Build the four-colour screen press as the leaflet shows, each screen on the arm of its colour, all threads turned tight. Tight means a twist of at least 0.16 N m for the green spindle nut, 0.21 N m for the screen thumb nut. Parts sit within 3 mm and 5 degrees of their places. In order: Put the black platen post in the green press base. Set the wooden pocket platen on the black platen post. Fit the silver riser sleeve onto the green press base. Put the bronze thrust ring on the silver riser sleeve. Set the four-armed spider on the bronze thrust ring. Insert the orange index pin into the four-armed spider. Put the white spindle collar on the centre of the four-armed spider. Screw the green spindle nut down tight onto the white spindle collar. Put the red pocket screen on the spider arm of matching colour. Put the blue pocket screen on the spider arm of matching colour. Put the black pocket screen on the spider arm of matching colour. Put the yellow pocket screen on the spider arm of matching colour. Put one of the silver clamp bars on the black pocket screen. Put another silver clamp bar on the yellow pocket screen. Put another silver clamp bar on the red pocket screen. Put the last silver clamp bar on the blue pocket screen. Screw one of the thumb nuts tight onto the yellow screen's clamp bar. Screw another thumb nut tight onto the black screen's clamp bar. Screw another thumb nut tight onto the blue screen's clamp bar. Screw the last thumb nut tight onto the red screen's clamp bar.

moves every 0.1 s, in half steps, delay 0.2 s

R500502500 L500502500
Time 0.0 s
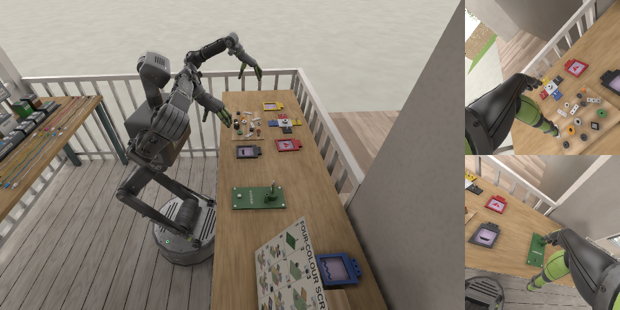C543 R479644459500600500598500480096t515488623i521606624m504606625r487607622l472604602e453595387 L521643569500600500402500521096t515512623i521394624m504394625r487393622l472396602e436630601

hold
Li501500500r500511501l500502501
Li502500500m501500500r500542494l502524507
Li502500500m502500500r502563467l506554496
Lr503550448l507560468
Ll505537455
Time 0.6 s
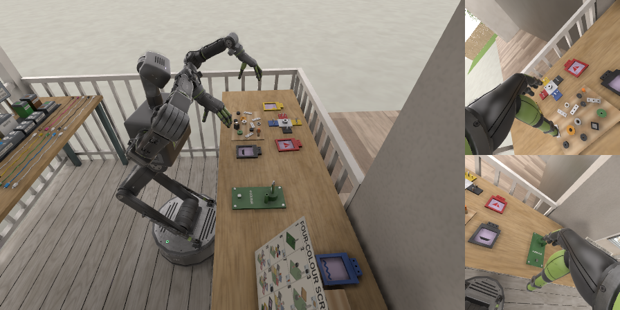C543 R479644458500600500598500480096t515488623i521606624m504606625r487607622l472604602e453595387 L521643569500600500402500521096t515512623i523395624m505394625r487424620l473412608e436630601

Ll501510465
Ll500500486
Lt500499500i500501500m500501500r500499495l500499494
L497504500500508500500t500488501i500515501m500512500
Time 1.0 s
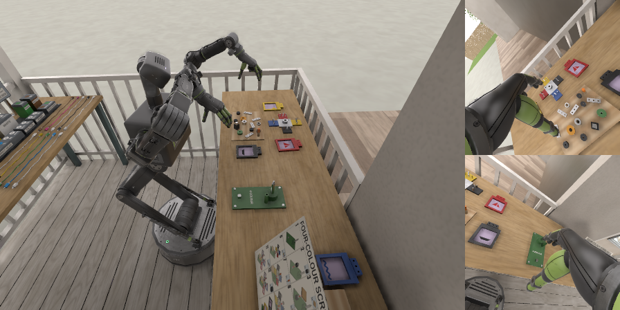C543 R479644458500600500598500480096t515488623i521606624m504606625r487607622l472604602e453595386 L521643569500600500402500521096t515512623i523394624m506394625r490461571l478462564e436630601

L491504497500520500500
L483518495500534500500t500486501i501513500m500512500
L471538489500546500500t500488500i501511500m500512500
L466550487499554501500t500487500i500512500m500512500
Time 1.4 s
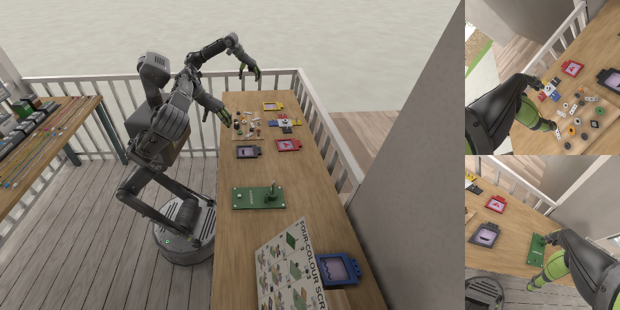C543 R479644458500600500598500480096t515488623i521606624m504606625r487607622l472604602e453595386 L519643568501600500405501531080t515501624i523409625m506405625r490460566l479461560e436632602

L464552488499556501500t500488500i500505500m500512500
L467556488500556500500t500496500i500505500m500505500
L471558489500556500500t500497500m500505500
L473558491499556501500i500502500m500502500
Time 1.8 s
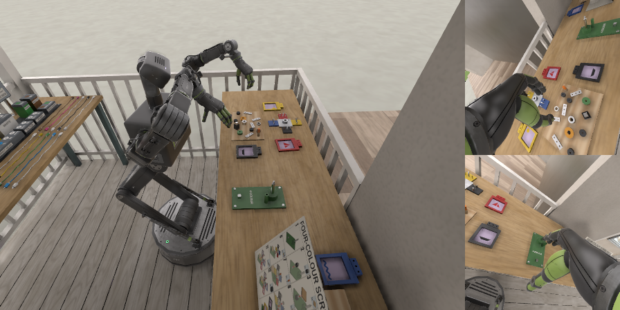C543 R479644458500600500598500480096t515488623i521606624m504606625r487607622l472604602e453595386 L513652566500600500421501562054t515488624i524420625m506418625r490460566l479461560e431637603

L474558492499556501500t501488498i499506499m500507498r500500498l500500498
L479560493500556500500t500495500i500503500m500503500r500500499l500500499
L481560493500556500500t500501500i500499500m500499500r500500501l501500500
L483560495500556500500r500500501
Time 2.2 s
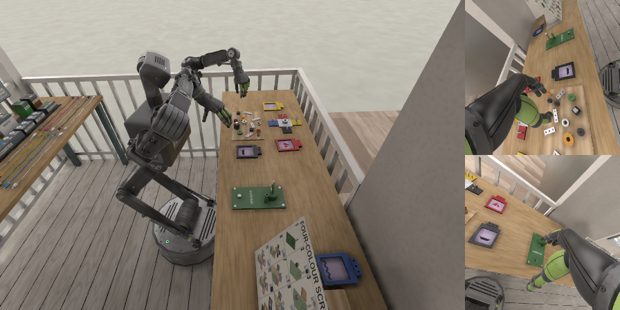C543 R479644458500600500598500480096t515488623i521606624m504606625r487607622l472604602e453595386 L506666563500600499459501591040t516480624i523425625m506425624r490460565l478461559e430638603

L483562495500556500500i500498500l500500501
L486564495501556501500
L490564496501556501500
L491562497500556500500
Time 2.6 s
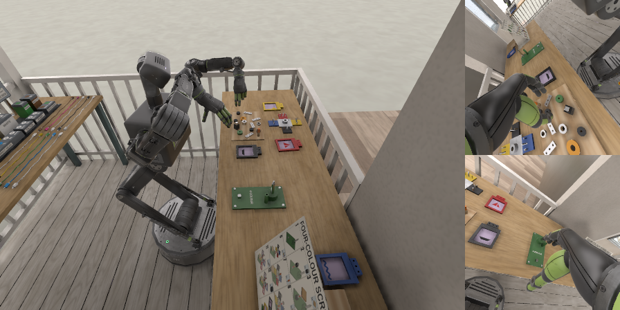C543 R479644458500600500598500480096t515488623i521606624m504606625r487607622l472604602e453595386 L503679562500600499501501600046t515483624i524423625m506422625r490460566l479461559e434641603

L493564499500556500500
L496564499501556499500
L497564500501556499500
L497554500500550500500
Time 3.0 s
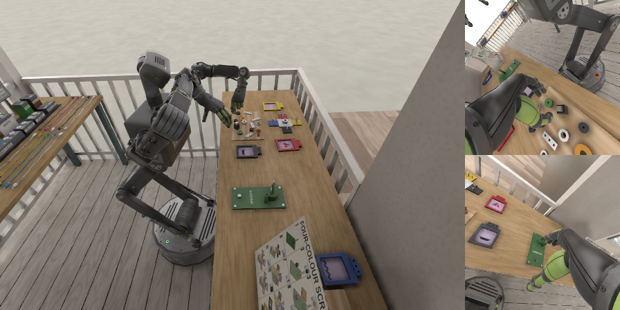C543 R479644458500600500598500480096t515488623i521606624m504606625r487607622l472604602e453595386 L501693561500600500542500591046t515483624i524423625m506422625r490460566l478461560e443646603

L500542500500538500500
L500530500500522500500
L500518500
L500510500500502500500
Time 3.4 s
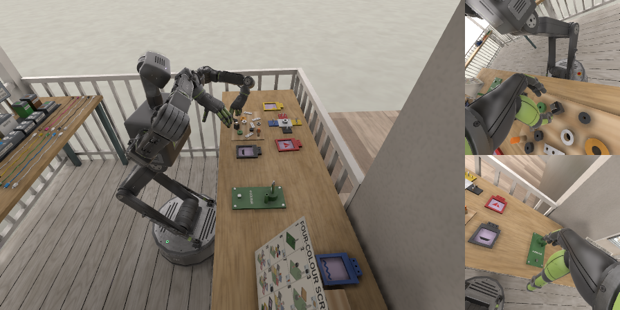C543 R479644458500600500598500480096t515488623i521606624m504606625r487607622l472604602e453595387 L501704561500600500569500572046t515483624i524423625m506422625r490460566l478461560e451652601

L500506500
L500504500
hold
hold
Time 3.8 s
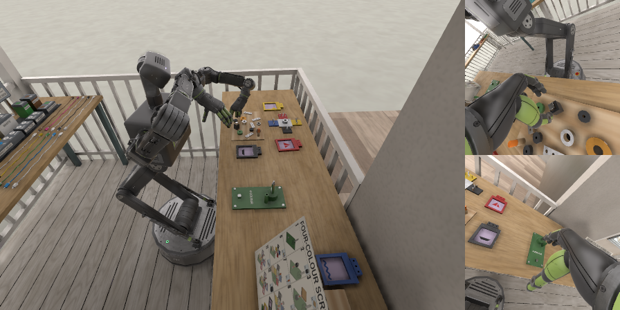C543 R479644458500600500598500480096t515488623i521606624m504606625r487607622l472604602e453595387 L501705561500600500571500571046t515483624i524423625m506422625r490460566l478461560e452653600

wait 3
L500504503
hold
hold
L500504500
L501518499
L504532498
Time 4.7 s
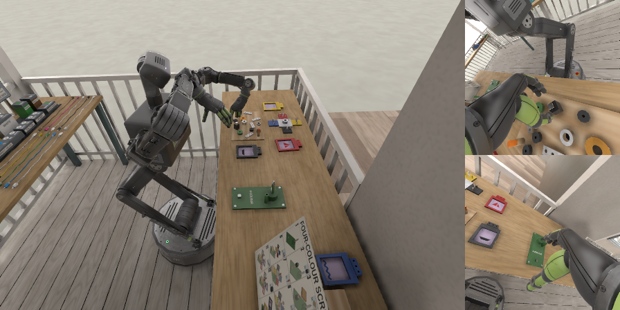C543 R479644458500600500598500480096t515488623i521606624m504606625r487607622l472604602e453595386 L501706561500600500571500571046t515483624i524423625m506422625r490460566l478461560e452653600

L503544500
L503552500
L501546499
L500536500
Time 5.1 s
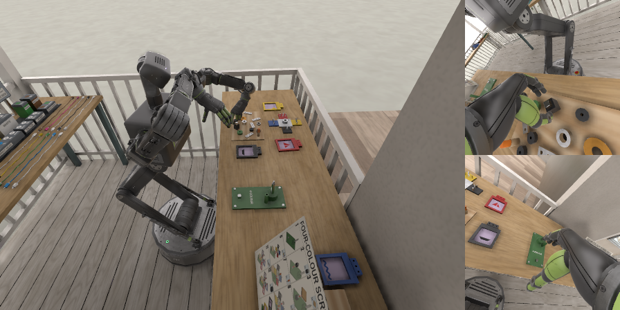C543 R479644458500600500598500480096t515488623i521606624m504606625r487607622l472604602e453595386 L501713561500600500571500571046t515483624i524423625m506422625r490460566l478461560e453654600

L499524501
L500514500
L500508500
L500506500
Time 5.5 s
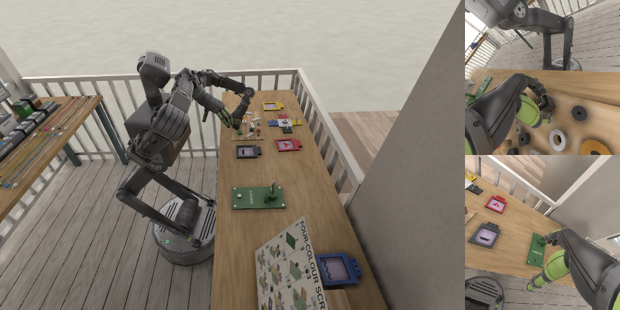C543 R479644458500600500598500480096t515488623i521606624m504606625r487607622l472604602e453595386 L501719561500600500571500571046t515483624i524423625m506422625r490460566l478461560e454656600

hold
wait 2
Lt500495500i500505500m500504500
hold
Lt500495500i500505500m500504500
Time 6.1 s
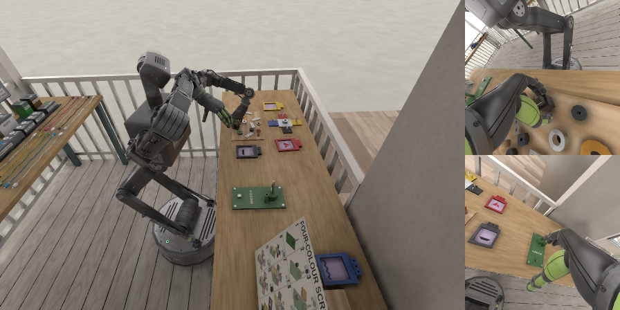C543 R479644458500600500598500480096t515488623i521606624m504606625r487607622l472604602e453595386 L501720561500600500571500571046t515483624i524423625m506422625r490460566l478461560e454656599

Lt500496500i500505500m500504500
Lt500497500i500504500m500504500
Lt500497500i500505500m501504500
Lt500497500i500504500m501504500
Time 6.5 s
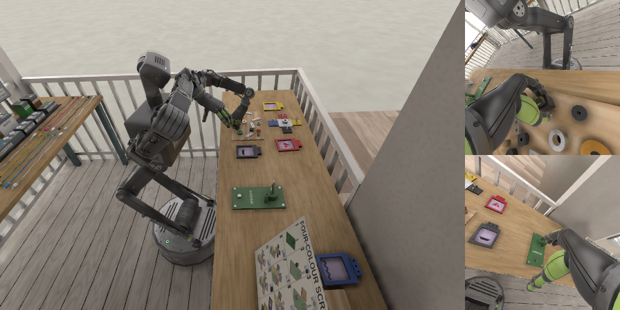C543 R479644458500600500598500480096t515488623i521606624m504606625r487607622l472604602e453595386 L501720561500600500571500571035t515478624i524429625m506427625r490460566l478461560e454656599

Lt500496500i500505500m500504500
Li500505500m500504500
Lt500501500i500499500m500504500
Lt500493499i499504499m500502499
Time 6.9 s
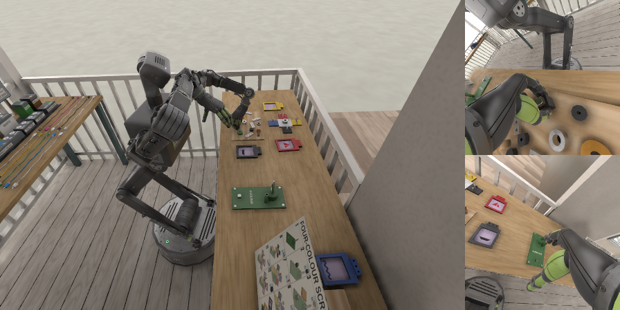C543 R479644458500600500598500480096t515488623i521606624m504606625r487607622l472604602e453595387 L501720561500600500571500571027t515475624i524434625m507432625r490460566l478461560e454656599

Lt502477493i498511496m499508496r500500498l501500498
Lt504464485i498518493m499515493r500500497
Lt505461482i497520492m499518492r500500497l501500497
L500496500i497521492r500500497
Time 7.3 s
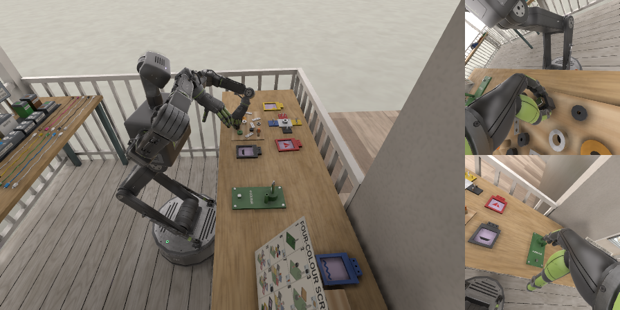C543 R479644458500600500598500480096t515488623i521606624m504606625r487607622l472604602e453595387 L501720561500600500571500571024t515473624i523435625m506434625r490460566l479461559e454656599

L501482499500496500500t504463483r500500497l501500498
L500466489500490500500r500500497l500500498
L499454472500486500500r500500497l500500498
L500452445500484500500
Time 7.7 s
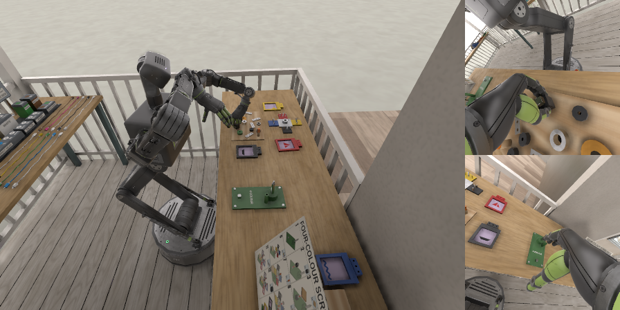C543 R479644458499600500598500480096t515488623i521606624m504606625r487607622l472604602e453595387 L501719561500600500570500571022t515472624i523435625m506435625r490460562l479461556e454655600

L502460416500484500500r500499497l500499498
L501474397500484500500
L501484385500484500500
L501494383500484500500r499499499l500499498
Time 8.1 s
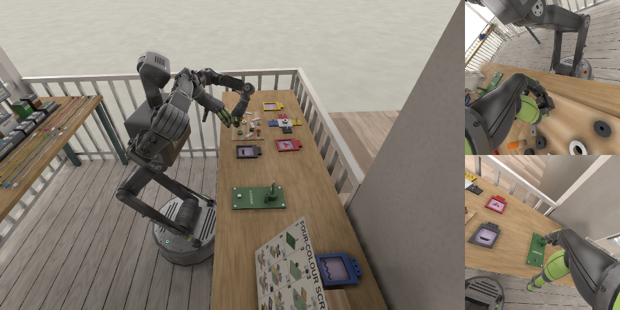C543 R479644458500600500598500480096t515488623i521606624m504606625r487607622l472604602e453595387 L501709549500600500561500579022t515472624i523435625m506435625r491460559l479460554e455655599

L501500383499484499500e553530470
L500504384499484499500e556528465
L500504384500484500500r500499499l500499499e561528459
L501504385499484501500
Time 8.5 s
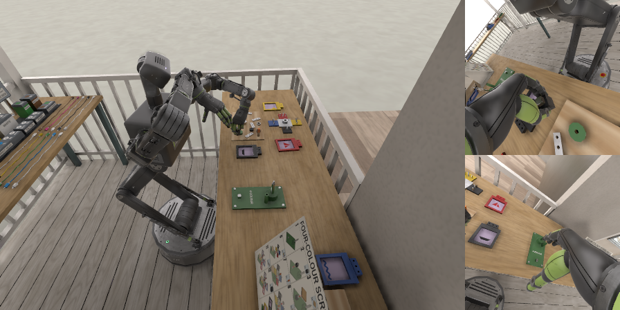C543 R479644458500600500598500480096t515488623i521606624m504606625r487607622l472604602e453595387 L502706524500600501552499586022t515472624i523435625m506435625r490459557l478459551e465661594

L501504385497484500500
L500504384499482499500
L498504385499482499500
L501504385499484499500
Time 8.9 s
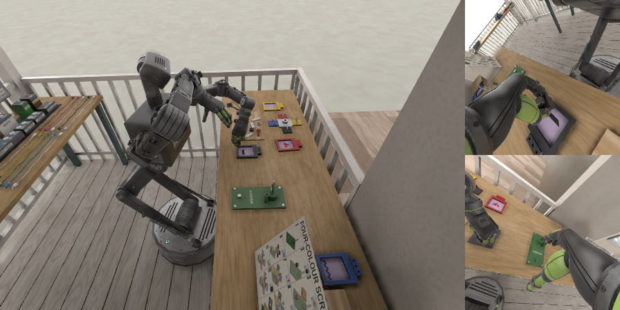C543 R479644458500600500598500480096t515488623i521606624m504606625r487607622l472604602e453595387 L502707498500600500541500591022t515472624i523435625m506435625r490458556l478458550e479668583

L501506385499484499500
L501506385500484500500e553510407
L501504385500484500500
L501506385499484499500
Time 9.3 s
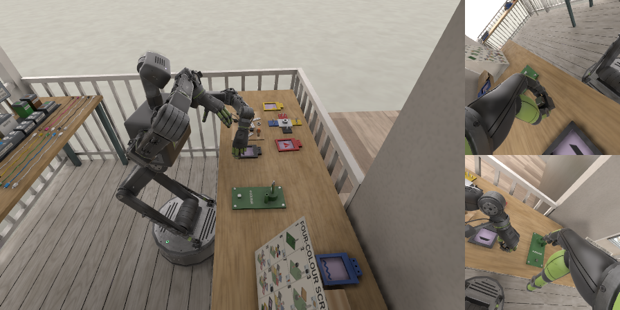C543 R479644458500600500598500480096t515488623i521606624m504606625r487607622l472604602e453595387 L502708472500600500529500596022t515472624i523435625m506435625r490458556l478458550e492674565

L503506387499484499500
L503508390500484497500
L503510390500482497500
L503514401499482499500
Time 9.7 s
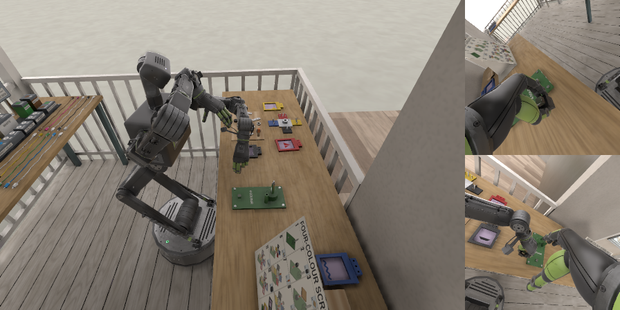C543 R479644458500600500598500480096t515488623i521606624m504606625r487607622l472604602e453595387 L502708446499600500518500598022t515472624i523435625m506435625r490458556l478458550e501675543

L504514421499484499500
L503516442499486499500e499498446
L503516462499488499500
L502514477499492499500
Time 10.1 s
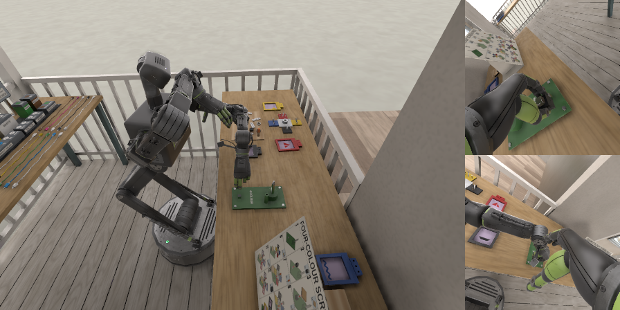C543 R479644458499600500598500480096t515488623i521606624m504606625r487607622l472604602e453595387 L503710424500600500505500600022t515472624i523435625m506435625r490458556l478458550e503676522

L500514492
L501508499
L500506500
hold
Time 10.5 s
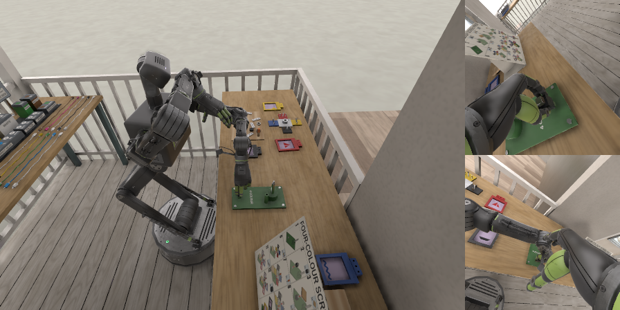C543 R479644458499600500598500480096t515488623i521606624m504606625r487607622l472604602e453595387 L503713418500600500499500600022t515472624i523435625m506435625r490458556l478458550e503677517

hold
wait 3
L499500504
hold
hold
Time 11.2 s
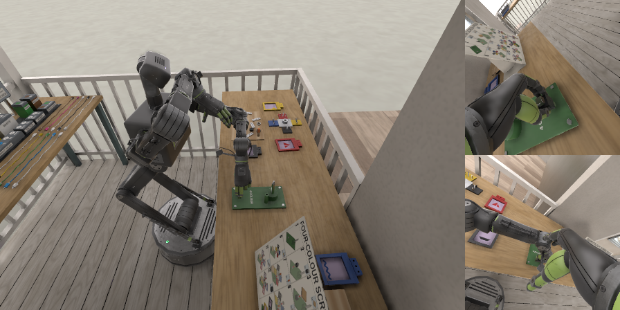C543 R479644458499600500598500480096t515488623i521606624m504606625r487607622l472604602e453595386 L503714418500600500499500600022t515472624i523435625m506435625r490458556l478458550e502677517

hold
L500504500500498500500
L500508500500496500500
L499510499500494500500
L499508499
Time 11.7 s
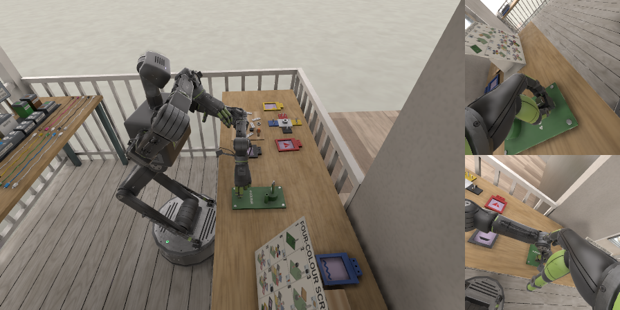C543 R479644458499600500598500480096t515488623i521606624m504606625r487607622l472604602e453595386 L503714418500600500498500600022t515472624i523435625m506435625r490458556l478458550e502677517

L499508501
L500508503
L500510503
L500510503
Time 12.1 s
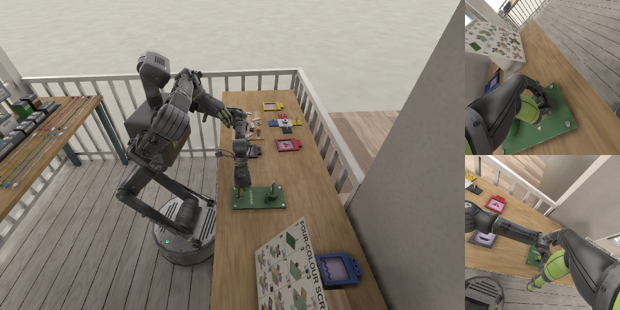C543 R479644458499600500598500480096t515488623i521606624m504606625r487607622l472604602e453595386 L503716417500600500496500600022t515472624i523435625m506435625r490458556l478458550e502678517

L500510503
L500510503
L500510503
L499510501
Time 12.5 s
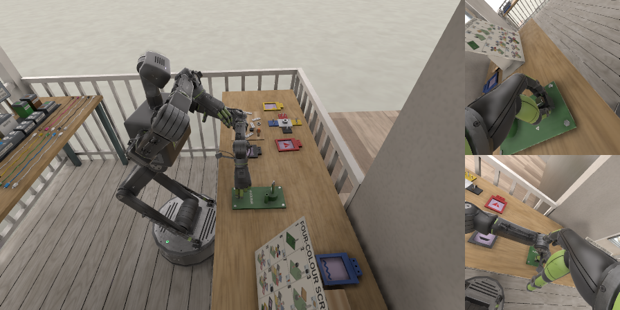C543 R479644458499600500598500480096t515488623i521606624m504606625r487607622l472604602e453595386 L503718417500600500496500600022t515472624i523435625m506435625r490458556l478458550e502679517

L499510501
L499510501
L500508503
L500508503
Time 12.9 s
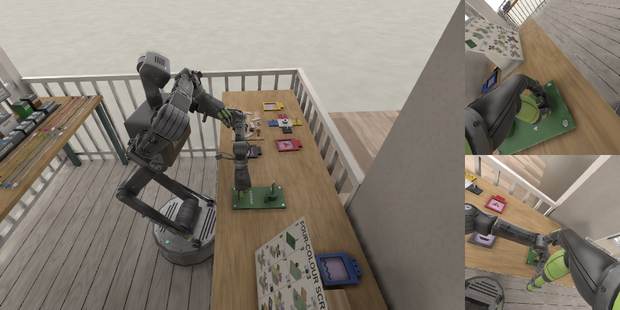C543 R479644458499600500598500480096t515488623i521606624m504606625r487607622l472604602e453595386 L503720417500600500496500600022t515472624i523435625m506435625r490458556l478458550e501680517

hold
L500500503
hold
hold
L499502501
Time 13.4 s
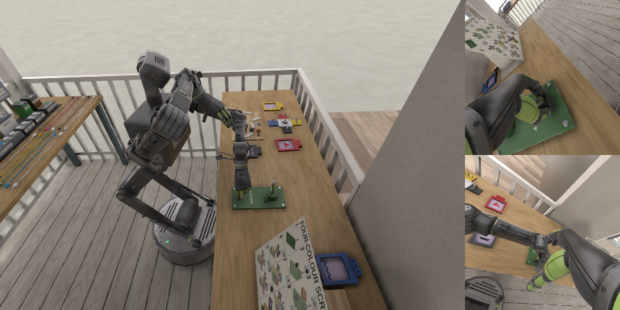C543 R479644458500600500598500480096t515488623i521606624m504606625r487607622l472604602e453595387 L503720417500600500496500600022t515472624i523435625m506435625r490458556l478458550e501680517

hold
hold
R501496493500498500500 Lt503475491i498514495m499512495r500499500
R504492482500494500500 Lt500494498i500503499m500503499r500499500
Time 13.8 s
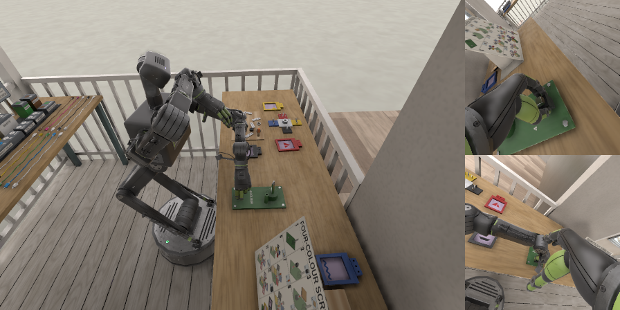C543 R479644458499600500598500480096t515488623i521606624m504606625r487607622l472604602e453595387 L503720417500600500496500600022t515472624i523435625m506435625r490458556l478458550e501680517

R507494460500492500500 Lt500502500i500499500m500499500r500501500
R511498439500490500500 Lt500503500i500496500m500496500r500501500
R515498420500490500500 Lt500506500i500493500m500493500r500501501l500500501
R516498413499490499500 L500498503500498500500t500512500i500488500m500487500r500501504l500502503
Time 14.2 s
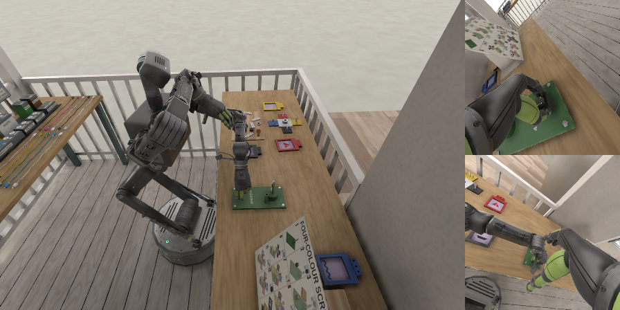C543 R480642453499600500599501483096t515488623i521606624m504606625r487607622l472604602e451597381 L503720417500600500496500600025t515474624i524434625m506434625r490458556l478458550e501680517

R517498409499488499500 L500488503500496500500t500509500i500491500m500492500l501503504
R516498410500488500500 L500472506500494500500t500505500i500496500r500501506l500501504
R517496409500490500500e443552432 L500454511500490500500t500500501l500500503
R516496410499490499500 L503438523500486503500t500499500r500500504l500500502
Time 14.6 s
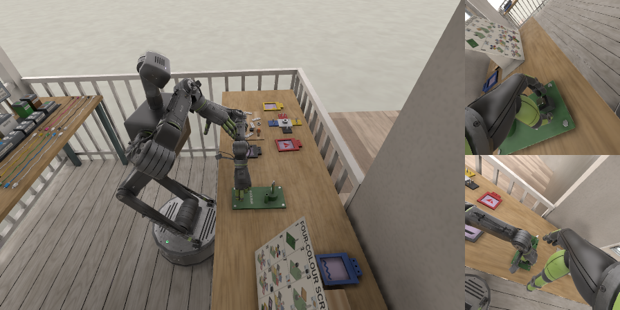C543 R484642434500600500600500492096t515488623i521606624m504606625r487607622l472604602e444608362 L503719417500600500494500600046t515484624i524423625m506422625r490459559l478460553e501680517

R515498418497490500500 L505428547499484504500r500500502l501500502
R512498429497490500500 L509426572499484504500r500500502
R510498449500490500500 L511438590500484506500r500500502l500500502
R507500463 L511452602500484506500
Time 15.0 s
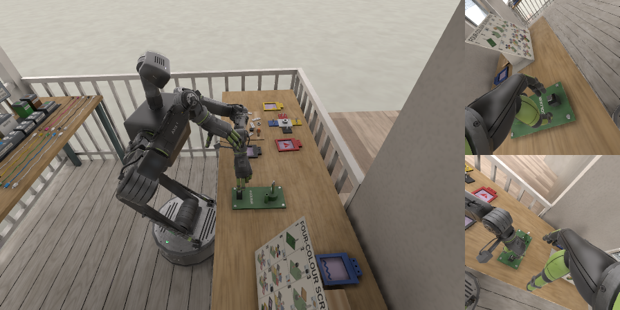C543 R488641412500600500600500500096t515488623i521606624m504606625r487607622l472604602e432620349 L504704425498600499483500599046t515483624i524423625m506422625r490460564l478460557e504674521

R504500476499498499500 L513468609499484507500
R501500487 L513476611499484507500l501500501
L509484613500486508500
L507486614499486507500
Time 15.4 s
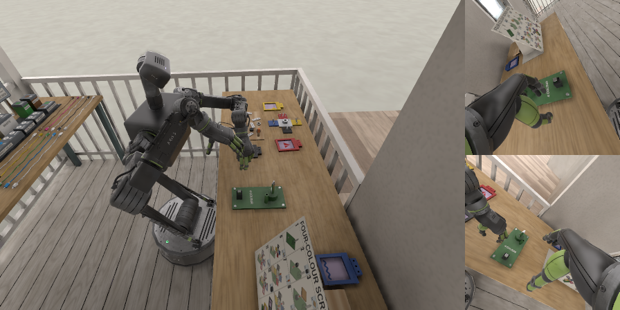C543 R489640405500600500600500504096t515488623i521606624m504606625r487607622l472604602e427625345 L506694444495600498472501596046t515483624i524423625m506422625r490460566l478460559e503670541

L504486614499484507500e452482606
L499486615499484507500e442476605
L492486613497484506500
L486488614497484506500
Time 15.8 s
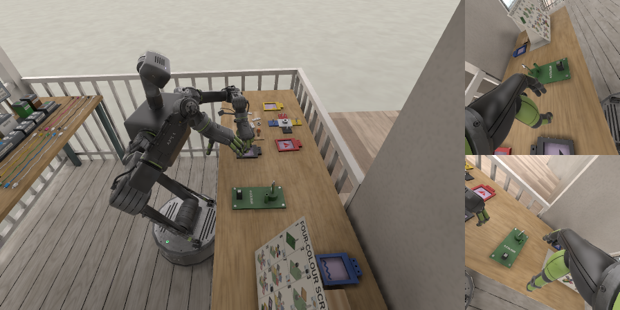C543 R489640404500600500600500504096t515488623i521606624m504606625r487607622l472604602e427625345 L507690471490599496460500592046t515483624i524423625m506422625r490460566l479460559e495668564

L480488611499484507500
L478488611499486507500
L470486610497486506500
L466486608497484506500
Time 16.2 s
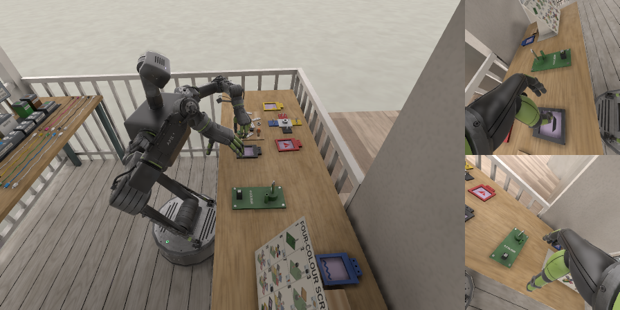C543 R489640404500600500600500504096t515488623i521606624m504606625r487607622l472604602e427625345 L504687493488599493450500587046t515483624i524423625m506422625r490460566l479460559e476662587

L462488607496482507500
L460488606496482507500
L459488607497484506500e349424508
R501502501 L459488604496484504500e358450492
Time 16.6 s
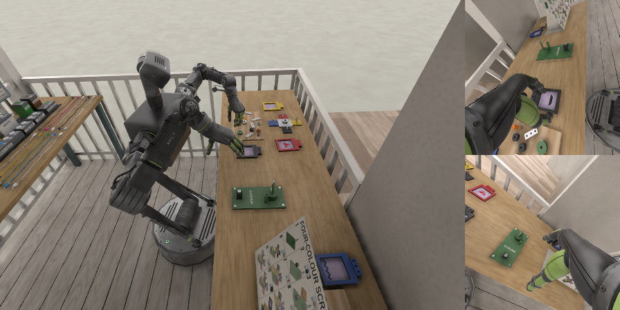C543 R489640404500600500600500504096t515488623i521606624m504606625r487607622l472604602e427625345 L495683519485598488439500579046t515483624i524423625m506422625r490460566l479460559e446647602

L466488591496484504500
L471492574499484504500
L480496556500488503500
L484498540500492503500
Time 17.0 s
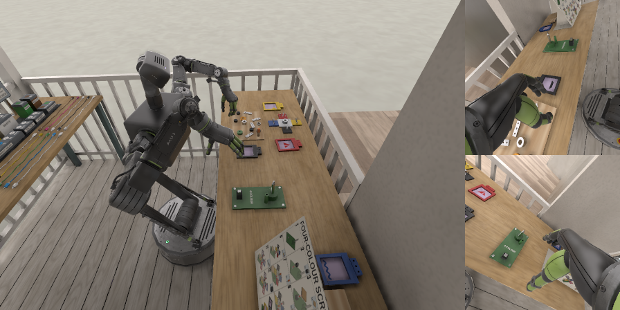C543 R489640404501600500600499504096t515488623i521606624m504606625r487607622l472604602e427625345 L487680539484597483430501571046t515483624i524423625m506422625r490460566l479460559e415635602

L491500524
L496502516500498500500
L500502508
hold
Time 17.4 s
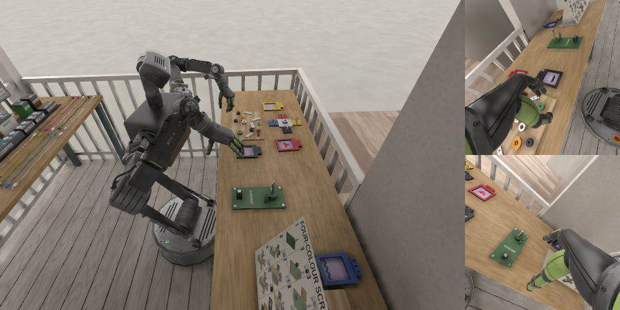C543 R489640404501600500600499504096t515488623i521606624m504606625r487607622l472604602e427625345 L484679547483597482426500568046t515483624i524423625m506422625r490460566l479460559e405633599

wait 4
L501504501
R503504503
hold
hold
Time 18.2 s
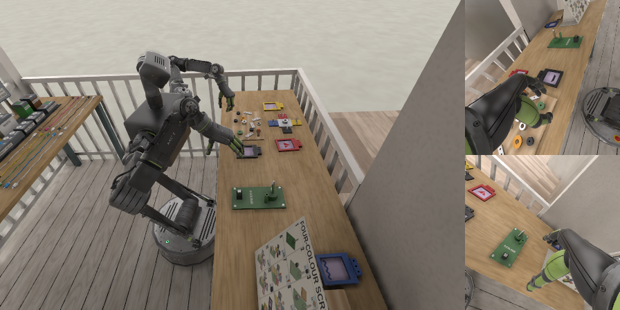C543 R489640404501600500600499504096t515488623i521606624m504606625r487607622l472604602e427625345 L483679547484597482426500567046t515483624i524423625m506422625r490460566l479460559e404633599

hold
B501500498
B503498492
R501502501 B506496483
B509494474
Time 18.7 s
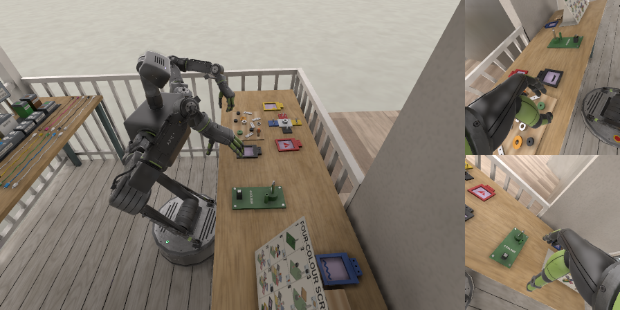C543 R489640404501600500600499504096t515488623i521606624m504606625r487607622l472604602e427625345 L484679547484597482426500568046t515483624i524423625m506422625r490460566l479460559e405633599

B512492466
B515490458
L500502497 B517489451
B519487444
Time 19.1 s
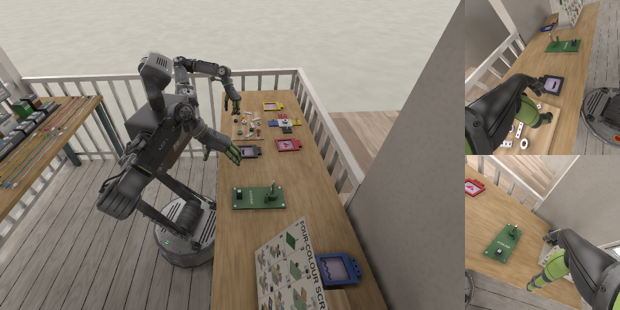C543 R487640394500600499600500495096t515488623i521606624m504606625r487607622l472604602e420625341 L494679537482597483433500574046t515483624i524423625m506422625r490460566l479460559e417633595

B522485437
B524483432
B525482428
B526482424
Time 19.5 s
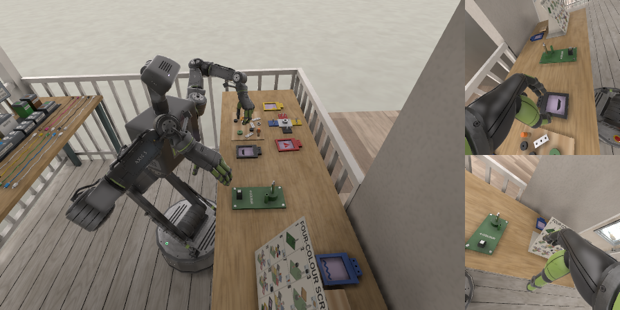C543 R478640373500600499597499477096t515488623i521606624m504606625r487607622l472604602e405625333 L511679512480597487447500585046t515483624i524423625m506422625r490460566l479460559e444633584

B526481421
B527481420
B528480420
B528480420
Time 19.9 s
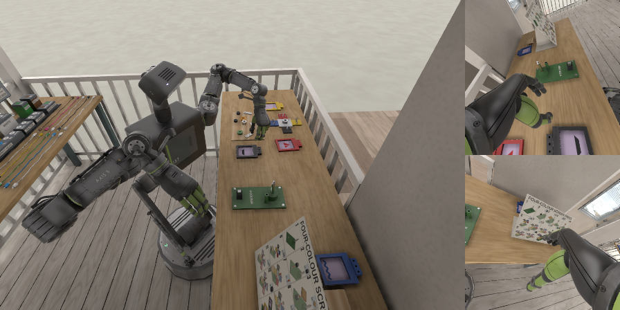C543 R462640348500600500589500455096t515488623i521606624m504606625r487607622l472604602e381625327 L526679475477597492468500595046t515483624i524423625m506422625r490460566l479460559e477633562

B527481420
B526481422
B525482426
B524483430
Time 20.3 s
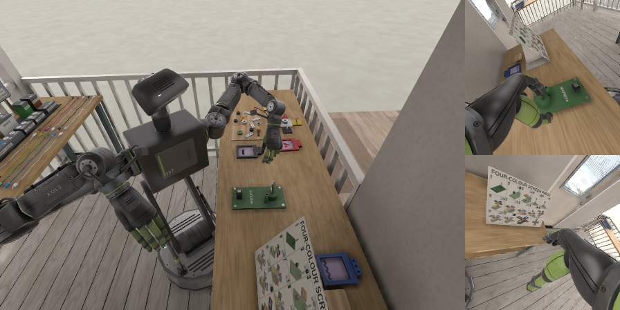C543 R439640326500600500576500435096t515488623i521606624m504606625r487607622l472604602e356625326 L533679435476597498492500600046t515483624i524423625m506422625r490460566l479460559e507633531

B522485435
B521486441
B519488448
B516489455
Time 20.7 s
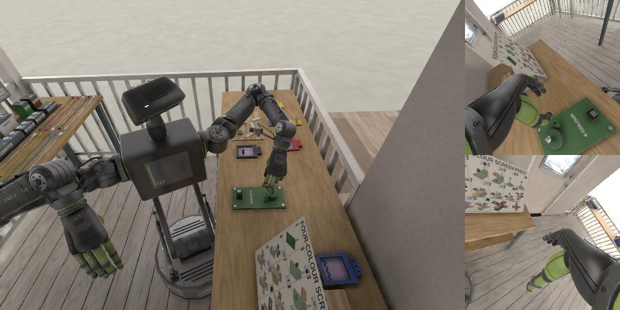C543 R416641313500600500561500420096t515488623i521606624m504606625r487607622l472604602e333625330 L530679400476597503513500599046t515483624i524423625m506422625r490460566l479460559e525633498

B513491462
B510493470
B507495479
B504497488
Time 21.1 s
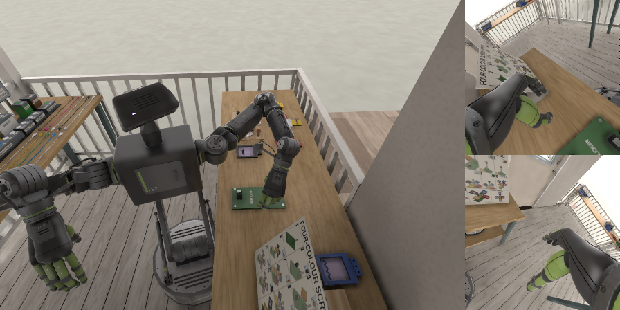C543 R400640307500600500550500413096t515488623i521606624m504606625r487607622l472604602e320625336 L525679378477597506526500597046t515483624i524423625m506422625r490460566l479460559e533633474

hold
hold
L509498503500498500500t500503500i500497500m500498500
L520498502t500515500i500485500m500486500
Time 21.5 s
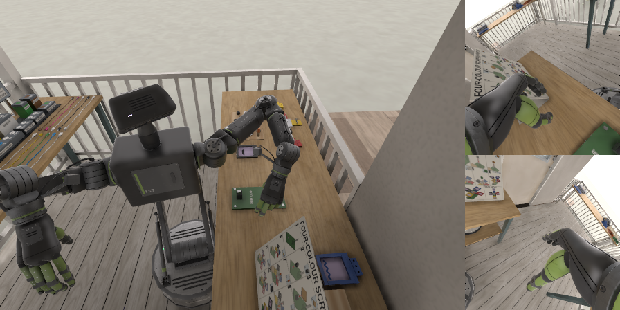C543 R396640307500600500547500412096t515488623i521606624m504606625r487607622l472604602e316625338 L523679374477597507529500596046t515483624i524423625m506422625r490460566l479460559e535633467

L541506500500496500500t501523501i500474500m500475501
L564514500500494500500t501520500
L588520500500492500500t500512499i500490499
L603526501500492500500
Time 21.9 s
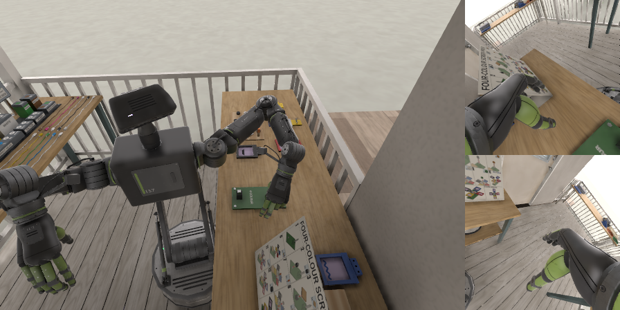C543 R396640307500600499547500412096t515488623i521606624m504606625r487607622l472604602e316625338 L530680374476597506526500596085t515502625i524401626m506403626r490460566l479460559e535633467

L610528500499492499500
L610526500500494497500
L610526497501494499500
L610528494501492499500
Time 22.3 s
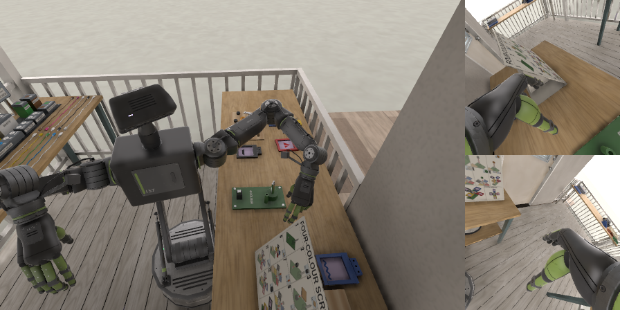C543 R397640307500600499547500412096t515488623i521606624m504606625r487607622l472604602e316625338 L552685373476597504521501598096t515509624i524397625m506397626r490460566l479460559e539636463

L607530483500492497500
L600534468500494497500
L586536444501494499500
L572536425500494497500
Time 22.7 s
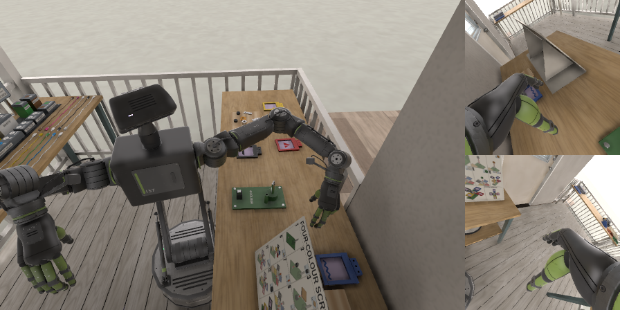C543 R397640307500600499547500412096t515488623i521606624m504606625r487607622l472604602e316625338 L576691371476597503515500599096t515509624i524397625m506397626r490460566l479460559e547640453

L546536408500492497500
L521532396500492497500
L503528390500492497500
L490526389499494499500
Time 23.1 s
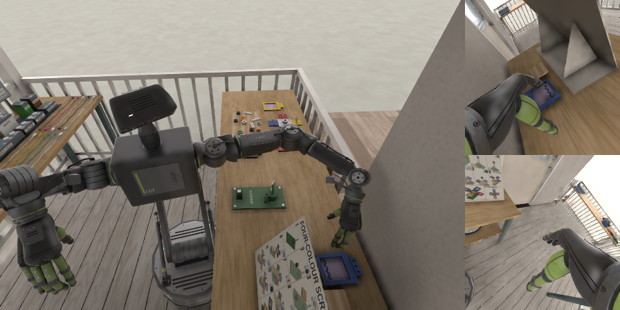C543 R397640307500600499547500412096t515488623i521606624m504606625r487607622l472604602e316625338 L589699353475597503510500599096t515509624i524397625m506397626r490460566l479460559e555648433

L483526390499494499500
L479524392500492497500
L479526394500492497500l500501500
L480528399499492499500e486516413
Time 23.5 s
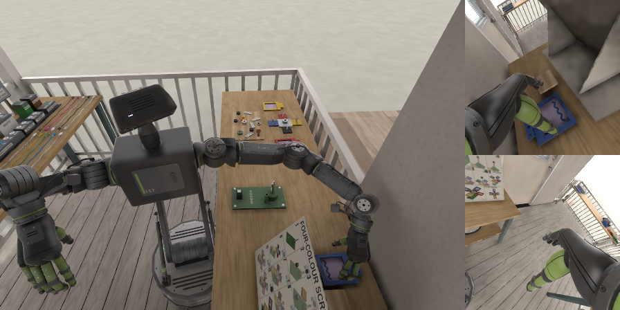C543 R397640307500600499547500412096t515488623i521606624m504606625r487607622l472604602e316625338 L587705329475597502505500600096t515509624i524397625m506397626r490460566l479460559e558655414

L485528414499492499500
L488526434499494499500
L490524455499494499500
L494520472
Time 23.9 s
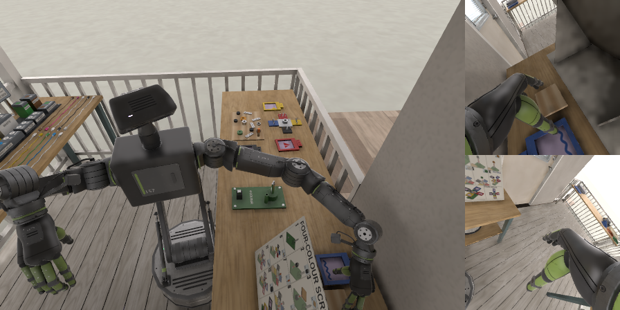C543 R397640307500600500547500412096t515488623i521606624m504606625r487607622l472604602e316625338 L583711308475597501500499600096t515509624i524397625m506397626r490460566l479461559e555659395

L497514486499498499500
L498510496
L500508500
hold
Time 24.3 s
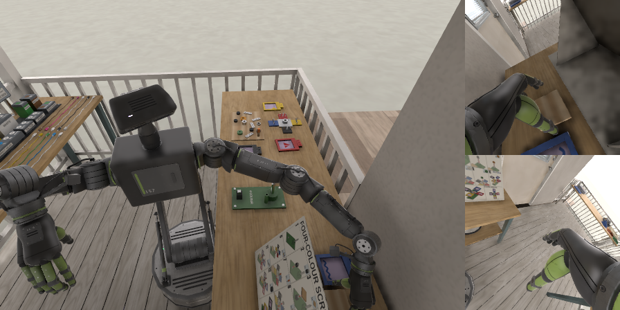C543 R397640307500600499547500412096t515488623i521606624m504606625r487607622l472604602e316625338 L582714302476597499497500600096t515509624i524397625m506397626r490460566l479461559e552662388

L499502501
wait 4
L499500501
L496498502
hold
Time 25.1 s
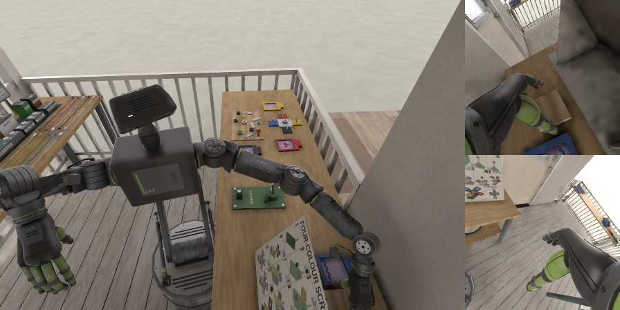C543 R397640307500600500547500412096t515488623i521606624m504606625r487607622l472604602e316625338 L582715302476597499497500600096t515509624i524397625m506397626r490460566l479461559e552662387

hold
hold
L497510509
L495520514
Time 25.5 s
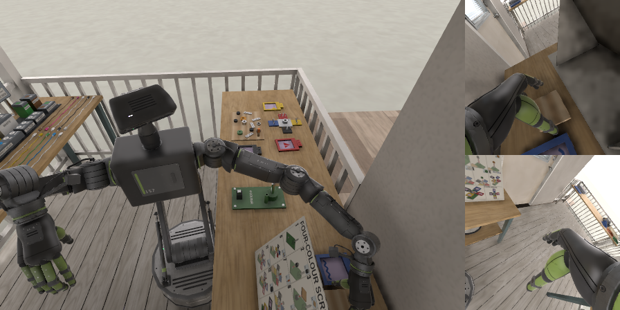C543 R397640307500600500547500412096t515488623i521606624m504606625r487607622l472604602e316625338 L582715302476597499497500600096t515509624i524397625m506397626r490460566l479461559e552662388

L496526513500498500500
L499526507
L499520501
L499512501
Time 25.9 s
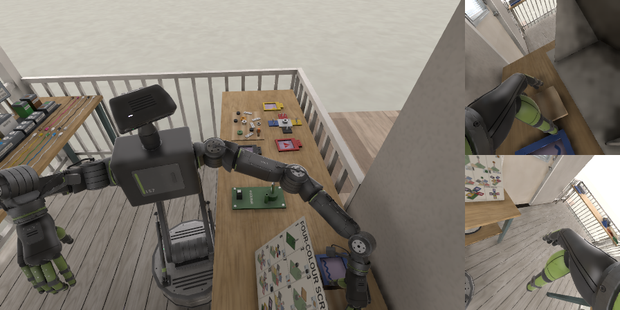C543 R397640307500600499547500412096t515488623i521606624m504606625r487607622l472604602e316625338 L581719304476597499496500600096t515509624i524397625m506397626r490460566l479461559e553663390

L499506501
L500504503
hold
hold
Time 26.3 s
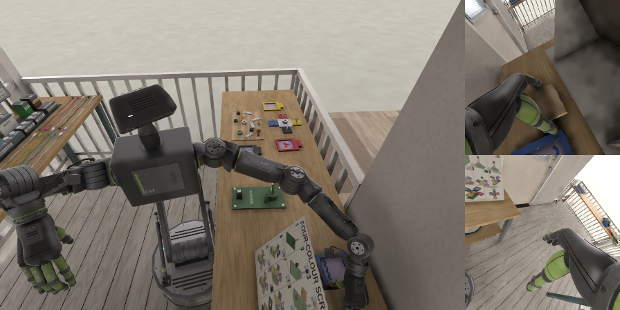C543 R397640307500600500547500412096t515488623i521606624m504606625r487607622l472604602e316625338 L581722304476597499496500600096t515509624i524397625m506397626r490460566l479461559e553665390

hold
L503502500t500494500i500504500m500504499
hold
L501502501t500494500i500504500m500504500
Lt500495500i500504500m500506500
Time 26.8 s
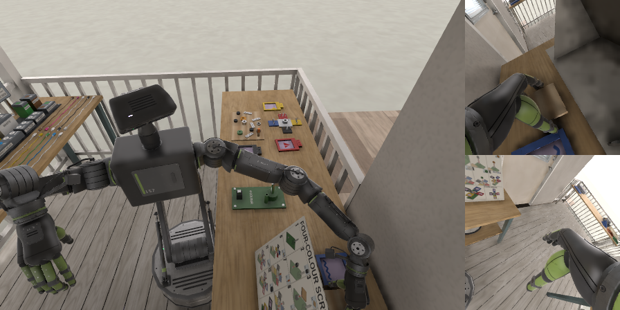C543 R397640307500600499547500412096t515488623i521606624m504606625r487607622l472604602e316625338 L582722304476597499496500600091t515506624i524400626m506399625r490460566l479461559e552665389

Lt500494500i500505500
Lt500494500i500504500m500505500
Lt500494500i500504500m500505500
Lt500492500m500504500
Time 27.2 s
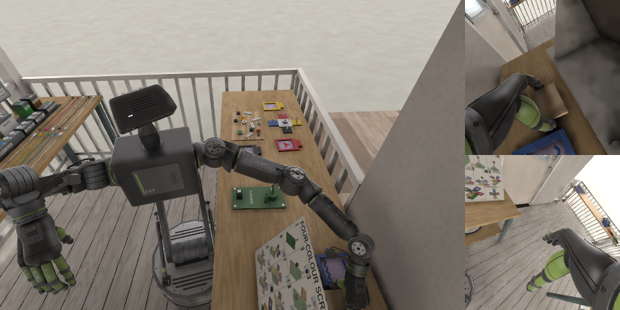C543 R397640307500600500547500412096t515488623i521606624m504606625r487607622l472604602e316625338 L582722304476597499496500600078t515498624i524406625m506406625r490460566l479461559e552665389

Lt501475499i499511501m500511499r500500497l500499498
Lt502460495i499519501m500519498l501500497
Lt503456492i499522500m500522497r500500497l501500497
Lt503456492i499523500m500523497r500500497l501500498
Li499523499r500500497l500500498
Lr500500497l500500498
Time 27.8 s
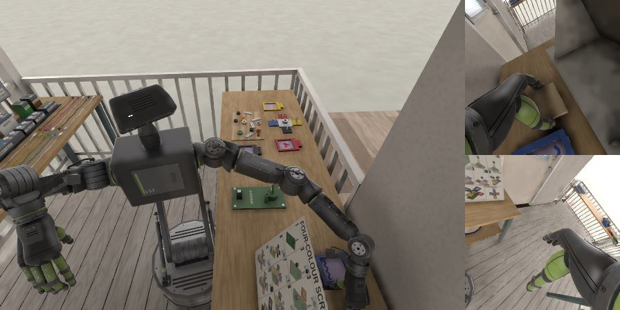C543 R397640307500600499547500412096t515488623i521606624m504606625r487607622l472604602e316625338 L582722304476597499496500600074t515495624i524407626m506407625r490460563l479461556e552665389

Lt503456491i498523499r500500497l500500498
hold
Lr500499497l500499498
L499498501
L499488501
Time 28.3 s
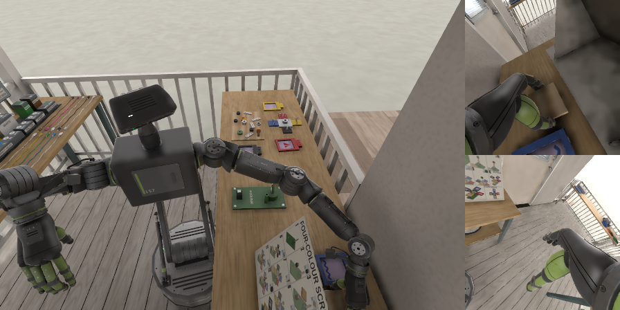C543 R397640307500600500547500412096t515488623i521606624m504606625r487607622l472604602e316625338 L582722304476597499496500600074t515496625i524407626m506407625r491460559l479461554e552665389

L500472500r499499499l500499499
L500450500500502500500
L500432503
L500412503500502500500r500498499l500499499e506460508
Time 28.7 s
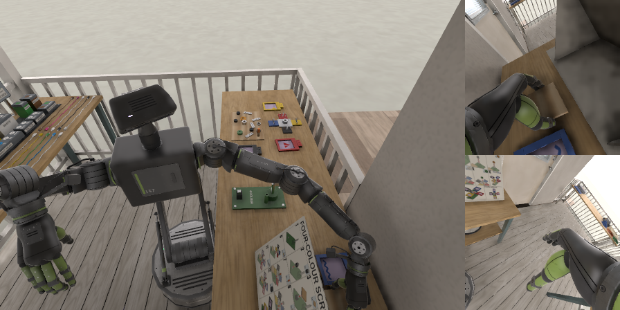C543 R397640307500600500547500412096t515488623i521606624m504606625r487607622l472604602e316625338 L582720304476597499496500600074t515496625i524407625m506407625r491459557l479460552e553664389

L497400503e504456507
L493394504500502500500e504456504
L489396506
L485398510500502500500
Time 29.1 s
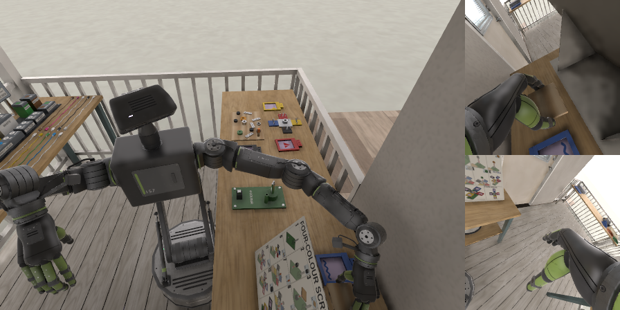C543 R397640307500600500547500412096t515488623i521606624m504606625r487607622l472604602e316625338 L582701304476597500498500600074t515496625i524407625m506407625r490457556l478458551e554656391

L479398516
L472400521499502501500
L465404525
L458408529500502500500
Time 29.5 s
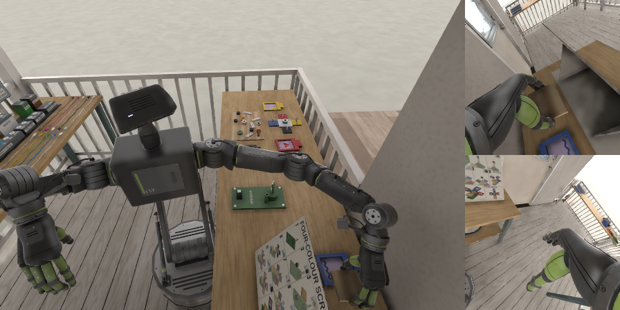C543 R397640307500600500547500412096t515488623i521606624m504606625r487607622l472604602e316625338 L579681306476597500499500600074t515496625i524407625m506407625r490457556l478458550e555648393

L456414532500504500500
L456426532
L460442531e503478517
L468458525501502501500
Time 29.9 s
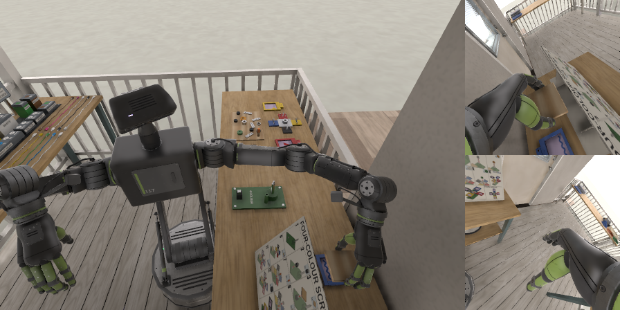C543 R397640307500600500547500412096t515488623i521606624m504606625r487607622l472604602e316625338 L572660311476597500500500600074t515496625i524407625m506407625r490457556l478458550e556643398

L476470519
L483482512
L490492507
L496496504
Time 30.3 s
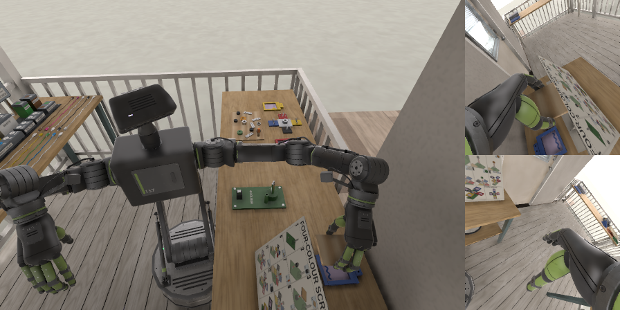C543 R397640307500600500547500412096t515488623i521606624m504606625r487607622l472604602e316625338 L563647317476597501502500600074t515496625i524407625m506407625r490457556l478458550e556640401

hold
L499500501
hold
hold
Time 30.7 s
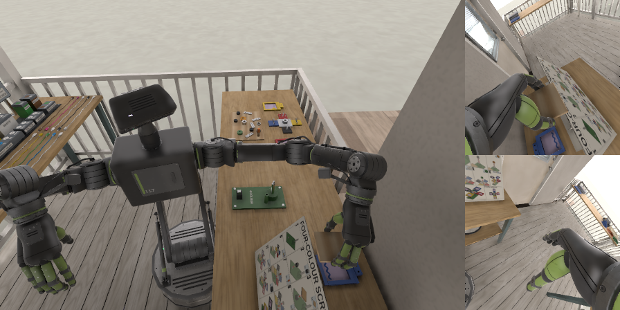C543 R397640307500600500547500412096t515488623i521606624m504606625r487607622l472604602e316625338 L562646318476597501502500600074t515496625i524407625m506407625r490457556l478458550e556640402

B499500504
B497502512
B494504522
B491506531
B489507539
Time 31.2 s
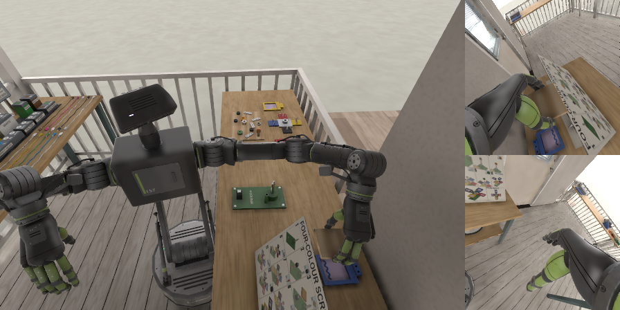C543 R399641307500600500549500413096t515488623i521606624m504606625r487607622l472604602e317625337 L564646322476597500500500600074t515496625i524407625m506407625r490457556l478458550e556640404

B487508546
B485509554
B483510560
B481511566
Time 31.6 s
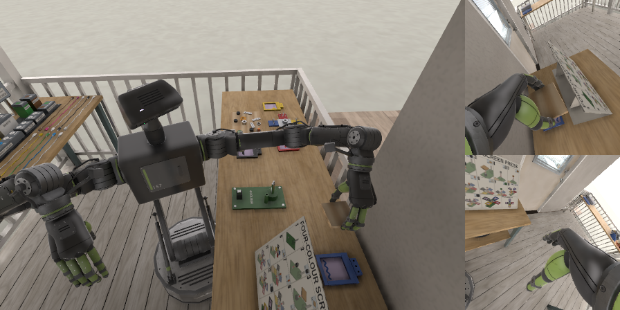C543 R415640311500600500560500420096t515488623i521606624m504606625r487607622l472604602e328625331 L577646347476597497487500599074t515496625i524407625m506407625r490457556l478458550e558640425

B480512571
B479512575
B479513577
B478514579
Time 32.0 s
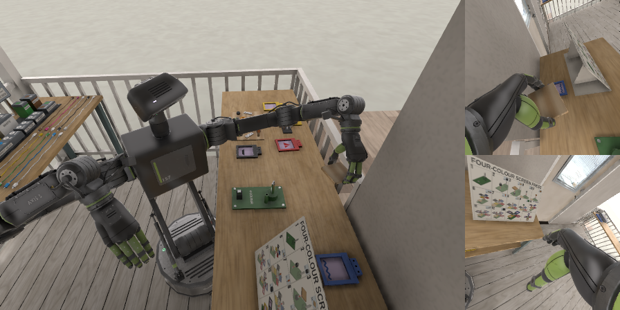C543 R438640321500600499575500434096t515488623i521606624m504606625r487607622l472604602e348625322 L589646390477597492467500594074t515496625i524407625m506407625r490457556l478458550e555640461

B477514581
B477513581
Lt504456491m499523497 B477513580
B478513578
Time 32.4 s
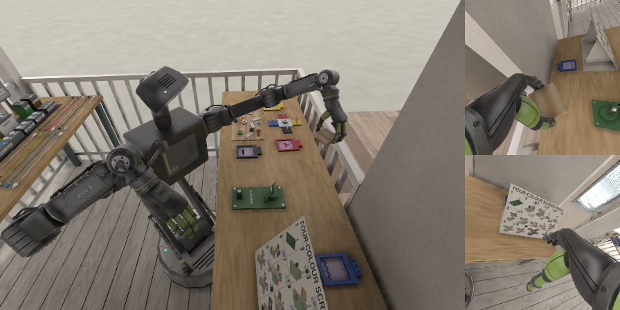C543 R460641336500600500587500451096t515488623i521606624m504606625r487607622l472604602e375625318 L593646435479597487448500585074t515496625i524407625m506407625r490457556l478458550e542640502

B479512575
B480511571
B481511566
B483511560
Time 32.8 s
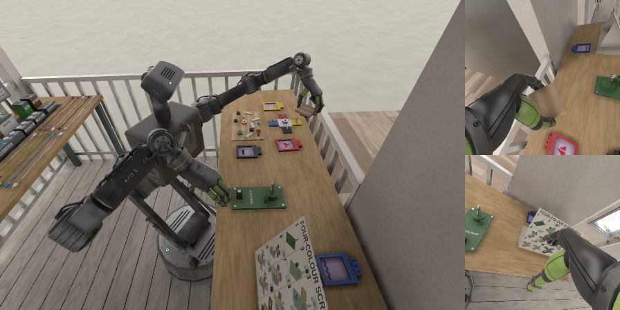C543 R479640357500600500596500473096t515488623i521606624m504606625r487607622l472604602e401625320 L585646485483597483429500570074t516496625i523407625m506407625r490457556l478458550e520640538

B485510554
B487508547
B489507540
B492505531
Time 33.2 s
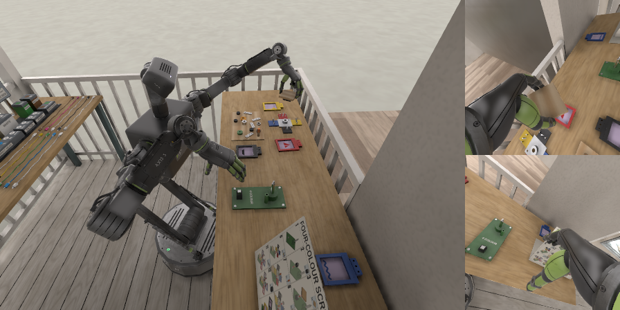C543 R490640378500600499600500492096t515488623i521606624m504606625r487607622l472604602e421625326 L570646523486597480417500556074t516496625i523407625m506407625r490457556l478458550e497640563

B494504522
B496503513
Lt502456491i500523499 B498501505
hold
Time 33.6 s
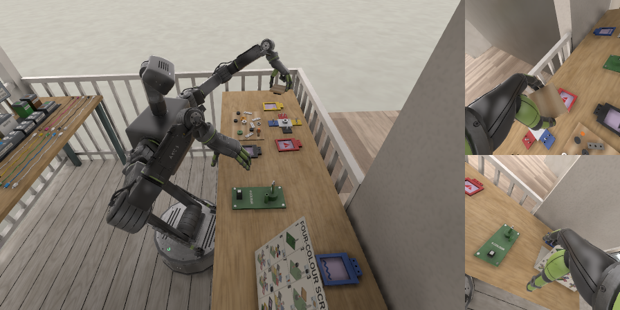C543 R495640390500600500600500502096t515488623i521606624m504606625r487607622l472604602e431625331 L559646543489597478412500547074t516496625i523407625m506407625r490457556l478458550e482640574

hold
hold
hold
L499500499
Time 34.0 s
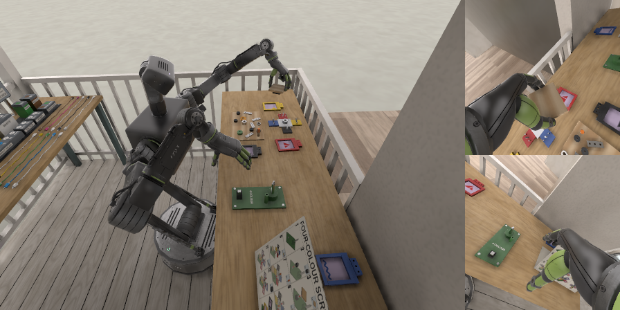C543 R495640390500600500600500503096t515488623i521606624m504606625r487607622l472604602e431625331 L559646543489597479412500547074t516496625i524407625m506407625r490457556l478458550e481640575

L494498492500504500500
L491500480500510500500
L483510462500516500500
L473524444500520500500
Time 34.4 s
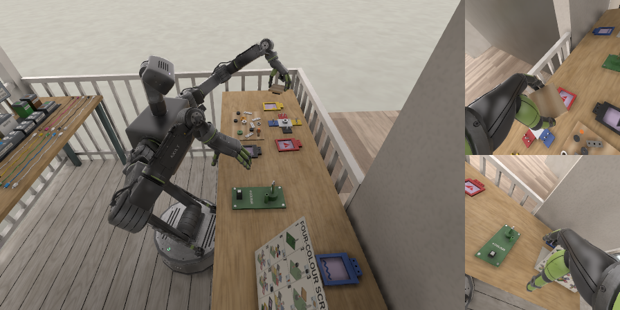C543 R495640390500600500600500503096t515488623i521606624m504606625r487607622l472604602e431625331 L558646542488597479413500548074t516496625i524407625m506407625r490457556l478458550e481640575

L464534425500522500500
L458540408500522500500
L455544402499522501500
L453546401499522501500
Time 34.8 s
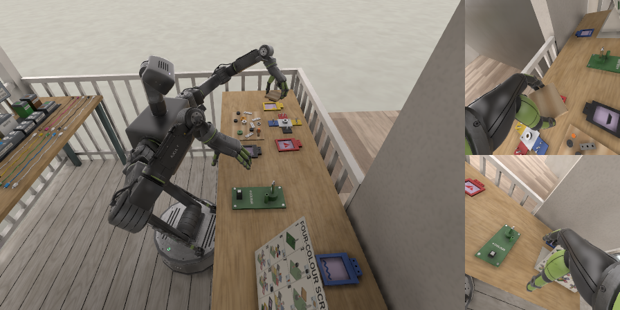C543 R495640390500600500600500503096t515488623i521606624m504606625r487607622l472604602e431625331 L552651528485597481421500561074t516496625i524407625m506407625r490457556l478458550e481642576

L453544401499522501500e507508496
L455544399497522500500e510502493
L455544399499522499500t501456491m500523497e518504487
L453544401500522500500
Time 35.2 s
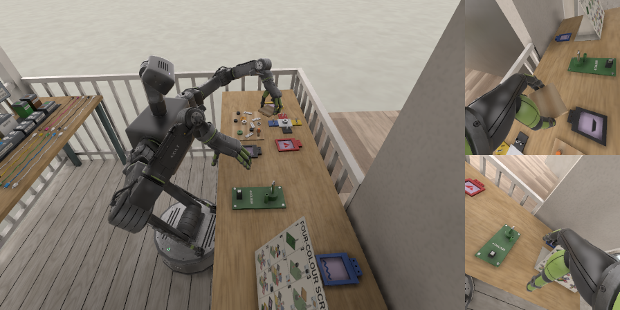C543 R495640390500600500600500503096t515488623i521606624m504606625r487607622l472604602e431625331 L544660509482597484431499572074t516496625i524407625m506407625r490457556l478458550e481645575

L453544401500522500500
L455546402499522501500
L455544402499520501500
L455544402500520500500
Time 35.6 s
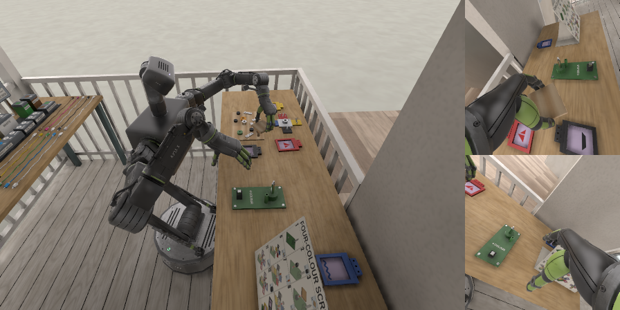C543 R495640390500600500600500503096t515488623i521606624m504606625r487607622l472604602e431626331 L533671485480597487445500584074t514496624i525408625m507407625r490457556l478458550e487647571

L455544402499522499500t504456492i498523500
L455544402499522499500e548510441
L455544402500522500500e548506432
L455544402500522500500t505456491
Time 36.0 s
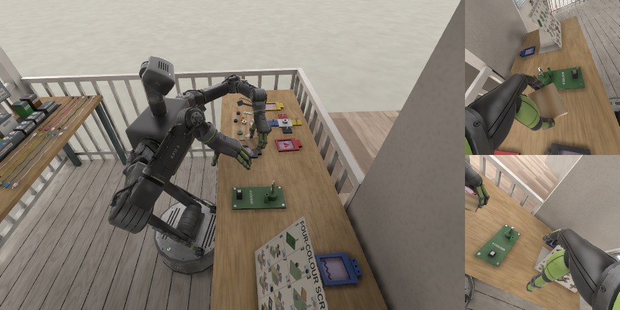C543 R495640390500600500600500503096t515488623i521606624m504606625r487607622l472604602e431626331 L523680463478597490460500592074t514496624i524408626m507407625r490457556l478458550e497650561

L455546402499522499500
L455546405499520499500
L458546408500520500500
L461546413500522500500e525522413
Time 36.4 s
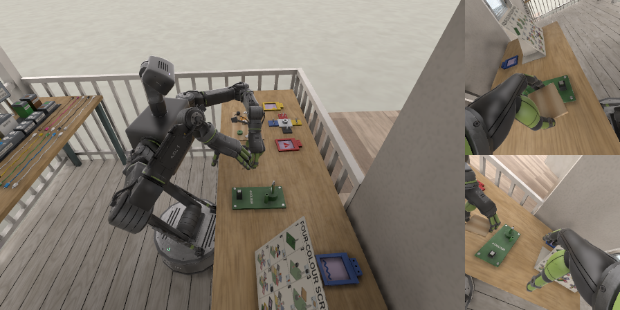C543 R495641390500600500600500503096t515488623i521606624m504606625r487607622l472604602e431625331 L515689444477597494474500597074t515496624i524407626m507407625r490457556l478458550e507653544

L465544426497522500500e516518425
L472538443499520499500e510520437
L481532462499516499500
L489524476499512499500
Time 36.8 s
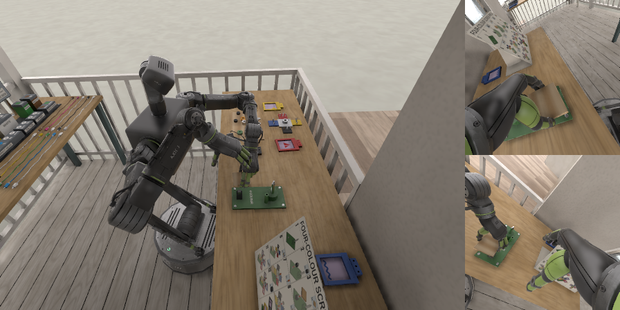C543 R495641390500600500600500503096t515488623i521606624m504606625r487607622l472604602e431625331 L506700423476597498492500600074t515496624i524407626m507407625r490457556l478458550e513657525

L494516489
L496510496
L497506500
L499504501
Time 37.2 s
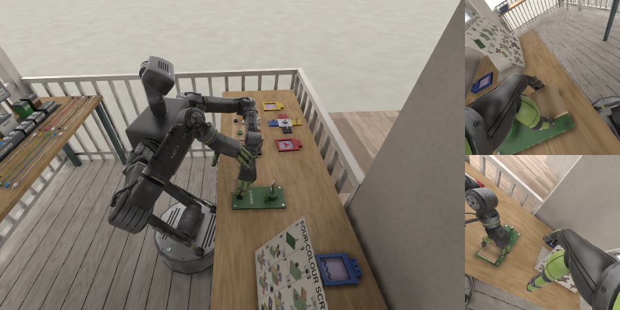C543 R495640390500600500600500503096t515488623i521606624m504606625r487607622l472604602e431625331 L503705418476597500499500600074t515496624i524407626m507407625r490457556l478458550e514661518

hold
hold
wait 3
L499500504
hold
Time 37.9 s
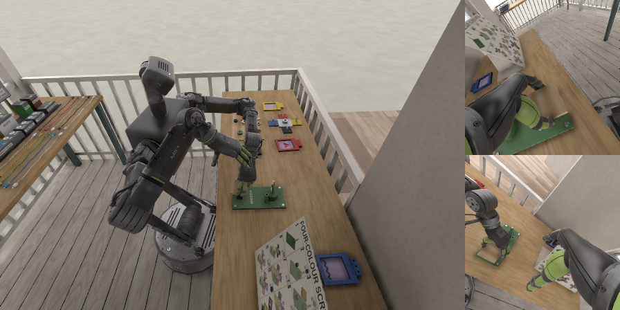C543 R495640390500600500600500503096t515488623i521606624m504606625r487607622l472604602e431625331 L503705418476597500499500600074t515496624i524407626m507407625r490457556l478458550e514662518

Lt505456491i498523499m499523497
hold
hold
L499502499500502500500
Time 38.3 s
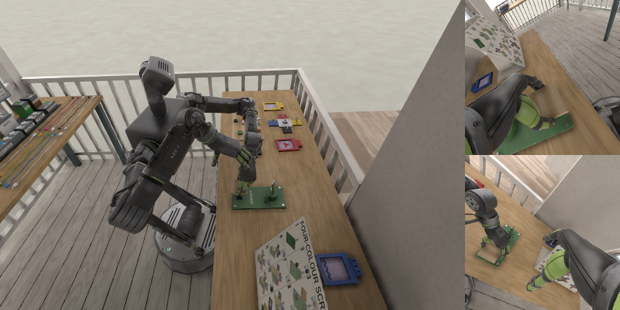C543 R495640390500600500600500503096t515488623i521606624m504606625r487607622l472604602e431625331 L503705418476597500499500600074t516496625i524407626m506407625r490457556l478458550e514662518

L498504496500504500500
L498504496
L499504499t501456491
L500506500
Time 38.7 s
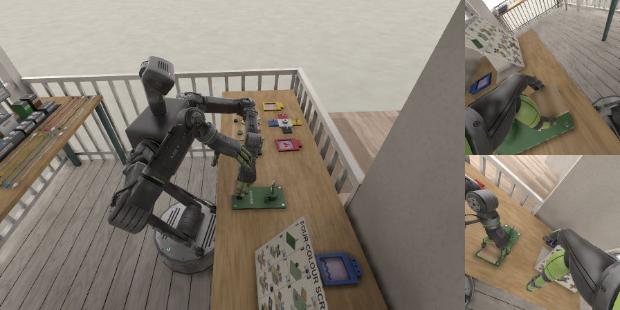C543 R495640390500600500600500503096t515488623i521606624m504606625r487607622l472604602e431625331 L503706418476597500501500600074t518496625i524407626m506408625r490457556l478458550e514662517

L500508503
L500510503
L499510501
L499510501
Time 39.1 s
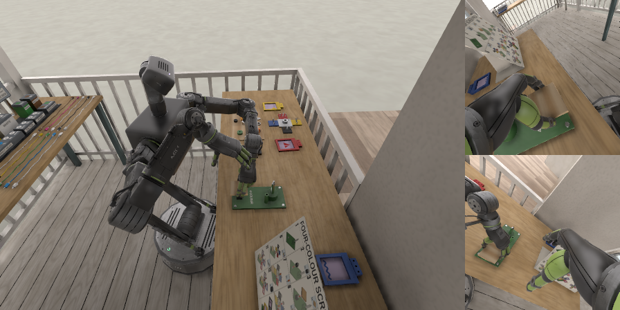C543 R495640390500600500600500503096t515488623i521606624m504606625r487607622l472604602e431625331 L503707417476597500501500600074t517496625i524407626m506408625r490457556l478458550e514663517

L499510501
L499512501
L499512501t501456491
L499510501
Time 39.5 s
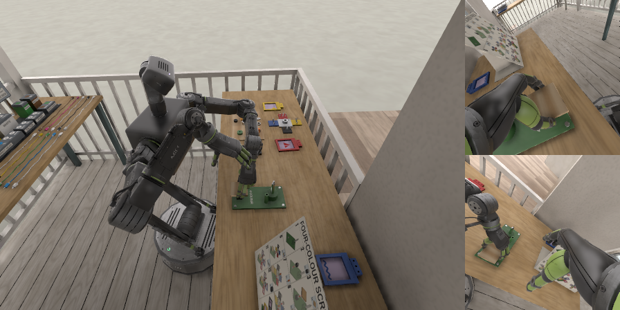C543 R495640390500600500600500503096t515488623i521606624m504606625r487607622l472604602e431625331 L503709417476597500501500600074t517496625i524407626m506407625r490457556l478458550e513664517

hold
L499504501
hold
hold
L499500501
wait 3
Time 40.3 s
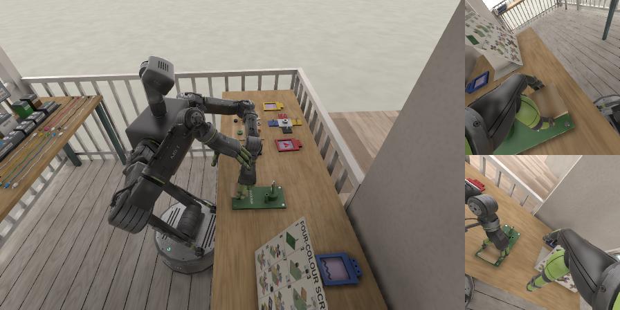C543 R495640390500600500600500503096t515488623i521606624m504606625r487607622l472604602e431625331 L503710417476597500501500600074t515496624i524408626m506407625r490457556l478458550e513665517

L499502501t500464495i499518500m500518498
L499504501t500486500i500507501m500507500
Lt500501500i500499500m500499500
Lt500503500i500497500m500497500
Lt500504500i500495500m500495500
L499500501t501515498i500489499m500487500r500501502l500501501
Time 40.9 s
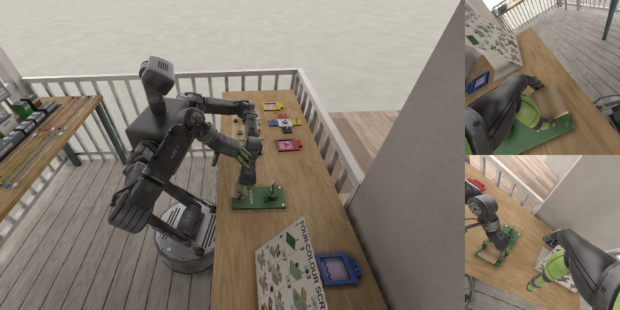C543 R495640390500600500600500503096t515488623i521606624m504606625r487607622l472604602e431625331 L503710417476597500501500600075t515497624i524407626m506407625r490457556l478458550e513665517

L499488501500498500500t500512499i500491499m500489500r500502506l501502505
L499472504500496500500t500507500i500497500m500497500r500501504l500502504
L499454513498492496500t500499501m500502500r500503504l501501506
L499442524498490493500t500498501r500502504
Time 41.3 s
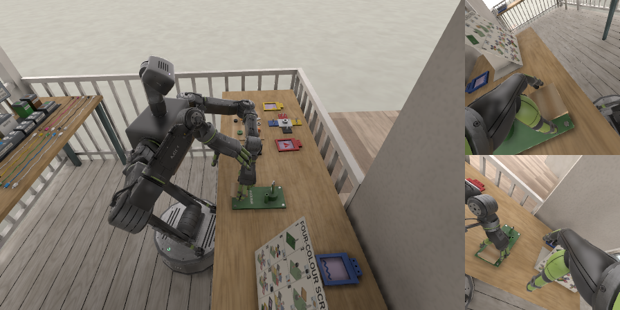C543 R495640390500600500600500503096t515488623i521606624m504606625r487607622l472604602e431625331 L503710417476597500500500600096t516511623i524395625m506395625r490458558l478459552e513665517

L500446544501490487500l501500504
L500458561501490484500l500500502
L499474571502490483500r500500502
L499488576502490483500r500499501e482472568
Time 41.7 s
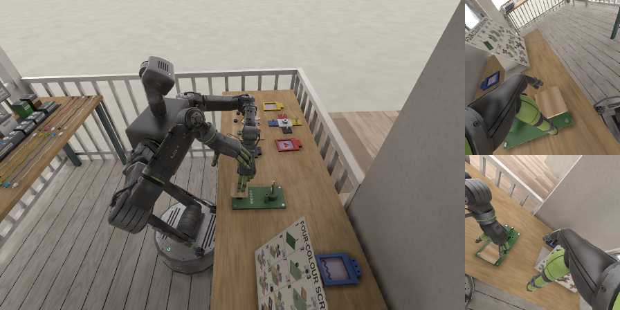C543 R495640390500600500600500503096t515488623i521606624m504606625r487607622l472604602e431625331 L504700421480598498494500600096t515510624i524397625m506396625r490461563l479460558e513658523

L501498575502492483500r500499501
L499504571502492483500
L500512555501492490500
L501518537501494499500
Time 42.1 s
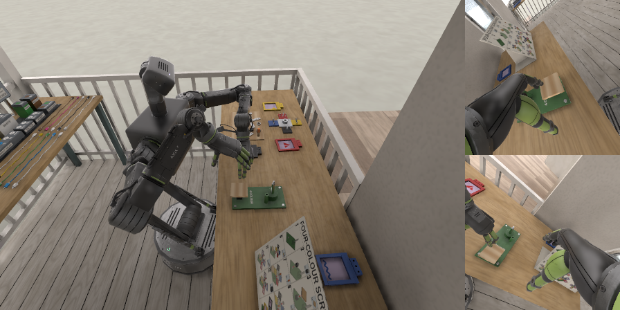C543 R495641390500600500600500503096t515488623i521606624m504606625r487607622l472604602e431626331 L505695437494600499486500599096t515510624i524397625m506396625r490460565l479461559e510652539

L502518518
L500514506
L499508501
hold
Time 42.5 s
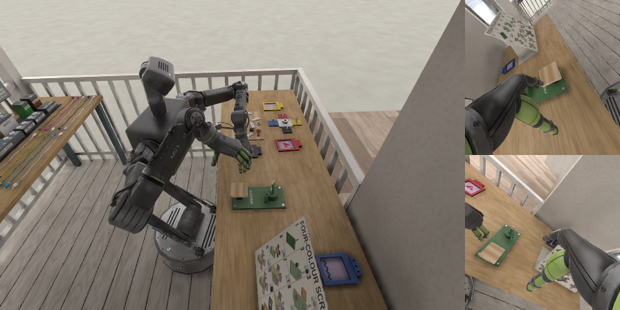C543 R495640390500600500600500503096t515488623i521606624m504606625r487607622l472604602e431626331 L505698447500600500481500598096t515510624i524397625m506396625r490460566l479461559e506653548

L499502501
hold
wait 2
L500496508500498500500t500486501i500512500m500512500
L499494521500496500500
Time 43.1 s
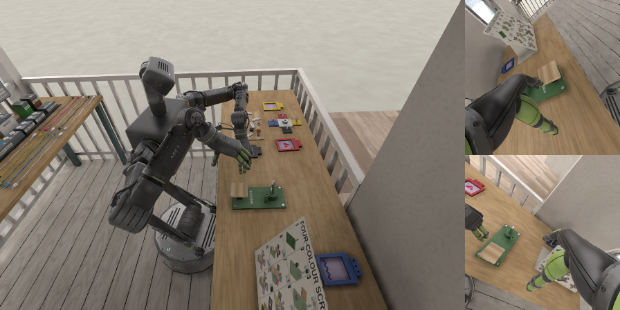C543 R495640390500600500600500503096t515488623i521606624m504606625r487607622l472604602e431626331 L505699448500600500481500598096t515510624i524397625m506396625r490460566l479461559e506654548

L501498542499494499500t500488500i500510500m500511500
L503504566499492499500t500491500i500511500m500512500
L507508589500490500500t500489500i500512500m500512500
L506510605500490500500t500489500i500511500m500512500
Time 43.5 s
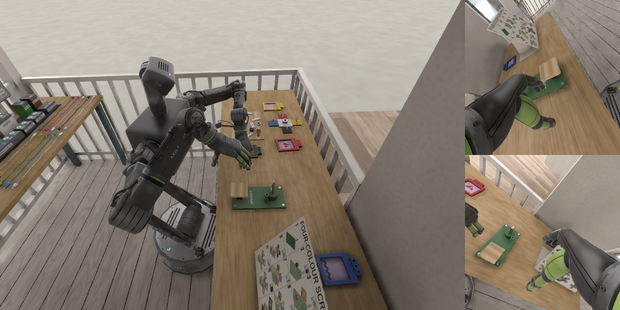C543 R495640390500600500600500503096t515488623i521606624m504606625r487607622l472604602e431626331 L506698454500600499478501597071t515495625i524410626m506410625r490460566l479460559e503653553

L507512614500490500500t500497500i500500499m500502500e401492596
L507512620500492500500t501484497i499507499m500508498r500500498l500500498e388486589
L507512620500492500500t500500499i500502500m500502500r500500501l500501500
L509514619501490501500t501486497i499510499m500510498r500500499l500500499
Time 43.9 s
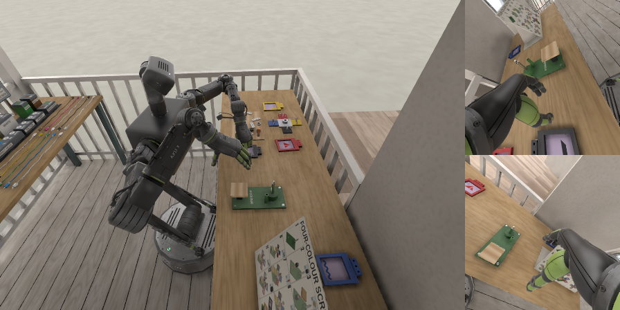C543 R495640390500600500600500503096t515488623i521606624m504606625r487607622l472604602e431625331 L508700478500600499470501596050t515485625i524420625m506421625r490460566l479460559e485653573

L510512620501490501500t499505501i500500501m500499501r500500501l500500501
L510512620500490500500
L510514620501490499500
L510514620501492499500
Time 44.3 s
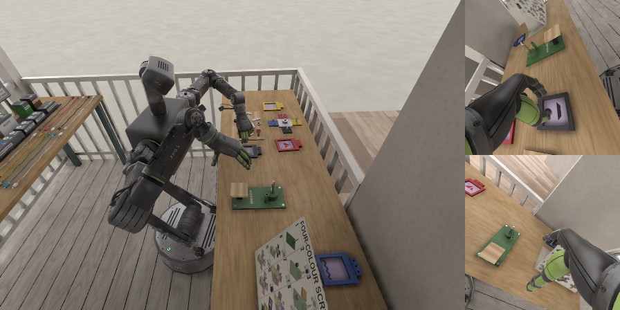C543 R495640390500600500600500503096t515488623i521606624m504606625r487607622l472604602e431625331 L509702502500600500465500594033t516476623i523427625m506428624r490460565l478461558e459651587

L510514620501492501500e428492509
L510514620501492501500e441500504
L512514621501492499500e452502501
L510516620501490499500
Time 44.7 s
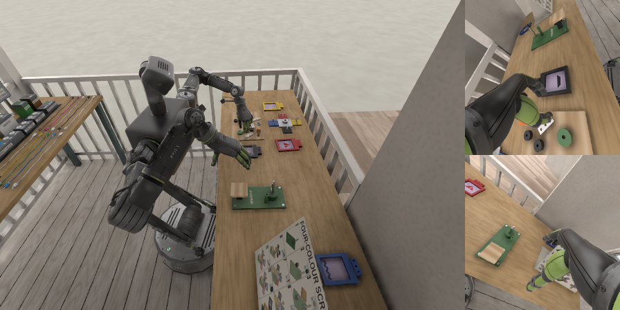C543 R495640390500600500600500503096t515488623i521606624m504606625r487607622l472604602e431625331 L511705528500600499458501591044t515483624i523424626m506424626r490460566l478461559e440648590

L509518613503490500500
L509518607501492501500
L508520590501492501500
L506520572503492500500
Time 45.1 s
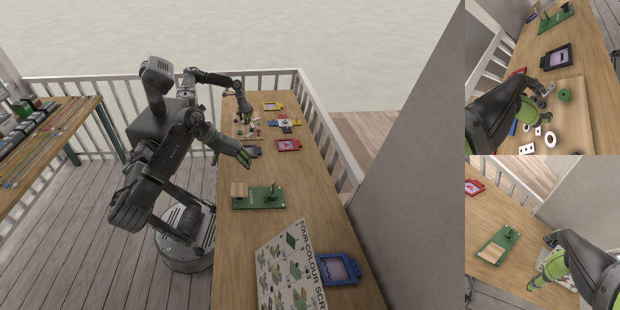C543 R495640390501600500600499503096t515488623i521606624m504606625r487607622l472604602e431625331 L513708557501600499451501587044t515483624i523424626m506424626r490460566l478461559e431648590

L504520548503492500500
L501518531
L502514516500498500500
L502510507
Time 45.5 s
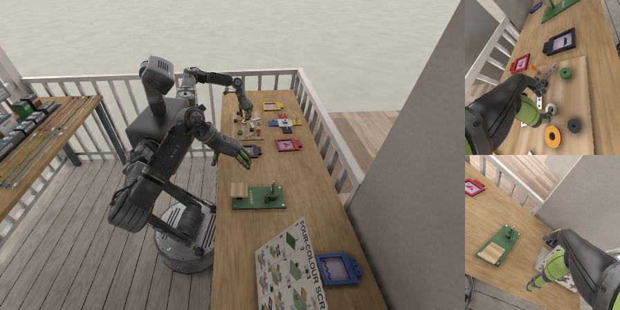C543 R495640390500600500600500503096t515488623i521606624m504606625r487607622l472604602e431625331 L514712572500600500446500584044t515483624i523424626m506424626r490460566l478461559e431648590

L501506501
L500504500
hold
hold
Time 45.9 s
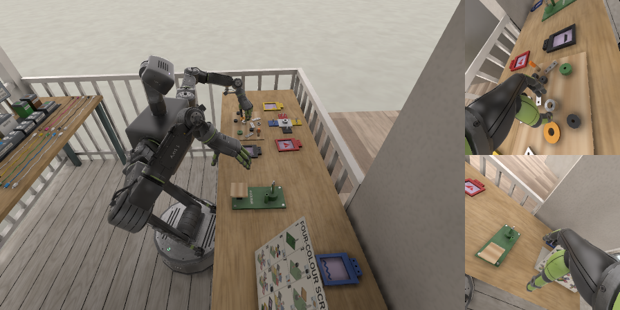C543 R495640390500600500600500503096t515488623i521606624m504606625r487607622l472604602e431625331 L514714574500600500446500584044t515483624i523424626m506424626r490460566l478461559e432648590

hold
hold
hold
L500502497
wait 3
L500514500
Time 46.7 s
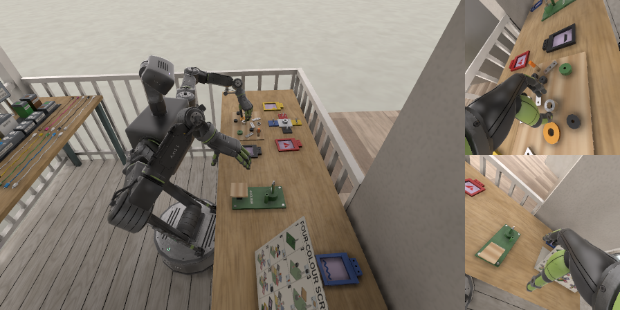C543 R495640390500600500600500503096t515488623i521606624m504606625r487607622l472604602e431625331 L514714573500600500446500584044t515483624i523424626m506424626r490460566l478461559e432648590

L500526500
L500532500
L500530500
L500524500
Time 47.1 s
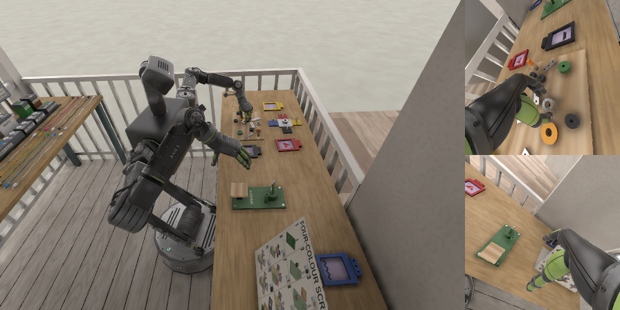C543 R495640390500600500600500503096t515488623i521606624m504606625r487607622l472604602e431625331 L514718573500600500446500584044t515483624i523424626m506424626r490460566l478461559e433648590

L500514500
L499508499
L499504499
hold
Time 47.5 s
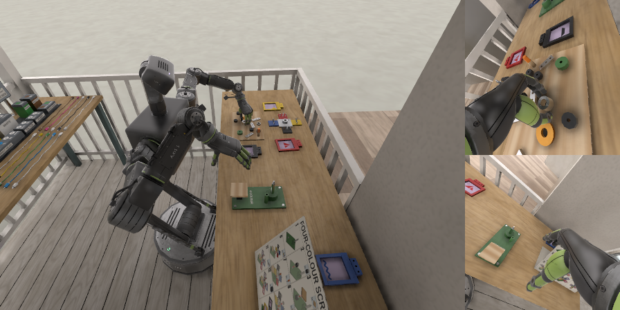C543 R495640390500600500600500503096t515488623i521606624m504606625r487607622l472604602e431625331 L515722574500600500446500584044t515483624i523424626m506424626r490460566l478461559e434649590

L500502500
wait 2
Lt500494500i500507500m500505500
hold
Li500507500m500505500
Lt500495500i500507500m500505500
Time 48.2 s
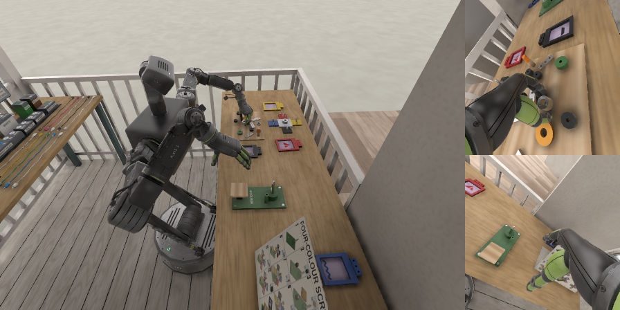C543 R495640390500600500600500503096t515488623i521606624m504606625r487607622l472604602e431625331 L514722574500600500446500584038t515480624i523428626m506427626r490460566l478461559e434649590

Lt500496500i500507500m500505500
Lt500496500i500503499m500506500
Lt500501500m500506500
Lt501492498i500507498m500503498
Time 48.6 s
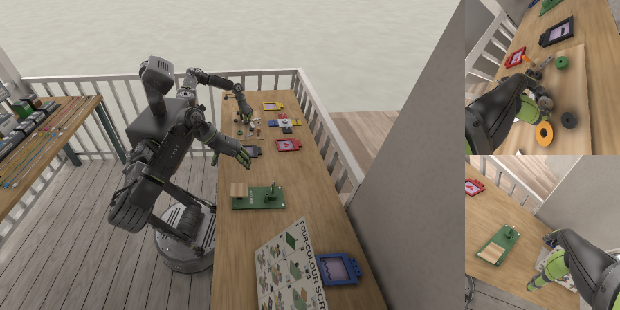C543 R495640390500600500600500503096t515488623i521606624m504606625r487607622l472604602e431625331 L514722574500600500446500584027t515475625i523434626m506432626r490460566l478461559e434649590

Lt502477494i499513497m500509496r500500498l501500498
Lt503468489i498516495m500512494r500500497
L499498499l501499497
L501488496t503470489i497515495m499514494r500500497
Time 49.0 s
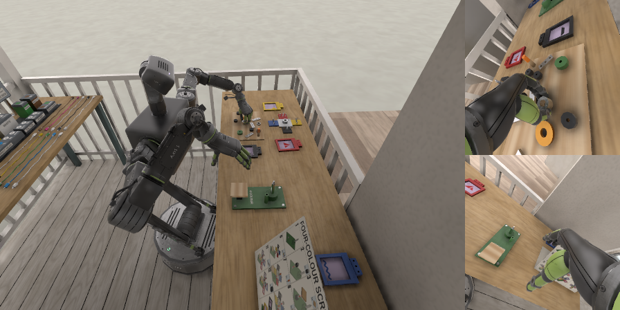C543 R495640390500600500600500503096t515488623i521606624m504606625r487607622l472604602e431625331 L514722574500600500446500584023t515474624i524438625m506435625r490460565l478461559e434649590

L503476489t503470489i497516495m499515494r500500497l500500498
L505466469t503469488i497516494r500500497l500500498
L510462446t504467487i497517494m499516493r500500497l500500498
L513462419t504463484i496519493m499518492l500499498e506500500
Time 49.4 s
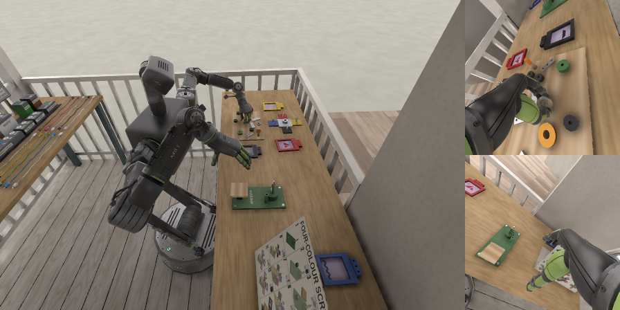C543 R495640390500600500600500503096t515488623i521606624m504606625r487607622l472604602e431625331 L515719572500600500446500584022t515473624i524438626m506435625r490460561l479460555e434648590

L519466399t505461482i496520492m499520491r500499497l500499498e516504501
L520470389l500499498
L520474386l500499498
L518478385i495520491r499499499
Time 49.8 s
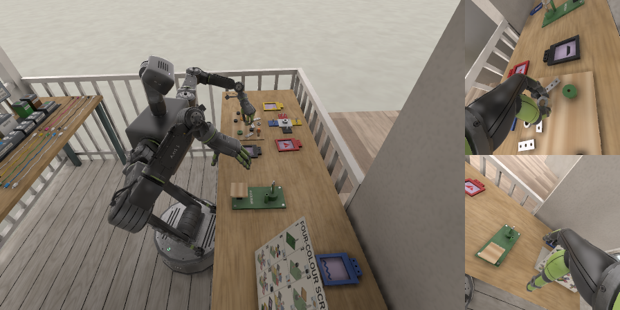C543 R495640390500600500600500503096t515488623i521606624m504606625r487607622l472604602e431625331 L518711553500600500446500584020t515472624i525439626m504435625r491459558l478459553e435648590

L518478385
L518478385
L518478385t504462482m502520490r500498499
L520480386
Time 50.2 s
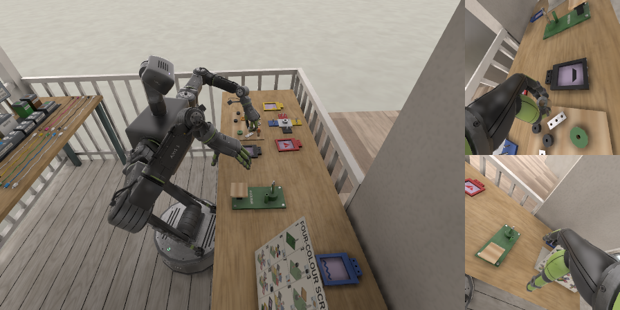C543 R495640390500600500600500503096t515488623i521606624m504606625r487607622l472604602e431625331 L522706531500600500446500584020t515471624i524439626m503435625r490458556l478458551e446649590

L518480388
L518480388500500500500
L520480386e600504449
L520480386e599494439
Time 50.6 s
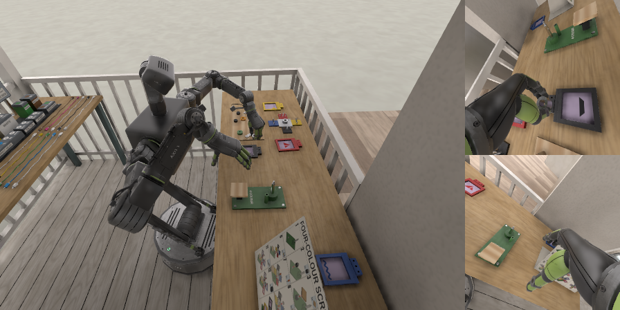C543 R495640390500600500600500503096t515488623i521606624m504606625r487607622l472604602e431625331 L527701503500600500446500584020t515472624i524439625m506435625r490457556l478458551e465651584

L518480388e593494431
L518480388
L520480386
L520480386
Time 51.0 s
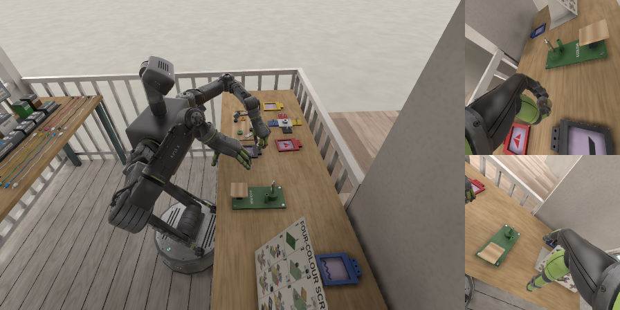C543 R495640390500600500600500503096t515488623i521606624m504606625r487607622l472604602e431625331 L532697478500600500446500584020t515472624i524439625m506435625r490457556l478458551e487651571

L520480386
L521480388e555486398
L520480389501500499500e548482394
L518482391e538486393
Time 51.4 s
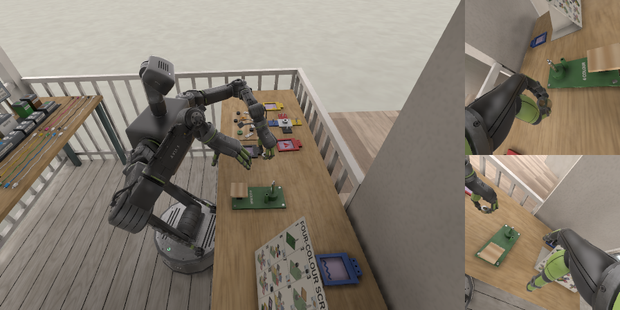C543 R495640390500600500600500503096t515488623i521606624m504606625r487607622l472604602e431625331 L536693456500600500445500584020t515472624i524439625m506435625r490457556l478458551e504651550

L517486395t503462482e528488395
L515494412e517490412
L512496429
L509504450
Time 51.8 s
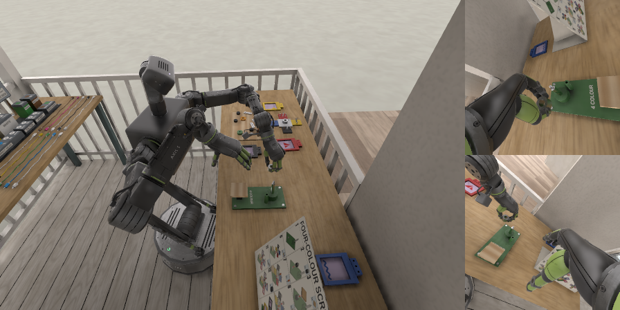C543 R495641390500600500600500503096t515488623i521606624m504606625r487607622l472604602e431625331 L540689429499600501446499584020t514472624i524439625m506435625r490457556l478458551e513647526

L506506467
L502508483
L500508494499500499500
L499506499
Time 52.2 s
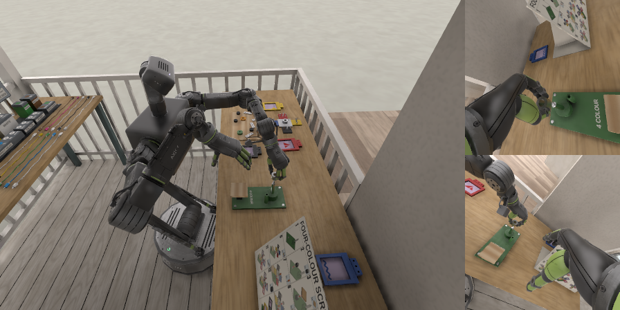C543 R495640390500600500600500503096t515488623i521606624m504606625r487607622l472604602e431625331 L542689418499600501445499584020t514472624i524439625m506434625r490457556l478458551e515647514

L499504501
L499502501
hold
hold
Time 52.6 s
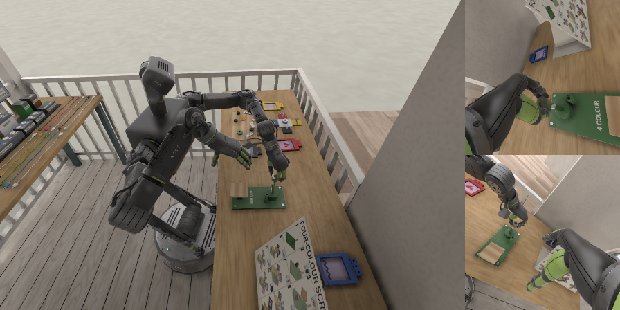C543 R495640390500600500600500503096t515488623i521606624m504606625r487607622l472604602e431625331 L542691417500600500445500584020t514472624i524439625m506434625r490457556l478458551e515648513

hold
hold
L497498503t506462483i497520492
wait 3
L494508500
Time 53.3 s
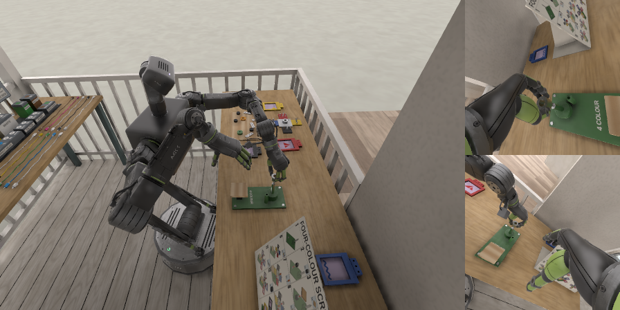C543 R495640390500600500600500503096t515488623i521606624m504606625r487607622l472604602e431625331 L542690418500600500445500584020t514472624i526440625m506434625r490457556l478458551e515648513

L493516499
L494518500
L497520500
L499530501
L499540501
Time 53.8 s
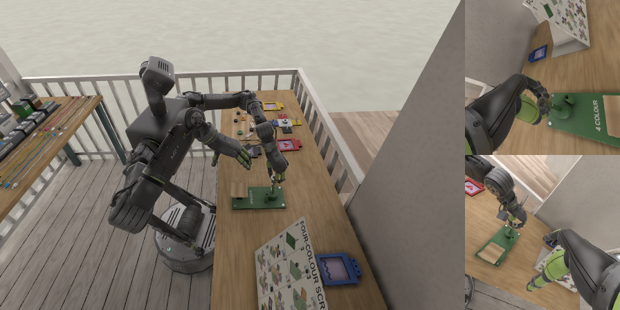C543 R495640390500600500600500503096t515488623i521606624m504606625r487607622l472604602e431625331 L541693417500600500445500584020t515472624i526440625m506434625r490457556l478458551e515649513

L499546501
L497548503
L496546502
L497544503t506462482m499521490e499520499
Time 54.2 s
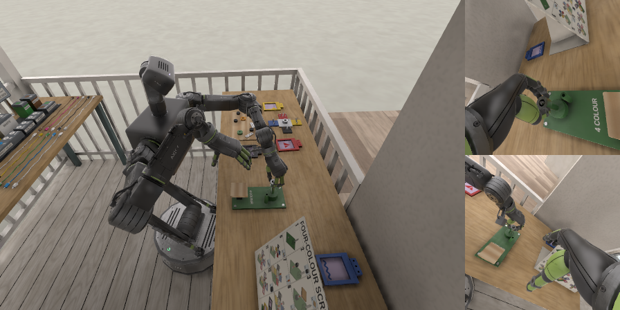C543 R495640390500600500600500503096t515488623i521606624m504606625r487607622l472604602e431625331 L542701417500600500445500584020t514472624i526440625m506434625r490457556l478458551e515654513

L499542501e499514499
L497536503
L496524502
L496514502t506462482i494520491
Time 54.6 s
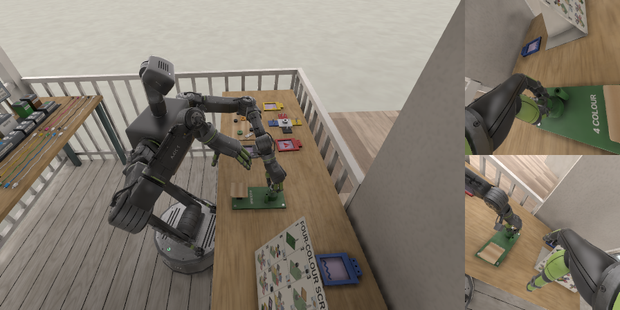C543 R495640390500600500600500503096t515488623i521606624m504606625r487607622l472604602e431625331 L542711417500600500445500584020t515472624i526440625m506434625r490457556l478458551e514658513

hold
hold
hold
Lt503479494i499511497m500511496
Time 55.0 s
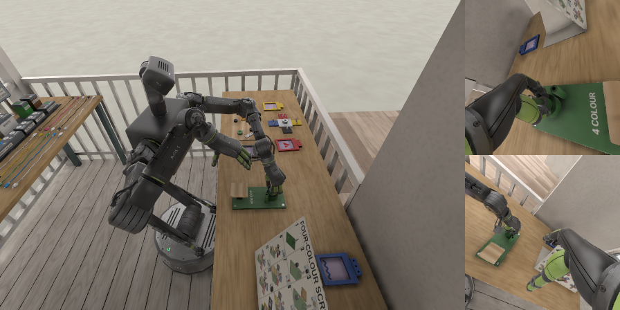C543 R495641390500600500600500503096t515488623i521606624m504606625r487607622l472604602e431625331 L542714417500600500445500584020t515472624i524439625m506434625r490457556l478458551e514660513

Lt500501500i501500500m500501500
Lt500502500i500498500m500498500
Lt500504500i499496500m500496500
Lt500509499i500488499m500490499r500501502l500501501
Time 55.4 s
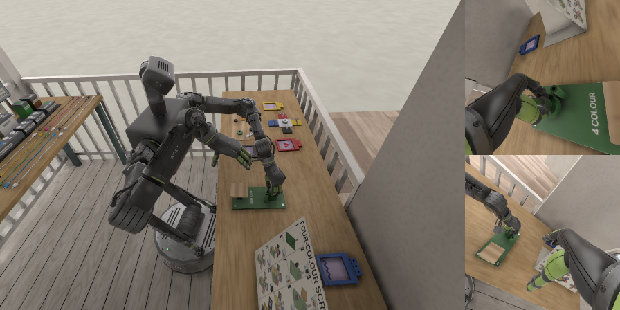C543 R495641390500600500600500503096t515488623i521606624m504606625r487607622l472604602e431625331 L542714417500600500445500584022t515473624i524438626m506434626r490457556l478458551e514660513

L500498503t500510500i500484499m500487499r500504503l501503503
L500486503500498500500t500507500i500490500m500494500r500501505l500501504
L499472501t500502500i500497500r500501503l500501503
L497452503499496501500m500503500r500499505
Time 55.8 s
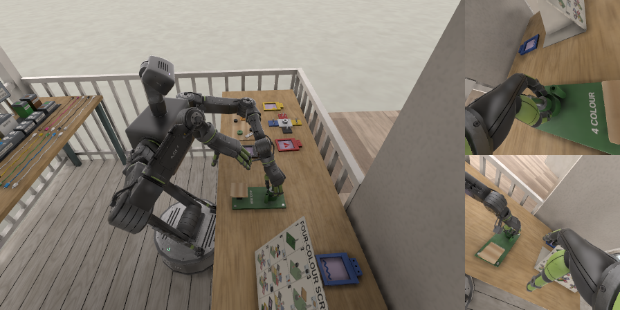C543 R495640390500600500600500503096t515488623i521606624m504606625r487607622l472604602e431625331 L541714417500600500445500584037t515479624i524430625m506426625r490458557l478459552e514660513

L499434507494492506500l500500503
L500414517492492512500r500499503
L498408531489492517500r500500502l500499503
L493422557486492517500l501500502e495472564
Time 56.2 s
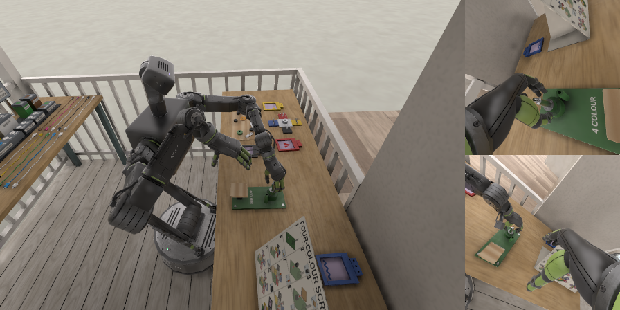C543 R495640390500600500600500503096t515488623i521606624m504606625r487607622l472604602e431625331 L541704418498600498442500582045t515483624i524423625m506423625r490459563l478461556e515656514

L488450580486492517500r500501501e487486587
L486488594486492517500r500501501
L484522595485492519500l500501501
L487546578486494517500
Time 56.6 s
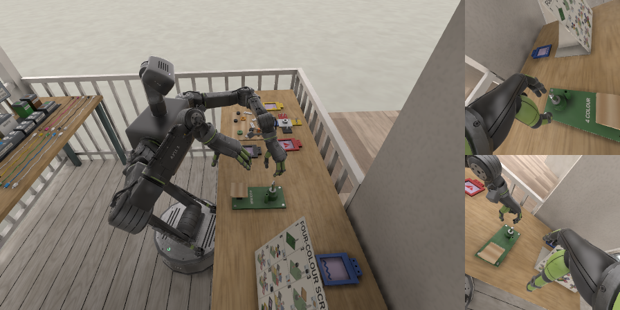C543 R495641390500600500600500503096t515488623i521606624m504606625r487607622l472604602e431626331 L540689427488599490438500578045t515483624i524423625m506424625r490459565l478460559e513650528

L490552554490494513500
L494548530495494509500
L498540514
L497528506500498500500
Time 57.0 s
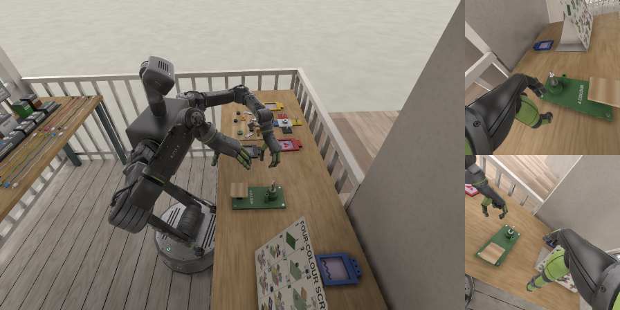C543 R495640390500600500600500503096t515488623i521606624m504606625r487607622l472604602e431625331 L537695445476595478433500574045t515483624i524423625m506424625r490460566l478461560e506658546

L497516503
L499508501
hold
hold
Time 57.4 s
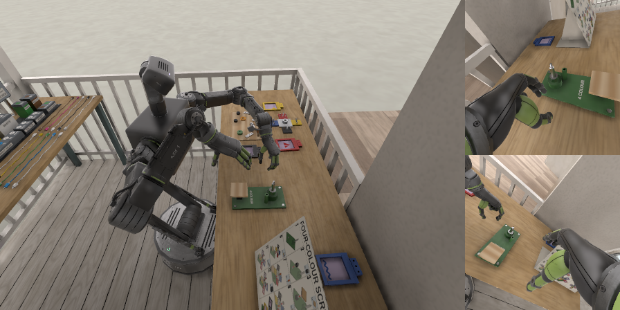C543 R495640390500600500600500503096t515488623i521606624m504606625r487607622l472604602e431625331 L536701447475594477432500573045t515483624i524423625m506424625r490460566l478461560e505661548

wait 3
Lt500503501i499496501m500504498
Lt500512502i497486502m499520487
Lt500521501i495480501m499527472
Lt501524498i495477497m500525459
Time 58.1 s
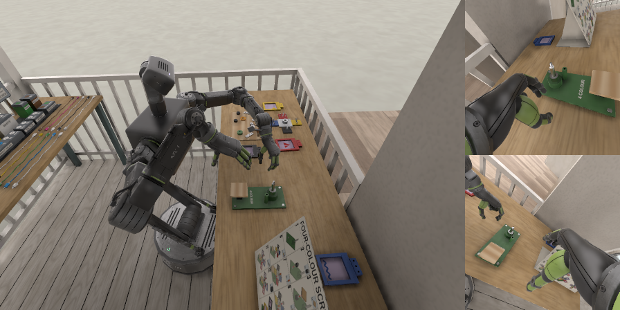C543 R495640390500600500600500503096t515488623i521606624m504606625r487607622l472604602e431625331 L537702447475594477432500573047t514485624i523421626m506427623r490460566l478461560e505661548

Lt501517497i494485496m501512465
Lm501505483
Li498498499m501501493
Lm500500497
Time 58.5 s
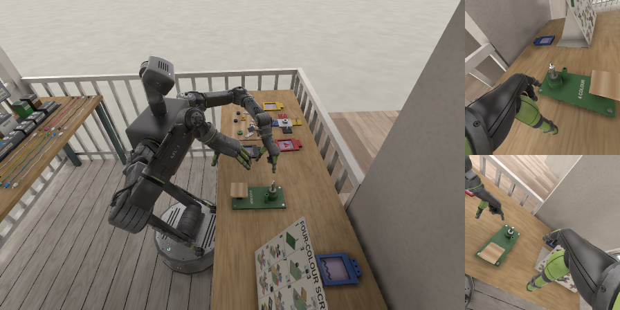C543 R495640390500600500600500503096t515488623i521606624m504606625r487607622l472604602e431625331 L537702447475594477432500573070t515511623i516395624m506456579r490460566l478461560e505661548

Lt500494501i500506502
L497498509t500484501i500519497
L495494517500498500500t500485499i500517497
L493496537500494500500t500488494i500513490
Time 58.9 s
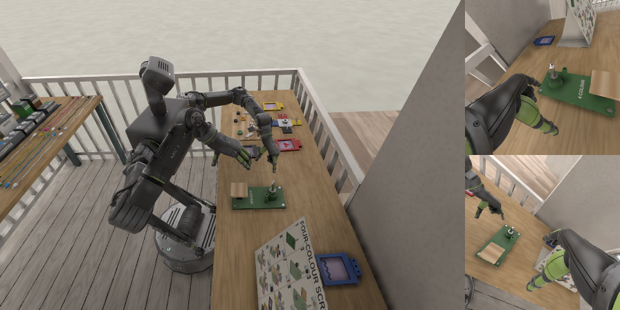C543 R495640390500600500600500503096t515488623i521606624m504606625r487607622l472604602e431625331 L536702448475594477432500573066t515508624i515398625m506456575r490460566l478461560e505661548

L487504560500492500500t500489488i500509487e469492550
L482510585500492500500t500490485i500504493e450490574
L480512602499494501500t500495491i501503493
L479514615499494501500t499499498i500501500
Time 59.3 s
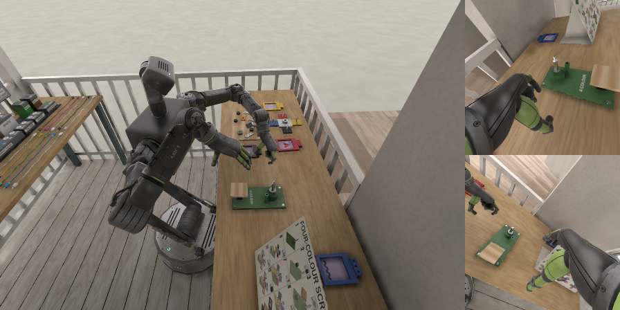C543 R495640390500600500600500503096t515488623i521606624m504606625r487607622l472604602e431625331 L535701458477594476428500570036t516489616i515420612m506456575r490460566l478461560e500660555

L478516622500492500500t499496500i500505499m500500498r500500499l501500499
L478514622500492500500t500500501i500501500m500500499r499500500l501500500
L478514622501492501500t500496499i500504498m500500498r500500499l500500499
L478516622501494501500t501492499i501507497m500500497r500500497l500500497
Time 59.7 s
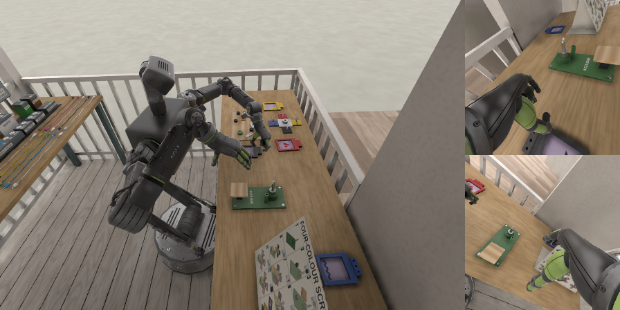C543 R495640390500600500600500503096t515488623i521606624m504606625r487607622l472604602e431625331 L531704480478594474425501566032t515485610i516422611m506456574r490460566l479461560e483658574

L479516624499494501500t501489498i502509497l501500497
L481514622499492501500t501503498i500496499m500500502r500500502l500500501
L481516622500492500500t500507498i499492500r500500502l500500502
L479518624501492501500r500500502e425474518
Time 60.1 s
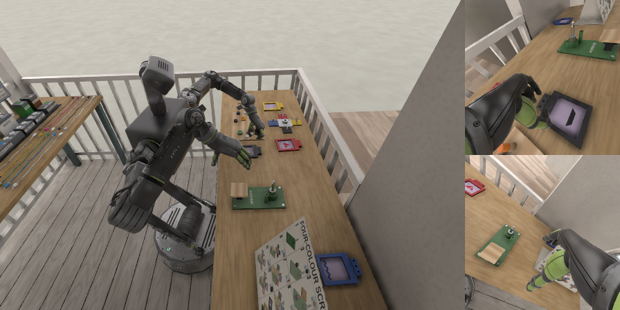C543 R495640390500600500600500503096t515488623i521606624m504606625r487607622l472604602e431625331 L526707511479594472421500561018t516476609i517430607m506456571r490460563l479461557e462652586

L479516624501492501500r500500501l500500501e432478510
L479514624500494500500e441486507
L479516624501494499500
L481518622501494499500
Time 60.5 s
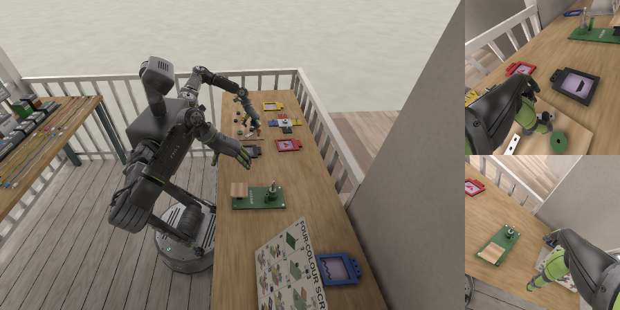C543 R495640390500600500600500503096t515488623i521606624m504606625r487607622l472604602e431626331 L521710538480594471417500556030t516484607i516422607m506456574r490460566l478461559e445646590

L479520624501494501500
L479518618501492501500
L482520609501492501500
L484522592501494501500
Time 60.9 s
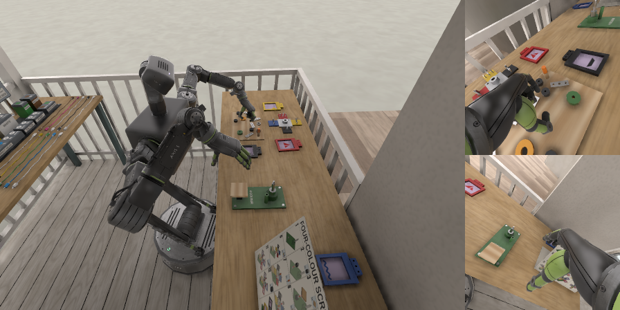C543 R495640390500600500600500503096t515488623i521606624m504606625r487607622l472604602e431625331 L516714565482594470415500552031t516484607i516422607m506456574r490460566l478461560e436645590

L488522574501494501500
L492520553501494499500
L494518533501496499500
L496514518501498501500
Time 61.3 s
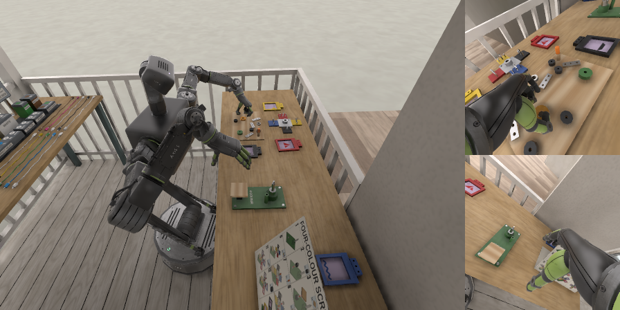C543 R495640390500600500600500503096t515488623i521606624m504606625r487607622l472604602e431625331 L513717583483594469412500548031t516484607i516422607m506456574r490460566l478461560e436646590

L499512507
L500508503
L500506500
hold
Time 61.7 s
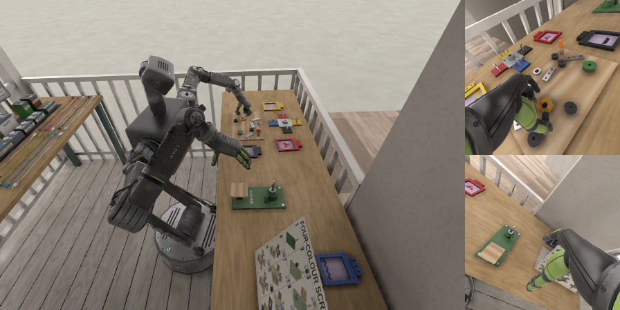C543 R495640390500600500600500503096t515488623i521606624m504606625r487607622l472604602e431625331 L513720588484594469411500546031t516484607i516422607m506456574r490460566l478461560e437646590

hold
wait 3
L500502497
hold
hold
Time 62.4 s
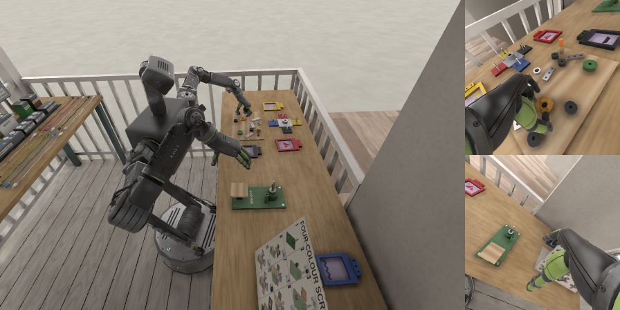C543 R495640390500600500600500503096t515488623i521606624m504606625r487607622l472604602e431625331 L513721588484594470411500546031t516484607i516422607m506456574r490460566l478461560e438647590

L500510497
L500520497
L500526497
L500524497
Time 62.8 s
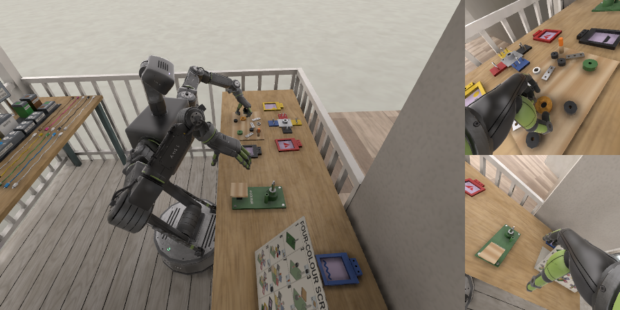C543 R495640390500600500600500503096t515488623i521606624m504606625r487607622l472604602e431625331 L513723588484594470411500546031t516484607i516422607m506456574r490460566l478461560e438647590

L501518499
L501512499
L500508497
L499506499
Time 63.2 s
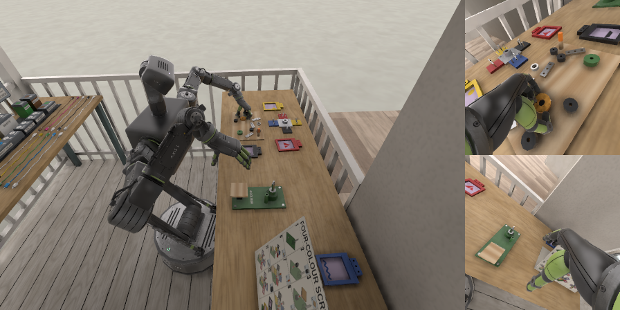C543 R495640390500600500600500503096t515488623i521606624m504606625r487607622l472604602e431625331 L513727587484594470411500546031t516484607i516422607m506456574r490460566l478461560e440648590

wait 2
Lt500496499i500505500
Lt500495499
Li501505500
Lt500499500i500505500
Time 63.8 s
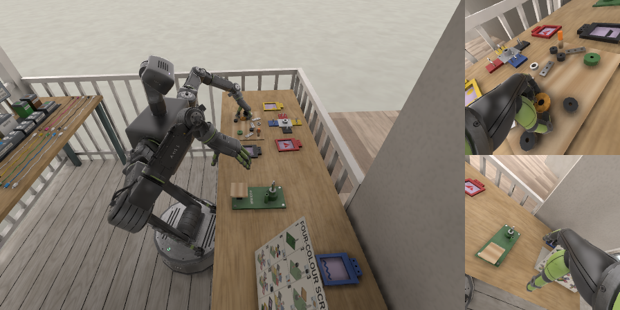C543 R495640390500600500600500503096t515488623i521606624m504606625r487607622l472604602e431625331 L513728587484594470411500546029t516483607i516423607m506456574r490460566l478461560e440648590

Li500502500
Lt500497500i500503499m500500498r500499498l501499498
L501498499t501494499i501505498m500500497r500500497
L501488496m500500497r500500497l501499497
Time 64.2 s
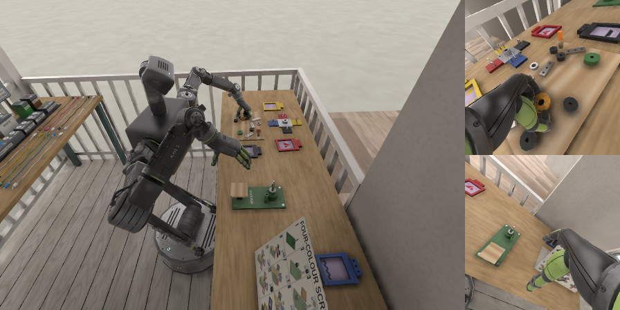C543 R495640390500600500600500503096t515488623i521606624m504606625r487607622l472604602e431625331 L513728587484594470411500546025t516481606i516427608m506456574r490460566l478461560e440648590

L500476489t501493498i501506498m500500497r500500497
L505468469t500493498i501506498m500500497r500500497l500500498
L510464446m500500497r500500497l500500498
L513464419i501506498m500500497r500500497l500500498
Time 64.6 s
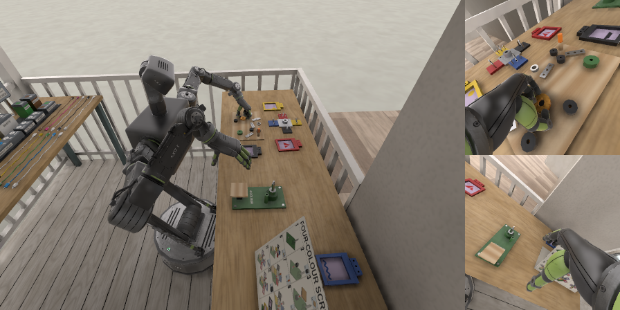C543 R495640390500600500600500503096t515488623i521606624m504606625r487607622l472604602e431625331 L513726587484594470411500546023t517479606i517428607m506456571r490460563l479460557e439647590

L516466399m500500497l500499498
L518470388499500499500m500500497r500499497l500499498
L518474385
L520478383m501499497l500499498
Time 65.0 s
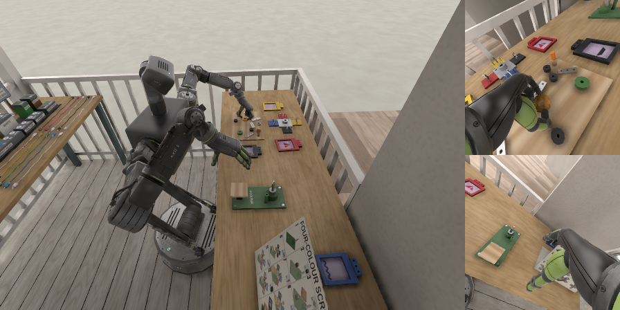C543 R495640390500600500600500503096t515488623i521606624m504606625r487607622l472604602e431625331 L516718570484594470411499546022t516479607i517428607m506456566r490460559l479460554e435644590

L520480383r499499499
L518482382
L518482382
L518480382r500499499
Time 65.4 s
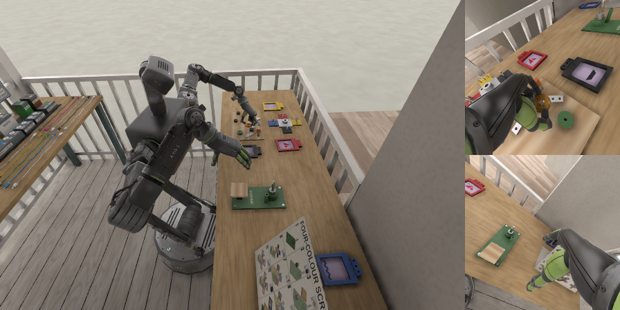C543 R495640390500600500600500503096t515488623i521606624m504606625r487607622l472604602e431625331 L520713545484594470411500546023t516479607i517428607m507455563r490459557l478458552e439643590

L520480383
L520482383
L518482385
L518482385500500500500
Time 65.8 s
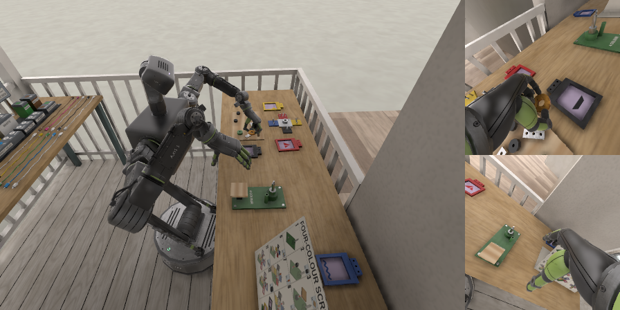C543 R495640390500600500600500503096t515488623i521606624m504606625r487607622l472604602e431625331 L524709522484594470411500546023t516479607i517428607m507455563r490458556l478458551e451647589

L520482383e598542455
L521482385e598532449
L520482386
L517482386
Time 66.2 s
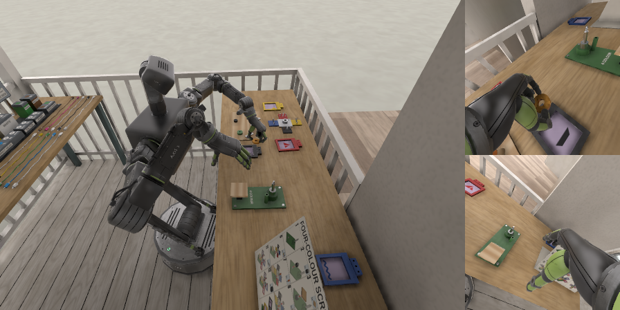C543 R495640390500600500600500503096t515488623i521606624m504606625r487607622l472604602e431625331 L529704493484594470411500546023t516479607i517428607m507455563r490457556l478458551e471657582

L518480385
L520482383
L520482383500500497500
L518482385e567504395
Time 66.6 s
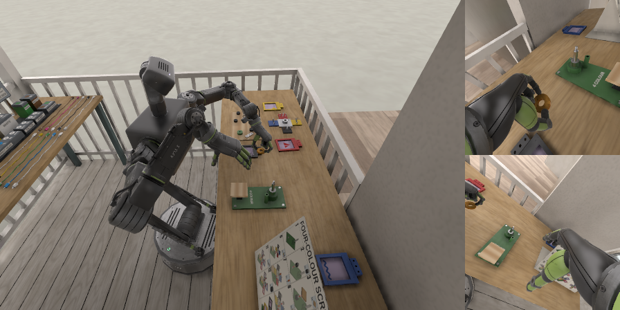C543 R495640390500600500600500503096t515488623i521606624m504606625r487607622l472604602e431626332 L533700468484594469411499545023t516479607i517428607m507455563r490457556l478458551e492663566

L518484385e558494392
L517486389
L516490396
L515494412
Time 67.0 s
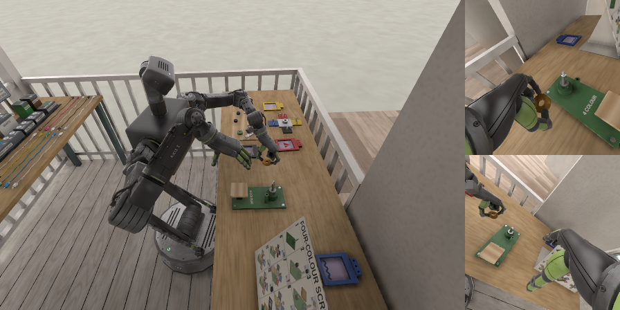C543 R495640390500600500600500503096t515488623i521606624m504606625r487607622l472604602e431625331 L538696442484594469411500545023t516479607i517428607m507455563r490457556l478458551e507664543

L511500428
L507504449
L506506467
L502508483
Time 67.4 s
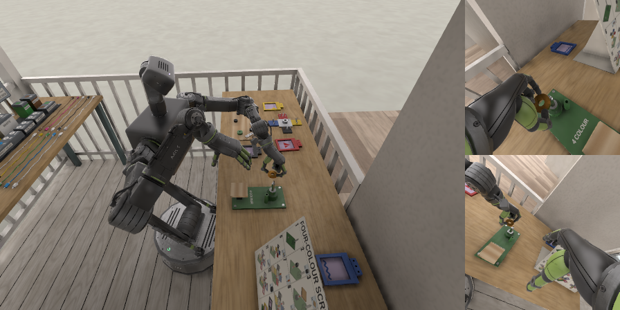C543 R495641390500600500600500503096t515488623i521606624m504606625r487607622l472604602e431625331 L541695422484594470411499545023t516479607i517428607m507455563r490457556l478458551e513664523

L500508494
L499506499
hold
L499502501
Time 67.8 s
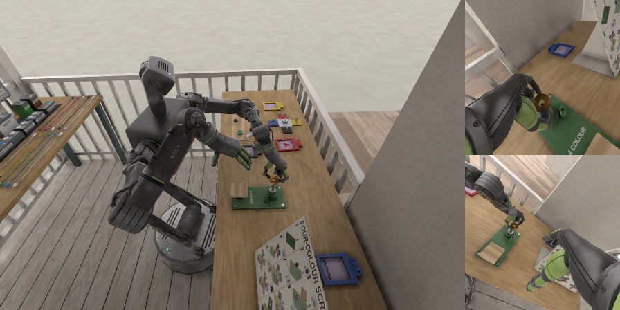C543 R495640390500600500600500503096t515488623i521606624m504606625r487607622l472604602e431625331 L542696417484594469411500545023t516479607i517428607m507455563r490457556l478458551e513664518

hold
L499500501501500499500
hold
hold
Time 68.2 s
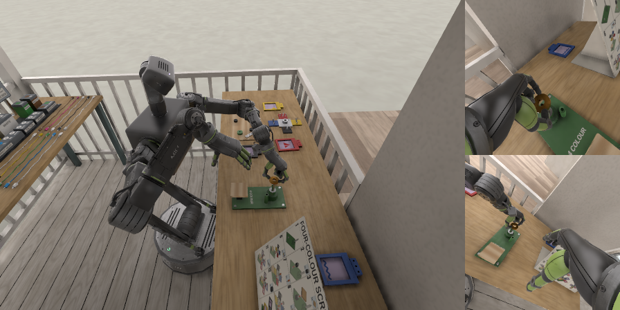C543 R495640390500600500600500503096t515488623i521606624m504606625r487607622l472604602e431625331 L542697416484594469411500545023t516479607i517428607m507455563r490457556l478458551e513665518

L499500501506500497500
L499498501513500493500
L499496501513500493500
L497496503508500494500e503484494
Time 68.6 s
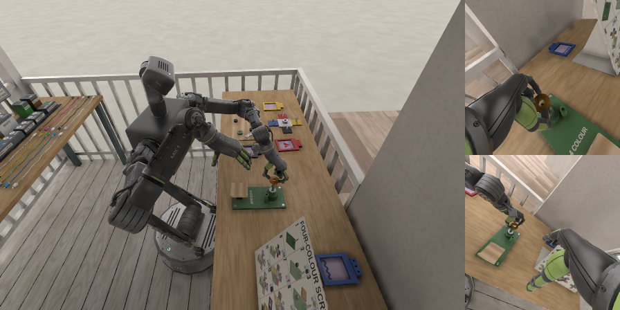C543 R495640390500600500600500503096t515488623i521606624m504606625r487607622l472604602e431625331 L542697417485595471411500545023t516479607i517428607m507455563r490457556l478458551e513664517

hold
hold
hold
hold
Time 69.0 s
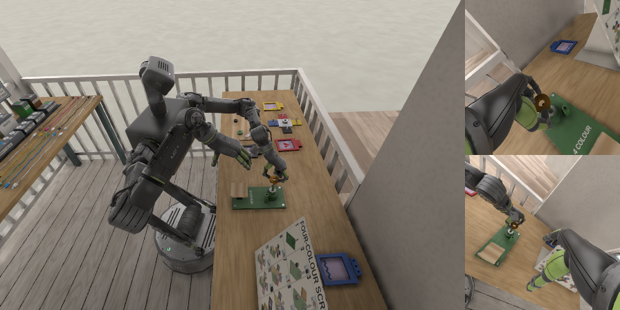C543 R495640390500600500600500503096t515488623i521606624m504606625r487607622l472604602e431625331 L542696417490597478411501545023t516479607i517428607m507455563r490457556l478458551e514661515

hold
hold
L497500503
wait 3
L497504500
L497510500
L497516500
L499518501
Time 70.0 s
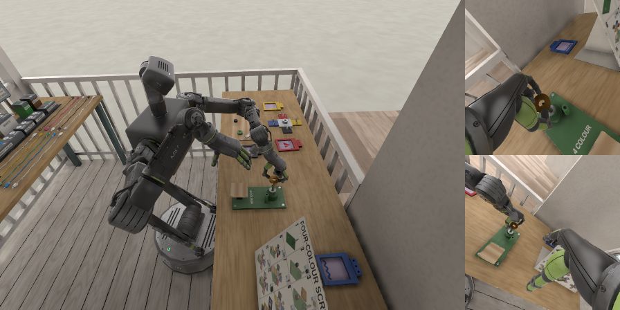C543 R495640390500600500600500503096t515488623i521606624m504606625r487607622l472604602e431625331 L542697417489597478411501545023t516479607i517428607m507455563r490457556l478458551e514661515

L499516501
L499514501
L499508501
L499504501
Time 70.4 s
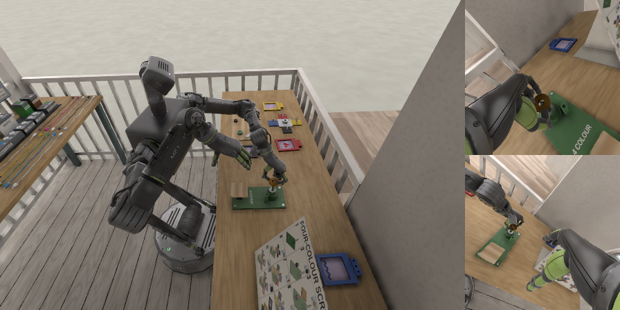C543 R495640390500600500600500503096t515488623i521606624m504606625r487607622l472604602e431625331 L542700417489597478411501545023t516479607i517428607m507455563r490457556l478458551e514663515

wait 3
L499500501
L499502501
L499504501
L499504501
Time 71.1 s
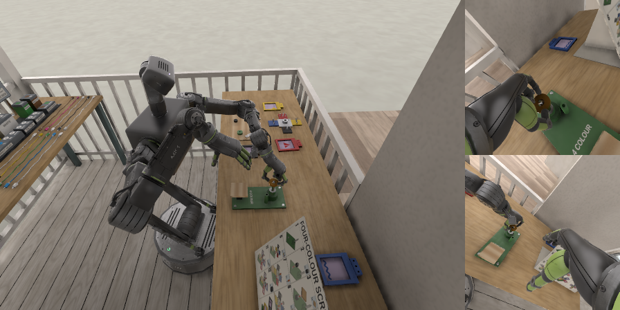C543 R495640390500600500600500503096t515488623i521606624m504606625r487607622l472604602e431625331 L542701417489597478411501545023t516479607i517428607m507455563r490457556l478458551e513664515

L499504501
L499508501
L499512501
L499518501
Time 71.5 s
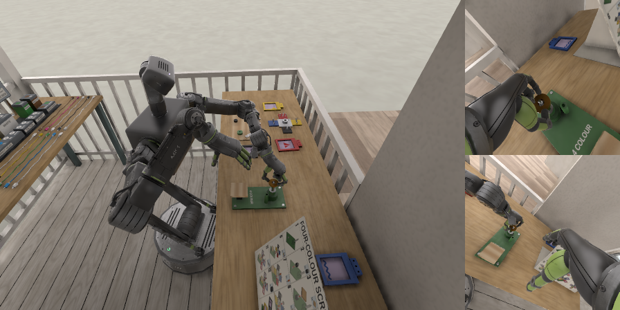C543 R495640390500600500600500503096t515488623i521606624m504606625r487607622l472604602e431625331 L542702417489597478411501545023t516479607i517428607m507455563r490457556l478458551e513664515

L499526501
L499532501
L499534501
L497532500e497510503
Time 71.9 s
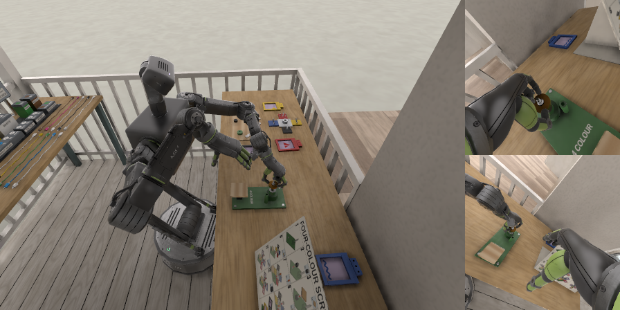C543 R495640390500600500600500503096t515488623i521606624m504606625r487607622l472604602e431625331 L542706417489597478411501545023t516479607i517428607m507455563r490457556l478458551e513667515

L497524500
L494520500t500493497i500506499
L497508500
hold
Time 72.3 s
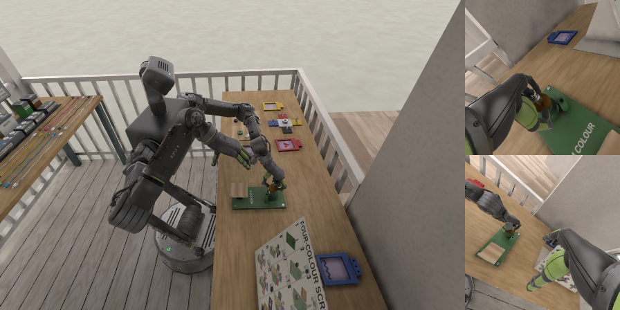C543 R495640390500600500600500503096t515488623i521606624m504606625r487607622l472604602e431625331 L542712417490597478411501545023t517479607i517428607m507455562r490457556l478458551e512669516

hold
Lt500497499i501503499
L497502500500500500500t500500501i500501500
Lt500503500i500498500
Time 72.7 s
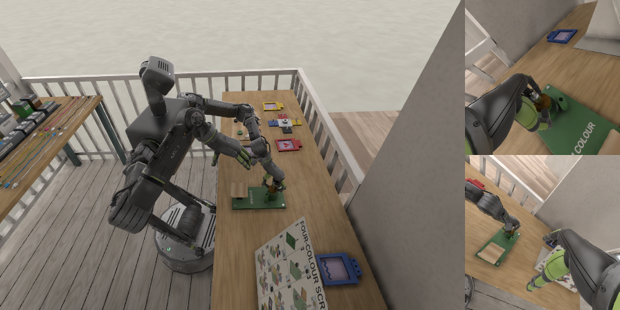C543 R495640390500600500600500503096t515488623i521606624m504606625r487607622l472604602e431625331 L542713417489597478411501545022t517478606i516428608m507455562r490457556l478458551e512670516

L497498500t499505500i499495500
L497488500500494500500t499505500i499493499m500500502r500501502l500501501
L499474504501488499500i499496500m500503505r500503503l500500503
L503460520504482498500i500498500m499501507r500502506l500501504
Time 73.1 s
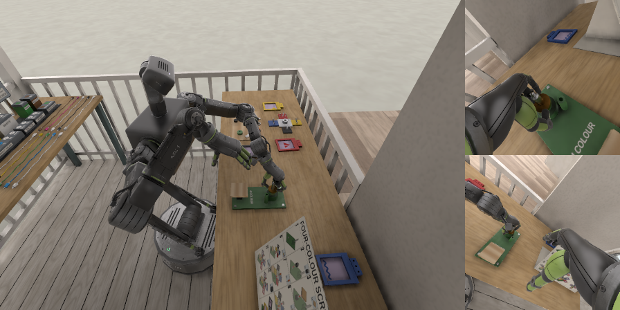C543 R495640390500600500600500503096t515488623i521606624m504606625r487607622l472604602e431625331 L542713417489597477411501545025t517480606i516427608m507455562r490457556l478458551e512670516

L508454538508476497500m499502509r500501504
L513460551513472495500i500500499m500500508r500500503l501502504
L514468555515472495500m500500504r500500502
L514476558520472497500m500499501r500500502l501501503e504468507
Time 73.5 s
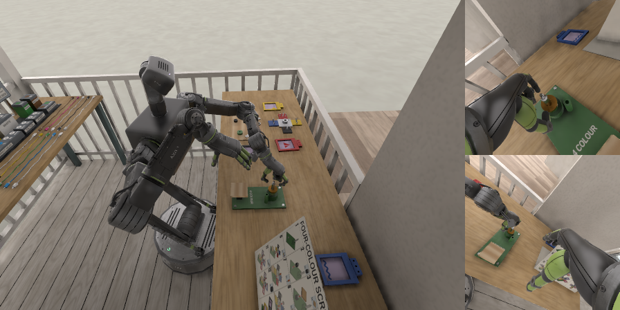C543 R495640390500600500600500503096t515488623i521606624m504606625r487607622l472604602e431625331 L543706421493598479406500533030t516484607i516421608m506457570r490460561l478459555e513666516

L516480559520472497500r500500502e504466504
L517484560520472499500r500500502l500500502
L516490559518474501500r500500502l500500501
L513500551511478500500
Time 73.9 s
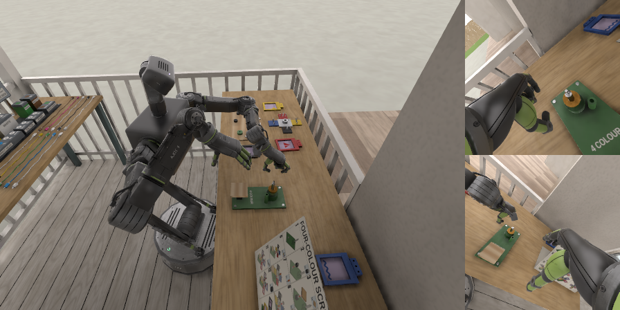C543 R495640390500600500600500503096t515488623i521606624m504606625r487607622l472604602e431625331 L547700434499600491401500512030t516484607i516421607m506457574r490460564l479461559e514659518

L508508538504484498500
L505512521503492500500
L502512507
L499508501
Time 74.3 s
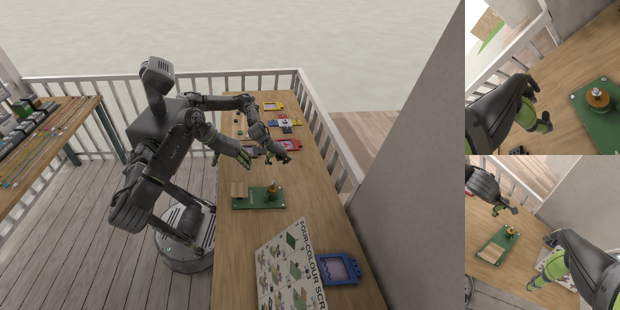C543 R495640390500600500600500503096t515488623i521606624m504606625r487607622l472604602e431625331 L549699445500600500400500495030t516484607i516421607m506457574r490460566l478461560e514658521

hold
hold
Lt500501501i500499502m500500501
Lt501505508i500494510m499499512
Lt502513515i502484517m499486535
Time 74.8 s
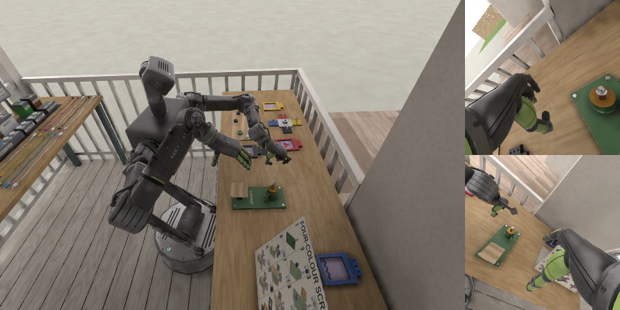C543 R495640390500600500600500503096t515488623i521606624m504606625r487607622l472604602e431625331 L550700446500600500400500494030t516484607i516421607m506457574r490460566l478461560e514658521

Lt498522514i505478513m499463546
Lt498522508i507483506m501443536
Lt499514502i504494501m501452515
Lt500505500i503497500m501472502
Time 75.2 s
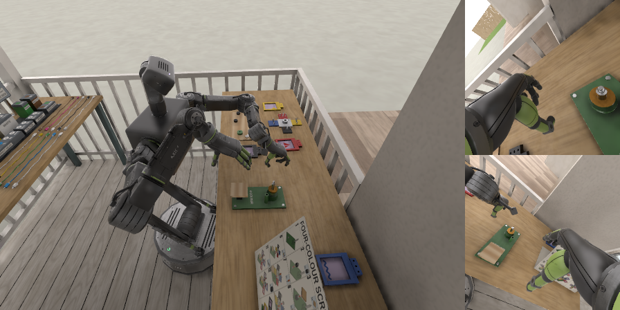C543 R495640390500600500600500503096t515488623i521606624m504606625r487607622l472604602e431625331 L550700446500600500400500494060t517497622i518403624m505443610r490460566l478461560e514658521

Lt499502500
hold
L500500506500498500500t499489501i501514501m500511500
L502496513499494499500t500484501
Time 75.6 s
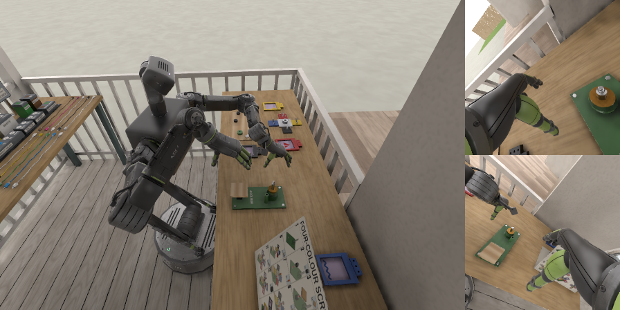C543 R495640390500600500600500503096t515488623i521606624m504606625r487607622l472604602e431625331 L550700446500600500400500494096t516511623i523394624m506394626r490460566l478461560e514658521

L506494531499486499500t500485501i500512500m500511500
L513498553500482500500t500488500i500511500m500511500
L519504576500480500500t500494500i500512500m500511500e490498551
L524506597500478500500t500493500i500505500m500512500e485496565
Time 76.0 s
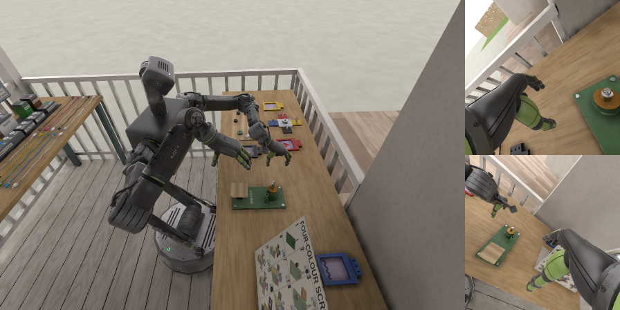C543 R495640390500600500600500503096t515488623i521606624m504606625r487607622l472604602e431625331 L550700448500600500400500491078t515499624i524408626m506404626r490460566l478461560e513658523

L527506608500478500500t500495500i500504500m500505500e479494574
L527508611500478500500m500504500
L527506608500478500500t500499500m500502499
L528506607500478500500t500495500i500504500m500505499r500499498l501500499
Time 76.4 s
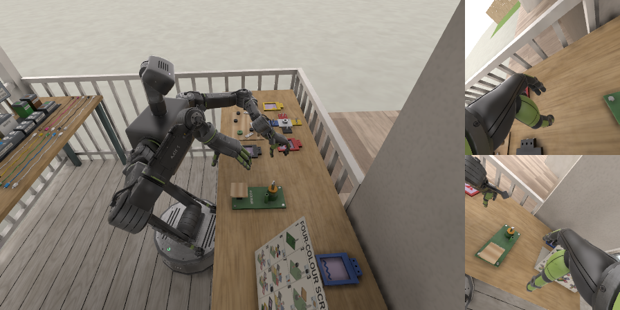C543 R495641390500600500600500503096t515488623i521606624m504606625r487607622l472604602e431625331 L556701469500600500404500473055t515488624i524418626m506418626r490460566l478461560e510658537

L530504608500478500500t500498500i500502500m500502500r500499500l501500500
L528506607500478500500t500499500i500499500m501500500r500500501
L527506608500478500500t500502500i500498500m500498500e469490550
L528506607501478499500t500501500m500499500
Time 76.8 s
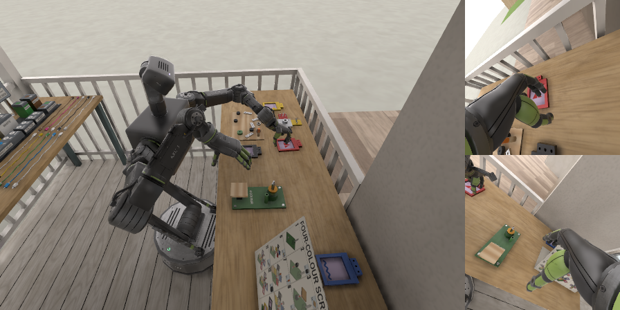C543 R495640390500600500600500503096t515488623i521606624m504606625r487607622l472604602e431625331 L562702493500600499409500458047t515484624i524422626m506422625r490460565l479461559e504658551

L530504608501478499500
L528506607500478500500
L528506610500478500500
L527506608501478499500
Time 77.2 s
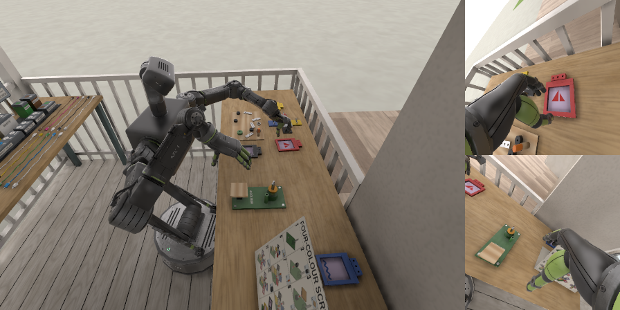C543 R495640390500600500600500503096t515488623i521606624m504606625r487607622l472604602e431626331 L568703513500600500417500445050t515486624i524421626m506421625r490460566l479461560e497657561

L528506607501478499500e482492519
L528506607501478499500
L530506605501478499500
L530512605501478499500
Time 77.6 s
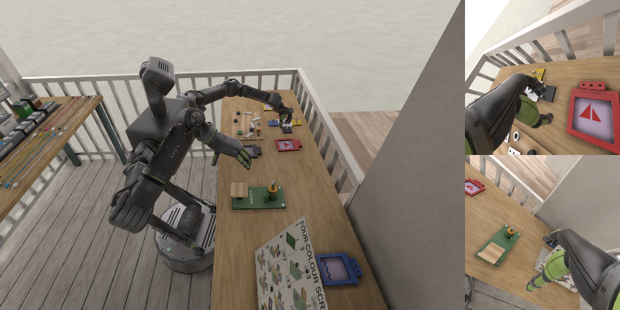C543 R495640390500600500600500503096t515488623i521606624m504606625r487607622l472604602e431625331 L575704541500600500429500430050t515485624i524421626m506421625r490460566l479461560e492657566

L525512596501478499500
L519514579501478499500
L516514559501482499500
L512514539501486499500
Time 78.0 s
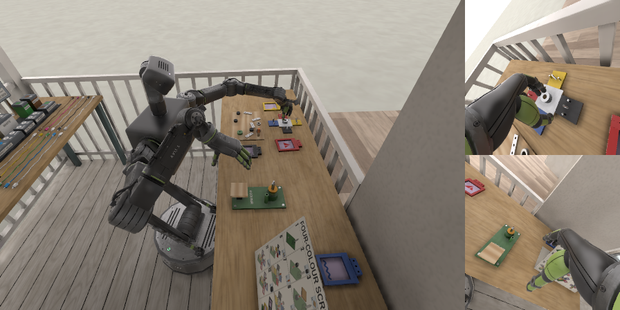C543 R495640390500600500600500503096t515488623i521606624m504606625r487607622l472604602e431625331 L581706563500600500441500419050t515485624i524421626m506421625r490460566l479461560e492657566

L506514522501490499500
L502510510
L500508503
L499506501
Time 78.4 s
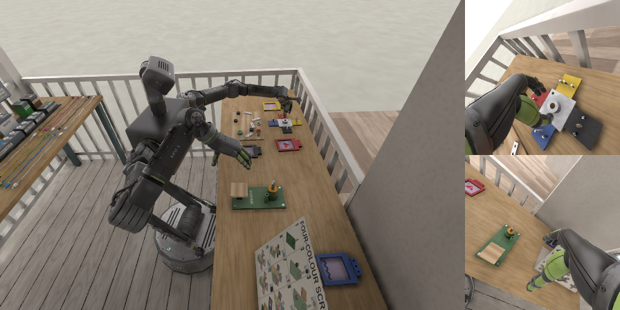C543 R495640390500600500600500503096t515488623i521606624m504606625r487607622l472604602e431625331 L584710573500600500451500413050t515485624i524421626m506421625r490460566l479461560e495659563

hold
hold
hold
hold
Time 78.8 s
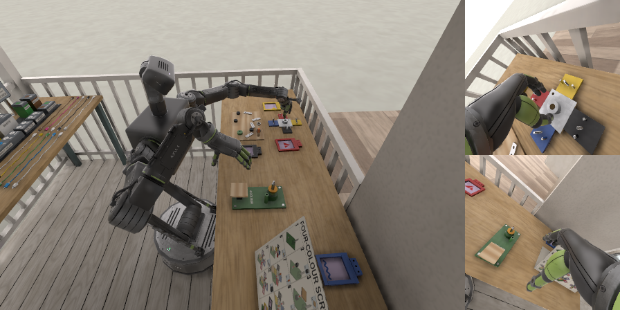C543 R495640390500600500600500503096t515488623i521606624m504606625r487607622l472604602e431625331 L584711574500600500451501413050t515485624i524421626m506421625r490460566l479461560e495659563

hold
L499500499
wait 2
L497514497
L496526496
L496532496e501506499
L496532499500498500500e503504497
L497532500
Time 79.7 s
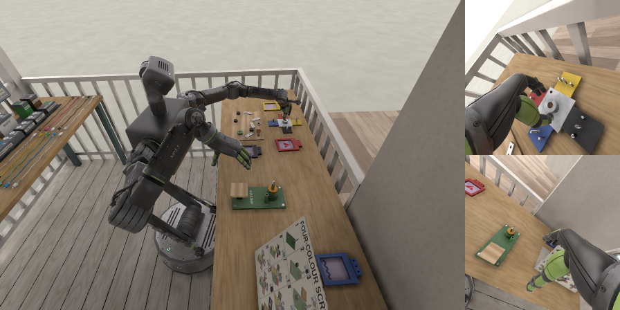C543 R495640390500600500600500503096t515488623i521606624m504606625r487607622l472604602e431625331 L583714573500600500451501413050t515485624i524421626m506421625r490460566l479461560e494660563

L497530500
L499522499
L500514500
hold
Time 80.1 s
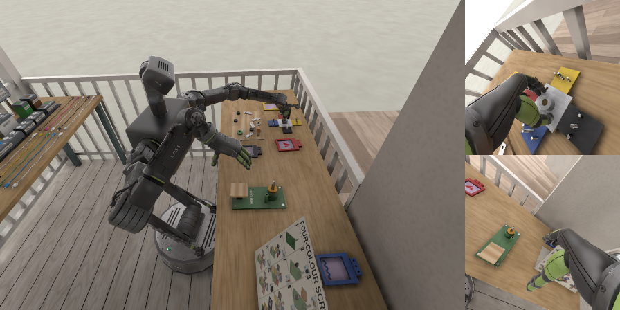C543 R495640390500600500600500503096t515488623i521606624m504606625r487607622l472604602e431625331 L583721573500600500452501412050t515485624i524421626m506421625r490460566l479461560e495662562

L497504500
hold
hold
hold
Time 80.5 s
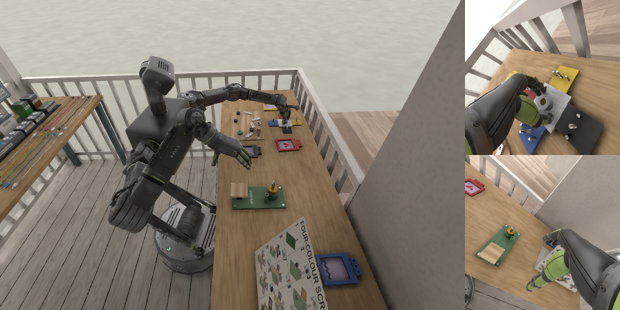C543 R495640390500600500600500503096t515488623i521606624m504606625r487607622l472604602e431625331 L583722573500600501452501412050t515485624i524421626m506421625r490460566l479461560e495663562

Lt500495500i500505500m500505500
hold
Lt500495500i500506500m500505500
Lt500496500i500506500m500505500
Lt500496500i500506500m500505500
Lt500496500i500506500m500505500
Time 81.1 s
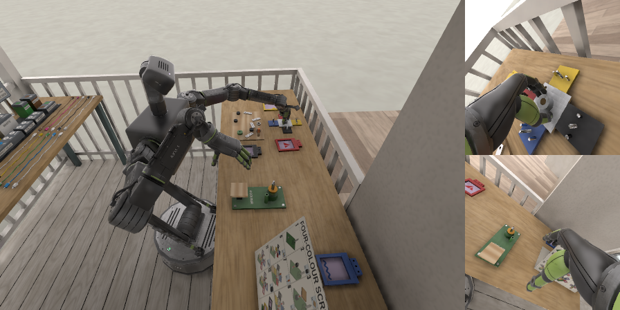C543 R495640390500600500600500503096t515488623i521606624m504606625r487607622l472604602e431625331 L583722573500600501452501412041t515481625i524426626m506426625r490460566l479461560e495663562

Lt500496500i500501500m501500500
Lt500495500m500499500
Lt500495500
Lt500495500
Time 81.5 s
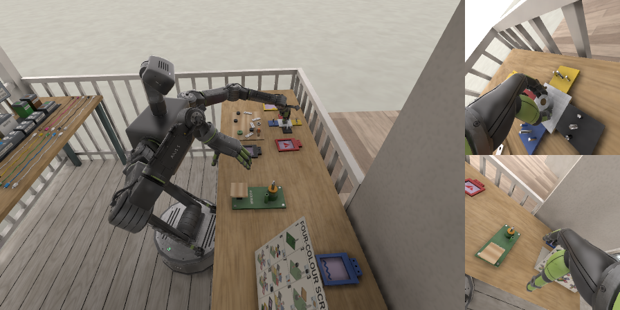C543 R495640390500600500600500503096t515488623i521606624m504606625r487607622l472604602e431625331 L583722573500600501452501412032t515477625i524430626m506429626r490460566l479461560e495663562

Lt500494499i499507499m500505499r500500499
Lt501481494i498513497m500511497r500500497l500500498
Lt503469487i498519494m499517493l500500497
Lt504465485i498520494m499518493r500500497
L499494499t504464484i497521493m499519492r500500497l501500497
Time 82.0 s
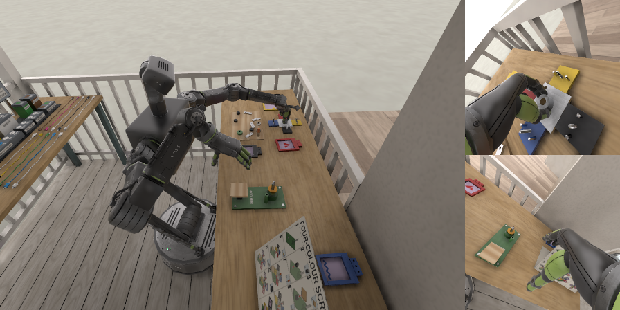C543 R495640390500600500600500503096t515488623i521606624m504606625r487607622l472604602e431625331 L583722573500600501452501412027t515472624i524431626m506430625r490460564l479461558e495663562

L499486499t505462482i496522493m500520492r500500497
L497470494r500500497l501499498
L494450486499504499500m500520492r500500497l500500498
L492444473499510499500i497522492l500500498
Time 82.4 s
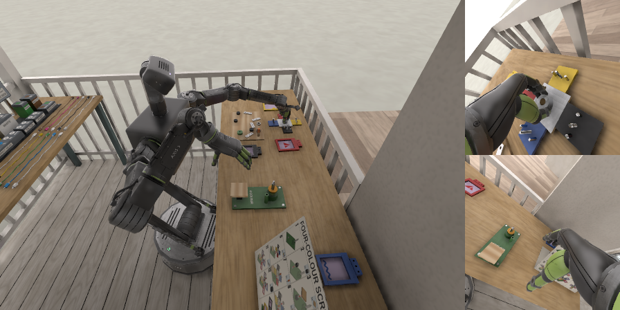C543 R495640390500600500600500503096t515488623i521606624m504606625r487607622l472604602e431625331 L583722573500600500452500412025t515471624i524432625m505430625r490460561l479461555e495663562

L488446464500514500500
L486454454500520500500r500499498l500499498
L485462452500524500500
L484472449500528500500
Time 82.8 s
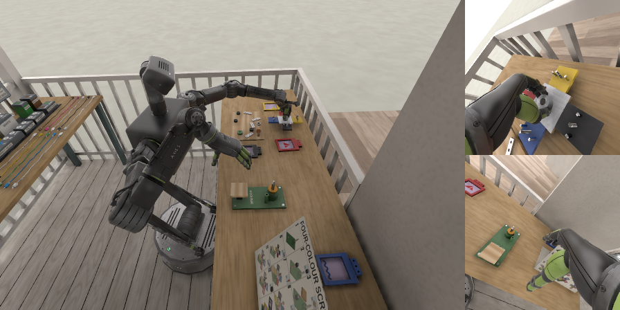C543 R495640390500600500600500503096t515488623i521606624m504606625r487607622l472604602e431625331 L582711567500600500445500417025t515471624i525432626m505430625r491460558l479460553e493659565

L483476448500530500500r499499499l500499499
L483478445500534500500
L483480445499536501500e488486513
L483482445499536501500r500498499l500499500
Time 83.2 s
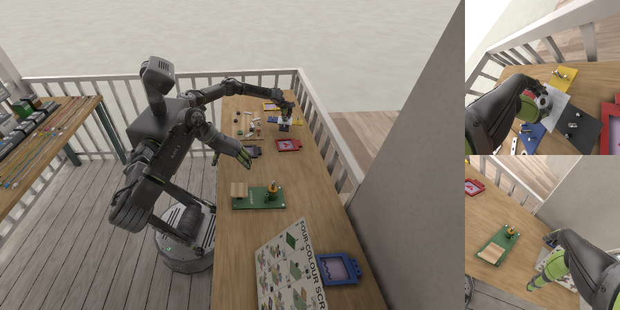C543 R495640390500600500600500503096t515488623i521606624m504606625r487607622l472604602e431625331 L579706556500600500428501431025t515471624i525432626m505430625r490459557l478459551e489657569

L483482445500536500500
L482484444499536499500
L482486444499536499500
L483488445500536500500
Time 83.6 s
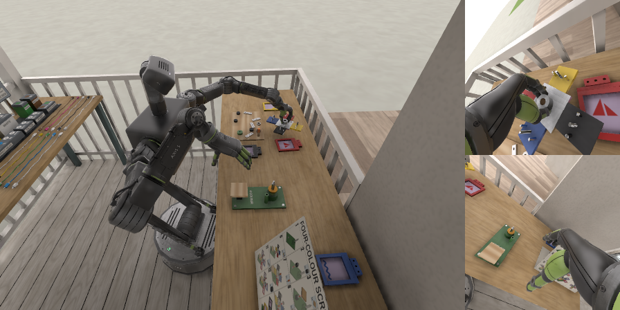C543 R495640390500600500600500503096t515488623i521606624m504606625r487607622l472604602e431625331 L576703545500600500413500450025t515471624i525432626m505430625r490457556l478458551e487656571

L483488445500536500500
L483486445499536501500
L483486445500536500500
L483486442500536500500
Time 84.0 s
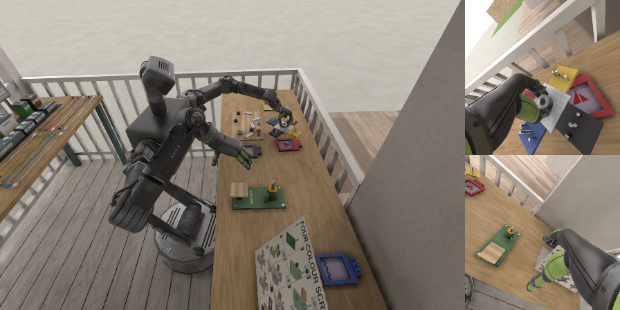C543 R495640390500600500600500503096t515488623i521606624m504606625r487607622l472604602e431625331 L573701533500600500403500476025t515471624i525432626m505430625r490457556l478458551e485656572

L482486444500536500500
L483486445499536499500
L483486445499536499500e508490494
L483486445499536501500
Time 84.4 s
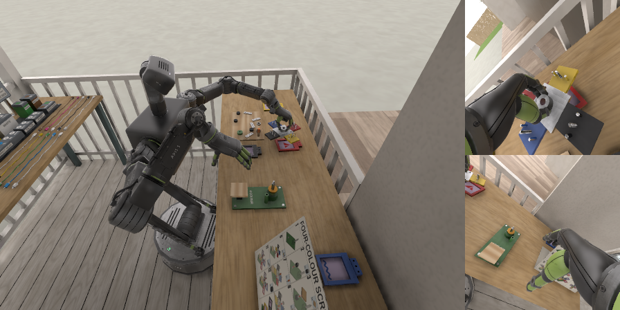C543 R495640390500600500600500503096t515488623i521606624m504606625r487607622l472604602e431625331 L569699520500600500400500507025t515471624i525432626m505430625r490457556l478458551e486656572

L483486445500536500500
L483486445500536500500
L483488445500536500500
L484486447499536499500
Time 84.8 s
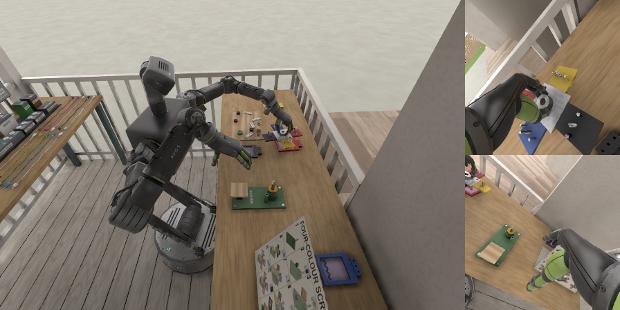C543 R495640390500600500600500503096t515488623i521606624m504606625r487607622l472604602e431626331 L566697509500600500405500531025t515471624i525432626m505430625r490457556l478458551e488655570

L483486445499536499500
L483486445500534500500
L483488445500534500500
L483486445500536500500
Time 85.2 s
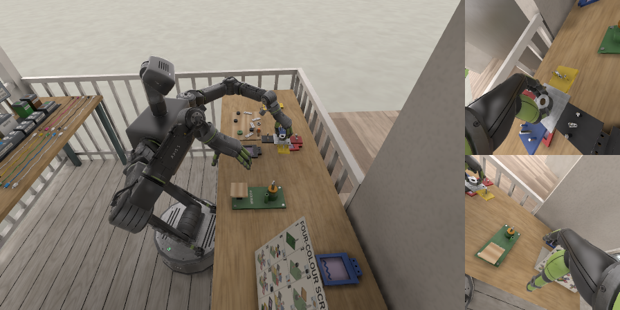C543 R495640390500600500600500503096t515488623i521606624m504606625r487607622l472604602e431626331 L563695495500600500419500558025t515471624i525432626m505430625r490457556l478458551e492655567

L483486445500536500500
L484486447500536500500
L484486447500536500500
L483486445500536500500e526496464
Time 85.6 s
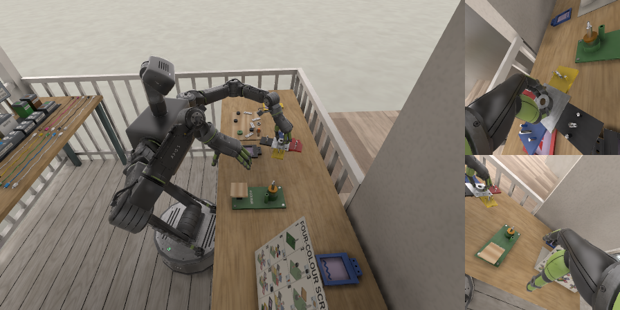C543 R495640390500600500600500503096t515488623i521606624m504606625r487607622l472604602e431626331 L560693483500600500438500578025t515471624i525432626m505430625r490457556l478458551e497656561

L483486445499536499500e524498463
L483488445499536499500e524500460
L483488448500534500500e526500455
L483488448500534500500e526500453
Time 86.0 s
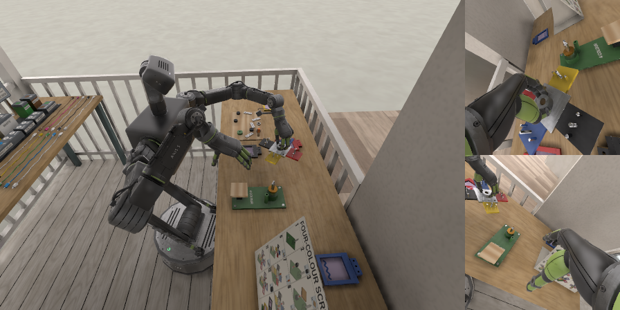C543 R495640390500600500600500503096t515488623i521606624m504606625r487607622l472604602e431625331 L556691471500600500462500592025t515471624i525432626m505430625r490457556l478458551e502656553

L483486445500536500500e524496451
L483486445500536500500e524496446
L483486445500536500500e521494446
L483486445499536499500
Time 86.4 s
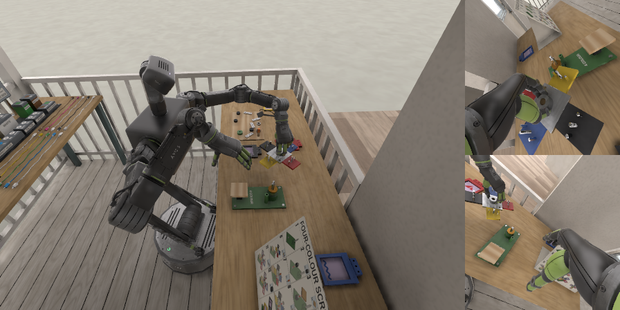C543 R495641390500600500600500503096t515488623i521606624m504606625r487607622l472604602e431625331 L553690459499600500488499599025t515471624i525432626m505430625r490457556l478458551e508656543

L483488448500536500500
L484484447500536500500
L484488447500534500500
L483490445500532500500
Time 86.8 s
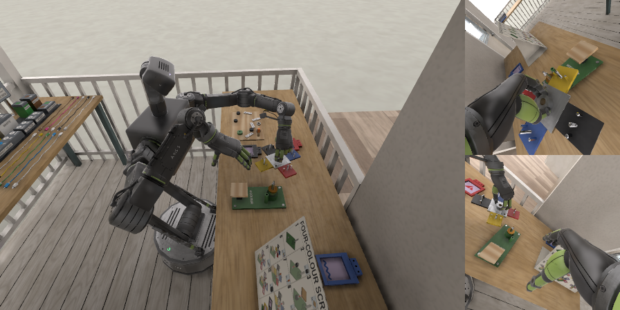C543 R495640390500600500600500503096t515488623i521606624m504606625r487607622l472604602e431626331 L550687447499600500516500599025t515471624i525432626m505430625r490457556l478458551e512655530

L484488447500528497500
L484488447500524497500
L483490448500520500500
Re500498500 L482494447500516500500e497486439
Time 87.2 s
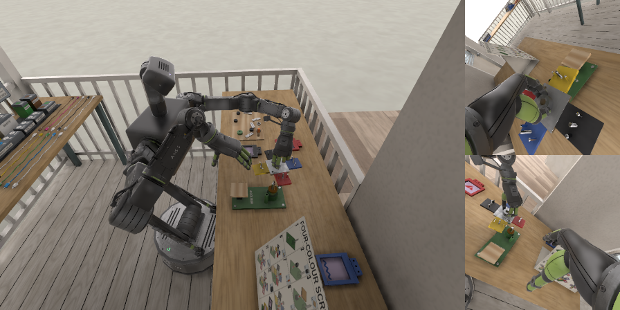C543 R495641390500600500600500503096t515488623i521606624m504606625r487607622l472604602e431626331 L547686435500600500538500592025t515471624i525432626m505430625r490457556l478458551e515654515

L483496445500512500500e494484442
L485498452
L488502464499502499500
L492504479
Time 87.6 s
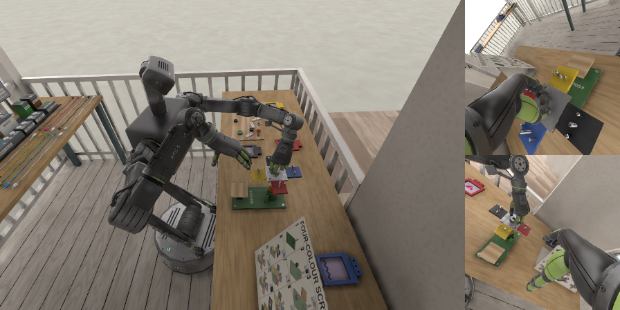C543 R495640390500600500600500503096t515488623i521606624m504606625r487607622l472604602e431625331 L543686423499600501549500587025t515471624i525432626m505430625r490457556l478458551e514652501

L495504490
L497502497
L497500500
L497498500
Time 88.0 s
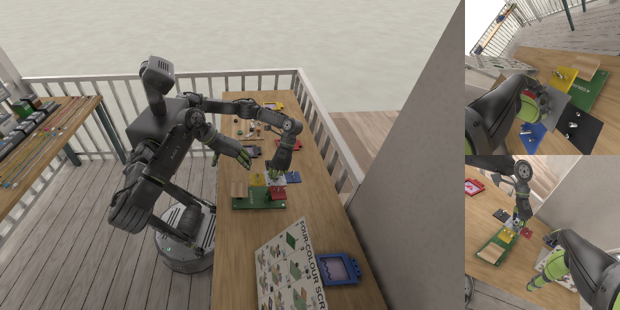C543 R495641390500600500600500503096t515488623i521606624m504606625r487607622l472604602e431625331 L542687418500600500549500587025t515471624i525432626m505430625r490457556l478458551e513652496

hold
Lt504463482i496523491m500521491
hold
hold
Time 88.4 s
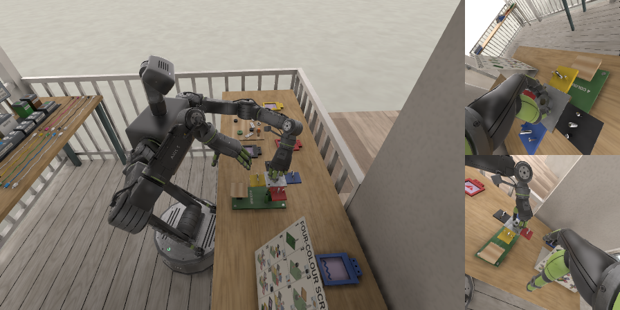C543 R495641390500600500600500503096t515488623i521606624m504606625r487607622l472604602e431625331 L542688418500600500549500587025t515471624i525432626m506430625r490457556l478458551e513652496

hold
L497496503
L496496504
hold
hold
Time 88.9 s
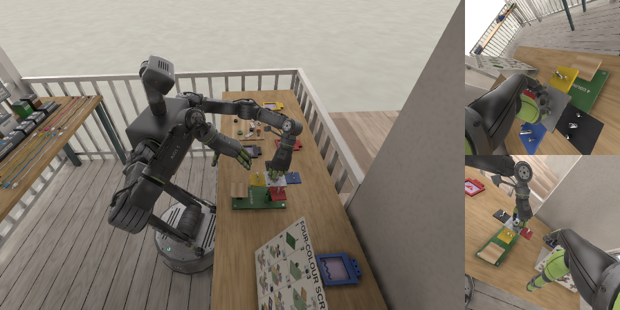C543 R495641390500600500600500503096t515488623i521606624m504606625r487607622l472604602e431625331 L542688418500600500549500587025t515471624i524433625m506431625r490457556l478458551e513652496

hold
L496502504499502501500
L494508506496504502500
L496512504496504502500
L499512504
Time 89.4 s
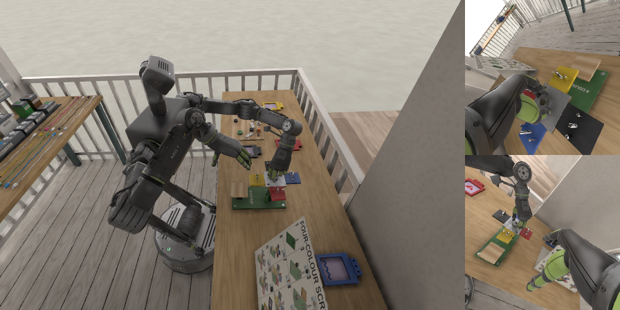C543 R495641390500600500600500503096t515488623i521606624m504606625r487607622l472604602e431625331 L542689418499600500550501587025t515472624i524433625m506431625r490457556l478458551e513653497

L497520503
L497528503
L499530501
L499530501
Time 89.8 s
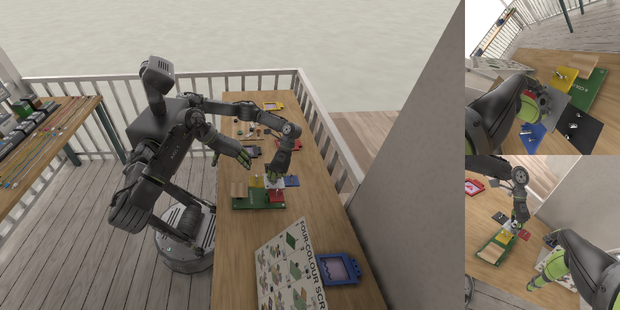C543 R495641390500600500600500503096t515488623i521606624m504606625r487607622l472604602e431625331 L541693419499600498551502586025t515472624i524433625m506431625r490457556l478458551e513656498

L496530502
L497528503
L499520501
L499508501
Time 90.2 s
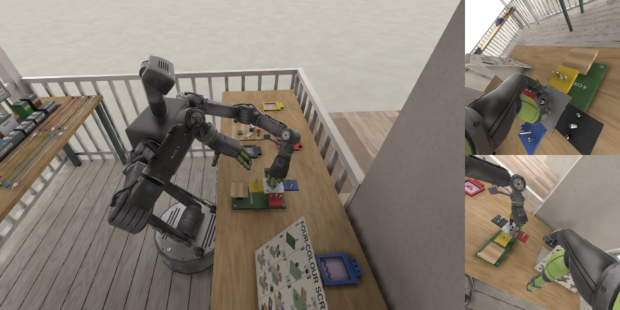C543 R495641390500600500600500503096t515488623i521606624m504606625r487607622l472604602e431625331 L541701419499600498551502586025t515472624i524433625m506431625r490457556l478458551e513660498

L497500500
hold
L497496503
hold
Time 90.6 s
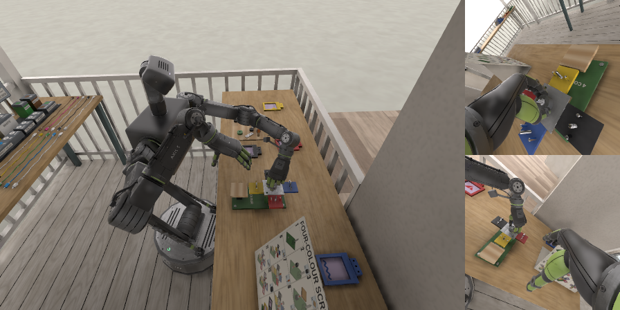C543 R495641390500600500600500503096t515488623i521606624m504606625r487607622l472604602e431625331 L541704418499600498551502586025t515472624i524433625m506431625r490457556l478458551e513662498

L499500501t503470488i497517495m500515494
Lt501489497i499506498m500505498
L499496501500498500500t500501500i500499500m500499500
Lt500503500i500497500m500497500
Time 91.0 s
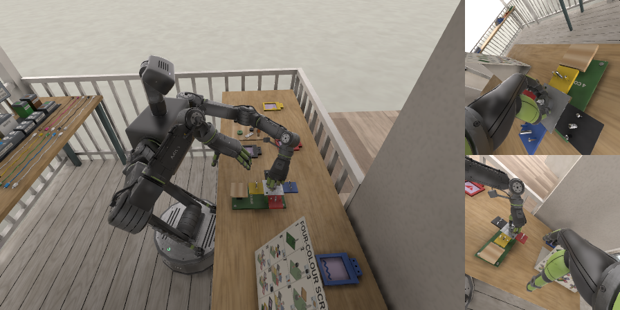C543 R495641390500600500600500503096t515488623i521606624m504606625r487607622l472604602e431625331 L541705418499600498551502586026t515472624i524433625m506430625r490457556l478458551e513662498

L497496503500500500500t500504500i500495500m500495500
Lt500514500i500486500m500487500r500502504l501502503
L499500501t500512500i500491500m500491500r500501504l500501503
L499490501t500508500m500497500r500502507l500501504
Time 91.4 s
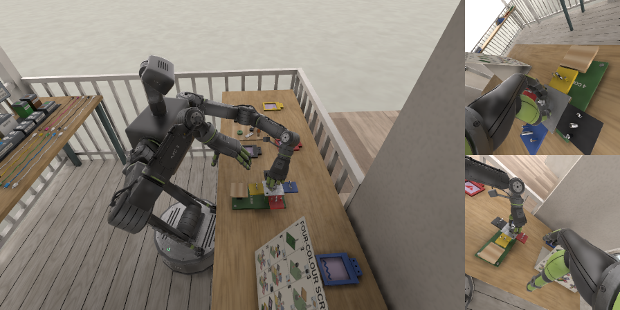C543 R495640390500600500600500503096t515488623i521606624m504606625r487607622l472604602e431625331 L541703419499600498550502586035t515476624i524428625m506426625r490457556l478458551e513662498

L499474504t500501500i499500500l500501502e504478504
L498456514m500502500r500500504l500500502
L496442527r500500502l501502503
L495444543501500499500r500500502
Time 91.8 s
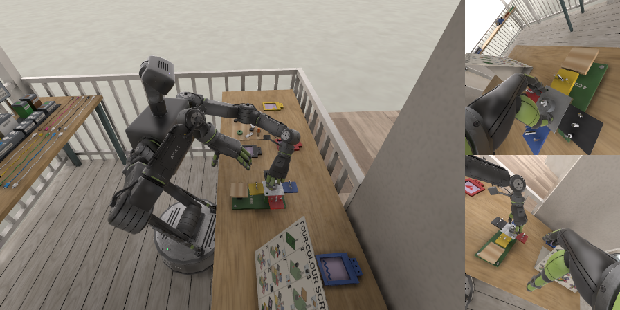C543 R495641390500600500600500503096t515488623i521606624m504606625r487607622l472604602e431625331 L541699419499600498550502586051t515486625i524421626m506420626r490460563l478460555e513660498

L496456560r500500502l501501503
L493472571
L494488577501498501500
L494498577
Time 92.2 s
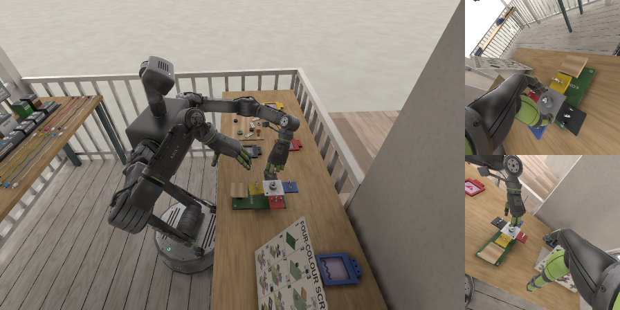C543 R495640390500600500600500503096t515488623i521606624m504606625r487607622l472604602e431625331 L541688429500600499550501586051t515486625i523421626m506420626r490460566l479461559e515655507

L493504571e495502564
L494512555501500499500
L497518535
L498516517
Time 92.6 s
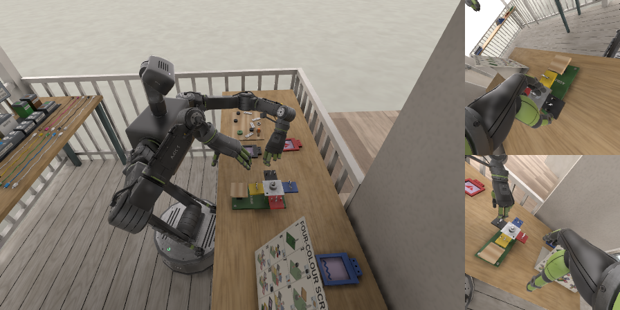C543 R495641390500600500600500503096t515488623i521606624m504606625r487607622l472604602e431625331 L540688445500600500549500587051t515486625i523421626m506420626r490459566l479461559e514656522

L499512507
L499508504
hold
hold
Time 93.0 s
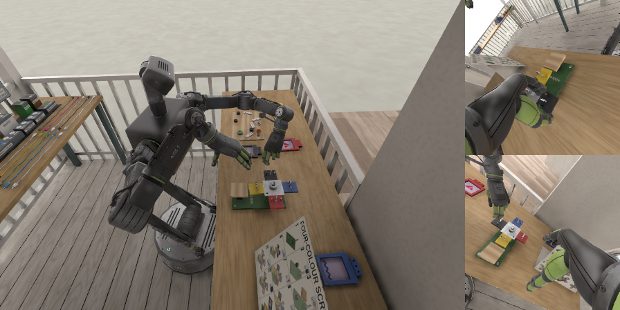C543 R495640390500600500600500503096t515488623i521606624m504606625r487607622l472604602e431625331 L540691448500600500549500587051t515486625i523421626m506420626r490459566l479461559e513658527

hold
hold
hold
L499500499
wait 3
L499498510t500489500i500511500m500511500
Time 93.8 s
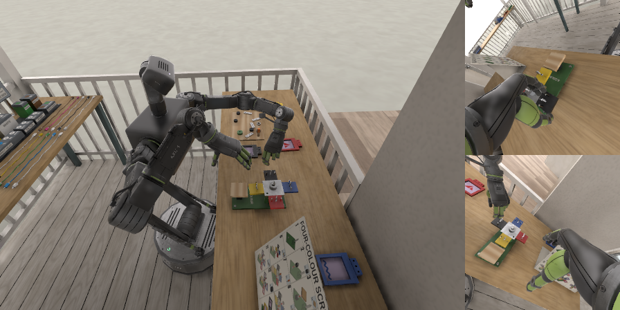C543 R495640390500600500600500503096t515488623i521606624m504606625r487607622l472604602e431625331 L540691448500600500549500587051t515486625i523421626m506420626r490459566l479461559e513658527

L498494523t501490499i500505500m500505499r500500499
L497498544t500497500i500504500m500504500r500501500
L493506565499498501500t500497500i500504500m500504500
L494512588t501489498i500508499m500507499r500500499l500500499
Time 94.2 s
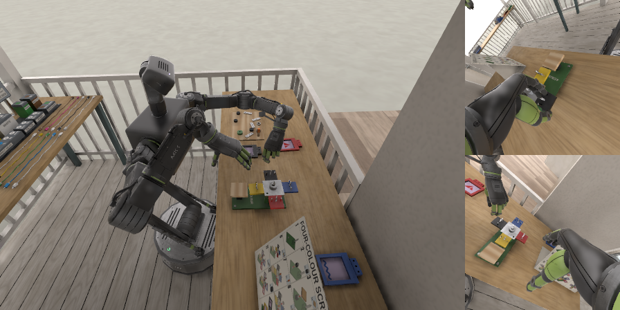C543 R495640390500600500600500503096t515488623i521606624m504606625r487607622l472604602e431625331 L540690452500600500549500587035t515477624i523427626m506427625r490459566l479461559e512658529

L493514601t500497500i500504500m500504500r500499500l500500501e470502579
L494514605t501489497i499507498m500506498r500500499l500500499
L494514608501498501500t499504501i500499500m500499500r500500501l500500501
L494514608
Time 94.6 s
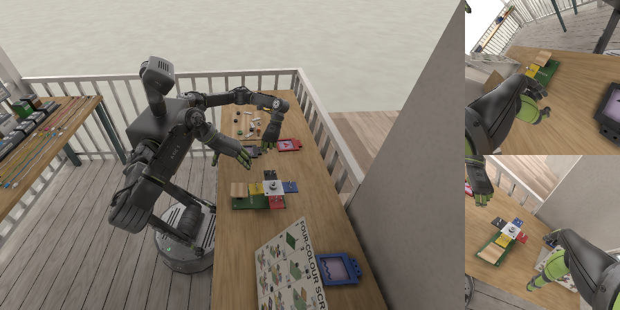C543 R495641390500600500600500503096t515488623i521606624m504606625r487607622l472604602e431625331 L539693471500600499548500588024t515472624i523433625m506432625r490460566l479461559e507660544

L493514606
L494514605m500499501
L494514605
L494514605500498500500e452492551
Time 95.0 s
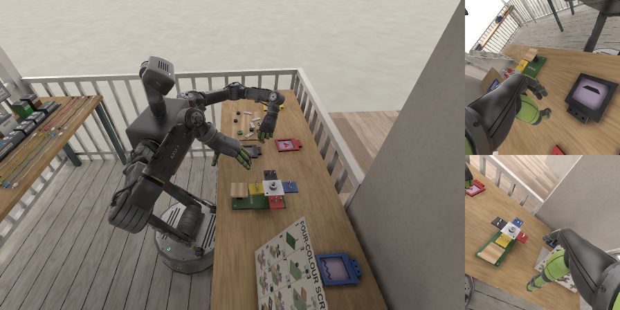C543 R495640390500600500600500503096t515488623i521606624m504606625r487607622l472604602e431625331 L538695495500600500547500588028t515475624i523432625m506431625r490460566l479461560e498661559

L494516605e453488547
L496518606e459490538
L496520603501498501500
L495520589
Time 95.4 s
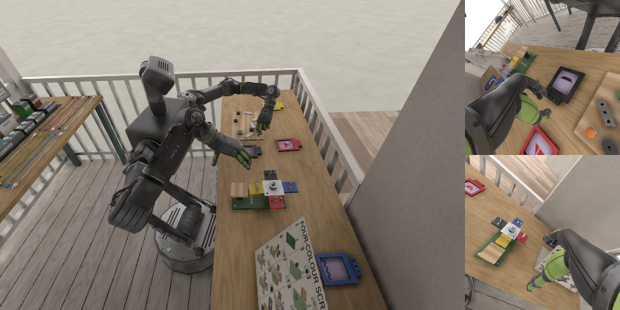C543 R495640390500600500600500503096t515488623i521606624m504606625r487607622l472604602e431625331 L537698515500600499547500588028t515475624i523432625m506431625r490460566l479461560e487659570

L496520571
L497520550
L498518531
L499514516
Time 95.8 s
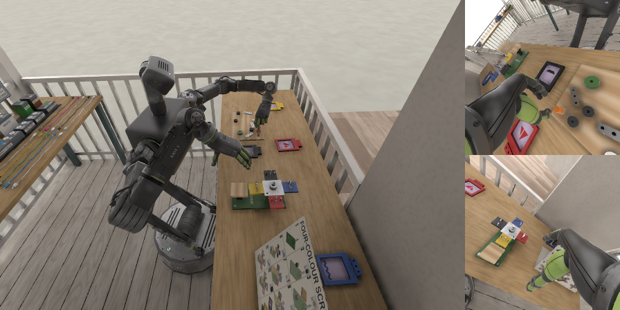C543 R495640390500600500600500503096t515488623i521606624m504606625r487607622l472604602e431625331 L536703536500600499546501589028t515475624i523432625m506431625r490460566l479461560e480659576

L499510507
L500506503
L500504500
hold
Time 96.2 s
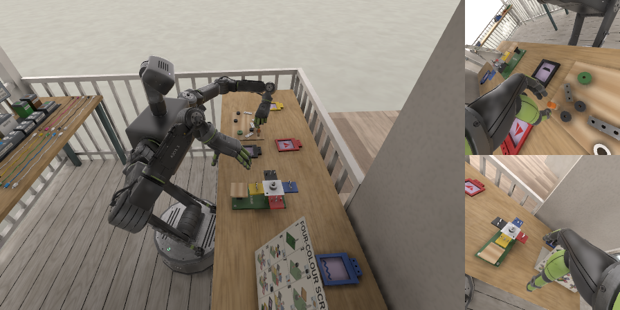C543 R495640390500600500600500503096t515488623i521606624m504606625r487607622l472604602e431625331 L536706540500600500546500589028t515475624i523432625m506431625r490460566l479461560e479659577

L499502499
hold
hold
L499514499
L497528497
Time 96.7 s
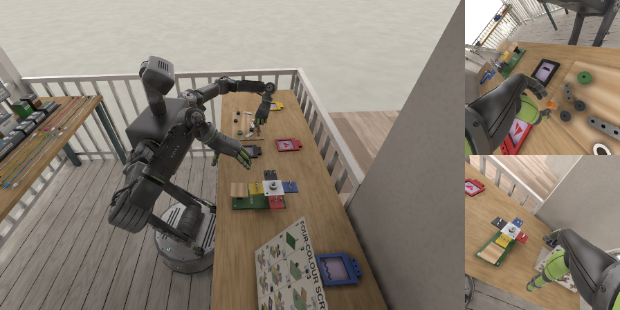C543 R495640390500600500600500503096t515488623i521606624m504606625r487607622l472604602e431625331 L536706540500600500546500589028t515475624i523432625m506431625r490460566l479461560e479659576

L498534496
L499530499
L499522499
L499514499
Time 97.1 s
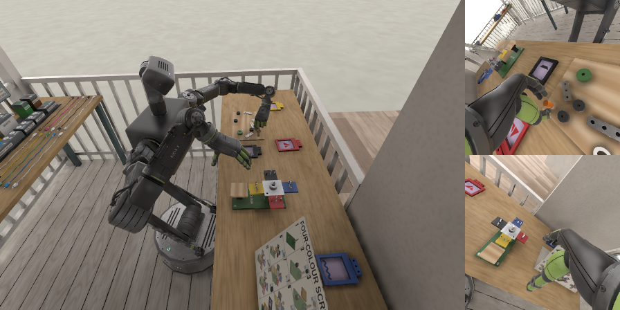C543 R495640390500600500600500503096t515488623i521606624m504606625r487607622l472604602e431625331 L536711539500600500546500589028t515475624i523432625m506431625r490460566l479461560e479660576

L500508500
L500506500
hold
hold
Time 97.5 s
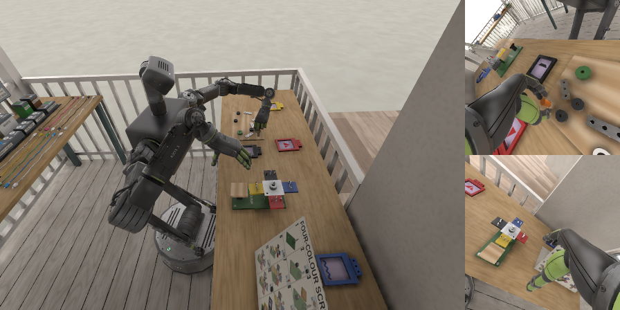C543 R495640390500600500600500503096t515488623i521606624m504606625r487607622l472604602e431625331 L536714539500600500546500589028t515475624i523432625m506431625r490460566l479461560e479661576

hold
Lt500494500i500504500m500505500
hold
Li500504500m500506500
Lt500496500i500504500m500506500
Lt500496500i500504500m500505500
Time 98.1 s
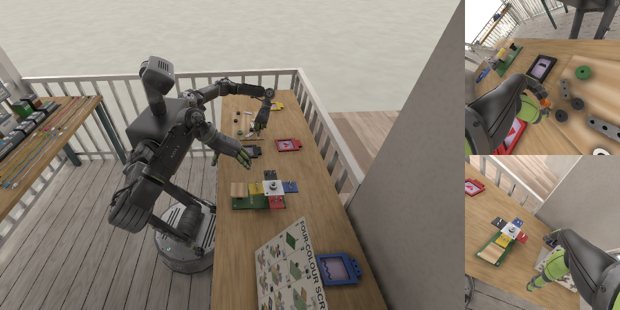C543 R495640390500600500600500503096t515488623i521606624m504606625r487607622l472604602e431625331 L536714539500600500546500589021t515471624i523435625m506435626r490460566l479461560e479662576

Lt500496500i500504500m500506500
Lt500495500i500505500m500506500
Lt500500499i500505500m500501499
Lt500498499i500501500m500502499
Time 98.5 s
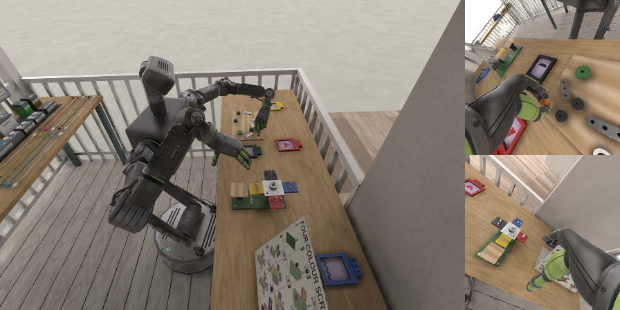C543 R495640390500600500600500503096t515488623i521606624m504606625r487607622l472604602e431625331 L536714539500600500546500589012t515467625i524440625m506441626r490460566l479461560e479662576

Lt501492498i500501499m500504498r500500499l500500499
Lt501487496i499503498m500507497r500500497l501500497
Li499504498
L497492500t501489497r500500497l501499497
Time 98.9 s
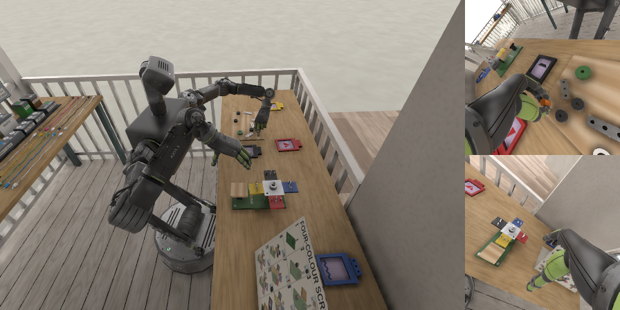C543 R495640390500600500600500503096t515488623i521606624m504606625r487607622l472604602e431625331 L536714539500600500546500589010t515467624i524442626m506442626r490460566l479461560e479662576

L497480500i499505498r500500497l501500497
L497464497r500500497
L497450492t501489497r500500497l500500498
L489454465500498500500t501488496r500500497l500500498
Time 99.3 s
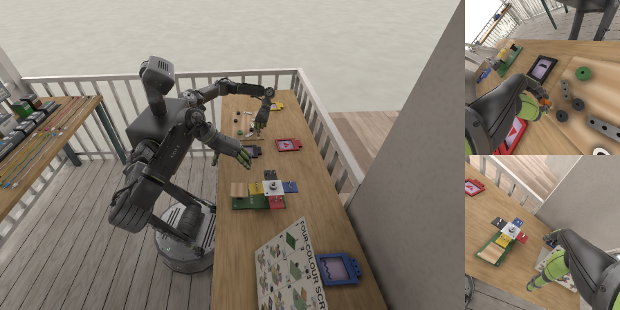C543 R495640390500600500600500503096t515488623i521606624m504606625r487607622l472604602e431625331 L536712539500600500546500589008t515465624i524442625m506443626r490460562l479461556e479661576

L478470424500494500500l500500498e497490503
L469484396500492500500r500499498l500499498e504494498
L464488384499490501500e507498496
L463488379499486501500t501487496i499506499m499508497r499499498
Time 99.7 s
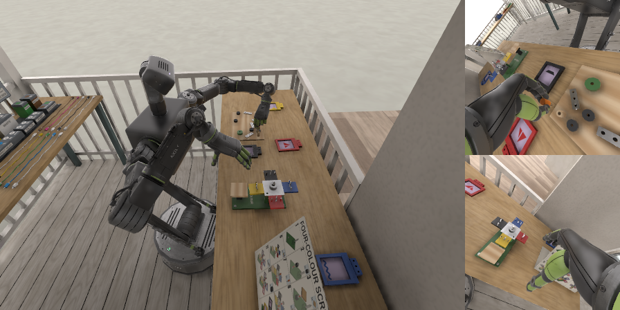C543 R495640390500600500600500503096t515488623i521606624m504606625r487607622l472604602e431625331 L533703531500600500544500590008t515465624i524441625m506443626r491460559l479461553e479659577

L466486379499486499500t501486495i499507498r499499499l500499499
L470488381499486499500
L474488379497486500500r500499499l500499499
L480486379499486501500r500499499
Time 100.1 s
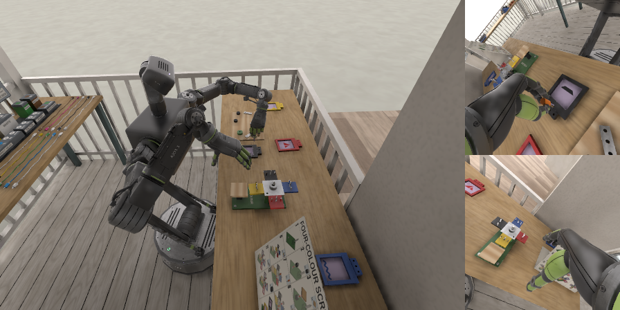C543 R495640390500600500600500503096t515488623i521606624m504606625r487607622l472604602e431625331 L526700505500600501536499593007t515464624i524441625m506444626r490459557l479460552e482659574

L485486379500486500500e558502442
L494486378499486499500
L500486378499486499500
L508488378499486499500
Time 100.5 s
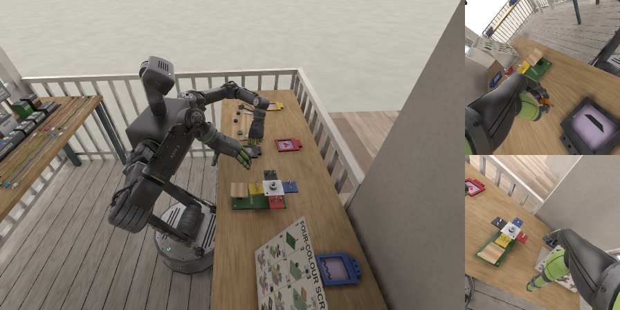C543 R495640390500600500600500503096t515488623i521606624m504606625r487607622l472604602e431625331 L522697478499600501526500597007t515464624i524441625m506444626r490458556l478459551e494661564

L515488379499486499500
L521486382499486499500e547488401
L527488382499486499500e540482397
L529490385500484497500e531484394
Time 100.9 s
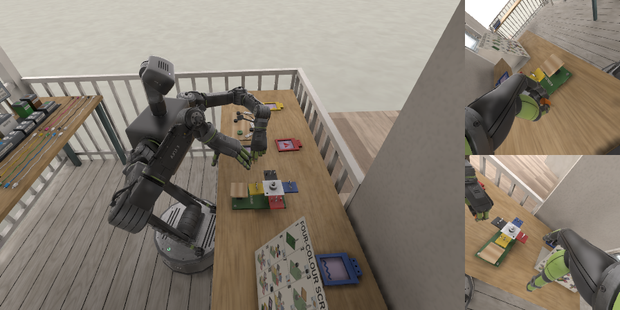C543 R495640390500600500600500503096t515488623i521606624m504606625r487607622l472604602e431625331 L524694451500600500516500599007t515464624i524441625m506444626r490458556l478459551e507661544

L528494392501486499500e521486396
L526496403499486499500e513486408
L522502422499486499500t500487496i498508497r500499500
L518506443500486497500
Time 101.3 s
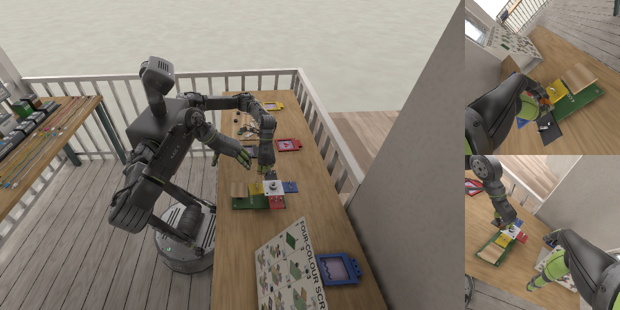C543 R495640390500600500600500503096t515488623i521606624m504606625r487607622l472604602e431625331 L529692429500600500506500600007t515464624i524441625m506444626r490458556l478459551e514658521

L513508460499490499500
L508512477499494499500
L503512491
L500508497
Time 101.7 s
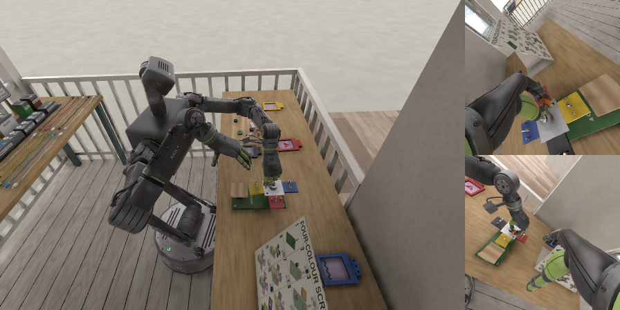C543 R495640390500600500600500503096t515488623i521606624m504606625r487607622l472604602e431625331 L533692411500600500496500600007t515465624i524442625m505444626r490457556l478459551e514656507

hold
L499502501
hold
hold
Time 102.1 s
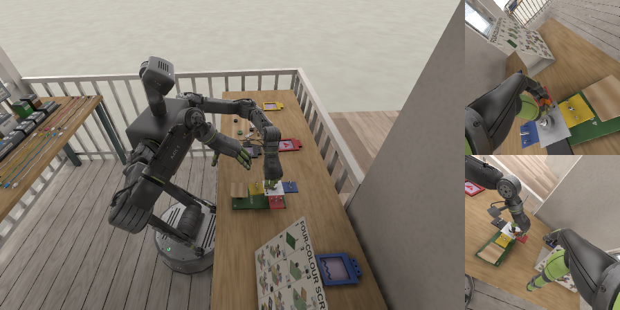C543 R495640390500600500600500503096t515488623i521606624m504606625r487607622l472604602e431625331 L534694410500600500495500600007t515465624i524442625m505444626r490457556l478459551e514657506

L499500501
hold
L500502500
L501506501496500502500
L503510503493500502500
L504510504
L501508501497500500500
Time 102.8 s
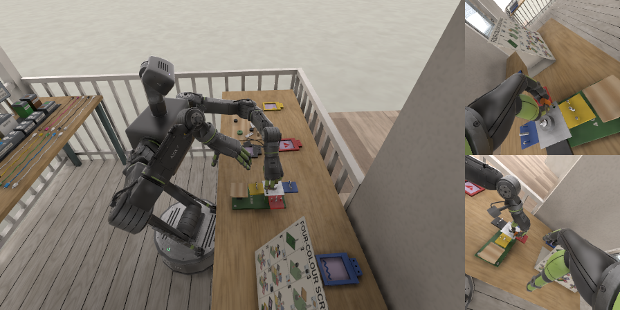C543 R495640390500600500600500503096t515488623i521606624m504606625r487607622l472604602e431625331 L534695410499600499495501600007t515465624i524442625m505444626r490457556l478459551e514658506

L499506501
L499508501
L499510501
L499508501
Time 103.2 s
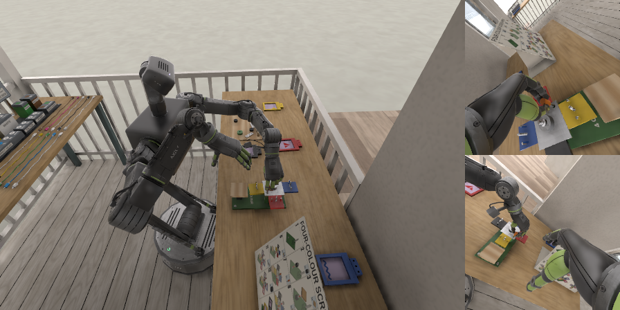C543 R495640390500600500600500503096t515488623i521606624m504606625r487607622l472604602e431625331 L535697410499600496495504600007t515465624i524442625m505444626r490457556l478459551e514660507

L497506503
L497506503
L497506503
L497504503
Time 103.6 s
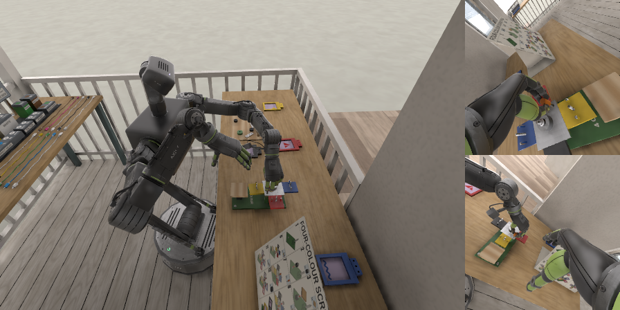C543 R495640390500600500600500503096t515488623i521606624m504606625r487607622l472604602e431625331 L535698410499600496495504600007t515465624i524442625m505444626r490457556l478459551e514661507

L497504503
L499504501
L499506501
L499508501
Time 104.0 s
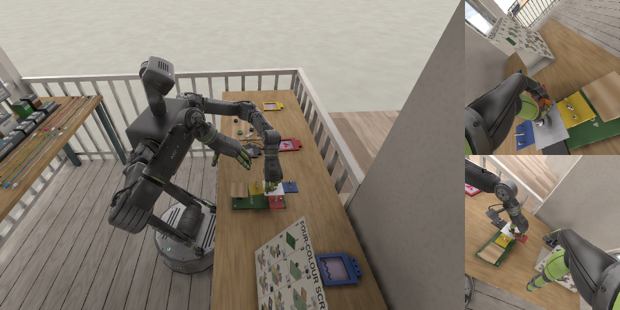C543 R495640390500600500600500503096t515488623i521606624m504606625r487607622l472604602e431625331 L534699410499600496495504600007t515465624i524442625m505444626r490457556l478459551e514661507

L499510501
L499510501
L499508501
L499508501
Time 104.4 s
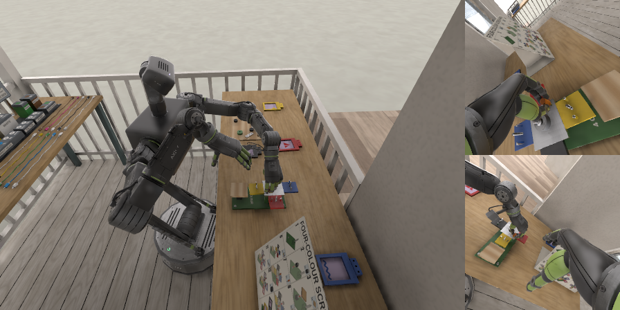C543 R495640390500600500600500503096t515488623i521606624m504606625r487607622l472604602e431625331 L535701410499600496495504600007t515465624i524442625m505444626r490457556l478459551e514662507

L499510501i498509497
L499510501
L499510501
L497512503
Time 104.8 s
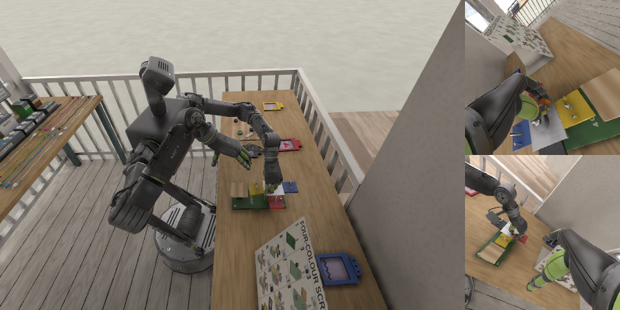C543 R495640390500600500600500503096t515488623i521606624m504606625r487607622l472604602e431625331 L535703410499600496495504600007t515465624i524442625m505444626r490457556l478459551e514663507

L497512503t500488496i498508497m501505498
L499508501i498507497
Li498508497
L499500501t501486496
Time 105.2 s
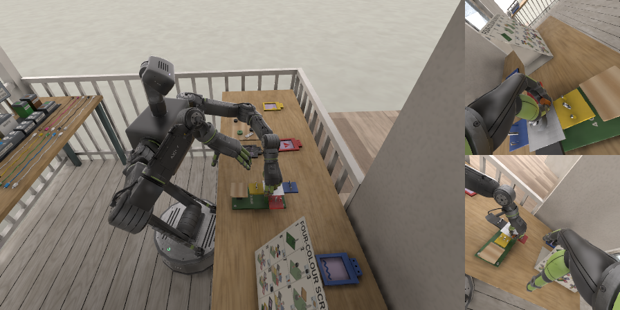C543 R495640390500600500600500503096t515488623i521606624m504606625r487607622l472604602e431625331 L534704410499600496495504600007t515465624i524442625m506444626r490457556l478459551e513664508

hold
hold
hold
L499502501
hold
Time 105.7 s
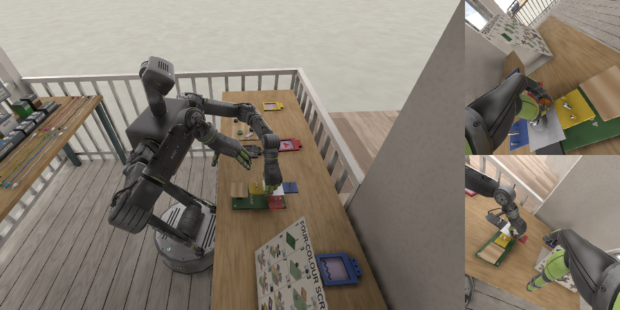C543 R495640390500600500600500503096t515488623i521606624m504606625r487607622l472604602e431625331 L535704410499600496495504600007t515465624i524442625m507444626r490457556l478459551e513664508

Lt501487496
Lt500494498i499504499m500503499
Lt500501500i500499500m500499500
Lt500502500i500498500m500497500
Lt500504500i500496500m500495500
L499492501t500511500i500489500m500486500r500501502l500501501
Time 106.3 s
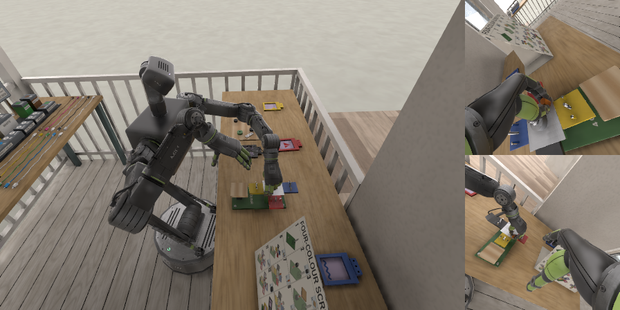C543 R495640390500600500600500503096t515488623i521606624m504606625r487607622l472604602e431625331 L535704410499600496495504600010t515466625i524441625m507443626r490457556l478459551e513664508

L497478503t500515500i500483500m500483499r500503504l500501503
L496464516t500511500i500489500m500488499r500502506l501502506
L492456534r500501504
L486458561
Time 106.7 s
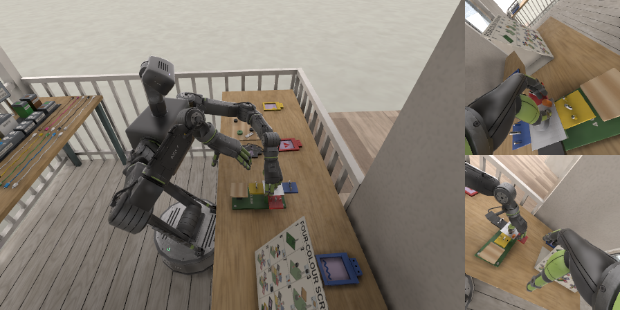C543 R495640390500600500600500503096t515488623i521606624m504606625r487607622l472604602e431625331 L534702410499600496495504600031t515476625i524430625m507430626r490459558l478459552e514663508

L483470591501500501500r500500502l500500502
L478486611r500500502
L475500622r500500502l500500502e475502617
L475510625r500500502l500500502e464502620
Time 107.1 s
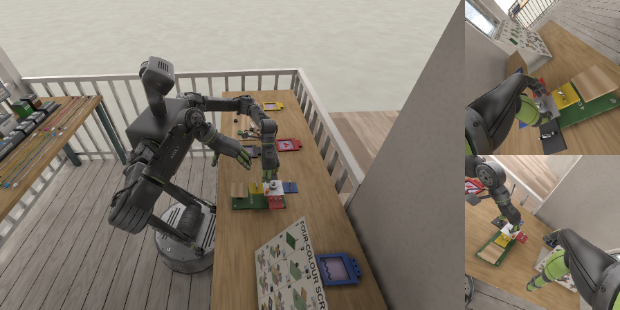C543 R495640390500600500600500503096t515488623i521606624m504606625r487607622l472604602e431625331 L532693426499600497494503600042t514481625i524425625m507425625r490460563l479461557e514660520

L474516624r500500502
L474518624
L476520624
L481520625
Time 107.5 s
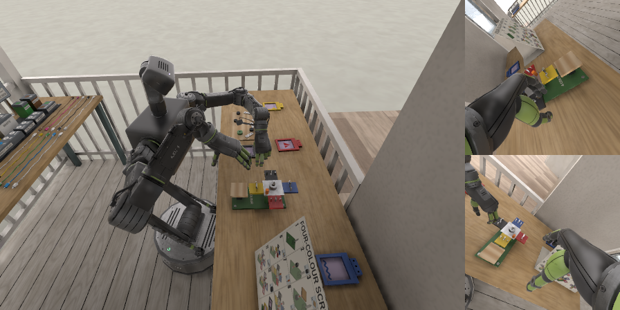C543 R495640390500600500600500503096t515488623i521606624m504606625r487607622l472604602e431625331 L527695449500600497494503600042t514482625i524425625m507425625r490460565l478461559e506661546

L486520625
L492520625503500503500
L498520625
L505518623
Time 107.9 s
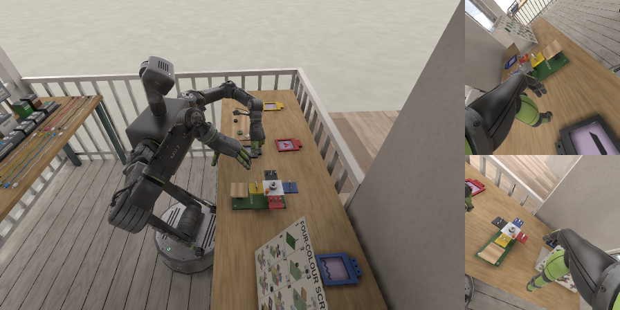C543 R495640390500600500600500503096t515488623i521606624m504606625r487607622l472604602e431625331 L523699480500600497495503600042t515482625i524425625m507425625r490460566l478461560e490661568

L510518623
L515520624503500500500
L520520624
L525520622
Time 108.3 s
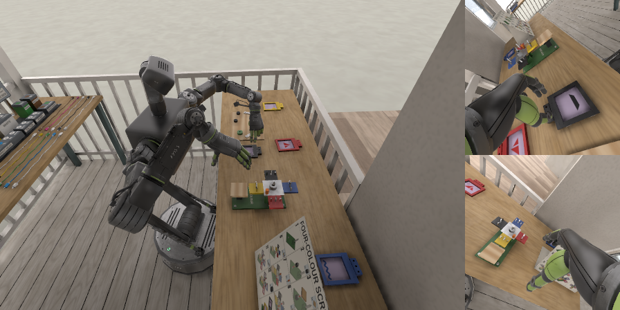C543 R495640390500600500600500503096t515488623i521606624m504606625r487607622l472604602e431625331 L524703508499600498495502600042t515482625i524425625m507425625r490460566l478461560e472657581

L529518621
L530518619
L530520619503500500500
L530522617504500498500
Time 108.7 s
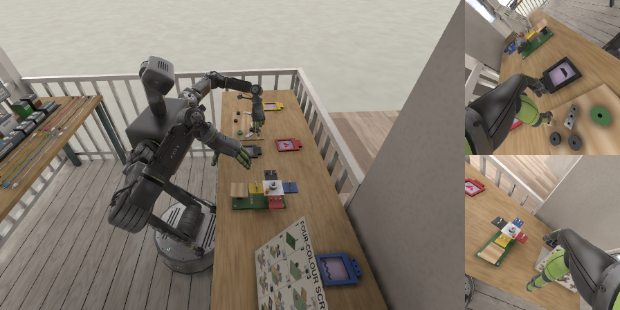C543 R495640390500600500600500503096t515488623i521606624m504606625r487607622l472604602e431625331 L530707535499600498495502600042t515482625i524425625m507425625r490460566l478461560e463654585

L528522610
L524522594
L519524576e524510489
L514522555e524506489
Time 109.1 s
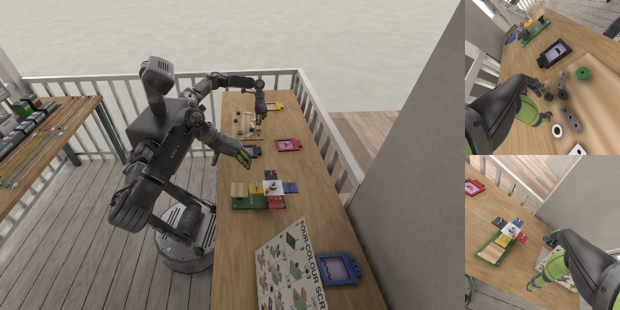C543 R495640390501600500600500503096t515488623i521606624m504606625r487607622l472604602e431625331 L536711560500600499494501600042t515482625i524425625m507425625r490460566l478461560e464655585

L511518535
L506516520
L502512510
L500508503
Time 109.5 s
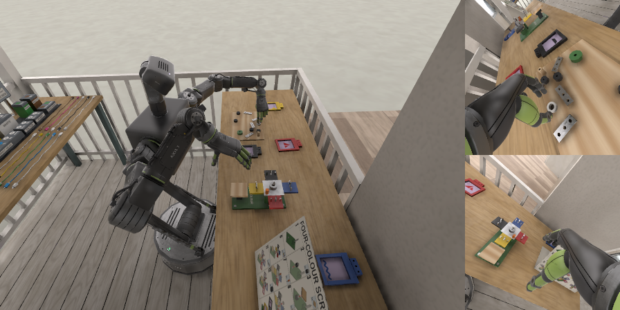C543 R495640390500600500600500503096t515488623i521606624m504606625r487607622l472604602e431625331 L538715570500600499495501600042t515482625i524425625m507425625r490460566l478461560e469657582

L500506500
hold
hold
hold
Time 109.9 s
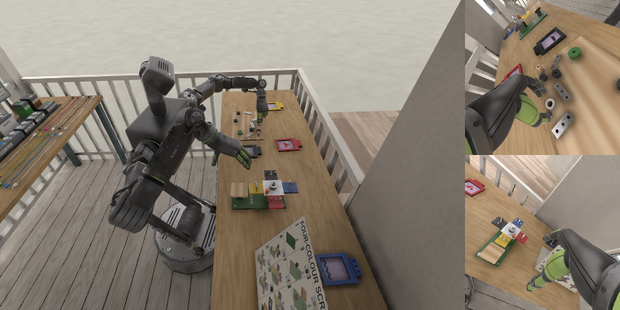C543 R495640390500600500600500503096t515488623i521606624m504606625r487607622l472604602e431625331 L539717571500600499495501600042t515482625i524425625m507425625r490460566l478461560e470658582

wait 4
L500510497
L498520496
L498526496
L499524499
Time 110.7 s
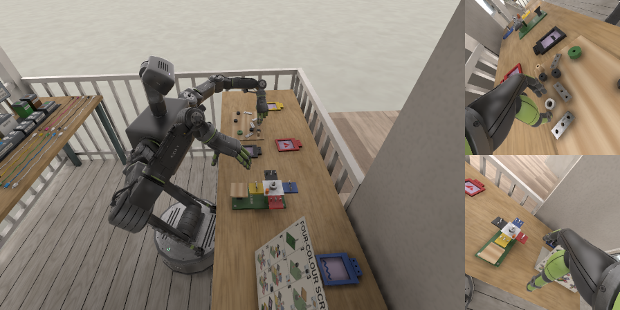C543 R495640390500600500600500503096t515488623i521606624m504606625r487607622l472604602e431625331 L539718571500600499495501600042t515482625i524425625m507425625r490460566l478461560e470658582

L499518499
L499512499
L499508499
hold
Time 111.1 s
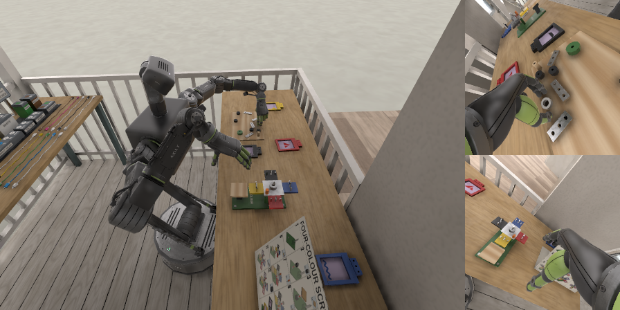C543 R495640390500600500600500503096t515488623i521606624m504606625r487607622l472604602e431625331 L539723571500600499495501600042t515482625i524425625m507425625r490460566l478461560e471659581

L500502500
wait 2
Lt500494500i500505500m500505500
hold
Lt500494500i500505500m500505500
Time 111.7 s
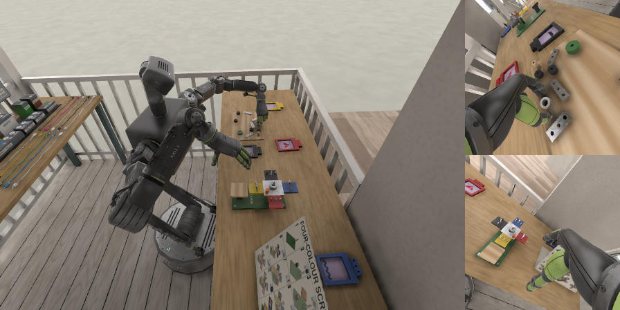C543 R495640390500600500600500503096t515488623i521606624m504606625r487607622l472604602e431625331 L539723571500600499495501600042t515482625i524425625m507425625r490460566l478461560e471660581

Lt500495500i500505500m500505500
Lt500495500i500505500m500505500
Lt500495500i500505500m500505500
Lt500495500i500505500m500505500
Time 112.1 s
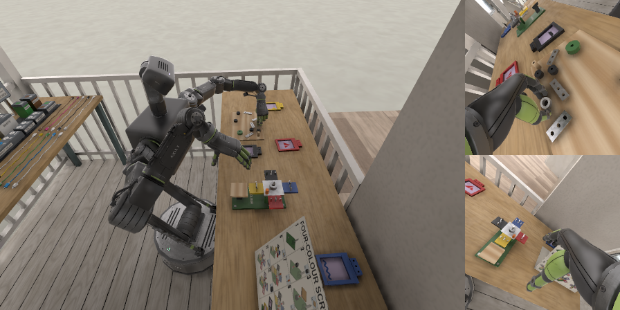C543 R495640390500600500600500503096t515488623i521606624m504606625r487607622l472604602e431625331 L539723571500600499495501600029t515474625i524431625m507431625r490460566l478461560e471660581

Lt500500499i499505500m499500500
Lt501495498i499501499m500501499
Lt501490497i499502498m500503498r500500498l501500498
L499500499i499502499r500500497
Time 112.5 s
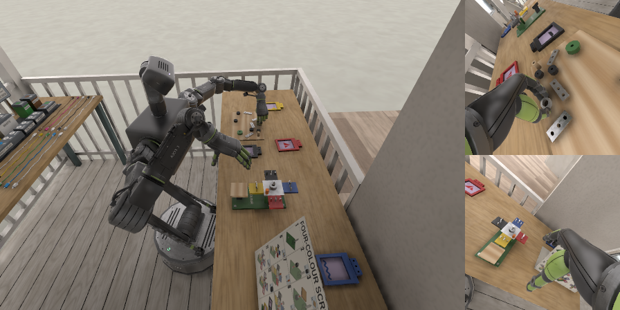C543 R495640390500600500600500503096t515488623i521606624m504606625r487607622l472604602e431625331 L539723571500600499495501600022t515472625i524436626m506435626r490460566l478461560e471660581

L498488496i499504499r500500497l501500497
L498476490t500493498r500500497
L499466469m500504499r500500497l500500497
L500464445r500500497
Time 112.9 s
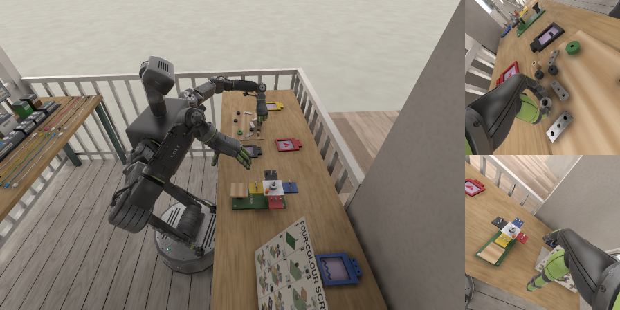C543 R495640390500600500600500503096t515488623i521606624m504606625r487607622l472604602e431625331 L539722571500600499495501600021t515470624i524435625m507434625r490460563l479461557e471659581

L501464418
L500466398i500504499r500499497l500499498
L500470384
L501472377
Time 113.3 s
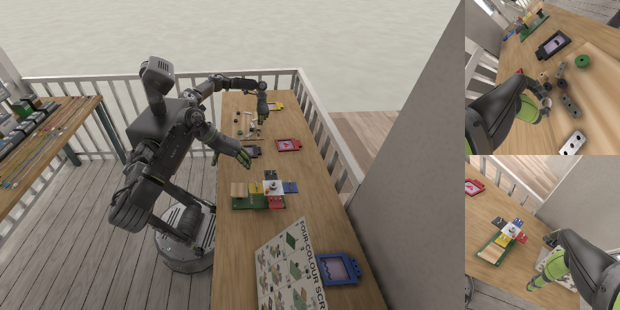C543 R495640390500600500600500503096t515488623i521606624m504606625r487607622l472604602e431625331 L539715559500600500495500600021t515471624i523435625m507435625r490460560l479461555e468657583

L501476374r499499499l500499498
L501476374e533504482
L501478374e543504475
L501478377t501492498r500499499l500499499e550510468
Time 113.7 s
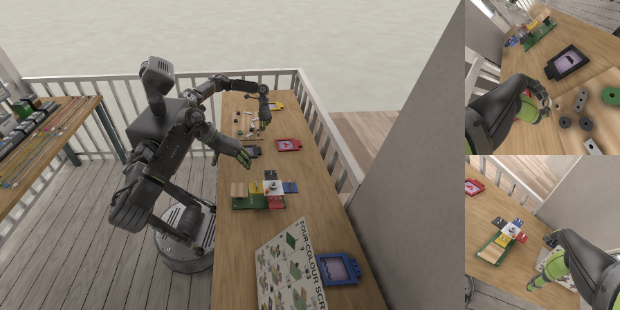C543 R495640390500600500600500503096t515488623i521606624m504606625r487607622l472604602e431625331 L540708533500600500495500600021t515471624i524435625m507435625r490459558l479459552e472658581

L501478377499502499500m499505498e557508460
L501478377r500499499e561506453
L499476376t501491498e564506445
L499476376i499504499
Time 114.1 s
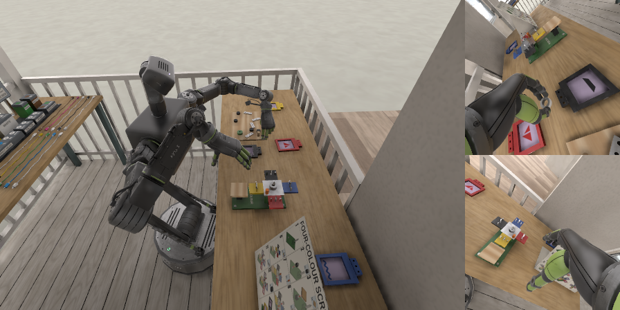C543 R495641390500600500600500503096t515488623i521606624m504606625r487607622l472604602e431626331 L540703506500600500495500600021t515471624i524435625m506435625r490458557l478458551e482659574

L502478375
L501478377i499505499
L501478377501500499500
L501478377t500490498e554488408
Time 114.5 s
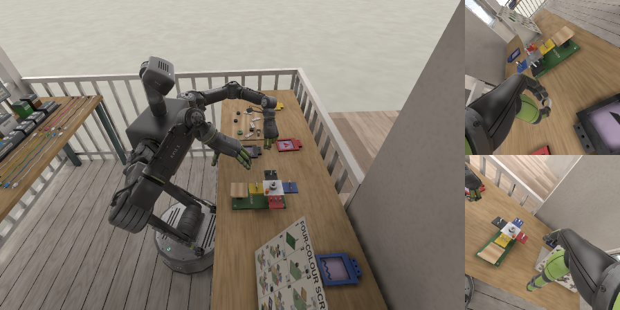C543 R495640390500600500600500503096t515488623i521606624m504606625r487607622l472604602e431626331 L540698482500600500496500600021t515470624i524435625m506435625r490457556l478458551e497660560

L501478377e548482403
L502478378e540482400
L501484385m500505498e531486400
L500486392e523486403
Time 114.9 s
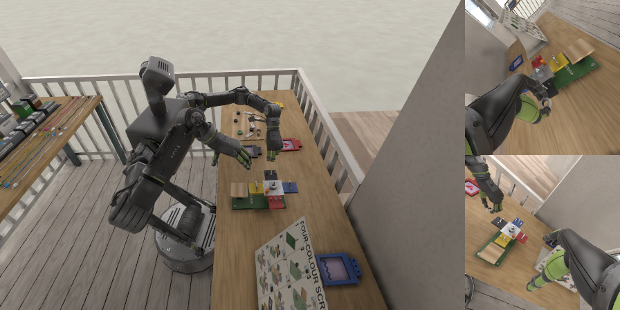C543 R495640390500600500600500503096t515488623i521606624m504606625r487607622l472604602e431625331 L541693454500600501495499600020t515470624i524436625m506435625r490457556l478458551e509658540

L500492409
L501496426
L501504449
L501508467
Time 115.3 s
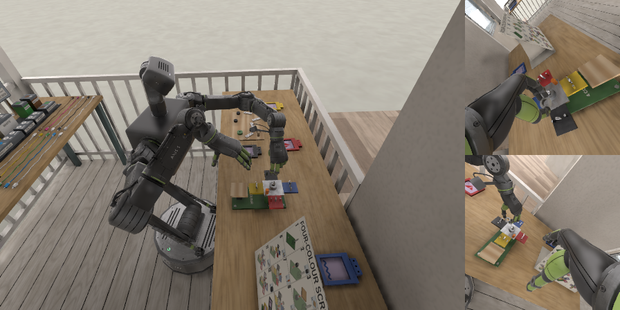C543 R495641390500600500600500503096t515488623i521606624m504606625r487607622l472604602e431626331 L542690427499600501496499600020t514470624i524436625m506435625r490457556l478458551e514655519

L500508483
L498506493499500499500
L497506497
hold
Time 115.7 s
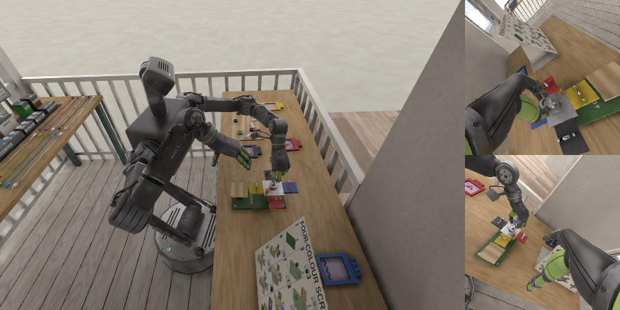C543 R495640390500600500600500503096t515488623i521606624m504606625r487607622l472604602e431626331 L542691418499600501495499600020t514470624i524436625m506435625r490457556l478458551e515655510

hold
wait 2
L497502503
L499502504
hold
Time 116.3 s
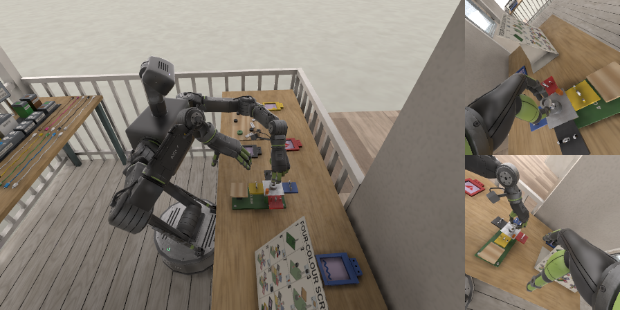C543 R495640390500600500600500503096t515488623i521606624m504606625r487607622l472604602e431626331 L542691418500600500495500600020t514470624i524436625m506435625r490457556l478458551e515656510

hold
L497500503
hold
L499502501
L499508501
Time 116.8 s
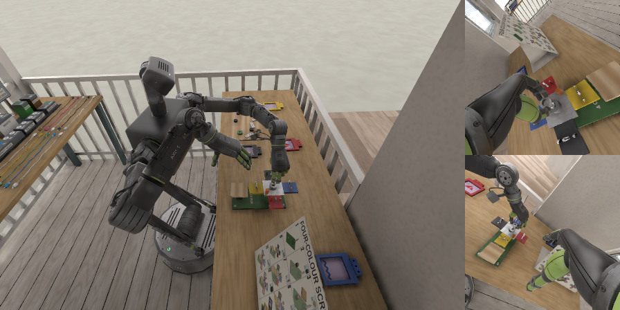C543 R495640390500600500600500503096t515488623i521606624m504606625r487607622l472604602e431626331 L542692418500600500495500600020t514470624i524436625m506435625r490457556l478458551e515656511

L499514501
L499516501
L499518501
L499518501
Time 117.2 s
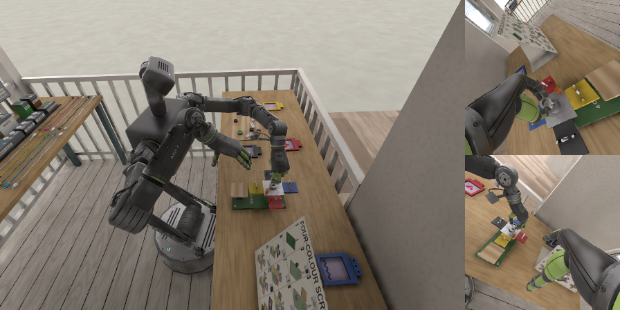C543 R495640390500600500600500503096t515488623i521606624m504606625r487607622l472604602e431626331 L542693418500600500495500600020t514470624i524436625m506435625r490457556l478458551e515657511

L499518501
L499518501
L499518501
L499516501
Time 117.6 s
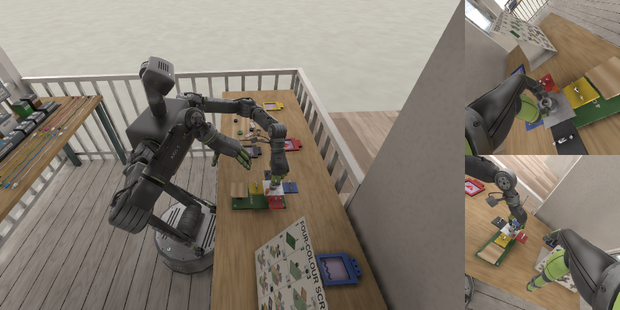C543 R495640390500600500600500503096t515488623i521606624m504606625r487607622l472604602e431626331 L542697418500600500495500600020t514470624i524436625m506435625r490457556l478458551e514659511

L499512501
hold
hold
hold
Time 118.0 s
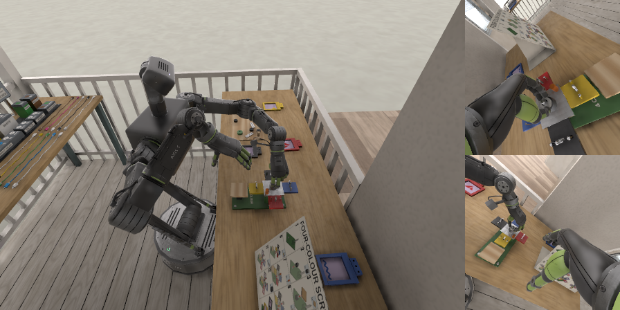C543 R495640390500600500600500503096t515488623i521606624m504606625r487607622l472604602e431626331 L542700418500600500495500600020t514470624i524436625m506435625r490457556l478458551e514661511

Lt500495499i500503500m500502500
Lt499500500i500501500m500501500
Lt500502500i500498500m500498500
L499498501t500504500i500495500m500496500
L497486503t501511500i500489500m500489500r500501502l500501501
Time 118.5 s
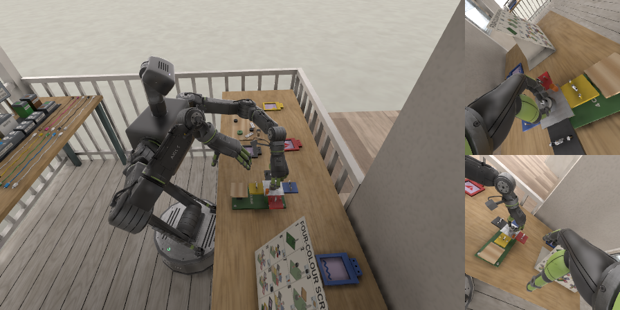C543 R495640390500600500600500503096t515488623i521606624m504606625r487607622l472604602e431626331 L542700418500600500495500600022t514471624i524436626m506434625r490457556l478458551e514661511

L499472504500498500500t501512500i500488500m500488500r500502504l501503503
L496454513500496500500m500492500r500501503l500501504e503470511
L491442524500494500500r500501506l500501503e502462527
L482442554500494500500l501501505
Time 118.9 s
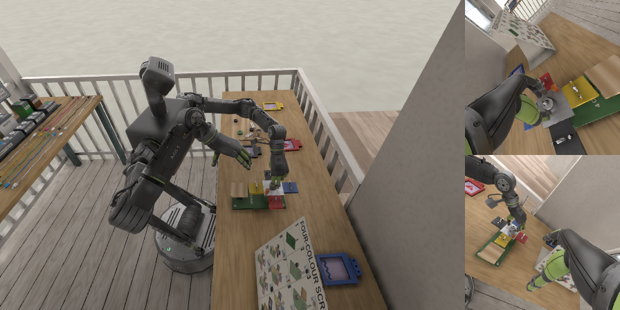C543 R495640390500600500600500503096t515488623i521606624m504606625r487607622l472604602e431626331 L542697418500600500495500600041t515481625i524425626m506424625r490458558l478459552e514659511

L475452584500494500500m501500500r500501505
L472474603r500500502l501500504
L468498610500496500500r500500502
L466516611500494503500r500500501
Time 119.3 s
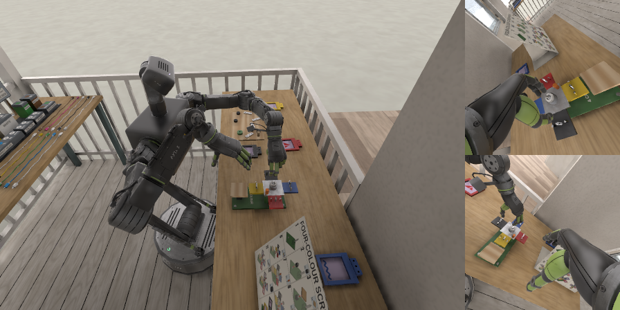C543 R495641389500600500600500503096t515488623i521606624m504606625r487607622l472604602e431625331 L539686427500600500491500600049t515485624i524422626m506421625r490460564l479461557e514653523

L466524608500494503500e456510604
L467528607500496503500
L467528607501496501500
L469528606501494501500
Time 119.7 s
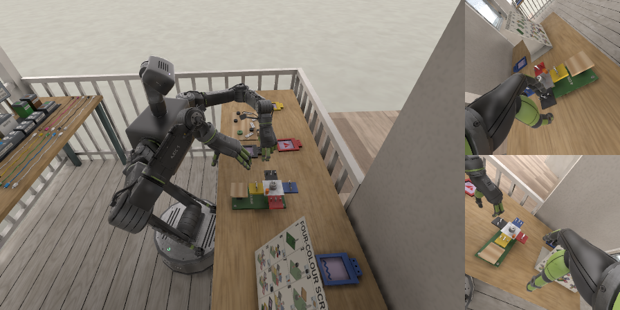C543 R495641390500600500600500503096t515488623i521606624m504606625r487607622l472604602e431625331 L532687453501600500486500599049t515485624i524422626m507422625r490460566l479461560e506655546

L469528606499494501500
L469528606499496501500
L469528606501496501500
L470528604501494501500
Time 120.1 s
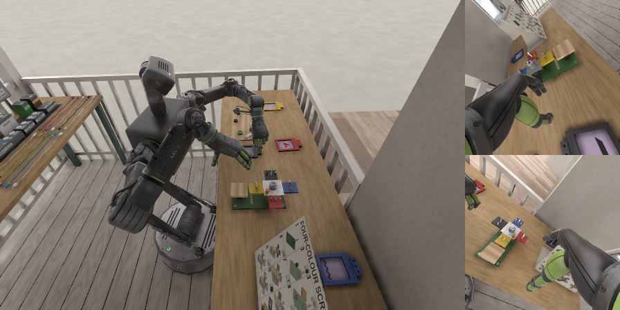C543 R495640390500600500600500503096t515488623i521606624m504606625r487607622l472604602e431625331 L526693476500600500482500598049t515485624i524422626m507422625r490460566l479461560e491657567

L472528605500494500500
L472528605500494500500
L470528604500494500500
L470530604
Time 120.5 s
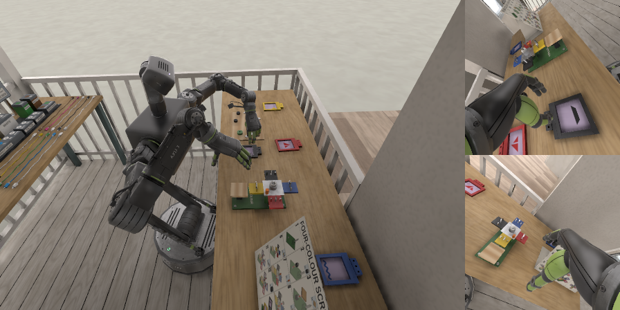C543 R495640390500600500600500503096t515488623i521606624m504606625r487607622l472604602e431625331 L519699500500600500478500598049t515485624i524422626m507422625r490460566l479461560e469654583

L470530604501496501500
L472532603501494501500e418476514
L474534597500494500500e431480506
L478532581500494500500
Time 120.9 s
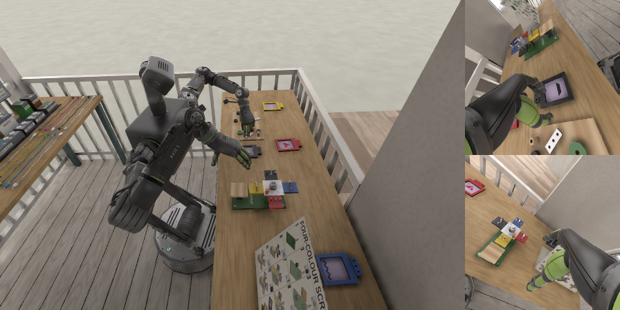C543 R495640390500600500600500503096t515488623i521606624m504606625r487607622l472604602e431625331 L512705523500600500475500597049t515485624i524422626m507422625r490460566l479461560e448646589

L482530566501494501500
L487526546
L492522529500498500500
L496518516
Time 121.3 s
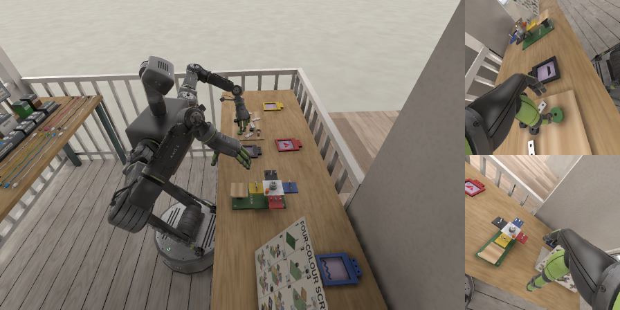C543 R495640390501600500600500503096t515488623i521606624m504606625r487607622l472604602e431625331 L508711540500600500471500596049t515485624i524422626m507422625r490460566l479461560e436642590

L497512506
L499508501
hold
hold
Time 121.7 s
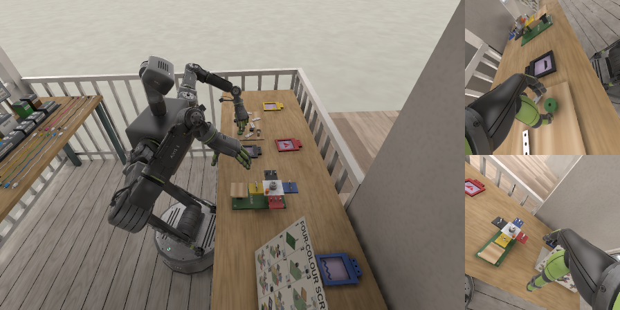C543 R495640390500600500600500503096t515488623i521606624m504606625r487607622l472604602e431625331 L506715546500600500469501595049t515485624i524422626m507422625r490460566l479461560e434642590

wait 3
L500502497
hold
L500502497
hold
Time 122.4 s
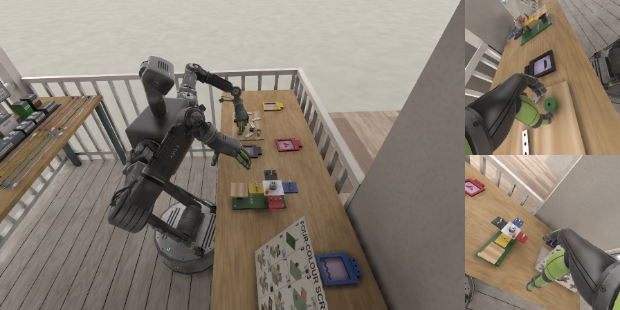C543 R495640390500600500600500503096t515488623i521606624m504606625r487607622l472604602e431625331 L506715546500600500469500595049t515485624i524422626m507422625r490460566l479461560e435642590

hold
L500512500
L501524501
L503528500
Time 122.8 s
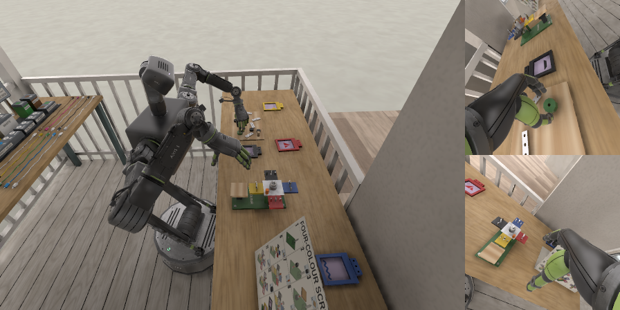C543 R495640390500600500600500503096t515488623i521606624m504606625r487607622l472604602e431625331 L506716546500600500469500595049t515485624i524422626m507422625r490460566l479461560e435642590

L501526499
L500518500
L500512500
L499508499
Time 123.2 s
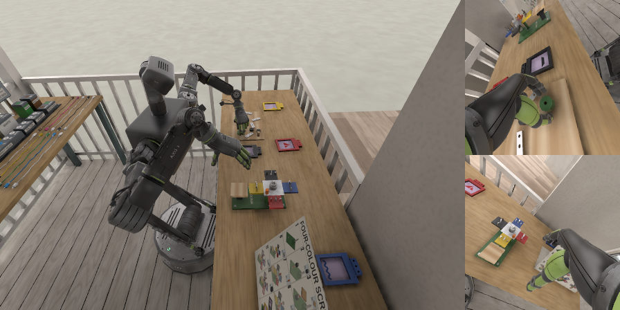C543 R495640390500600500600500503096t515488623i521606624m504606625r487607622l472604602e431625331 L507721546500600500470500595049t515485624i524422626m507422625r490460566l479461560e437643590

L499506499
hold
hold
hold
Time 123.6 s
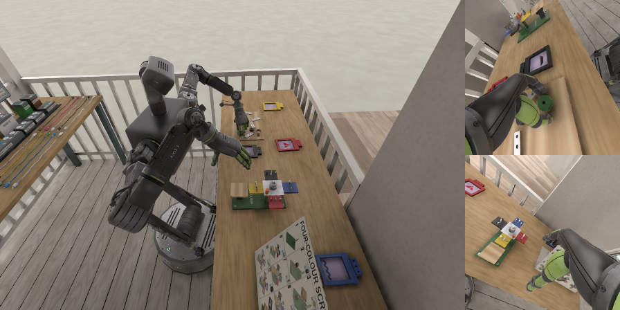C543 R495640390500600500600500503096t515488623i521606624m504606625r487607622l472604602e431625331 L506722546500600500470500595049t515485624i524422626m507422625r490460566l479461560e438643590

Lt500495500i500506500m500505500
hold
Lt500495500i500506500m500505500
Lt500496500i500506500m500505500
Lt500496500i500506500m500505500
Lt500496500i500506500m500505500
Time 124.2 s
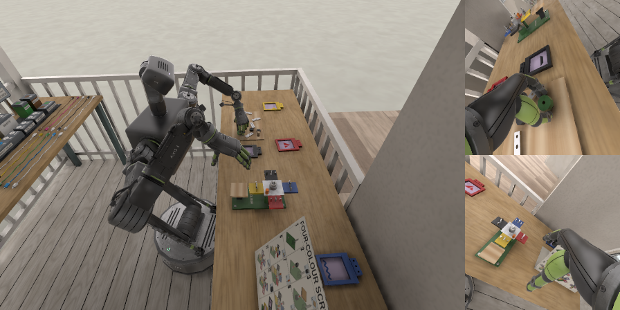C543 R495640390500600500600500503096t515488623i521606624m504606625r487607622l472604602e431625331 L506723546500600500470500595039t515481624i524427626m507426625r490460566l479461560e438643590

Lt500500499i500502500m500505500
Lt500495499i499503499m500501499
Lt501486497i499507498m499504498r500500498l500500498
Lt502477495i498510497m499508497r500500497
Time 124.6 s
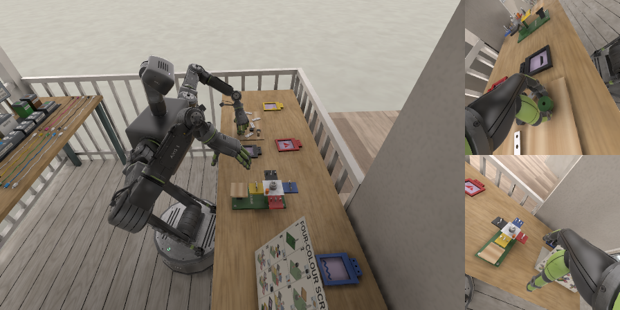C543 R495640390500600500600500503096t515488623i521606624m504606625r487607622l472604602e431625331 L506723546500600500470500595032t515479625i524432626m507431625r490460566l479461560e438643590

L501494499500496500500t502476494i498511497m499510497r500500497l501500497
L501482496500488500500i498512497m500511497r500500497
L504468487500478500500m500512496r500500497l501499497
L508458471500470500500r500500497
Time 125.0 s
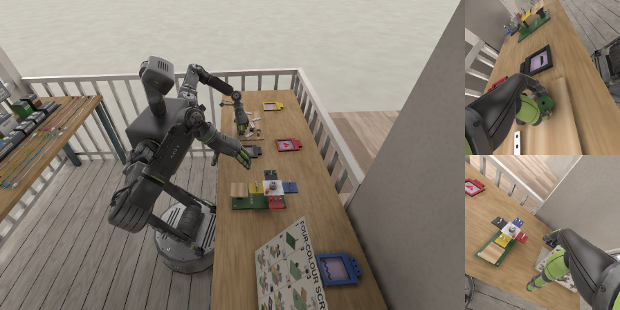C543 R495640390500600500600500503096t515488623i521606624m504606625r487607622l472604602e431625331 L507722546500600500468500595029t515476624i524433625m506431625r490460563l479461558e437643590

L513458457500466500500m500511496r500500497l500500498
L516466449500464500500t501478493r500499497l500500498
L517474444501464501500
L518480440500464503500r500499498l500499498e523504502
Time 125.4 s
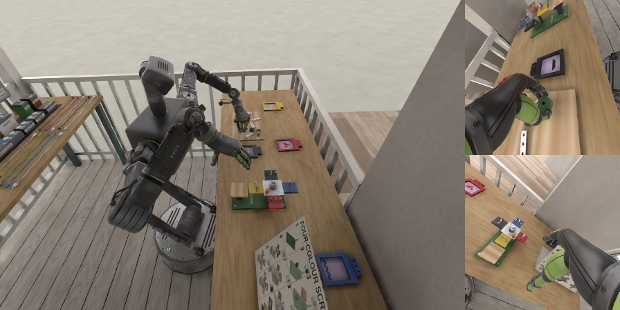C543 R495640390500600500600500503096t515488623i521606624m504606625r487607622l472604602e431625331 L508714540500600500450500586028t515476624i524434626m506432625r490460560l479460554e434640590

L518484437499464501500
L520488439499464501500
L518496446500466500500r499499499l500499499
L513504457500472500500
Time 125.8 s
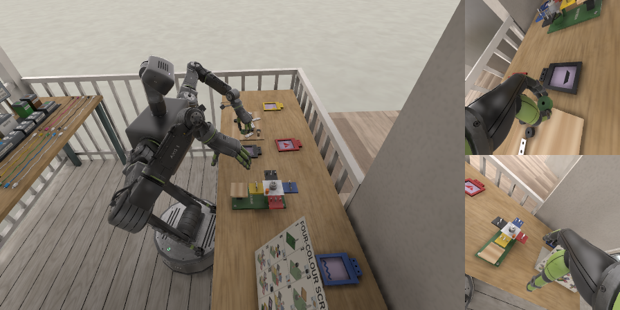C543 R495640390500600500600500503096t515488623i521606624m504606625r487607622l472604602e431625331 L512709529500600501431499572028t515476624i524434626m506432625r490459558l479459552e439640590

L509510473500482500500
L505512489t500478494r500499499
L500510497
L499506499
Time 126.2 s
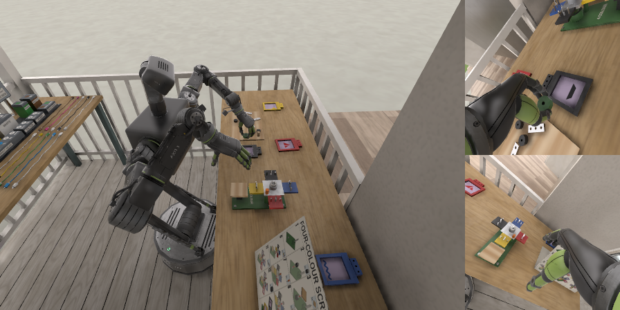C543 R495640390500600500600500503096t515488623i521606624m504606625r487607622l472604602e431625331 L516709518500600500416499554028t515476624i524434626m506432625r490458557l478458551e448645589

hold
hold
hold
B501497500
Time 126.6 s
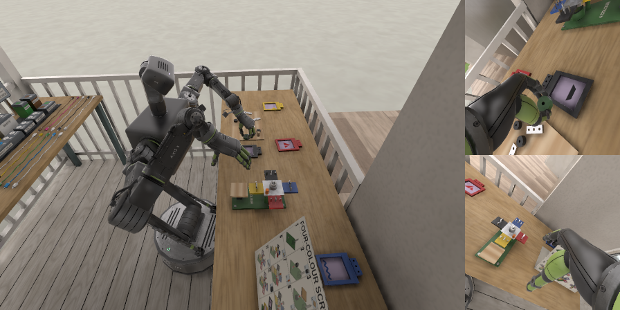C543 R495640390500600500600500503096t515488623i521606624m504606625r487607622l472604602e431625331 L516710518500600500415499553028t514476624i524434626m506432625r490457556l478458551e449646589

B505488501
B511475502
B516462502
B520453502
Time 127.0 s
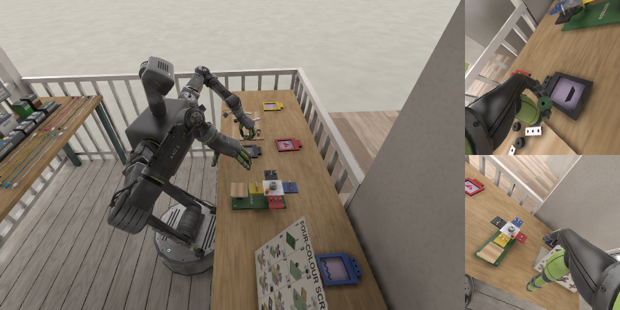C543 R495640388501600499600499503096t515488623i521606624m504606625r487607622l472604602e432625329 L516710515500600500415500553028t514476624i524434626m506432625r490457556l478458551e449646587

B523447503
B524445503
B523447503
B520453503
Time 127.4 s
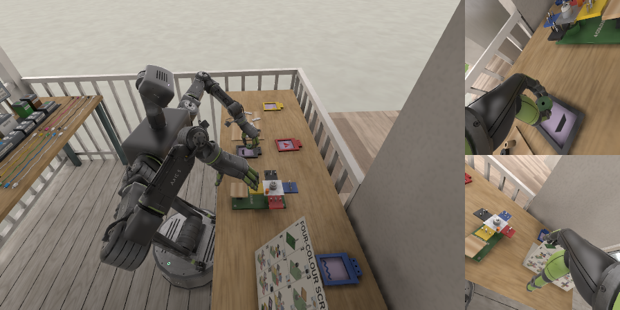C543 R499640368501600500600499504096t515488623i521606624m504606625r487607622l472604602e436626309 L519710495500600500415499553028t514476624i524434626m506432625r490457556l478458551e452646566

B517461503
B512471502
B507484501
hold
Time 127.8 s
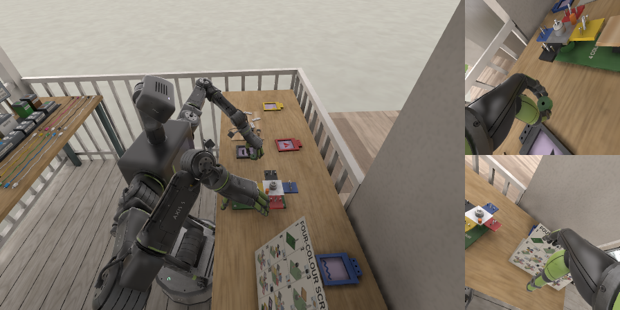C543 R505640344500600500600500505096t515488623i521606624m504606625r487607622l472604602e442625286 L524710472499600501414499552028t514476624i524434626m506432625r490457556l478458551e455646544

hold
L500502503
Lt503478494
hold
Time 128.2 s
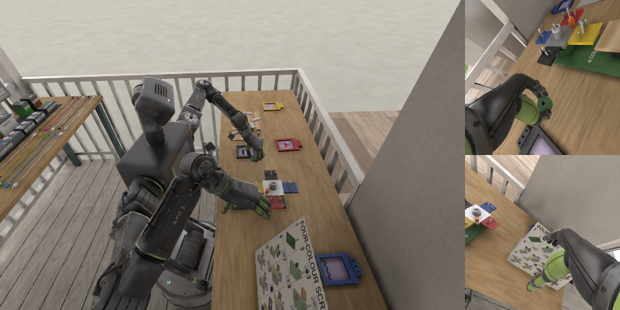C543 R506640343500600500600500505096t515488623i521606624m504606625r487607622l472604602e443625282 L524710470499600500414499552028t514476624i524434626m506432625r490457556l478458551e456646540

hold
hold
L501488499500488500500
L506474494500474500500
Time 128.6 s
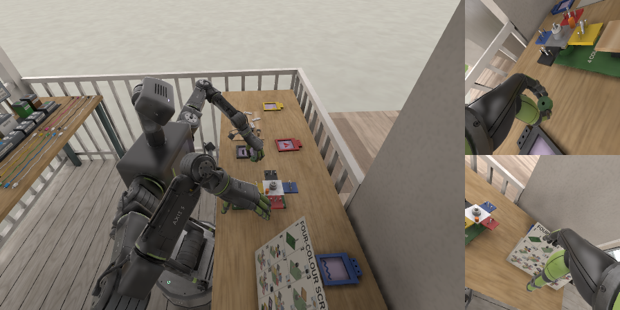C543 R506640342500600500600500505096t515488623i521606624m504606625r487607622l472604602e443625282 L524710470500600500414499552028t515476624i524434626m506432625r490457556l478458551e456646540

L519464483501462501500
L533460471501452501500
L546466463503446500500
L551474460501444499500
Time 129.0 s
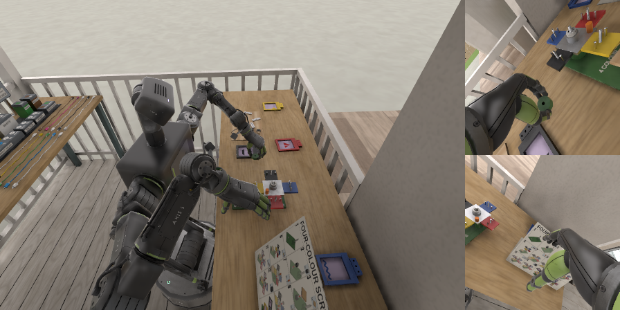C543 R505640342501600500600499505096t515488623i521606624m504606625r487607622l472604602e443625282 L527704468499600500405499531028t515476624i524434626m506432625r490457556l478458551e459647539

L554480458501444499500
L553482453503444500500
L548484449503444500500e614530415
L541484445501444499500t501478494e604516405
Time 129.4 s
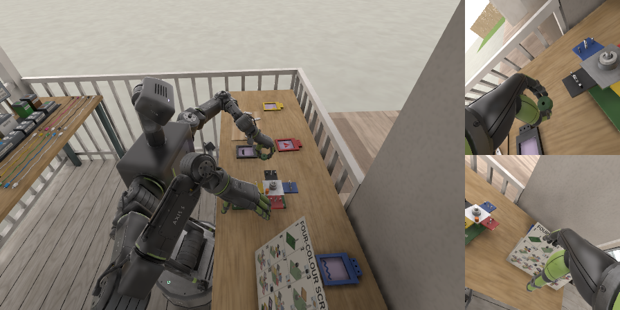C543 R506640342501600499600499505096t515488623i521606624m504606625r487607622l472604602e443625282 L538698459499600499401499489028t515476624i524434626m506432625r490457556l478458551e482659530

L531484441501446499500e591498404
L521486437501448501500e581452406
L511486436501446501500e570404409
L503484436501444499500e554388405
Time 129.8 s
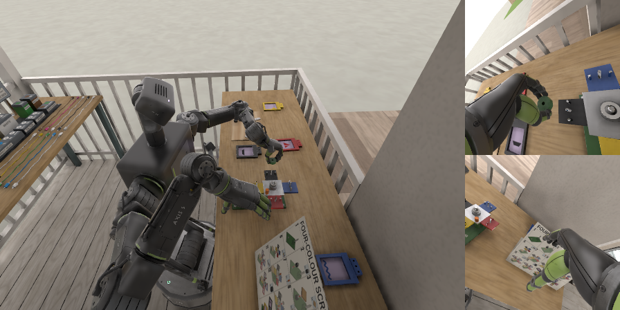C543 R506640342500600499600500505096t515488623i521606624m504606625r487607622l472604602e443625282 L545694447499600499413499450028t515476624i524434626m506432625r490457556l478458551e505662511

L494484436501442499500e540396400
L490486435501442499500e528416395
L485490434501444499500e518436396
L485494434500446500500e510450402
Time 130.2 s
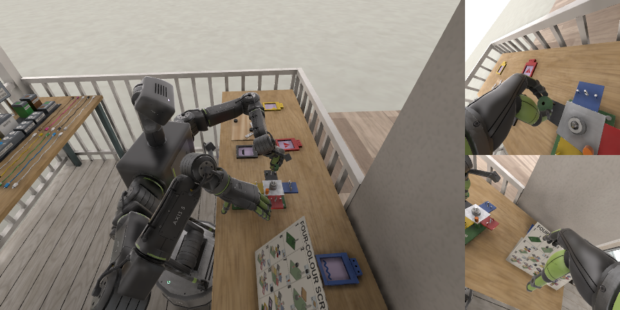C543 R506640342500600499600500505096t515488623i521606624m504606625r487607622l472604602e443625282 L546691434500600500437500422028t515476624i524434626m506432625r490457556l478458551e518641490

L487504447500454500500e504468424
L491510466500466500500e500480445
L495512482500482500500e498486470
L498510493e498492487
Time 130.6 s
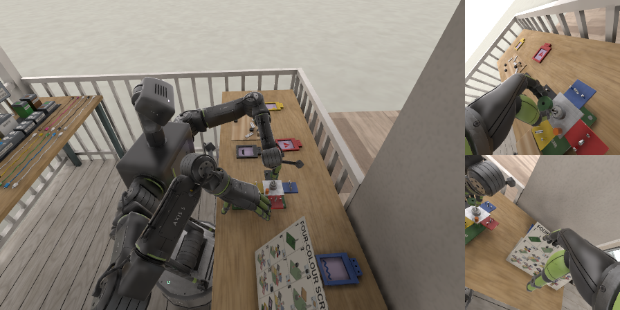C543 R506640342500600500600500505096t515488623i521606624m504606625r487607622l472604602e443625282 L543690420500600501475501403028t515476624i524434626m506432625r490457556l478458551e520630469

L499508499e497490497
L499506499e497488497
Le497492500
hold
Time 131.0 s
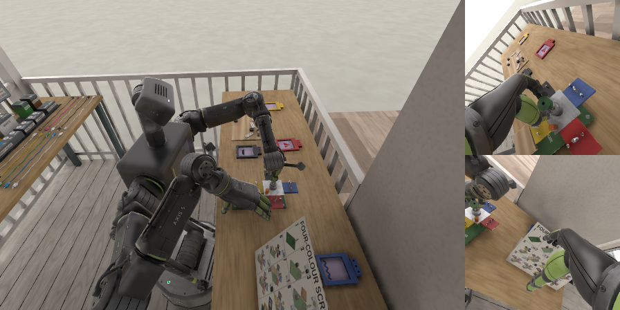C543 R506640342500600500600500505096t515488623i521606624m504606625r487607622l472604602e443625282 L542692419500600501479501402028t515476624i524434626m506432625r490457556l478458551e520627464

hold
hold
L500502497
L501504493e498494493
L500506492e497488489
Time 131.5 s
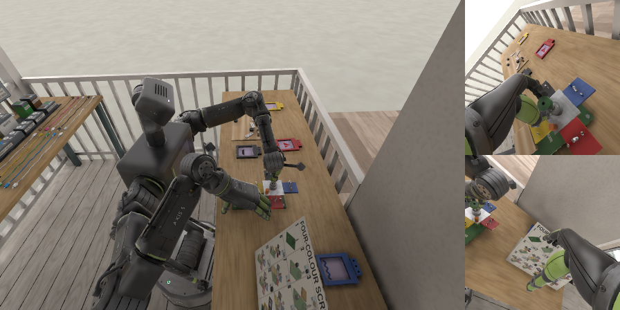C543 R506640342500600500600500505096t515488623i521606624m504606625r487607622l472604602e443625282 L542692418500600500479500402028t515476624i524434626m506432625r490457556l478458551e519626464

L500504494e495486490
L499506499e496488493
L499508499e496490496
L500510500e497490494
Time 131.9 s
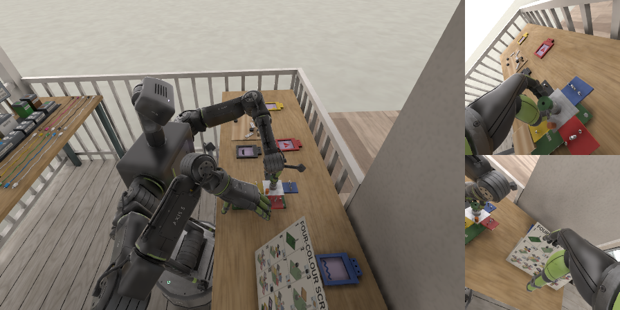C543 R506640342500600500600500505096t515488623i521606624m504606625r487607622l472604602e443625282 L542693417500600500479500402028t515476624i524434626m506432625r490457556l478458551e519624462

L500510500e497490494
L499510499t500478494m500512495e497494497
L499512499e500502497
L500510500e500502500
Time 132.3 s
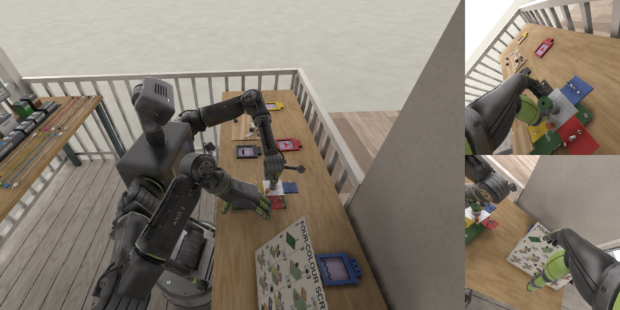C543 R506640342500600500600500505096t515488623i521606624m504606625r487607622l472604602e443625282 L542694417500600500479500402028t515476624i524434626m506432625r490457556l478458551e518622460

L500508500
L497506500
hold
L500502500
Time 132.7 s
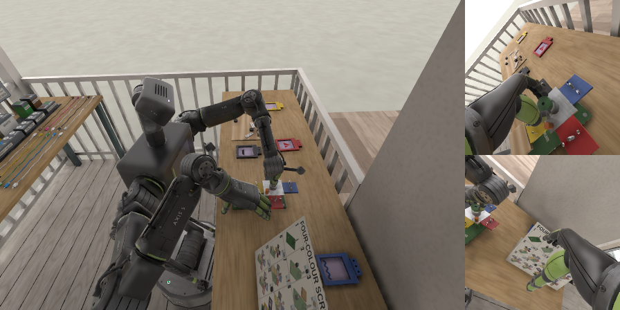C543 R506640342500600500600500505096t515488623i521606624m504606625r487607622l472604602e443626282 L543696417500600500479500402028t514477624i524435625m506432625r490457556l478458551e518622460

hold
hold
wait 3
L496504499499522501500
L491504497499550501500
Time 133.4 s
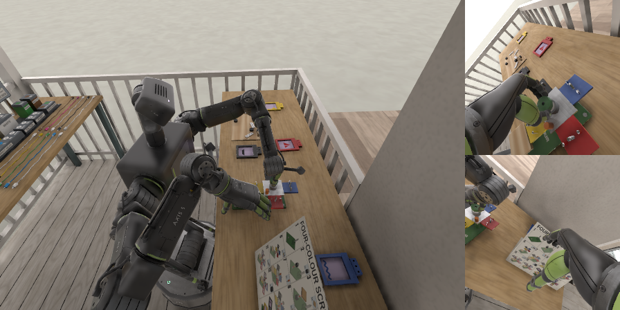C543 R506640342500600500600500505096t515488623i521606624m504606625r487607622l472604602e443625282 L543696417500600500479500402028t514477624i524435625m506432625r490457556l478458551e518623460

L492506500499578501500
L492506500499600501500e487480560
L493506502500610503500
L492508503500612503500
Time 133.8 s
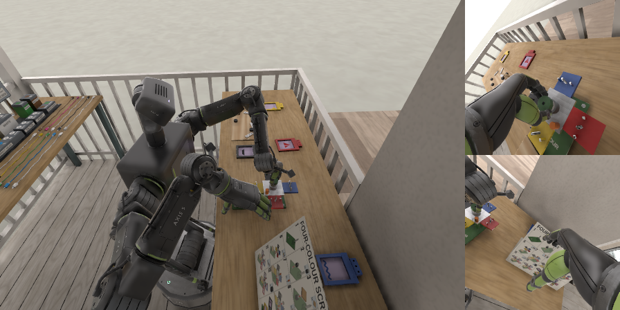C543 R506640342500600500600500505096t515488623i521606624m504606625r487607622l472604602e443625282 L542696417500600499440500420028t516476624i524434626m506433624r490457556l478458551e517621465

L492508503500612503500i498512496m500510496e477502600
L492508503500612503500e470508604
L490508505499608501500e465520604
L490506505499604501500e464526593
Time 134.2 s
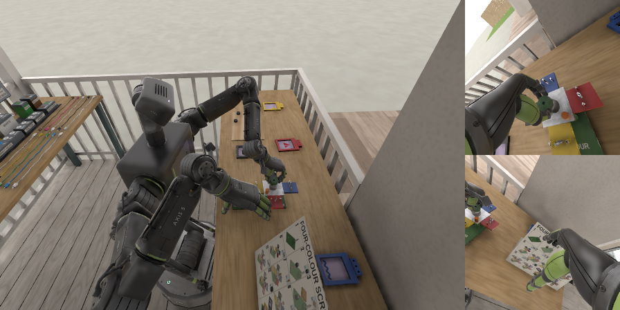C543 R506640342500600500600500505096t515488623i521606624m504606625r487607622l472604602e443625282 L543696417500600500402500480028t517476624i524434626m506432625r490457556l478458551e513619484

L493506504499592501500t497480494m499512496e468514566
L493506504499578501500e474502542
L494506503500570500500
L496504504500566500500
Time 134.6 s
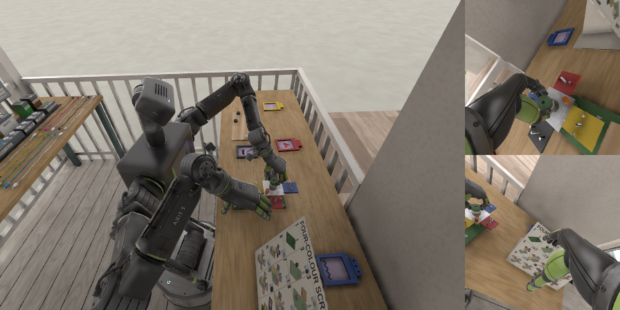C543 R506640342500600500600500505096t515488623i521606624m504606625r487607622l472604602e443625282 L542696417500600500415500553028t516474624i524432625m506430625r490457556l478458551e506622502

L499504504500562500500e499538524
L499504504500560500500
L499504504500562500500
L500504503500568500500
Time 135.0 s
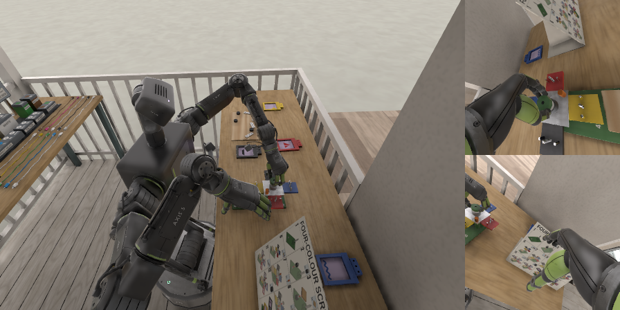C543 R506640342500600500600500505096t515488623i521606624m504606625r487607622l472604602e443626282 L542696417500600501456500590028t514474624i524433625m506430625r490457556l478458551e504626506

L500502503500576500500
L500502503501584501500
L500502503501596501500e538532448
L500502503500606500500
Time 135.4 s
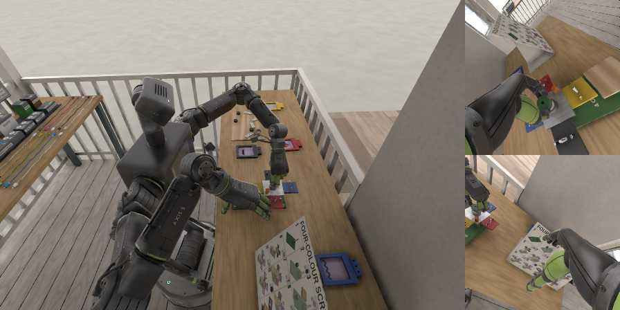C543 R506640342501600500600500505096t515488623i521606624m504606625r487607622l472604602e443626282 L542696418501600500508500600028t514474624i524433625m506430625r490457556l478458551e508636506

L500502503500610500500e544514413
L500502503501610501500
L500502500501610501500t502480494m500514495
L500502500501612501500e526502400
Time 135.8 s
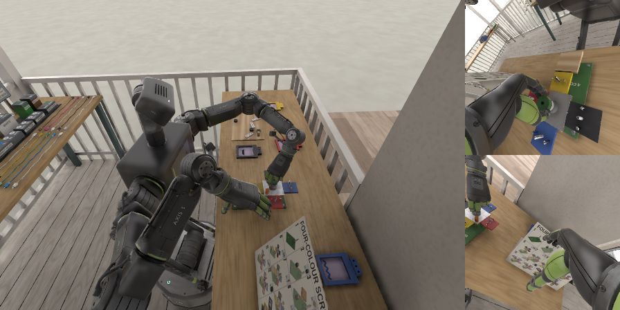C543 R506640342500600500600500505096t515488623i521606624m504606625r487607622l472604602e443626282 L542696418501600500576500565028t513475624i524434625m506430625r490457556l478458551e517642492

L500502500501610499500
L499502499501610499500e508474419
L499502499501610501500e499458428
L499502499501604501500t502478494m501511496e494456445
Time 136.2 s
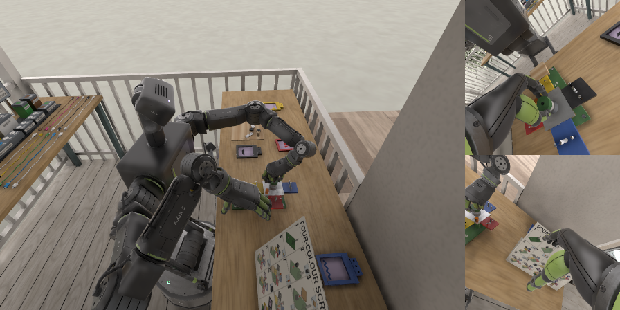C543 R506640342500600500600500505096t515488623i521606624m504606625r487607622l472604602e443625282 L542696418501600499599499488028t513476624i524435625m506432624r490457556l478458551e522643472

L499502499501582501500e493468466
L497502500500556500500
L497502500500530500500
hold
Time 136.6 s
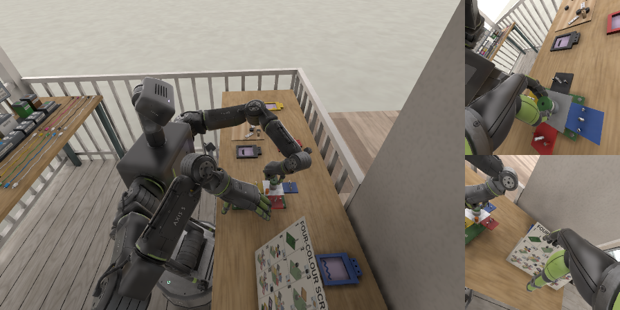C543 R506640342500600500600500505096t515488623i521606624m504606625r487607622l472604602e443626282 L542696418500600500572500431028t515477624i524435625m507433624r490457556l478458551e522635460

hold
L497502497501498499500t500479495i499509498m499509497
L497504494501494499500t500491498i499504499m500504499
L497504494500476500500t500501500i499500500m501500500
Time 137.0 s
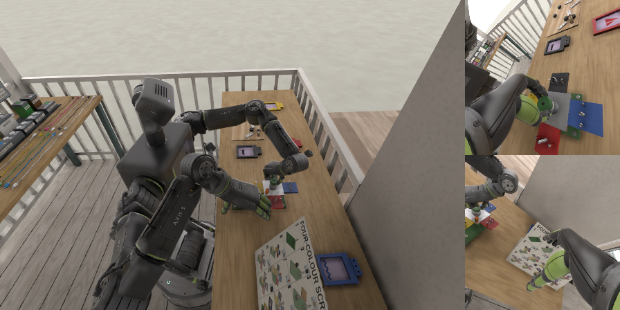C543 R506640342500600500600500505096t515488623i521606624m504606625r487607622l472604602e443625282 L542696418500600500562500422028t515477624i524435625m507433624r490457556l478458551e521634459

L498502496500452500500t500503500i500498500m500498500e502506504
L497502497499424499500t500505500i500496500m500496500
L499502499499402499500t500507500i500491500m499493500r500502502l500501501e501510542
L499502501499394499500t500504500i499491499m499493500r500502506l500501503
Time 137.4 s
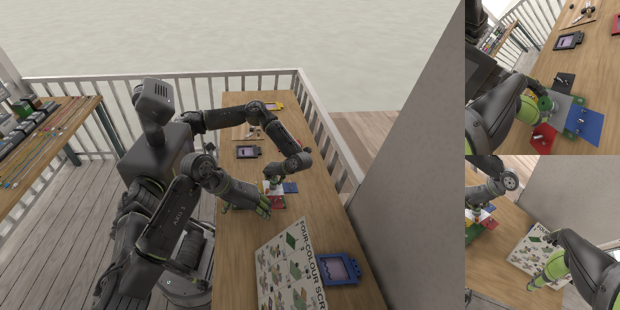C543 R506640342500600500600500505096t515488623i521606624m504606625r487607622l472604602e443626282 L542696417500600501580500440033t515479624i524432626m507430625r490457556l478458551e522635459

L499502501500394500500t500501500i499494500m500497500r500500505l500501503e493500571
L497500503499392501500i500498500r500500503l501501506
L499500501499392499500r500500502e480490594
L497500500499394499500i500501500r500500502l501501504
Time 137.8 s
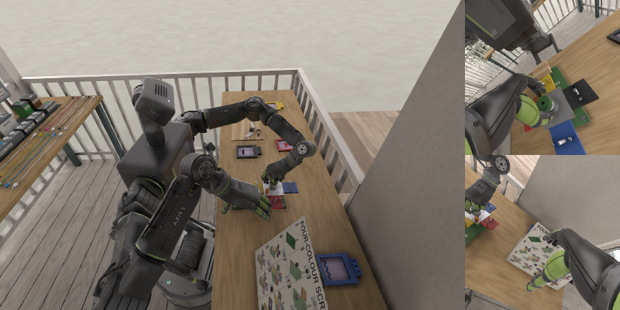C543 R506640342500600500600500505096t515488623i521606624m504606625r487607622l472604602e443626282 L542697418500600501599500515045t515483624i523423625m507423625r490459561l478459554e521636471

L497502500499394499500r500500502
L499500499499394499500r500500502
L499500499499394499500r500500502
L497500497499400499500
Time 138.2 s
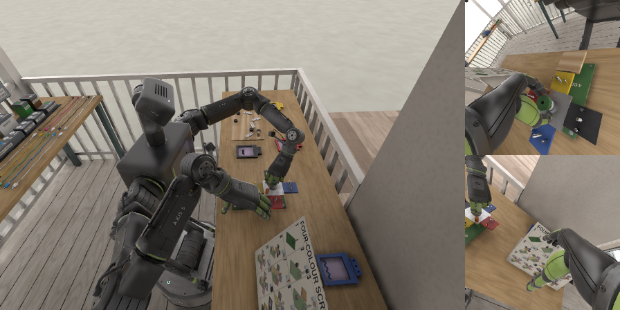C543 R506640342500600500600500505096t515488623i521606624m504606625r487607622l472604602e443626282 L542696418500600501557499582044t515483624i524424625m507424625r490459564l479461559e516635491

L497500497497408500500r500500501e461450538
L497500497497424500500r500501501
L499500499500442500500
L499502499500454500500
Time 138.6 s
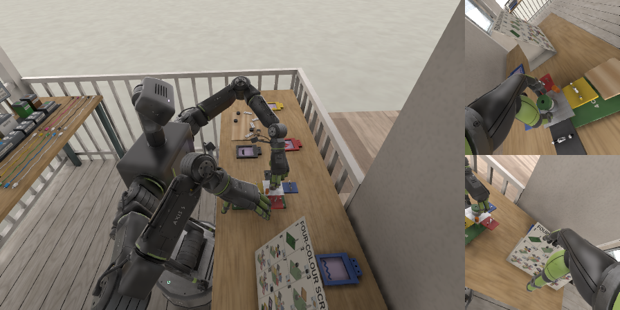C543 R506640342500600500600500505096t515488623i521606624m504606625r487607622l472604602e443625282 L542696418500600500489500599044t515483624i524424625m507424625r490459565l479461559e507627504

L500502497500456500500e482428464
L499502499501458501500e483426454
L497502500501458501500
L497502500501458501500
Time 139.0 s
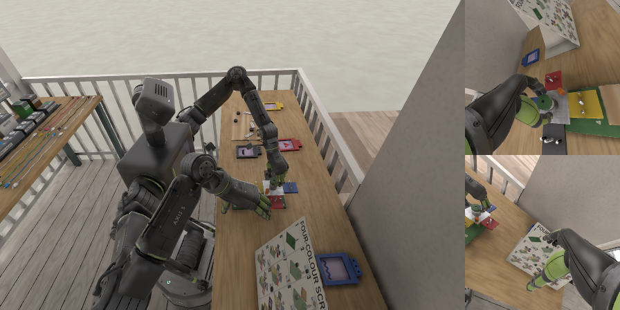C543 R506640342500600500600500505096t515488623i521606624m504606625r487607622l472604602e443626282 L542696418500600500454500589044t515483624i524424625m507424625r490460566l479461559e503614500

L499502499501458501500e501500496
L500502497500458500500e510522510
L500504497500460500500m499500500e515532514
L500504497501448499500e523540508
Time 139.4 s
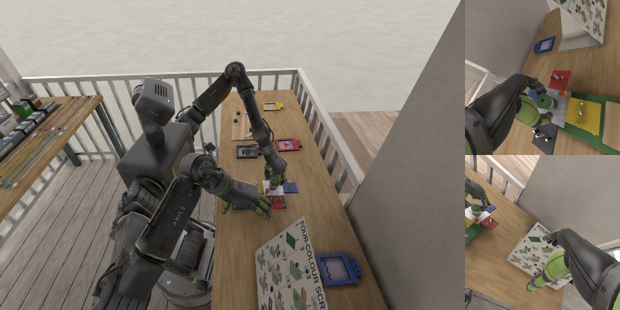C543 R506640342500600500600500505096t515488623i521606624m504606625r487607622l472604602e443626282 L542696418499600501432499574044t515483624i524424625m507424625r490460566l479461559e501607495

L500504497501420499500e538554492
L503502497501400499500e547546459
L503500497501392499500
L500500497503392500500
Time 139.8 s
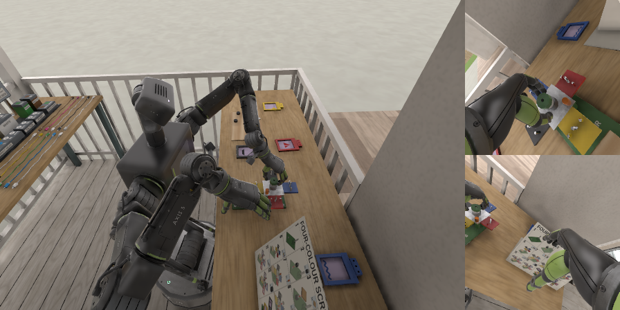C543 R506640342501600500600500505096t515488623i521606624m504606625r487607622l472604602e443625282 L542697418500600500404500528045t515483624i524424625m506424625r490460566l479461559e507616496

L500502497503392500500e527492399
L500502497503392500500
L500500497501392499500e516506410
L500502497501394499500e508504419
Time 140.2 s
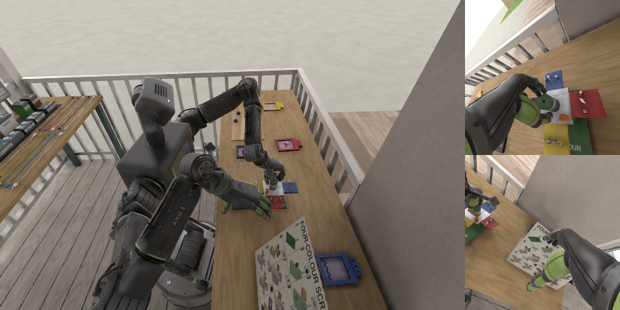C543 R506640342500600500600500505096t515488623i521606624m504606625r487607622l472604602e443625282 L542697417500600499409500459045t515483624i524424625m506424625r490460566l479461559e514618478

L500500497501394499500
L500500497500404500500e509520450
L500500497500426500500
L500502497500452500500
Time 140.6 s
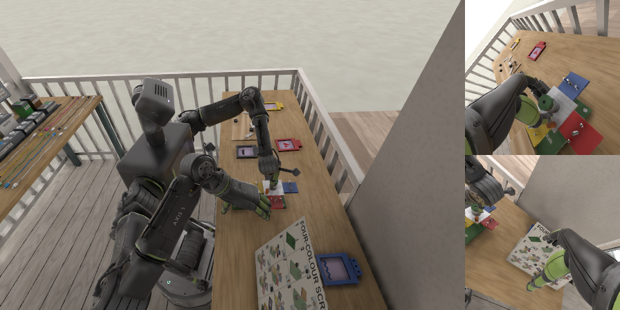C543 R506640342500600500600500505096t515488623i521606624m504606625r487607622l472604602e443626282 L542696417501600500467500406045t515483624i524424625m506424625r490460566l479461559e517620461

L499502499500478500500
L500502500
hold
hold
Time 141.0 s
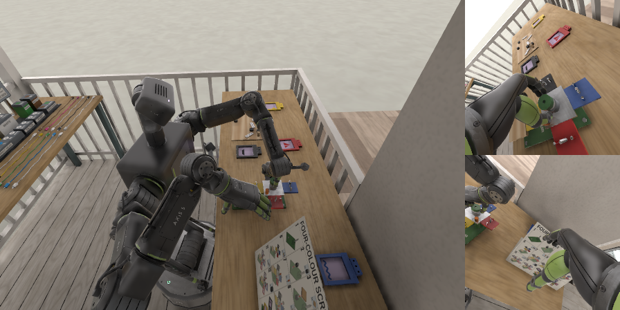C543 R506640342500600500600500505096t515488623i521606624m504606625r487607622l472604602e443625282 L541696417500600500506500400045t515483624i524424625m506424625r490460566l479461559e518623456

hold
Lt500495500i500505500m500504500
L501502499
L501502499501502501500i500505500m500504500
Lt500496500i500505500m500504500
L499500499500504500500i500505500m500504500
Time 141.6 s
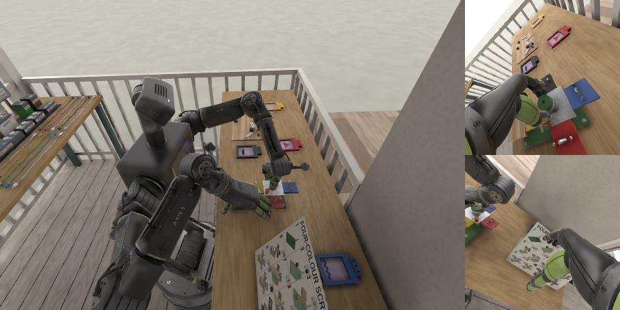C543 R506640342500600500600500505096t515488623i521606624m504606625r487607622l472604602e443625282 L542696417500600500505500400037t515479624i524428625m506427625r490460566l479461559e518623456

L499500499500506500500t500496500i500499500m500504500
L499502499500512500500t500498500i500502500m500501500
L499502499500518500500t501489497i499507498m500504498r500499498l500500499
L499502499500534500500t501485496i499510498m500507498r500500497l500500497
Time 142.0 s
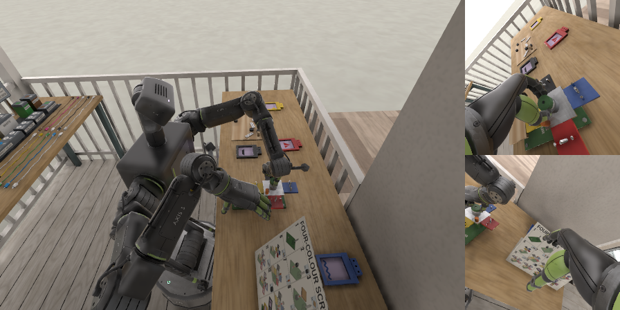C543 R506640342500600500600500505096t515488623i521606624m504606625r487607622l472604602e443625282 L542696417500600500502500400032t515477624i524430626m506430625r490460566l479461559e518623456

L499502501500552500500t500485496r500500497
L499500501499580501500i499509498m500507498r500500497l501499497e490474534
L497502503499602501500r500500497
L497502503499610501500t500483496i499510498m500508498r500500497l501499498
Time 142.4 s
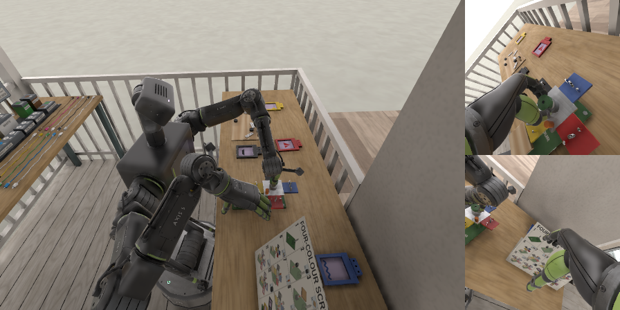C543 R506640342500600500600500505096t515488623i521606624m504606625r487607622l472604602e443625282 L542697417500600500477500403029t516475624i524431625m506431625r490460563l479461557e518621459

L497502503499612501500t499480494i499511497m500508497r500500497l500500498e482484583
L497504503499614501500t499478494i498512497m500509497l500500498
L494504503499612501500r500499497l500500498e475506605
L494504503499612501500l500499498
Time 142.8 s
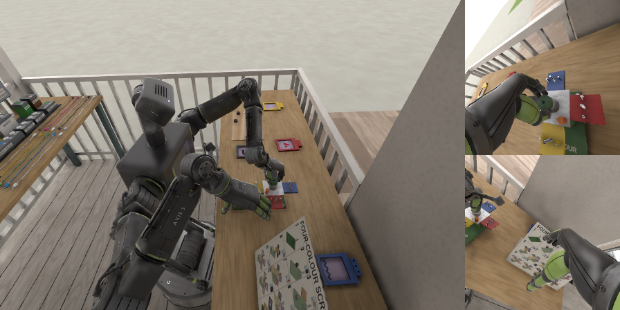C543 R506640342500600500600500505096t515488623i521606624m504606625r487607622l472604602e443626282 L542696417500600500409500459029t517475624i524432625m506431625r490460559l479460554e514616473

L496504502499610501500e466522603
L496502502499596501500
L496502502497578500500t499480494m500511496r499499499l500499499e473504549
L496502502499570501500
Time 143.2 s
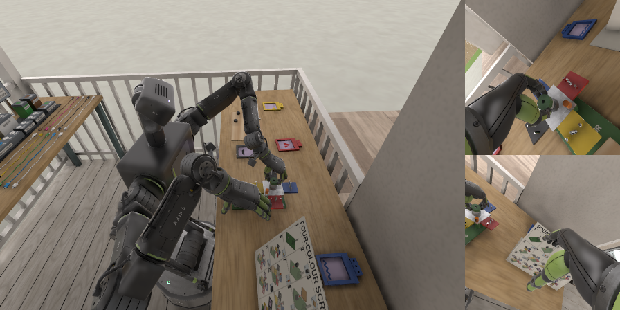C543 R506640342500600500600500505096t515488623i521606624m504606625r487607622l472604602e443626282 L542696417500600500408500540028t516474624i524431626m506430625r490459557l479459552e508619496

L499502501499564501500
L500502500499560501500e496528524
L500500500499558501500e505558527
L499500499499558501500e511576527
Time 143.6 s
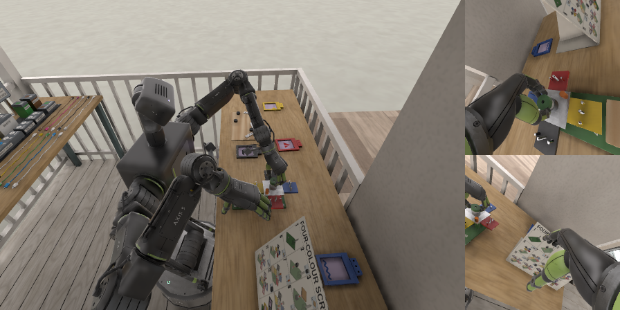C543 R506640342500600500600500505096t515488623i521606624m504606625r487607622l472604602e443625282 L542696418501600500436500577028t514473624i524431626m506430625r490458556l478458551e504620504

L499500499500564500500t502483495i499512497m500511497r500498500e517586514
L500500500500572500500t502481494m500512496
L500500500500580500500t502483495i498511497m500510497
L500500500501592499500t502485496i498509497m500509497
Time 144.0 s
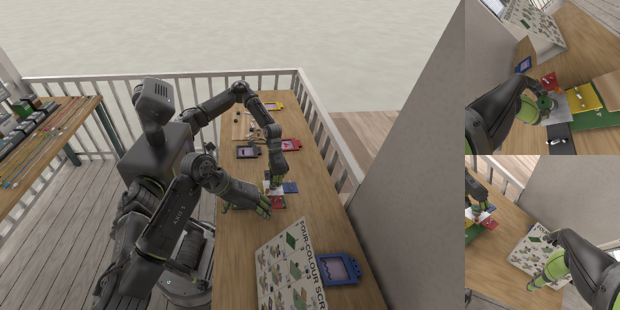C543 R506640342501600500600500505096t515488623i521606624m504606625r487607622l472604602e443625282 L542696418500600500476500597029t514474624i524432626m506430625r490458556l478458551e506635508

L500500500501602499500t502486497
L500500500500610500500i499509498
L499500499500614500500e543510405
L499500499501614499500
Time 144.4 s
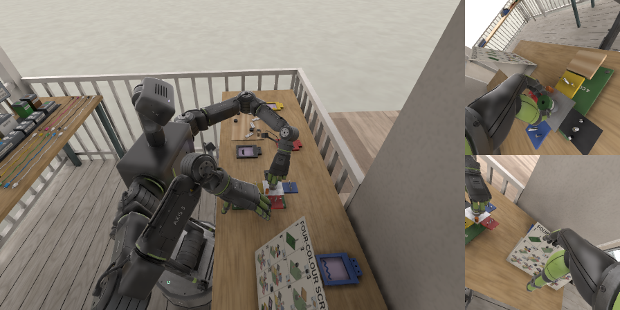C543 R506640342500600500600500505096t515488623i521606624m504606625r487607622l472604602e443625282 L542696418500600500552500586029t515475624i524432625m506430625r490456556l478458551e513644500

L499500499503614500500t501484496e530496393
L499500499503614500500t501481494i498509497
L500500497503614500500t501479494i498510497m500509497e510476408
L500502497501614499500t502477493i498511497e502442416
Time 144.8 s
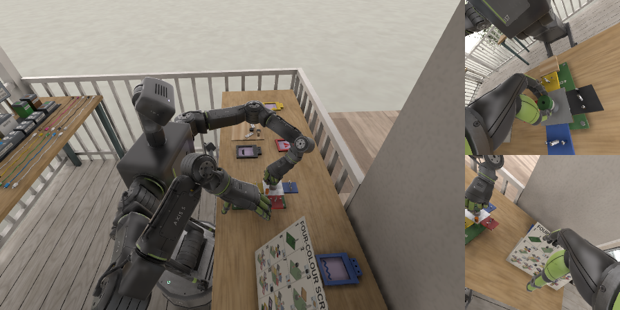C543 R506641342500600500600500505096t515488623i521606624m504606625r487607622l472604602e443626282 L542697418500600499599500517029t515475625i524432625m506431625r490456556l478458551e521646478

L500502497501612499500t501478493e494438434
L499500499503592500500m500510497
L500500500503568500500
L500502500501538499500e498490490
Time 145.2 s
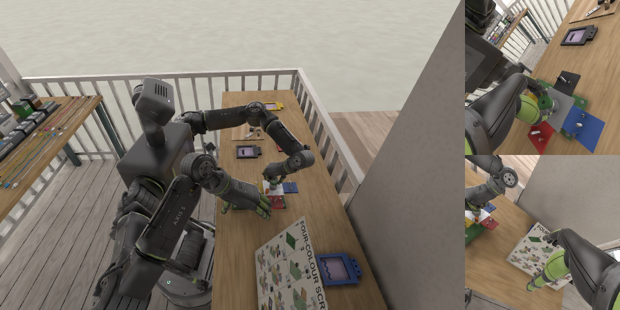C543 R506640342500600500600500505096t515488623i521606624m504606625r487607622l472604602e443625282 L542697417500600499584500446028t517475624i524432625m506431625r490456556l478458551e522637461

L500500500501514499500
Lt498482495i499511497m500509497
Lt498486497i499509498m500507498
Lt498489497i499507498m500506498
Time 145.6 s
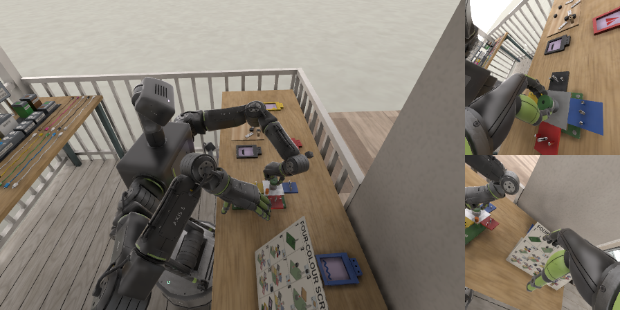C543 R506640342500600500600500505096t515488623i521606624m504606625r487607622l472604602e443626282 L542697417499600500563501422028t517474624i524432625m506431625r490456556l478458551e522635458

L499502499500498497500t500495499i499502499m500502499
L499502499500496497500t501500500i500499500m500499500
L499500499499478499500t501502500i500497500m500497500
L499500499499456499500t501504500i500495500m500496500
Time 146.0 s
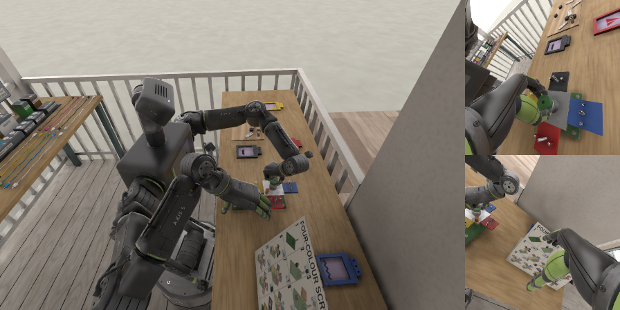C543 R506640342500600500600500505096t515488623i521606624m504606625r487607622l472604602e443626282 L542697417500600500563500423030t516476624i524431625m506430625r490456556l478458551e522635458

L500502500499428499500t500507500i499493500m500493500r500500503l500501501e502508521
L499502501500406500500t499505500i499494500m500496500r500502506l501502505
L499502504500396500500i500497500r500501504l500502504e499506557
L499502504500394500500i501500500r500502505l501502506
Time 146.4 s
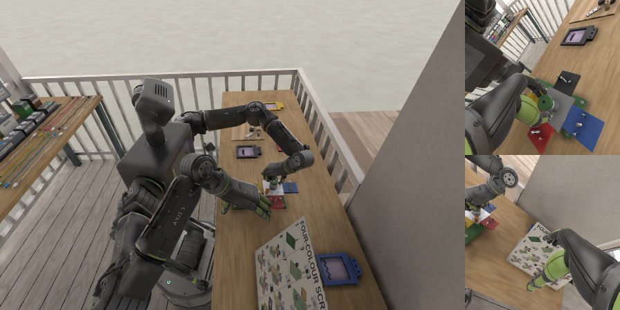C543 R506640342500600500600500505096t515488623i521606624m504606625r487607622l472604602e443626282 L542697417501600500589499455042t516481624i524424625m506424625r490457558l478459551e522636461

L499500501500394500500i500501500e488498582
L497502500500394500500r500502503l501500504
L497500500499394499500r500500502e473486596
L497500500499392499500r500500502l500500501
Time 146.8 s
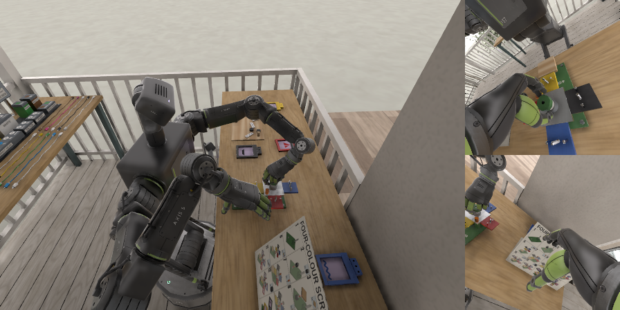C543 R506640342500600500600500505096t515488623i521606624m504606625r487607622l472604602e443626282 L542696418500600501595499532044t515483624i524423625m506423625r490459564l479461558e521637475

L497500500499392499500e459476590
L497502500499394499500
L497502500499400499500e456460561
L497502497500406500500
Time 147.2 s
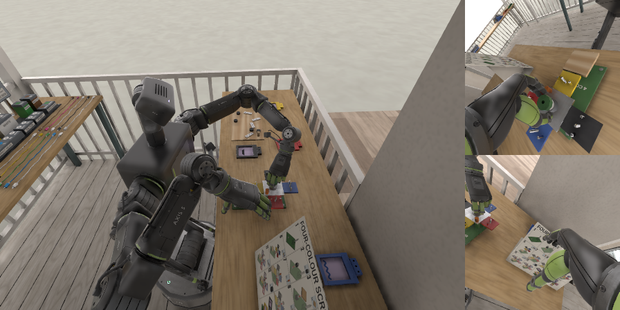C543 R506640342500600500600500505096t515488623i521606624m504606625r487607622l472604602e443626282 L542696418500600501542499591044t515483624i524423625m506423625r490459566l479461560e514634495

L497500497499422501500
L497500497497442500500e476442496
L499500499500456500500
L500502497500462500500
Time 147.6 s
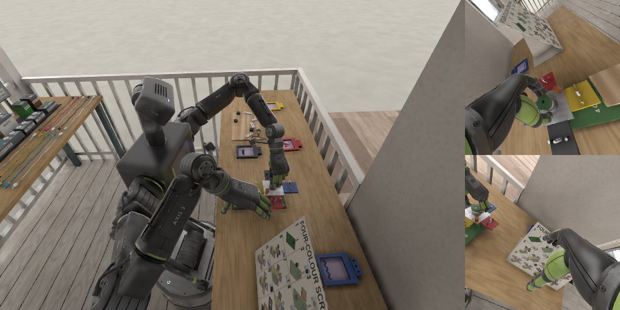C543 R506640342500600500600500505096t515488623i521606624m504606625r487607622l472604602e443625282 L542696418499600500479500598044t515483624i524423625m506423625r490459566l479461560e506624503

L501502499500462500500e485434458
L497502500501460501500
L496502499501460501500
L499502499501460501500e500492492
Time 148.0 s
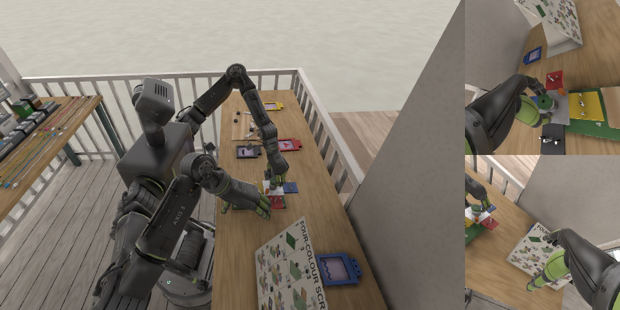C543 R506640342500600500600500505096t515488623i521606624m504606625r487607622l472604602e443625282 L542697418499600500454500589044t515483624i524423625m506423625r490459566l479461560e502610497

L500502497501460501500e504508501
L500502497500458500500e510522510
L500502497501456499500e516532512
L500502497501434499500e530548501
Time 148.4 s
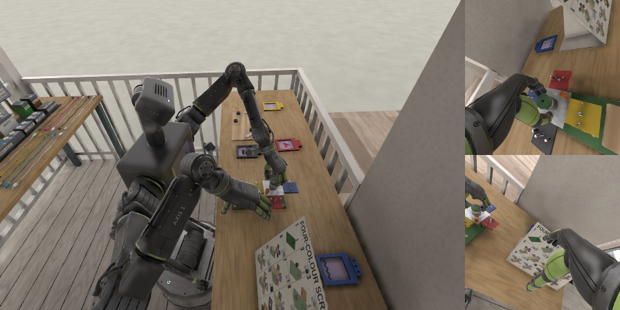C543 R506640342500600500600500505096t515488623i521606624m504606625r487607622l472604602e443626282 L542697418499600500427499569044t515483624i524423625m506423625r490459566l479461560e502607495

L500504497503408500500e545556479
L501502499501396499500
L501502499501392499500
L501500496501392499500
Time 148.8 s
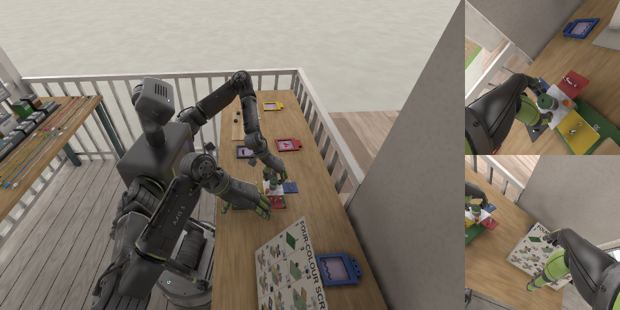C543 R506640342500600500600500505096t515488623i521606624m504606625r487607622l472604602e443625282 L542697418499600500402499519044t515483624i524423625m506423625r490459566l479461560e508617495

L500502497503392500500e524496399
L500502497503392500500
L500502497503392500500e512506415
L500502497501392501500e506508423
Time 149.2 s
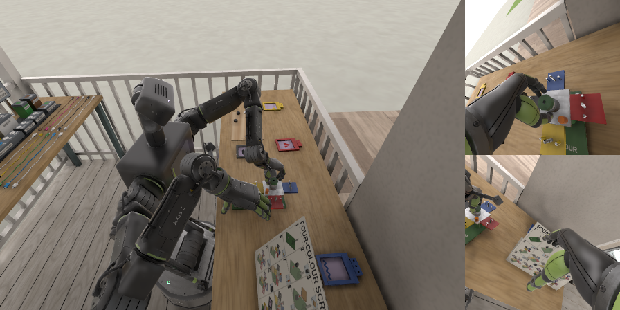C543 R506640342500600500600500505096t515488623i521606624m504606625r487607622l472604602e443625282 L542697417500600499413499451044t515483624i524423625m506423625r490459566l479461560e515617475

L501500496501396499500
L500500497501414499500
L500502497500438500500
L500502500500466500500
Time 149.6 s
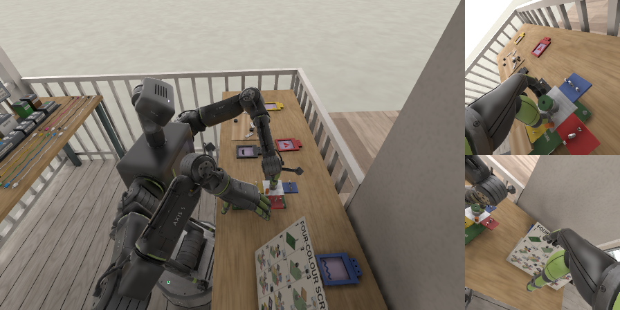C543 R506640342500600500600500505096t515488623i521606624m504606625r487607622l472604602e443626282 L542696417500600499476500403044t515483624i524423625m506423625r490459566l479461560e517620459

hold
L499502499
hold
hold
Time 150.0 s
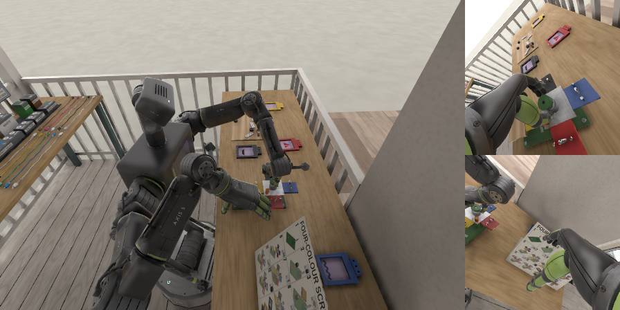C543 R506640342500600500600500505096t515488623i521606624m504606625r487607622l472604602e443626282 L542697417500600500506500400044t515483624i524423625m506423625r490459566l479461560e518623456

hold
L500502500t500495500i500505500m500505500
hold
L501502499500502500500i500505500m500505500
Lt499496500i500505500m500505500
L500502500500504500500i500506500m501502500
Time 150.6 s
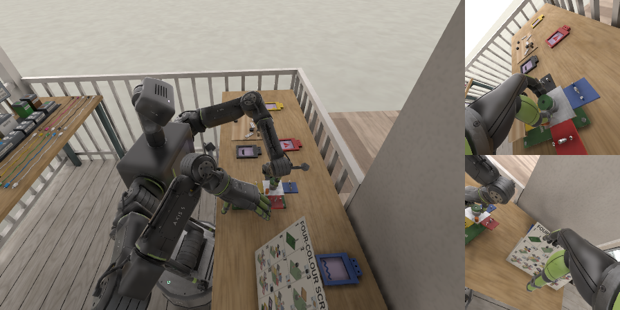C543 R506640342500600500600500505096t515488623i521606624m504606625r487607622l472604602e443626282 L542697416500600500505500400039t515480624i524426625m506426625r490459566l479461560e518623456

L499502499500506500500t500496500i500500499m501500500
L499502499500512500500i500502499m500502499
L499500499500518500500t501489498i499507499m499507498r500500498l500500498e496488502
L499500499500534500500t501481495i499512498m499511497r500500497l501500497
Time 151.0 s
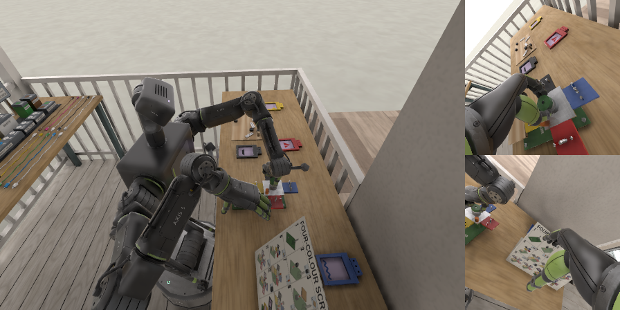C543 R506640342500600500600500505096t515488623i521606624m504606625r487607622l472604602e443626282 L542697417500600500502500400032t515476625i524430626m507429626r490459566l479461560e518623457

L497502500500552500500t501478493i499512497m500512496r500500497
L499502501500576500500t501477493i498512497m500512496r500500497l501499497
L497502503500598503500i498512497m500512496r500500497e489474553
L497502503500608503500t500477493r500500497l500500498
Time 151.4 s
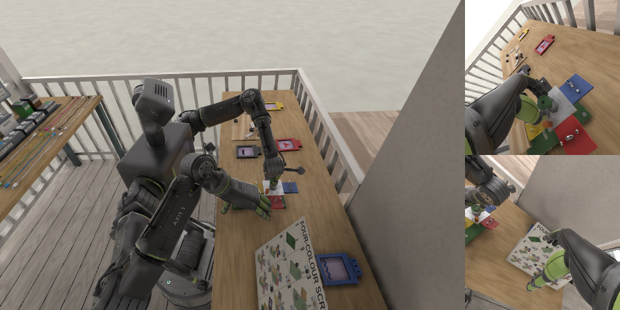C543 R506640342500600500600500505096t515488623i521606624m504606625r487607622l472604602e443626282 L542697417500600500482500402029t516475624i524432625m506431625r490460564l479461557e517620459

L496502504499610501500r500500497l500500498
L496504504499610501500e480494594
L496504504500610500500t498477493r500499497l500499498
L496504504499610501500e472514605
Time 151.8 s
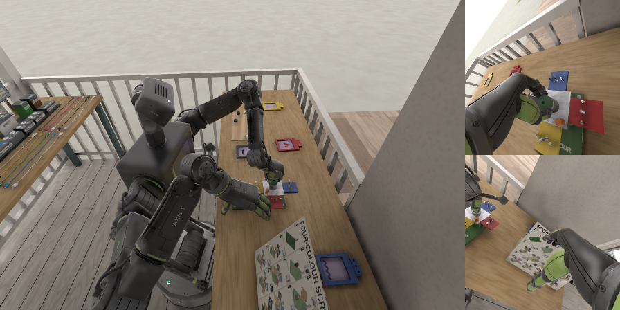C543 R506640342500600500600500505096t515488623i521606624m504606625r487607622l472604602e443626282 L542697417500600499415499447028t517475624i524432625m506432625r490460560l479460554e515616473

L496504504499606501500
L496504504499596501500t497477493r500499499l500499499
L497504503499586501500e470504555
L497502503499576501500
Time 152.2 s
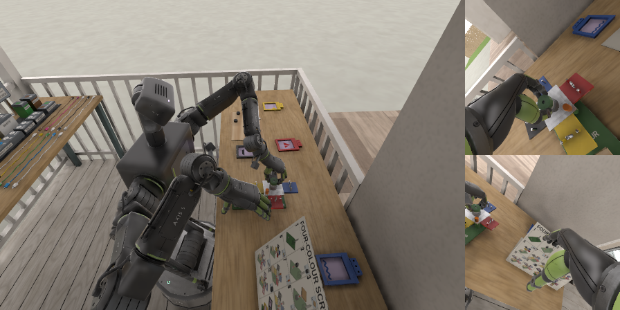C543 R506640342500600500600500505096t515488623i521606624m504606625r487607622l472604602e443625282 L542696417500600500403500526028t517474624i524432626m506431625r490459557l479460552e509618494

L497502503499566501500t499479493r499499499l500499499
L500502503499558501500e496528524
L501502501499556501500e505554527
L501502501500560500500e511574527
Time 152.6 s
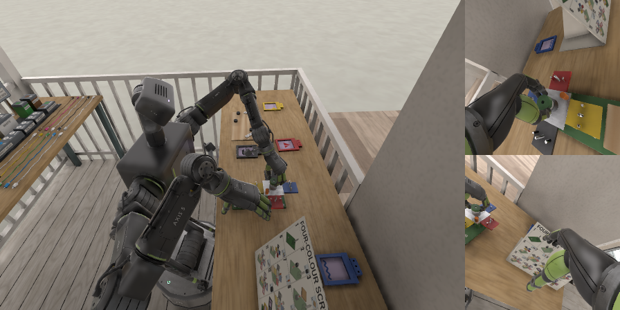C543 R506640342500600500600500505096t515488623i521606624m504606625r487607622l472604602e443625282 L542697417500600501435500576028t515473624i524432626m506430625r490458556l478458551e504619503

L501502501500564500500e515576517
L501500501499568501500
L501500501500574503500
L501500501501586501500
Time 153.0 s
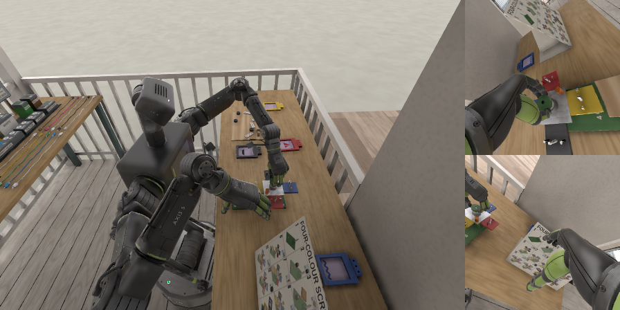C543 R506640342501600500600499505096t515488623i521606624m504606625r487607622l472604602e443625282 L542697418501600501475500597028t515474624i524432626m506430625r489457556l478458551e506633508

L503500500500590500500e537528447
L501500499499572501500
L501500499500548503500
L501500499501538501500
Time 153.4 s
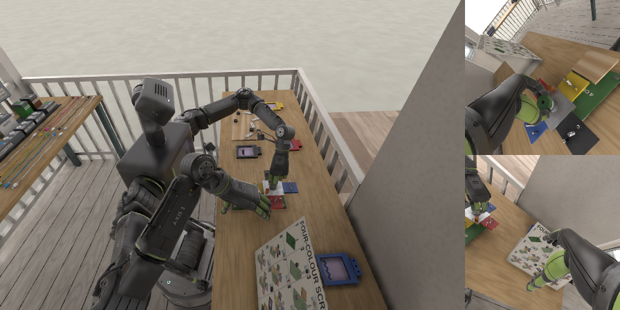C543 R506640342500600500600500505096t515488623i521606624m504606625r487607622l472604602e443626282 L542697418501600500536500593028t515474624i524432626m506430625r489457556l478458551e512641501

L500500500501536501500
L500500500501536501500
L501500499501542499500e516496460
L501500499501570499500
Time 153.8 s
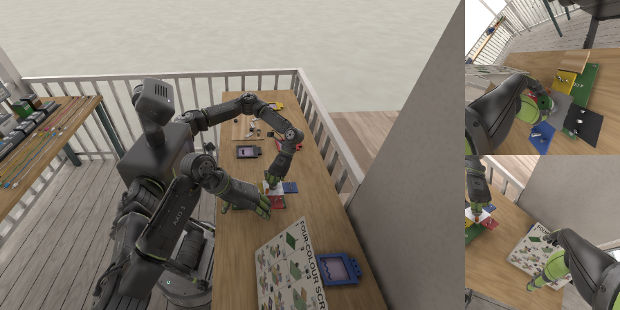C543 R506640342500600500600500505096t515488623i521606624m504606625r487607622l472604602e443626282 L542697418500600500564500577028t515474624i524432626m506430625r489457556l478458551e516644493

L501500499501596499500e527498410
L501500496501608501500
L501500496503602500500
L501500496501576499500e506490442
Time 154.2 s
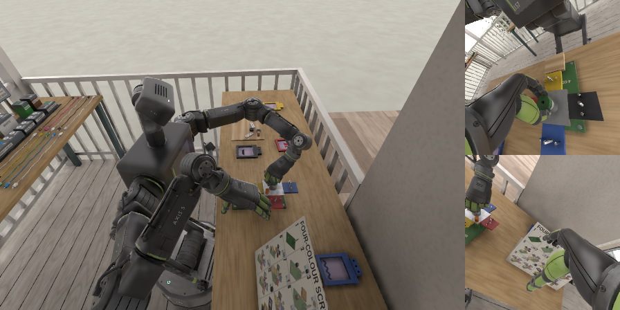C543 R506640342500600500600500505096t515488623i521606624m504606625r487607622l472604602e443625282 L542697418500600500590500544028t515474624i524432626m506430625r489457556l478458551e521644480

L500500497500552500500e503480459
L500500497500540500500e501474467
L500500497501536499500e498472473
L500500497501536499500e497476477
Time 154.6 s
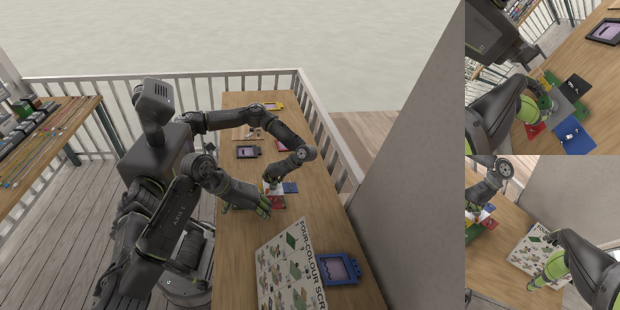C543 R506640342500600500600500505096t515488623i521606624m504606625r487607622l472604602e443625282 L542697418500600499597500477028t515474624i524432626m506431625r489457556l478458551e523642467

L500500497500538500500
L500502497500544500500
L498502496501550499500e497488483
L498500496501548499500e497480480
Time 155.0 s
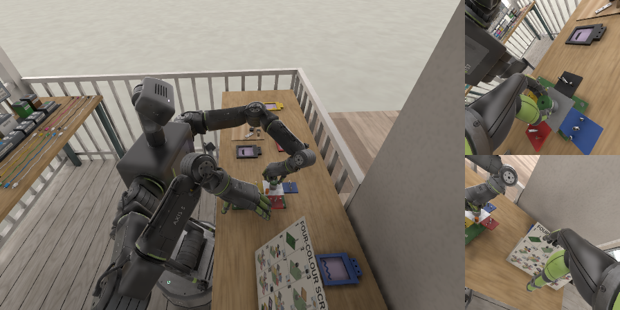C543 R506640342500600500600500505096t515488623i521606624m504606625r487607622l472604602e443625282 L542697417500600500587500450028t515474624i524432626m506430625r489457556l478458551e522638462

L500502497500540500500
L500502497500522500500
hold
hold
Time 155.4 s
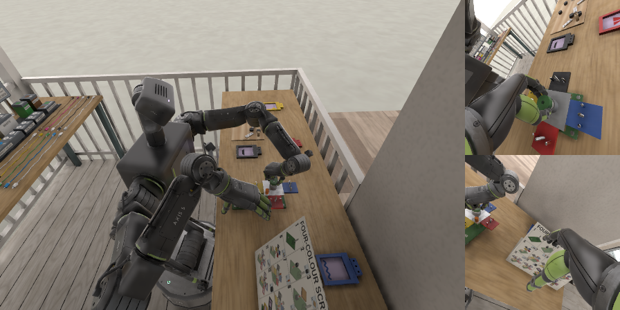C543 R506640342500600500600500505096t515488623i521606624m504606625r487607622l472604602e443626282 L542697417500600500565500424028t515474624i524432626m506430625r489457556l478458551e522636458

L499504499499498499500t501484496i499508498m500509497
L499504499499494499500t500495499i500502499m500503499
L499504499499476499500t500501500i500499500m500499500e499498507
L499504499499452499500t500503500i500497500m500497500
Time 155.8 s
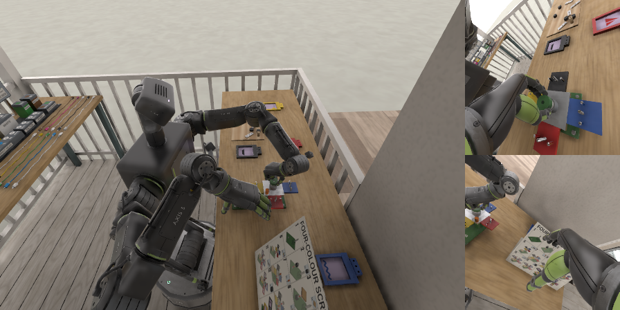C543 R506640342500600500600500505096t515488623i521606624m504606625r487607622l472604602e443625282 L542697417500600500563500422028t515474624i524432626m506430625r489457556l478458551e522636458

L499504499499424499500t500505500i499494500m500495500
L499504501500402500500t500508500i499492500m500493500r500502503l500501501e502510538
L497502503500394500500t500506500i499493500m500495500r500502506l500502503
L497500503500392500500t500503500i500498500m500499500r500501505l500502505e493500574
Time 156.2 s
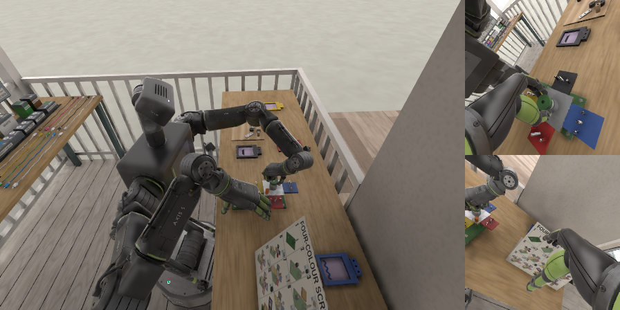C543 R506640342500600500600500505096t515488623i521606624m504606625r487607622l472604602e443626282 L542697417501600500580499441034t515477624i525429626m506427626r489457556l478458551e522637461

L497500503500392500500r500500503l501501503
L499500501499392499500r500500502l502502503e480492594
L497500500499392499500r500500502l501501503
L497500500500392500500r500500502l501501503e463484597
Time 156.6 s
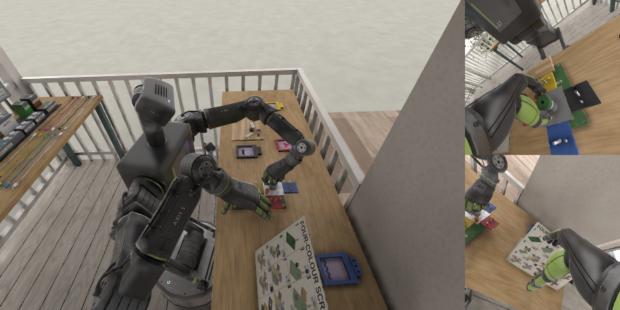C543 R506640342500600500600500505096t515488623i521606624m504606625r487607622l472604602e443626282 L542697418501600501597499526046t514483624i524423626m506423626r490459561l478460555e521637476

L497502500499392499500r500500502e458476587
L499502499499392499500r500500502l500500502
L497502500499398499500e456454555
L497500500499406499500r500500501
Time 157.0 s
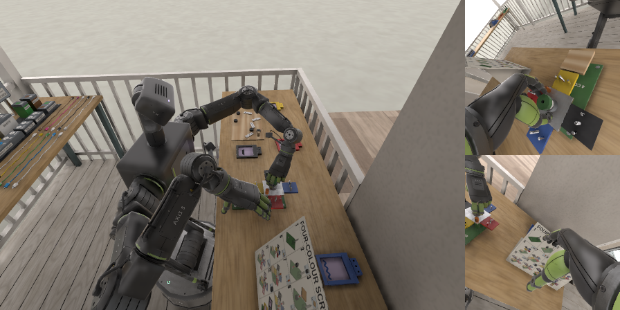C543 R506640342500600500600500505096t515488623i521606624m504606625r487607622l472604602e443625282 L542697418500600502556499583045t515483624i524423626m506423626r490459564l479461558e514634496

L497500497497424500500e469430504
L498500496499446501500
L500500497500458500500
L499502499500460500500
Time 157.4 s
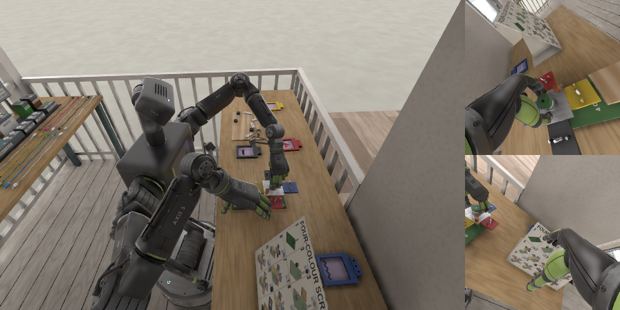C543 R506640342500600500600500505096t515488623i521606624m504606625r487607622l472604602e443625282 L542697418500600500480499598045t515483624i524423626m506423626r490459566l478461560e505621503

L497502500501462501500
L499502499501462501500
L499502499501460501500
L499502499501458501500e503504500
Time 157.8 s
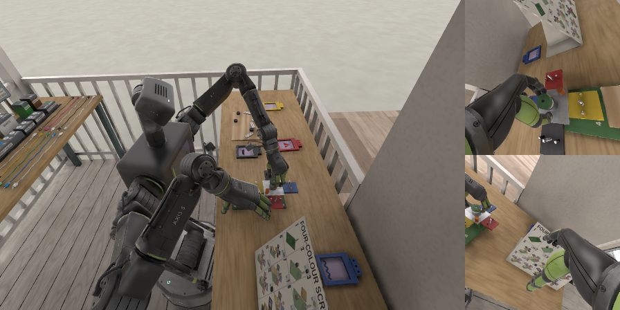C543 R506640342500600500600500505096t515488623i521606624m504606625r487607622l472604602e443625282 L542697418499600501451499587045t515483624i524423626m506423626r490459566l478461560e502608495

L500502497500456500500e510524512
L500502497501456499500e515534514
L500502497501452499500e519536507
L500504497501430499500e532548492
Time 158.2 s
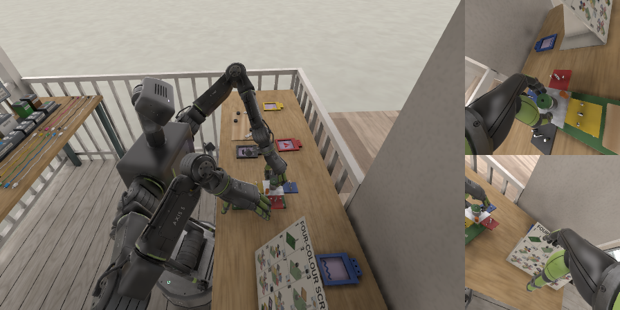C543 R506640342500600500600500505096t515488623i521606624m504606625r487607622l472604602e443625282 L542697418499600500427499568045t515483624i524423626m506423626r490459566l478461560e503609496

L501502499501408499500e542546468
L501502499501416499500
L500502497501438499500
L499502499500466500500
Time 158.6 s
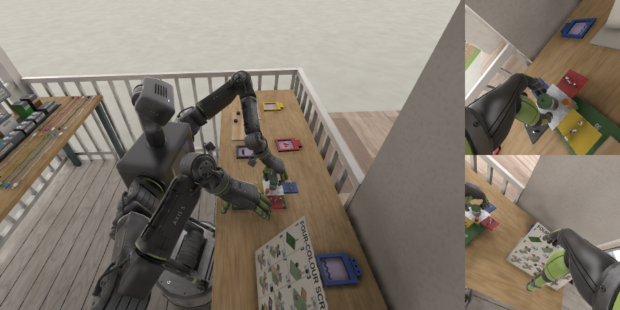C543 R506640342500600500600500505096t515488623i521606624m504606625r487607622l472604602e443626282 L542697418499600500403499523045t515483624i524423626m506423626r490459566l478461560e509618494

hold
hold
hold
L500500494503500500500t500495500i500505500m500506500
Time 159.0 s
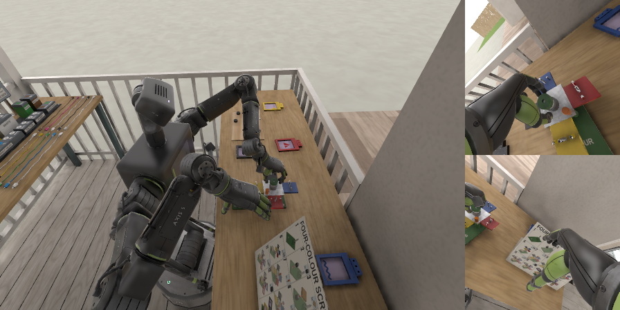C543 R506640342500600500600500505096t515488623i521606624m504606625r487607622l472604602e443626282 L542697418500600499400500493045t515483624i524423626m506423626r490459566l478461560e512618487

hold
L500500494501502499500i500506500m500506500
L500502497500504500500t500496500i500506500m500506500
L499502499500504500500t500496500i500501500m500501500
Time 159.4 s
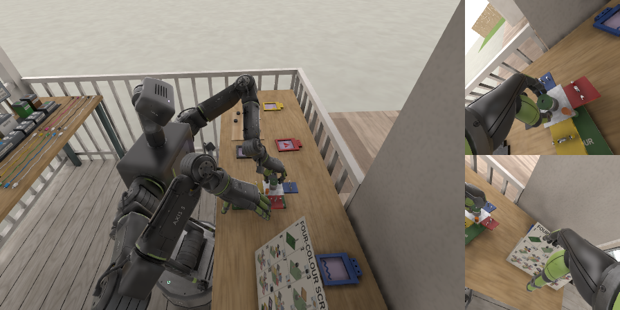C543 R506640342500600500600500505096t515488623i521606624m504606625r487607622l472604602e443626282 L542697417500600500400500493040t515481624i524426626m506426626r490459566l478461560e512618486

L497502500500506500500t500496500
L497502500500512500500i499505499m500504498
L499502499500518500500t501488497i499511498m500511497r500500498l501499498
L499502499500528500500t502478493i498516496m500515495r500500497
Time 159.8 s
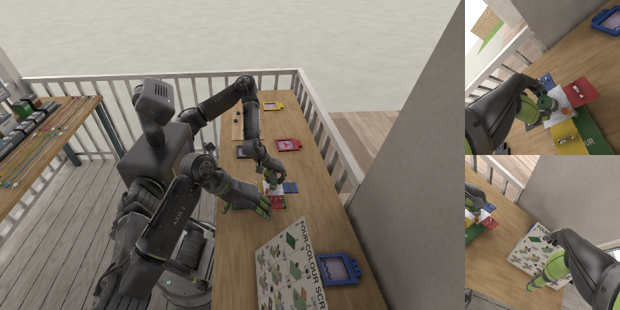C543 R506640342500600500600500505096t515488623i521606624m504606625r487607622l472604602e443626282 L542697417500600501400500496033t515477624i524429626m506429626r490459566l478461560e512618486

L499502499499538501500t502475492i498515496m500515495l501499497
L496500499499542501500t501474492i498515496m500515495r500500497
L496500499500542500500r500500497l501500498e485504533
L497500497500542500500l500500498
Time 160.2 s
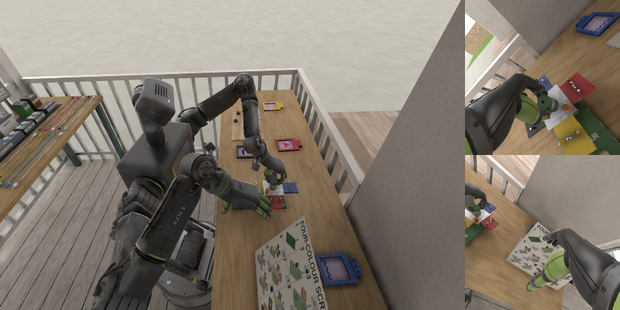C543 R506640342500600500600500505096t515488623i521606624m504606625r487607622l472604602e443626282 L543697417500600501401500517029t516475624i524432625m506431625r490459563l479460557e510620492

L497500497499542501500r500500497l500500498e488518536
L497500497497542500500e490528537
L497500497499542499500t502474491r500499497l500499498
L497500497500542500500
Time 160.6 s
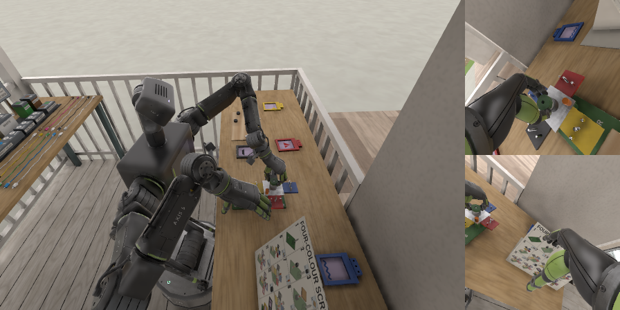C543 R506640342500600500600500505096t515488623i521606624m504606625r487607622l472604602e443626282 L543697417500600501412500547028t515475624i524432626m506431626r490459560l479460555e508622500

L497500497499542501500
L497498497499542501500r500499498l500499498
L497498497500542500500
L497498497499542499500
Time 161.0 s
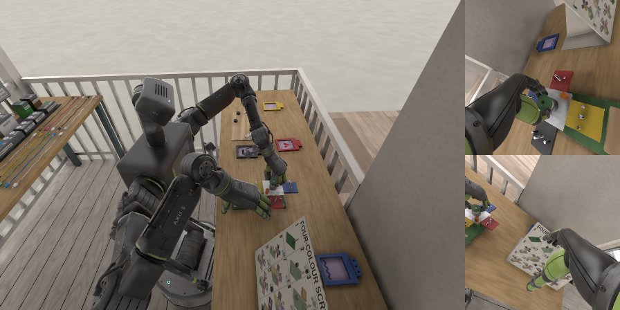C543 R506640342500600500600500505096t515488623i521606624m504606625r487607622l472604602e443626282 L543697417500600501431500572028t515475624i524432626m506431626r490459558l478459553e505625505

L497498497499542499500
L497498497500542500500
L497498497500544500500
L499498499500544500500
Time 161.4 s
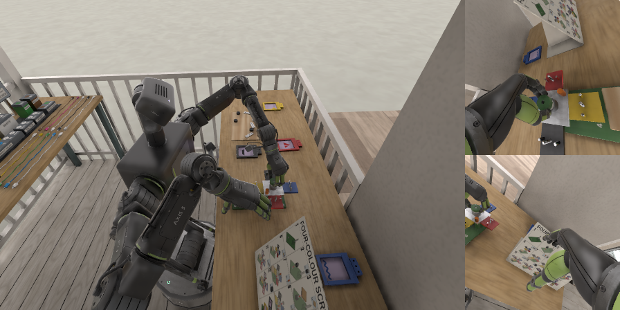C543 R506640342500600500600500505096t515488623i521606624m504606625r487607622l472604602e443626282 L543697418501600500457500590028t515475624i524432626m506431626r490458556l478458551e505628507

L499498499500542500500
L499498499500542500500e512520490
L499498499500542500500
L499498499501542499500
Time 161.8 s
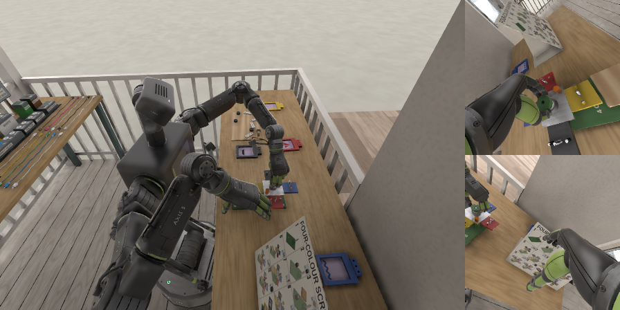C543 R506640342500600500600500505096t515488623i521606624m504606625r487607622l472604602e443626282 L542697418500600500484500599028t515475624i524433626m506432626r490458556l478458551e507635507

L499498499501542499500
L499498499500542500500
L499498499500542500500e516508474
L499498499500542500500
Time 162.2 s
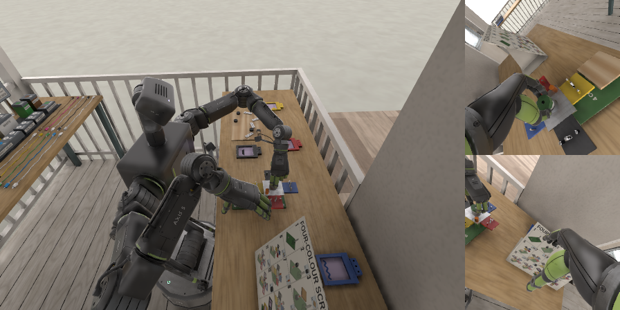C543 R506640342500600500600500505096t515488623i521606624m504606625r487607622l472604602e443625282 L542697418501600500519500598028t515475624i524432626m506432626r490458556l478458551e510639503

L499498499500542500500
L497498500500542500500
L497498500501542499500
L499498499501542499500e517498461
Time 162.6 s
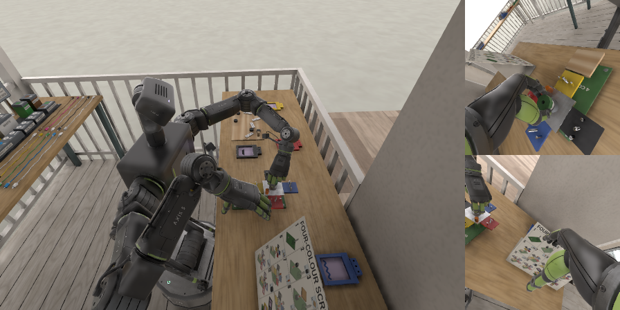C543 R506640342500600500600500505096t515488623i521606624m504606625r487607622l472604602e443626282 L542697418500600499549500587028t515475624i524432626m506432626r490458556l478458551e514642497

L499498499500542500500
L499498499501542501500
L497498500503542500500
L497498500501542499500
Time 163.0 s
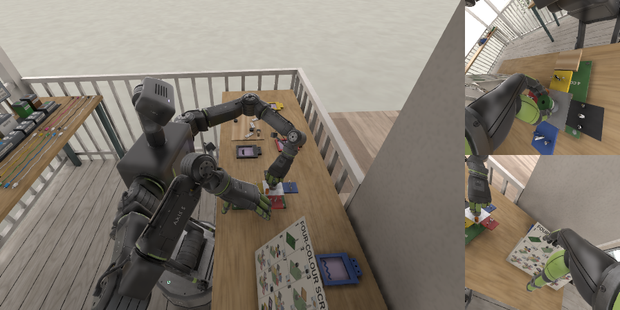C543 R506640342500600500600500505096t515488623i521606624m504606625r487607622l472604602e443625282 L542697417501600499571500570028t516475624i524432626m506432626r490458556l478458551e518643490

L499498501500540500500t497473491m500513495r500499500e512496461
L499500499500496500500
hold
hold
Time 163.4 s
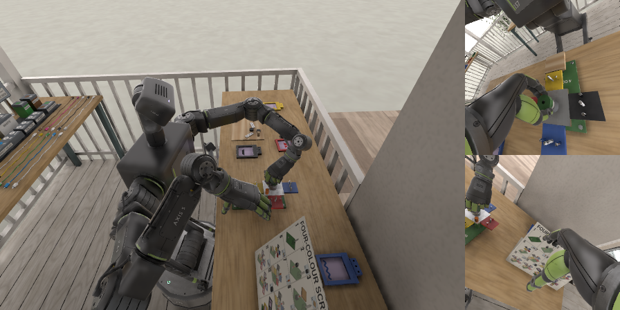C543 R506640342500600500600500505096t515488623i521606624m504606625r487607622l472604602e443626282 L542697417500600499590500544028t519475624i524433626m506433626r490458556l478458551e520644482

L499500499
hold
hold
L499500499501510499500t497472490m500514494
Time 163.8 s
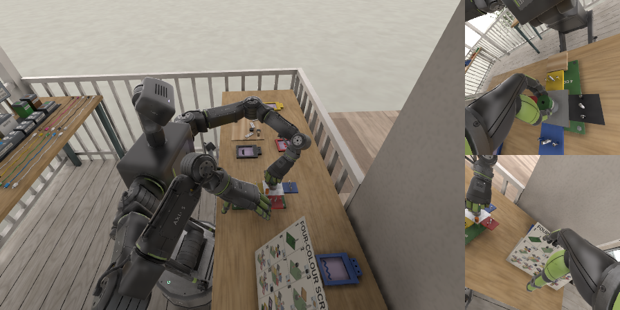C543 R506640342500600500600500505096t515488623i521606624m504606625r487607622l472604602e443626282 L542697418500600499587500549028t517475624i524433625m506432626r490457556l478458551e520643484

L501500499503522500500
L501500499501528501500
L501500499500528500500
L500500497501518499500
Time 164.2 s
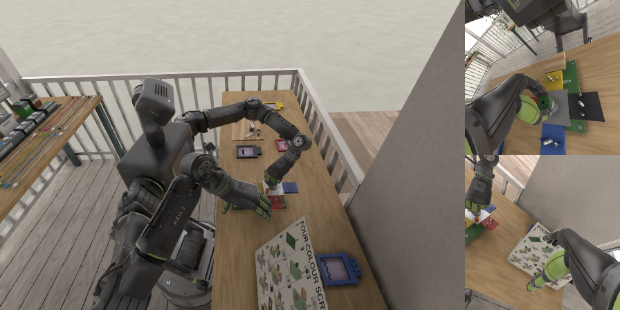C543 R506640342500600500600500505096t515488623i521606624m504606625r487607622l472604602e443626282 L542697418500600500590500543028t517475624i524433626m506432626r490457556l478458551e520644482

L500500497501508499500
hold
hold
L501500496499516499500
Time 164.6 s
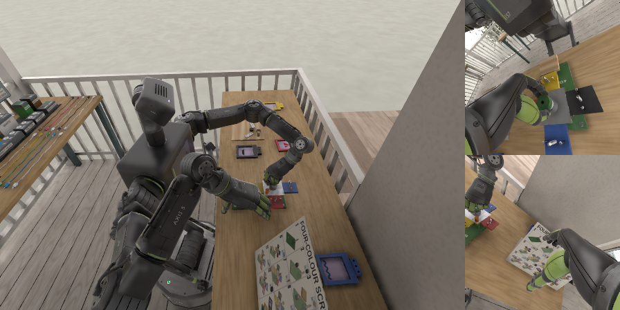C543 R506640342500600500600500505096t515488623i521606624m504606625r487607622l472604602e443626282 L542698418500600500595500530028t514475624i524433625m506431626r490457556l478458551e521644478

L501500496499532499500
L500500494500538500500t501474491i498513496
L500500494501540499500
L501500496501540499500e502492469
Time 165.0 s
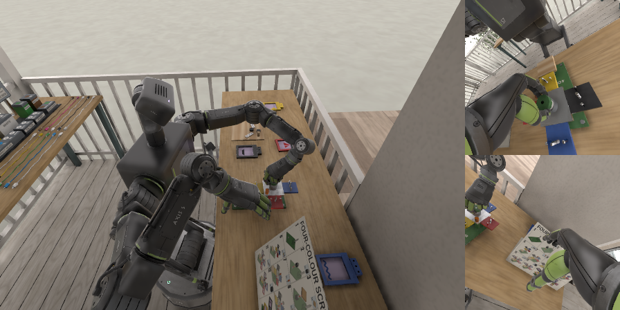C543 R506640342500600500600500505096t515488623i521606624m504606625r487607622l472604602e443626282 L542698418500600499598500518028t513474624i525433625m506431626r490457556l478458551e522645476

L500500497501540499500
L499502499500490500500t494474491m500514495
hold
hold
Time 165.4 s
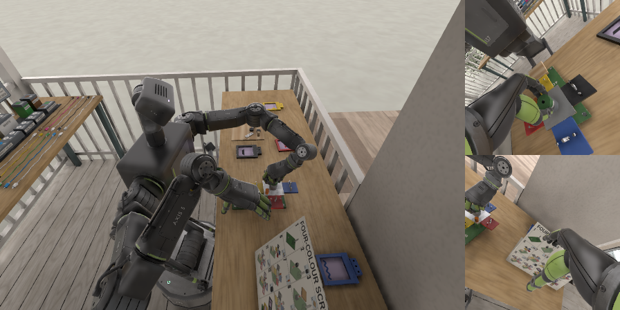C543 R506640342500600500600500505096t515488623i521606624m504606625r487607622l472604602e443625282 L542698417500600500599500490027t520474624i524432626m506433625r490457556l478458551e523644469

hold
hold
L500500497501510499500
L500500497501520499500
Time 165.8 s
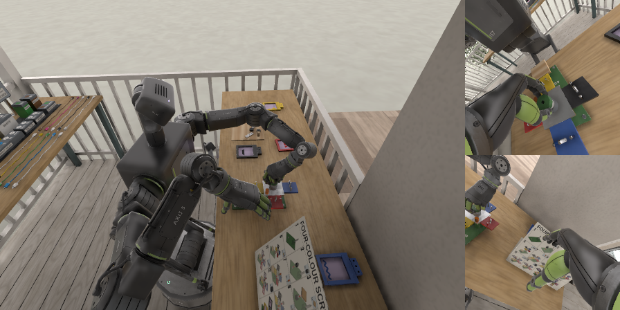C543 R506640342500600500600500505096t515488623i521606624m504606625r487607622l472604602e443626282 L542698418500600500600500502028t517475624i525433625m506432626r490457556l478458551e522645472

L500500497500524500500t494473490
L500500497500522500500
L501500499501514499500
L499502499500494500500t490473490
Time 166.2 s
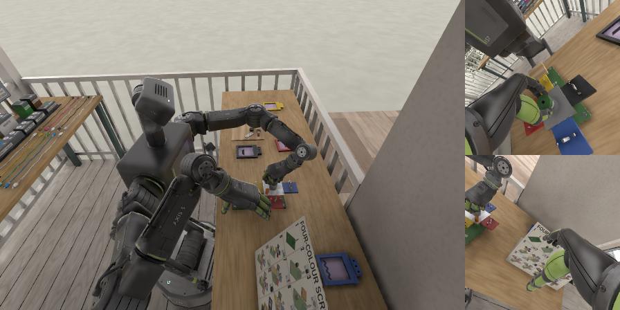C543 R506640342500600500600500505096t515488623i521606624m504606625r487607622l472604602e443626282 L542698417500600500600500491027t519475624i524432625m505432626r490457556l478458551e523645469

hold
hold
Lt490473490
hold
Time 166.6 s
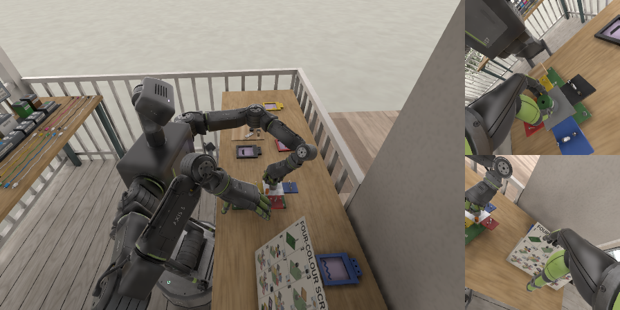C543 R506640342500600500600500505096t515488623i521606624m504606625r487607622l472604602e443625282 L542698417500600500600500491027t519474624i525432625m505432626r490457556l478458551e523645469

L499502499500498500500t494486496i499507498m501507497
L499500499500490500500t501500500i500501500m500501500
L499500499500484500500t500502500i500498500m500498500
L499502499501484499500t500504500i500496500m500496500
L499502499501488499500t498509500i499490500m500490500r500501502l500501501
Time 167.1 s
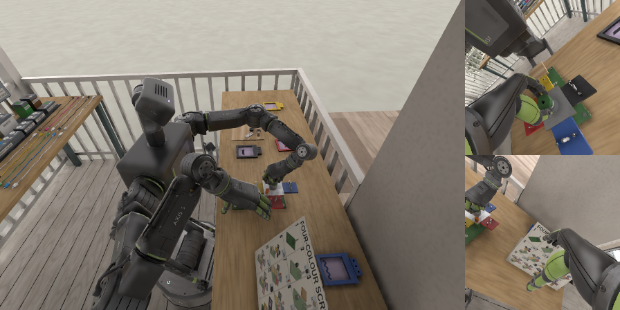C543 R506640342500600500600500505096t515488623i521606624m504606625r487607622l472604602e443626282 L542698417499600500600501495029t519475624i525432625m506432626r490457556l478458551e523645470

L499500499500494500500t497516500i499484500m500484500r500502504l501503503
L500494500500492500500t497512500i499488500m500488500r500501503l501502505
L501482501500482500500r500501506
L506470511500470500500m501499500l500500502e492482531
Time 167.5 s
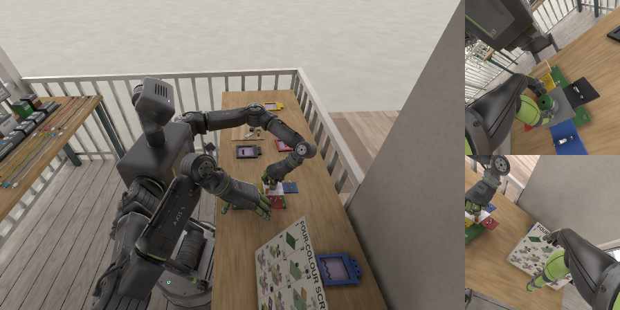C543 R506640342500600500600500505096t515488623i521606624m504606625r487607622l472604602e443626282 L542697417500600500600500504049t518485624i524421626m505421626r490458558l478460552e522646472

L512460528500456500500t499500500r500501505l500500502e489476550
L521464545500446500500r500500502e482480566
L528480557500444500500r500500502l500500502
L533496564500444500500
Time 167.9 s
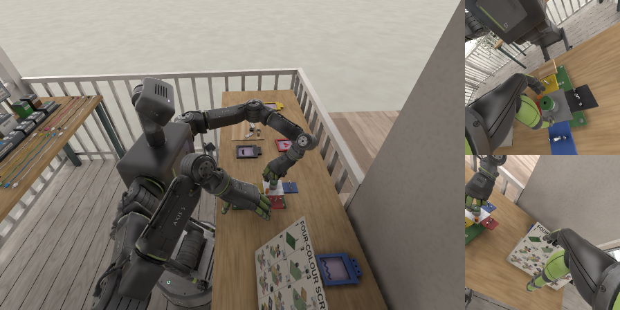C543 R506640342500600500600500505096t515488623i521606624m504606625r487607622l472604602e443625282 L544691420500600500597500526062t516492624i524415626m506415626r490460564l478461556e521642479

L533504564499444499500l500500502
L531512563500446500500
L531516563500446500500l501500501e472506559
L531518563501444499500e466500559
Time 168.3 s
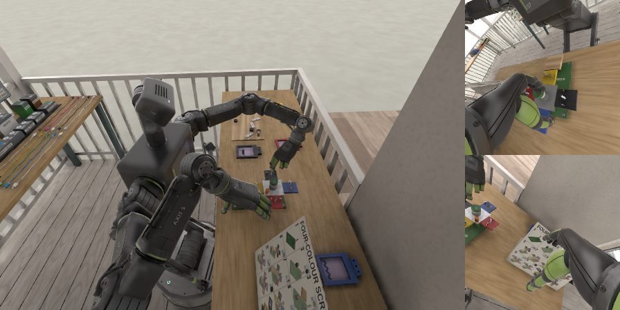C543 R506640342500600500600500505096t515488623i521606624m504606625r487607622l472604602e443626282 L551689434500600500577500564062t515492624i524415626m506415626r490460566l478461558e516642494

L531520563501444499500
L530520561500446500500
L530520561500446500500
L530520561501446499500
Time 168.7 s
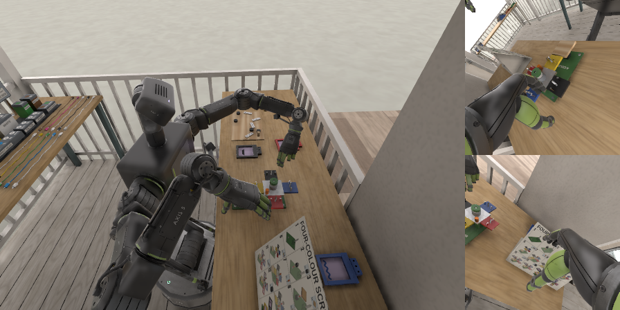C543 R506640342500600500600500505096t515488623i521606624m504606625r487607622l472604602e443626282 L557692447500600500548500588062t515492624i524415626m506415626r490460566l479461559e509643507

L531522560501446499500
L533522561499444499500e466504536
L531520563499444499500e470500532
L530518561501446499500
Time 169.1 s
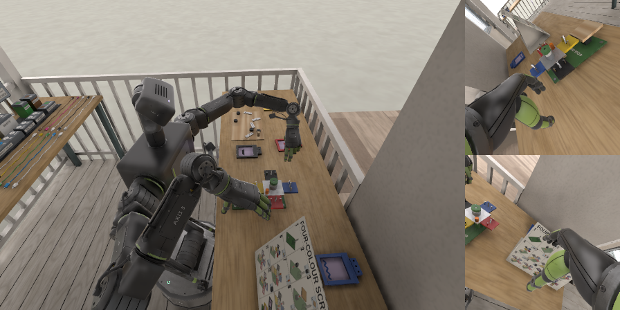C543 R506640342500600500600500505096t515488623i521606624m504606625r487607622l472604602e443626282 L565697462499600500503500600062t515492624i524415626m506415626r490460566l479461559e501646516

L531520560501446499500
L531520560501446499500
L530522561501444499500
L533520561500444500500
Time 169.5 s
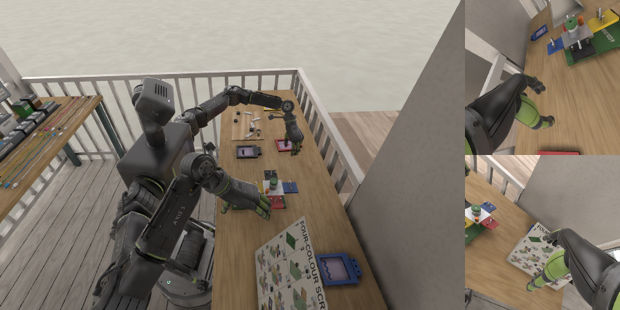C543 R506640342500600500600500505096t515488623i521606624m504606625r487607622l472604602e443626282 L571700475500600500467500594062t515491624i524415626m506415626r490460566l479461559e495647522

L533520561500446500500
L531522560501446499500e492494506
L531522560501446499500
L531522560501444499500
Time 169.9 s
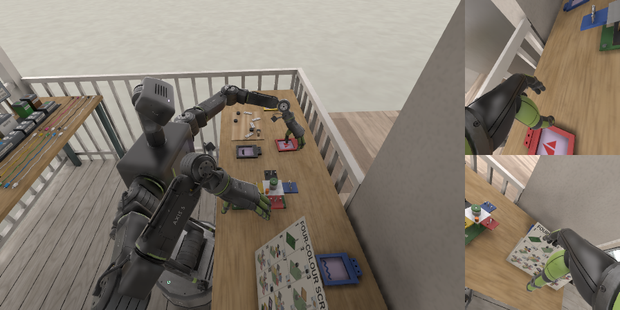C543 R506640342500600500600500505096t515488623i521606624m504606625r487607622l472604602e443626282 L579705491499600499427500568062t515491624i524415626m506415626r490460566l479461559e491648525

L530526561500444500500
L530526559500446500500
L530528556501446499500
L525528546503450500500
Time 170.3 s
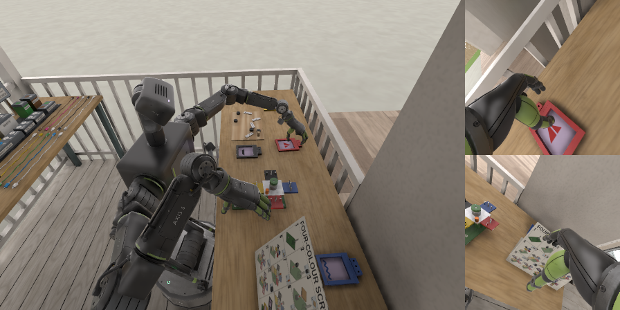C543 R506640342500600500600500505096t515488623i521606624m504606625r487607622l472604602e443626282 L586710505500600499405500532062t515491624i524415626m506415626r490460566l479461559e491647525

L516524532501462501500
L510518518500476500500e514498488
L503514508e510496493
L501508501501498499500
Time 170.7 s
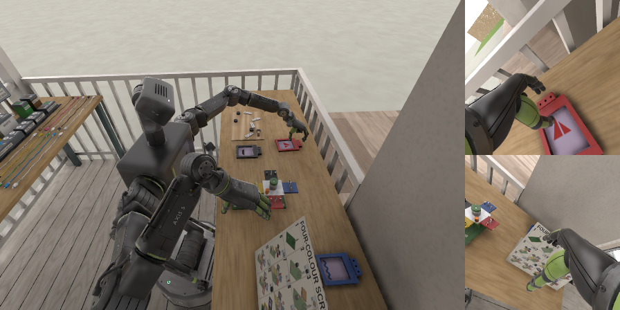C543 R506640342500600500600500505096t515488623i521606624m504606625r487607622l472604602e443626282 L591715514499600499400499500062t515491624i524415626m506415626r490460566l479461559e495648523

L500504500
hold
L499502499
hold
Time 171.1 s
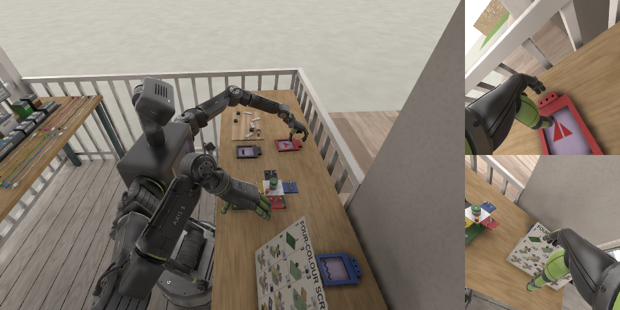C543 R506640342500600500600500505096t515488623i521606624m504606625r487607622l472604602e443626282 L592718516500600500400500492062t515491624i524415626m506415626r490460566l479461559e496647522

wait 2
L501512499
L504524501500498500500
L504530501
L501528499
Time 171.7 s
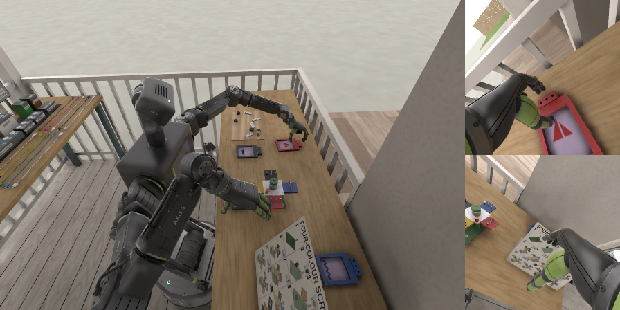C543 R506640342500600500600500505096t515488623i521606624m504606625r487607622l472604602e443626282 L592719517500600500400500492062t515491624i524415626m506415626r490460566l479461559e496648521

L500520497
L500512497
L499508499
hold
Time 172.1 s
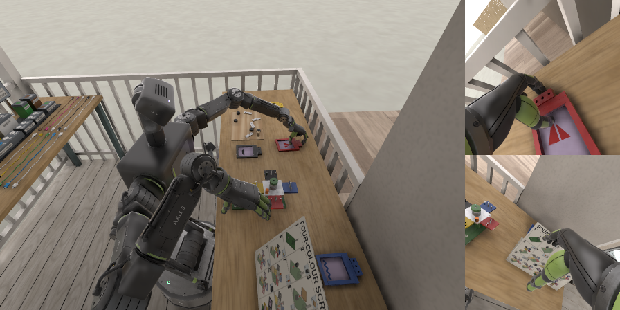C543 R506640342500600500600500505096t515488623i521606624m504606625r487607622l472604602e443626282 L593725517500600500400500492062t515491624i524415626m506415626r490460566l479461559e498650520

hold
Lt500495500i500504500m500505500
hold
Lt500495500i500504500m500506500
Lt500495500i500505500m500506500
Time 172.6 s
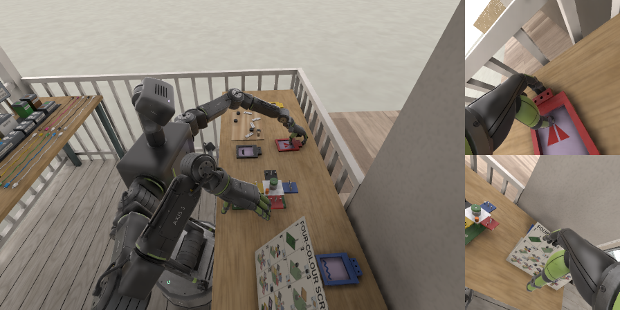C543 R506640342500600500600500505096t515488623i521606624m504606625r487607622l472604602e443626282 L593725517500600500400500492061t515491624i524416626m506416626r490460566l479461559e498650520

Li500505500m500506500
Lt500495500i500505500m500501499
L499504499t500496500i500499500
Lt500495500i500499500
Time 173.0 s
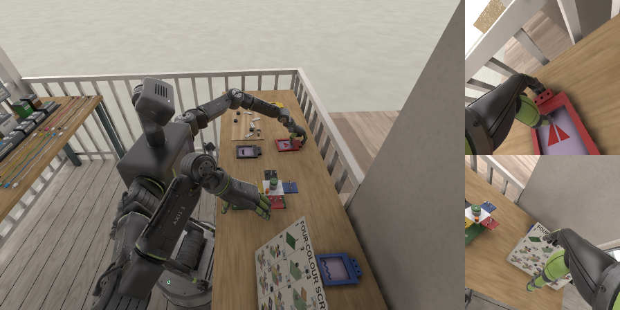C543 R506640342500600500600500505096t515488623i521606624m504606625r487607622l472604602e443626282 L593725517500600500400500492050t515487624i524422626m506422626r490460566l479461559e498650520

hold
Lt500495500
Lt500495500
Lt500495500
Lt500499500i500501500
Lt501484497i499509498m500507498r500500499l500500499
Lt502469492i499516497m499515496r500500497l500500497
Lt504459485i498521495m499520494
L501496499501496499500t504460486r500500497l501500497
L501484499501490499500t504460485i498522495m499520494r500500497
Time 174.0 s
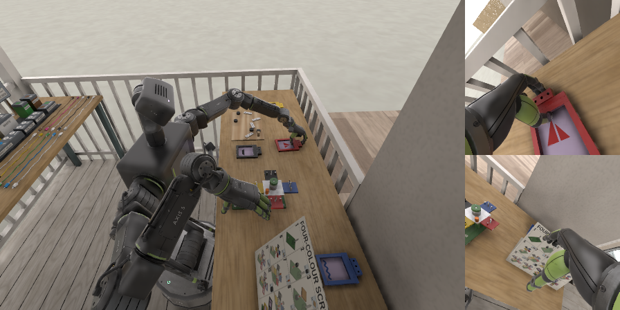C543 R506640342500600500600500505096t515488623i521606624m504606625r487607622l472604602e443626282 L593725517499600499400499492044t515482624i524423625m506423625r490460565l479461558e498651520

L500462494500482500500l501499498
L497440492500474500500r500500497l500500498
L492420479500472500500e483472512
L486406462500470500500r499500497l500500498e485468510
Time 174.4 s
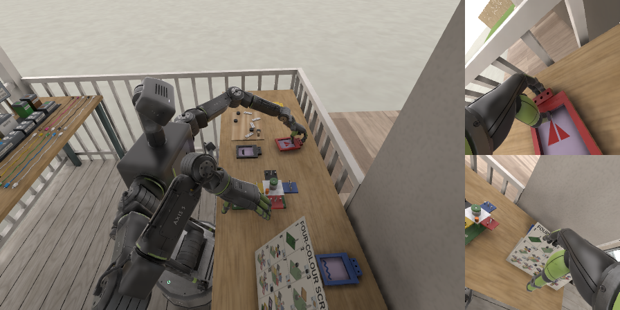C543 R506640342500600500600500505096t515488623i521606624m504606625r487607622l472604602e443626282 L593720516499600500402499481043t515481624i523423625m506423625r491460561l479460555e497648520

L477408443500470500500e490464505
L467418422500470500500e497462497
L461436405501470501500t503461486r500499498l500499499e507466487
L458454394501470501500e521470475
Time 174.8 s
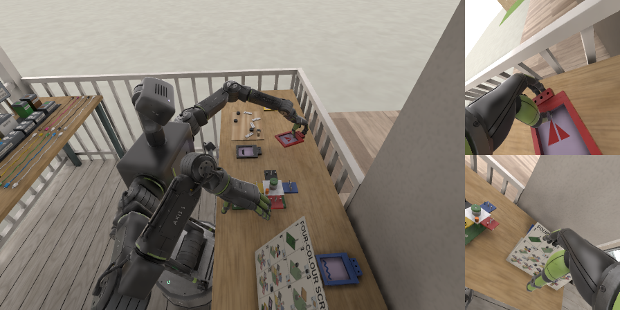C543 R506640342500600500600500505096t515488623i521606624m504606625r487607622l472604602e443625282 L590703509500600499407500462043t516480624i523423625m506423625r490460558l479460553e494641522

L453470387500470503500e532472464
L452482385499468501500m500520494r500498499l500499499e538470454
L452488385499468501500e544470442
L452490382500470503500e548472432
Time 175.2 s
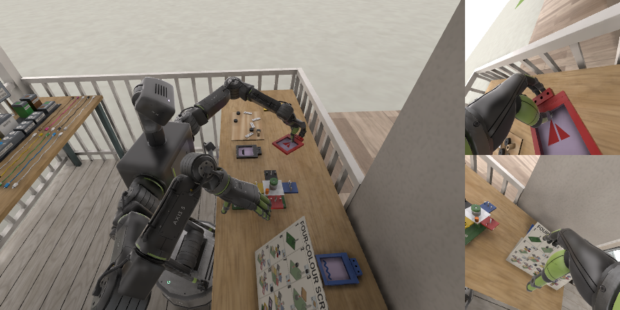C543 R506640342500600500600500505096t515488623i521606624m504606625r487607622l472604602e443625282 L580692485501600500420501440043t515481624i523423625m506423625r490459557l478459551e498634518

L452492382500470503500e549476422
L452492382500470503500e547476412
L450490384501470501500e543472403
L453490384501470501500e538478399
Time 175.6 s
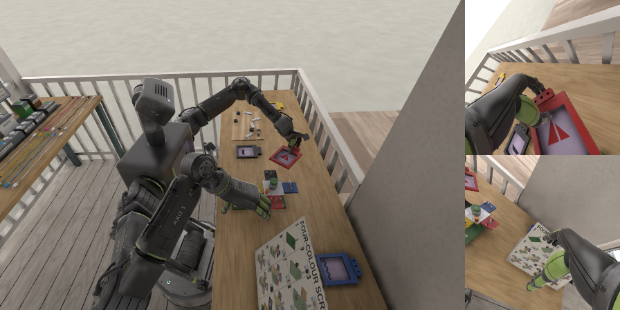C543 R506640342500600500600500505096t515488623i521606624m504606625r487607622l472604602e443625282 L569689460501600500437500423043t515481624i524423625m506423625r490457556l478459551e507628504

L453490384499468501500e534486394
L454492385499468501500e522482389
L453492387500470500500e508468381
L453492387500470500500e502478378
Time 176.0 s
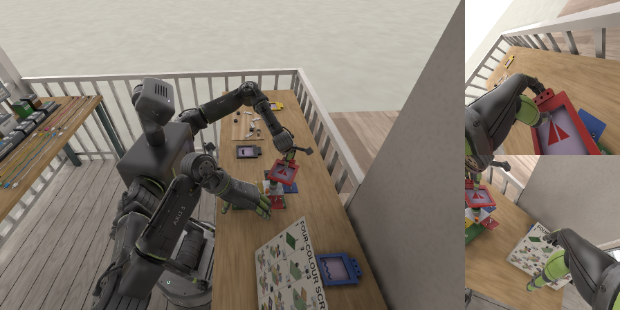C543 R506640342500600500600500505096t515488623i521606624m504606625r487607622l472604602e443625282 L560687438500600500454500411043t515481624i524423625m506423625r490457556l478459551e516624482

L455496388500470500500e501500385
L458506394500470500500
L462516406499470499500
L470524424497470500500e499544425
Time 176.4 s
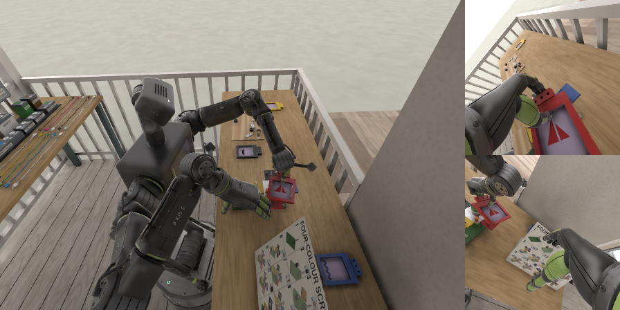C543 R506640342500600500600500505096t515488623i521606624m504606625r487607622l472604602e443625282 L549686410500600501478501403043t515481624i524423625m506423625r490457556l478459551e517620456

L479528447499474501500e503554450
L488530472500480500500e505546472
L495524487499488499500
L497516494
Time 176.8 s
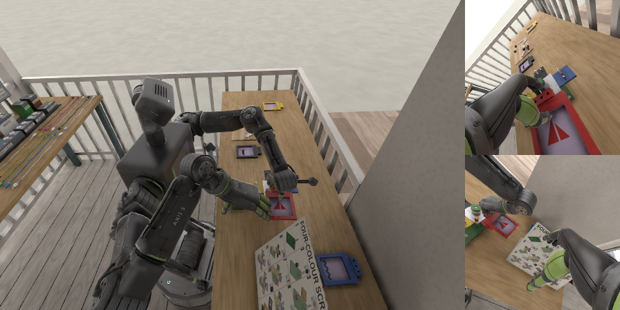C543 R506640342500600500600500505096t515488623i521606624m504606625r487607622l472604602e443626282 L543692395499600500499500400043t515481624i524423625m506423625r490457556l478459551e517629439

L499508499
L500504500500500500500
L500504500
hold
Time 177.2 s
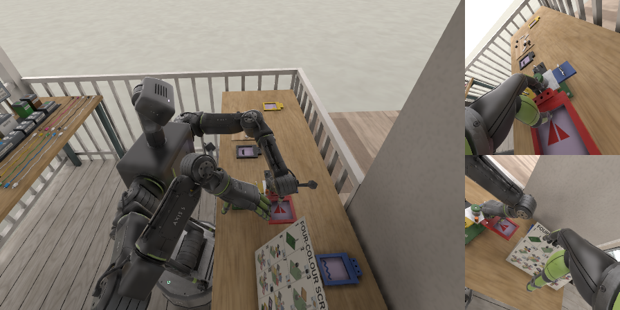C543 R506640342500600500600500505096t515488623i521606624m504606625r487607622l472604602e443625282 L543695394500600500503500400043t515481624i524423625m506423625r490457556l478459551e517633437

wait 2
L497502500
L494506500497502500500e506510508
L493508499496504502500e507516513
L497506500
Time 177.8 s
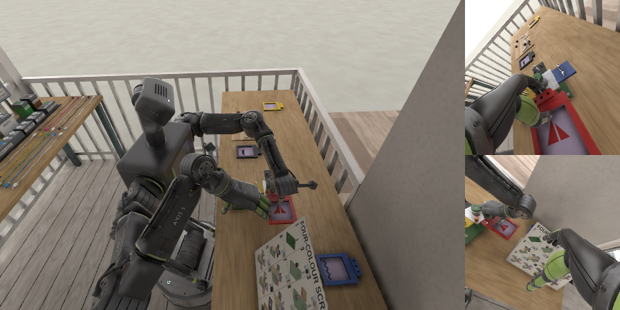C543 R506640342500600500600500505096t515488623i521606624m504606625r487607622l472604602e443625282 L542695394500600500503500400043t515481624i524423625m506423625r490457556l478459551e517633437

L499504499
L499506499
L499510499
L500510500
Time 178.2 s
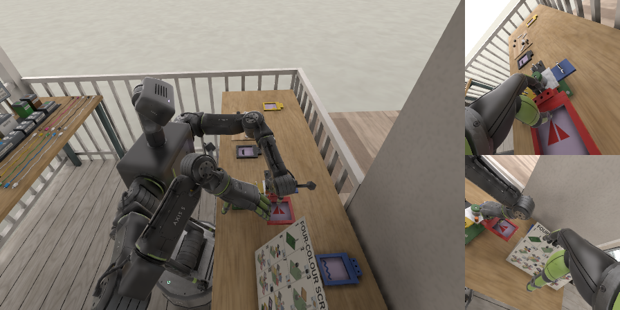C543 R506640342500600500600500505096t515488623i521606624m504606625r487607622l472604602e443626282 L542696394499600498501498400043t515481624i524423625m506423625r490457556l478459551e518636439

L500510500
L497510500
L497510500
L499508499
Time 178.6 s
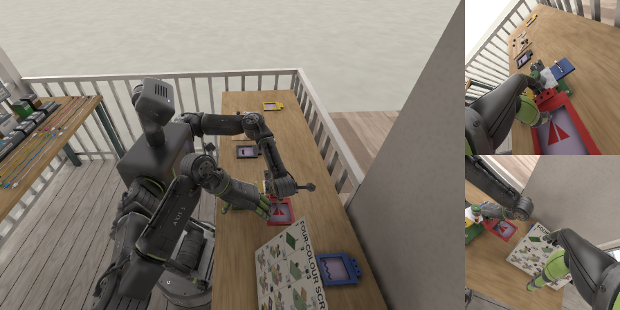C543 R506640342500600500600500505096t515488623i521606624m504606625r487607622l472604602e443625282 L542699394499600498501498400043t515481624i524423625m506423625r490457556l478459551e519637439

L500508500
L499508499
L499510499
L499510499
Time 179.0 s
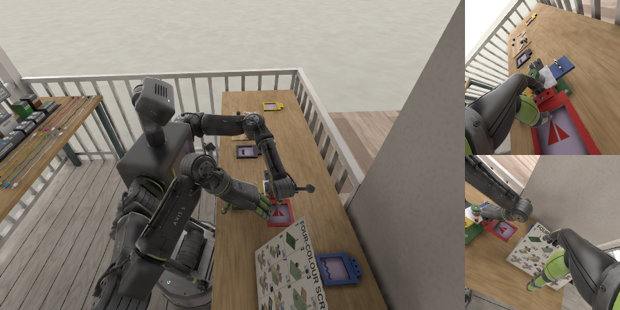C543 R506640342500600500600500505096t515488623i521606624m504606625r487607622l472604602e443625282 L542700394499600498501498400043t515481624i524423625m506423625r490457556l478459551e519638438

L500510500
L500510500
L499508501e503512503
L497508500
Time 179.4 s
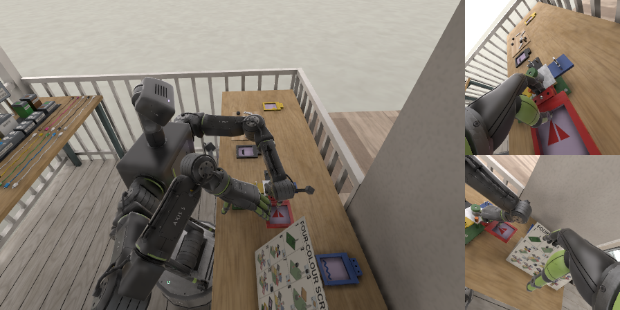C543 R506640342500600500600500505096t515488623i521606624m504606625r487607622l472604602e443625282 L542703394499600498501498400043t515481624i524423625m506423625r490457556l478459551e519639438

L499510499
L499510499
L500508500
L500508500
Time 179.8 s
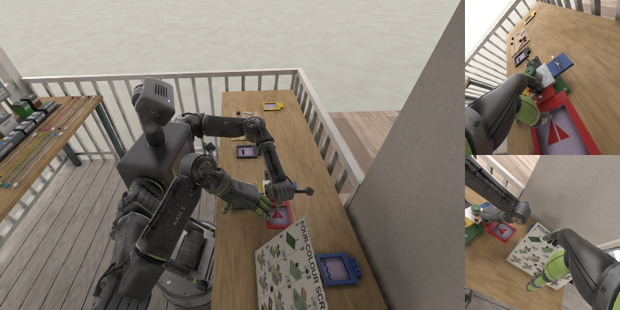C543 R506640342500600500600500505096t515488623i521606624m504606625r487607622l472604602e443626282 L542705394499600498501498400043t515481624i524423625m506423625r490457556l478459551e519641438

L500506500
hold
L499504499
hold
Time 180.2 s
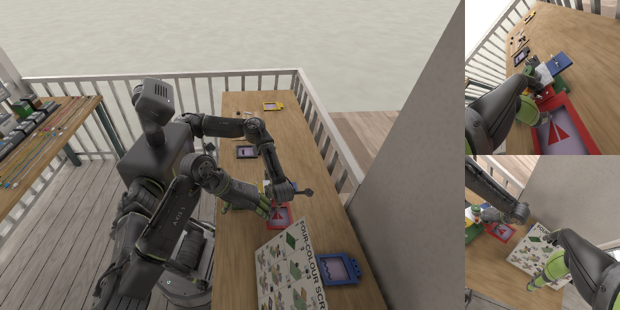C543 R506640342500600500600500505096t515488623i521606624m504606625r487607622l472604602e443626282 L542706394499600499501499400043t515481624i524423625m506423625r490457556l478459551e519642438

hold
L500500500
hold
hold
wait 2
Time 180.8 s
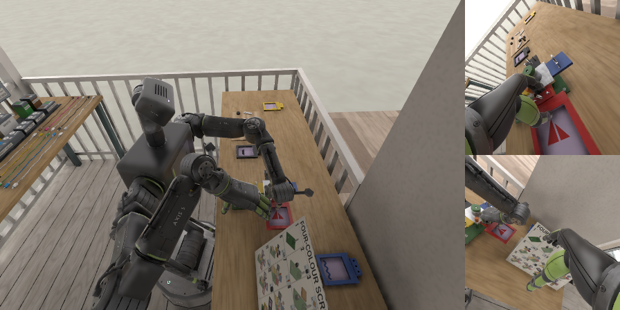C543 R506640342500600500600500505096t515488623i521606624m504606625r487607622l472604602e443626282 L542706394499600499501499400043t515481624i524423625m506423625r490457556l478459551e519642438

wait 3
L499502499t502466489i498519496m500518494
L499506499t500485497i499508499m500508498
Lt500501500i500499500m500499500
Lt500502500i500497500m500497500
Lt500504500i500495500m500495500
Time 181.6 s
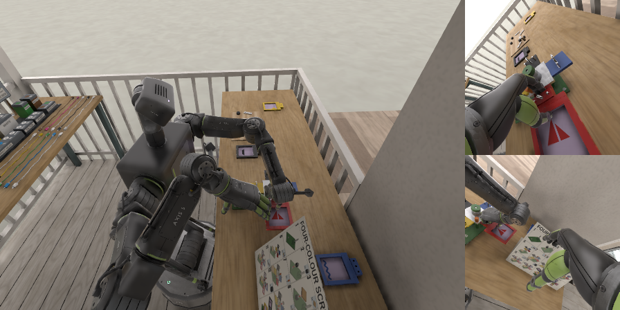C543 R506640342500600500600500505096t515488623i521606624m504606625r487607622l472604602e443626282 L542706394499600499501499400044t515481624i523423625m507423625r490457556l478459551e519642438

L499500499t500512499i500489500m500489500r500500503l500501503
L499488501t500510500i500488500r500501504
L500474503500502500500t500505500m500496500r500502507l501502506e497472503
L505456510500504500500i500502500m500503500l500501504e493444504
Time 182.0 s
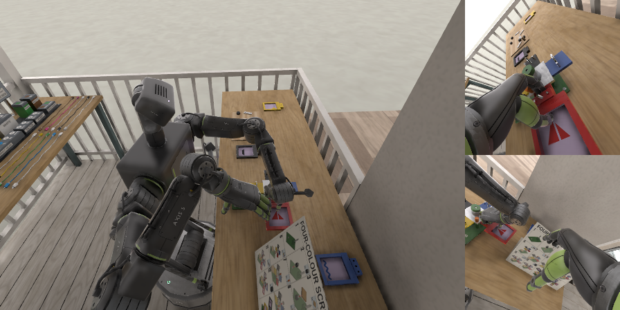C543 R506640342500600500600500505096t515488623i521606624m504606625r487607622l472604602e443626282 L542706394499600498501498400061t515490624i523414625m507414625r490458558l478459552e519642438

L506440520500504500500t500498500i500506500r500500503l500500503e489428514
L514430546500504500500r500500502l500500502e488416536
L522432573501504501500r500500502l501501502e484412554
L531446593l501500501e489432572
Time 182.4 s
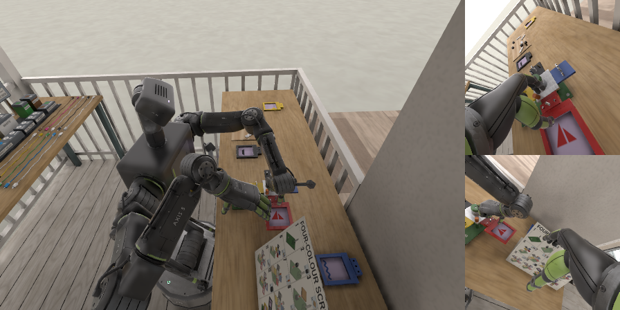C543 R506640342500600500600500505096t515488623i521606624m504606625r487607622l472604602e443626282 L543695397499600498498498400063t515492624i523414625m507415625r490459563l478460557e518632440

L534464601500504500500r500500502l501500501e495460586
L535478608500506500500l500500501e498478592
L535490608501504501500e495488589
L535496608501504501500
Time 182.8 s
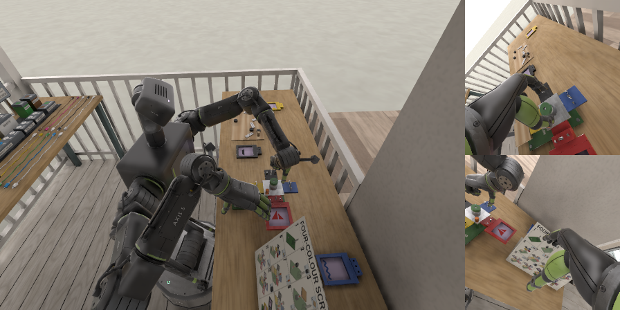C543 R506640342500600500600500505096t515488623i521606624m504606625r487607622l472604602e443626282 L550684418499600498495498400062t515491624i523415625m507415625r490459566l479461559e516617455

L535498608501504499500
L531498610501504499500
L527498608500506500500
L520498610500506500500
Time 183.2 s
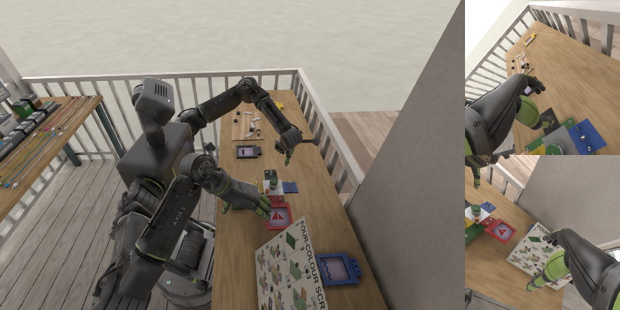C543 R506640342500600500600500505096t515488623i521606624m504606625r487607622l472604602e443625282 L558682442499600499492499400062t515491624i523415625m507415625r490459566l479461560e514616475

L512498613503504500500
L500498613503504500500
L490498612500504500500
L479498609500504500500e444512585
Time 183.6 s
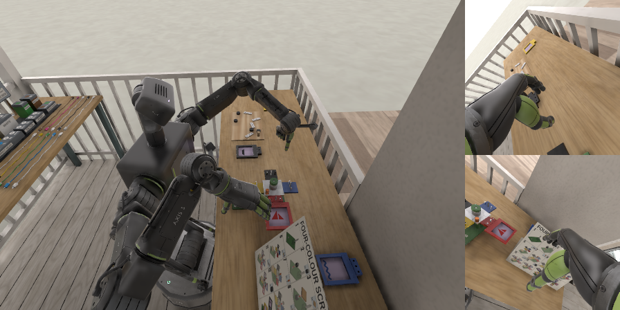C543 R506640342500600500600500505096t515488623i521606624m504606625r487607622l472604602e443626282 L562682468499600499488499401062t515491624i523415625m507415625r490459566l479461560e509618494

L470498607501504499500e436512582
L462498604501506499500e430524583
L455498600500506500500e427550585
L449498598501504501500e423566581
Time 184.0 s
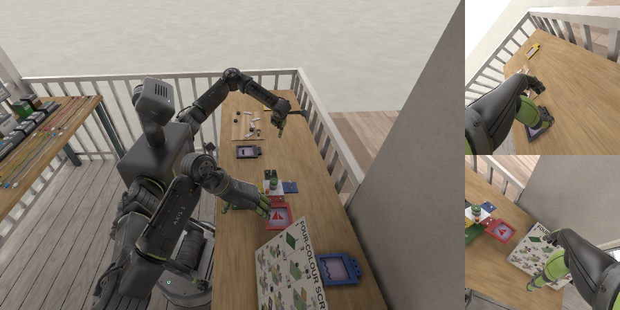C543 R506640342500600500600500505096t515488623i521606624m504606625r487607622l472604602e443626282 L558681489500600499485499401062t515491624i523415625m507415625r490459566l479461560e496621513

L446498595503504500500e418574572
L443498595501504499500e414582562
L443496595500504500500e416588550
L443496595501506501500
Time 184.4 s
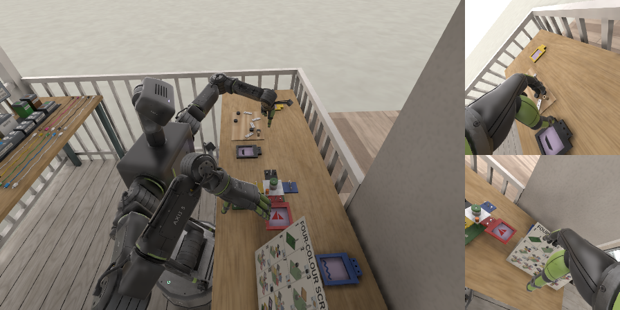C543 R506640342500600500600500505096t515488623i521606624m504606625r487607622l472604602e443626282 L546680515500600499481499402062t515491624i523415625m507415625r490459566l479461560e479634531

L445498593503504500500
L453498582501504499500
L462500566503504500500
L473500546501504501500
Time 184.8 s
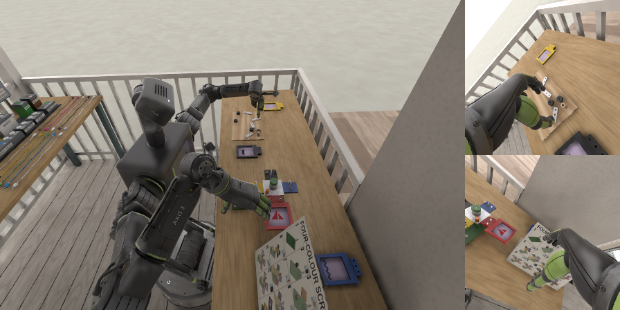C543 R506640342501600500600500505096t515488623i521606624m504606625r487607622l472604602e443626282 L533679536500600499478499403062t515491624i523415625m507415625r490459566l479461560e461653539

L481500532
L489500520
L493500510
L497500503
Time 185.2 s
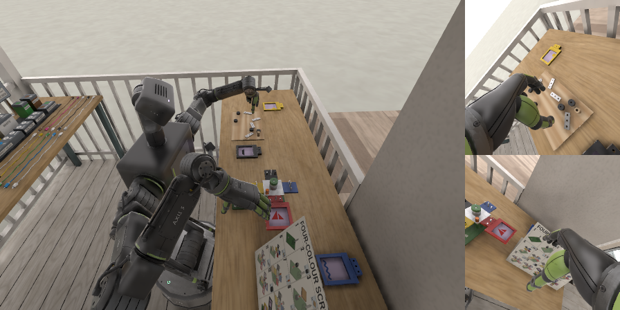C543 R505640342500600500600500505096t515488623i521606624m504606625r487607622l472604602e443626282 L527679546500600499475499403062t515491624i523415625m507415625r490459566l479461560e453662540

hold
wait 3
B500500498
B500500492
B500500483
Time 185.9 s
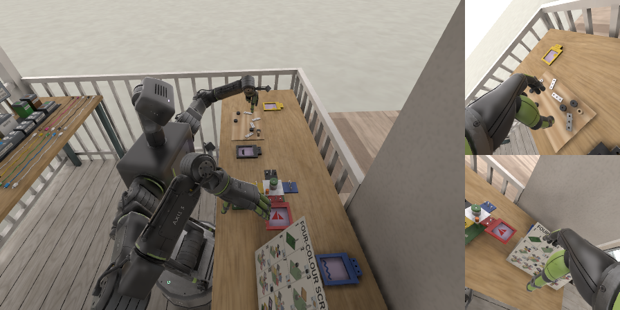C543 R505640342501600500600500505096t515488623i521606624m504606625r487607622l472604602e443626282 L526679547500600499476499403062t515491624i523415625m507415625r490459566l479461560e452662540

B500500474
B500500466
B499500458
B499500451
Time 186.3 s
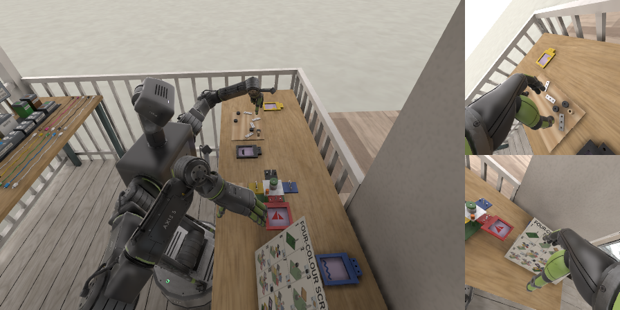C543 R503640338500600500600500500096t515488623i521606624m504606625r487607622l472604602e437626281 L533679542500600499471499404062t515491624i523415625m507415625r490459566l479461560e459662538

L496500499501502499500 B500500445
B500500439
L500502500500500500500 B500500432
B500500428
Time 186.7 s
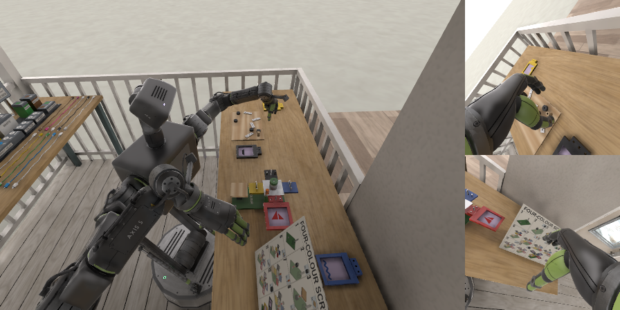C543 R489640326500600500599499483096t515488623i521606624m504606625r487607622l472604602e418626281 L553679522500600500455500411062t515491624i523415625m507415625r490459566l479461560e476663532

B500500425
B499500422
B500501419
B500501419
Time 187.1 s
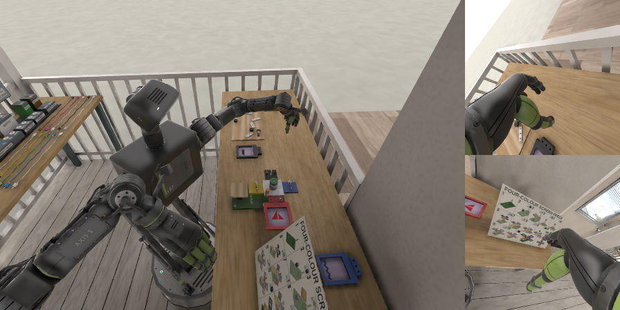C543 R468640313500600500592500462096t515488623i521606624m504606625r487607622l472604602e390626285 L575679490500600500436500423062t515491624i523415625m507415625r490459566l479461560e501663517

B499500419
B499499420
B500500422
B500500425
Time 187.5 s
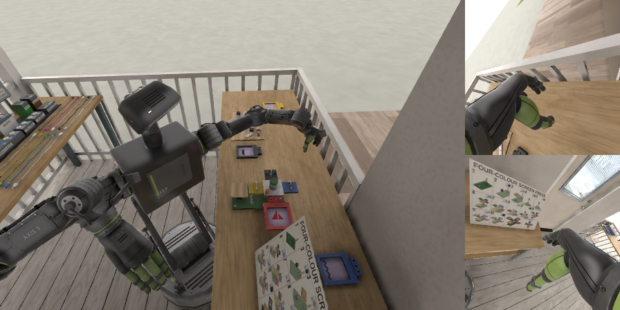C543 R443640305500600499580500440096t515488623i521606624m504606625r487607622l472604602e360626297 L590679450500600500419500441062t515491624i523415625m507415625r490459566l479461560e525663495

B500500430
B500500434
B499500439
B499500446
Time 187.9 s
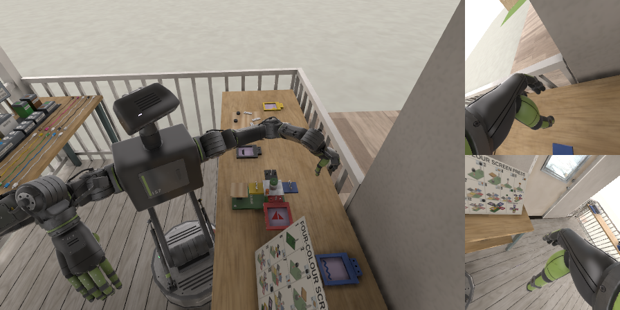C543 R419640303500600499565500424096t515488623i521606624m504606625r487607622l472604602e336626314 L594679412500600500408500461062t515491624i523415625m507415625r490459566l479461560e542663469

B500500453
L497500500 B500501460
B500501468
B500500476
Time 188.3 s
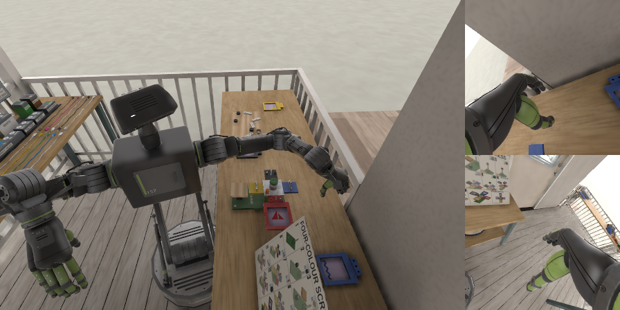C543 R402640305500600499552500414096t515488623i521606624m504606625r487607622l472604602e321626330 L593679384500600500403500476062t515491624i523415625m507415625r490459566l479461560e550663448

B500499485
hold
hold
hold
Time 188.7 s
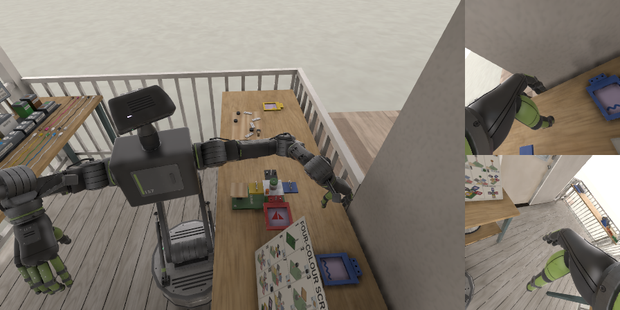C543 R395640306500600500546500411096t515488623i521606624m504606625r487607622l472604602e315626338 L590679373500600500402500482062t515491624i523415625m507415625r490459566l479461560e552663438

hold
hold
L501502496
L504506487500502500500
L511522471500504500500
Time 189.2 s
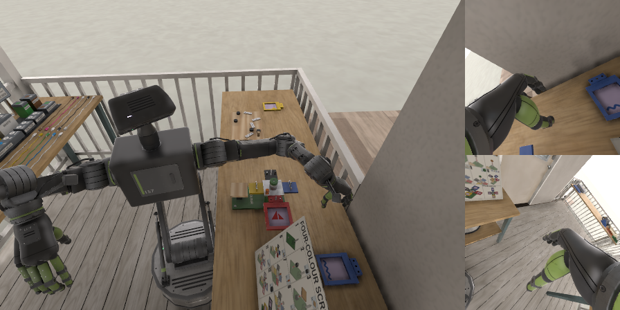C543 R395640306500600500546500411096t515488623i521606624m504606625r487607622l472604602e315626338 L590679374500600500402500482062t515491624i523415625m507415625r490459566l479461560e552663438

L519538454500506500500
L525556438500506500500
L528568427500506500500
L532574420499506499500
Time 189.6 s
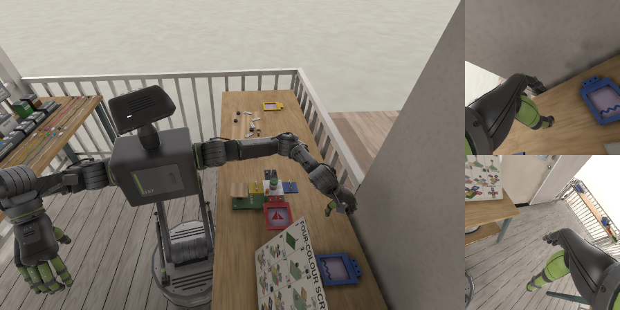C543 R395640307500600499546500411096t515488623i521606624m504606625r487607622l472604602e315626338 L594685365500600500401500485062t515491624i523415625m507415625r490459566l479461560e554659435

L533576418
L530576421499504499500e509466415
L529574426499506499500e503486415
L522566439497506500500
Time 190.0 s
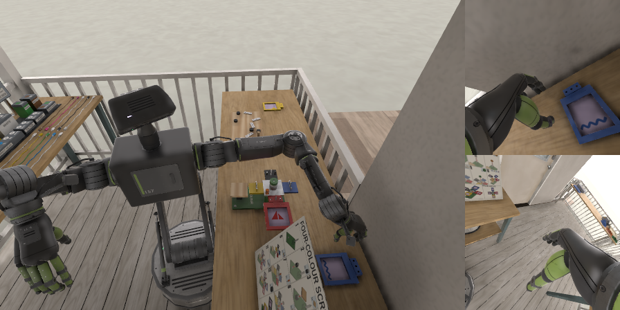C543 R395640306500600499546500411096t515488623i521606624m504606625r487607622l472604602e315626338 L600699350500600501401500489062t515491624i523415625m507415625r490459566l479461560e557648422

L517552453497506500500
L512540467499506499500
L508530480
L503518491
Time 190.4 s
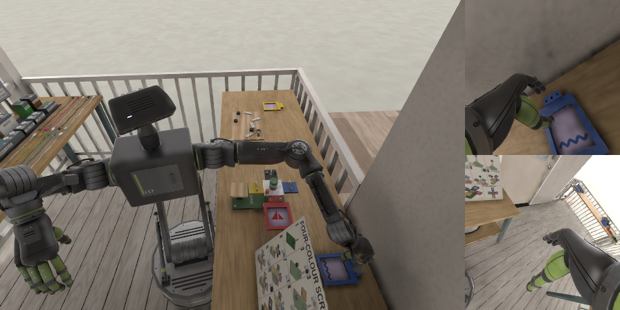C543 R395640306500600499546500411096t515488623i521606624m504606625r487607622l472604602e315626338 L606714335500600500400500494062t515491624i523415625m507415625r490459566l479461560e557646405

L500510497
L500506500
hold
L499502501
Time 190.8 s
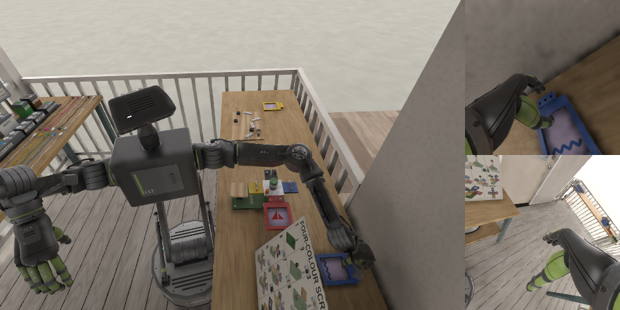C543 R395640307500600499546500411096t515488623i521606624m504606625r487607622l472604602e315626339 L606718332500600500400500495062t515491624i523415625m507415625r490459566l479461560e556647401

L499502501
hold
hold
hold
hold
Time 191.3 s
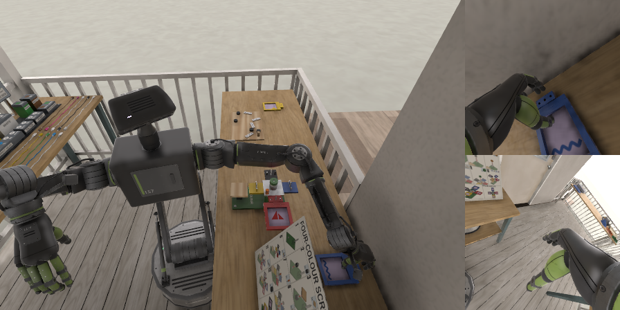C543 R395640307500600499546500411096t515488623i521606624m504606625r487607622l472604602e315626339 L606718332500600500400500495062t515491624i523415625m507415625r490459566l479461560e556647401

L500500503
L499500504
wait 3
L503510508
L506520514500498500500
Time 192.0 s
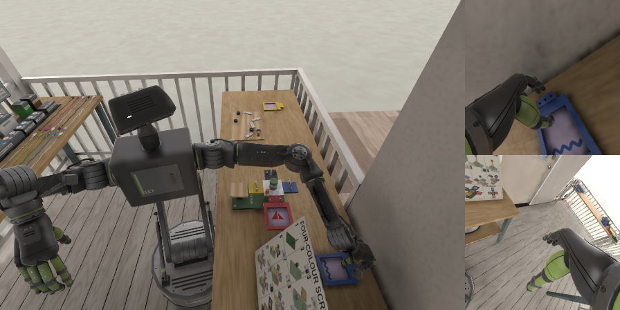C543 R395640307500600499546500411096t515488623i521606624m504606625r487607622l472604602e315626339 L606718332500600500400500495062t515491624i523415625m507415625r490459566l479461560e556647401

L506528511500496500500
L503528506
L500522503
L497514503
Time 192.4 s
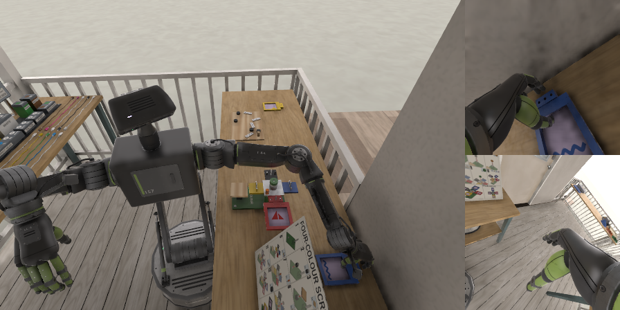C543 R395640307500600499546500411096t515488623i521606624m504606625r487607622l472604602e315626339 L608723334500600500400500493062t515491624i523415625m507415625r490459566l479461560e556648401

L499506501
L499504501
hold
hold
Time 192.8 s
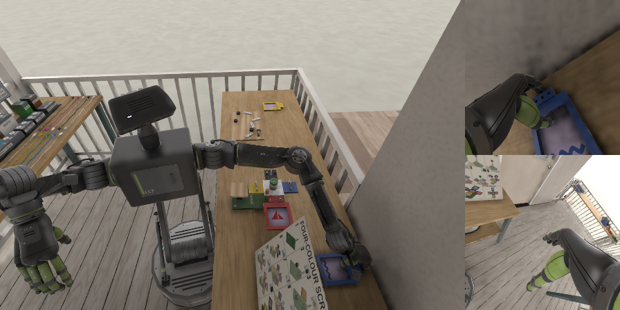C543 R395640307500600499546500411096t515488623i521606624m504606625r487607622l472604602e315626339 L608725334500600500400500493062t515491624i523415625m507415625r490459566l479461560e556649400

Lt500495500i500505500m500505500
hold
Lt500495500i500505500m500505500
Lt500495500i500505500m500505500
Lt500495500i500505500m500505500
Li501500500m500499500
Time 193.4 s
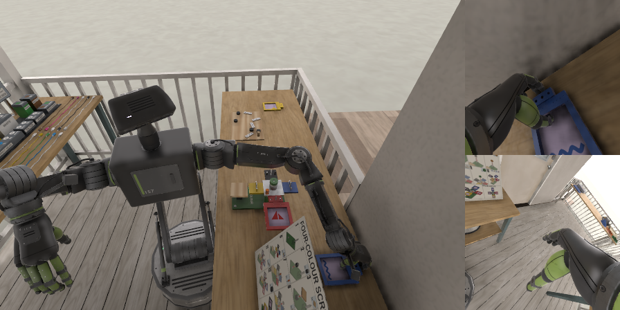C543 R395640307500600499546500411096t515488623i521606624m504606625r487607622l472604602e315626339 L607725334500600500400500493053t515489624i523421625m506420625r490459566l479461560e556649400

Lt500495500i500499500m500499500
Lt500495500
Lt500495500
Lt501493499i500504499m500504499r500500499
Lt502478495i499512498m499511497r500500497l500499498
Lt503464489i498519496m499518495l501500497
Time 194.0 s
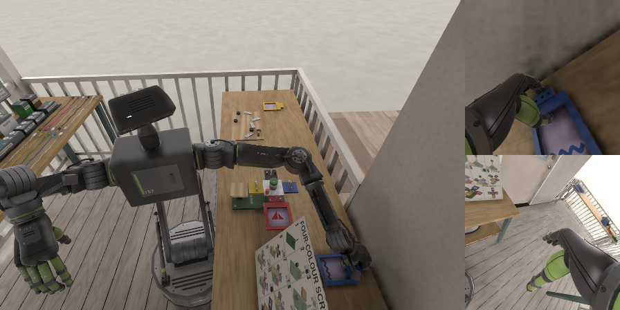C543 R395640307500600499546500411096t515488623i521606624m504606625r487607622l472604602e315626339 L607725334500600500400500493047t515483624i524421625m507421625r490459566l479461560e556649400

L499496501500506500500t504462487i498520496m499519494r500500497l501499497
L500482503500516500500t504461487i498521496m500520494r500500497l501499498
L496464507499532499500i499522495r500500497l500500498
L486452517499546499500t504461486r500500497l500500498
L481448529500554500500m499519494r500500497l500500498
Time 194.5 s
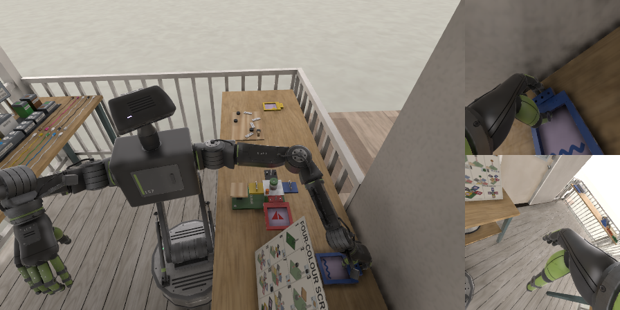C543 R395640306500600500546500411096t515488623i521606624m504606625r487607622l472604602e315626339 L608724335500600500400500499043t515481624i523423625m506423625r490459562l479460556e557649402

L478452537499556501500
L476460543499556501500i497520495r500499497l500499498
L474468547500556500500
L473472549500556500500
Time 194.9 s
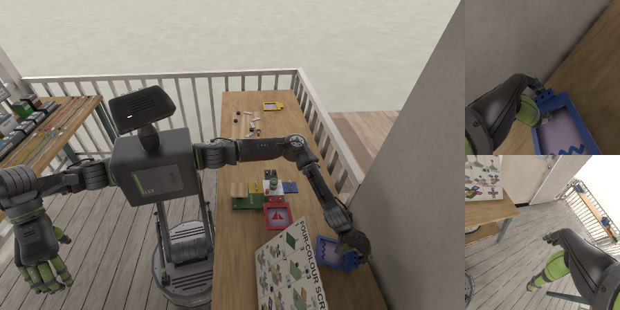C543 R395640307500600500546500411096t515488623i521606624m504606625r487607622l472604602e315626339 L605713340500600500407500536043t515481624i525424625m507424625r490459559l479460554e557650421

L470476552499556501500r499499499l500499498
L470478552499556501500
L472480553500556500500
L472480553500556500500e476526546
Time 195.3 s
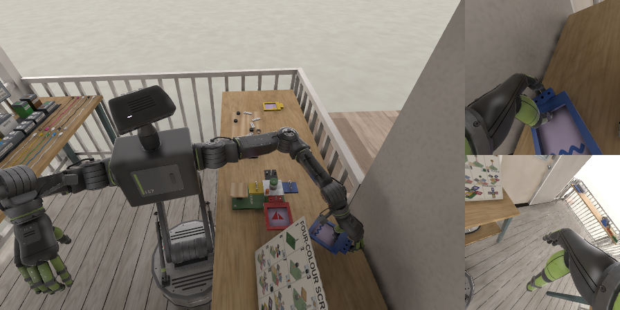C543 R395640307500600500546500411096t515488623i521606624m504606625r487607622l472604602e315626339 L599707351500600500430500571043t515481624i523424625m507424625r490458557l478459552e553656440

L470484555500556500500
L472486556500556500500
L472486556501556501500
L470486555501556501500
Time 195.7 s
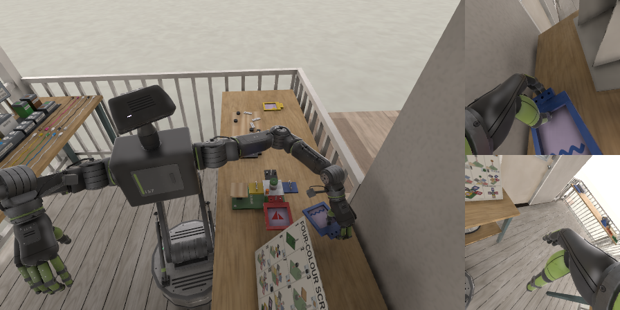C543 R395640306500600500546500411096t515488623i521606624m504606625r487607622l472604602e315625338 L593703362500600500465501594043t515481624i523424625m507424625r490458556l478458551e547661450

L472486556501556501500e490516510
L472486556501558501500
L472486556501558501500
L470488557503556500500
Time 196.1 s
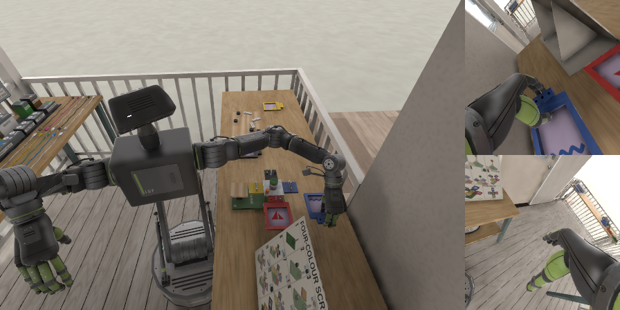C543 R395640307500600500546500411096t515488623i521606624m504606625r487607622l472604602e315625338 L587700375500600499507500600043t515481624i523424625m507424625r490458556l478458551e544665455

L470488557503556500500
L472486556501556501500
L472486556501556501500
L470488557503556500500e500482506
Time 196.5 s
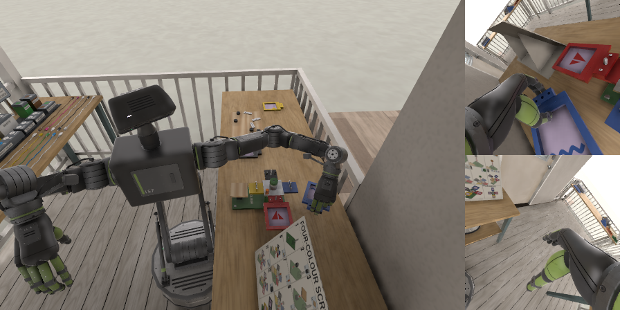C543 R395640307500600500546500411096t515488623i521606624m504606625r487607622l472604602e315625338 L580697386501600499548500588043t515481624i523424625m507424625r490458556l478458551e543665457

L469490559504558501500e500462511
L470490557504558501500e498452514
L470490557503556500500e496446516
L470492557501556501500e491444519
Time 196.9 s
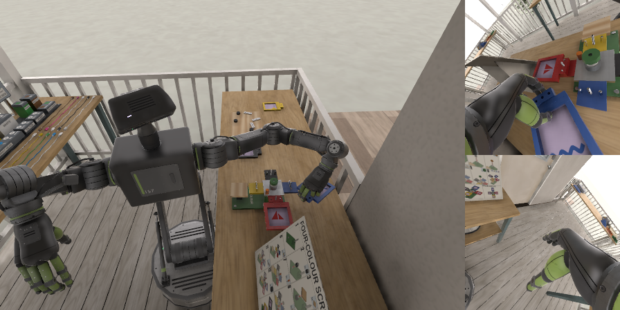C543 R395640307500600500546500411096t515488623i521606624m504606625r487607622l472604602e315626338 L575694397501600499576500565043t515481624i523424625m507424625r490458556l478458551e542661459

L469494559501556501500e488448516
L473498552501550501500e485448516
L480506539501538501500e490462510
L485508524501524501500e493474504
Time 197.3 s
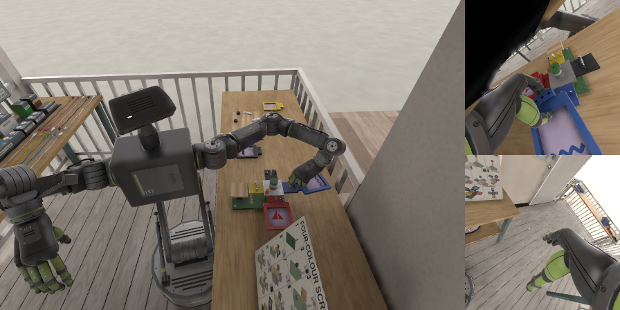C543 R395640307500600499546500411096t515488623i521606624m504606625r487607622l472604602e315625338 L568692411500600499598500522043t515481624i523424625m507424625r490458556l478458551e540650463

L493506513500510500500e494476503
L496506507e496486502
L499504504e499490501
Le501494499
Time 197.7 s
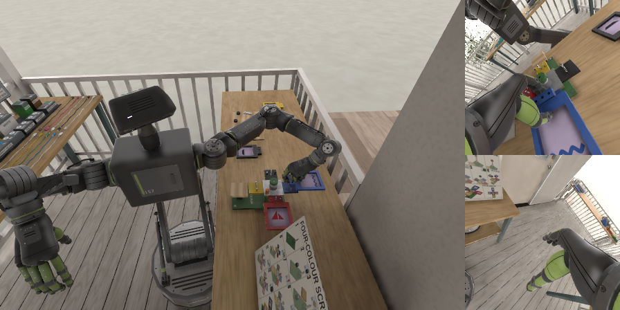C543 R395641307500600500546500411096t515488623i521606624m504606625r487607622l472604602e315626338 L564693416500600500600500502043t515481624i523424625m507424625r490458556l478458551e538643465

L499502501
hold
hold
hold
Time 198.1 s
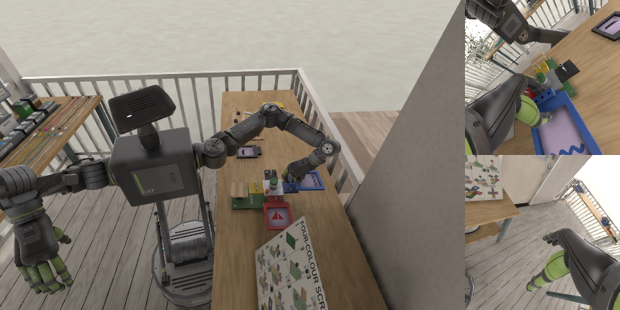C543 R395640307500600499546500411096t515488623i521606624m504606625r487607622l472604602e315626338 L564694417500600500600500502043t515481624i523424625m507424625r490458556l478458551e538641465

L500502503501500499500
L502506504501502496500e499488499
L500508506503502494500e497486500
L500506506e497486500
L500506503e499486499
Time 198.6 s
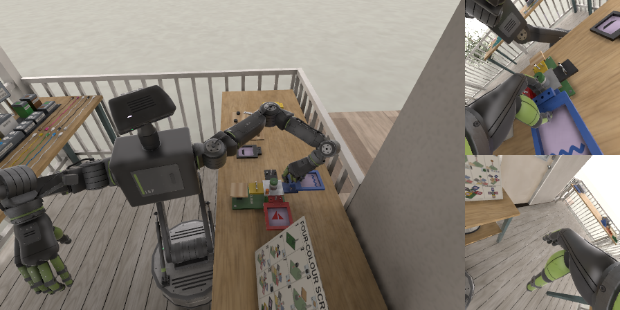C543 R395641307500600500546500411096t515488623i521606624m504606625r487607622l472604602e315626338 L565695417502600501600498501043t515481624i523424625m507424625r490458556l478458551e537640465

L500506503e500488497
L499508501e500488497
L499508501e500488497
L499508501e500488497
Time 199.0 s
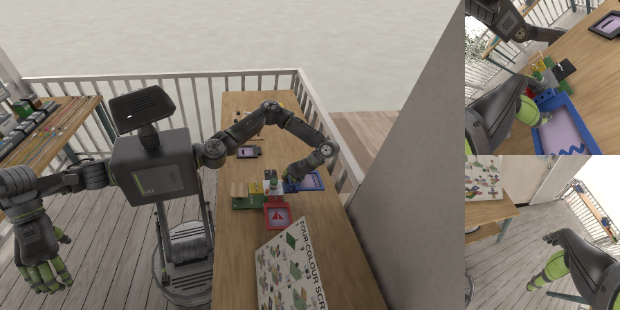C543 R395640307500600499546500411096t515488623i521606624m504606625r487607622l472604602e315626338 L565696418503600502600497501043t515481624i523424625m507424625r490458556l478458551e537638464

L499510501e500490497
L499510501
L499508501
L499508501
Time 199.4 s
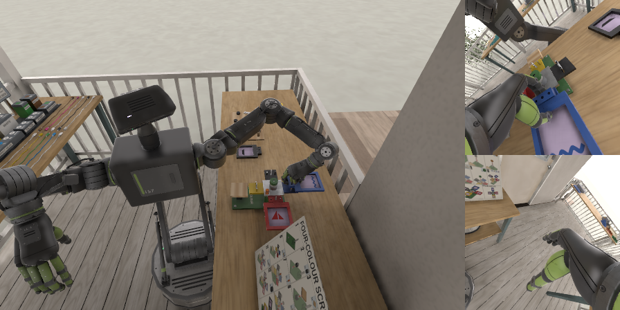C543 R395640307500600499546500411096t515488623i521606624m504606625r487607622l472604602e315626338 L565698418502600502600498501043t515481624i523424625m507424625r490458556l478458551e537635463

L499510501
L499510501
L499508501
L499510501
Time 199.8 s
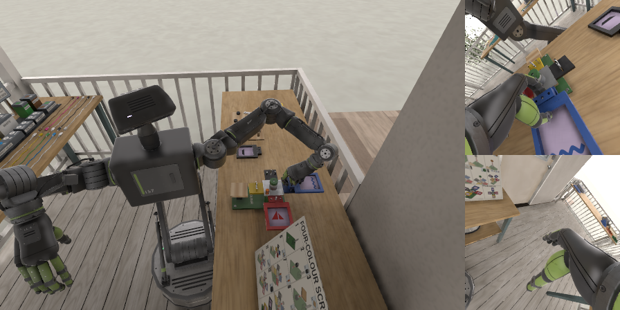C543 R395640307500600499546500411096t515488623i521606624m504606625r487607622l472604602e315626338 L565700418503600502600497501043t515481624i523424625m507424625r490458556l478458551e538635463

L499510501
L499508501
L499508501
L499508501
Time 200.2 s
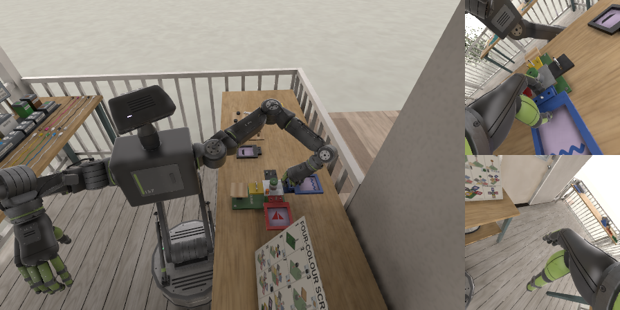C543 R395640307500600499546500411096t515488623i521606624m504606625r487607622l472604602e315626338 L565702418502600502600497501043t515481624i523424625m507424625r490458556l478458551e538636463

L499510501t503460486m499519495r500499499
L499510501
L499508501
L499506501
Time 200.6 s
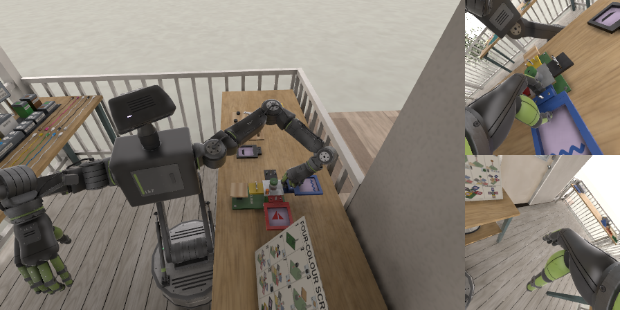C543 R395640307500600499546500411096t515488623i521606624m504606625r487607622l472604602e315626338 L565704418502600502600498501043t515481624i523424625m506424625r490457556l478458551e538636463

L499506501
hold
hold
L499500501
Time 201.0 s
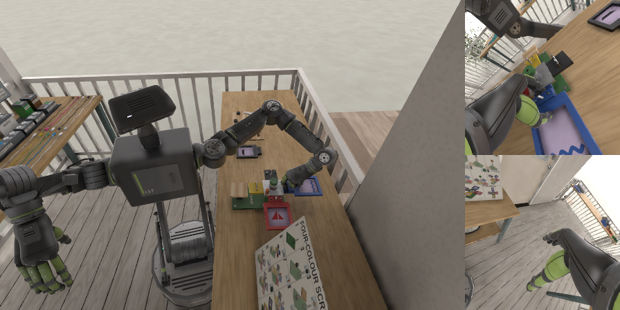C543 R395640307500600499546500411096t515488623i521606624m504606625r487607622l472604602e315626338 L565705418502600502600498501043t514481624i523424625m506424625r490457556l478458550e538636462

hold
hold
hold
L499500501
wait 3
Lt503461487i499519496m500518495
L499504501t501481496i500509499m500509498
Lt500501500i499500500m499500500
Lt500502500i499498500m499498500
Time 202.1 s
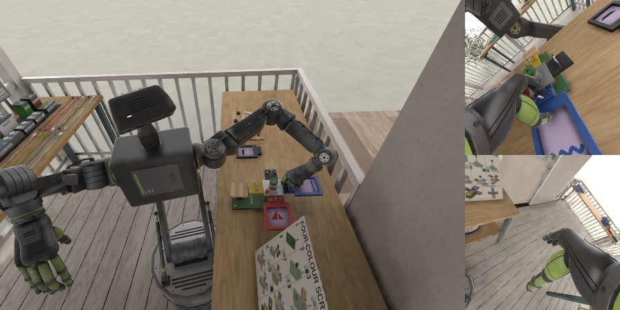C543 R395640307500600499546500411096t515488623i521606624m504606625r487607622l472604602e315626338 L565705418502600502600498501043t514481624i523424625m506424625r490457556l478458550e538636462

L499502501t500503500i500495500m500496500
Lt501511499i500489500m500489500r500502502l500501502
L499498501500498500500r500501504l500501503
L499488501500488500500t501505500i500497500r500503505l501502506
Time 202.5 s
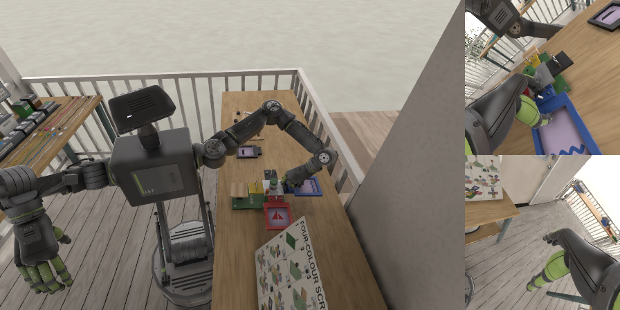C543 R395640307500600499546500411096t515488623i521606624m504606625r487607622l472604602e315626338 L565706418502600502600498501049t514485624i523421625m506421625r490457556l478458550e538636462

L499474499500478500500m501500500r500501506l501501503
L500454492500466500500t500498501m501503500r500500504l500500502
L498438482500456500500t500498500m500503500r500499503l500500502
L496422466500450500500r500500502
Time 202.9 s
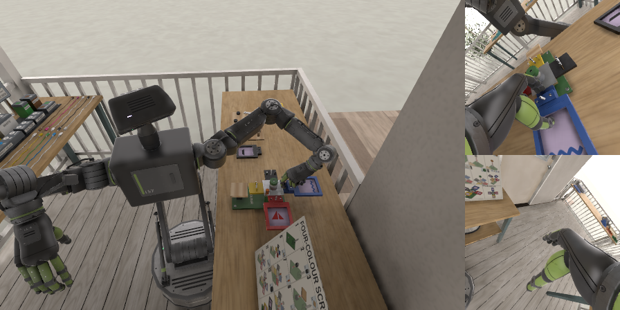C543 R395640307500600499546500411096t515488623i521606624m504606625r487607622l472604602e315626338 L565703417502600502600498510066t515493624i523414625m506412625r490460561l479460556e537636464

L494412451500450500500r500500502
L496410441500450500500l500500502
L495414435499450501500r500500501
L494416431497450500500
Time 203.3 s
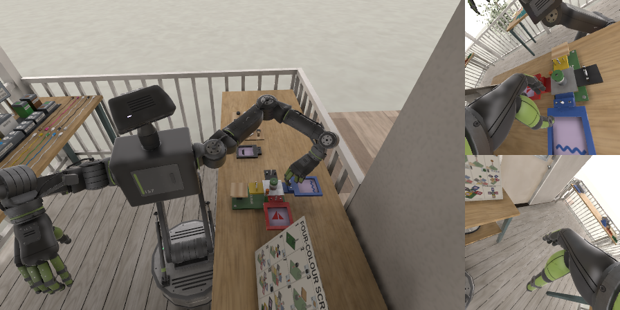C543 R395640307500600499546500411096t515488623i521606624m504606625r487607622l472604602e315626338 L564686410502600503590497544062t515491624i523415625m506415625r490459565l478460557e534632466

L494418428499450499500l501501501e497468489
L495420427500448500500e498462484
L494422425499448501500
L494424425497450500500e508480480
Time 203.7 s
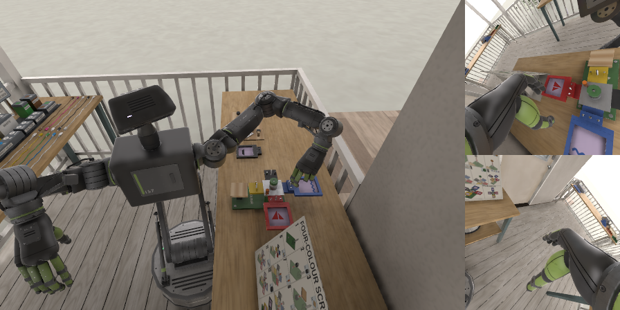C543 R395640307500600499546500411096t515488623i521606624m504606625r487607622l472604602e315626338 L563667395501600502568498574062t515491624i523415625m506415625r490459566l478460559e533626465

L494426428497450500500e507478479
L496434438499450499500
L496444449499452499500e491462483
L498458462499460499500e495478487
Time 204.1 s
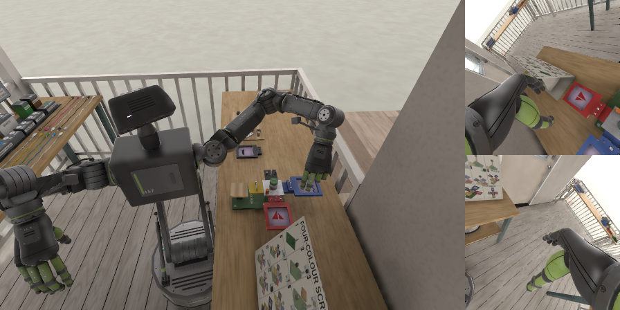C543 R395640307500600499546500411096t515488623i521606624m504606625r487607622l472604602e315626338 L562649378500600501535499594062t515491624i523415625m506415625r490460566l479461560e534620460

L498472473497472500500e498486490
L498484484497484500500
L498492493
L499498499500500500500
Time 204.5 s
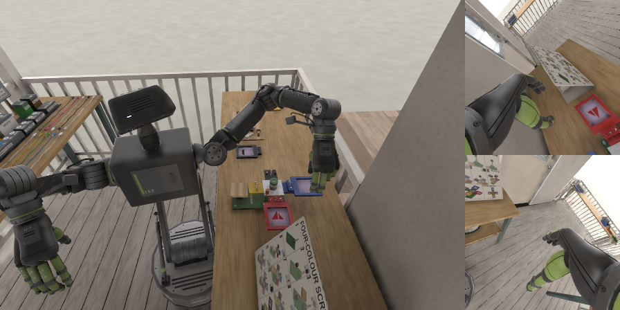C543 R395640307500600500546500411096t515488623i521606624m504606625r487607622l472604602e315626338 L561639369500600501506499600062t515491624i523415625m506415625r490460566l479461560e533613456

hold
L499500501
hold
hold
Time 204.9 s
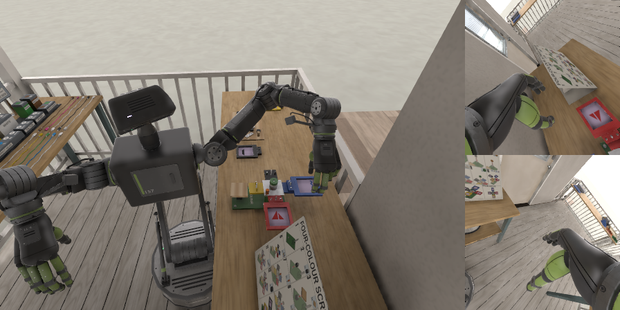C543 R395640307500600499546500411096t515488623i521606624m504606625r487607622l472604602e315626338 L561638367500600500504500600062t515491624i523415625m506415625r490460566l479461560e533612455

Rr500499500
Ri501500500m501500500r500480501l501492504
Ri502500500m502500500r501448487l503463506
Ri502500500r502438457l507439486
Rr502460447l506448460
Rl504475456
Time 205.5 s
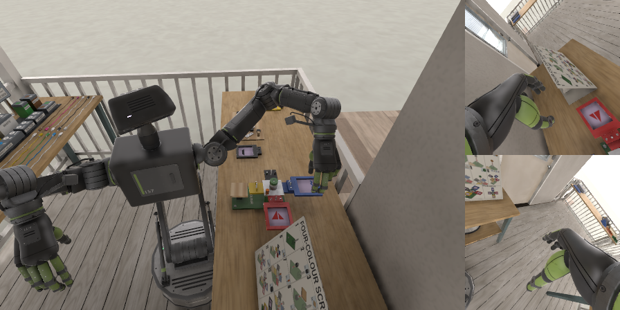C543 R395640307500600500546500411096t515488623i522605624m505606625r488580621l473590608e315626338 L561638367500600500504500600062t515491624i523415625m506415625r490460566l479461560e533612455

Rr501499488l501496474
Rr500500498
Rr500500498
Rr500500498l500500498 B498502504
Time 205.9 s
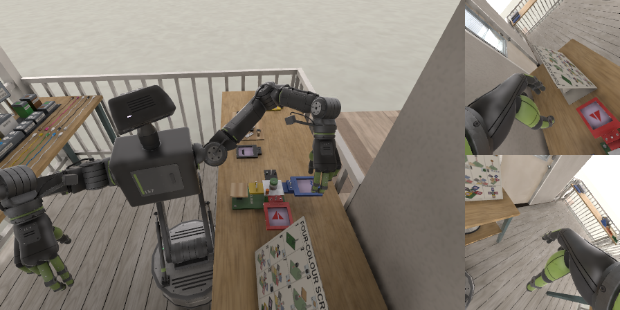C543 R395640307500600499546500411096t515488623i523606624m506606625r490540569l479538565e315626338 L561638367500600500504500600062t515491624i523415625m506415625r490460566l479461560e533612455

Rr500500498 B495505512
Rr500500498l500500498 B491508522
B487512531
B484515539
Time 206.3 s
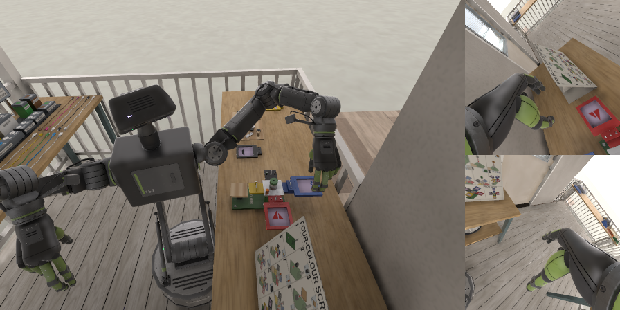C543 R397641307500600500547500412096t515488623i523606624m506606625r490540568l479538562e316626338 L562638370500600501502499600062t515491624i523415625m506415625r490460566l479461560e533612458

Rl500501499 B481518546
B478521553
B475523560
B472524565
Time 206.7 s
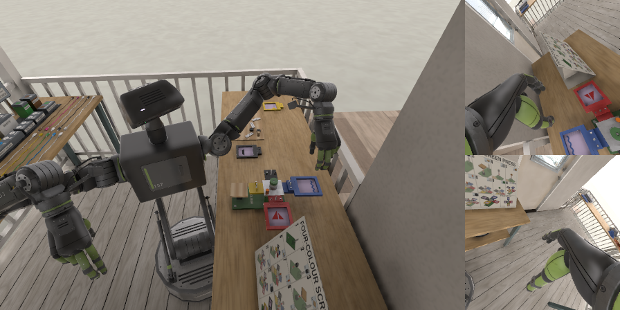C543 R411640312500600499556500417096t515488623i523606624m506606625r490540566l479538560e330626334 L569638391500600500493500600062t515491624i523415625m506415625r490460566l479461560e531612479

B470526571
B468528574
B467529577
B466529579
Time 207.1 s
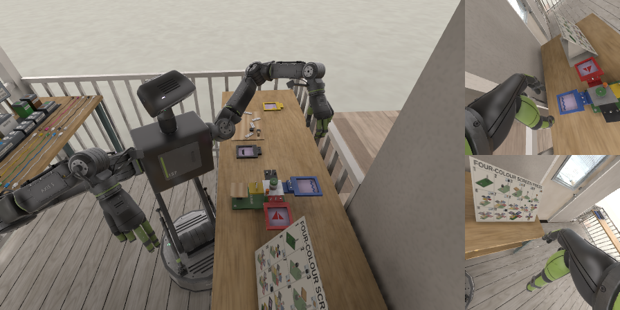C543 R437640326500600499570500429096t515488623i523606624m506606625r490540566l478539560e354626332 L578638433500600500474500597062t515491624i523415625m506415625r490460566l479461560e523612513

B466529581
B465530581
B466530580
B467529578
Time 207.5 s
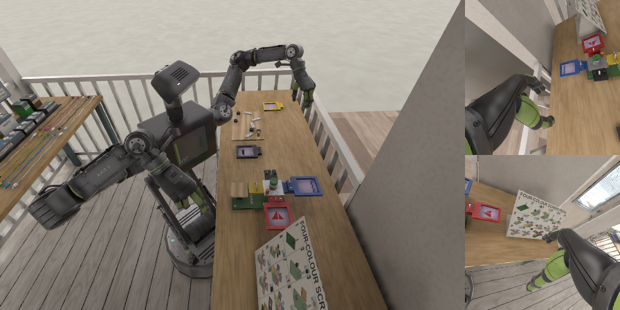C543 R464640349500600499585500448096t515488623i523606624m506606625r490540566l478539560e383626336 L576638487500600500452500588062t515491624i523415625m506415625r490460566l479461560e504612552

B468528576
B469526572
B471525567
B474523561
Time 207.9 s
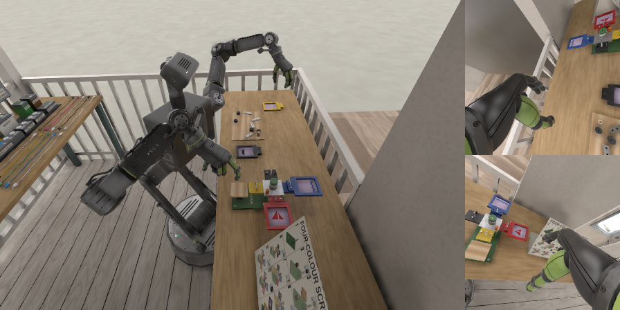C543 R487640379500600499595500470096t515488623i523606624m506606625r490540566l478539560e411626346 L562638540500600500432500573062t515491624i523415625m506415625r490460566l479461560e476612586

B477521555
B480518548
B483516541
B487512533
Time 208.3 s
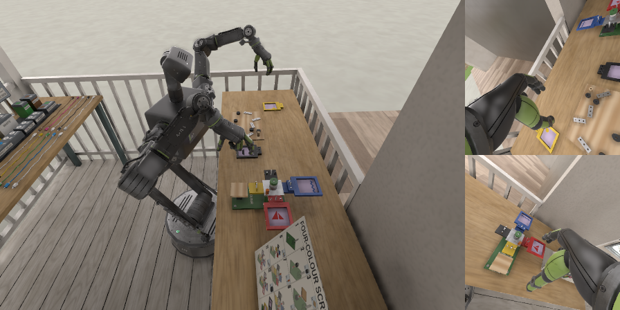C543 R500640410500600499600500491096t515488623i523606624m506606625r490540566l478539560e430626359 L538638583500600500418500557062t515491624i523415625m506415625r490460566l479461560e449612606

B491509524
B494506515
B497503506
hold
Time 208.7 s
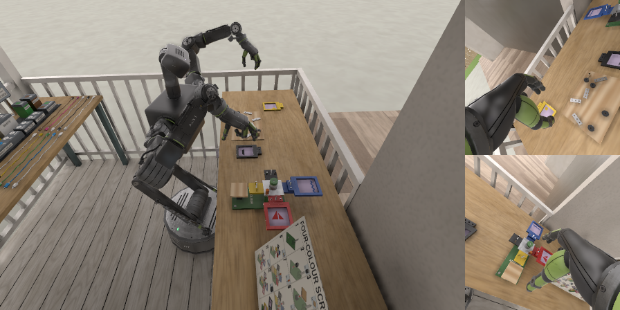C543 R503640426501600499600499502096t515488623i523606624m506606625r490540566l478539560e439626367 L523638601500600500412500548062t515491624i523415625m506415625r490460566l479461560e432612615

hold
hold
hold
R502504504t500504501i500494501m500495500
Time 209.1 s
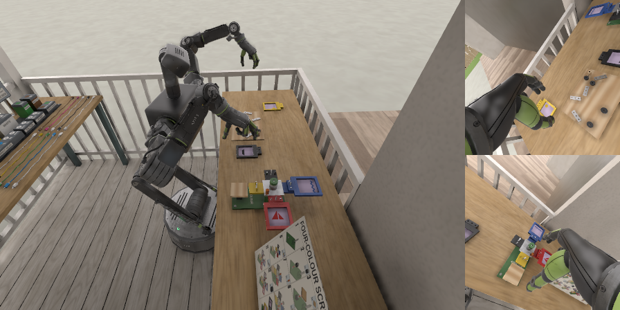C543 R504640427500600500600500503096t515488623i523606624m506606625r490540566l478539560e440626368 L522638603500600500412500547062t515491624i523415625m506415625r490460566l479461560e430612616

R506508511t500512501i500485501m500488500
R512524528t500512501i501486501m500488500
R518544545t500513500i501489500m500488500
R526560560500502500500t500511500i500496500m500489500
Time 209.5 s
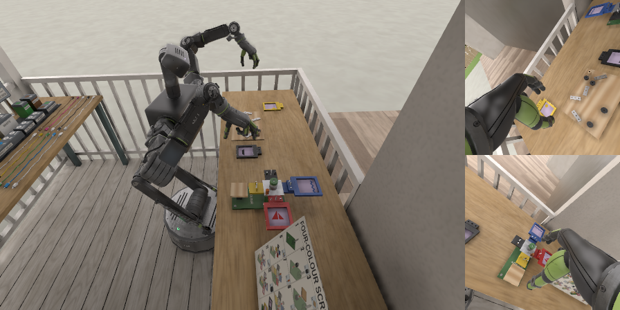C543 R504641428501600500600499503091t515493624i523598626m506601625r490540566l478539560e441625369 L522638603500600500412500547062t515491624i523415625m506415625r490460566l479461560e430612616

R530572570t500506500i500496500m500495500
R532578577t500501500i500501500m501500500
R532578580t500507500i500497500m500498500r500500499e575498543
R532578580t500501500i500498500r500501500
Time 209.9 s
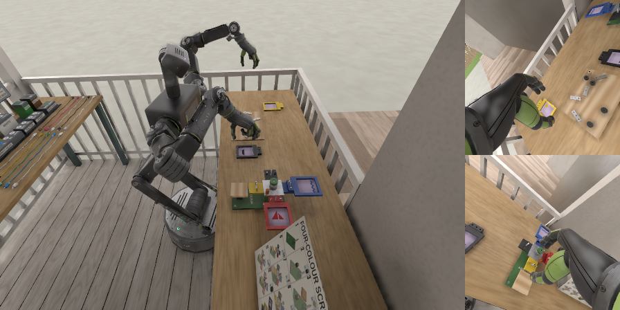C543 R508651439500600499600500502066t515507624i524588626m506587625r490540566l478539560e452625373 L521638603500600500412500547062t515491624i523415625m506415625r490460566l479461560e430612616

R532580580t500507500i500496500m500496500r500500499l501500499
R533580578501502499500t500498500i500499500m500499500r500500501l501500500
R532578577
R530578578e570524575
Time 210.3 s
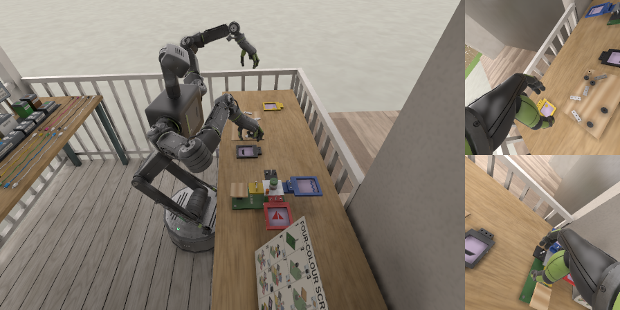C543 R516670460500600499600500502059t515511624i524585626m506585625r490540566l479539559e470626384 L522638603500600500412500547062t515491624i523415625m506415625r490460566l479461560e430612616

R532578580
R532580580501502501500
R532580577
R530578573
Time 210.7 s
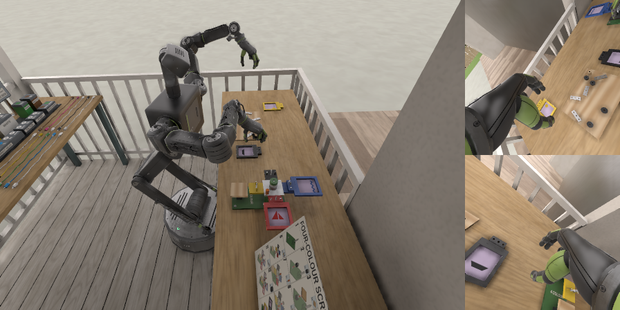C543 R522685475500600499600500501060t515509624i524584626m506585625r490540566l479539560e485632400 L522638603500600500412500547062t515491624i523415625m506415625r490460566l479461560e430612616

R526578569e535542580
R523568557
R518556542
R513544527
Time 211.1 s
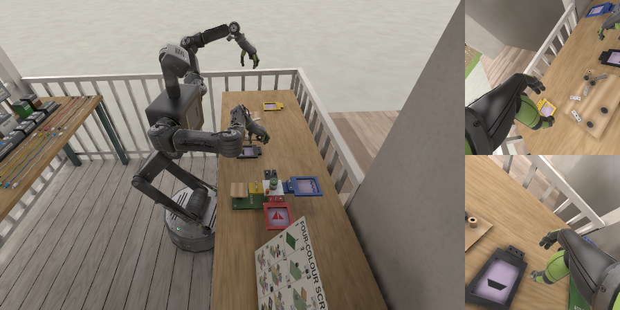C543 R529704494499600500600501501061t515509624i524584626m506585625r490540566l479539560e495642418 L522638603500600500412500547062t515491624i523415625m506415625r490460566l479461560e430612616

R507532515
R504520507
R500512503
R500508500
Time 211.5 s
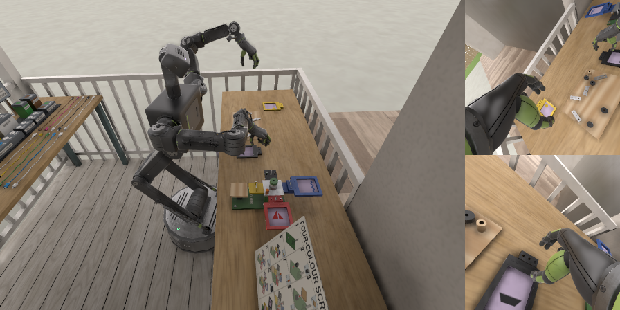C543 R532714502500600500600500501061t515509624i524584626m506585625r490540566l479539560e498648426 L522638603500600500412500547062t515491624i523415625m506415625r490460566l479461560e430612616

hold
R500504497
hold
R500502497500502500500
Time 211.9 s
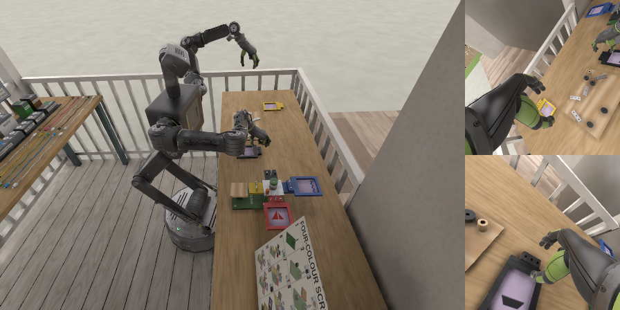C543 R532716503500600500600500501061t515509624i524584626m506585625r490540566l479539560e498649427 L522638603500600500412500547062t515491624i523415625m506415625r490460566l479461560e430612616

hold
hold
hold
hold
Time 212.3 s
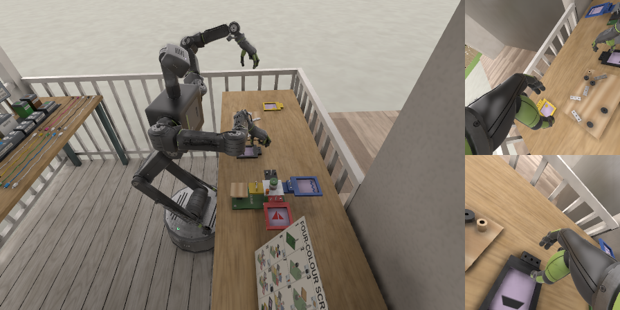C543 R532716502500600500600500500061t515509624i524584626m506585625r490540566l479539560e498650427 L522638603500600500412500547062t515491624i523415625m506415625r490460566l479461560e430612616

hold
R498500496
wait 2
R500502497
hold
R494508500
R486518503
R485528505500498500500
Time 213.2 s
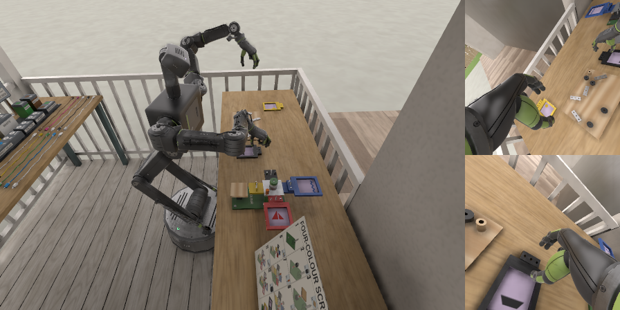C543 R532716502500600500600500500061t515509624i524584626m506585625r490540566l479539560e498649426 L522638603500600500412500547062t515491624i523415625m506415625r490460566l479461560e430612616

R490538502
R496540502500498500500e500520508
R499538499e500514506
R499530499
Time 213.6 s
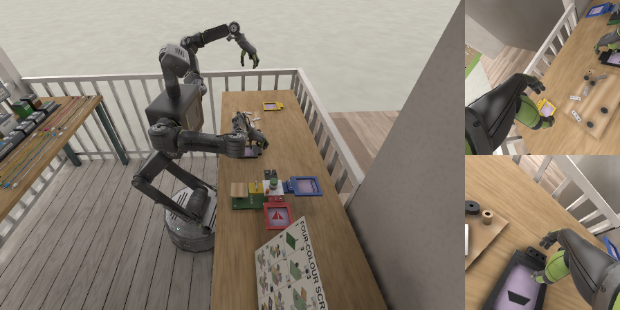C543 R529722503500600500600500501061t515509624i524584626m506585625r490540566l479539560e498653427 L522638603500600500412500547062t515491624i523415625m506415625r490460566l479461560e430612616

R500520497
R501510499
hold
R499508499
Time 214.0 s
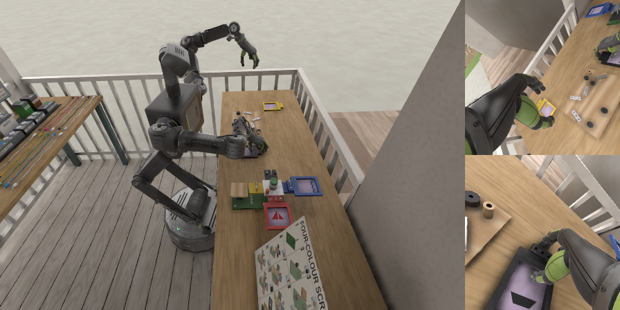C543 R529727503500600500600500501061t515509624i524584626m506585625r490540566l479539560e498656428 L522638603500600500412500547062t515491624i523415625m506415625r490460566l479461560e430612616

hold
Rt500501500
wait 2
Rt500506500i500496500m500495500
hold
Ri500495500m500495500
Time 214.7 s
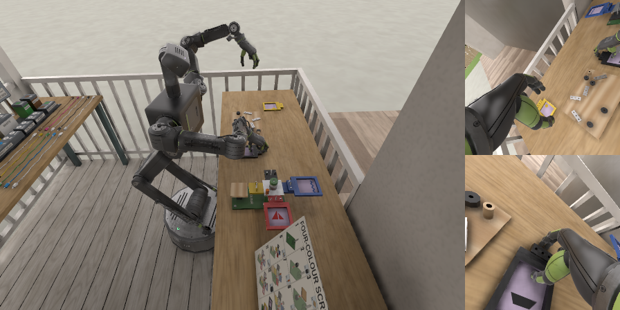C543 R530727503499600500600501501061t515508624i524584626m506585625r490540566l479539560e498656428 L522638603500600500412500547062t515491624i523415625m506415625r490460566l479461560e430612616

Ri500495500m500495500
Ri500495500m500495500
Rt501501500i500494500m500495500
Rt501507500i500497499m500497499r500500499
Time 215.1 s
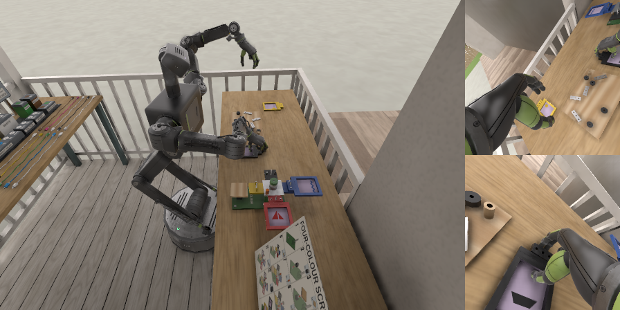C543 R529727503499600500600501501054t514509624i524578626m506578626r490540566l479539560e498656428 L521638603500600500412500547062t515491624i523415625m506415625r490460566l479461560e430612616

Rt502523497i499490498m500490497r500500497l500500498
Rt503539491i498483496m500484494
Rt504540489i498481496m500482494r500500497l500500497
R498502496500504497500t504540488i498478495m499479493r500500497
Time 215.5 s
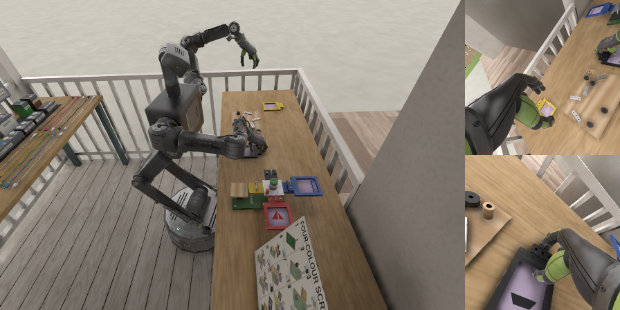C543 R530727503499600500600501501045t515515624i524575625m506575625r490540565l479539558e498656428 L522638603500600500412500547062t515491624i523415625m506415625r490460566l479461560e430612616

R500488494500514497500i498477494m499478493r500500497l501501498
R505472489500528500500r500500497l501501498
R518456475500542500500t504541486i498479494m499480493r500500497l500501498
R533448457499550499500
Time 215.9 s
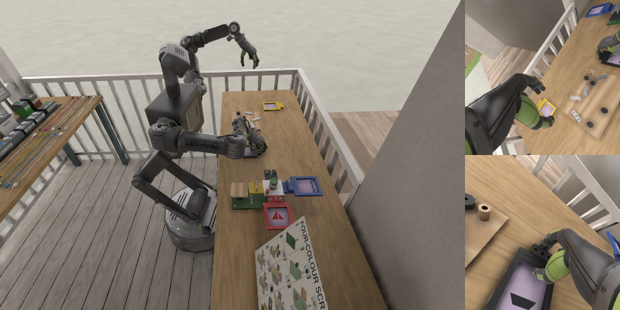C543 R530725502499600500600501494043t515516624i524573625m506573625r490540561l479540556e498656429 L522638603500600500412500547062t515491624i523415625m506415625r490460566l479461560e430612616

R546448439499552499500r500501497l500500498
R553452426500552500500
R553458421500550500500l500501498
R546460417500550500500
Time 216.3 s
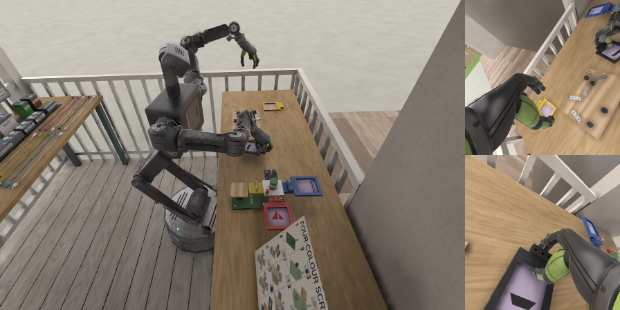C543 R536716494500600499593500462043t515516624i524573625m506573625r490540558l479541553e498653429 L522638603500600500412500547062t515491624i523415625m506415625r490460566l479461560e430612616

R534460411500552500500r499501499l500501499
R520460409500552500500
R505460405500550500500e491470466
R490460405500550500500r500502499e485444461
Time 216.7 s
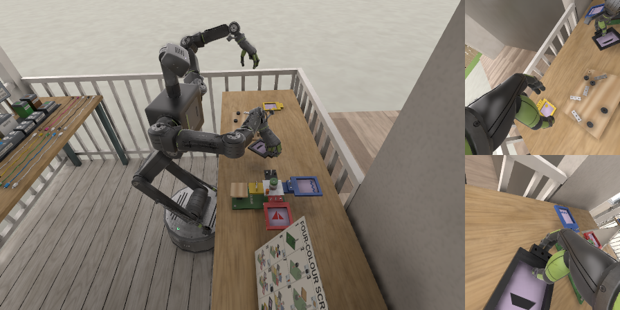C543 R547706474500600500567500426043t515516624i524573625m506573625r490541556l478542552e497650424 L522638603500600500412500547062t515491624i523415625m506415625r490460566l479461560e430612616

R478462407500550500500e481430462
R471466414499552499500e479432469
R473476424500552500500e481444479
R477488440499546501500e487464488
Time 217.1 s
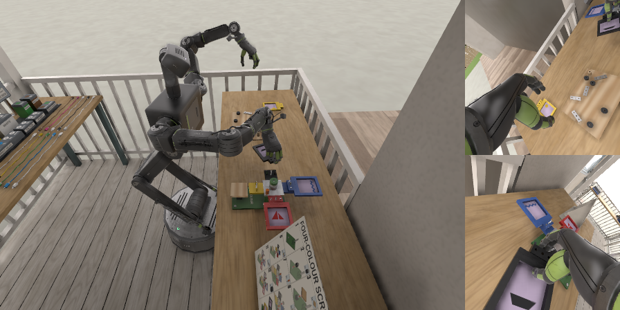C543 R545697453500600500535500406043t515516624i524573625m506573625r490543556l478542551e494639415 L522638603500600500412500547062t515491624i523415625m506415625r490460566l479461560e430612616

R485500455499536501500e493482493
R491508472501522501500e496486499
R494510486501510501500e497488503
R497506494e500496503
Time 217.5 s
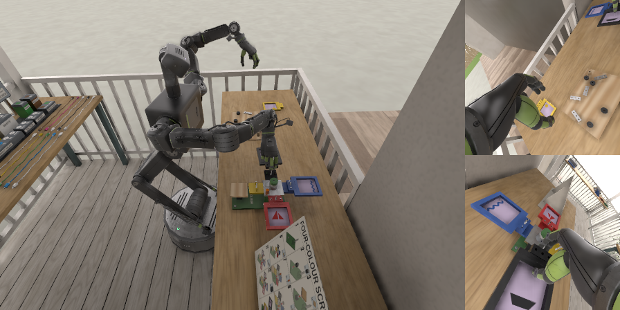C543 R541695442500600499504499400043t515516624i524573625m506573625r490543556l478542551e491631411 L522638603500600500412500547062t515491624i523415625m506415625r490460566l479461560e430612616

R499506499e500498503
hold
hold
hold
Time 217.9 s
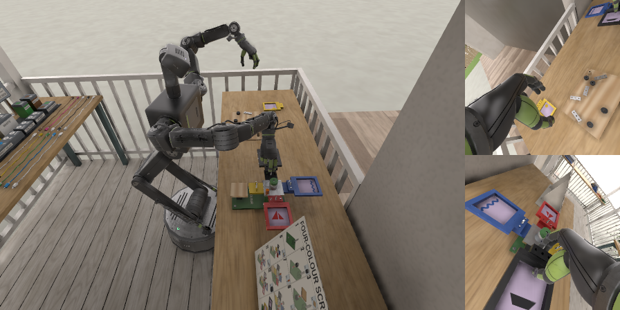C543 R540697440500600499501499400043t515516624i524573625m506573625r490543556l478542551e490629412 L522638603500600500412500547062t515491624i523415625m506415625r490460566l479461560e430612616

R501502496501500499500
R504506496504500498500e499496499
R506508494506500500500e497494497
Re499492501
R500504497501500499500e499490504
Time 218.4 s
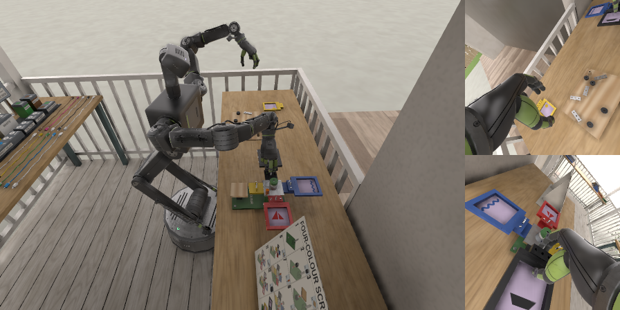C543 R541697440500600500501500400043t515516624i524573625m506573625r490543556l478542551e490629411 L522638603500600500412500547062t515491624i523415625m506415625r490460566l479461560e430612616

R499508499e500494506
R499510499
R499510499
R499510499
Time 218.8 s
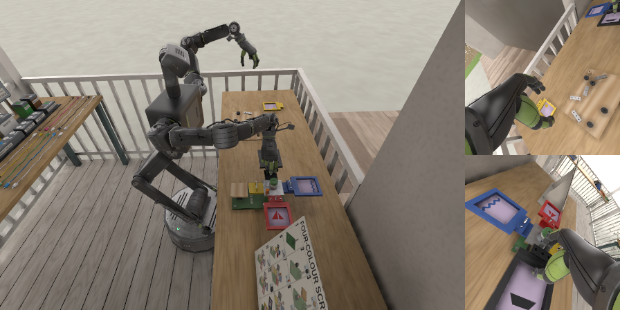C543 R541698440501600502501502400043t515516624i524573625m506573625r490543556l478542551e490628412 L522638603500600500412500547062t515491624i523415625m506415625r490460566l479461560e430613616

R499510499
R500510497
R500510497
R499510499
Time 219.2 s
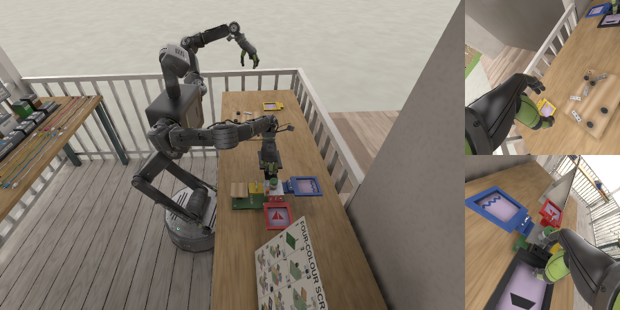C543 R541700440501600502501502400043t515516624i524573625m506573625r490543556l478542551e490629412 L522638603500600500412500547062t515491624i523415625m506415625r490460566l479461560e430613616

R499510499
R499510499
R500510497
R500510497
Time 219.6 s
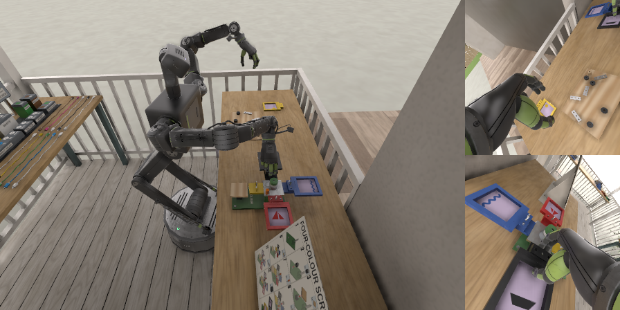C543 R541702440501600502501502400043t515516624i524573625m506573625r490543556l478542551e491630412 L522638603500600500412500547062t515491624i523415625m506415625r490460566l479461560e430613616

R499510499
R499510499
R500510497
R500508497e503514497
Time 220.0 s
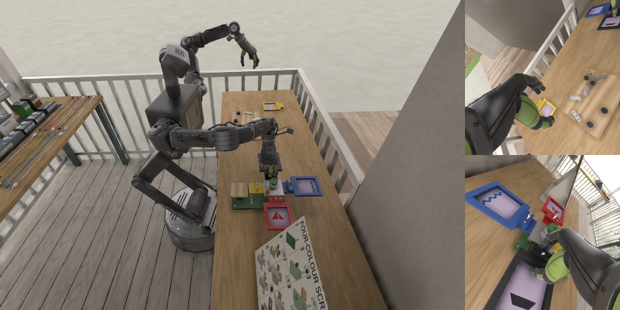C543 R541704440501600502501502400043t515516624i524573625m506573625r490543556l478542551e491631412 L522638603500600500412500547062t515491624i523415625m506415625r490460566l479461560e430613616

R500508497e503514497
R500510497e503508500
R499510499
R499508499
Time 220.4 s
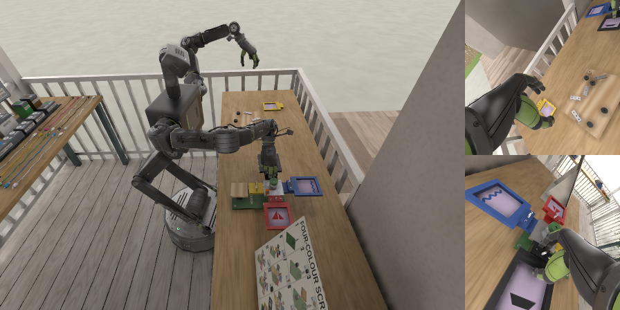C543 R541706440501600502501502400043t515516624i524573625m506573625r490543556l478542551e491633411 L522638603500600500412500547062t515491624i523415625m506415625r490460566l479461560e430612616

hold
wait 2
R500500497
hold
hold
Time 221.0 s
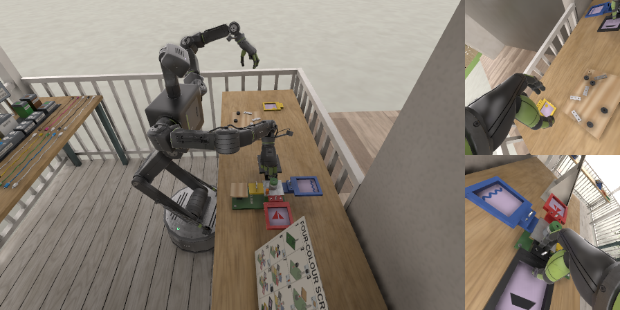C543 R541707440501600502501502400043t515516624i524573625m506573625r490543556l478542551e492634411 L522638603500600500412500547062t515491624i523415625m506415625r490460566l479461560e430612616

hold
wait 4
Rt502536490i497482496m500484495 L504502498500498500500
R500506497t501516498i499492499m500493499 L513506501500494500500
Rt500499500i500501500m500501500 L527524509500490500500
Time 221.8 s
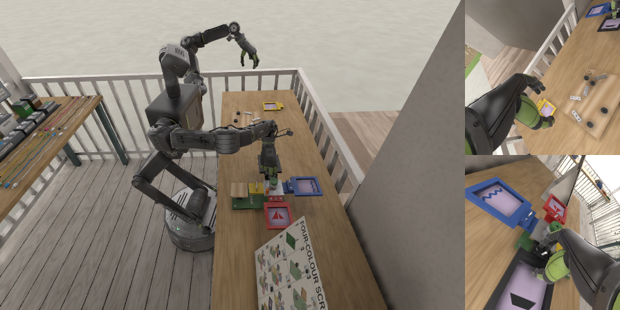C543 R541707440501600502501502400043t515516624i524573625m506573625r490543556l478542551e491634411 L522638603500600500412500547062t515491624i523415625m506415625r490460566l479461560e430612616

R499504499t500498500i501503500m500503500 L541546514500488500500
Rt500497500i501505500m500505500 L556566520500486500500
R499500499500498500500t500491499i500512500m500512500r500498504l501498502 L564576525501486499500e546512510
R500490497500490500500t500493500i499513500m500513500l500499503 L567578525501488499500e551514510
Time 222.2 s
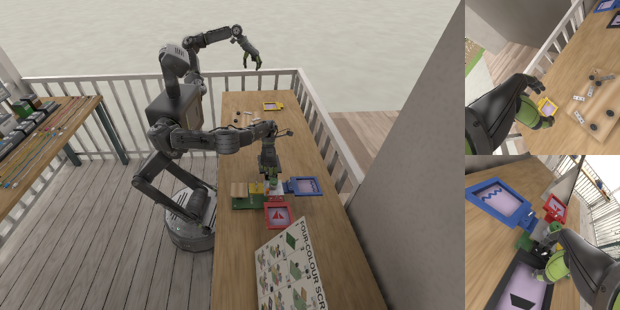C543 R541707440501600502501502400046t515513625i524574625m506574625r490543556l478542551e491634411 L526641605500600500409500542062t515491624i523415625m506415625r490460566l479461560e434613617

R498476496500482500500t500497500i499506500m500511500r500498507l500498505 L567578525501488499500
R493454493500470500500t500502500m500501500 L567578525501486499500
R485438483500462500500i500498500m500497500r500500504 L567578525501486499500
R472430468500458500500r500500502l501500502 L567576525501488499500e564536508
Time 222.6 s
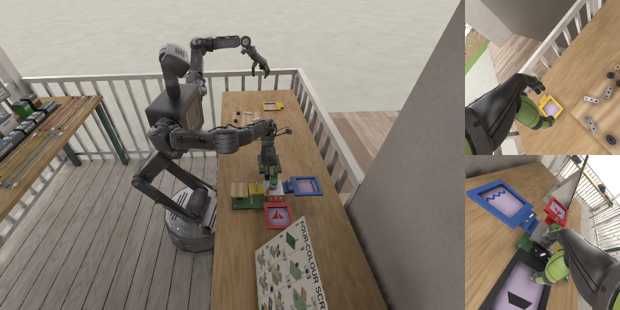C543 R541705440501600502508502400067t515506624i524587626m506588625r490541560l478540555e490632410 L542660611499600499405500532062t515491624i523415625m506415625r490460566l479461560e445616620

R461432454500458500500i500499500r500500502 L567574525501488499500
R456448450500462500500r500500502l501500502 L561568522501488499500
R456464450500466500500e432476435 L554560518501490499500
R456472450497470500500l500500501 L550556517503490497500
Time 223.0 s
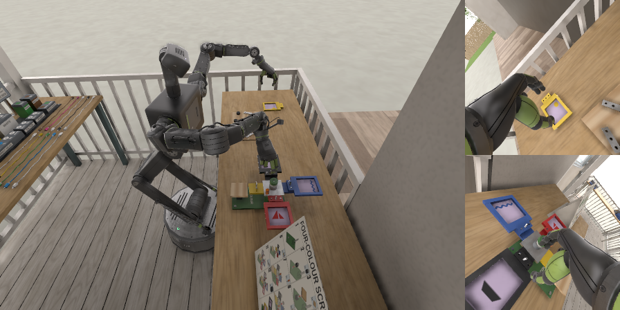C543 R536690434500600502538502408063t515508624i524585626m506585625r490541564l479539558e480622397 L557677617499600499402499522062t515491624i523415625m506415625r490460566l479461560e459625622

R458476449497472500500 L544554517501490499500
R458482449500472500500 L541554517501490499500e550500482
R458486449500470500500 L543556516501490499500e556494476
R458490452500468500500 L544560514501490499500e562504473
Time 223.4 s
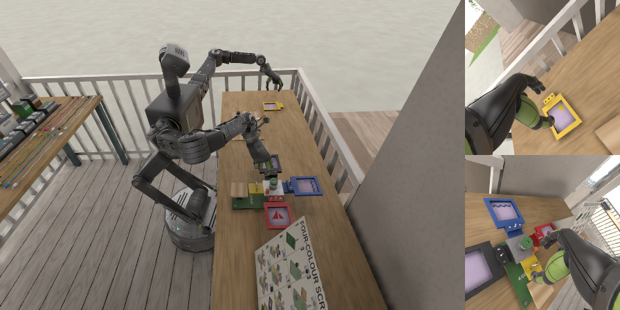C543 R526683423500600500559500419062t515508624i524585626m506585625r490541566l479539559e465619383 L568690622499600500401499514062t515491624i523415625m506415625r490460566l479461560e470633621

R461492454500468500500 L546568516500490497500e564514470
R466494460500470500500 L541570514500490497500e557524472
R471496467499476501500 L534566510501488499500e549530475
R478498477499484501500 L524554506501488499500
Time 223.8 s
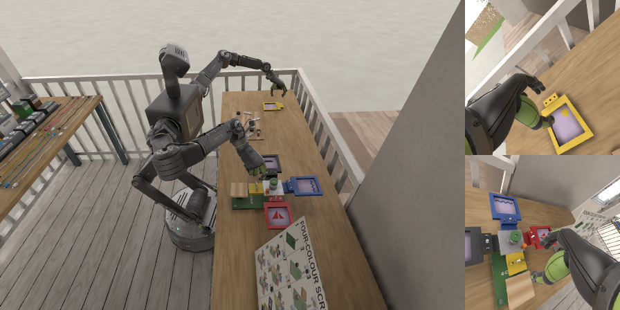C543 R518679413500600501577500436062t515508624i524585626m506585625r490541566l478539559e446624371 L577703626499600500400499507062t515491624i523415625m506415625r490460566l479461560e483634615

R487500485500494500500 L513540504501492499500
R494500492 L506524500501496499500
L501514499
L500508497
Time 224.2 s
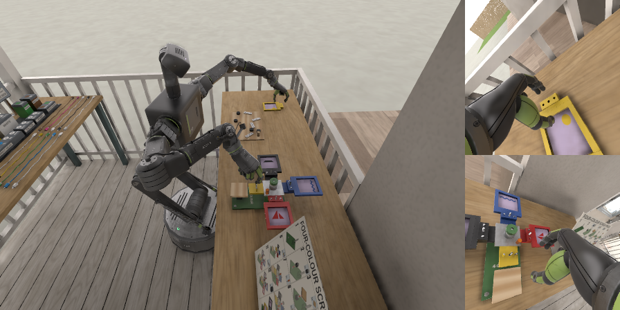C543 R513678408499600500584500446062t515508624i524585626m506585625r490541566l478539559e436628367 L583715628499600500400499499062t515491624i523415625m506415625r490460566l479461560e492639611

L499504499
L499502499
hold
hold
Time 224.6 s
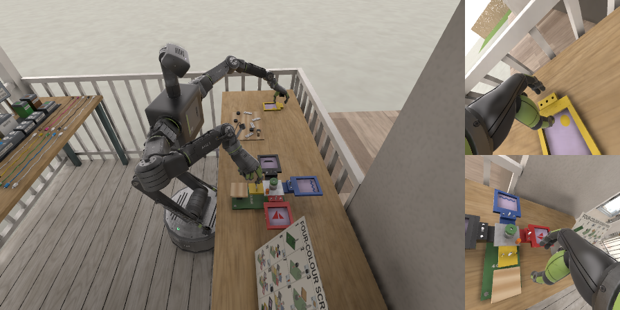C543 R513678407500600500584500446062t515508624i524585626m506585625r490541566l478539559e436628367 L583718628500600500400500498062t515491624i523415625m506415625r490460566l479461560e492640610

hold
hold
L500500497
hold
L500500497
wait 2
L499514501500498500500e511498491
L497526506e525494480
L494526506e521494481
L496512502e512496490
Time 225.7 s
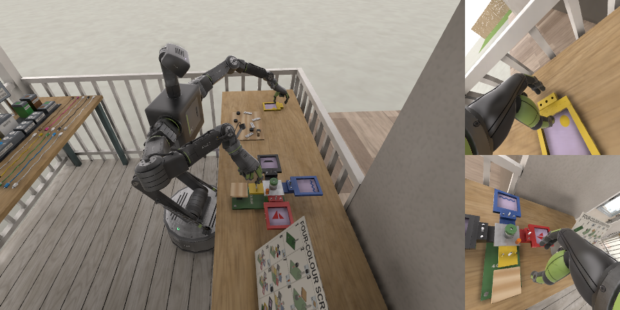C543 R513678407500600500584500446062t515508624i524585626m506585625r490541566l478539559e436628367 L583719628500600500400500498062t515491624i523415625m506415625r490460566l479461560e493640610

hold
L500500497
hold
hold
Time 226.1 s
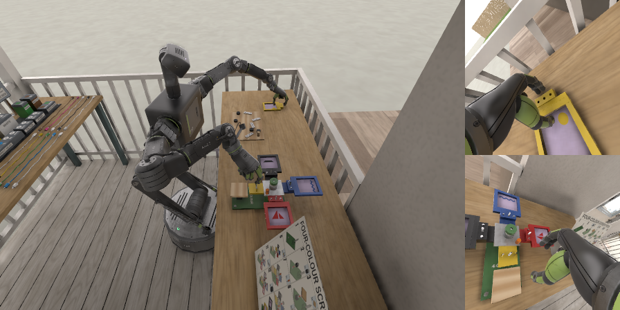C543 R513678407500600500584500446062t515508624i524585626m506585625r490541566l478539559e436628367 L583722629500600500400500498062t515491624i523415625m506415625r490460566l479461560e496639607

hold
L498500496 B500501500
L498500493 B499503500
L500500489 B499505500
L498502484500498500500 B498507500
L498500479 B498509500
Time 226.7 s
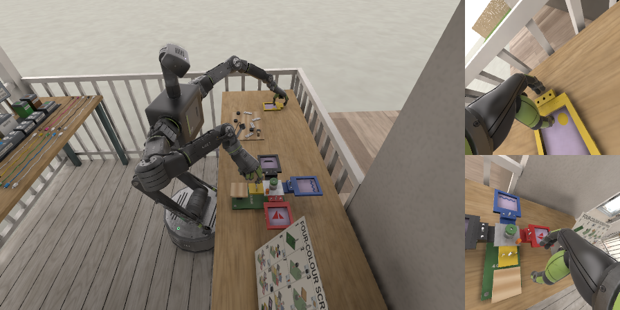C543 R513678408500600500584500446062t515508624i524585626m506585625r490541566l478539559e436628367 L583722629500600500400500498062t515491624i523415625m506415625r490460566l479461560e496639607

L498500476 B497510500
L498500476 B497512500
L499500472 B497513500
L499500469 B497514500
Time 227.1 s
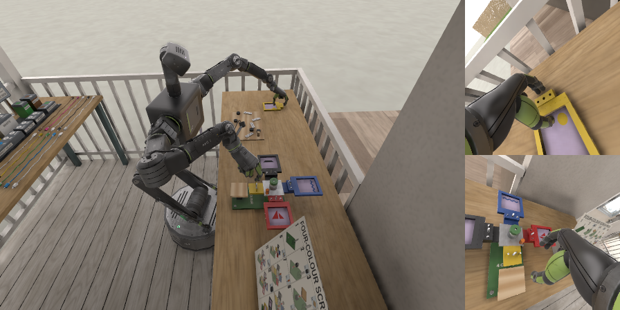C543 R513678412500600500584500446062t515508624i524585626m506585625r490541566l478539559e436628371 L583722628500600500400500497062t515491624i523415625m506415625r490460566l479461560e497636610

L499500469 B496514500
L499498466 B496515500
L498500468 B496515500
L499500469 B496515500
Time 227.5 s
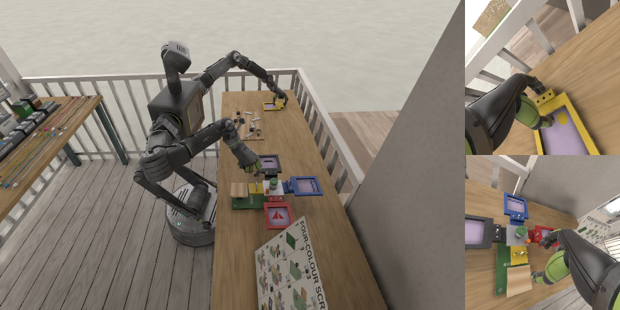C543 R513678418499600500584500446062t515508624i524585626m506585625r490541566l478539559e436628377 L583722628500600500400500497062t515491624i523415625m506415625r490460566l479461560e497633614

L499500469 B496515500
L498500470 B497514500
L498500473 B497513500
L499500475 B497512500
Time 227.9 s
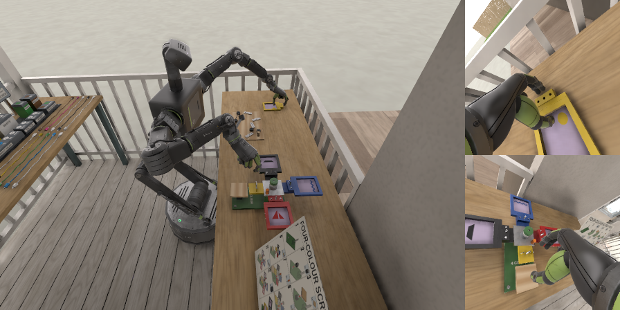C543 R512678425499600500584500446062t515508624i524585626m506585625r490541566l478539559e436628384 L583722628500600500400500497062t515491624i523415625m506415625r490460566l479461560e499629618

L498500476 B497511500
L499500480 B498509500
L500500483 B499507500
L498500487 B499505500
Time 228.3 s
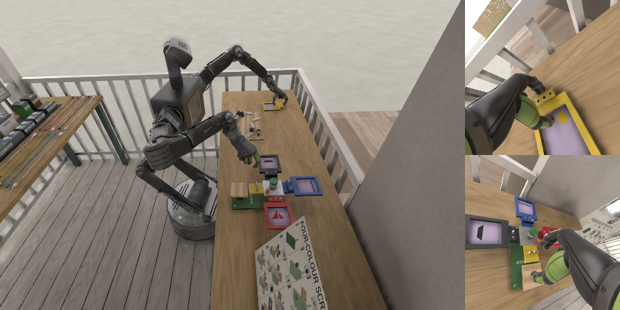C543 R512678430499600500584500446062t515508624i524585626m506585625r490541566l478539559e436628389 L582722629500600500400500497062t515491624i523415625m506415625r490460566l479461560e500627621

hold
hold
hold
L500500497
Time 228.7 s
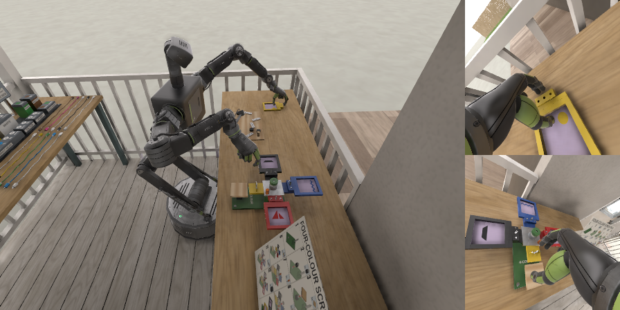C543 R512678433499600500584500446062t515508624i524585626m506585625r490541566l478539559e436628392 L583722628500600500400500497062t515491624i523415625m506415625r490460566l479461560e501625622

hold
hold
hold
L503510497500502500500
L506518497
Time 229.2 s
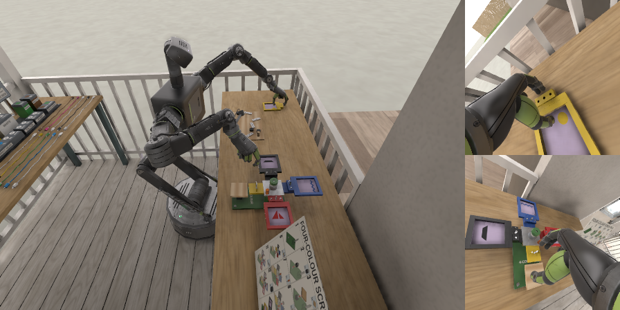C543 R512678433500600500584500446062t515508624i524585626m506585625r490541566l478539559e436628392 L583722628500600500400500497062t515491624i523415625m506415625r490460566l479461560e501625622

L504518498
L500512500
L499506499
L500504497
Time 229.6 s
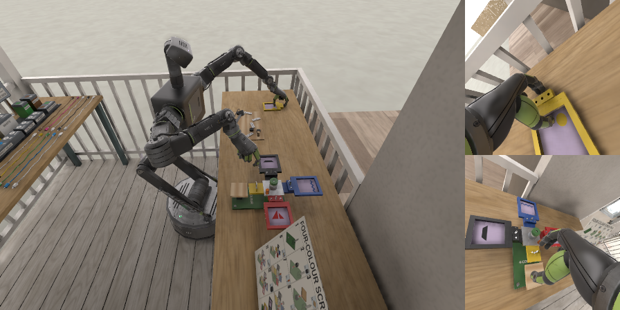C543 R513678433499600500584500446062t515508624i524585626m506585625r490541566l478539559e436628392 L584725628500600500400500498062t515491624i523415625m506415625r490460566l479461560e502628622

hold
hold
hold
Lt500494500i500505500m500505500
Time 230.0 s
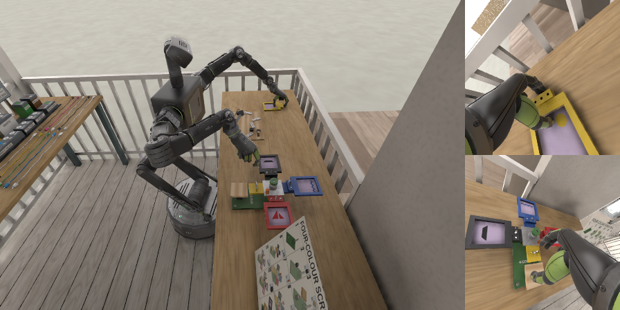C543 R512678433500600500584500446062t515508624i524585626m506585625r490541566l478539559e436628392 L584726628500600500400500498062t515492624i523415625m506415625r490460566l479461560e503629622

hold
Li500505500m500505500
Lt500494500i500505500m500505500
Li500505500m500505500
Lt500495500i500505500m500505500
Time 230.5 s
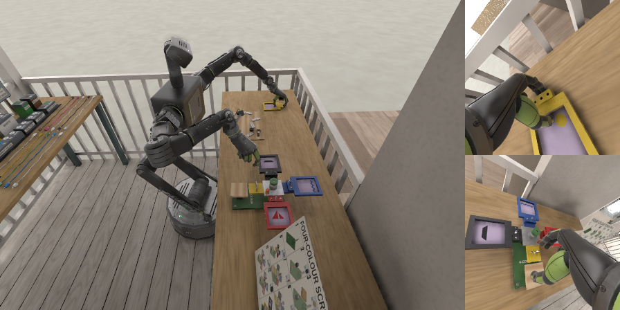C543 R512678432500600500584500446062t515508624i524585626m506585625r490541566l478539559e436628392 L584726628500600500400500498054t515489624i523420625m506420625r490460566l479461560e503629622

Lt500495500i501500500m501500500
Lt500495500i500499500m500499500
hold
Lt500495500
Lt500495500
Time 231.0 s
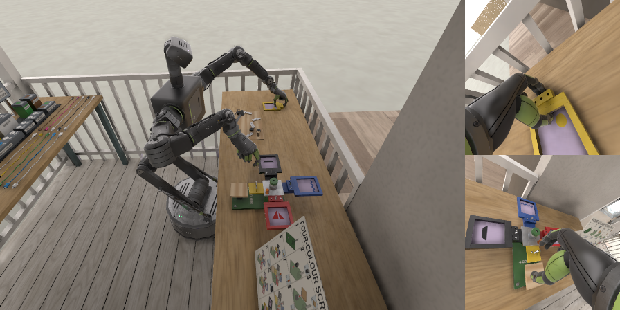C543 R512678432500600500584500446062t515508624i524585626m506585625r490541566l478539559e436628392 L584726628500600500400500498048t514485624i523422625m506422626r490460566l479461560e503629622

Lt501499500m500501499
Lt501484498i500508499m500508498r500500499l500500499
Lt503469492i499515497m500515495r500500497l500500497
Lt504459486i498520495m500520493l501500497
Lm499519494r500500497
L499496499t504460486i498521495m499521494r500500497l501499497e492502512
L499484499e488492510
L499470499t504460486r500500497l500500498e487484507
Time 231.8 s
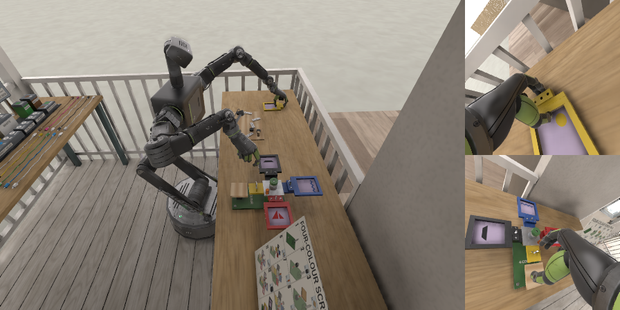C543 R512678432500600500584500446062t515508624i524585626m506585625r490541566l478539559e436628392 L584726628500600500400500498043t515482624i523424625m507424625r490460563l479461557e503629622

L497464497r500500497l500500498
L498462496
L500464497500502500500e486482506
L499468499r500499498l500499499e483488512
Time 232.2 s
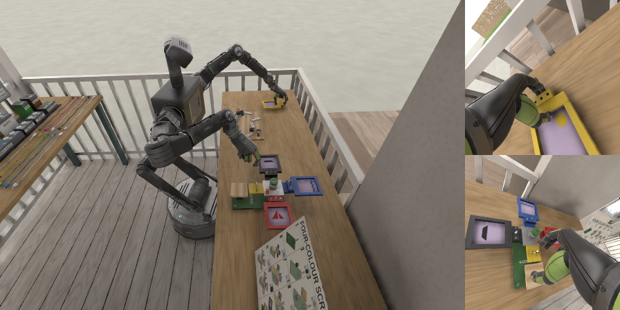C543 R512678432499600500584500446062t515508624i524585626m506585625r490541566l478539559e436628392 L583721628500600500400500498043t515482624i523424625m506424625r490460559l479460554e500626624

L499478499e489494509
L499490499e496498504
L500496497r499499499l500499499e499500501
hold
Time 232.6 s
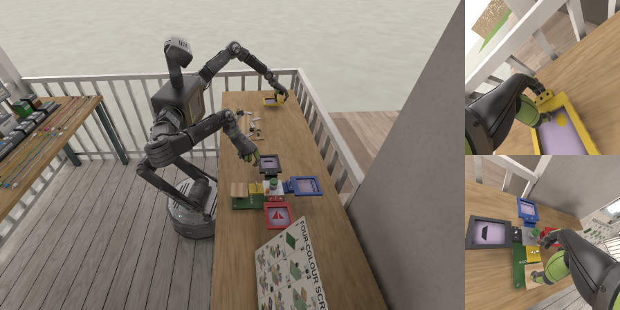C543 R512678433500600500584500446062t515508624i524585626m506585625r490541566l478539559e436628392 L583714628500600500400500499043t515482624i523424625m506424625r490459557l479459552e497623625

hold
L499498499r500498499
B500498500
B501492500
B503483500
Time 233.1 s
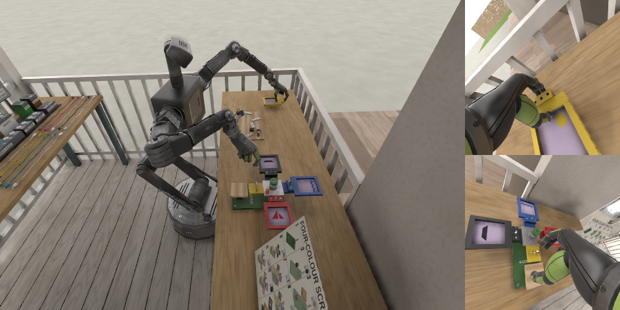C543 R512678433499600500584500446062t515508624i524585626m506585625r490541566l478539559e436628392 L584714628500600500400500499043t515482624i523424625m506424625r490458556l478458551e497623626

B504474500
B505466500
B507458500
B508452500
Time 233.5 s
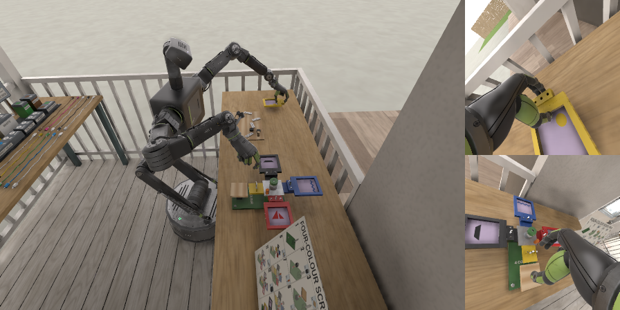C543 R512678426499600500584500446062t515508624i524585626m506585625r490541566l478539559e435628385 L583714622500600500400500499043t515482624i523424625m506424625r490457556l478458551e496623619

B508446500
B509442500
B510438501
B510435501
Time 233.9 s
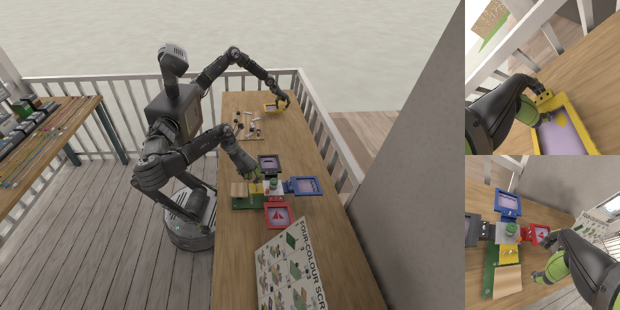C543 R511679405499600500584501446062t515508624i524585626m506585625r490541566l478539559e434628364 L582714601500600500400500499043t515482624i523424625m506424625r490457556l478458551e495623598

B511433500
B511433500
B510435500
B510436500
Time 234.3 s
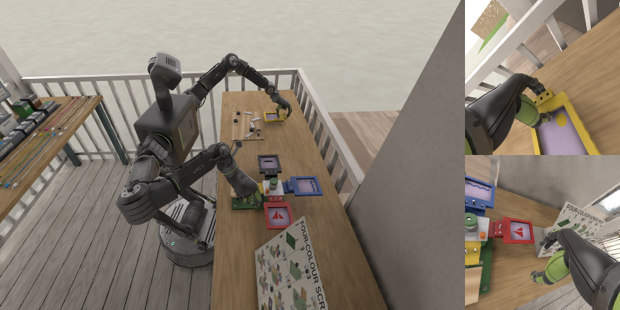C543 R509678376500600500584500446062t515508624i524585626m506585625r490541566l478539559e432628335 L579714572500600500400500498043t515482624i523424625m506424625r490457556l478458551e493623569

B510439500
B509444501
B508450501
B507456500
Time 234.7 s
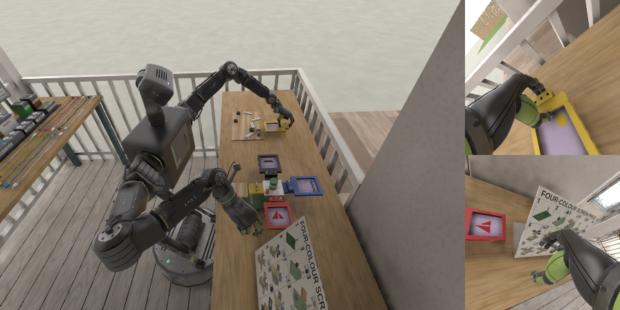C543 R507678347500600500584501446062t515508624i524585626m506585625r490541566l478539559e430628307 L577714543500600500400500498043t515482624i523424625m506424625r490457556l478458551e491624541

B506463500
B504470500
B503479500
B502488500
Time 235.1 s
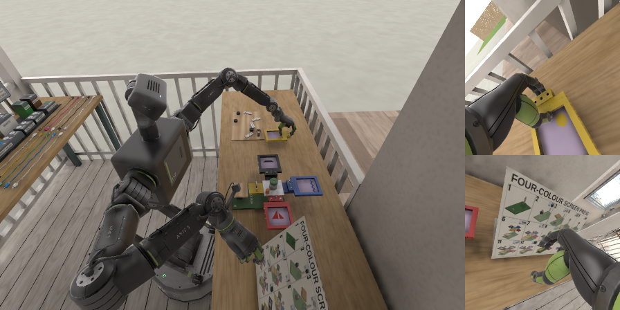C543 R506679327500600500584501446062t515508624i524585626m506585625r490541566l478539559e429628287 L576714523500600500400500498043t515482624i523424625m506424625r490457556l478458551e489623521

hold
hold
hold
hold
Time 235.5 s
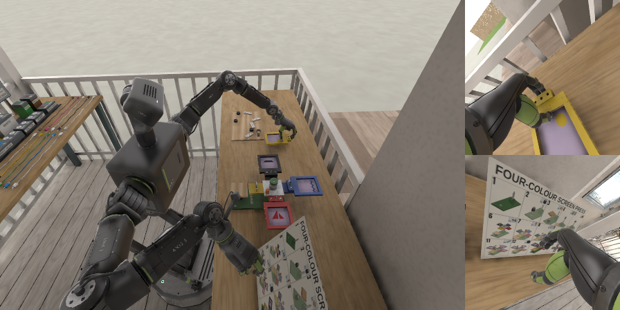C543 R505679321500600500584501446062t515508624i524585626m506585625r490541566l478539559e428628281 L576714517500600500400500498043t515482624i523424625m506424625r490457556l478458551e489623515

hold
L499486499
L496470496
L488454483
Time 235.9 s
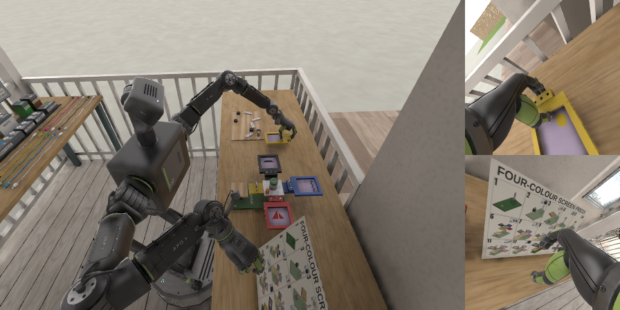C543 R505678322499600500584500446062t515508624i524585626m506585625r490541566l478539559e429628281 L576714518500600500400500498043t515482624i523424625m506424625r490457556l478458551e489624515

L481446465
L466446440e481428468
L453452419e480418451
L445462407e487416432
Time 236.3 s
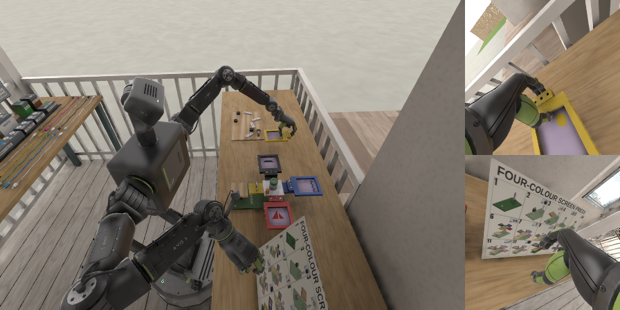C543 R505678322499600500584500446062t515508624i524585626m506585625r490541566l478539559e429628281 L574705514500600500400500498043t515482624i523424625m506424625r490457556l478458551e486616513

L445474407e491426422
L457486429499500501500e492456451
L472496454e488484489
L481498468e489496509
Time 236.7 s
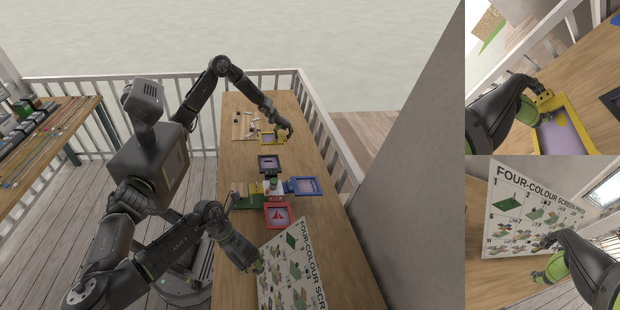C543 R505678322500600500584500446062t515508624i524585626m506585625r490541566l478539559e429628281 L563697495501600501400501499043t515482624i523424625m506424625r490457556l478458551e483598499

L482500469e489498514
L479498467499500501500e489502517
L479498467e488504522
L469500448e484516537
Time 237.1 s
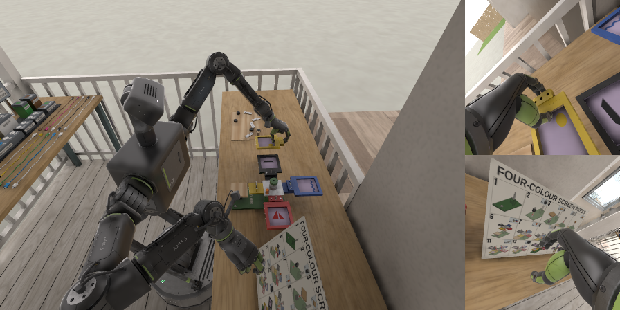C543 R505678322500600500584500446062t515508624i524585626m506585625r490541566l478539559e429628281 L558696486500600501400500499043t515482624i523424625m506424625r490457556l478458551e481595497

L455496419e483530553
L445494401e494540552
L443490397e509542537
L442492398e524534512
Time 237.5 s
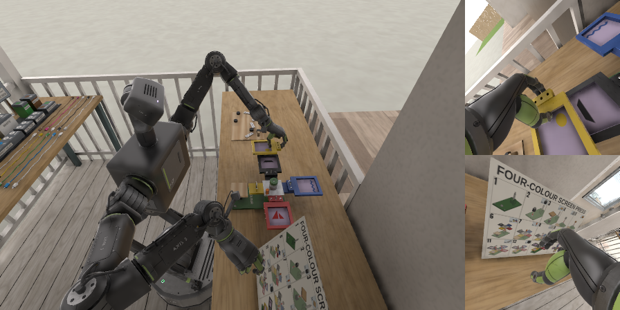C543 R505679322499600500584501446062t515508624i524585626m506585625r490541566l478539559e429628281 L552695474500600500400500498043t515482624i523424625m506424625r490457556l478458551e477599506

L444492400500502503500e535522489
L444492400e544516471
L442494398500502500500e553522462
L444494400e557522449
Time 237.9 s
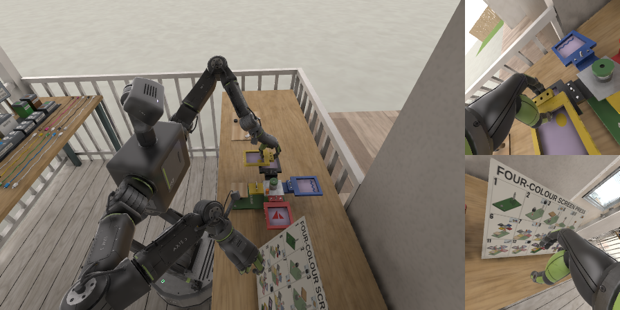C543 R505678322500600500584500446062t515508624i524585626m506585625r490541566l478539559e429628281 L539693452500600500400500498043t515482624i523424625m506424625r490457556l478458551e482606509

L446496402e556516435
L452500414e548508427
L460504429e539512432
L470506447e538532457
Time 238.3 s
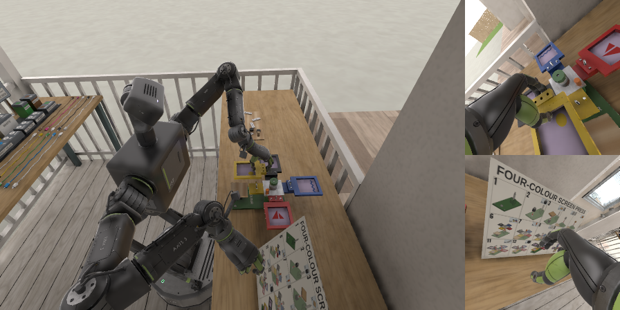C543 R505679322499600500584500446062t515508624i524585626m506585625r490541566l478539559e429628281 L529692432500600500400500499043t515482624i523424625m506424625r490457556l478458551e494609498

L479510464e538552478
L488510481e528550491
L493510490e517534497
L496506496e508522497
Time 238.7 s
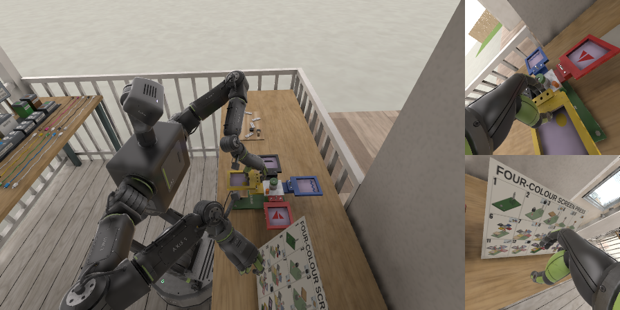C543 R505678321500600500584500446062t515508624i524585626m506585625r490541566l478539559e429628281 L521693418500600500400500499043t515482624i523424625m506424625r490457556l478458551e503616487

L499504499
L499502501t503459485i499520495m499520493
hold
hold
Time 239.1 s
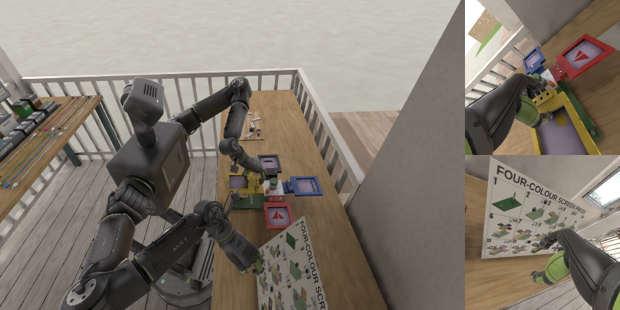C543 R505679321499600500584501446062t515508624i524585626m506585625r490541566l478539559e429628281 L520695416500600500400500498043t515482624i523424625m506424625r490457556l478458551e506621487

hold
hold
hold
L499502504
hold
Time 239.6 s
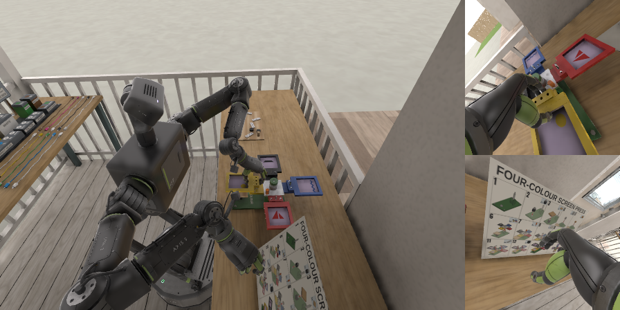C543 R505679321500600500584500446062t515508624i524585626m506585625r490541566l478539559e429628281 L520695416500600500400500499043t514482624i524425625m506424625r490457556l478458551e506621487

hold
hold
L500502503503498500500
L503504506503496500500
L504504507503494500500e504508498
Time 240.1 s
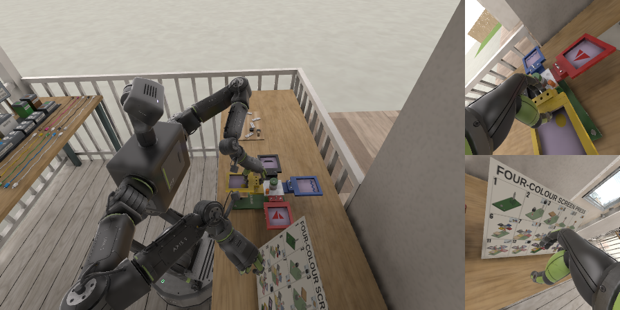C543 R505679321500600500584500446062t515508624i524585626m506585625r490541566l478539559e429628281 L520695416500600500400500499043t514482624i524425625m506424625r490457556l478458551e505621487

L502504504501496501500
L500506500
L500508500
L499508501t505459485i497520495
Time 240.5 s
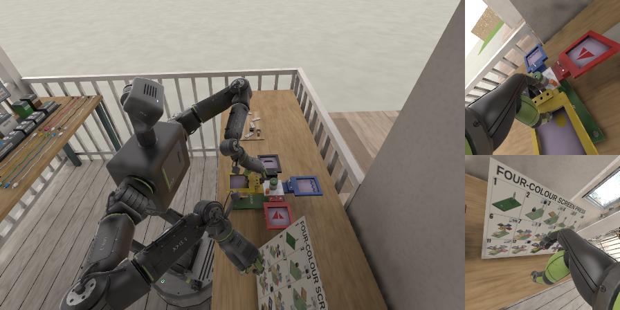C543 R505678321500600500584500446062t515508624i524585626m506585625r490541566l478539559e429628281 L520696417500600502400500495043t514482624i524425625m506424625r490457556l478458551e506622487

L499510501
L497510500e504512498
L499508501
L499508504
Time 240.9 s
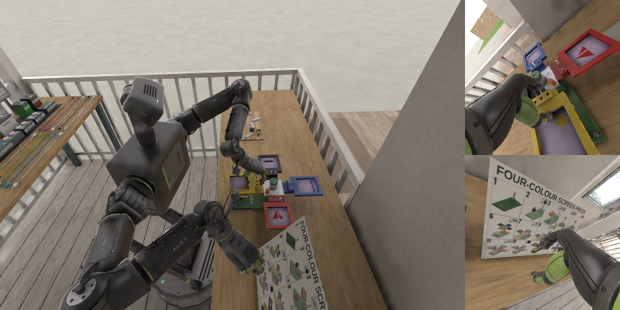C543 R505679321500600500584501446062t515508624i524585626m506585625r490541566l478539559e429628281 L521698417499600502400499495043t514482624i523424625m506424625r490457556l478458551e507623486

L499508504
L497508503
L499504501
hold
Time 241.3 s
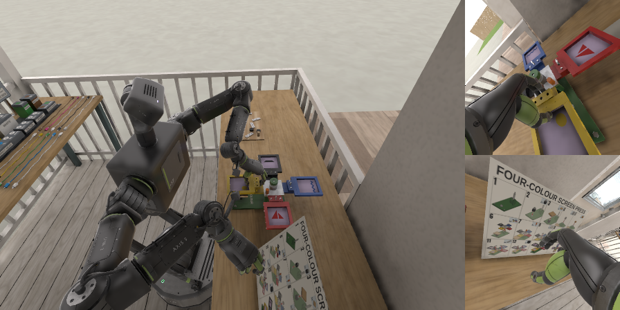C543 R505678321500600500584500446062t515508624i524585626m506585625r490541566l478539559e429628281 L521700417499600502400499495043t514482624i523424625m506424625r490457556l478458551e507625487

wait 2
R499502501
R499504501 L499504501
R499506501 L499506501
R499506501e500506500 L499508501e497502500
R500506500e501510501 L499510501
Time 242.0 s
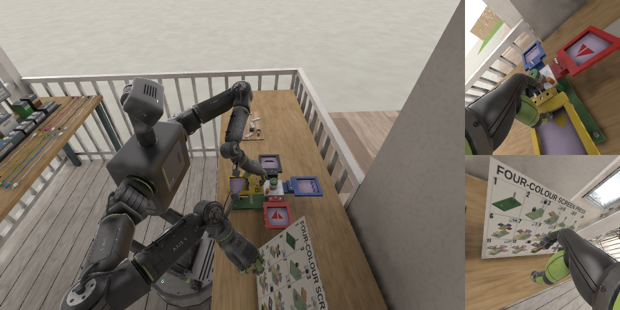C543 R505679322500600500584500446062t515508624i524585626m506585625r490541566l478539559e429628281 L520700417499600502400499495043t514482624i523424625m506424625r490457556l478458551e507625486

R500508500 L499508501
R499508501e500508500 L500508503e499508501
R499510501 L499510501e500512503
R499510501 L499510501e500510500
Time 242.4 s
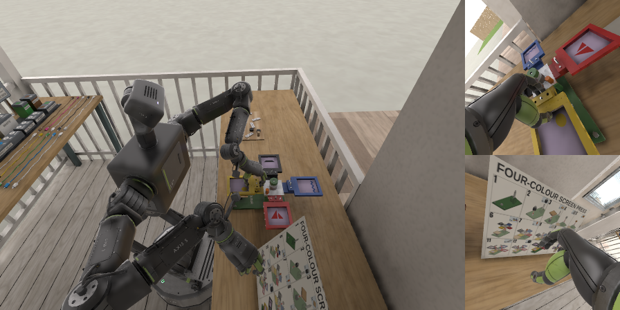C543 R505680321500600500584500446062t515508624i524585626m506585625r490541566l478539559e429630281 L520702417499600502400499496043t514482624i523424625m506424625r490457556l478458551e507626486

R499510501 L500510500e500508500
R499512501 L500510500
R499510501e500508500 L499508501e499508501
R499508501e500508500 L500508503
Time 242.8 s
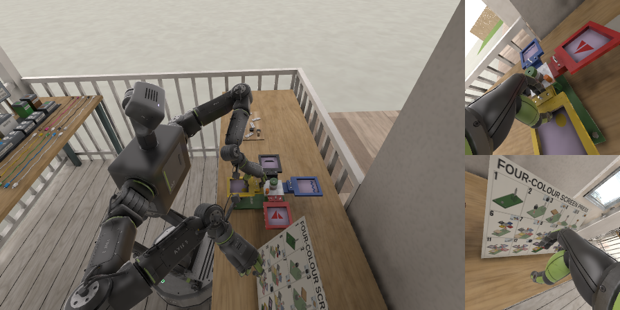C543 R505682321500600500584500446062t515508624i524585626m506585625r490541566l478539559e429632281 L520703417499600502400499496043t514482624i523424625m506424625r490457556l478458551e507628486

R499508501e500508500 L500508503
R499506501 L499506501
L499508501
R500504500
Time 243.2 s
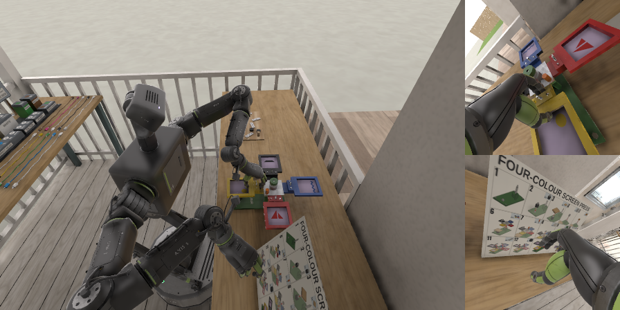C543 R505684321500600500584500446062t515508624i524585626m506585625r490541566l478539559e429634281 L520705417499600502400499496043t514482624i523425625m506424625r490457556l478458551e507630486

R499502501 L500500500500500500500
hold
L499502501
hold
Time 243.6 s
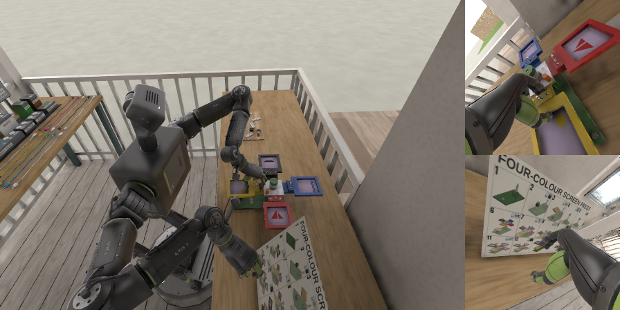C543 R505685321499600500584501446062t515508624i524585626m506585625r490541566l478539559e429634281 L520705417500600502400500496043t514482624i523425625m506424625r490457556l478458551e507630486

R500500500
Lt504463488i499518496m500518494
Lt502482497i500508499m500508498
Lt500501500i500499500m500499500
Lt500503500i499497500m499498500
Lt500504500i499496500m500496500
Lt500511499i500489500m500490500r500501502l500501502
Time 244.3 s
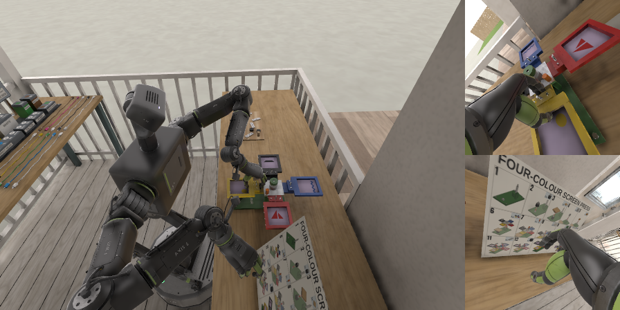C543 R505684321500600500584500446062t515508624i524585626m506585625r490541566l478539559e429634281 L520705417500600502400500496044t514483624i524424625m506424625r490457556l478458551e507630486

Li501492500r500502506l500501503
Lt501506500i501497500m500496500r500501504l501503504
L500502500t501500501m500501500r500503504l501501505
Lt501497501r500502504
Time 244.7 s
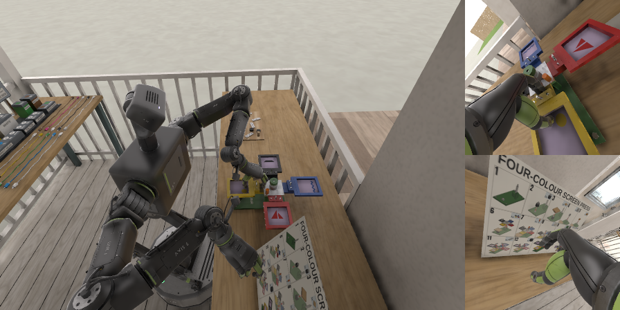C543 R505684321500600500584500446062t515508624i524585626m506585625r490541566l478539559e429634281 L520705417500600502400500496064t514493624i523414625m506414625r490458558l478459553e507630486

L499502501t500497500l500500503
Lr500500502
Lr500500502l500500502
hold
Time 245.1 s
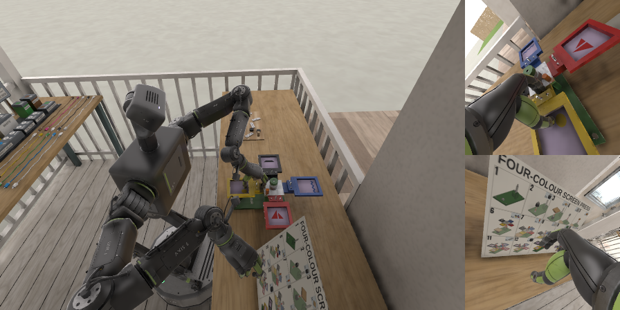C543 R505684321500600500584500446062t515508624i524585626m506585625r490541566l478539559e429634281 L520705417500600502400500496063t515492625i524415625m506415625r490461564l479461558e507630486

Lr500499501
Lr500499501
hold
Lm501501500
R499494501 L499496501
R499482501e500480500 L500482500e500482500
R499466501e500462500 L500466500e500464500
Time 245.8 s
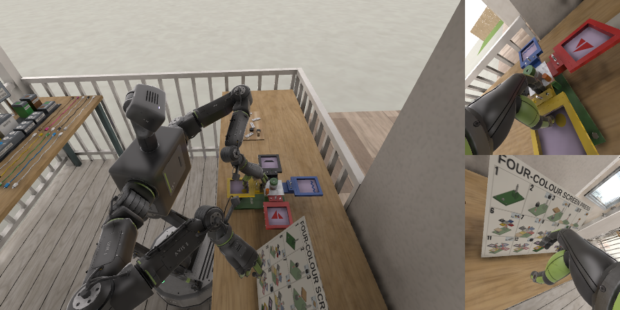C543 R505684321500600500584500446062t515508624i524585626m506585625r490541566l478539559e429634281 L520705417500600502400500496061t515491624i524415625m506415625r490460566l478461560e507630486

R500452503e500456500 L500454500m499499500e499454501
R499452501e500458500 L499454501e497456503
R499458501e500460500 L499456501e499458501
R500462500e500460500 L499462501e500460500
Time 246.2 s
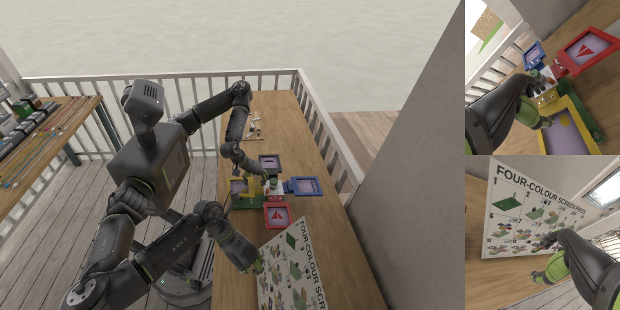C543 R505677322500600500584500446062t515508624i524585626m506585625r490541566l478539559e428627281 L521698417499600502400500496061t515491624i524415625m507416625r490460566l478461560e507623486

R500464500e500462500 L499464501e501462499
R499466501e500462500 L499464501e501462499
R499474501e501464499 L500474500e504468496
R499488501e501480499 L499490501
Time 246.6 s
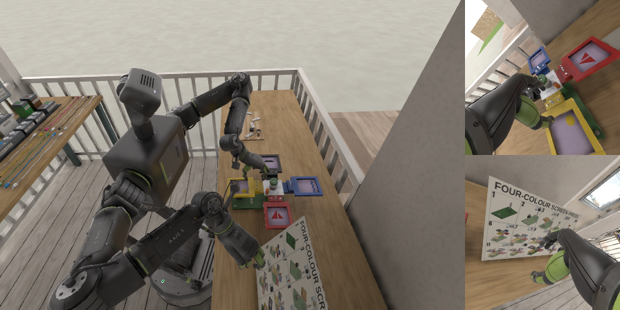C543 R505669321500600500584500446062t515508624i524585626m506585625r490541566l478539559e428618281 L520690417500600502400500496061t515491624i524415625m506415625r490460566l478461560e507614487

Re500494500
L497502500
hold
hold
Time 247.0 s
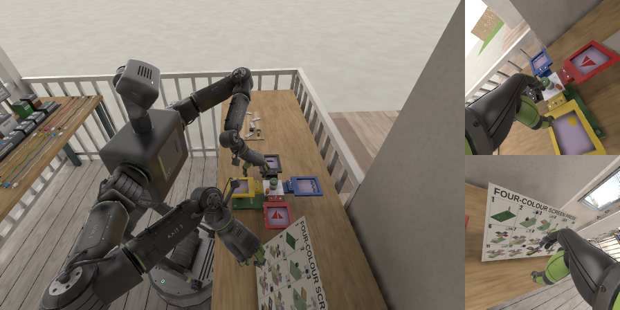C543 R505665322499600500584501446062t515508624i524585626m506585625r490541566l478539559e429614281 L521686417499600502400499496061t515491624i524415625m506415625r490460566l478461560e507610486

hold
Lt500502501i499497501m500505498
Lt500509501i496490501m499522489
Lt500516500i494485500m499535472
Lt500517498i494484497m500532458
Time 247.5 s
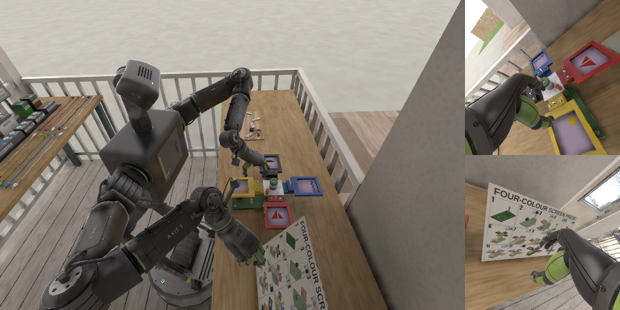C543 R505664322499600500584501446062t515508624i524585626m506585625r490541566l478539559e429614281 L521685417500600502400500496062t515492624i524414626m506416625r490460566l478461560e507610486

Li495490497m501518467
Lt500506498m501506483
Lm501502493
Lt500501500m500500494
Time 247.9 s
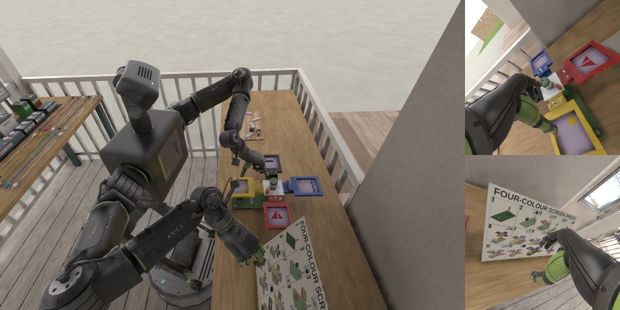C543 R505664322500600500584501446062t515508624i524585626m506585625r490541566l478539559e429614281 L521685417500600502400500496069t515510624i517398625m505455583r490460566l478461560e507610486

hold
L502500504499498499500
L513496510497492497500
L527492520496486496500
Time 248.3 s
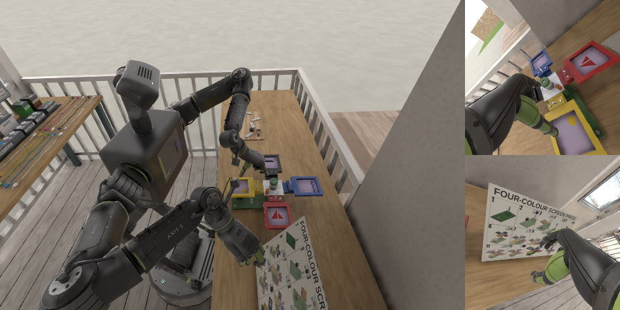C543 R505664322500600500584501446062t515508624i524585626m506585625r490541566l478539559e429614281 L521685417500600502400500496071t515513623i515397625m506456575r490460566l478461560e507610486

L542488531494478494500
L555484544493472490500
L565478556490464488500
L574474573488456486500
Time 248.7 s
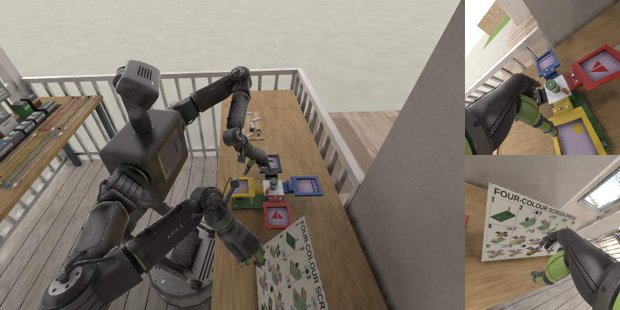C543 R505664322500600500584501446062t515508624i524585626m506585625r490541566l478539559e429614281 L526684421502600499401502485071t515512623i515397624m506456574r490460566l478461560e506610490

L582472591487450485500
L584468610484444482500
L580466631483438481500
L573468652481434479500
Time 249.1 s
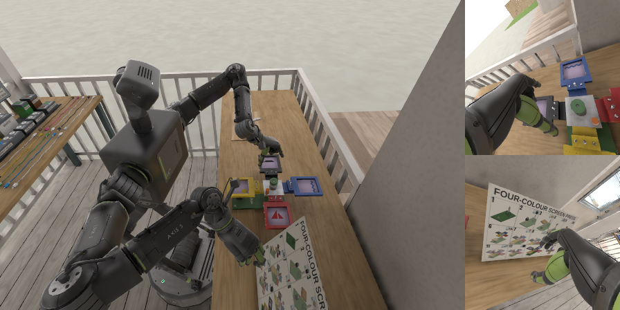C543 R505664322500600500584501446062t515508624i524585626m506585625r490541566l478539559e429614281 L543678437514599492411509454071t515512623i515397624m506456574r490460566l478461560e500610501

L563472672481430476500
L548478691481426476500e438520568
L527488707480422478500
L504500719480420478500
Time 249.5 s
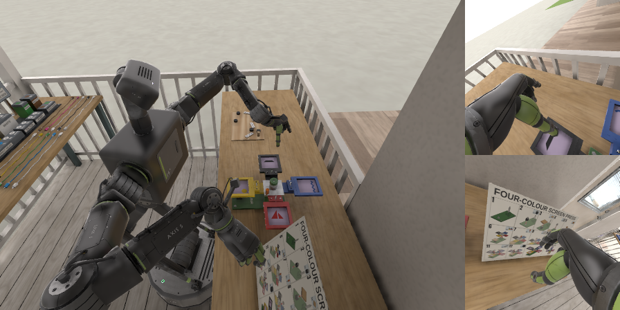C543 R505664322500600500584501446062t515508624i524585626m506585625r490541566l478539559e429614281 L558671465530595489440510421071t515512623i515397624m506456574r490460566l478461560e489614517

L482508725484424479500
L469506727488438486500
L466496713496464499500
L468490676503492508500
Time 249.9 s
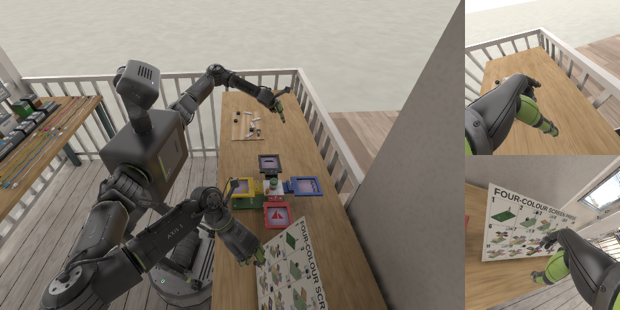C543 R505664322500600500584501446062t515508624i524585626m506585625r490541566l478539559e429614281 L563669512549587499495501400071t515512623i515397624m506456574r490460566l478461560e473623531

L470488639509508514500
L469490620510516515500
L466498608510520518500
L460510603509520520500
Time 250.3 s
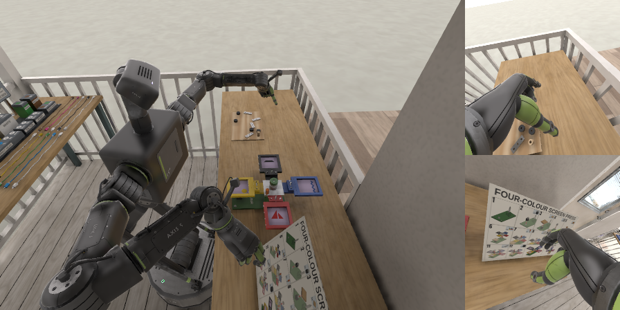C543 R505664322500600500584500446062t515508624i524585626m506585625r490541566l478539559e429614281 L554669558546588506515499401071t515512623i515397624m506456574r490460566l478461560e460634538

L454520595509518520500e479542502
R499502499 L453528585506518520500e482548499
L452538573505518521500e486542498
L451546566505518521500e487540496
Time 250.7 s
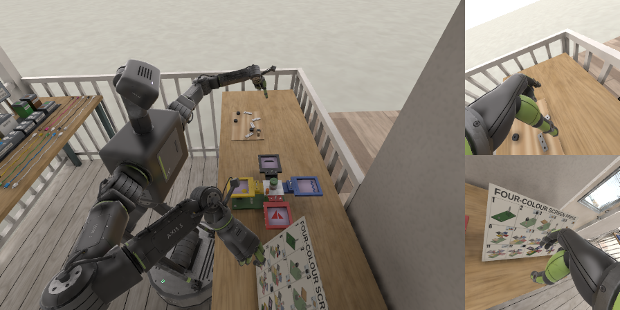C543 R505664322500600500584500446062t515508624i524585626m506585625r490541566l478539559e429613281 L544671581534594505501505400071t515512623i515397624m506456574r490460566l478461560e454642539

L451550558503518520500e489540495
L455552548502518518500e493538493
L459552538502516518500e496534493
L464552529502516516500e497530494
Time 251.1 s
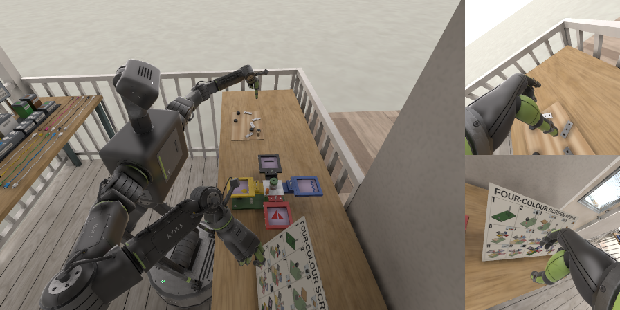C543 R505664322500600500584500446062t515508624i524585626m506585625r490541566l478539559e429614281 L533682596519598502485505401071t515512623i515397624m506456574r490460566l478461560e451651538

L468548522500514514500e498528493
L474540516502512513500e501524493
L479536510500510511500e501518493
L483528509500508508500e501512496
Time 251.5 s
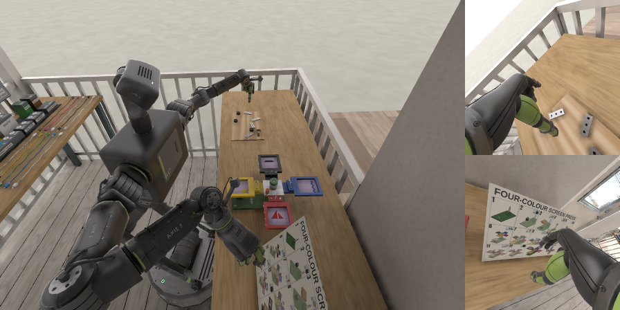C543 R505664322500600500584500446062t515508624i524585626m506585625r490541566l478539559e429614281 L524693603507600501473503404071t515512623i515397624m506456574r490460566l478461560e451658537

L487522505500506506500e500510497
L493512502500504503500
L497504500
hold
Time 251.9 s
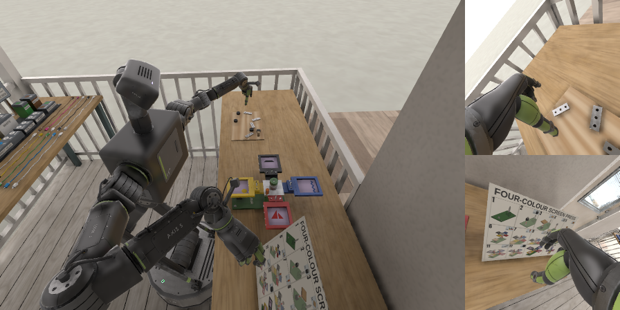C543 R505664322500600500584500446062t515508624i524585626m506585625r490541566l478539559e429614281 L520700605500600500466500406071t515512623i515397624m506456574r490460566l478461560e451661536

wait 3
L498500496
hold
L500500497
hold
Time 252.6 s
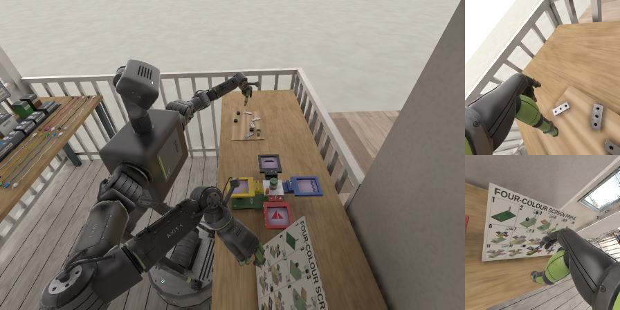C543 R505664322500600500584500446062t515508624i524585626m506585625r490541566l478539559e429614281 L520700605500600500466500406071t515512623i515397624m506456574r490460566l478461560e451661536

hold
L499504499t500496501i500504501
L499512499t500489501i500512501
L499532499t500489501i500511500
L500554497t500489499i500507498
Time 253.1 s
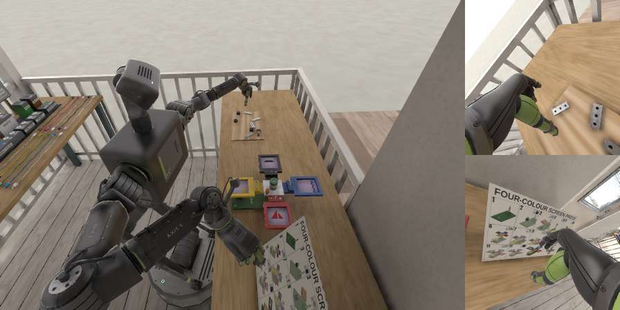C543 R505664322500600500584500446062t515508624i524585626m506585625r490541566l478539559e429614281 L520701604500600500466500406069t515511623i515398625m506456574r490460566l478461560e451662536

L499564499t500490493i500509488
L500562500t500488486i500512482
L500550500t501489484i501510485
L499536499t501488489i501509493
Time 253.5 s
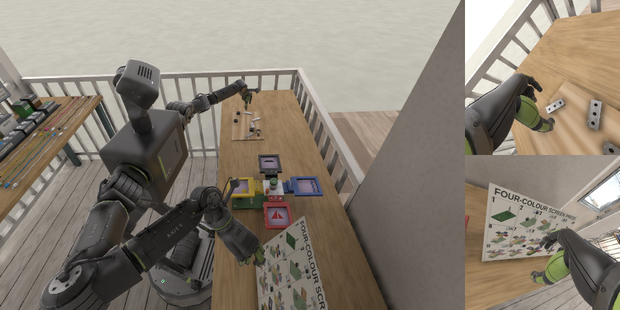C543 R505664322500600500584500446062t515508624i524585626m506585625r490541566l478539559e429614281 L520711604500600500466500406046t515495623i515413623m506456574r490460566l478461560e451665534

L499522499t500495497i500501500
L499512499t500490497i501508497m500500498r500500498l501500498
L500506500t501496499i501504500m500501500r500501500l501500500
L500504500m500500501r500500501
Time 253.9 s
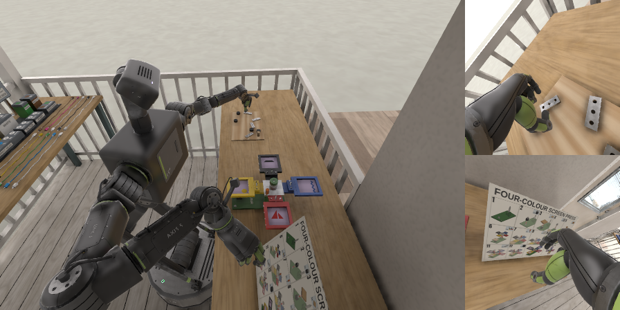C543 R505664322500600500584500446062t515508624i524585626m506585625r490541566l478539559e429614281 L520719604500600500466500406026t516481608i516425608m506456574r490460566l478461560e452668533

Lt501500500r500500501
Lt500497499i501506498m500500499r500499499l500500499
Lt500499500i499500500m501500500r499500500l500501500
Li499498500m501500500r499500500
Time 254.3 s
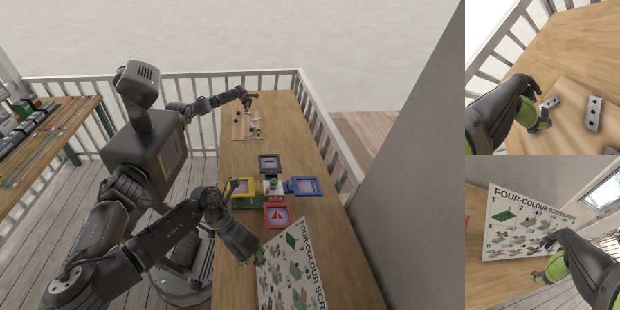C543 R505664322500600500584500446062t515508624i524585626m506585625r490541566l478539559e429614281 L520720604500600500466500406019t517477607i517430608m506456574r490460566l479461560e453668532

L499502499m500500501r500500501
L497510500t500501500
L497520503l500499500
L497524503
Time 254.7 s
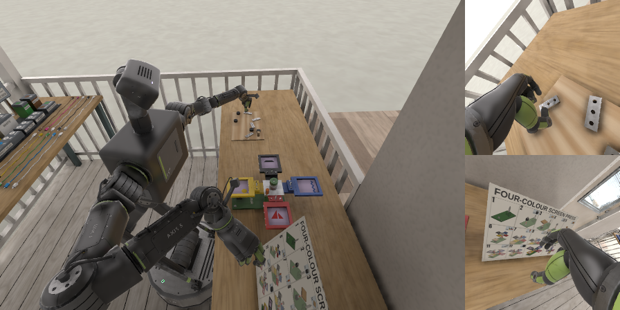C543 R505664322500600500584500446062t515508624i524585626m506585625r490541566l478539559e429614281 L520720604500600500466500406018t517476607i517430608m507456574r490460566l479461560e453669532

L499524501500498500500
L497524500
L499522499
L500518500
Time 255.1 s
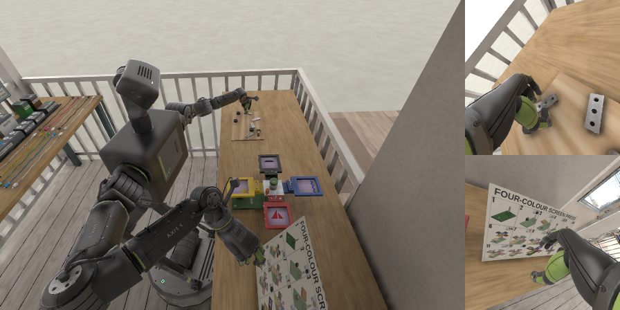C543 R505664322500600500584500446062t515508624i524585626m506585625r490541566l478539559e429614281 L519725605500600500466500406019t517476606i517429608m506457575r490460567l479461560e454670532

L500512500
L500506500
L499504499
hold
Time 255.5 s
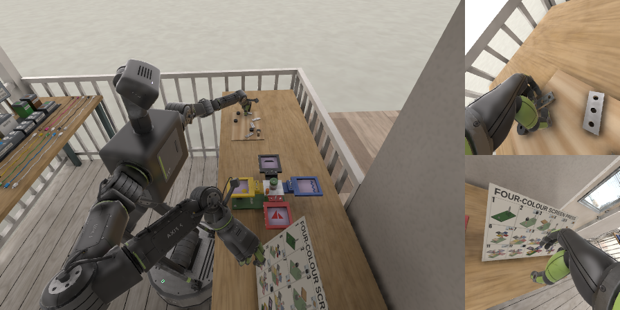C543 R505664322500600500584500446062t515508624i524585626m506585625r490541566l478539559e429614281 L520729605500600500466500406019t517476606i517429608m506457575r490460567l479461560e455671531

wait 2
Lt501495500i501505500
hold
Lt500496500i500505500
Lt500498500i500505500
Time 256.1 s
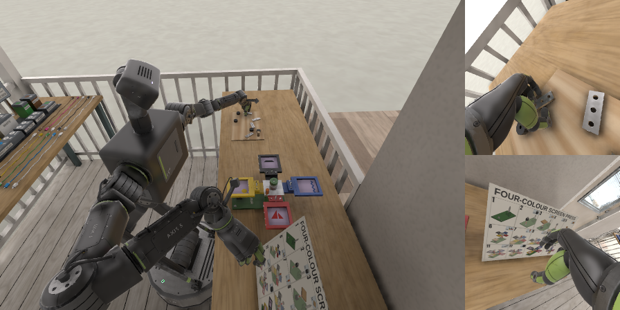C543 R505664322500600500584500446062t515508624i524585626m506585625r490541566l478539559e429614281 L519729605500600500466500406017t517476606i517430608m506457575r490460567l479461560e455671531

Li501505500
Lt500498500i501505500
Lt500497500i501505500
Li499500500
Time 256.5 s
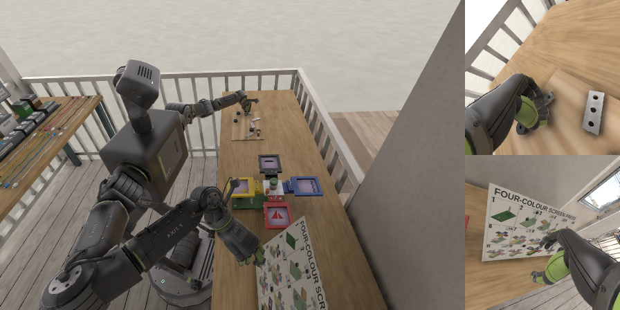C543 R505664322500600500584500446062t515508624i524585626m506585625r490541566l478539559e429614281 L519729605500600500466500406010t517471607i518436608m506457574r490460567l479461560e455671531

Lt500498498i500502498m500500499r500500499l500500499
Lt500498498i500504498m500500497r500500497l500500498
L500494497500506500500t500497498i501506498l501500497
L500482494500516500500i501506498m500500497r500500497
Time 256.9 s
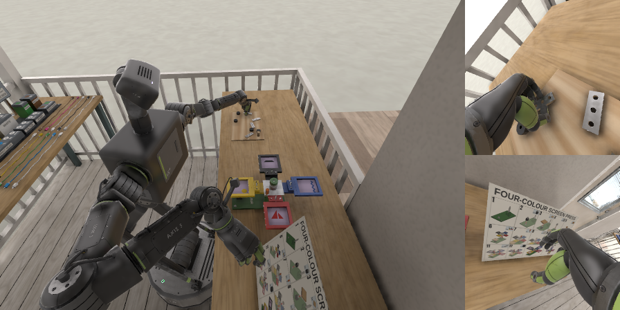C543 R505664322500600500584500446062t515508624i524585626m506585625r490541566l478539559e429614281 L519729605500600500466500406007t517470607i518438608m506457574r490460566l478461560e455671531

L502472480500528500500t500495498i501507497m500500497r500500497l501500498
L504466455500540500500m500500497r500500497l500500498
L508466428500546500500t500494497i501508496m500500497r500500497l500500498
L512468403499548501500
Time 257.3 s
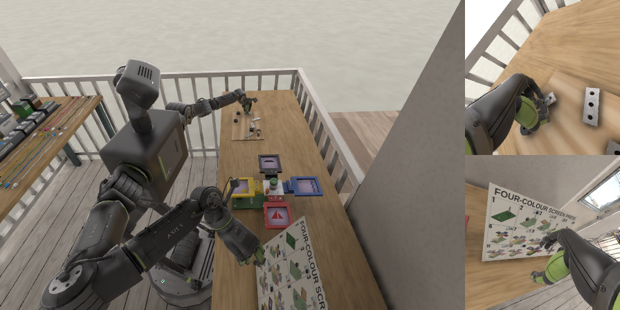C543 R505664322500600500584500446062t515508624i524585626m506585625r490541566l478539559e429614281 L520726603500600500456500410007t518469607i518439608m506456570r490460563l479461556e451671532

L513470391499550501500t501492496i502509496m500500497r500499497l500499498
L514476384500550500500
L515480382499550499500i502509495m500500497r500499498l500499498e460508495
L514482384497548500500
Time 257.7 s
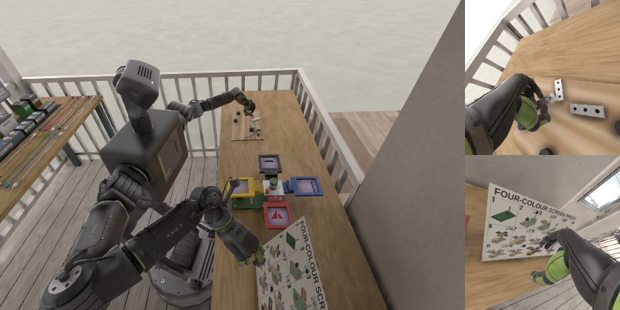C543 R505664322500600500584500446062t515508624i524585626m506585625r490541566l478539559e429614281 L522718585499600501427500432007t518470607i518439608m506456567r490460559l479460554e438674532

L514482384497548500500m500499498r500499498l500499498
L514484381497550500500
L515484382499550501500
L514482384499550501500m500499499r499499499
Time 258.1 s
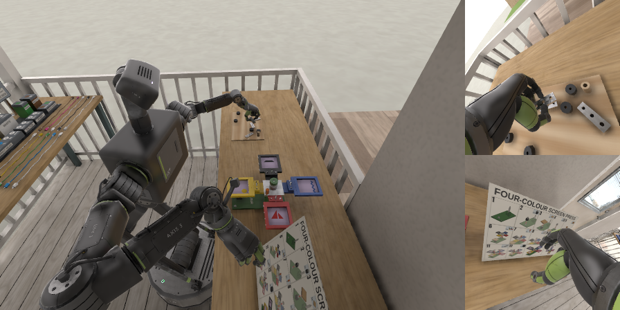C543 R505664322500600500584500446062t515508624i524585626m506585625r490541566l478539559e429614281 L525714563500600501409500458007t518470607i518439608m506456564r490459558l478459552e431676531

L514482384497550500500
L514484384497550500500
L515482385497548500500
L515482385497548500500e534476513
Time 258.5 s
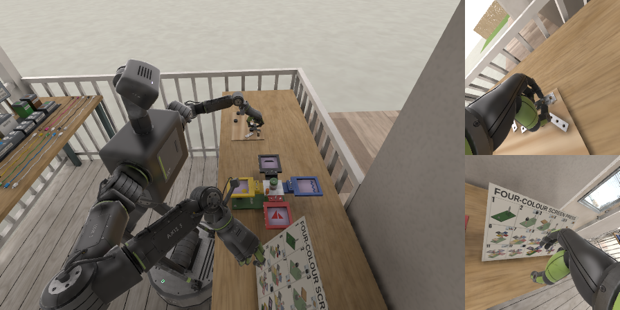C543 R505664322500600500584500446062t515508624i524585626m506585625r490541566l478539559e429614281 L529710538500600501400500495008t518470607i518439608m506455563r490458556l478458551e432675531

L514482386500548500500
L514482386500550500500
L515482385497550500500
L515482385497548500500
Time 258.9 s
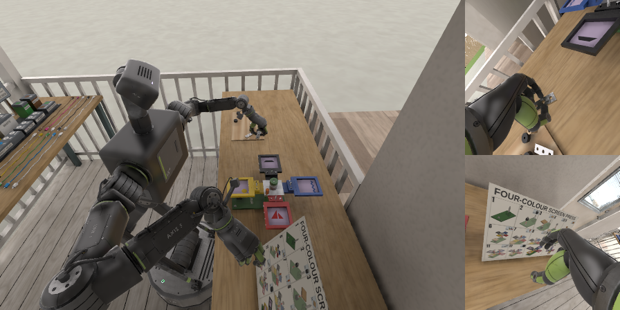C543 R505664322500600500584500446062t515508624i524585626m506585625r490541566l478539559e429614281 L533705510500600501407499536008t518470607i518439608m506455563r490457556l478458551e439670534

L513482396499544499500
L510484413499538499500
L511486425497532500500e557510480
L513486419499534499500e564566453
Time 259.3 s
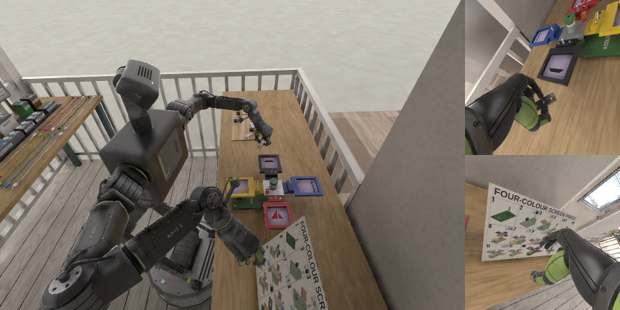C543 R505664322500600500584500446062t515508624i524585626m506585625r490541566l478539559e429614281 L536701485500600501426499567008t518470607i518439608m506455562r490457556l478458551e453660536

L517484401499542499500e583576433
L518484391500548500500e593556425
L515484391500548500500
L513490402500548500500
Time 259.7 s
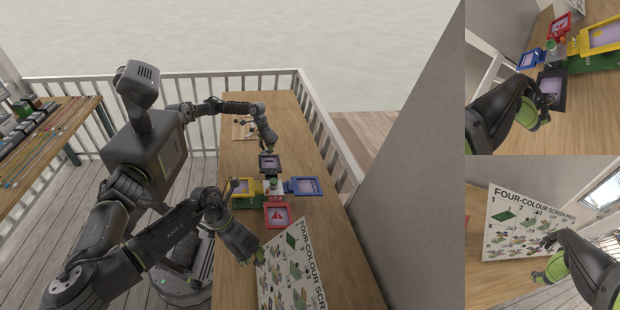C543 R505664322500600500584500446062t515508624i524585626m506585625r490541566l478539559e429614281 L538699469500600500444500583008t518470607i518440608m506455562r490457556l478458551e468669527

L511496419500548497500
L508500439499542499500
L505506457500532500500t499492495
L502508474500520500500
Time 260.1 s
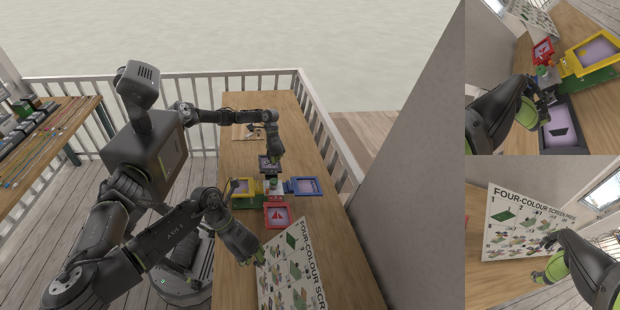C543 R505664322499600500584500446062t515508624i524585626m506585625r490541566l478539559e429614281 L542696447500600500478500598008t518470607i518440608m506455562r490457556l478458551e486675510

L501508487499508499500
L498508496
L499506499500500500500
hold
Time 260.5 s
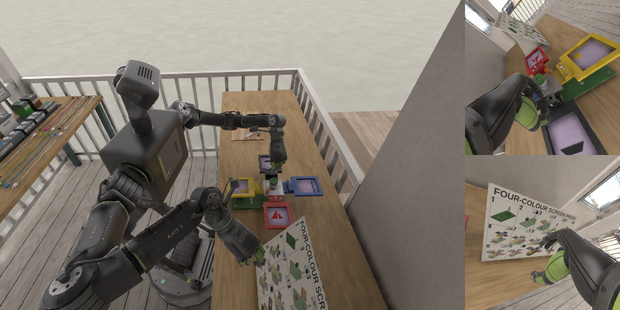C543 R505664322499600500584500446062t515508624i524585626m506585625r490541566l478539559e429614281 L543697438500600500500500600008t518469607i518439608m506455562r490457556l478458551e491676503

hold
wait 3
L497502503
hold
hold
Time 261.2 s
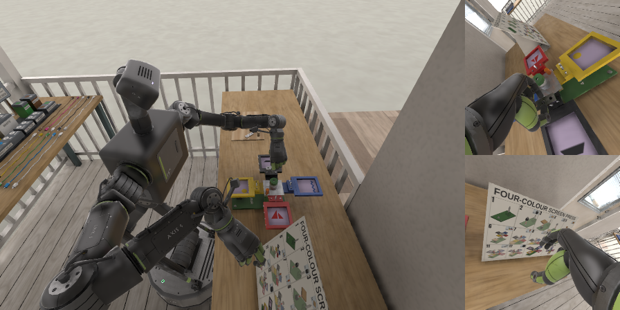C543 R505664322499600500584501446062t515508624i524585626m506585625r490541566l478539559e429614281 L543698438500600500500500600008t518469607i518439608m506455562r490457556l478458551e491676503

hold
L500488503
L507476507
L526478522
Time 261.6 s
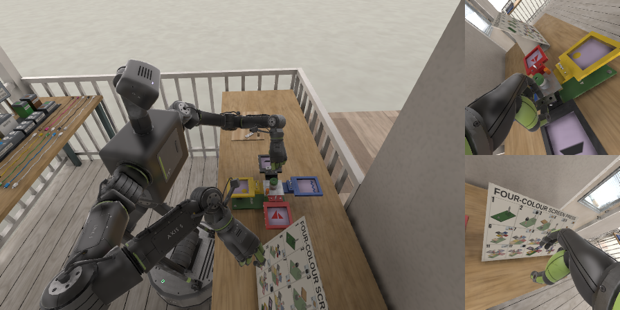C543 R505664322499600500584501446062t515508624i524585626m506585625r490541566l478539559e429614281 L543698438500600500500500600008t518469607i518439608m506455562r490457556l478458551e491676504

L546490538
L567510555
L580526564
L582540567501500499500
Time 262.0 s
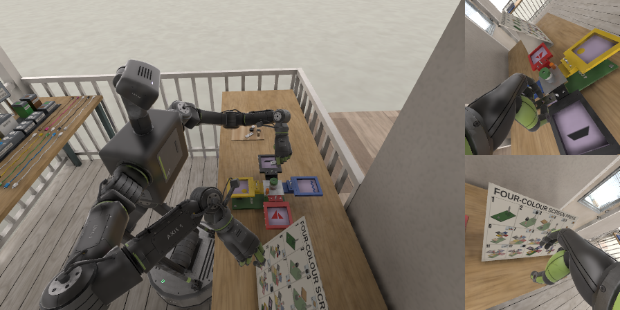C543 R505664322500600500584500446062t515508624i524585626m506585625r490541566l478539559e429614281 L551694444500600500500500600008t518469607i518439608m506455562r490457556l478458551e493673503

L580550564
L571564559
L558574549
L539576534503498497500
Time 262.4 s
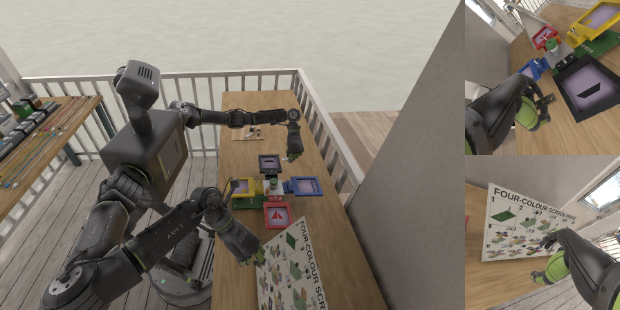C543 R505664322500600500584500446062t515508624i524585626m506585625r490541566l478539559e429614281 L568704458499600499500501600008t518469607i518439608m506455562r490457556l478458551e499668497

L525568521
L512552511
L504536504
L500522503
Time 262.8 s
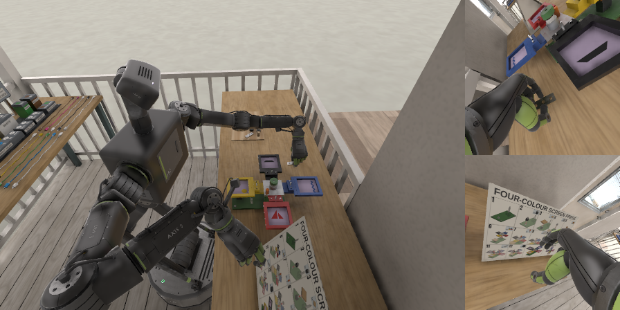C543 R505664322499600500584500446062t515508624i524585626m506585625r490541566l478539559e429614281 L575718464499600499499501600008t518469607i518439608m506455562r490457556l478458551e506665488

L501512501
L500506500
L500504500
hold
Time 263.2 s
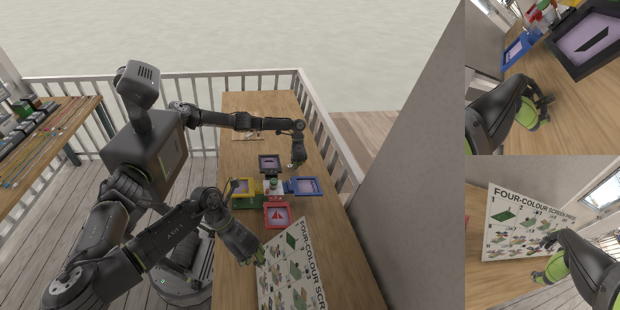C543 R505664322499600500584500446062t515508624i524585626m506585625r490541566l478539559e429614281 L576724464500600500499500600008t518469607i518439608m506455562r490457556l478458551e507664484

L497500500
hold
hold
hold
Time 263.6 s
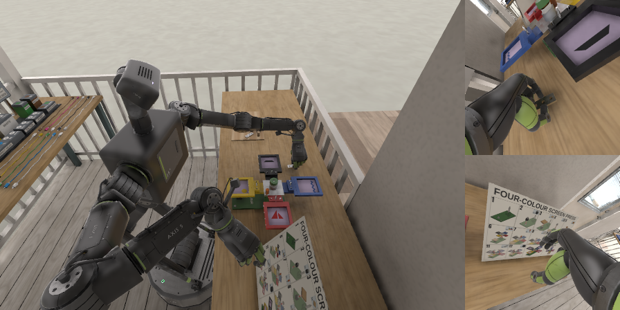C543 R505664322499600500584501446062t515508624i524585626m506585625r490541566l478539559e429614281 L576725464500600500499500600008t518469607i518439608m506455562r490457556l478458551e507664484

L499502501
L499506501
L499508499
L497508500
L499506501
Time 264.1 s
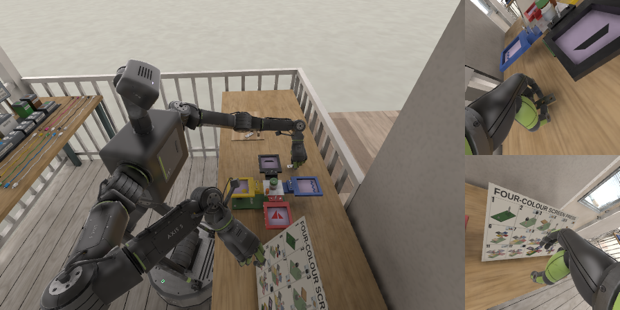C543 R505664322499600500584501446062t515508624i524585626m506585625r490541566l478539559e429614281 L576725464500600500499500600008t518469607i518439608m506455562r490457556l478458551e507664483

L499506501
L499506499
L500506500
L499506501
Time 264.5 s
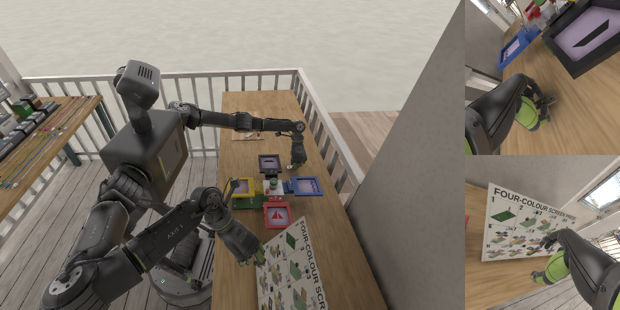C543 R505664322499600500584501446062t515508624i524585626m506585625r490541566l478539559e429614281 L576727464500600500499500600008t518469607i518439608m506455562r490457556l478458551e508663482

L499506501
L499508501
L499506501
hold
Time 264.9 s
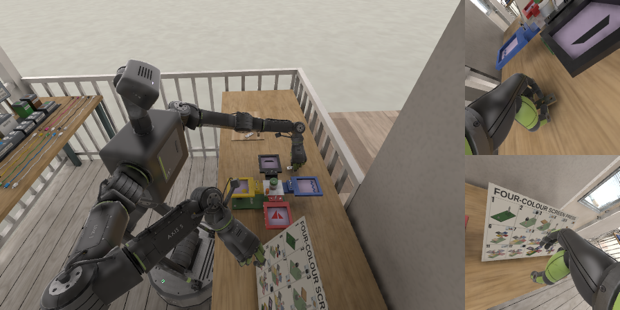C543 R505664322499600500584501446062t515508624i524585626m506585625r490541566l478539559e429614281 L576728464500600500499500600008t518469607i518439608m506455562r490457556l478458551e509662481

hold
hold
Lt500496498i501504498
Lt501500500i500501500
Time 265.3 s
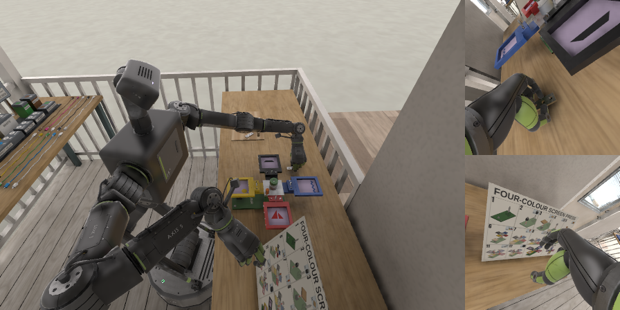C543 R505664322499600500584501446062t515508624i524585626m506585625r490541566l478539559e429614281 L576729464500600500499500600008t518469607i518439608m506455562r490457556l478458551e509661479

L499500499t500502500i500498500
Lt499505500i499495500
Lt499509501i499490500m500501503r500501502l500501501
Lt499506500m500501506r500502506l501503503
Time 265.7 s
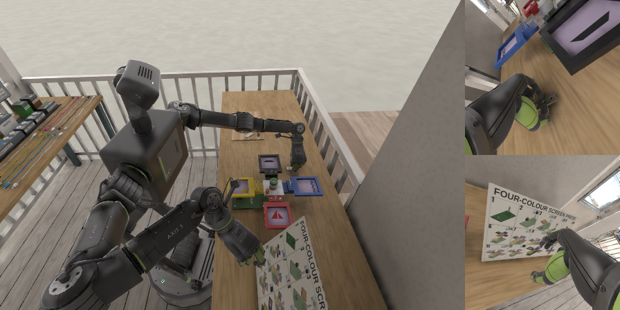C543 R505664322499600500584501446062t515508624i524585626m506585625r490541566l478539559e429614281 L576729464500600500499500600008t518470607i519439609m506455562r490457556l478458551e509661479

Lt500502499i499495499r500501504l501502505
Li499499499m500500506
L499496501m500500505r500501505l500500502
L497490500m500501505r500501505l500500502
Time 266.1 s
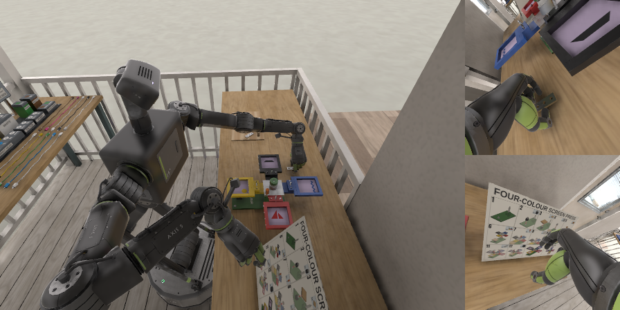C543 R505664322499600500584501446062t515508624i524585626m506585625r490541566l478539559e429614281 L576729464500600500499500600020t517477607i517429608m506456568r490459560l478461554e509661479

L497478500
L497464500r500500502l501500502
L497452500
L496452499l501500502
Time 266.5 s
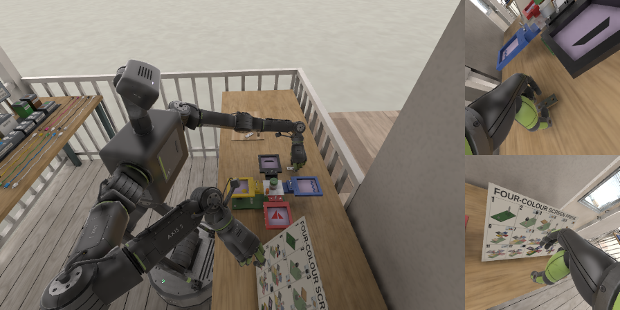C543 R505664322499600500584501446062t515508624i524585626m506585625r490541566l478539559e429614281 L576727464500600500500500600019t517477607i517429608m506456573r490460565l478461557e508663482

L496456499
L497462500l500500501
L497472500
L499482499
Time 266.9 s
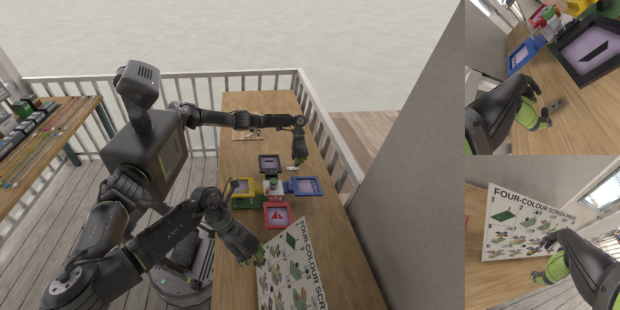C543 R505664322499600500584501446062t515508624i524585626m506585625r490541566l478539559e429614281 L576716464500600500499500600019t517477607i517429608m506457574r490460566l479461559e506664488

L500490500
L499496501
L497498500
hold
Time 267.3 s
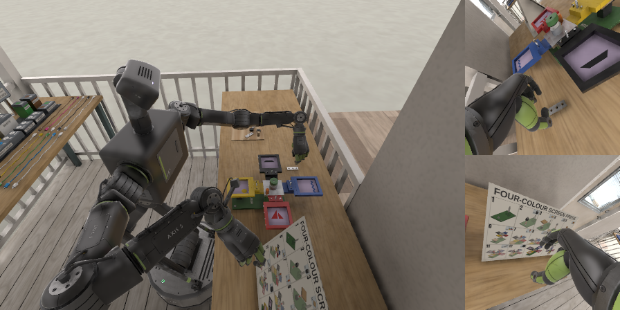C543 R505664322499600500584501446062t515508624i524585626m506585625r490541566l478539559e429614281 L576712464500600500499500600019t517477607i517429608m506457574r490460566l479461559e506663489

hold
hold
L499504501
L497512503
L497530503
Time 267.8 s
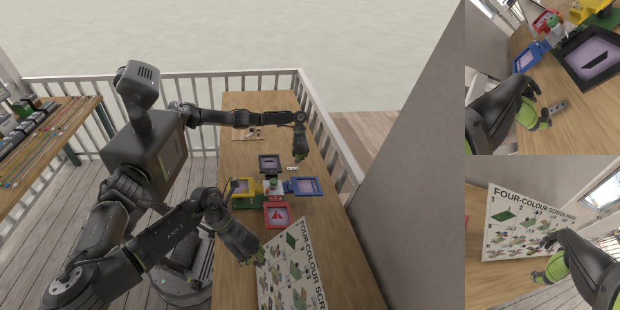C543 R505664322499600500584501446062t515508624i524585626m506585625r490541566l478539559e429614281 L576711464500600500499500600019t517477607i517429608m506457574r490460566l479461559e506663489

L496548504500498500500
L497546503
L497536503
L499522501
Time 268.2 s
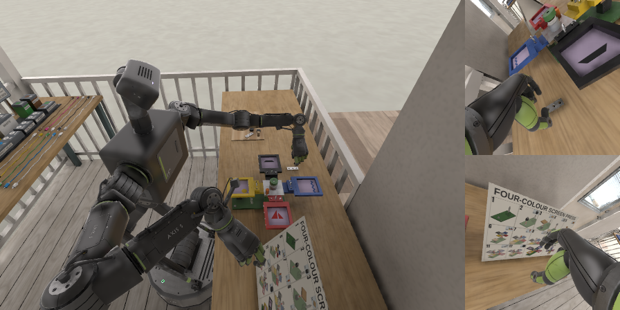C543 R505664322499600500584501446062t515508624i524585626m506585625r490541566l478539559e429614281 L576717465500600500499500600019t517477607i517429608m506457574r490460566l479461559e506664488

L497512503
L499506501
L499506501
hold
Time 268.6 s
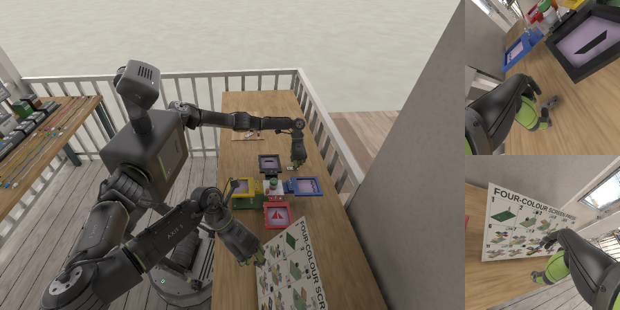C543 R505664322499600500584501446062t515508624i524585626m506585625r490541566l478539559e429614281 L575723465500600500499500600019t517477607i517429608m506457574r490460566l479461559e506665486

hold
hold
hold
L500510500
L500522500
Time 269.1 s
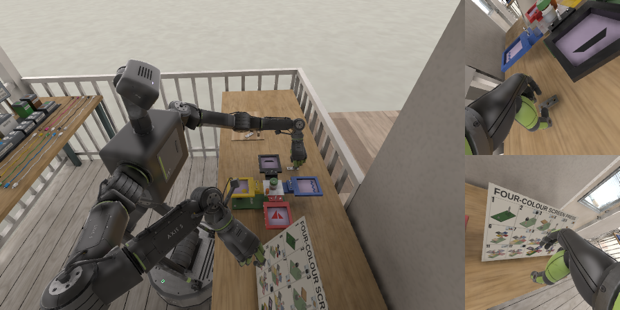C543 R505664322499600500584501446062t515508624i524585626m506585625r490541566l478539559e429614281 L575723465500600500499500600019t517477607i517429608m506457574r490460566l479461559e506665485

L503528500500498500500
L501526501
L500518500
L499512501
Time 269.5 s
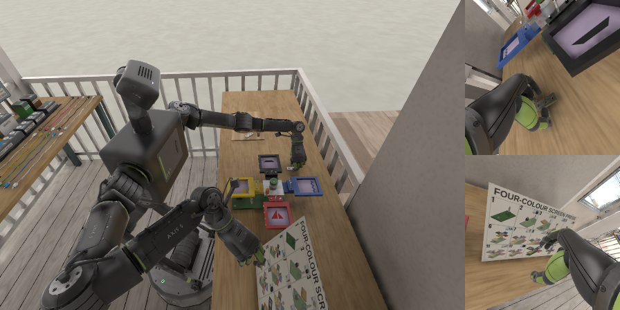C543 R505664322499600500584501446062t515508624i524585626m506585625r490541566l478539559e429614281 L576728465499600500498500600019t517477607i517429608m506457574r490460566l479461559e508663482

L499506501
L499504501
L499502501
hold
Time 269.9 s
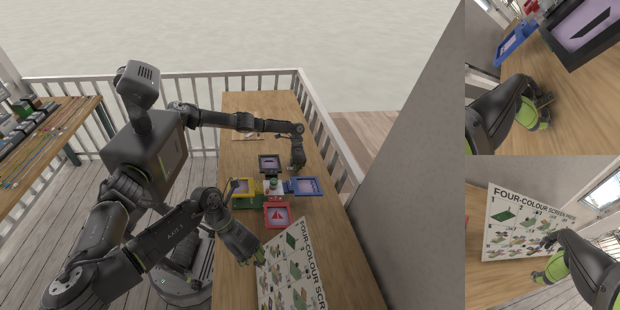C543 R505664322499600500584501446062t515508624i524585626m506585625r490541566l478539559e429614281 L576730465500600500498500600019t517477607i517429608m506457574r490460566l479461559e510660478

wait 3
L499502499t500495500i501505500
L497504497e492510506
L497504497i500505500
Li500505500
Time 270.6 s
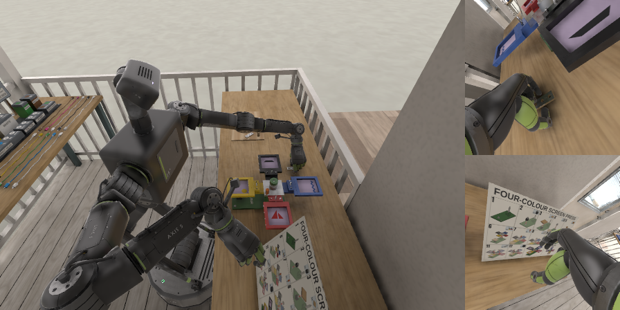C543 R505664322499600500584501446062t515508624i524585626m506585625r490541566l478539559e429614281 L576731465500600500498500600017t517476607i517431608m506457574r490460566l479461559e510660477

Lt500499500i500505500
Lt500498500i500505500
Lt500497500i500505500
Lt500500499i500501499
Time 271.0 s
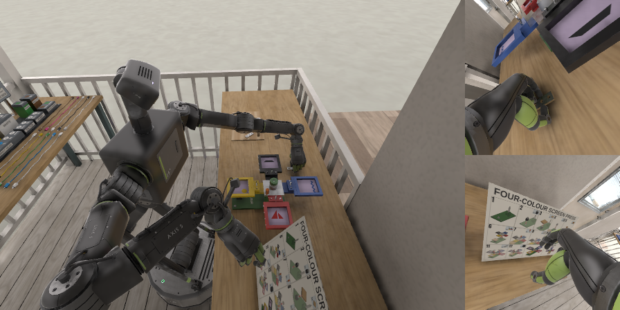C543 R505664322499600500584501446062t515508624i524585626m506585625r490541566l478539559e429614281 L576731465500600500498500600010t517471607i518437608m506457574r490460566l479461559e510661478

Lt501498498i501503498m500500499r500500499l500500499
Lt501495497i501506496m500500497r500500497l501500497
Lt500493497i501507496
L497498500m500500497r500500497l501499497e495508509
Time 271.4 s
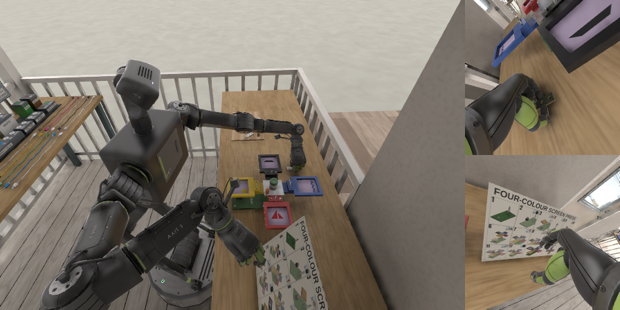C543 R505664322499600500584501446062t515508624i524585626m506585625r490541566l478539559e429614281 L576731465500600500498500600008t518470606i518439608m506457573r490460566l478461559e510661478

L497488500t500493497i502509496m500500497r500500497
L497472500m500500497l500500498
L494452497m500500497r500500497l500500498
L491434495
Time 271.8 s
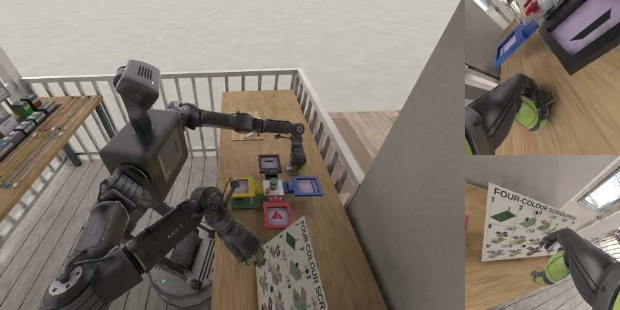C543 R505664322499600500584501446062t515508624i524585626m506585625r490541566l478539559e429614281 L576729465500600500498500600007t518469606i518439608m506457569r490460562l479460555e509663480

L484418491m500500497r500499497l500499498
L477408484e480500547
L462414473e479502546
L449424460499502501500m500499498r500499498l500499498e477508539
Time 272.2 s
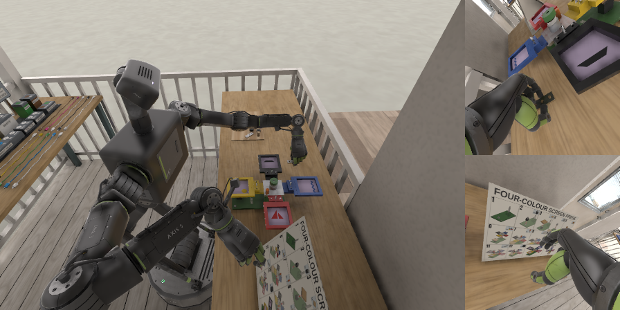C543 R505664322499600500584501446062t515508624i524585626m506585625r490541566l478539559e429614281 L574714463500600500497500600007t518469607i519439608m506457566r490460558l478460553e504666490

L436444451e474516533
L429460444
L425476440m500499499r500498499
L425488440497502500500
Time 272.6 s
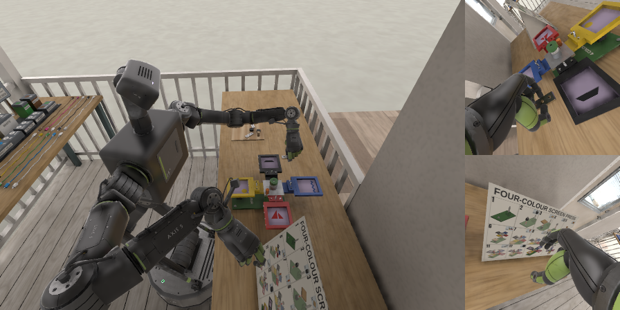C543 R505664322499600500584501446062t515508624i524585626m506585625r490541566l478539559e429614281 L565700456500600501498499600007t518469607i519439608m506456564r490459557l478459551e498668499

L431498448
L441504455
L458508466
L473512480
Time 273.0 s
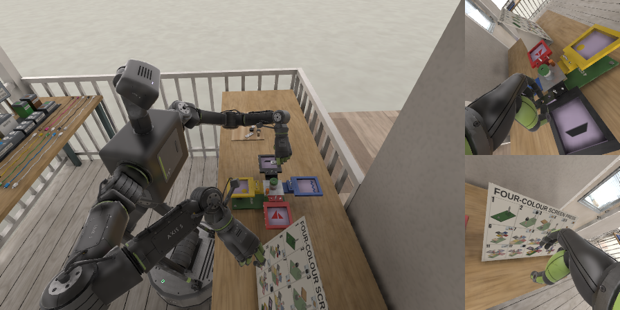C543 R505664322499600500584501446062t515508624i524585626m506585625r490541566l478539559e429614281 L548696443501600501498499600008t518469607i519439608m506455563r490457556l478459551e492673504

L486512489
L493510496
L496508499
hold
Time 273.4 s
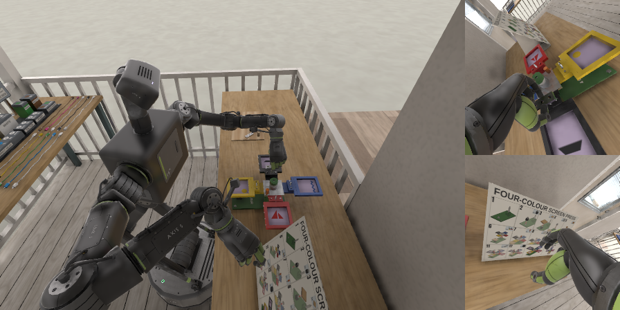C543 R505664322499600500584501446062t515508624i524585626m506585625r490541566l478539559e429614281 L543698439500600500498500600008t518469607i519439608m506455563r490457556l478459551e490676504

hold
hold
L500504500
L500508497
L498510496
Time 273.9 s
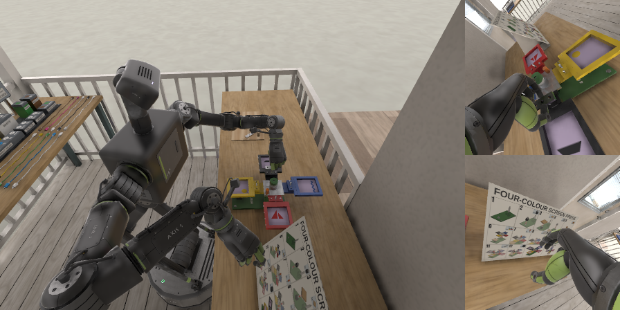C543 R505664322499600500584501446062t515508624i524585626m506585625r490541566l478539559e429614281 L543699439500600500498500600008t518469607i519439608m506455563r490457556l478459551e490677504

L499508499
L500506500
L500508500
L497510500
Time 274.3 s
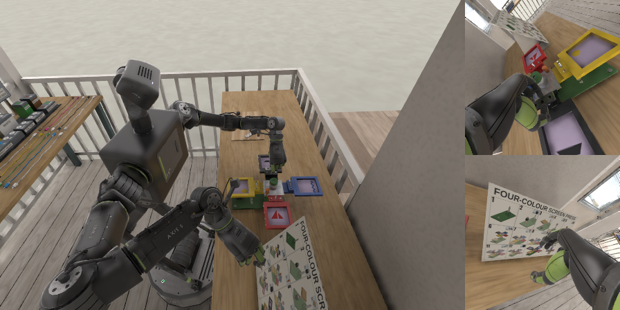C543 R505664322499600500584501446062t515508624i524585626m506585625r490541566l478539559e429614281 L543701438500600500498500600008t518469607i519439608m506455563r490457556l478459551e489677504

L497508500
L499508501
L499510501
L499510499
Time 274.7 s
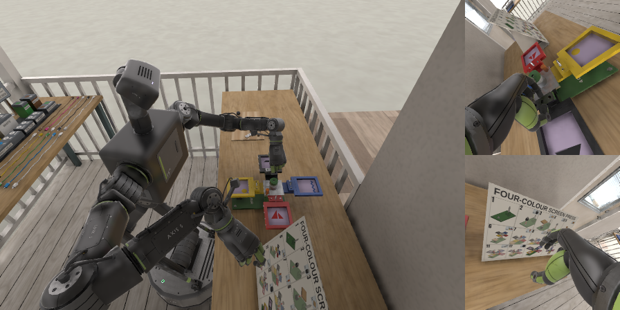C543 R505664322499600500584501446062t515508624i524585626m506585625r490541566l478539559e429614281 L543703438500600500498500600008t518469607i519439608m506455563r490457556l478459551e489678504

L499506499500498500500
L499504501500496500500
L499504501500494500500
hold
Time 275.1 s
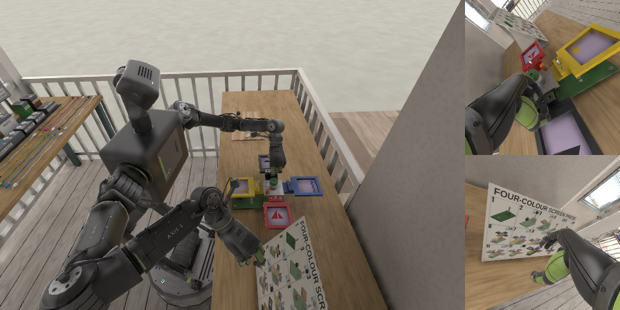C543 R505664322499600500584501446062t515508624i524585626m506585625r490541566l478539559e429614281 L543704438500600500498500600008t518469607i519439608m506455563r490457556l478459551e489678504

L499502501500504500500
L499502501500508500500
L499502499500510500500
L499502499500508500500
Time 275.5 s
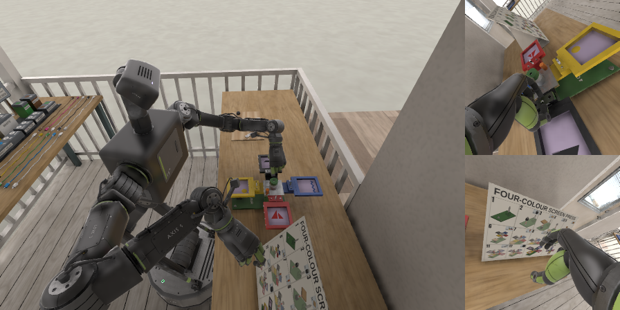C543 R505664322500600500584500446062t515508624i524585626m506585625r490541566l478539559e429614281 L543705438500600500497500600008t518469607i519439608m506455563r490457556l478459551e488679504

hold
L499502501500498500500
L499502501499494499500
L499504501
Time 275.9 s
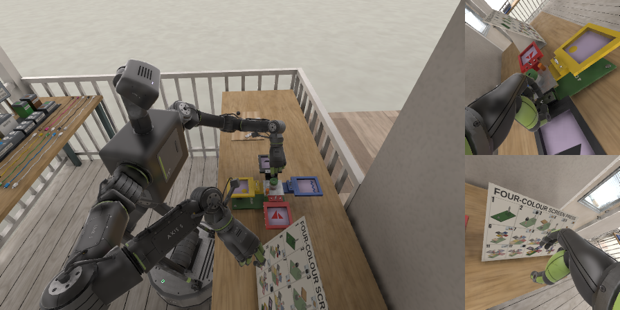C543 R505664322499600500584501446062t515508624i524585626m506585625r490541566l478539559e429614281 L543705438500600500502500600008t518469607i519439608m506455563r490457556l478459551e489679503

L497506500500498500500
L497506500
hold
hold
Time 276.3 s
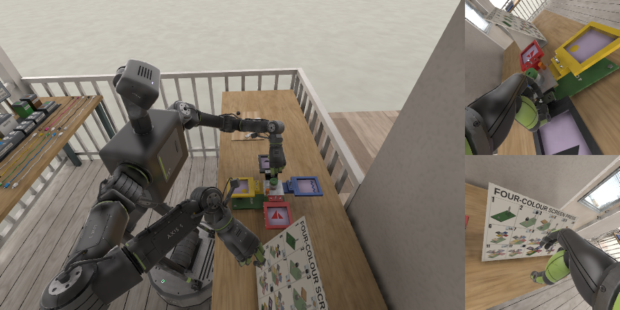C543 R505664322499600500584501446062t515508624i524585626m506585625r490541566l478539559e429614281 L543706438500600500499500600008t518469607i519439608m506455563r490457556l478459551e488679504

Lt500495498
Lt500498499i500504498
Lt500501500i500499500
L499498501500498500500t500503500i500497500
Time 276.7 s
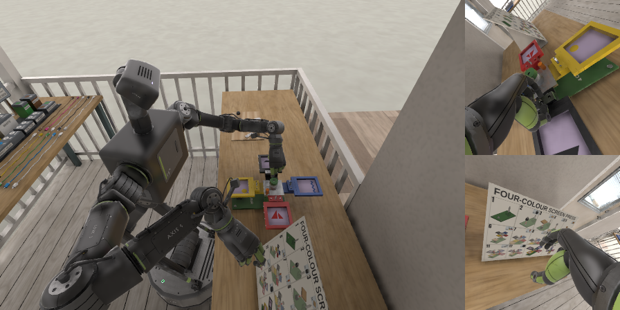C543 R505664322500600500584501446062t515508624i524585626m506585625r490541566l478539559e429614281 L543706438500600500499500600008t518469607i519439608m506455563r490457556l478459551e488679504

L499488501500492500500t500505500i500495500
L499476504500484500500t499508501i499491500m500501504r500501502l500501501
L496462521500472500500t499505500i499494499m500501506r500502506l501502505
L491458544500464500500m500500506r500501505l500501504
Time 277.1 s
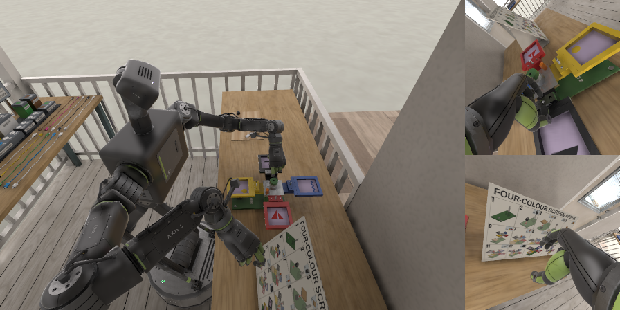C543 R505664322499600500584501446062t515508624i524585626m506585625r490541566l478539559e429614281 L543704438500600500495500600014t518473607i518434608m506455563r490457556l478459551e488679504

L489466575500462500500m500500506r500501503l501501506
L486482599500462500500m500501505r500500502
L485500612500462500500m500501504l501501504
L483512616500462500500r500500502l500500502
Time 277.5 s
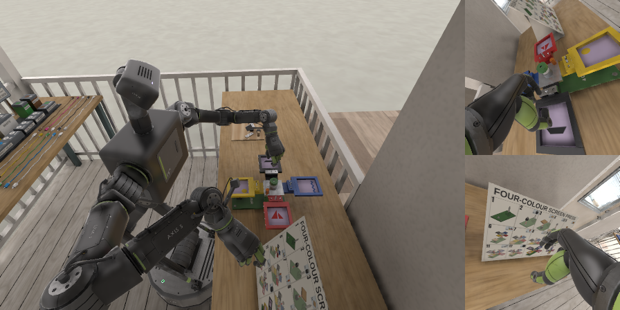C543 R505664322499600500584501446062t515508624i524585626m506585625r490541566l478539559e429614281 L542696451500600500468500595020t517477607i517430607m506456571r490459561l479461557e482675513

L485516609500464500500r500500502
L486518602500466500500e423462549
L487522601500466500500r500500502e427500525
L486524605501464501500e431524509
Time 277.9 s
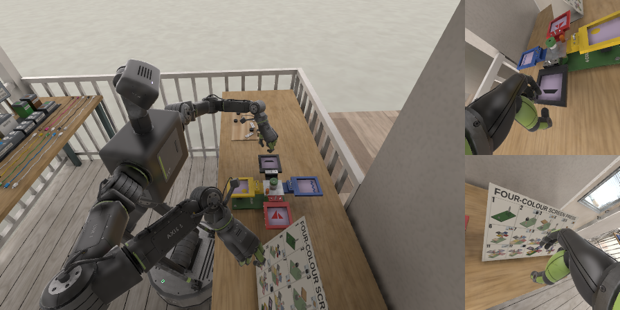C543 R505664322500600500584501446062t515508624i524585626m506585625r490541566l478539559e429614281 L539698473501600500446500584019t517477607i517430607m506457574r490459564l479461559e464665530

L487524612501462501500
L488526615500462500500r500501501
L486526616501462501500
L486526616501462501500
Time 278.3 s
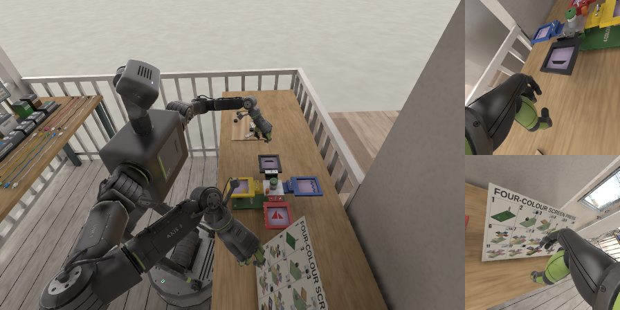C543 R505664322500600500584501446062t515508624i524585626m506585625r490541566l478539559e429614281 L536703499501600500423501563019t517477607i517430607m506457574r490459565l479461559e449668534

L486526616501462501500
L485528618501460501500
L486526616501460501500
L488528618501460501500
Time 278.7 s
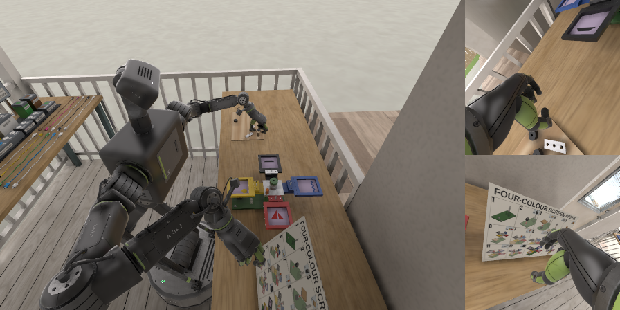C543 R505664322500600500584500446062t515508624i524585626m506585625r490541566l478539559e429614281 L532707525500600500408500538019t517477607i517430607m506457574r491460566l479461559e439673532

L488530615503462500500
L487530609503462500500
L488530594501460501500
L491528577500460500500
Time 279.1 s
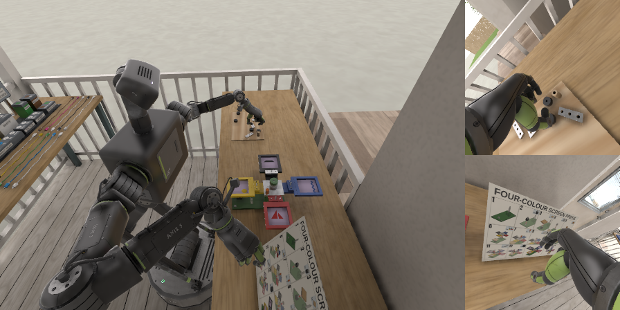C543 R505664322500600500584500446062t515508624i524585626m506585625r490541566l478539559e429614281 L529713550500600500400500510019t517477607i517430607m506457574r491460566l479461559e436675531

L493526557500466500500e500500500
L495524537501474501500
L496520518503484500500
L499514507
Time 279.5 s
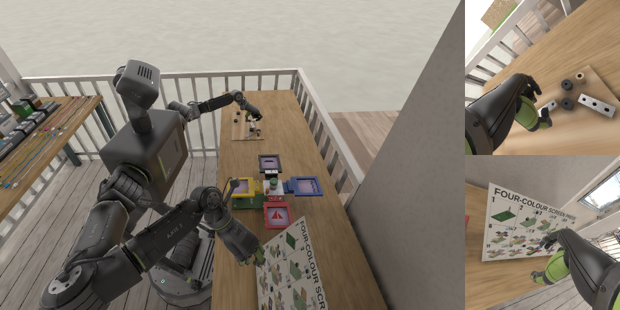C543 R505664322500600500584500446062t515508624i524585626m506585625r490541566l478539559e429614281 L527718565500600499401500485019t517477607i517430607m506457574r491460566l479461559e436676531

L500508503
L499506501
hold
hold
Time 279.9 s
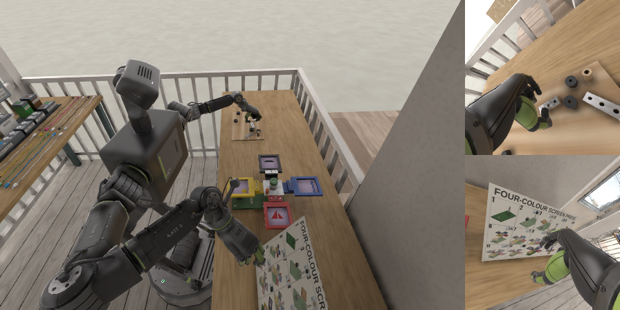C543 R505664322500600500584500446062t515508624i524585626m506585625r490541566l478539559e429614281 L527721568500600500403500478019t517477607i517430607m506457574r491460566l479461559e436676530

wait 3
L501502496
hold
hold
L499502499
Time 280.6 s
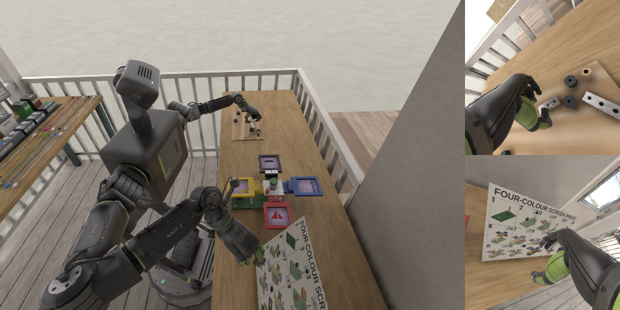C543 R505664322500600500584500446062t515508624i524585626m506585625r490541566l478539559e429614281 L527721567500600501402500478019t517477607i517430607m506457574r491460566l479461559e436677530

L497512500
L496522502
L496528502
L497528500
L499520499
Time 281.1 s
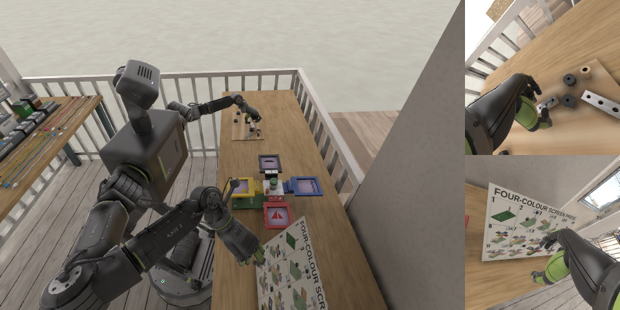C543 R505664322500600500584500446062t515508624i524585626m506585625r490541566l478539559e429614281 L526724567500600501402500478019t517477607i517430607m506457574r491460566l479461559e436677530

L499512499
L500508500
hold
L500502500
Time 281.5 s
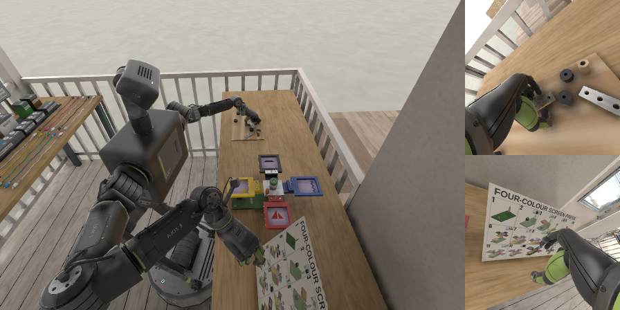C543 R505664322500600500584500446062t515508624i524585626m506585625r490541566l478539559e429614281 L526728567500600501402500478019t517477607i517430607m506457574r491460566l479461559e436679529

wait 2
L497502500t500495500i500505501
L497502503
Li500505500
Lt500498500i500506500
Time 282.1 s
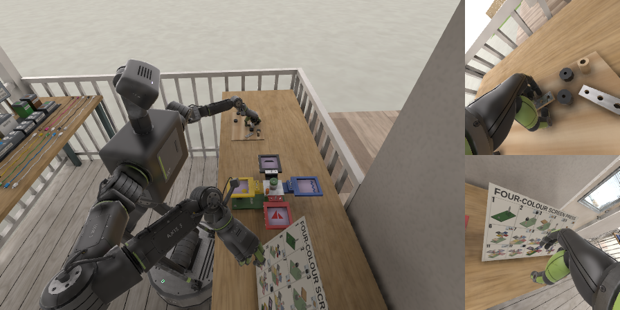C543 R505664322500600500584500446062t515508624i524585626m506585625r490541566l478539559e429614281 L526729568500600501402500478016t517475607i517432608m506457574r491460566l479461559e436679529

Lt500498500i501506500
Li501505500
L499502499t500497499i500501499
Lt500499499i500502499
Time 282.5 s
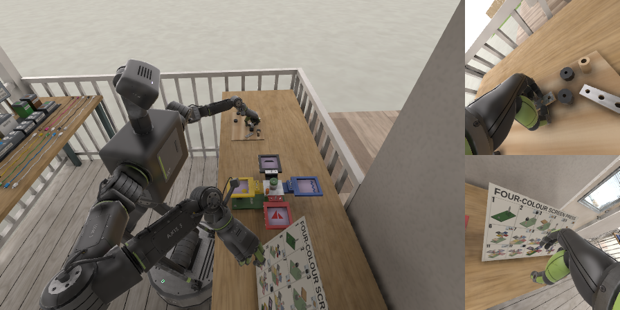C543 R505664322500600500584500446062t515508624i524585626m506585625r490541566l478539559e429614281 L526729568500600501402500478009t517471607i518439609m506457574r491460566l479461559e436679529

Lt501497498i501505497m500500498r500500498l500500498
Lt501494497i502508496m500500497r500500497l501500497
Lm500500497
L499498499t500493497i501510496m500500497r500500497l501499497
L500488497m500500497r500500497
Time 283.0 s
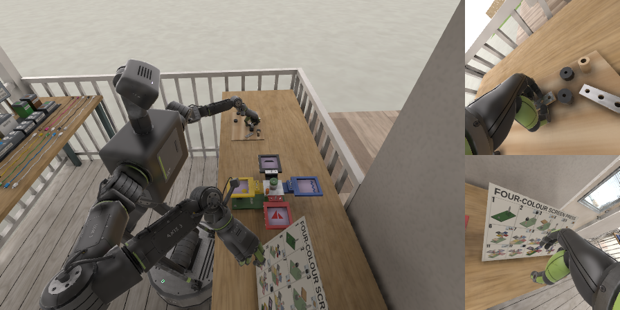C543 R505664322500600500584500446062t515508624i524585626m506585625r490541566l478539559e429614281 L526729568500600501402500478007t518470606i518439608m507457572r491460564l479461558e436679528

L501474496500502500500m500500497l500500498
L504456482m500500497r499500497l500500498
L506444462500504500500
L514444433500504500500m500500497r500499497l500499498
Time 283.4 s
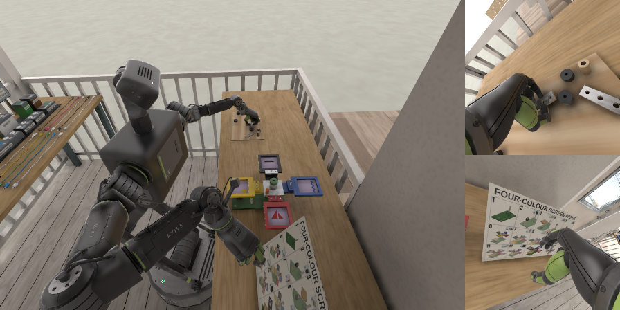C543 R505664322500600500584500446062t515508624i524585626m506585625r490541566l478539559e429614281 L526727568500600501402500478007t518470607i518439609m507457569r491460561l479460555e436678529

L519450408499504501500
L520462395499506501500
L521470391m500499498r499499499l500499499
L521478388499504499500
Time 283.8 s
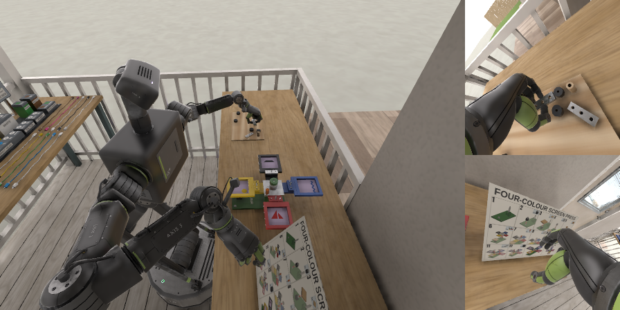C543 R505664322500600500584500446062t515508624i524585626m506585625r490541566l478539559e429614281 L528716557500600501402500480007t518470607i518439609m507456565r490460558l479459553e434677530

L521482388499506499500e520496502
L520484386497506500500r500499499l500500499
L517486386497504500500
L514486386500504500500
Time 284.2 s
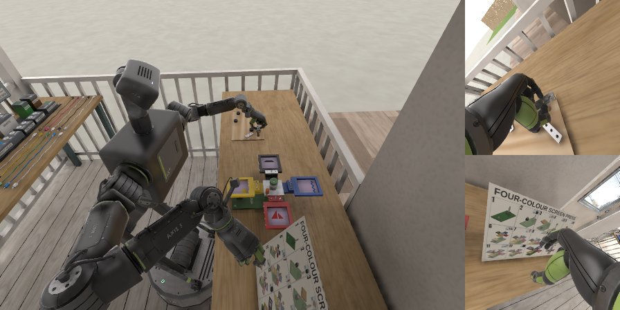C543 R505664322500600500584500446062t515508624i524585626m506585625r490541566l478539559e429614281 L534709530500600501401500484007t518470607i518439609m507455563r490459557l478458552e436677530

L508484387500504500500
L504484388497504500500
L500486387497506500500
L494486387
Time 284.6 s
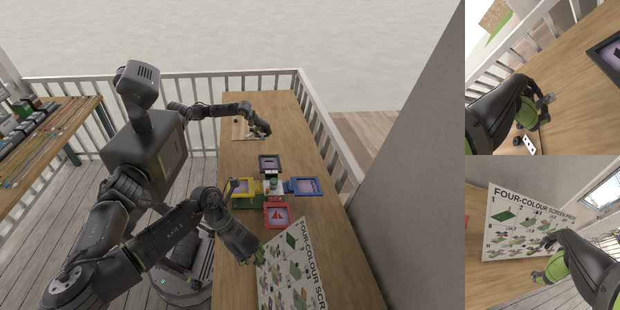C543 R505664322500600500584500446062t515508624i524585626m506585625r490541566l478539559e429614281 L537705505500600501401500487007t518470607i518439609m507455563r490458556l478458551e445676530

L490484389500504500500
L484486389499506501500
L481486389
L477484390499504499500
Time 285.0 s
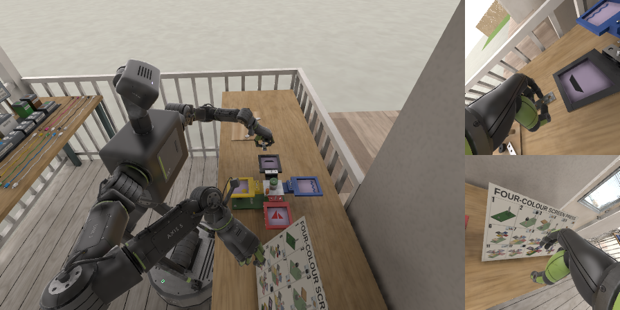C543 R505664322500600500584500446062t515508624i524585626m506585625r490541566l478539559e429614281 L537702480500600501400500491007t518470607i518439609m507455563r490458556l478458551e458678526

L474484390499506499500
L472486390
L470486392500504500500
L472490393500506500500
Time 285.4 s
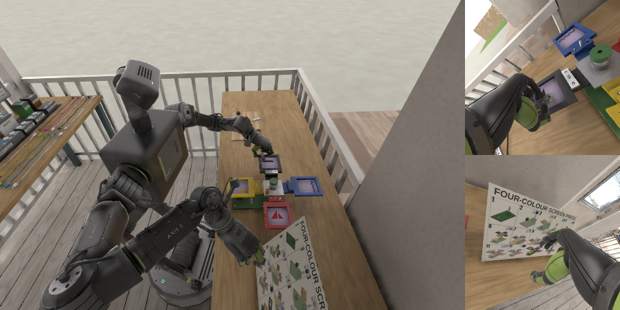C543 R505664322500600500584500446062t515508624i524585626m506585625r490541566l478539559e429614281 L533698456500600500400500494007t518470607i518439609m507455563r490458556l478458551e472686512

L472492396499506501500e557502419
L476498412499504501500e558474450
L480504431499504501500e552464472
L485510452499504501500e532478478
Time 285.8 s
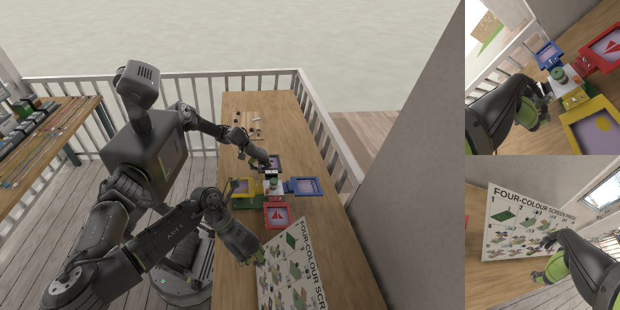C543 R505664322499600500584500446062t515508624i524585626m506585625r490541566l478539559e429614281 L527696431500600500400500498007t518470607i518439609m507455563r490458556l478458551e485690492

L489510468e514494480
L492510482
L496508493
L499506499
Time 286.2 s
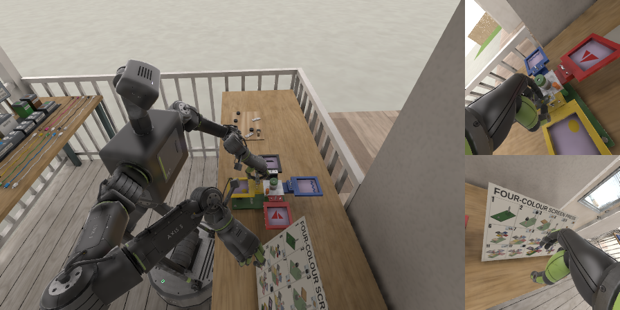C543 R505664322499600500584500446062t515508624i524585626m506585625r490541566l478539559e429614281 L524697419500600500400500500007t518470607i518439609m507455563r490458556l478458551e493685487

L500504500
hold
hold
hold
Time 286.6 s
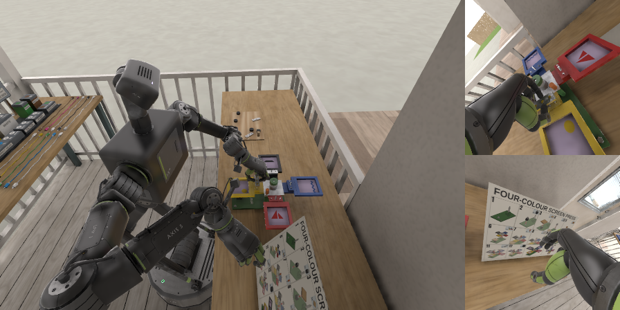C543 R505664322500600500584501446062t515508624i524585626m506585625r490541566l478539559e429613281 L523698418499600500400499500007t518470607i518439609m507455563r490458556l478458551e493686486

hold
Lt498493496r500499499
L497500503
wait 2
L500502503
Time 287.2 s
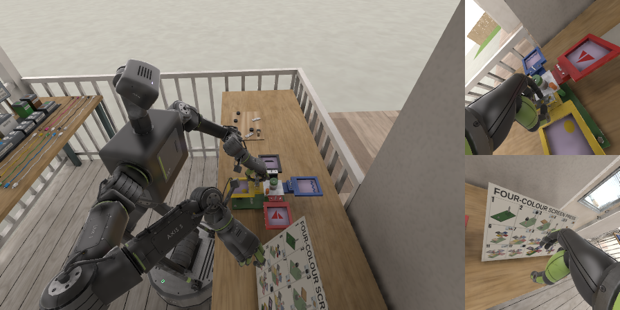C543 R505664322500600500584501446062t515508624i524585626m506585625r490541566l478539559e429613281 L523698418499600500400499500007t517470607i518439609m507455563r490457556l478458551e493686486

hold
hold
L499504501501498499500
L499510504501494499500
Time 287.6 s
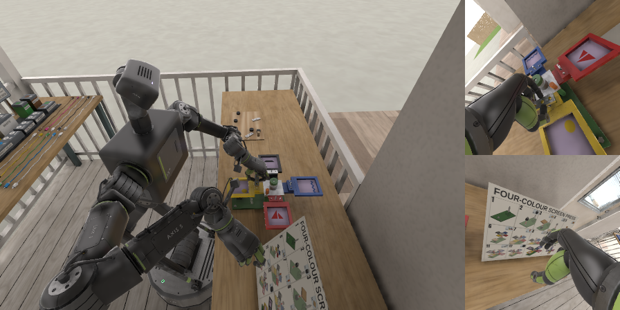C543 R505664321500600500584501446062t515508624i524585626m506585625r490541566l478539559e429613281 L523698419499600500400499500007t516469607i518439609m507455563r490457556l478458551e493686486

L499512504500492500500
L499512504500492500500
L499508504500494500500e500498503
L500506503e502496504
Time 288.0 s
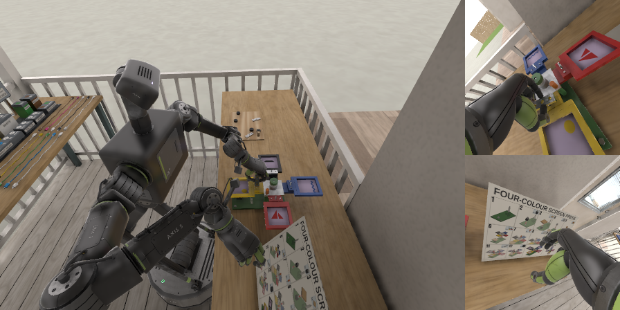C543 R505664321500600500584501446062t515508624i524585626m506585625r490541566l478539559e429613281 L523700419500600500400500496007t516469607i518439609m507455563r490457556l478458551e492687486

L500506500e500500503
L499510501
L499510501
L499510501
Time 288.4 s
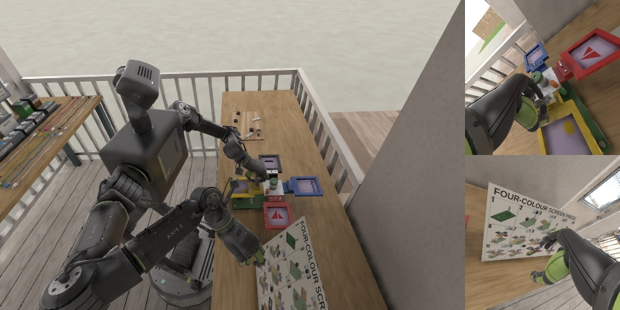C543 R505664322500600500584501446062t515508624i524585626m506585625r490541566l478539559e429613281 L524701419500600500400500494007t516469607i518439609m507455563r490457556l478458551e492687487

L499510501t501494496i502510494
L499510501
L499508501500498500500
L500506500500496500500
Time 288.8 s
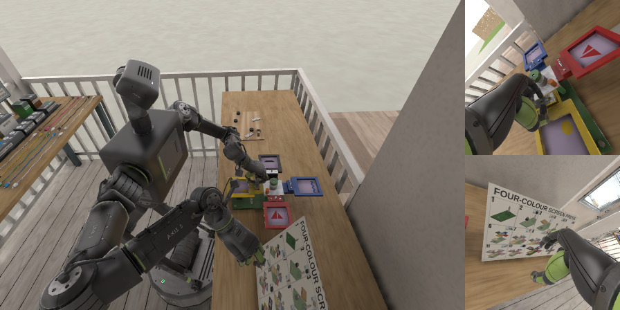C543 R505664322499600500584501446062t515508624i524585626m506585625r490541566l478539559e429613281 L523703420500600500400500494007t516469607i518439609m507455563r490457556l478458551e491687487

L499506499500496500500
L497504500499496499500
L499502501500500500500
L499502501500506500500
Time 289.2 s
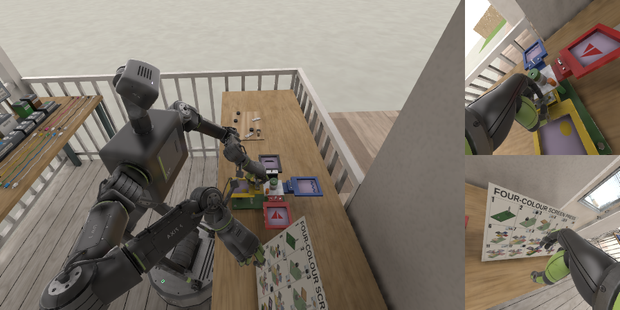C543 R505664322500600500584500446062t515508624i524585626m506585625r490541566l478539559e429613281 L524705419500600500400500492007t517470607i518439609m507455563r490457556l478458551e490688487

L499504501500508500500
L499504501500510500500
hold
L499502501500500500500
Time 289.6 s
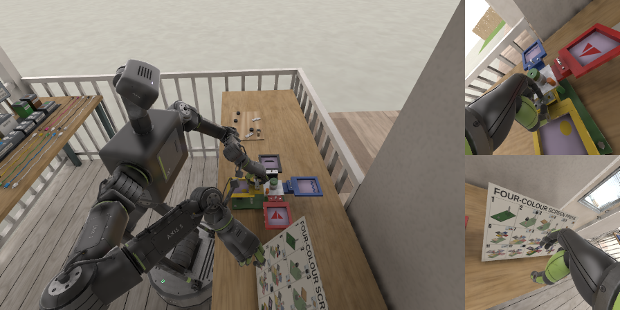C543 R505664322500600500584501446062t515508624i524585626m506585625r490541566l478539559e429613281 L523705420500600500400500494007t518470607i518439609m507455563r490457556l478458551e490688488

L499502501500496500500
L500504500500494500500
L500506500
L499506501
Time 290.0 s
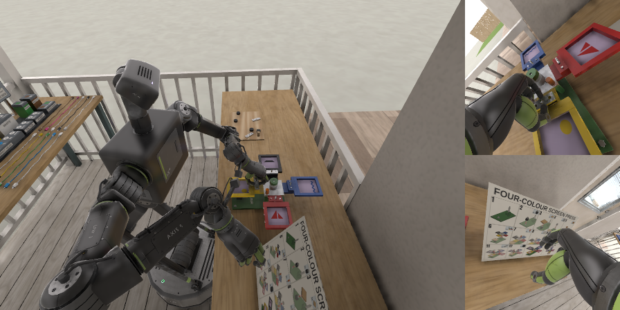C543 R505664322500600500584501446062t515508624i524585626m506585625r490541566l478539559e429613281 L523706420500600500400500496007t518470607i518439609m507455563r490457556l478458551e490688489

L499504501
hold
hold
L500504500500498500500t500496498i501507497
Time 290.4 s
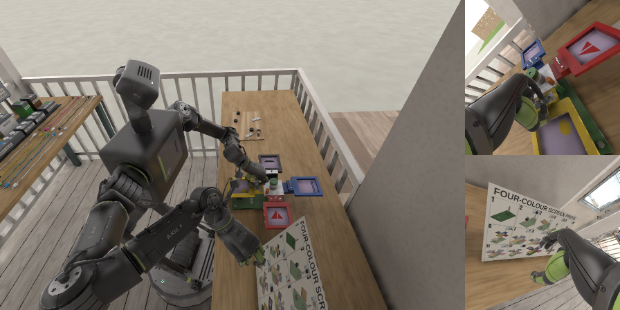C543 R505664321500600500584500446062t515508624i524585626m506585625r490541566l478539559e429613281 L523706419500600500400500494007t517470607i518439609m507455563r490457556l478458551e489688488

Lt500499499i500502499
L499502501t500502500i500498500
L500500503t500504501i500496500
L499490504500490500500t500507500i499492500m500500501r500500501l500500501e514488497
L499480510500478500500t500508499i499491499m500501505r500501504l500501504e553434511
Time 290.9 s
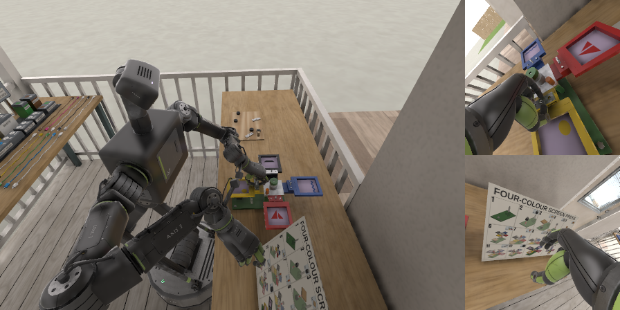C543 R505664321500600500584500446062t515508624i524585626m506585625r490541566l478539559e429613281 L523706419500600500400500493008t517470607i518438609m507455563r490457556l478458551e489688488

L498478534499464501500t500504499i499494499m500500506r500503505l501503504e576374539
L498482567500450503500t500500499i500498499m500500506r500502506l500501504e564354552
L495490595500444503500t500499500m500500506r500500504l500500502e527380562
L495496613501444501500t500499500m500501505r500500504l501500502e495414569
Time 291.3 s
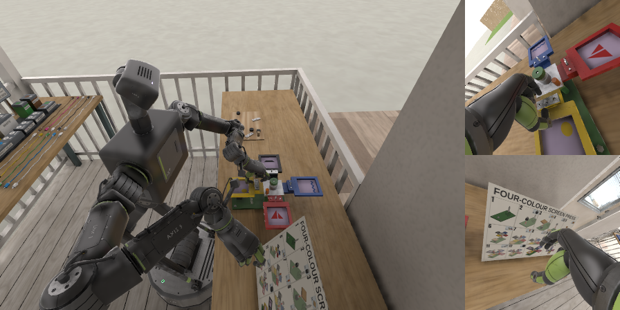C543 R505664321500600500584501446062t515508624i524585626m506585625r490541566l478539559e429614281 L523703422500600500402500478021t517478606i517429608m507456567r490459559l478460554e499675491

L493504620501444501500r500500502l501500502e472444576
L495508622501446501500r500500502e458460576
L495512622501446501500r500500502l500500502e453456576
L493514620500446500500e448452569
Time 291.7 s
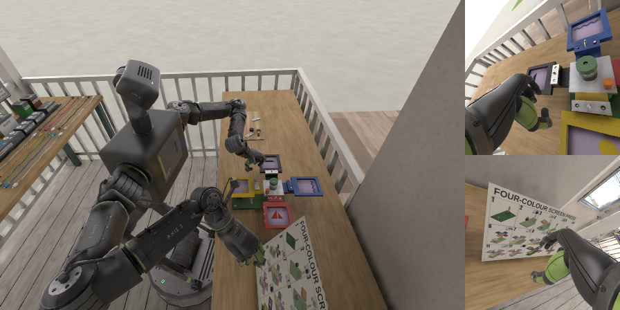C543 R505664322500600500584500446062t515508624i524585626m506585625r490541566l478539559e429613281 L523701445500600500420500440019t517477606i517429608m507457574r490460564l479461557e499655506

L493514620500446500500e440464567
L493514620501446501500l500500501
L495514619501448501500
L495514619500448500500
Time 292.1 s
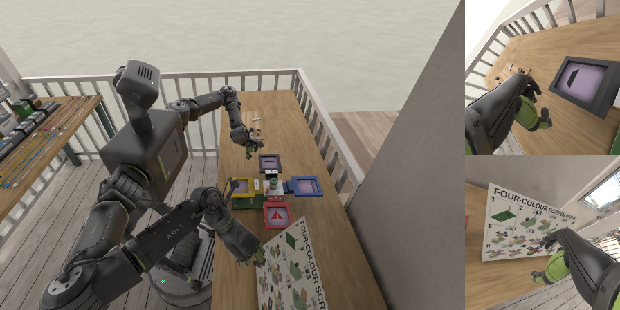C543 R505664322500600500584501446062t515508624i524585626m506585625r490541566l478539559e429614281 L522704471501600500450500413019t517477606i517429608m507457574r490460566l479461559e487646522

L496514620500446500500
L496514620501446501500
L495516619503448500500
L495520616501448499500
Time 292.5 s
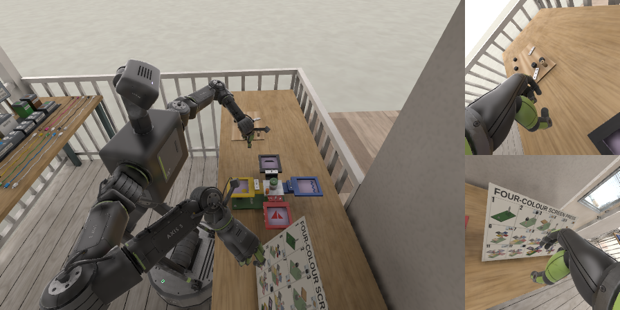C543 R505664322500600500584500446062t515508624i524585626m506585625r490541566l478539559e429614281 L520706495500600499483499401019t517477606i517429608m507457574r490460566l478461559e473642532

L496526612501446499500
L496532603500446500500
L497536582501448501500
L497538561503450500500
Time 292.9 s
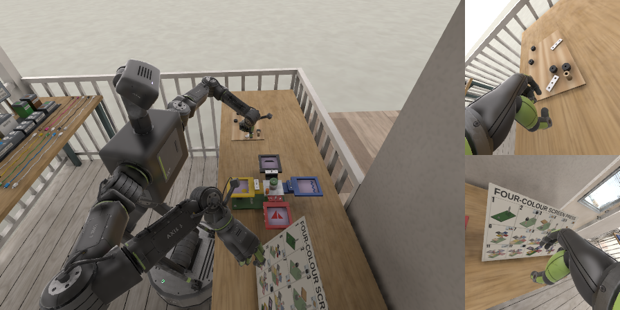C543 R505664322500600500584500446062t515508624i524585626m506585625r490541566l478539559e429614281 L520710521500600500524500403019t517477606i517429608m507457574r490460566l478461559e464640536

L500536538501458499500
L499530521501470499500
L499520507500486500500
L499512501500496500500
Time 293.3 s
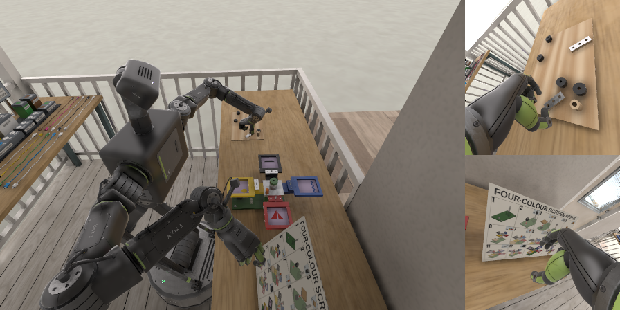C543 R505664322500600500584500446062t515508624i524585626m506585625r490541566l478539559e429614281 L519719538500600500562500421019t517477606i517429608m507457574r490460566l478461559e467642535

L500506500
L499504499
hold
hold
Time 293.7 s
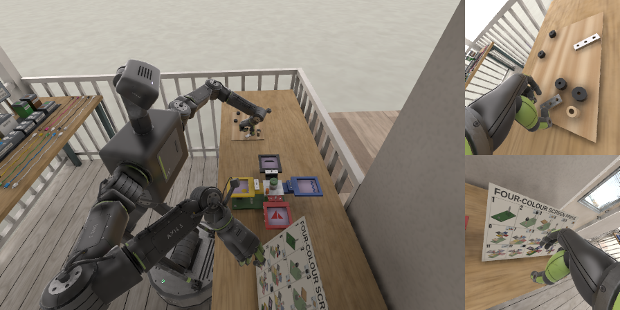C543 R505664322500600500584500446062t515508624i524585626m506585625r490541566l478539559e429614281 L519722539500600500567500426019t517477606i517429608m507457574r490460566l478461559e468643534

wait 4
L500500497
hold
hold
hold
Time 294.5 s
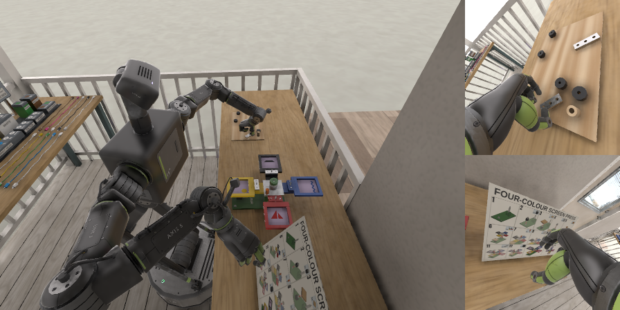C543 R505664322500600500584500446062t515508624i524585626m506585625r490541566l478539559e429614281 L519722539500600500567500425019t517477606i517429608m507457574r490460566l478461559e468643534

L507508501
L514514502
L511518503
L506520503
L503518500
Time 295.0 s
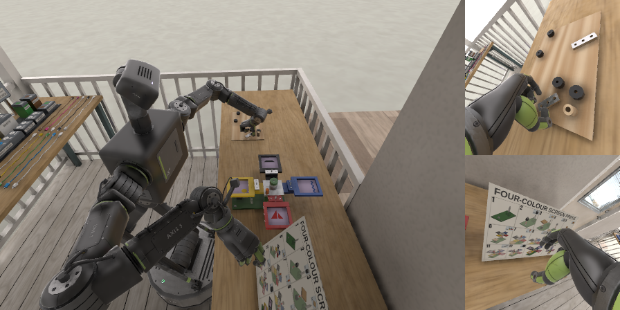C543 R505664322500600500584500446062t515508624i524585626m506585625r490541566l478539559e429614281 L520723539500600500567500425019t517477606i517429608m507457574r490460566l478461559e470644533

L499512499
L497508500
hold
hold
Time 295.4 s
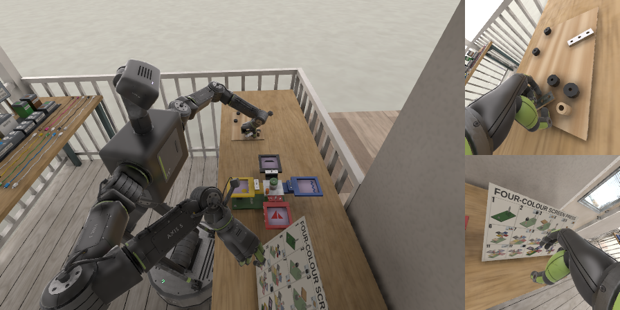C543 R505664322500600500584500446062t515508624i524585626m506585625r490541566l478539559e429614281 L521727539500600500567500425019t517477606i517429608m507457574r490460566l478461559e471646532

hold
L497502500t500495500i500505500
L496504502
Li500505500
Li501505500
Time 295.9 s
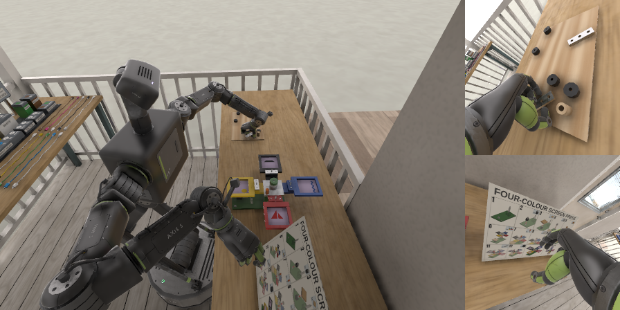C543 R505664322500600500584500446062t515508624i524585626m506585625r490541566l478539559e429614281 L521728539500600500567500425015t517474606i517432608m507457574r490460566l478461559e471646532

Lt500499500i500505500
Lt501498500i501505500
Lt501497500i501505500
Lt500499500i500501500
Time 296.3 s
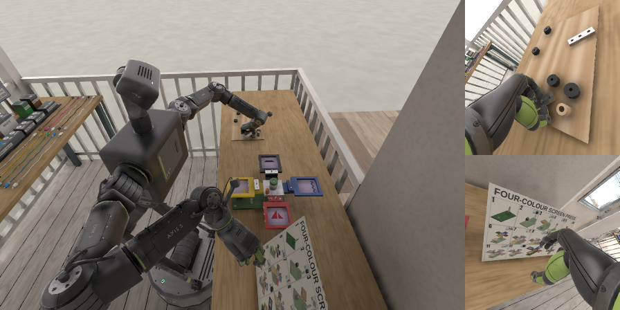C543 R505664322500600500584500446062t515508624i524585626m506585625r490541566l478539559e429614281 L521728540500600500567500425009t517471606i518438608m507457574r490460566l478461559e471646533

Lt500498499i500503498r500500499
Lt500495497i501505496m500500497r500500497l501500498
Lt501493497i502507496
L499498499500502500500m500500497r500500497l501500497
L500488497500506500500t500493497i501509496m500500497r500500497
L501474496500510500500m500500497r500500497l500500498
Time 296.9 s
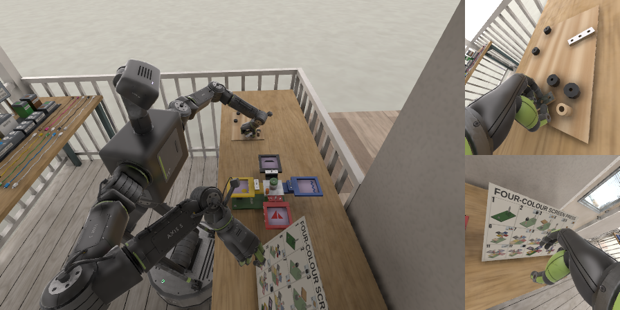C543 R505664322500600500584500446062t515508624i524585626m506585625r490541566l478539559e429614281 L521728540500600500567500425007t518469606i518439608m507457572r490460564l479461558e471646533

L505456483500516500500m500500497r500500497l500500498
L512446467500522500500
L524444440500524500500m500500497r500499497l500499498
L532448417501524501500
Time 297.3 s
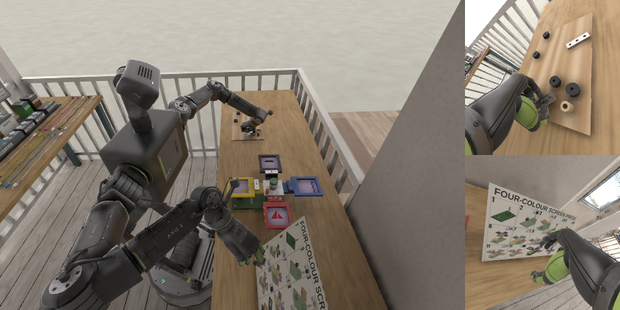C543 R505664322499600500584500446062t515508624i524585626m506585625r490541566l478539559e429614281 L521722538500600500561500420007t518469607i518439608m507457568r490460560l479460555e469644534

L540456400500524500500m500500497r500499498l500499498e549500475
L544464390500524500500
L545472386500524500500m500499498r499499498l500499498
L542478386500522500500
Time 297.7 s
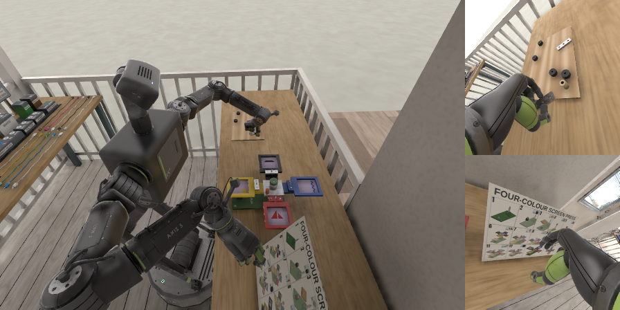C543 R505664322500600500584500446062t515508624i524585626m506585625r490541566l478539559e429614281 L528711521500600500545500411007t518469607i518439608m507457565r490459558l479459553e474643531

L541480384500522500500e566506444
L536480383500524500500e569486439
L529480382500524500500e569478430
L525480380500524500500e564478423
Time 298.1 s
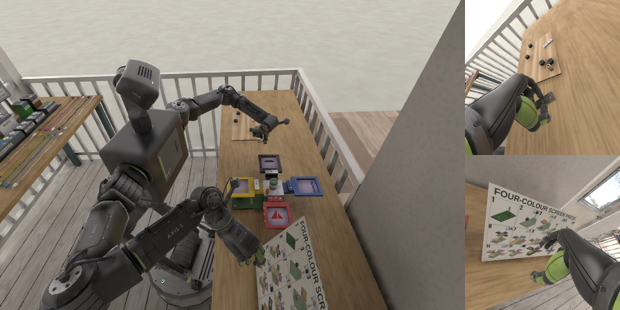C543 R505664322499600500584500446062t515508624i524585626m506585625r490541566l478539559e429613281 L537706499500600500531500405007t518469607i518439608m507456563r490458556l478458551e489645520

L519480381500524500500e557476422
L512482379499522499500e553468418
Re500508500 L505480378499518499500e548452408
L502478378500512500500e544438393
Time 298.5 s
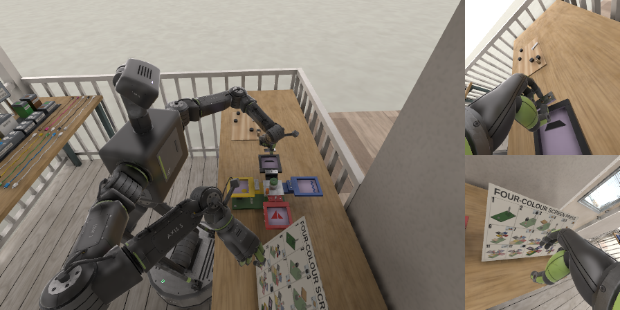C543 R505664322500600500584500446062t515508624i524585626m506585625r490541566l478539559e429613281 L544701470500600501510501401007t518469607i518439608m507456563r490458556l478458551e503640504

L497478378500506500500e534434386
L491480379e521432379
L487482380e509438371
L487484380e501464377
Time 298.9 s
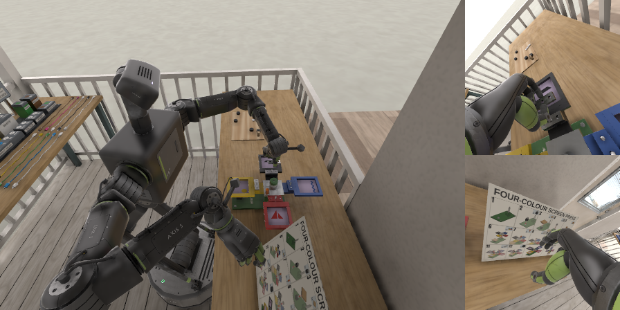C543 R505664322500600500584500446062t515508624i524585626m506585625r490541566l478539559e429614281 L545696446500600501501501400007t518469607i518439608m507456563r490458556l478458551e513628481

L488490384e497498390
L490500394e493516400
L491512411
L491520434
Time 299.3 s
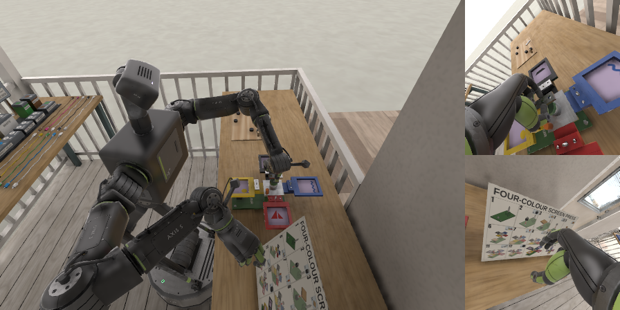C543 R505664321500600500584500446062t515508624i524585626m506585625r490541566l478539559e429614281 L542693415500600501500501400007t518469607i518439608m507456563r490458556l478458551e514620454

L493526458
L497526477
L498520493
L497512500
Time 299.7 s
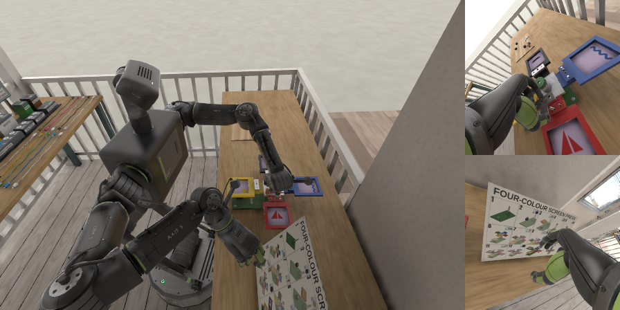C543 R505664321499600500584501446062t515508624i524585626m506585625r490541566l478539559e429614281 L541697400499600501500501400007t518469607i518439608m507456563r490458556l478458551e512626439

L499506501
L499504501
hold
hold
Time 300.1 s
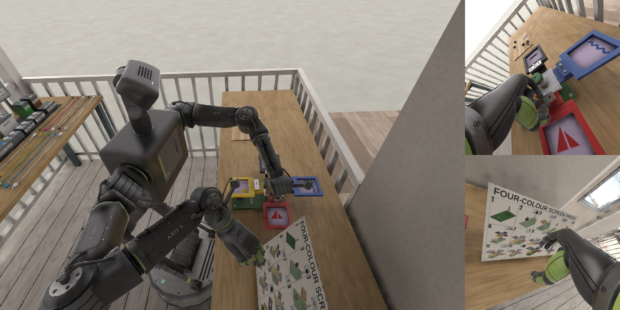C543 R505664321499600500584501446062t515508624i524585626m506585625r490541566l478539559e429614281 L541700398500600500500500400007t518469607i518439608m507456563r490458556l478458551e511628438

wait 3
L499500504
hold
L497500503
hold
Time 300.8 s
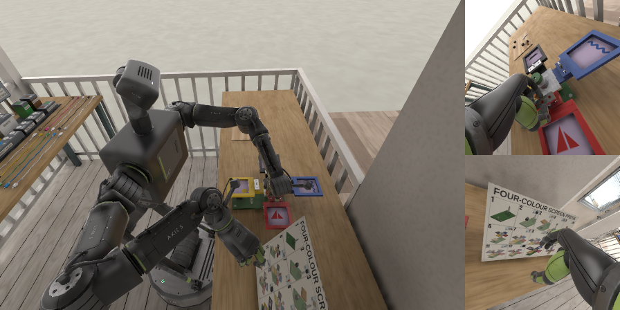C543 R505664321499600500584501446062t515508624i524585626m506585625r490541566l478539559e429614281 L541700398500600500500500400007t518469607i518439608m507456563r490458556l478458551e511629438

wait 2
L499500501501504499500
L500500500501506499500t499493496m500499500r500499500
L499502499
L499506501
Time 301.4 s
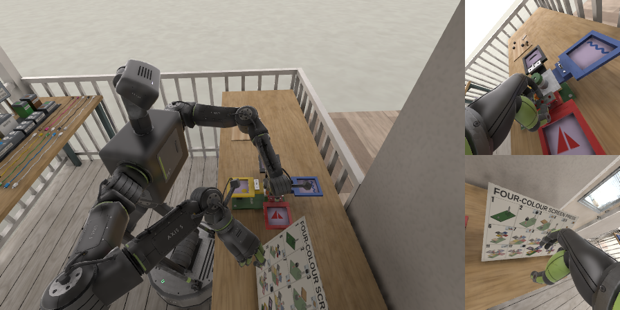C543 R505664321499600500584501446062t515508624i524585626m506585625r490541566l478539559e429614281 L541700399500600501499501400007t518469607i518439608m507456563r490458556l478458551e511628438

L499508501
L499508501
L499508501
L497510503
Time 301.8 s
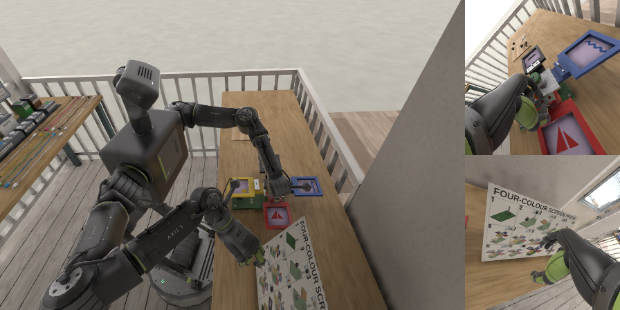C543 R505664321499600500584501446062t515508624i524585626m506585625r490541566l478539559e429614281 L541701398500600501498501400008t517469607i518439608m507455563r490457556l478458551e511629437

L497510503e502512504
L499510501e502516504
L499508501497498500500e503512503
L499504501499496499500e501508501
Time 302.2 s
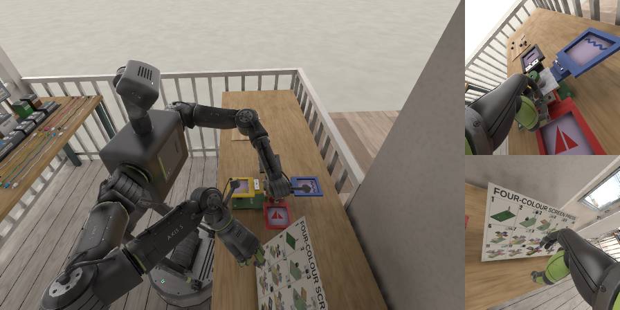C543 R505664321499600500584501446062t515508624i524585626m506585625r490541566l478539559e429614281 L541703398500600501498501400008t517469607i518439608m507455563r490457556l478458551e511631437

L499504501500496500500e500508497
L499504501500496500500e498502496
L497502503500500500500
L497500503500506500500
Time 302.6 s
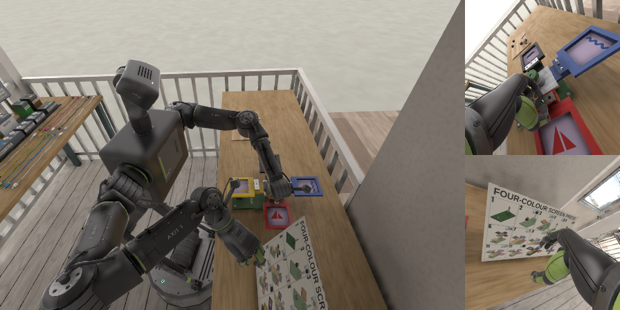C543 R505664321499600500584501446062t515508624i524585626m506585625r490541566l478539559e429614281 L541704398500600501500501400008t517469607i518439608m507455563r490457556l478458551e512633438

L499502501500510500500
L499502501500510500500
hold
L497502503500498500500
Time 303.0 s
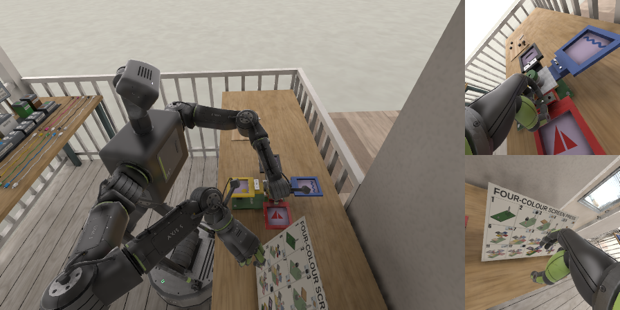C543 R505664321500600500584501446062t515508624i524585626m506585625r490541566l478539559e429614281 L541705398500600501496501400008t517469607i518439608m507455563r490457556l478458551e512633438

L499504501500494500500
L499504501
L499506501499498499500
L497506503e503512506
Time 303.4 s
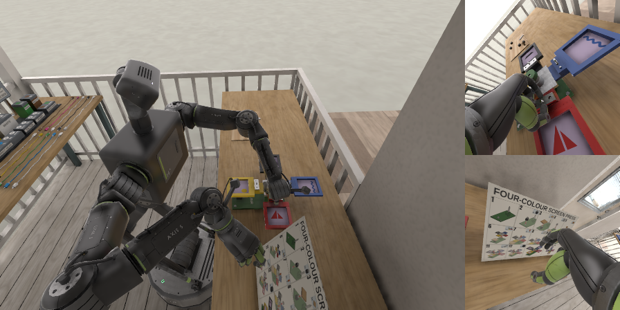C543 R505664321500600500584501446062t515508624i524585626m506585625r490541566l478539559e429614281 L541705398500600501496501400008t517469607i518439608m507455563r490457556l478458551e512633438

hold
hold
hold
hold
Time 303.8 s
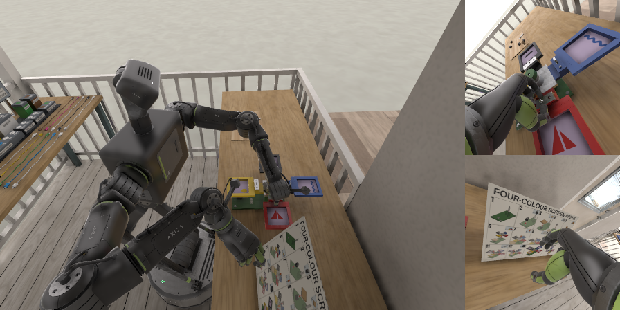C543 R505664321499600500584501446062t515508624i524585626m506585625r490541566l478539559e429614281 L541706398500600500497500400008t517469607i518439608m507455563r490457556l478458551e512634438

Lt500496498i501505498
L500502503500498500500t499500500i500501500
Lt500502500i500498500
L499498501500500500500t500505500i500495500
L497488503t500509501i499490499m500501503r500501502l500501501
L496472504500498500500i499492499m500501507r500503503l501503503
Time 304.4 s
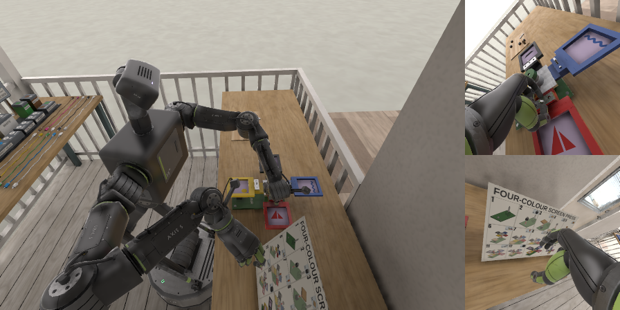C543 R505664321499600500584501446062t515508624i524585626m506585625r490541566l478539559e429614281 L541706398500600500498500400008t517469607i518438609m507455563r490457556l478458551e512635438

L497454511500494500500t500503499i499496499m500502507r500502506l501502505e502468513
L499440527500492500500t500499499m500500506r500501504l500501503e502446524
L497440558500492500500m500500505r500500503l500500502e506436555
L494448588499492501500r500500502l500500502e505430579
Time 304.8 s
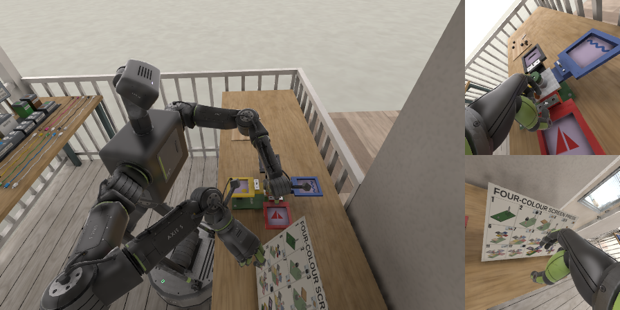C543 R505664321499600500584501446062t515508624i524585626m506585625r490541566l478539559e429614281 L541700399500600501500501400021t517478607i517429608m507456569r490460560l479461554e512631440

L493468612499492501500r500500502e501436595
L493490623501492501500r500500502l501500502e494448599
L492506628501492501500r500500502l501500502e491468602
L491516626500492503500r500500502e489488605
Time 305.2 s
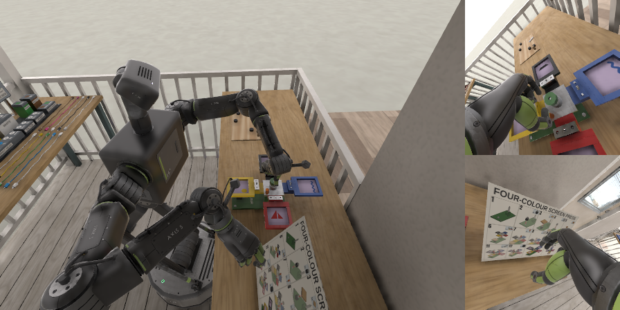C543 R505664321499600500584501446062t515508624i524585626m506585625r490541566l478539559e429614281 L540689413501600500505500400019t517477607i517429607m507456574r490460563l478461557e513616455

L492522625500494503500l500500501
L493524623500494500500r500500501l500500501
L492522622500492500500
L492522622500492500500
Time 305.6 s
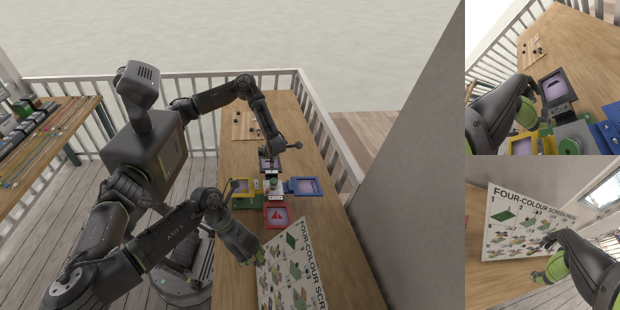C543 R505664321499600500584501446062t515508624i524585626m506585625r490541566l478539559e429614281 L539692444500600500511500401019t517476607i517429607m507456574r490460565l479461559e510612479

L493524623501492501500
L493524623500492500500e454536595
L492524622500494500500e447544593
L493524623501494499500e443544584
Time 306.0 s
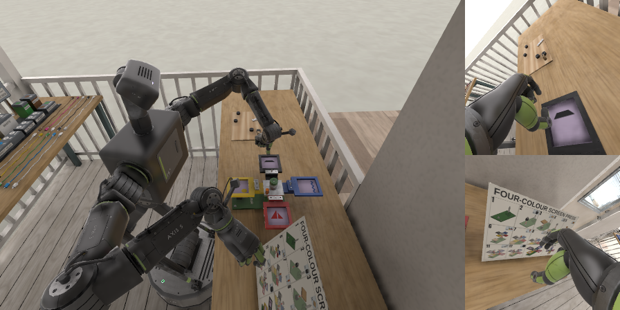C543 R505664322500600500584501446062t515508624i524585626m506585625r490541566l478539559e429614281 L538696471500600500517500401019t517476607i517429607m507456574r490460566l479461560e503615500

L495524622501494499500e441544574
L496522620500492500500e437542567
L495524622500492500500e441538554
L495524622501492499500e443534545
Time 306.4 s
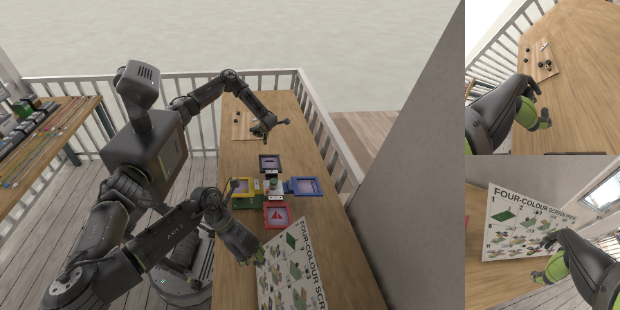C543 R505664322500600500584501446062t515508624i524585626m506585625r490541566l478539559e429614281 L537701498500600500522500402019t517476607i517429607m507456574r490460566l479461560e490625520

L496522620501494499500e449528537
L495522622501494499500e458520527
L495524622501492499500
L498522622501492499500
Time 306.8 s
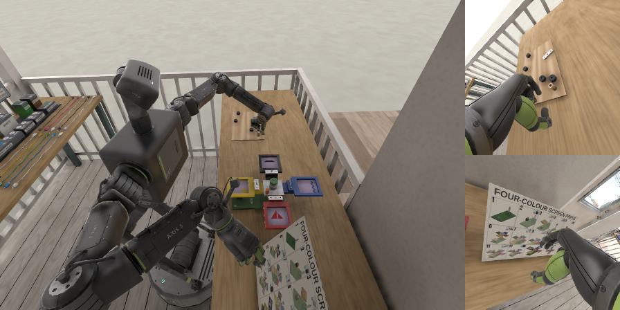C543 R505664322500600500584500446062t515508624i524585626m506585625r490541566l478539559e429614281 L536706525500600499527500404019t517476607i517429607m507456574r490460566l479461560e477633530

L496524623503494500500
L496524620501494499500
L496524615501492499500
L499524606501492499500
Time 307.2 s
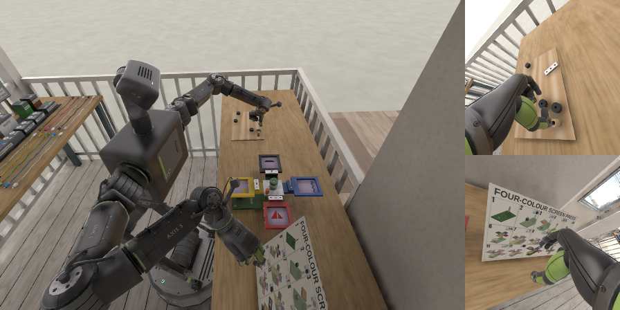C543 R505664322500600500584500446062t515508624i524585626m506585625r490541566l478539559e429614281 L535711553499600500533500406019t517476607i517429607m507456574r490460566l479461560e472635533

L501524586501494499500
L502524568501494499500
L503522547501494499500
L502518530501496499500
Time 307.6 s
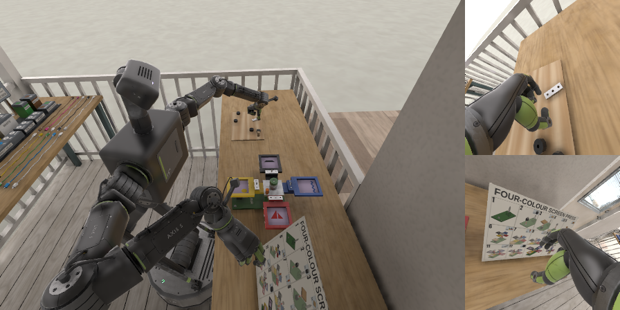C543 R505664322500600500584500446062t515508624i524585626m506585625r490541566l478539559e429614281 L534717576499600500538500408019t517476607i517429607m507456574r490460566l479461560e476639531

L500512514
L500508506
L501506501
L500506500
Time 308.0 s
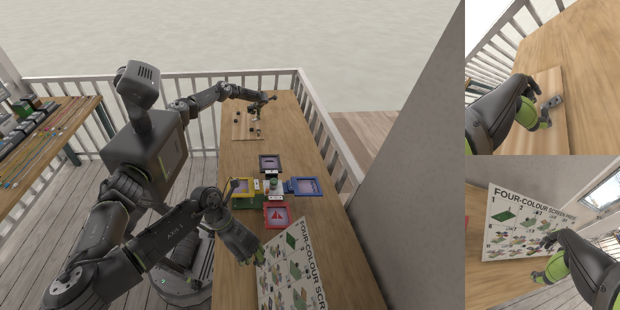C543 R505664322500600500584500446062t515508624i524585626m506585625r490541566l478539559e429614281 L534721584500600500541500409019t517476607i517429607m507456574r490460566l479461560e481643527

hold
hold
hold
hold
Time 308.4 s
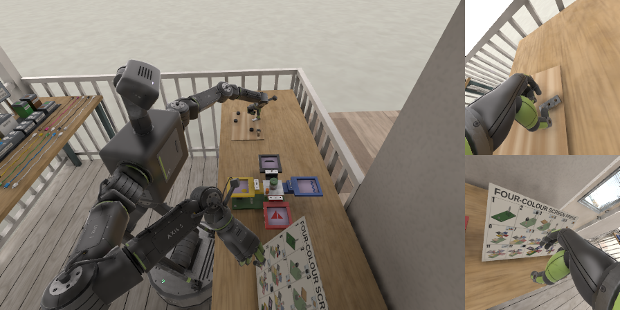C543 R505664322500600500584500446062t515508624i524585626m506585625r490541566l478539559e429614281 L534722584500600500541500409019t517476607i517429607m507456574r490460566l479461560e482644526

hold
L498500496
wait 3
L503508497
L507516496
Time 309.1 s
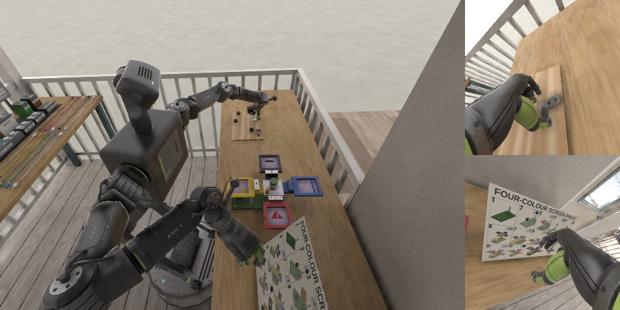C543 R505664322500600500584500446062t515508624i524585626m506585625r490541566l478539559e429614281 L534722584500600500541500409019t517476607i517429607m507456574r490460566l479461560e482643527

L507522496
L503522497501498501500
L499516499
L499510499
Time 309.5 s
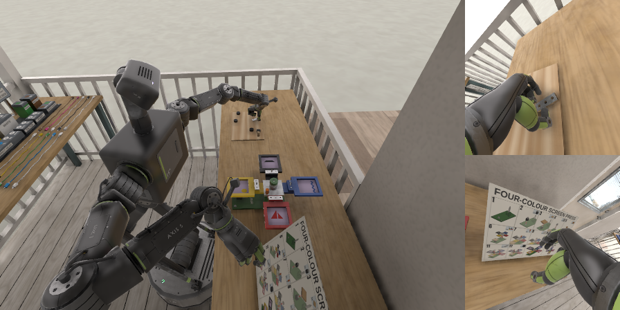C543 R505664322500600500584500446062t515508624i524585626m506585625r490541566l478539559e429614281 L535724583500600500541500409019t517476607i517429607m507456574r490460566l479461560e484646525

L499506499
L500504500
hold
L499502499
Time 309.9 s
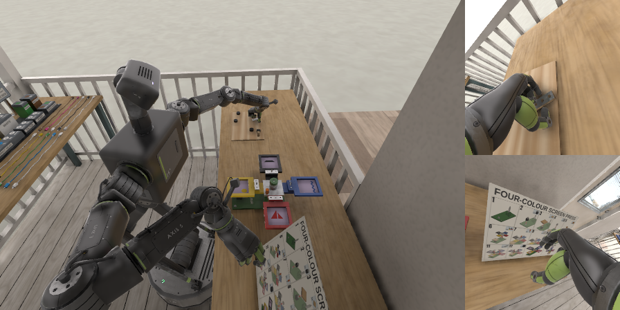C543 R505664322500600500584500446062t515508624i524585626m506585625r490541566l478539559e429614281 L535727583499600500542500409019t517476607i517429607m507456574r490460566l479461560e486648523

hold
hold
L499502501t500495500i500505500
L499504501
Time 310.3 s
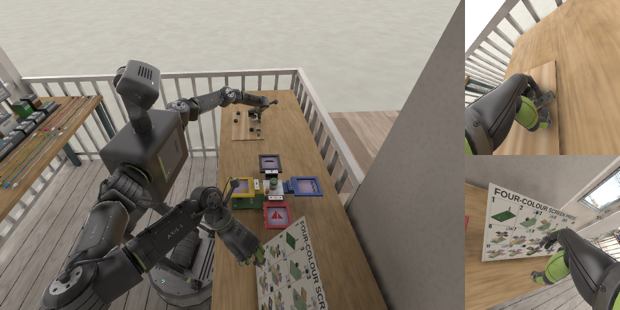C543 R505664322500600500584500446062t515508624i524585626m506585625r490541566l478539559e429614281 L535728583499600500542500409019t517476607i517429607m507456574r490460566l479461560e486649523

Li500505501
Li500505501
L497500500i501505500
Lt501498500i501506500
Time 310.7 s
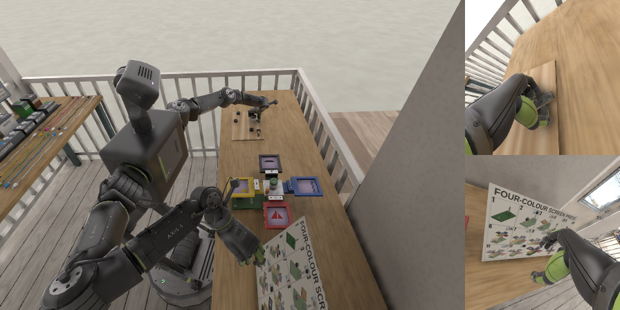C543 R505664322500600500584500446062t515508624i524585626m506585625r490541566l478539559e429614281 L535728583499600500542500409013t517472607i517433608m507456574r490460566l479461560e486649522

Lt501497500i501506500
Lt500500499i500501499
Lt500498498i500503497m500500499r500500499l500500499
Lt500494497i501506496m500500497r500500497l501500497
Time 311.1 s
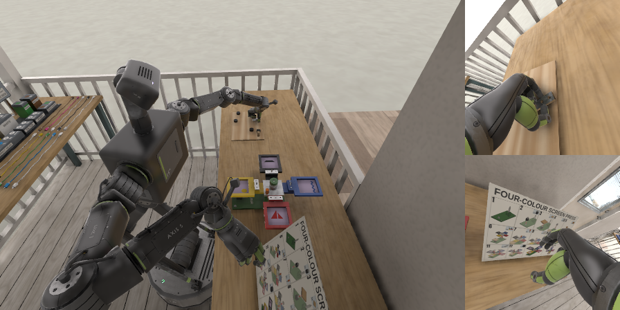C543 R505664322500600500584500446062t515508624i524585626m506585625r490541566l478539559e429614281 L535728583499600500542500409008t518471607i518439609m507456574r490460566l479461560e486649522

Lt500493497i501507496
L499498499500502500500m500500497r500500497l501499497
L500488497500508500500t501493497i502509496m500500497r500500497l501500497
L501476490500514500500m500500497l500500498
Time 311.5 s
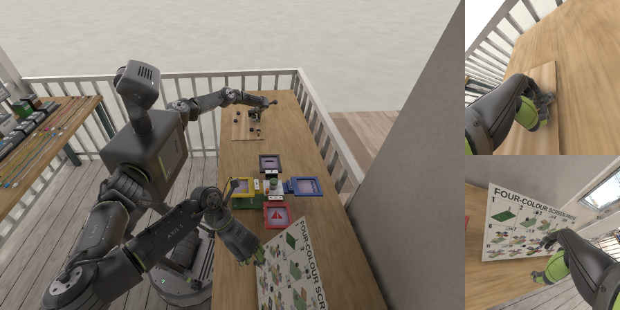C543 R505664322500600500584500446062t515508624i524585626m506585625r490541566l478539559e429614281 L535728583499600500542500409007t518470606i518439608m507456571r490460563l479461557e486649522

L506470470499524499500t500493497m500500497r500500497l500500498
L517466447499532499500
L528466421499534499500m500500497r500499497l500499498
L534470403500534500500
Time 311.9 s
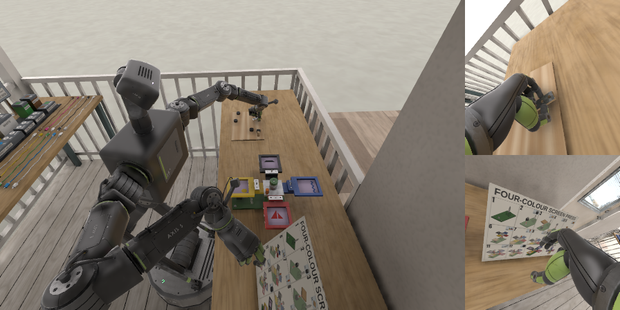C543 R505664322499600500584500446062t515508624i524585626m506585625r490541566l478539559e429614281 L537723579500600500528500404007t518469607i519439608m507456567r490460560l479461554e480643528

L538476393500536500500t500493496m500500497l500499498e489480509
L540480391499536499500m500499498r500499499e501484501
L540482391497536500500e510488495
L538484390499534501500
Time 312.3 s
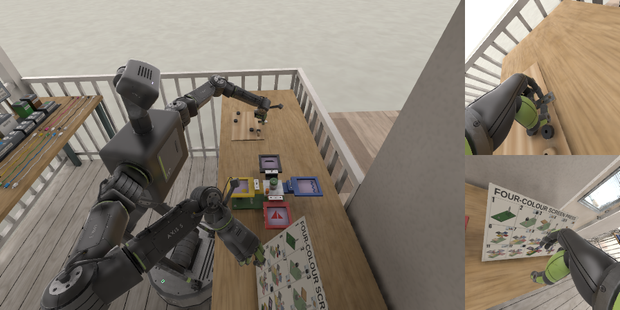C543 R505664322500600500584500446062t515508624i524585626m506585625r490541566l478539559e429614281 L545716558500600501502501400007t518469607i519439609m507456564r490459557l478459552e474637532

L537484391500534500500m500499499r499499499l500499499
L537484391500536500500
L535482393499534501500
L532482390497534500500e529488478
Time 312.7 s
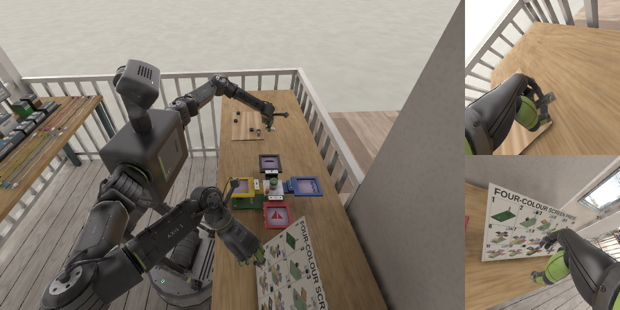C543 R505664322499600500584500446062t515508624i524585626m506585625r490541566l478539559e429614281 L553712535500600501475501403008t518469607i519439609m507455563r490458556l478459551e477635530

L528482389499536499500e535486475
L522482389500534500500e533488474
L518484388500534500500e530488474
L514484386499534499500e535492469
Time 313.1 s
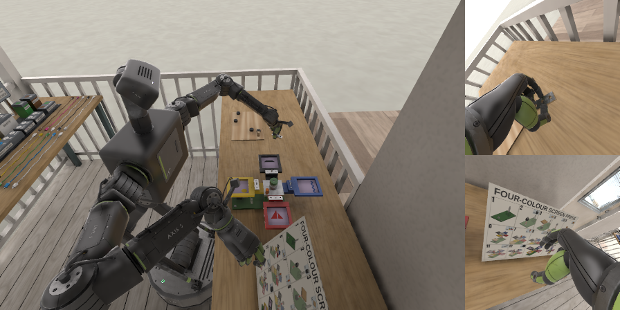C543 R505664322499600500584501446062t515508624i524585626m506585625r490541566l478539559e429614281 L560709513500600500454500411008t518469607i519439609m507454562r490458556l478458551e484633525

L508482387497534500500e530488471
L504482388499536501500e534486464
L500484387500536500500
L497482387499534499500
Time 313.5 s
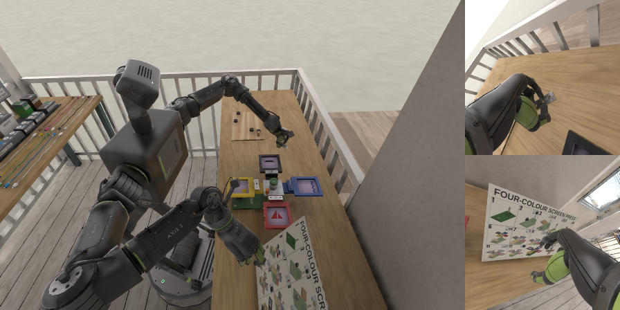C543 R505664322500600500584500446062t515508624i524585626m506585625r490541566l478539559e429614281 L564705488500600500432500426008t518469607i519439609m507454562r490458556l478458551e492631518

L494482387500534500500
L494484387500534500500e535488451
L493484386499536501500e533486451
L491484387497534500500e531486447
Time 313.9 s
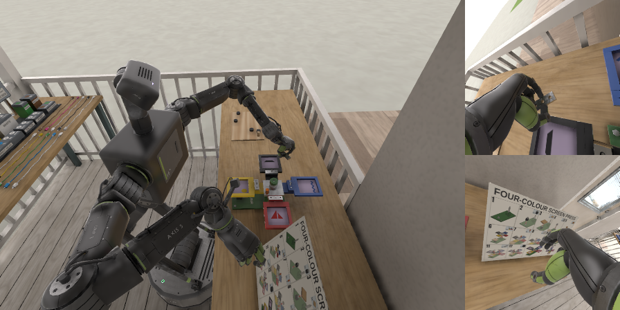C543 R505664322500600500584500446062t515508624i524585626m506585625r490541566l478539559e429614281 L563701460500600500413500450008t518469607i519439609m507454562r490458556l478458551e499629510

L491488390499534499500e530494445
L494490395500534500500e527494446
L495496410500534500500e521494451
L495500427499534499500
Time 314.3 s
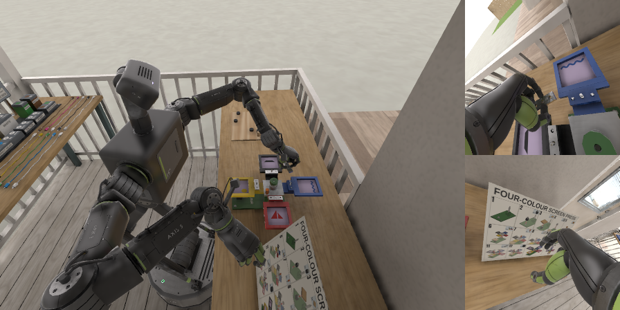C543 R505664322499600500584501446062t515508624i524585626m506585625r490541566l478539559e429614281 L562698438500600500404500471008t518469607i519439609m507454562r490458556l478458551e506626498

L496504449499528499500
L498506468497520500500
L498508482
L497508492500502500500
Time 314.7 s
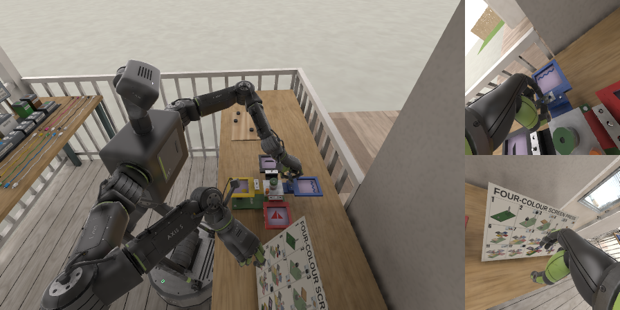C543 R505664321499600500584501446062t515508624i524585626m506585625r490541566l478539559e429614281 L561698421500600500400500495008t518469607i519439609m507454562r490458556l478458551e510626489

L497506497
L499504501
hold
hold
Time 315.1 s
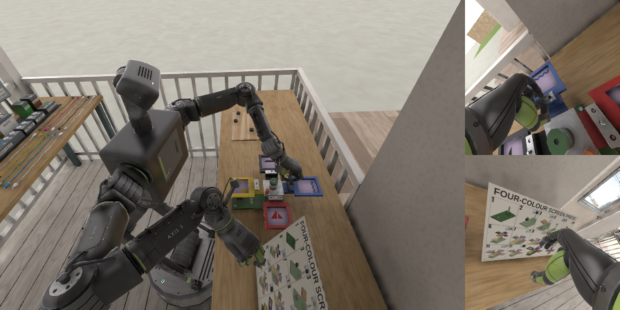C543 R505664321499600500584501446062t515508624i524585626m506585625r490541566l478539559e429614281 L561699418500600500400500499008t518469607i519439609m507454562r490458556l478458551e511627488

hold
L497500500
hold
L500502500497502500500
L504502501490502502500
L506504503490502502500
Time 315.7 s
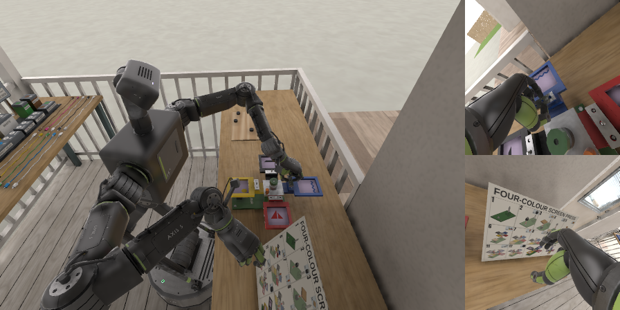C543 R505664322499600500584501446062t515508624i524585626m506585625r490541566l478539559e429614281 L561699418500600500400500500008t518469607i519439609m507454562r490458556l478458551e511627488

L501506501
L499506499
L499508499
L497508500
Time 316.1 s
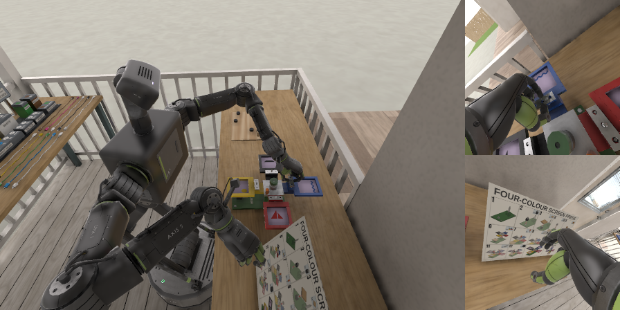C543 R505664322499600500584501446062t515508624i524585626m506585625r490541566l478539559e429614281 L562700418499600495400499501008t518469607i519439609m507454562r490458556l478458551e510629490

L497510500
L497510500
L499508501
L499508501500498500500
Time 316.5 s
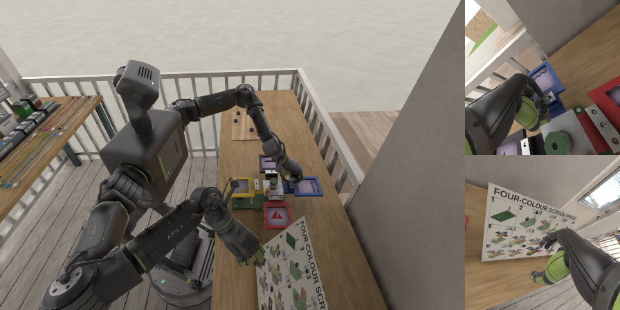C543 R505664322499600500584501446062t515508624i524585626m506585625r490541566l478539559e429614281 L562702418499600495400499501008t518469607i519439609m507454562r490458556l478458551e510630489

L499508501500496500500
L497506500500494500500
hold
hold
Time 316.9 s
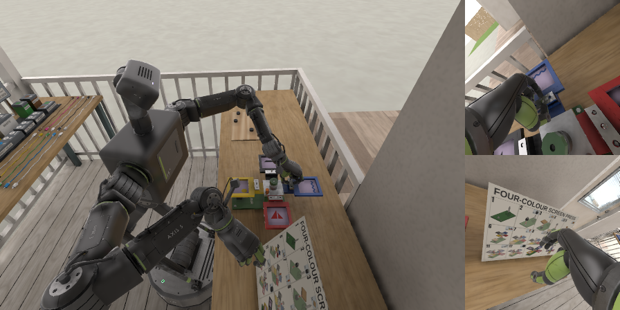C543 R505664322499600500584501446062t515508624i524585626m506585625r490541566l478539559e429614281 L562704418499600495400499499008t518469607i519439609m507454562r490458556l478458551e511631489

L499502501500504500500
L499502501500508500500
L497502503500510500500
hold
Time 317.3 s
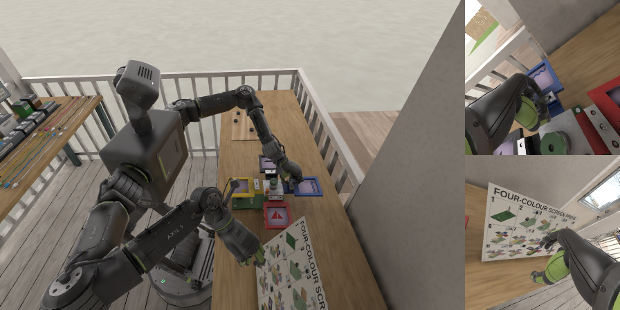C543 R505664322499600500584501446062t515508624i524585626m506585625r490541566l478539559e429614281 L562704418499600495400499500008t518469607i519439609m507454562r490458556l478458551e511631489

L499500501
L500502500500498500500
L499504501500494500500e501496496
L497504500e501496496
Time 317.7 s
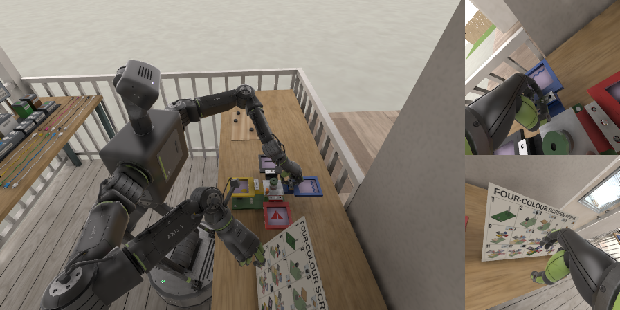C543 R505664322499600500584501446062t515508624i524585626m506585625r490541566l478539559e429614281 L562705418498600495400499503008t518469607i519439609m507454562r490458556l478458551e510631490

L497504500e500500500
L499506501e500500500
hold
hold
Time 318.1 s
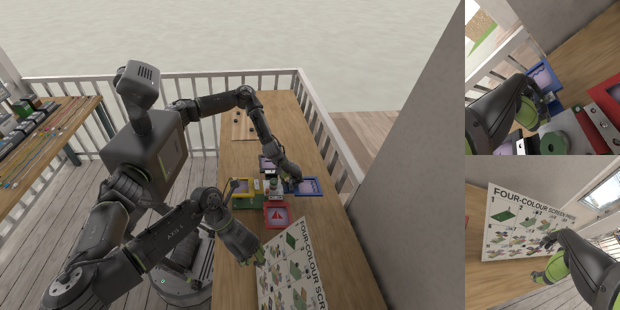C543 R505664321500600500584501446062t515508624i524585626m506585625r490541566l478539559e429614281 L562705418498600495400498501008t518469607i519439609m507454562r490458556l478458551e511631489

Lt499495498i501507496r500499500
L499502501500498500500t500498499i500503499
Lt500501500i500499500r500501500
Lt500504500i500497500r500501500
L497494509t500506500i500495500
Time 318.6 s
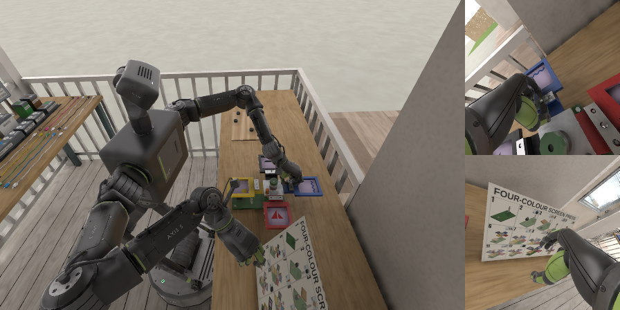C543 R505664322500600500584501446062t515508624i524585626m506585625r490541566l478539559e429614281 L562705418498600495400498500008t518469607i518438609m507454562r490457556l478458551e511631488

L493484519500498500500t499509500i499490499m500501505r500501504l500501503
L490472537500496500500t499505500i499493499m500501506
L486466556501494499500t499501500i499497499m500500506r500501507l501502506
L483464570504494498500m499500506l501501503
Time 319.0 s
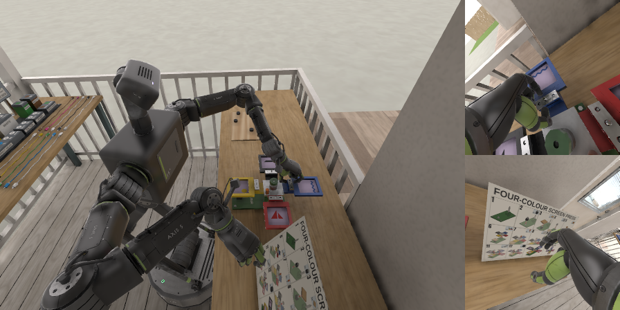C543 R505664321499600500584501446062t515508624i524585626m506585625r490541566l478539559e429614281 L562704420498600495400498499017t518475606i518432609m507455564r490459557l478459551e510630490

L482464577504492498500m499501505r500500504
L482466574506492500500m500501504r500500502l500500502e465480555
L483472567506494500500r500500502e466482548
L487484554503496500500e473492535
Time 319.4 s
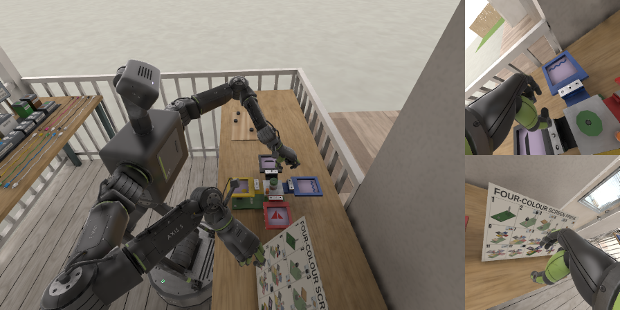C543 R505664322499600500584501446062t515508624i524585626m506585625r490541566l478539559e429614281 L559696434500600497400500494019t517477606i517429608m506456572r490460564l478460556e504627503

L491496538500496500500l500500502
L493504521
L497506511l501500501
hold
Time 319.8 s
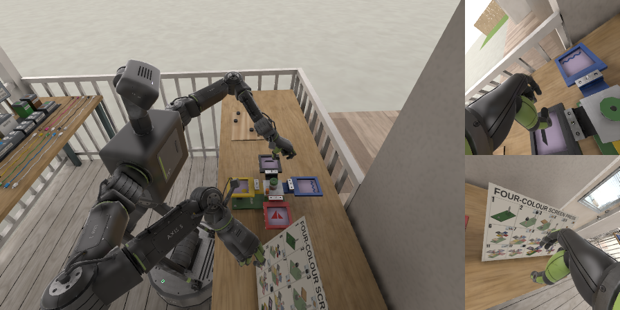C543 R505664322499600500584501446062t515508624i524585626m506585625r490541566l478539559e429614281 L556692446500600499400500490019t517476606i517429608m506456574r490460566l478461558e497625511

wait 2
Lt500501501i500499502m500500501
Lt501506509i500492511m499499512
Lt502518517i501479517m498486535
Lt499528515i504472513m499463546
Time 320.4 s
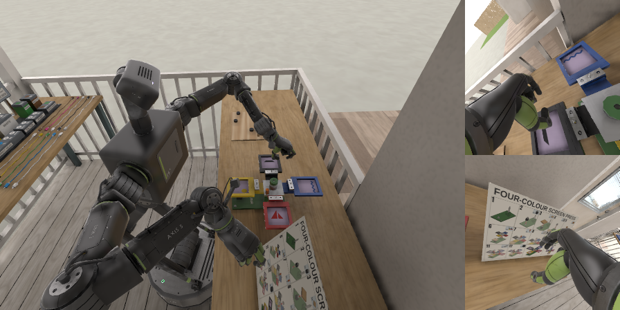C543 R505664322500600500584500446062t515508624i524585626m506585625r490541566l478539559e429614281 L556693448500600499401500490020t517477607i517428609m506457575r490460566l479460559e497625512

Lt500528507i505477505m501443536
Lt498517500i505488499m502458516
Lt498508499i503496499m501474502
Lm500489499
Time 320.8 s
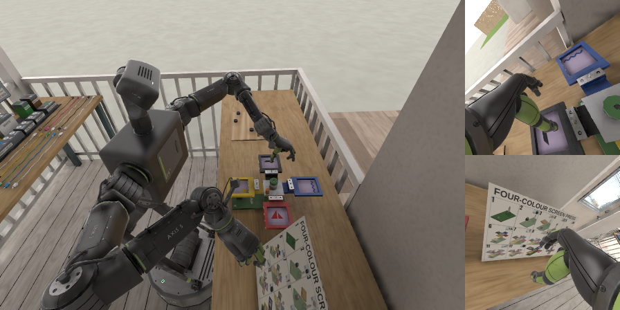C543 R505664322500600500584500446062t515508624i524585626m506585625r490541566l478539559e429614281 L556693448500600499401500490089t517508624i521396625m505411626r490460566l479460559e497625512

hold
L497500503t500491501i501508500m500510499
L495498511500498500500t500484501i501511500
L492498526t500486501i500511500m500512500
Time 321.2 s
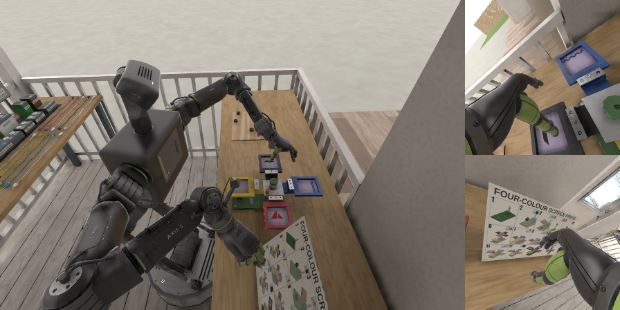C543 R505664322499600500584500446062t515508624i524585626m506585625r490541566l478539559e429614281 L556693448500600499401500490096t515512623i523397625m506395626r490460566l479460559e497625512

L489504547500496500500i500510499m500512500
L483512570500494500500i500511500m500512500
L480518588500494500500i500512500m500512500
L477520600500496500500t500497498i500512500m500512500
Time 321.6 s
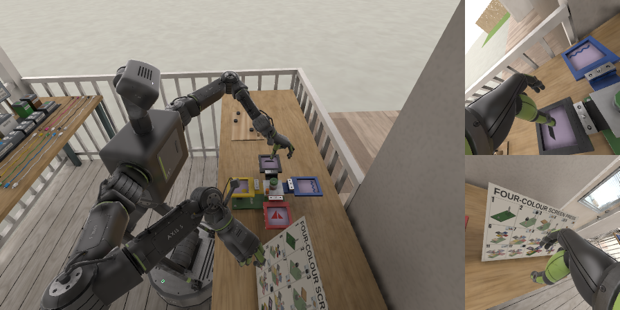C543 R505664322499600500584501446062t515508624i524585626m506585625r490541566l478539559e429614281 L555693454500600500401500488071t516496626i524411625m506410625r490460566l479460559e493626517

L476520604500496500500t500490500i500505500m500505500e422518556
L476522604500494500500t500488500i500504500m500505500
L479520601500494500500t500488500i500502500
L477520602500494500500t500498500i500503500m500503500
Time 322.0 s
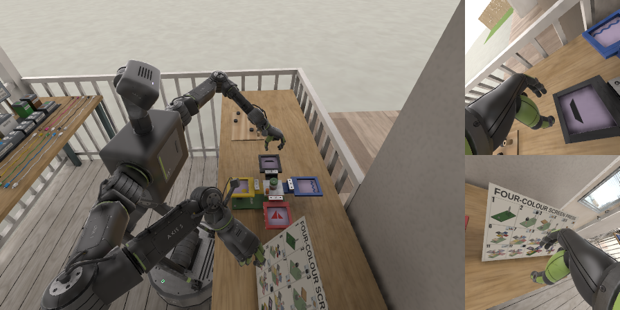C543 R505664322500600500584501446062t515508624i524585626m506585625r490541566l478539559e429614281 L551697475500600500401500484052t515492624i524425625m506424625r490460566l479460559e478631529

L477520602t500499500i500501500m500501500
L477522602501496499500t500498500i500502500m500501500
L479522601501494499500t500491499i500504499m500503499r500500498l500500499
L479520601500494500500t500498500i500501500m501500500r500500501l500501500
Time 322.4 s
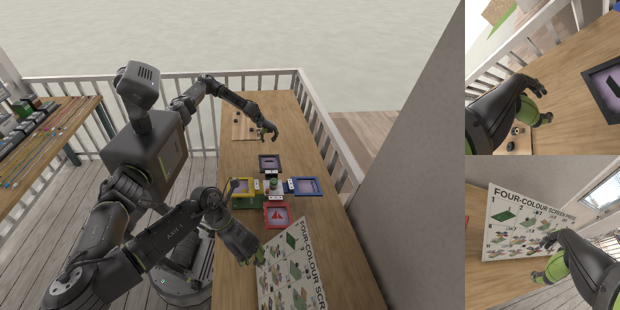C543 R505664322500600500584500446062t515508624i524585626m506585625r490541566l478539559e429614281 L545702501500600500402500480041t515483625i524427625m506427625r490460566l479460559e460637538

L479522604501494501500t499500500i500498500m500498500r500500501
L479524604501494501500r500500501l500500501
L480526602500494500500t500501500
L480528597501494499500
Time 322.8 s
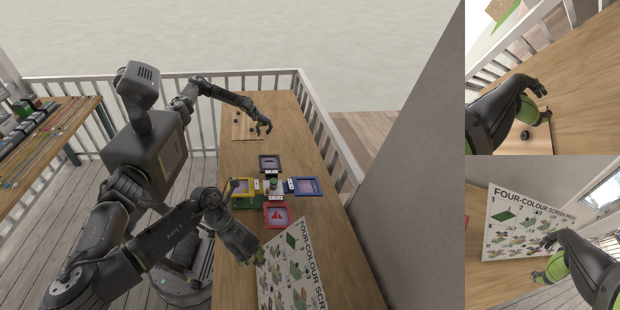C543 R505664322500600500584500446062t515508624i524585626m506585625r490541566l478539559e429614281 L541706521500600500403500476036t515479624i524429625m506428625r490460566l479461559e446641541

L482526583501494499500e477506501
L486524561500494500500e487510499
L491522541e497502500
L496518524501498499500e503498500
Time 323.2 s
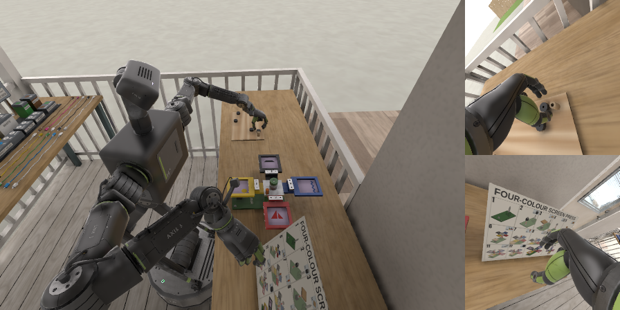C543 R505664322500600500584500446062t515508624i524585626m506585625r490541566l478539559e429614281 L536712543500600500404500471039t515480624i524427625m506426625r490460566l479461560e440642541

L496514513
L499506504
L497508500
hold
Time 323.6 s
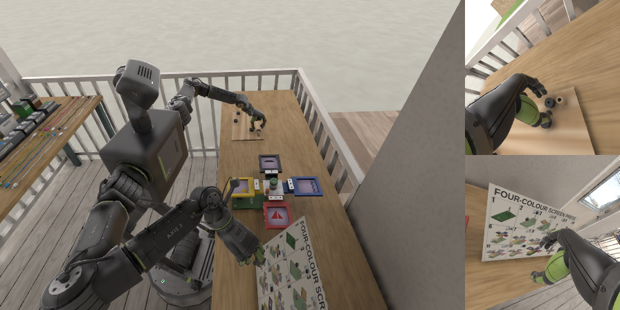C543 R505664322500600500584500446062t515508624i524585626m506585625r490541566l478539559e429614281 L535715549500600500405500470039t515480624i524427625m506426625r490460566l479461560e439643541

hold
hold
L506508500
L510518501
L507522501
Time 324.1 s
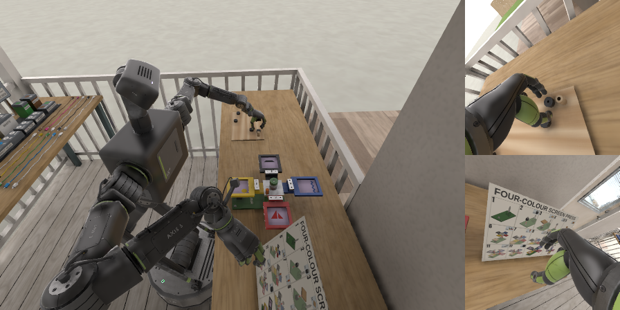C543 R505664322500600500584500446062t515508624i524585626m506585625r490541566l478539559e429614281 L535716549500600501405500470039t515480624i524427625m506426625r490460566l479461560e439643541

L503522500e517490500
L500518500e514488500
L499512499e511492500
L499508499e506496500
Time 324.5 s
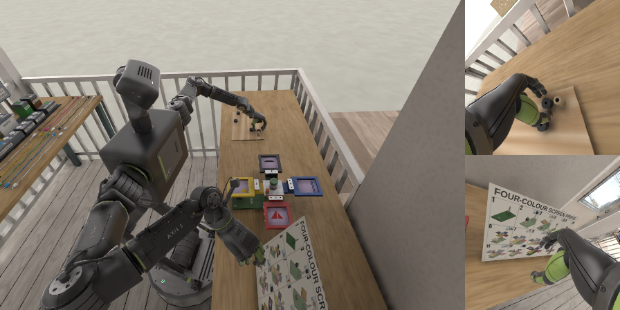C543 R505664322500600500584500446062t515508624i524585626m506585625r490541566l478539559e429614281 L537720549500600501405500470039t515480624i524427625m506426625r490460566l479461560e443641541

Le507494501
hold
hold
hold
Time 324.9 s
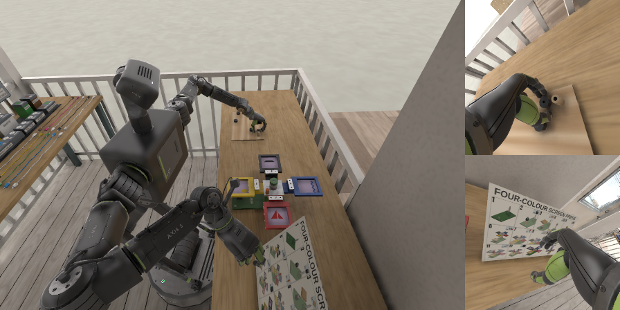C543 R505664322499600500584500446062t515508624i524585626m506585625r490541566l478539559e429614281 L537722549500600501405501470039t515480624i524427625m506426625r490460566l479461560e445639541

hold
Lt500495500i500504500m500504500
hold
Lt500495500i500504500m500504500
Lt500496500i500504500m500504500
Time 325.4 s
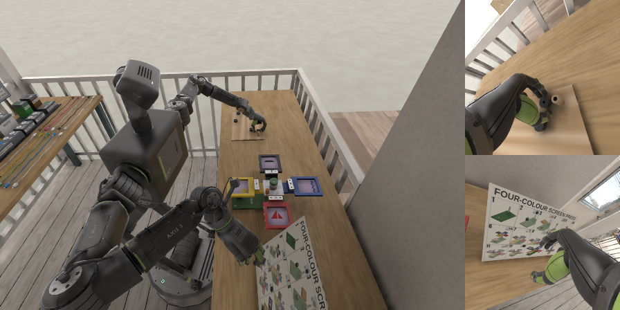C543 R505664322500600500584500446062t515508624i524585626m506585625r490541566l478539559e429614281 L537722549500600501405500470034t515478624i524429625m506428625r490460566l479461560e445639541

Lt500496500i500504500m500504500
Lt500496500i500504500m500504500
Lt500496500i500504500m500504500
Lt500501500i500505500m500502500
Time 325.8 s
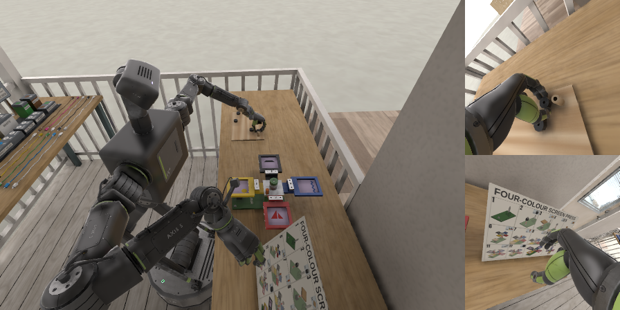C543 R505664322500600500584500446062t515508624i524585626m506585625r490541566l478539559e429614281 L537722549500600501405500470025t515473624i524433625m506433625r490460566l479461560e445639541

Lt500499500i500501500m501500500
Lt501489497i499503499m500503498r500500498l500500499
Lt502480494i499506498m500508497r500500497l501500497
Lt502480493i499508497r500500497
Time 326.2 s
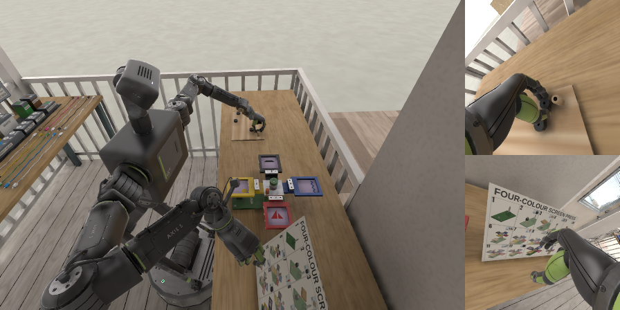C543 R505664322500600500584500446062t515508624i524585626m506585625r490541566l478539559e429614281 L537722549500600501405500470023t515473625i524436626m506435625r490460566l479461560e445639541

Lt501481494i499510497m500510497r500500497l501499497
L499488499500498500500m499511496r500500497
L500472497500494500500i498510497r500500497l500500498
L500452489500492500500t501481494r500500497l500500498
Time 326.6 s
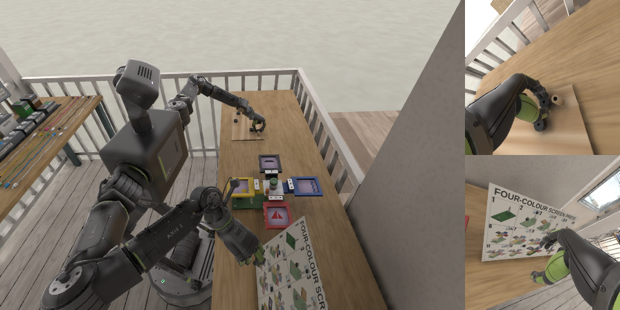C543 R505664322500600500584500446062t515508624i524585626m506585625r490541566l478539559e429614281 L536722549500600501405500470019t516469624i524436625m507435625r490460562l479460556e445639541

L498438476500490500500t501480494l500500498
L496428452500488500500t501480493r500499497l500499498
L492428427499488501500t501479493i498511497m500511496l500499498e480508501
L487440403499490501500l500499498
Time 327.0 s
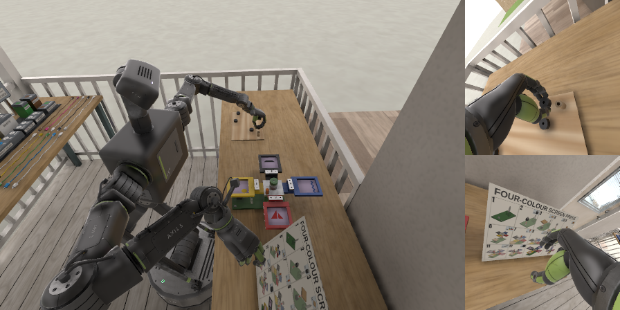C543 R505664322500600500584500446062t515508624i524585626m506585625r490541566l478539559e429614281 L536710545500600501407500463019t516469624i524437625m506435625r490460559l479460554e441639541

L487454386501490501500r500499499
L485470379501488501500
L485482376499488501500
L485488373499490501500m500511495r499499499
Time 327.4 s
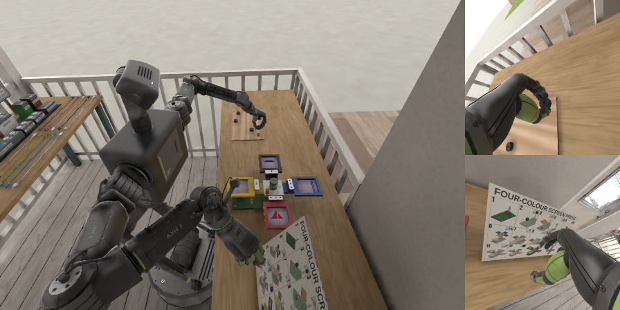C543 R505664322500600500584500446062t515508624i524585626m506585625r490541566l478539559e429614281 L534698527500600501410500456019t515469624i523437625m506435625r490459557l478459551e440640541

L485490373499490501500
L485490376499488501500
L484490377500488503500e615480460
Re500498500 L484492377500488503500e624472444
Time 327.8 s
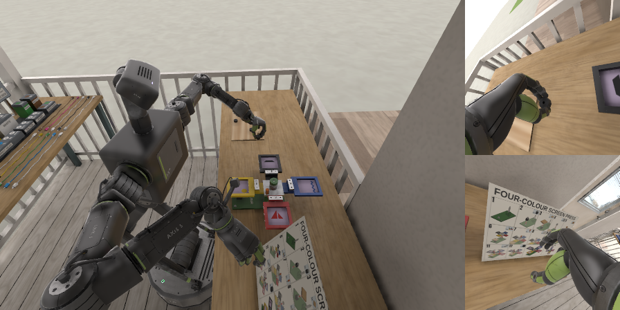C543 R505664322500600500584500446062t515508624i524585626m506585625r490541566l478539559e429614281 L531695495500600500415500448019t515470624i523437625m506435625r490458556l478459551e454637539

L485492376500488500500e630470427
L487490377500488500500
L487490377499488501500
L485490376499488501500e606484380
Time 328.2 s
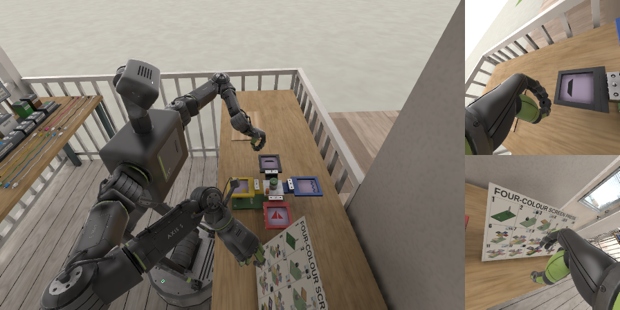C543 R505664322499600500584501446062t515508624i524585626m506585625r490541566l478539559e429614281 L528693471500600500419500441019t515470624i523437625m506435625r490458556l478459551e481632528

L485492376500488500500e593464365
L487494383500488500500e571444361
L489496393500488500500e549442364
L490502408500490500500e531460383
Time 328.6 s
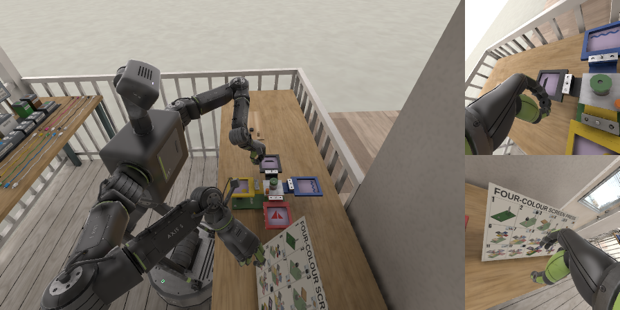C543 R505664322499600500584500446062t515508624i524585626m506585625r490541566l478539559e429614281 L525690440500600500425500433019t515470624i523437625m506435625r490458556l478459551e504627502

L492504427500490500500e517472406
L493510449499492501500e508484433
L495510468499494499500
L497510483
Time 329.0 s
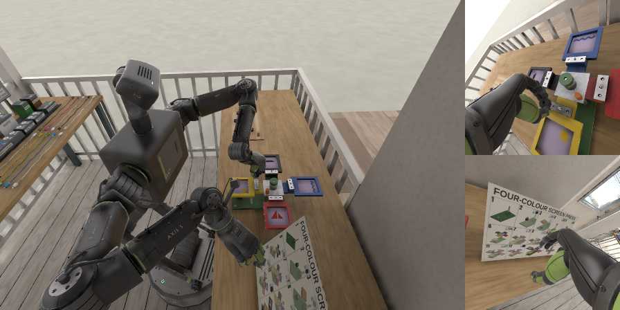C543 R505664321499600500584500446062t515508624i524585626m506585625r490541566l478539559e429614281 L523690423500600500430500428019t515470624i523437625m506435625r490458556l478459551e512618475

L498508493
L499506499499500501500
L499506501
L499504501
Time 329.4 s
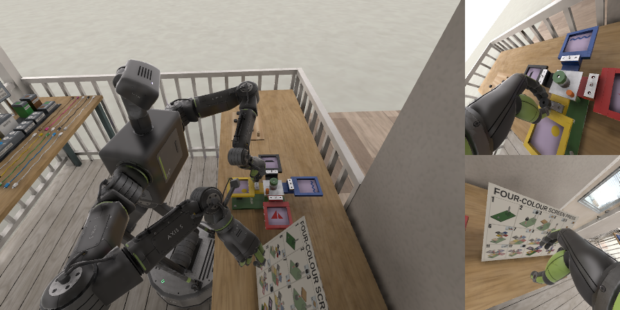C543 R505664321499600500584501446062t515508624i524585626m506585625r490541566l478539559e429614281 L522692417500600500432500426019t515470624i523437625m506435625r490458556l478459551e513618469

hold
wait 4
L499502504
hold
hold
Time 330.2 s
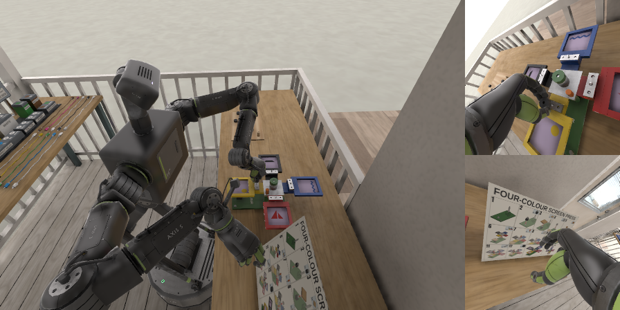C543 R505664321500600500584501446062t515508624i524585626m506585625r490541566l478539559e429614281 L522693417499600499432499426019t515470624i523437625m506435625r490458556l478459551e513618469

hold
L499502499
L501506499
L501510499
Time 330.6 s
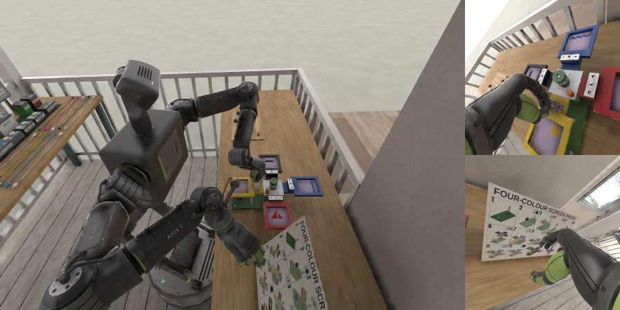C543 R505664321500600500584501446062t515508624i524585626m506585625r490541566l478539559e429614281 L522693418499600499432499426019t515470624i523437625m506435625r490458556l478459551e513618470

L500510500
L499506501
L499506501
L499510501
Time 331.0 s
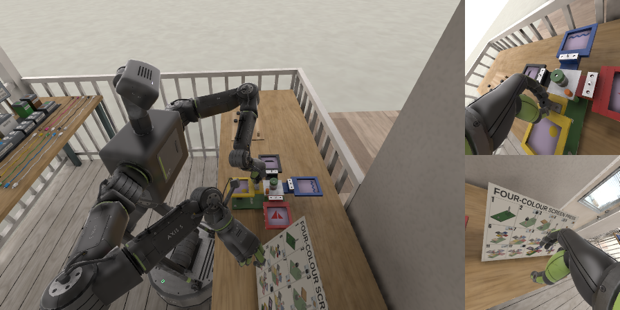C543 R505664321499600500584501446062t515508624i524585626m506585625r490541566l478539559e429614281 L523695417499600499432499426019t515470624i523437625m506435625r490458556l478459551e513619469

L499510501
L499510501
L499510501
L499510501
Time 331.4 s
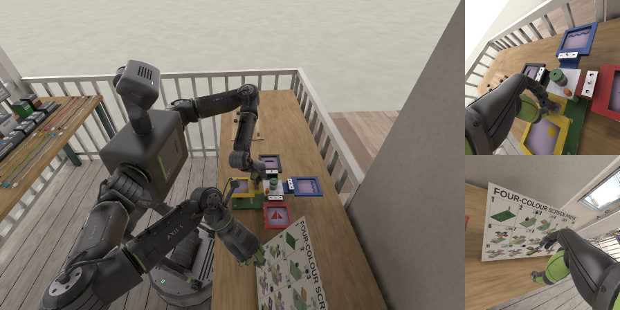C543 R505664321500600500584501446062t515508624i524585626m506585625r490541566l478539559e429614281 L523696417499600499433499426019t515470624i523437625m506435625r490458556l478459551e514620469

hold
L499500501
hold
hold
hold
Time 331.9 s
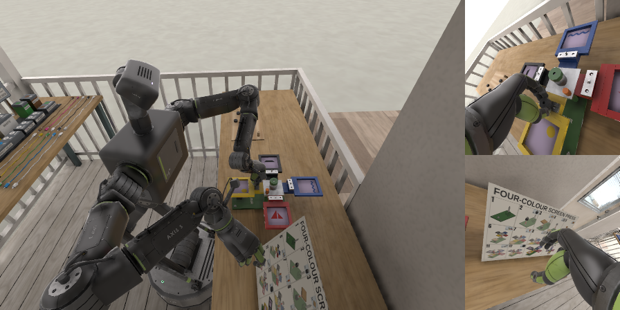C543 R505664321500600500584501446062t515508624i524585626m506585625r490541566l478539559e429614281 L523697417500600500433499426019t515470624i523437625m506436625r490458556l478459551e514621468

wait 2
L496502504500522500500
L496502507501550499500
L496502507500578500500t500479493i499510496m500509497r500499499
L496504510499598501500e480478580
L496504510499606501500e472480600
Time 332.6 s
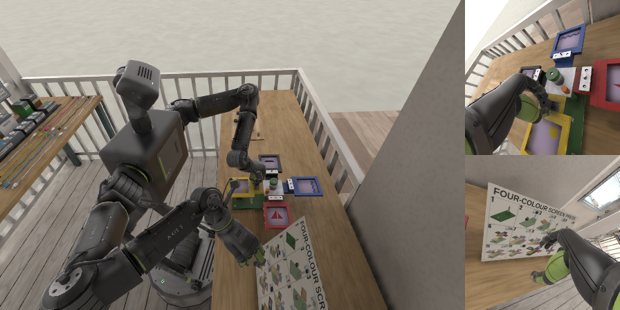C543 R505664321499600500584501446062t515508624i524585626m506585625r490541566l478539559e429614281 L523697417500600500420500439019t516470624i523437625m506436624r490458556l478459551e513620471

L495504511499608501500e462490610
L495504511499610501500t498479493e452494612
L495504511499608501500e449494598
L493504510499600501500e455488571
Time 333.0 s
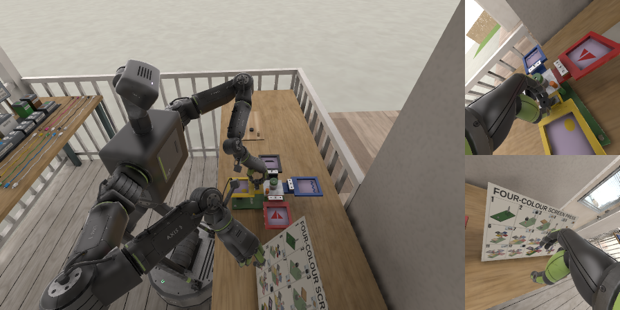C543 R505664321500600500584501446062t515508624i524585626m506585625r490541566l478539559e429614281 L523697418500600500400500501019t517470624i524437625m507436625r490457556l478459551e508617490

L493504510497590500500t496481493i498513496m499511496e467470535
L493504510497574500500
L496502510499554501500t498483494m499514495
L499502510499538501500
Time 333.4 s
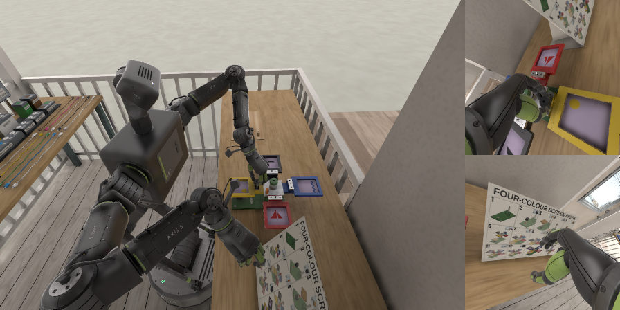C543 R505664321499600500584501446062t515508624i524585626m506585625r490541566l478539559e429614281 L523698419500600500435500576019t516468624i524435625m507433625r490457556l478459551e499613505

L500502508500530500500
L500504508501530499500e502512507
L499504507501532499500
L499504507500532500500
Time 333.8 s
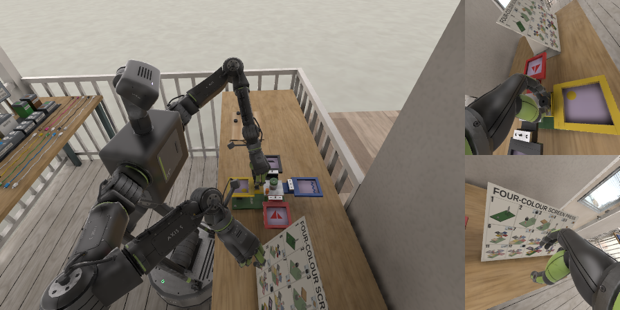C543 R505665321499600500584501446062t515508624i524585626m506585625r490541566l478539559e429614281 L523698419500600499462501592018t514467624i525435625m506433625r490457556l478459551e498604501

L499504507501544501500e504588540
L499504507501562501500t501483494e508600529
L499504507500572500500e516596504
L500504506500584500500e525580480
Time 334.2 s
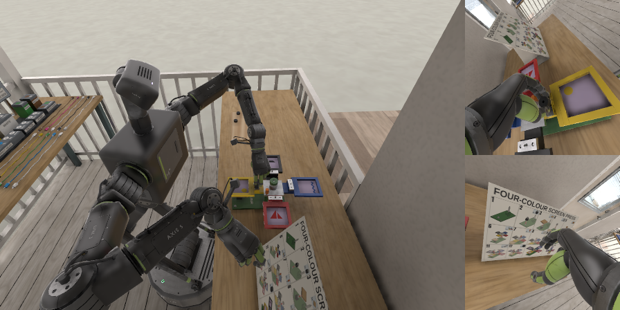C543 R505664321500600500584501446062t515508624i524585626m506585625r490541566l478539559e429614281 L523698419501600500486501599018t514467624i524436625m506433625r490457556l478459551e499617507

L502504504501598501500
L500504503501606501500
L499502501501610501500e543512411
L500502500501610501500t502481493
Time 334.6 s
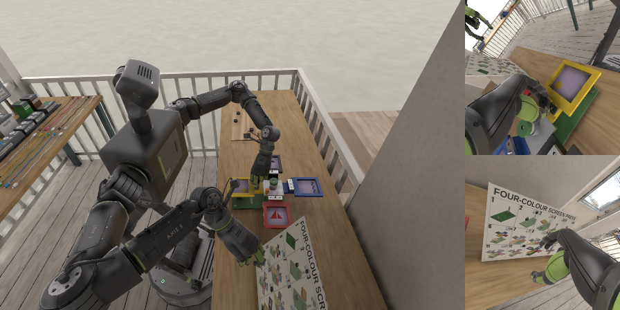C543 R505664322500600500584500446062t515508624i524585626m506585625r490541566l478539559e429613281 L523698419500600500551500586018t514468624i524436625m506433625r490457556l478459551e504633503

L500502500501610501500e533498402
L500502500500610500500e526486403
L499502499500608500500
L499502499500608500500e511492425
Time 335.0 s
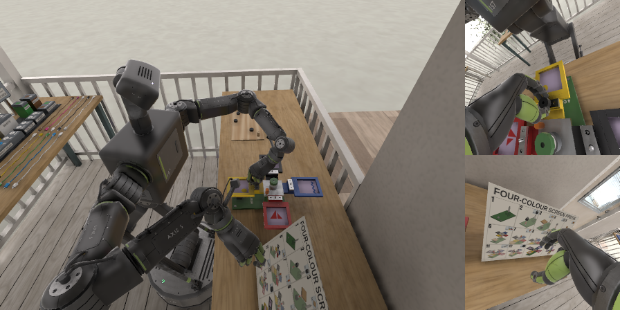C543 R505664321499600500584501446062t515508624i524585626m506585625r490541566l478539559e429614281 L523698419499600500595501531018t514469624i524438625m506435625r490457556l478459551e513635483

L497502500500608500500t503479493i498510497m500511496
L497502500501608499500e501476449
L496502502500608500500e499458455
L494502503501592501500
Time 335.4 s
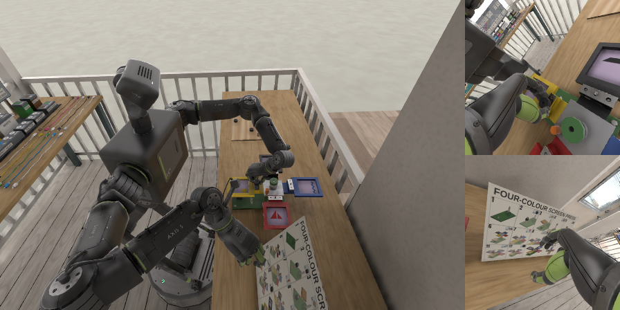C543 R505664321499600500584501446062t515508624i524585626m506585625r490541566l478539559e429614281 L523698418499600500582500442018t515470624i524438625m506436625r490457556l478459551e515633467

L496502504501568501500e497476489
L496502504500542500500
hold
hold
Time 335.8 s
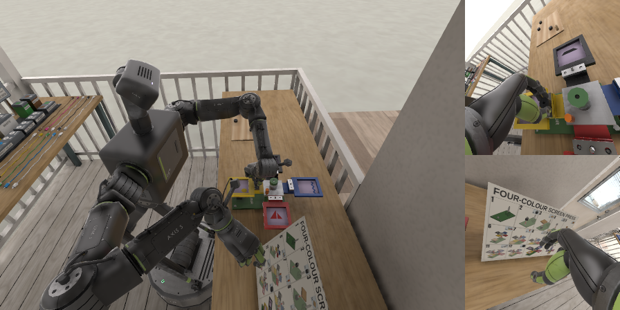C543 R505665321499600500584501446062t515508624i524585626m506585625r490541566l478539559e429614281 L523698418500600501527500404018t516470624i524438625m506437625r490457556l478459551e515626461

hold
L497500503500500500500
Lt499478493m500508497
hold
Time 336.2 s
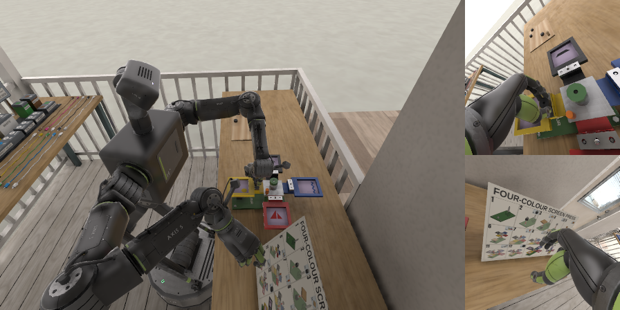C543 R505664321499600500584501446062t515508624i524585626m506585625r490541566l478539559e429614281 L523698418501600501519500402018t517471624i524438625m506437625r490457556l478459551e515625460

hold
L497502503499496501500t500483495i499507498m500507498
L497502503497490503500t500494498i500502499m500502499
L497502503499472501500t500501500i500499500m500499500
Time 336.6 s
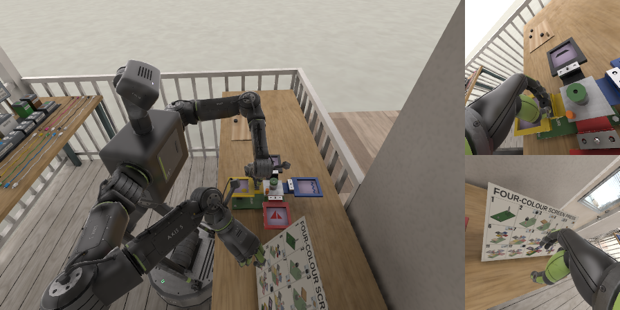C543 R505664321499600500584501446062t515508624i524585626m506585625r490541566l478539559e429614281 L523698418501600501519501402019t516471624i524438625m506436625r490457556l478459551e515625460

L497502503499452501500t501503500i500497500m500497500
L497502503499424499500t501504500i500495500m500495500e502514516
L500502503499402499500t500506500i500491500m500493500r500502504l500500503
L500500503499394499500i499493500m500496500r500501504l500501503e501516537
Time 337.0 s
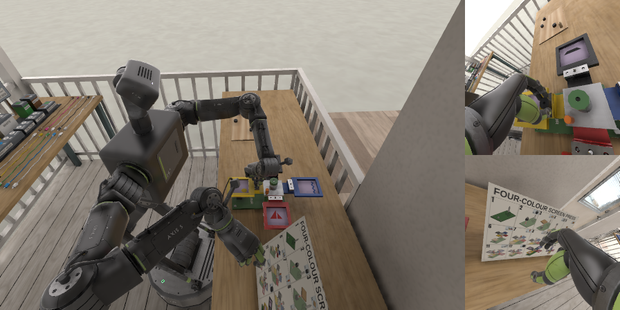C543 R505664321500600500584501446062t515508624i524585626m506585625r490541566l478539559e429614281 L523698418499600500544500410024t516474625i524436625m506434625r490457556l478459551e515627461

L500500503500394500500t499502500i499496500r500502507l501502506
L499500504500394500500e495506561
L499502504499394499500r500500503l500500503
L497500506499394499500r500500502l500500502e484500584
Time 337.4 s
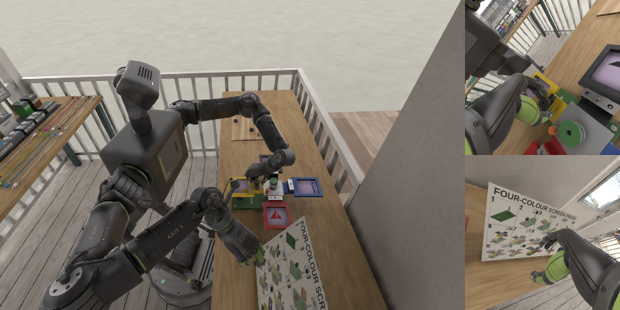C543 R505664321499600500584501446062t515508624i524585626m506585625r490541566l478539559e429614281 L523698418500600500595500468035t515479624i523428625m506429625r490459562l478460556e515630469

L494502506500394500500r500500502
L496500504499394499500e467496596
L496502504499394499500r500500501l501500501e460490594
L496500504499394499500e457478583
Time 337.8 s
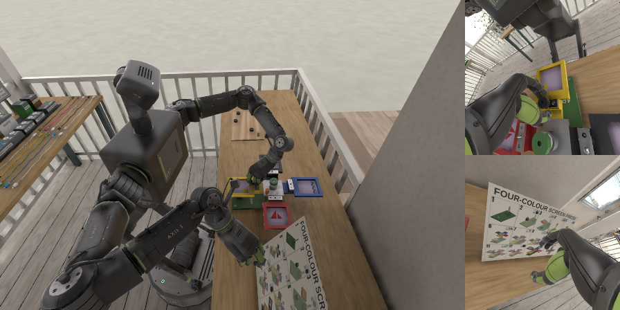C543 R505664322499600500584501446062t515508624i524585626m506585625r490541566l478539559e429614281 L523698419500600500593500538035t515478624i523428625m506429625r490459565l478461559e511630486

L494500503499396499500
L494500503497408500500
L497500503499422499500e472460529
L497502503500430500500
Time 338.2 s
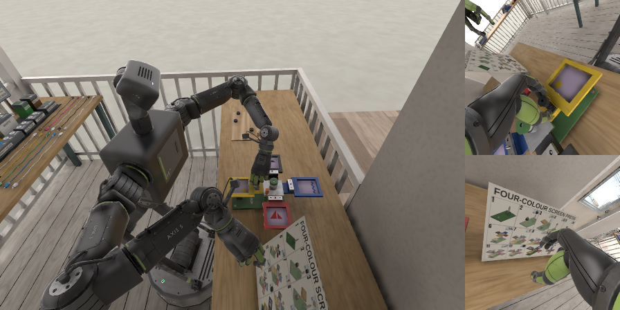C543 R505664322499600500584501446062t515508624i524585626m506585625r490541566l478539559e429614281 L523698420501600501538499593036t515478624i523428625m506428626r490459566l479461559e503626504

L497500500500442500500m501502499e488436492
L497500500500452500500i500501500
L496500502501456501500m500503499e495462487
L496502502500458503500i500502501e496502507
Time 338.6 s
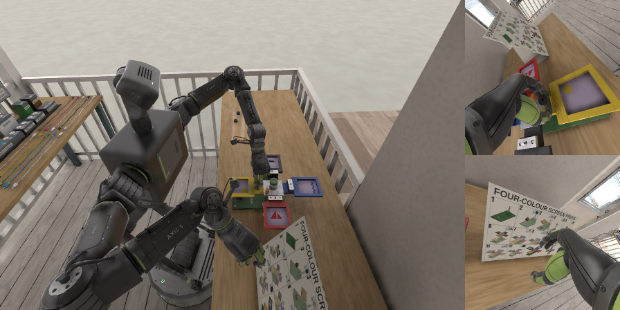C543 R505664322499600500584501446062t515508624i524585626m506585625r490541566l478539559e429614281 L523698420501600501481500598036t515478624i523428625m507427625r490459566l479461559e498616507

L496502502500456500500e498536523
L497502500503442500500i500501500e504566528
L500502500503428500500m500504499e510582518
L504502501501416499500m500505499e521572492
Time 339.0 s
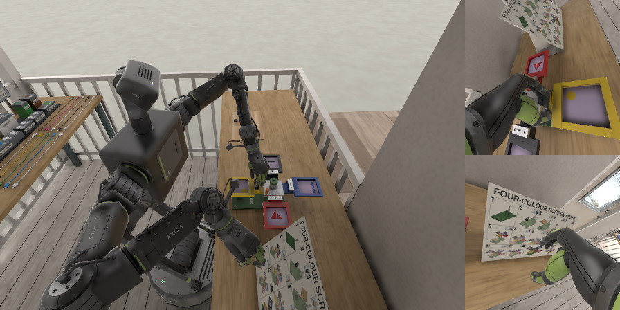C543 R505664321500600500584500446062t515508624i524585626m506585625r490541566l478539559e429614281 L522698420500600501450499587036t515478624i524429626m507426626r490459566l479461559e497614507

L504500501501406499500m500505499
L501500499501398499500
L500500497501394499500m499500500e554508402
L501502496501394499500m500498501e549494390
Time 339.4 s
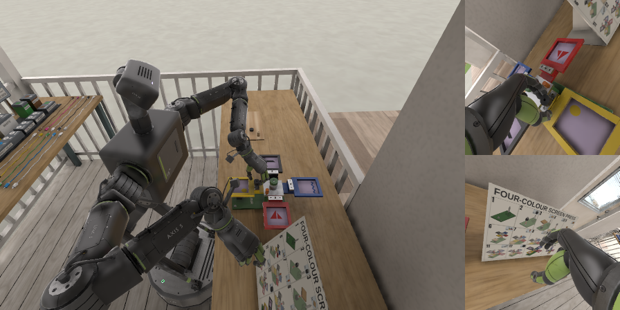C543 R505664322500600500584500446062t515508624i524585626m506585625r490541566l478539559e429614281 L523698420500600501408499538034t515478624i524428626m507431625r490459566l479461559e502628505

L501502496501392499500
L500502497503392500500m500498500e528494395
L497502497504392501500m500499500e517458395
L499500499503398500500e506450409
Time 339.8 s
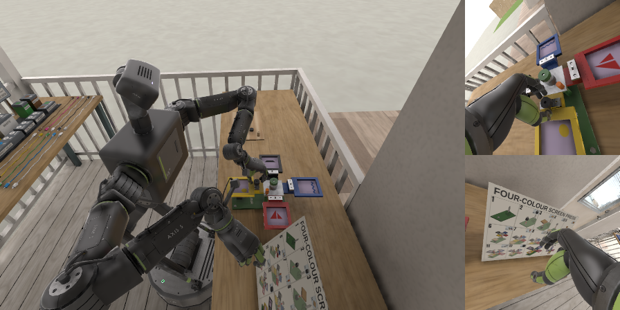C543 R505664321499600500584501446062t515508624i524585626m506585625r490541566l478539559e429614281 L523698418500600500408500460034t515478624i524429625m506430625r490459566l479461559e512630484

L499498499501418499500e500462436
L497500500500444500500e496468458
L499502501500472500500
hold
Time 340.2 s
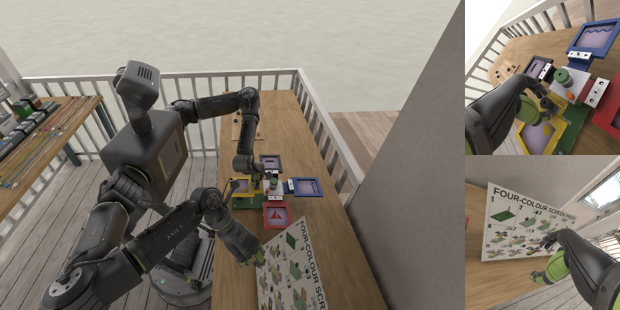C543 R505664321500600500584500446062t515508624i524585626m506585625r490541566l478539559e429614281 L523698418500600500453500412035t515478624i524429625m506429625r490459566l479461559e514622465

L499500501
hold
L499500501499500501500t500494500i500505500m500505500
L499500499
Lt500495500i500505500m500505500
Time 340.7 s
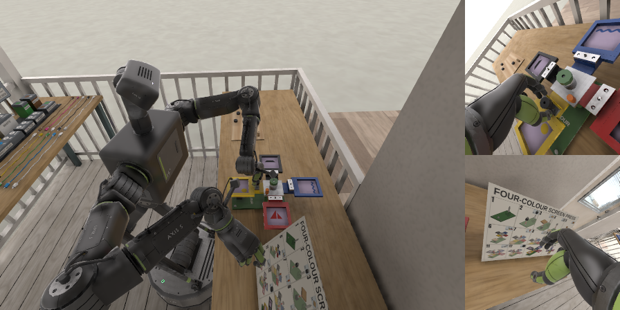C543 R505664321499600500584501446062t515508624i524585626m506585625r490541566l478539559e429614281 L523698418500600500459500409035t515478624i524429625m506429625r490459566l479461559e514620463

L499502499500502500500t500495500i500505500m500505500
L499502499500504500500t500495500i500501500m500505500
L497502500500504500500t500499500i500502500m500501500
L497502500500506500500t501491497i499506498m500505498r500500499l500500499
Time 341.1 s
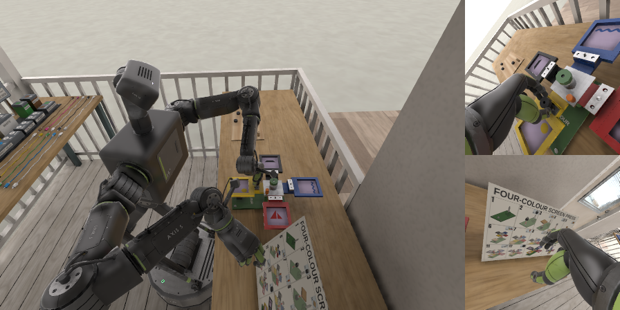C543 R505664321499600500584501446062t515508624i524585626m506585625r490541566l478539559e429614281 L523697417499600500459500409023t515472625i524434626m506434626r490459566l479461559e514620463

L499502501500512500500t501483494i498511497m500509496r500500497l500500497
L499500501500522500500t502478492i498513496m499511495
L499500501499538499500r500500497l501500497
L500500503497558500500i498513496m500511496r500500497
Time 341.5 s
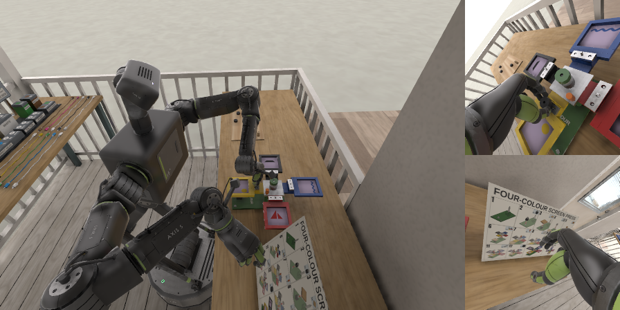C543 R505664321499600500584501446062t515508624i524585626m506585625r490541566l478539559e429614281 L523698417499600500455500410021t516470624i524435626m506435626r490459565l479461559e514620463

L499500504499584501500t501479493l501499498e490474548
L497500506499604501500r500500497l500499498
L497500506499612501500e478478590
L496502507499612501500r500499497l500500498
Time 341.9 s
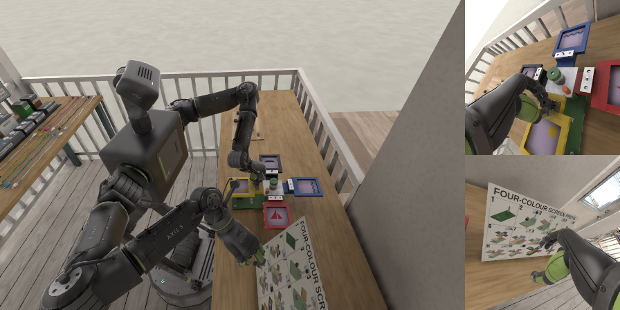C543 R505664321499600500584501446062t515508624i524585626m506585625r490541566l478539559e429614281 L523697417499600500420499439019t516470624i524436625m506437625r490460561l479460555e513616470

L495502509499612501500e461490611
L493502507499612501500r500499498l500499498e453492607
L493502507499606501500e456494585
L492502509497598503500e462478555
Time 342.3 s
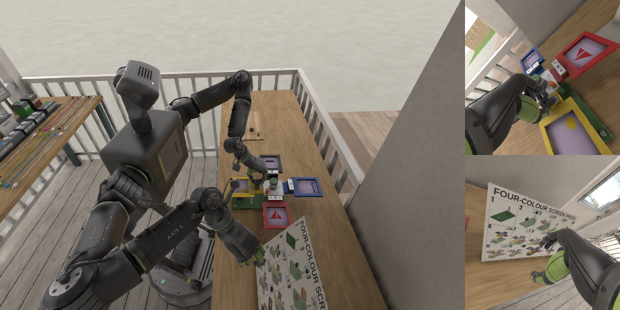C543 R505664321500600500584501446062t515508624i524585626m506585625r490541566l478539559e429614281 L523697418500600501400500509019t516470624i524436626m506436625r490459558l479460553e507613490

L493502507497572503500t498480493i498515495m499512495r499499499l500499499e475468520
L493502507499546501500e486468498
L493502507499534501500
L496502507499530501500t500483494m500514494r500499500
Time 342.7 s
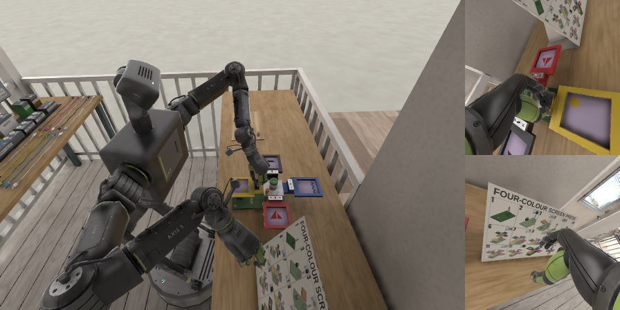C543 R505664321499600500584501446062t515508624i524585626m506585625r490541566l478539559e429614281 L523697419501600501438500579019t516468624i524434626m506434626r490458556l478458551e499609502

L497502509500530503500
L499502507501530501500
L500502506501530501500e503524517
L499502504501536501500e505566538
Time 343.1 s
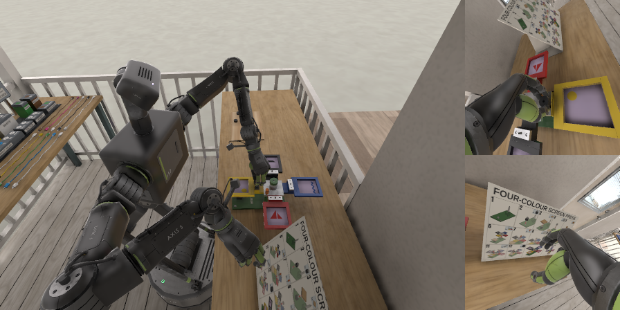C543 R505664321499600500584501446062t515508624i524585626m506585625r490541566l478539559e429614281 L523698419501600500461500592018t514467624i525434626m505433626r490457556l478458551e498604500

L497502506501544501500e503588549
L497502506500548503500e504590537
L497502506500548503500e506580520
L497502506501554501500
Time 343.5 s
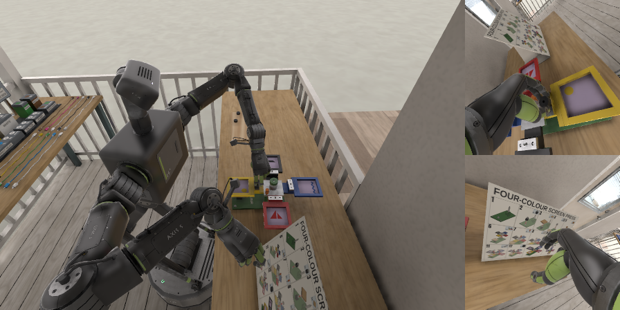C543 R505664321500600500584501446062t515508624i524585626m506585625r490541566l478539559e429614281 L523698419502600501488500599018t514467624i525435625m505434625r490457556l478458551e499615506

L499502504501574501500
L499502504501592501500t502482494
L499502501502604504500
L499502501503612503500e544518413
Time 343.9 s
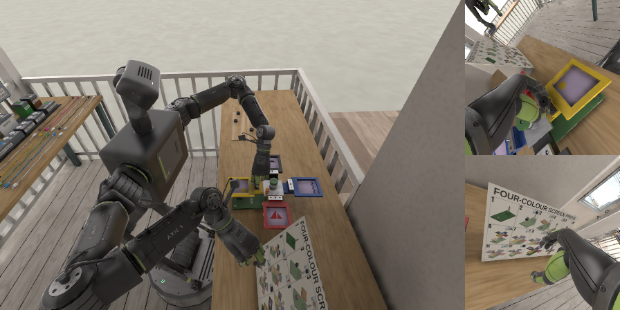C543 R505664321500600500584501446062t515508624i524585626m506585625r490541566l478539559e429614281 L523698419502600500524499597018t514467624i525435625m505434625r490457556l478458551e502629506

L499500501503614503500e541506401
L497500500501612501500
L499500499501612501500e524494405
L499500499501614501500t503480493i497512496e517480406
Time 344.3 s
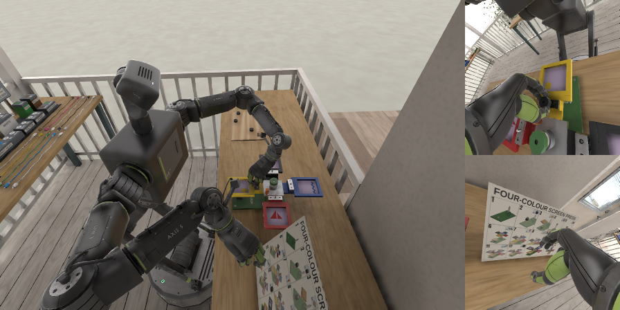C543 R505664321499600500584501446062t515508624i524585626m506585625r490541566l478539559e429614281 L523698418501600500591499541018t514468624i524436625m505435625r490457556l478458551e511633488

L497500500501614501500
L497500500500612500500e505486436
L496500502500612500500
L497500503501610501500e499482466
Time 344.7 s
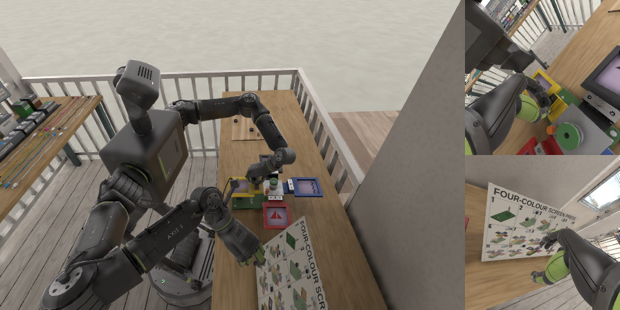C543 R505664321500600500584500446062t515508624i524585626m506585625r490541566l478539559e429614281 L523698418500600499591499458019t515470624i524437625m505436625r490457556l478458551e515631469

L497500503501590501500t502478492m501510495e496468475
L497500503500564500500
L497500503500534500500
hold
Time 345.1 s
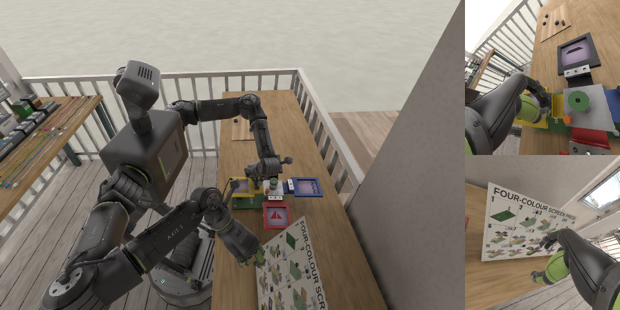C543 R505665321499600500584501446062t515508624i524585626m506585625r490541566l478539559e429614281 L523698418500600499535500406019t515470624i523437625m505437625r490457556l478458551e515626461

hold
Lt500483495i499509498m500507498
L497500503501492501500t500494498i500503499m500503499
L500500503501474501500t500501500i500499500m500499500e500500497
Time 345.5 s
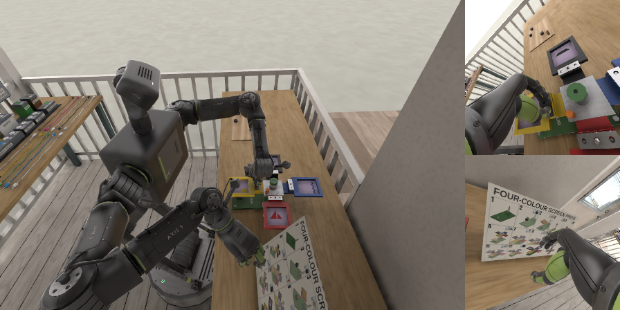C543 R505664321499600500584501446062t515508624i524585626m506585625r490541566l478539559e429614281 L523698417500600500519500402019t516470624i523437625m506437625r490457556l478458551e515625461

L500502503500452500500t500503500i499497500m500497500
L499502501499424499500t501504500i499495500m500495500
L499502501499402499500t501506500i500493500m500493500r500502503l500502503e502516524
L500500503499394499500i500495500m500495500r500503504l500501503
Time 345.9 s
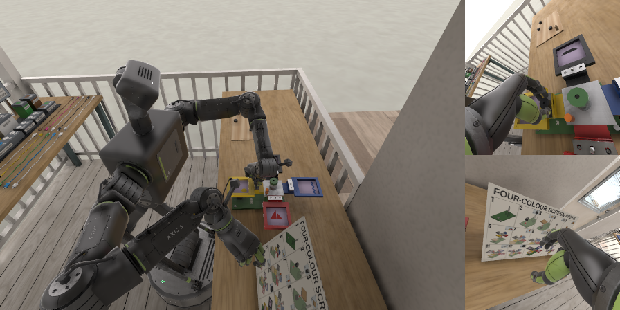C543 R505664321500600500584501446062t515508624i524585626m506585625r490541566l478539559e429614281 L523698418500600500537501407023t514473624i524435625m506435625r490457556l478458551e515626461

L500500503500394500500t500502500r500502506l501502505e497512552
L499502504500394500500l501501503
L497500503499394499500e491504574
L496500504499394499500m501500500r500500502l500500502
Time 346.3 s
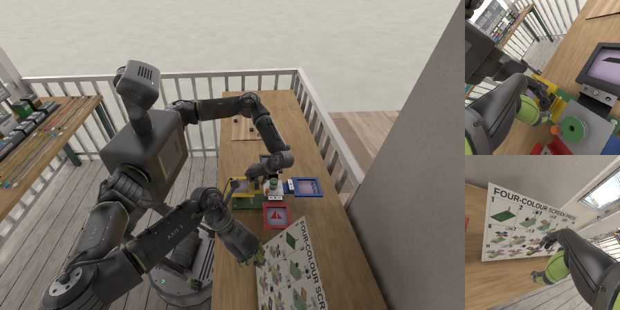C543 R505664321500600500584501446062t515508624i524585626m506585625r490541566l478539559e429614281 L523698418500600500587500450035t515478624i524429625m506429625r490460559l478459553e515629468

L497500506499394499500r500500502e476496593
L497502506497394500500r500500502
L496500504497392500500r500500502l501500502e461488593
L494500506500394500500
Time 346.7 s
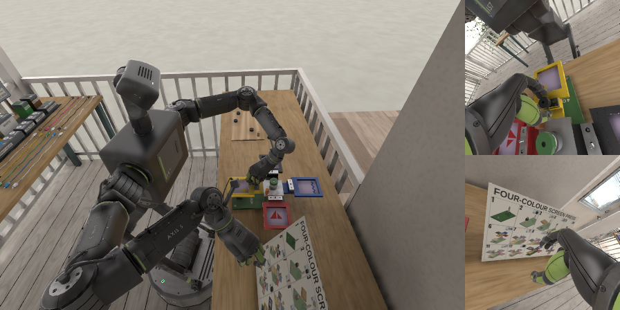C543 R505664321500600500584501446062t515508624i524585626m506585625r490541566l478539559e429614281 L523698419500600500596500528035t515478624i523429625m506428625r490460563l478460557e512630486

L494502503500396500500e457470572
L496502502499408499500
L496500502499422499500e472454526
L496500502500432500500
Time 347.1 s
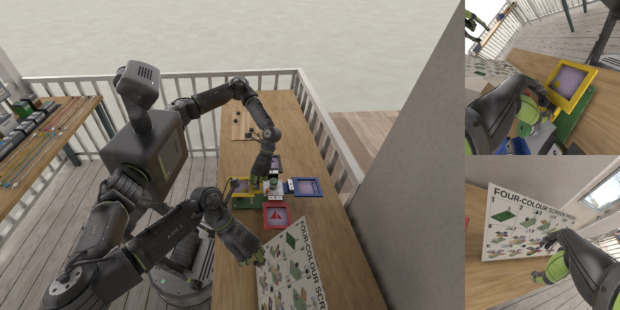C543 R505664322499600500584501446062t515508624i524585626m506585625r490541566l478539559e429614281 L523698420500600500537500593035t515478624i523429625m507427625r490460566l479460559e503626504

L497498500500446500500
L499500501500458500500m499502500
L499502501500464500500
L497500503500466500500i500501500e497458477
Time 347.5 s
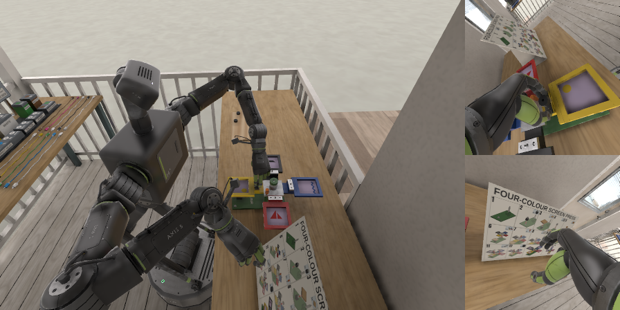C543 R505664322499600500584501446062t515508624i524585626m506585625r490541566l478539559e429614281 L523698420501600500487500599036t515478624i523428625m507427625r490460566l479460559e498614506

L496500502500468503500
L496502502500466503500m500502499e499534524
L496504499501452501500e502574538
L499502499503430500500e509596531
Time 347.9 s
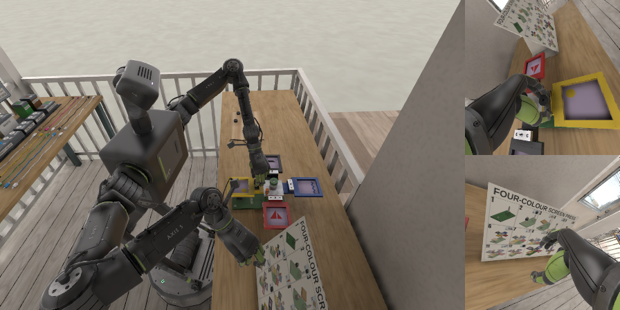C543 R505664321500600500584501446062t515508624i524585626m506585625r490541566l478539559e429614281 L523698420500600500462500593036t515478624i524428626m506428626r490460566l479460559e498606502

L503500500503414497500e520584508
L503500500503404497500
L501500499501398499500m501502500
L503500497501396499500m501500500e551508405
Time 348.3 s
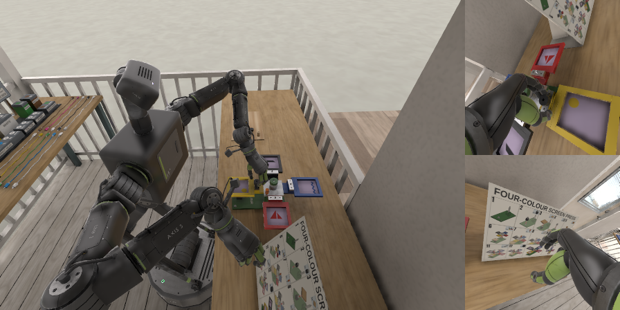C543 R505664322500600500584500446062t515508624i524585626m506585625r490541566l478539559e429614281 L523698420500600501423499564035t515478624i524428626m506428625r490460566l479460559e500623507

L501500496501394499500m500499500e548498388
L501500496501392499500e539500389
L500502497503392500500e528510395
L499502499504394501500e517490398
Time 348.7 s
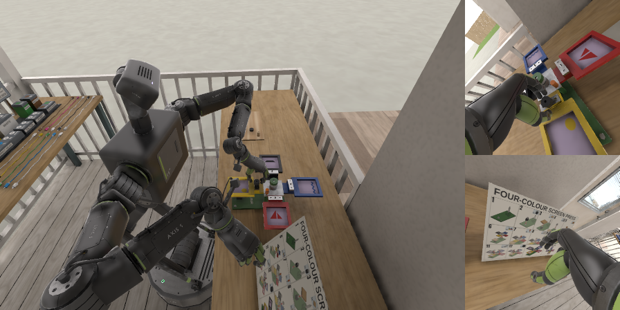C543 R505664322500600500584500446062t515508624i524585626m506585625r490541566l478539559e429614281 L523697419500600500400500502034t515478624i524429625m507430625r490460566l479460559e510626489

L497502500503398500500e506458406
L499500501503416500500e500458431
L500500500501440499500e497474456
L499500501500470500500
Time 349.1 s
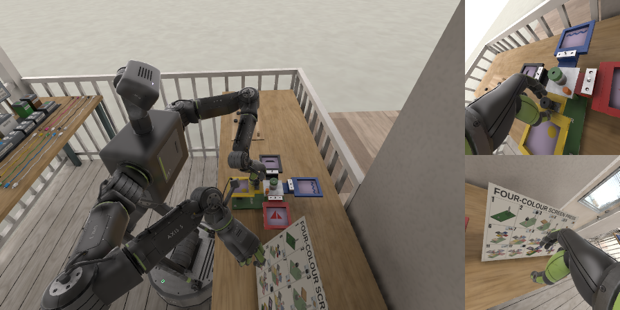C543 R505664321499600500584501446062t515508624i524585626m506585625r490541566l478539559e429614281 L523698418500600500436500423034t515478624i524429625m506429625r490460566l479460559e514623468

hold
hold
L499502501500500500500
hold
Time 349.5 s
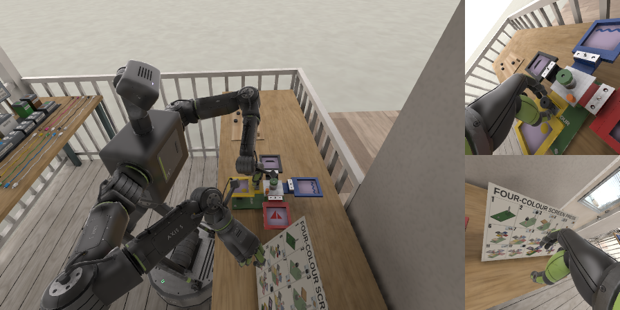C543 R505664321499600500584501446062t515508624i524585626m506585625r490541566l478539559e429614281 L523698417500600500459500409034t515478624i524429625m506429625r490460566l479460559e514620463

Lt500495500i500505500m500504500
L499502501
L500504500499502499500t500495500i500505500m500504500
Lt500496500i500505500m500504500
L499502501500502500500t500496500i500505500m500504500
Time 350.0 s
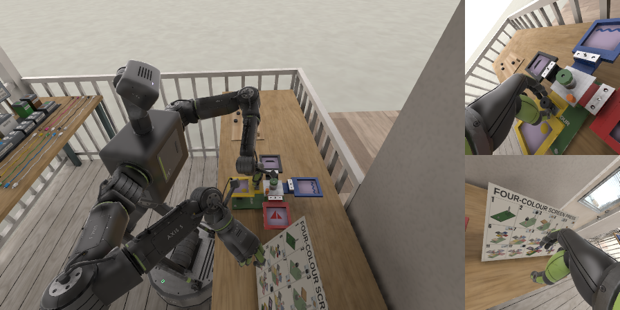C543 R505664321500600500584501446062t515508624i524585626m506585625r490541566l478539559e429614281 L523698417499600500459500409028t515475624i524433626m506432625r490460566l479460559e514620463

L499500501500504500500t500501500i500501500m500504501
L499500501500508500500t500494499i499504499m500501500
L499502501500512500500t501485496i499508498m500505498r500500498l500500498
L497502500500520500500t502479494i499511497m500507496r500500497
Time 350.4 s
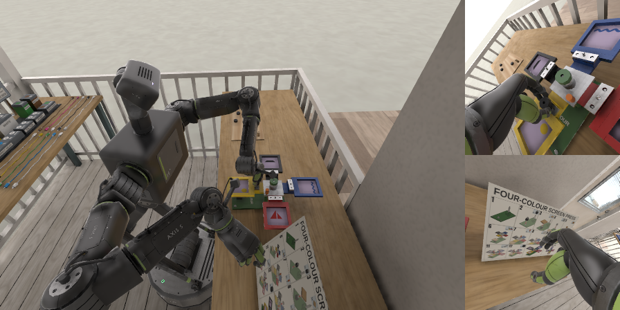C543 R505664321500600500584501446062t515508624i524585626m506585625r490541566l478539559e429614281 L523698417500600500457500409023t515473625i524435626m506435626r490460566l479460559e514620463

L499500501500536500500t501484495i499509497m500506497r500500497l501500497
L499500504500554500500t501484495i498511497m500507497r500500497
L500500506499580501500t500483495m500508497r500500497l501499498e491476547
L499500507499602501500r500500497l500500498
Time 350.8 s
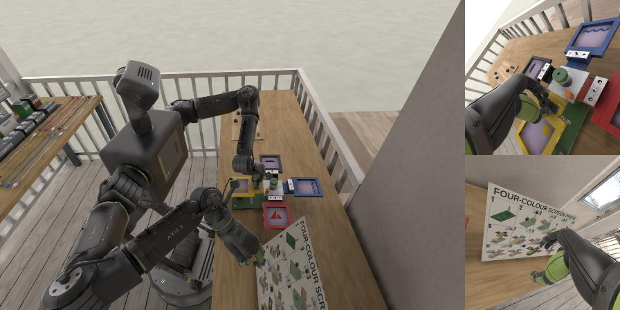C543 R505664321499600500584501446062t515508624i524585626m506585625r490541566l478539559e429614281 L523698417500600500443500418020t516470624i524436626m506436625r490460563l479460557e514619465

L496500507499612501500t501480493i498511496r500500497l500500498e478474590
L496502507499614501500t501477492i498512496m500508497l500500498e470482604
L495502509499614501500t500476492i498513496r500499497l500499498e461490614
L493502510497612500500t499477492m500509496l500499498e452494612
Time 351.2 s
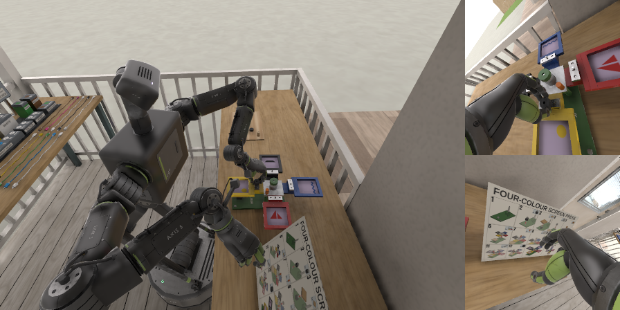C543 R505664321500600500584501446062t515508624i524585626m506585625r490541566l478539559e429614281 L523698418500600500403500475020t517471624i524437626m506437625r490460560l479460554e511615478

L493502510497608500500i497514495e451490589
L493504510499602501500t498479493i497515495m499511496r500499499l500499499e460476553
L495502509497576503500e474466522
L496502507497546503500t499482494i497517495m500513495r500499499e487466496
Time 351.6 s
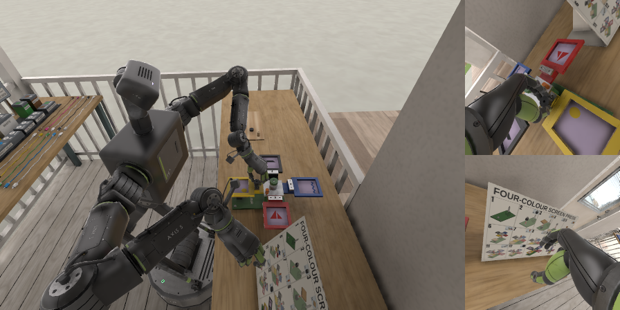C543 R505664321499600500584501446062t515508624i524585626m506585625r490541566l478539559e429614281 L523698418501600500417500556019t517468624i525435626m507435625r490459557l478459552e502612500

L497502509499532501500e493466485
L497502509500530500500e495478490
L497502509500530500500i496517494m500515494r499499499e497492497
L499502507501530501500
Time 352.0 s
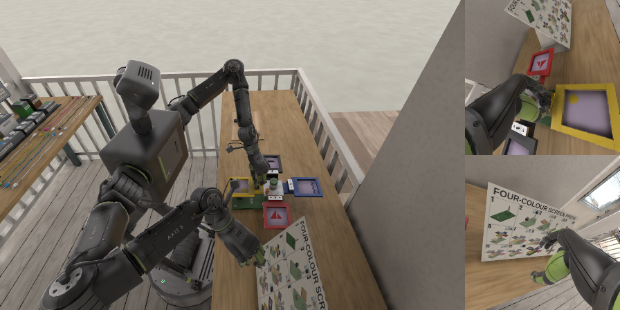C543 R505665321499600500584501446062t515508624i524585626m506585625r490541566l478539559e429614281 L523698419500600500449501586018t516467624i526435626m506433626r490458556l478458551e498605501

L499502507501530501500e502520513
L499502504500536500500
L497502506500544500500e503588547
L497502506501548501500e503594541
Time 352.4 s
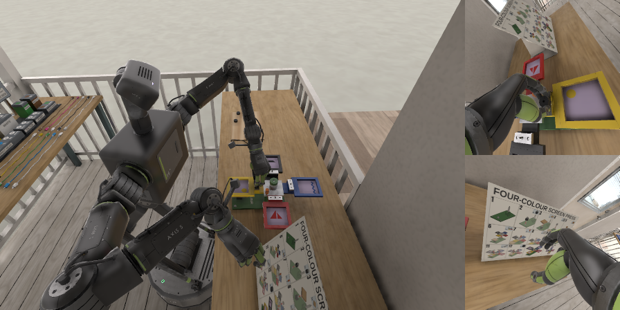C543 R505664321500600500584501446062t515508624i524585626m506585625r490541566l478539559e429614281 L523698419501600500471500596018t515468624i525435626m507434626r490457556l478458551e498606501

L497502506500548503500e506582520
L499502507500554503500e513566498
L500502506501576501500t502481493i496515495m499514494
L499502504501596501500
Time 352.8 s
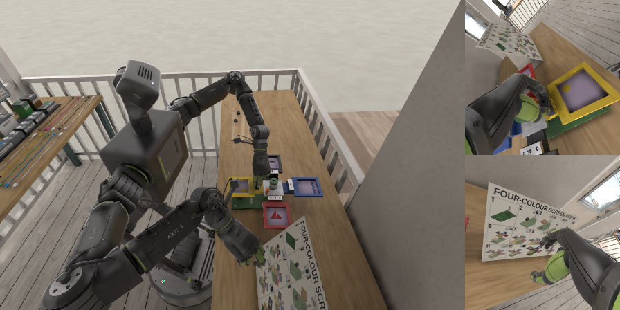C543 R505664321499600500584501446062t515508624i524585626m506585625r490541566l478539559e429614281 L523698419501600500505500600019t515468624i525436626m507434626r490457556l478458551e499624508

L500502503501606501500e543526428
L501502501501612501500
Re499498501 L500502500501614501500e541506401
L500500500501614501500
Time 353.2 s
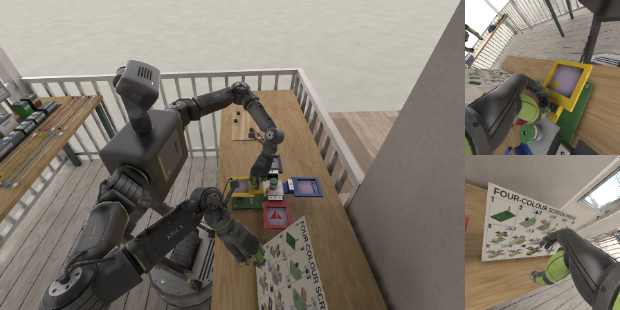C543 R505664321499600500584501446062t515508624i524585626m506585625r490541566l478539559e429614281 L523698419501600500566500575019t515468624i524436626m505434625r490457556l478458551e507633498

L500500500501614501500e524488402
L500500500501612501500
L499500499503612500500e509484421
L497500500501612501500
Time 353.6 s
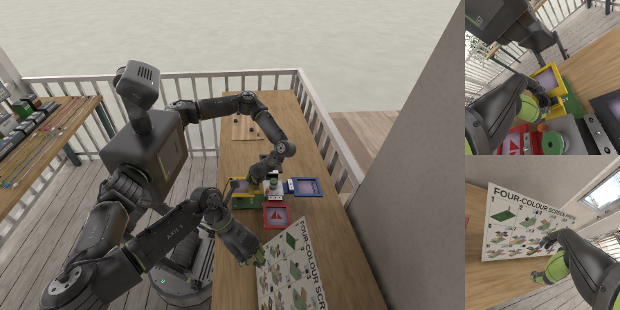C543 R505664321500600500584500446062t515508624i524585626m506585625r490541566l478539559e429613281 L523698418500600499600500499019t515469624i524436626m505435625r490457556l478458551e514633478

L497500500500612500500m501511495e502486452
L497500500500610500500t503478493m501511496e499476463
L497500503500590500500e496460472
L497502503501564501500
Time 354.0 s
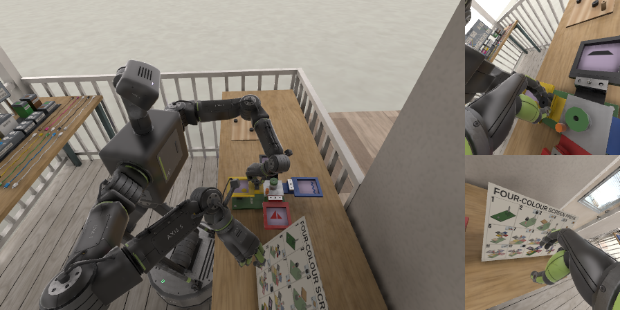C543 R505664321499600500584501446062t515508624i524585626m506585625r490541566l478539559e429613281 L523698418500600500573500432019t515470624i524437626m505436625r490457556l478458551e515630464

L497502503501532501500e497482492
L497500503500510500500
Lt500477492i498513496m500509496
hold
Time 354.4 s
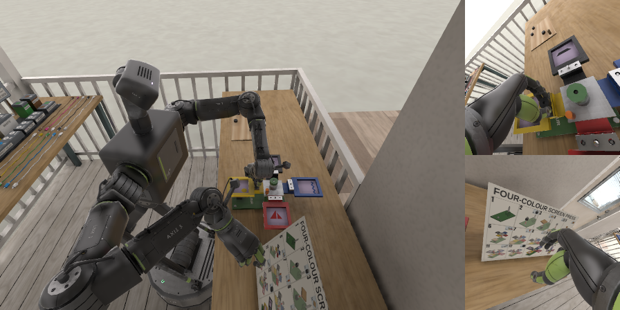C543 R505664321499600500584501446062t515508624i524585626m506585625r490541566l478539559e429613281 L523698417500600500521500402019t517471625i524437626m506437625r490457556l478458551e515624460

L499502501t500483495i498510497m500507497
L500502500t500494499i499503499m500503499
L500504500499494501500t501501500i500499500m500499500
L500504500499476501500t501503500i500497500m500497500
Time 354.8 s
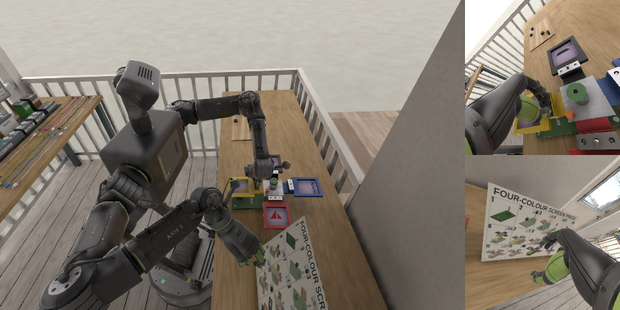C543 R505664321500600500584501446062t515508624i524585626m506585625r490541566l478539559e428613281 L523698417500600500520500402019t516471625i524437626m506437625r490457556l478458551e515624460

L500504500500454500500t500505500i499495500m500495500
L500502500501426499500t500507499i499492499m500492500r500500503l501502503
L500502503500404500500t499505499i500494499r500501503l500501503e503518520
L500500503499396499500t499502500i500498500m500498500r500502507l501502506
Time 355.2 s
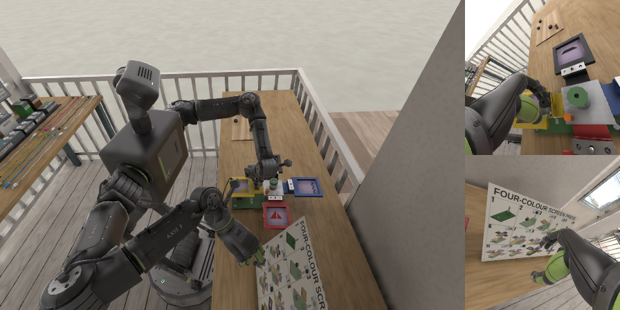C543 R505664321500600500584500446062t515508624i524585626m506585625r490541566l478539559e428613281 L523699417500600500538500407026t517474625i524433626m506433625r490457556l478458551e515626460

L499500504499394499500r500501503l500501504e500510550
L499502504500394500500r500500502l500500503
L499502504500394500500r500500502l500500502e491506574
L497502506499394499500
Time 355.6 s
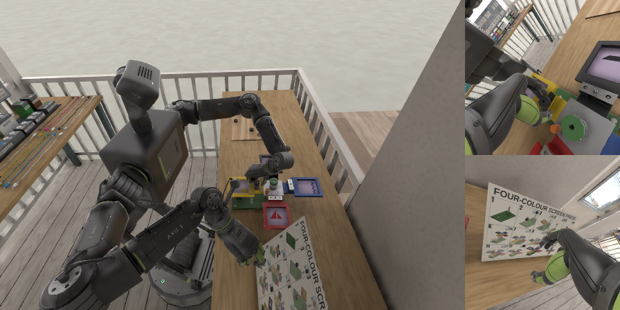C543 R505664321499600500584501446062t515508624i524585626m506585625r490541566l478539559e429613281 L523699417500600500591500459036t516478624i524428626m506428625r490459562l478461557e515629468

L496500507499396499500r500500502e478494590
L494500506499394499500r500500502l501500501e470488593
L496500504500394500500e463486592
L496502504500394500500
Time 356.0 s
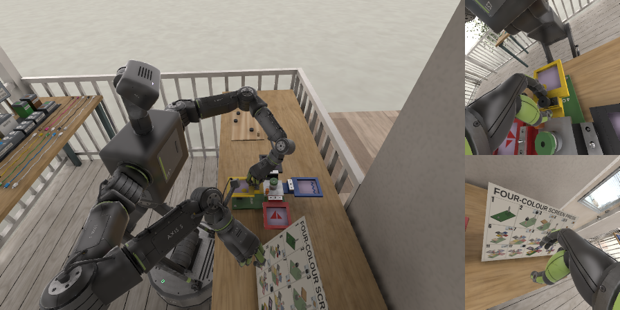C543 R505664321500600500584501446062t515508624i524585626m506585625r490541566l478539559e428613281 L523699418500600500593500536035t515478625i523429626m506428625r490459564l478461559e512630485

L496500504499398499500r500501501e455470576
L494500503499408499500
L496500502499418499500r500500501
L497500500500428500500e480438506
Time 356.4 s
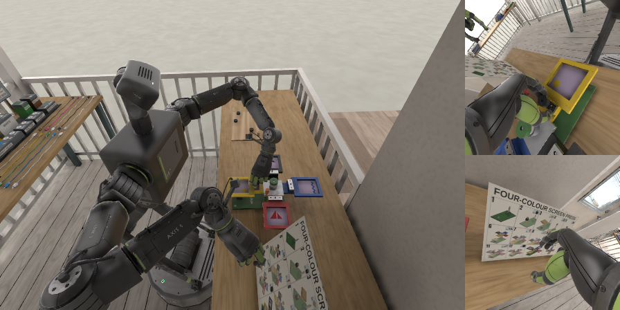C543 R505664322499600500584501446062t515508624i524585626m506585625r490541566l478539559e428613281 L523699419500600501539499592035t515478625i523429626m506428625r490460565l479461559e503625503

L497498500499448501500
L497500500499464501500
L499502501500468500500m500501500
L497500503500470500500
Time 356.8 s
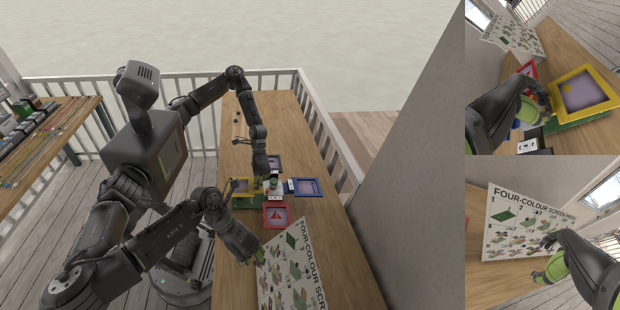C543 R505664321500600500584501446062t515508624i524585626m506585625r490541566l478539559e428613281 L523699419500600500488500599035t515478625i524429626m506428625r490460566l479461559e499614505

L496500502501470501500e497490497
L496502502501470501500i500501499
L496504499500464500500e501554534
L497502497500444500500i500501499e504588540
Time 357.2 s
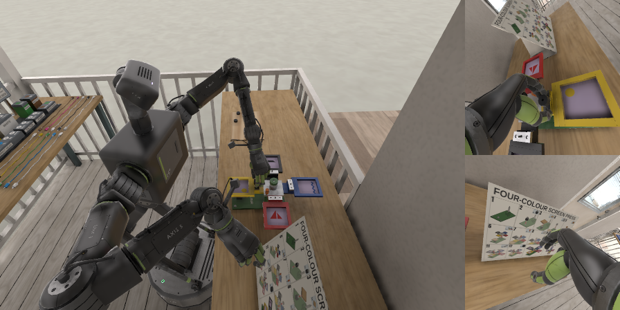C543 R505664321499600500584501446062t515508624i524585626m506585625r490541566l478539559e429613281 L523699420500600500468500595035t515478625i524428626m506428625r490460566l479461559e498605501

L501500499501424499500i500501500e511600527
L504500501501410499500m500502500
L503500500501402499500i500500501
L503500497501398499500
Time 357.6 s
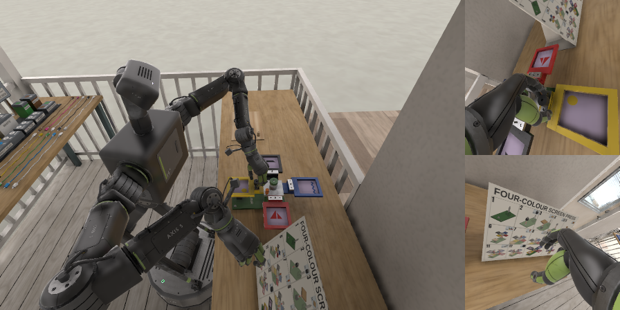C543 R505664322499600500584501446062t515508624i524585626m506585625r490541566l478539559e428613281 L523699419500600501437499577035t515478625i524429625m506428625r490460566l479461559e499621508

L501500496503394500500m500499500
L501502496503392500500m500499500e546502387
L500502497504394498500e537498389
L500500497504394498500e526506400
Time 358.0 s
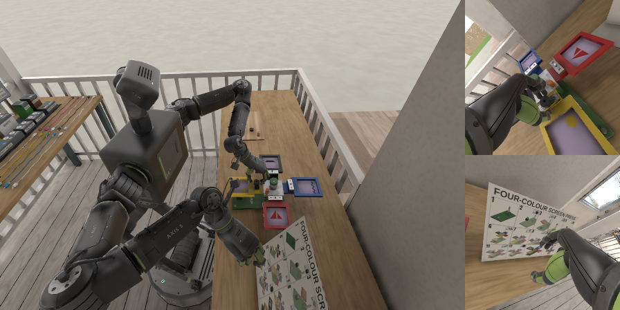C543 R505664322500600500584500446062t515508624i524585626m506585625r490541566l478539559e429613281 L523698419500600499400500504034t515478625i524429626m506429625r490460566l479461559e509628493

L499502499503394500500e514486406
L499504501503406500500e505460422
L500500500503428500500e498460441
L499500501500456500500
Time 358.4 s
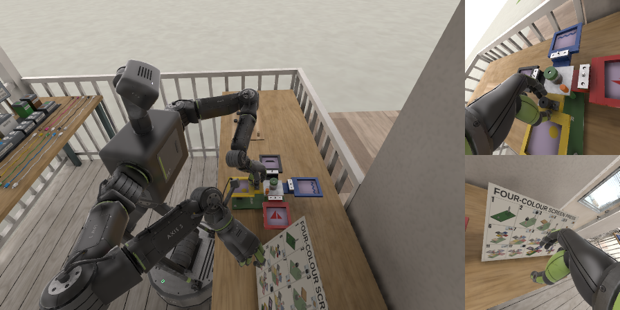C543 R505664321499600500584501446062t515508624i524585626m506585625r490541566l478539559e429613281 L523699417500600500427499432035t515478625i524429626m506429625r490460566l479461559e514627472

L499500501500482500500
hold
hold
Lt500498500i500503500m500502500
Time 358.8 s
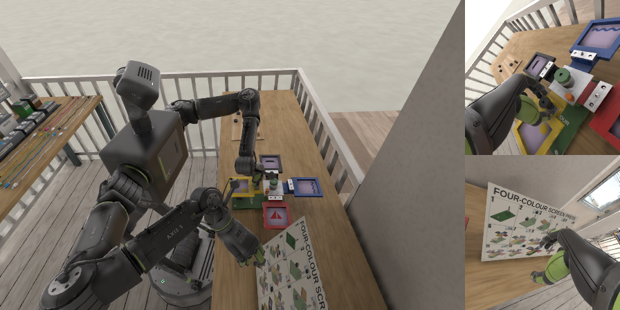C543 R505664321499600500584501446062t515508624i524585626m506585625r490541566l478539559e428613281 L523699417500600500456500410035t515478625i524429626m506429625r490460566l479461559e514623464

Lt500494500i500507500m500505500
L497500500499502499500m500505500
Lt499495500i500507500m500505500
L497500500500502500500t499495500i500502500m500505500
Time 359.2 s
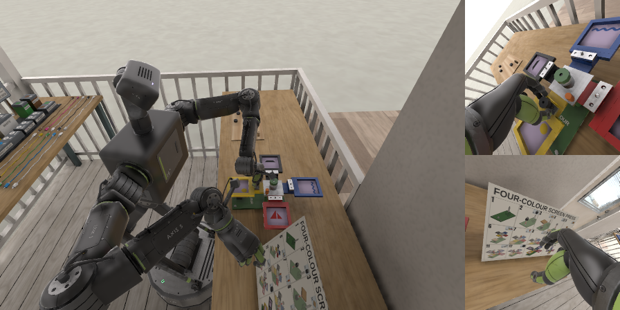C543 R505664321500600500584501446062t515508624i524585626m506585625r490541566l478539559e428613281 L523699417500600500456500410027t516475625i524433626m506432626r490460566l479461559e514623464

L497500500500504500500t500495500i500502499m500501500
L497502500500506500500t500495498i499507498m500503498
L499502501500512500500t501486495i498512496m500508496r500500497l500500498
L499500501500518500500t502477492i497517495m500513495
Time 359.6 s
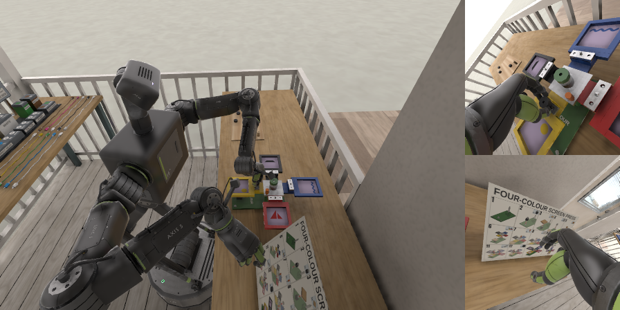C543 R505664321499600500584501446062t515508624i524585626m506585625r490541566l478539559e428613281 L523698417500600500454500411022t515471625i524434626m506434626r490460566l479461559e514622464

L499500501500534500500t502474491i497517495m500513495r500500497l501500497
L497500503499552501500r500500497
L499500504499578501500t502474490r500500497l501499498e491476544
L497500506499598501500r500500497l500500498
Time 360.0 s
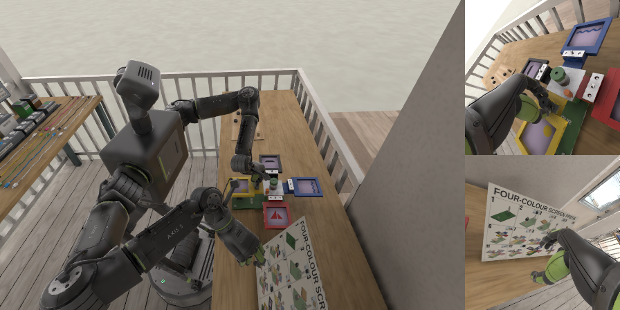C543 R505664321499600500584501446062t515508624i524585626m506585625r490541566l478539559e428613281 L523699417500600500437500423019t515470624i524436626m506436625r490460563l479460557e514622466

L496500507499608501500m499511495r500500497l500500498e478476587
L496502507499612501500e470482601
L495502509499612501500r500499497l500499498e461490611
L495502509497606500500e455498609
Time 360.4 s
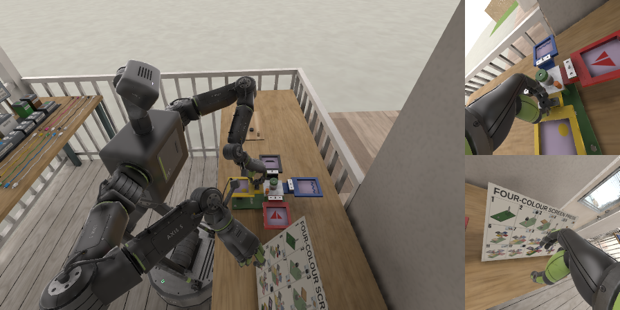C543 R505664321499600500584501446062t515508624i524585626m506585625r490541566l478539559e428613281 L523698417500600500403500475019t516470624i524436626m506436625r490460560l479460554e511617479

L493502507497586500500e460514592
L493502507499566501500t499476491i498517494r500499499l500499498e468528572
L494502506499558501500e473534557
L494502506499556501500e476534549
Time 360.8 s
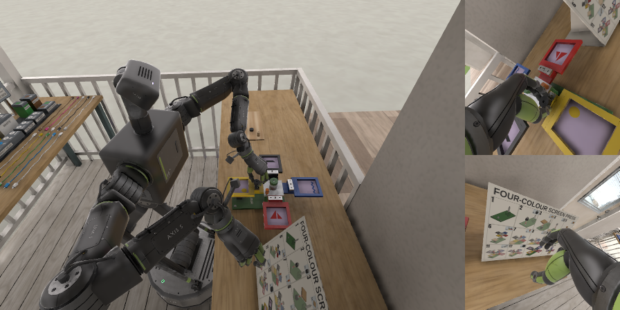C543 R505664321499600500584501446062t515508624i524585626m506585625r490541566l478539559e428613281 L523698418501600500416501554018t517468624i524435626m505435625r490459557l478459552e503617500

L496502507499556501500t500478492m500514495r500499499e480522536
L496502507500554503500e486512520
L497502506500554503500e493502510
L497502506499554501500
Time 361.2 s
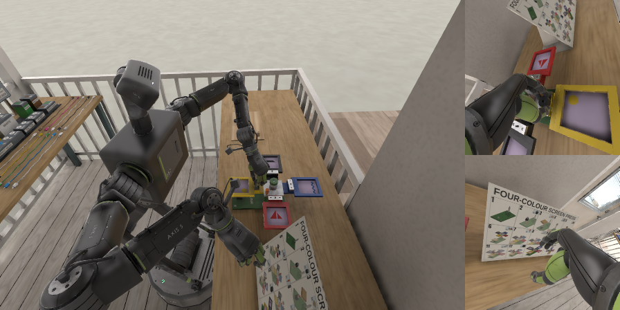C543 R505664321499600500584501446062t515508624i524585626m506585625r490541566l478539559e428613281 L523699419501600500442500582018t515467624i526436626m505434625r490458556l478458551e498623510

L499502504500554500500e502518504
L499502504501556501500
L500502506500556503500
L499502504500556503500
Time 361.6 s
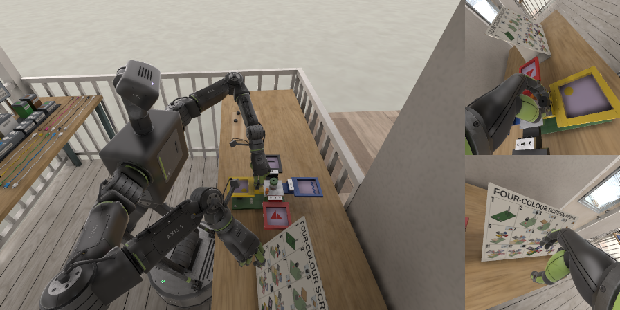C543 R505664321499600500584501446062t515508624i524585626m506585625r490541566l478539559e428613281 L523699419501600500486500599017t514468624i526437626m505434626r490458556l478458551e498625511

L499502504501556501500
L499502504501556501500t503478492i496516494m501515494r499499500
L497500503501556501500
L497500503503556503500e526508458
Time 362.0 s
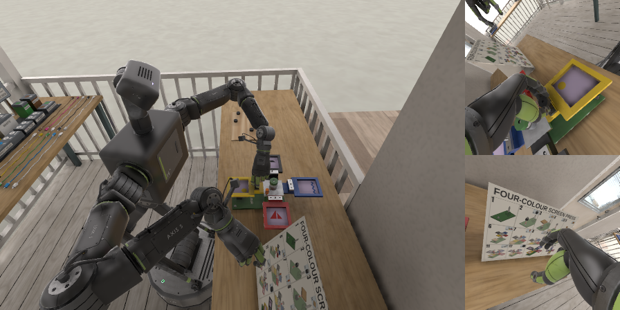C543 R505664321500600500584500446062t515508624i524585626m506585625r490541566l478539559e428613281 L523699419501600500523500597017t514468624i526437626m505434626r490458556l478458551e501631508

L497500503503556503500
L499500501501556501500
L499500501501556501500
L499500501501556501500e524504448
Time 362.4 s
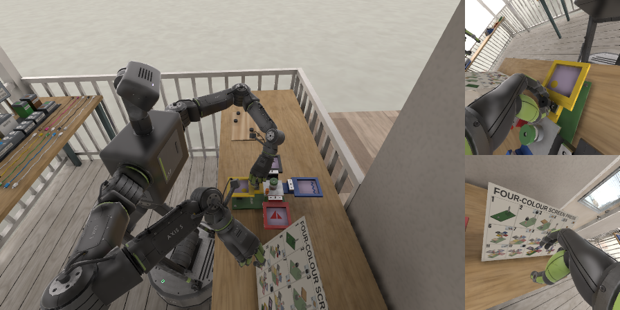C543 R505665321499600500584501446062t515508624i524585626m506585625r490541566l478539559e428614281 L523699419501600500561499579018t514468624i525437626m506435626r490457556l478458551e506634500

L499500501501556501500
L499500501501556501500
L499500501501556501500e518500449
L497500500500556500500
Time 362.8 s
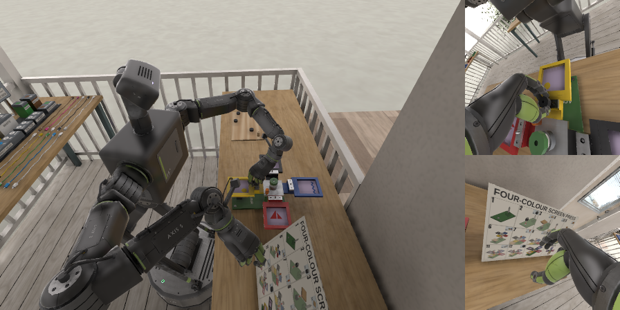C543 R505664321500600500584500446062t515508624i524585626m506585625r490541566l478539559e429613281 L523699418500600500588500547018t515469624i525437626m506435625r490457556l478458551e510636490

L497500500501556499500t503476491m500513494e513492449
L499500501501556499500e510484452
L499500501500556500500
L499500501501556501500
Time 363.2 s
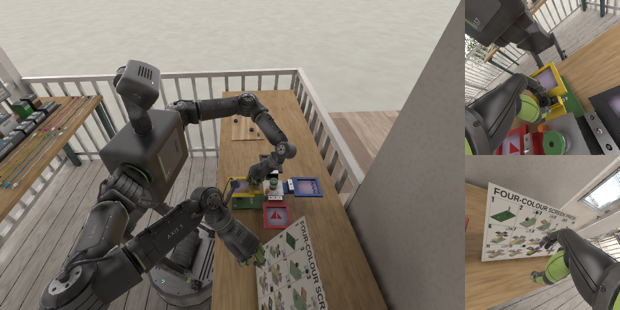C543 R505664321499600500584501446062t515508624i524585626m506585625r490541566l478539559e429613281 L523699418500600500600500506018t516469624i525437626m506436625r490457556l478458551e514636479

L499500501503556500500e505488457
L499500501500556500500
L499500501500556500500t499476490i496516494
L499500501500558500500
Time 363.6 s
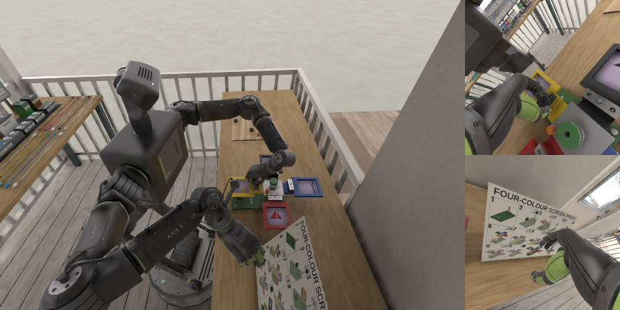C543 R505664321499600500584501446062t515508624i524585626m506585625r490541566l478539559e428614281 L523699418500600500593500464018t518469624i525437626m505436625r490457556l478458551e515634470

L499500501500558500500t497476490m501511495
L499500501500556500500e499482480
L499500501500556500500t495476491e498464476
L499500501500556500500
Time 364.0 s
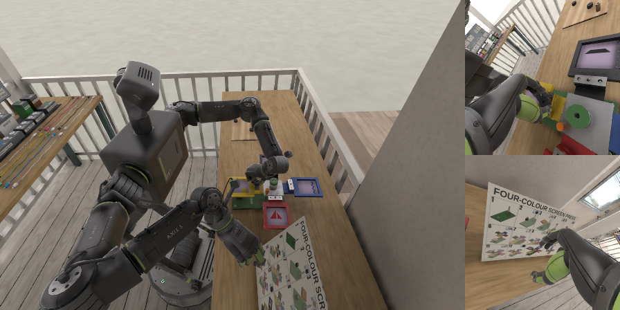C543 R505664321500600500584500446062t515508624i524585626m506585625r490541566l478539559e428614281 L523699417500600500566500425018t520469624i523437626m505437625r490457556l478458551e515633464

L497500500500556500500t493477491m500510496e497476489
L497500500500554500500
L497500500500534500500t491477491i499515495
Lt490476491
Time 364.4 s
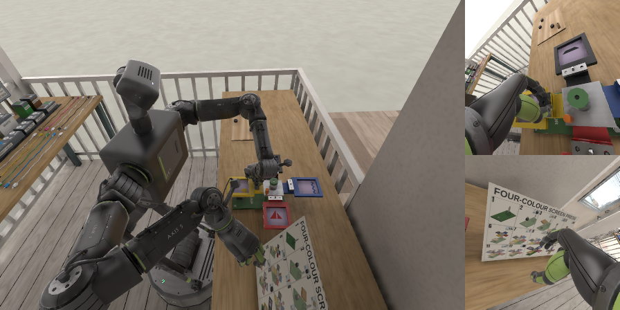C543 R505665322499600500584501446062t515508624i524585626m506585625r490541566l478539559e429613281 L523699418500600500530500405017t522469624i522437625m506437624r490457556l478458551e515627461

Lt488476490
L499500501500500500500
hold
Lt487477490
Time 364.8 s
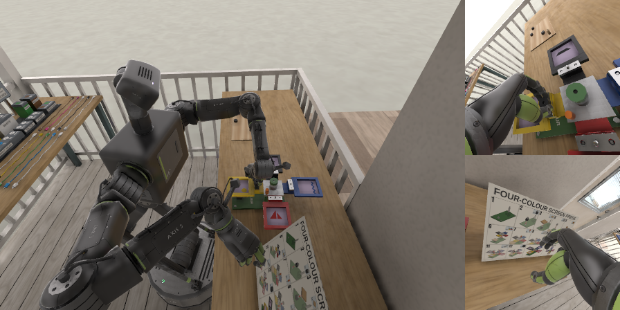C543 R505664322499600500584501446062t515508624i524585626m506585625r490541566l478539559e429613281 L523699418500600500521500402016t522469624i523437626m506437624r490457556l478458551e515626460

hold
hold
L497500500499494499500t495486496i499509498m500506498
L497500497499484499500t499497500i500501500m500501500
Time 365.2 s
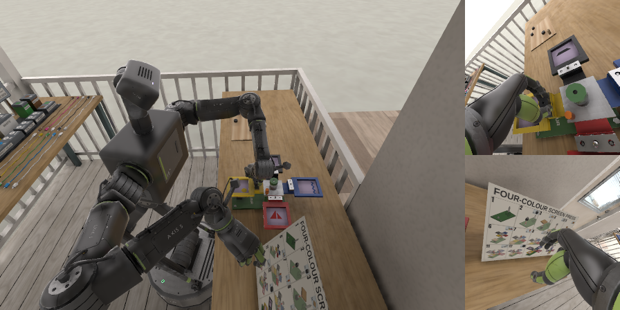C543 R505664321499600500584501446062t515508624i524585626m506585625r490541566l478539559e428613281 L523699418500600501522501402017t521469624i523438625m506437624r490457556l478458551e515626460

L497500497499478499500t500502500i500498500m500498500
L499502499500476500500t500504500i500496500m500497500
L499502501500476500500t499508500i500491500m500493500r500501501l500501501
L499500501500480500500t496509500i500490499m500490500r500500503
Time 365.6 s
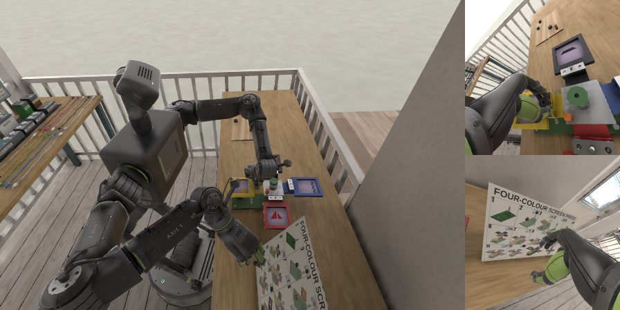C543 R505664322500600500584500446062t515508624i524585626m506585625r490541566l478539559e428613281 L523699417500600500532500405020t522470624i524436626m506435625r490457556l478458551e515627460

Lt495506500i500494499m500493500r500502506l500501504
Lm500498500r500501503l501501503
Lr501503504l501501506
Lt499500500r501502504l501501504
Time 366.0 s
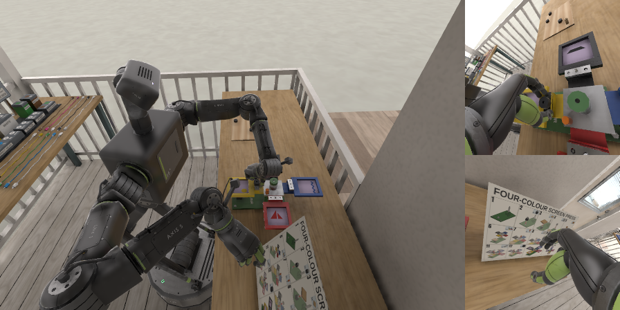C543 R505664321499600500584501446062t515508624i524585626m506585625r490541566l478539559e428613281 L523699417500600500545500411038t517479624i524426625m506426625r490459560l478460553e515628461

L497500503499496499500t499500500l501501504
L497488503499486499500r500500502l500500502
L497474506500476500500
L496462521500460500500r499499501e497476530
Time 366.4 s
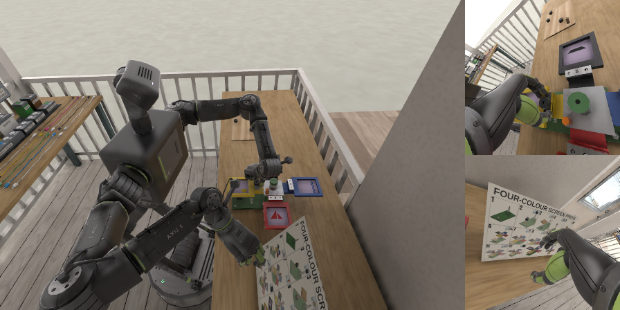C543 R505664321499600500584501446062t515508624i524585626m506585625r490541566l478539559e428613281 L523698417500600500547500412038t516479624i524426625m506427625r491461565l479461559e515628461

L493458537500448500500
L490466554500442500500
L488480563500442500500
L488490568500442500500
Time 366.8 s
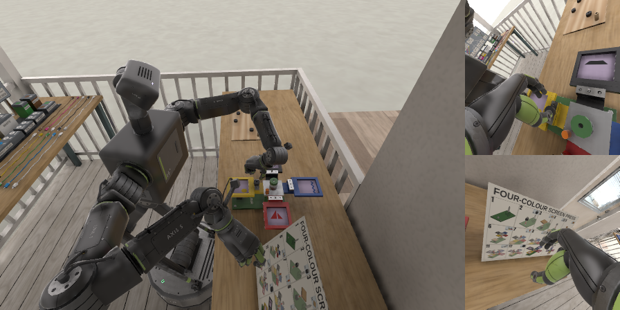C543 R505664321500600500584501446062t515508624i524585626m506585625r490541566l478539559e428613281 L522690423500600500572500431038t515479624i524426625m506427625r490460566l478461559e514624468

L488498568500442500500e475496587
L486504567500442500500
L486506567500442500500
L488508568500442500500
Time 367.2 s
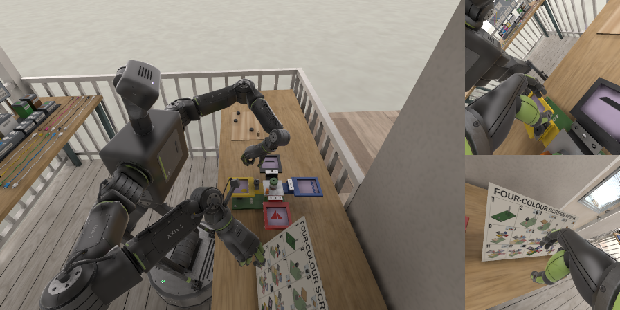C543 R505664322499600500584501446062t515508624i524585626m506585625r490541566l478539559e428613281 L520688438501600500595499469038t515479624i524426625m506427625r490460566l478461559e510623487

L488510568499442501500e451508583
L488512565499444501500
L488512565500444500500
L488512565500442500500
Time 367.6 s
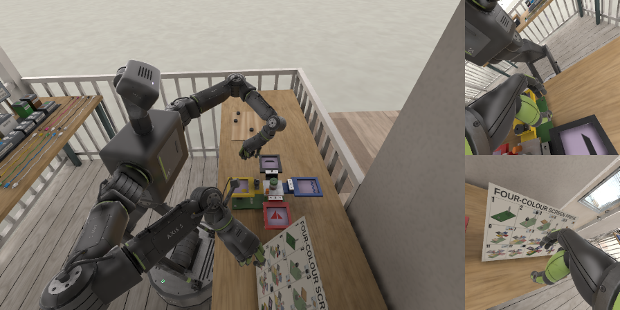C543 R505664322500600500584501446062t515508624i524585626m506585625r490541566l478539559e428613281 L518690451500600500600500508038t515479624i524426625m506427625r490460566l478461559e501625507

L488512565500442500500
L488512565500444500500
L489512564500444500500
L489512564500444500500
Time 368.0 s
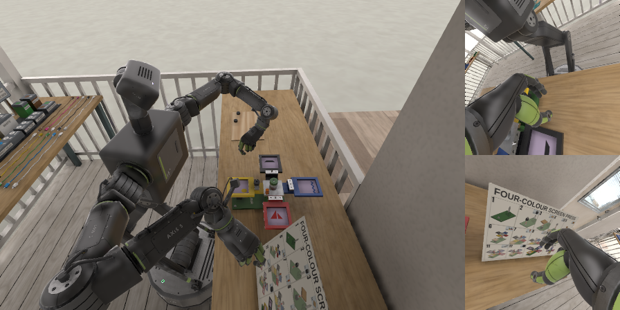C543 R505664322500600500584501446062t515508624i524585626m506585625r490541566l478539559e428613281 L515692467500600500584500554038t515479624i524426625m506427625r490460566l478461559e486629523

L489512564500444500500
L489512564500442500500
L488512565501442501500
L488512565501444501500
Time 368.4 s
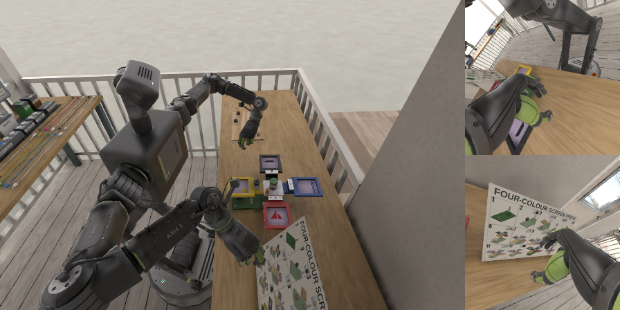C543 R505664322500600500584501446062t515508624i524585626m506585625r490541566l478539559e428613281 L513694480500600500558500582038t515479624i524426625m506427625r490460566l478461559e468634535

L489512564501444499500
L492512564501442499500e415532511
L492512564500444500500
L492512564500444500500
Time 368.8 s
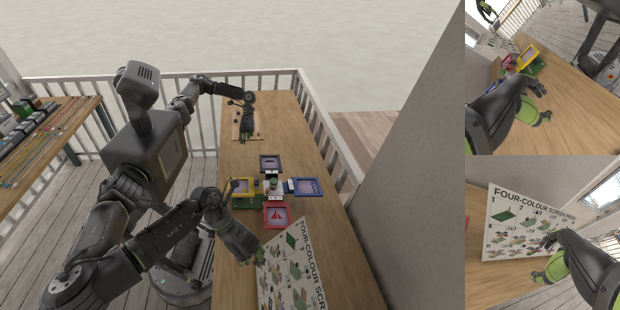C543 R505664322500600500584500446062t515508624i524585626m506585625r490541566l478539559e428613281 L510697497500600500512500599038t515479624i524426625m506427625r490460566l478461559e449639540

L488514565500442500500
L489514564500442500500
L490512565501444501500
L490512565503444500500e443514490
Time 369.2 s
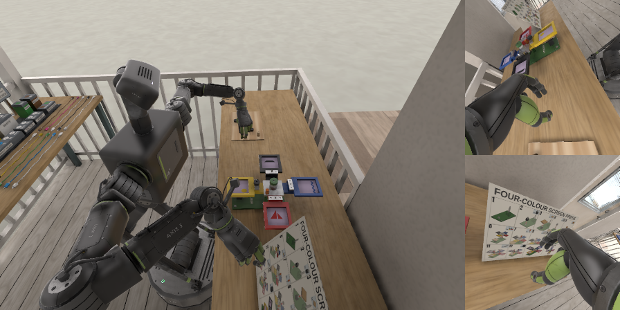C543 R505664322500600500584500446062t515508624i524585626m506585625r490541566l478539559e428613281 L508700511500600499468500595038t515479624i524426625m506427625r490460566l478461559e432645541

L490512565501442499500
L490512565500442500500
L490512565500444500500
L492514564500444500500
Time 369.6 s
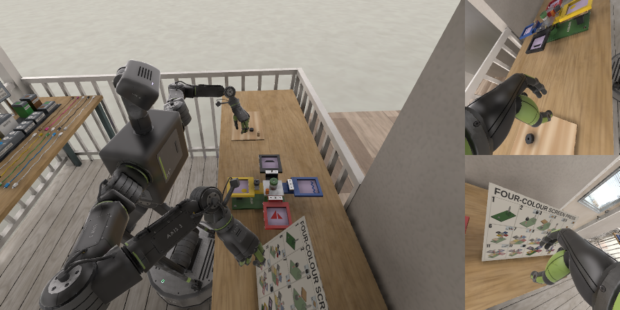C543 R505664322500600500584500446062t515508624i524585626m506585625r490541566l478539559e428614281 L506702526500600499430500572038t515479624i524426625m506427625r490460566l478461559e419648539

L490512565501442501500e464502488
L490512565501442501500e469498490
L490514565501442499500
L490514565501444499500
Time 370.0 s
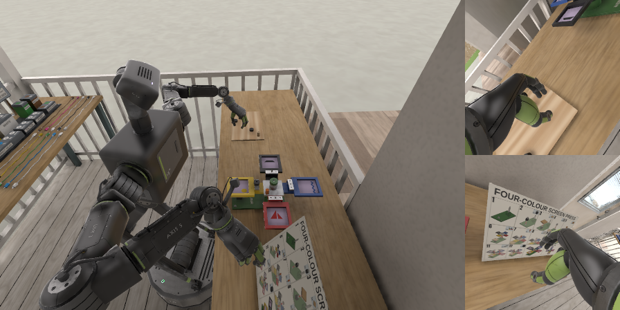C543 R505664322500600500584500446062t515508624i524585626m506585625r490541566l478539559e428613281 L504704541499600499406500535038t515479624i524426625m506427625r490460566l478461559e411648536

L489512564501444501500
L490514565501442501500e493486499
L492516564500442500500
L492516564500442500500
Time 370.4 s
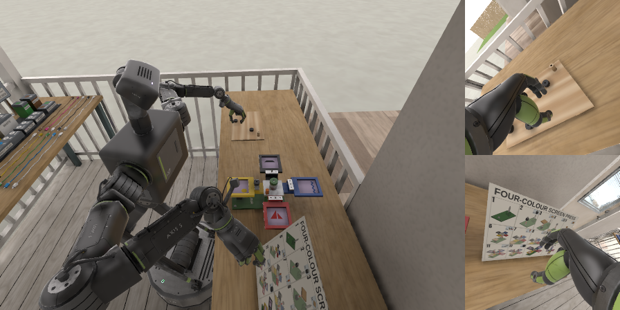C543 R505664322500600500584500446062t515508624i524585626m506585625r490541566l478539559e428613281 L501707555499600500400499493038t515479624i524426625m506427625r490460566l478461559e407644535

L489518564500442500500
L490522563500442500500e513508504
L492524558501444501500e516520504
L494522547501454501500e516516504
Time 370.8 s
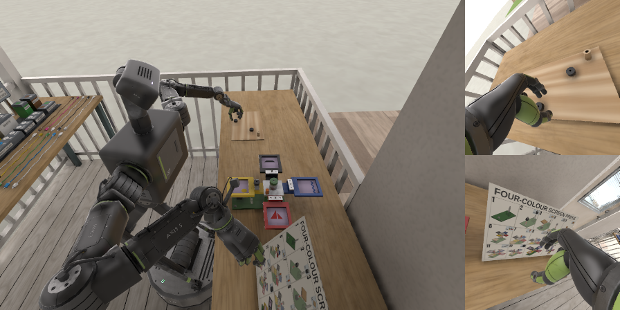C543 R505664322500600500584500446062t515508624i524585626m506585625r490541566l478539559e428613281 L499711570500600499413500451038t515479624i524426625m506427625r490460566l478461559e407642536

L497518530500466500500
L499514516500482500500
L499510507
L499506501
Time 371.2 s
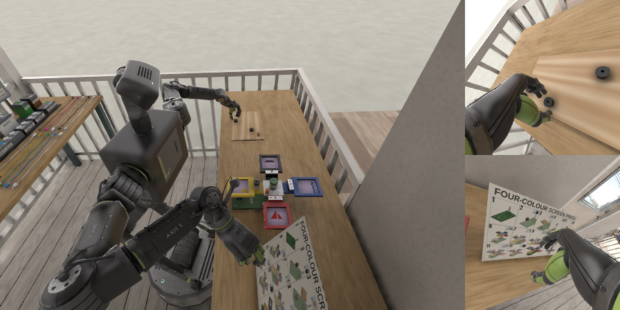C543 R505664322500600500584500446062t515508624i524585626m506585625r490541566l478539559e428613281 L498715579500600499432500427038t515479624i524426625m506427625r490460566l478461559e411646537

L500504500
hold
hold
hold
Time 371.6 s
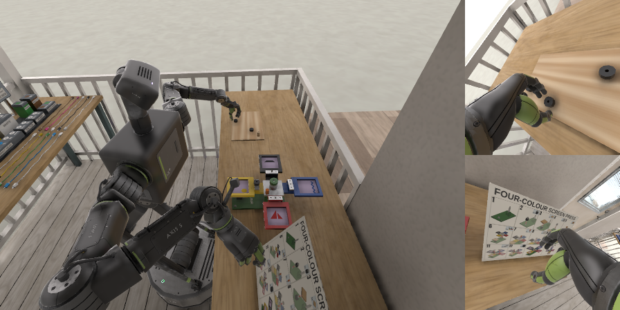C543 R505664322500600500584500446062t515508624i524585626m506585625r490541566l478539559e428613281 L498716580500600500433500426038t515479624i524426625m506427625r490460566l478461559e412646537

hold
L500502497
L501502496
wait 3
L504506501
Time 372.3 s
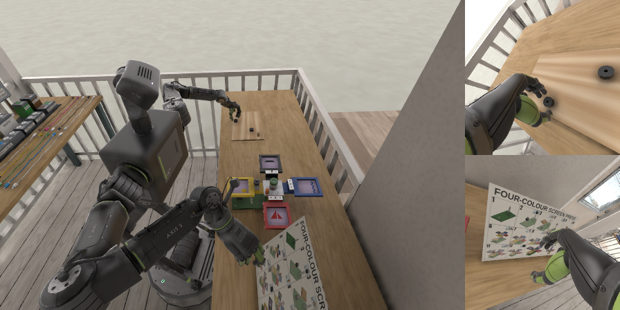C543 R505664322500600500584500446062t515508624i524585626m506585625r490541566l478539559e428613281 L498716579500600500433500426038t515479624i524426625m506427625r490460566l478461559e412646537

L509514503
L507518501
L501518501
L500516500
L501512499
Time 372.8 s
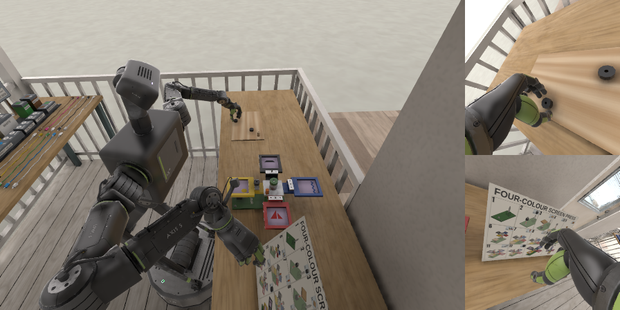C543 R505664322500600500584500446062t515508624i524585626m506585625r490541566l478539559e428613281 L499719580500600499433500426038t515479624i524426625m506427625r490460566l478461559e414647538

L501508499
L500506500
hold
hold
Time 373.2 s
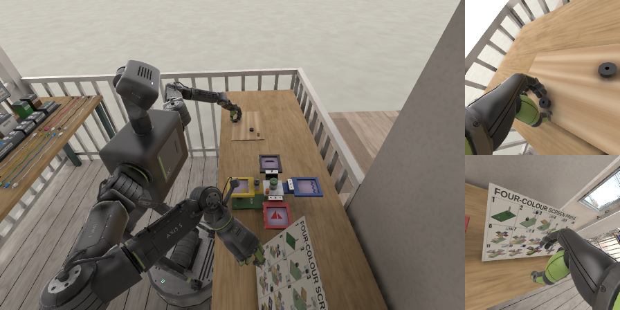C543 R505664322500600500584500446062t515508624i524585626m506585625r490541566l478539559e428613281 L499721580500600500433500426038t515479624i524426625m506427625r490460566l478461559e415647538

hold
L499500501t500496500i500504500m500504500
L499502501
L499502501t499496500i500504500m500505500
Lt499496500i500504500m500505500
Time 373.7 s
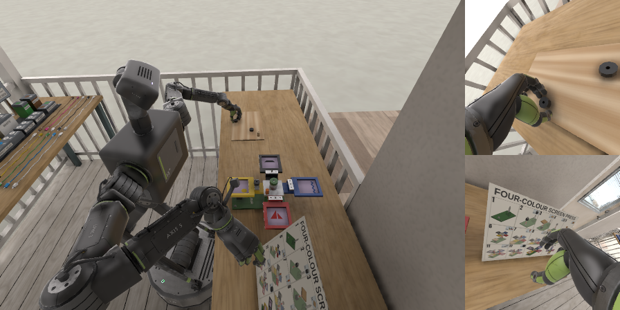C543 R505664322500600500584500446062t515508624i524585626m506585625r490541566l478539559e428613281 L499721580500600500433500426034t516478624i524428625m506429625r490460566l478461559e415647538

Li500504500m500504500
Lt500497500i500504500m500505500
Lt500496500i500504500m500505500
Lt500501500i500504500m501500500
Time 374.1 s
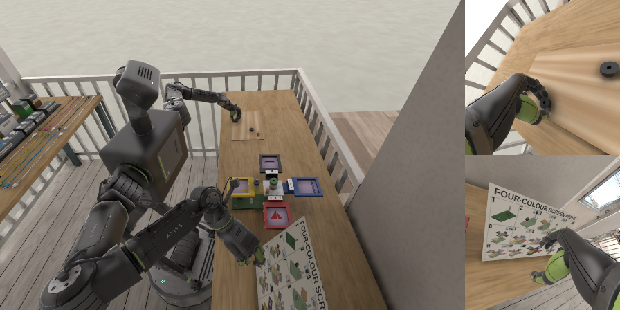C543 R505664322500600500584500446062t515508624i524585626m506585625r490541566l478539559e428613281 L499722580500600500433500426025t515474624i524433625m506434625r490460566l478461559e415647538

Li500504500m500499500
Lt501494499i499501500m500503499
Lt502484496i499504498m499508497r500500498l501500498
L500500500r500500497
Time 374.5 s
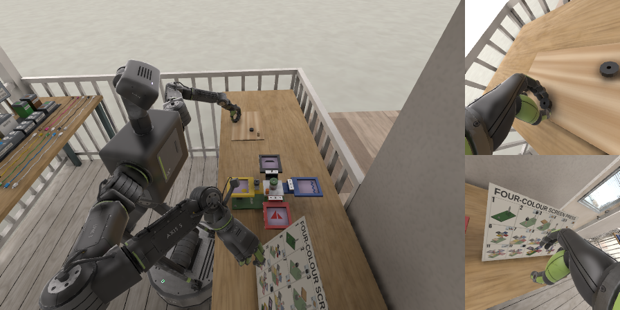C543 R505664322500600500584500446062t515508624i524585626m506585625r490541566l478539559e428613281 L499721580500600500433500426024t515475624i524437625m507435625r490460566l478461559e415647538

L501488496500498500500t501485496i499506498m500507497l501500497
L504476490500496500500t501485496i499507498m500508497r500500497
L509468470500492500500t501484496i499508498r500500497l501500498
L516464446500490500500l500500498
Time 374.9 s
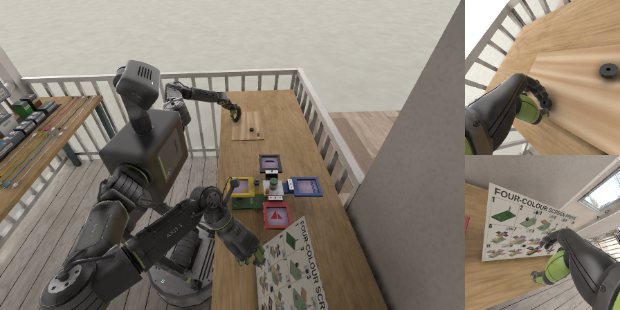C543 R505664322500600500584500446062t515508624i524585626m506585625r490541566l478539559e428613281 L499720580500600500433500425020t515471624i524436625m506437625r490460563l479461557e414647538

L522464422500490500500t501484495r500500497l500500498e499504499
L527468402499490501500t501482494i498510497m500508497l500500498e507508501
L532472390499490501500t501480493i498511496m500509496r500499497l500499498e524504506
L535476384500490500500t502479493m500510496l500499498e540500510
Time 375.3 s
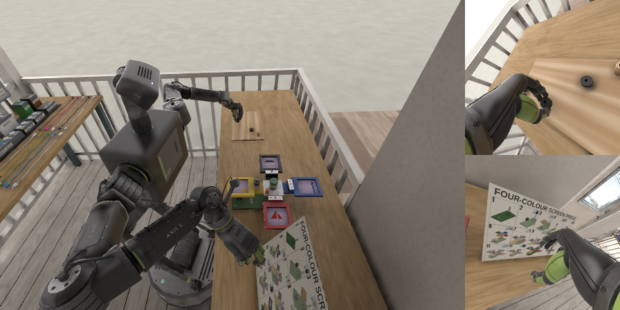C543 R505664322500600500584500446062t515508624i524585626m506585625r490541566l478539559e428613281 L503712567500600500439500421019t515470624i524436625m506438625r490460560l479460554e413647537

L534478383500490500500e554494513
L534480383499490501500r500499499l500499499e573490514
L534480383500490503500e589486513
L532480385500490503500e602482509
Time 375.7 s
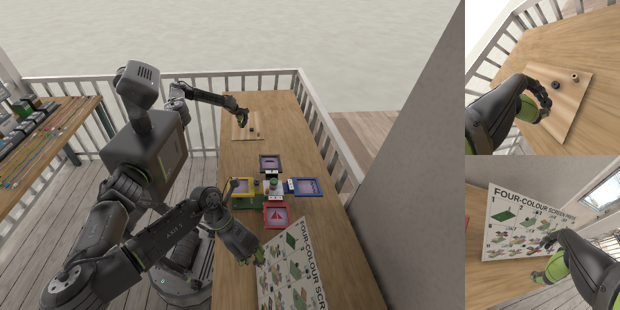C543 R505664322500600500584500446062t515508624i524585626m506585625r490541566l478539559e428613281 L511706541501600500446500416019t515470624i524436625m506438625r490459557l478459552e421647539

L534482386499490501500r500499499l500499499
L534482386499490501500
L532480385499488501500
L532480387500488500500
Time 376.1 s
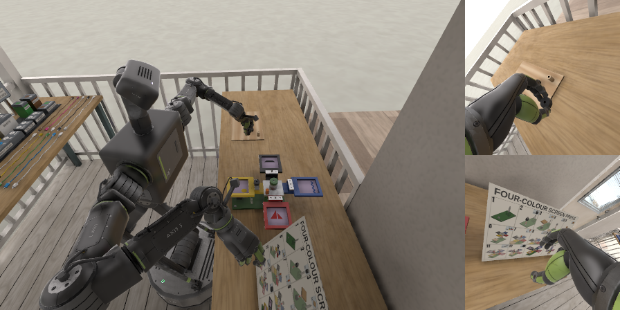C543 R505664322500600500584500446062t515508624i524585626m506585625r490541566l478539559e429613281 L519702516500600500452500412019t515470624i524436625m506438625r490458556l478458551e443642541

L535480387500490500500
L535480384500490500500e632454424
L534482386501488501500e624456410
L537480386500488500500
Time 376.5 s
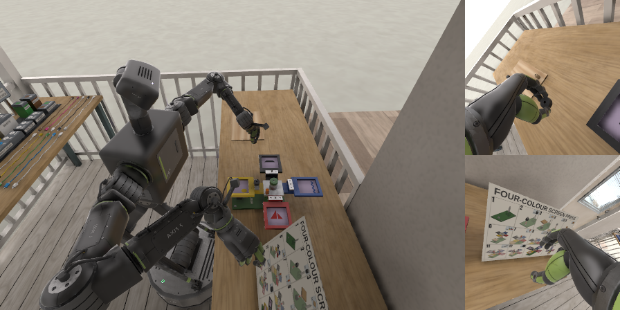C543 R505664322500600500584500446062t515508624i524585626m506585625r490541566l478539559e429613281 L526697490500600500459500409019t515470624i524436625m506438625r490458556l478458551e473633532

L535480384499490501500
L534482386500490500500
L532486390500490500500e568486391
L531488397500490500500e551468394
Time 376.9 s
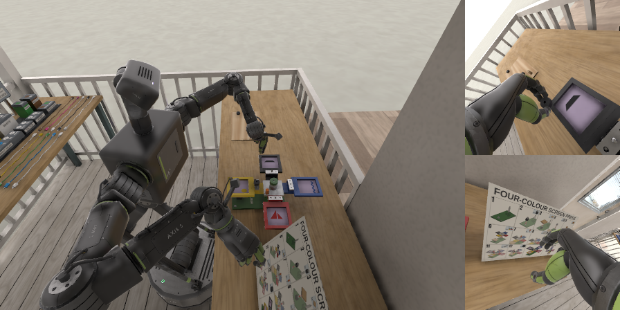C543 R505664322499600500584500446062t515508624i524585626m506585625r490541566l478539559e429613281 L534693464500600500467500405019t515470624i524436625m506438625r490458556l478458551e497625511

L527492413499490499500e536472407
L522498430499492499500e525484422
L514506450499494499500e515484437
L509508467499494499500
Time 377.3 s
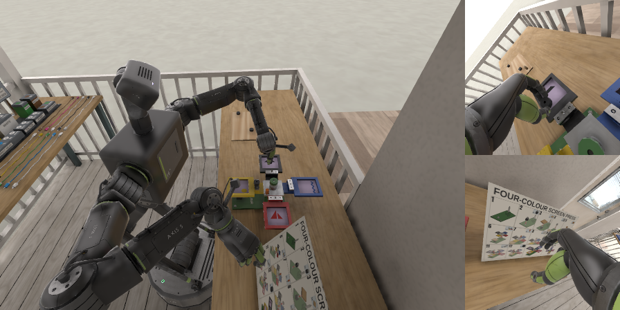C543 R505664321499600500584501446062t515508624i524585626m506585625r490541566l478539559e429613281 L540691443500600500475500403019t515470624i524436625m506438625r490458556l478458551e509621488

L505508483
L501508493
L500506500
L499504501
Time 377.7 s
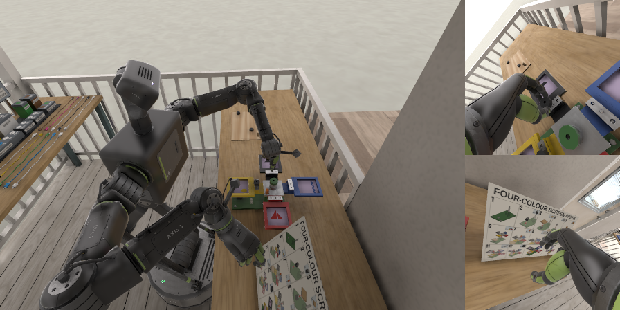C543 R505664321499600500584501446062t515508624i524585626m506585625r490541566l478539559e429613281 L543692436500600500478500402019t515470624i524436625m506438625r490458556l478458551e512619478

hold
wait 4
L497500503
hold
hold
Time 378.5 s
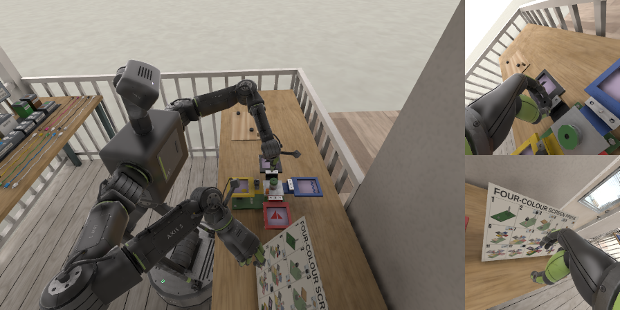C543 R505664321499600500584501446062t515508624i524585626m506585625r490541566l478539559e428613281 L543693436500600499478499402019t515470624i524436625m506438625r490458556l478458551e512620478

hold
L497504503500500497500
L496508504500500494500
L493510504498500493500
L494508503
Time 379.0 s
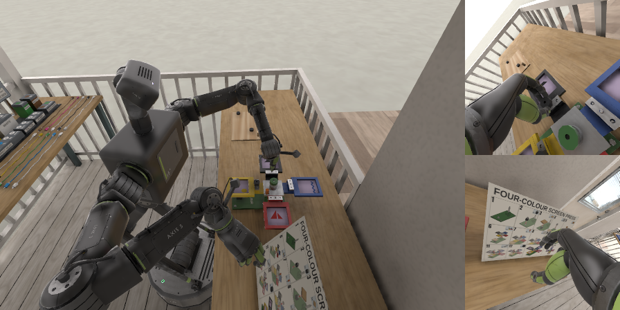C543 R505664321499600500584501446062t515508624i524585626m506585625r490541566l478539559e428613281 L543693436501600499478500402019t515470624i524436625m506438625r490458556l478458551e512620479

L497506503
L499508501
L499510501
L500510500
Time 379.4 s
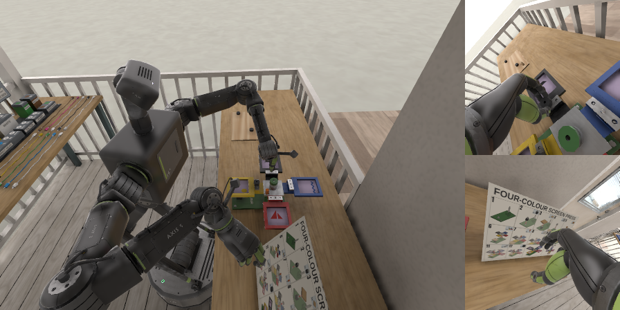C543 R505664322499600500584501446062t515508624i524585626m506585625r490541566l478539559e428613281 L542695437504600499478500402019t515470624i524436625m506438625r490458556l478458551e512620479

L497510500
L497510500
L499508501
hold
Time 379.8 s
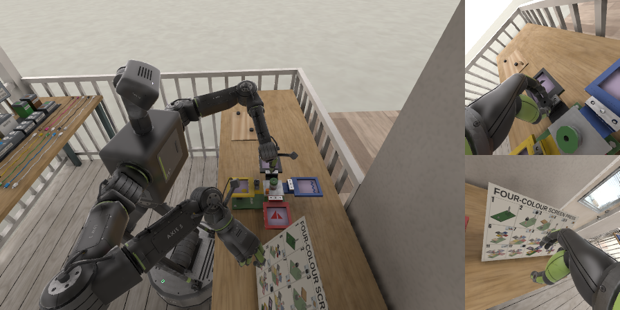C543 R505664321499600500584501446062t515508624i524585626m506585625r490541566l478539559e428613281 L542697437504600499478500402019t515470624i524436625m506438625r490458556l478458551e512622479

L499500501
hold
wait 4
L500502500502522504500
L503504500503550508500
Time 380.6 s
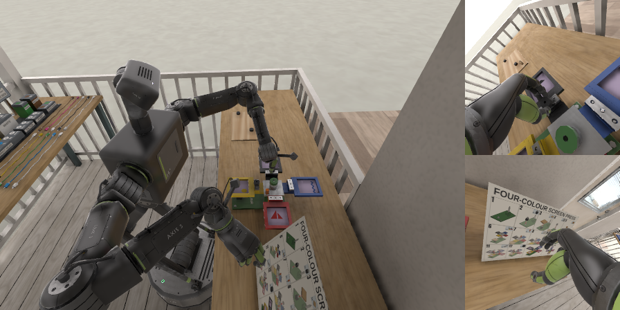C543 R505664321499600500584501446062t515508624i524585626m506585625r490541566l478539559e428613281 L542697437504600499478500402019t515470624i524436625m506438625r490458556l478458551e512622479

L501504501500578506500
L499504501500598503500e478480561
L497504503499608501500
L496504502499608501500e461490585
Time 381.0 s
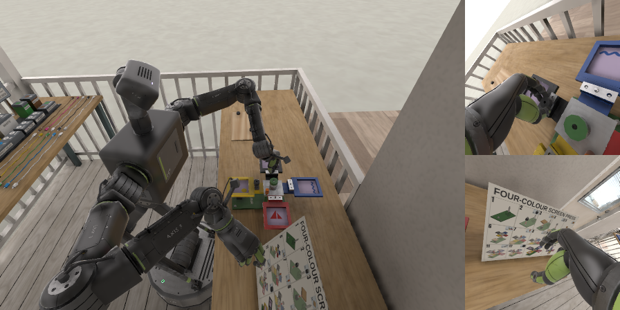C543 R505664321500600500584501446062t515508624i524585626m506585625r490541566l478539559e429613281 L543697437500600500439500421019t515470624i524436625m506438625r490458556l478458551e511621484

L494504500499608501500e453516599
L493504502497608500500
L493506504497604500500
L493506504497596500500
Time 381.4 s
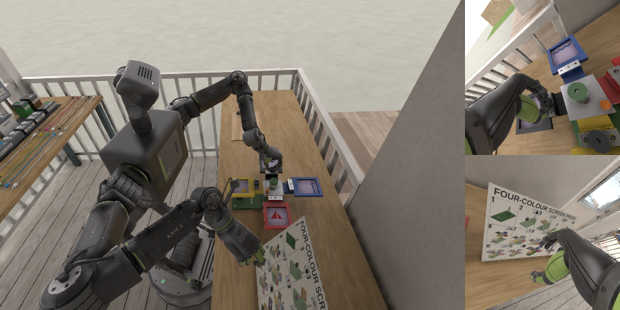C543 R505664322500600500584501446062t515508624i524585626m506585625r490541566l478539559e428613281 L543697437499600501401499490019t515470624i524436625m506438625r490458556l478458551e503620502

L493506504499582501500e466496536
L496506504499566501500
L496506504499556501500
L497506506499552501500
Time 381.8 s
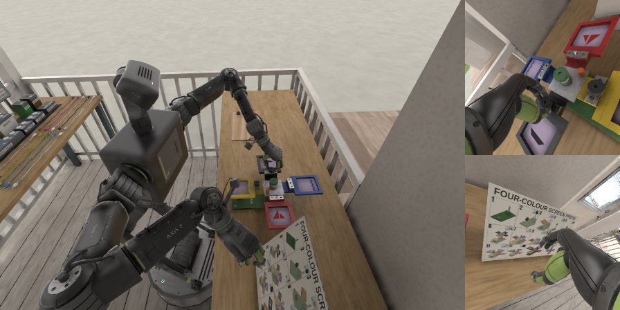C543 R505664322500600500584501446062t515508624i524585626m506585625r490541566l478539559e428613281 L543697438500600501413499549019t516470624i524436625m506438625r490458556l478458551e493622516

L497506506500552500500t500480493i499511497r499499500e497516506
L500506506500554500500
L499506507500556500500
L499506507500556500500
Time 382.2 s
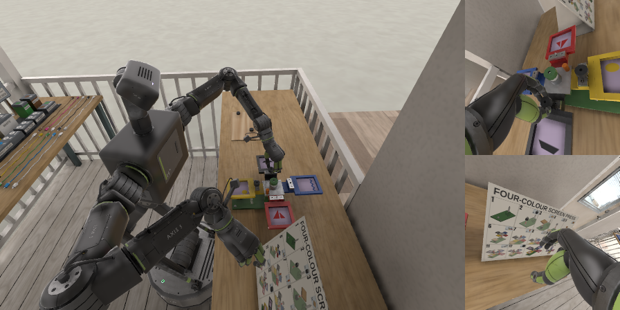C543 R505664321499600500584501446062t515508624i524585626m506585625r490541566l478539559e428614281 L543698438500600501445500583019t516470624i524435625m506438625r490458556l478458551e491622518

L499506507501564501500
L499506507501576501500
L499506507501584501500
L500506506501594501500e551522441
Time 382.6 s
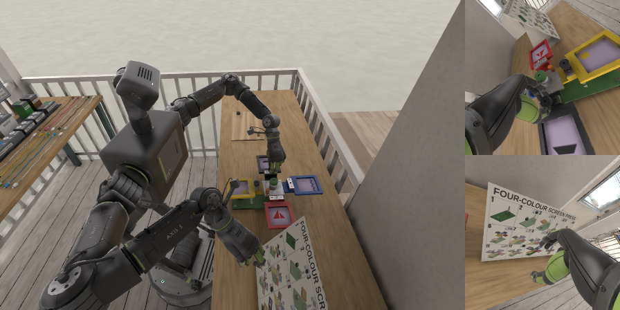C543 R505664321500600500584500446062t515508624i524585626m506585625r490541566l478539559e428614281 L543697438501600500488500599018t516469624i525434625m507437625r489457556l478458551e493628517

L500506506503606503500
L503506506503610503500e557510408
L503504506501608501500
L502502504503610500500
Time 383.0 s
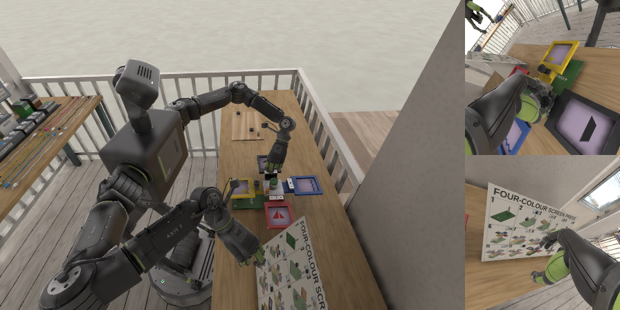C543 R505664321500600500584501446062t515508624i524585626m506585625r490541566l478539559e429613281 L543698437501600500558500582018t515468624i525435625m506436625r489457556l478458551e503633505

L500504503503610500500e537498403
L500502503503610500500
L500502503503610500500
L500502503503608500500e513490443
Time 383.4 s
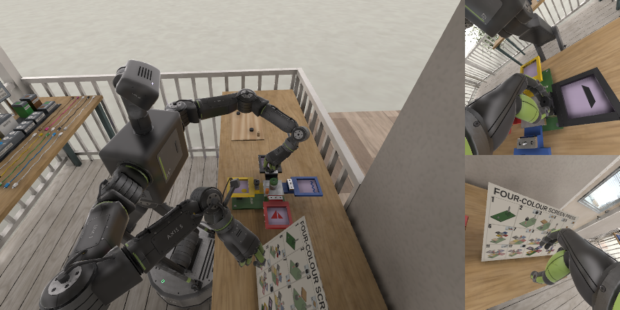C543 R505664321500600500584500446062t515508624i524585626m506585625r490541566l478539559e429613281 L543698437501600499599499513018t513469624i525435625m506436625r489457556l478458551e512634485

L500502503503604500500
L500502503503584500500t504481494e502482477
L500502503503560500500
L502502504501532499500
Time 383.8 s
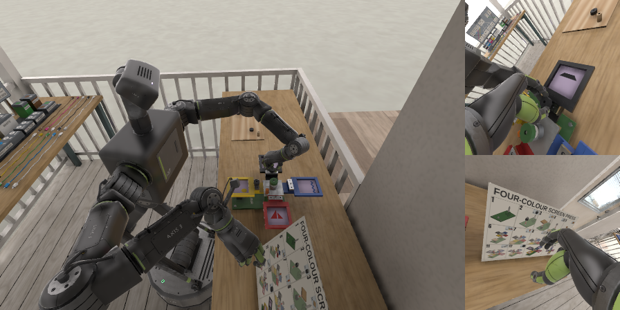C543 R505664321500600500584501446062t515508624i524585626m506585625r490541566l478539559e429613281 L542698436500600499580499440018t513469624i525436625m506437625r489457556l478458551e515632474

hold
hold
L499502501500500500500
hold
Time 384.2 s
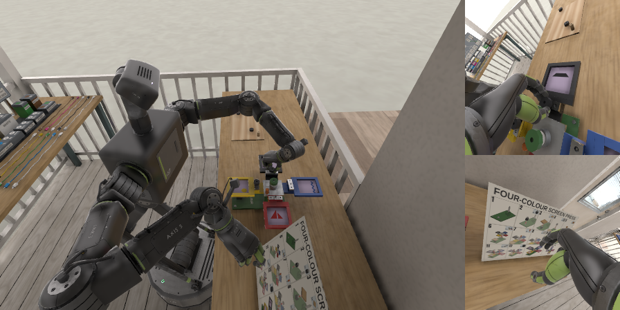C543 R505664321500600500584501446062t515508624i524585626m506585625r490541566l478539559e429613281 L542698436500600499566499425019t514470624i525436625m506437625r489457556l478458551e515630472

hold
L500502503
L499502501500500500500
hold
Lt504480493i497511497
hold
Lt504482494i498510497m499509496
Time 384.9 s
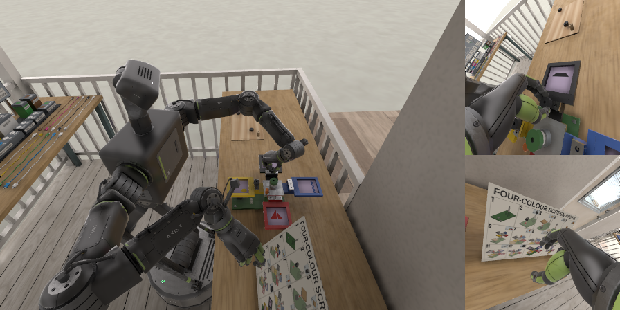C543 R505664321500600500584501446062t515508624i524585626m506585625r490541566l478539559e429613281 L542698436500600499565500424019t514470624i525436625m507437625r489457556l478458551e515630472

L500502503500498500500t502492498i500505499m500504499
L502504504501496499500t500501500i501500500m500499500
L503504503501480499500t500502500i500497500m500497500
L503504503501460499500t500504500i500495500m500495500
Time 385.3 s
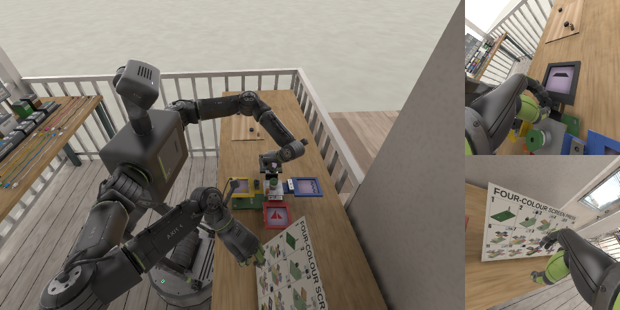C543 R505664321500600500584501446062t515508624i524585626m506585625r490541566l478539559e429613281 L542698436500600499565500424019t514470624i524436625m506438625r489457556l478458551e515630472

L500502503500434500500t501506500i500493500m500493500r500502502l500501501
Re500500500 L499500504500408500500i500496500m500493500r500501504l501502505e498514523
L499502504500396500500m500496500l501503505
Re500500500 L499502504499394499500t501501500i499500500m500499500r500501506l501501504e487508557
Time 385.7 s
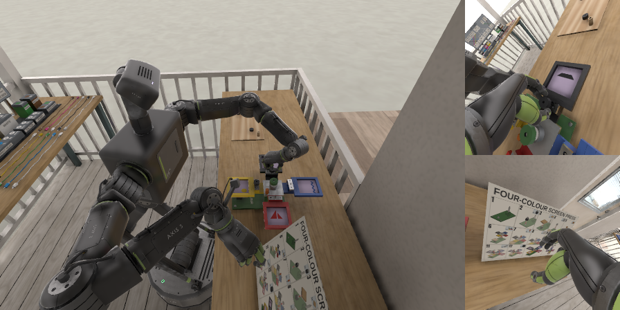C543 R505664321499600500584501446062t515508624i524585626m506585625r490541566l478539559e429613281 L543698437500600501580500440027t514474624i524432625m506433625r489457556l478458551e515633473

L496502504499394499500m500501500l500500503
L494500506499394499500r500501505l500500503
Re499500499 L494502506499394499500r500500502e464498593
L496500504499392499500r500500502e457492595
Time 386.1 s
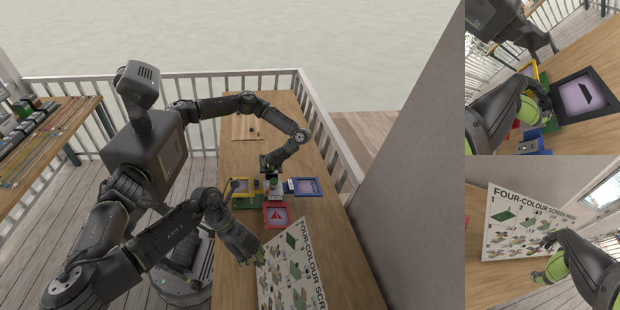C543 R505664322499600500584501446062t515508624i524585626m506585625r490541566l478539559e428613281 L543698437500600501597500523035t515478624i524429625m506428625r490460563l478460557e512635484

L494500503499392499500l501500501
L494502503499394499500e443484586
L493500502499398499500
L493500502499404499500
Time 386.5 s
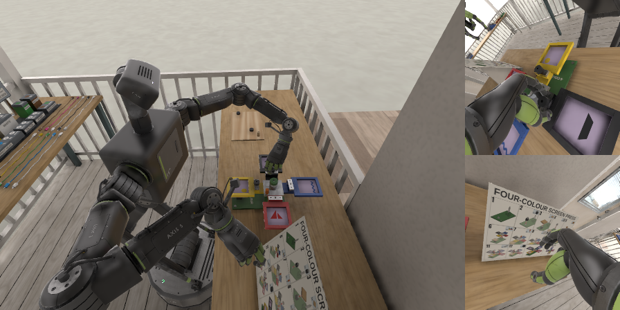C543 R505664322500600500584501446062t515508624i524585626m506585625r490541566l478539559e428613281 L543698438500600501558499581035t515478624i524429625m506429625r490460566l478461559e503634505

L496498502499416499500e460470542
L497500500499430499500
L497500497499440499500m500503499e485464510
L496502499500446500500
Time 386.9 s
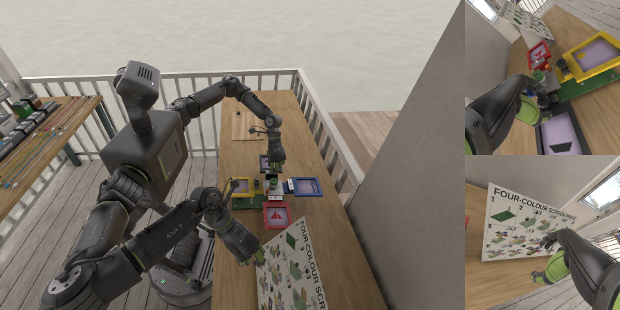C543 R505664322500600500584500446062t515508624i524585626m506585625r490541566l478539559e428613281 L542698439499600501481499598036t515478624i524429625m506427626r490460566l479461559e493629517

L496500499499446501500e493488504
L496500499499444501500m500503500e496512504
L499500499501442501500e499528507
L501500499503442500500
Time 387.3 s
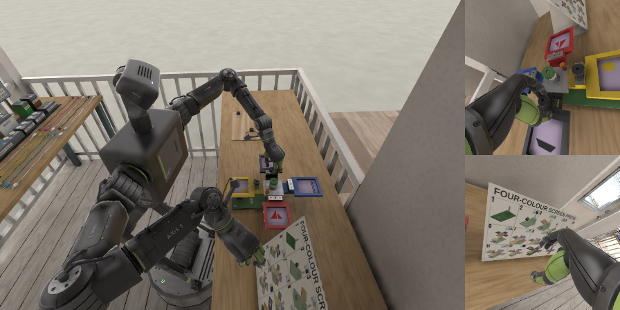C543 R505664321499600500584501446062t515508624i524585626m506585625r490541566l478539559e429613281 L542698439500600500442500581035t515478624i524428625m506428625r490460566l479461559e490624519

L501500499501432499500
L500500497501418499500
L501498496500408500500
L504498496500400500500e556500429
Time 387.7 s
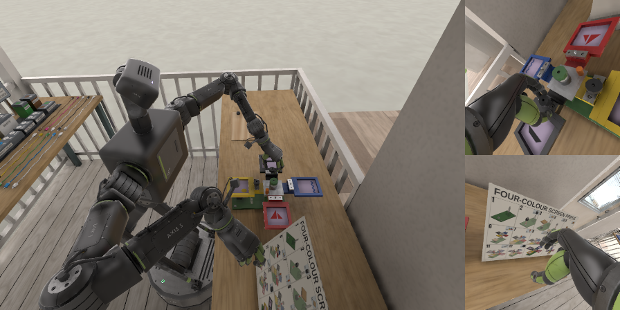C543 R505664322499600500584501446062t515508624i524585626m506585625r490541566l478539559e429613281 L542698438500600500411500546035t515478624i524429625m506429626r490460566l479461559e492628518

L503500497501394499500m500499500
L501500499503392500500e557502408
L500500497503392500500
L500502497503392500500m500499500e541512407
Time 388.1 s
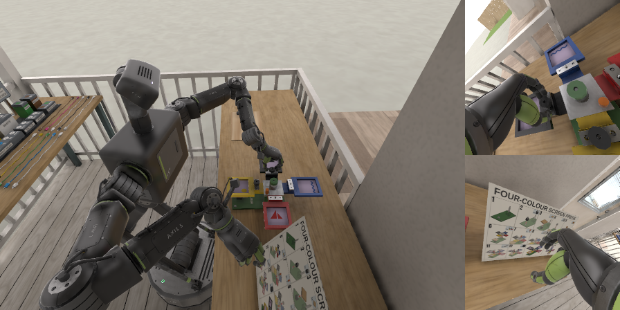C543 R505664322499600500584500446062t515508624i524585626m506585625r490541566l478539559e429613281 L543698437500600499403500474034t515478624i524429625m506430625r490460566l479461559e503629505

L499504499501394501500e530492416
L497502500501394501500e522464416
L499500501501402499500e514460427
L499500501501422499500e506470450
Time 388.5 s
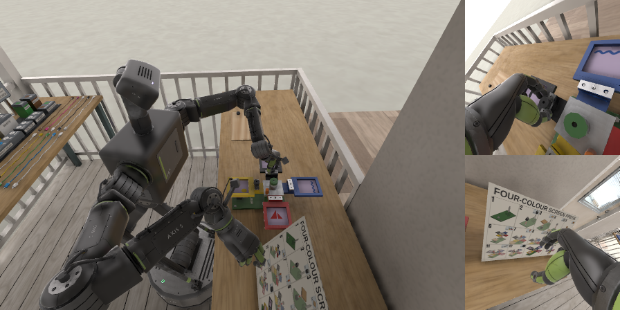C543 R505664321499600500584501446062t515508624i524585626m506585625r490541566l478539559e429613281 L543698437500600500451500413035t515478624i524429625m506429625r490460566l479461559e512630486

L497502503500450500500e502480469
L499500501500478500500
hold
hold
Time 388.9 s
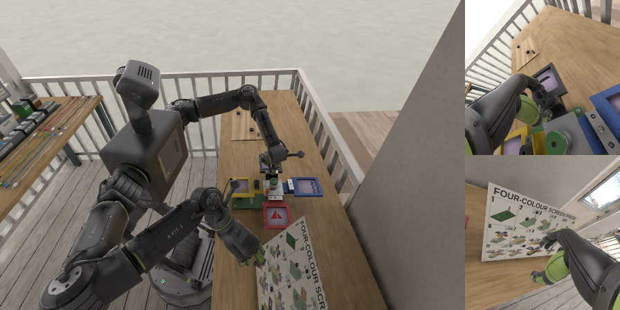C543 R505665321499600500584501446062t515508624i524585626m506585625r490541566l478539559e429613281 L542698436500600500508500400035t515478624i524429625m506429625r490460566l479461559e514623474

Lt500496500i500504500m500505500
L499500501497502500500
Lt500496500i500504500m500505500
L499500501500502500500t500496500i500504500m500505500
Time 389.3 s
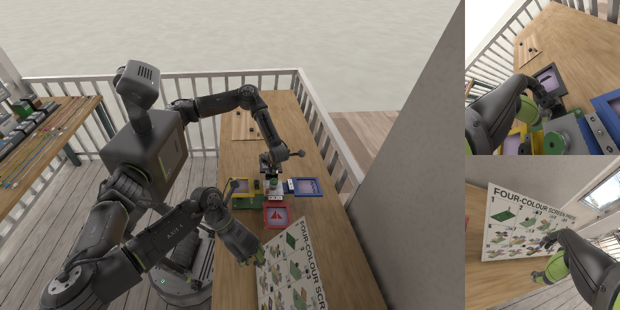C543 R505664321499600500584501446062t515508624i524585626m506585625r490541566l478539559e429613281 L542698436500600500510500400030t515476624i524431625m506431625r490460566l479461559e514623473

L499502501500504500500i500504500m500505500
L499502501500506500500t500497500i500505500m500503500
L499500501500512500500i500501500m500502499
L499500501500518500500t501488497i499505498m500506497r500500498l500500498
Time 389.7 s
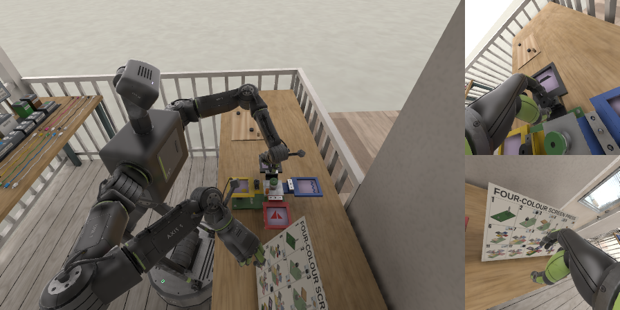C543 R505664321500600500584501446062t515508624i524585626m506585625r490541566l478539559e428613281 L542698436500600500508500400023t515473624i524435625m506436626r490460566l479461559e514623474

L499502501500532500500t501480494i499509497m500510496r500500497
L499502501500550500500t501478493i499510497m499510496l501500497
L499500501500574500500t501478493i498511497m499511496r500500497
L499500501497594500500r500500497l501499498e483474550
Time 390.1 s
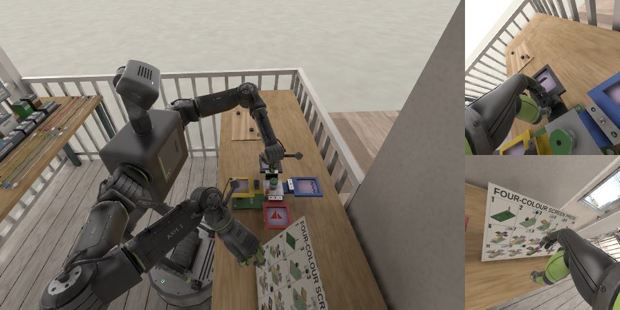C543 R505664321499600500584501446062t515508624i524585626m506585625r490541566l478539559e428613281 L542698436500600500493500400020t516472624i524436625m506437625r490460564l478461558e513622475

L499500501497602500500l500500498
L497500503499604501500r500500497l500500498
L497500503499604501500e464508590
L496502502499604501500r500499497l500499498
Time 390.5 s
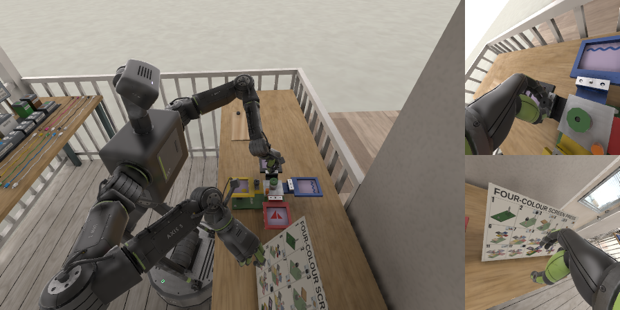C543 R505664322500600500584501446062t515508624i524585626m506585625r490541566l478539559e429613281 L543698437500600499433500426019t516471624i523436625m506438625r490460561l479460555e510617486

L494502503497606500500e446534603
L493502504497604500500
L496502504497594500500t500479493i499512496r500499498l500499498
L496504504497584500500
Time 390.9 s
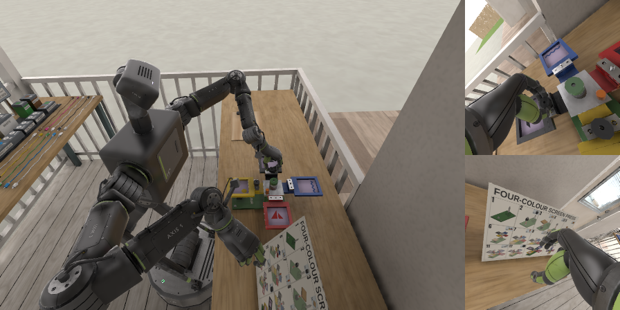C543 R505664322500600500584501446062t515508624i524585626m506585625r490541566l478539559e428613281 L543698438499600500400499505019t517471624i523436625m505438625r490459558l478459553e500621506

L497504506497568500500
L499502504500542500500t499479493r500498499
L500502506500524500500e494490503
L500502506499518501500
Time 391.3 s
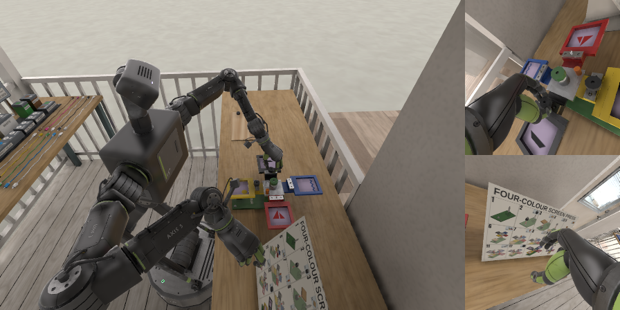C543 R505664321499600500584501446062t515508624i524585626m506585625r490541566l478539559e428613281 L542698438500600500417500556019t517471624i524436625m506438625r490459556l478458551e492623517

L500502506500516503500
L500504506501516501500
L500504506500516500500
L500502506499514501500
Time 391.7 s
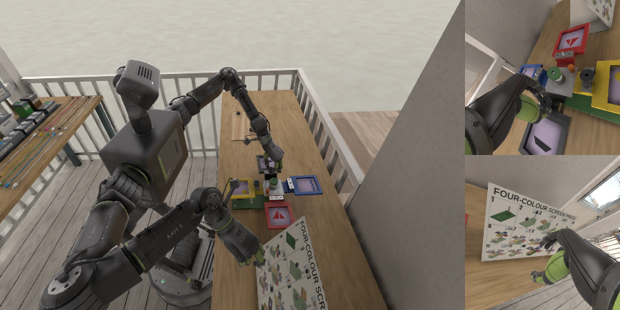C543 R505664321499600500584501446062t515508624i524585626m506585625r490541566l478539559e428613281 L542698438500600500429500571019t517470624i524436625m506438625r490457556l478458551e491621518

L500504506501514501500t498480493
L500504506501516501500
L499504507501516501500
L499504507500518503500
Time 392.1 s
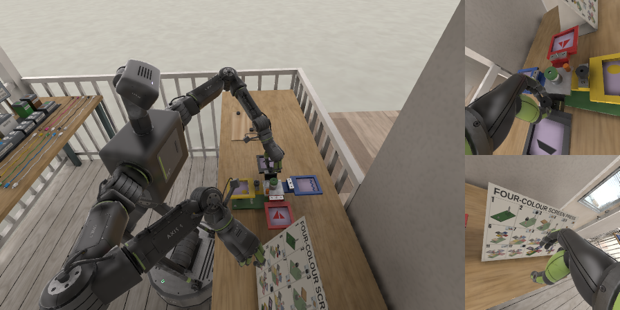C543 R505664321500600500584501446062t515508624i524585626m506585625r490541566l478539559e428613281 L542698438501600500439501579019t517470624i524435625m506438625r490457556l478458551e491621518

L502504507500530503500
L500504508501546501500
L500504508501554501500
L500504508503560503500t497481493
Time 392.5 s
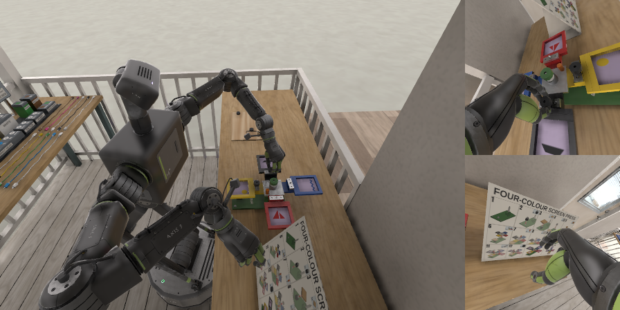C543 R505664321500600500584501446062t515508624i524585626m506585625r490541566l478539559e428613281 L542698438501600500457500590019t516470624i524435626m506437625r490457556l478458551e491623518

L502506507503574503500
L502506507500586503500t498483494i498515495m500512495e538522457
L502504507500596503500
L502504507501602501500
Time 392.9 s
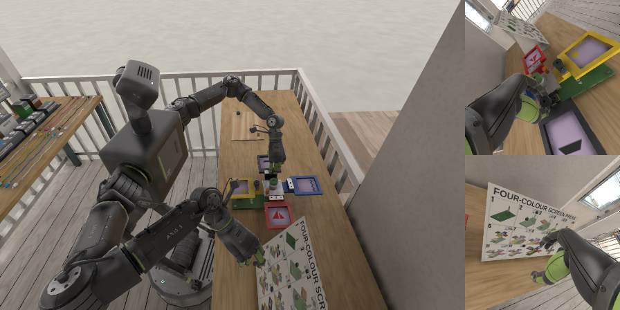C543 R505664321500600500584500446062t515508624i524585626m506585625r490541566l478539559e428613281 L543698438501600501507499600018t514468623i524434626m506436626r490457556l478458551e495630515

L503504506503606503500e553510412
L502502504503606503500
L503502503503606503500t503483495m500514495e541506404
L501502501503606503500
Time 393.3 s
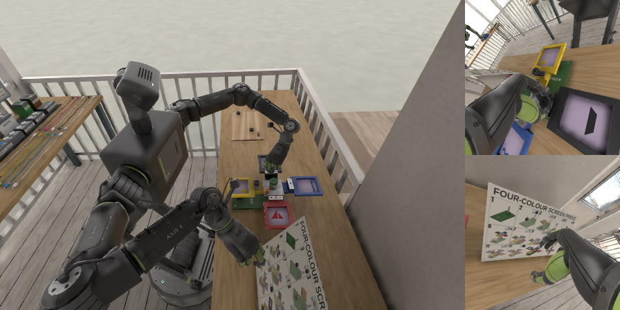C543 R505664321500600500584500446062t515508624i524585626m506585625r490541566l478539559e428614281 L543698438501600499567500574018t512468623i524435625m506435626r490457556l478458551e506633500

L501500501503606500500t505482494i498513496e526492414
L500500503503606500500
L502500504504604501500
L503500503503602503500e506484456
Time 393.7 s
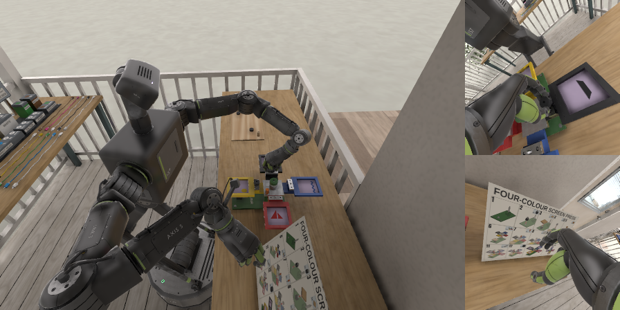C543 R505664321500600500584501446062t515508624i524585626m506585625r490541566l478539559e429613281 L543698437501600499600499503019t512469624i524436625m506436626r490457556l478458551e513633481

L500500503501584501500
L500500503503562500500t505480493m500512495
L500500503503536500500
hold
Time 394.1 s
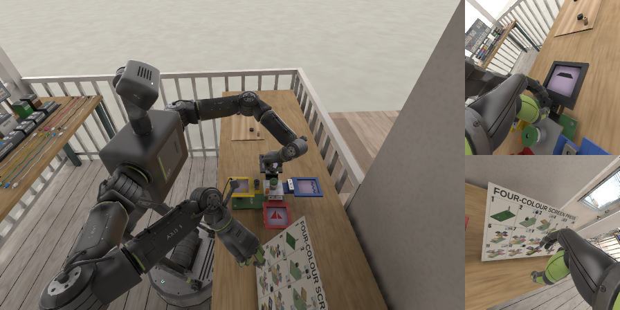C543 R505664321500600500584501446062t515508624i524585626m506585625r490541566l478539559e428613281 L543698436500600499573499432019t513470624i524437625m506437626r490457556l478458551e515631473

hold
L499502501500500500500
hold
hold
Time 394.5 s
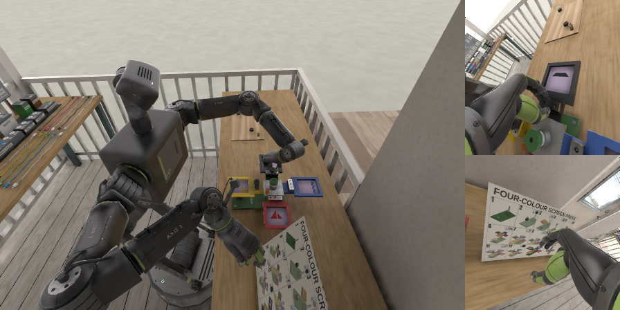C543 R505664321500600500584500446062t515508624i524585626m506585625r490541566l478539559e428613281 L542698436500600499565500424019t514470624i524437625m507437625r490457556l478458551e515630472

Lt505479493
L499502501500500500500
hold
hold
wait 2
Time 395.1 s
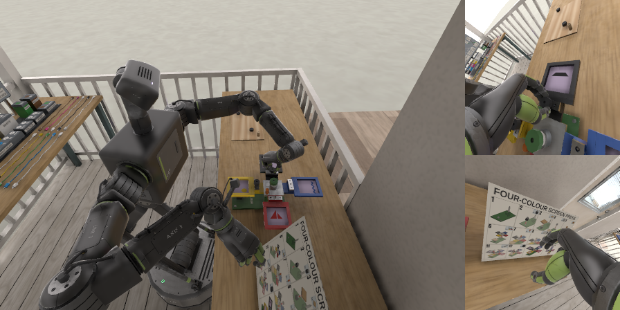C543 R505664321500600500584501446062t515508624i524585626m506585625r490541566l478539559e428613281 L542698436500600499564499423019t515471624i524437625m507438625r490457556l478458551e515630473

L501500501503496500500t503489497i499506498m499505498
L503500503503490500500t499500500i500501500m500501500
L503500503503470500500t500502500i500498500m500498500
L503500503503450500500t501504500i500496500m501496500
L502500504500424500500t502506500i500493500m500492499r500501502l500501501e502512507
L500500503500402500500m500493499r500503503l501503503
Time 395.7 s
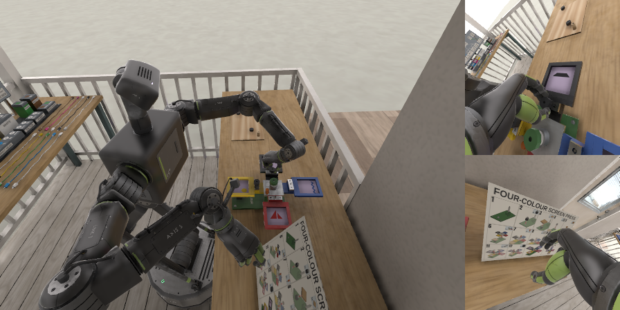C543 R505664321500600500584500446062t515508624i524585626m506585625r490541566l478539559e428613281 L543698437500600500571500429022t513472624i525435625m507436626r490457556l478458551e515631472

L497500503500392500500i499497500r500501505l501502505
L496502504500392500500t500501500m500499500r500501503e486510561
L496502504499394499500m500501500r500499504l500500502
L494502503499394499500r500500504l500500502
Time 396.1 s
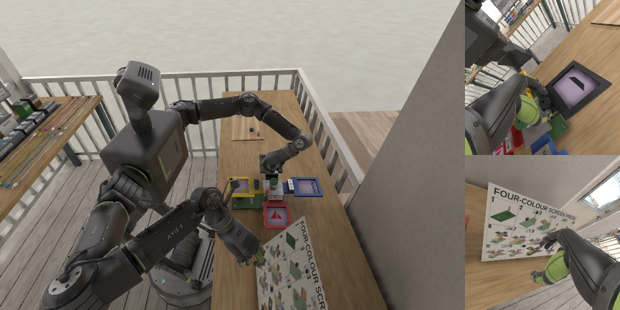C543 R505664321499600500584501446062t515508624i524585626m506585625r490541566l478539559e428614281 L543698437500600501599500489035t515478624i524429625m507427625r490459559l479461554e514634477

L493502504497394500500e462498596
L493502504497392500500l501500502e455492597
L494500503499392499500r500501502e447486591
L494502503499396499500l500500502
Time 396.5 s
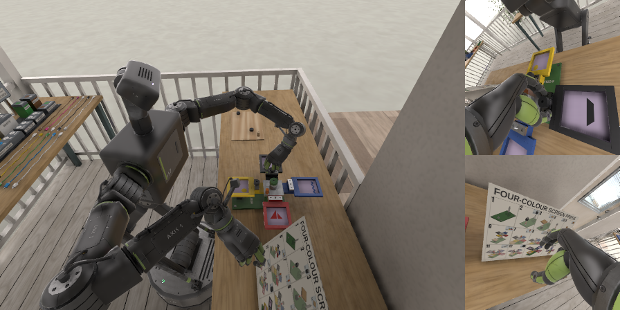C543 R505664322500600500584501446062t515508624i524585626m506585625r490541566l478539559e428613281 L543698438500600501577500564035t515478624i524429625m507428625r490459564l478461557e508635495

L492502503497402500500m499501500
L496496502499410499500l500500501e455476554
L497502500500422500500e470460529
L497502497499436499500
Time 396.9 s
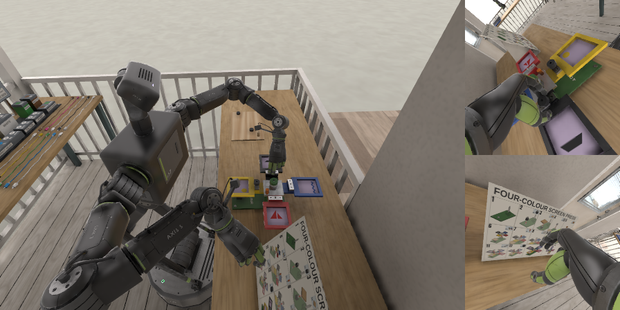C543 R505664322499600500584501446062t515508624i524585626m506585625r490541566l478539559e428614281 L543698439500600500509500600035t515478624i524429625m507427625r490460566l478461559e497632513

L494502500500444500500m500502500
L496498499499448501500
L497500500499448501500e496482499
L497500497500446500500e497502503
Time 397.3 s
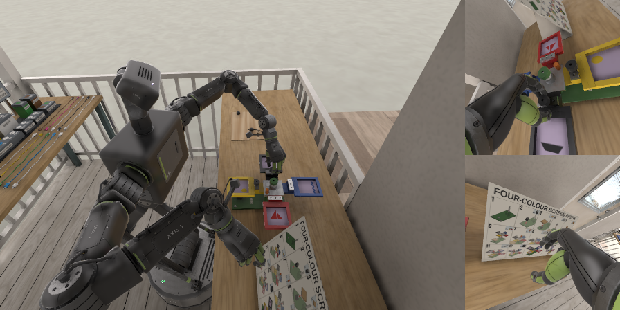C543 R505665321499600500584501446062t515508624i524585626m506585625r490541566l478539559e428613281 L543699439500600500463500593035t515478624i524428625m506428625r490460566l479461559e491624518

L497500497501444501500e500524506
L500500497500444500500e503534506
L501500499501436499500e513536493
L501500499501420499500m501502499
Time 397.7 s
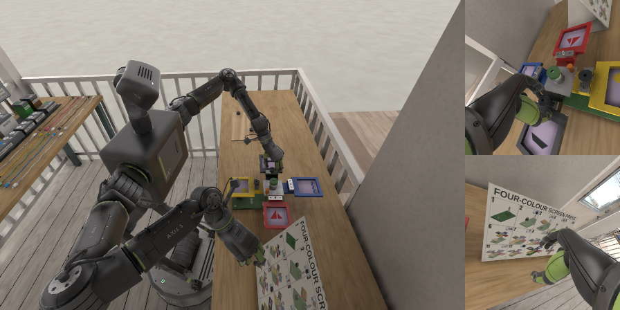C543 R505664322500600500584500446062t515508624i524585626m506585625r490541566l478539559e428613281 L542698438500600500430500571035t515478624i524429625m506429626r490460566l479461559e491624518

L503500497500406500500
L504498496500398500500m500499500
L503500497503394500500e563496413
L501500496503392500500
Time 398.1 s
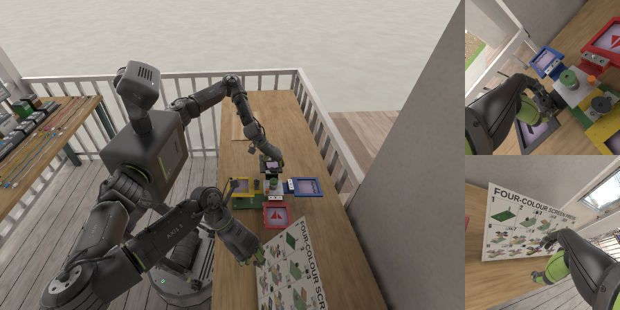C543 R505664322500600500584500446062t515508624i524585626m506585625r490541566l478539559e428614281 L543698438500600499401500515034t515478624i524429625m507430625r490460566l479461559e496630514

L501500496503392500500e551504405
L499502499503392500500
L499502499503394500500e532498414
L497504500501394501500e523464412
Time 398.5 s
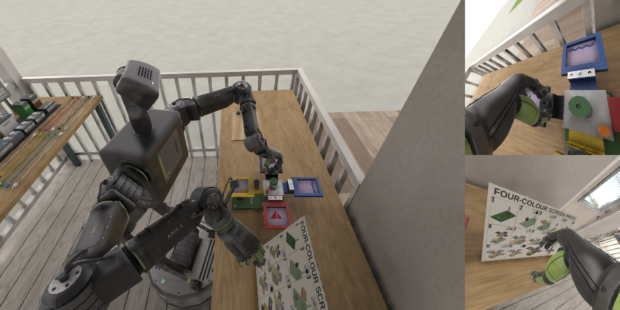C543 R505664322500600500584500446062t515508624i524585626m506585625r490541566l478539559e429613281 L543697437501600499415500448035t515478624i524429625m506429625r490460566l479461559e508630495

L499500501500400500500e514456427
L500498503501420499500e506468450
L500500503500448500500e503482467
L499500501500476500500
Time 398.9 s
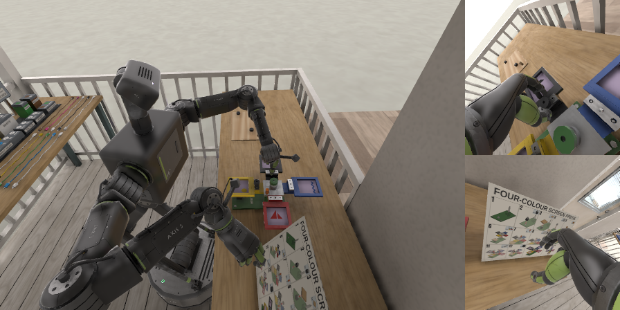C543 R505664321499600500584501446062t515508624i524585626m506585625r490541566l478539559e428613281 L543698436500600500486500401035t515478624i524429625m506429625r490460566l479461559e513626478

hold
hold
L499502501
hold
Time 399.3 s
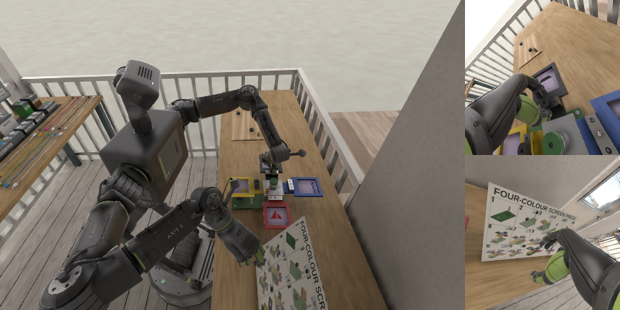C543 R505664321499600500584501446062t515508624i524585626m506585625r490541566l478539559e428613281 L543698436500600501510501401035t515478624i524429625m506429625r490460566l479461559e514624473

Lt500497500i500503500m500503500
Lt500496500i500504500m500505500
Li500504500m500505500
L497502500497502500500t500497500i500504500m500505500
Lt500497500i500504500m500505500
L499500501500504500500t500497500i500505500m500501500
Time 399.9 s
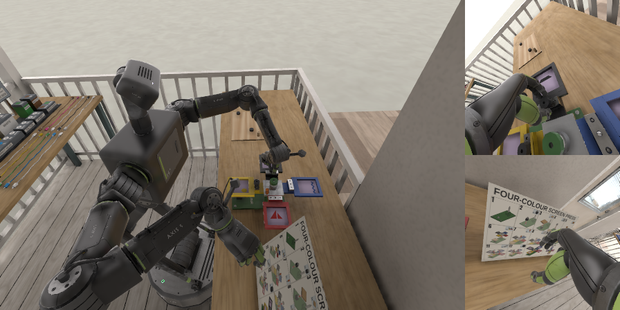C543 R505664321499600500584501446062t515508624i524585626m506585625r490541566l478539559e428613281 L543698436500600500510500400027t515475624i524432625m506433625r490460566l479461559e514624473

L499500501500506500500t500496500i500502500m500499500
L497502500500510500500t500498500m500503499
L499502501500516500500t501491498i499504499m500507498r500500498l500500498
L499500501500530500500t501486496i499508498m500510497r500500497l501500497
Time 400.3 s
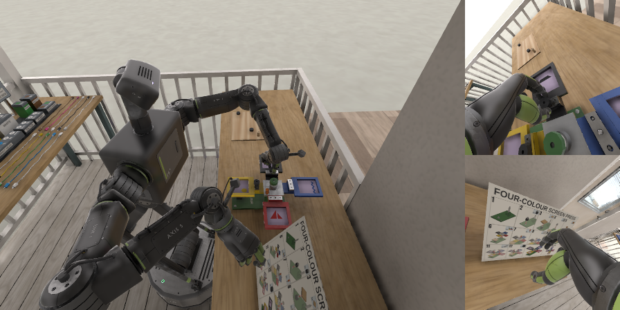C543 R505664322499600500584501446062t515508624i524585626m506585625r490541566l478539559e428613281 L543698436500600500507500400023t515473624i524436626m506435626r490460566l479461559e514624474

L499500501500548500500t501485496
L499500501500574500500t500484495i499509497m499509496r500500497l501499497e490478531
L499500501499598501500r500500497
L497500503499610501500t500482494m500510496l500500498e475474567
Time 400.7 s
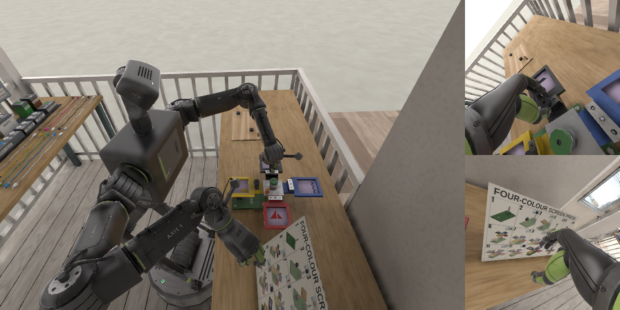C543 R505664321499600500584501446062t515508624i524585626m506585625r490541566l478539559e428613281 L543698436500600500489500401020t516471624i524436626m506436625r490460564l479461557e513622477

L497500503497612500500t501480494i499510497r500500497l500500498
L494500503497612500500t501478493m500511496l500500498e460508597
L494500503499612501500r500499497l500499498
L496502504497612500500i498511497
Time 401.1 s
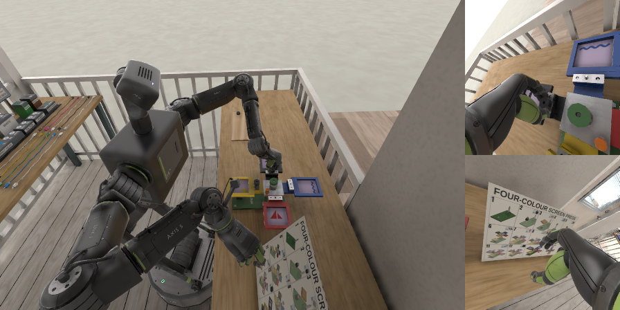C543 R505664321499600500584501446062t515508624i524585626m506585625r490541566l478539559e428613281 L543698437499600500425499434020t516472624i524437625m506437625r491460561l479460554e508617490

L494502506497608500500l500499499
L494502506499582499500r499499499l500499499e456504558
L497502506499546499500e478496523
L500502506497524500500
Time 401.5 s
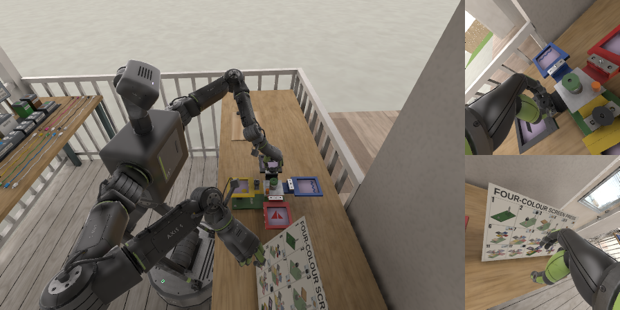C543 R505664322500600500584501446062t515508624i524585626m506585625r490541566l478539559e428613281 L543698437499600500402499522019t516471624i525437626m507437625r491459557l479459552e497621511

L500502506499518501500t500479493i497512496m499512495r500499499
L500502506499518501500
L499502504500518503500
L500504506501518501500
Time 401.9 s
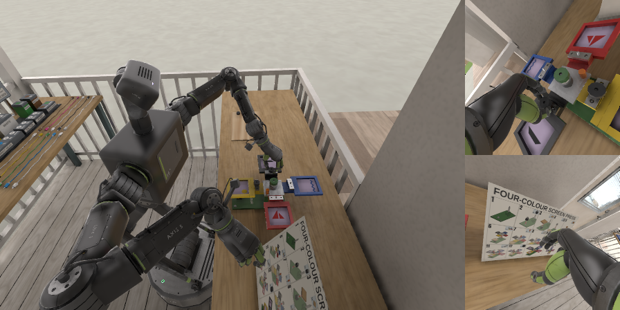C543 R505664321499600500584501446062t515508624i524585626m506585625r490541566l478539559e428613281 L543698438500600500412500548019t516471624i524437626m506437625r490458557l478459551e493620515

L500504506501518501500
L499502507499518501500
L499504507499518501500
L500504508501518501500
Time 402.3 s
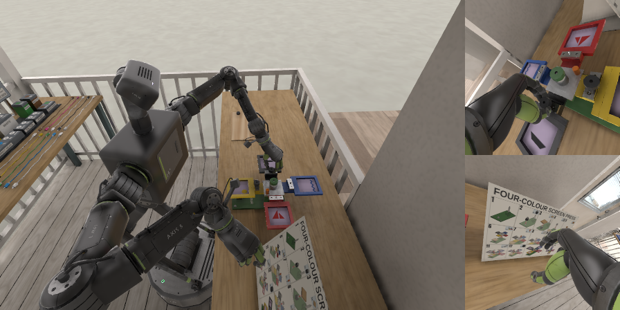C543 R505664321500600500584501446062t515508624i524585626m506585625r490541566l478539559e428613281 L543698438500600500421500561019t516471624i523437626m506437625r490458556l478459551e492620516

L500504508501528501500t499479493r500499499
L502504507501540501500e500510503
L502504507501546501500e500532508
L502504510501550501500
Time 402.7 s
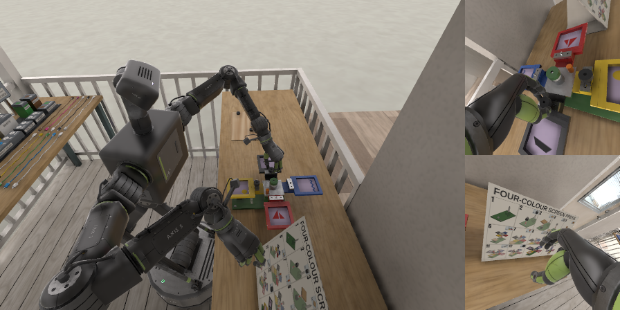C543 R505664321500600500584501446062t515508624i524585626m506585625r490541566l478539559e428613281 L542698438500600500433500575019t516470624i524436626m506437625r490457556l478459551e491619516

L502504510500554500500
L502504507499562501500t498480493
L502506507500570503500
L503506508501578501500e534522464
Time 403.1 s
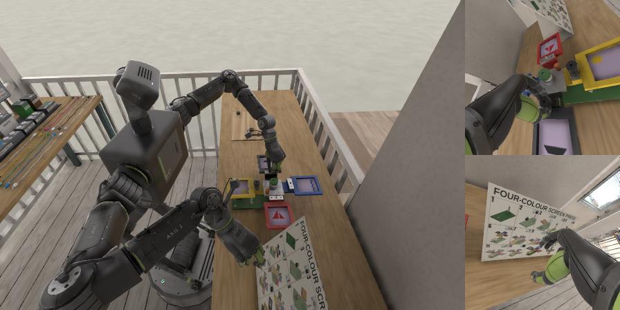C543 R505664321500600500584501446062t515508624i524585626m506585625r490541566l478539559e428613281 L542698438501600501467500594019t516470624i524435626m506436626r490457556l478459551e492625517

L503504508501594501500e549518442
L503504506503608503500e555518425
L502504504503612503500
L503502503501614501500e555516401
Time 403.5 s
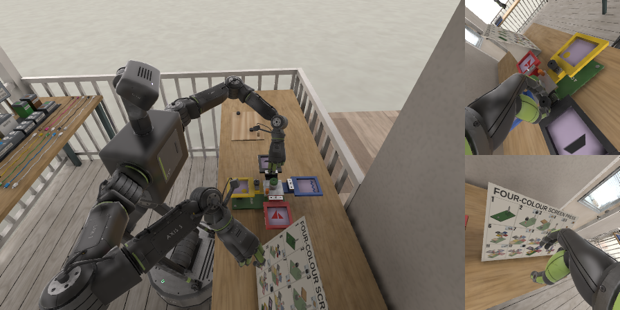C543 R505664321500600500584500446062t515508624i524585626m506585625r490541566l478539559e428613281 L543698438501600500527499596019t515469624i524435626m506435626r490457556l478459551e499631510

L504502501501614501500
Re499498501 L503502500503612503500e537500397
L501502499503612503500
L501500499503614500500e519490422
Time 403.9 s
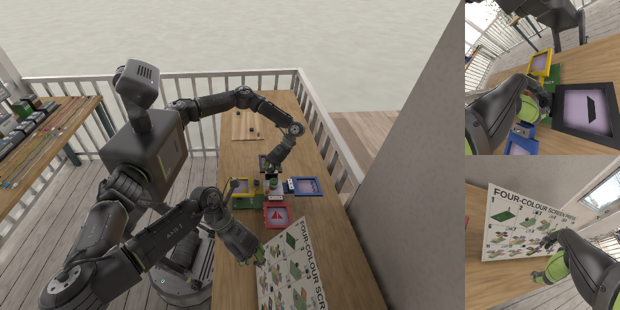C543 R505664322500600500584500446062t515508624i524585626m506585625r490541566l478539559e429612281 L543698438502600499590499543019t514469624i523436626m506435626r490457556l478459551e510634490

L501500499501614501500
L499500499501604501500
L499500499501582501500e501480479
L497500500501556501500
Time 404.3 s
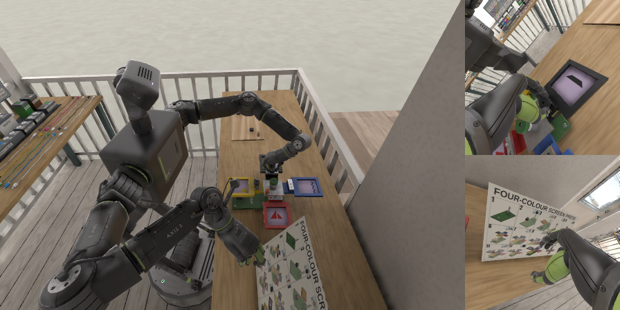C543 R505664322499600500584501446062t515508624i524585626m506585625r490541566l478539559e428613281 L543698437501600499595499470019t513470624i523437625m506435626r490457556l478459551e514632475

L497502500503526500500t502484495i499508497m500511496
Lt502486496m500510497
L497500500500500500500
Lm500509497
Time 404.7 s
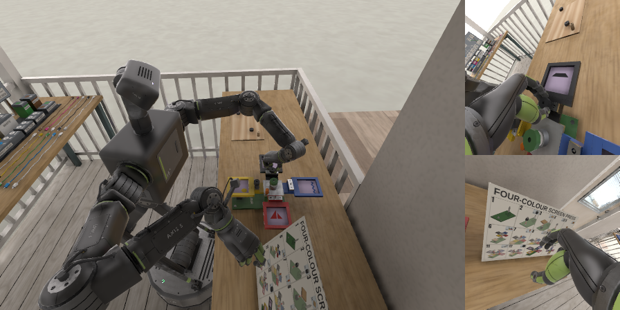C543 R505664321499600500584501446062t515508624i524585626m506585625r490541566l478539559e428613281 L543698437500600500566500425019t513471624i523438625m506436625r490457556l478459551e515630472

Lt501491498i499504499m500506498
L500504500499498499500t500498500i500501500m500501500
L500504500499490499500t500502500i500498500m500498500
L500504500500470500500t500504500i500496500m500496500
L500504500500444500500t500507500i500493500m500493500r500501501l500501501
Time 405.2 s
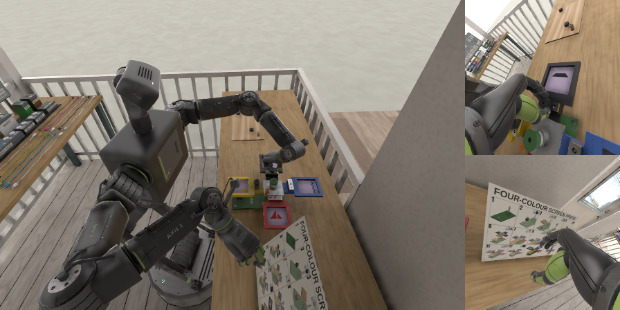C543 R505664322499600500584501446062t515508624i524585626m506585625r490541566l478539559e428613281 L543698437500600500566500425021t513472624i524437625m506435626r490457556l478459551e515630472

L499502501499418499500t501505500i500493500m500494499r500501502l501502503
L499502504499400499500i500496500m500497499r500502506l500502505e495512534
L497502506500394500500t501500500r500501504
L497500506500394500500t501500500m500501500r500503504l500500502
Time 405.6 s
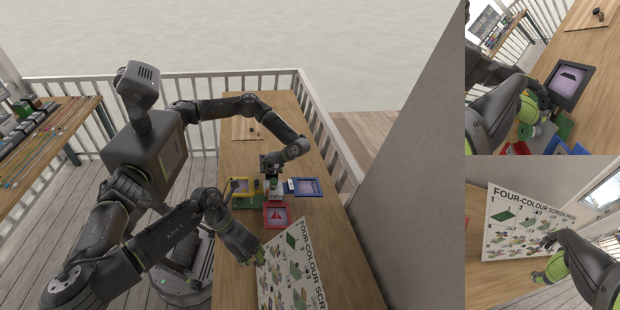C543 R505664321499600500584501446062t515508624i524585626m506585625r490541566l478539559e428613281 L543699436501600500590499457034t513477624i524430625m506428626r490458557l478460552e515633474

L497502506499394499500r500502503l501500502e477502580
L497502506499394499500r500501503
L496500504499394499500e459496596
L493502504500394500500r500500502l500500502
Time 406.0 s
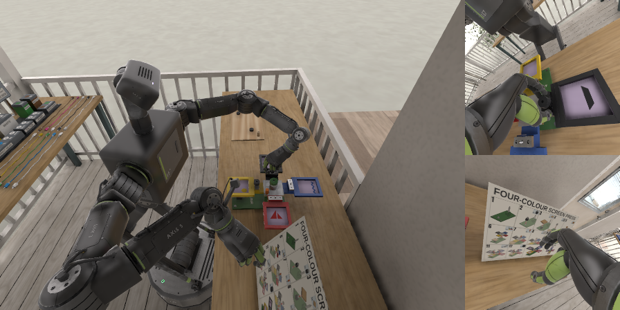C543 R505664321499600500584501446062t515508624i524585626m506585625r490541566l478539559e428613281 L543699438501600500594499535035t515478624i524429625m506428625r490461562l478461556e511635487

L494502503500394500500r500499502e447488588
L494500503499396499500l500500502
L494500503499404499500e449478565
Re501506499 L496500502499414499500
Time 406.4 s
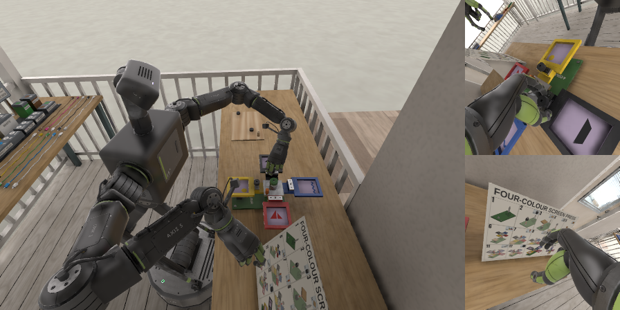C543 R505664322499600500584501446062t515508624i524585626m506585625r490541566l478539559e428613281 L543699438500600501540499592035t515478624i524429625m506428625r490461565l479461559e502633506

L499500499499426499500e470468529
L496502499500438500500
L497498500500444500500i500501500
L496502499500446500500
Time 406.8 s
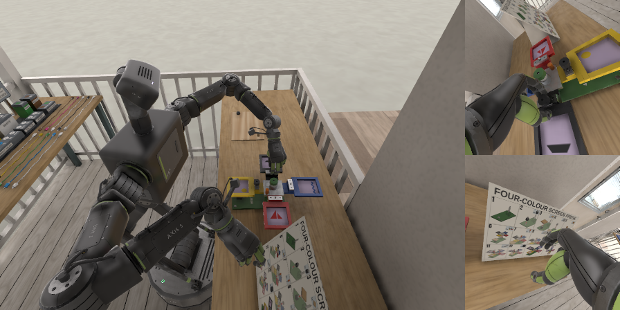C543 R505665322499600500584501446062t515508624i524585626m506585625r490541566l478539559e429614281 L543699439500600501475499597035t515478624i524428626m506428626r490460566l479461560e493628517

L497500497500446500500e496492502
L498500496500446500500e499518504
L500500497500444500500e502530504
L500500497500438500500e508538497
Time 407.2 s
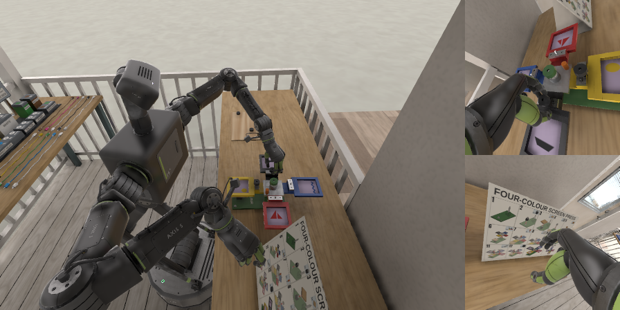C543 R505664322499600500584501446062t515508624i524585626m506585625r490541566l478539559e429613281 L543699439500600501438499579035t515478624i524429626m506428625r490460566l479461560e491623518

L501500499501422501500e521544484
L503498497503406500500
L504498496501396499500
L504500496501394499500
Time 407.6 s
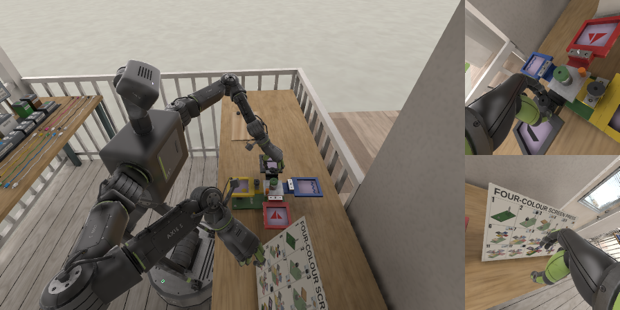C543 R505664322500600500584500446062t515508624i524585626m506585625r490541566l478539559e429613281 L543699438499600501412499548035t515478624i524429626m506428625r490460566l479461560e493631517

L501502496503394500500e558502412
L500502497503392500500e554496402
L501500499503392500500
L499500499503392500500e534492414
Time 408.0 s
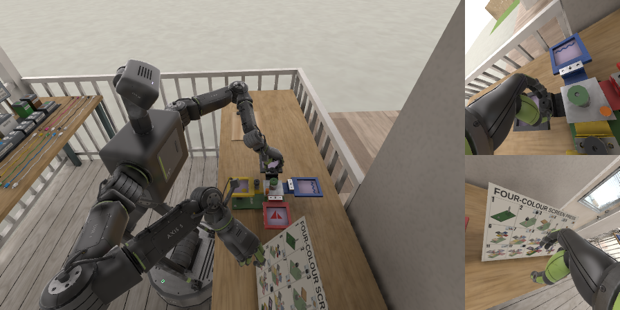C543 R505664322499600500584501446062t515508624i524585626m506585625r490541566l478539559e429613281 L544698437499600499404499473035t515478624i524429626m506428625r490460566l479461560e505633502

L497502500501392501500e527462410
L499500501503396500500e518448417
L499500501501416499500e510468440
L500498500501440499500e505480460
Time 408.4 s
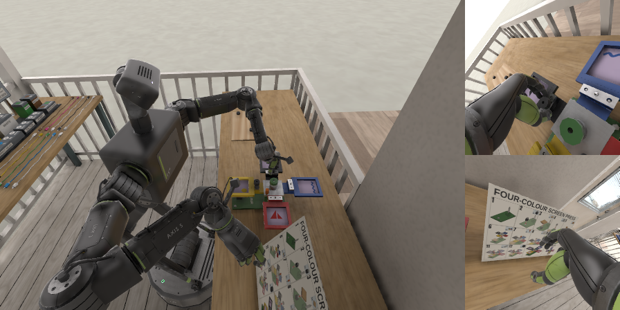C543 R505664322500600500584500446062t515508624i524585626m506585625r490541566l478539559e429613281 L543699436499600499463499407035t515478624i524429626m506428625r490460566l479461560e512630483

L499502501500468500500
L499502501
hold
L499500501500500500500
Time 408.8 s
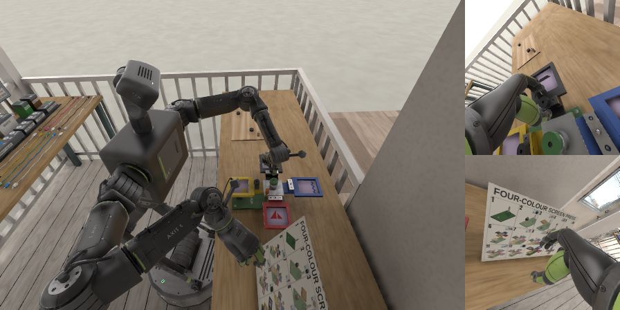C543 R505664321500600500584500446062t515508624i524585626m506585625r490541566l478539559e429613281 L543699436500600500509500400035t515478624i524429626m506428625r490460566l479461560e514625474

L499500501
Lt500496500i500506500m500505500
L497500503
L496500502500502500500t500496500i500506500m500505500
Lt500496500i500506500m500505500
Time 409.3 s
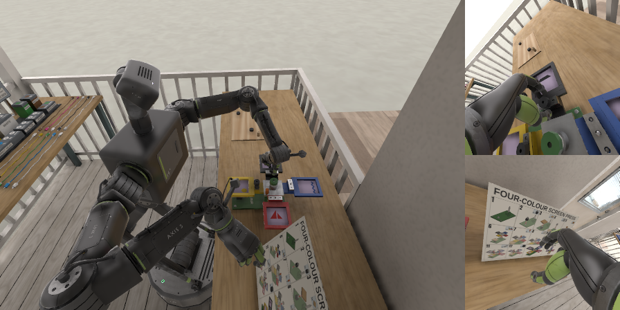C543 R505664321499600500584501446062t515508624i524585626m506585625r490541566l478539559e428613281 L543699436500600500510500400034t515478624i524429626m506429625r490460566l479461560e514625474

L497500500500502500500i500506500m500506500
L497500500500504500500t500496500i500501499m500500499
L497502500500506500500t500497499i499504498m500503498
L499502499500512500500t501487496i498509497m500508496r500500498l500500498
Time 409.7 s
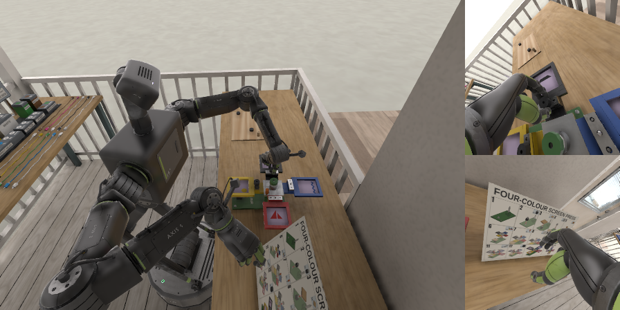C543 R505664322499600500584501446062t515508624i524585626m506585625r490541566l478539559e429613281 L543698436500600500509500400022t515472624i524437626m506435626r490460566l479461560e514625474

L497500500500518500500t502478492i498514496m499513495r500500497l501500497
L497500500499532499500t502475491i498515495m499514495e496484510
L497500500500550500500r500500497l501499497
L499498501499576501500r500500497
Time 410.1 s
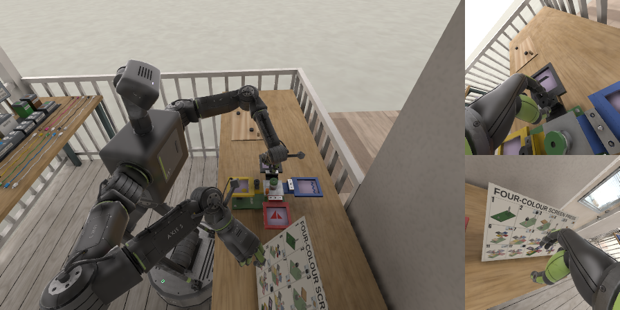C543 R505664322499600500584501446062t515508624i524585626m506585625r490541566l478539559e429613281 L543699436500600500502500400020t516470624i524437625m506435625r490460565l479461559e514624475

L499498501499598501500l500500498e483478553
L497500503499608501500r500500497l500500498
L496500504497608500500e468480577
L494500503497608500500t501475491i497513496r500499497l500499498e460498594
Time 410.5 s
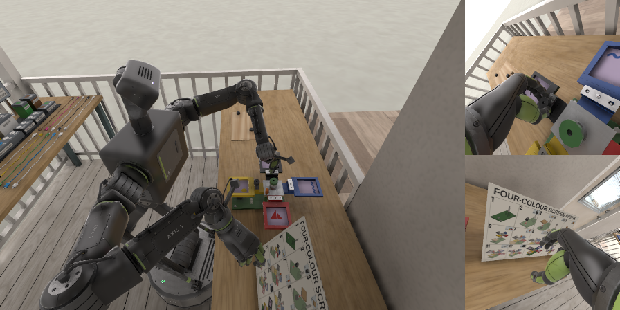C543 R505664321499600500584501446062t515508624i524585626m506585625r490541566l478539559e428613281 L543698436499600500448500415018t516470624i525439625m506436625r491460561l479460555e511620482

L494500503499608501500
L493500504497608500500e442536608
L494502506497606500500t500475491r499499499l500499498e440534595
L496502507499594499500
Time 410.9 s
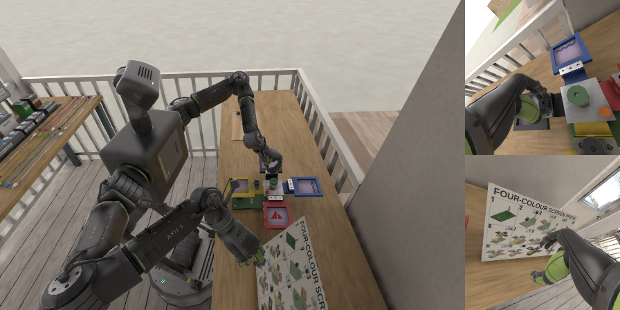C543 R505664321499600500584501446062t515508624i524585626m506585625r490541566l478539559e428613281 L543698437499600500402499481018t516470624i524439625m506437625r491459558l479459553e503619501

L497502509497580500500
L499504507499570501500i497514495r500499499
L500504508499562501500e486504515
L500502508500556500500e490518513
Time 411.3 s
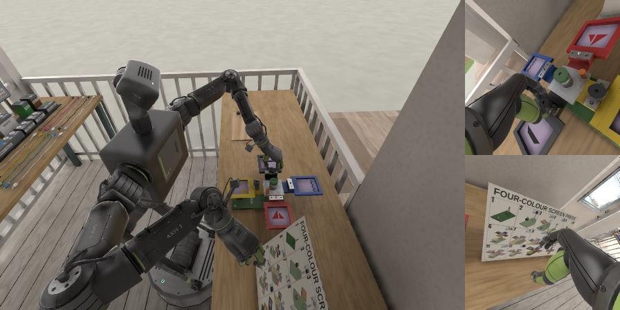C543 R505664321500600500584500446062t515508624i524585626m506585625r490541566l478539559e428613281 L543698437500600501410500544018t516470624i524438626m506436625r490458557l478458551e493623516

L502504510500552500500
L502504510499552501500t499476491r500499500
L502504510499552501500
L502504510501552501500
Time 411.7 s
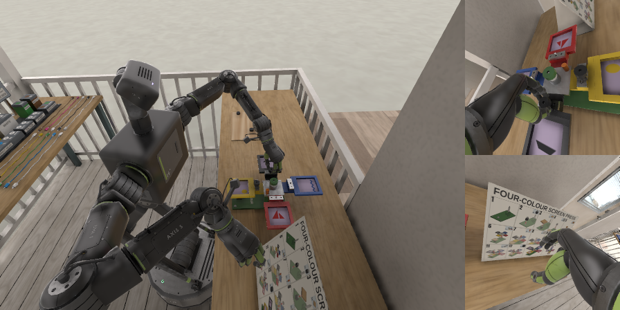C543 R505664321499600500584501446062t515508624i524585626m506585625r490541566l478539559e428614281 L542699438501600501444500583018t517470624i524437626m506436625r490458556l478458551e491626518

L503504508501554501500t498477491
L503504508500554503500
L500504508500554503500
L500504508501554501500
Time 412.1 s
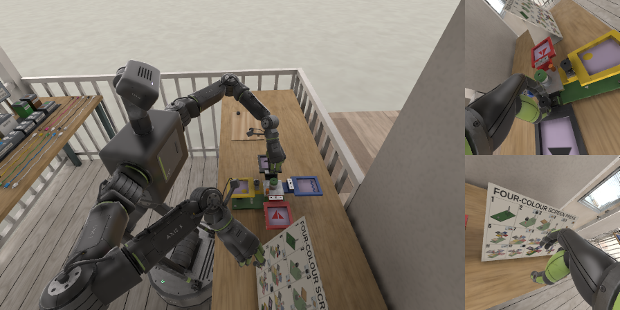C543 R505664321500600500584501446062t515508624i524585626m506585625r490541566l478539559e428613281 L542699438501600501477500597018t517469624i524437626m505436626r490457556l478458551e493630517

L502504507501552501500
L500504506500550503500t498478492i498516494e529508464
L500504506500538503500
L500504506501526501500
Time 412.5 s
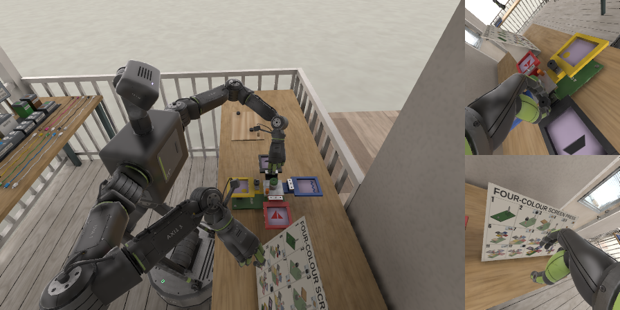C543 R505664321500600500584500446062t515508624i524585626m506585625r490541566l478539559e428613281 L543699438501600500522500597018t516469624i524437626m505435626r490457556l478458551e498634511

L500502506501520501500
L500502506501518501500
L500504506501516501500
L500502506501516501500
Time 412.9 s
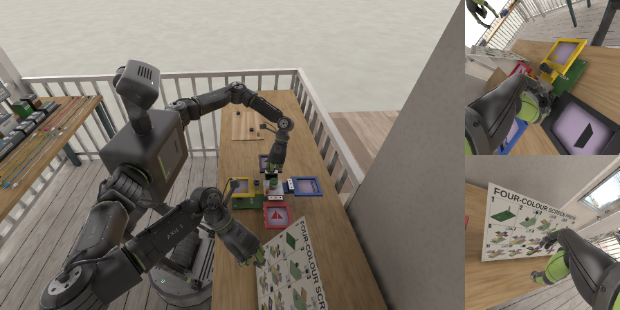C543 R505664321500600500584501446062t515508624i524585626m506585625r490541566l478539559e429613281 L543699438501600499544500590018t516469624i525438626m505435626r490457556l478458551e502635507

L500502506503518503500
L502502504501518501500
L499502501499496499500
Lt497478491
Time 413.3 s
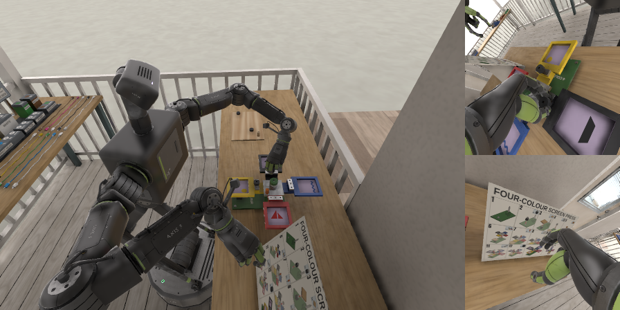C543 R505664321500600500584501446062t515508624i524585626m506585625r490541566l478539559e429613281 L543699438501600500556500583018t516469624i525438626m505435626r490457556l478458551e504636503

hold
hold
hold
L499502504503522506500
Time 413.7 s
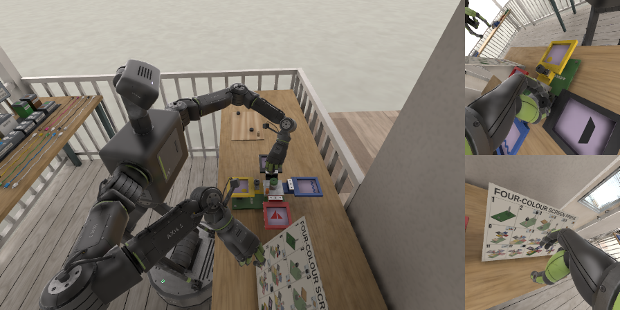C543 R505664322500600500584500446062t515508624i524585626m506585625r490541566l478539559e429613281 L543699438502600499554500584018t515469624i525438625m505435625r490457556l478458551e503636504

L500502506504544507500
L500504503504554504500e531498444
L500502503501554501500
L500502503501554501500
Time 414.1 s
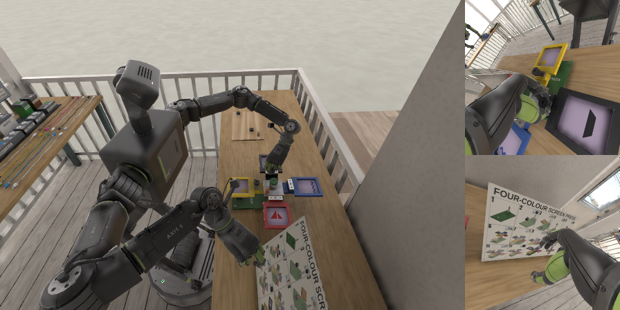C543 R505664321499600500584501446062t515508624i524585626m506585625r490541566l478539559e428613281 L543699438500600500571500571018t515469624i525438625m505436625r490457556l478458551e506637500

L500502503501552501500
L499502501501540501500
L499502501501528501500
L499500501500494500500t494477491m501511495
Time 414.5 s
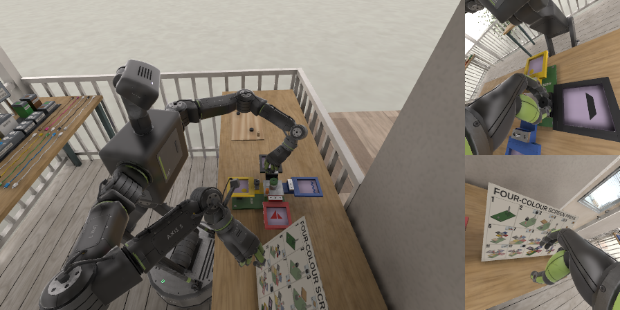C543 R505664321499600500584501446062t515508624i524585626m506585625r490541566l478539559e429613281 L543699437500600500592500539017t517470624i525438625m505437625r490457556l478458551e511637490

hold
hold
hold
hold
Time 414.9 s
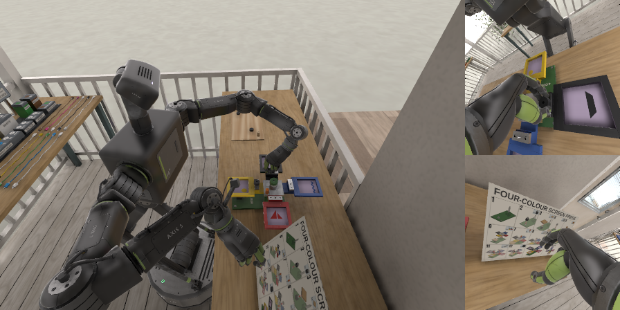C543 R505664322500600500584500446062t515508624i524585626m506585625r490541566l478539559e429613281 L543699437500600500592500539018t517470624i525438625m506437625r490457556l478458551e511637489

L500500503501514501500t494476491
L500500503501528501500
L500500503501534501500
L500500503500536503500e510492469
L501500501501536501500t492476490
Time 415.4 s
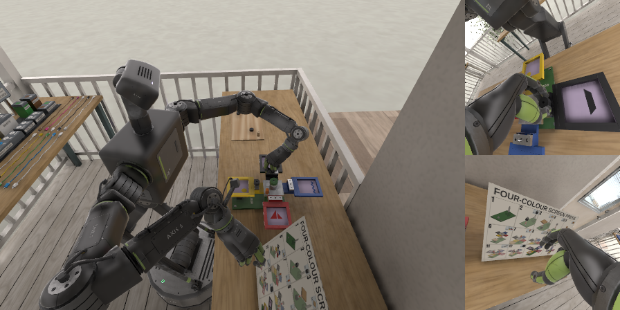C543 R505664321500600500584501446062t515508624i524585626m506585625r490541566l478539559e428613281 L543699437500600500595500530018t517470624i525438625m506437625r490457556l478458551e512637486

L500500500500534500500
L499500501500526500500
L499500501501518501500
L500500500501514501500
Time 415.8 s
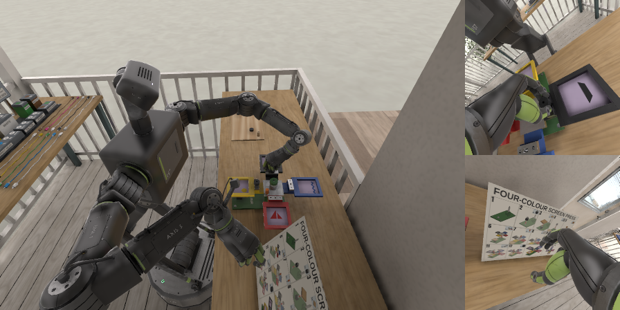C543 R505664321500600500584500446062t515508624i524585626m506585625r490541566l478539559e428614281 L543699437500600500600500505018t518469624i525437625m506437625r490457556l478458551e513636481

L499500499500514500500
L499500499500514500500t490477491i496515495m501513495
L499500499500514500500
L499500499500522500500
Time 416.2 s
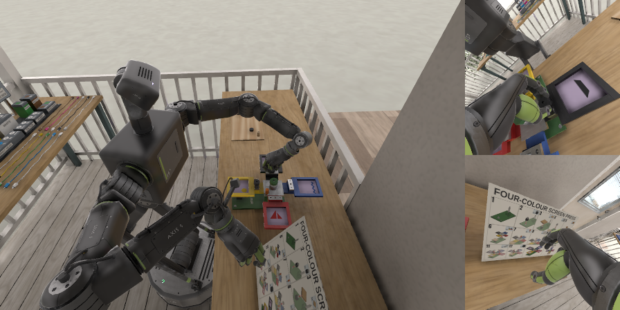C543 R505664322500600500584500446062t515508624i524585626m506585625r490541566l478539559e429614281 L543699437499600500600501496017t518469623i525438625m505436625r490457556l478458551e514636479

L499500499500530500500t488477490
L499500499501522499500
hold
L499500499500504500500
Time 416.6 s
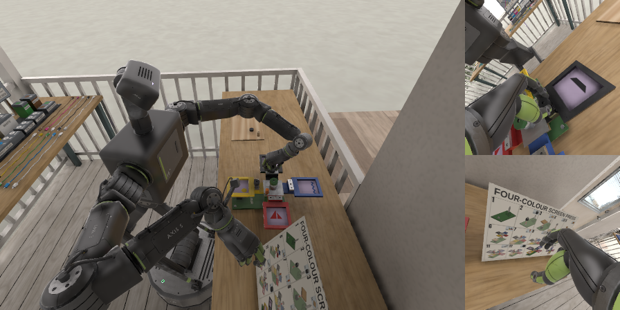C543 R505664322499600500584500446062t515508624i524585626m506585625r490541566l478539559e429614281 L543699437499600500598501480017t519469624i524439625m506436625r490457556l478458551e514636477

hold
L499500499500500500500t495483494i498510496m500510496
L497500497500484500500t496494498i499504499m500503499
L497500497500468500500t500501500i500499500m500499500
L499500499499462499500t499503500i500497500m500497500e498496520
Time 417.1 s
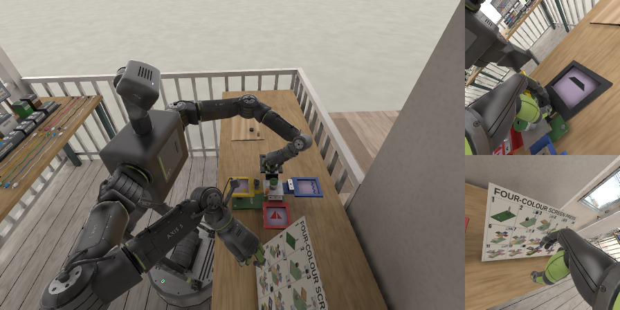C543 R505664322499600500584501446062t515508624i524585626m506585625r490541566l478539559e428614281 L543699437499600500598501478017t519469624i524439625m506436625r490457556l478458551e514636476

L497500497499462499500t500505500i500495500m500495500
L497500497500476500500t498510500i500489499m501491499r500502503l500501504
L497500500500488500500t497508501i499490500m501494500r500503504l500501503
L496490504500486500500i499494500r500502506l500502505
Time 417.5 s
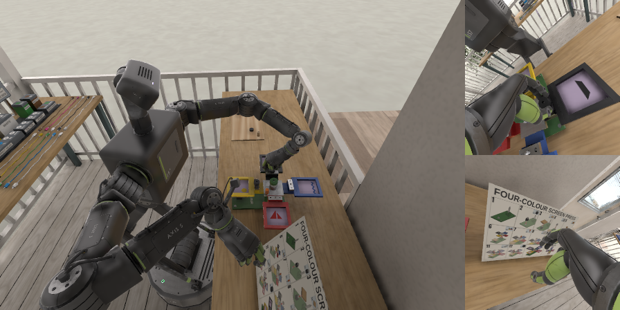C543 R505664322500600500584500446062t515508624i524585626m506585625r490541566l478539559e428613281 L543699437500600500600500500023t519471624i524435626m505433626r490457556l478458551e513636480

L493478510500476500500t498501500i499500500l500500503
L485476524500460500500i500501500l500500503
L478482540500448500500m500501500r500500502
L474492550499442501500r500500502l500500502e460494592
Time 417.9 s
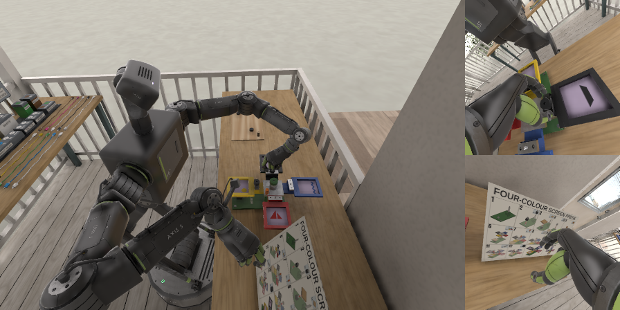C543 R505664321499600500584501446062t515508624i524585626m506585625r490541566l478539559e428613281 L543696438500600500599500517039t516480624i523426625m506426626r490460562l478460556e512636484

L473498552497442500500r500500502e450490593
L473502552499442499500r500500502l501500501
L472504550500442500500l501501501
L474504550500444500500
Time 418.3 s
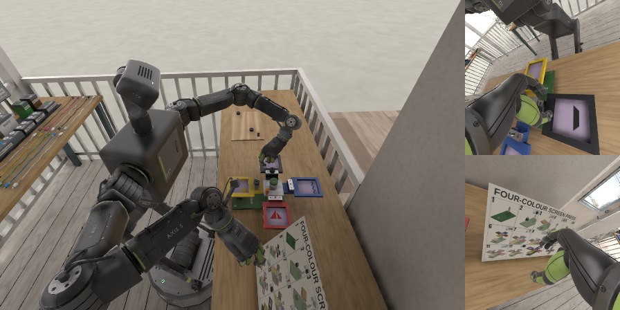C543 R505664322499600500584501446062t515508624i524585626m506585625r490541566l478539559e428613281 L538694448500600500583500555038t516480624i524426626m506427626r490460565l478460558e504634503

L474506550499444501500
L473508549499442501500
L473510549500442500500
L476510549500442500500
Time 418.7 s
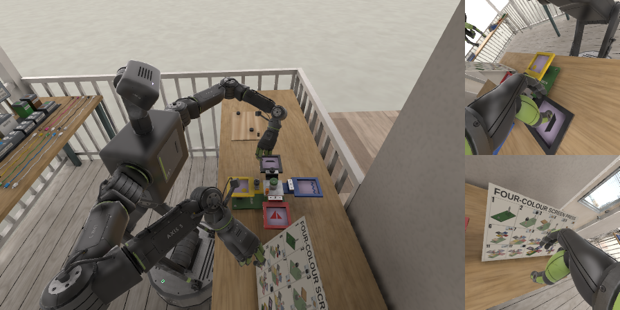C543 R505664322500600500584500446062t515508624i524585626m506585625r490541566l478539559e428614281 L533694459500600500552500585038t516479624i524426626m506427626r490460566l479461559e490635521

L477510550500444500500
L479508551500444500500
L479508551500442500500
L482510551500442500500
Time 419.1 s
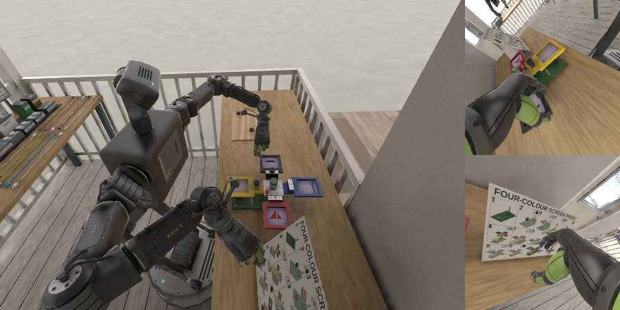C543 R505664322500600500584501446062t515508624i524585626m506585625r490541566l478539559e428614281 L528696470500600500510500599038t516479624i524426626m506427626r490460566l479461559e472636533

L483510550500444500500
L486510550500444500500
L487510551500442500500
L489510553500442500500
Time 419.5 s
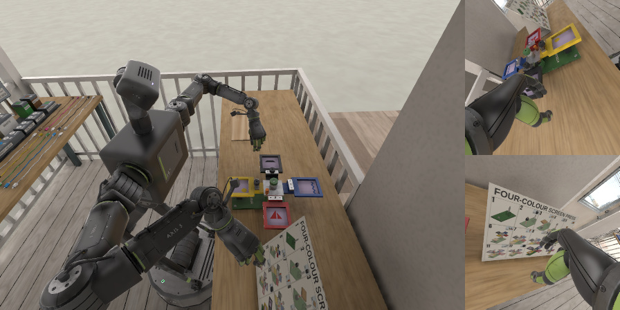C543 R505664322500600500584500446062t515508624i524585626m506585625r490541566l478539559e428614281 L524698482500600500467500594038t516479624i524426626m506427626r490460566l479461559e453637539

Re501500499 L490510554500444500500e436504503
L493510554500444500500e443506502
L494510552500442500500
L494512552500442500500
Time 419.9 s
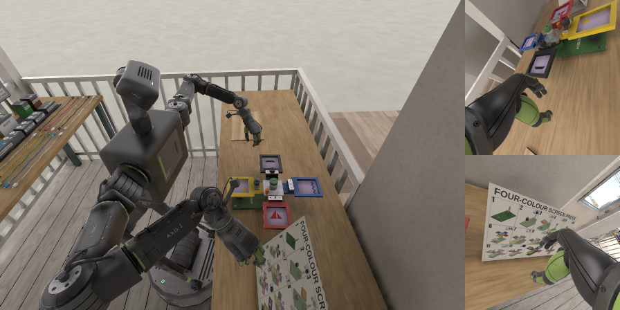C543 R505664322499600500584501446062t515508624i524585626m506585625r490541566l478539559e429614281 L521700494500600500430500571038t516479624i524426626m506427626r490460566l479461559e438638541

L499508554500442500500
L501510554501444501500
L501510554501442501500e482506496
L501512554499442501500e486510498
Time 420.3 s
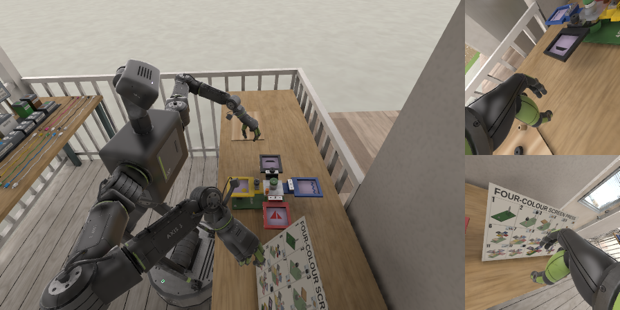C543 R505664322500600500584500446062t515508624i524585626m506585625r490541566l478539559e429614281 L520702504500600500408500540038t516479624i524426626m506427626r490460566l479461559e429637541

L506510555500442500500e493512499
L507510556501442501500e503512500
L507510554501442501500
L509512555500442500500
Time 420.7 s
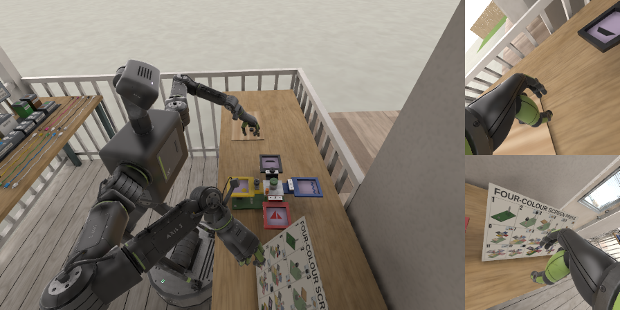C543 R505664322500600500584500446062t515508624i524585626m506585625r490541566l478539559e429614281 L521704518500600500400500491038t516479624i524426626m506427626r490460566l479461559e426638541

L509512555500442500500
L509512555501442501500
L509512555501442501500
L510514553501442501500
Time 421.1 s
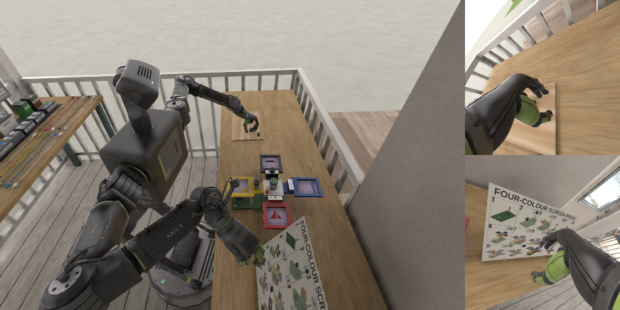C543 R505664322500600500584500446062t515508624i524585626m506585625r490541566l478539559e429614281 L523706531500600500414500450038t516479624i524426626m506427626r490460566l479461559e430640541

L507516554501442501500
L507518554501442501500
L507520551500444500500
L505520541500456500500
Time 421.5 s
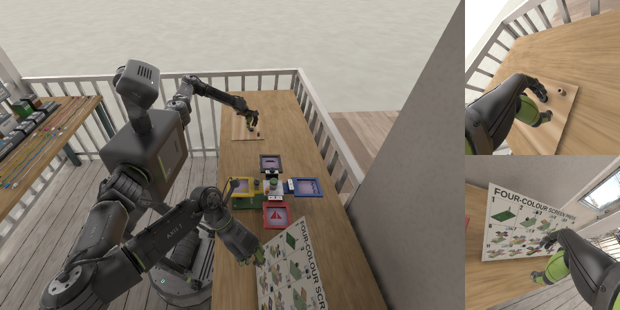C543 R505664322500600500584500446062t515508624i524585626m506585625r490541566l478539559e429614281 L524709543500600500443500418038t516479624i524426626m506427626r490460566l479461559e439639541

L502518530501468501500
L502514516503482500500
L500510506
L500508503500500500500
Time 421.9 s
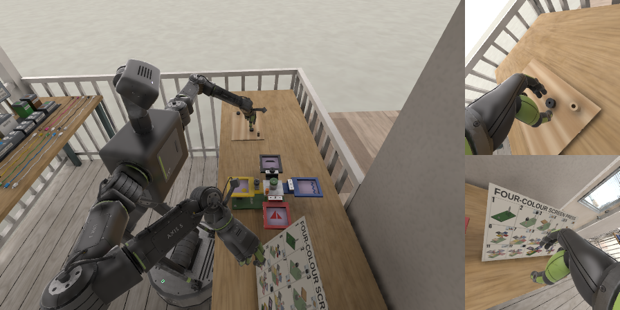C543 R505664322500600500584500446062t515508624i524585626m506585625r490541566l478539559e429614281 L526713552500600500474499403038t516479624i524426626m506427626r490460566l479461559e448638541

hold
hold
hold
hold
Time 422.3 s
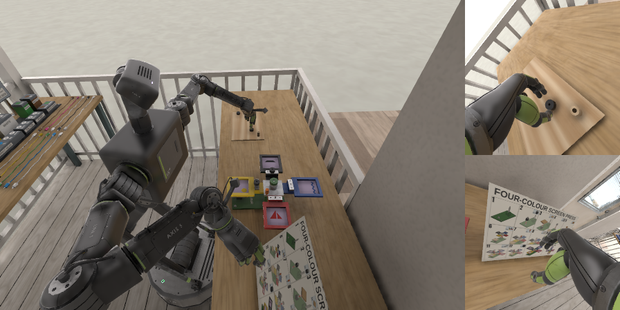C543 R505664322500600500584500446062t515508624i524585626m506585625r490541566l478539559e429614281 L526715553500600500477500403038t516479624i524426626m506427626r490460566l479461559e449638540

L499502499
L500502497
hold
L500500497
L499500499
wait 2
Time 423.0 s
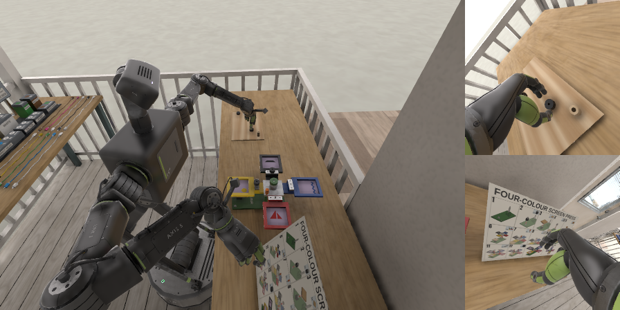C543 R505664322500600500584500446062t515508624i524585626m506585625r490541566l478539559e429614281 L526715552500600500477500403038t516479624i524426626m506427626r490460566l479461559e449638540

L497510500
L497522500
L499526501
L500524500
L499518499
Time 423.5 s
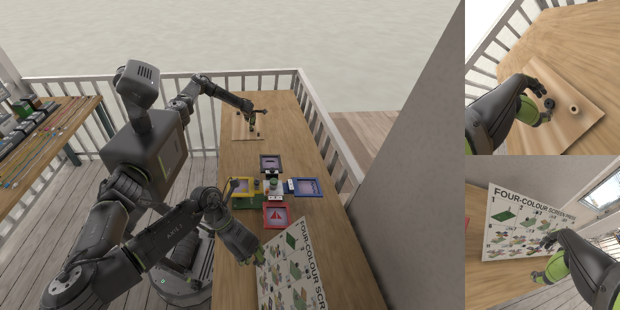C543 R505664322500600500584500446062t515508624i524585626m506585625r490541566l478539559e429614281 L526716552500600500477500403038t516479624i524426626m506427626r490460566l479461559e450638540

L499512499
L500508500
hold
L499502499
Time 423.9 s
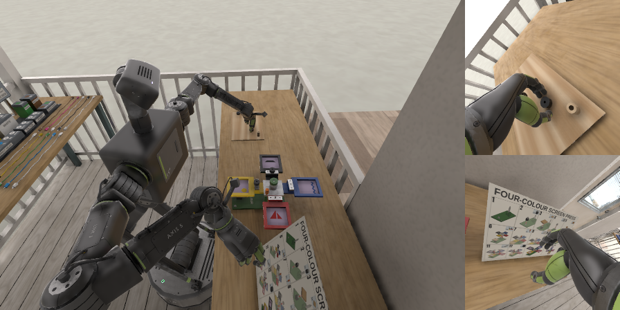C543 R505664322500600500584500446062t515508624i524585626m506585625r490541566l478539559e429614281 L526721553500600500477500403038t516479624i524426626m506427626r490460566l479461559e452638540

hold
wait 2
Lt499496501i500505500m500505500
hold
Lt500496500i500506500m500506500
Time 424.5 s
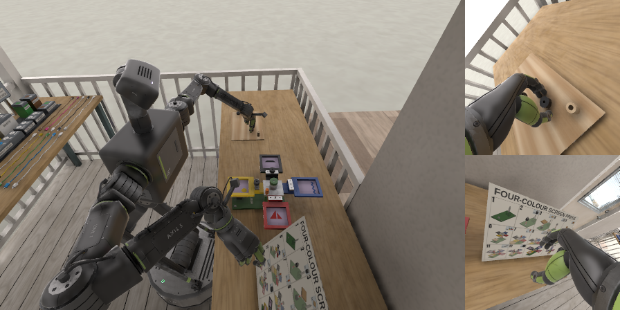C543 R505664322500600500584500446062t515508624i524585626m506585625r490541566l478539559e429614281 L526721553500600500477500403038t516479624i524426626m506427626r490460566l479461559e452638540

Lt500494500i500506500m500506500
Lt500494500i500506500m500506500
Lt500495500i500506500m500506500
Lt500498499i500502499m500501499
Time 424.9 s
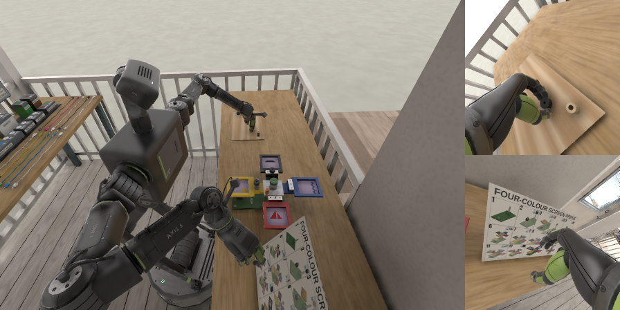C543 R505664322500600500584500446062t515508624i524585626m506585625r490541566l478539559e429614281 L526721553500600500477500403026t515474625i524433626m506434626r490460566l479461559e452638540

Lt501489497i499504499m500504498r500500499l500500499
Lt502480494i499508497m500508496r500500497l500500497
Lt502476492i498511496m499511495l501500497
L500494500i498512496r500500497
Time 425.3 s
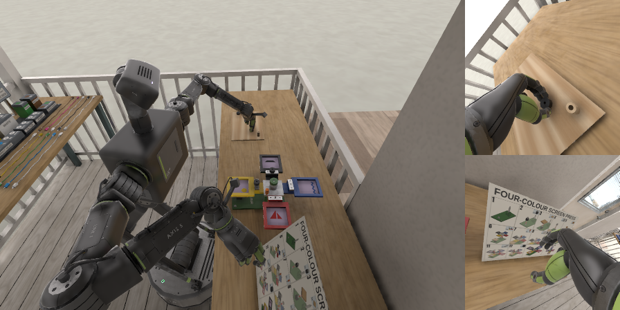C543 R505664322500600500584500446062t515508624i524585626m506585625r490541566l478539559e429614281 L526721553500600500477500403021t515472624i524436626m506437625r490460565l479461559e452638540

L500480497500498500500i498512496r500500497l501499498
L502468486m500511496l500500498
L506458470500496500500r500500497l500500498
L512458456500494500500r500500497l500500498
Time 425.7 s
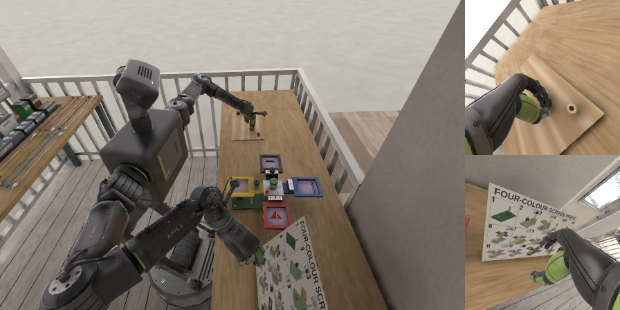C543 R505664322500600500584500446062t515508624i524585626m506585625r490541566l478539559e429614281 L526719552500600500477500403019t515470624i524436625m505437625r490460562l479460556e451638540

L514464447500494500500
L514472442500496500500r500499498l500499498
L515478437500496500500
L515484437500494500500
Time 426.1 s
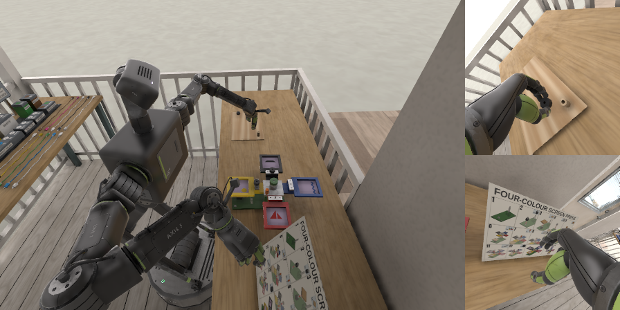C543 R505664322500600500584500446062t515508624i524585626m506585625r490541566l478539559e429614281 L528710542500600500482500402019t515471624i524436625m506437625r491460558l479460553e453638540

L515486437500494500500r499499499l500499499
L513494443
L509506456500498500500
L505512472500498500500t503478492i498513496r500499499
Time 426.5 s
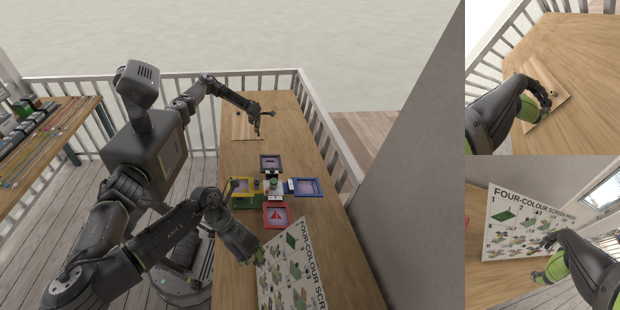C543 R505664322500600500584500446062t515508624i524585626m506585625r490541566l478539559e429614281 L532706528500600500485500401019t515471624i524436625m506437625r490459557l478459551e461637537

L501512487
L500510497
hold
hold
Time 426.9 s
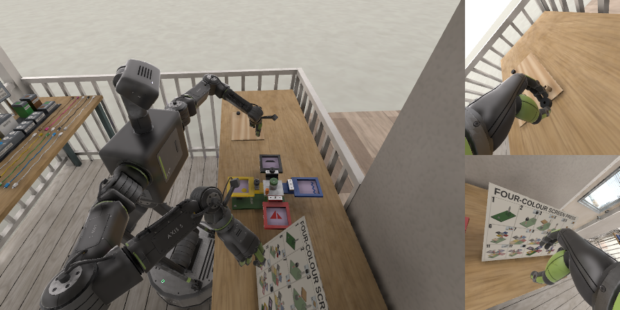C543 R505664322500600500584500446062t515508624i524585626m506585625r490541566l478539559e429614281 L533708523500600500486500401019t515470624i524436625m506437625r490458556l478459551e466637535

L499500499
hold
B503497500
B511488500
B521478500
B525474500
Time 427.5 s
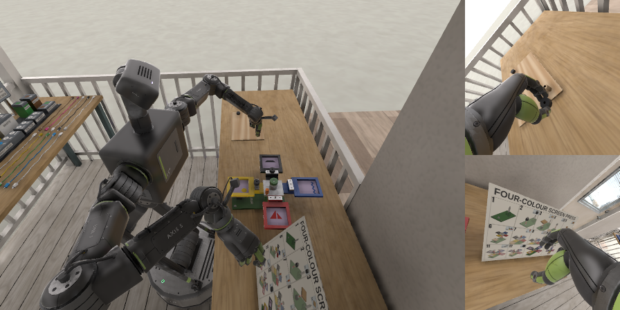C543 R505664322500600500584500446062t515508624i524585626m506585625r490541566l478539559e429614280 L533709523500600500486500401019t515470624i524436625m506437625r490458556l478459551e467637535

B521478500
B511489500
hold
hold
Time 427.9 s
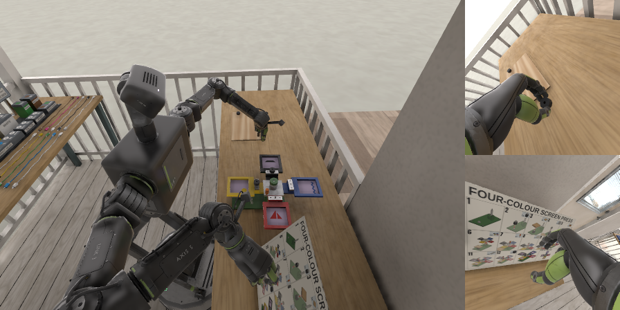C543 R512665310499600500584501446062t515508624i524585626m506585625r490541566l478539559e436614269 L540708511500600500486500401019t515470624i524436625m506437625r490458556l478459551e474637523

hold
hold
hold
hold
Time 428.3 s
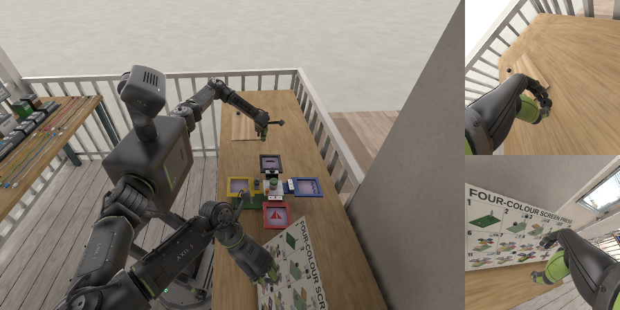C543 R512664310500600500584500446062t515508624i524585626m506585625r490541566l478539559e436614268 L540709511500600500486500401019t515470624i524436625m506437625r490458556l478459551e474637523

hold
hold
hold
L498488496
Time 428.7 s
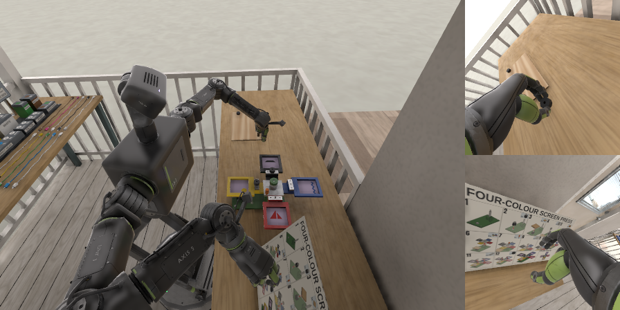C543 R513664309499600500584500446062t515508624i524585626m506585625r490541566l478539559e436614268 L541709511500600500486500401019t515470624i524436625m506437625r490458556l478459551e474637523

L500474489500498500500
L505466469500496500500
L511464445500494500500
L518466417500494500500
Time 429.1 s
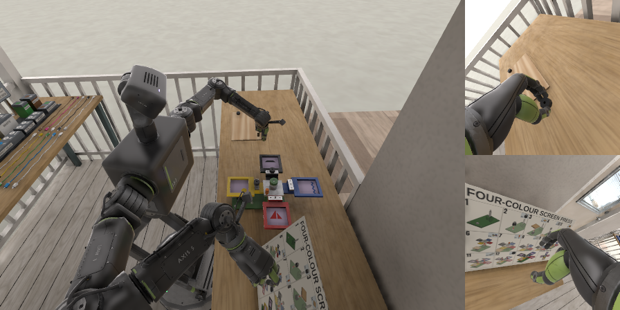C543 R513664309499600500584500446062t515508624i524585626m506585625r490541566l478539559e436614268 L541707510500600500486500401019t515470624i524436625m506437625r490458556l478459551e474637523

L520472398501494501500
L521476388501496501500
L521480385500496500500e583486436
L522482383500494500500
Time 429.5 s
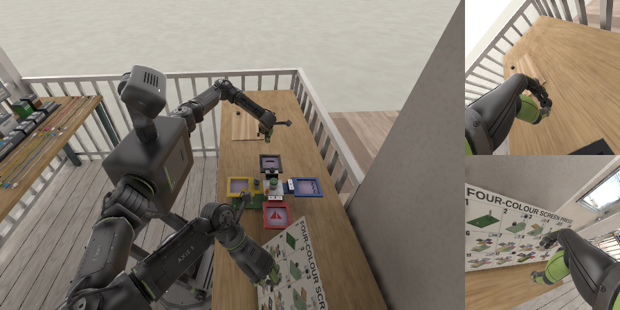C543 R513664309499600500584500446062t515508624i524585626m506585625r490541566l478539559e436614268 L545699493500600500491500400019t515470624i524436625m506437625r490458556l478459551e486635517

L524482382500494500500e580484419
L524486379500494500500e577466405
L524486382500494500500e569446392
L522484383500494500500e556446388
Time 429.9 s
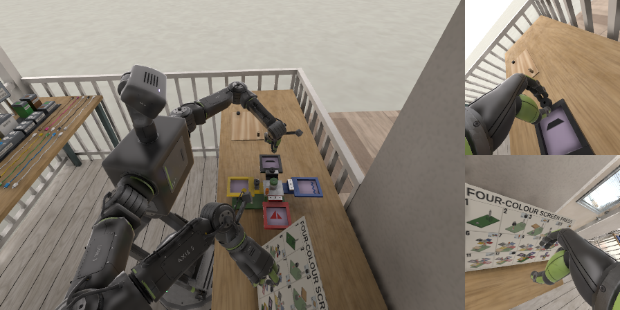C543 R513664309499600500584500446062t515508624i524585626m506585625r490541566l478539559e436613268 L550695467500600500495500400019t515470624i524436625m506437625r490458556l478459551e504633501

L524482382e546458384
L524488388500496500500e536470383
L523494395501494499500e527488390
L517496409500494497500e519502408
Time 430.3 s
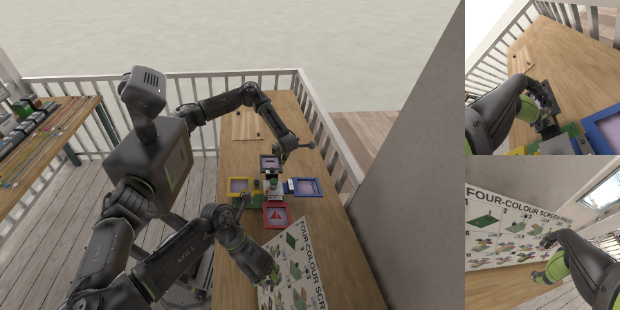C543 R513664309499600500584500446062t515508624i524585626m506585625r490541566l478539559e436614268 L556691441500600500499500400019t515470624i524436625m506437625r490458556l478459551e517622477

L512502426499496499500
L511506447499496499500
L508510466
L502510483
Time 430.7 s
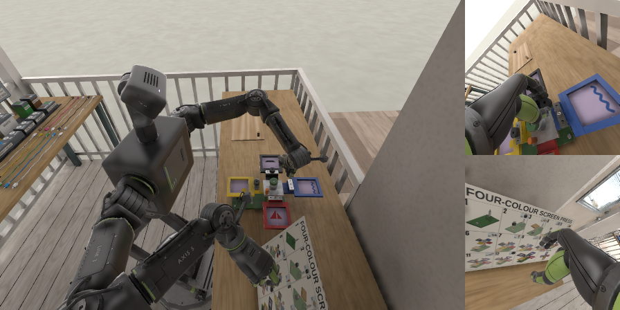C543 R513664309499600500584500446062t515508624i524585626m506585625r490541566l478539559e436613268 L560690422500600501503501400019t515470624i524436625m506437625r490458556l478459551e522621456

L500508492
L500506497
L499504499
hold
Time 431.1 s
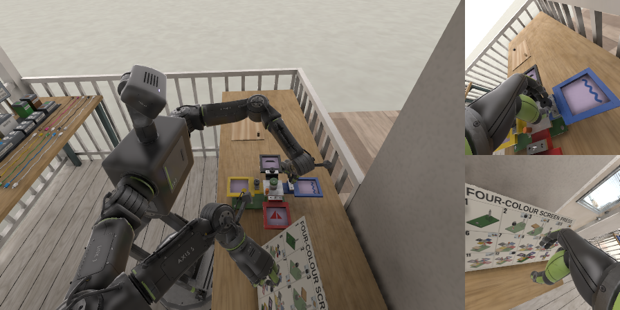C543 R513664309499600500584501446062t515508624i524585626m506585625r490541566l478539559e436613268 L561692415500600500504500400019t515470624i524436625m506437625r490458556l478459551e522624450

hold
hold
L497504503
L497508506
L497512506
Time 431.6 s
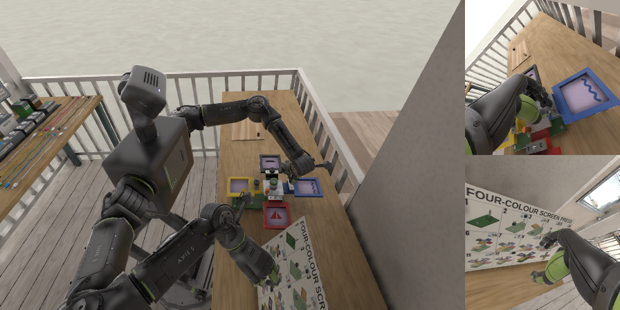C543 R513664309499600500584501446062t515508624i524585626m506585625r490541566l478539559e436613268 L561693415500600500504500400019t515470624i524436625m506437625r490458556l478459551e522624450

L497510503
L499506501
L499506501
L497508500
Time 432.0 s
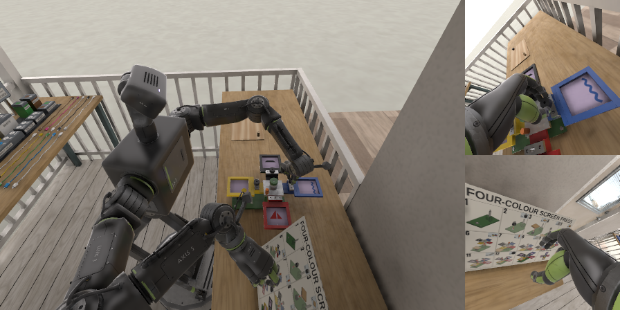C543 R513664309499600500584501446062t515508624i524585626m506585625r490541566l478539559e436613268 L561694416500600500504500400019t515470624i524436625m506437625r490458556l478459551e522625451

L497510500
L497510500
L497510500
L497508500
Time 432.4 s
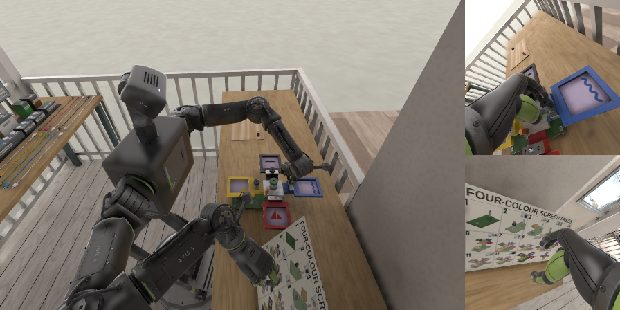C543 R513664309499600500584501446062t515508624i524585626m506585625r490541566l478539559e436613268 L561696416500600500504500400019t515470624i524436625m506437625r490458556l478459551e522626451

hold
L497504500
hold
L497500500
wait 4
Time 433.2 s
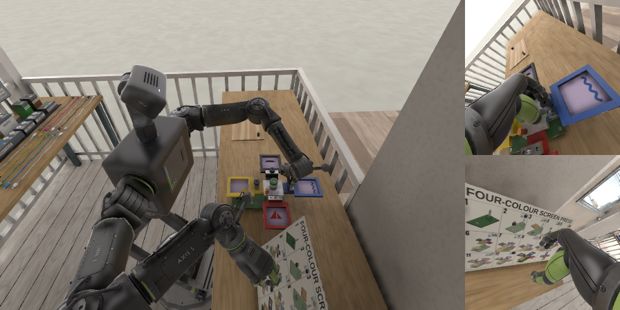C543 R513664309499600500584501446062t515508624i524585626m506585625r490541566l478539559e436613268 L561697416500600500504500400019t515471624i524436625m506438625r490458556l478459551e523626451

hold
L499504499500522500500
L500504497500548503500
L500504497500576503500
L499504499499598501500e490470557
L497504500497608500500t502479493i498514495r500499500
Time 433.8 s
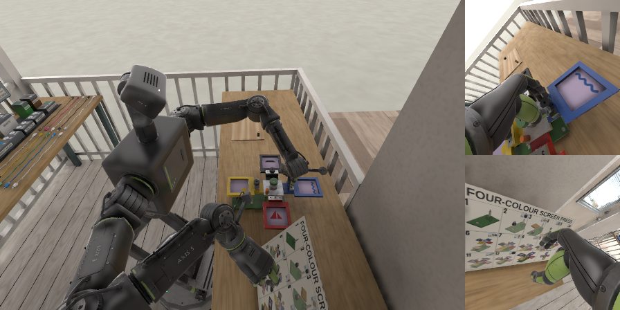C543 R513664309500600500584500446062t515508624i524585626m506585625r490541566l478539559e436613268 L561697416499600500480500402019t515471624i524436625m506438625r490458556l478459551e522625453

L497504500499608501500e481476578
L497506500499608501500
L496506502499608501500e468490591
L493506502499610501500
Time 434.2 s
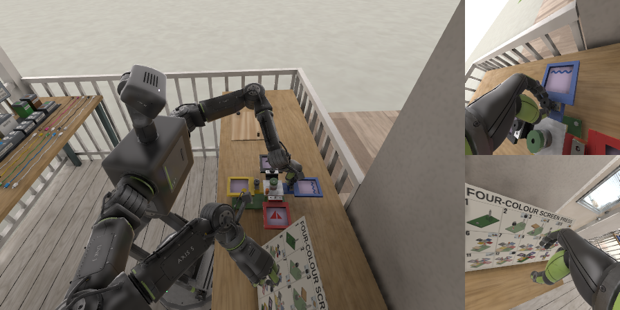C543 R513664309500600500584500446062t515508624i524585626m506585625r490541566l478539559e436613268 L562697416500600500416500446019t515471624i524437625m506438625r490457556l478459551e519619468

L490506502499608501500e460524594
L490508505497596500500e464526576
L490508505497582500500
L490508505499574501500
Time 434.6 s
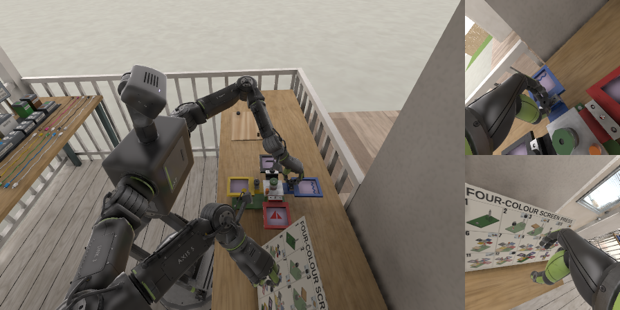C543 R513664309499600500584501446062t515508624i524585626m506585625r490541566l478539559e436614268 L562697417500600501403500522019t516470624i524436625m506437625r490457556l478459551e512620487

L492508503499566501500
L493508504499556501500
L493508504501552501500e499528510
L494508503501554501500e499556516
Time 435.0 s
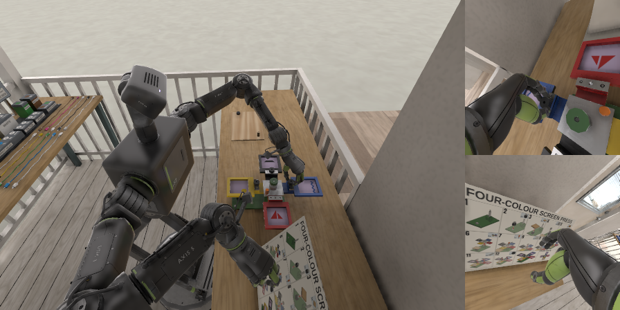C543 R513664309499600500584501446062t515508624i524585626m506585625r490541566l478539559e436614268 L562697417501600500424501565019t515470624i524436625m506437625r490457556l478459551e507620495

L494508503501560501500e504566507
L494508503501564501500e508568497
Re501500501 L493508502500568503500e512570484
L496508502500582503500e526562461
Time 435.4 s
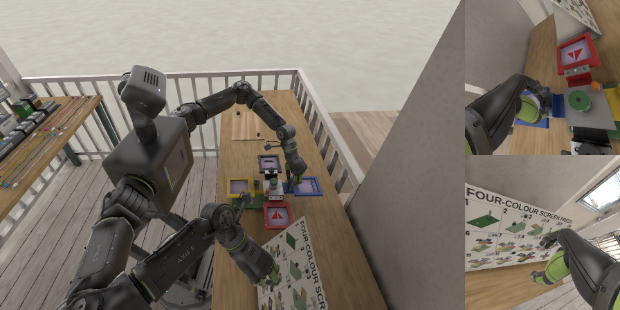C543 R513664309500600500584500446062t515508624i524585626m506585625r490541566l478539559e436613268 L562697418501600501463500593019t515470624i524436625m506437625r490457556l478459551e507629497

L496508502501598501500
L496506499501606501500
L499506499503608503500
L499506499503610503500e543500379
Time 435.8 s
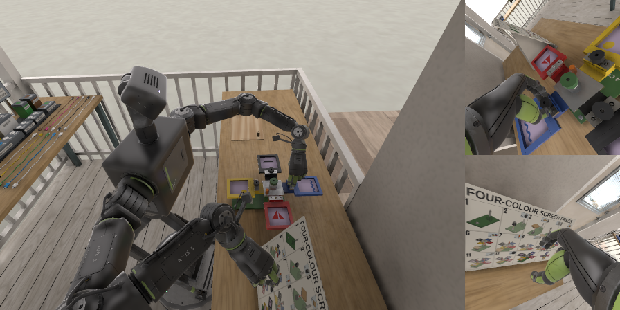C543 R513664309500600500584500446062t515508624i524585626m506585625r490541566l478539559e436614268 L562697418502600500527500596019t515470624i524436625m506437625r490457556l478459551e512641490

L500504497501610501500
L500502497501610501500e525490369
L498502496503608500500
L498502496503608500500e506488395
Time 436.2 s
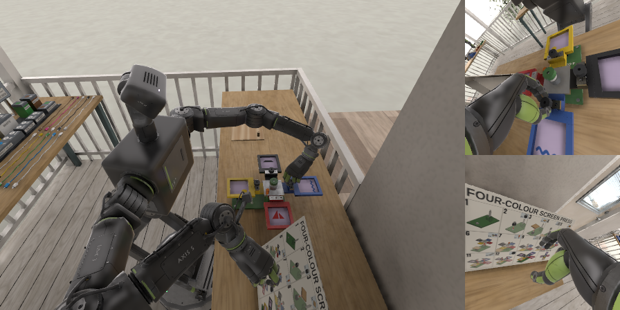C543 R513664309499600500584500446062t515508624i524585626m506585625r490541566l478539559e436613268 L562698417500600499589500546019t516471624i524436625m506438625r490457556l478459551e521642466

L500502497503606500500e501472418
L500502497503588500500
L500502497501564501500t500479493
L500502500501536501500
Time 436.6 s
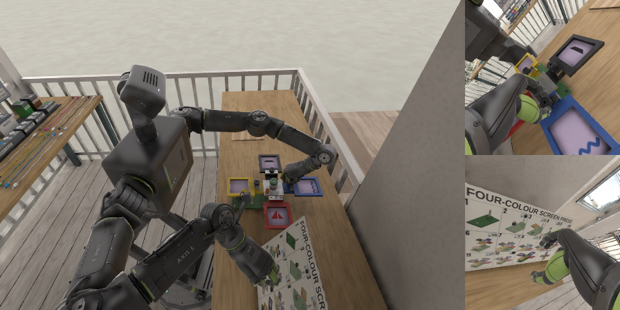C543 R513664309499600500584501446062t515508624i524585626m506585625r490541566l478539559e436613268 L561698417500600499597500478019t516471624i524436625m506438625r490457556l478459551e523638445

hold
L500502500501502499500
hold
L497500500500500500500
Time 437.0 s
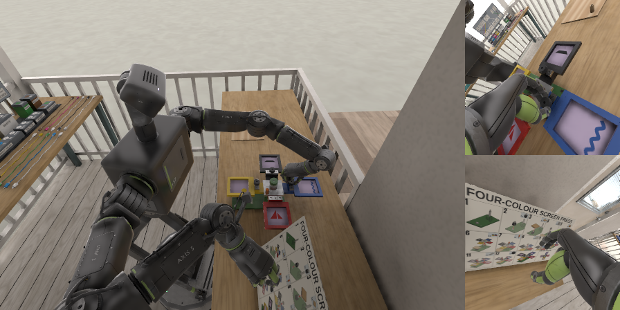C543 R513664309499600500584500446062t515508624i524585626m506585625r490541566l478539559e436613268 L561698417499600499586501449019t515470624i524436625m506438625r490457556l478459551e523637442

hold
hold
hold
hold
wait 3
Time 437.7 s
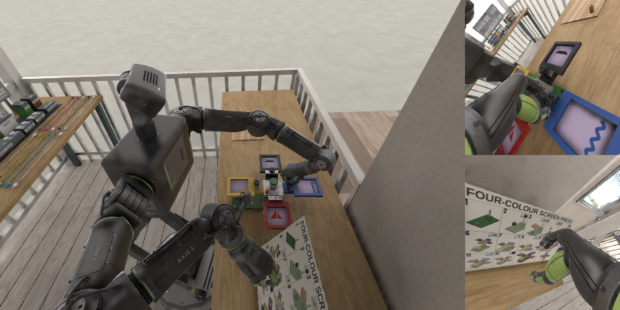C543 R513664309500600500584500446062t515508624i524585626m506585625r490541566l478539559e436613268 L561698417499600500586501449019t515470624i524436625m506438625r490457556l478459551e523636443

hold
L500502500501500499500t500489497i499507498m500505498
L500504500501494496500t501500500i500501500m500501500
L500504500501476496500t500502500i500498500m500498500
L500502500500454497500t500504500i500496500m500496500
L499504501499426499500t500507500i500493500m500492500r500501502l500501501
L497504503500404500500t500505500i499493500m500493499r500502504l501503503e500508541
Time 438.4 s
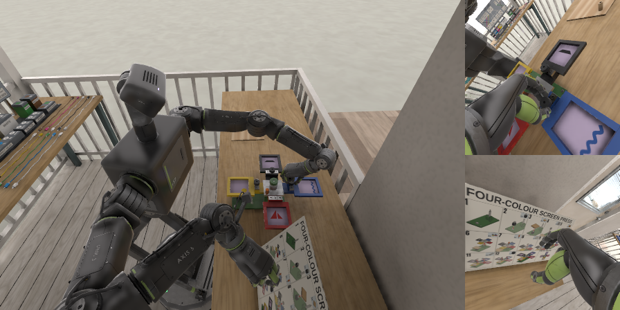C543 R513664309500600500584500446062t515508624i524585626m506585625r490541566l478539559e436613268 L561698417501600500592499460023t515472624i524434625m506435626r490457556l478459551e523637443

L496502504500396500500i499497500r500501503l501502505
L496500504499394499500m500499500r500501506l500501503
L494500503499394499500i500501500m500501500l500500502e486500616
L494500503497394500500r500501505l500500502
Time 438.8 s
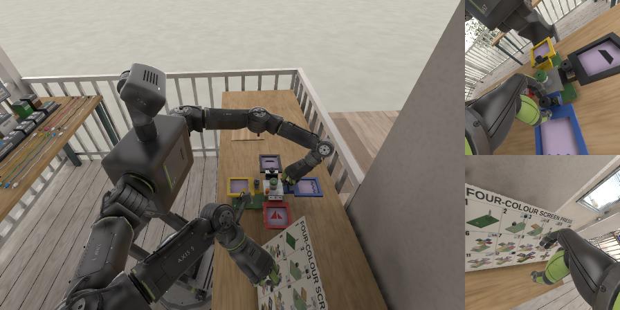C543 R513664309500600500584500446062t515508624i524585626m506585625r490541566l478539559e436612268 L562698417501600502596499529035t515478624i524428625m506427625r490459560l479461555e523639452

L493502502497394500500r500500502
L493500502499394499500r500500502l500500502e459488610
L493502502499394499500
L493500502497396500500l501500502e456474582
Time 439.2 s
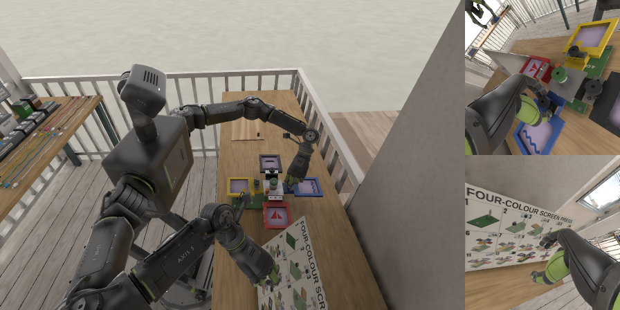C543 R513664309499600500584501446062t515508624i524585626m506585625r490541566l478539559e436613268 L562698418500600502554499584035t515478624i524428625m506428625r490460565l478461557e518639477

Re501494501 L494500500497410500500e466462556
L496500499499424499500
L494502497500432500500
L494498497500438500500e493452502
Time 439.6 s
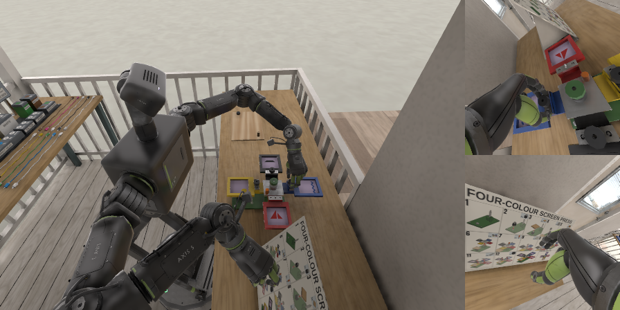C543 R513664309499600500584500446062t515508624i524585626m506585625r490541566l478539559e436612268 L562699419499600501475499597035t515478624i524428625m506428625r490460566l479461559e509632494

L494500497500442500500e497462497
L496500496500442500500e499496501
L498500496500440500500e503518500
L500502497500434500500
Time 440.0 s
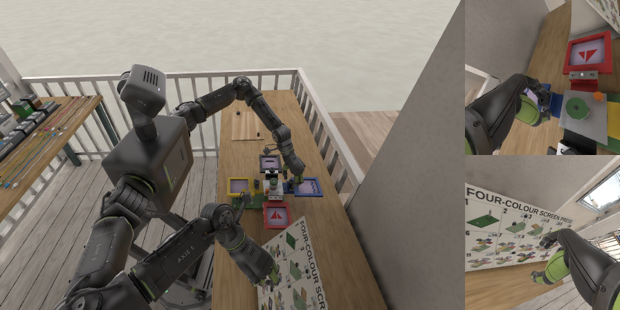C543 R513664309500600500584500446062t515508624i524585626m506585625r490541566l478539559e436612268 L561698418499600501435499576035t515478624i524428625m506428625r490460566l479461559e507624496

L500498497500430500500
L501498496501422499500
L503498494501408499500e535504445
L503498494501398499500
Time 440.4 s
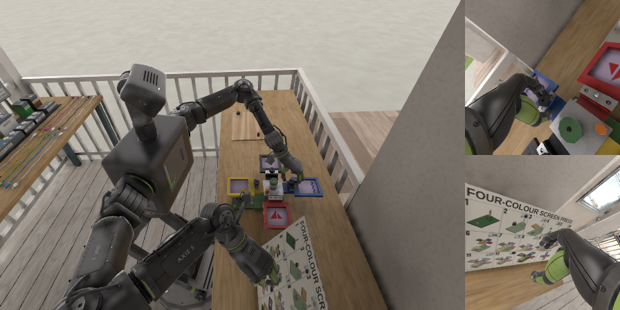C543 R513664309499600500584500446062t515508624i524585626m506585625r490541566l478539559e436612268 L561698418499600500406499534035t515478624i524428625m506428625r490460566l479461559e508627495

L501500496501394499500e543498411
L500502497503394500500
L500500497503394500500
L498500496500394500500e526520412
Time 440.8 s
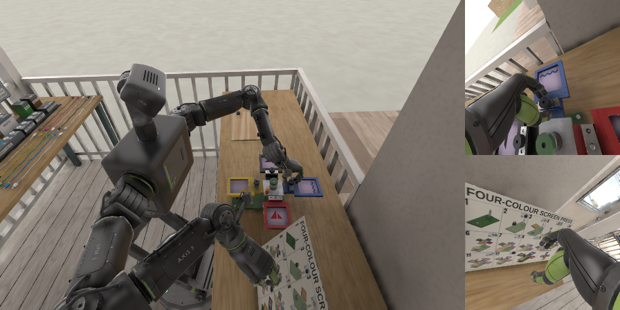C543 R513664309499600500584501446062t515508624i524585626m506585625r490541566l478539559e436612268 L562698417500600499408500460035t515478624i524428625m506428625r490460566l479461559e516627481

L497500497500392500500
L497502500501394501500e513504416
L496506502501396501500e508480416
L500498500501402499500e501472426
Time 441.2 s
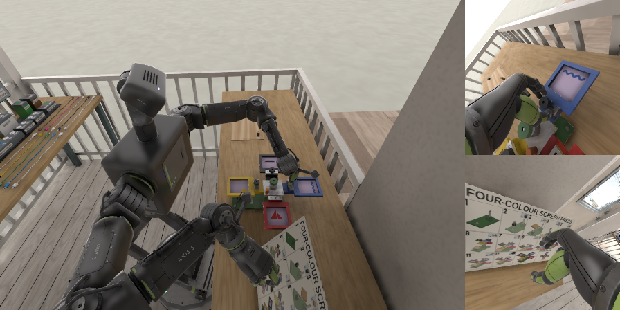C543 R513664309500600500584500446062t515508624i524585626m506585625r490541566l478539559e436612268 L562697416501600498456499410035t515478624i524428625m506428625r490460566l479461559e522631463

L500498500501422499500e500486442
L499500501501448499500
L499500501499476499500e500500489
hold
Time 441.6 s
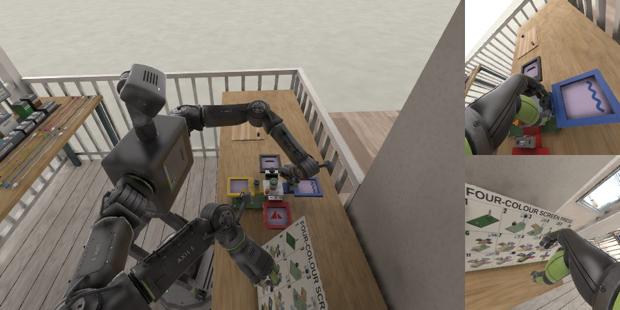C543 R513664309499600500584500446062t515508624i524585626m506585625r490541566l478539559e436612268 L561698416501600500529500404035t515478624i524428625m506428625r490460566l479461559e523628447

hold
L497502500
Lt500496500i500505500m500504500
L497502503501502501500
L499500504t500496500i500505500m500504500
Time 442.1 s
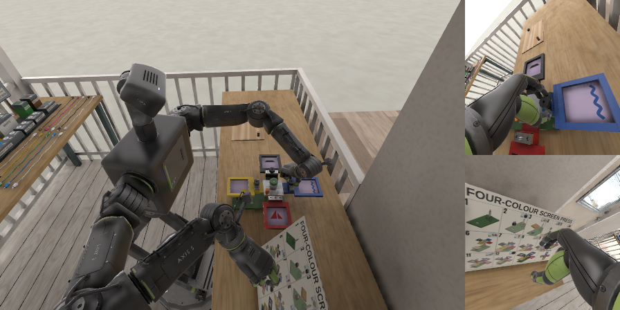C543 R513664309500600500584500446062t515508624i524585626m506585625r490541566l478539559e436612268 L561698416501600499535499406035t515478624i524428625m506428625r490460566l479461559e523627446

L499500501501502501500t500497500i500505500m500504500
Lt500497500i500505500m500504500
L497502500500504500500t500496500i500505500m500504500
L497502500500508500500t500501500i500500499m500504500
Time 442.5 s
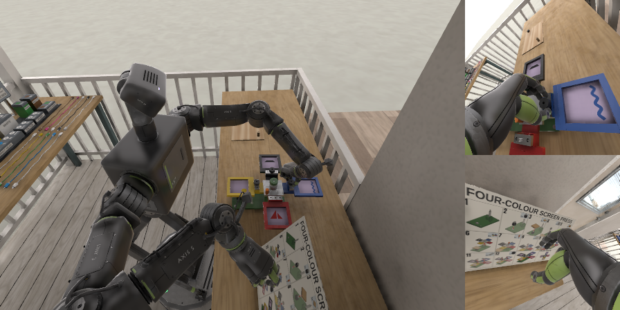C543 R513664309499600500584501446062t515508624i524585626m506585625r490541566l478539559e436612268 L561698417500600500534500406026t515474624i524434625m506433625r490460566l479461559e523627446

L497500500500512500500t501494499i499504499m500502499r500500499
L497500500500522500500t502485496i499508498m500505498r500500497l500500498
L499500499500540500500t502482495i499510497m500506497
L497500500500560500500t501485496m500505498r500500497l501500497
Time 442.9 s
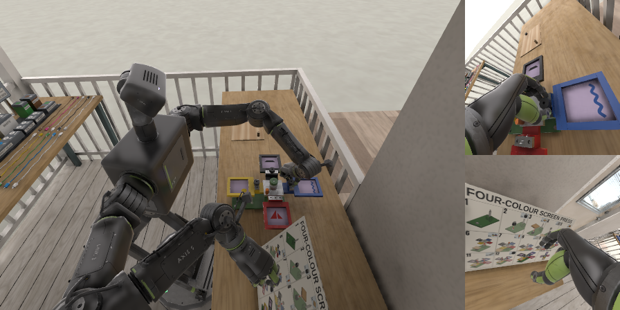C543 R513664309499600500584501446062t515508624i524585626m506585625r490541566l478539559e436612268 L561698417500600501530501405023t515474624i524436625m506436625r490460566l479461559e523627447

L499500501500584500500t500484496i498510497m500507498r500500497e494464538
L499500501499604501500t500484495r500500497l501499497
L496500502499610501500t501481494i498511497m500507497r500500497e486460567
L496500502499610501500t501479493i498512496m500508496r500500497l500500498
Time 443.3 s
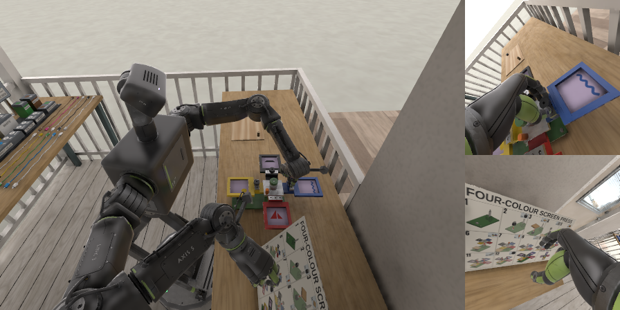C543 R513664309499600500584501446062t515508624i524585626m506585625r490541566l478539559e436612268 L562698417500600500484500401020t515472624i524437625m506437625r490460562l479461556e522622452

L496502502499612501500t501477492i498513496m500509496l500500498e479494595
L494502503499612501500r499499497
L493502502499612501500l500499498e466518606
L492504503499608501500t500479493e460526603
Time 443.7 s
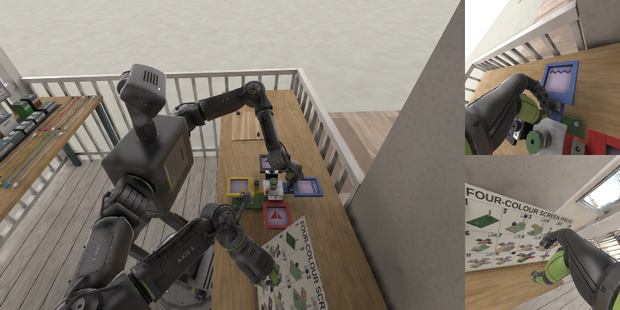C543 R513664309499600500584501446062t515508624i524585626m506585625r490541566l478539559e436612268 L562698417500600500415500447019t516471624i524437626m506437625r491460559l479460553e518616469

L492504503497600500500
L492504506497590500500r500499499l500499499
L493504504499576501500
L493504504499560501500
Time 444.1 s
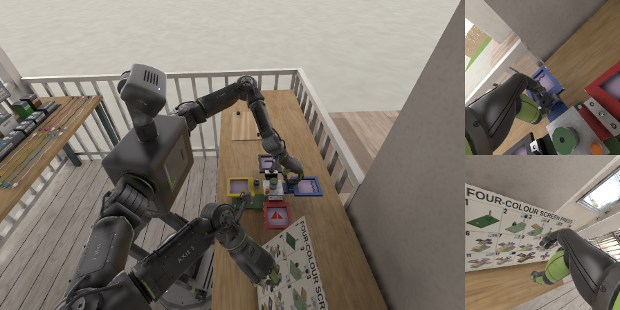C543 R513664309499600500584501446062t515508624i524585626m506585625r490541566l478539559e436612268 L562698417501600500403501524019t515470624i525436626m506436625r490459557l479459551e511620490

L494504503499552501500
L496504502500550503500
L496504502501550501500t503481494i497514495m500512495r500499499e498540514
L496504502500554500500e500564514
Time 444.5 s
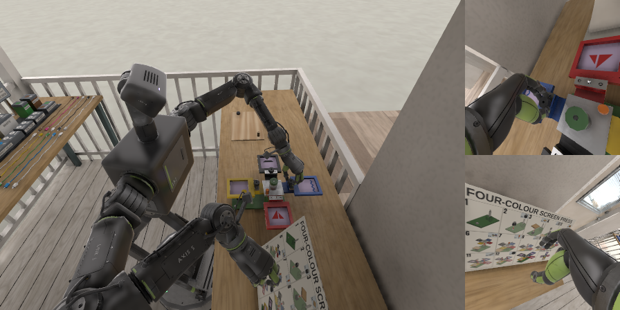C543 R513664309499600500584501446062t515508624i524585626m506585625r490541566l478539559e436612268 L562698418501600500427501568019t514469624i525436626m506435625r490458556l478459551e507620495

L496504502499554501500e503566506
L496504502500554503500e508566497
L497504500502566504500e514576480
L497504500503584503500
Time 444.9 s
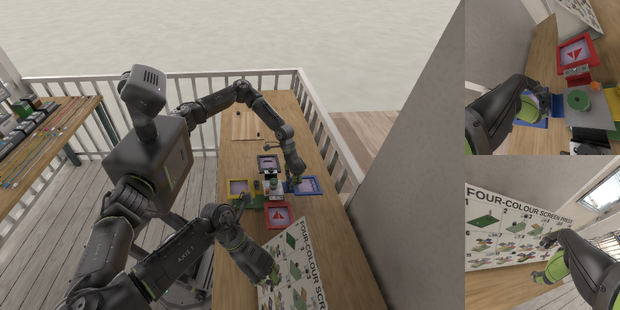C543 R513664309499600500584500446062t515508624i524585626m506585625r490541566l478539559e436613268 L562698418502600500460501592019t514470624i524437626m506436625r490457556l478459551e507630497

L499504499500598503500t503479493m500510496
L500504497501608501500
L498502496501612501500
L500502494501612501500e546498373
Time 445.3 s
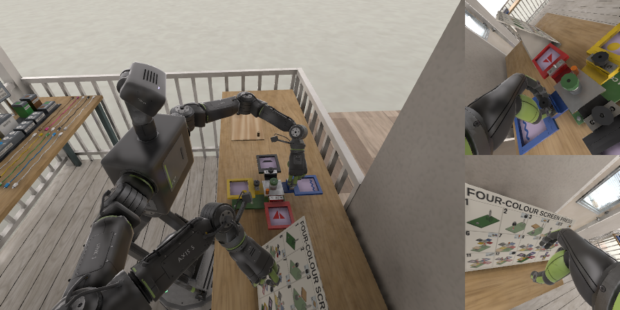C543 R513664309499600500584500446062t515508624i524585626m506585625r490541566l478539559e436612268 L561698419500600500519500598019t515471624i524438625m506437625r490457555l478459551e512641489

L500500494501602501500
L500498494501572501500
L500500497501548501500t499478493
L500500500501538499500
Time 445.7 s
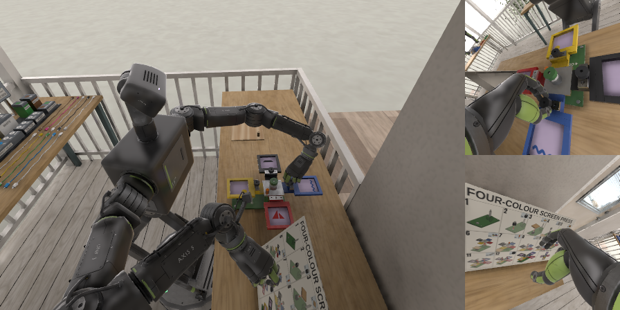C543 R513664309499600500584501446062t515508624i524585626m506585625r490541566l478539559e436612268 L561698418500600499584501554019t517471624i524437625m506437625r490457555l478459551e521642465

L501500499501536499500
L501500499501538499500
L500500497501548499500
L500500497503572500500e500480436
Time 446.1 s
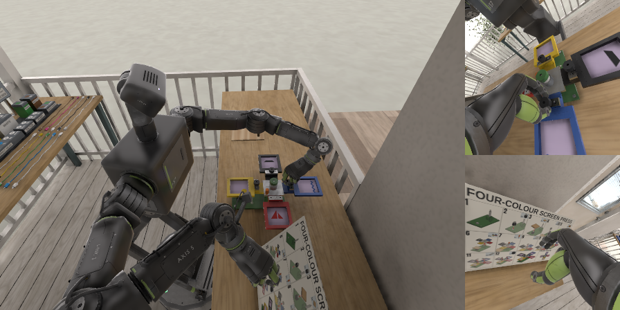C543 R513664309500600500584500446062t515508624i524585626m506585625r490541566l478539559e436612268 L561698417499600499597501524019t516470624i525437626m506437625r490457555l478459551e523642454

L500500497503588500500e497468442
L500500497501580499500
L499500499501558499500
L499500499501530499500
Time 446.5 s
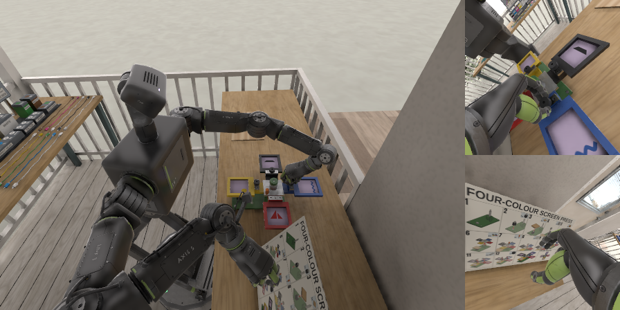C543 R513664309499600500584501446062t515508624i524585626m506585625r490541566l478539559e436613268 L561699417499600500597501474019t516470624i525437626m506437625r490457555l478459551e523638443

L500500500501510499500
hold
hold
Lt500485495i498510497m500507497
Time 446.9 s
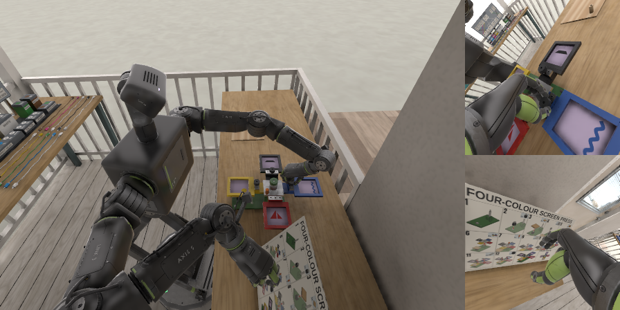C543 R513664309499600500584500446062t515508624i524585626m506585625r490541566l478539559e436612268 L561698417500600500586500449019t515470624i525437626m506436625r490457555l478459551e523637442

L499500501499494499500t500496499i499503499m500502499
L499500501500476497500t500501500i500499500m500499500e501496499
Re503502500 L500500500501454499500t500503500i500497500m500497500
L499502501500426500500t501505500i500494500m500495500r500500501
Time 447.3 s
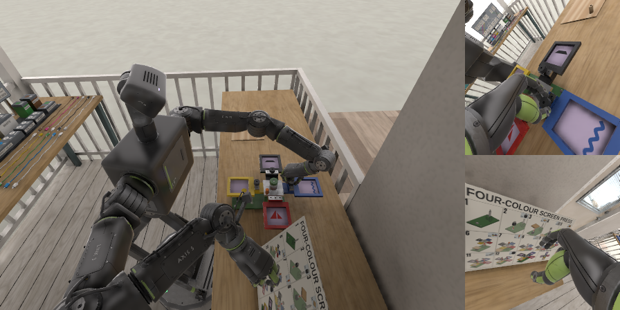C543 R513664309499600500584501446062t515508624i524585626m506585625r490541566l478539559e436612268 L561698417500600500586500450020t515471624i525437626m506436625r490457555l478459551e523637443

L497504503499404499500t501506500i499493499m500494499r500503503l500501503
L499498504499396499500t500504500m500496500r500502506l501503504e499500576
L496500504499394499500i499498500r500501504l501502506
L494502503499394499500r500500506l500501503
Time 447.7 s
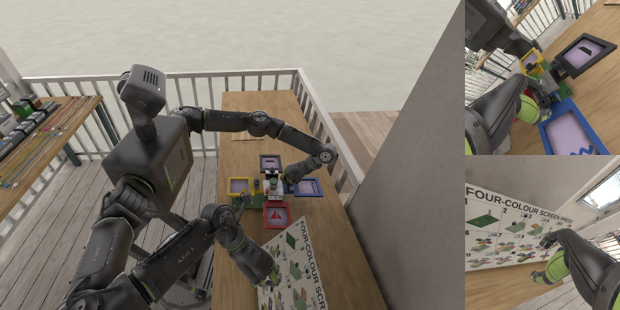C543 R513664309499600500584501446062t515508624i524585626m506585625r490541566l478539559e436613268 L562699417500600500600500500031t515476624i524430625m506430625r490458557l478459551e523639447

L492502503497394500500r500499504l500500502e474492624
L493500502497394500500l500500502e465484618
L494500503499394499500r500500502
L493504502499394499500l501500502
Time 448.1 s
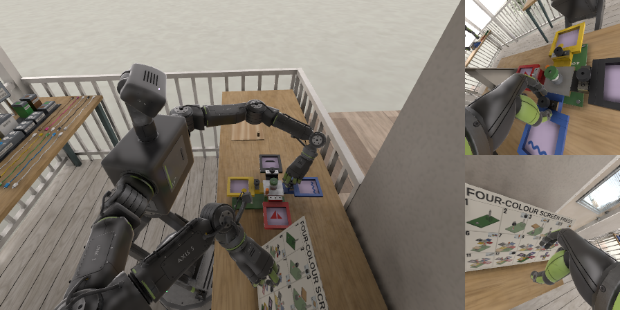C543 R513664309499600500584501446062t515508624i524585626m506585625r490541566l478539559e436612268 L562699418500600501577499564035t515478624i524428625m506428625r490460563l478461556e520638471

Re503498503 L494500500499396499500e457472580
L493500499497410500500l500500501
L494500497499426499500e477454530
L496500499499434499500
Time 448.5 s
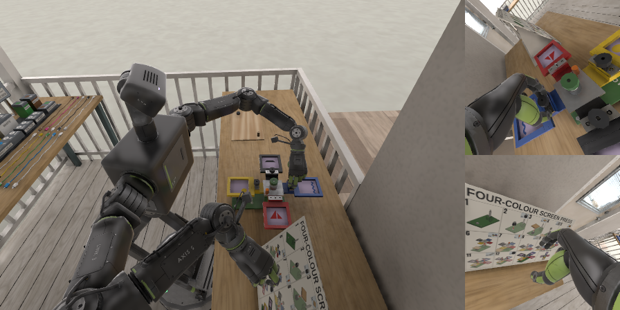C543 R513664309499600500584500446062t515508624i524585626m506585625r490541566l478539559e436612268 L562699419499600501498499600035t515478624i524428625m506428625r490460566l479461559e511633492

L496498499500438500500m500501500
L496500499499444501500
L497500497499448501500e501480493
L496502496501448501500e501508501
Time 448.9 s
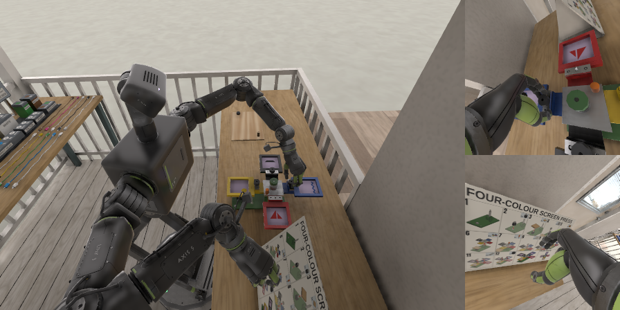C543 R513664309499600500584501446062t515508624i524585626m506585625r490541566l478539559e436613268 L561699418500600501454499589035t515478624i524428625m506428625r490460566l478461559e507623496

L497502494501438501500e504536504
L501500496501428499500e511550494
L503498497501420499500e518542481
L501496496501408499500
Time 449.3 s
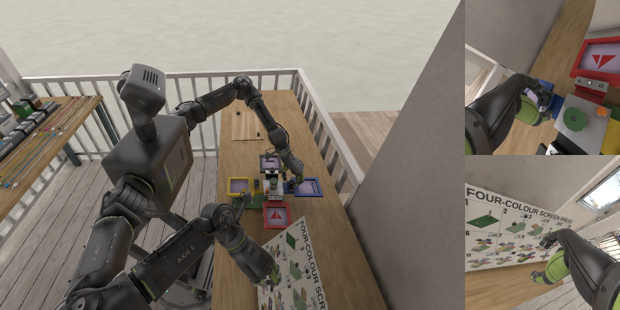C543 R513664309500600500584500446062t515508624i524585626m506585625r490541566l478539559e436612268 L561699418499600500418499558035t515478624i524428626m506428625r490460566l478461559e508624496

L503498494501398499500
L503498494501394499500e543502417
L500500494501394499500
L498500496503394500500e536498401
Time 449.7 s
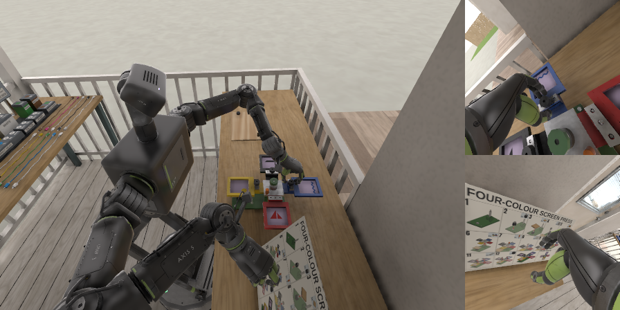C543 R513664309499600500584500446062t515508624i524585626m506585625r490541566l478539559e436612268 L562698417499600499400499493035t515478624i524428626m506428625r490460566l478461559e513631487

L500500497503392500500
L500500497503392500500e520512412
L496504499501394501500e513492413
L497500500501394499500e508472413
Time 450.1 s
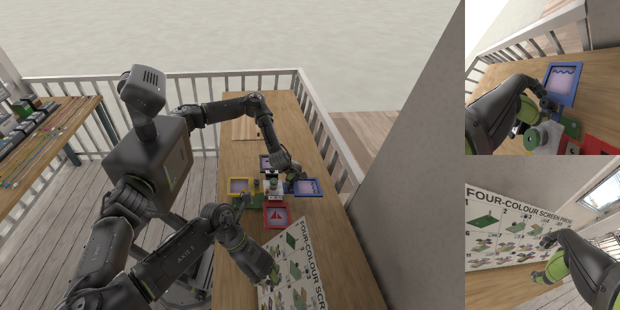C543 R513664309500600500584500446062t515508624i524585626m506585625r490541566l478539559e436612268 L562698416500600499428499430035t515478624i524428626m506428625r490460566l478461559e521631468

L499498501501400499500e504474421
L500498500501420499500e498486443
L500500500500444497500
L497502500499470499500
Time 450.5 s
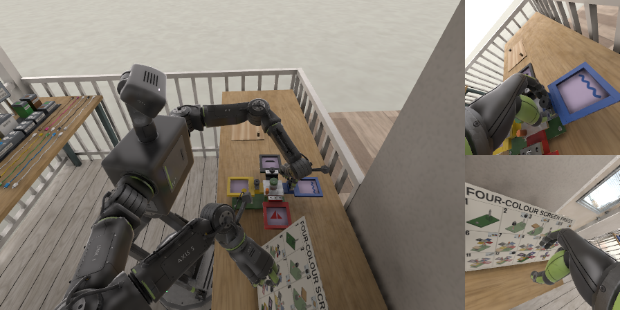C543 R513664309499600500584501446062t515508624i524585626m506585625r490541566l478539559e436613268 L561698416500600500509500400035t515478624i524428626m506428625r490460566l478461559e523628450

L497502500
hold
hold
L499500501t500495500i500505500m500505500
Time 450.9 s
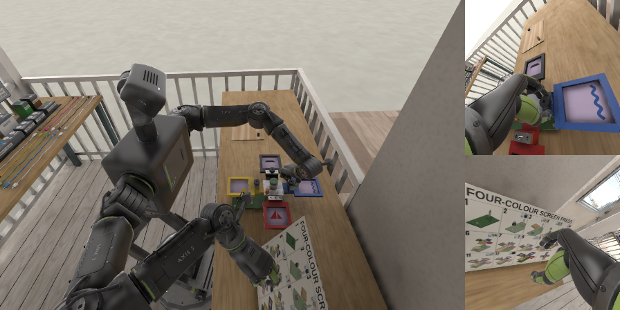C543 R513664309499600500584500446062t515508624i524585626m506585625r490541566l478539559e436612268 L561698416500600500535500406035t515478624i524428626m506428625r490460566l478461559e523629446

L499500504501502501500
Li500506500m500505500
L499500501500502500500t500496500i500506500m500505500
L497500500500504500500t500496500i500506500m500505500
L497500500500506500500t500501500i500501500m500501500
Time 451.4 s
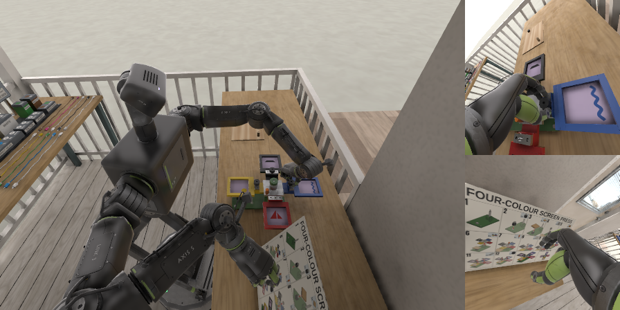C543 R513664309499600500584501446062t515508624i524585626m506585625r490541566l478539559e436612268 L562698416500600500534500406025t515474624i524433626m506433625r490460566l478461559e523629446

L499502499500512500500t501492498i499504498m500503498r500500499
L499502499500518500500t501483495i499508497m500507497r500500497l501499498
L497500500500534500500t502477492i498512496m500510495
L497500500500552500500t501479493m500510496r500500497l501499497
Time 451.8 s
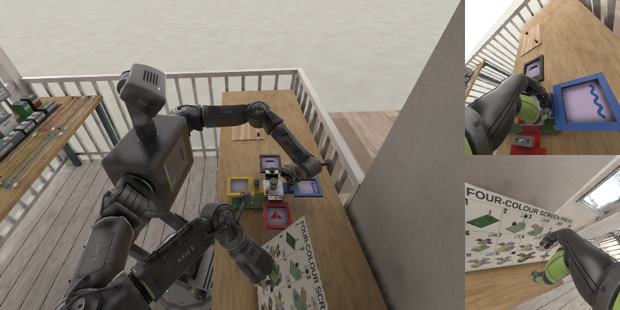C543 R513664309499600500584501446062t515508624i524585626m506585625r490541566l478539559e436612268 L562698417500600500531500405023t515474625i524436626m506435626r490460566l478461559e523628447

L499500501500578500500t501479493i498512496m500510496r500500497e495468537
L499500501499600501500l500500498
L497500503499610501500r500500497l500500498e488462568
L497500503499610501500
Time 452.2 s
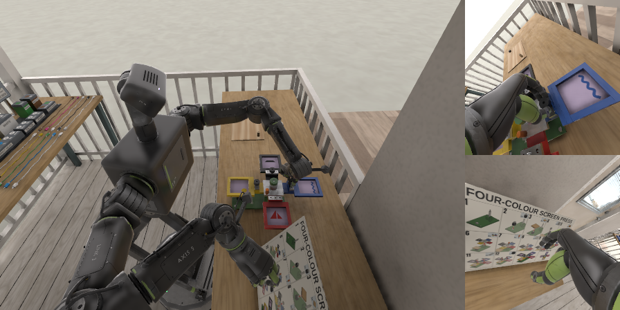C543 R513664309499600500584501446062t515508624i524585626m506585625r490541566l478539559e436612268 L562698416500600500490500401020t516471624i523437625m506437625r490460562l479460556e522624452

L497500503500610500500t501478493r500499497l500499498e480478583
L496502502499612501500
L494502503499612501500r499499498l500499498e466508606
L493502504499610501500
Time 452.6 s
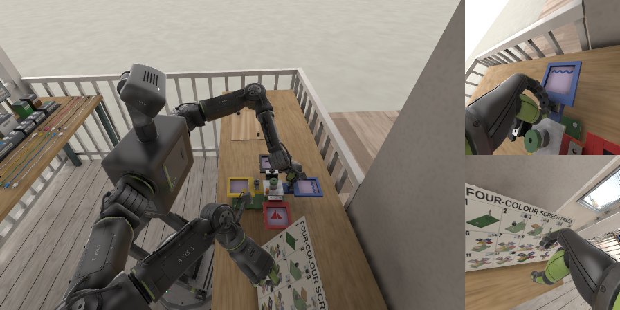C543 R513664309499600500584501446062t515508624i524585626m506585625r490541566l478539559e436612268 L562698417500600500419500441020t516471624i524437625m506437625r491459559l479460554e519618468

L493504504499602501500
L493504504497594500500t500479493r500499499l500499499
L493504504497580500500e476494537
L493504504499564501500
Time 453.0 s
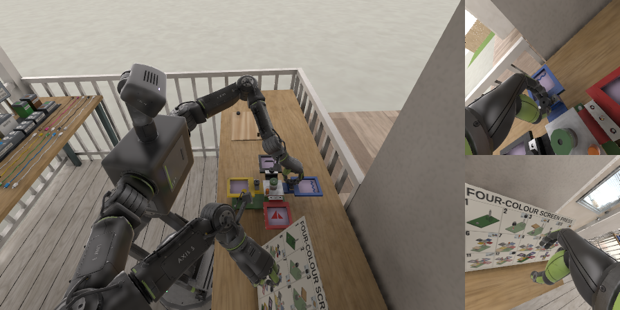C543 R513664309499600500584501446062t515508624i524585626m506585625r490541566l478539559e436612268 L562698417500600501400500510019t517470624i524436625m506436625r490459557l478459552e511619488

L494504503499552501500
L496504502499548501500e497506506
L497504503499550501500e498534514
L497504503499552501500e498560520
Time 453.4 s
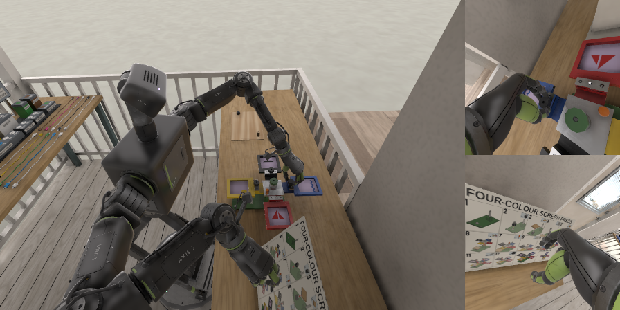C543 R513664309499600500584501446062t515508624i524585626m506585625r490541566l478539559e436612268 L562698418501600500425501566019t515470624i524436625m506435625r490458556l478458551e507617494

L497504500501554501500e502572513
L497504500501554501500e504572504
Re501498501 L497504500500560503500e510570490
L499504501501576501500e523568467
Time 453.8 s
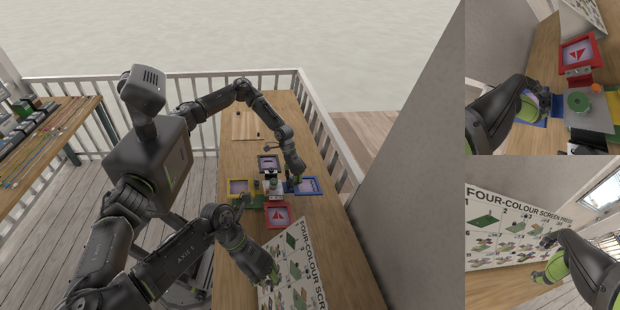C543 R513664309499600500584500446062t515508624i524585626m506585625r490541566l478539559e436612268 L562698418501600500456500590019t515470624i524436625m506435625r490458556l478458551e507628497

L500504500501594501500
L499504499501604501500
L500502497501610501500
L501502496501612501500e549498376
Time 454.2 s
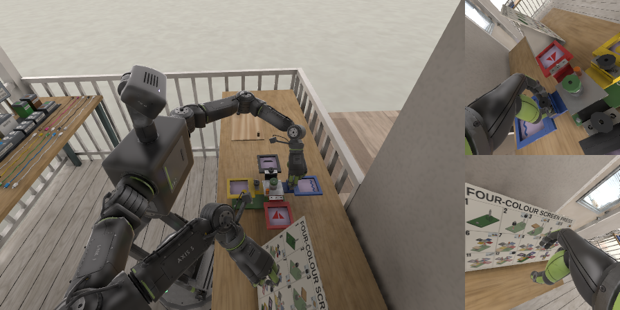C543 R513664309499600500584500446062t515508624i524585626m506585625r490541566l478539559e436613268 L562698419500600500511500599019t515470624i524436625m506435625r490458556l478458551e511641491

L503502494501614501500
L503500494501614499500
L503500494501612499500e516488369
L501500496503608500500
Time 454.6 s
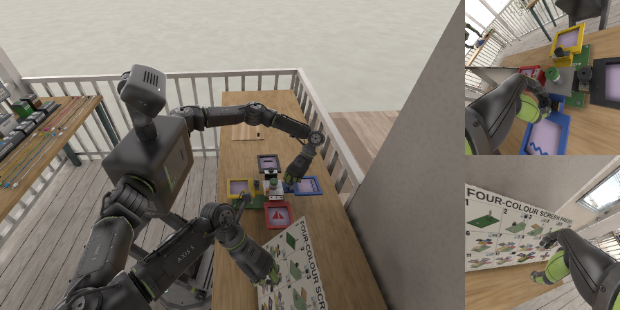C543 R513664309500600500584500446062t515508624i524585626m506585625r490541566l478539559e436612268 L561698418500600500575500567019t516470624i524436625m506436625r490458556l478458551e521642466

L501500496503604500500e499478414
L500500497503578500500
L500500500503544497500
L500500500501524499500t499481494r500499499
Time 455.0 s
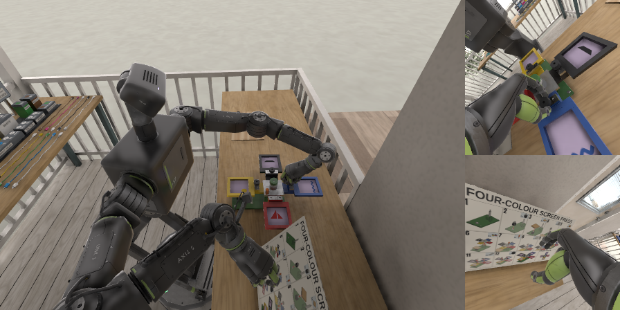C543 R513664309499600500584501446062t515508624i524585626m506585625r490541566l478539559e436612268 L561699417499600499598501481019t516470624i524436625m506436625r490458556l478458551e523639444

L500500500501518499500t499482494
L499500499501518499500t500480493e501488490
L499500499501518499500
L499500499501514499500
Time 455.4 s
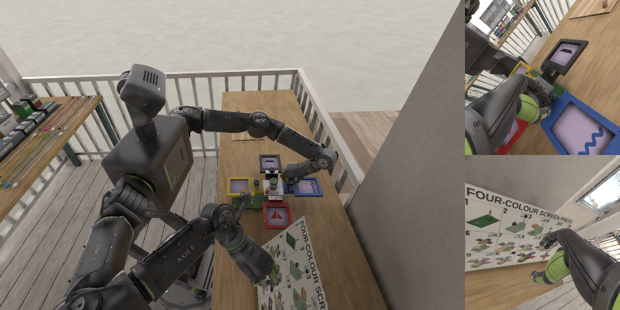C543 R513664309499600500584500446062t515508624i524585626m506585625r490541566l478539559e436612268 L561699417499600500590501457019t515470624i524436625m506436625r490457556l478458551e523638442

hold
hold
L500502503499498499500t500487496i499508498m500508497
L500504503499494499500t500497499i500502499m500502499
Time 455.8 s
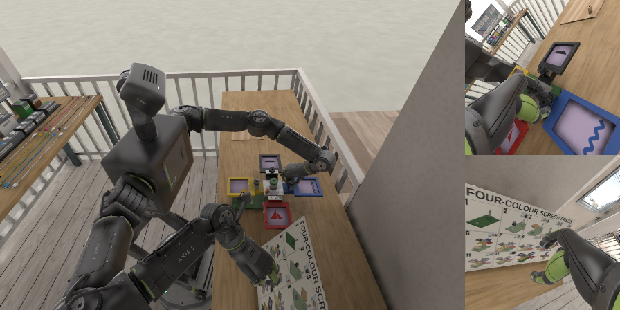C543 R513664309499600500584500446062t515508624i524585626m506585625r490541566l478539559e436612268 L561699417499600500586501448019t515470624i524436625m506436625r490457555l478458551e523636442

L500504503500476497500t500501500i500498500m500499500
L500504503501454499500t500503500i500496500m500497500
L500504503500426500500t501506500i500494500m500494500r500501501l500500501
L497502503499404499500t501506500i499495500m500495500r500502504l501502503
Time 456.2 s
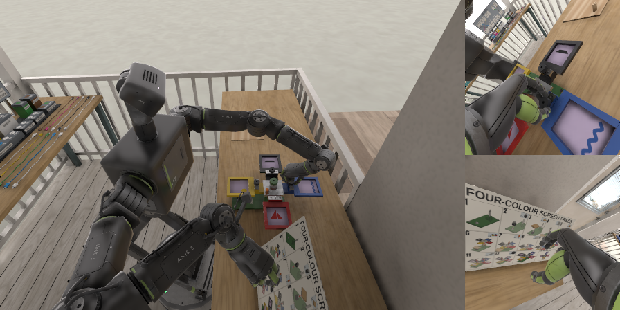C543 R513664309500600500584500446062t515508624i524585626m506585625r490541566l478539559e436612268 L561699417500600500588500452021t515471624i524435625m506435625r490457555l478458551e523636443

L496500504499394499500r500503505l501503504e502504582
L494502503499394499500i500499500m500499500r500501506l500501504
L494502503499394499500l500501502e486498616
L494500503499394499500m500501500r500500502l500500502
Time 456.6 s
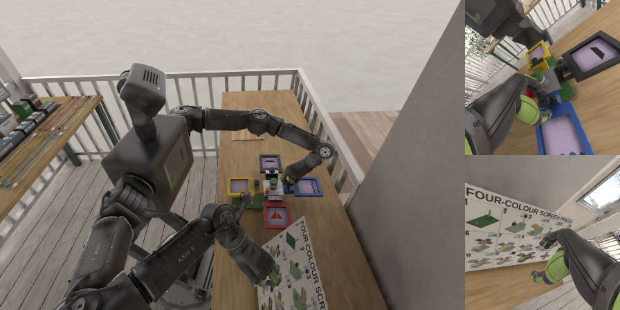C543 R513664309500600500584501446062t515508624i524585626m506585625r490541566l478539559e436612268 L562699418500600500598500519034t515477624i523429625m506428625r490459559l479460554e523639452

L493500502497394500500r500500502e465488618
L493502502497394500500r500500502l500500502
L493500502499394499500r500500502
Re500500500 L494500500499396499500r500500502l501500502e457472580
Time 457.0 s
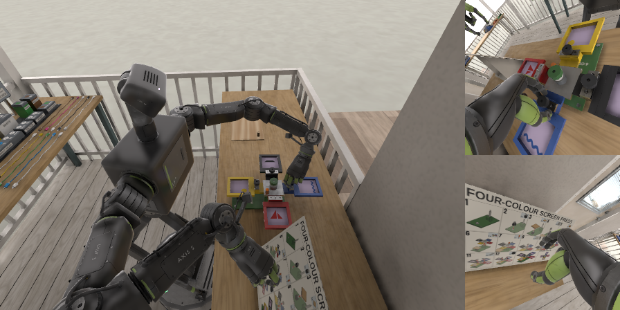C543 R513664309499600500584501446062t515508624i524585626m506585625r490541566l478539559e436612268 L562699418500600501555499584035t515478624i524429625m506428625r490460563l478460557e518638477

L496500499499410499500
L496500499499426499500e478454529
L496500499499434499500
L496500499499438499500
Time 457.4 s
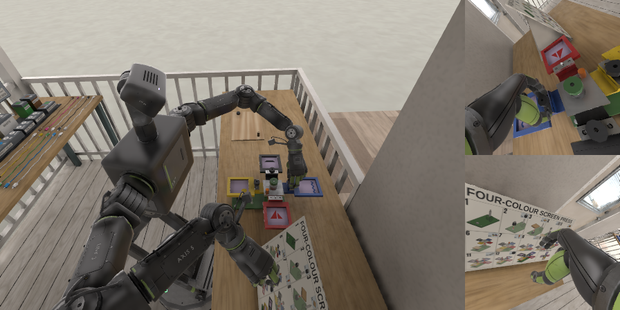C543 R513664309499600500584501446062t515508624i524585626m506585625r490541566l478539559e436612268 L562699419499600501483499598035t515478624i524428625m506428626r490460566l479460559e509632494

L494500497500444500500
L494500497499448501500e500480494
L496500496499448501500e500512503
L497500497501438501500e506536500
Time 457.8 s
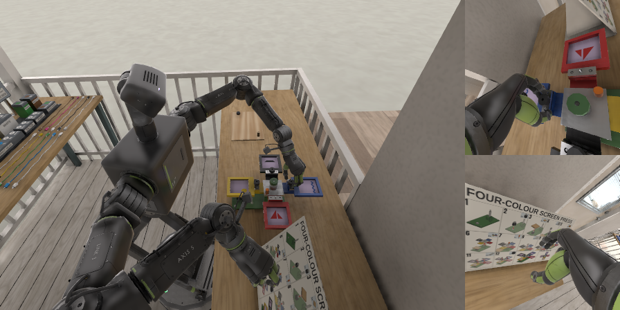C543 R513664309499600500584501446062t515508624i524585626m506585625r490541566l478539559e436612268 L562699419500600501440499580035t515478624i524428625m506429625r490460566l479460559e507622495

L500500497503424500500
L503500497501416499500
L503498494501406499500
L503498494501396499500
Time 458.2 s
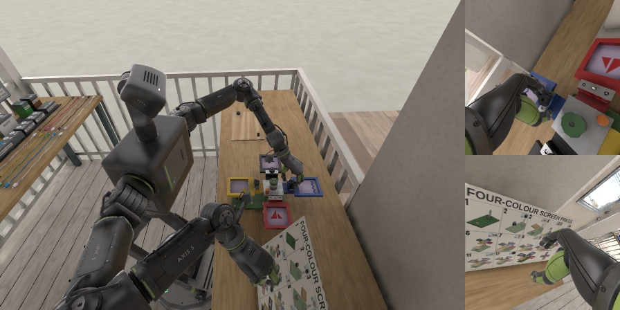C543 R513664309499600500584501446062t515508624i524585626m506585625r490541566l478539559e436612268 L561699418499600501410498544035t515478624i524428625m506429625r490460566l479460559e508626495

L503498494501394499500e543502414
L500500494501394499500
L498500496501394499500e533508407
L497502497501394501500
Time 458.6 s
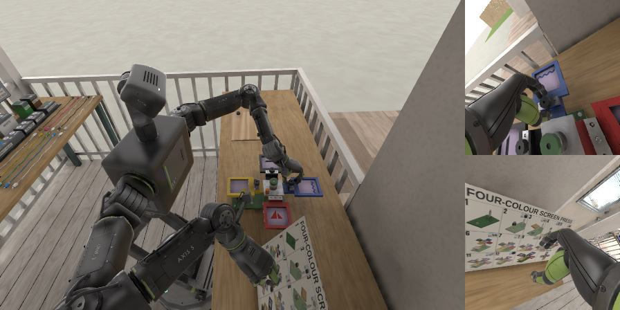C543 R513664309499600500584500446062t515508624i524585626m506585625r490541566l478539559e436612268 L562699417499600499404499471034t515478624i524428625m506429625r490460566l479460559e516628481

L500500497501392501500
L497504497501392501500e513510416
L496504499501394499500e508484416
L499498499501402499500e504480424
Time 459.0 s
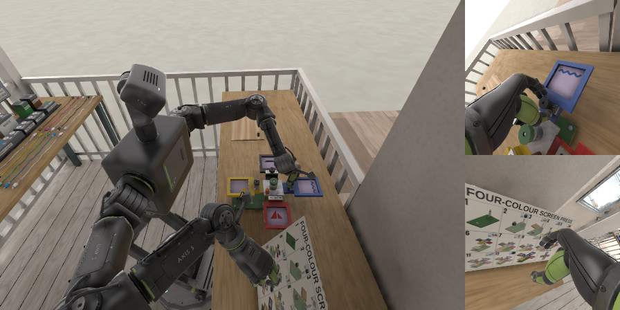C543 R513664309499600500584500446062t515508624i524585626m506585625r490541566l478539559e436612268 L562698417500600499454499411034t515478624i524429625m506429625r490460566l479460559e522632463

L500498500501422499500e499494449
L500498500499446499500e501500467
L499502501500474500500
L499502501500492500500
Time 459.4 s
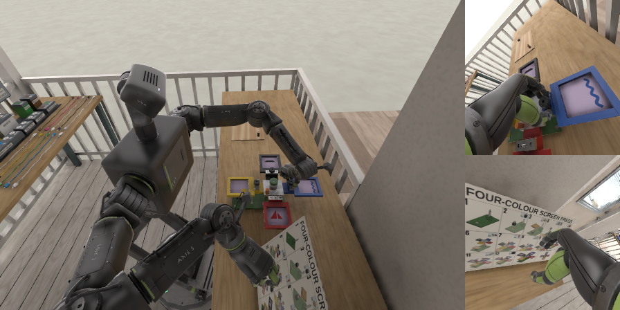C543 R513664309499600500584501446062t515508624i524585626m506585625r490541566l478539559e436612268 L562699416500600500518500402034t515478624i524429625m506429625r490460566l479460559e523629448

hold
hold
L496500502t500496500i500505500m500505500
L496500502501502499500
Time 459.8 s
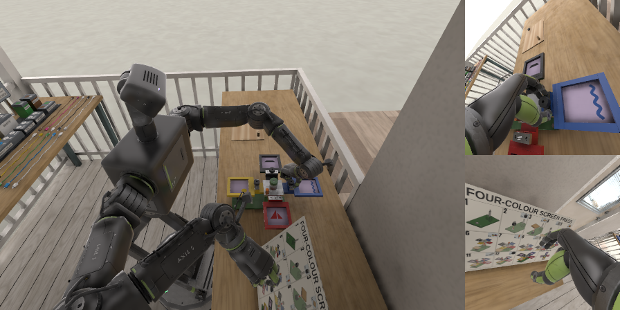C543 R513664309499600500584501446062t515508624i524585626m506585625r490541566l478539559e436612268 L562699416500600500536500407034t515478624i524429625m506429625r490460566l479460559e523629446

Li500505500m500505500
L499500501500504500500t500497500i500505500m500505500
Lt500497500i500505500m500505500
L497500500500506500500t500497501i500505500m500500499
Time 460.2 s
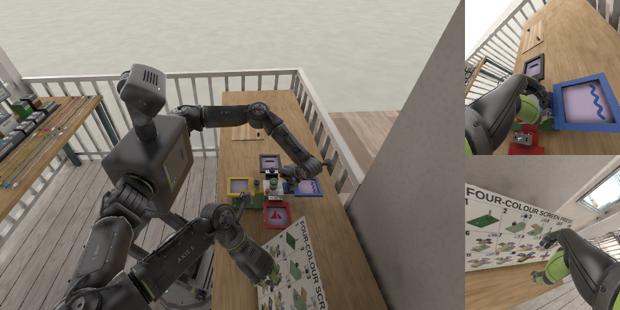C543 R513664309499600500584501446062t515508624i524585626m506585625r490541566l478539559e436612268 L561699416500600500535500406026t515474624i524433625m506434625r490460566l479460559e523629446

L499502499500512500500t500496499i499502499m500503498
L499502499500518500500t501486496i498507498m500508497r500500498l500500498
L497500500500532500500t501482494i498509497m500510497r500500497
L497500500500548500500i499510497l501500497e498476517
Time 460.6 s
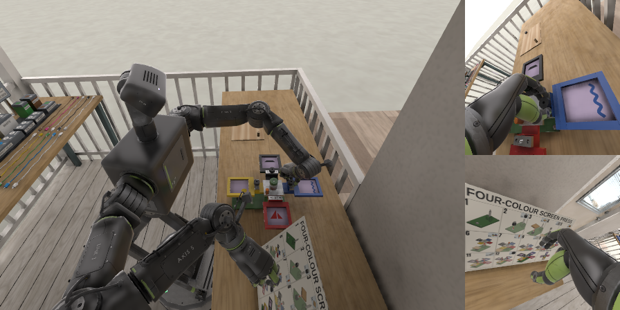C543 R513664309499600500584501446062t515508624i524585626m506585625r490541566l478539559e436612268 L561699417500600500529500404022t515473625i524436626m506435625r490460566l479460559e523628447

L497500500500572500500t501483495i499511497m499510497r500500497
L497500500500592500500r500500497l501500498
L499500501499602501500t501481494m500510496r500500497l500500498e490466560
L497500500500602503500t500478492i498512496m500510495r500500497l500500498
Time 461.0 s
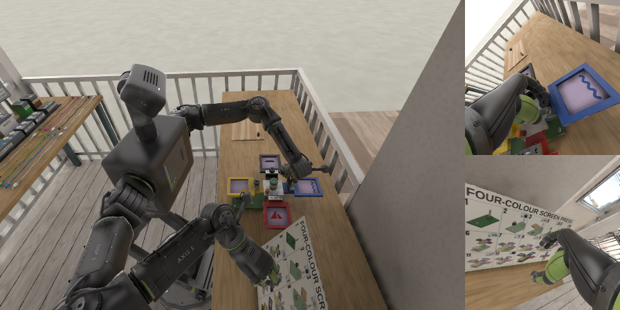C543 R513664309499600500584501446062t515508624i524585626m506585625r490541566l478539559e436612268 L561699417500600500493500400020t516471624i524437625m506437625r490460563l479460556e522624452

L496500502500602500500t500475491i497512496m500511495l500500498
L496500502499602501500t500474491i497513496m500512495r500499497l500499498e478480578
L494502503499604501500t500475491l500499498e473502593
L494502503499602501500i497514495
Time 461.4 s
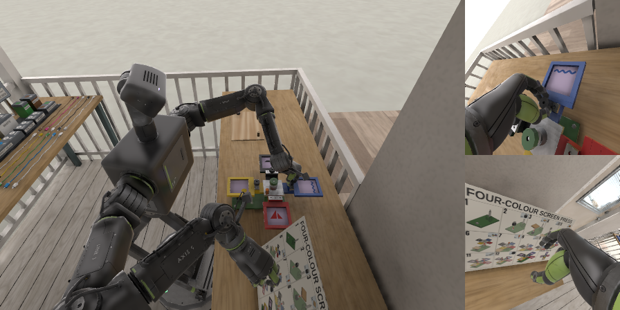C543 R513664309499600500584501446062t515508624i524585626m506585625r490541566l478539559e436612268 L562699417500600500432500427019t517471624i525438625m506437625r491460560l479460554e520618466

L492504503499602501500m499513494r499499499l500499499e463526594
L490504505499598501500e461528585
L492504506499580501500e469516559
L494504503499562501500t499477491r500499499e480514536
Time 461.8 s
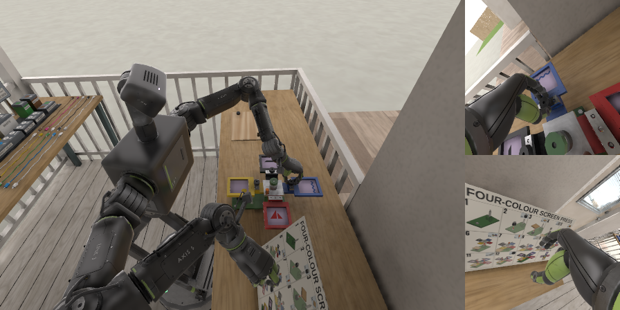C543 R513664309499600500584501446062t515508624i524585626m506585625r490541566l478539559e436612268 L562698417500600500400500506019t517470624i524437626m506437626r490459557l479459552e513620486

L494504503497554503500
L494504503497554503500
L494504503499554501500
L494504503500552500500e499526507
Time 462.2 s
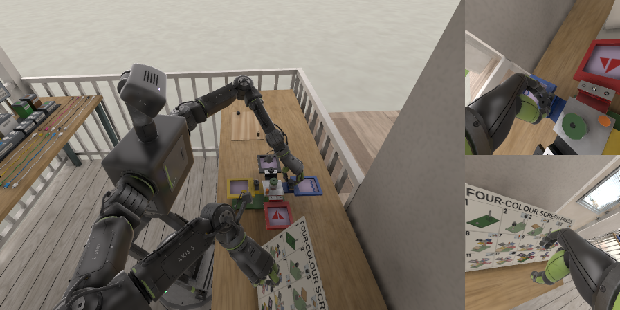C543 R513664309499600500584501446062t515508624i524585626m506585625r490541566l478539559e436612268 L562698418501600500417500556018t516470624i524436626m505436625r490458556l478458551e508622495

L497504503501552501500
L496504504500554503500
L496504502500556503500
L496504502500556503500
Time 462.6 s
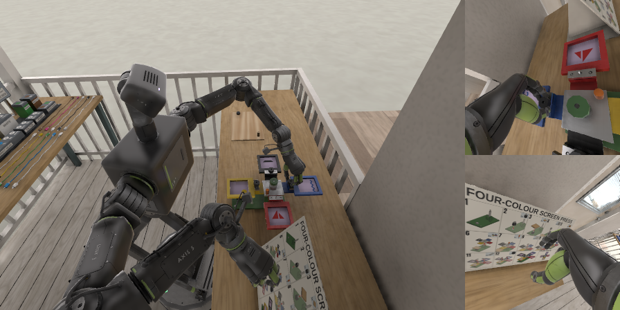C543 R513664309499600500584501446062t515508624i524585626m506585625r490541566l478539559e436612268 L562699418501600500447501585018t515470624i524437626m505436625r490458556l478458551e507626497

L497504500500556503500
L497504500501556501500
L497504500501556501500
L497504500501556501500
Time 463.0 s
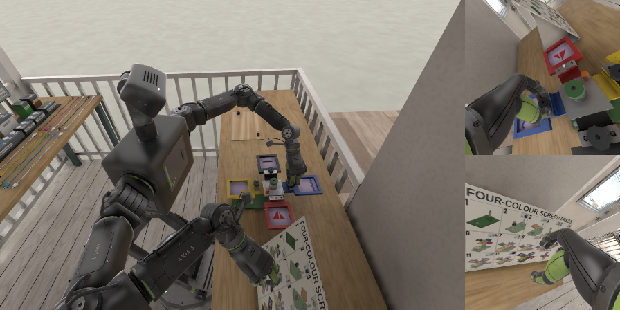C543 R513664309499600500584500446062t515508624i524585626m506585625r490541566l478539559e436612268 L562699419501600499486501599018t515470624i524437625m505437625r490458556l478458551e509634495

L499504499501556501500
L499502499501556501500e525504447
Re501504499 L499502499501556501500
L499502499503556500500
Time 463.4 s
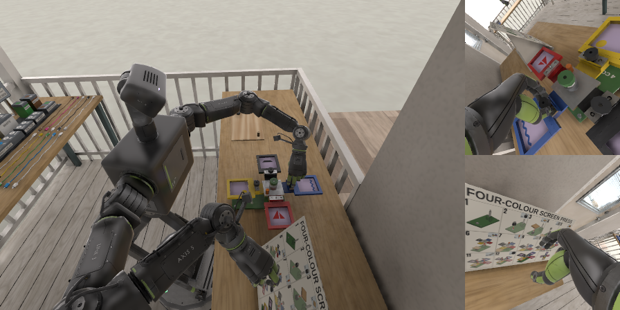C543 R513664309499600500584500446062t515508624i524585626m506585625r490541566l478539559e436612268 L561699419500600499523501597018t516470624i524437625m505437625r490458556l478458551e514638487

L499502499503556500500t497476491m501512495r500499500
L499502499503554500500
L499500499500540500500
L497500500500492500500
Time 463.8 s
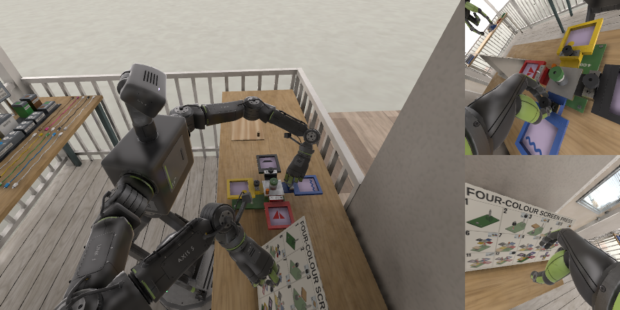C543 R513664309499600500584501446062t515508624i524585626m506585625r490541566l478539559e436612268 L561699418500600500560500580018t518470624i523437625m505438625r490458556l478458551e519639474

Lt495476491
hold
hold
hold
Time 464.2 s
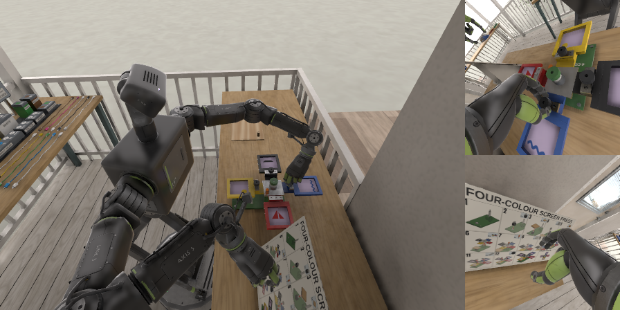C543 R513664309499600500584500446062t515508624i524585626m506585625r490541566l478539559e436612268 L561699418500600499569501572019t516471624i524437625m505437625r490457556l478458551e519640472

L499500501501520499500
L500500503501542499500
L501500501501552499500
L501500501501552499500e512496437
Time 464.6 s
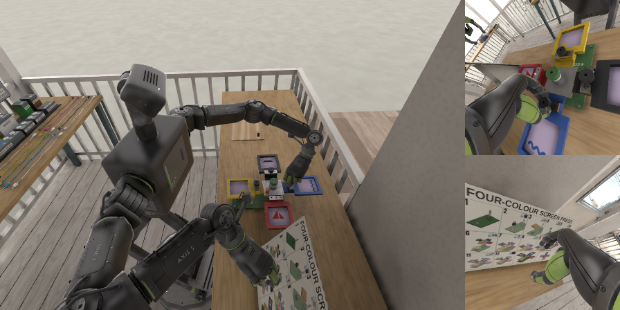C543 R513664309499600500584500446062t515508624i524585626m506585625r490541566l478539559e436612268 L561699418500600499573500568018t516470624i524437625m505437625r490457556l478458551e520640471

L500500500503552500500t494477491
L500500500503550500500
L501500501501538499500
L500500503501524499500
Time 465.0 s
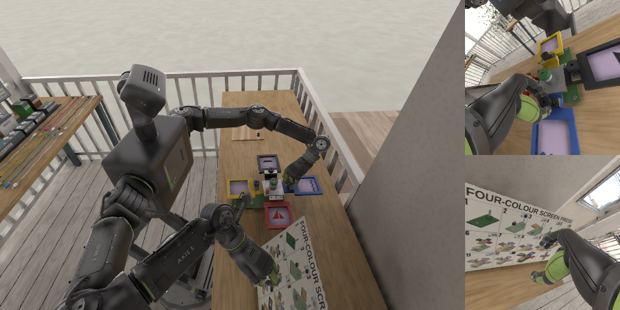C543 R513664309499600500584501446062t515508624i524585626m506585625r490541566l478539559e436613268 L561699418500600499591500541018t518470624i524436626m505437625r490457556l478458551e522640458

L496500502500490500500t493478491i498517494m501512495
hold
hold
L499500501
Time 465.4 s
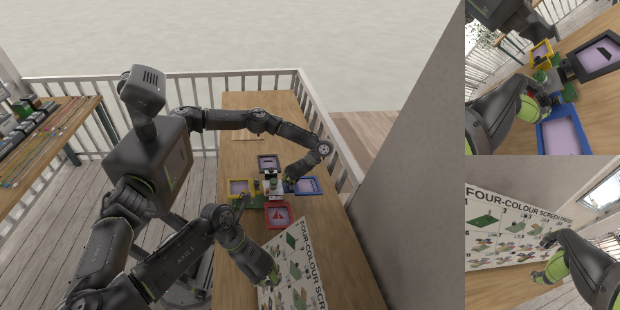C543 R513664309499600500584501446062t515508624i524585626m506585625r490541566l478539559e436613268 L561699417500600499597501524018t517470624i524436626m505438625r490457556l478458551e523640454

hold
L499500504501508499500t494476491
L499500504504524498500
L500500506504534498500
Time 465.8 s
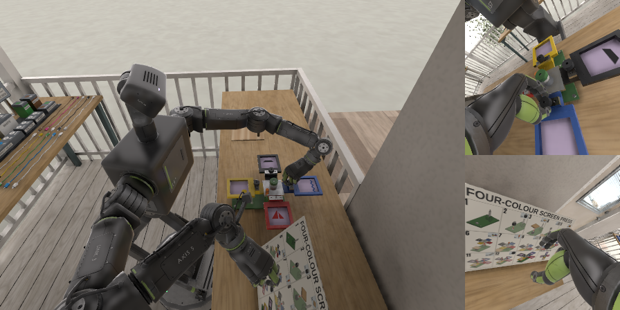C543 R513664309499600500584501446062t515508624i524585626m506585625r490541566l478539559e436613268 L561699417499600499596501527018t516470624i525437625m506438625r490457556l478458551e523641455

L501500501503538497500
L500500500503538497500
L500500500501538499500
L501500501501538499500
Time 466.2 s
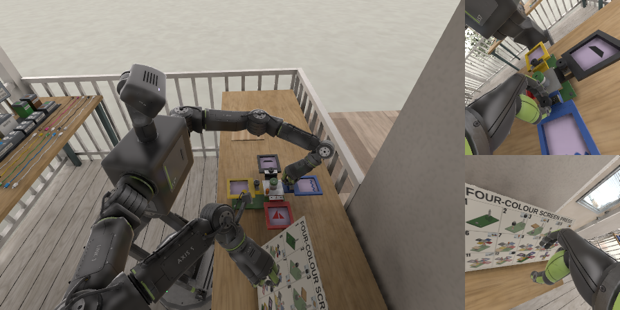C543 R513664309500600500584501446062t515508624i524585626m506585625r490541566l478539559e436613268 L561699417500600500600500506018t517470624i525436626m506438625r490457556l478458551e523640450

L500500503501540499500
L502500504501532499500t490476490e500488483
L499502501500500500500
hold
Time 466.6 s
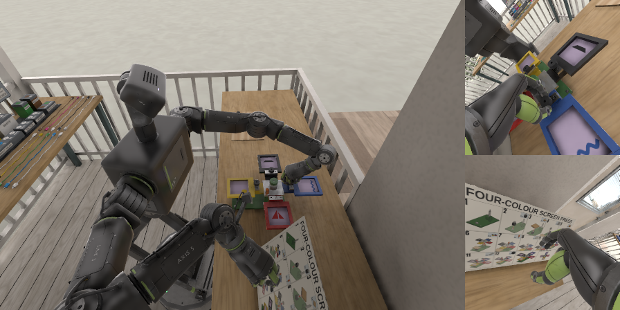C543 R513664309500600500584501446062t515508624i524585626m506585625r490541566l478539559e436613268 L561699417500600499598500479018t519470624i525435626m506438625r490457556l478458551e523640445

hold
hold
hold
L497500503501500499500t493477491m500510495
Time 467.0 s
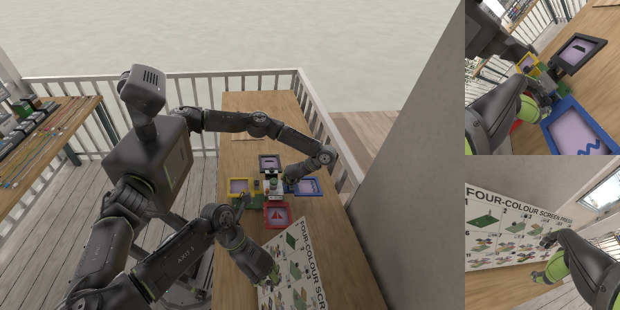C543 R513664309499600500584501446062t515508624i524585626m506585625r490541566l478539559e436612268 L561699416499600499598500480018t517470624i525436626m506438625r490457556l478458551e523639445

L497500503501490499500t495489497i498508498m500505498
L497500503501478499500t500501500i500499500m500499500
L499500501501472499500t500502500i500497500m500497500
L497502500499474499500t501504500i500495500m500496500
L497502500499484499500t500509500i500491500m500489500r500501502l500501501
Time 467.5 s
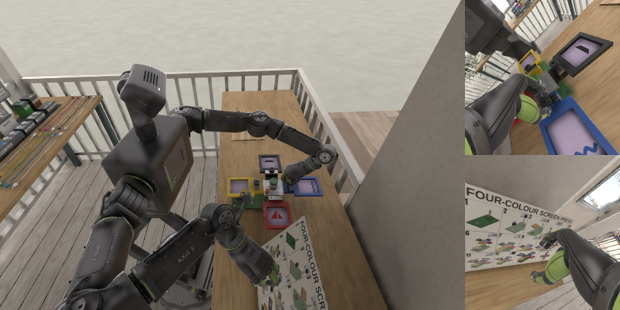C543 R513664309499600500584501446062t515508624i524585626m506585625r490541566l478539559e436612268 L561699417500600499599500489020t516471624i524435626m505438625r490457556l478458551e523639446

L497498500500492500500i499493500m501489500r500503504l501503503
L497486500500486500500t498504501i499497500m501494500r500503504l500502505
L496474504500476500500r500501506l500501503
L493462521500460500500r500500504l500500502
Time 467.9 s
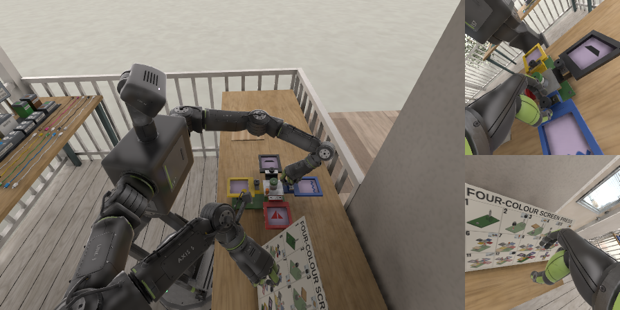C543 R513664309499600500584500446062t515508624i524585626m506585625r490541566l478539559e436612268 L561699417500600499600500501034t517477624i525428626m505430626r490458557l478459552e523640449

L490456543500448500500r500499503l501500502
L488462571499442499500r500500502
L485476591499442499500r500500502l500500502
L483492599499442501500l500500502
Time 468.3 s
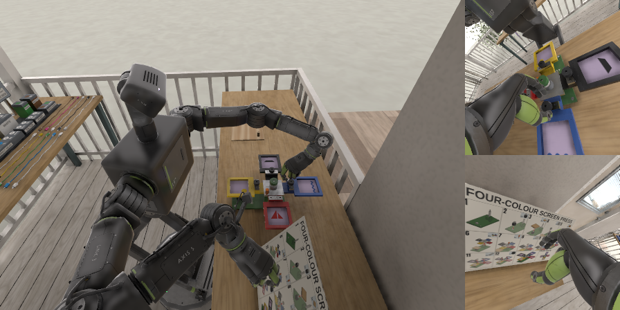C543 R513664309499600500584501446062t515508624i524585626m506585625r490541566l478539559e436612268 L561693420500600500597500525038t515480625i524427626m506426625r490460564l478461556e522637462

L481502601499442501500
L483508602500440500500
L484512601500442500500e433500594
L484514601500444500500e430496583
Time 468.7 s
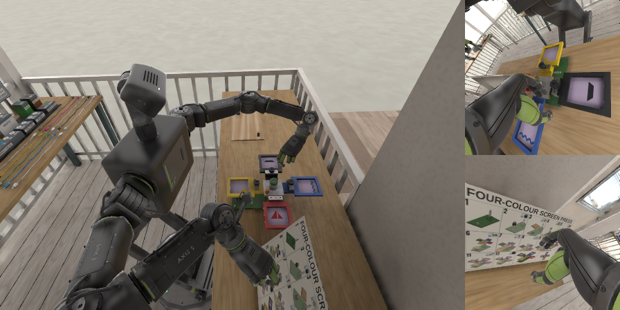C543 R513664309499600500584501446062t515508624i524585626m506585625r490541566l478539559e436612268 L558688440501600500577500564038t515480625i524427626m506426625r490460566l479461559e512637490

L484514601500442500500
L486514599500442500500
L484516601500442500500
L483516599500442500500
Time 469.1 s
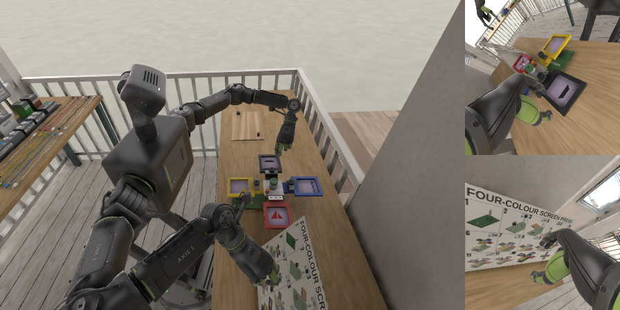C543 R513664309499600500584501446062t515508624i524585626m506585625r490541566l478539559e436613268 L555690463501600500542500591038t515480625i524427626m506426625r490460566l479461559e497637509

L483514599500444500500
L480514600500444500500
L477514600500442500500
L476514598500442500500
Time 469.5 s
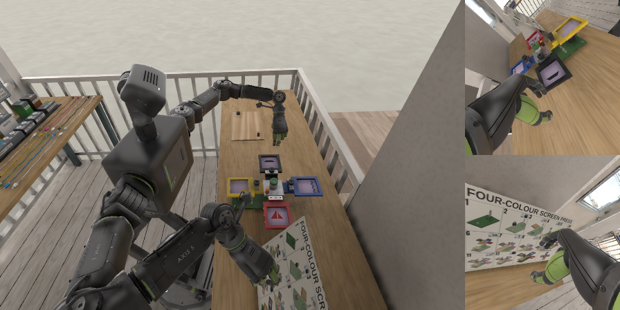C543 R513664309499600500584500446062t515508624i524585626m506585625r490541566l478539559e436613268 L552694485500600500499500600038t515480625i524427626m506426625r490460566l479461559e480637520

L474514597500442500500
L469514597503442500500
L464514596503444500500
L463516594500444500500e439492512
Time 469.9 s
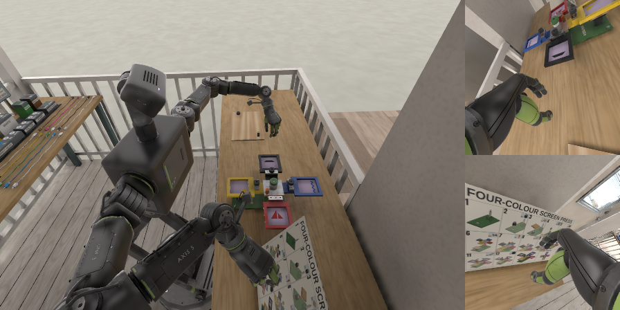C543 R513664309499600500584500446062t515508624i524585626m506585625r490541566l478539559e436613268 L548697508500600500456500590038t515480625i524427626m506426625r490460566l479461559e465635526

L461514593500442500500e444496510
L459514593500442500500
L454514592501442499500
L453514590503442500500
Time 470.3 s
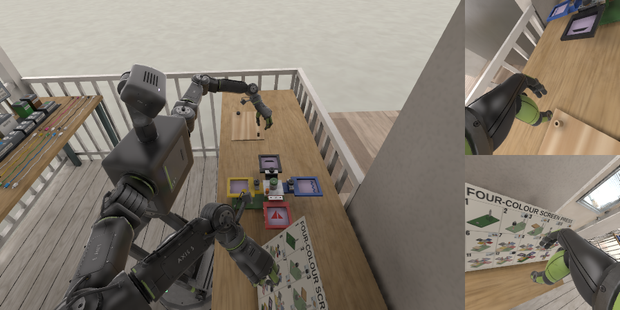C543 R513664309499600500584501446062t515508624i524585626m506585625r490541566l478539559e436613268 L539700532499600500419499558038t515480625i524427626m506426625r490460566l479461559e452634528

L451514589501444501500
L451514589500444500500
L450514590501442499500
L450514590501442499500
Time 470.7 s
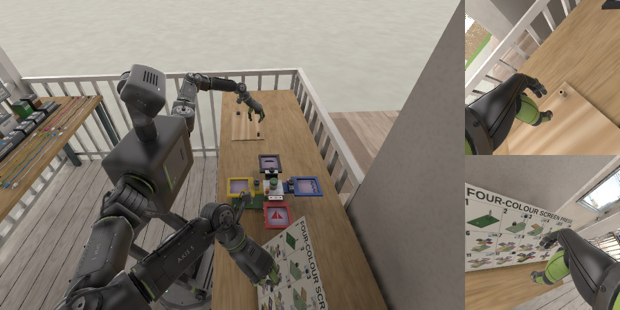C543 R513664309499600500584500446062t515508624i524585626m506585625r490541566l478539559e436613268 L529703552499600500402499518038t515480625i524427626m506426625r490460566l479461559e442631529

L450514590501442501500
L450514590501442501500
L451516589500442500500
L451518589501442499500
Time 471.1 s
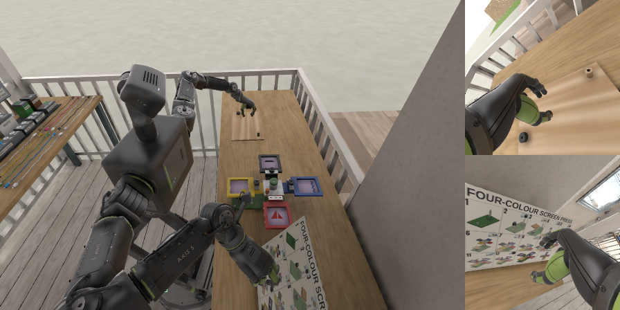C543 R513664309499600500584500446062t515508624i524585626m506585625r490541566l478539559e436613268 L519706573500600499404499474038t515480625i524427626m506426625r490460566l479461559e439628528

L453520588503444500500
L458520576501442501500
L468520560501444501500
L476520543501454501500
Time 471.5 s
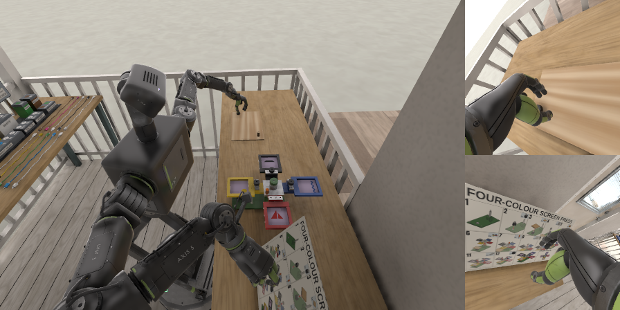C543 R513664309500600500584500446062t515508624i524585626m506585625r490541566l478539559e436613268 L508710593500600499424500435038t515480625i524427626m506426625r490460566l479461559e443628529

L485518527503468500500
L492514514500484500500
L494508506500494500500
L497506500
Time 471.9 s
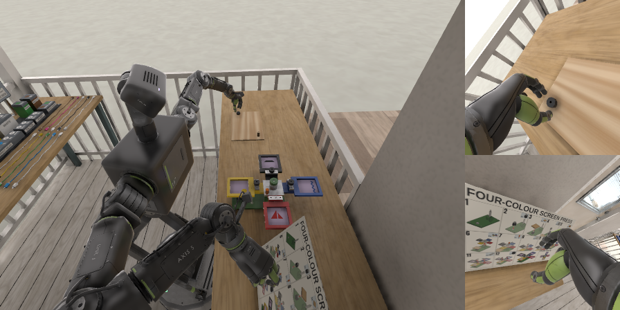C543 R513664309499600500584500446062t515508624i524585626m506585625r490541566l478539559e436613268 L503715603500600499451500413038t515480625i524427626m506426625r490460566l479461559e452629528

hold
L499502499
hold
hold
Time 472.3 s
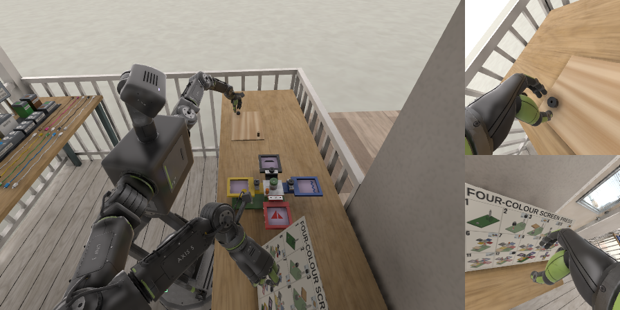C543 R513664309499600500584500446062t515508624i524585626m506585625r490541566l478539559e436613268 L503716604500600499453499412038t515480625i524427626m506426625r490460566l479461559e453630528

hold
hold
hold
L497498497
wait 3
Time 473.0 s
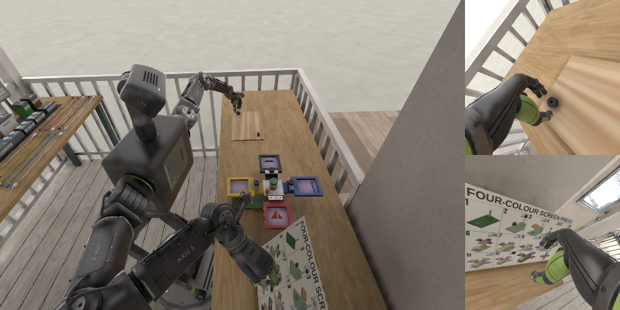C543 R513664309499600500584500446062t515508624i524585626m506585625r490541566l478539559e436613268 L503716604500600499453499412038t515480625i524427626m506426625r490460566l479461559e453630528

L506506494
L511514491
L511520491
L504522496
L500516497
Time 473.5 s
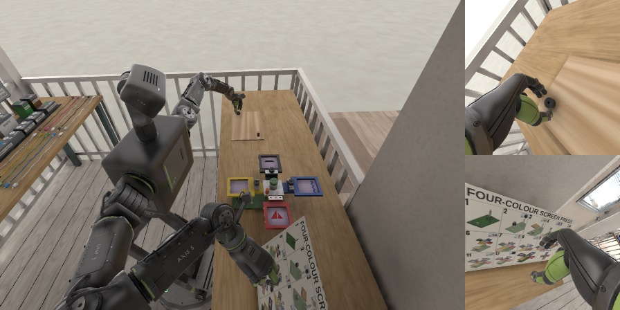C543 R513664309499600500584500446062t515508624i524585626m506585625r490541566l478539559e436613268 L504718603500600499453499412038t515480625i524427626m506426625r490460566l479461559e454631528

L500510497
L499506499
L499504499
L499502499
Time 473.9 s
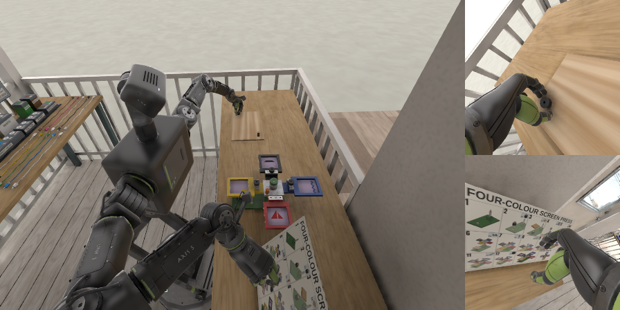C543 R513664309499600500584500446062t515508624i524585626m506585625r490541566l478539559e436613268 L505721603500600499453499412038t515480625i524427626m506426625r490460566l479461559e457633528

hold
L497500497
hold
Lt500493500i500506500m500505500
hold
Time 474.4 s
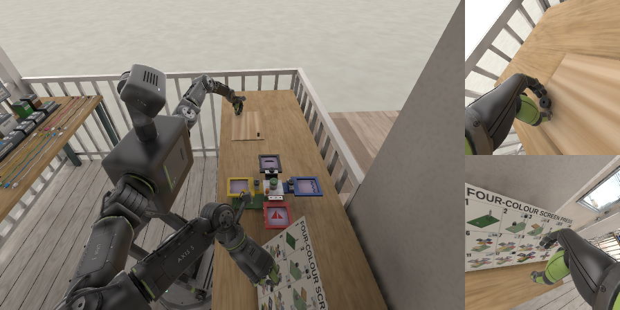C543 R513664309499600500584500446062t515508624i524585626m506585625r490541566l478539559e436613268 L505722603500600499453499412038t515480625i524427626m506426625r490460566l479461559e457634528

Lt500493500i500506500m500505500
Lt500494500i500507500m500505500
Lt500494500i500507500m500505500
Lt500499499i500507499m500506499
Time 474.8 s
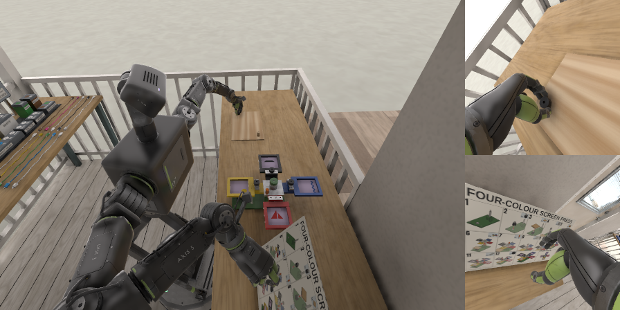C543 R513664309499600500584500446062t515508624i524585626m506585625r490541566l478539559e436613268 L505722603500600499453499412025t515472625i524433626m506432626r490460566l479461559e457634528

Lt500493498i499503499m500502499
Lt501483495i499506498m500505498r500500498l500500498
Lt502474491i498509496m500508496r500500497l501500497
Li498511496m500510495
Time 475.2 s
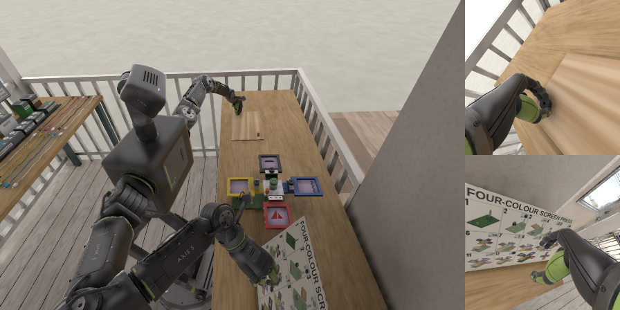C543 R513664309499600500584500446062t515508624i524585626m506585625r490541566l478539559e436613268 L505722603500600499453499412021t515472625i524437626m506435626r490460566l479461559e457634528

L499498499t502476492i498512496m499512495r500500497l501499497
L500486494t502477492r500500497
L500474486l500500498
L501468467r500500497l500500498
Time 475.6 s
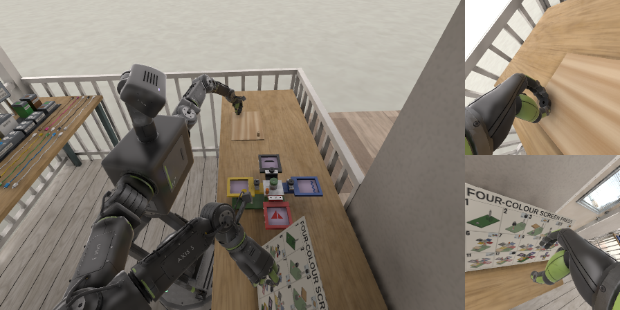C543 R513664309499600500584500446062t515508624i524585626m506585625r490541566l478539559e436613268 L505722603500600499453499412018t515469624i524437625m506434625r490460562l479460555e457634528

L507464446
L513464422e480426492
L516468402497500500500r499499498l500499498
L518474391
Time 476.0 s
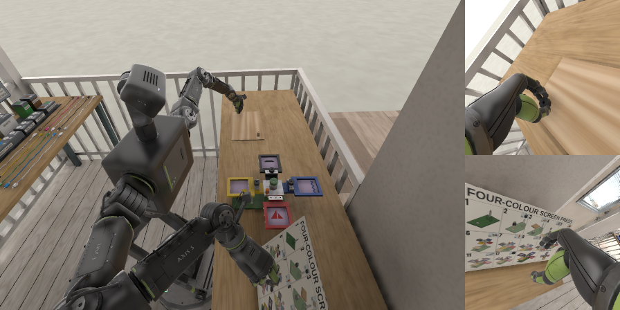C543 R513664309499600500584500446062t515508624i524585626m506585625r490541566l478539559e436613268 L506714595500600500453500412018t515469624i524437625m506434625r491460559l479460553e452624528

L517480384
L517482381r500499499l500499499
L519482381
L518484382
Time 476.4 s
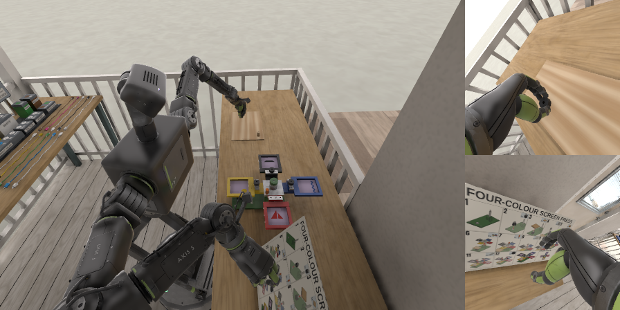C543 R513664309499600500584500446062t515508624i524585626m506585625r490541566l478539559e436613268 L510709574500600500453500412018t515469624i524437625m506434625r490459557l479459551e449610525

L518484382r500498499
L518484382
L518484382
L520484383
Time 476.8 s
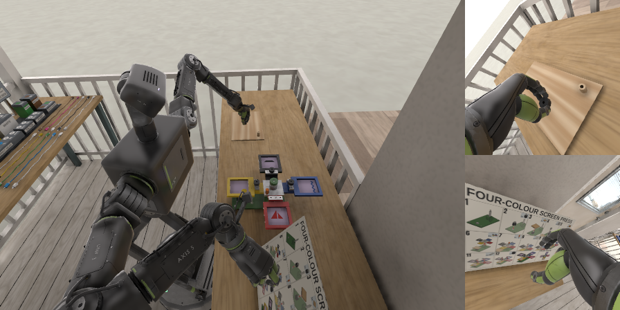C543 R513664309499600500584500446062t515508624i524585626m506585625r490541566l478539559e436613268 L515705549500600500453500412018t515469624i524437625m506434625r490458556l478458551e444607524

L520484383499502501500
L518482385
L517482384
L520484383500500500500
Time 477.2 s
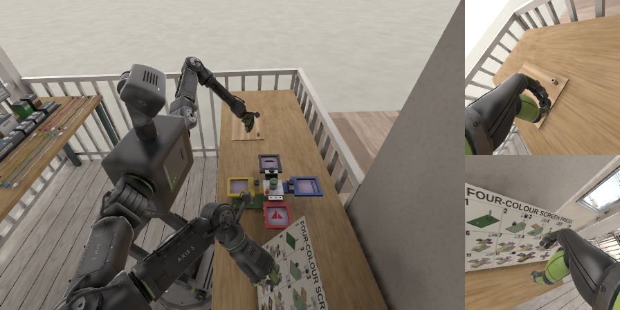C543 R513664309499600500584500446062t515508624i524585626m506585625r490541566l478539559e436613268 L520700520500600500453500412018t515469624i524437625m506434625r490457556l478458551e447610525

L520484383
L520482383501500501500
L520482386
L515486412
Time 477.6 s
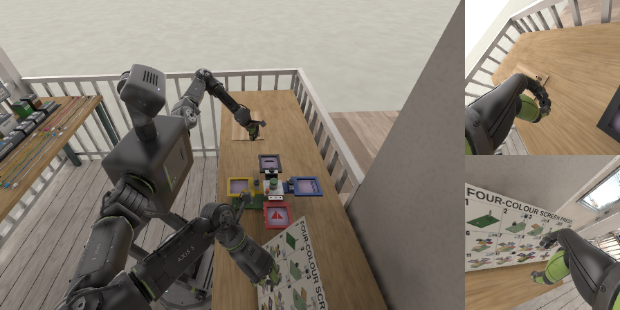C543 R513664309499600500584500446062t515508624i524585626m506585625r490541566l478539559e436613268 L524697498500600499453500412018t515469624i524437625m506434625r490457556l478458551e459626527

L508492445501500499500e553558470
L505496460e539524479
L503496465e539496482
L503496465e541478483
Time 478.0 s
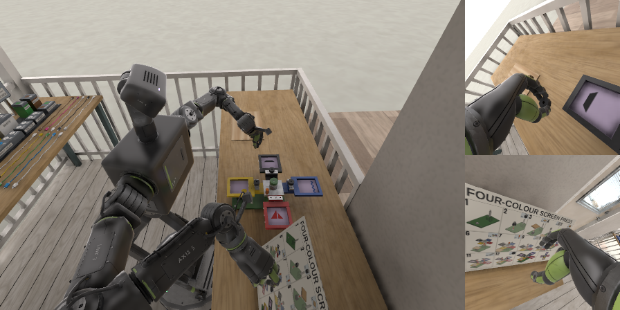C543 R513664309499600500584501446062t515508624i524585626m506585625r490541566l478539559e436613268 L527694479500600500454500411018t515469624i524437625m506434625r490457556l478458551e475647521

L503496465499500501500e541474481
L505494457e547470473
L507492443e561466462
L510490435e568462451
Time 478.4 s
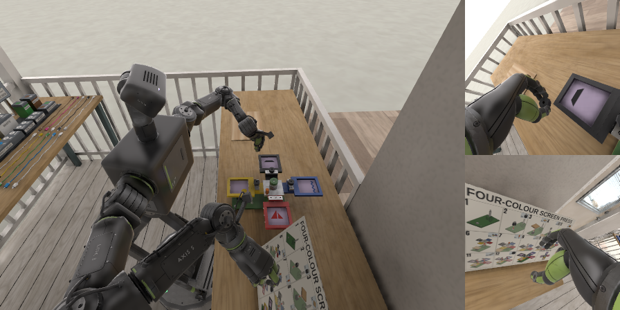C543 R513664309499600500584501446062t515508624i524585626m506585625r490541566l478539559e436613268 L529693469500600500453500411018t515469624i524437625m506434625r490457556l478458551e484645517

L512488426e572460441
Re500500500 L515486409e581458420
L518484393501500501500e585458396
L520482386e576448388
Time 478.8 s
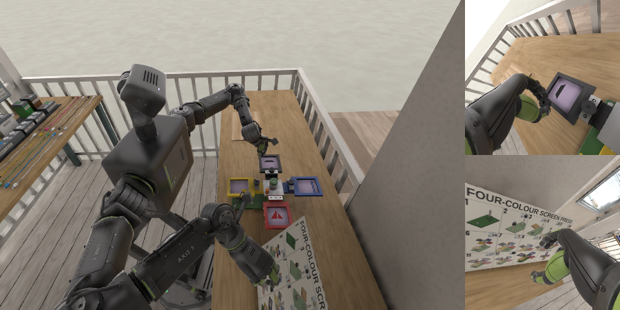C543 R513664309499600500584500446062t515508624i524585626m506585625r490541566l478539559e436613268 L531691457500600499453499412018t515469624i524437625m506434625r490457556l478458551e498637507

L518482385e562434377
L518484385e546426373
L520488386500498500500e530426369
L520494389e516438372
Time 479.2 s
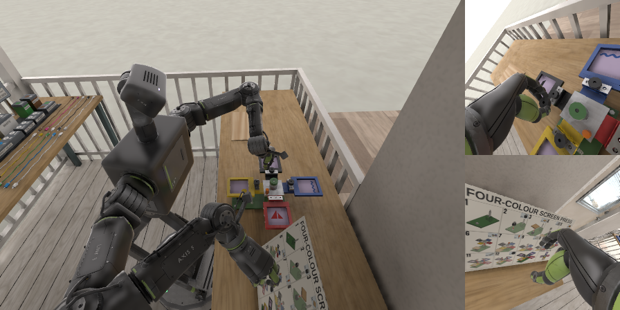C543 R513664309499600500584500446062t515508624i524585626m506585625r490541566l478539559e436612268 L536686429499600500453500412018t515469624i524437625m506434625r490457556l478458551e515625483

L518502396499500499500e510470388
L515514412
L510524435499502499500
L506526459
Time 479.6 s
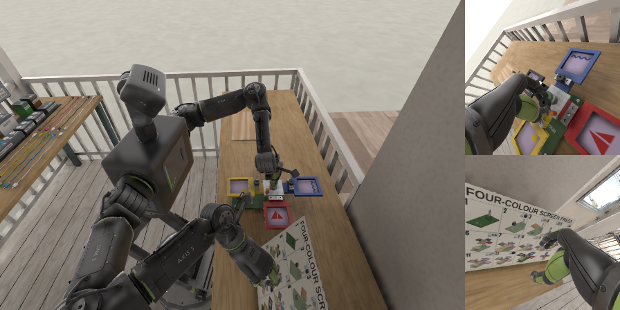C543 R513664309499600500584501446062t515508624i524585626m506585625r490541566l478539559e436612268 L540686405499600500454500411018t515469624i524437625m506434625r490457556l478458551e520612456

L501526479
L500520492
L499512499
L497506500
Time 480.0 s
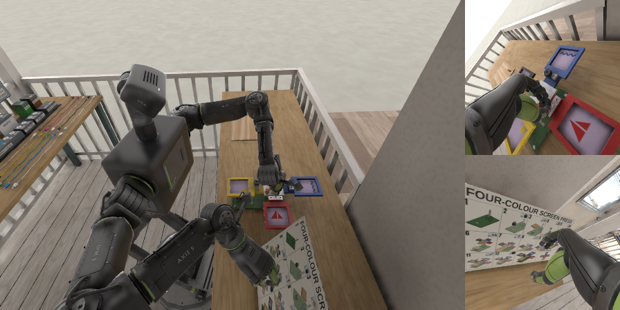C543 R513664309499600500584501446062t515508624i524585626m506585625r490541566l478539559e436613268 L542691397499600500453500412018t515469624i524437625m506434625r490457556l478458551e521617445

L497504500
hold
hold
hold
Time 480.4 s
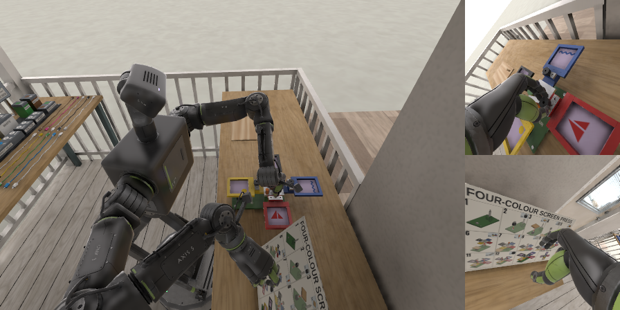C543 R513664309499600500584500446062t515508624i524585626m506585625r490541566l478539559e436613268 L542692397500600500453500412018t515469624i524437625m506434625r490457556l478458551e521618445

hold
L499502501
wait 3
L499504501
L499508501
L499512501
L499510499
L499506499
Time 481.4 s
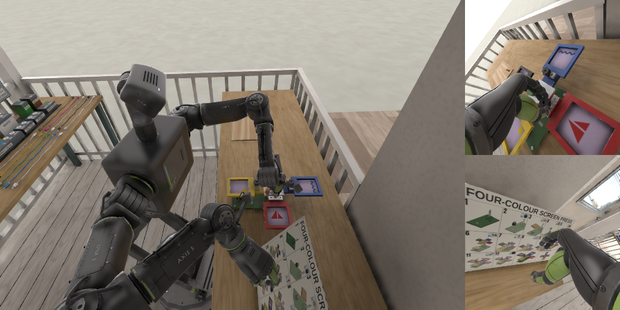C543 R513664309499600500584501446062t515508624i524585626m506585625r490541566l478539559e436613268 L542693397500600500453500412018t515469624i524437625m506434625r490457556l478458551e521619445

L497506500
L497510500
L499510501
L499510501
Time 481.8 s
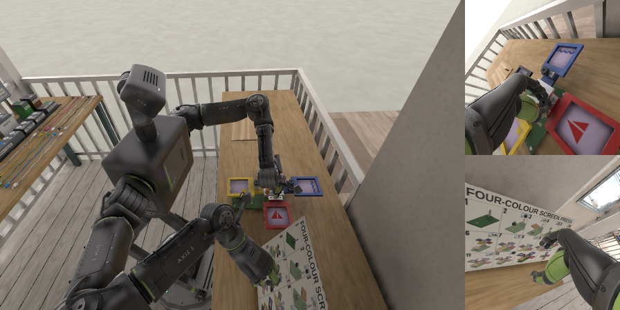C543 R513664309499600500584501446062t515508624i524585626m506585625r490541566l478539559e436613268 L542695397500600500453500412018t515469624i524437625m506434625r490457556l478458551e522620445

L499510501
L499510501
L499506501
L499500501
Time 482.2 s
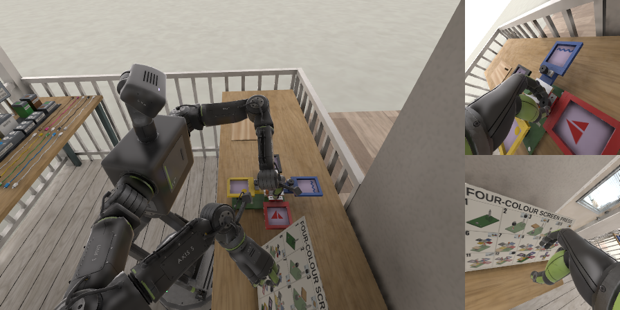C543 R513664309499600500584501446062t515508624i524585626m506585625r490541566l478539559e436613268 L542697397500600500453499412018t515469624i524437625m506434625r490457556l478458551e522621445

hold
hold
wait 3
L497502503501522499500
L496504504501548499500
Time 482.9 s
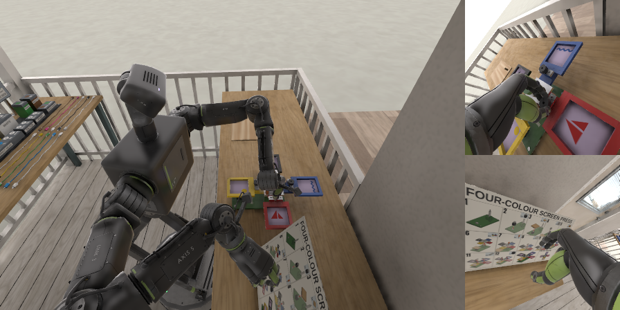C543 R513664309499600500584501446062t515508624i524585626m506585625r490541566l478539559e436613268 L542697397500600500453500412018t515469624i524438625m506435625r490457556l478458551e522621444

L496504507500576500500t500477492i498512496
L497504509500598503500e493474565
L497506509500606503500m501509497e488472580
L496506510500608500500e484482592
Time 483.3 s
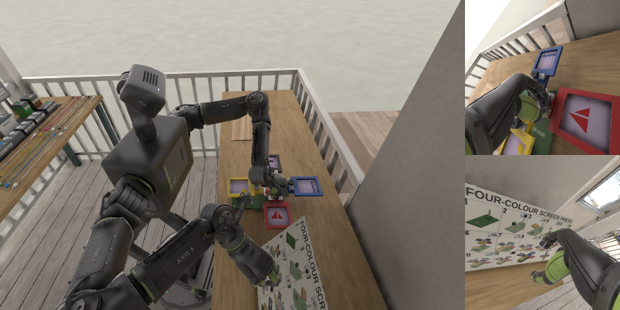C543 R513664309500600500584501446062t515508624i524585626m506585625r490541566l478539559e436613268 L542697397501600500421500439018t517470625i524438625m505436625r490457556l478458551e521619450

L496506510500610500500e479492601
L493506510499608501500e473510607
L493506510499604501500e470522601
L495508511499600501500t497477492m499510496e470506579
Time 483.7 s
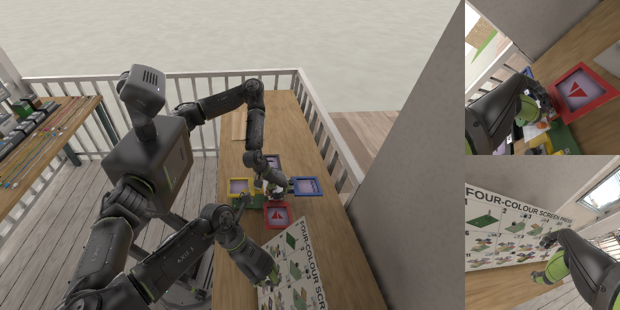C543 R513664309500600500584501446062t515508624i524585626m506585625r490541566l478539559e436612268 L542697398501600500401501515018t517470625i524437625m507436625r490457556l478458551e518614468

L495508511499580501500
L495506509500556500500t501479491
L497506509500544500500
L497506509500540500500
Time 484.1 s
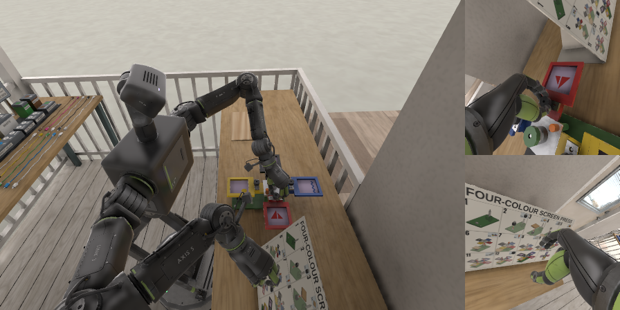C543 R513664309499600500584501446062t515508624i524585626m506585625r490541566l478539559e436613268 L542697399500600500431501572018t517467624i524435626m506433625r490457556l478458551e512615484

L497506509500538500500
L499506507500538500500t499480492e500496497
L500506506500538500500e503536517
L500506506501540501500
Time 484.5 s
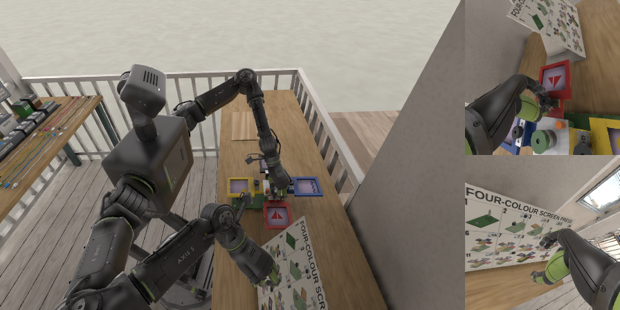C543 R513664309499600500584501446062t515508624i524585626m506585625r490541566l478539559e436613268 L542697399501600499453501588018t518466624i524434626m506433625r490457556l478458551e511609483

L500506506503542500500
L499506504503542500500
L499506504501546501500
L499506504500564500500
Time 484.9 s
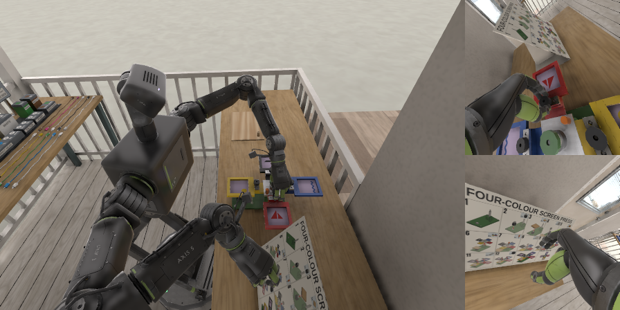C543 R513664309500600500584500446062t515508624i524585626m506585625r490541566l478539559e436613268 L542697399501600499485501599018t518467624i524434626m506433625r490457556l478458551e512619487

L499504504500582500500e523546464
L500504503501594501500
L500504500503604500500
L499504499500608500500e533524404
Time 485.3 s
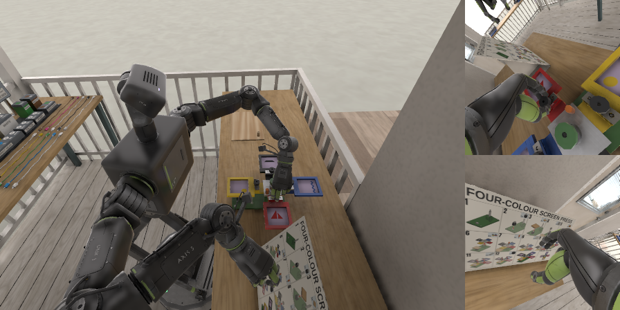C543 R513664309499600500584501446062t515508624i524585626m506585625r490541566l478539559e436613268 L542697399500600499535501593018t517467624i524435626m506433625r490457556l478458551e515629484

L499504499501610501500
L499502499503610500500e521506391
L499502499501610499500
L499502499501610499500e506494401
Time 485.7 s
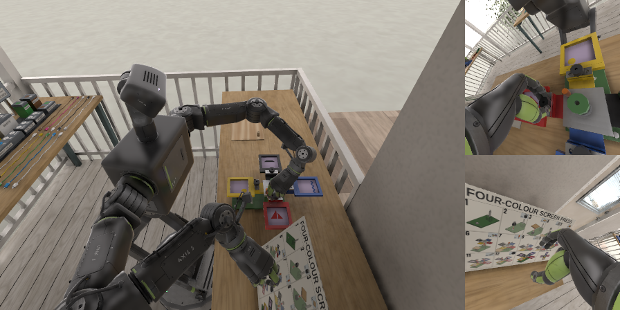C543 R513664309500600500584500446062t515508624i524585626m506585625r490541566l478539559e436612268 L542697399499600499592501539018t516468624i524436626m506434625r490457556l478458551e521635465

L499502499503608500500
L497502500503608500500
L496502499501606501500e494482451
L497502500501592501500i499511496
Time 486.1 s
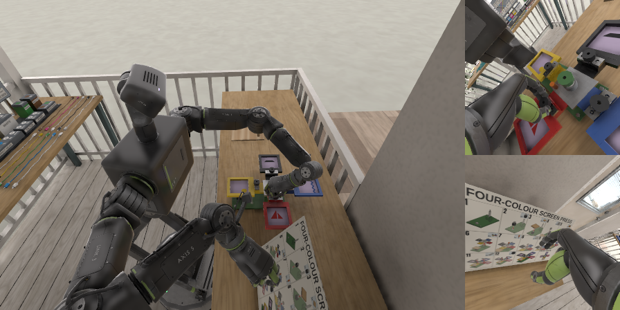C543 R513664309500600500584500446062t515508624i524585626m506585625r490541566l478539559e436613268 L542698398499600500592500460018t516469624i524437626m506435625r490457556l478458551e523634445

L497502500500570500500
L496502502500540500500
L496502502500514500500
hold
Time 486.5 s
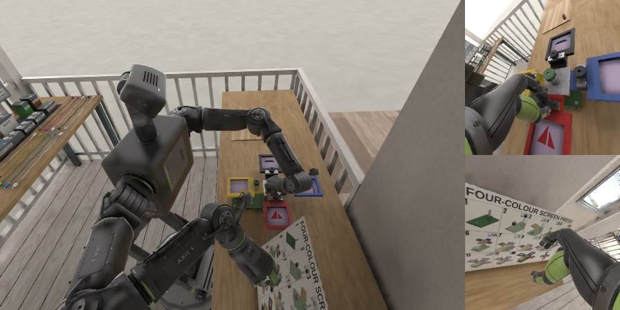C543 R513664309499600500584501446062t515508624i524585626m506585625r490541566l478539559e436613268 L542698398499600500551501414018t516469624i524438625m506435625r490457556l478458551e522631438

hold
L499502501t501484496i498507498m500506498
L500502503499494499500t500496499i500502499m500501499
L500502503499474499500t500501500i500498500m500499500
L500502503500452497500t500503500i500496500m500497500
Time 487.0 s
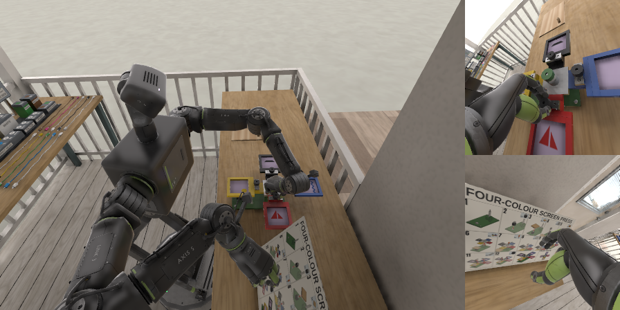C543 R513664309499600500584501446062t515508624i524585626m506585625r490541566l478539559e436613268 L542698398499600501549501413018t516470624i524438625m506435625r490457556l478458551e522630438

L499502501500424497500t501506500i500492500m500494500r500501501l500500501e503514511
L497502500499404499500t501507500i500493500m500493500r500502504l500501503
L499502501497394500500t500505500m500496500r500501503l501503504e505516547
L499500501497394500500t499502500m500500501r500502506l500501504
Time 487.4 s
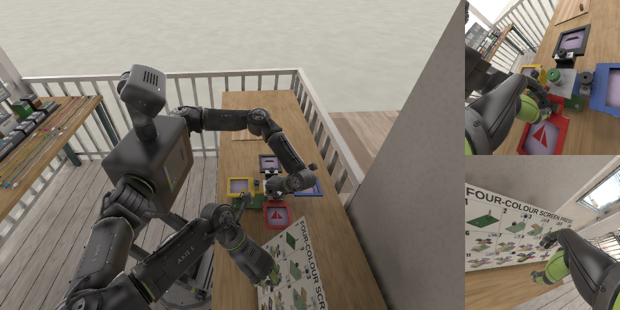C543 R513664309499600500584501446062t515508624i524585626m506585625r490541566l478539559e436613268 L542698398501600501575500434027t515474624i524433625m506431625r490457556l478458551e522632440

L499500501500394500500t499500500m500502500r500501504l500501503e499504576
L496502502500394500500r500500504l500500502
L494500503499392499500r500500502l501500502e489496602
L496500504499392499500i499500500r500500502
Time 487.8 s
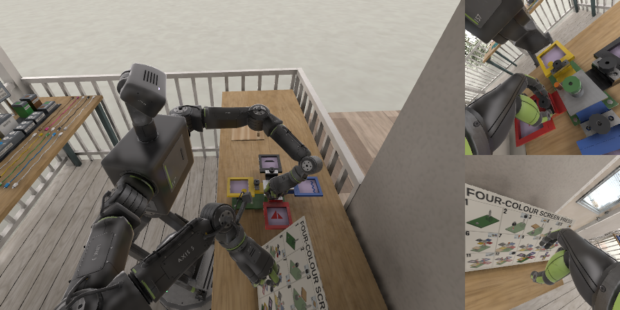C543 R513664309500600500584500446062t515508624i524585626m506585625r490541566l478539559e436612268 L542698398500600500600500498035t515478624i524429625m506428626r490459561l478460555e523635453

L496500504499394499500r500500502l500500502e472486600
L496502502497394500500r500500502l500500502
L496500502499400499500r500501501e468470574
L496500502499408499500
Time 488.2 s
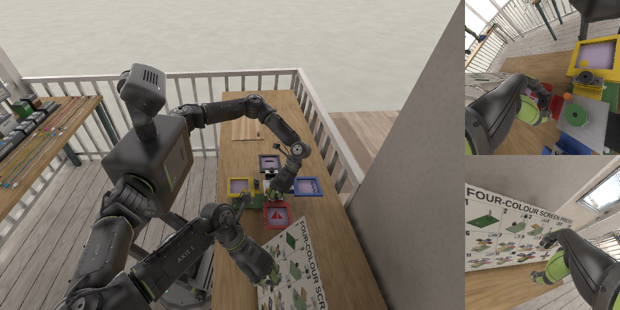C543 R513664309500600500584500446062t515508624i524585626m506585625r490541566l478539559e436612268 L542698399500600501563499578035t515478624i524429625m506428625r490459565l479461558e519633475

L496500502499424499500e480452530
L496500502499444499500
L497500500500454500500i500501500
L497502500500456500500e495438482
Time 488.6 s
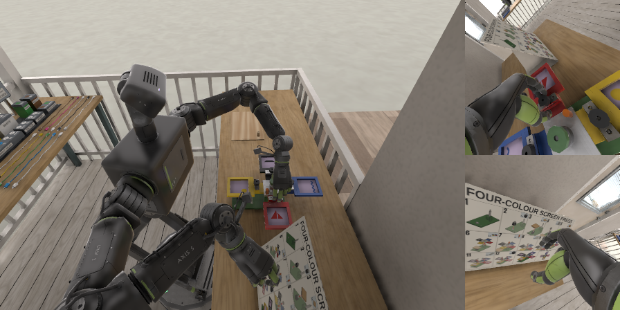C543 R513664309499600500584501446062t515508624i524585626m506585625r490541566l478539559e436613268 L542698400500600501500499600035t515478624i523428625m506428625r490460566l478461559e513625487

L497500500500458500500
L496500502501458501500e497452477
L494502500500458503500e498488496
L496502499500460500500i500502500e502522510
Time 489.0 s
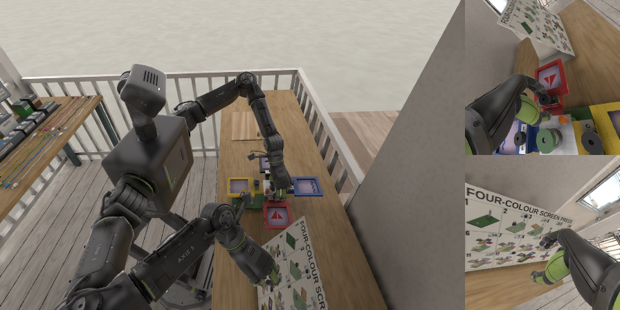C543 R513664309499600500584501446062t515508624i524585626m506585625r490541566l478539559e436613268 L542698400500600500470500595035t515478624i524428625m506429625r490460566l479461559e512612484

L499502499500460500500e503540520
L499502499500458500500e506548514
L499502499501446499500e510558507
L500502497503420500500
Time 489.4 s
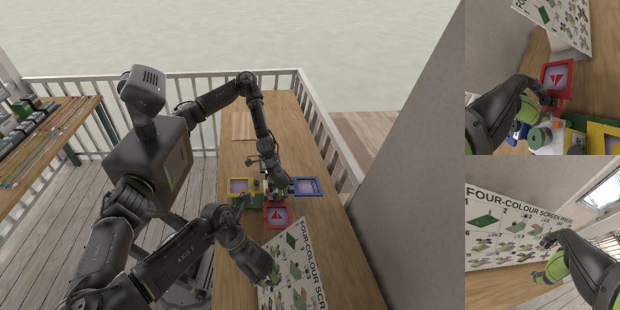C543 R513664309499600500584501446062t515508624i524585626m506585625r490541566l478539559e436613268 L542698399499600500440500580035t515478624i524428625m506428625r490460566l479461559e512615485

L500500497501400499500i499502500
L500498494501394499500
L500498494501394499500i500501500
L500500494503392500500i500499500e530508396
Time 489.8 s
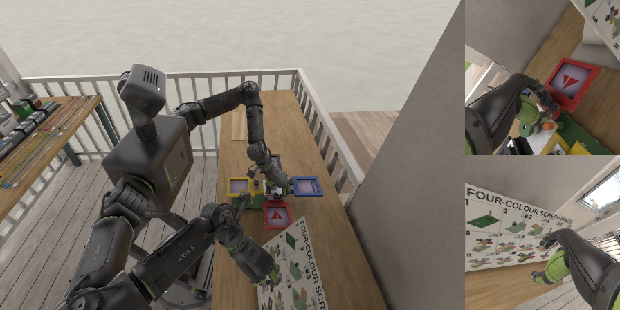C543 R513664309499600500584500446062t515508624i524585626m506585625r490541566l478539559e436613268 L542698399499600500406499535034t515478624i524429626m506429625r490460566l479461559e516624481

L498502496503392500500e521498393
L498500496504392498500
L497500497503392500500e508508411
L497502497500394500500e501486415
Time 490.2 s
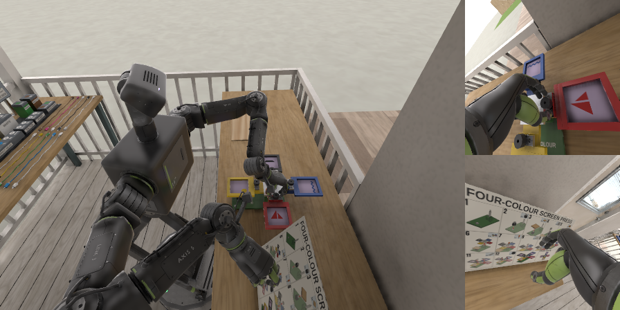C543 R513664309499600500584500446062t515508624i524585626m506585625r490541566l478539559e436613268 L542698398500600499410499457034t515478624i523429626m506429625r490460566l479461559e522626461

L499500499501404499500e497486434
L499500499501424499500
L497500500500450500500e499506475
L497502500500478500500
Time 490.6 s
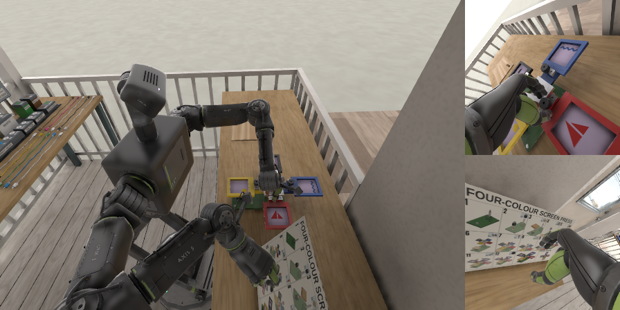C543 R513664309499600500584501446062t515508624i524585626m506585625r490541566l478539559e436613268 L542698398500600500467500406034t515478624i523429626m506429625r490460566l479461559e522626444

hold
hold
hold
L500498500t500495500i500506500m500505500
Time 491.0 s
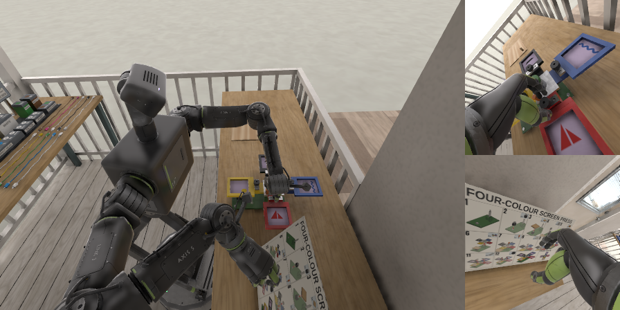C543 R513664309500600500584500446062t515508624i524585626m506585625r490541566l478539559e436612268 L541698397500600500489500401034t515478624i523429626m506429625r490460566l479461559e522627441

L503498500
L501500499500502500500t500495500i500506500m500505500
Lt500496500i500506500m500505500
L499502499500504500500t500496500i500506500m500500499
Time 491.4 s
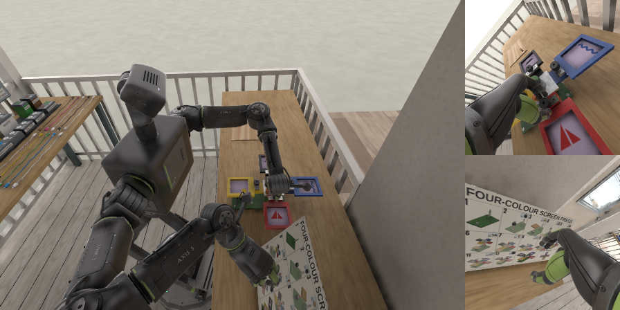C543 R513664309499600500584501446062t515508624i524585626m506585625r490541566l478539559e436612268 L542698397500600500488500401026t515474624i523434626m506433625r490460566l479461559e522627441

L499500499500506500500t500496500i500502500m500499500
L499500499500512500500t500495499i500503499m500504499
L497502500500520500500t501488496i499507497m500509497r500499498l500500498
L497502503500534500500t502480493i498512496m499513496r500500497
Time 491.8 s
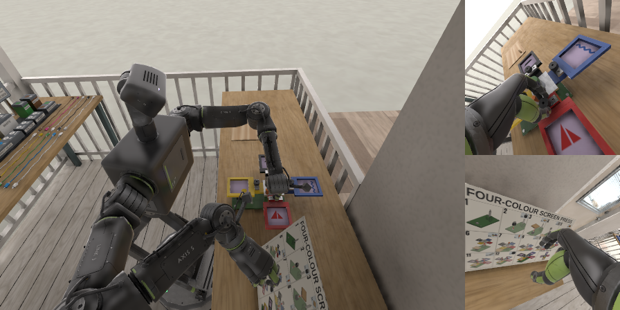C543 R513664309499600500584501446062t515508624i524585626m506585625r490541566l478539559e436612268 L542697397500600500484500401021t515471625i524437626m506432625r490460566l479461559e522626441

L499500501500552500500t502479493m499512496r500500497l501500497e499480518
L499500501500578500500t501478492i498511496r500500497
L497500503499600501500r500500497l501499498e496468557
L497500506499610501500t500478492r500500497l500499498
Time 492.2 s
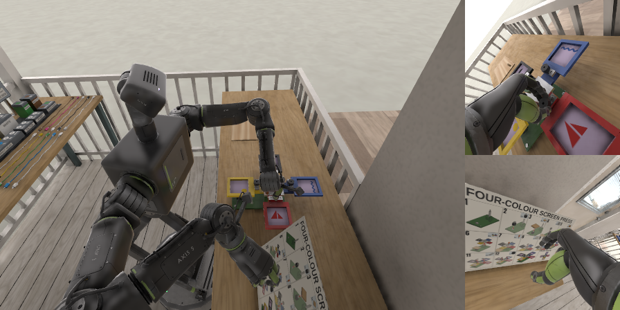C543 R513664309499600500584501446062t515508624i524585626m506585625r490541566l478539559e436612268 L542698397500600500453500411018t517470624i523439625m505436625r490460563l479461556e522624444

L496502507500612500500r500500497l500500498e488472585
L496502507500614500500t498478492l500500498e483478597
L496502510499614501500m500508497r500499497l500499498e476490604
L496502510499614501500e469494606
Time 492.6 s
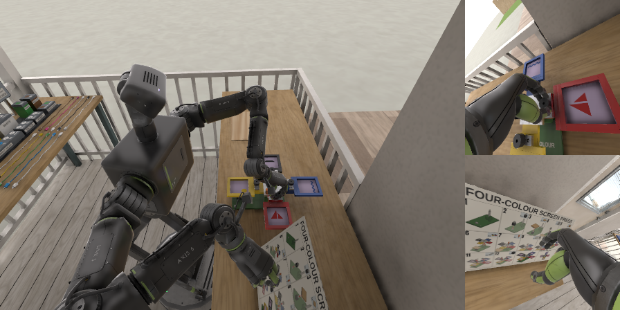C543 R513664309499600500584501446062t515508624i524585626m506585625r490541566l478539559e436613268 L542698397500600500406500465017t518471624i523439625m505437625r490460560l479460554e521618459

L496504513499610501500e466494591
L496504513499596501500t495479493i498512496m500510496r499499499l500499499e471488563
L497504511499584501500e478474532
L497504511499574501500t495482493i498514495m500512495r500499499e484450496
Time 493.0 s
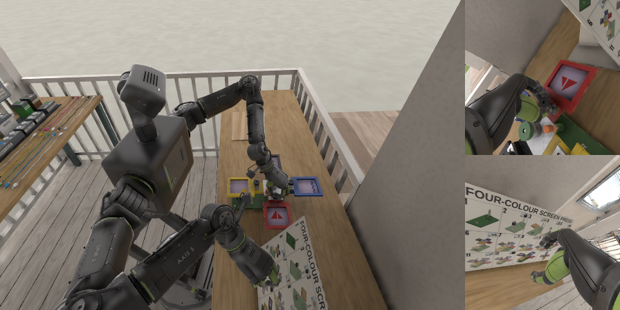C543 R513664309499600500584501446062t515508624i524585626m506585625r490541566l478539559e436613268 L542697398500600500412500547017t519469624i524437625m505436625r490459557l479459552e515615479

L502502513499556501500
L505502510499538499500e497476486
L506502508500532497500t497483494m500515494r499499499e502524518
L503502508501532499500e504560540
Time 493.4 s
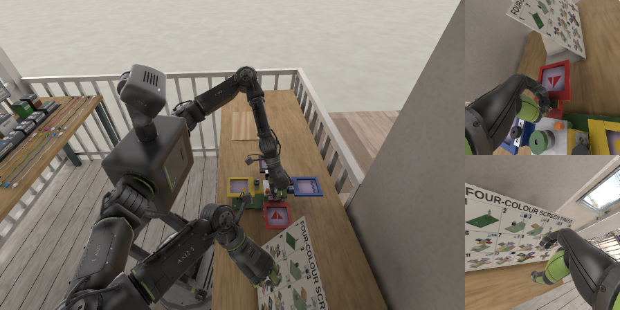C543 R513664309499600500584501446062t515508624i524585626m506585625r490541566l478539559e436613268 L542698398500600500454500589018t516467623i525437625m506433626r490458556l478458551e511606480

L503502508501534501500
L503502508501534501500
L502502507501546501500
L502502507501562501500
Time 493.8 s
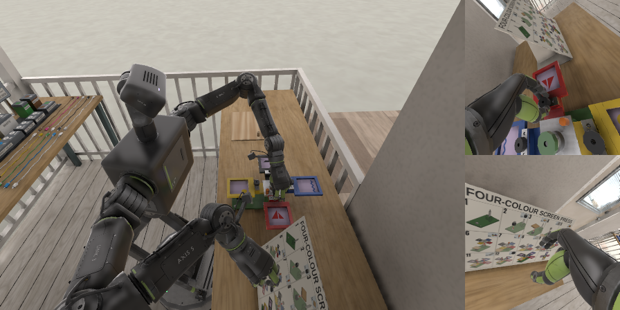C543 R513664309500600500584501446062t515508624i524585626m506585625r490541566l478539559e436612268 L542698399501600500479500598018t515468624i525438625m507433626r489457556l478458551e512615485

L503502506501572501500t500482493i497512496e518552478
L503502503501586501500
L501500501501602501500e533534427
L500500500501610501500
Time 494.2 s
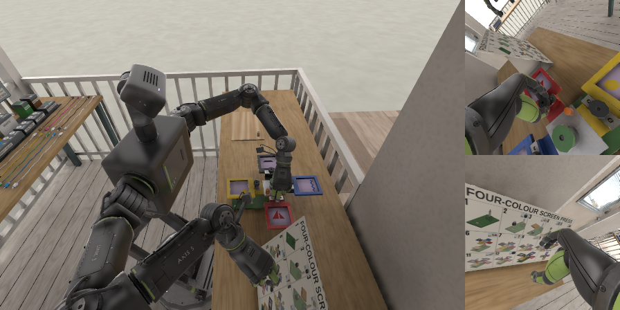C543 R513664309499600500584501446062t515508624i524585626m506585625r490541566l478539559e436613268 L542698399501600500527499596017t513468624i524438625m506433625r489457556l478458551e514628485

L501500499501612501500t502481494i498511497
L500500497501614501500e525514386
L498500496501614501500t503480493m500513496
L497500494501614501500e507498394
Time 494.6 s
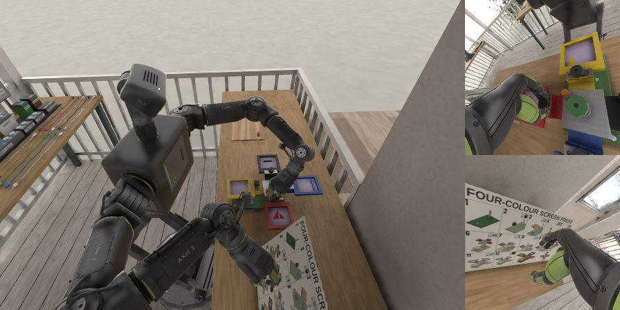C543 R513664309499600500584500446062t515508624i524585626m506585625r490541566l478539559e436612268 L542698399501600500589500546018t513470624i524440625m506435625r489457556l478458551e521634467

L497500494501614501500
L496500496503614500500t500478493m499510496e497488425
L496500496503612500500
L496500496501596501500e495480465
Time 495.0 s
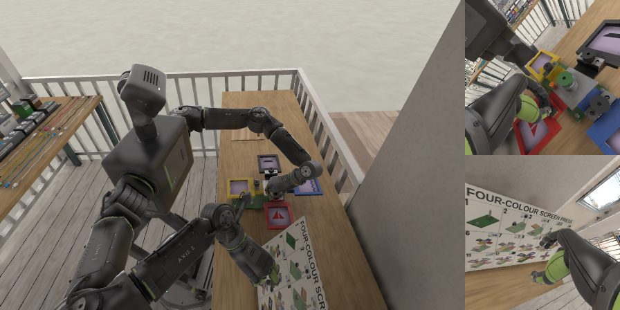C543 R513664309499600500584500446062t515508624i524585626m506585625r490541566l478539559e436612268 L542698398500600499593500463018t516470624i524440625m507436625r489457556l478458551e523634446

L496500496501574501500
L497500497500544500500
L496500499500516500500
hold
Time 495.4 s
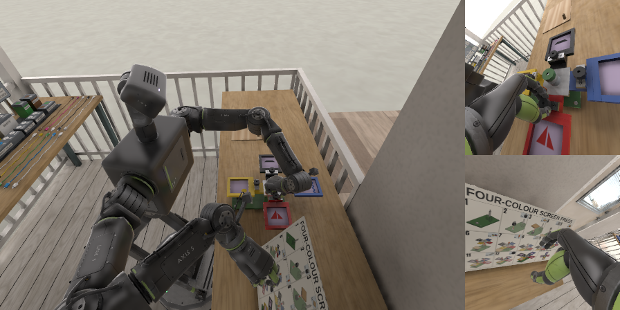C543 R513664309499600500584501446062t515508624i524585626m506585625r490541566l478539559e436613268 L542698398500600500551500414018t515470624i524440625m506436625r489457556l478458551e522630438

hold
L500500497t500486496i499507498m500507497
L501500499499496499500t500497499i500502499m500502499
L503500500499476499500t500502500i500499500m500499500
L503500500501452499500t500504500i500497500m500497500
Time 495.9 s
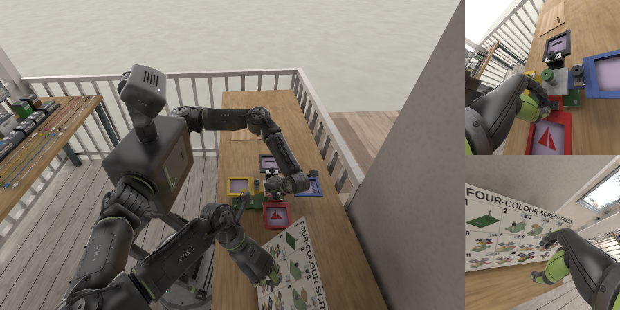C543 R513664309499600500584501446062t515508624i524585626m506585625r490541566l478539559e436613268 L542698398500600500549500413018t515470624i524439626m506435625r489457556l478458551e522630438

L500500500501426499500t501507500i500492500m500495500r500500501l500500501e500514511
L497502500499404499500i500489499m500494499r500501504l501502503
L499502501499394499500t500504500i499490499r501503505l501503504e505514547
L499502504500394500500i499497500m500500499r500502506l500501504
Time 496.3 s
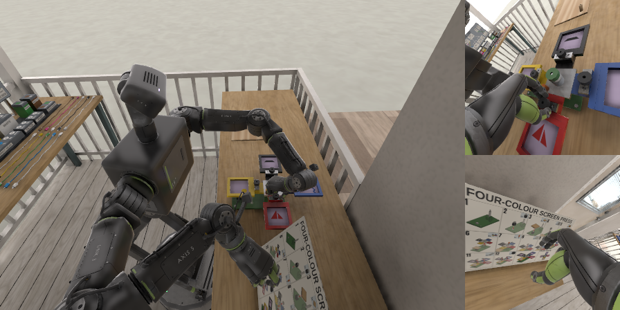C543 R513664309499600500584501446062t515508624i524585626m506585625r490541566l478539559e436613268 L543698398500600501575500434027t515474624i524435626m506430626r489457556l478458551e522632439

L497500503499394499500m500502500r500500503l500500503e502504579
L494502503499394499500i500502500r500500502l500500503
L496500504500394500500r500500502e489496602
L496502504499394501500r500500502
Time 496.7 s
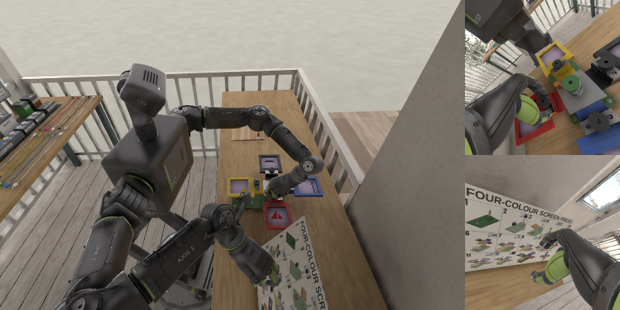C543 R513664309499600500584501446062t515508624i524585626m506585625r490541566l478539559e436612268 L543698398500600500600500508036t515478624i523427625m506428625r490460562l478460556e523635453

L496502504499394499500r500500502l501500501e472486603
L494502503499394499500r500500502
L494500503499400499500e467468579
L496502502499408499500l500501501
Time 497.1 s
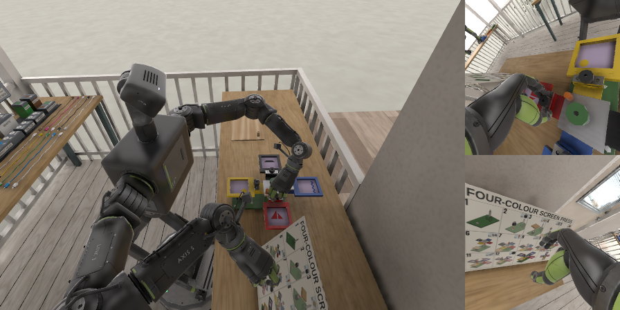C543 R513664309499600500584501446062t515508624i524585626m506585625r490541566l478539559e436612268 L543698399500600501563499577035t515478624i523428625m506428625r490460564l478460558e519633474

L496502502499424499500i500501500e480452530
L496500502500442500500
L497500500500452500500
L497500500500454500500i500502500
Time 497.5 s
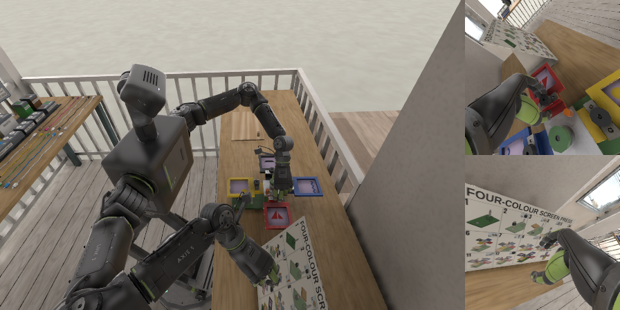C543 R513664309499600500584501446062t515508624i524585626m506585625r490541566l478539559e436613268 L543698399500600501506499600035t515478624i524427625m506428625r490460566l479461559e513625487

L497500500500456500500
L494500500500458500500i500502500e497462483
L493502499500458503500i500503500e500498500
L496502499501456501500e503528511
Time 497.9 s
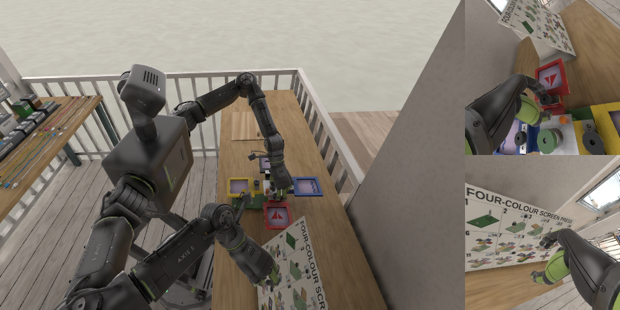C543 R513664309499600500584501446062t515508624i524585626m506585625r490541566l478539559e436613268 L543698400500600500466500594035t515478624i524428625m506428625r490460566l478461560e512613484

L499502499500456500500e505542513
L501502499501456499500i499502500e506550514
L500500497501436499500e513566501
L500500497501410499500
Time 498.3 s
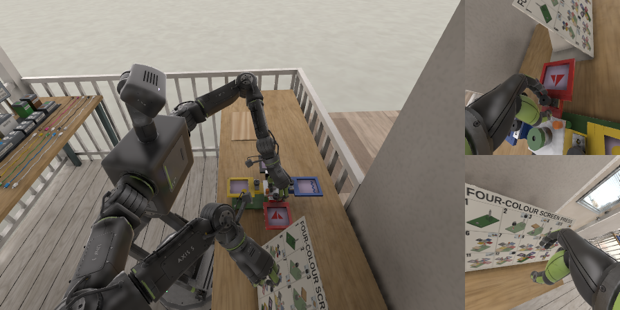C543 R513664309499600500584500446062t515508624i524585626m506585625r490541566l478539559e436613268 L542698399499600500441499581035t515478624i524429626m506428625r490460566l478461560e512616486

L501500496501396499500
L500500494501394499500
L500500494501392499500i500499500e533512402
L498500496503392500500e527502393
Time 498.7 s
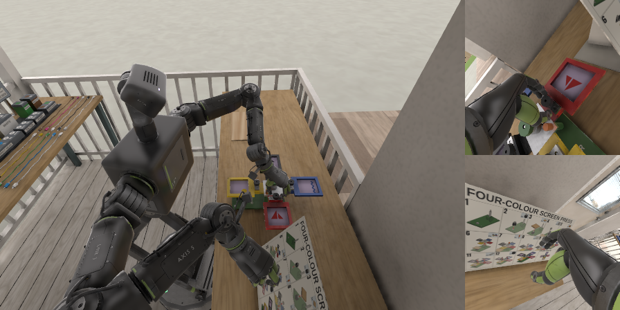C543 R513664309499600500584500446062t515508624i524585626m506585625r490541566l478539559e436613268 L543698399499600500407499537034t515478624i523430626m506428625r490460566l478461560e516627480

L498500496503392500500
L498500496503392500500i500499500e512500403
L496504499503394500500e502466405
L499498499503396497500e496464414
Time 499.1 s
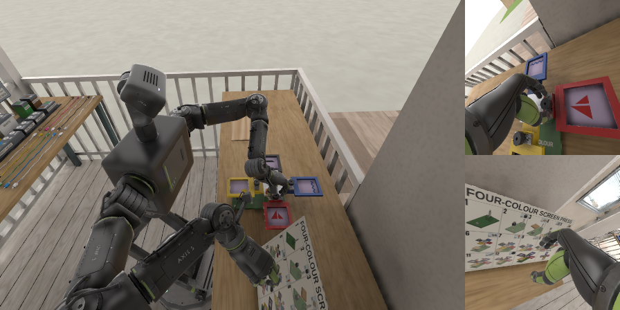C543 R513664309500600500584500446062t515508624i524585626m506585625r490541566l478539559e436612268 L543697398500600499414499450034t515478624i523429626m506428625r490460566l478461560e522629460

L499498499501410499500
L499500499500434500500
L499504501500464500500
L497502500500488500500
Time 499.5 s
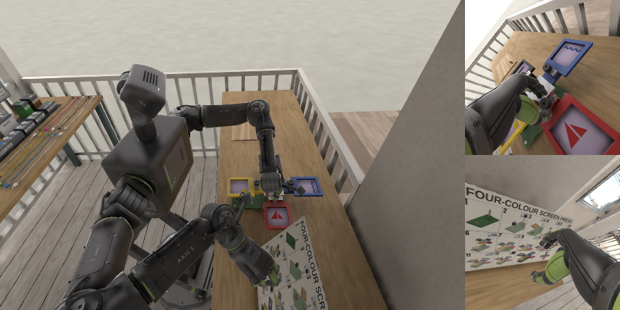C543 R513664309500600500584500446062t515508624i524585626m506585625r490541566l478539559e436612268 L542697397500600500472500404035t515478624i523429626m506428625r490460566l478461560e522626443

L497500500500498500500
hold
Lt500497500i500505500m500503500
L500502500t500495500i500506500m500505500
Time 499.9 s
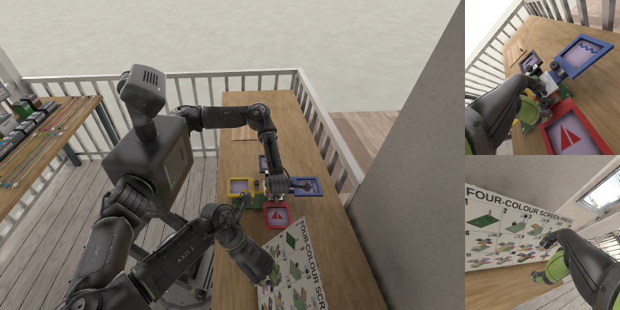C543 R513664309499600500584501446062t515508624i524585626m506585625r490541566l478539559e436612268 L542698397500600500488500401035t515478624i523429626m506428625r490460566l478461560e522628441

L499502499i500506500m500505500
L499502499501502499500t500496500i500506500m500505500
Lt500496500i500506500m500501500
L499502499500504500500t500496500i500507500m500499500
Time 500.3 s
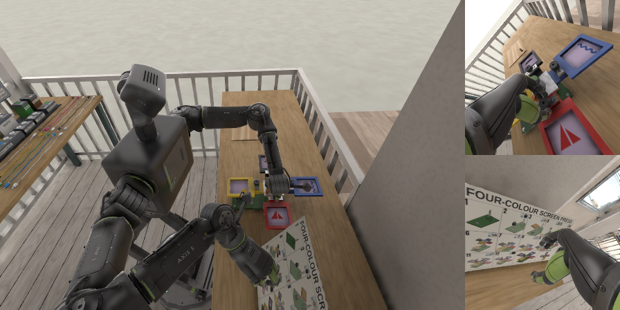C543 R513664309499600500584501446062t515508624i524585626m506585625r490541566l478539559e436612268 L542698397500600500488500401025t515473624i524435626m506433625r490460566l478461560e522628441

L499502499499506499500t500498499i500503499m500502499
L497502500499510499500t501491497i499506497m500507497r500500498l501499498e500492500
L497500500500516500500t501485496i498508497m499510497r500500497
L497500500500530500500t501486496i498508497r500500497l501500497
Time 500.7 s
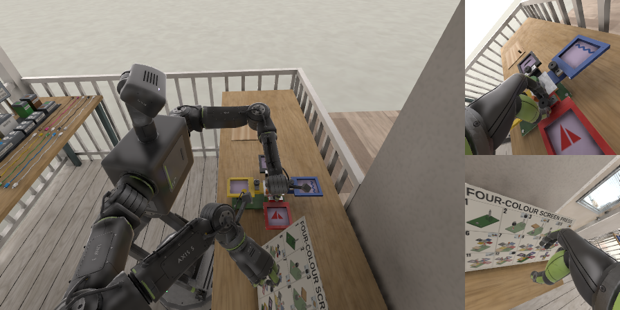C543 R513664309499600500584501446062t515508624i524585626m506585625r490541566l478539559e436612268 L542698397501600500484500401021t515471624i524438626m506433625r490460566l478461560e522628441

L497500500499548501500t501486496i498509497r500500497l501500497
L497500503500574503500t500486496i499509497m500508497r500500497
L497500503500598500500t499485495r500500497l500500498e496464551
L497500503500610500500t499483495i499509497r500500497l500500498
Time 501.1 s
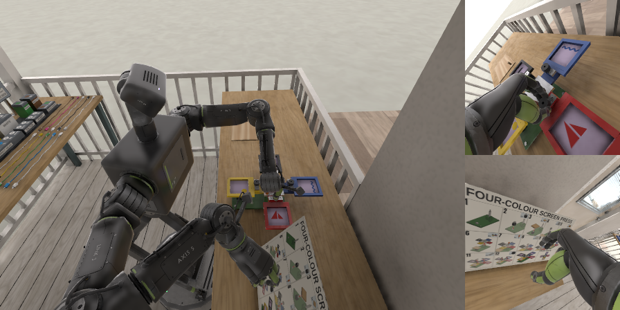C543 R513664309499600500584501446062t515508624i524585626m506585625r490541566l478539559e436612268 L542698397500600499456499410018t517470624i523439625m505436625r490460562l479461556e522625444

L497500506499612501500t499480494i498510497m500508497l500500498
L497502509499612501500t499479493m500509497r500499497l500499498e484480595
L496502510500612500500l500499498e477482600
L496504510500612500500i498511496e470490601
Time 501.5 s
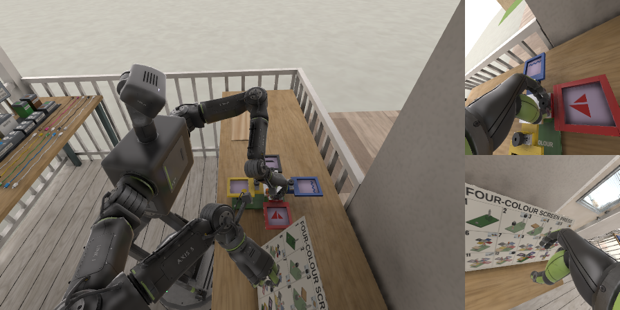C543 R513664309499600500584501446062t515508624i524585626m506585625r490541566l478539559e436613268 L543698397500600499404499471018t517471624i524439625m506436625r490460559l479460553e521619458

L496506510499612501500t497479493r500499499l500499499e466494597
L497504511499600501500e469490570
L497504511499586501500e477476539
L497506511499576501500t496482493i498514495m500511495r499499499e484452499
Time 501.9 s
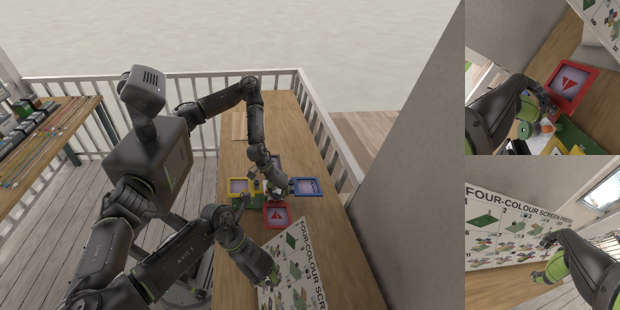C543 R513665309499600500584501446062t515508624i524585626m506585625r490541566l478539559e436613268 L542698397500600500410500544018t518469624i524438626m506436625r490459557l478459552e515616478

L500504511499560501500
L505502510499542499500e495468482
L506502508500532497500e500516514
L504504507501532499500e505556535
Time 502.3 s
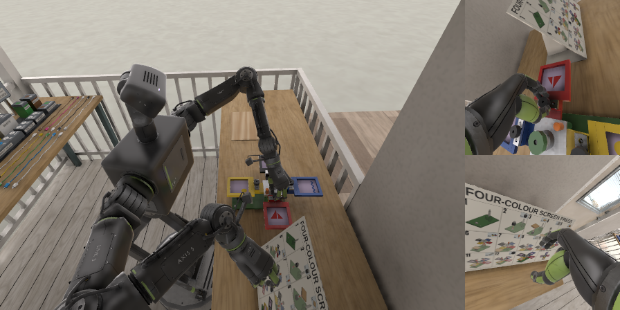C543 R513664309499600500584501446062t515508624i524585626m506585625r490541566l478539559e436613268 L542698398499600500453500588018t516468623i525438626m506433625r490458556l478459551e512607480

L502504507501534501500e505572538
L502502507501534501500
L502502507501542501500
L502502507501558501500
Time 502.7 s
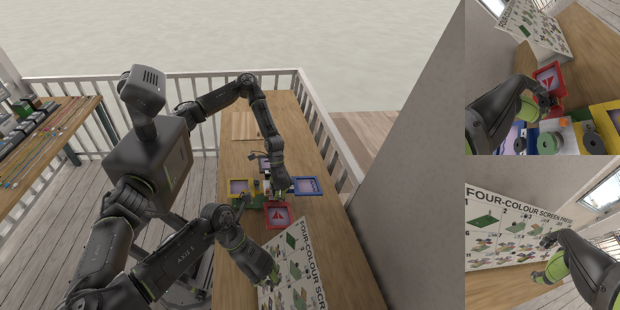C543 R513664309500600500584500446062t515508624i524585626m506585625r490541566l478539559e436612268 L542698398500600500474500597018t516468623i525438626m506433625r490458556l478459551e512615484

L502502504501568501500e517554483
L503502503501578501500
L501502501501596501500e531540436
L501500501501608501500
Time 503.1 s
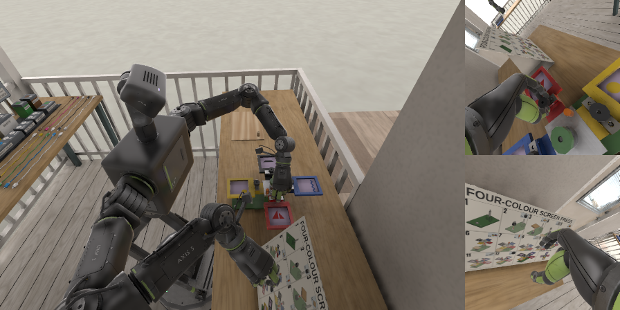C543 R513664309499600500584501446062t515508624i524585626m506585625r490541566l478539559e436613268 L542698399500600500515500599017t515468623i525439625m506433625r490458556l478459551e514627485

L501500499501612501500e533520396
L500500497501614501500t502482494i497511496r500499500
L498500496501614501500e518504385
L498500493501614501500
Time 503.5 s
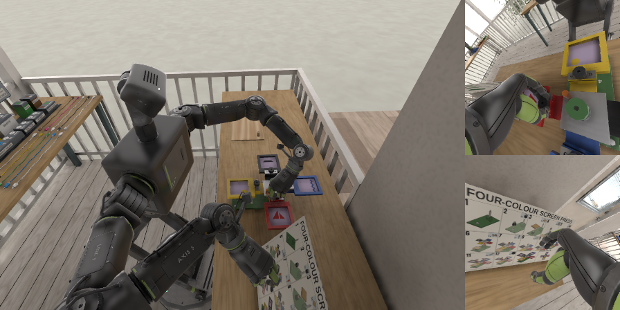C543 R513664309499600500584500446062t515508624i524585626m506585625r490541566l478539559e436612268 L542698399501600500580499560017t514469623i524440625m506434625r490458556l478459551e521634469

L497498494501614501500e503496401
L497500494501614501500
L496500493503612500500e494486439
L494500494503602500500t499480493m500510497e495480459
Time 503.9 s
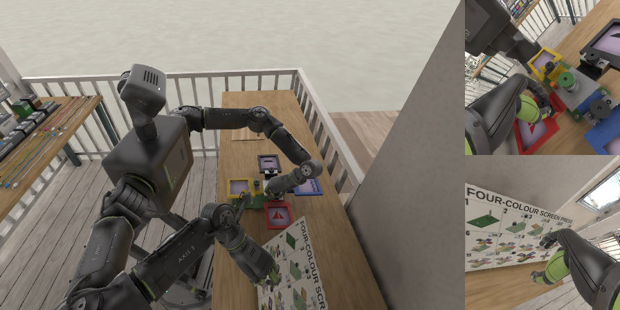C543 R513664309499600500584501446062t515508624i524585626m506585625r490541566l478539559e436612268 L542698398500600500595500469018t516470624i523440625m506436624r490457556l478459551e523634447

L494500494501580501500e495478476
L496500496501552501500e497488489
L497500497500526500500
hold
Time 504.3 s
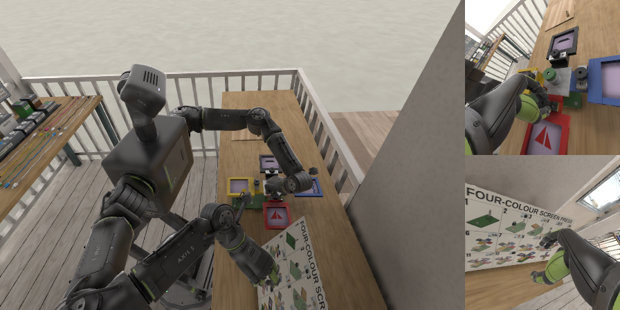C543 R513664309499600500584501446062t515508624i524585626m506585625r490541566l478539559e436612268 L542698398500600500558500419018t516470624i523439625m506435625r490457556l478459551e522631438

hold
hold
L500502497t499489497i499506498m500506498
L503504497500492500500t500499500i500501500m500501500
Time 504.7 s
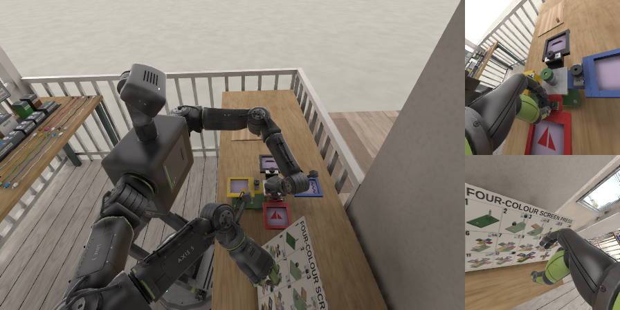C543 R513664309499600500584500446062t515508624i524585626m506585625r490541566l478539559e436612268 L542698398500600500548500412018t515470624i523440625m506435625r490457556l478459551e522630438

L501504499500474497500t500502500i500498500m500498500
L501504499500452497500t501504500i500496500m500497500
L499504499499424499500t501507500i500491500m500494500r500501502l500500502e502514510
L497502500499404499500i500490499m500495499
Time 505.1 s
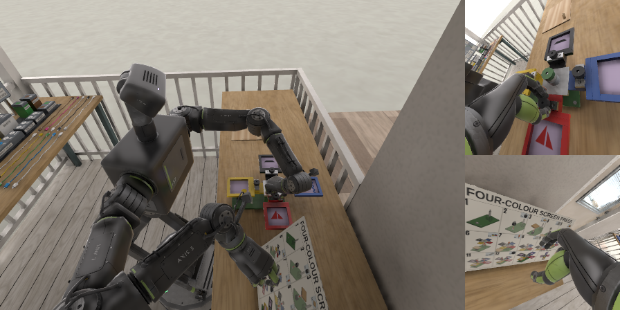C543 R513664309500600500584500446062t515508624i524585626m506585625r490541566l478539559e436612268 L542699398501600500559500419022t515471624i524437625m506432626r490457556l478459551e522631438

L499500501500394500500i499492499r500502506l501502505
L497500503500392500500i500497500m500501500r500501504l500501503e504512562
L497500503499392499500i500501501l501502505
L497500503499394499500r500500502l501501503e495498595
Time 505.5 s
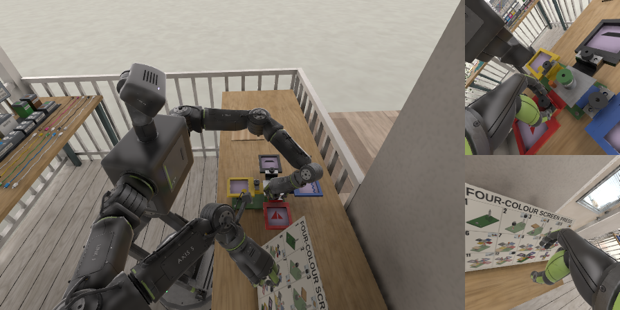C543 R513664309499600500584501446062t515508624i524585626m506585625r490541566l478539559e436612268 L543699398500600501598500478036t515477624i523427625m506427625r490459561l478460555e523635444

L496502504499394499500r500500502
L496502504500394500500r500500502l500500502e482494604
L494500503497394500500r500500502l500500501
Re501498501 L494500503499394499500r500500502e469476594
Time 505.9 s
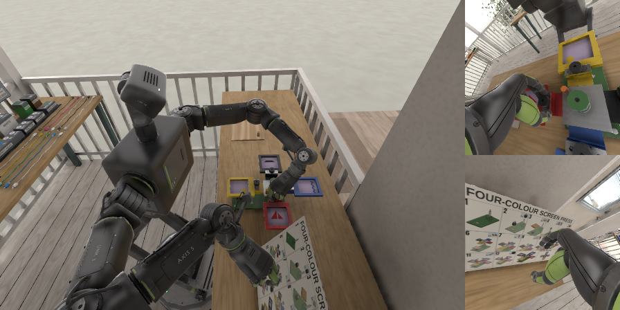C543 R513664309499600500584501446062t515508624i524585626m506585625r490541566l478539559e436613268 L543699398500600501583499556035t515478624i524428626m506428626r490459563l479461559e522635463

L494502503499400499500
L496500502499408499500e472458556
L496500502499424499500
L497500500499442501500e489452509
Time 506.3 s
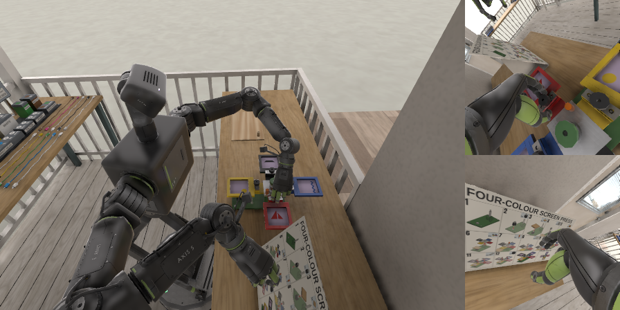C543 R513664309499600500584501446062t515508624i524585626m506585625r490541566l478539559e436612268 L543699399500600501521499598035t515478624i524428626m506428626r490459565l479461560e516631483

L497502500499452501500
L497502500500456500500
L494500500500458500500e497444477
L494500500500458500500e497460483
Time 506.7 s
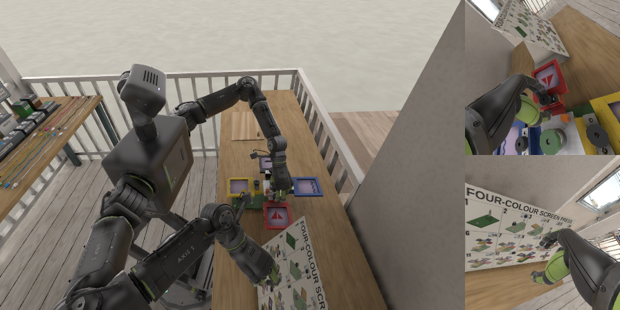C543 R513664309499600500584501446062t515508624i524585626m506585625r490541566l478539559e436612268 L543699399499600500477500597035t515478624i524428626m506429626r490459565l479461560e513620486

L496502499501458501500i500502499e500494497
L497502497501458501500e503526508
L499502499500458500500e503544517
L500500500500456500500e505550513
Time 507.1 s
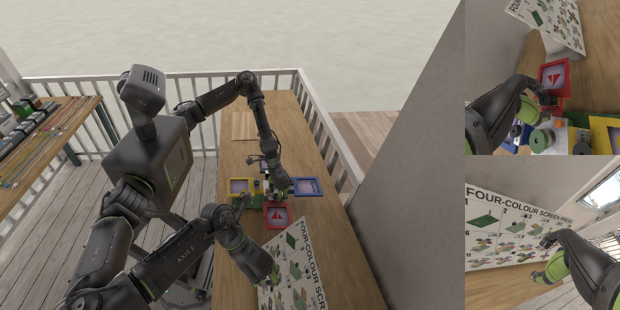C543 R513664309499600500584501446062t515508624i524585626m506585625r490541566l478539559e436612268 L542699399499600500448499586035t515478624i524429625m506429626r490459565l479461560e512612484

L499500499501442499500
L500500497501422499500
L500500494501406499500
L500500494501398499500i500500501e534512414
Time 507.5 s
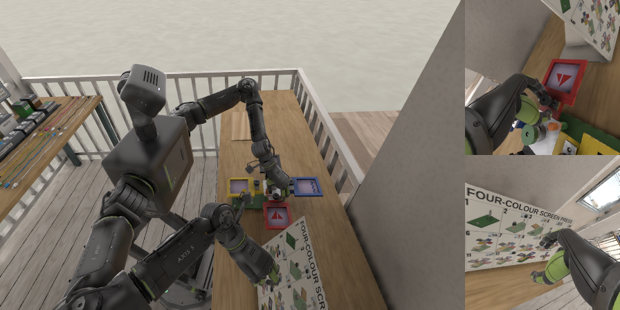C543 R513664309499600500584500446062t515508624i524585626m506585625r490541566l478539559e436612268 L543699399499600500419499558034t515478624i524429625m506429626r490459566l479461559e513621486

L500500494501394499500i500499501
L501500496503392500500e527510399
L498502496503392500500
L497500494501392499500
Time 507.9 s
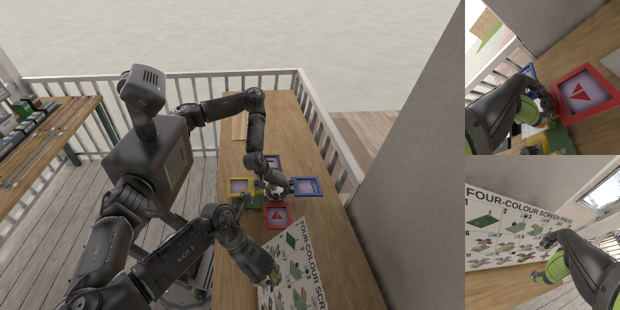C543 R513664309500600500584500446062t515508624i524585626m506585625r490541566l478539559e436612268 L543698398500600499400500495034t515478624i524429626m506429626r490459566l479461559e520625471

L497500497503392500500e508510413
L497502500503394500500e499478417
L499500499501404499500
L497500497500424500500e497506459
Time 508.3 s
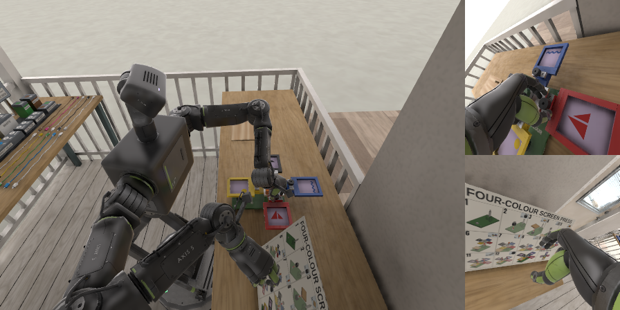C543 R513664309499600500584500446062t515508624i524585626m506585625r490541566l478539559e436612268 L542699397500600499435499424034t515478624i524429626m506429626r490459566l479461559e523629451

L497500500500452500500
L499502501501478499500
Le498494496
hold
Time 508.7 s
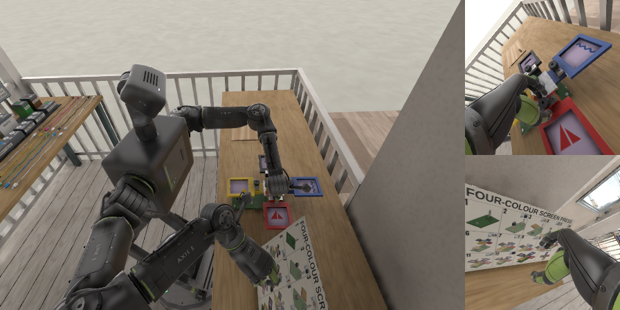C543 R513664309500600500584500446062t515508624i524585626m506585625r490541566l478539559e436612268 L542699397500600500486500401034t515478624i524429626m506429626r490459566l479461559e522628441

hold
hold
L497500500t500496501i500507500m500505500
L497500500499502501500
L497500500i500507500m500506500
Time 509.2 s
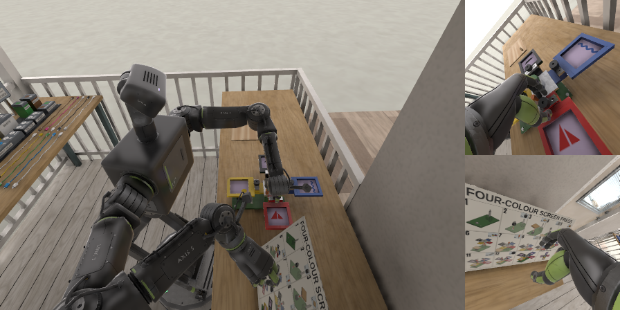C543 R513664309499600500584501446062t515508624i524585626m506585625r490541566l478539559e436612268 L542699397500600500489500401034t515478624i524429626m506429626r490459566l479461559e522627440

L497500500500502500500t499495500i500507500m500506500
L497500500500504500500t499494499i500502499m500501499
L499502499499506499500t500494500m500500499
L499502499499510499500t500494498i499507498m500505498
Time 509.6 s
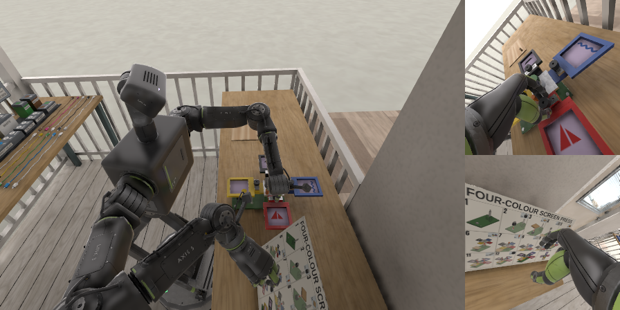C543 R513664309499600500584501446062t515508624i524585626m506585625r490541566l478539559e436612268 L542699397500600500488500401024t515473625i524436626m506434626r490459566l479461560e522627441

L497500500500518500500t501486495i498512497m500511496r500500498l500499498
L497500500501532501500t502477491i497516495m499516494r500500497l501500497
L497500500500548500500t502474490i497516495m499515494l501499497
L497500500500570500500r500500497l501499497
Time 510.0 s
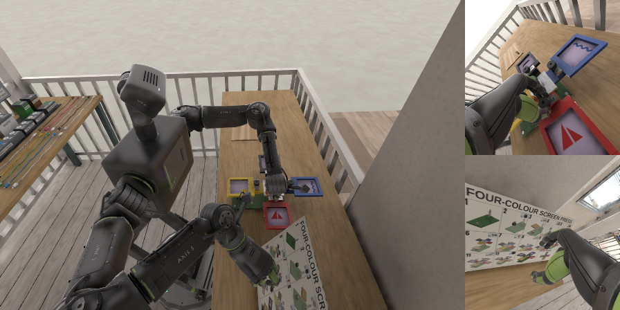C543 R513664309499600500584501446062t515508624i524585626m506585625r490541566l478539559e436612268 L542699397500600499482499402020t515471624i524437626m506434625r490459565l479461559e522626442

L496500502499590501500r500500497e497470547
L497500503499598501500m500513495l500500498
L496502504499600501500r500500497l500500498
L497502506500600500500e488478580
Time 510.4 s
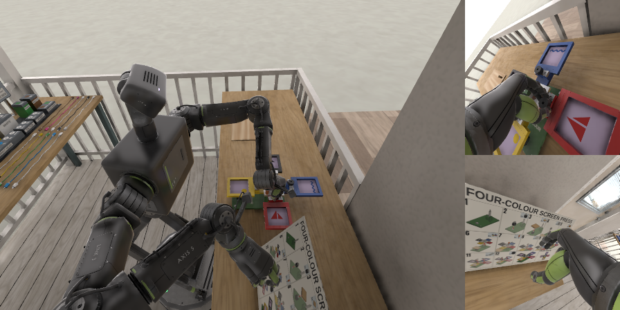C543 R513664309499600500584501446062t515508624i524585626m506585625r490541566l478539559e436612268 L542699397500600500441500419018t516471624i524439626m506436625r490459562l479460556e522622449

L496502507500600500500i497514495r500499497l500499498
L496502507500600503500e477486591
L497504509500596503500e474492586
L496504510499572501500t498474490m500512495r500499499l500499499e478498564
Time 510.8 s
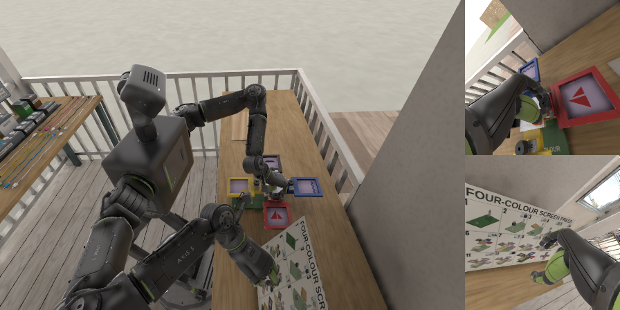C543 R513664309500600500584501446062t515508624i524585626m506585625r490541566l478539559e436612268 L542698397500600500402500482018t517471624i524439626m506437625r490459558l479460553e520617465

L496504510497546500500e484500540
L496504507500534500500e489498526
L496504507501532501500t496475491i498516494r499499499
L497504509500530503500
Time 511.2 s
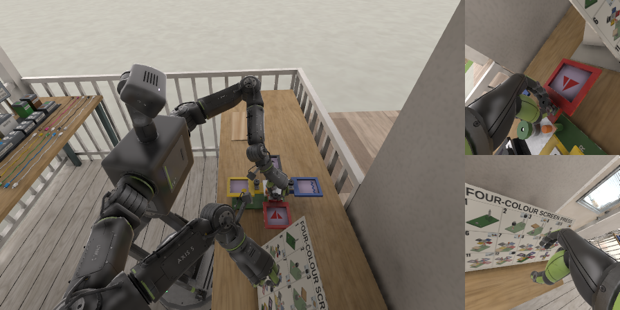C543 R513664309499600500584501446062t515508624i524585626m506585625r490541566l478539559e436612268 L542698398500600500411500546018t518470624i524438626m506436625r490458557l478458551e515616479

L497506509500532503500
L497506509501538501500e492502517
L497506509501544501500t500476491m499516493e492510520
L499506510500548503500e493514519
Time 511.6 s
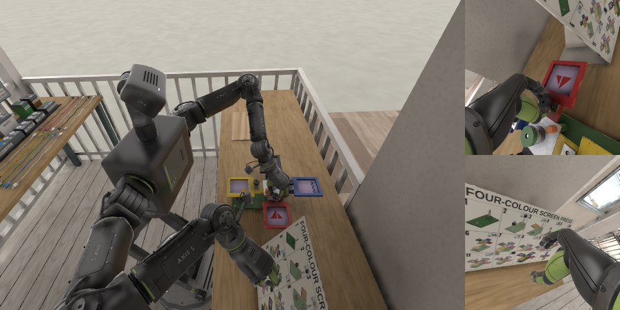C543 R513664309499600500584501446062t515508624i524585626m506585625r490541566l478539559e436612268 L542698398500600500426500567018t515469624i525439626m507435626r490457556l478458551e513615482

L500506508500548503500e498520514
L500504508501548501500e500534514
L502504507501548501500
L502506507501550501500
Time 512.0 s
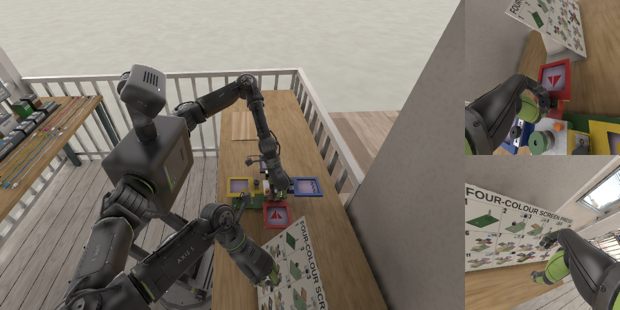C543 R513664309500600500584501446062t515508624i524585626m506585625r490541566l478539559e436612268 L542698398500600500455500589018t514469624i526439626m506434626r490457556l478458551e512618486

L502504507501552501500
L502504507501554501500
L500504506501554501500
L502504504501552501500t503477491
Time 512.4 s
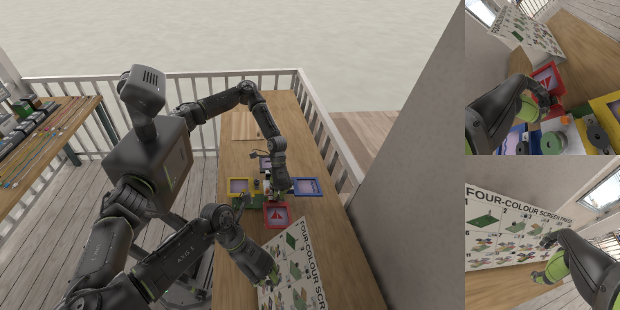C543 R513664309500600500584501446062t515508624i524585626m506585625r490541566l478539559e436612268 L542698398500600500492500600018t514469624i526439626m506434626r490457556l478458551e513626488

L502502504501552501500
L500502503501554501500e519518463
L500502503501554501500
L500502503501554501500
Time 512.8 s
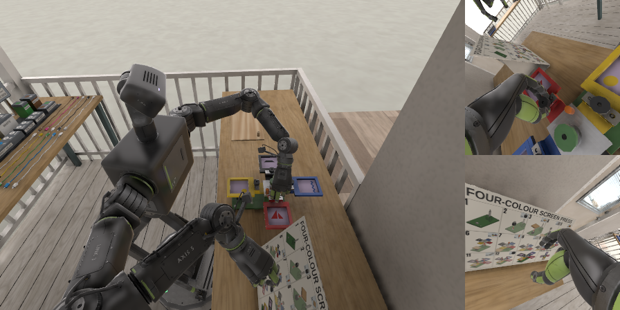C543 R513664309499600500584501446062t515508624i524585626m506585625r490541566l478539559e436612268 L542699399501600500532500595018t515469624i525439626m506434626r490457556l478458551e515634484

L499502501501554501500e520508447
L499500501501554501500
L500500500501554501500
L500500500501554501500
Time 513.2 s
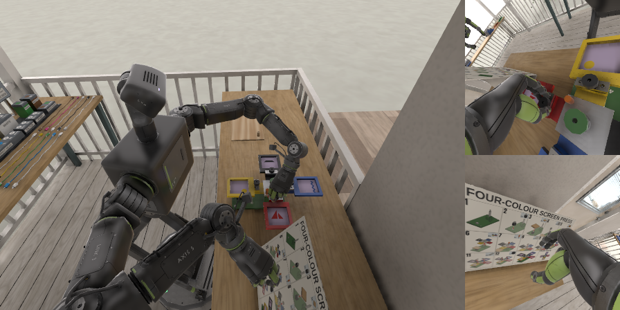C543 R513664309499600500584501446062t515508624i524585626m506585625r490541566l478539559e436612268 L542699398501600500567500574017t516469624i525439626m506435625r490457556l478458551e519636474

L500500500503554500500t498476491m500513495e513500440
L500500500503554500500
L500500500501554499500
L499500499500554500500e504490449
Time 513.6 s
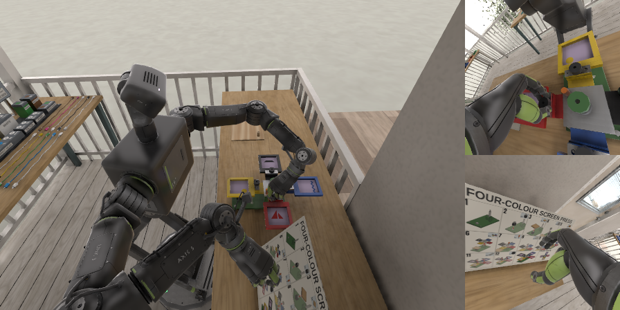C543 R513664309500600500584500446062t515508624i524585626m506585625r490541566l478539559e436612268 L542699398500600500591500541017t518470624i525439626m506436625r490457556l478458551e522637463

L500500500500554500500
L500500500501554499500t495475490
L500500500501554499500e499490458
L499500499500542500500
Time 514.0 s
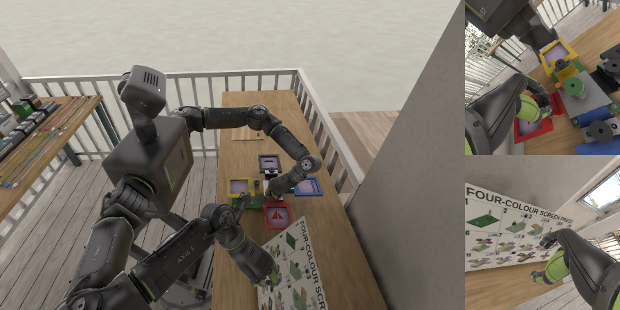C543 R513664309499600500584501446062t515508624i524585626m506585625r490541566l478539559e436613268 L542699398500600499600500502017t519470624i525439626m506437625r490457556l478458551e523636452

L499500499500528500500
L497500500500520500500t492476491i496516494
L497500500501520499500
L499500499501520499500t490475490m500510496
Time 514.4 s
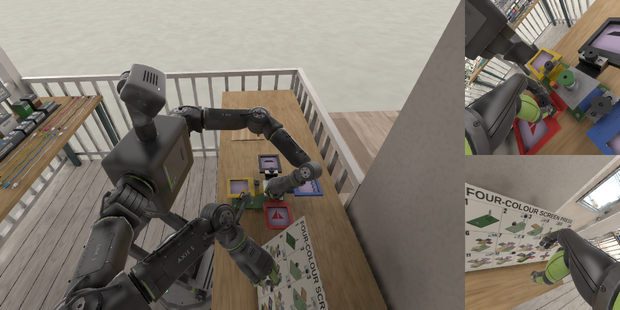C543 R513664309499600500584501446062t515508624i524585626m506585625r490541566l478539559e436612268 L542699398500600500596500473017t521469624i525439626m506438625r490457556l478458551e523635446

L499500499500520500500
L499500499500518500500
L497500500500500500500t488476490
hold
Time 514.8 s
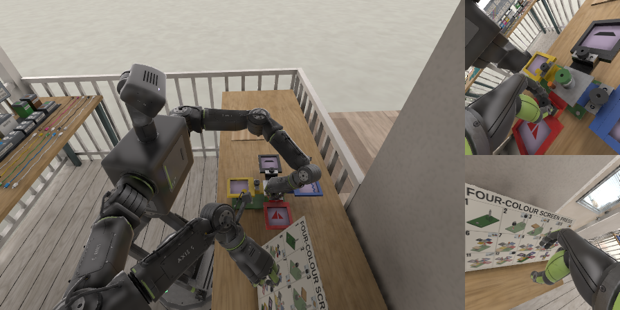C543 R513664309499600500584501446062t515508624i524585626m506585625r490541566l478539559e436612268 L542699398500600500591500459017t521469624i523438626m506438625r490457556l478458551e523635443

hold
hold
Lt488476490
Lt490477491i498515495
L501500499500496500500t494489497i499508498m500505498
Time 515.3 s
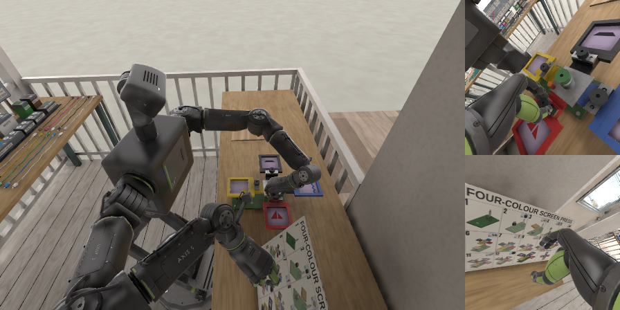C543 R513664309499600500584500446062t515508624i524585626m506585625r490541566l478539559e436612268 L542699398500600500591500459017t519470624i523438626m506438625r490457556l478458551e523635444

L503500497499486499500t500501500i500499500m500499500
L503500497500480497500t500503500i500498500m500498500
L501500499500476500500t500505500i500497500m500497500
L499502499500474500500t498510500i500489499m500491499r500501502l500501502
L499502499499476499500t497508500i500489498m501490499r500501504
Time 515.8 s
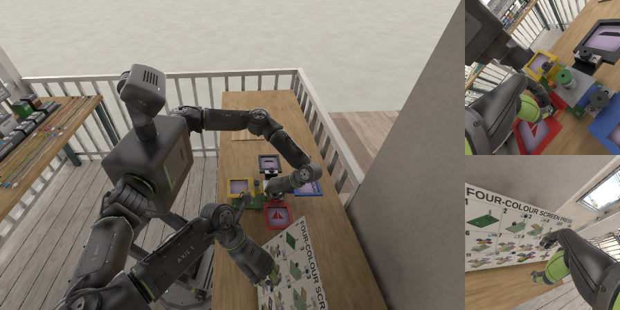C543 R513664309499600500584500446062t515508624i524585626m506585625r490541566l478539559e436612268 L542699398500600500595500467021t520471624i523436626m505435626r490457556l478458551e523636444

L497500500500484500500t496505500i500493499m501494500r501503505l501502505
L497500500500492500500t497501500i500499500r500501506l500501504
Lm500501500r500500504l500500503
Li500502500m500501500r500499503l500500502
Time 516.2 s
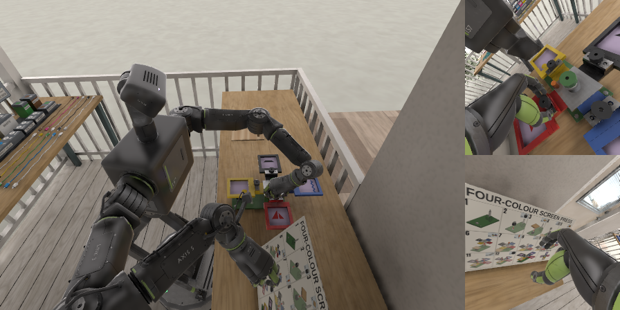C543 R513664309499600500584501446062t515508624i524585626m506585625r490541566l478539559e436612268 L542699398500600500599500483040t517480624i523425625m506426625r490459560l478459554e523637447

Lr500500502
L497492503500494500500r500500502l501500501
L499480504500484500500l501500501e502482516
L502464516500474500500r500501501
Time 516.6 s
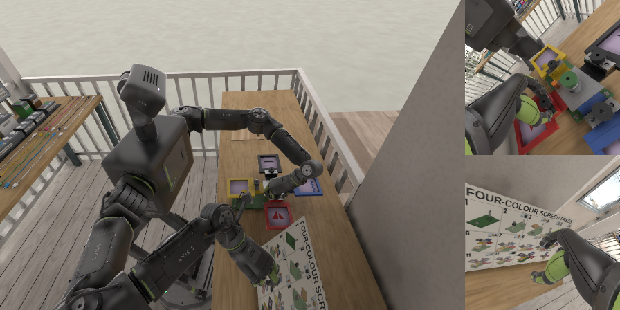C543 R513664309499600500584501446062t515508624i524585626m506585625r490541566l478539559e436612268 L542699398500600500599500484039t516480624i523426625m506426625r490459564l478460557e523637447

L505452530500462500500
L507444542500456500500l500501501
L508444552500454500500
L513446556499454499500
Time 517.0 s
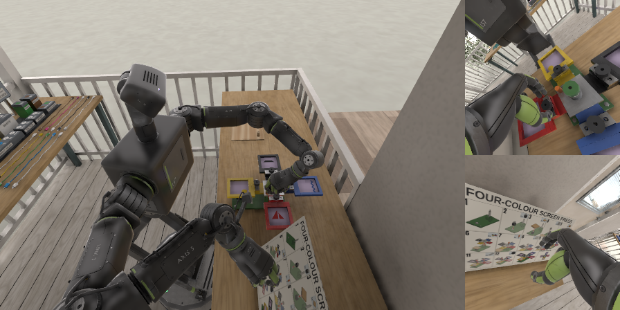C543 R513664309499600500584501446062t515508624i524585626m506585625r490541566l478539559e436612268 L543691401500600500600500504038t516480624i523427625m506426625r490460566l479460559e523632455

L513450559500454500500e479472574
L513450559500454500500
L513450559500454500500
L513452559499454501500
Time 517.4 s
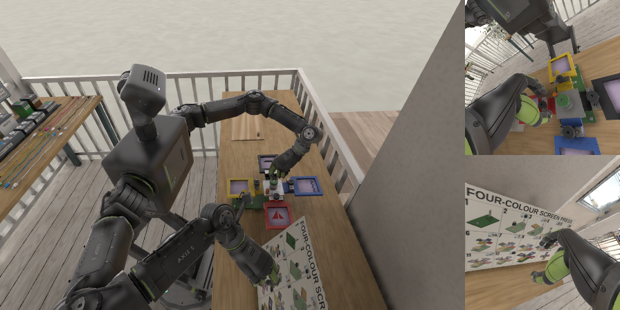C543 R513664309499600500584501446062t515508624i524585626m506585625r490541566l478539559e436612268 L546679413501600500593499538038t516480624i523427625m506426625r490460566l478461559e519626472

L511456558500456500500
L508462549500462500500
L507472537500470500500e480488533
L503482523500482500500e484484520
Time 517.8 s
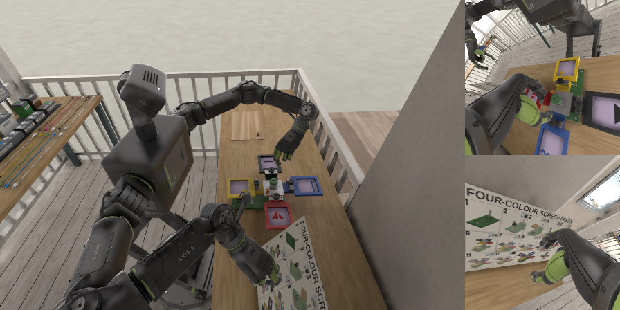C543 R513664309499600500584501446062t515508624i524585626m506585625r490541566l478539559e436612268 L550668427500600500574500567038t516480624i523427625m506426625r490460566l478461559e513623487

L502490513e493492507
L500494506
L499498501
hold
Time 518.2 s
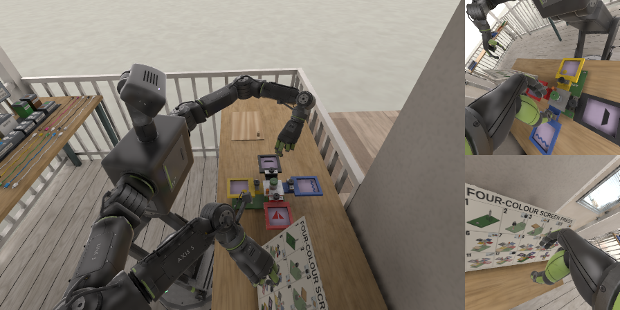C543 R513664309499600500584501446062t515508624i524585626m506585625r490541566l478539559e436612268 L551664433500600500563500578038t516480624i523427625m506426625r490460566l478461559e509621492

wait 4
L497502497
hold
hold
hold
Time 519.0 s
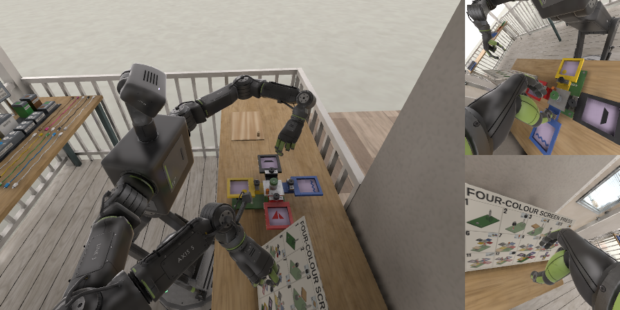C543 R513664309499600500584501446062t515508624i524585626m506585625r490541566l478539559e436612268 L551663433500600500563500577038t516480624i523427625m506426625r490460566l478461559e509621492

hold
hold
hold
hold
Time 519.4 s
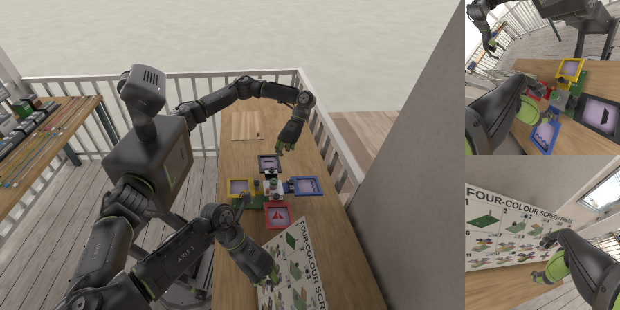C543 R513664309499600500584501446062t515508624i524585626m506585625r490541566l478539559e436612268 L551663433500600500563500577038t516480624i523427625m506426625r490460566l478461559e509621492

hold
hold
hold
hold
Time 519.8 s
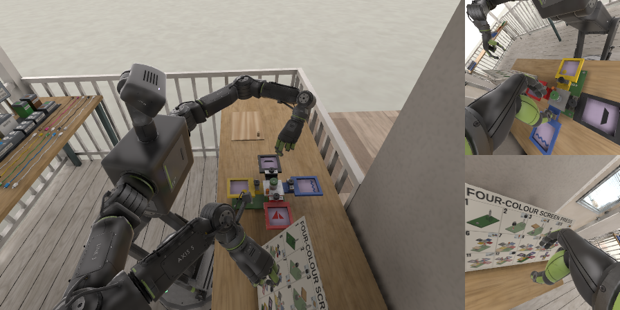C543 R513664309499600500584500446062t515508624i524585626m506585625r490541566l478539559e436612268 L551663433500600500564500577038t516480624i523427625m506426625r490460566l478461559e509621492

done
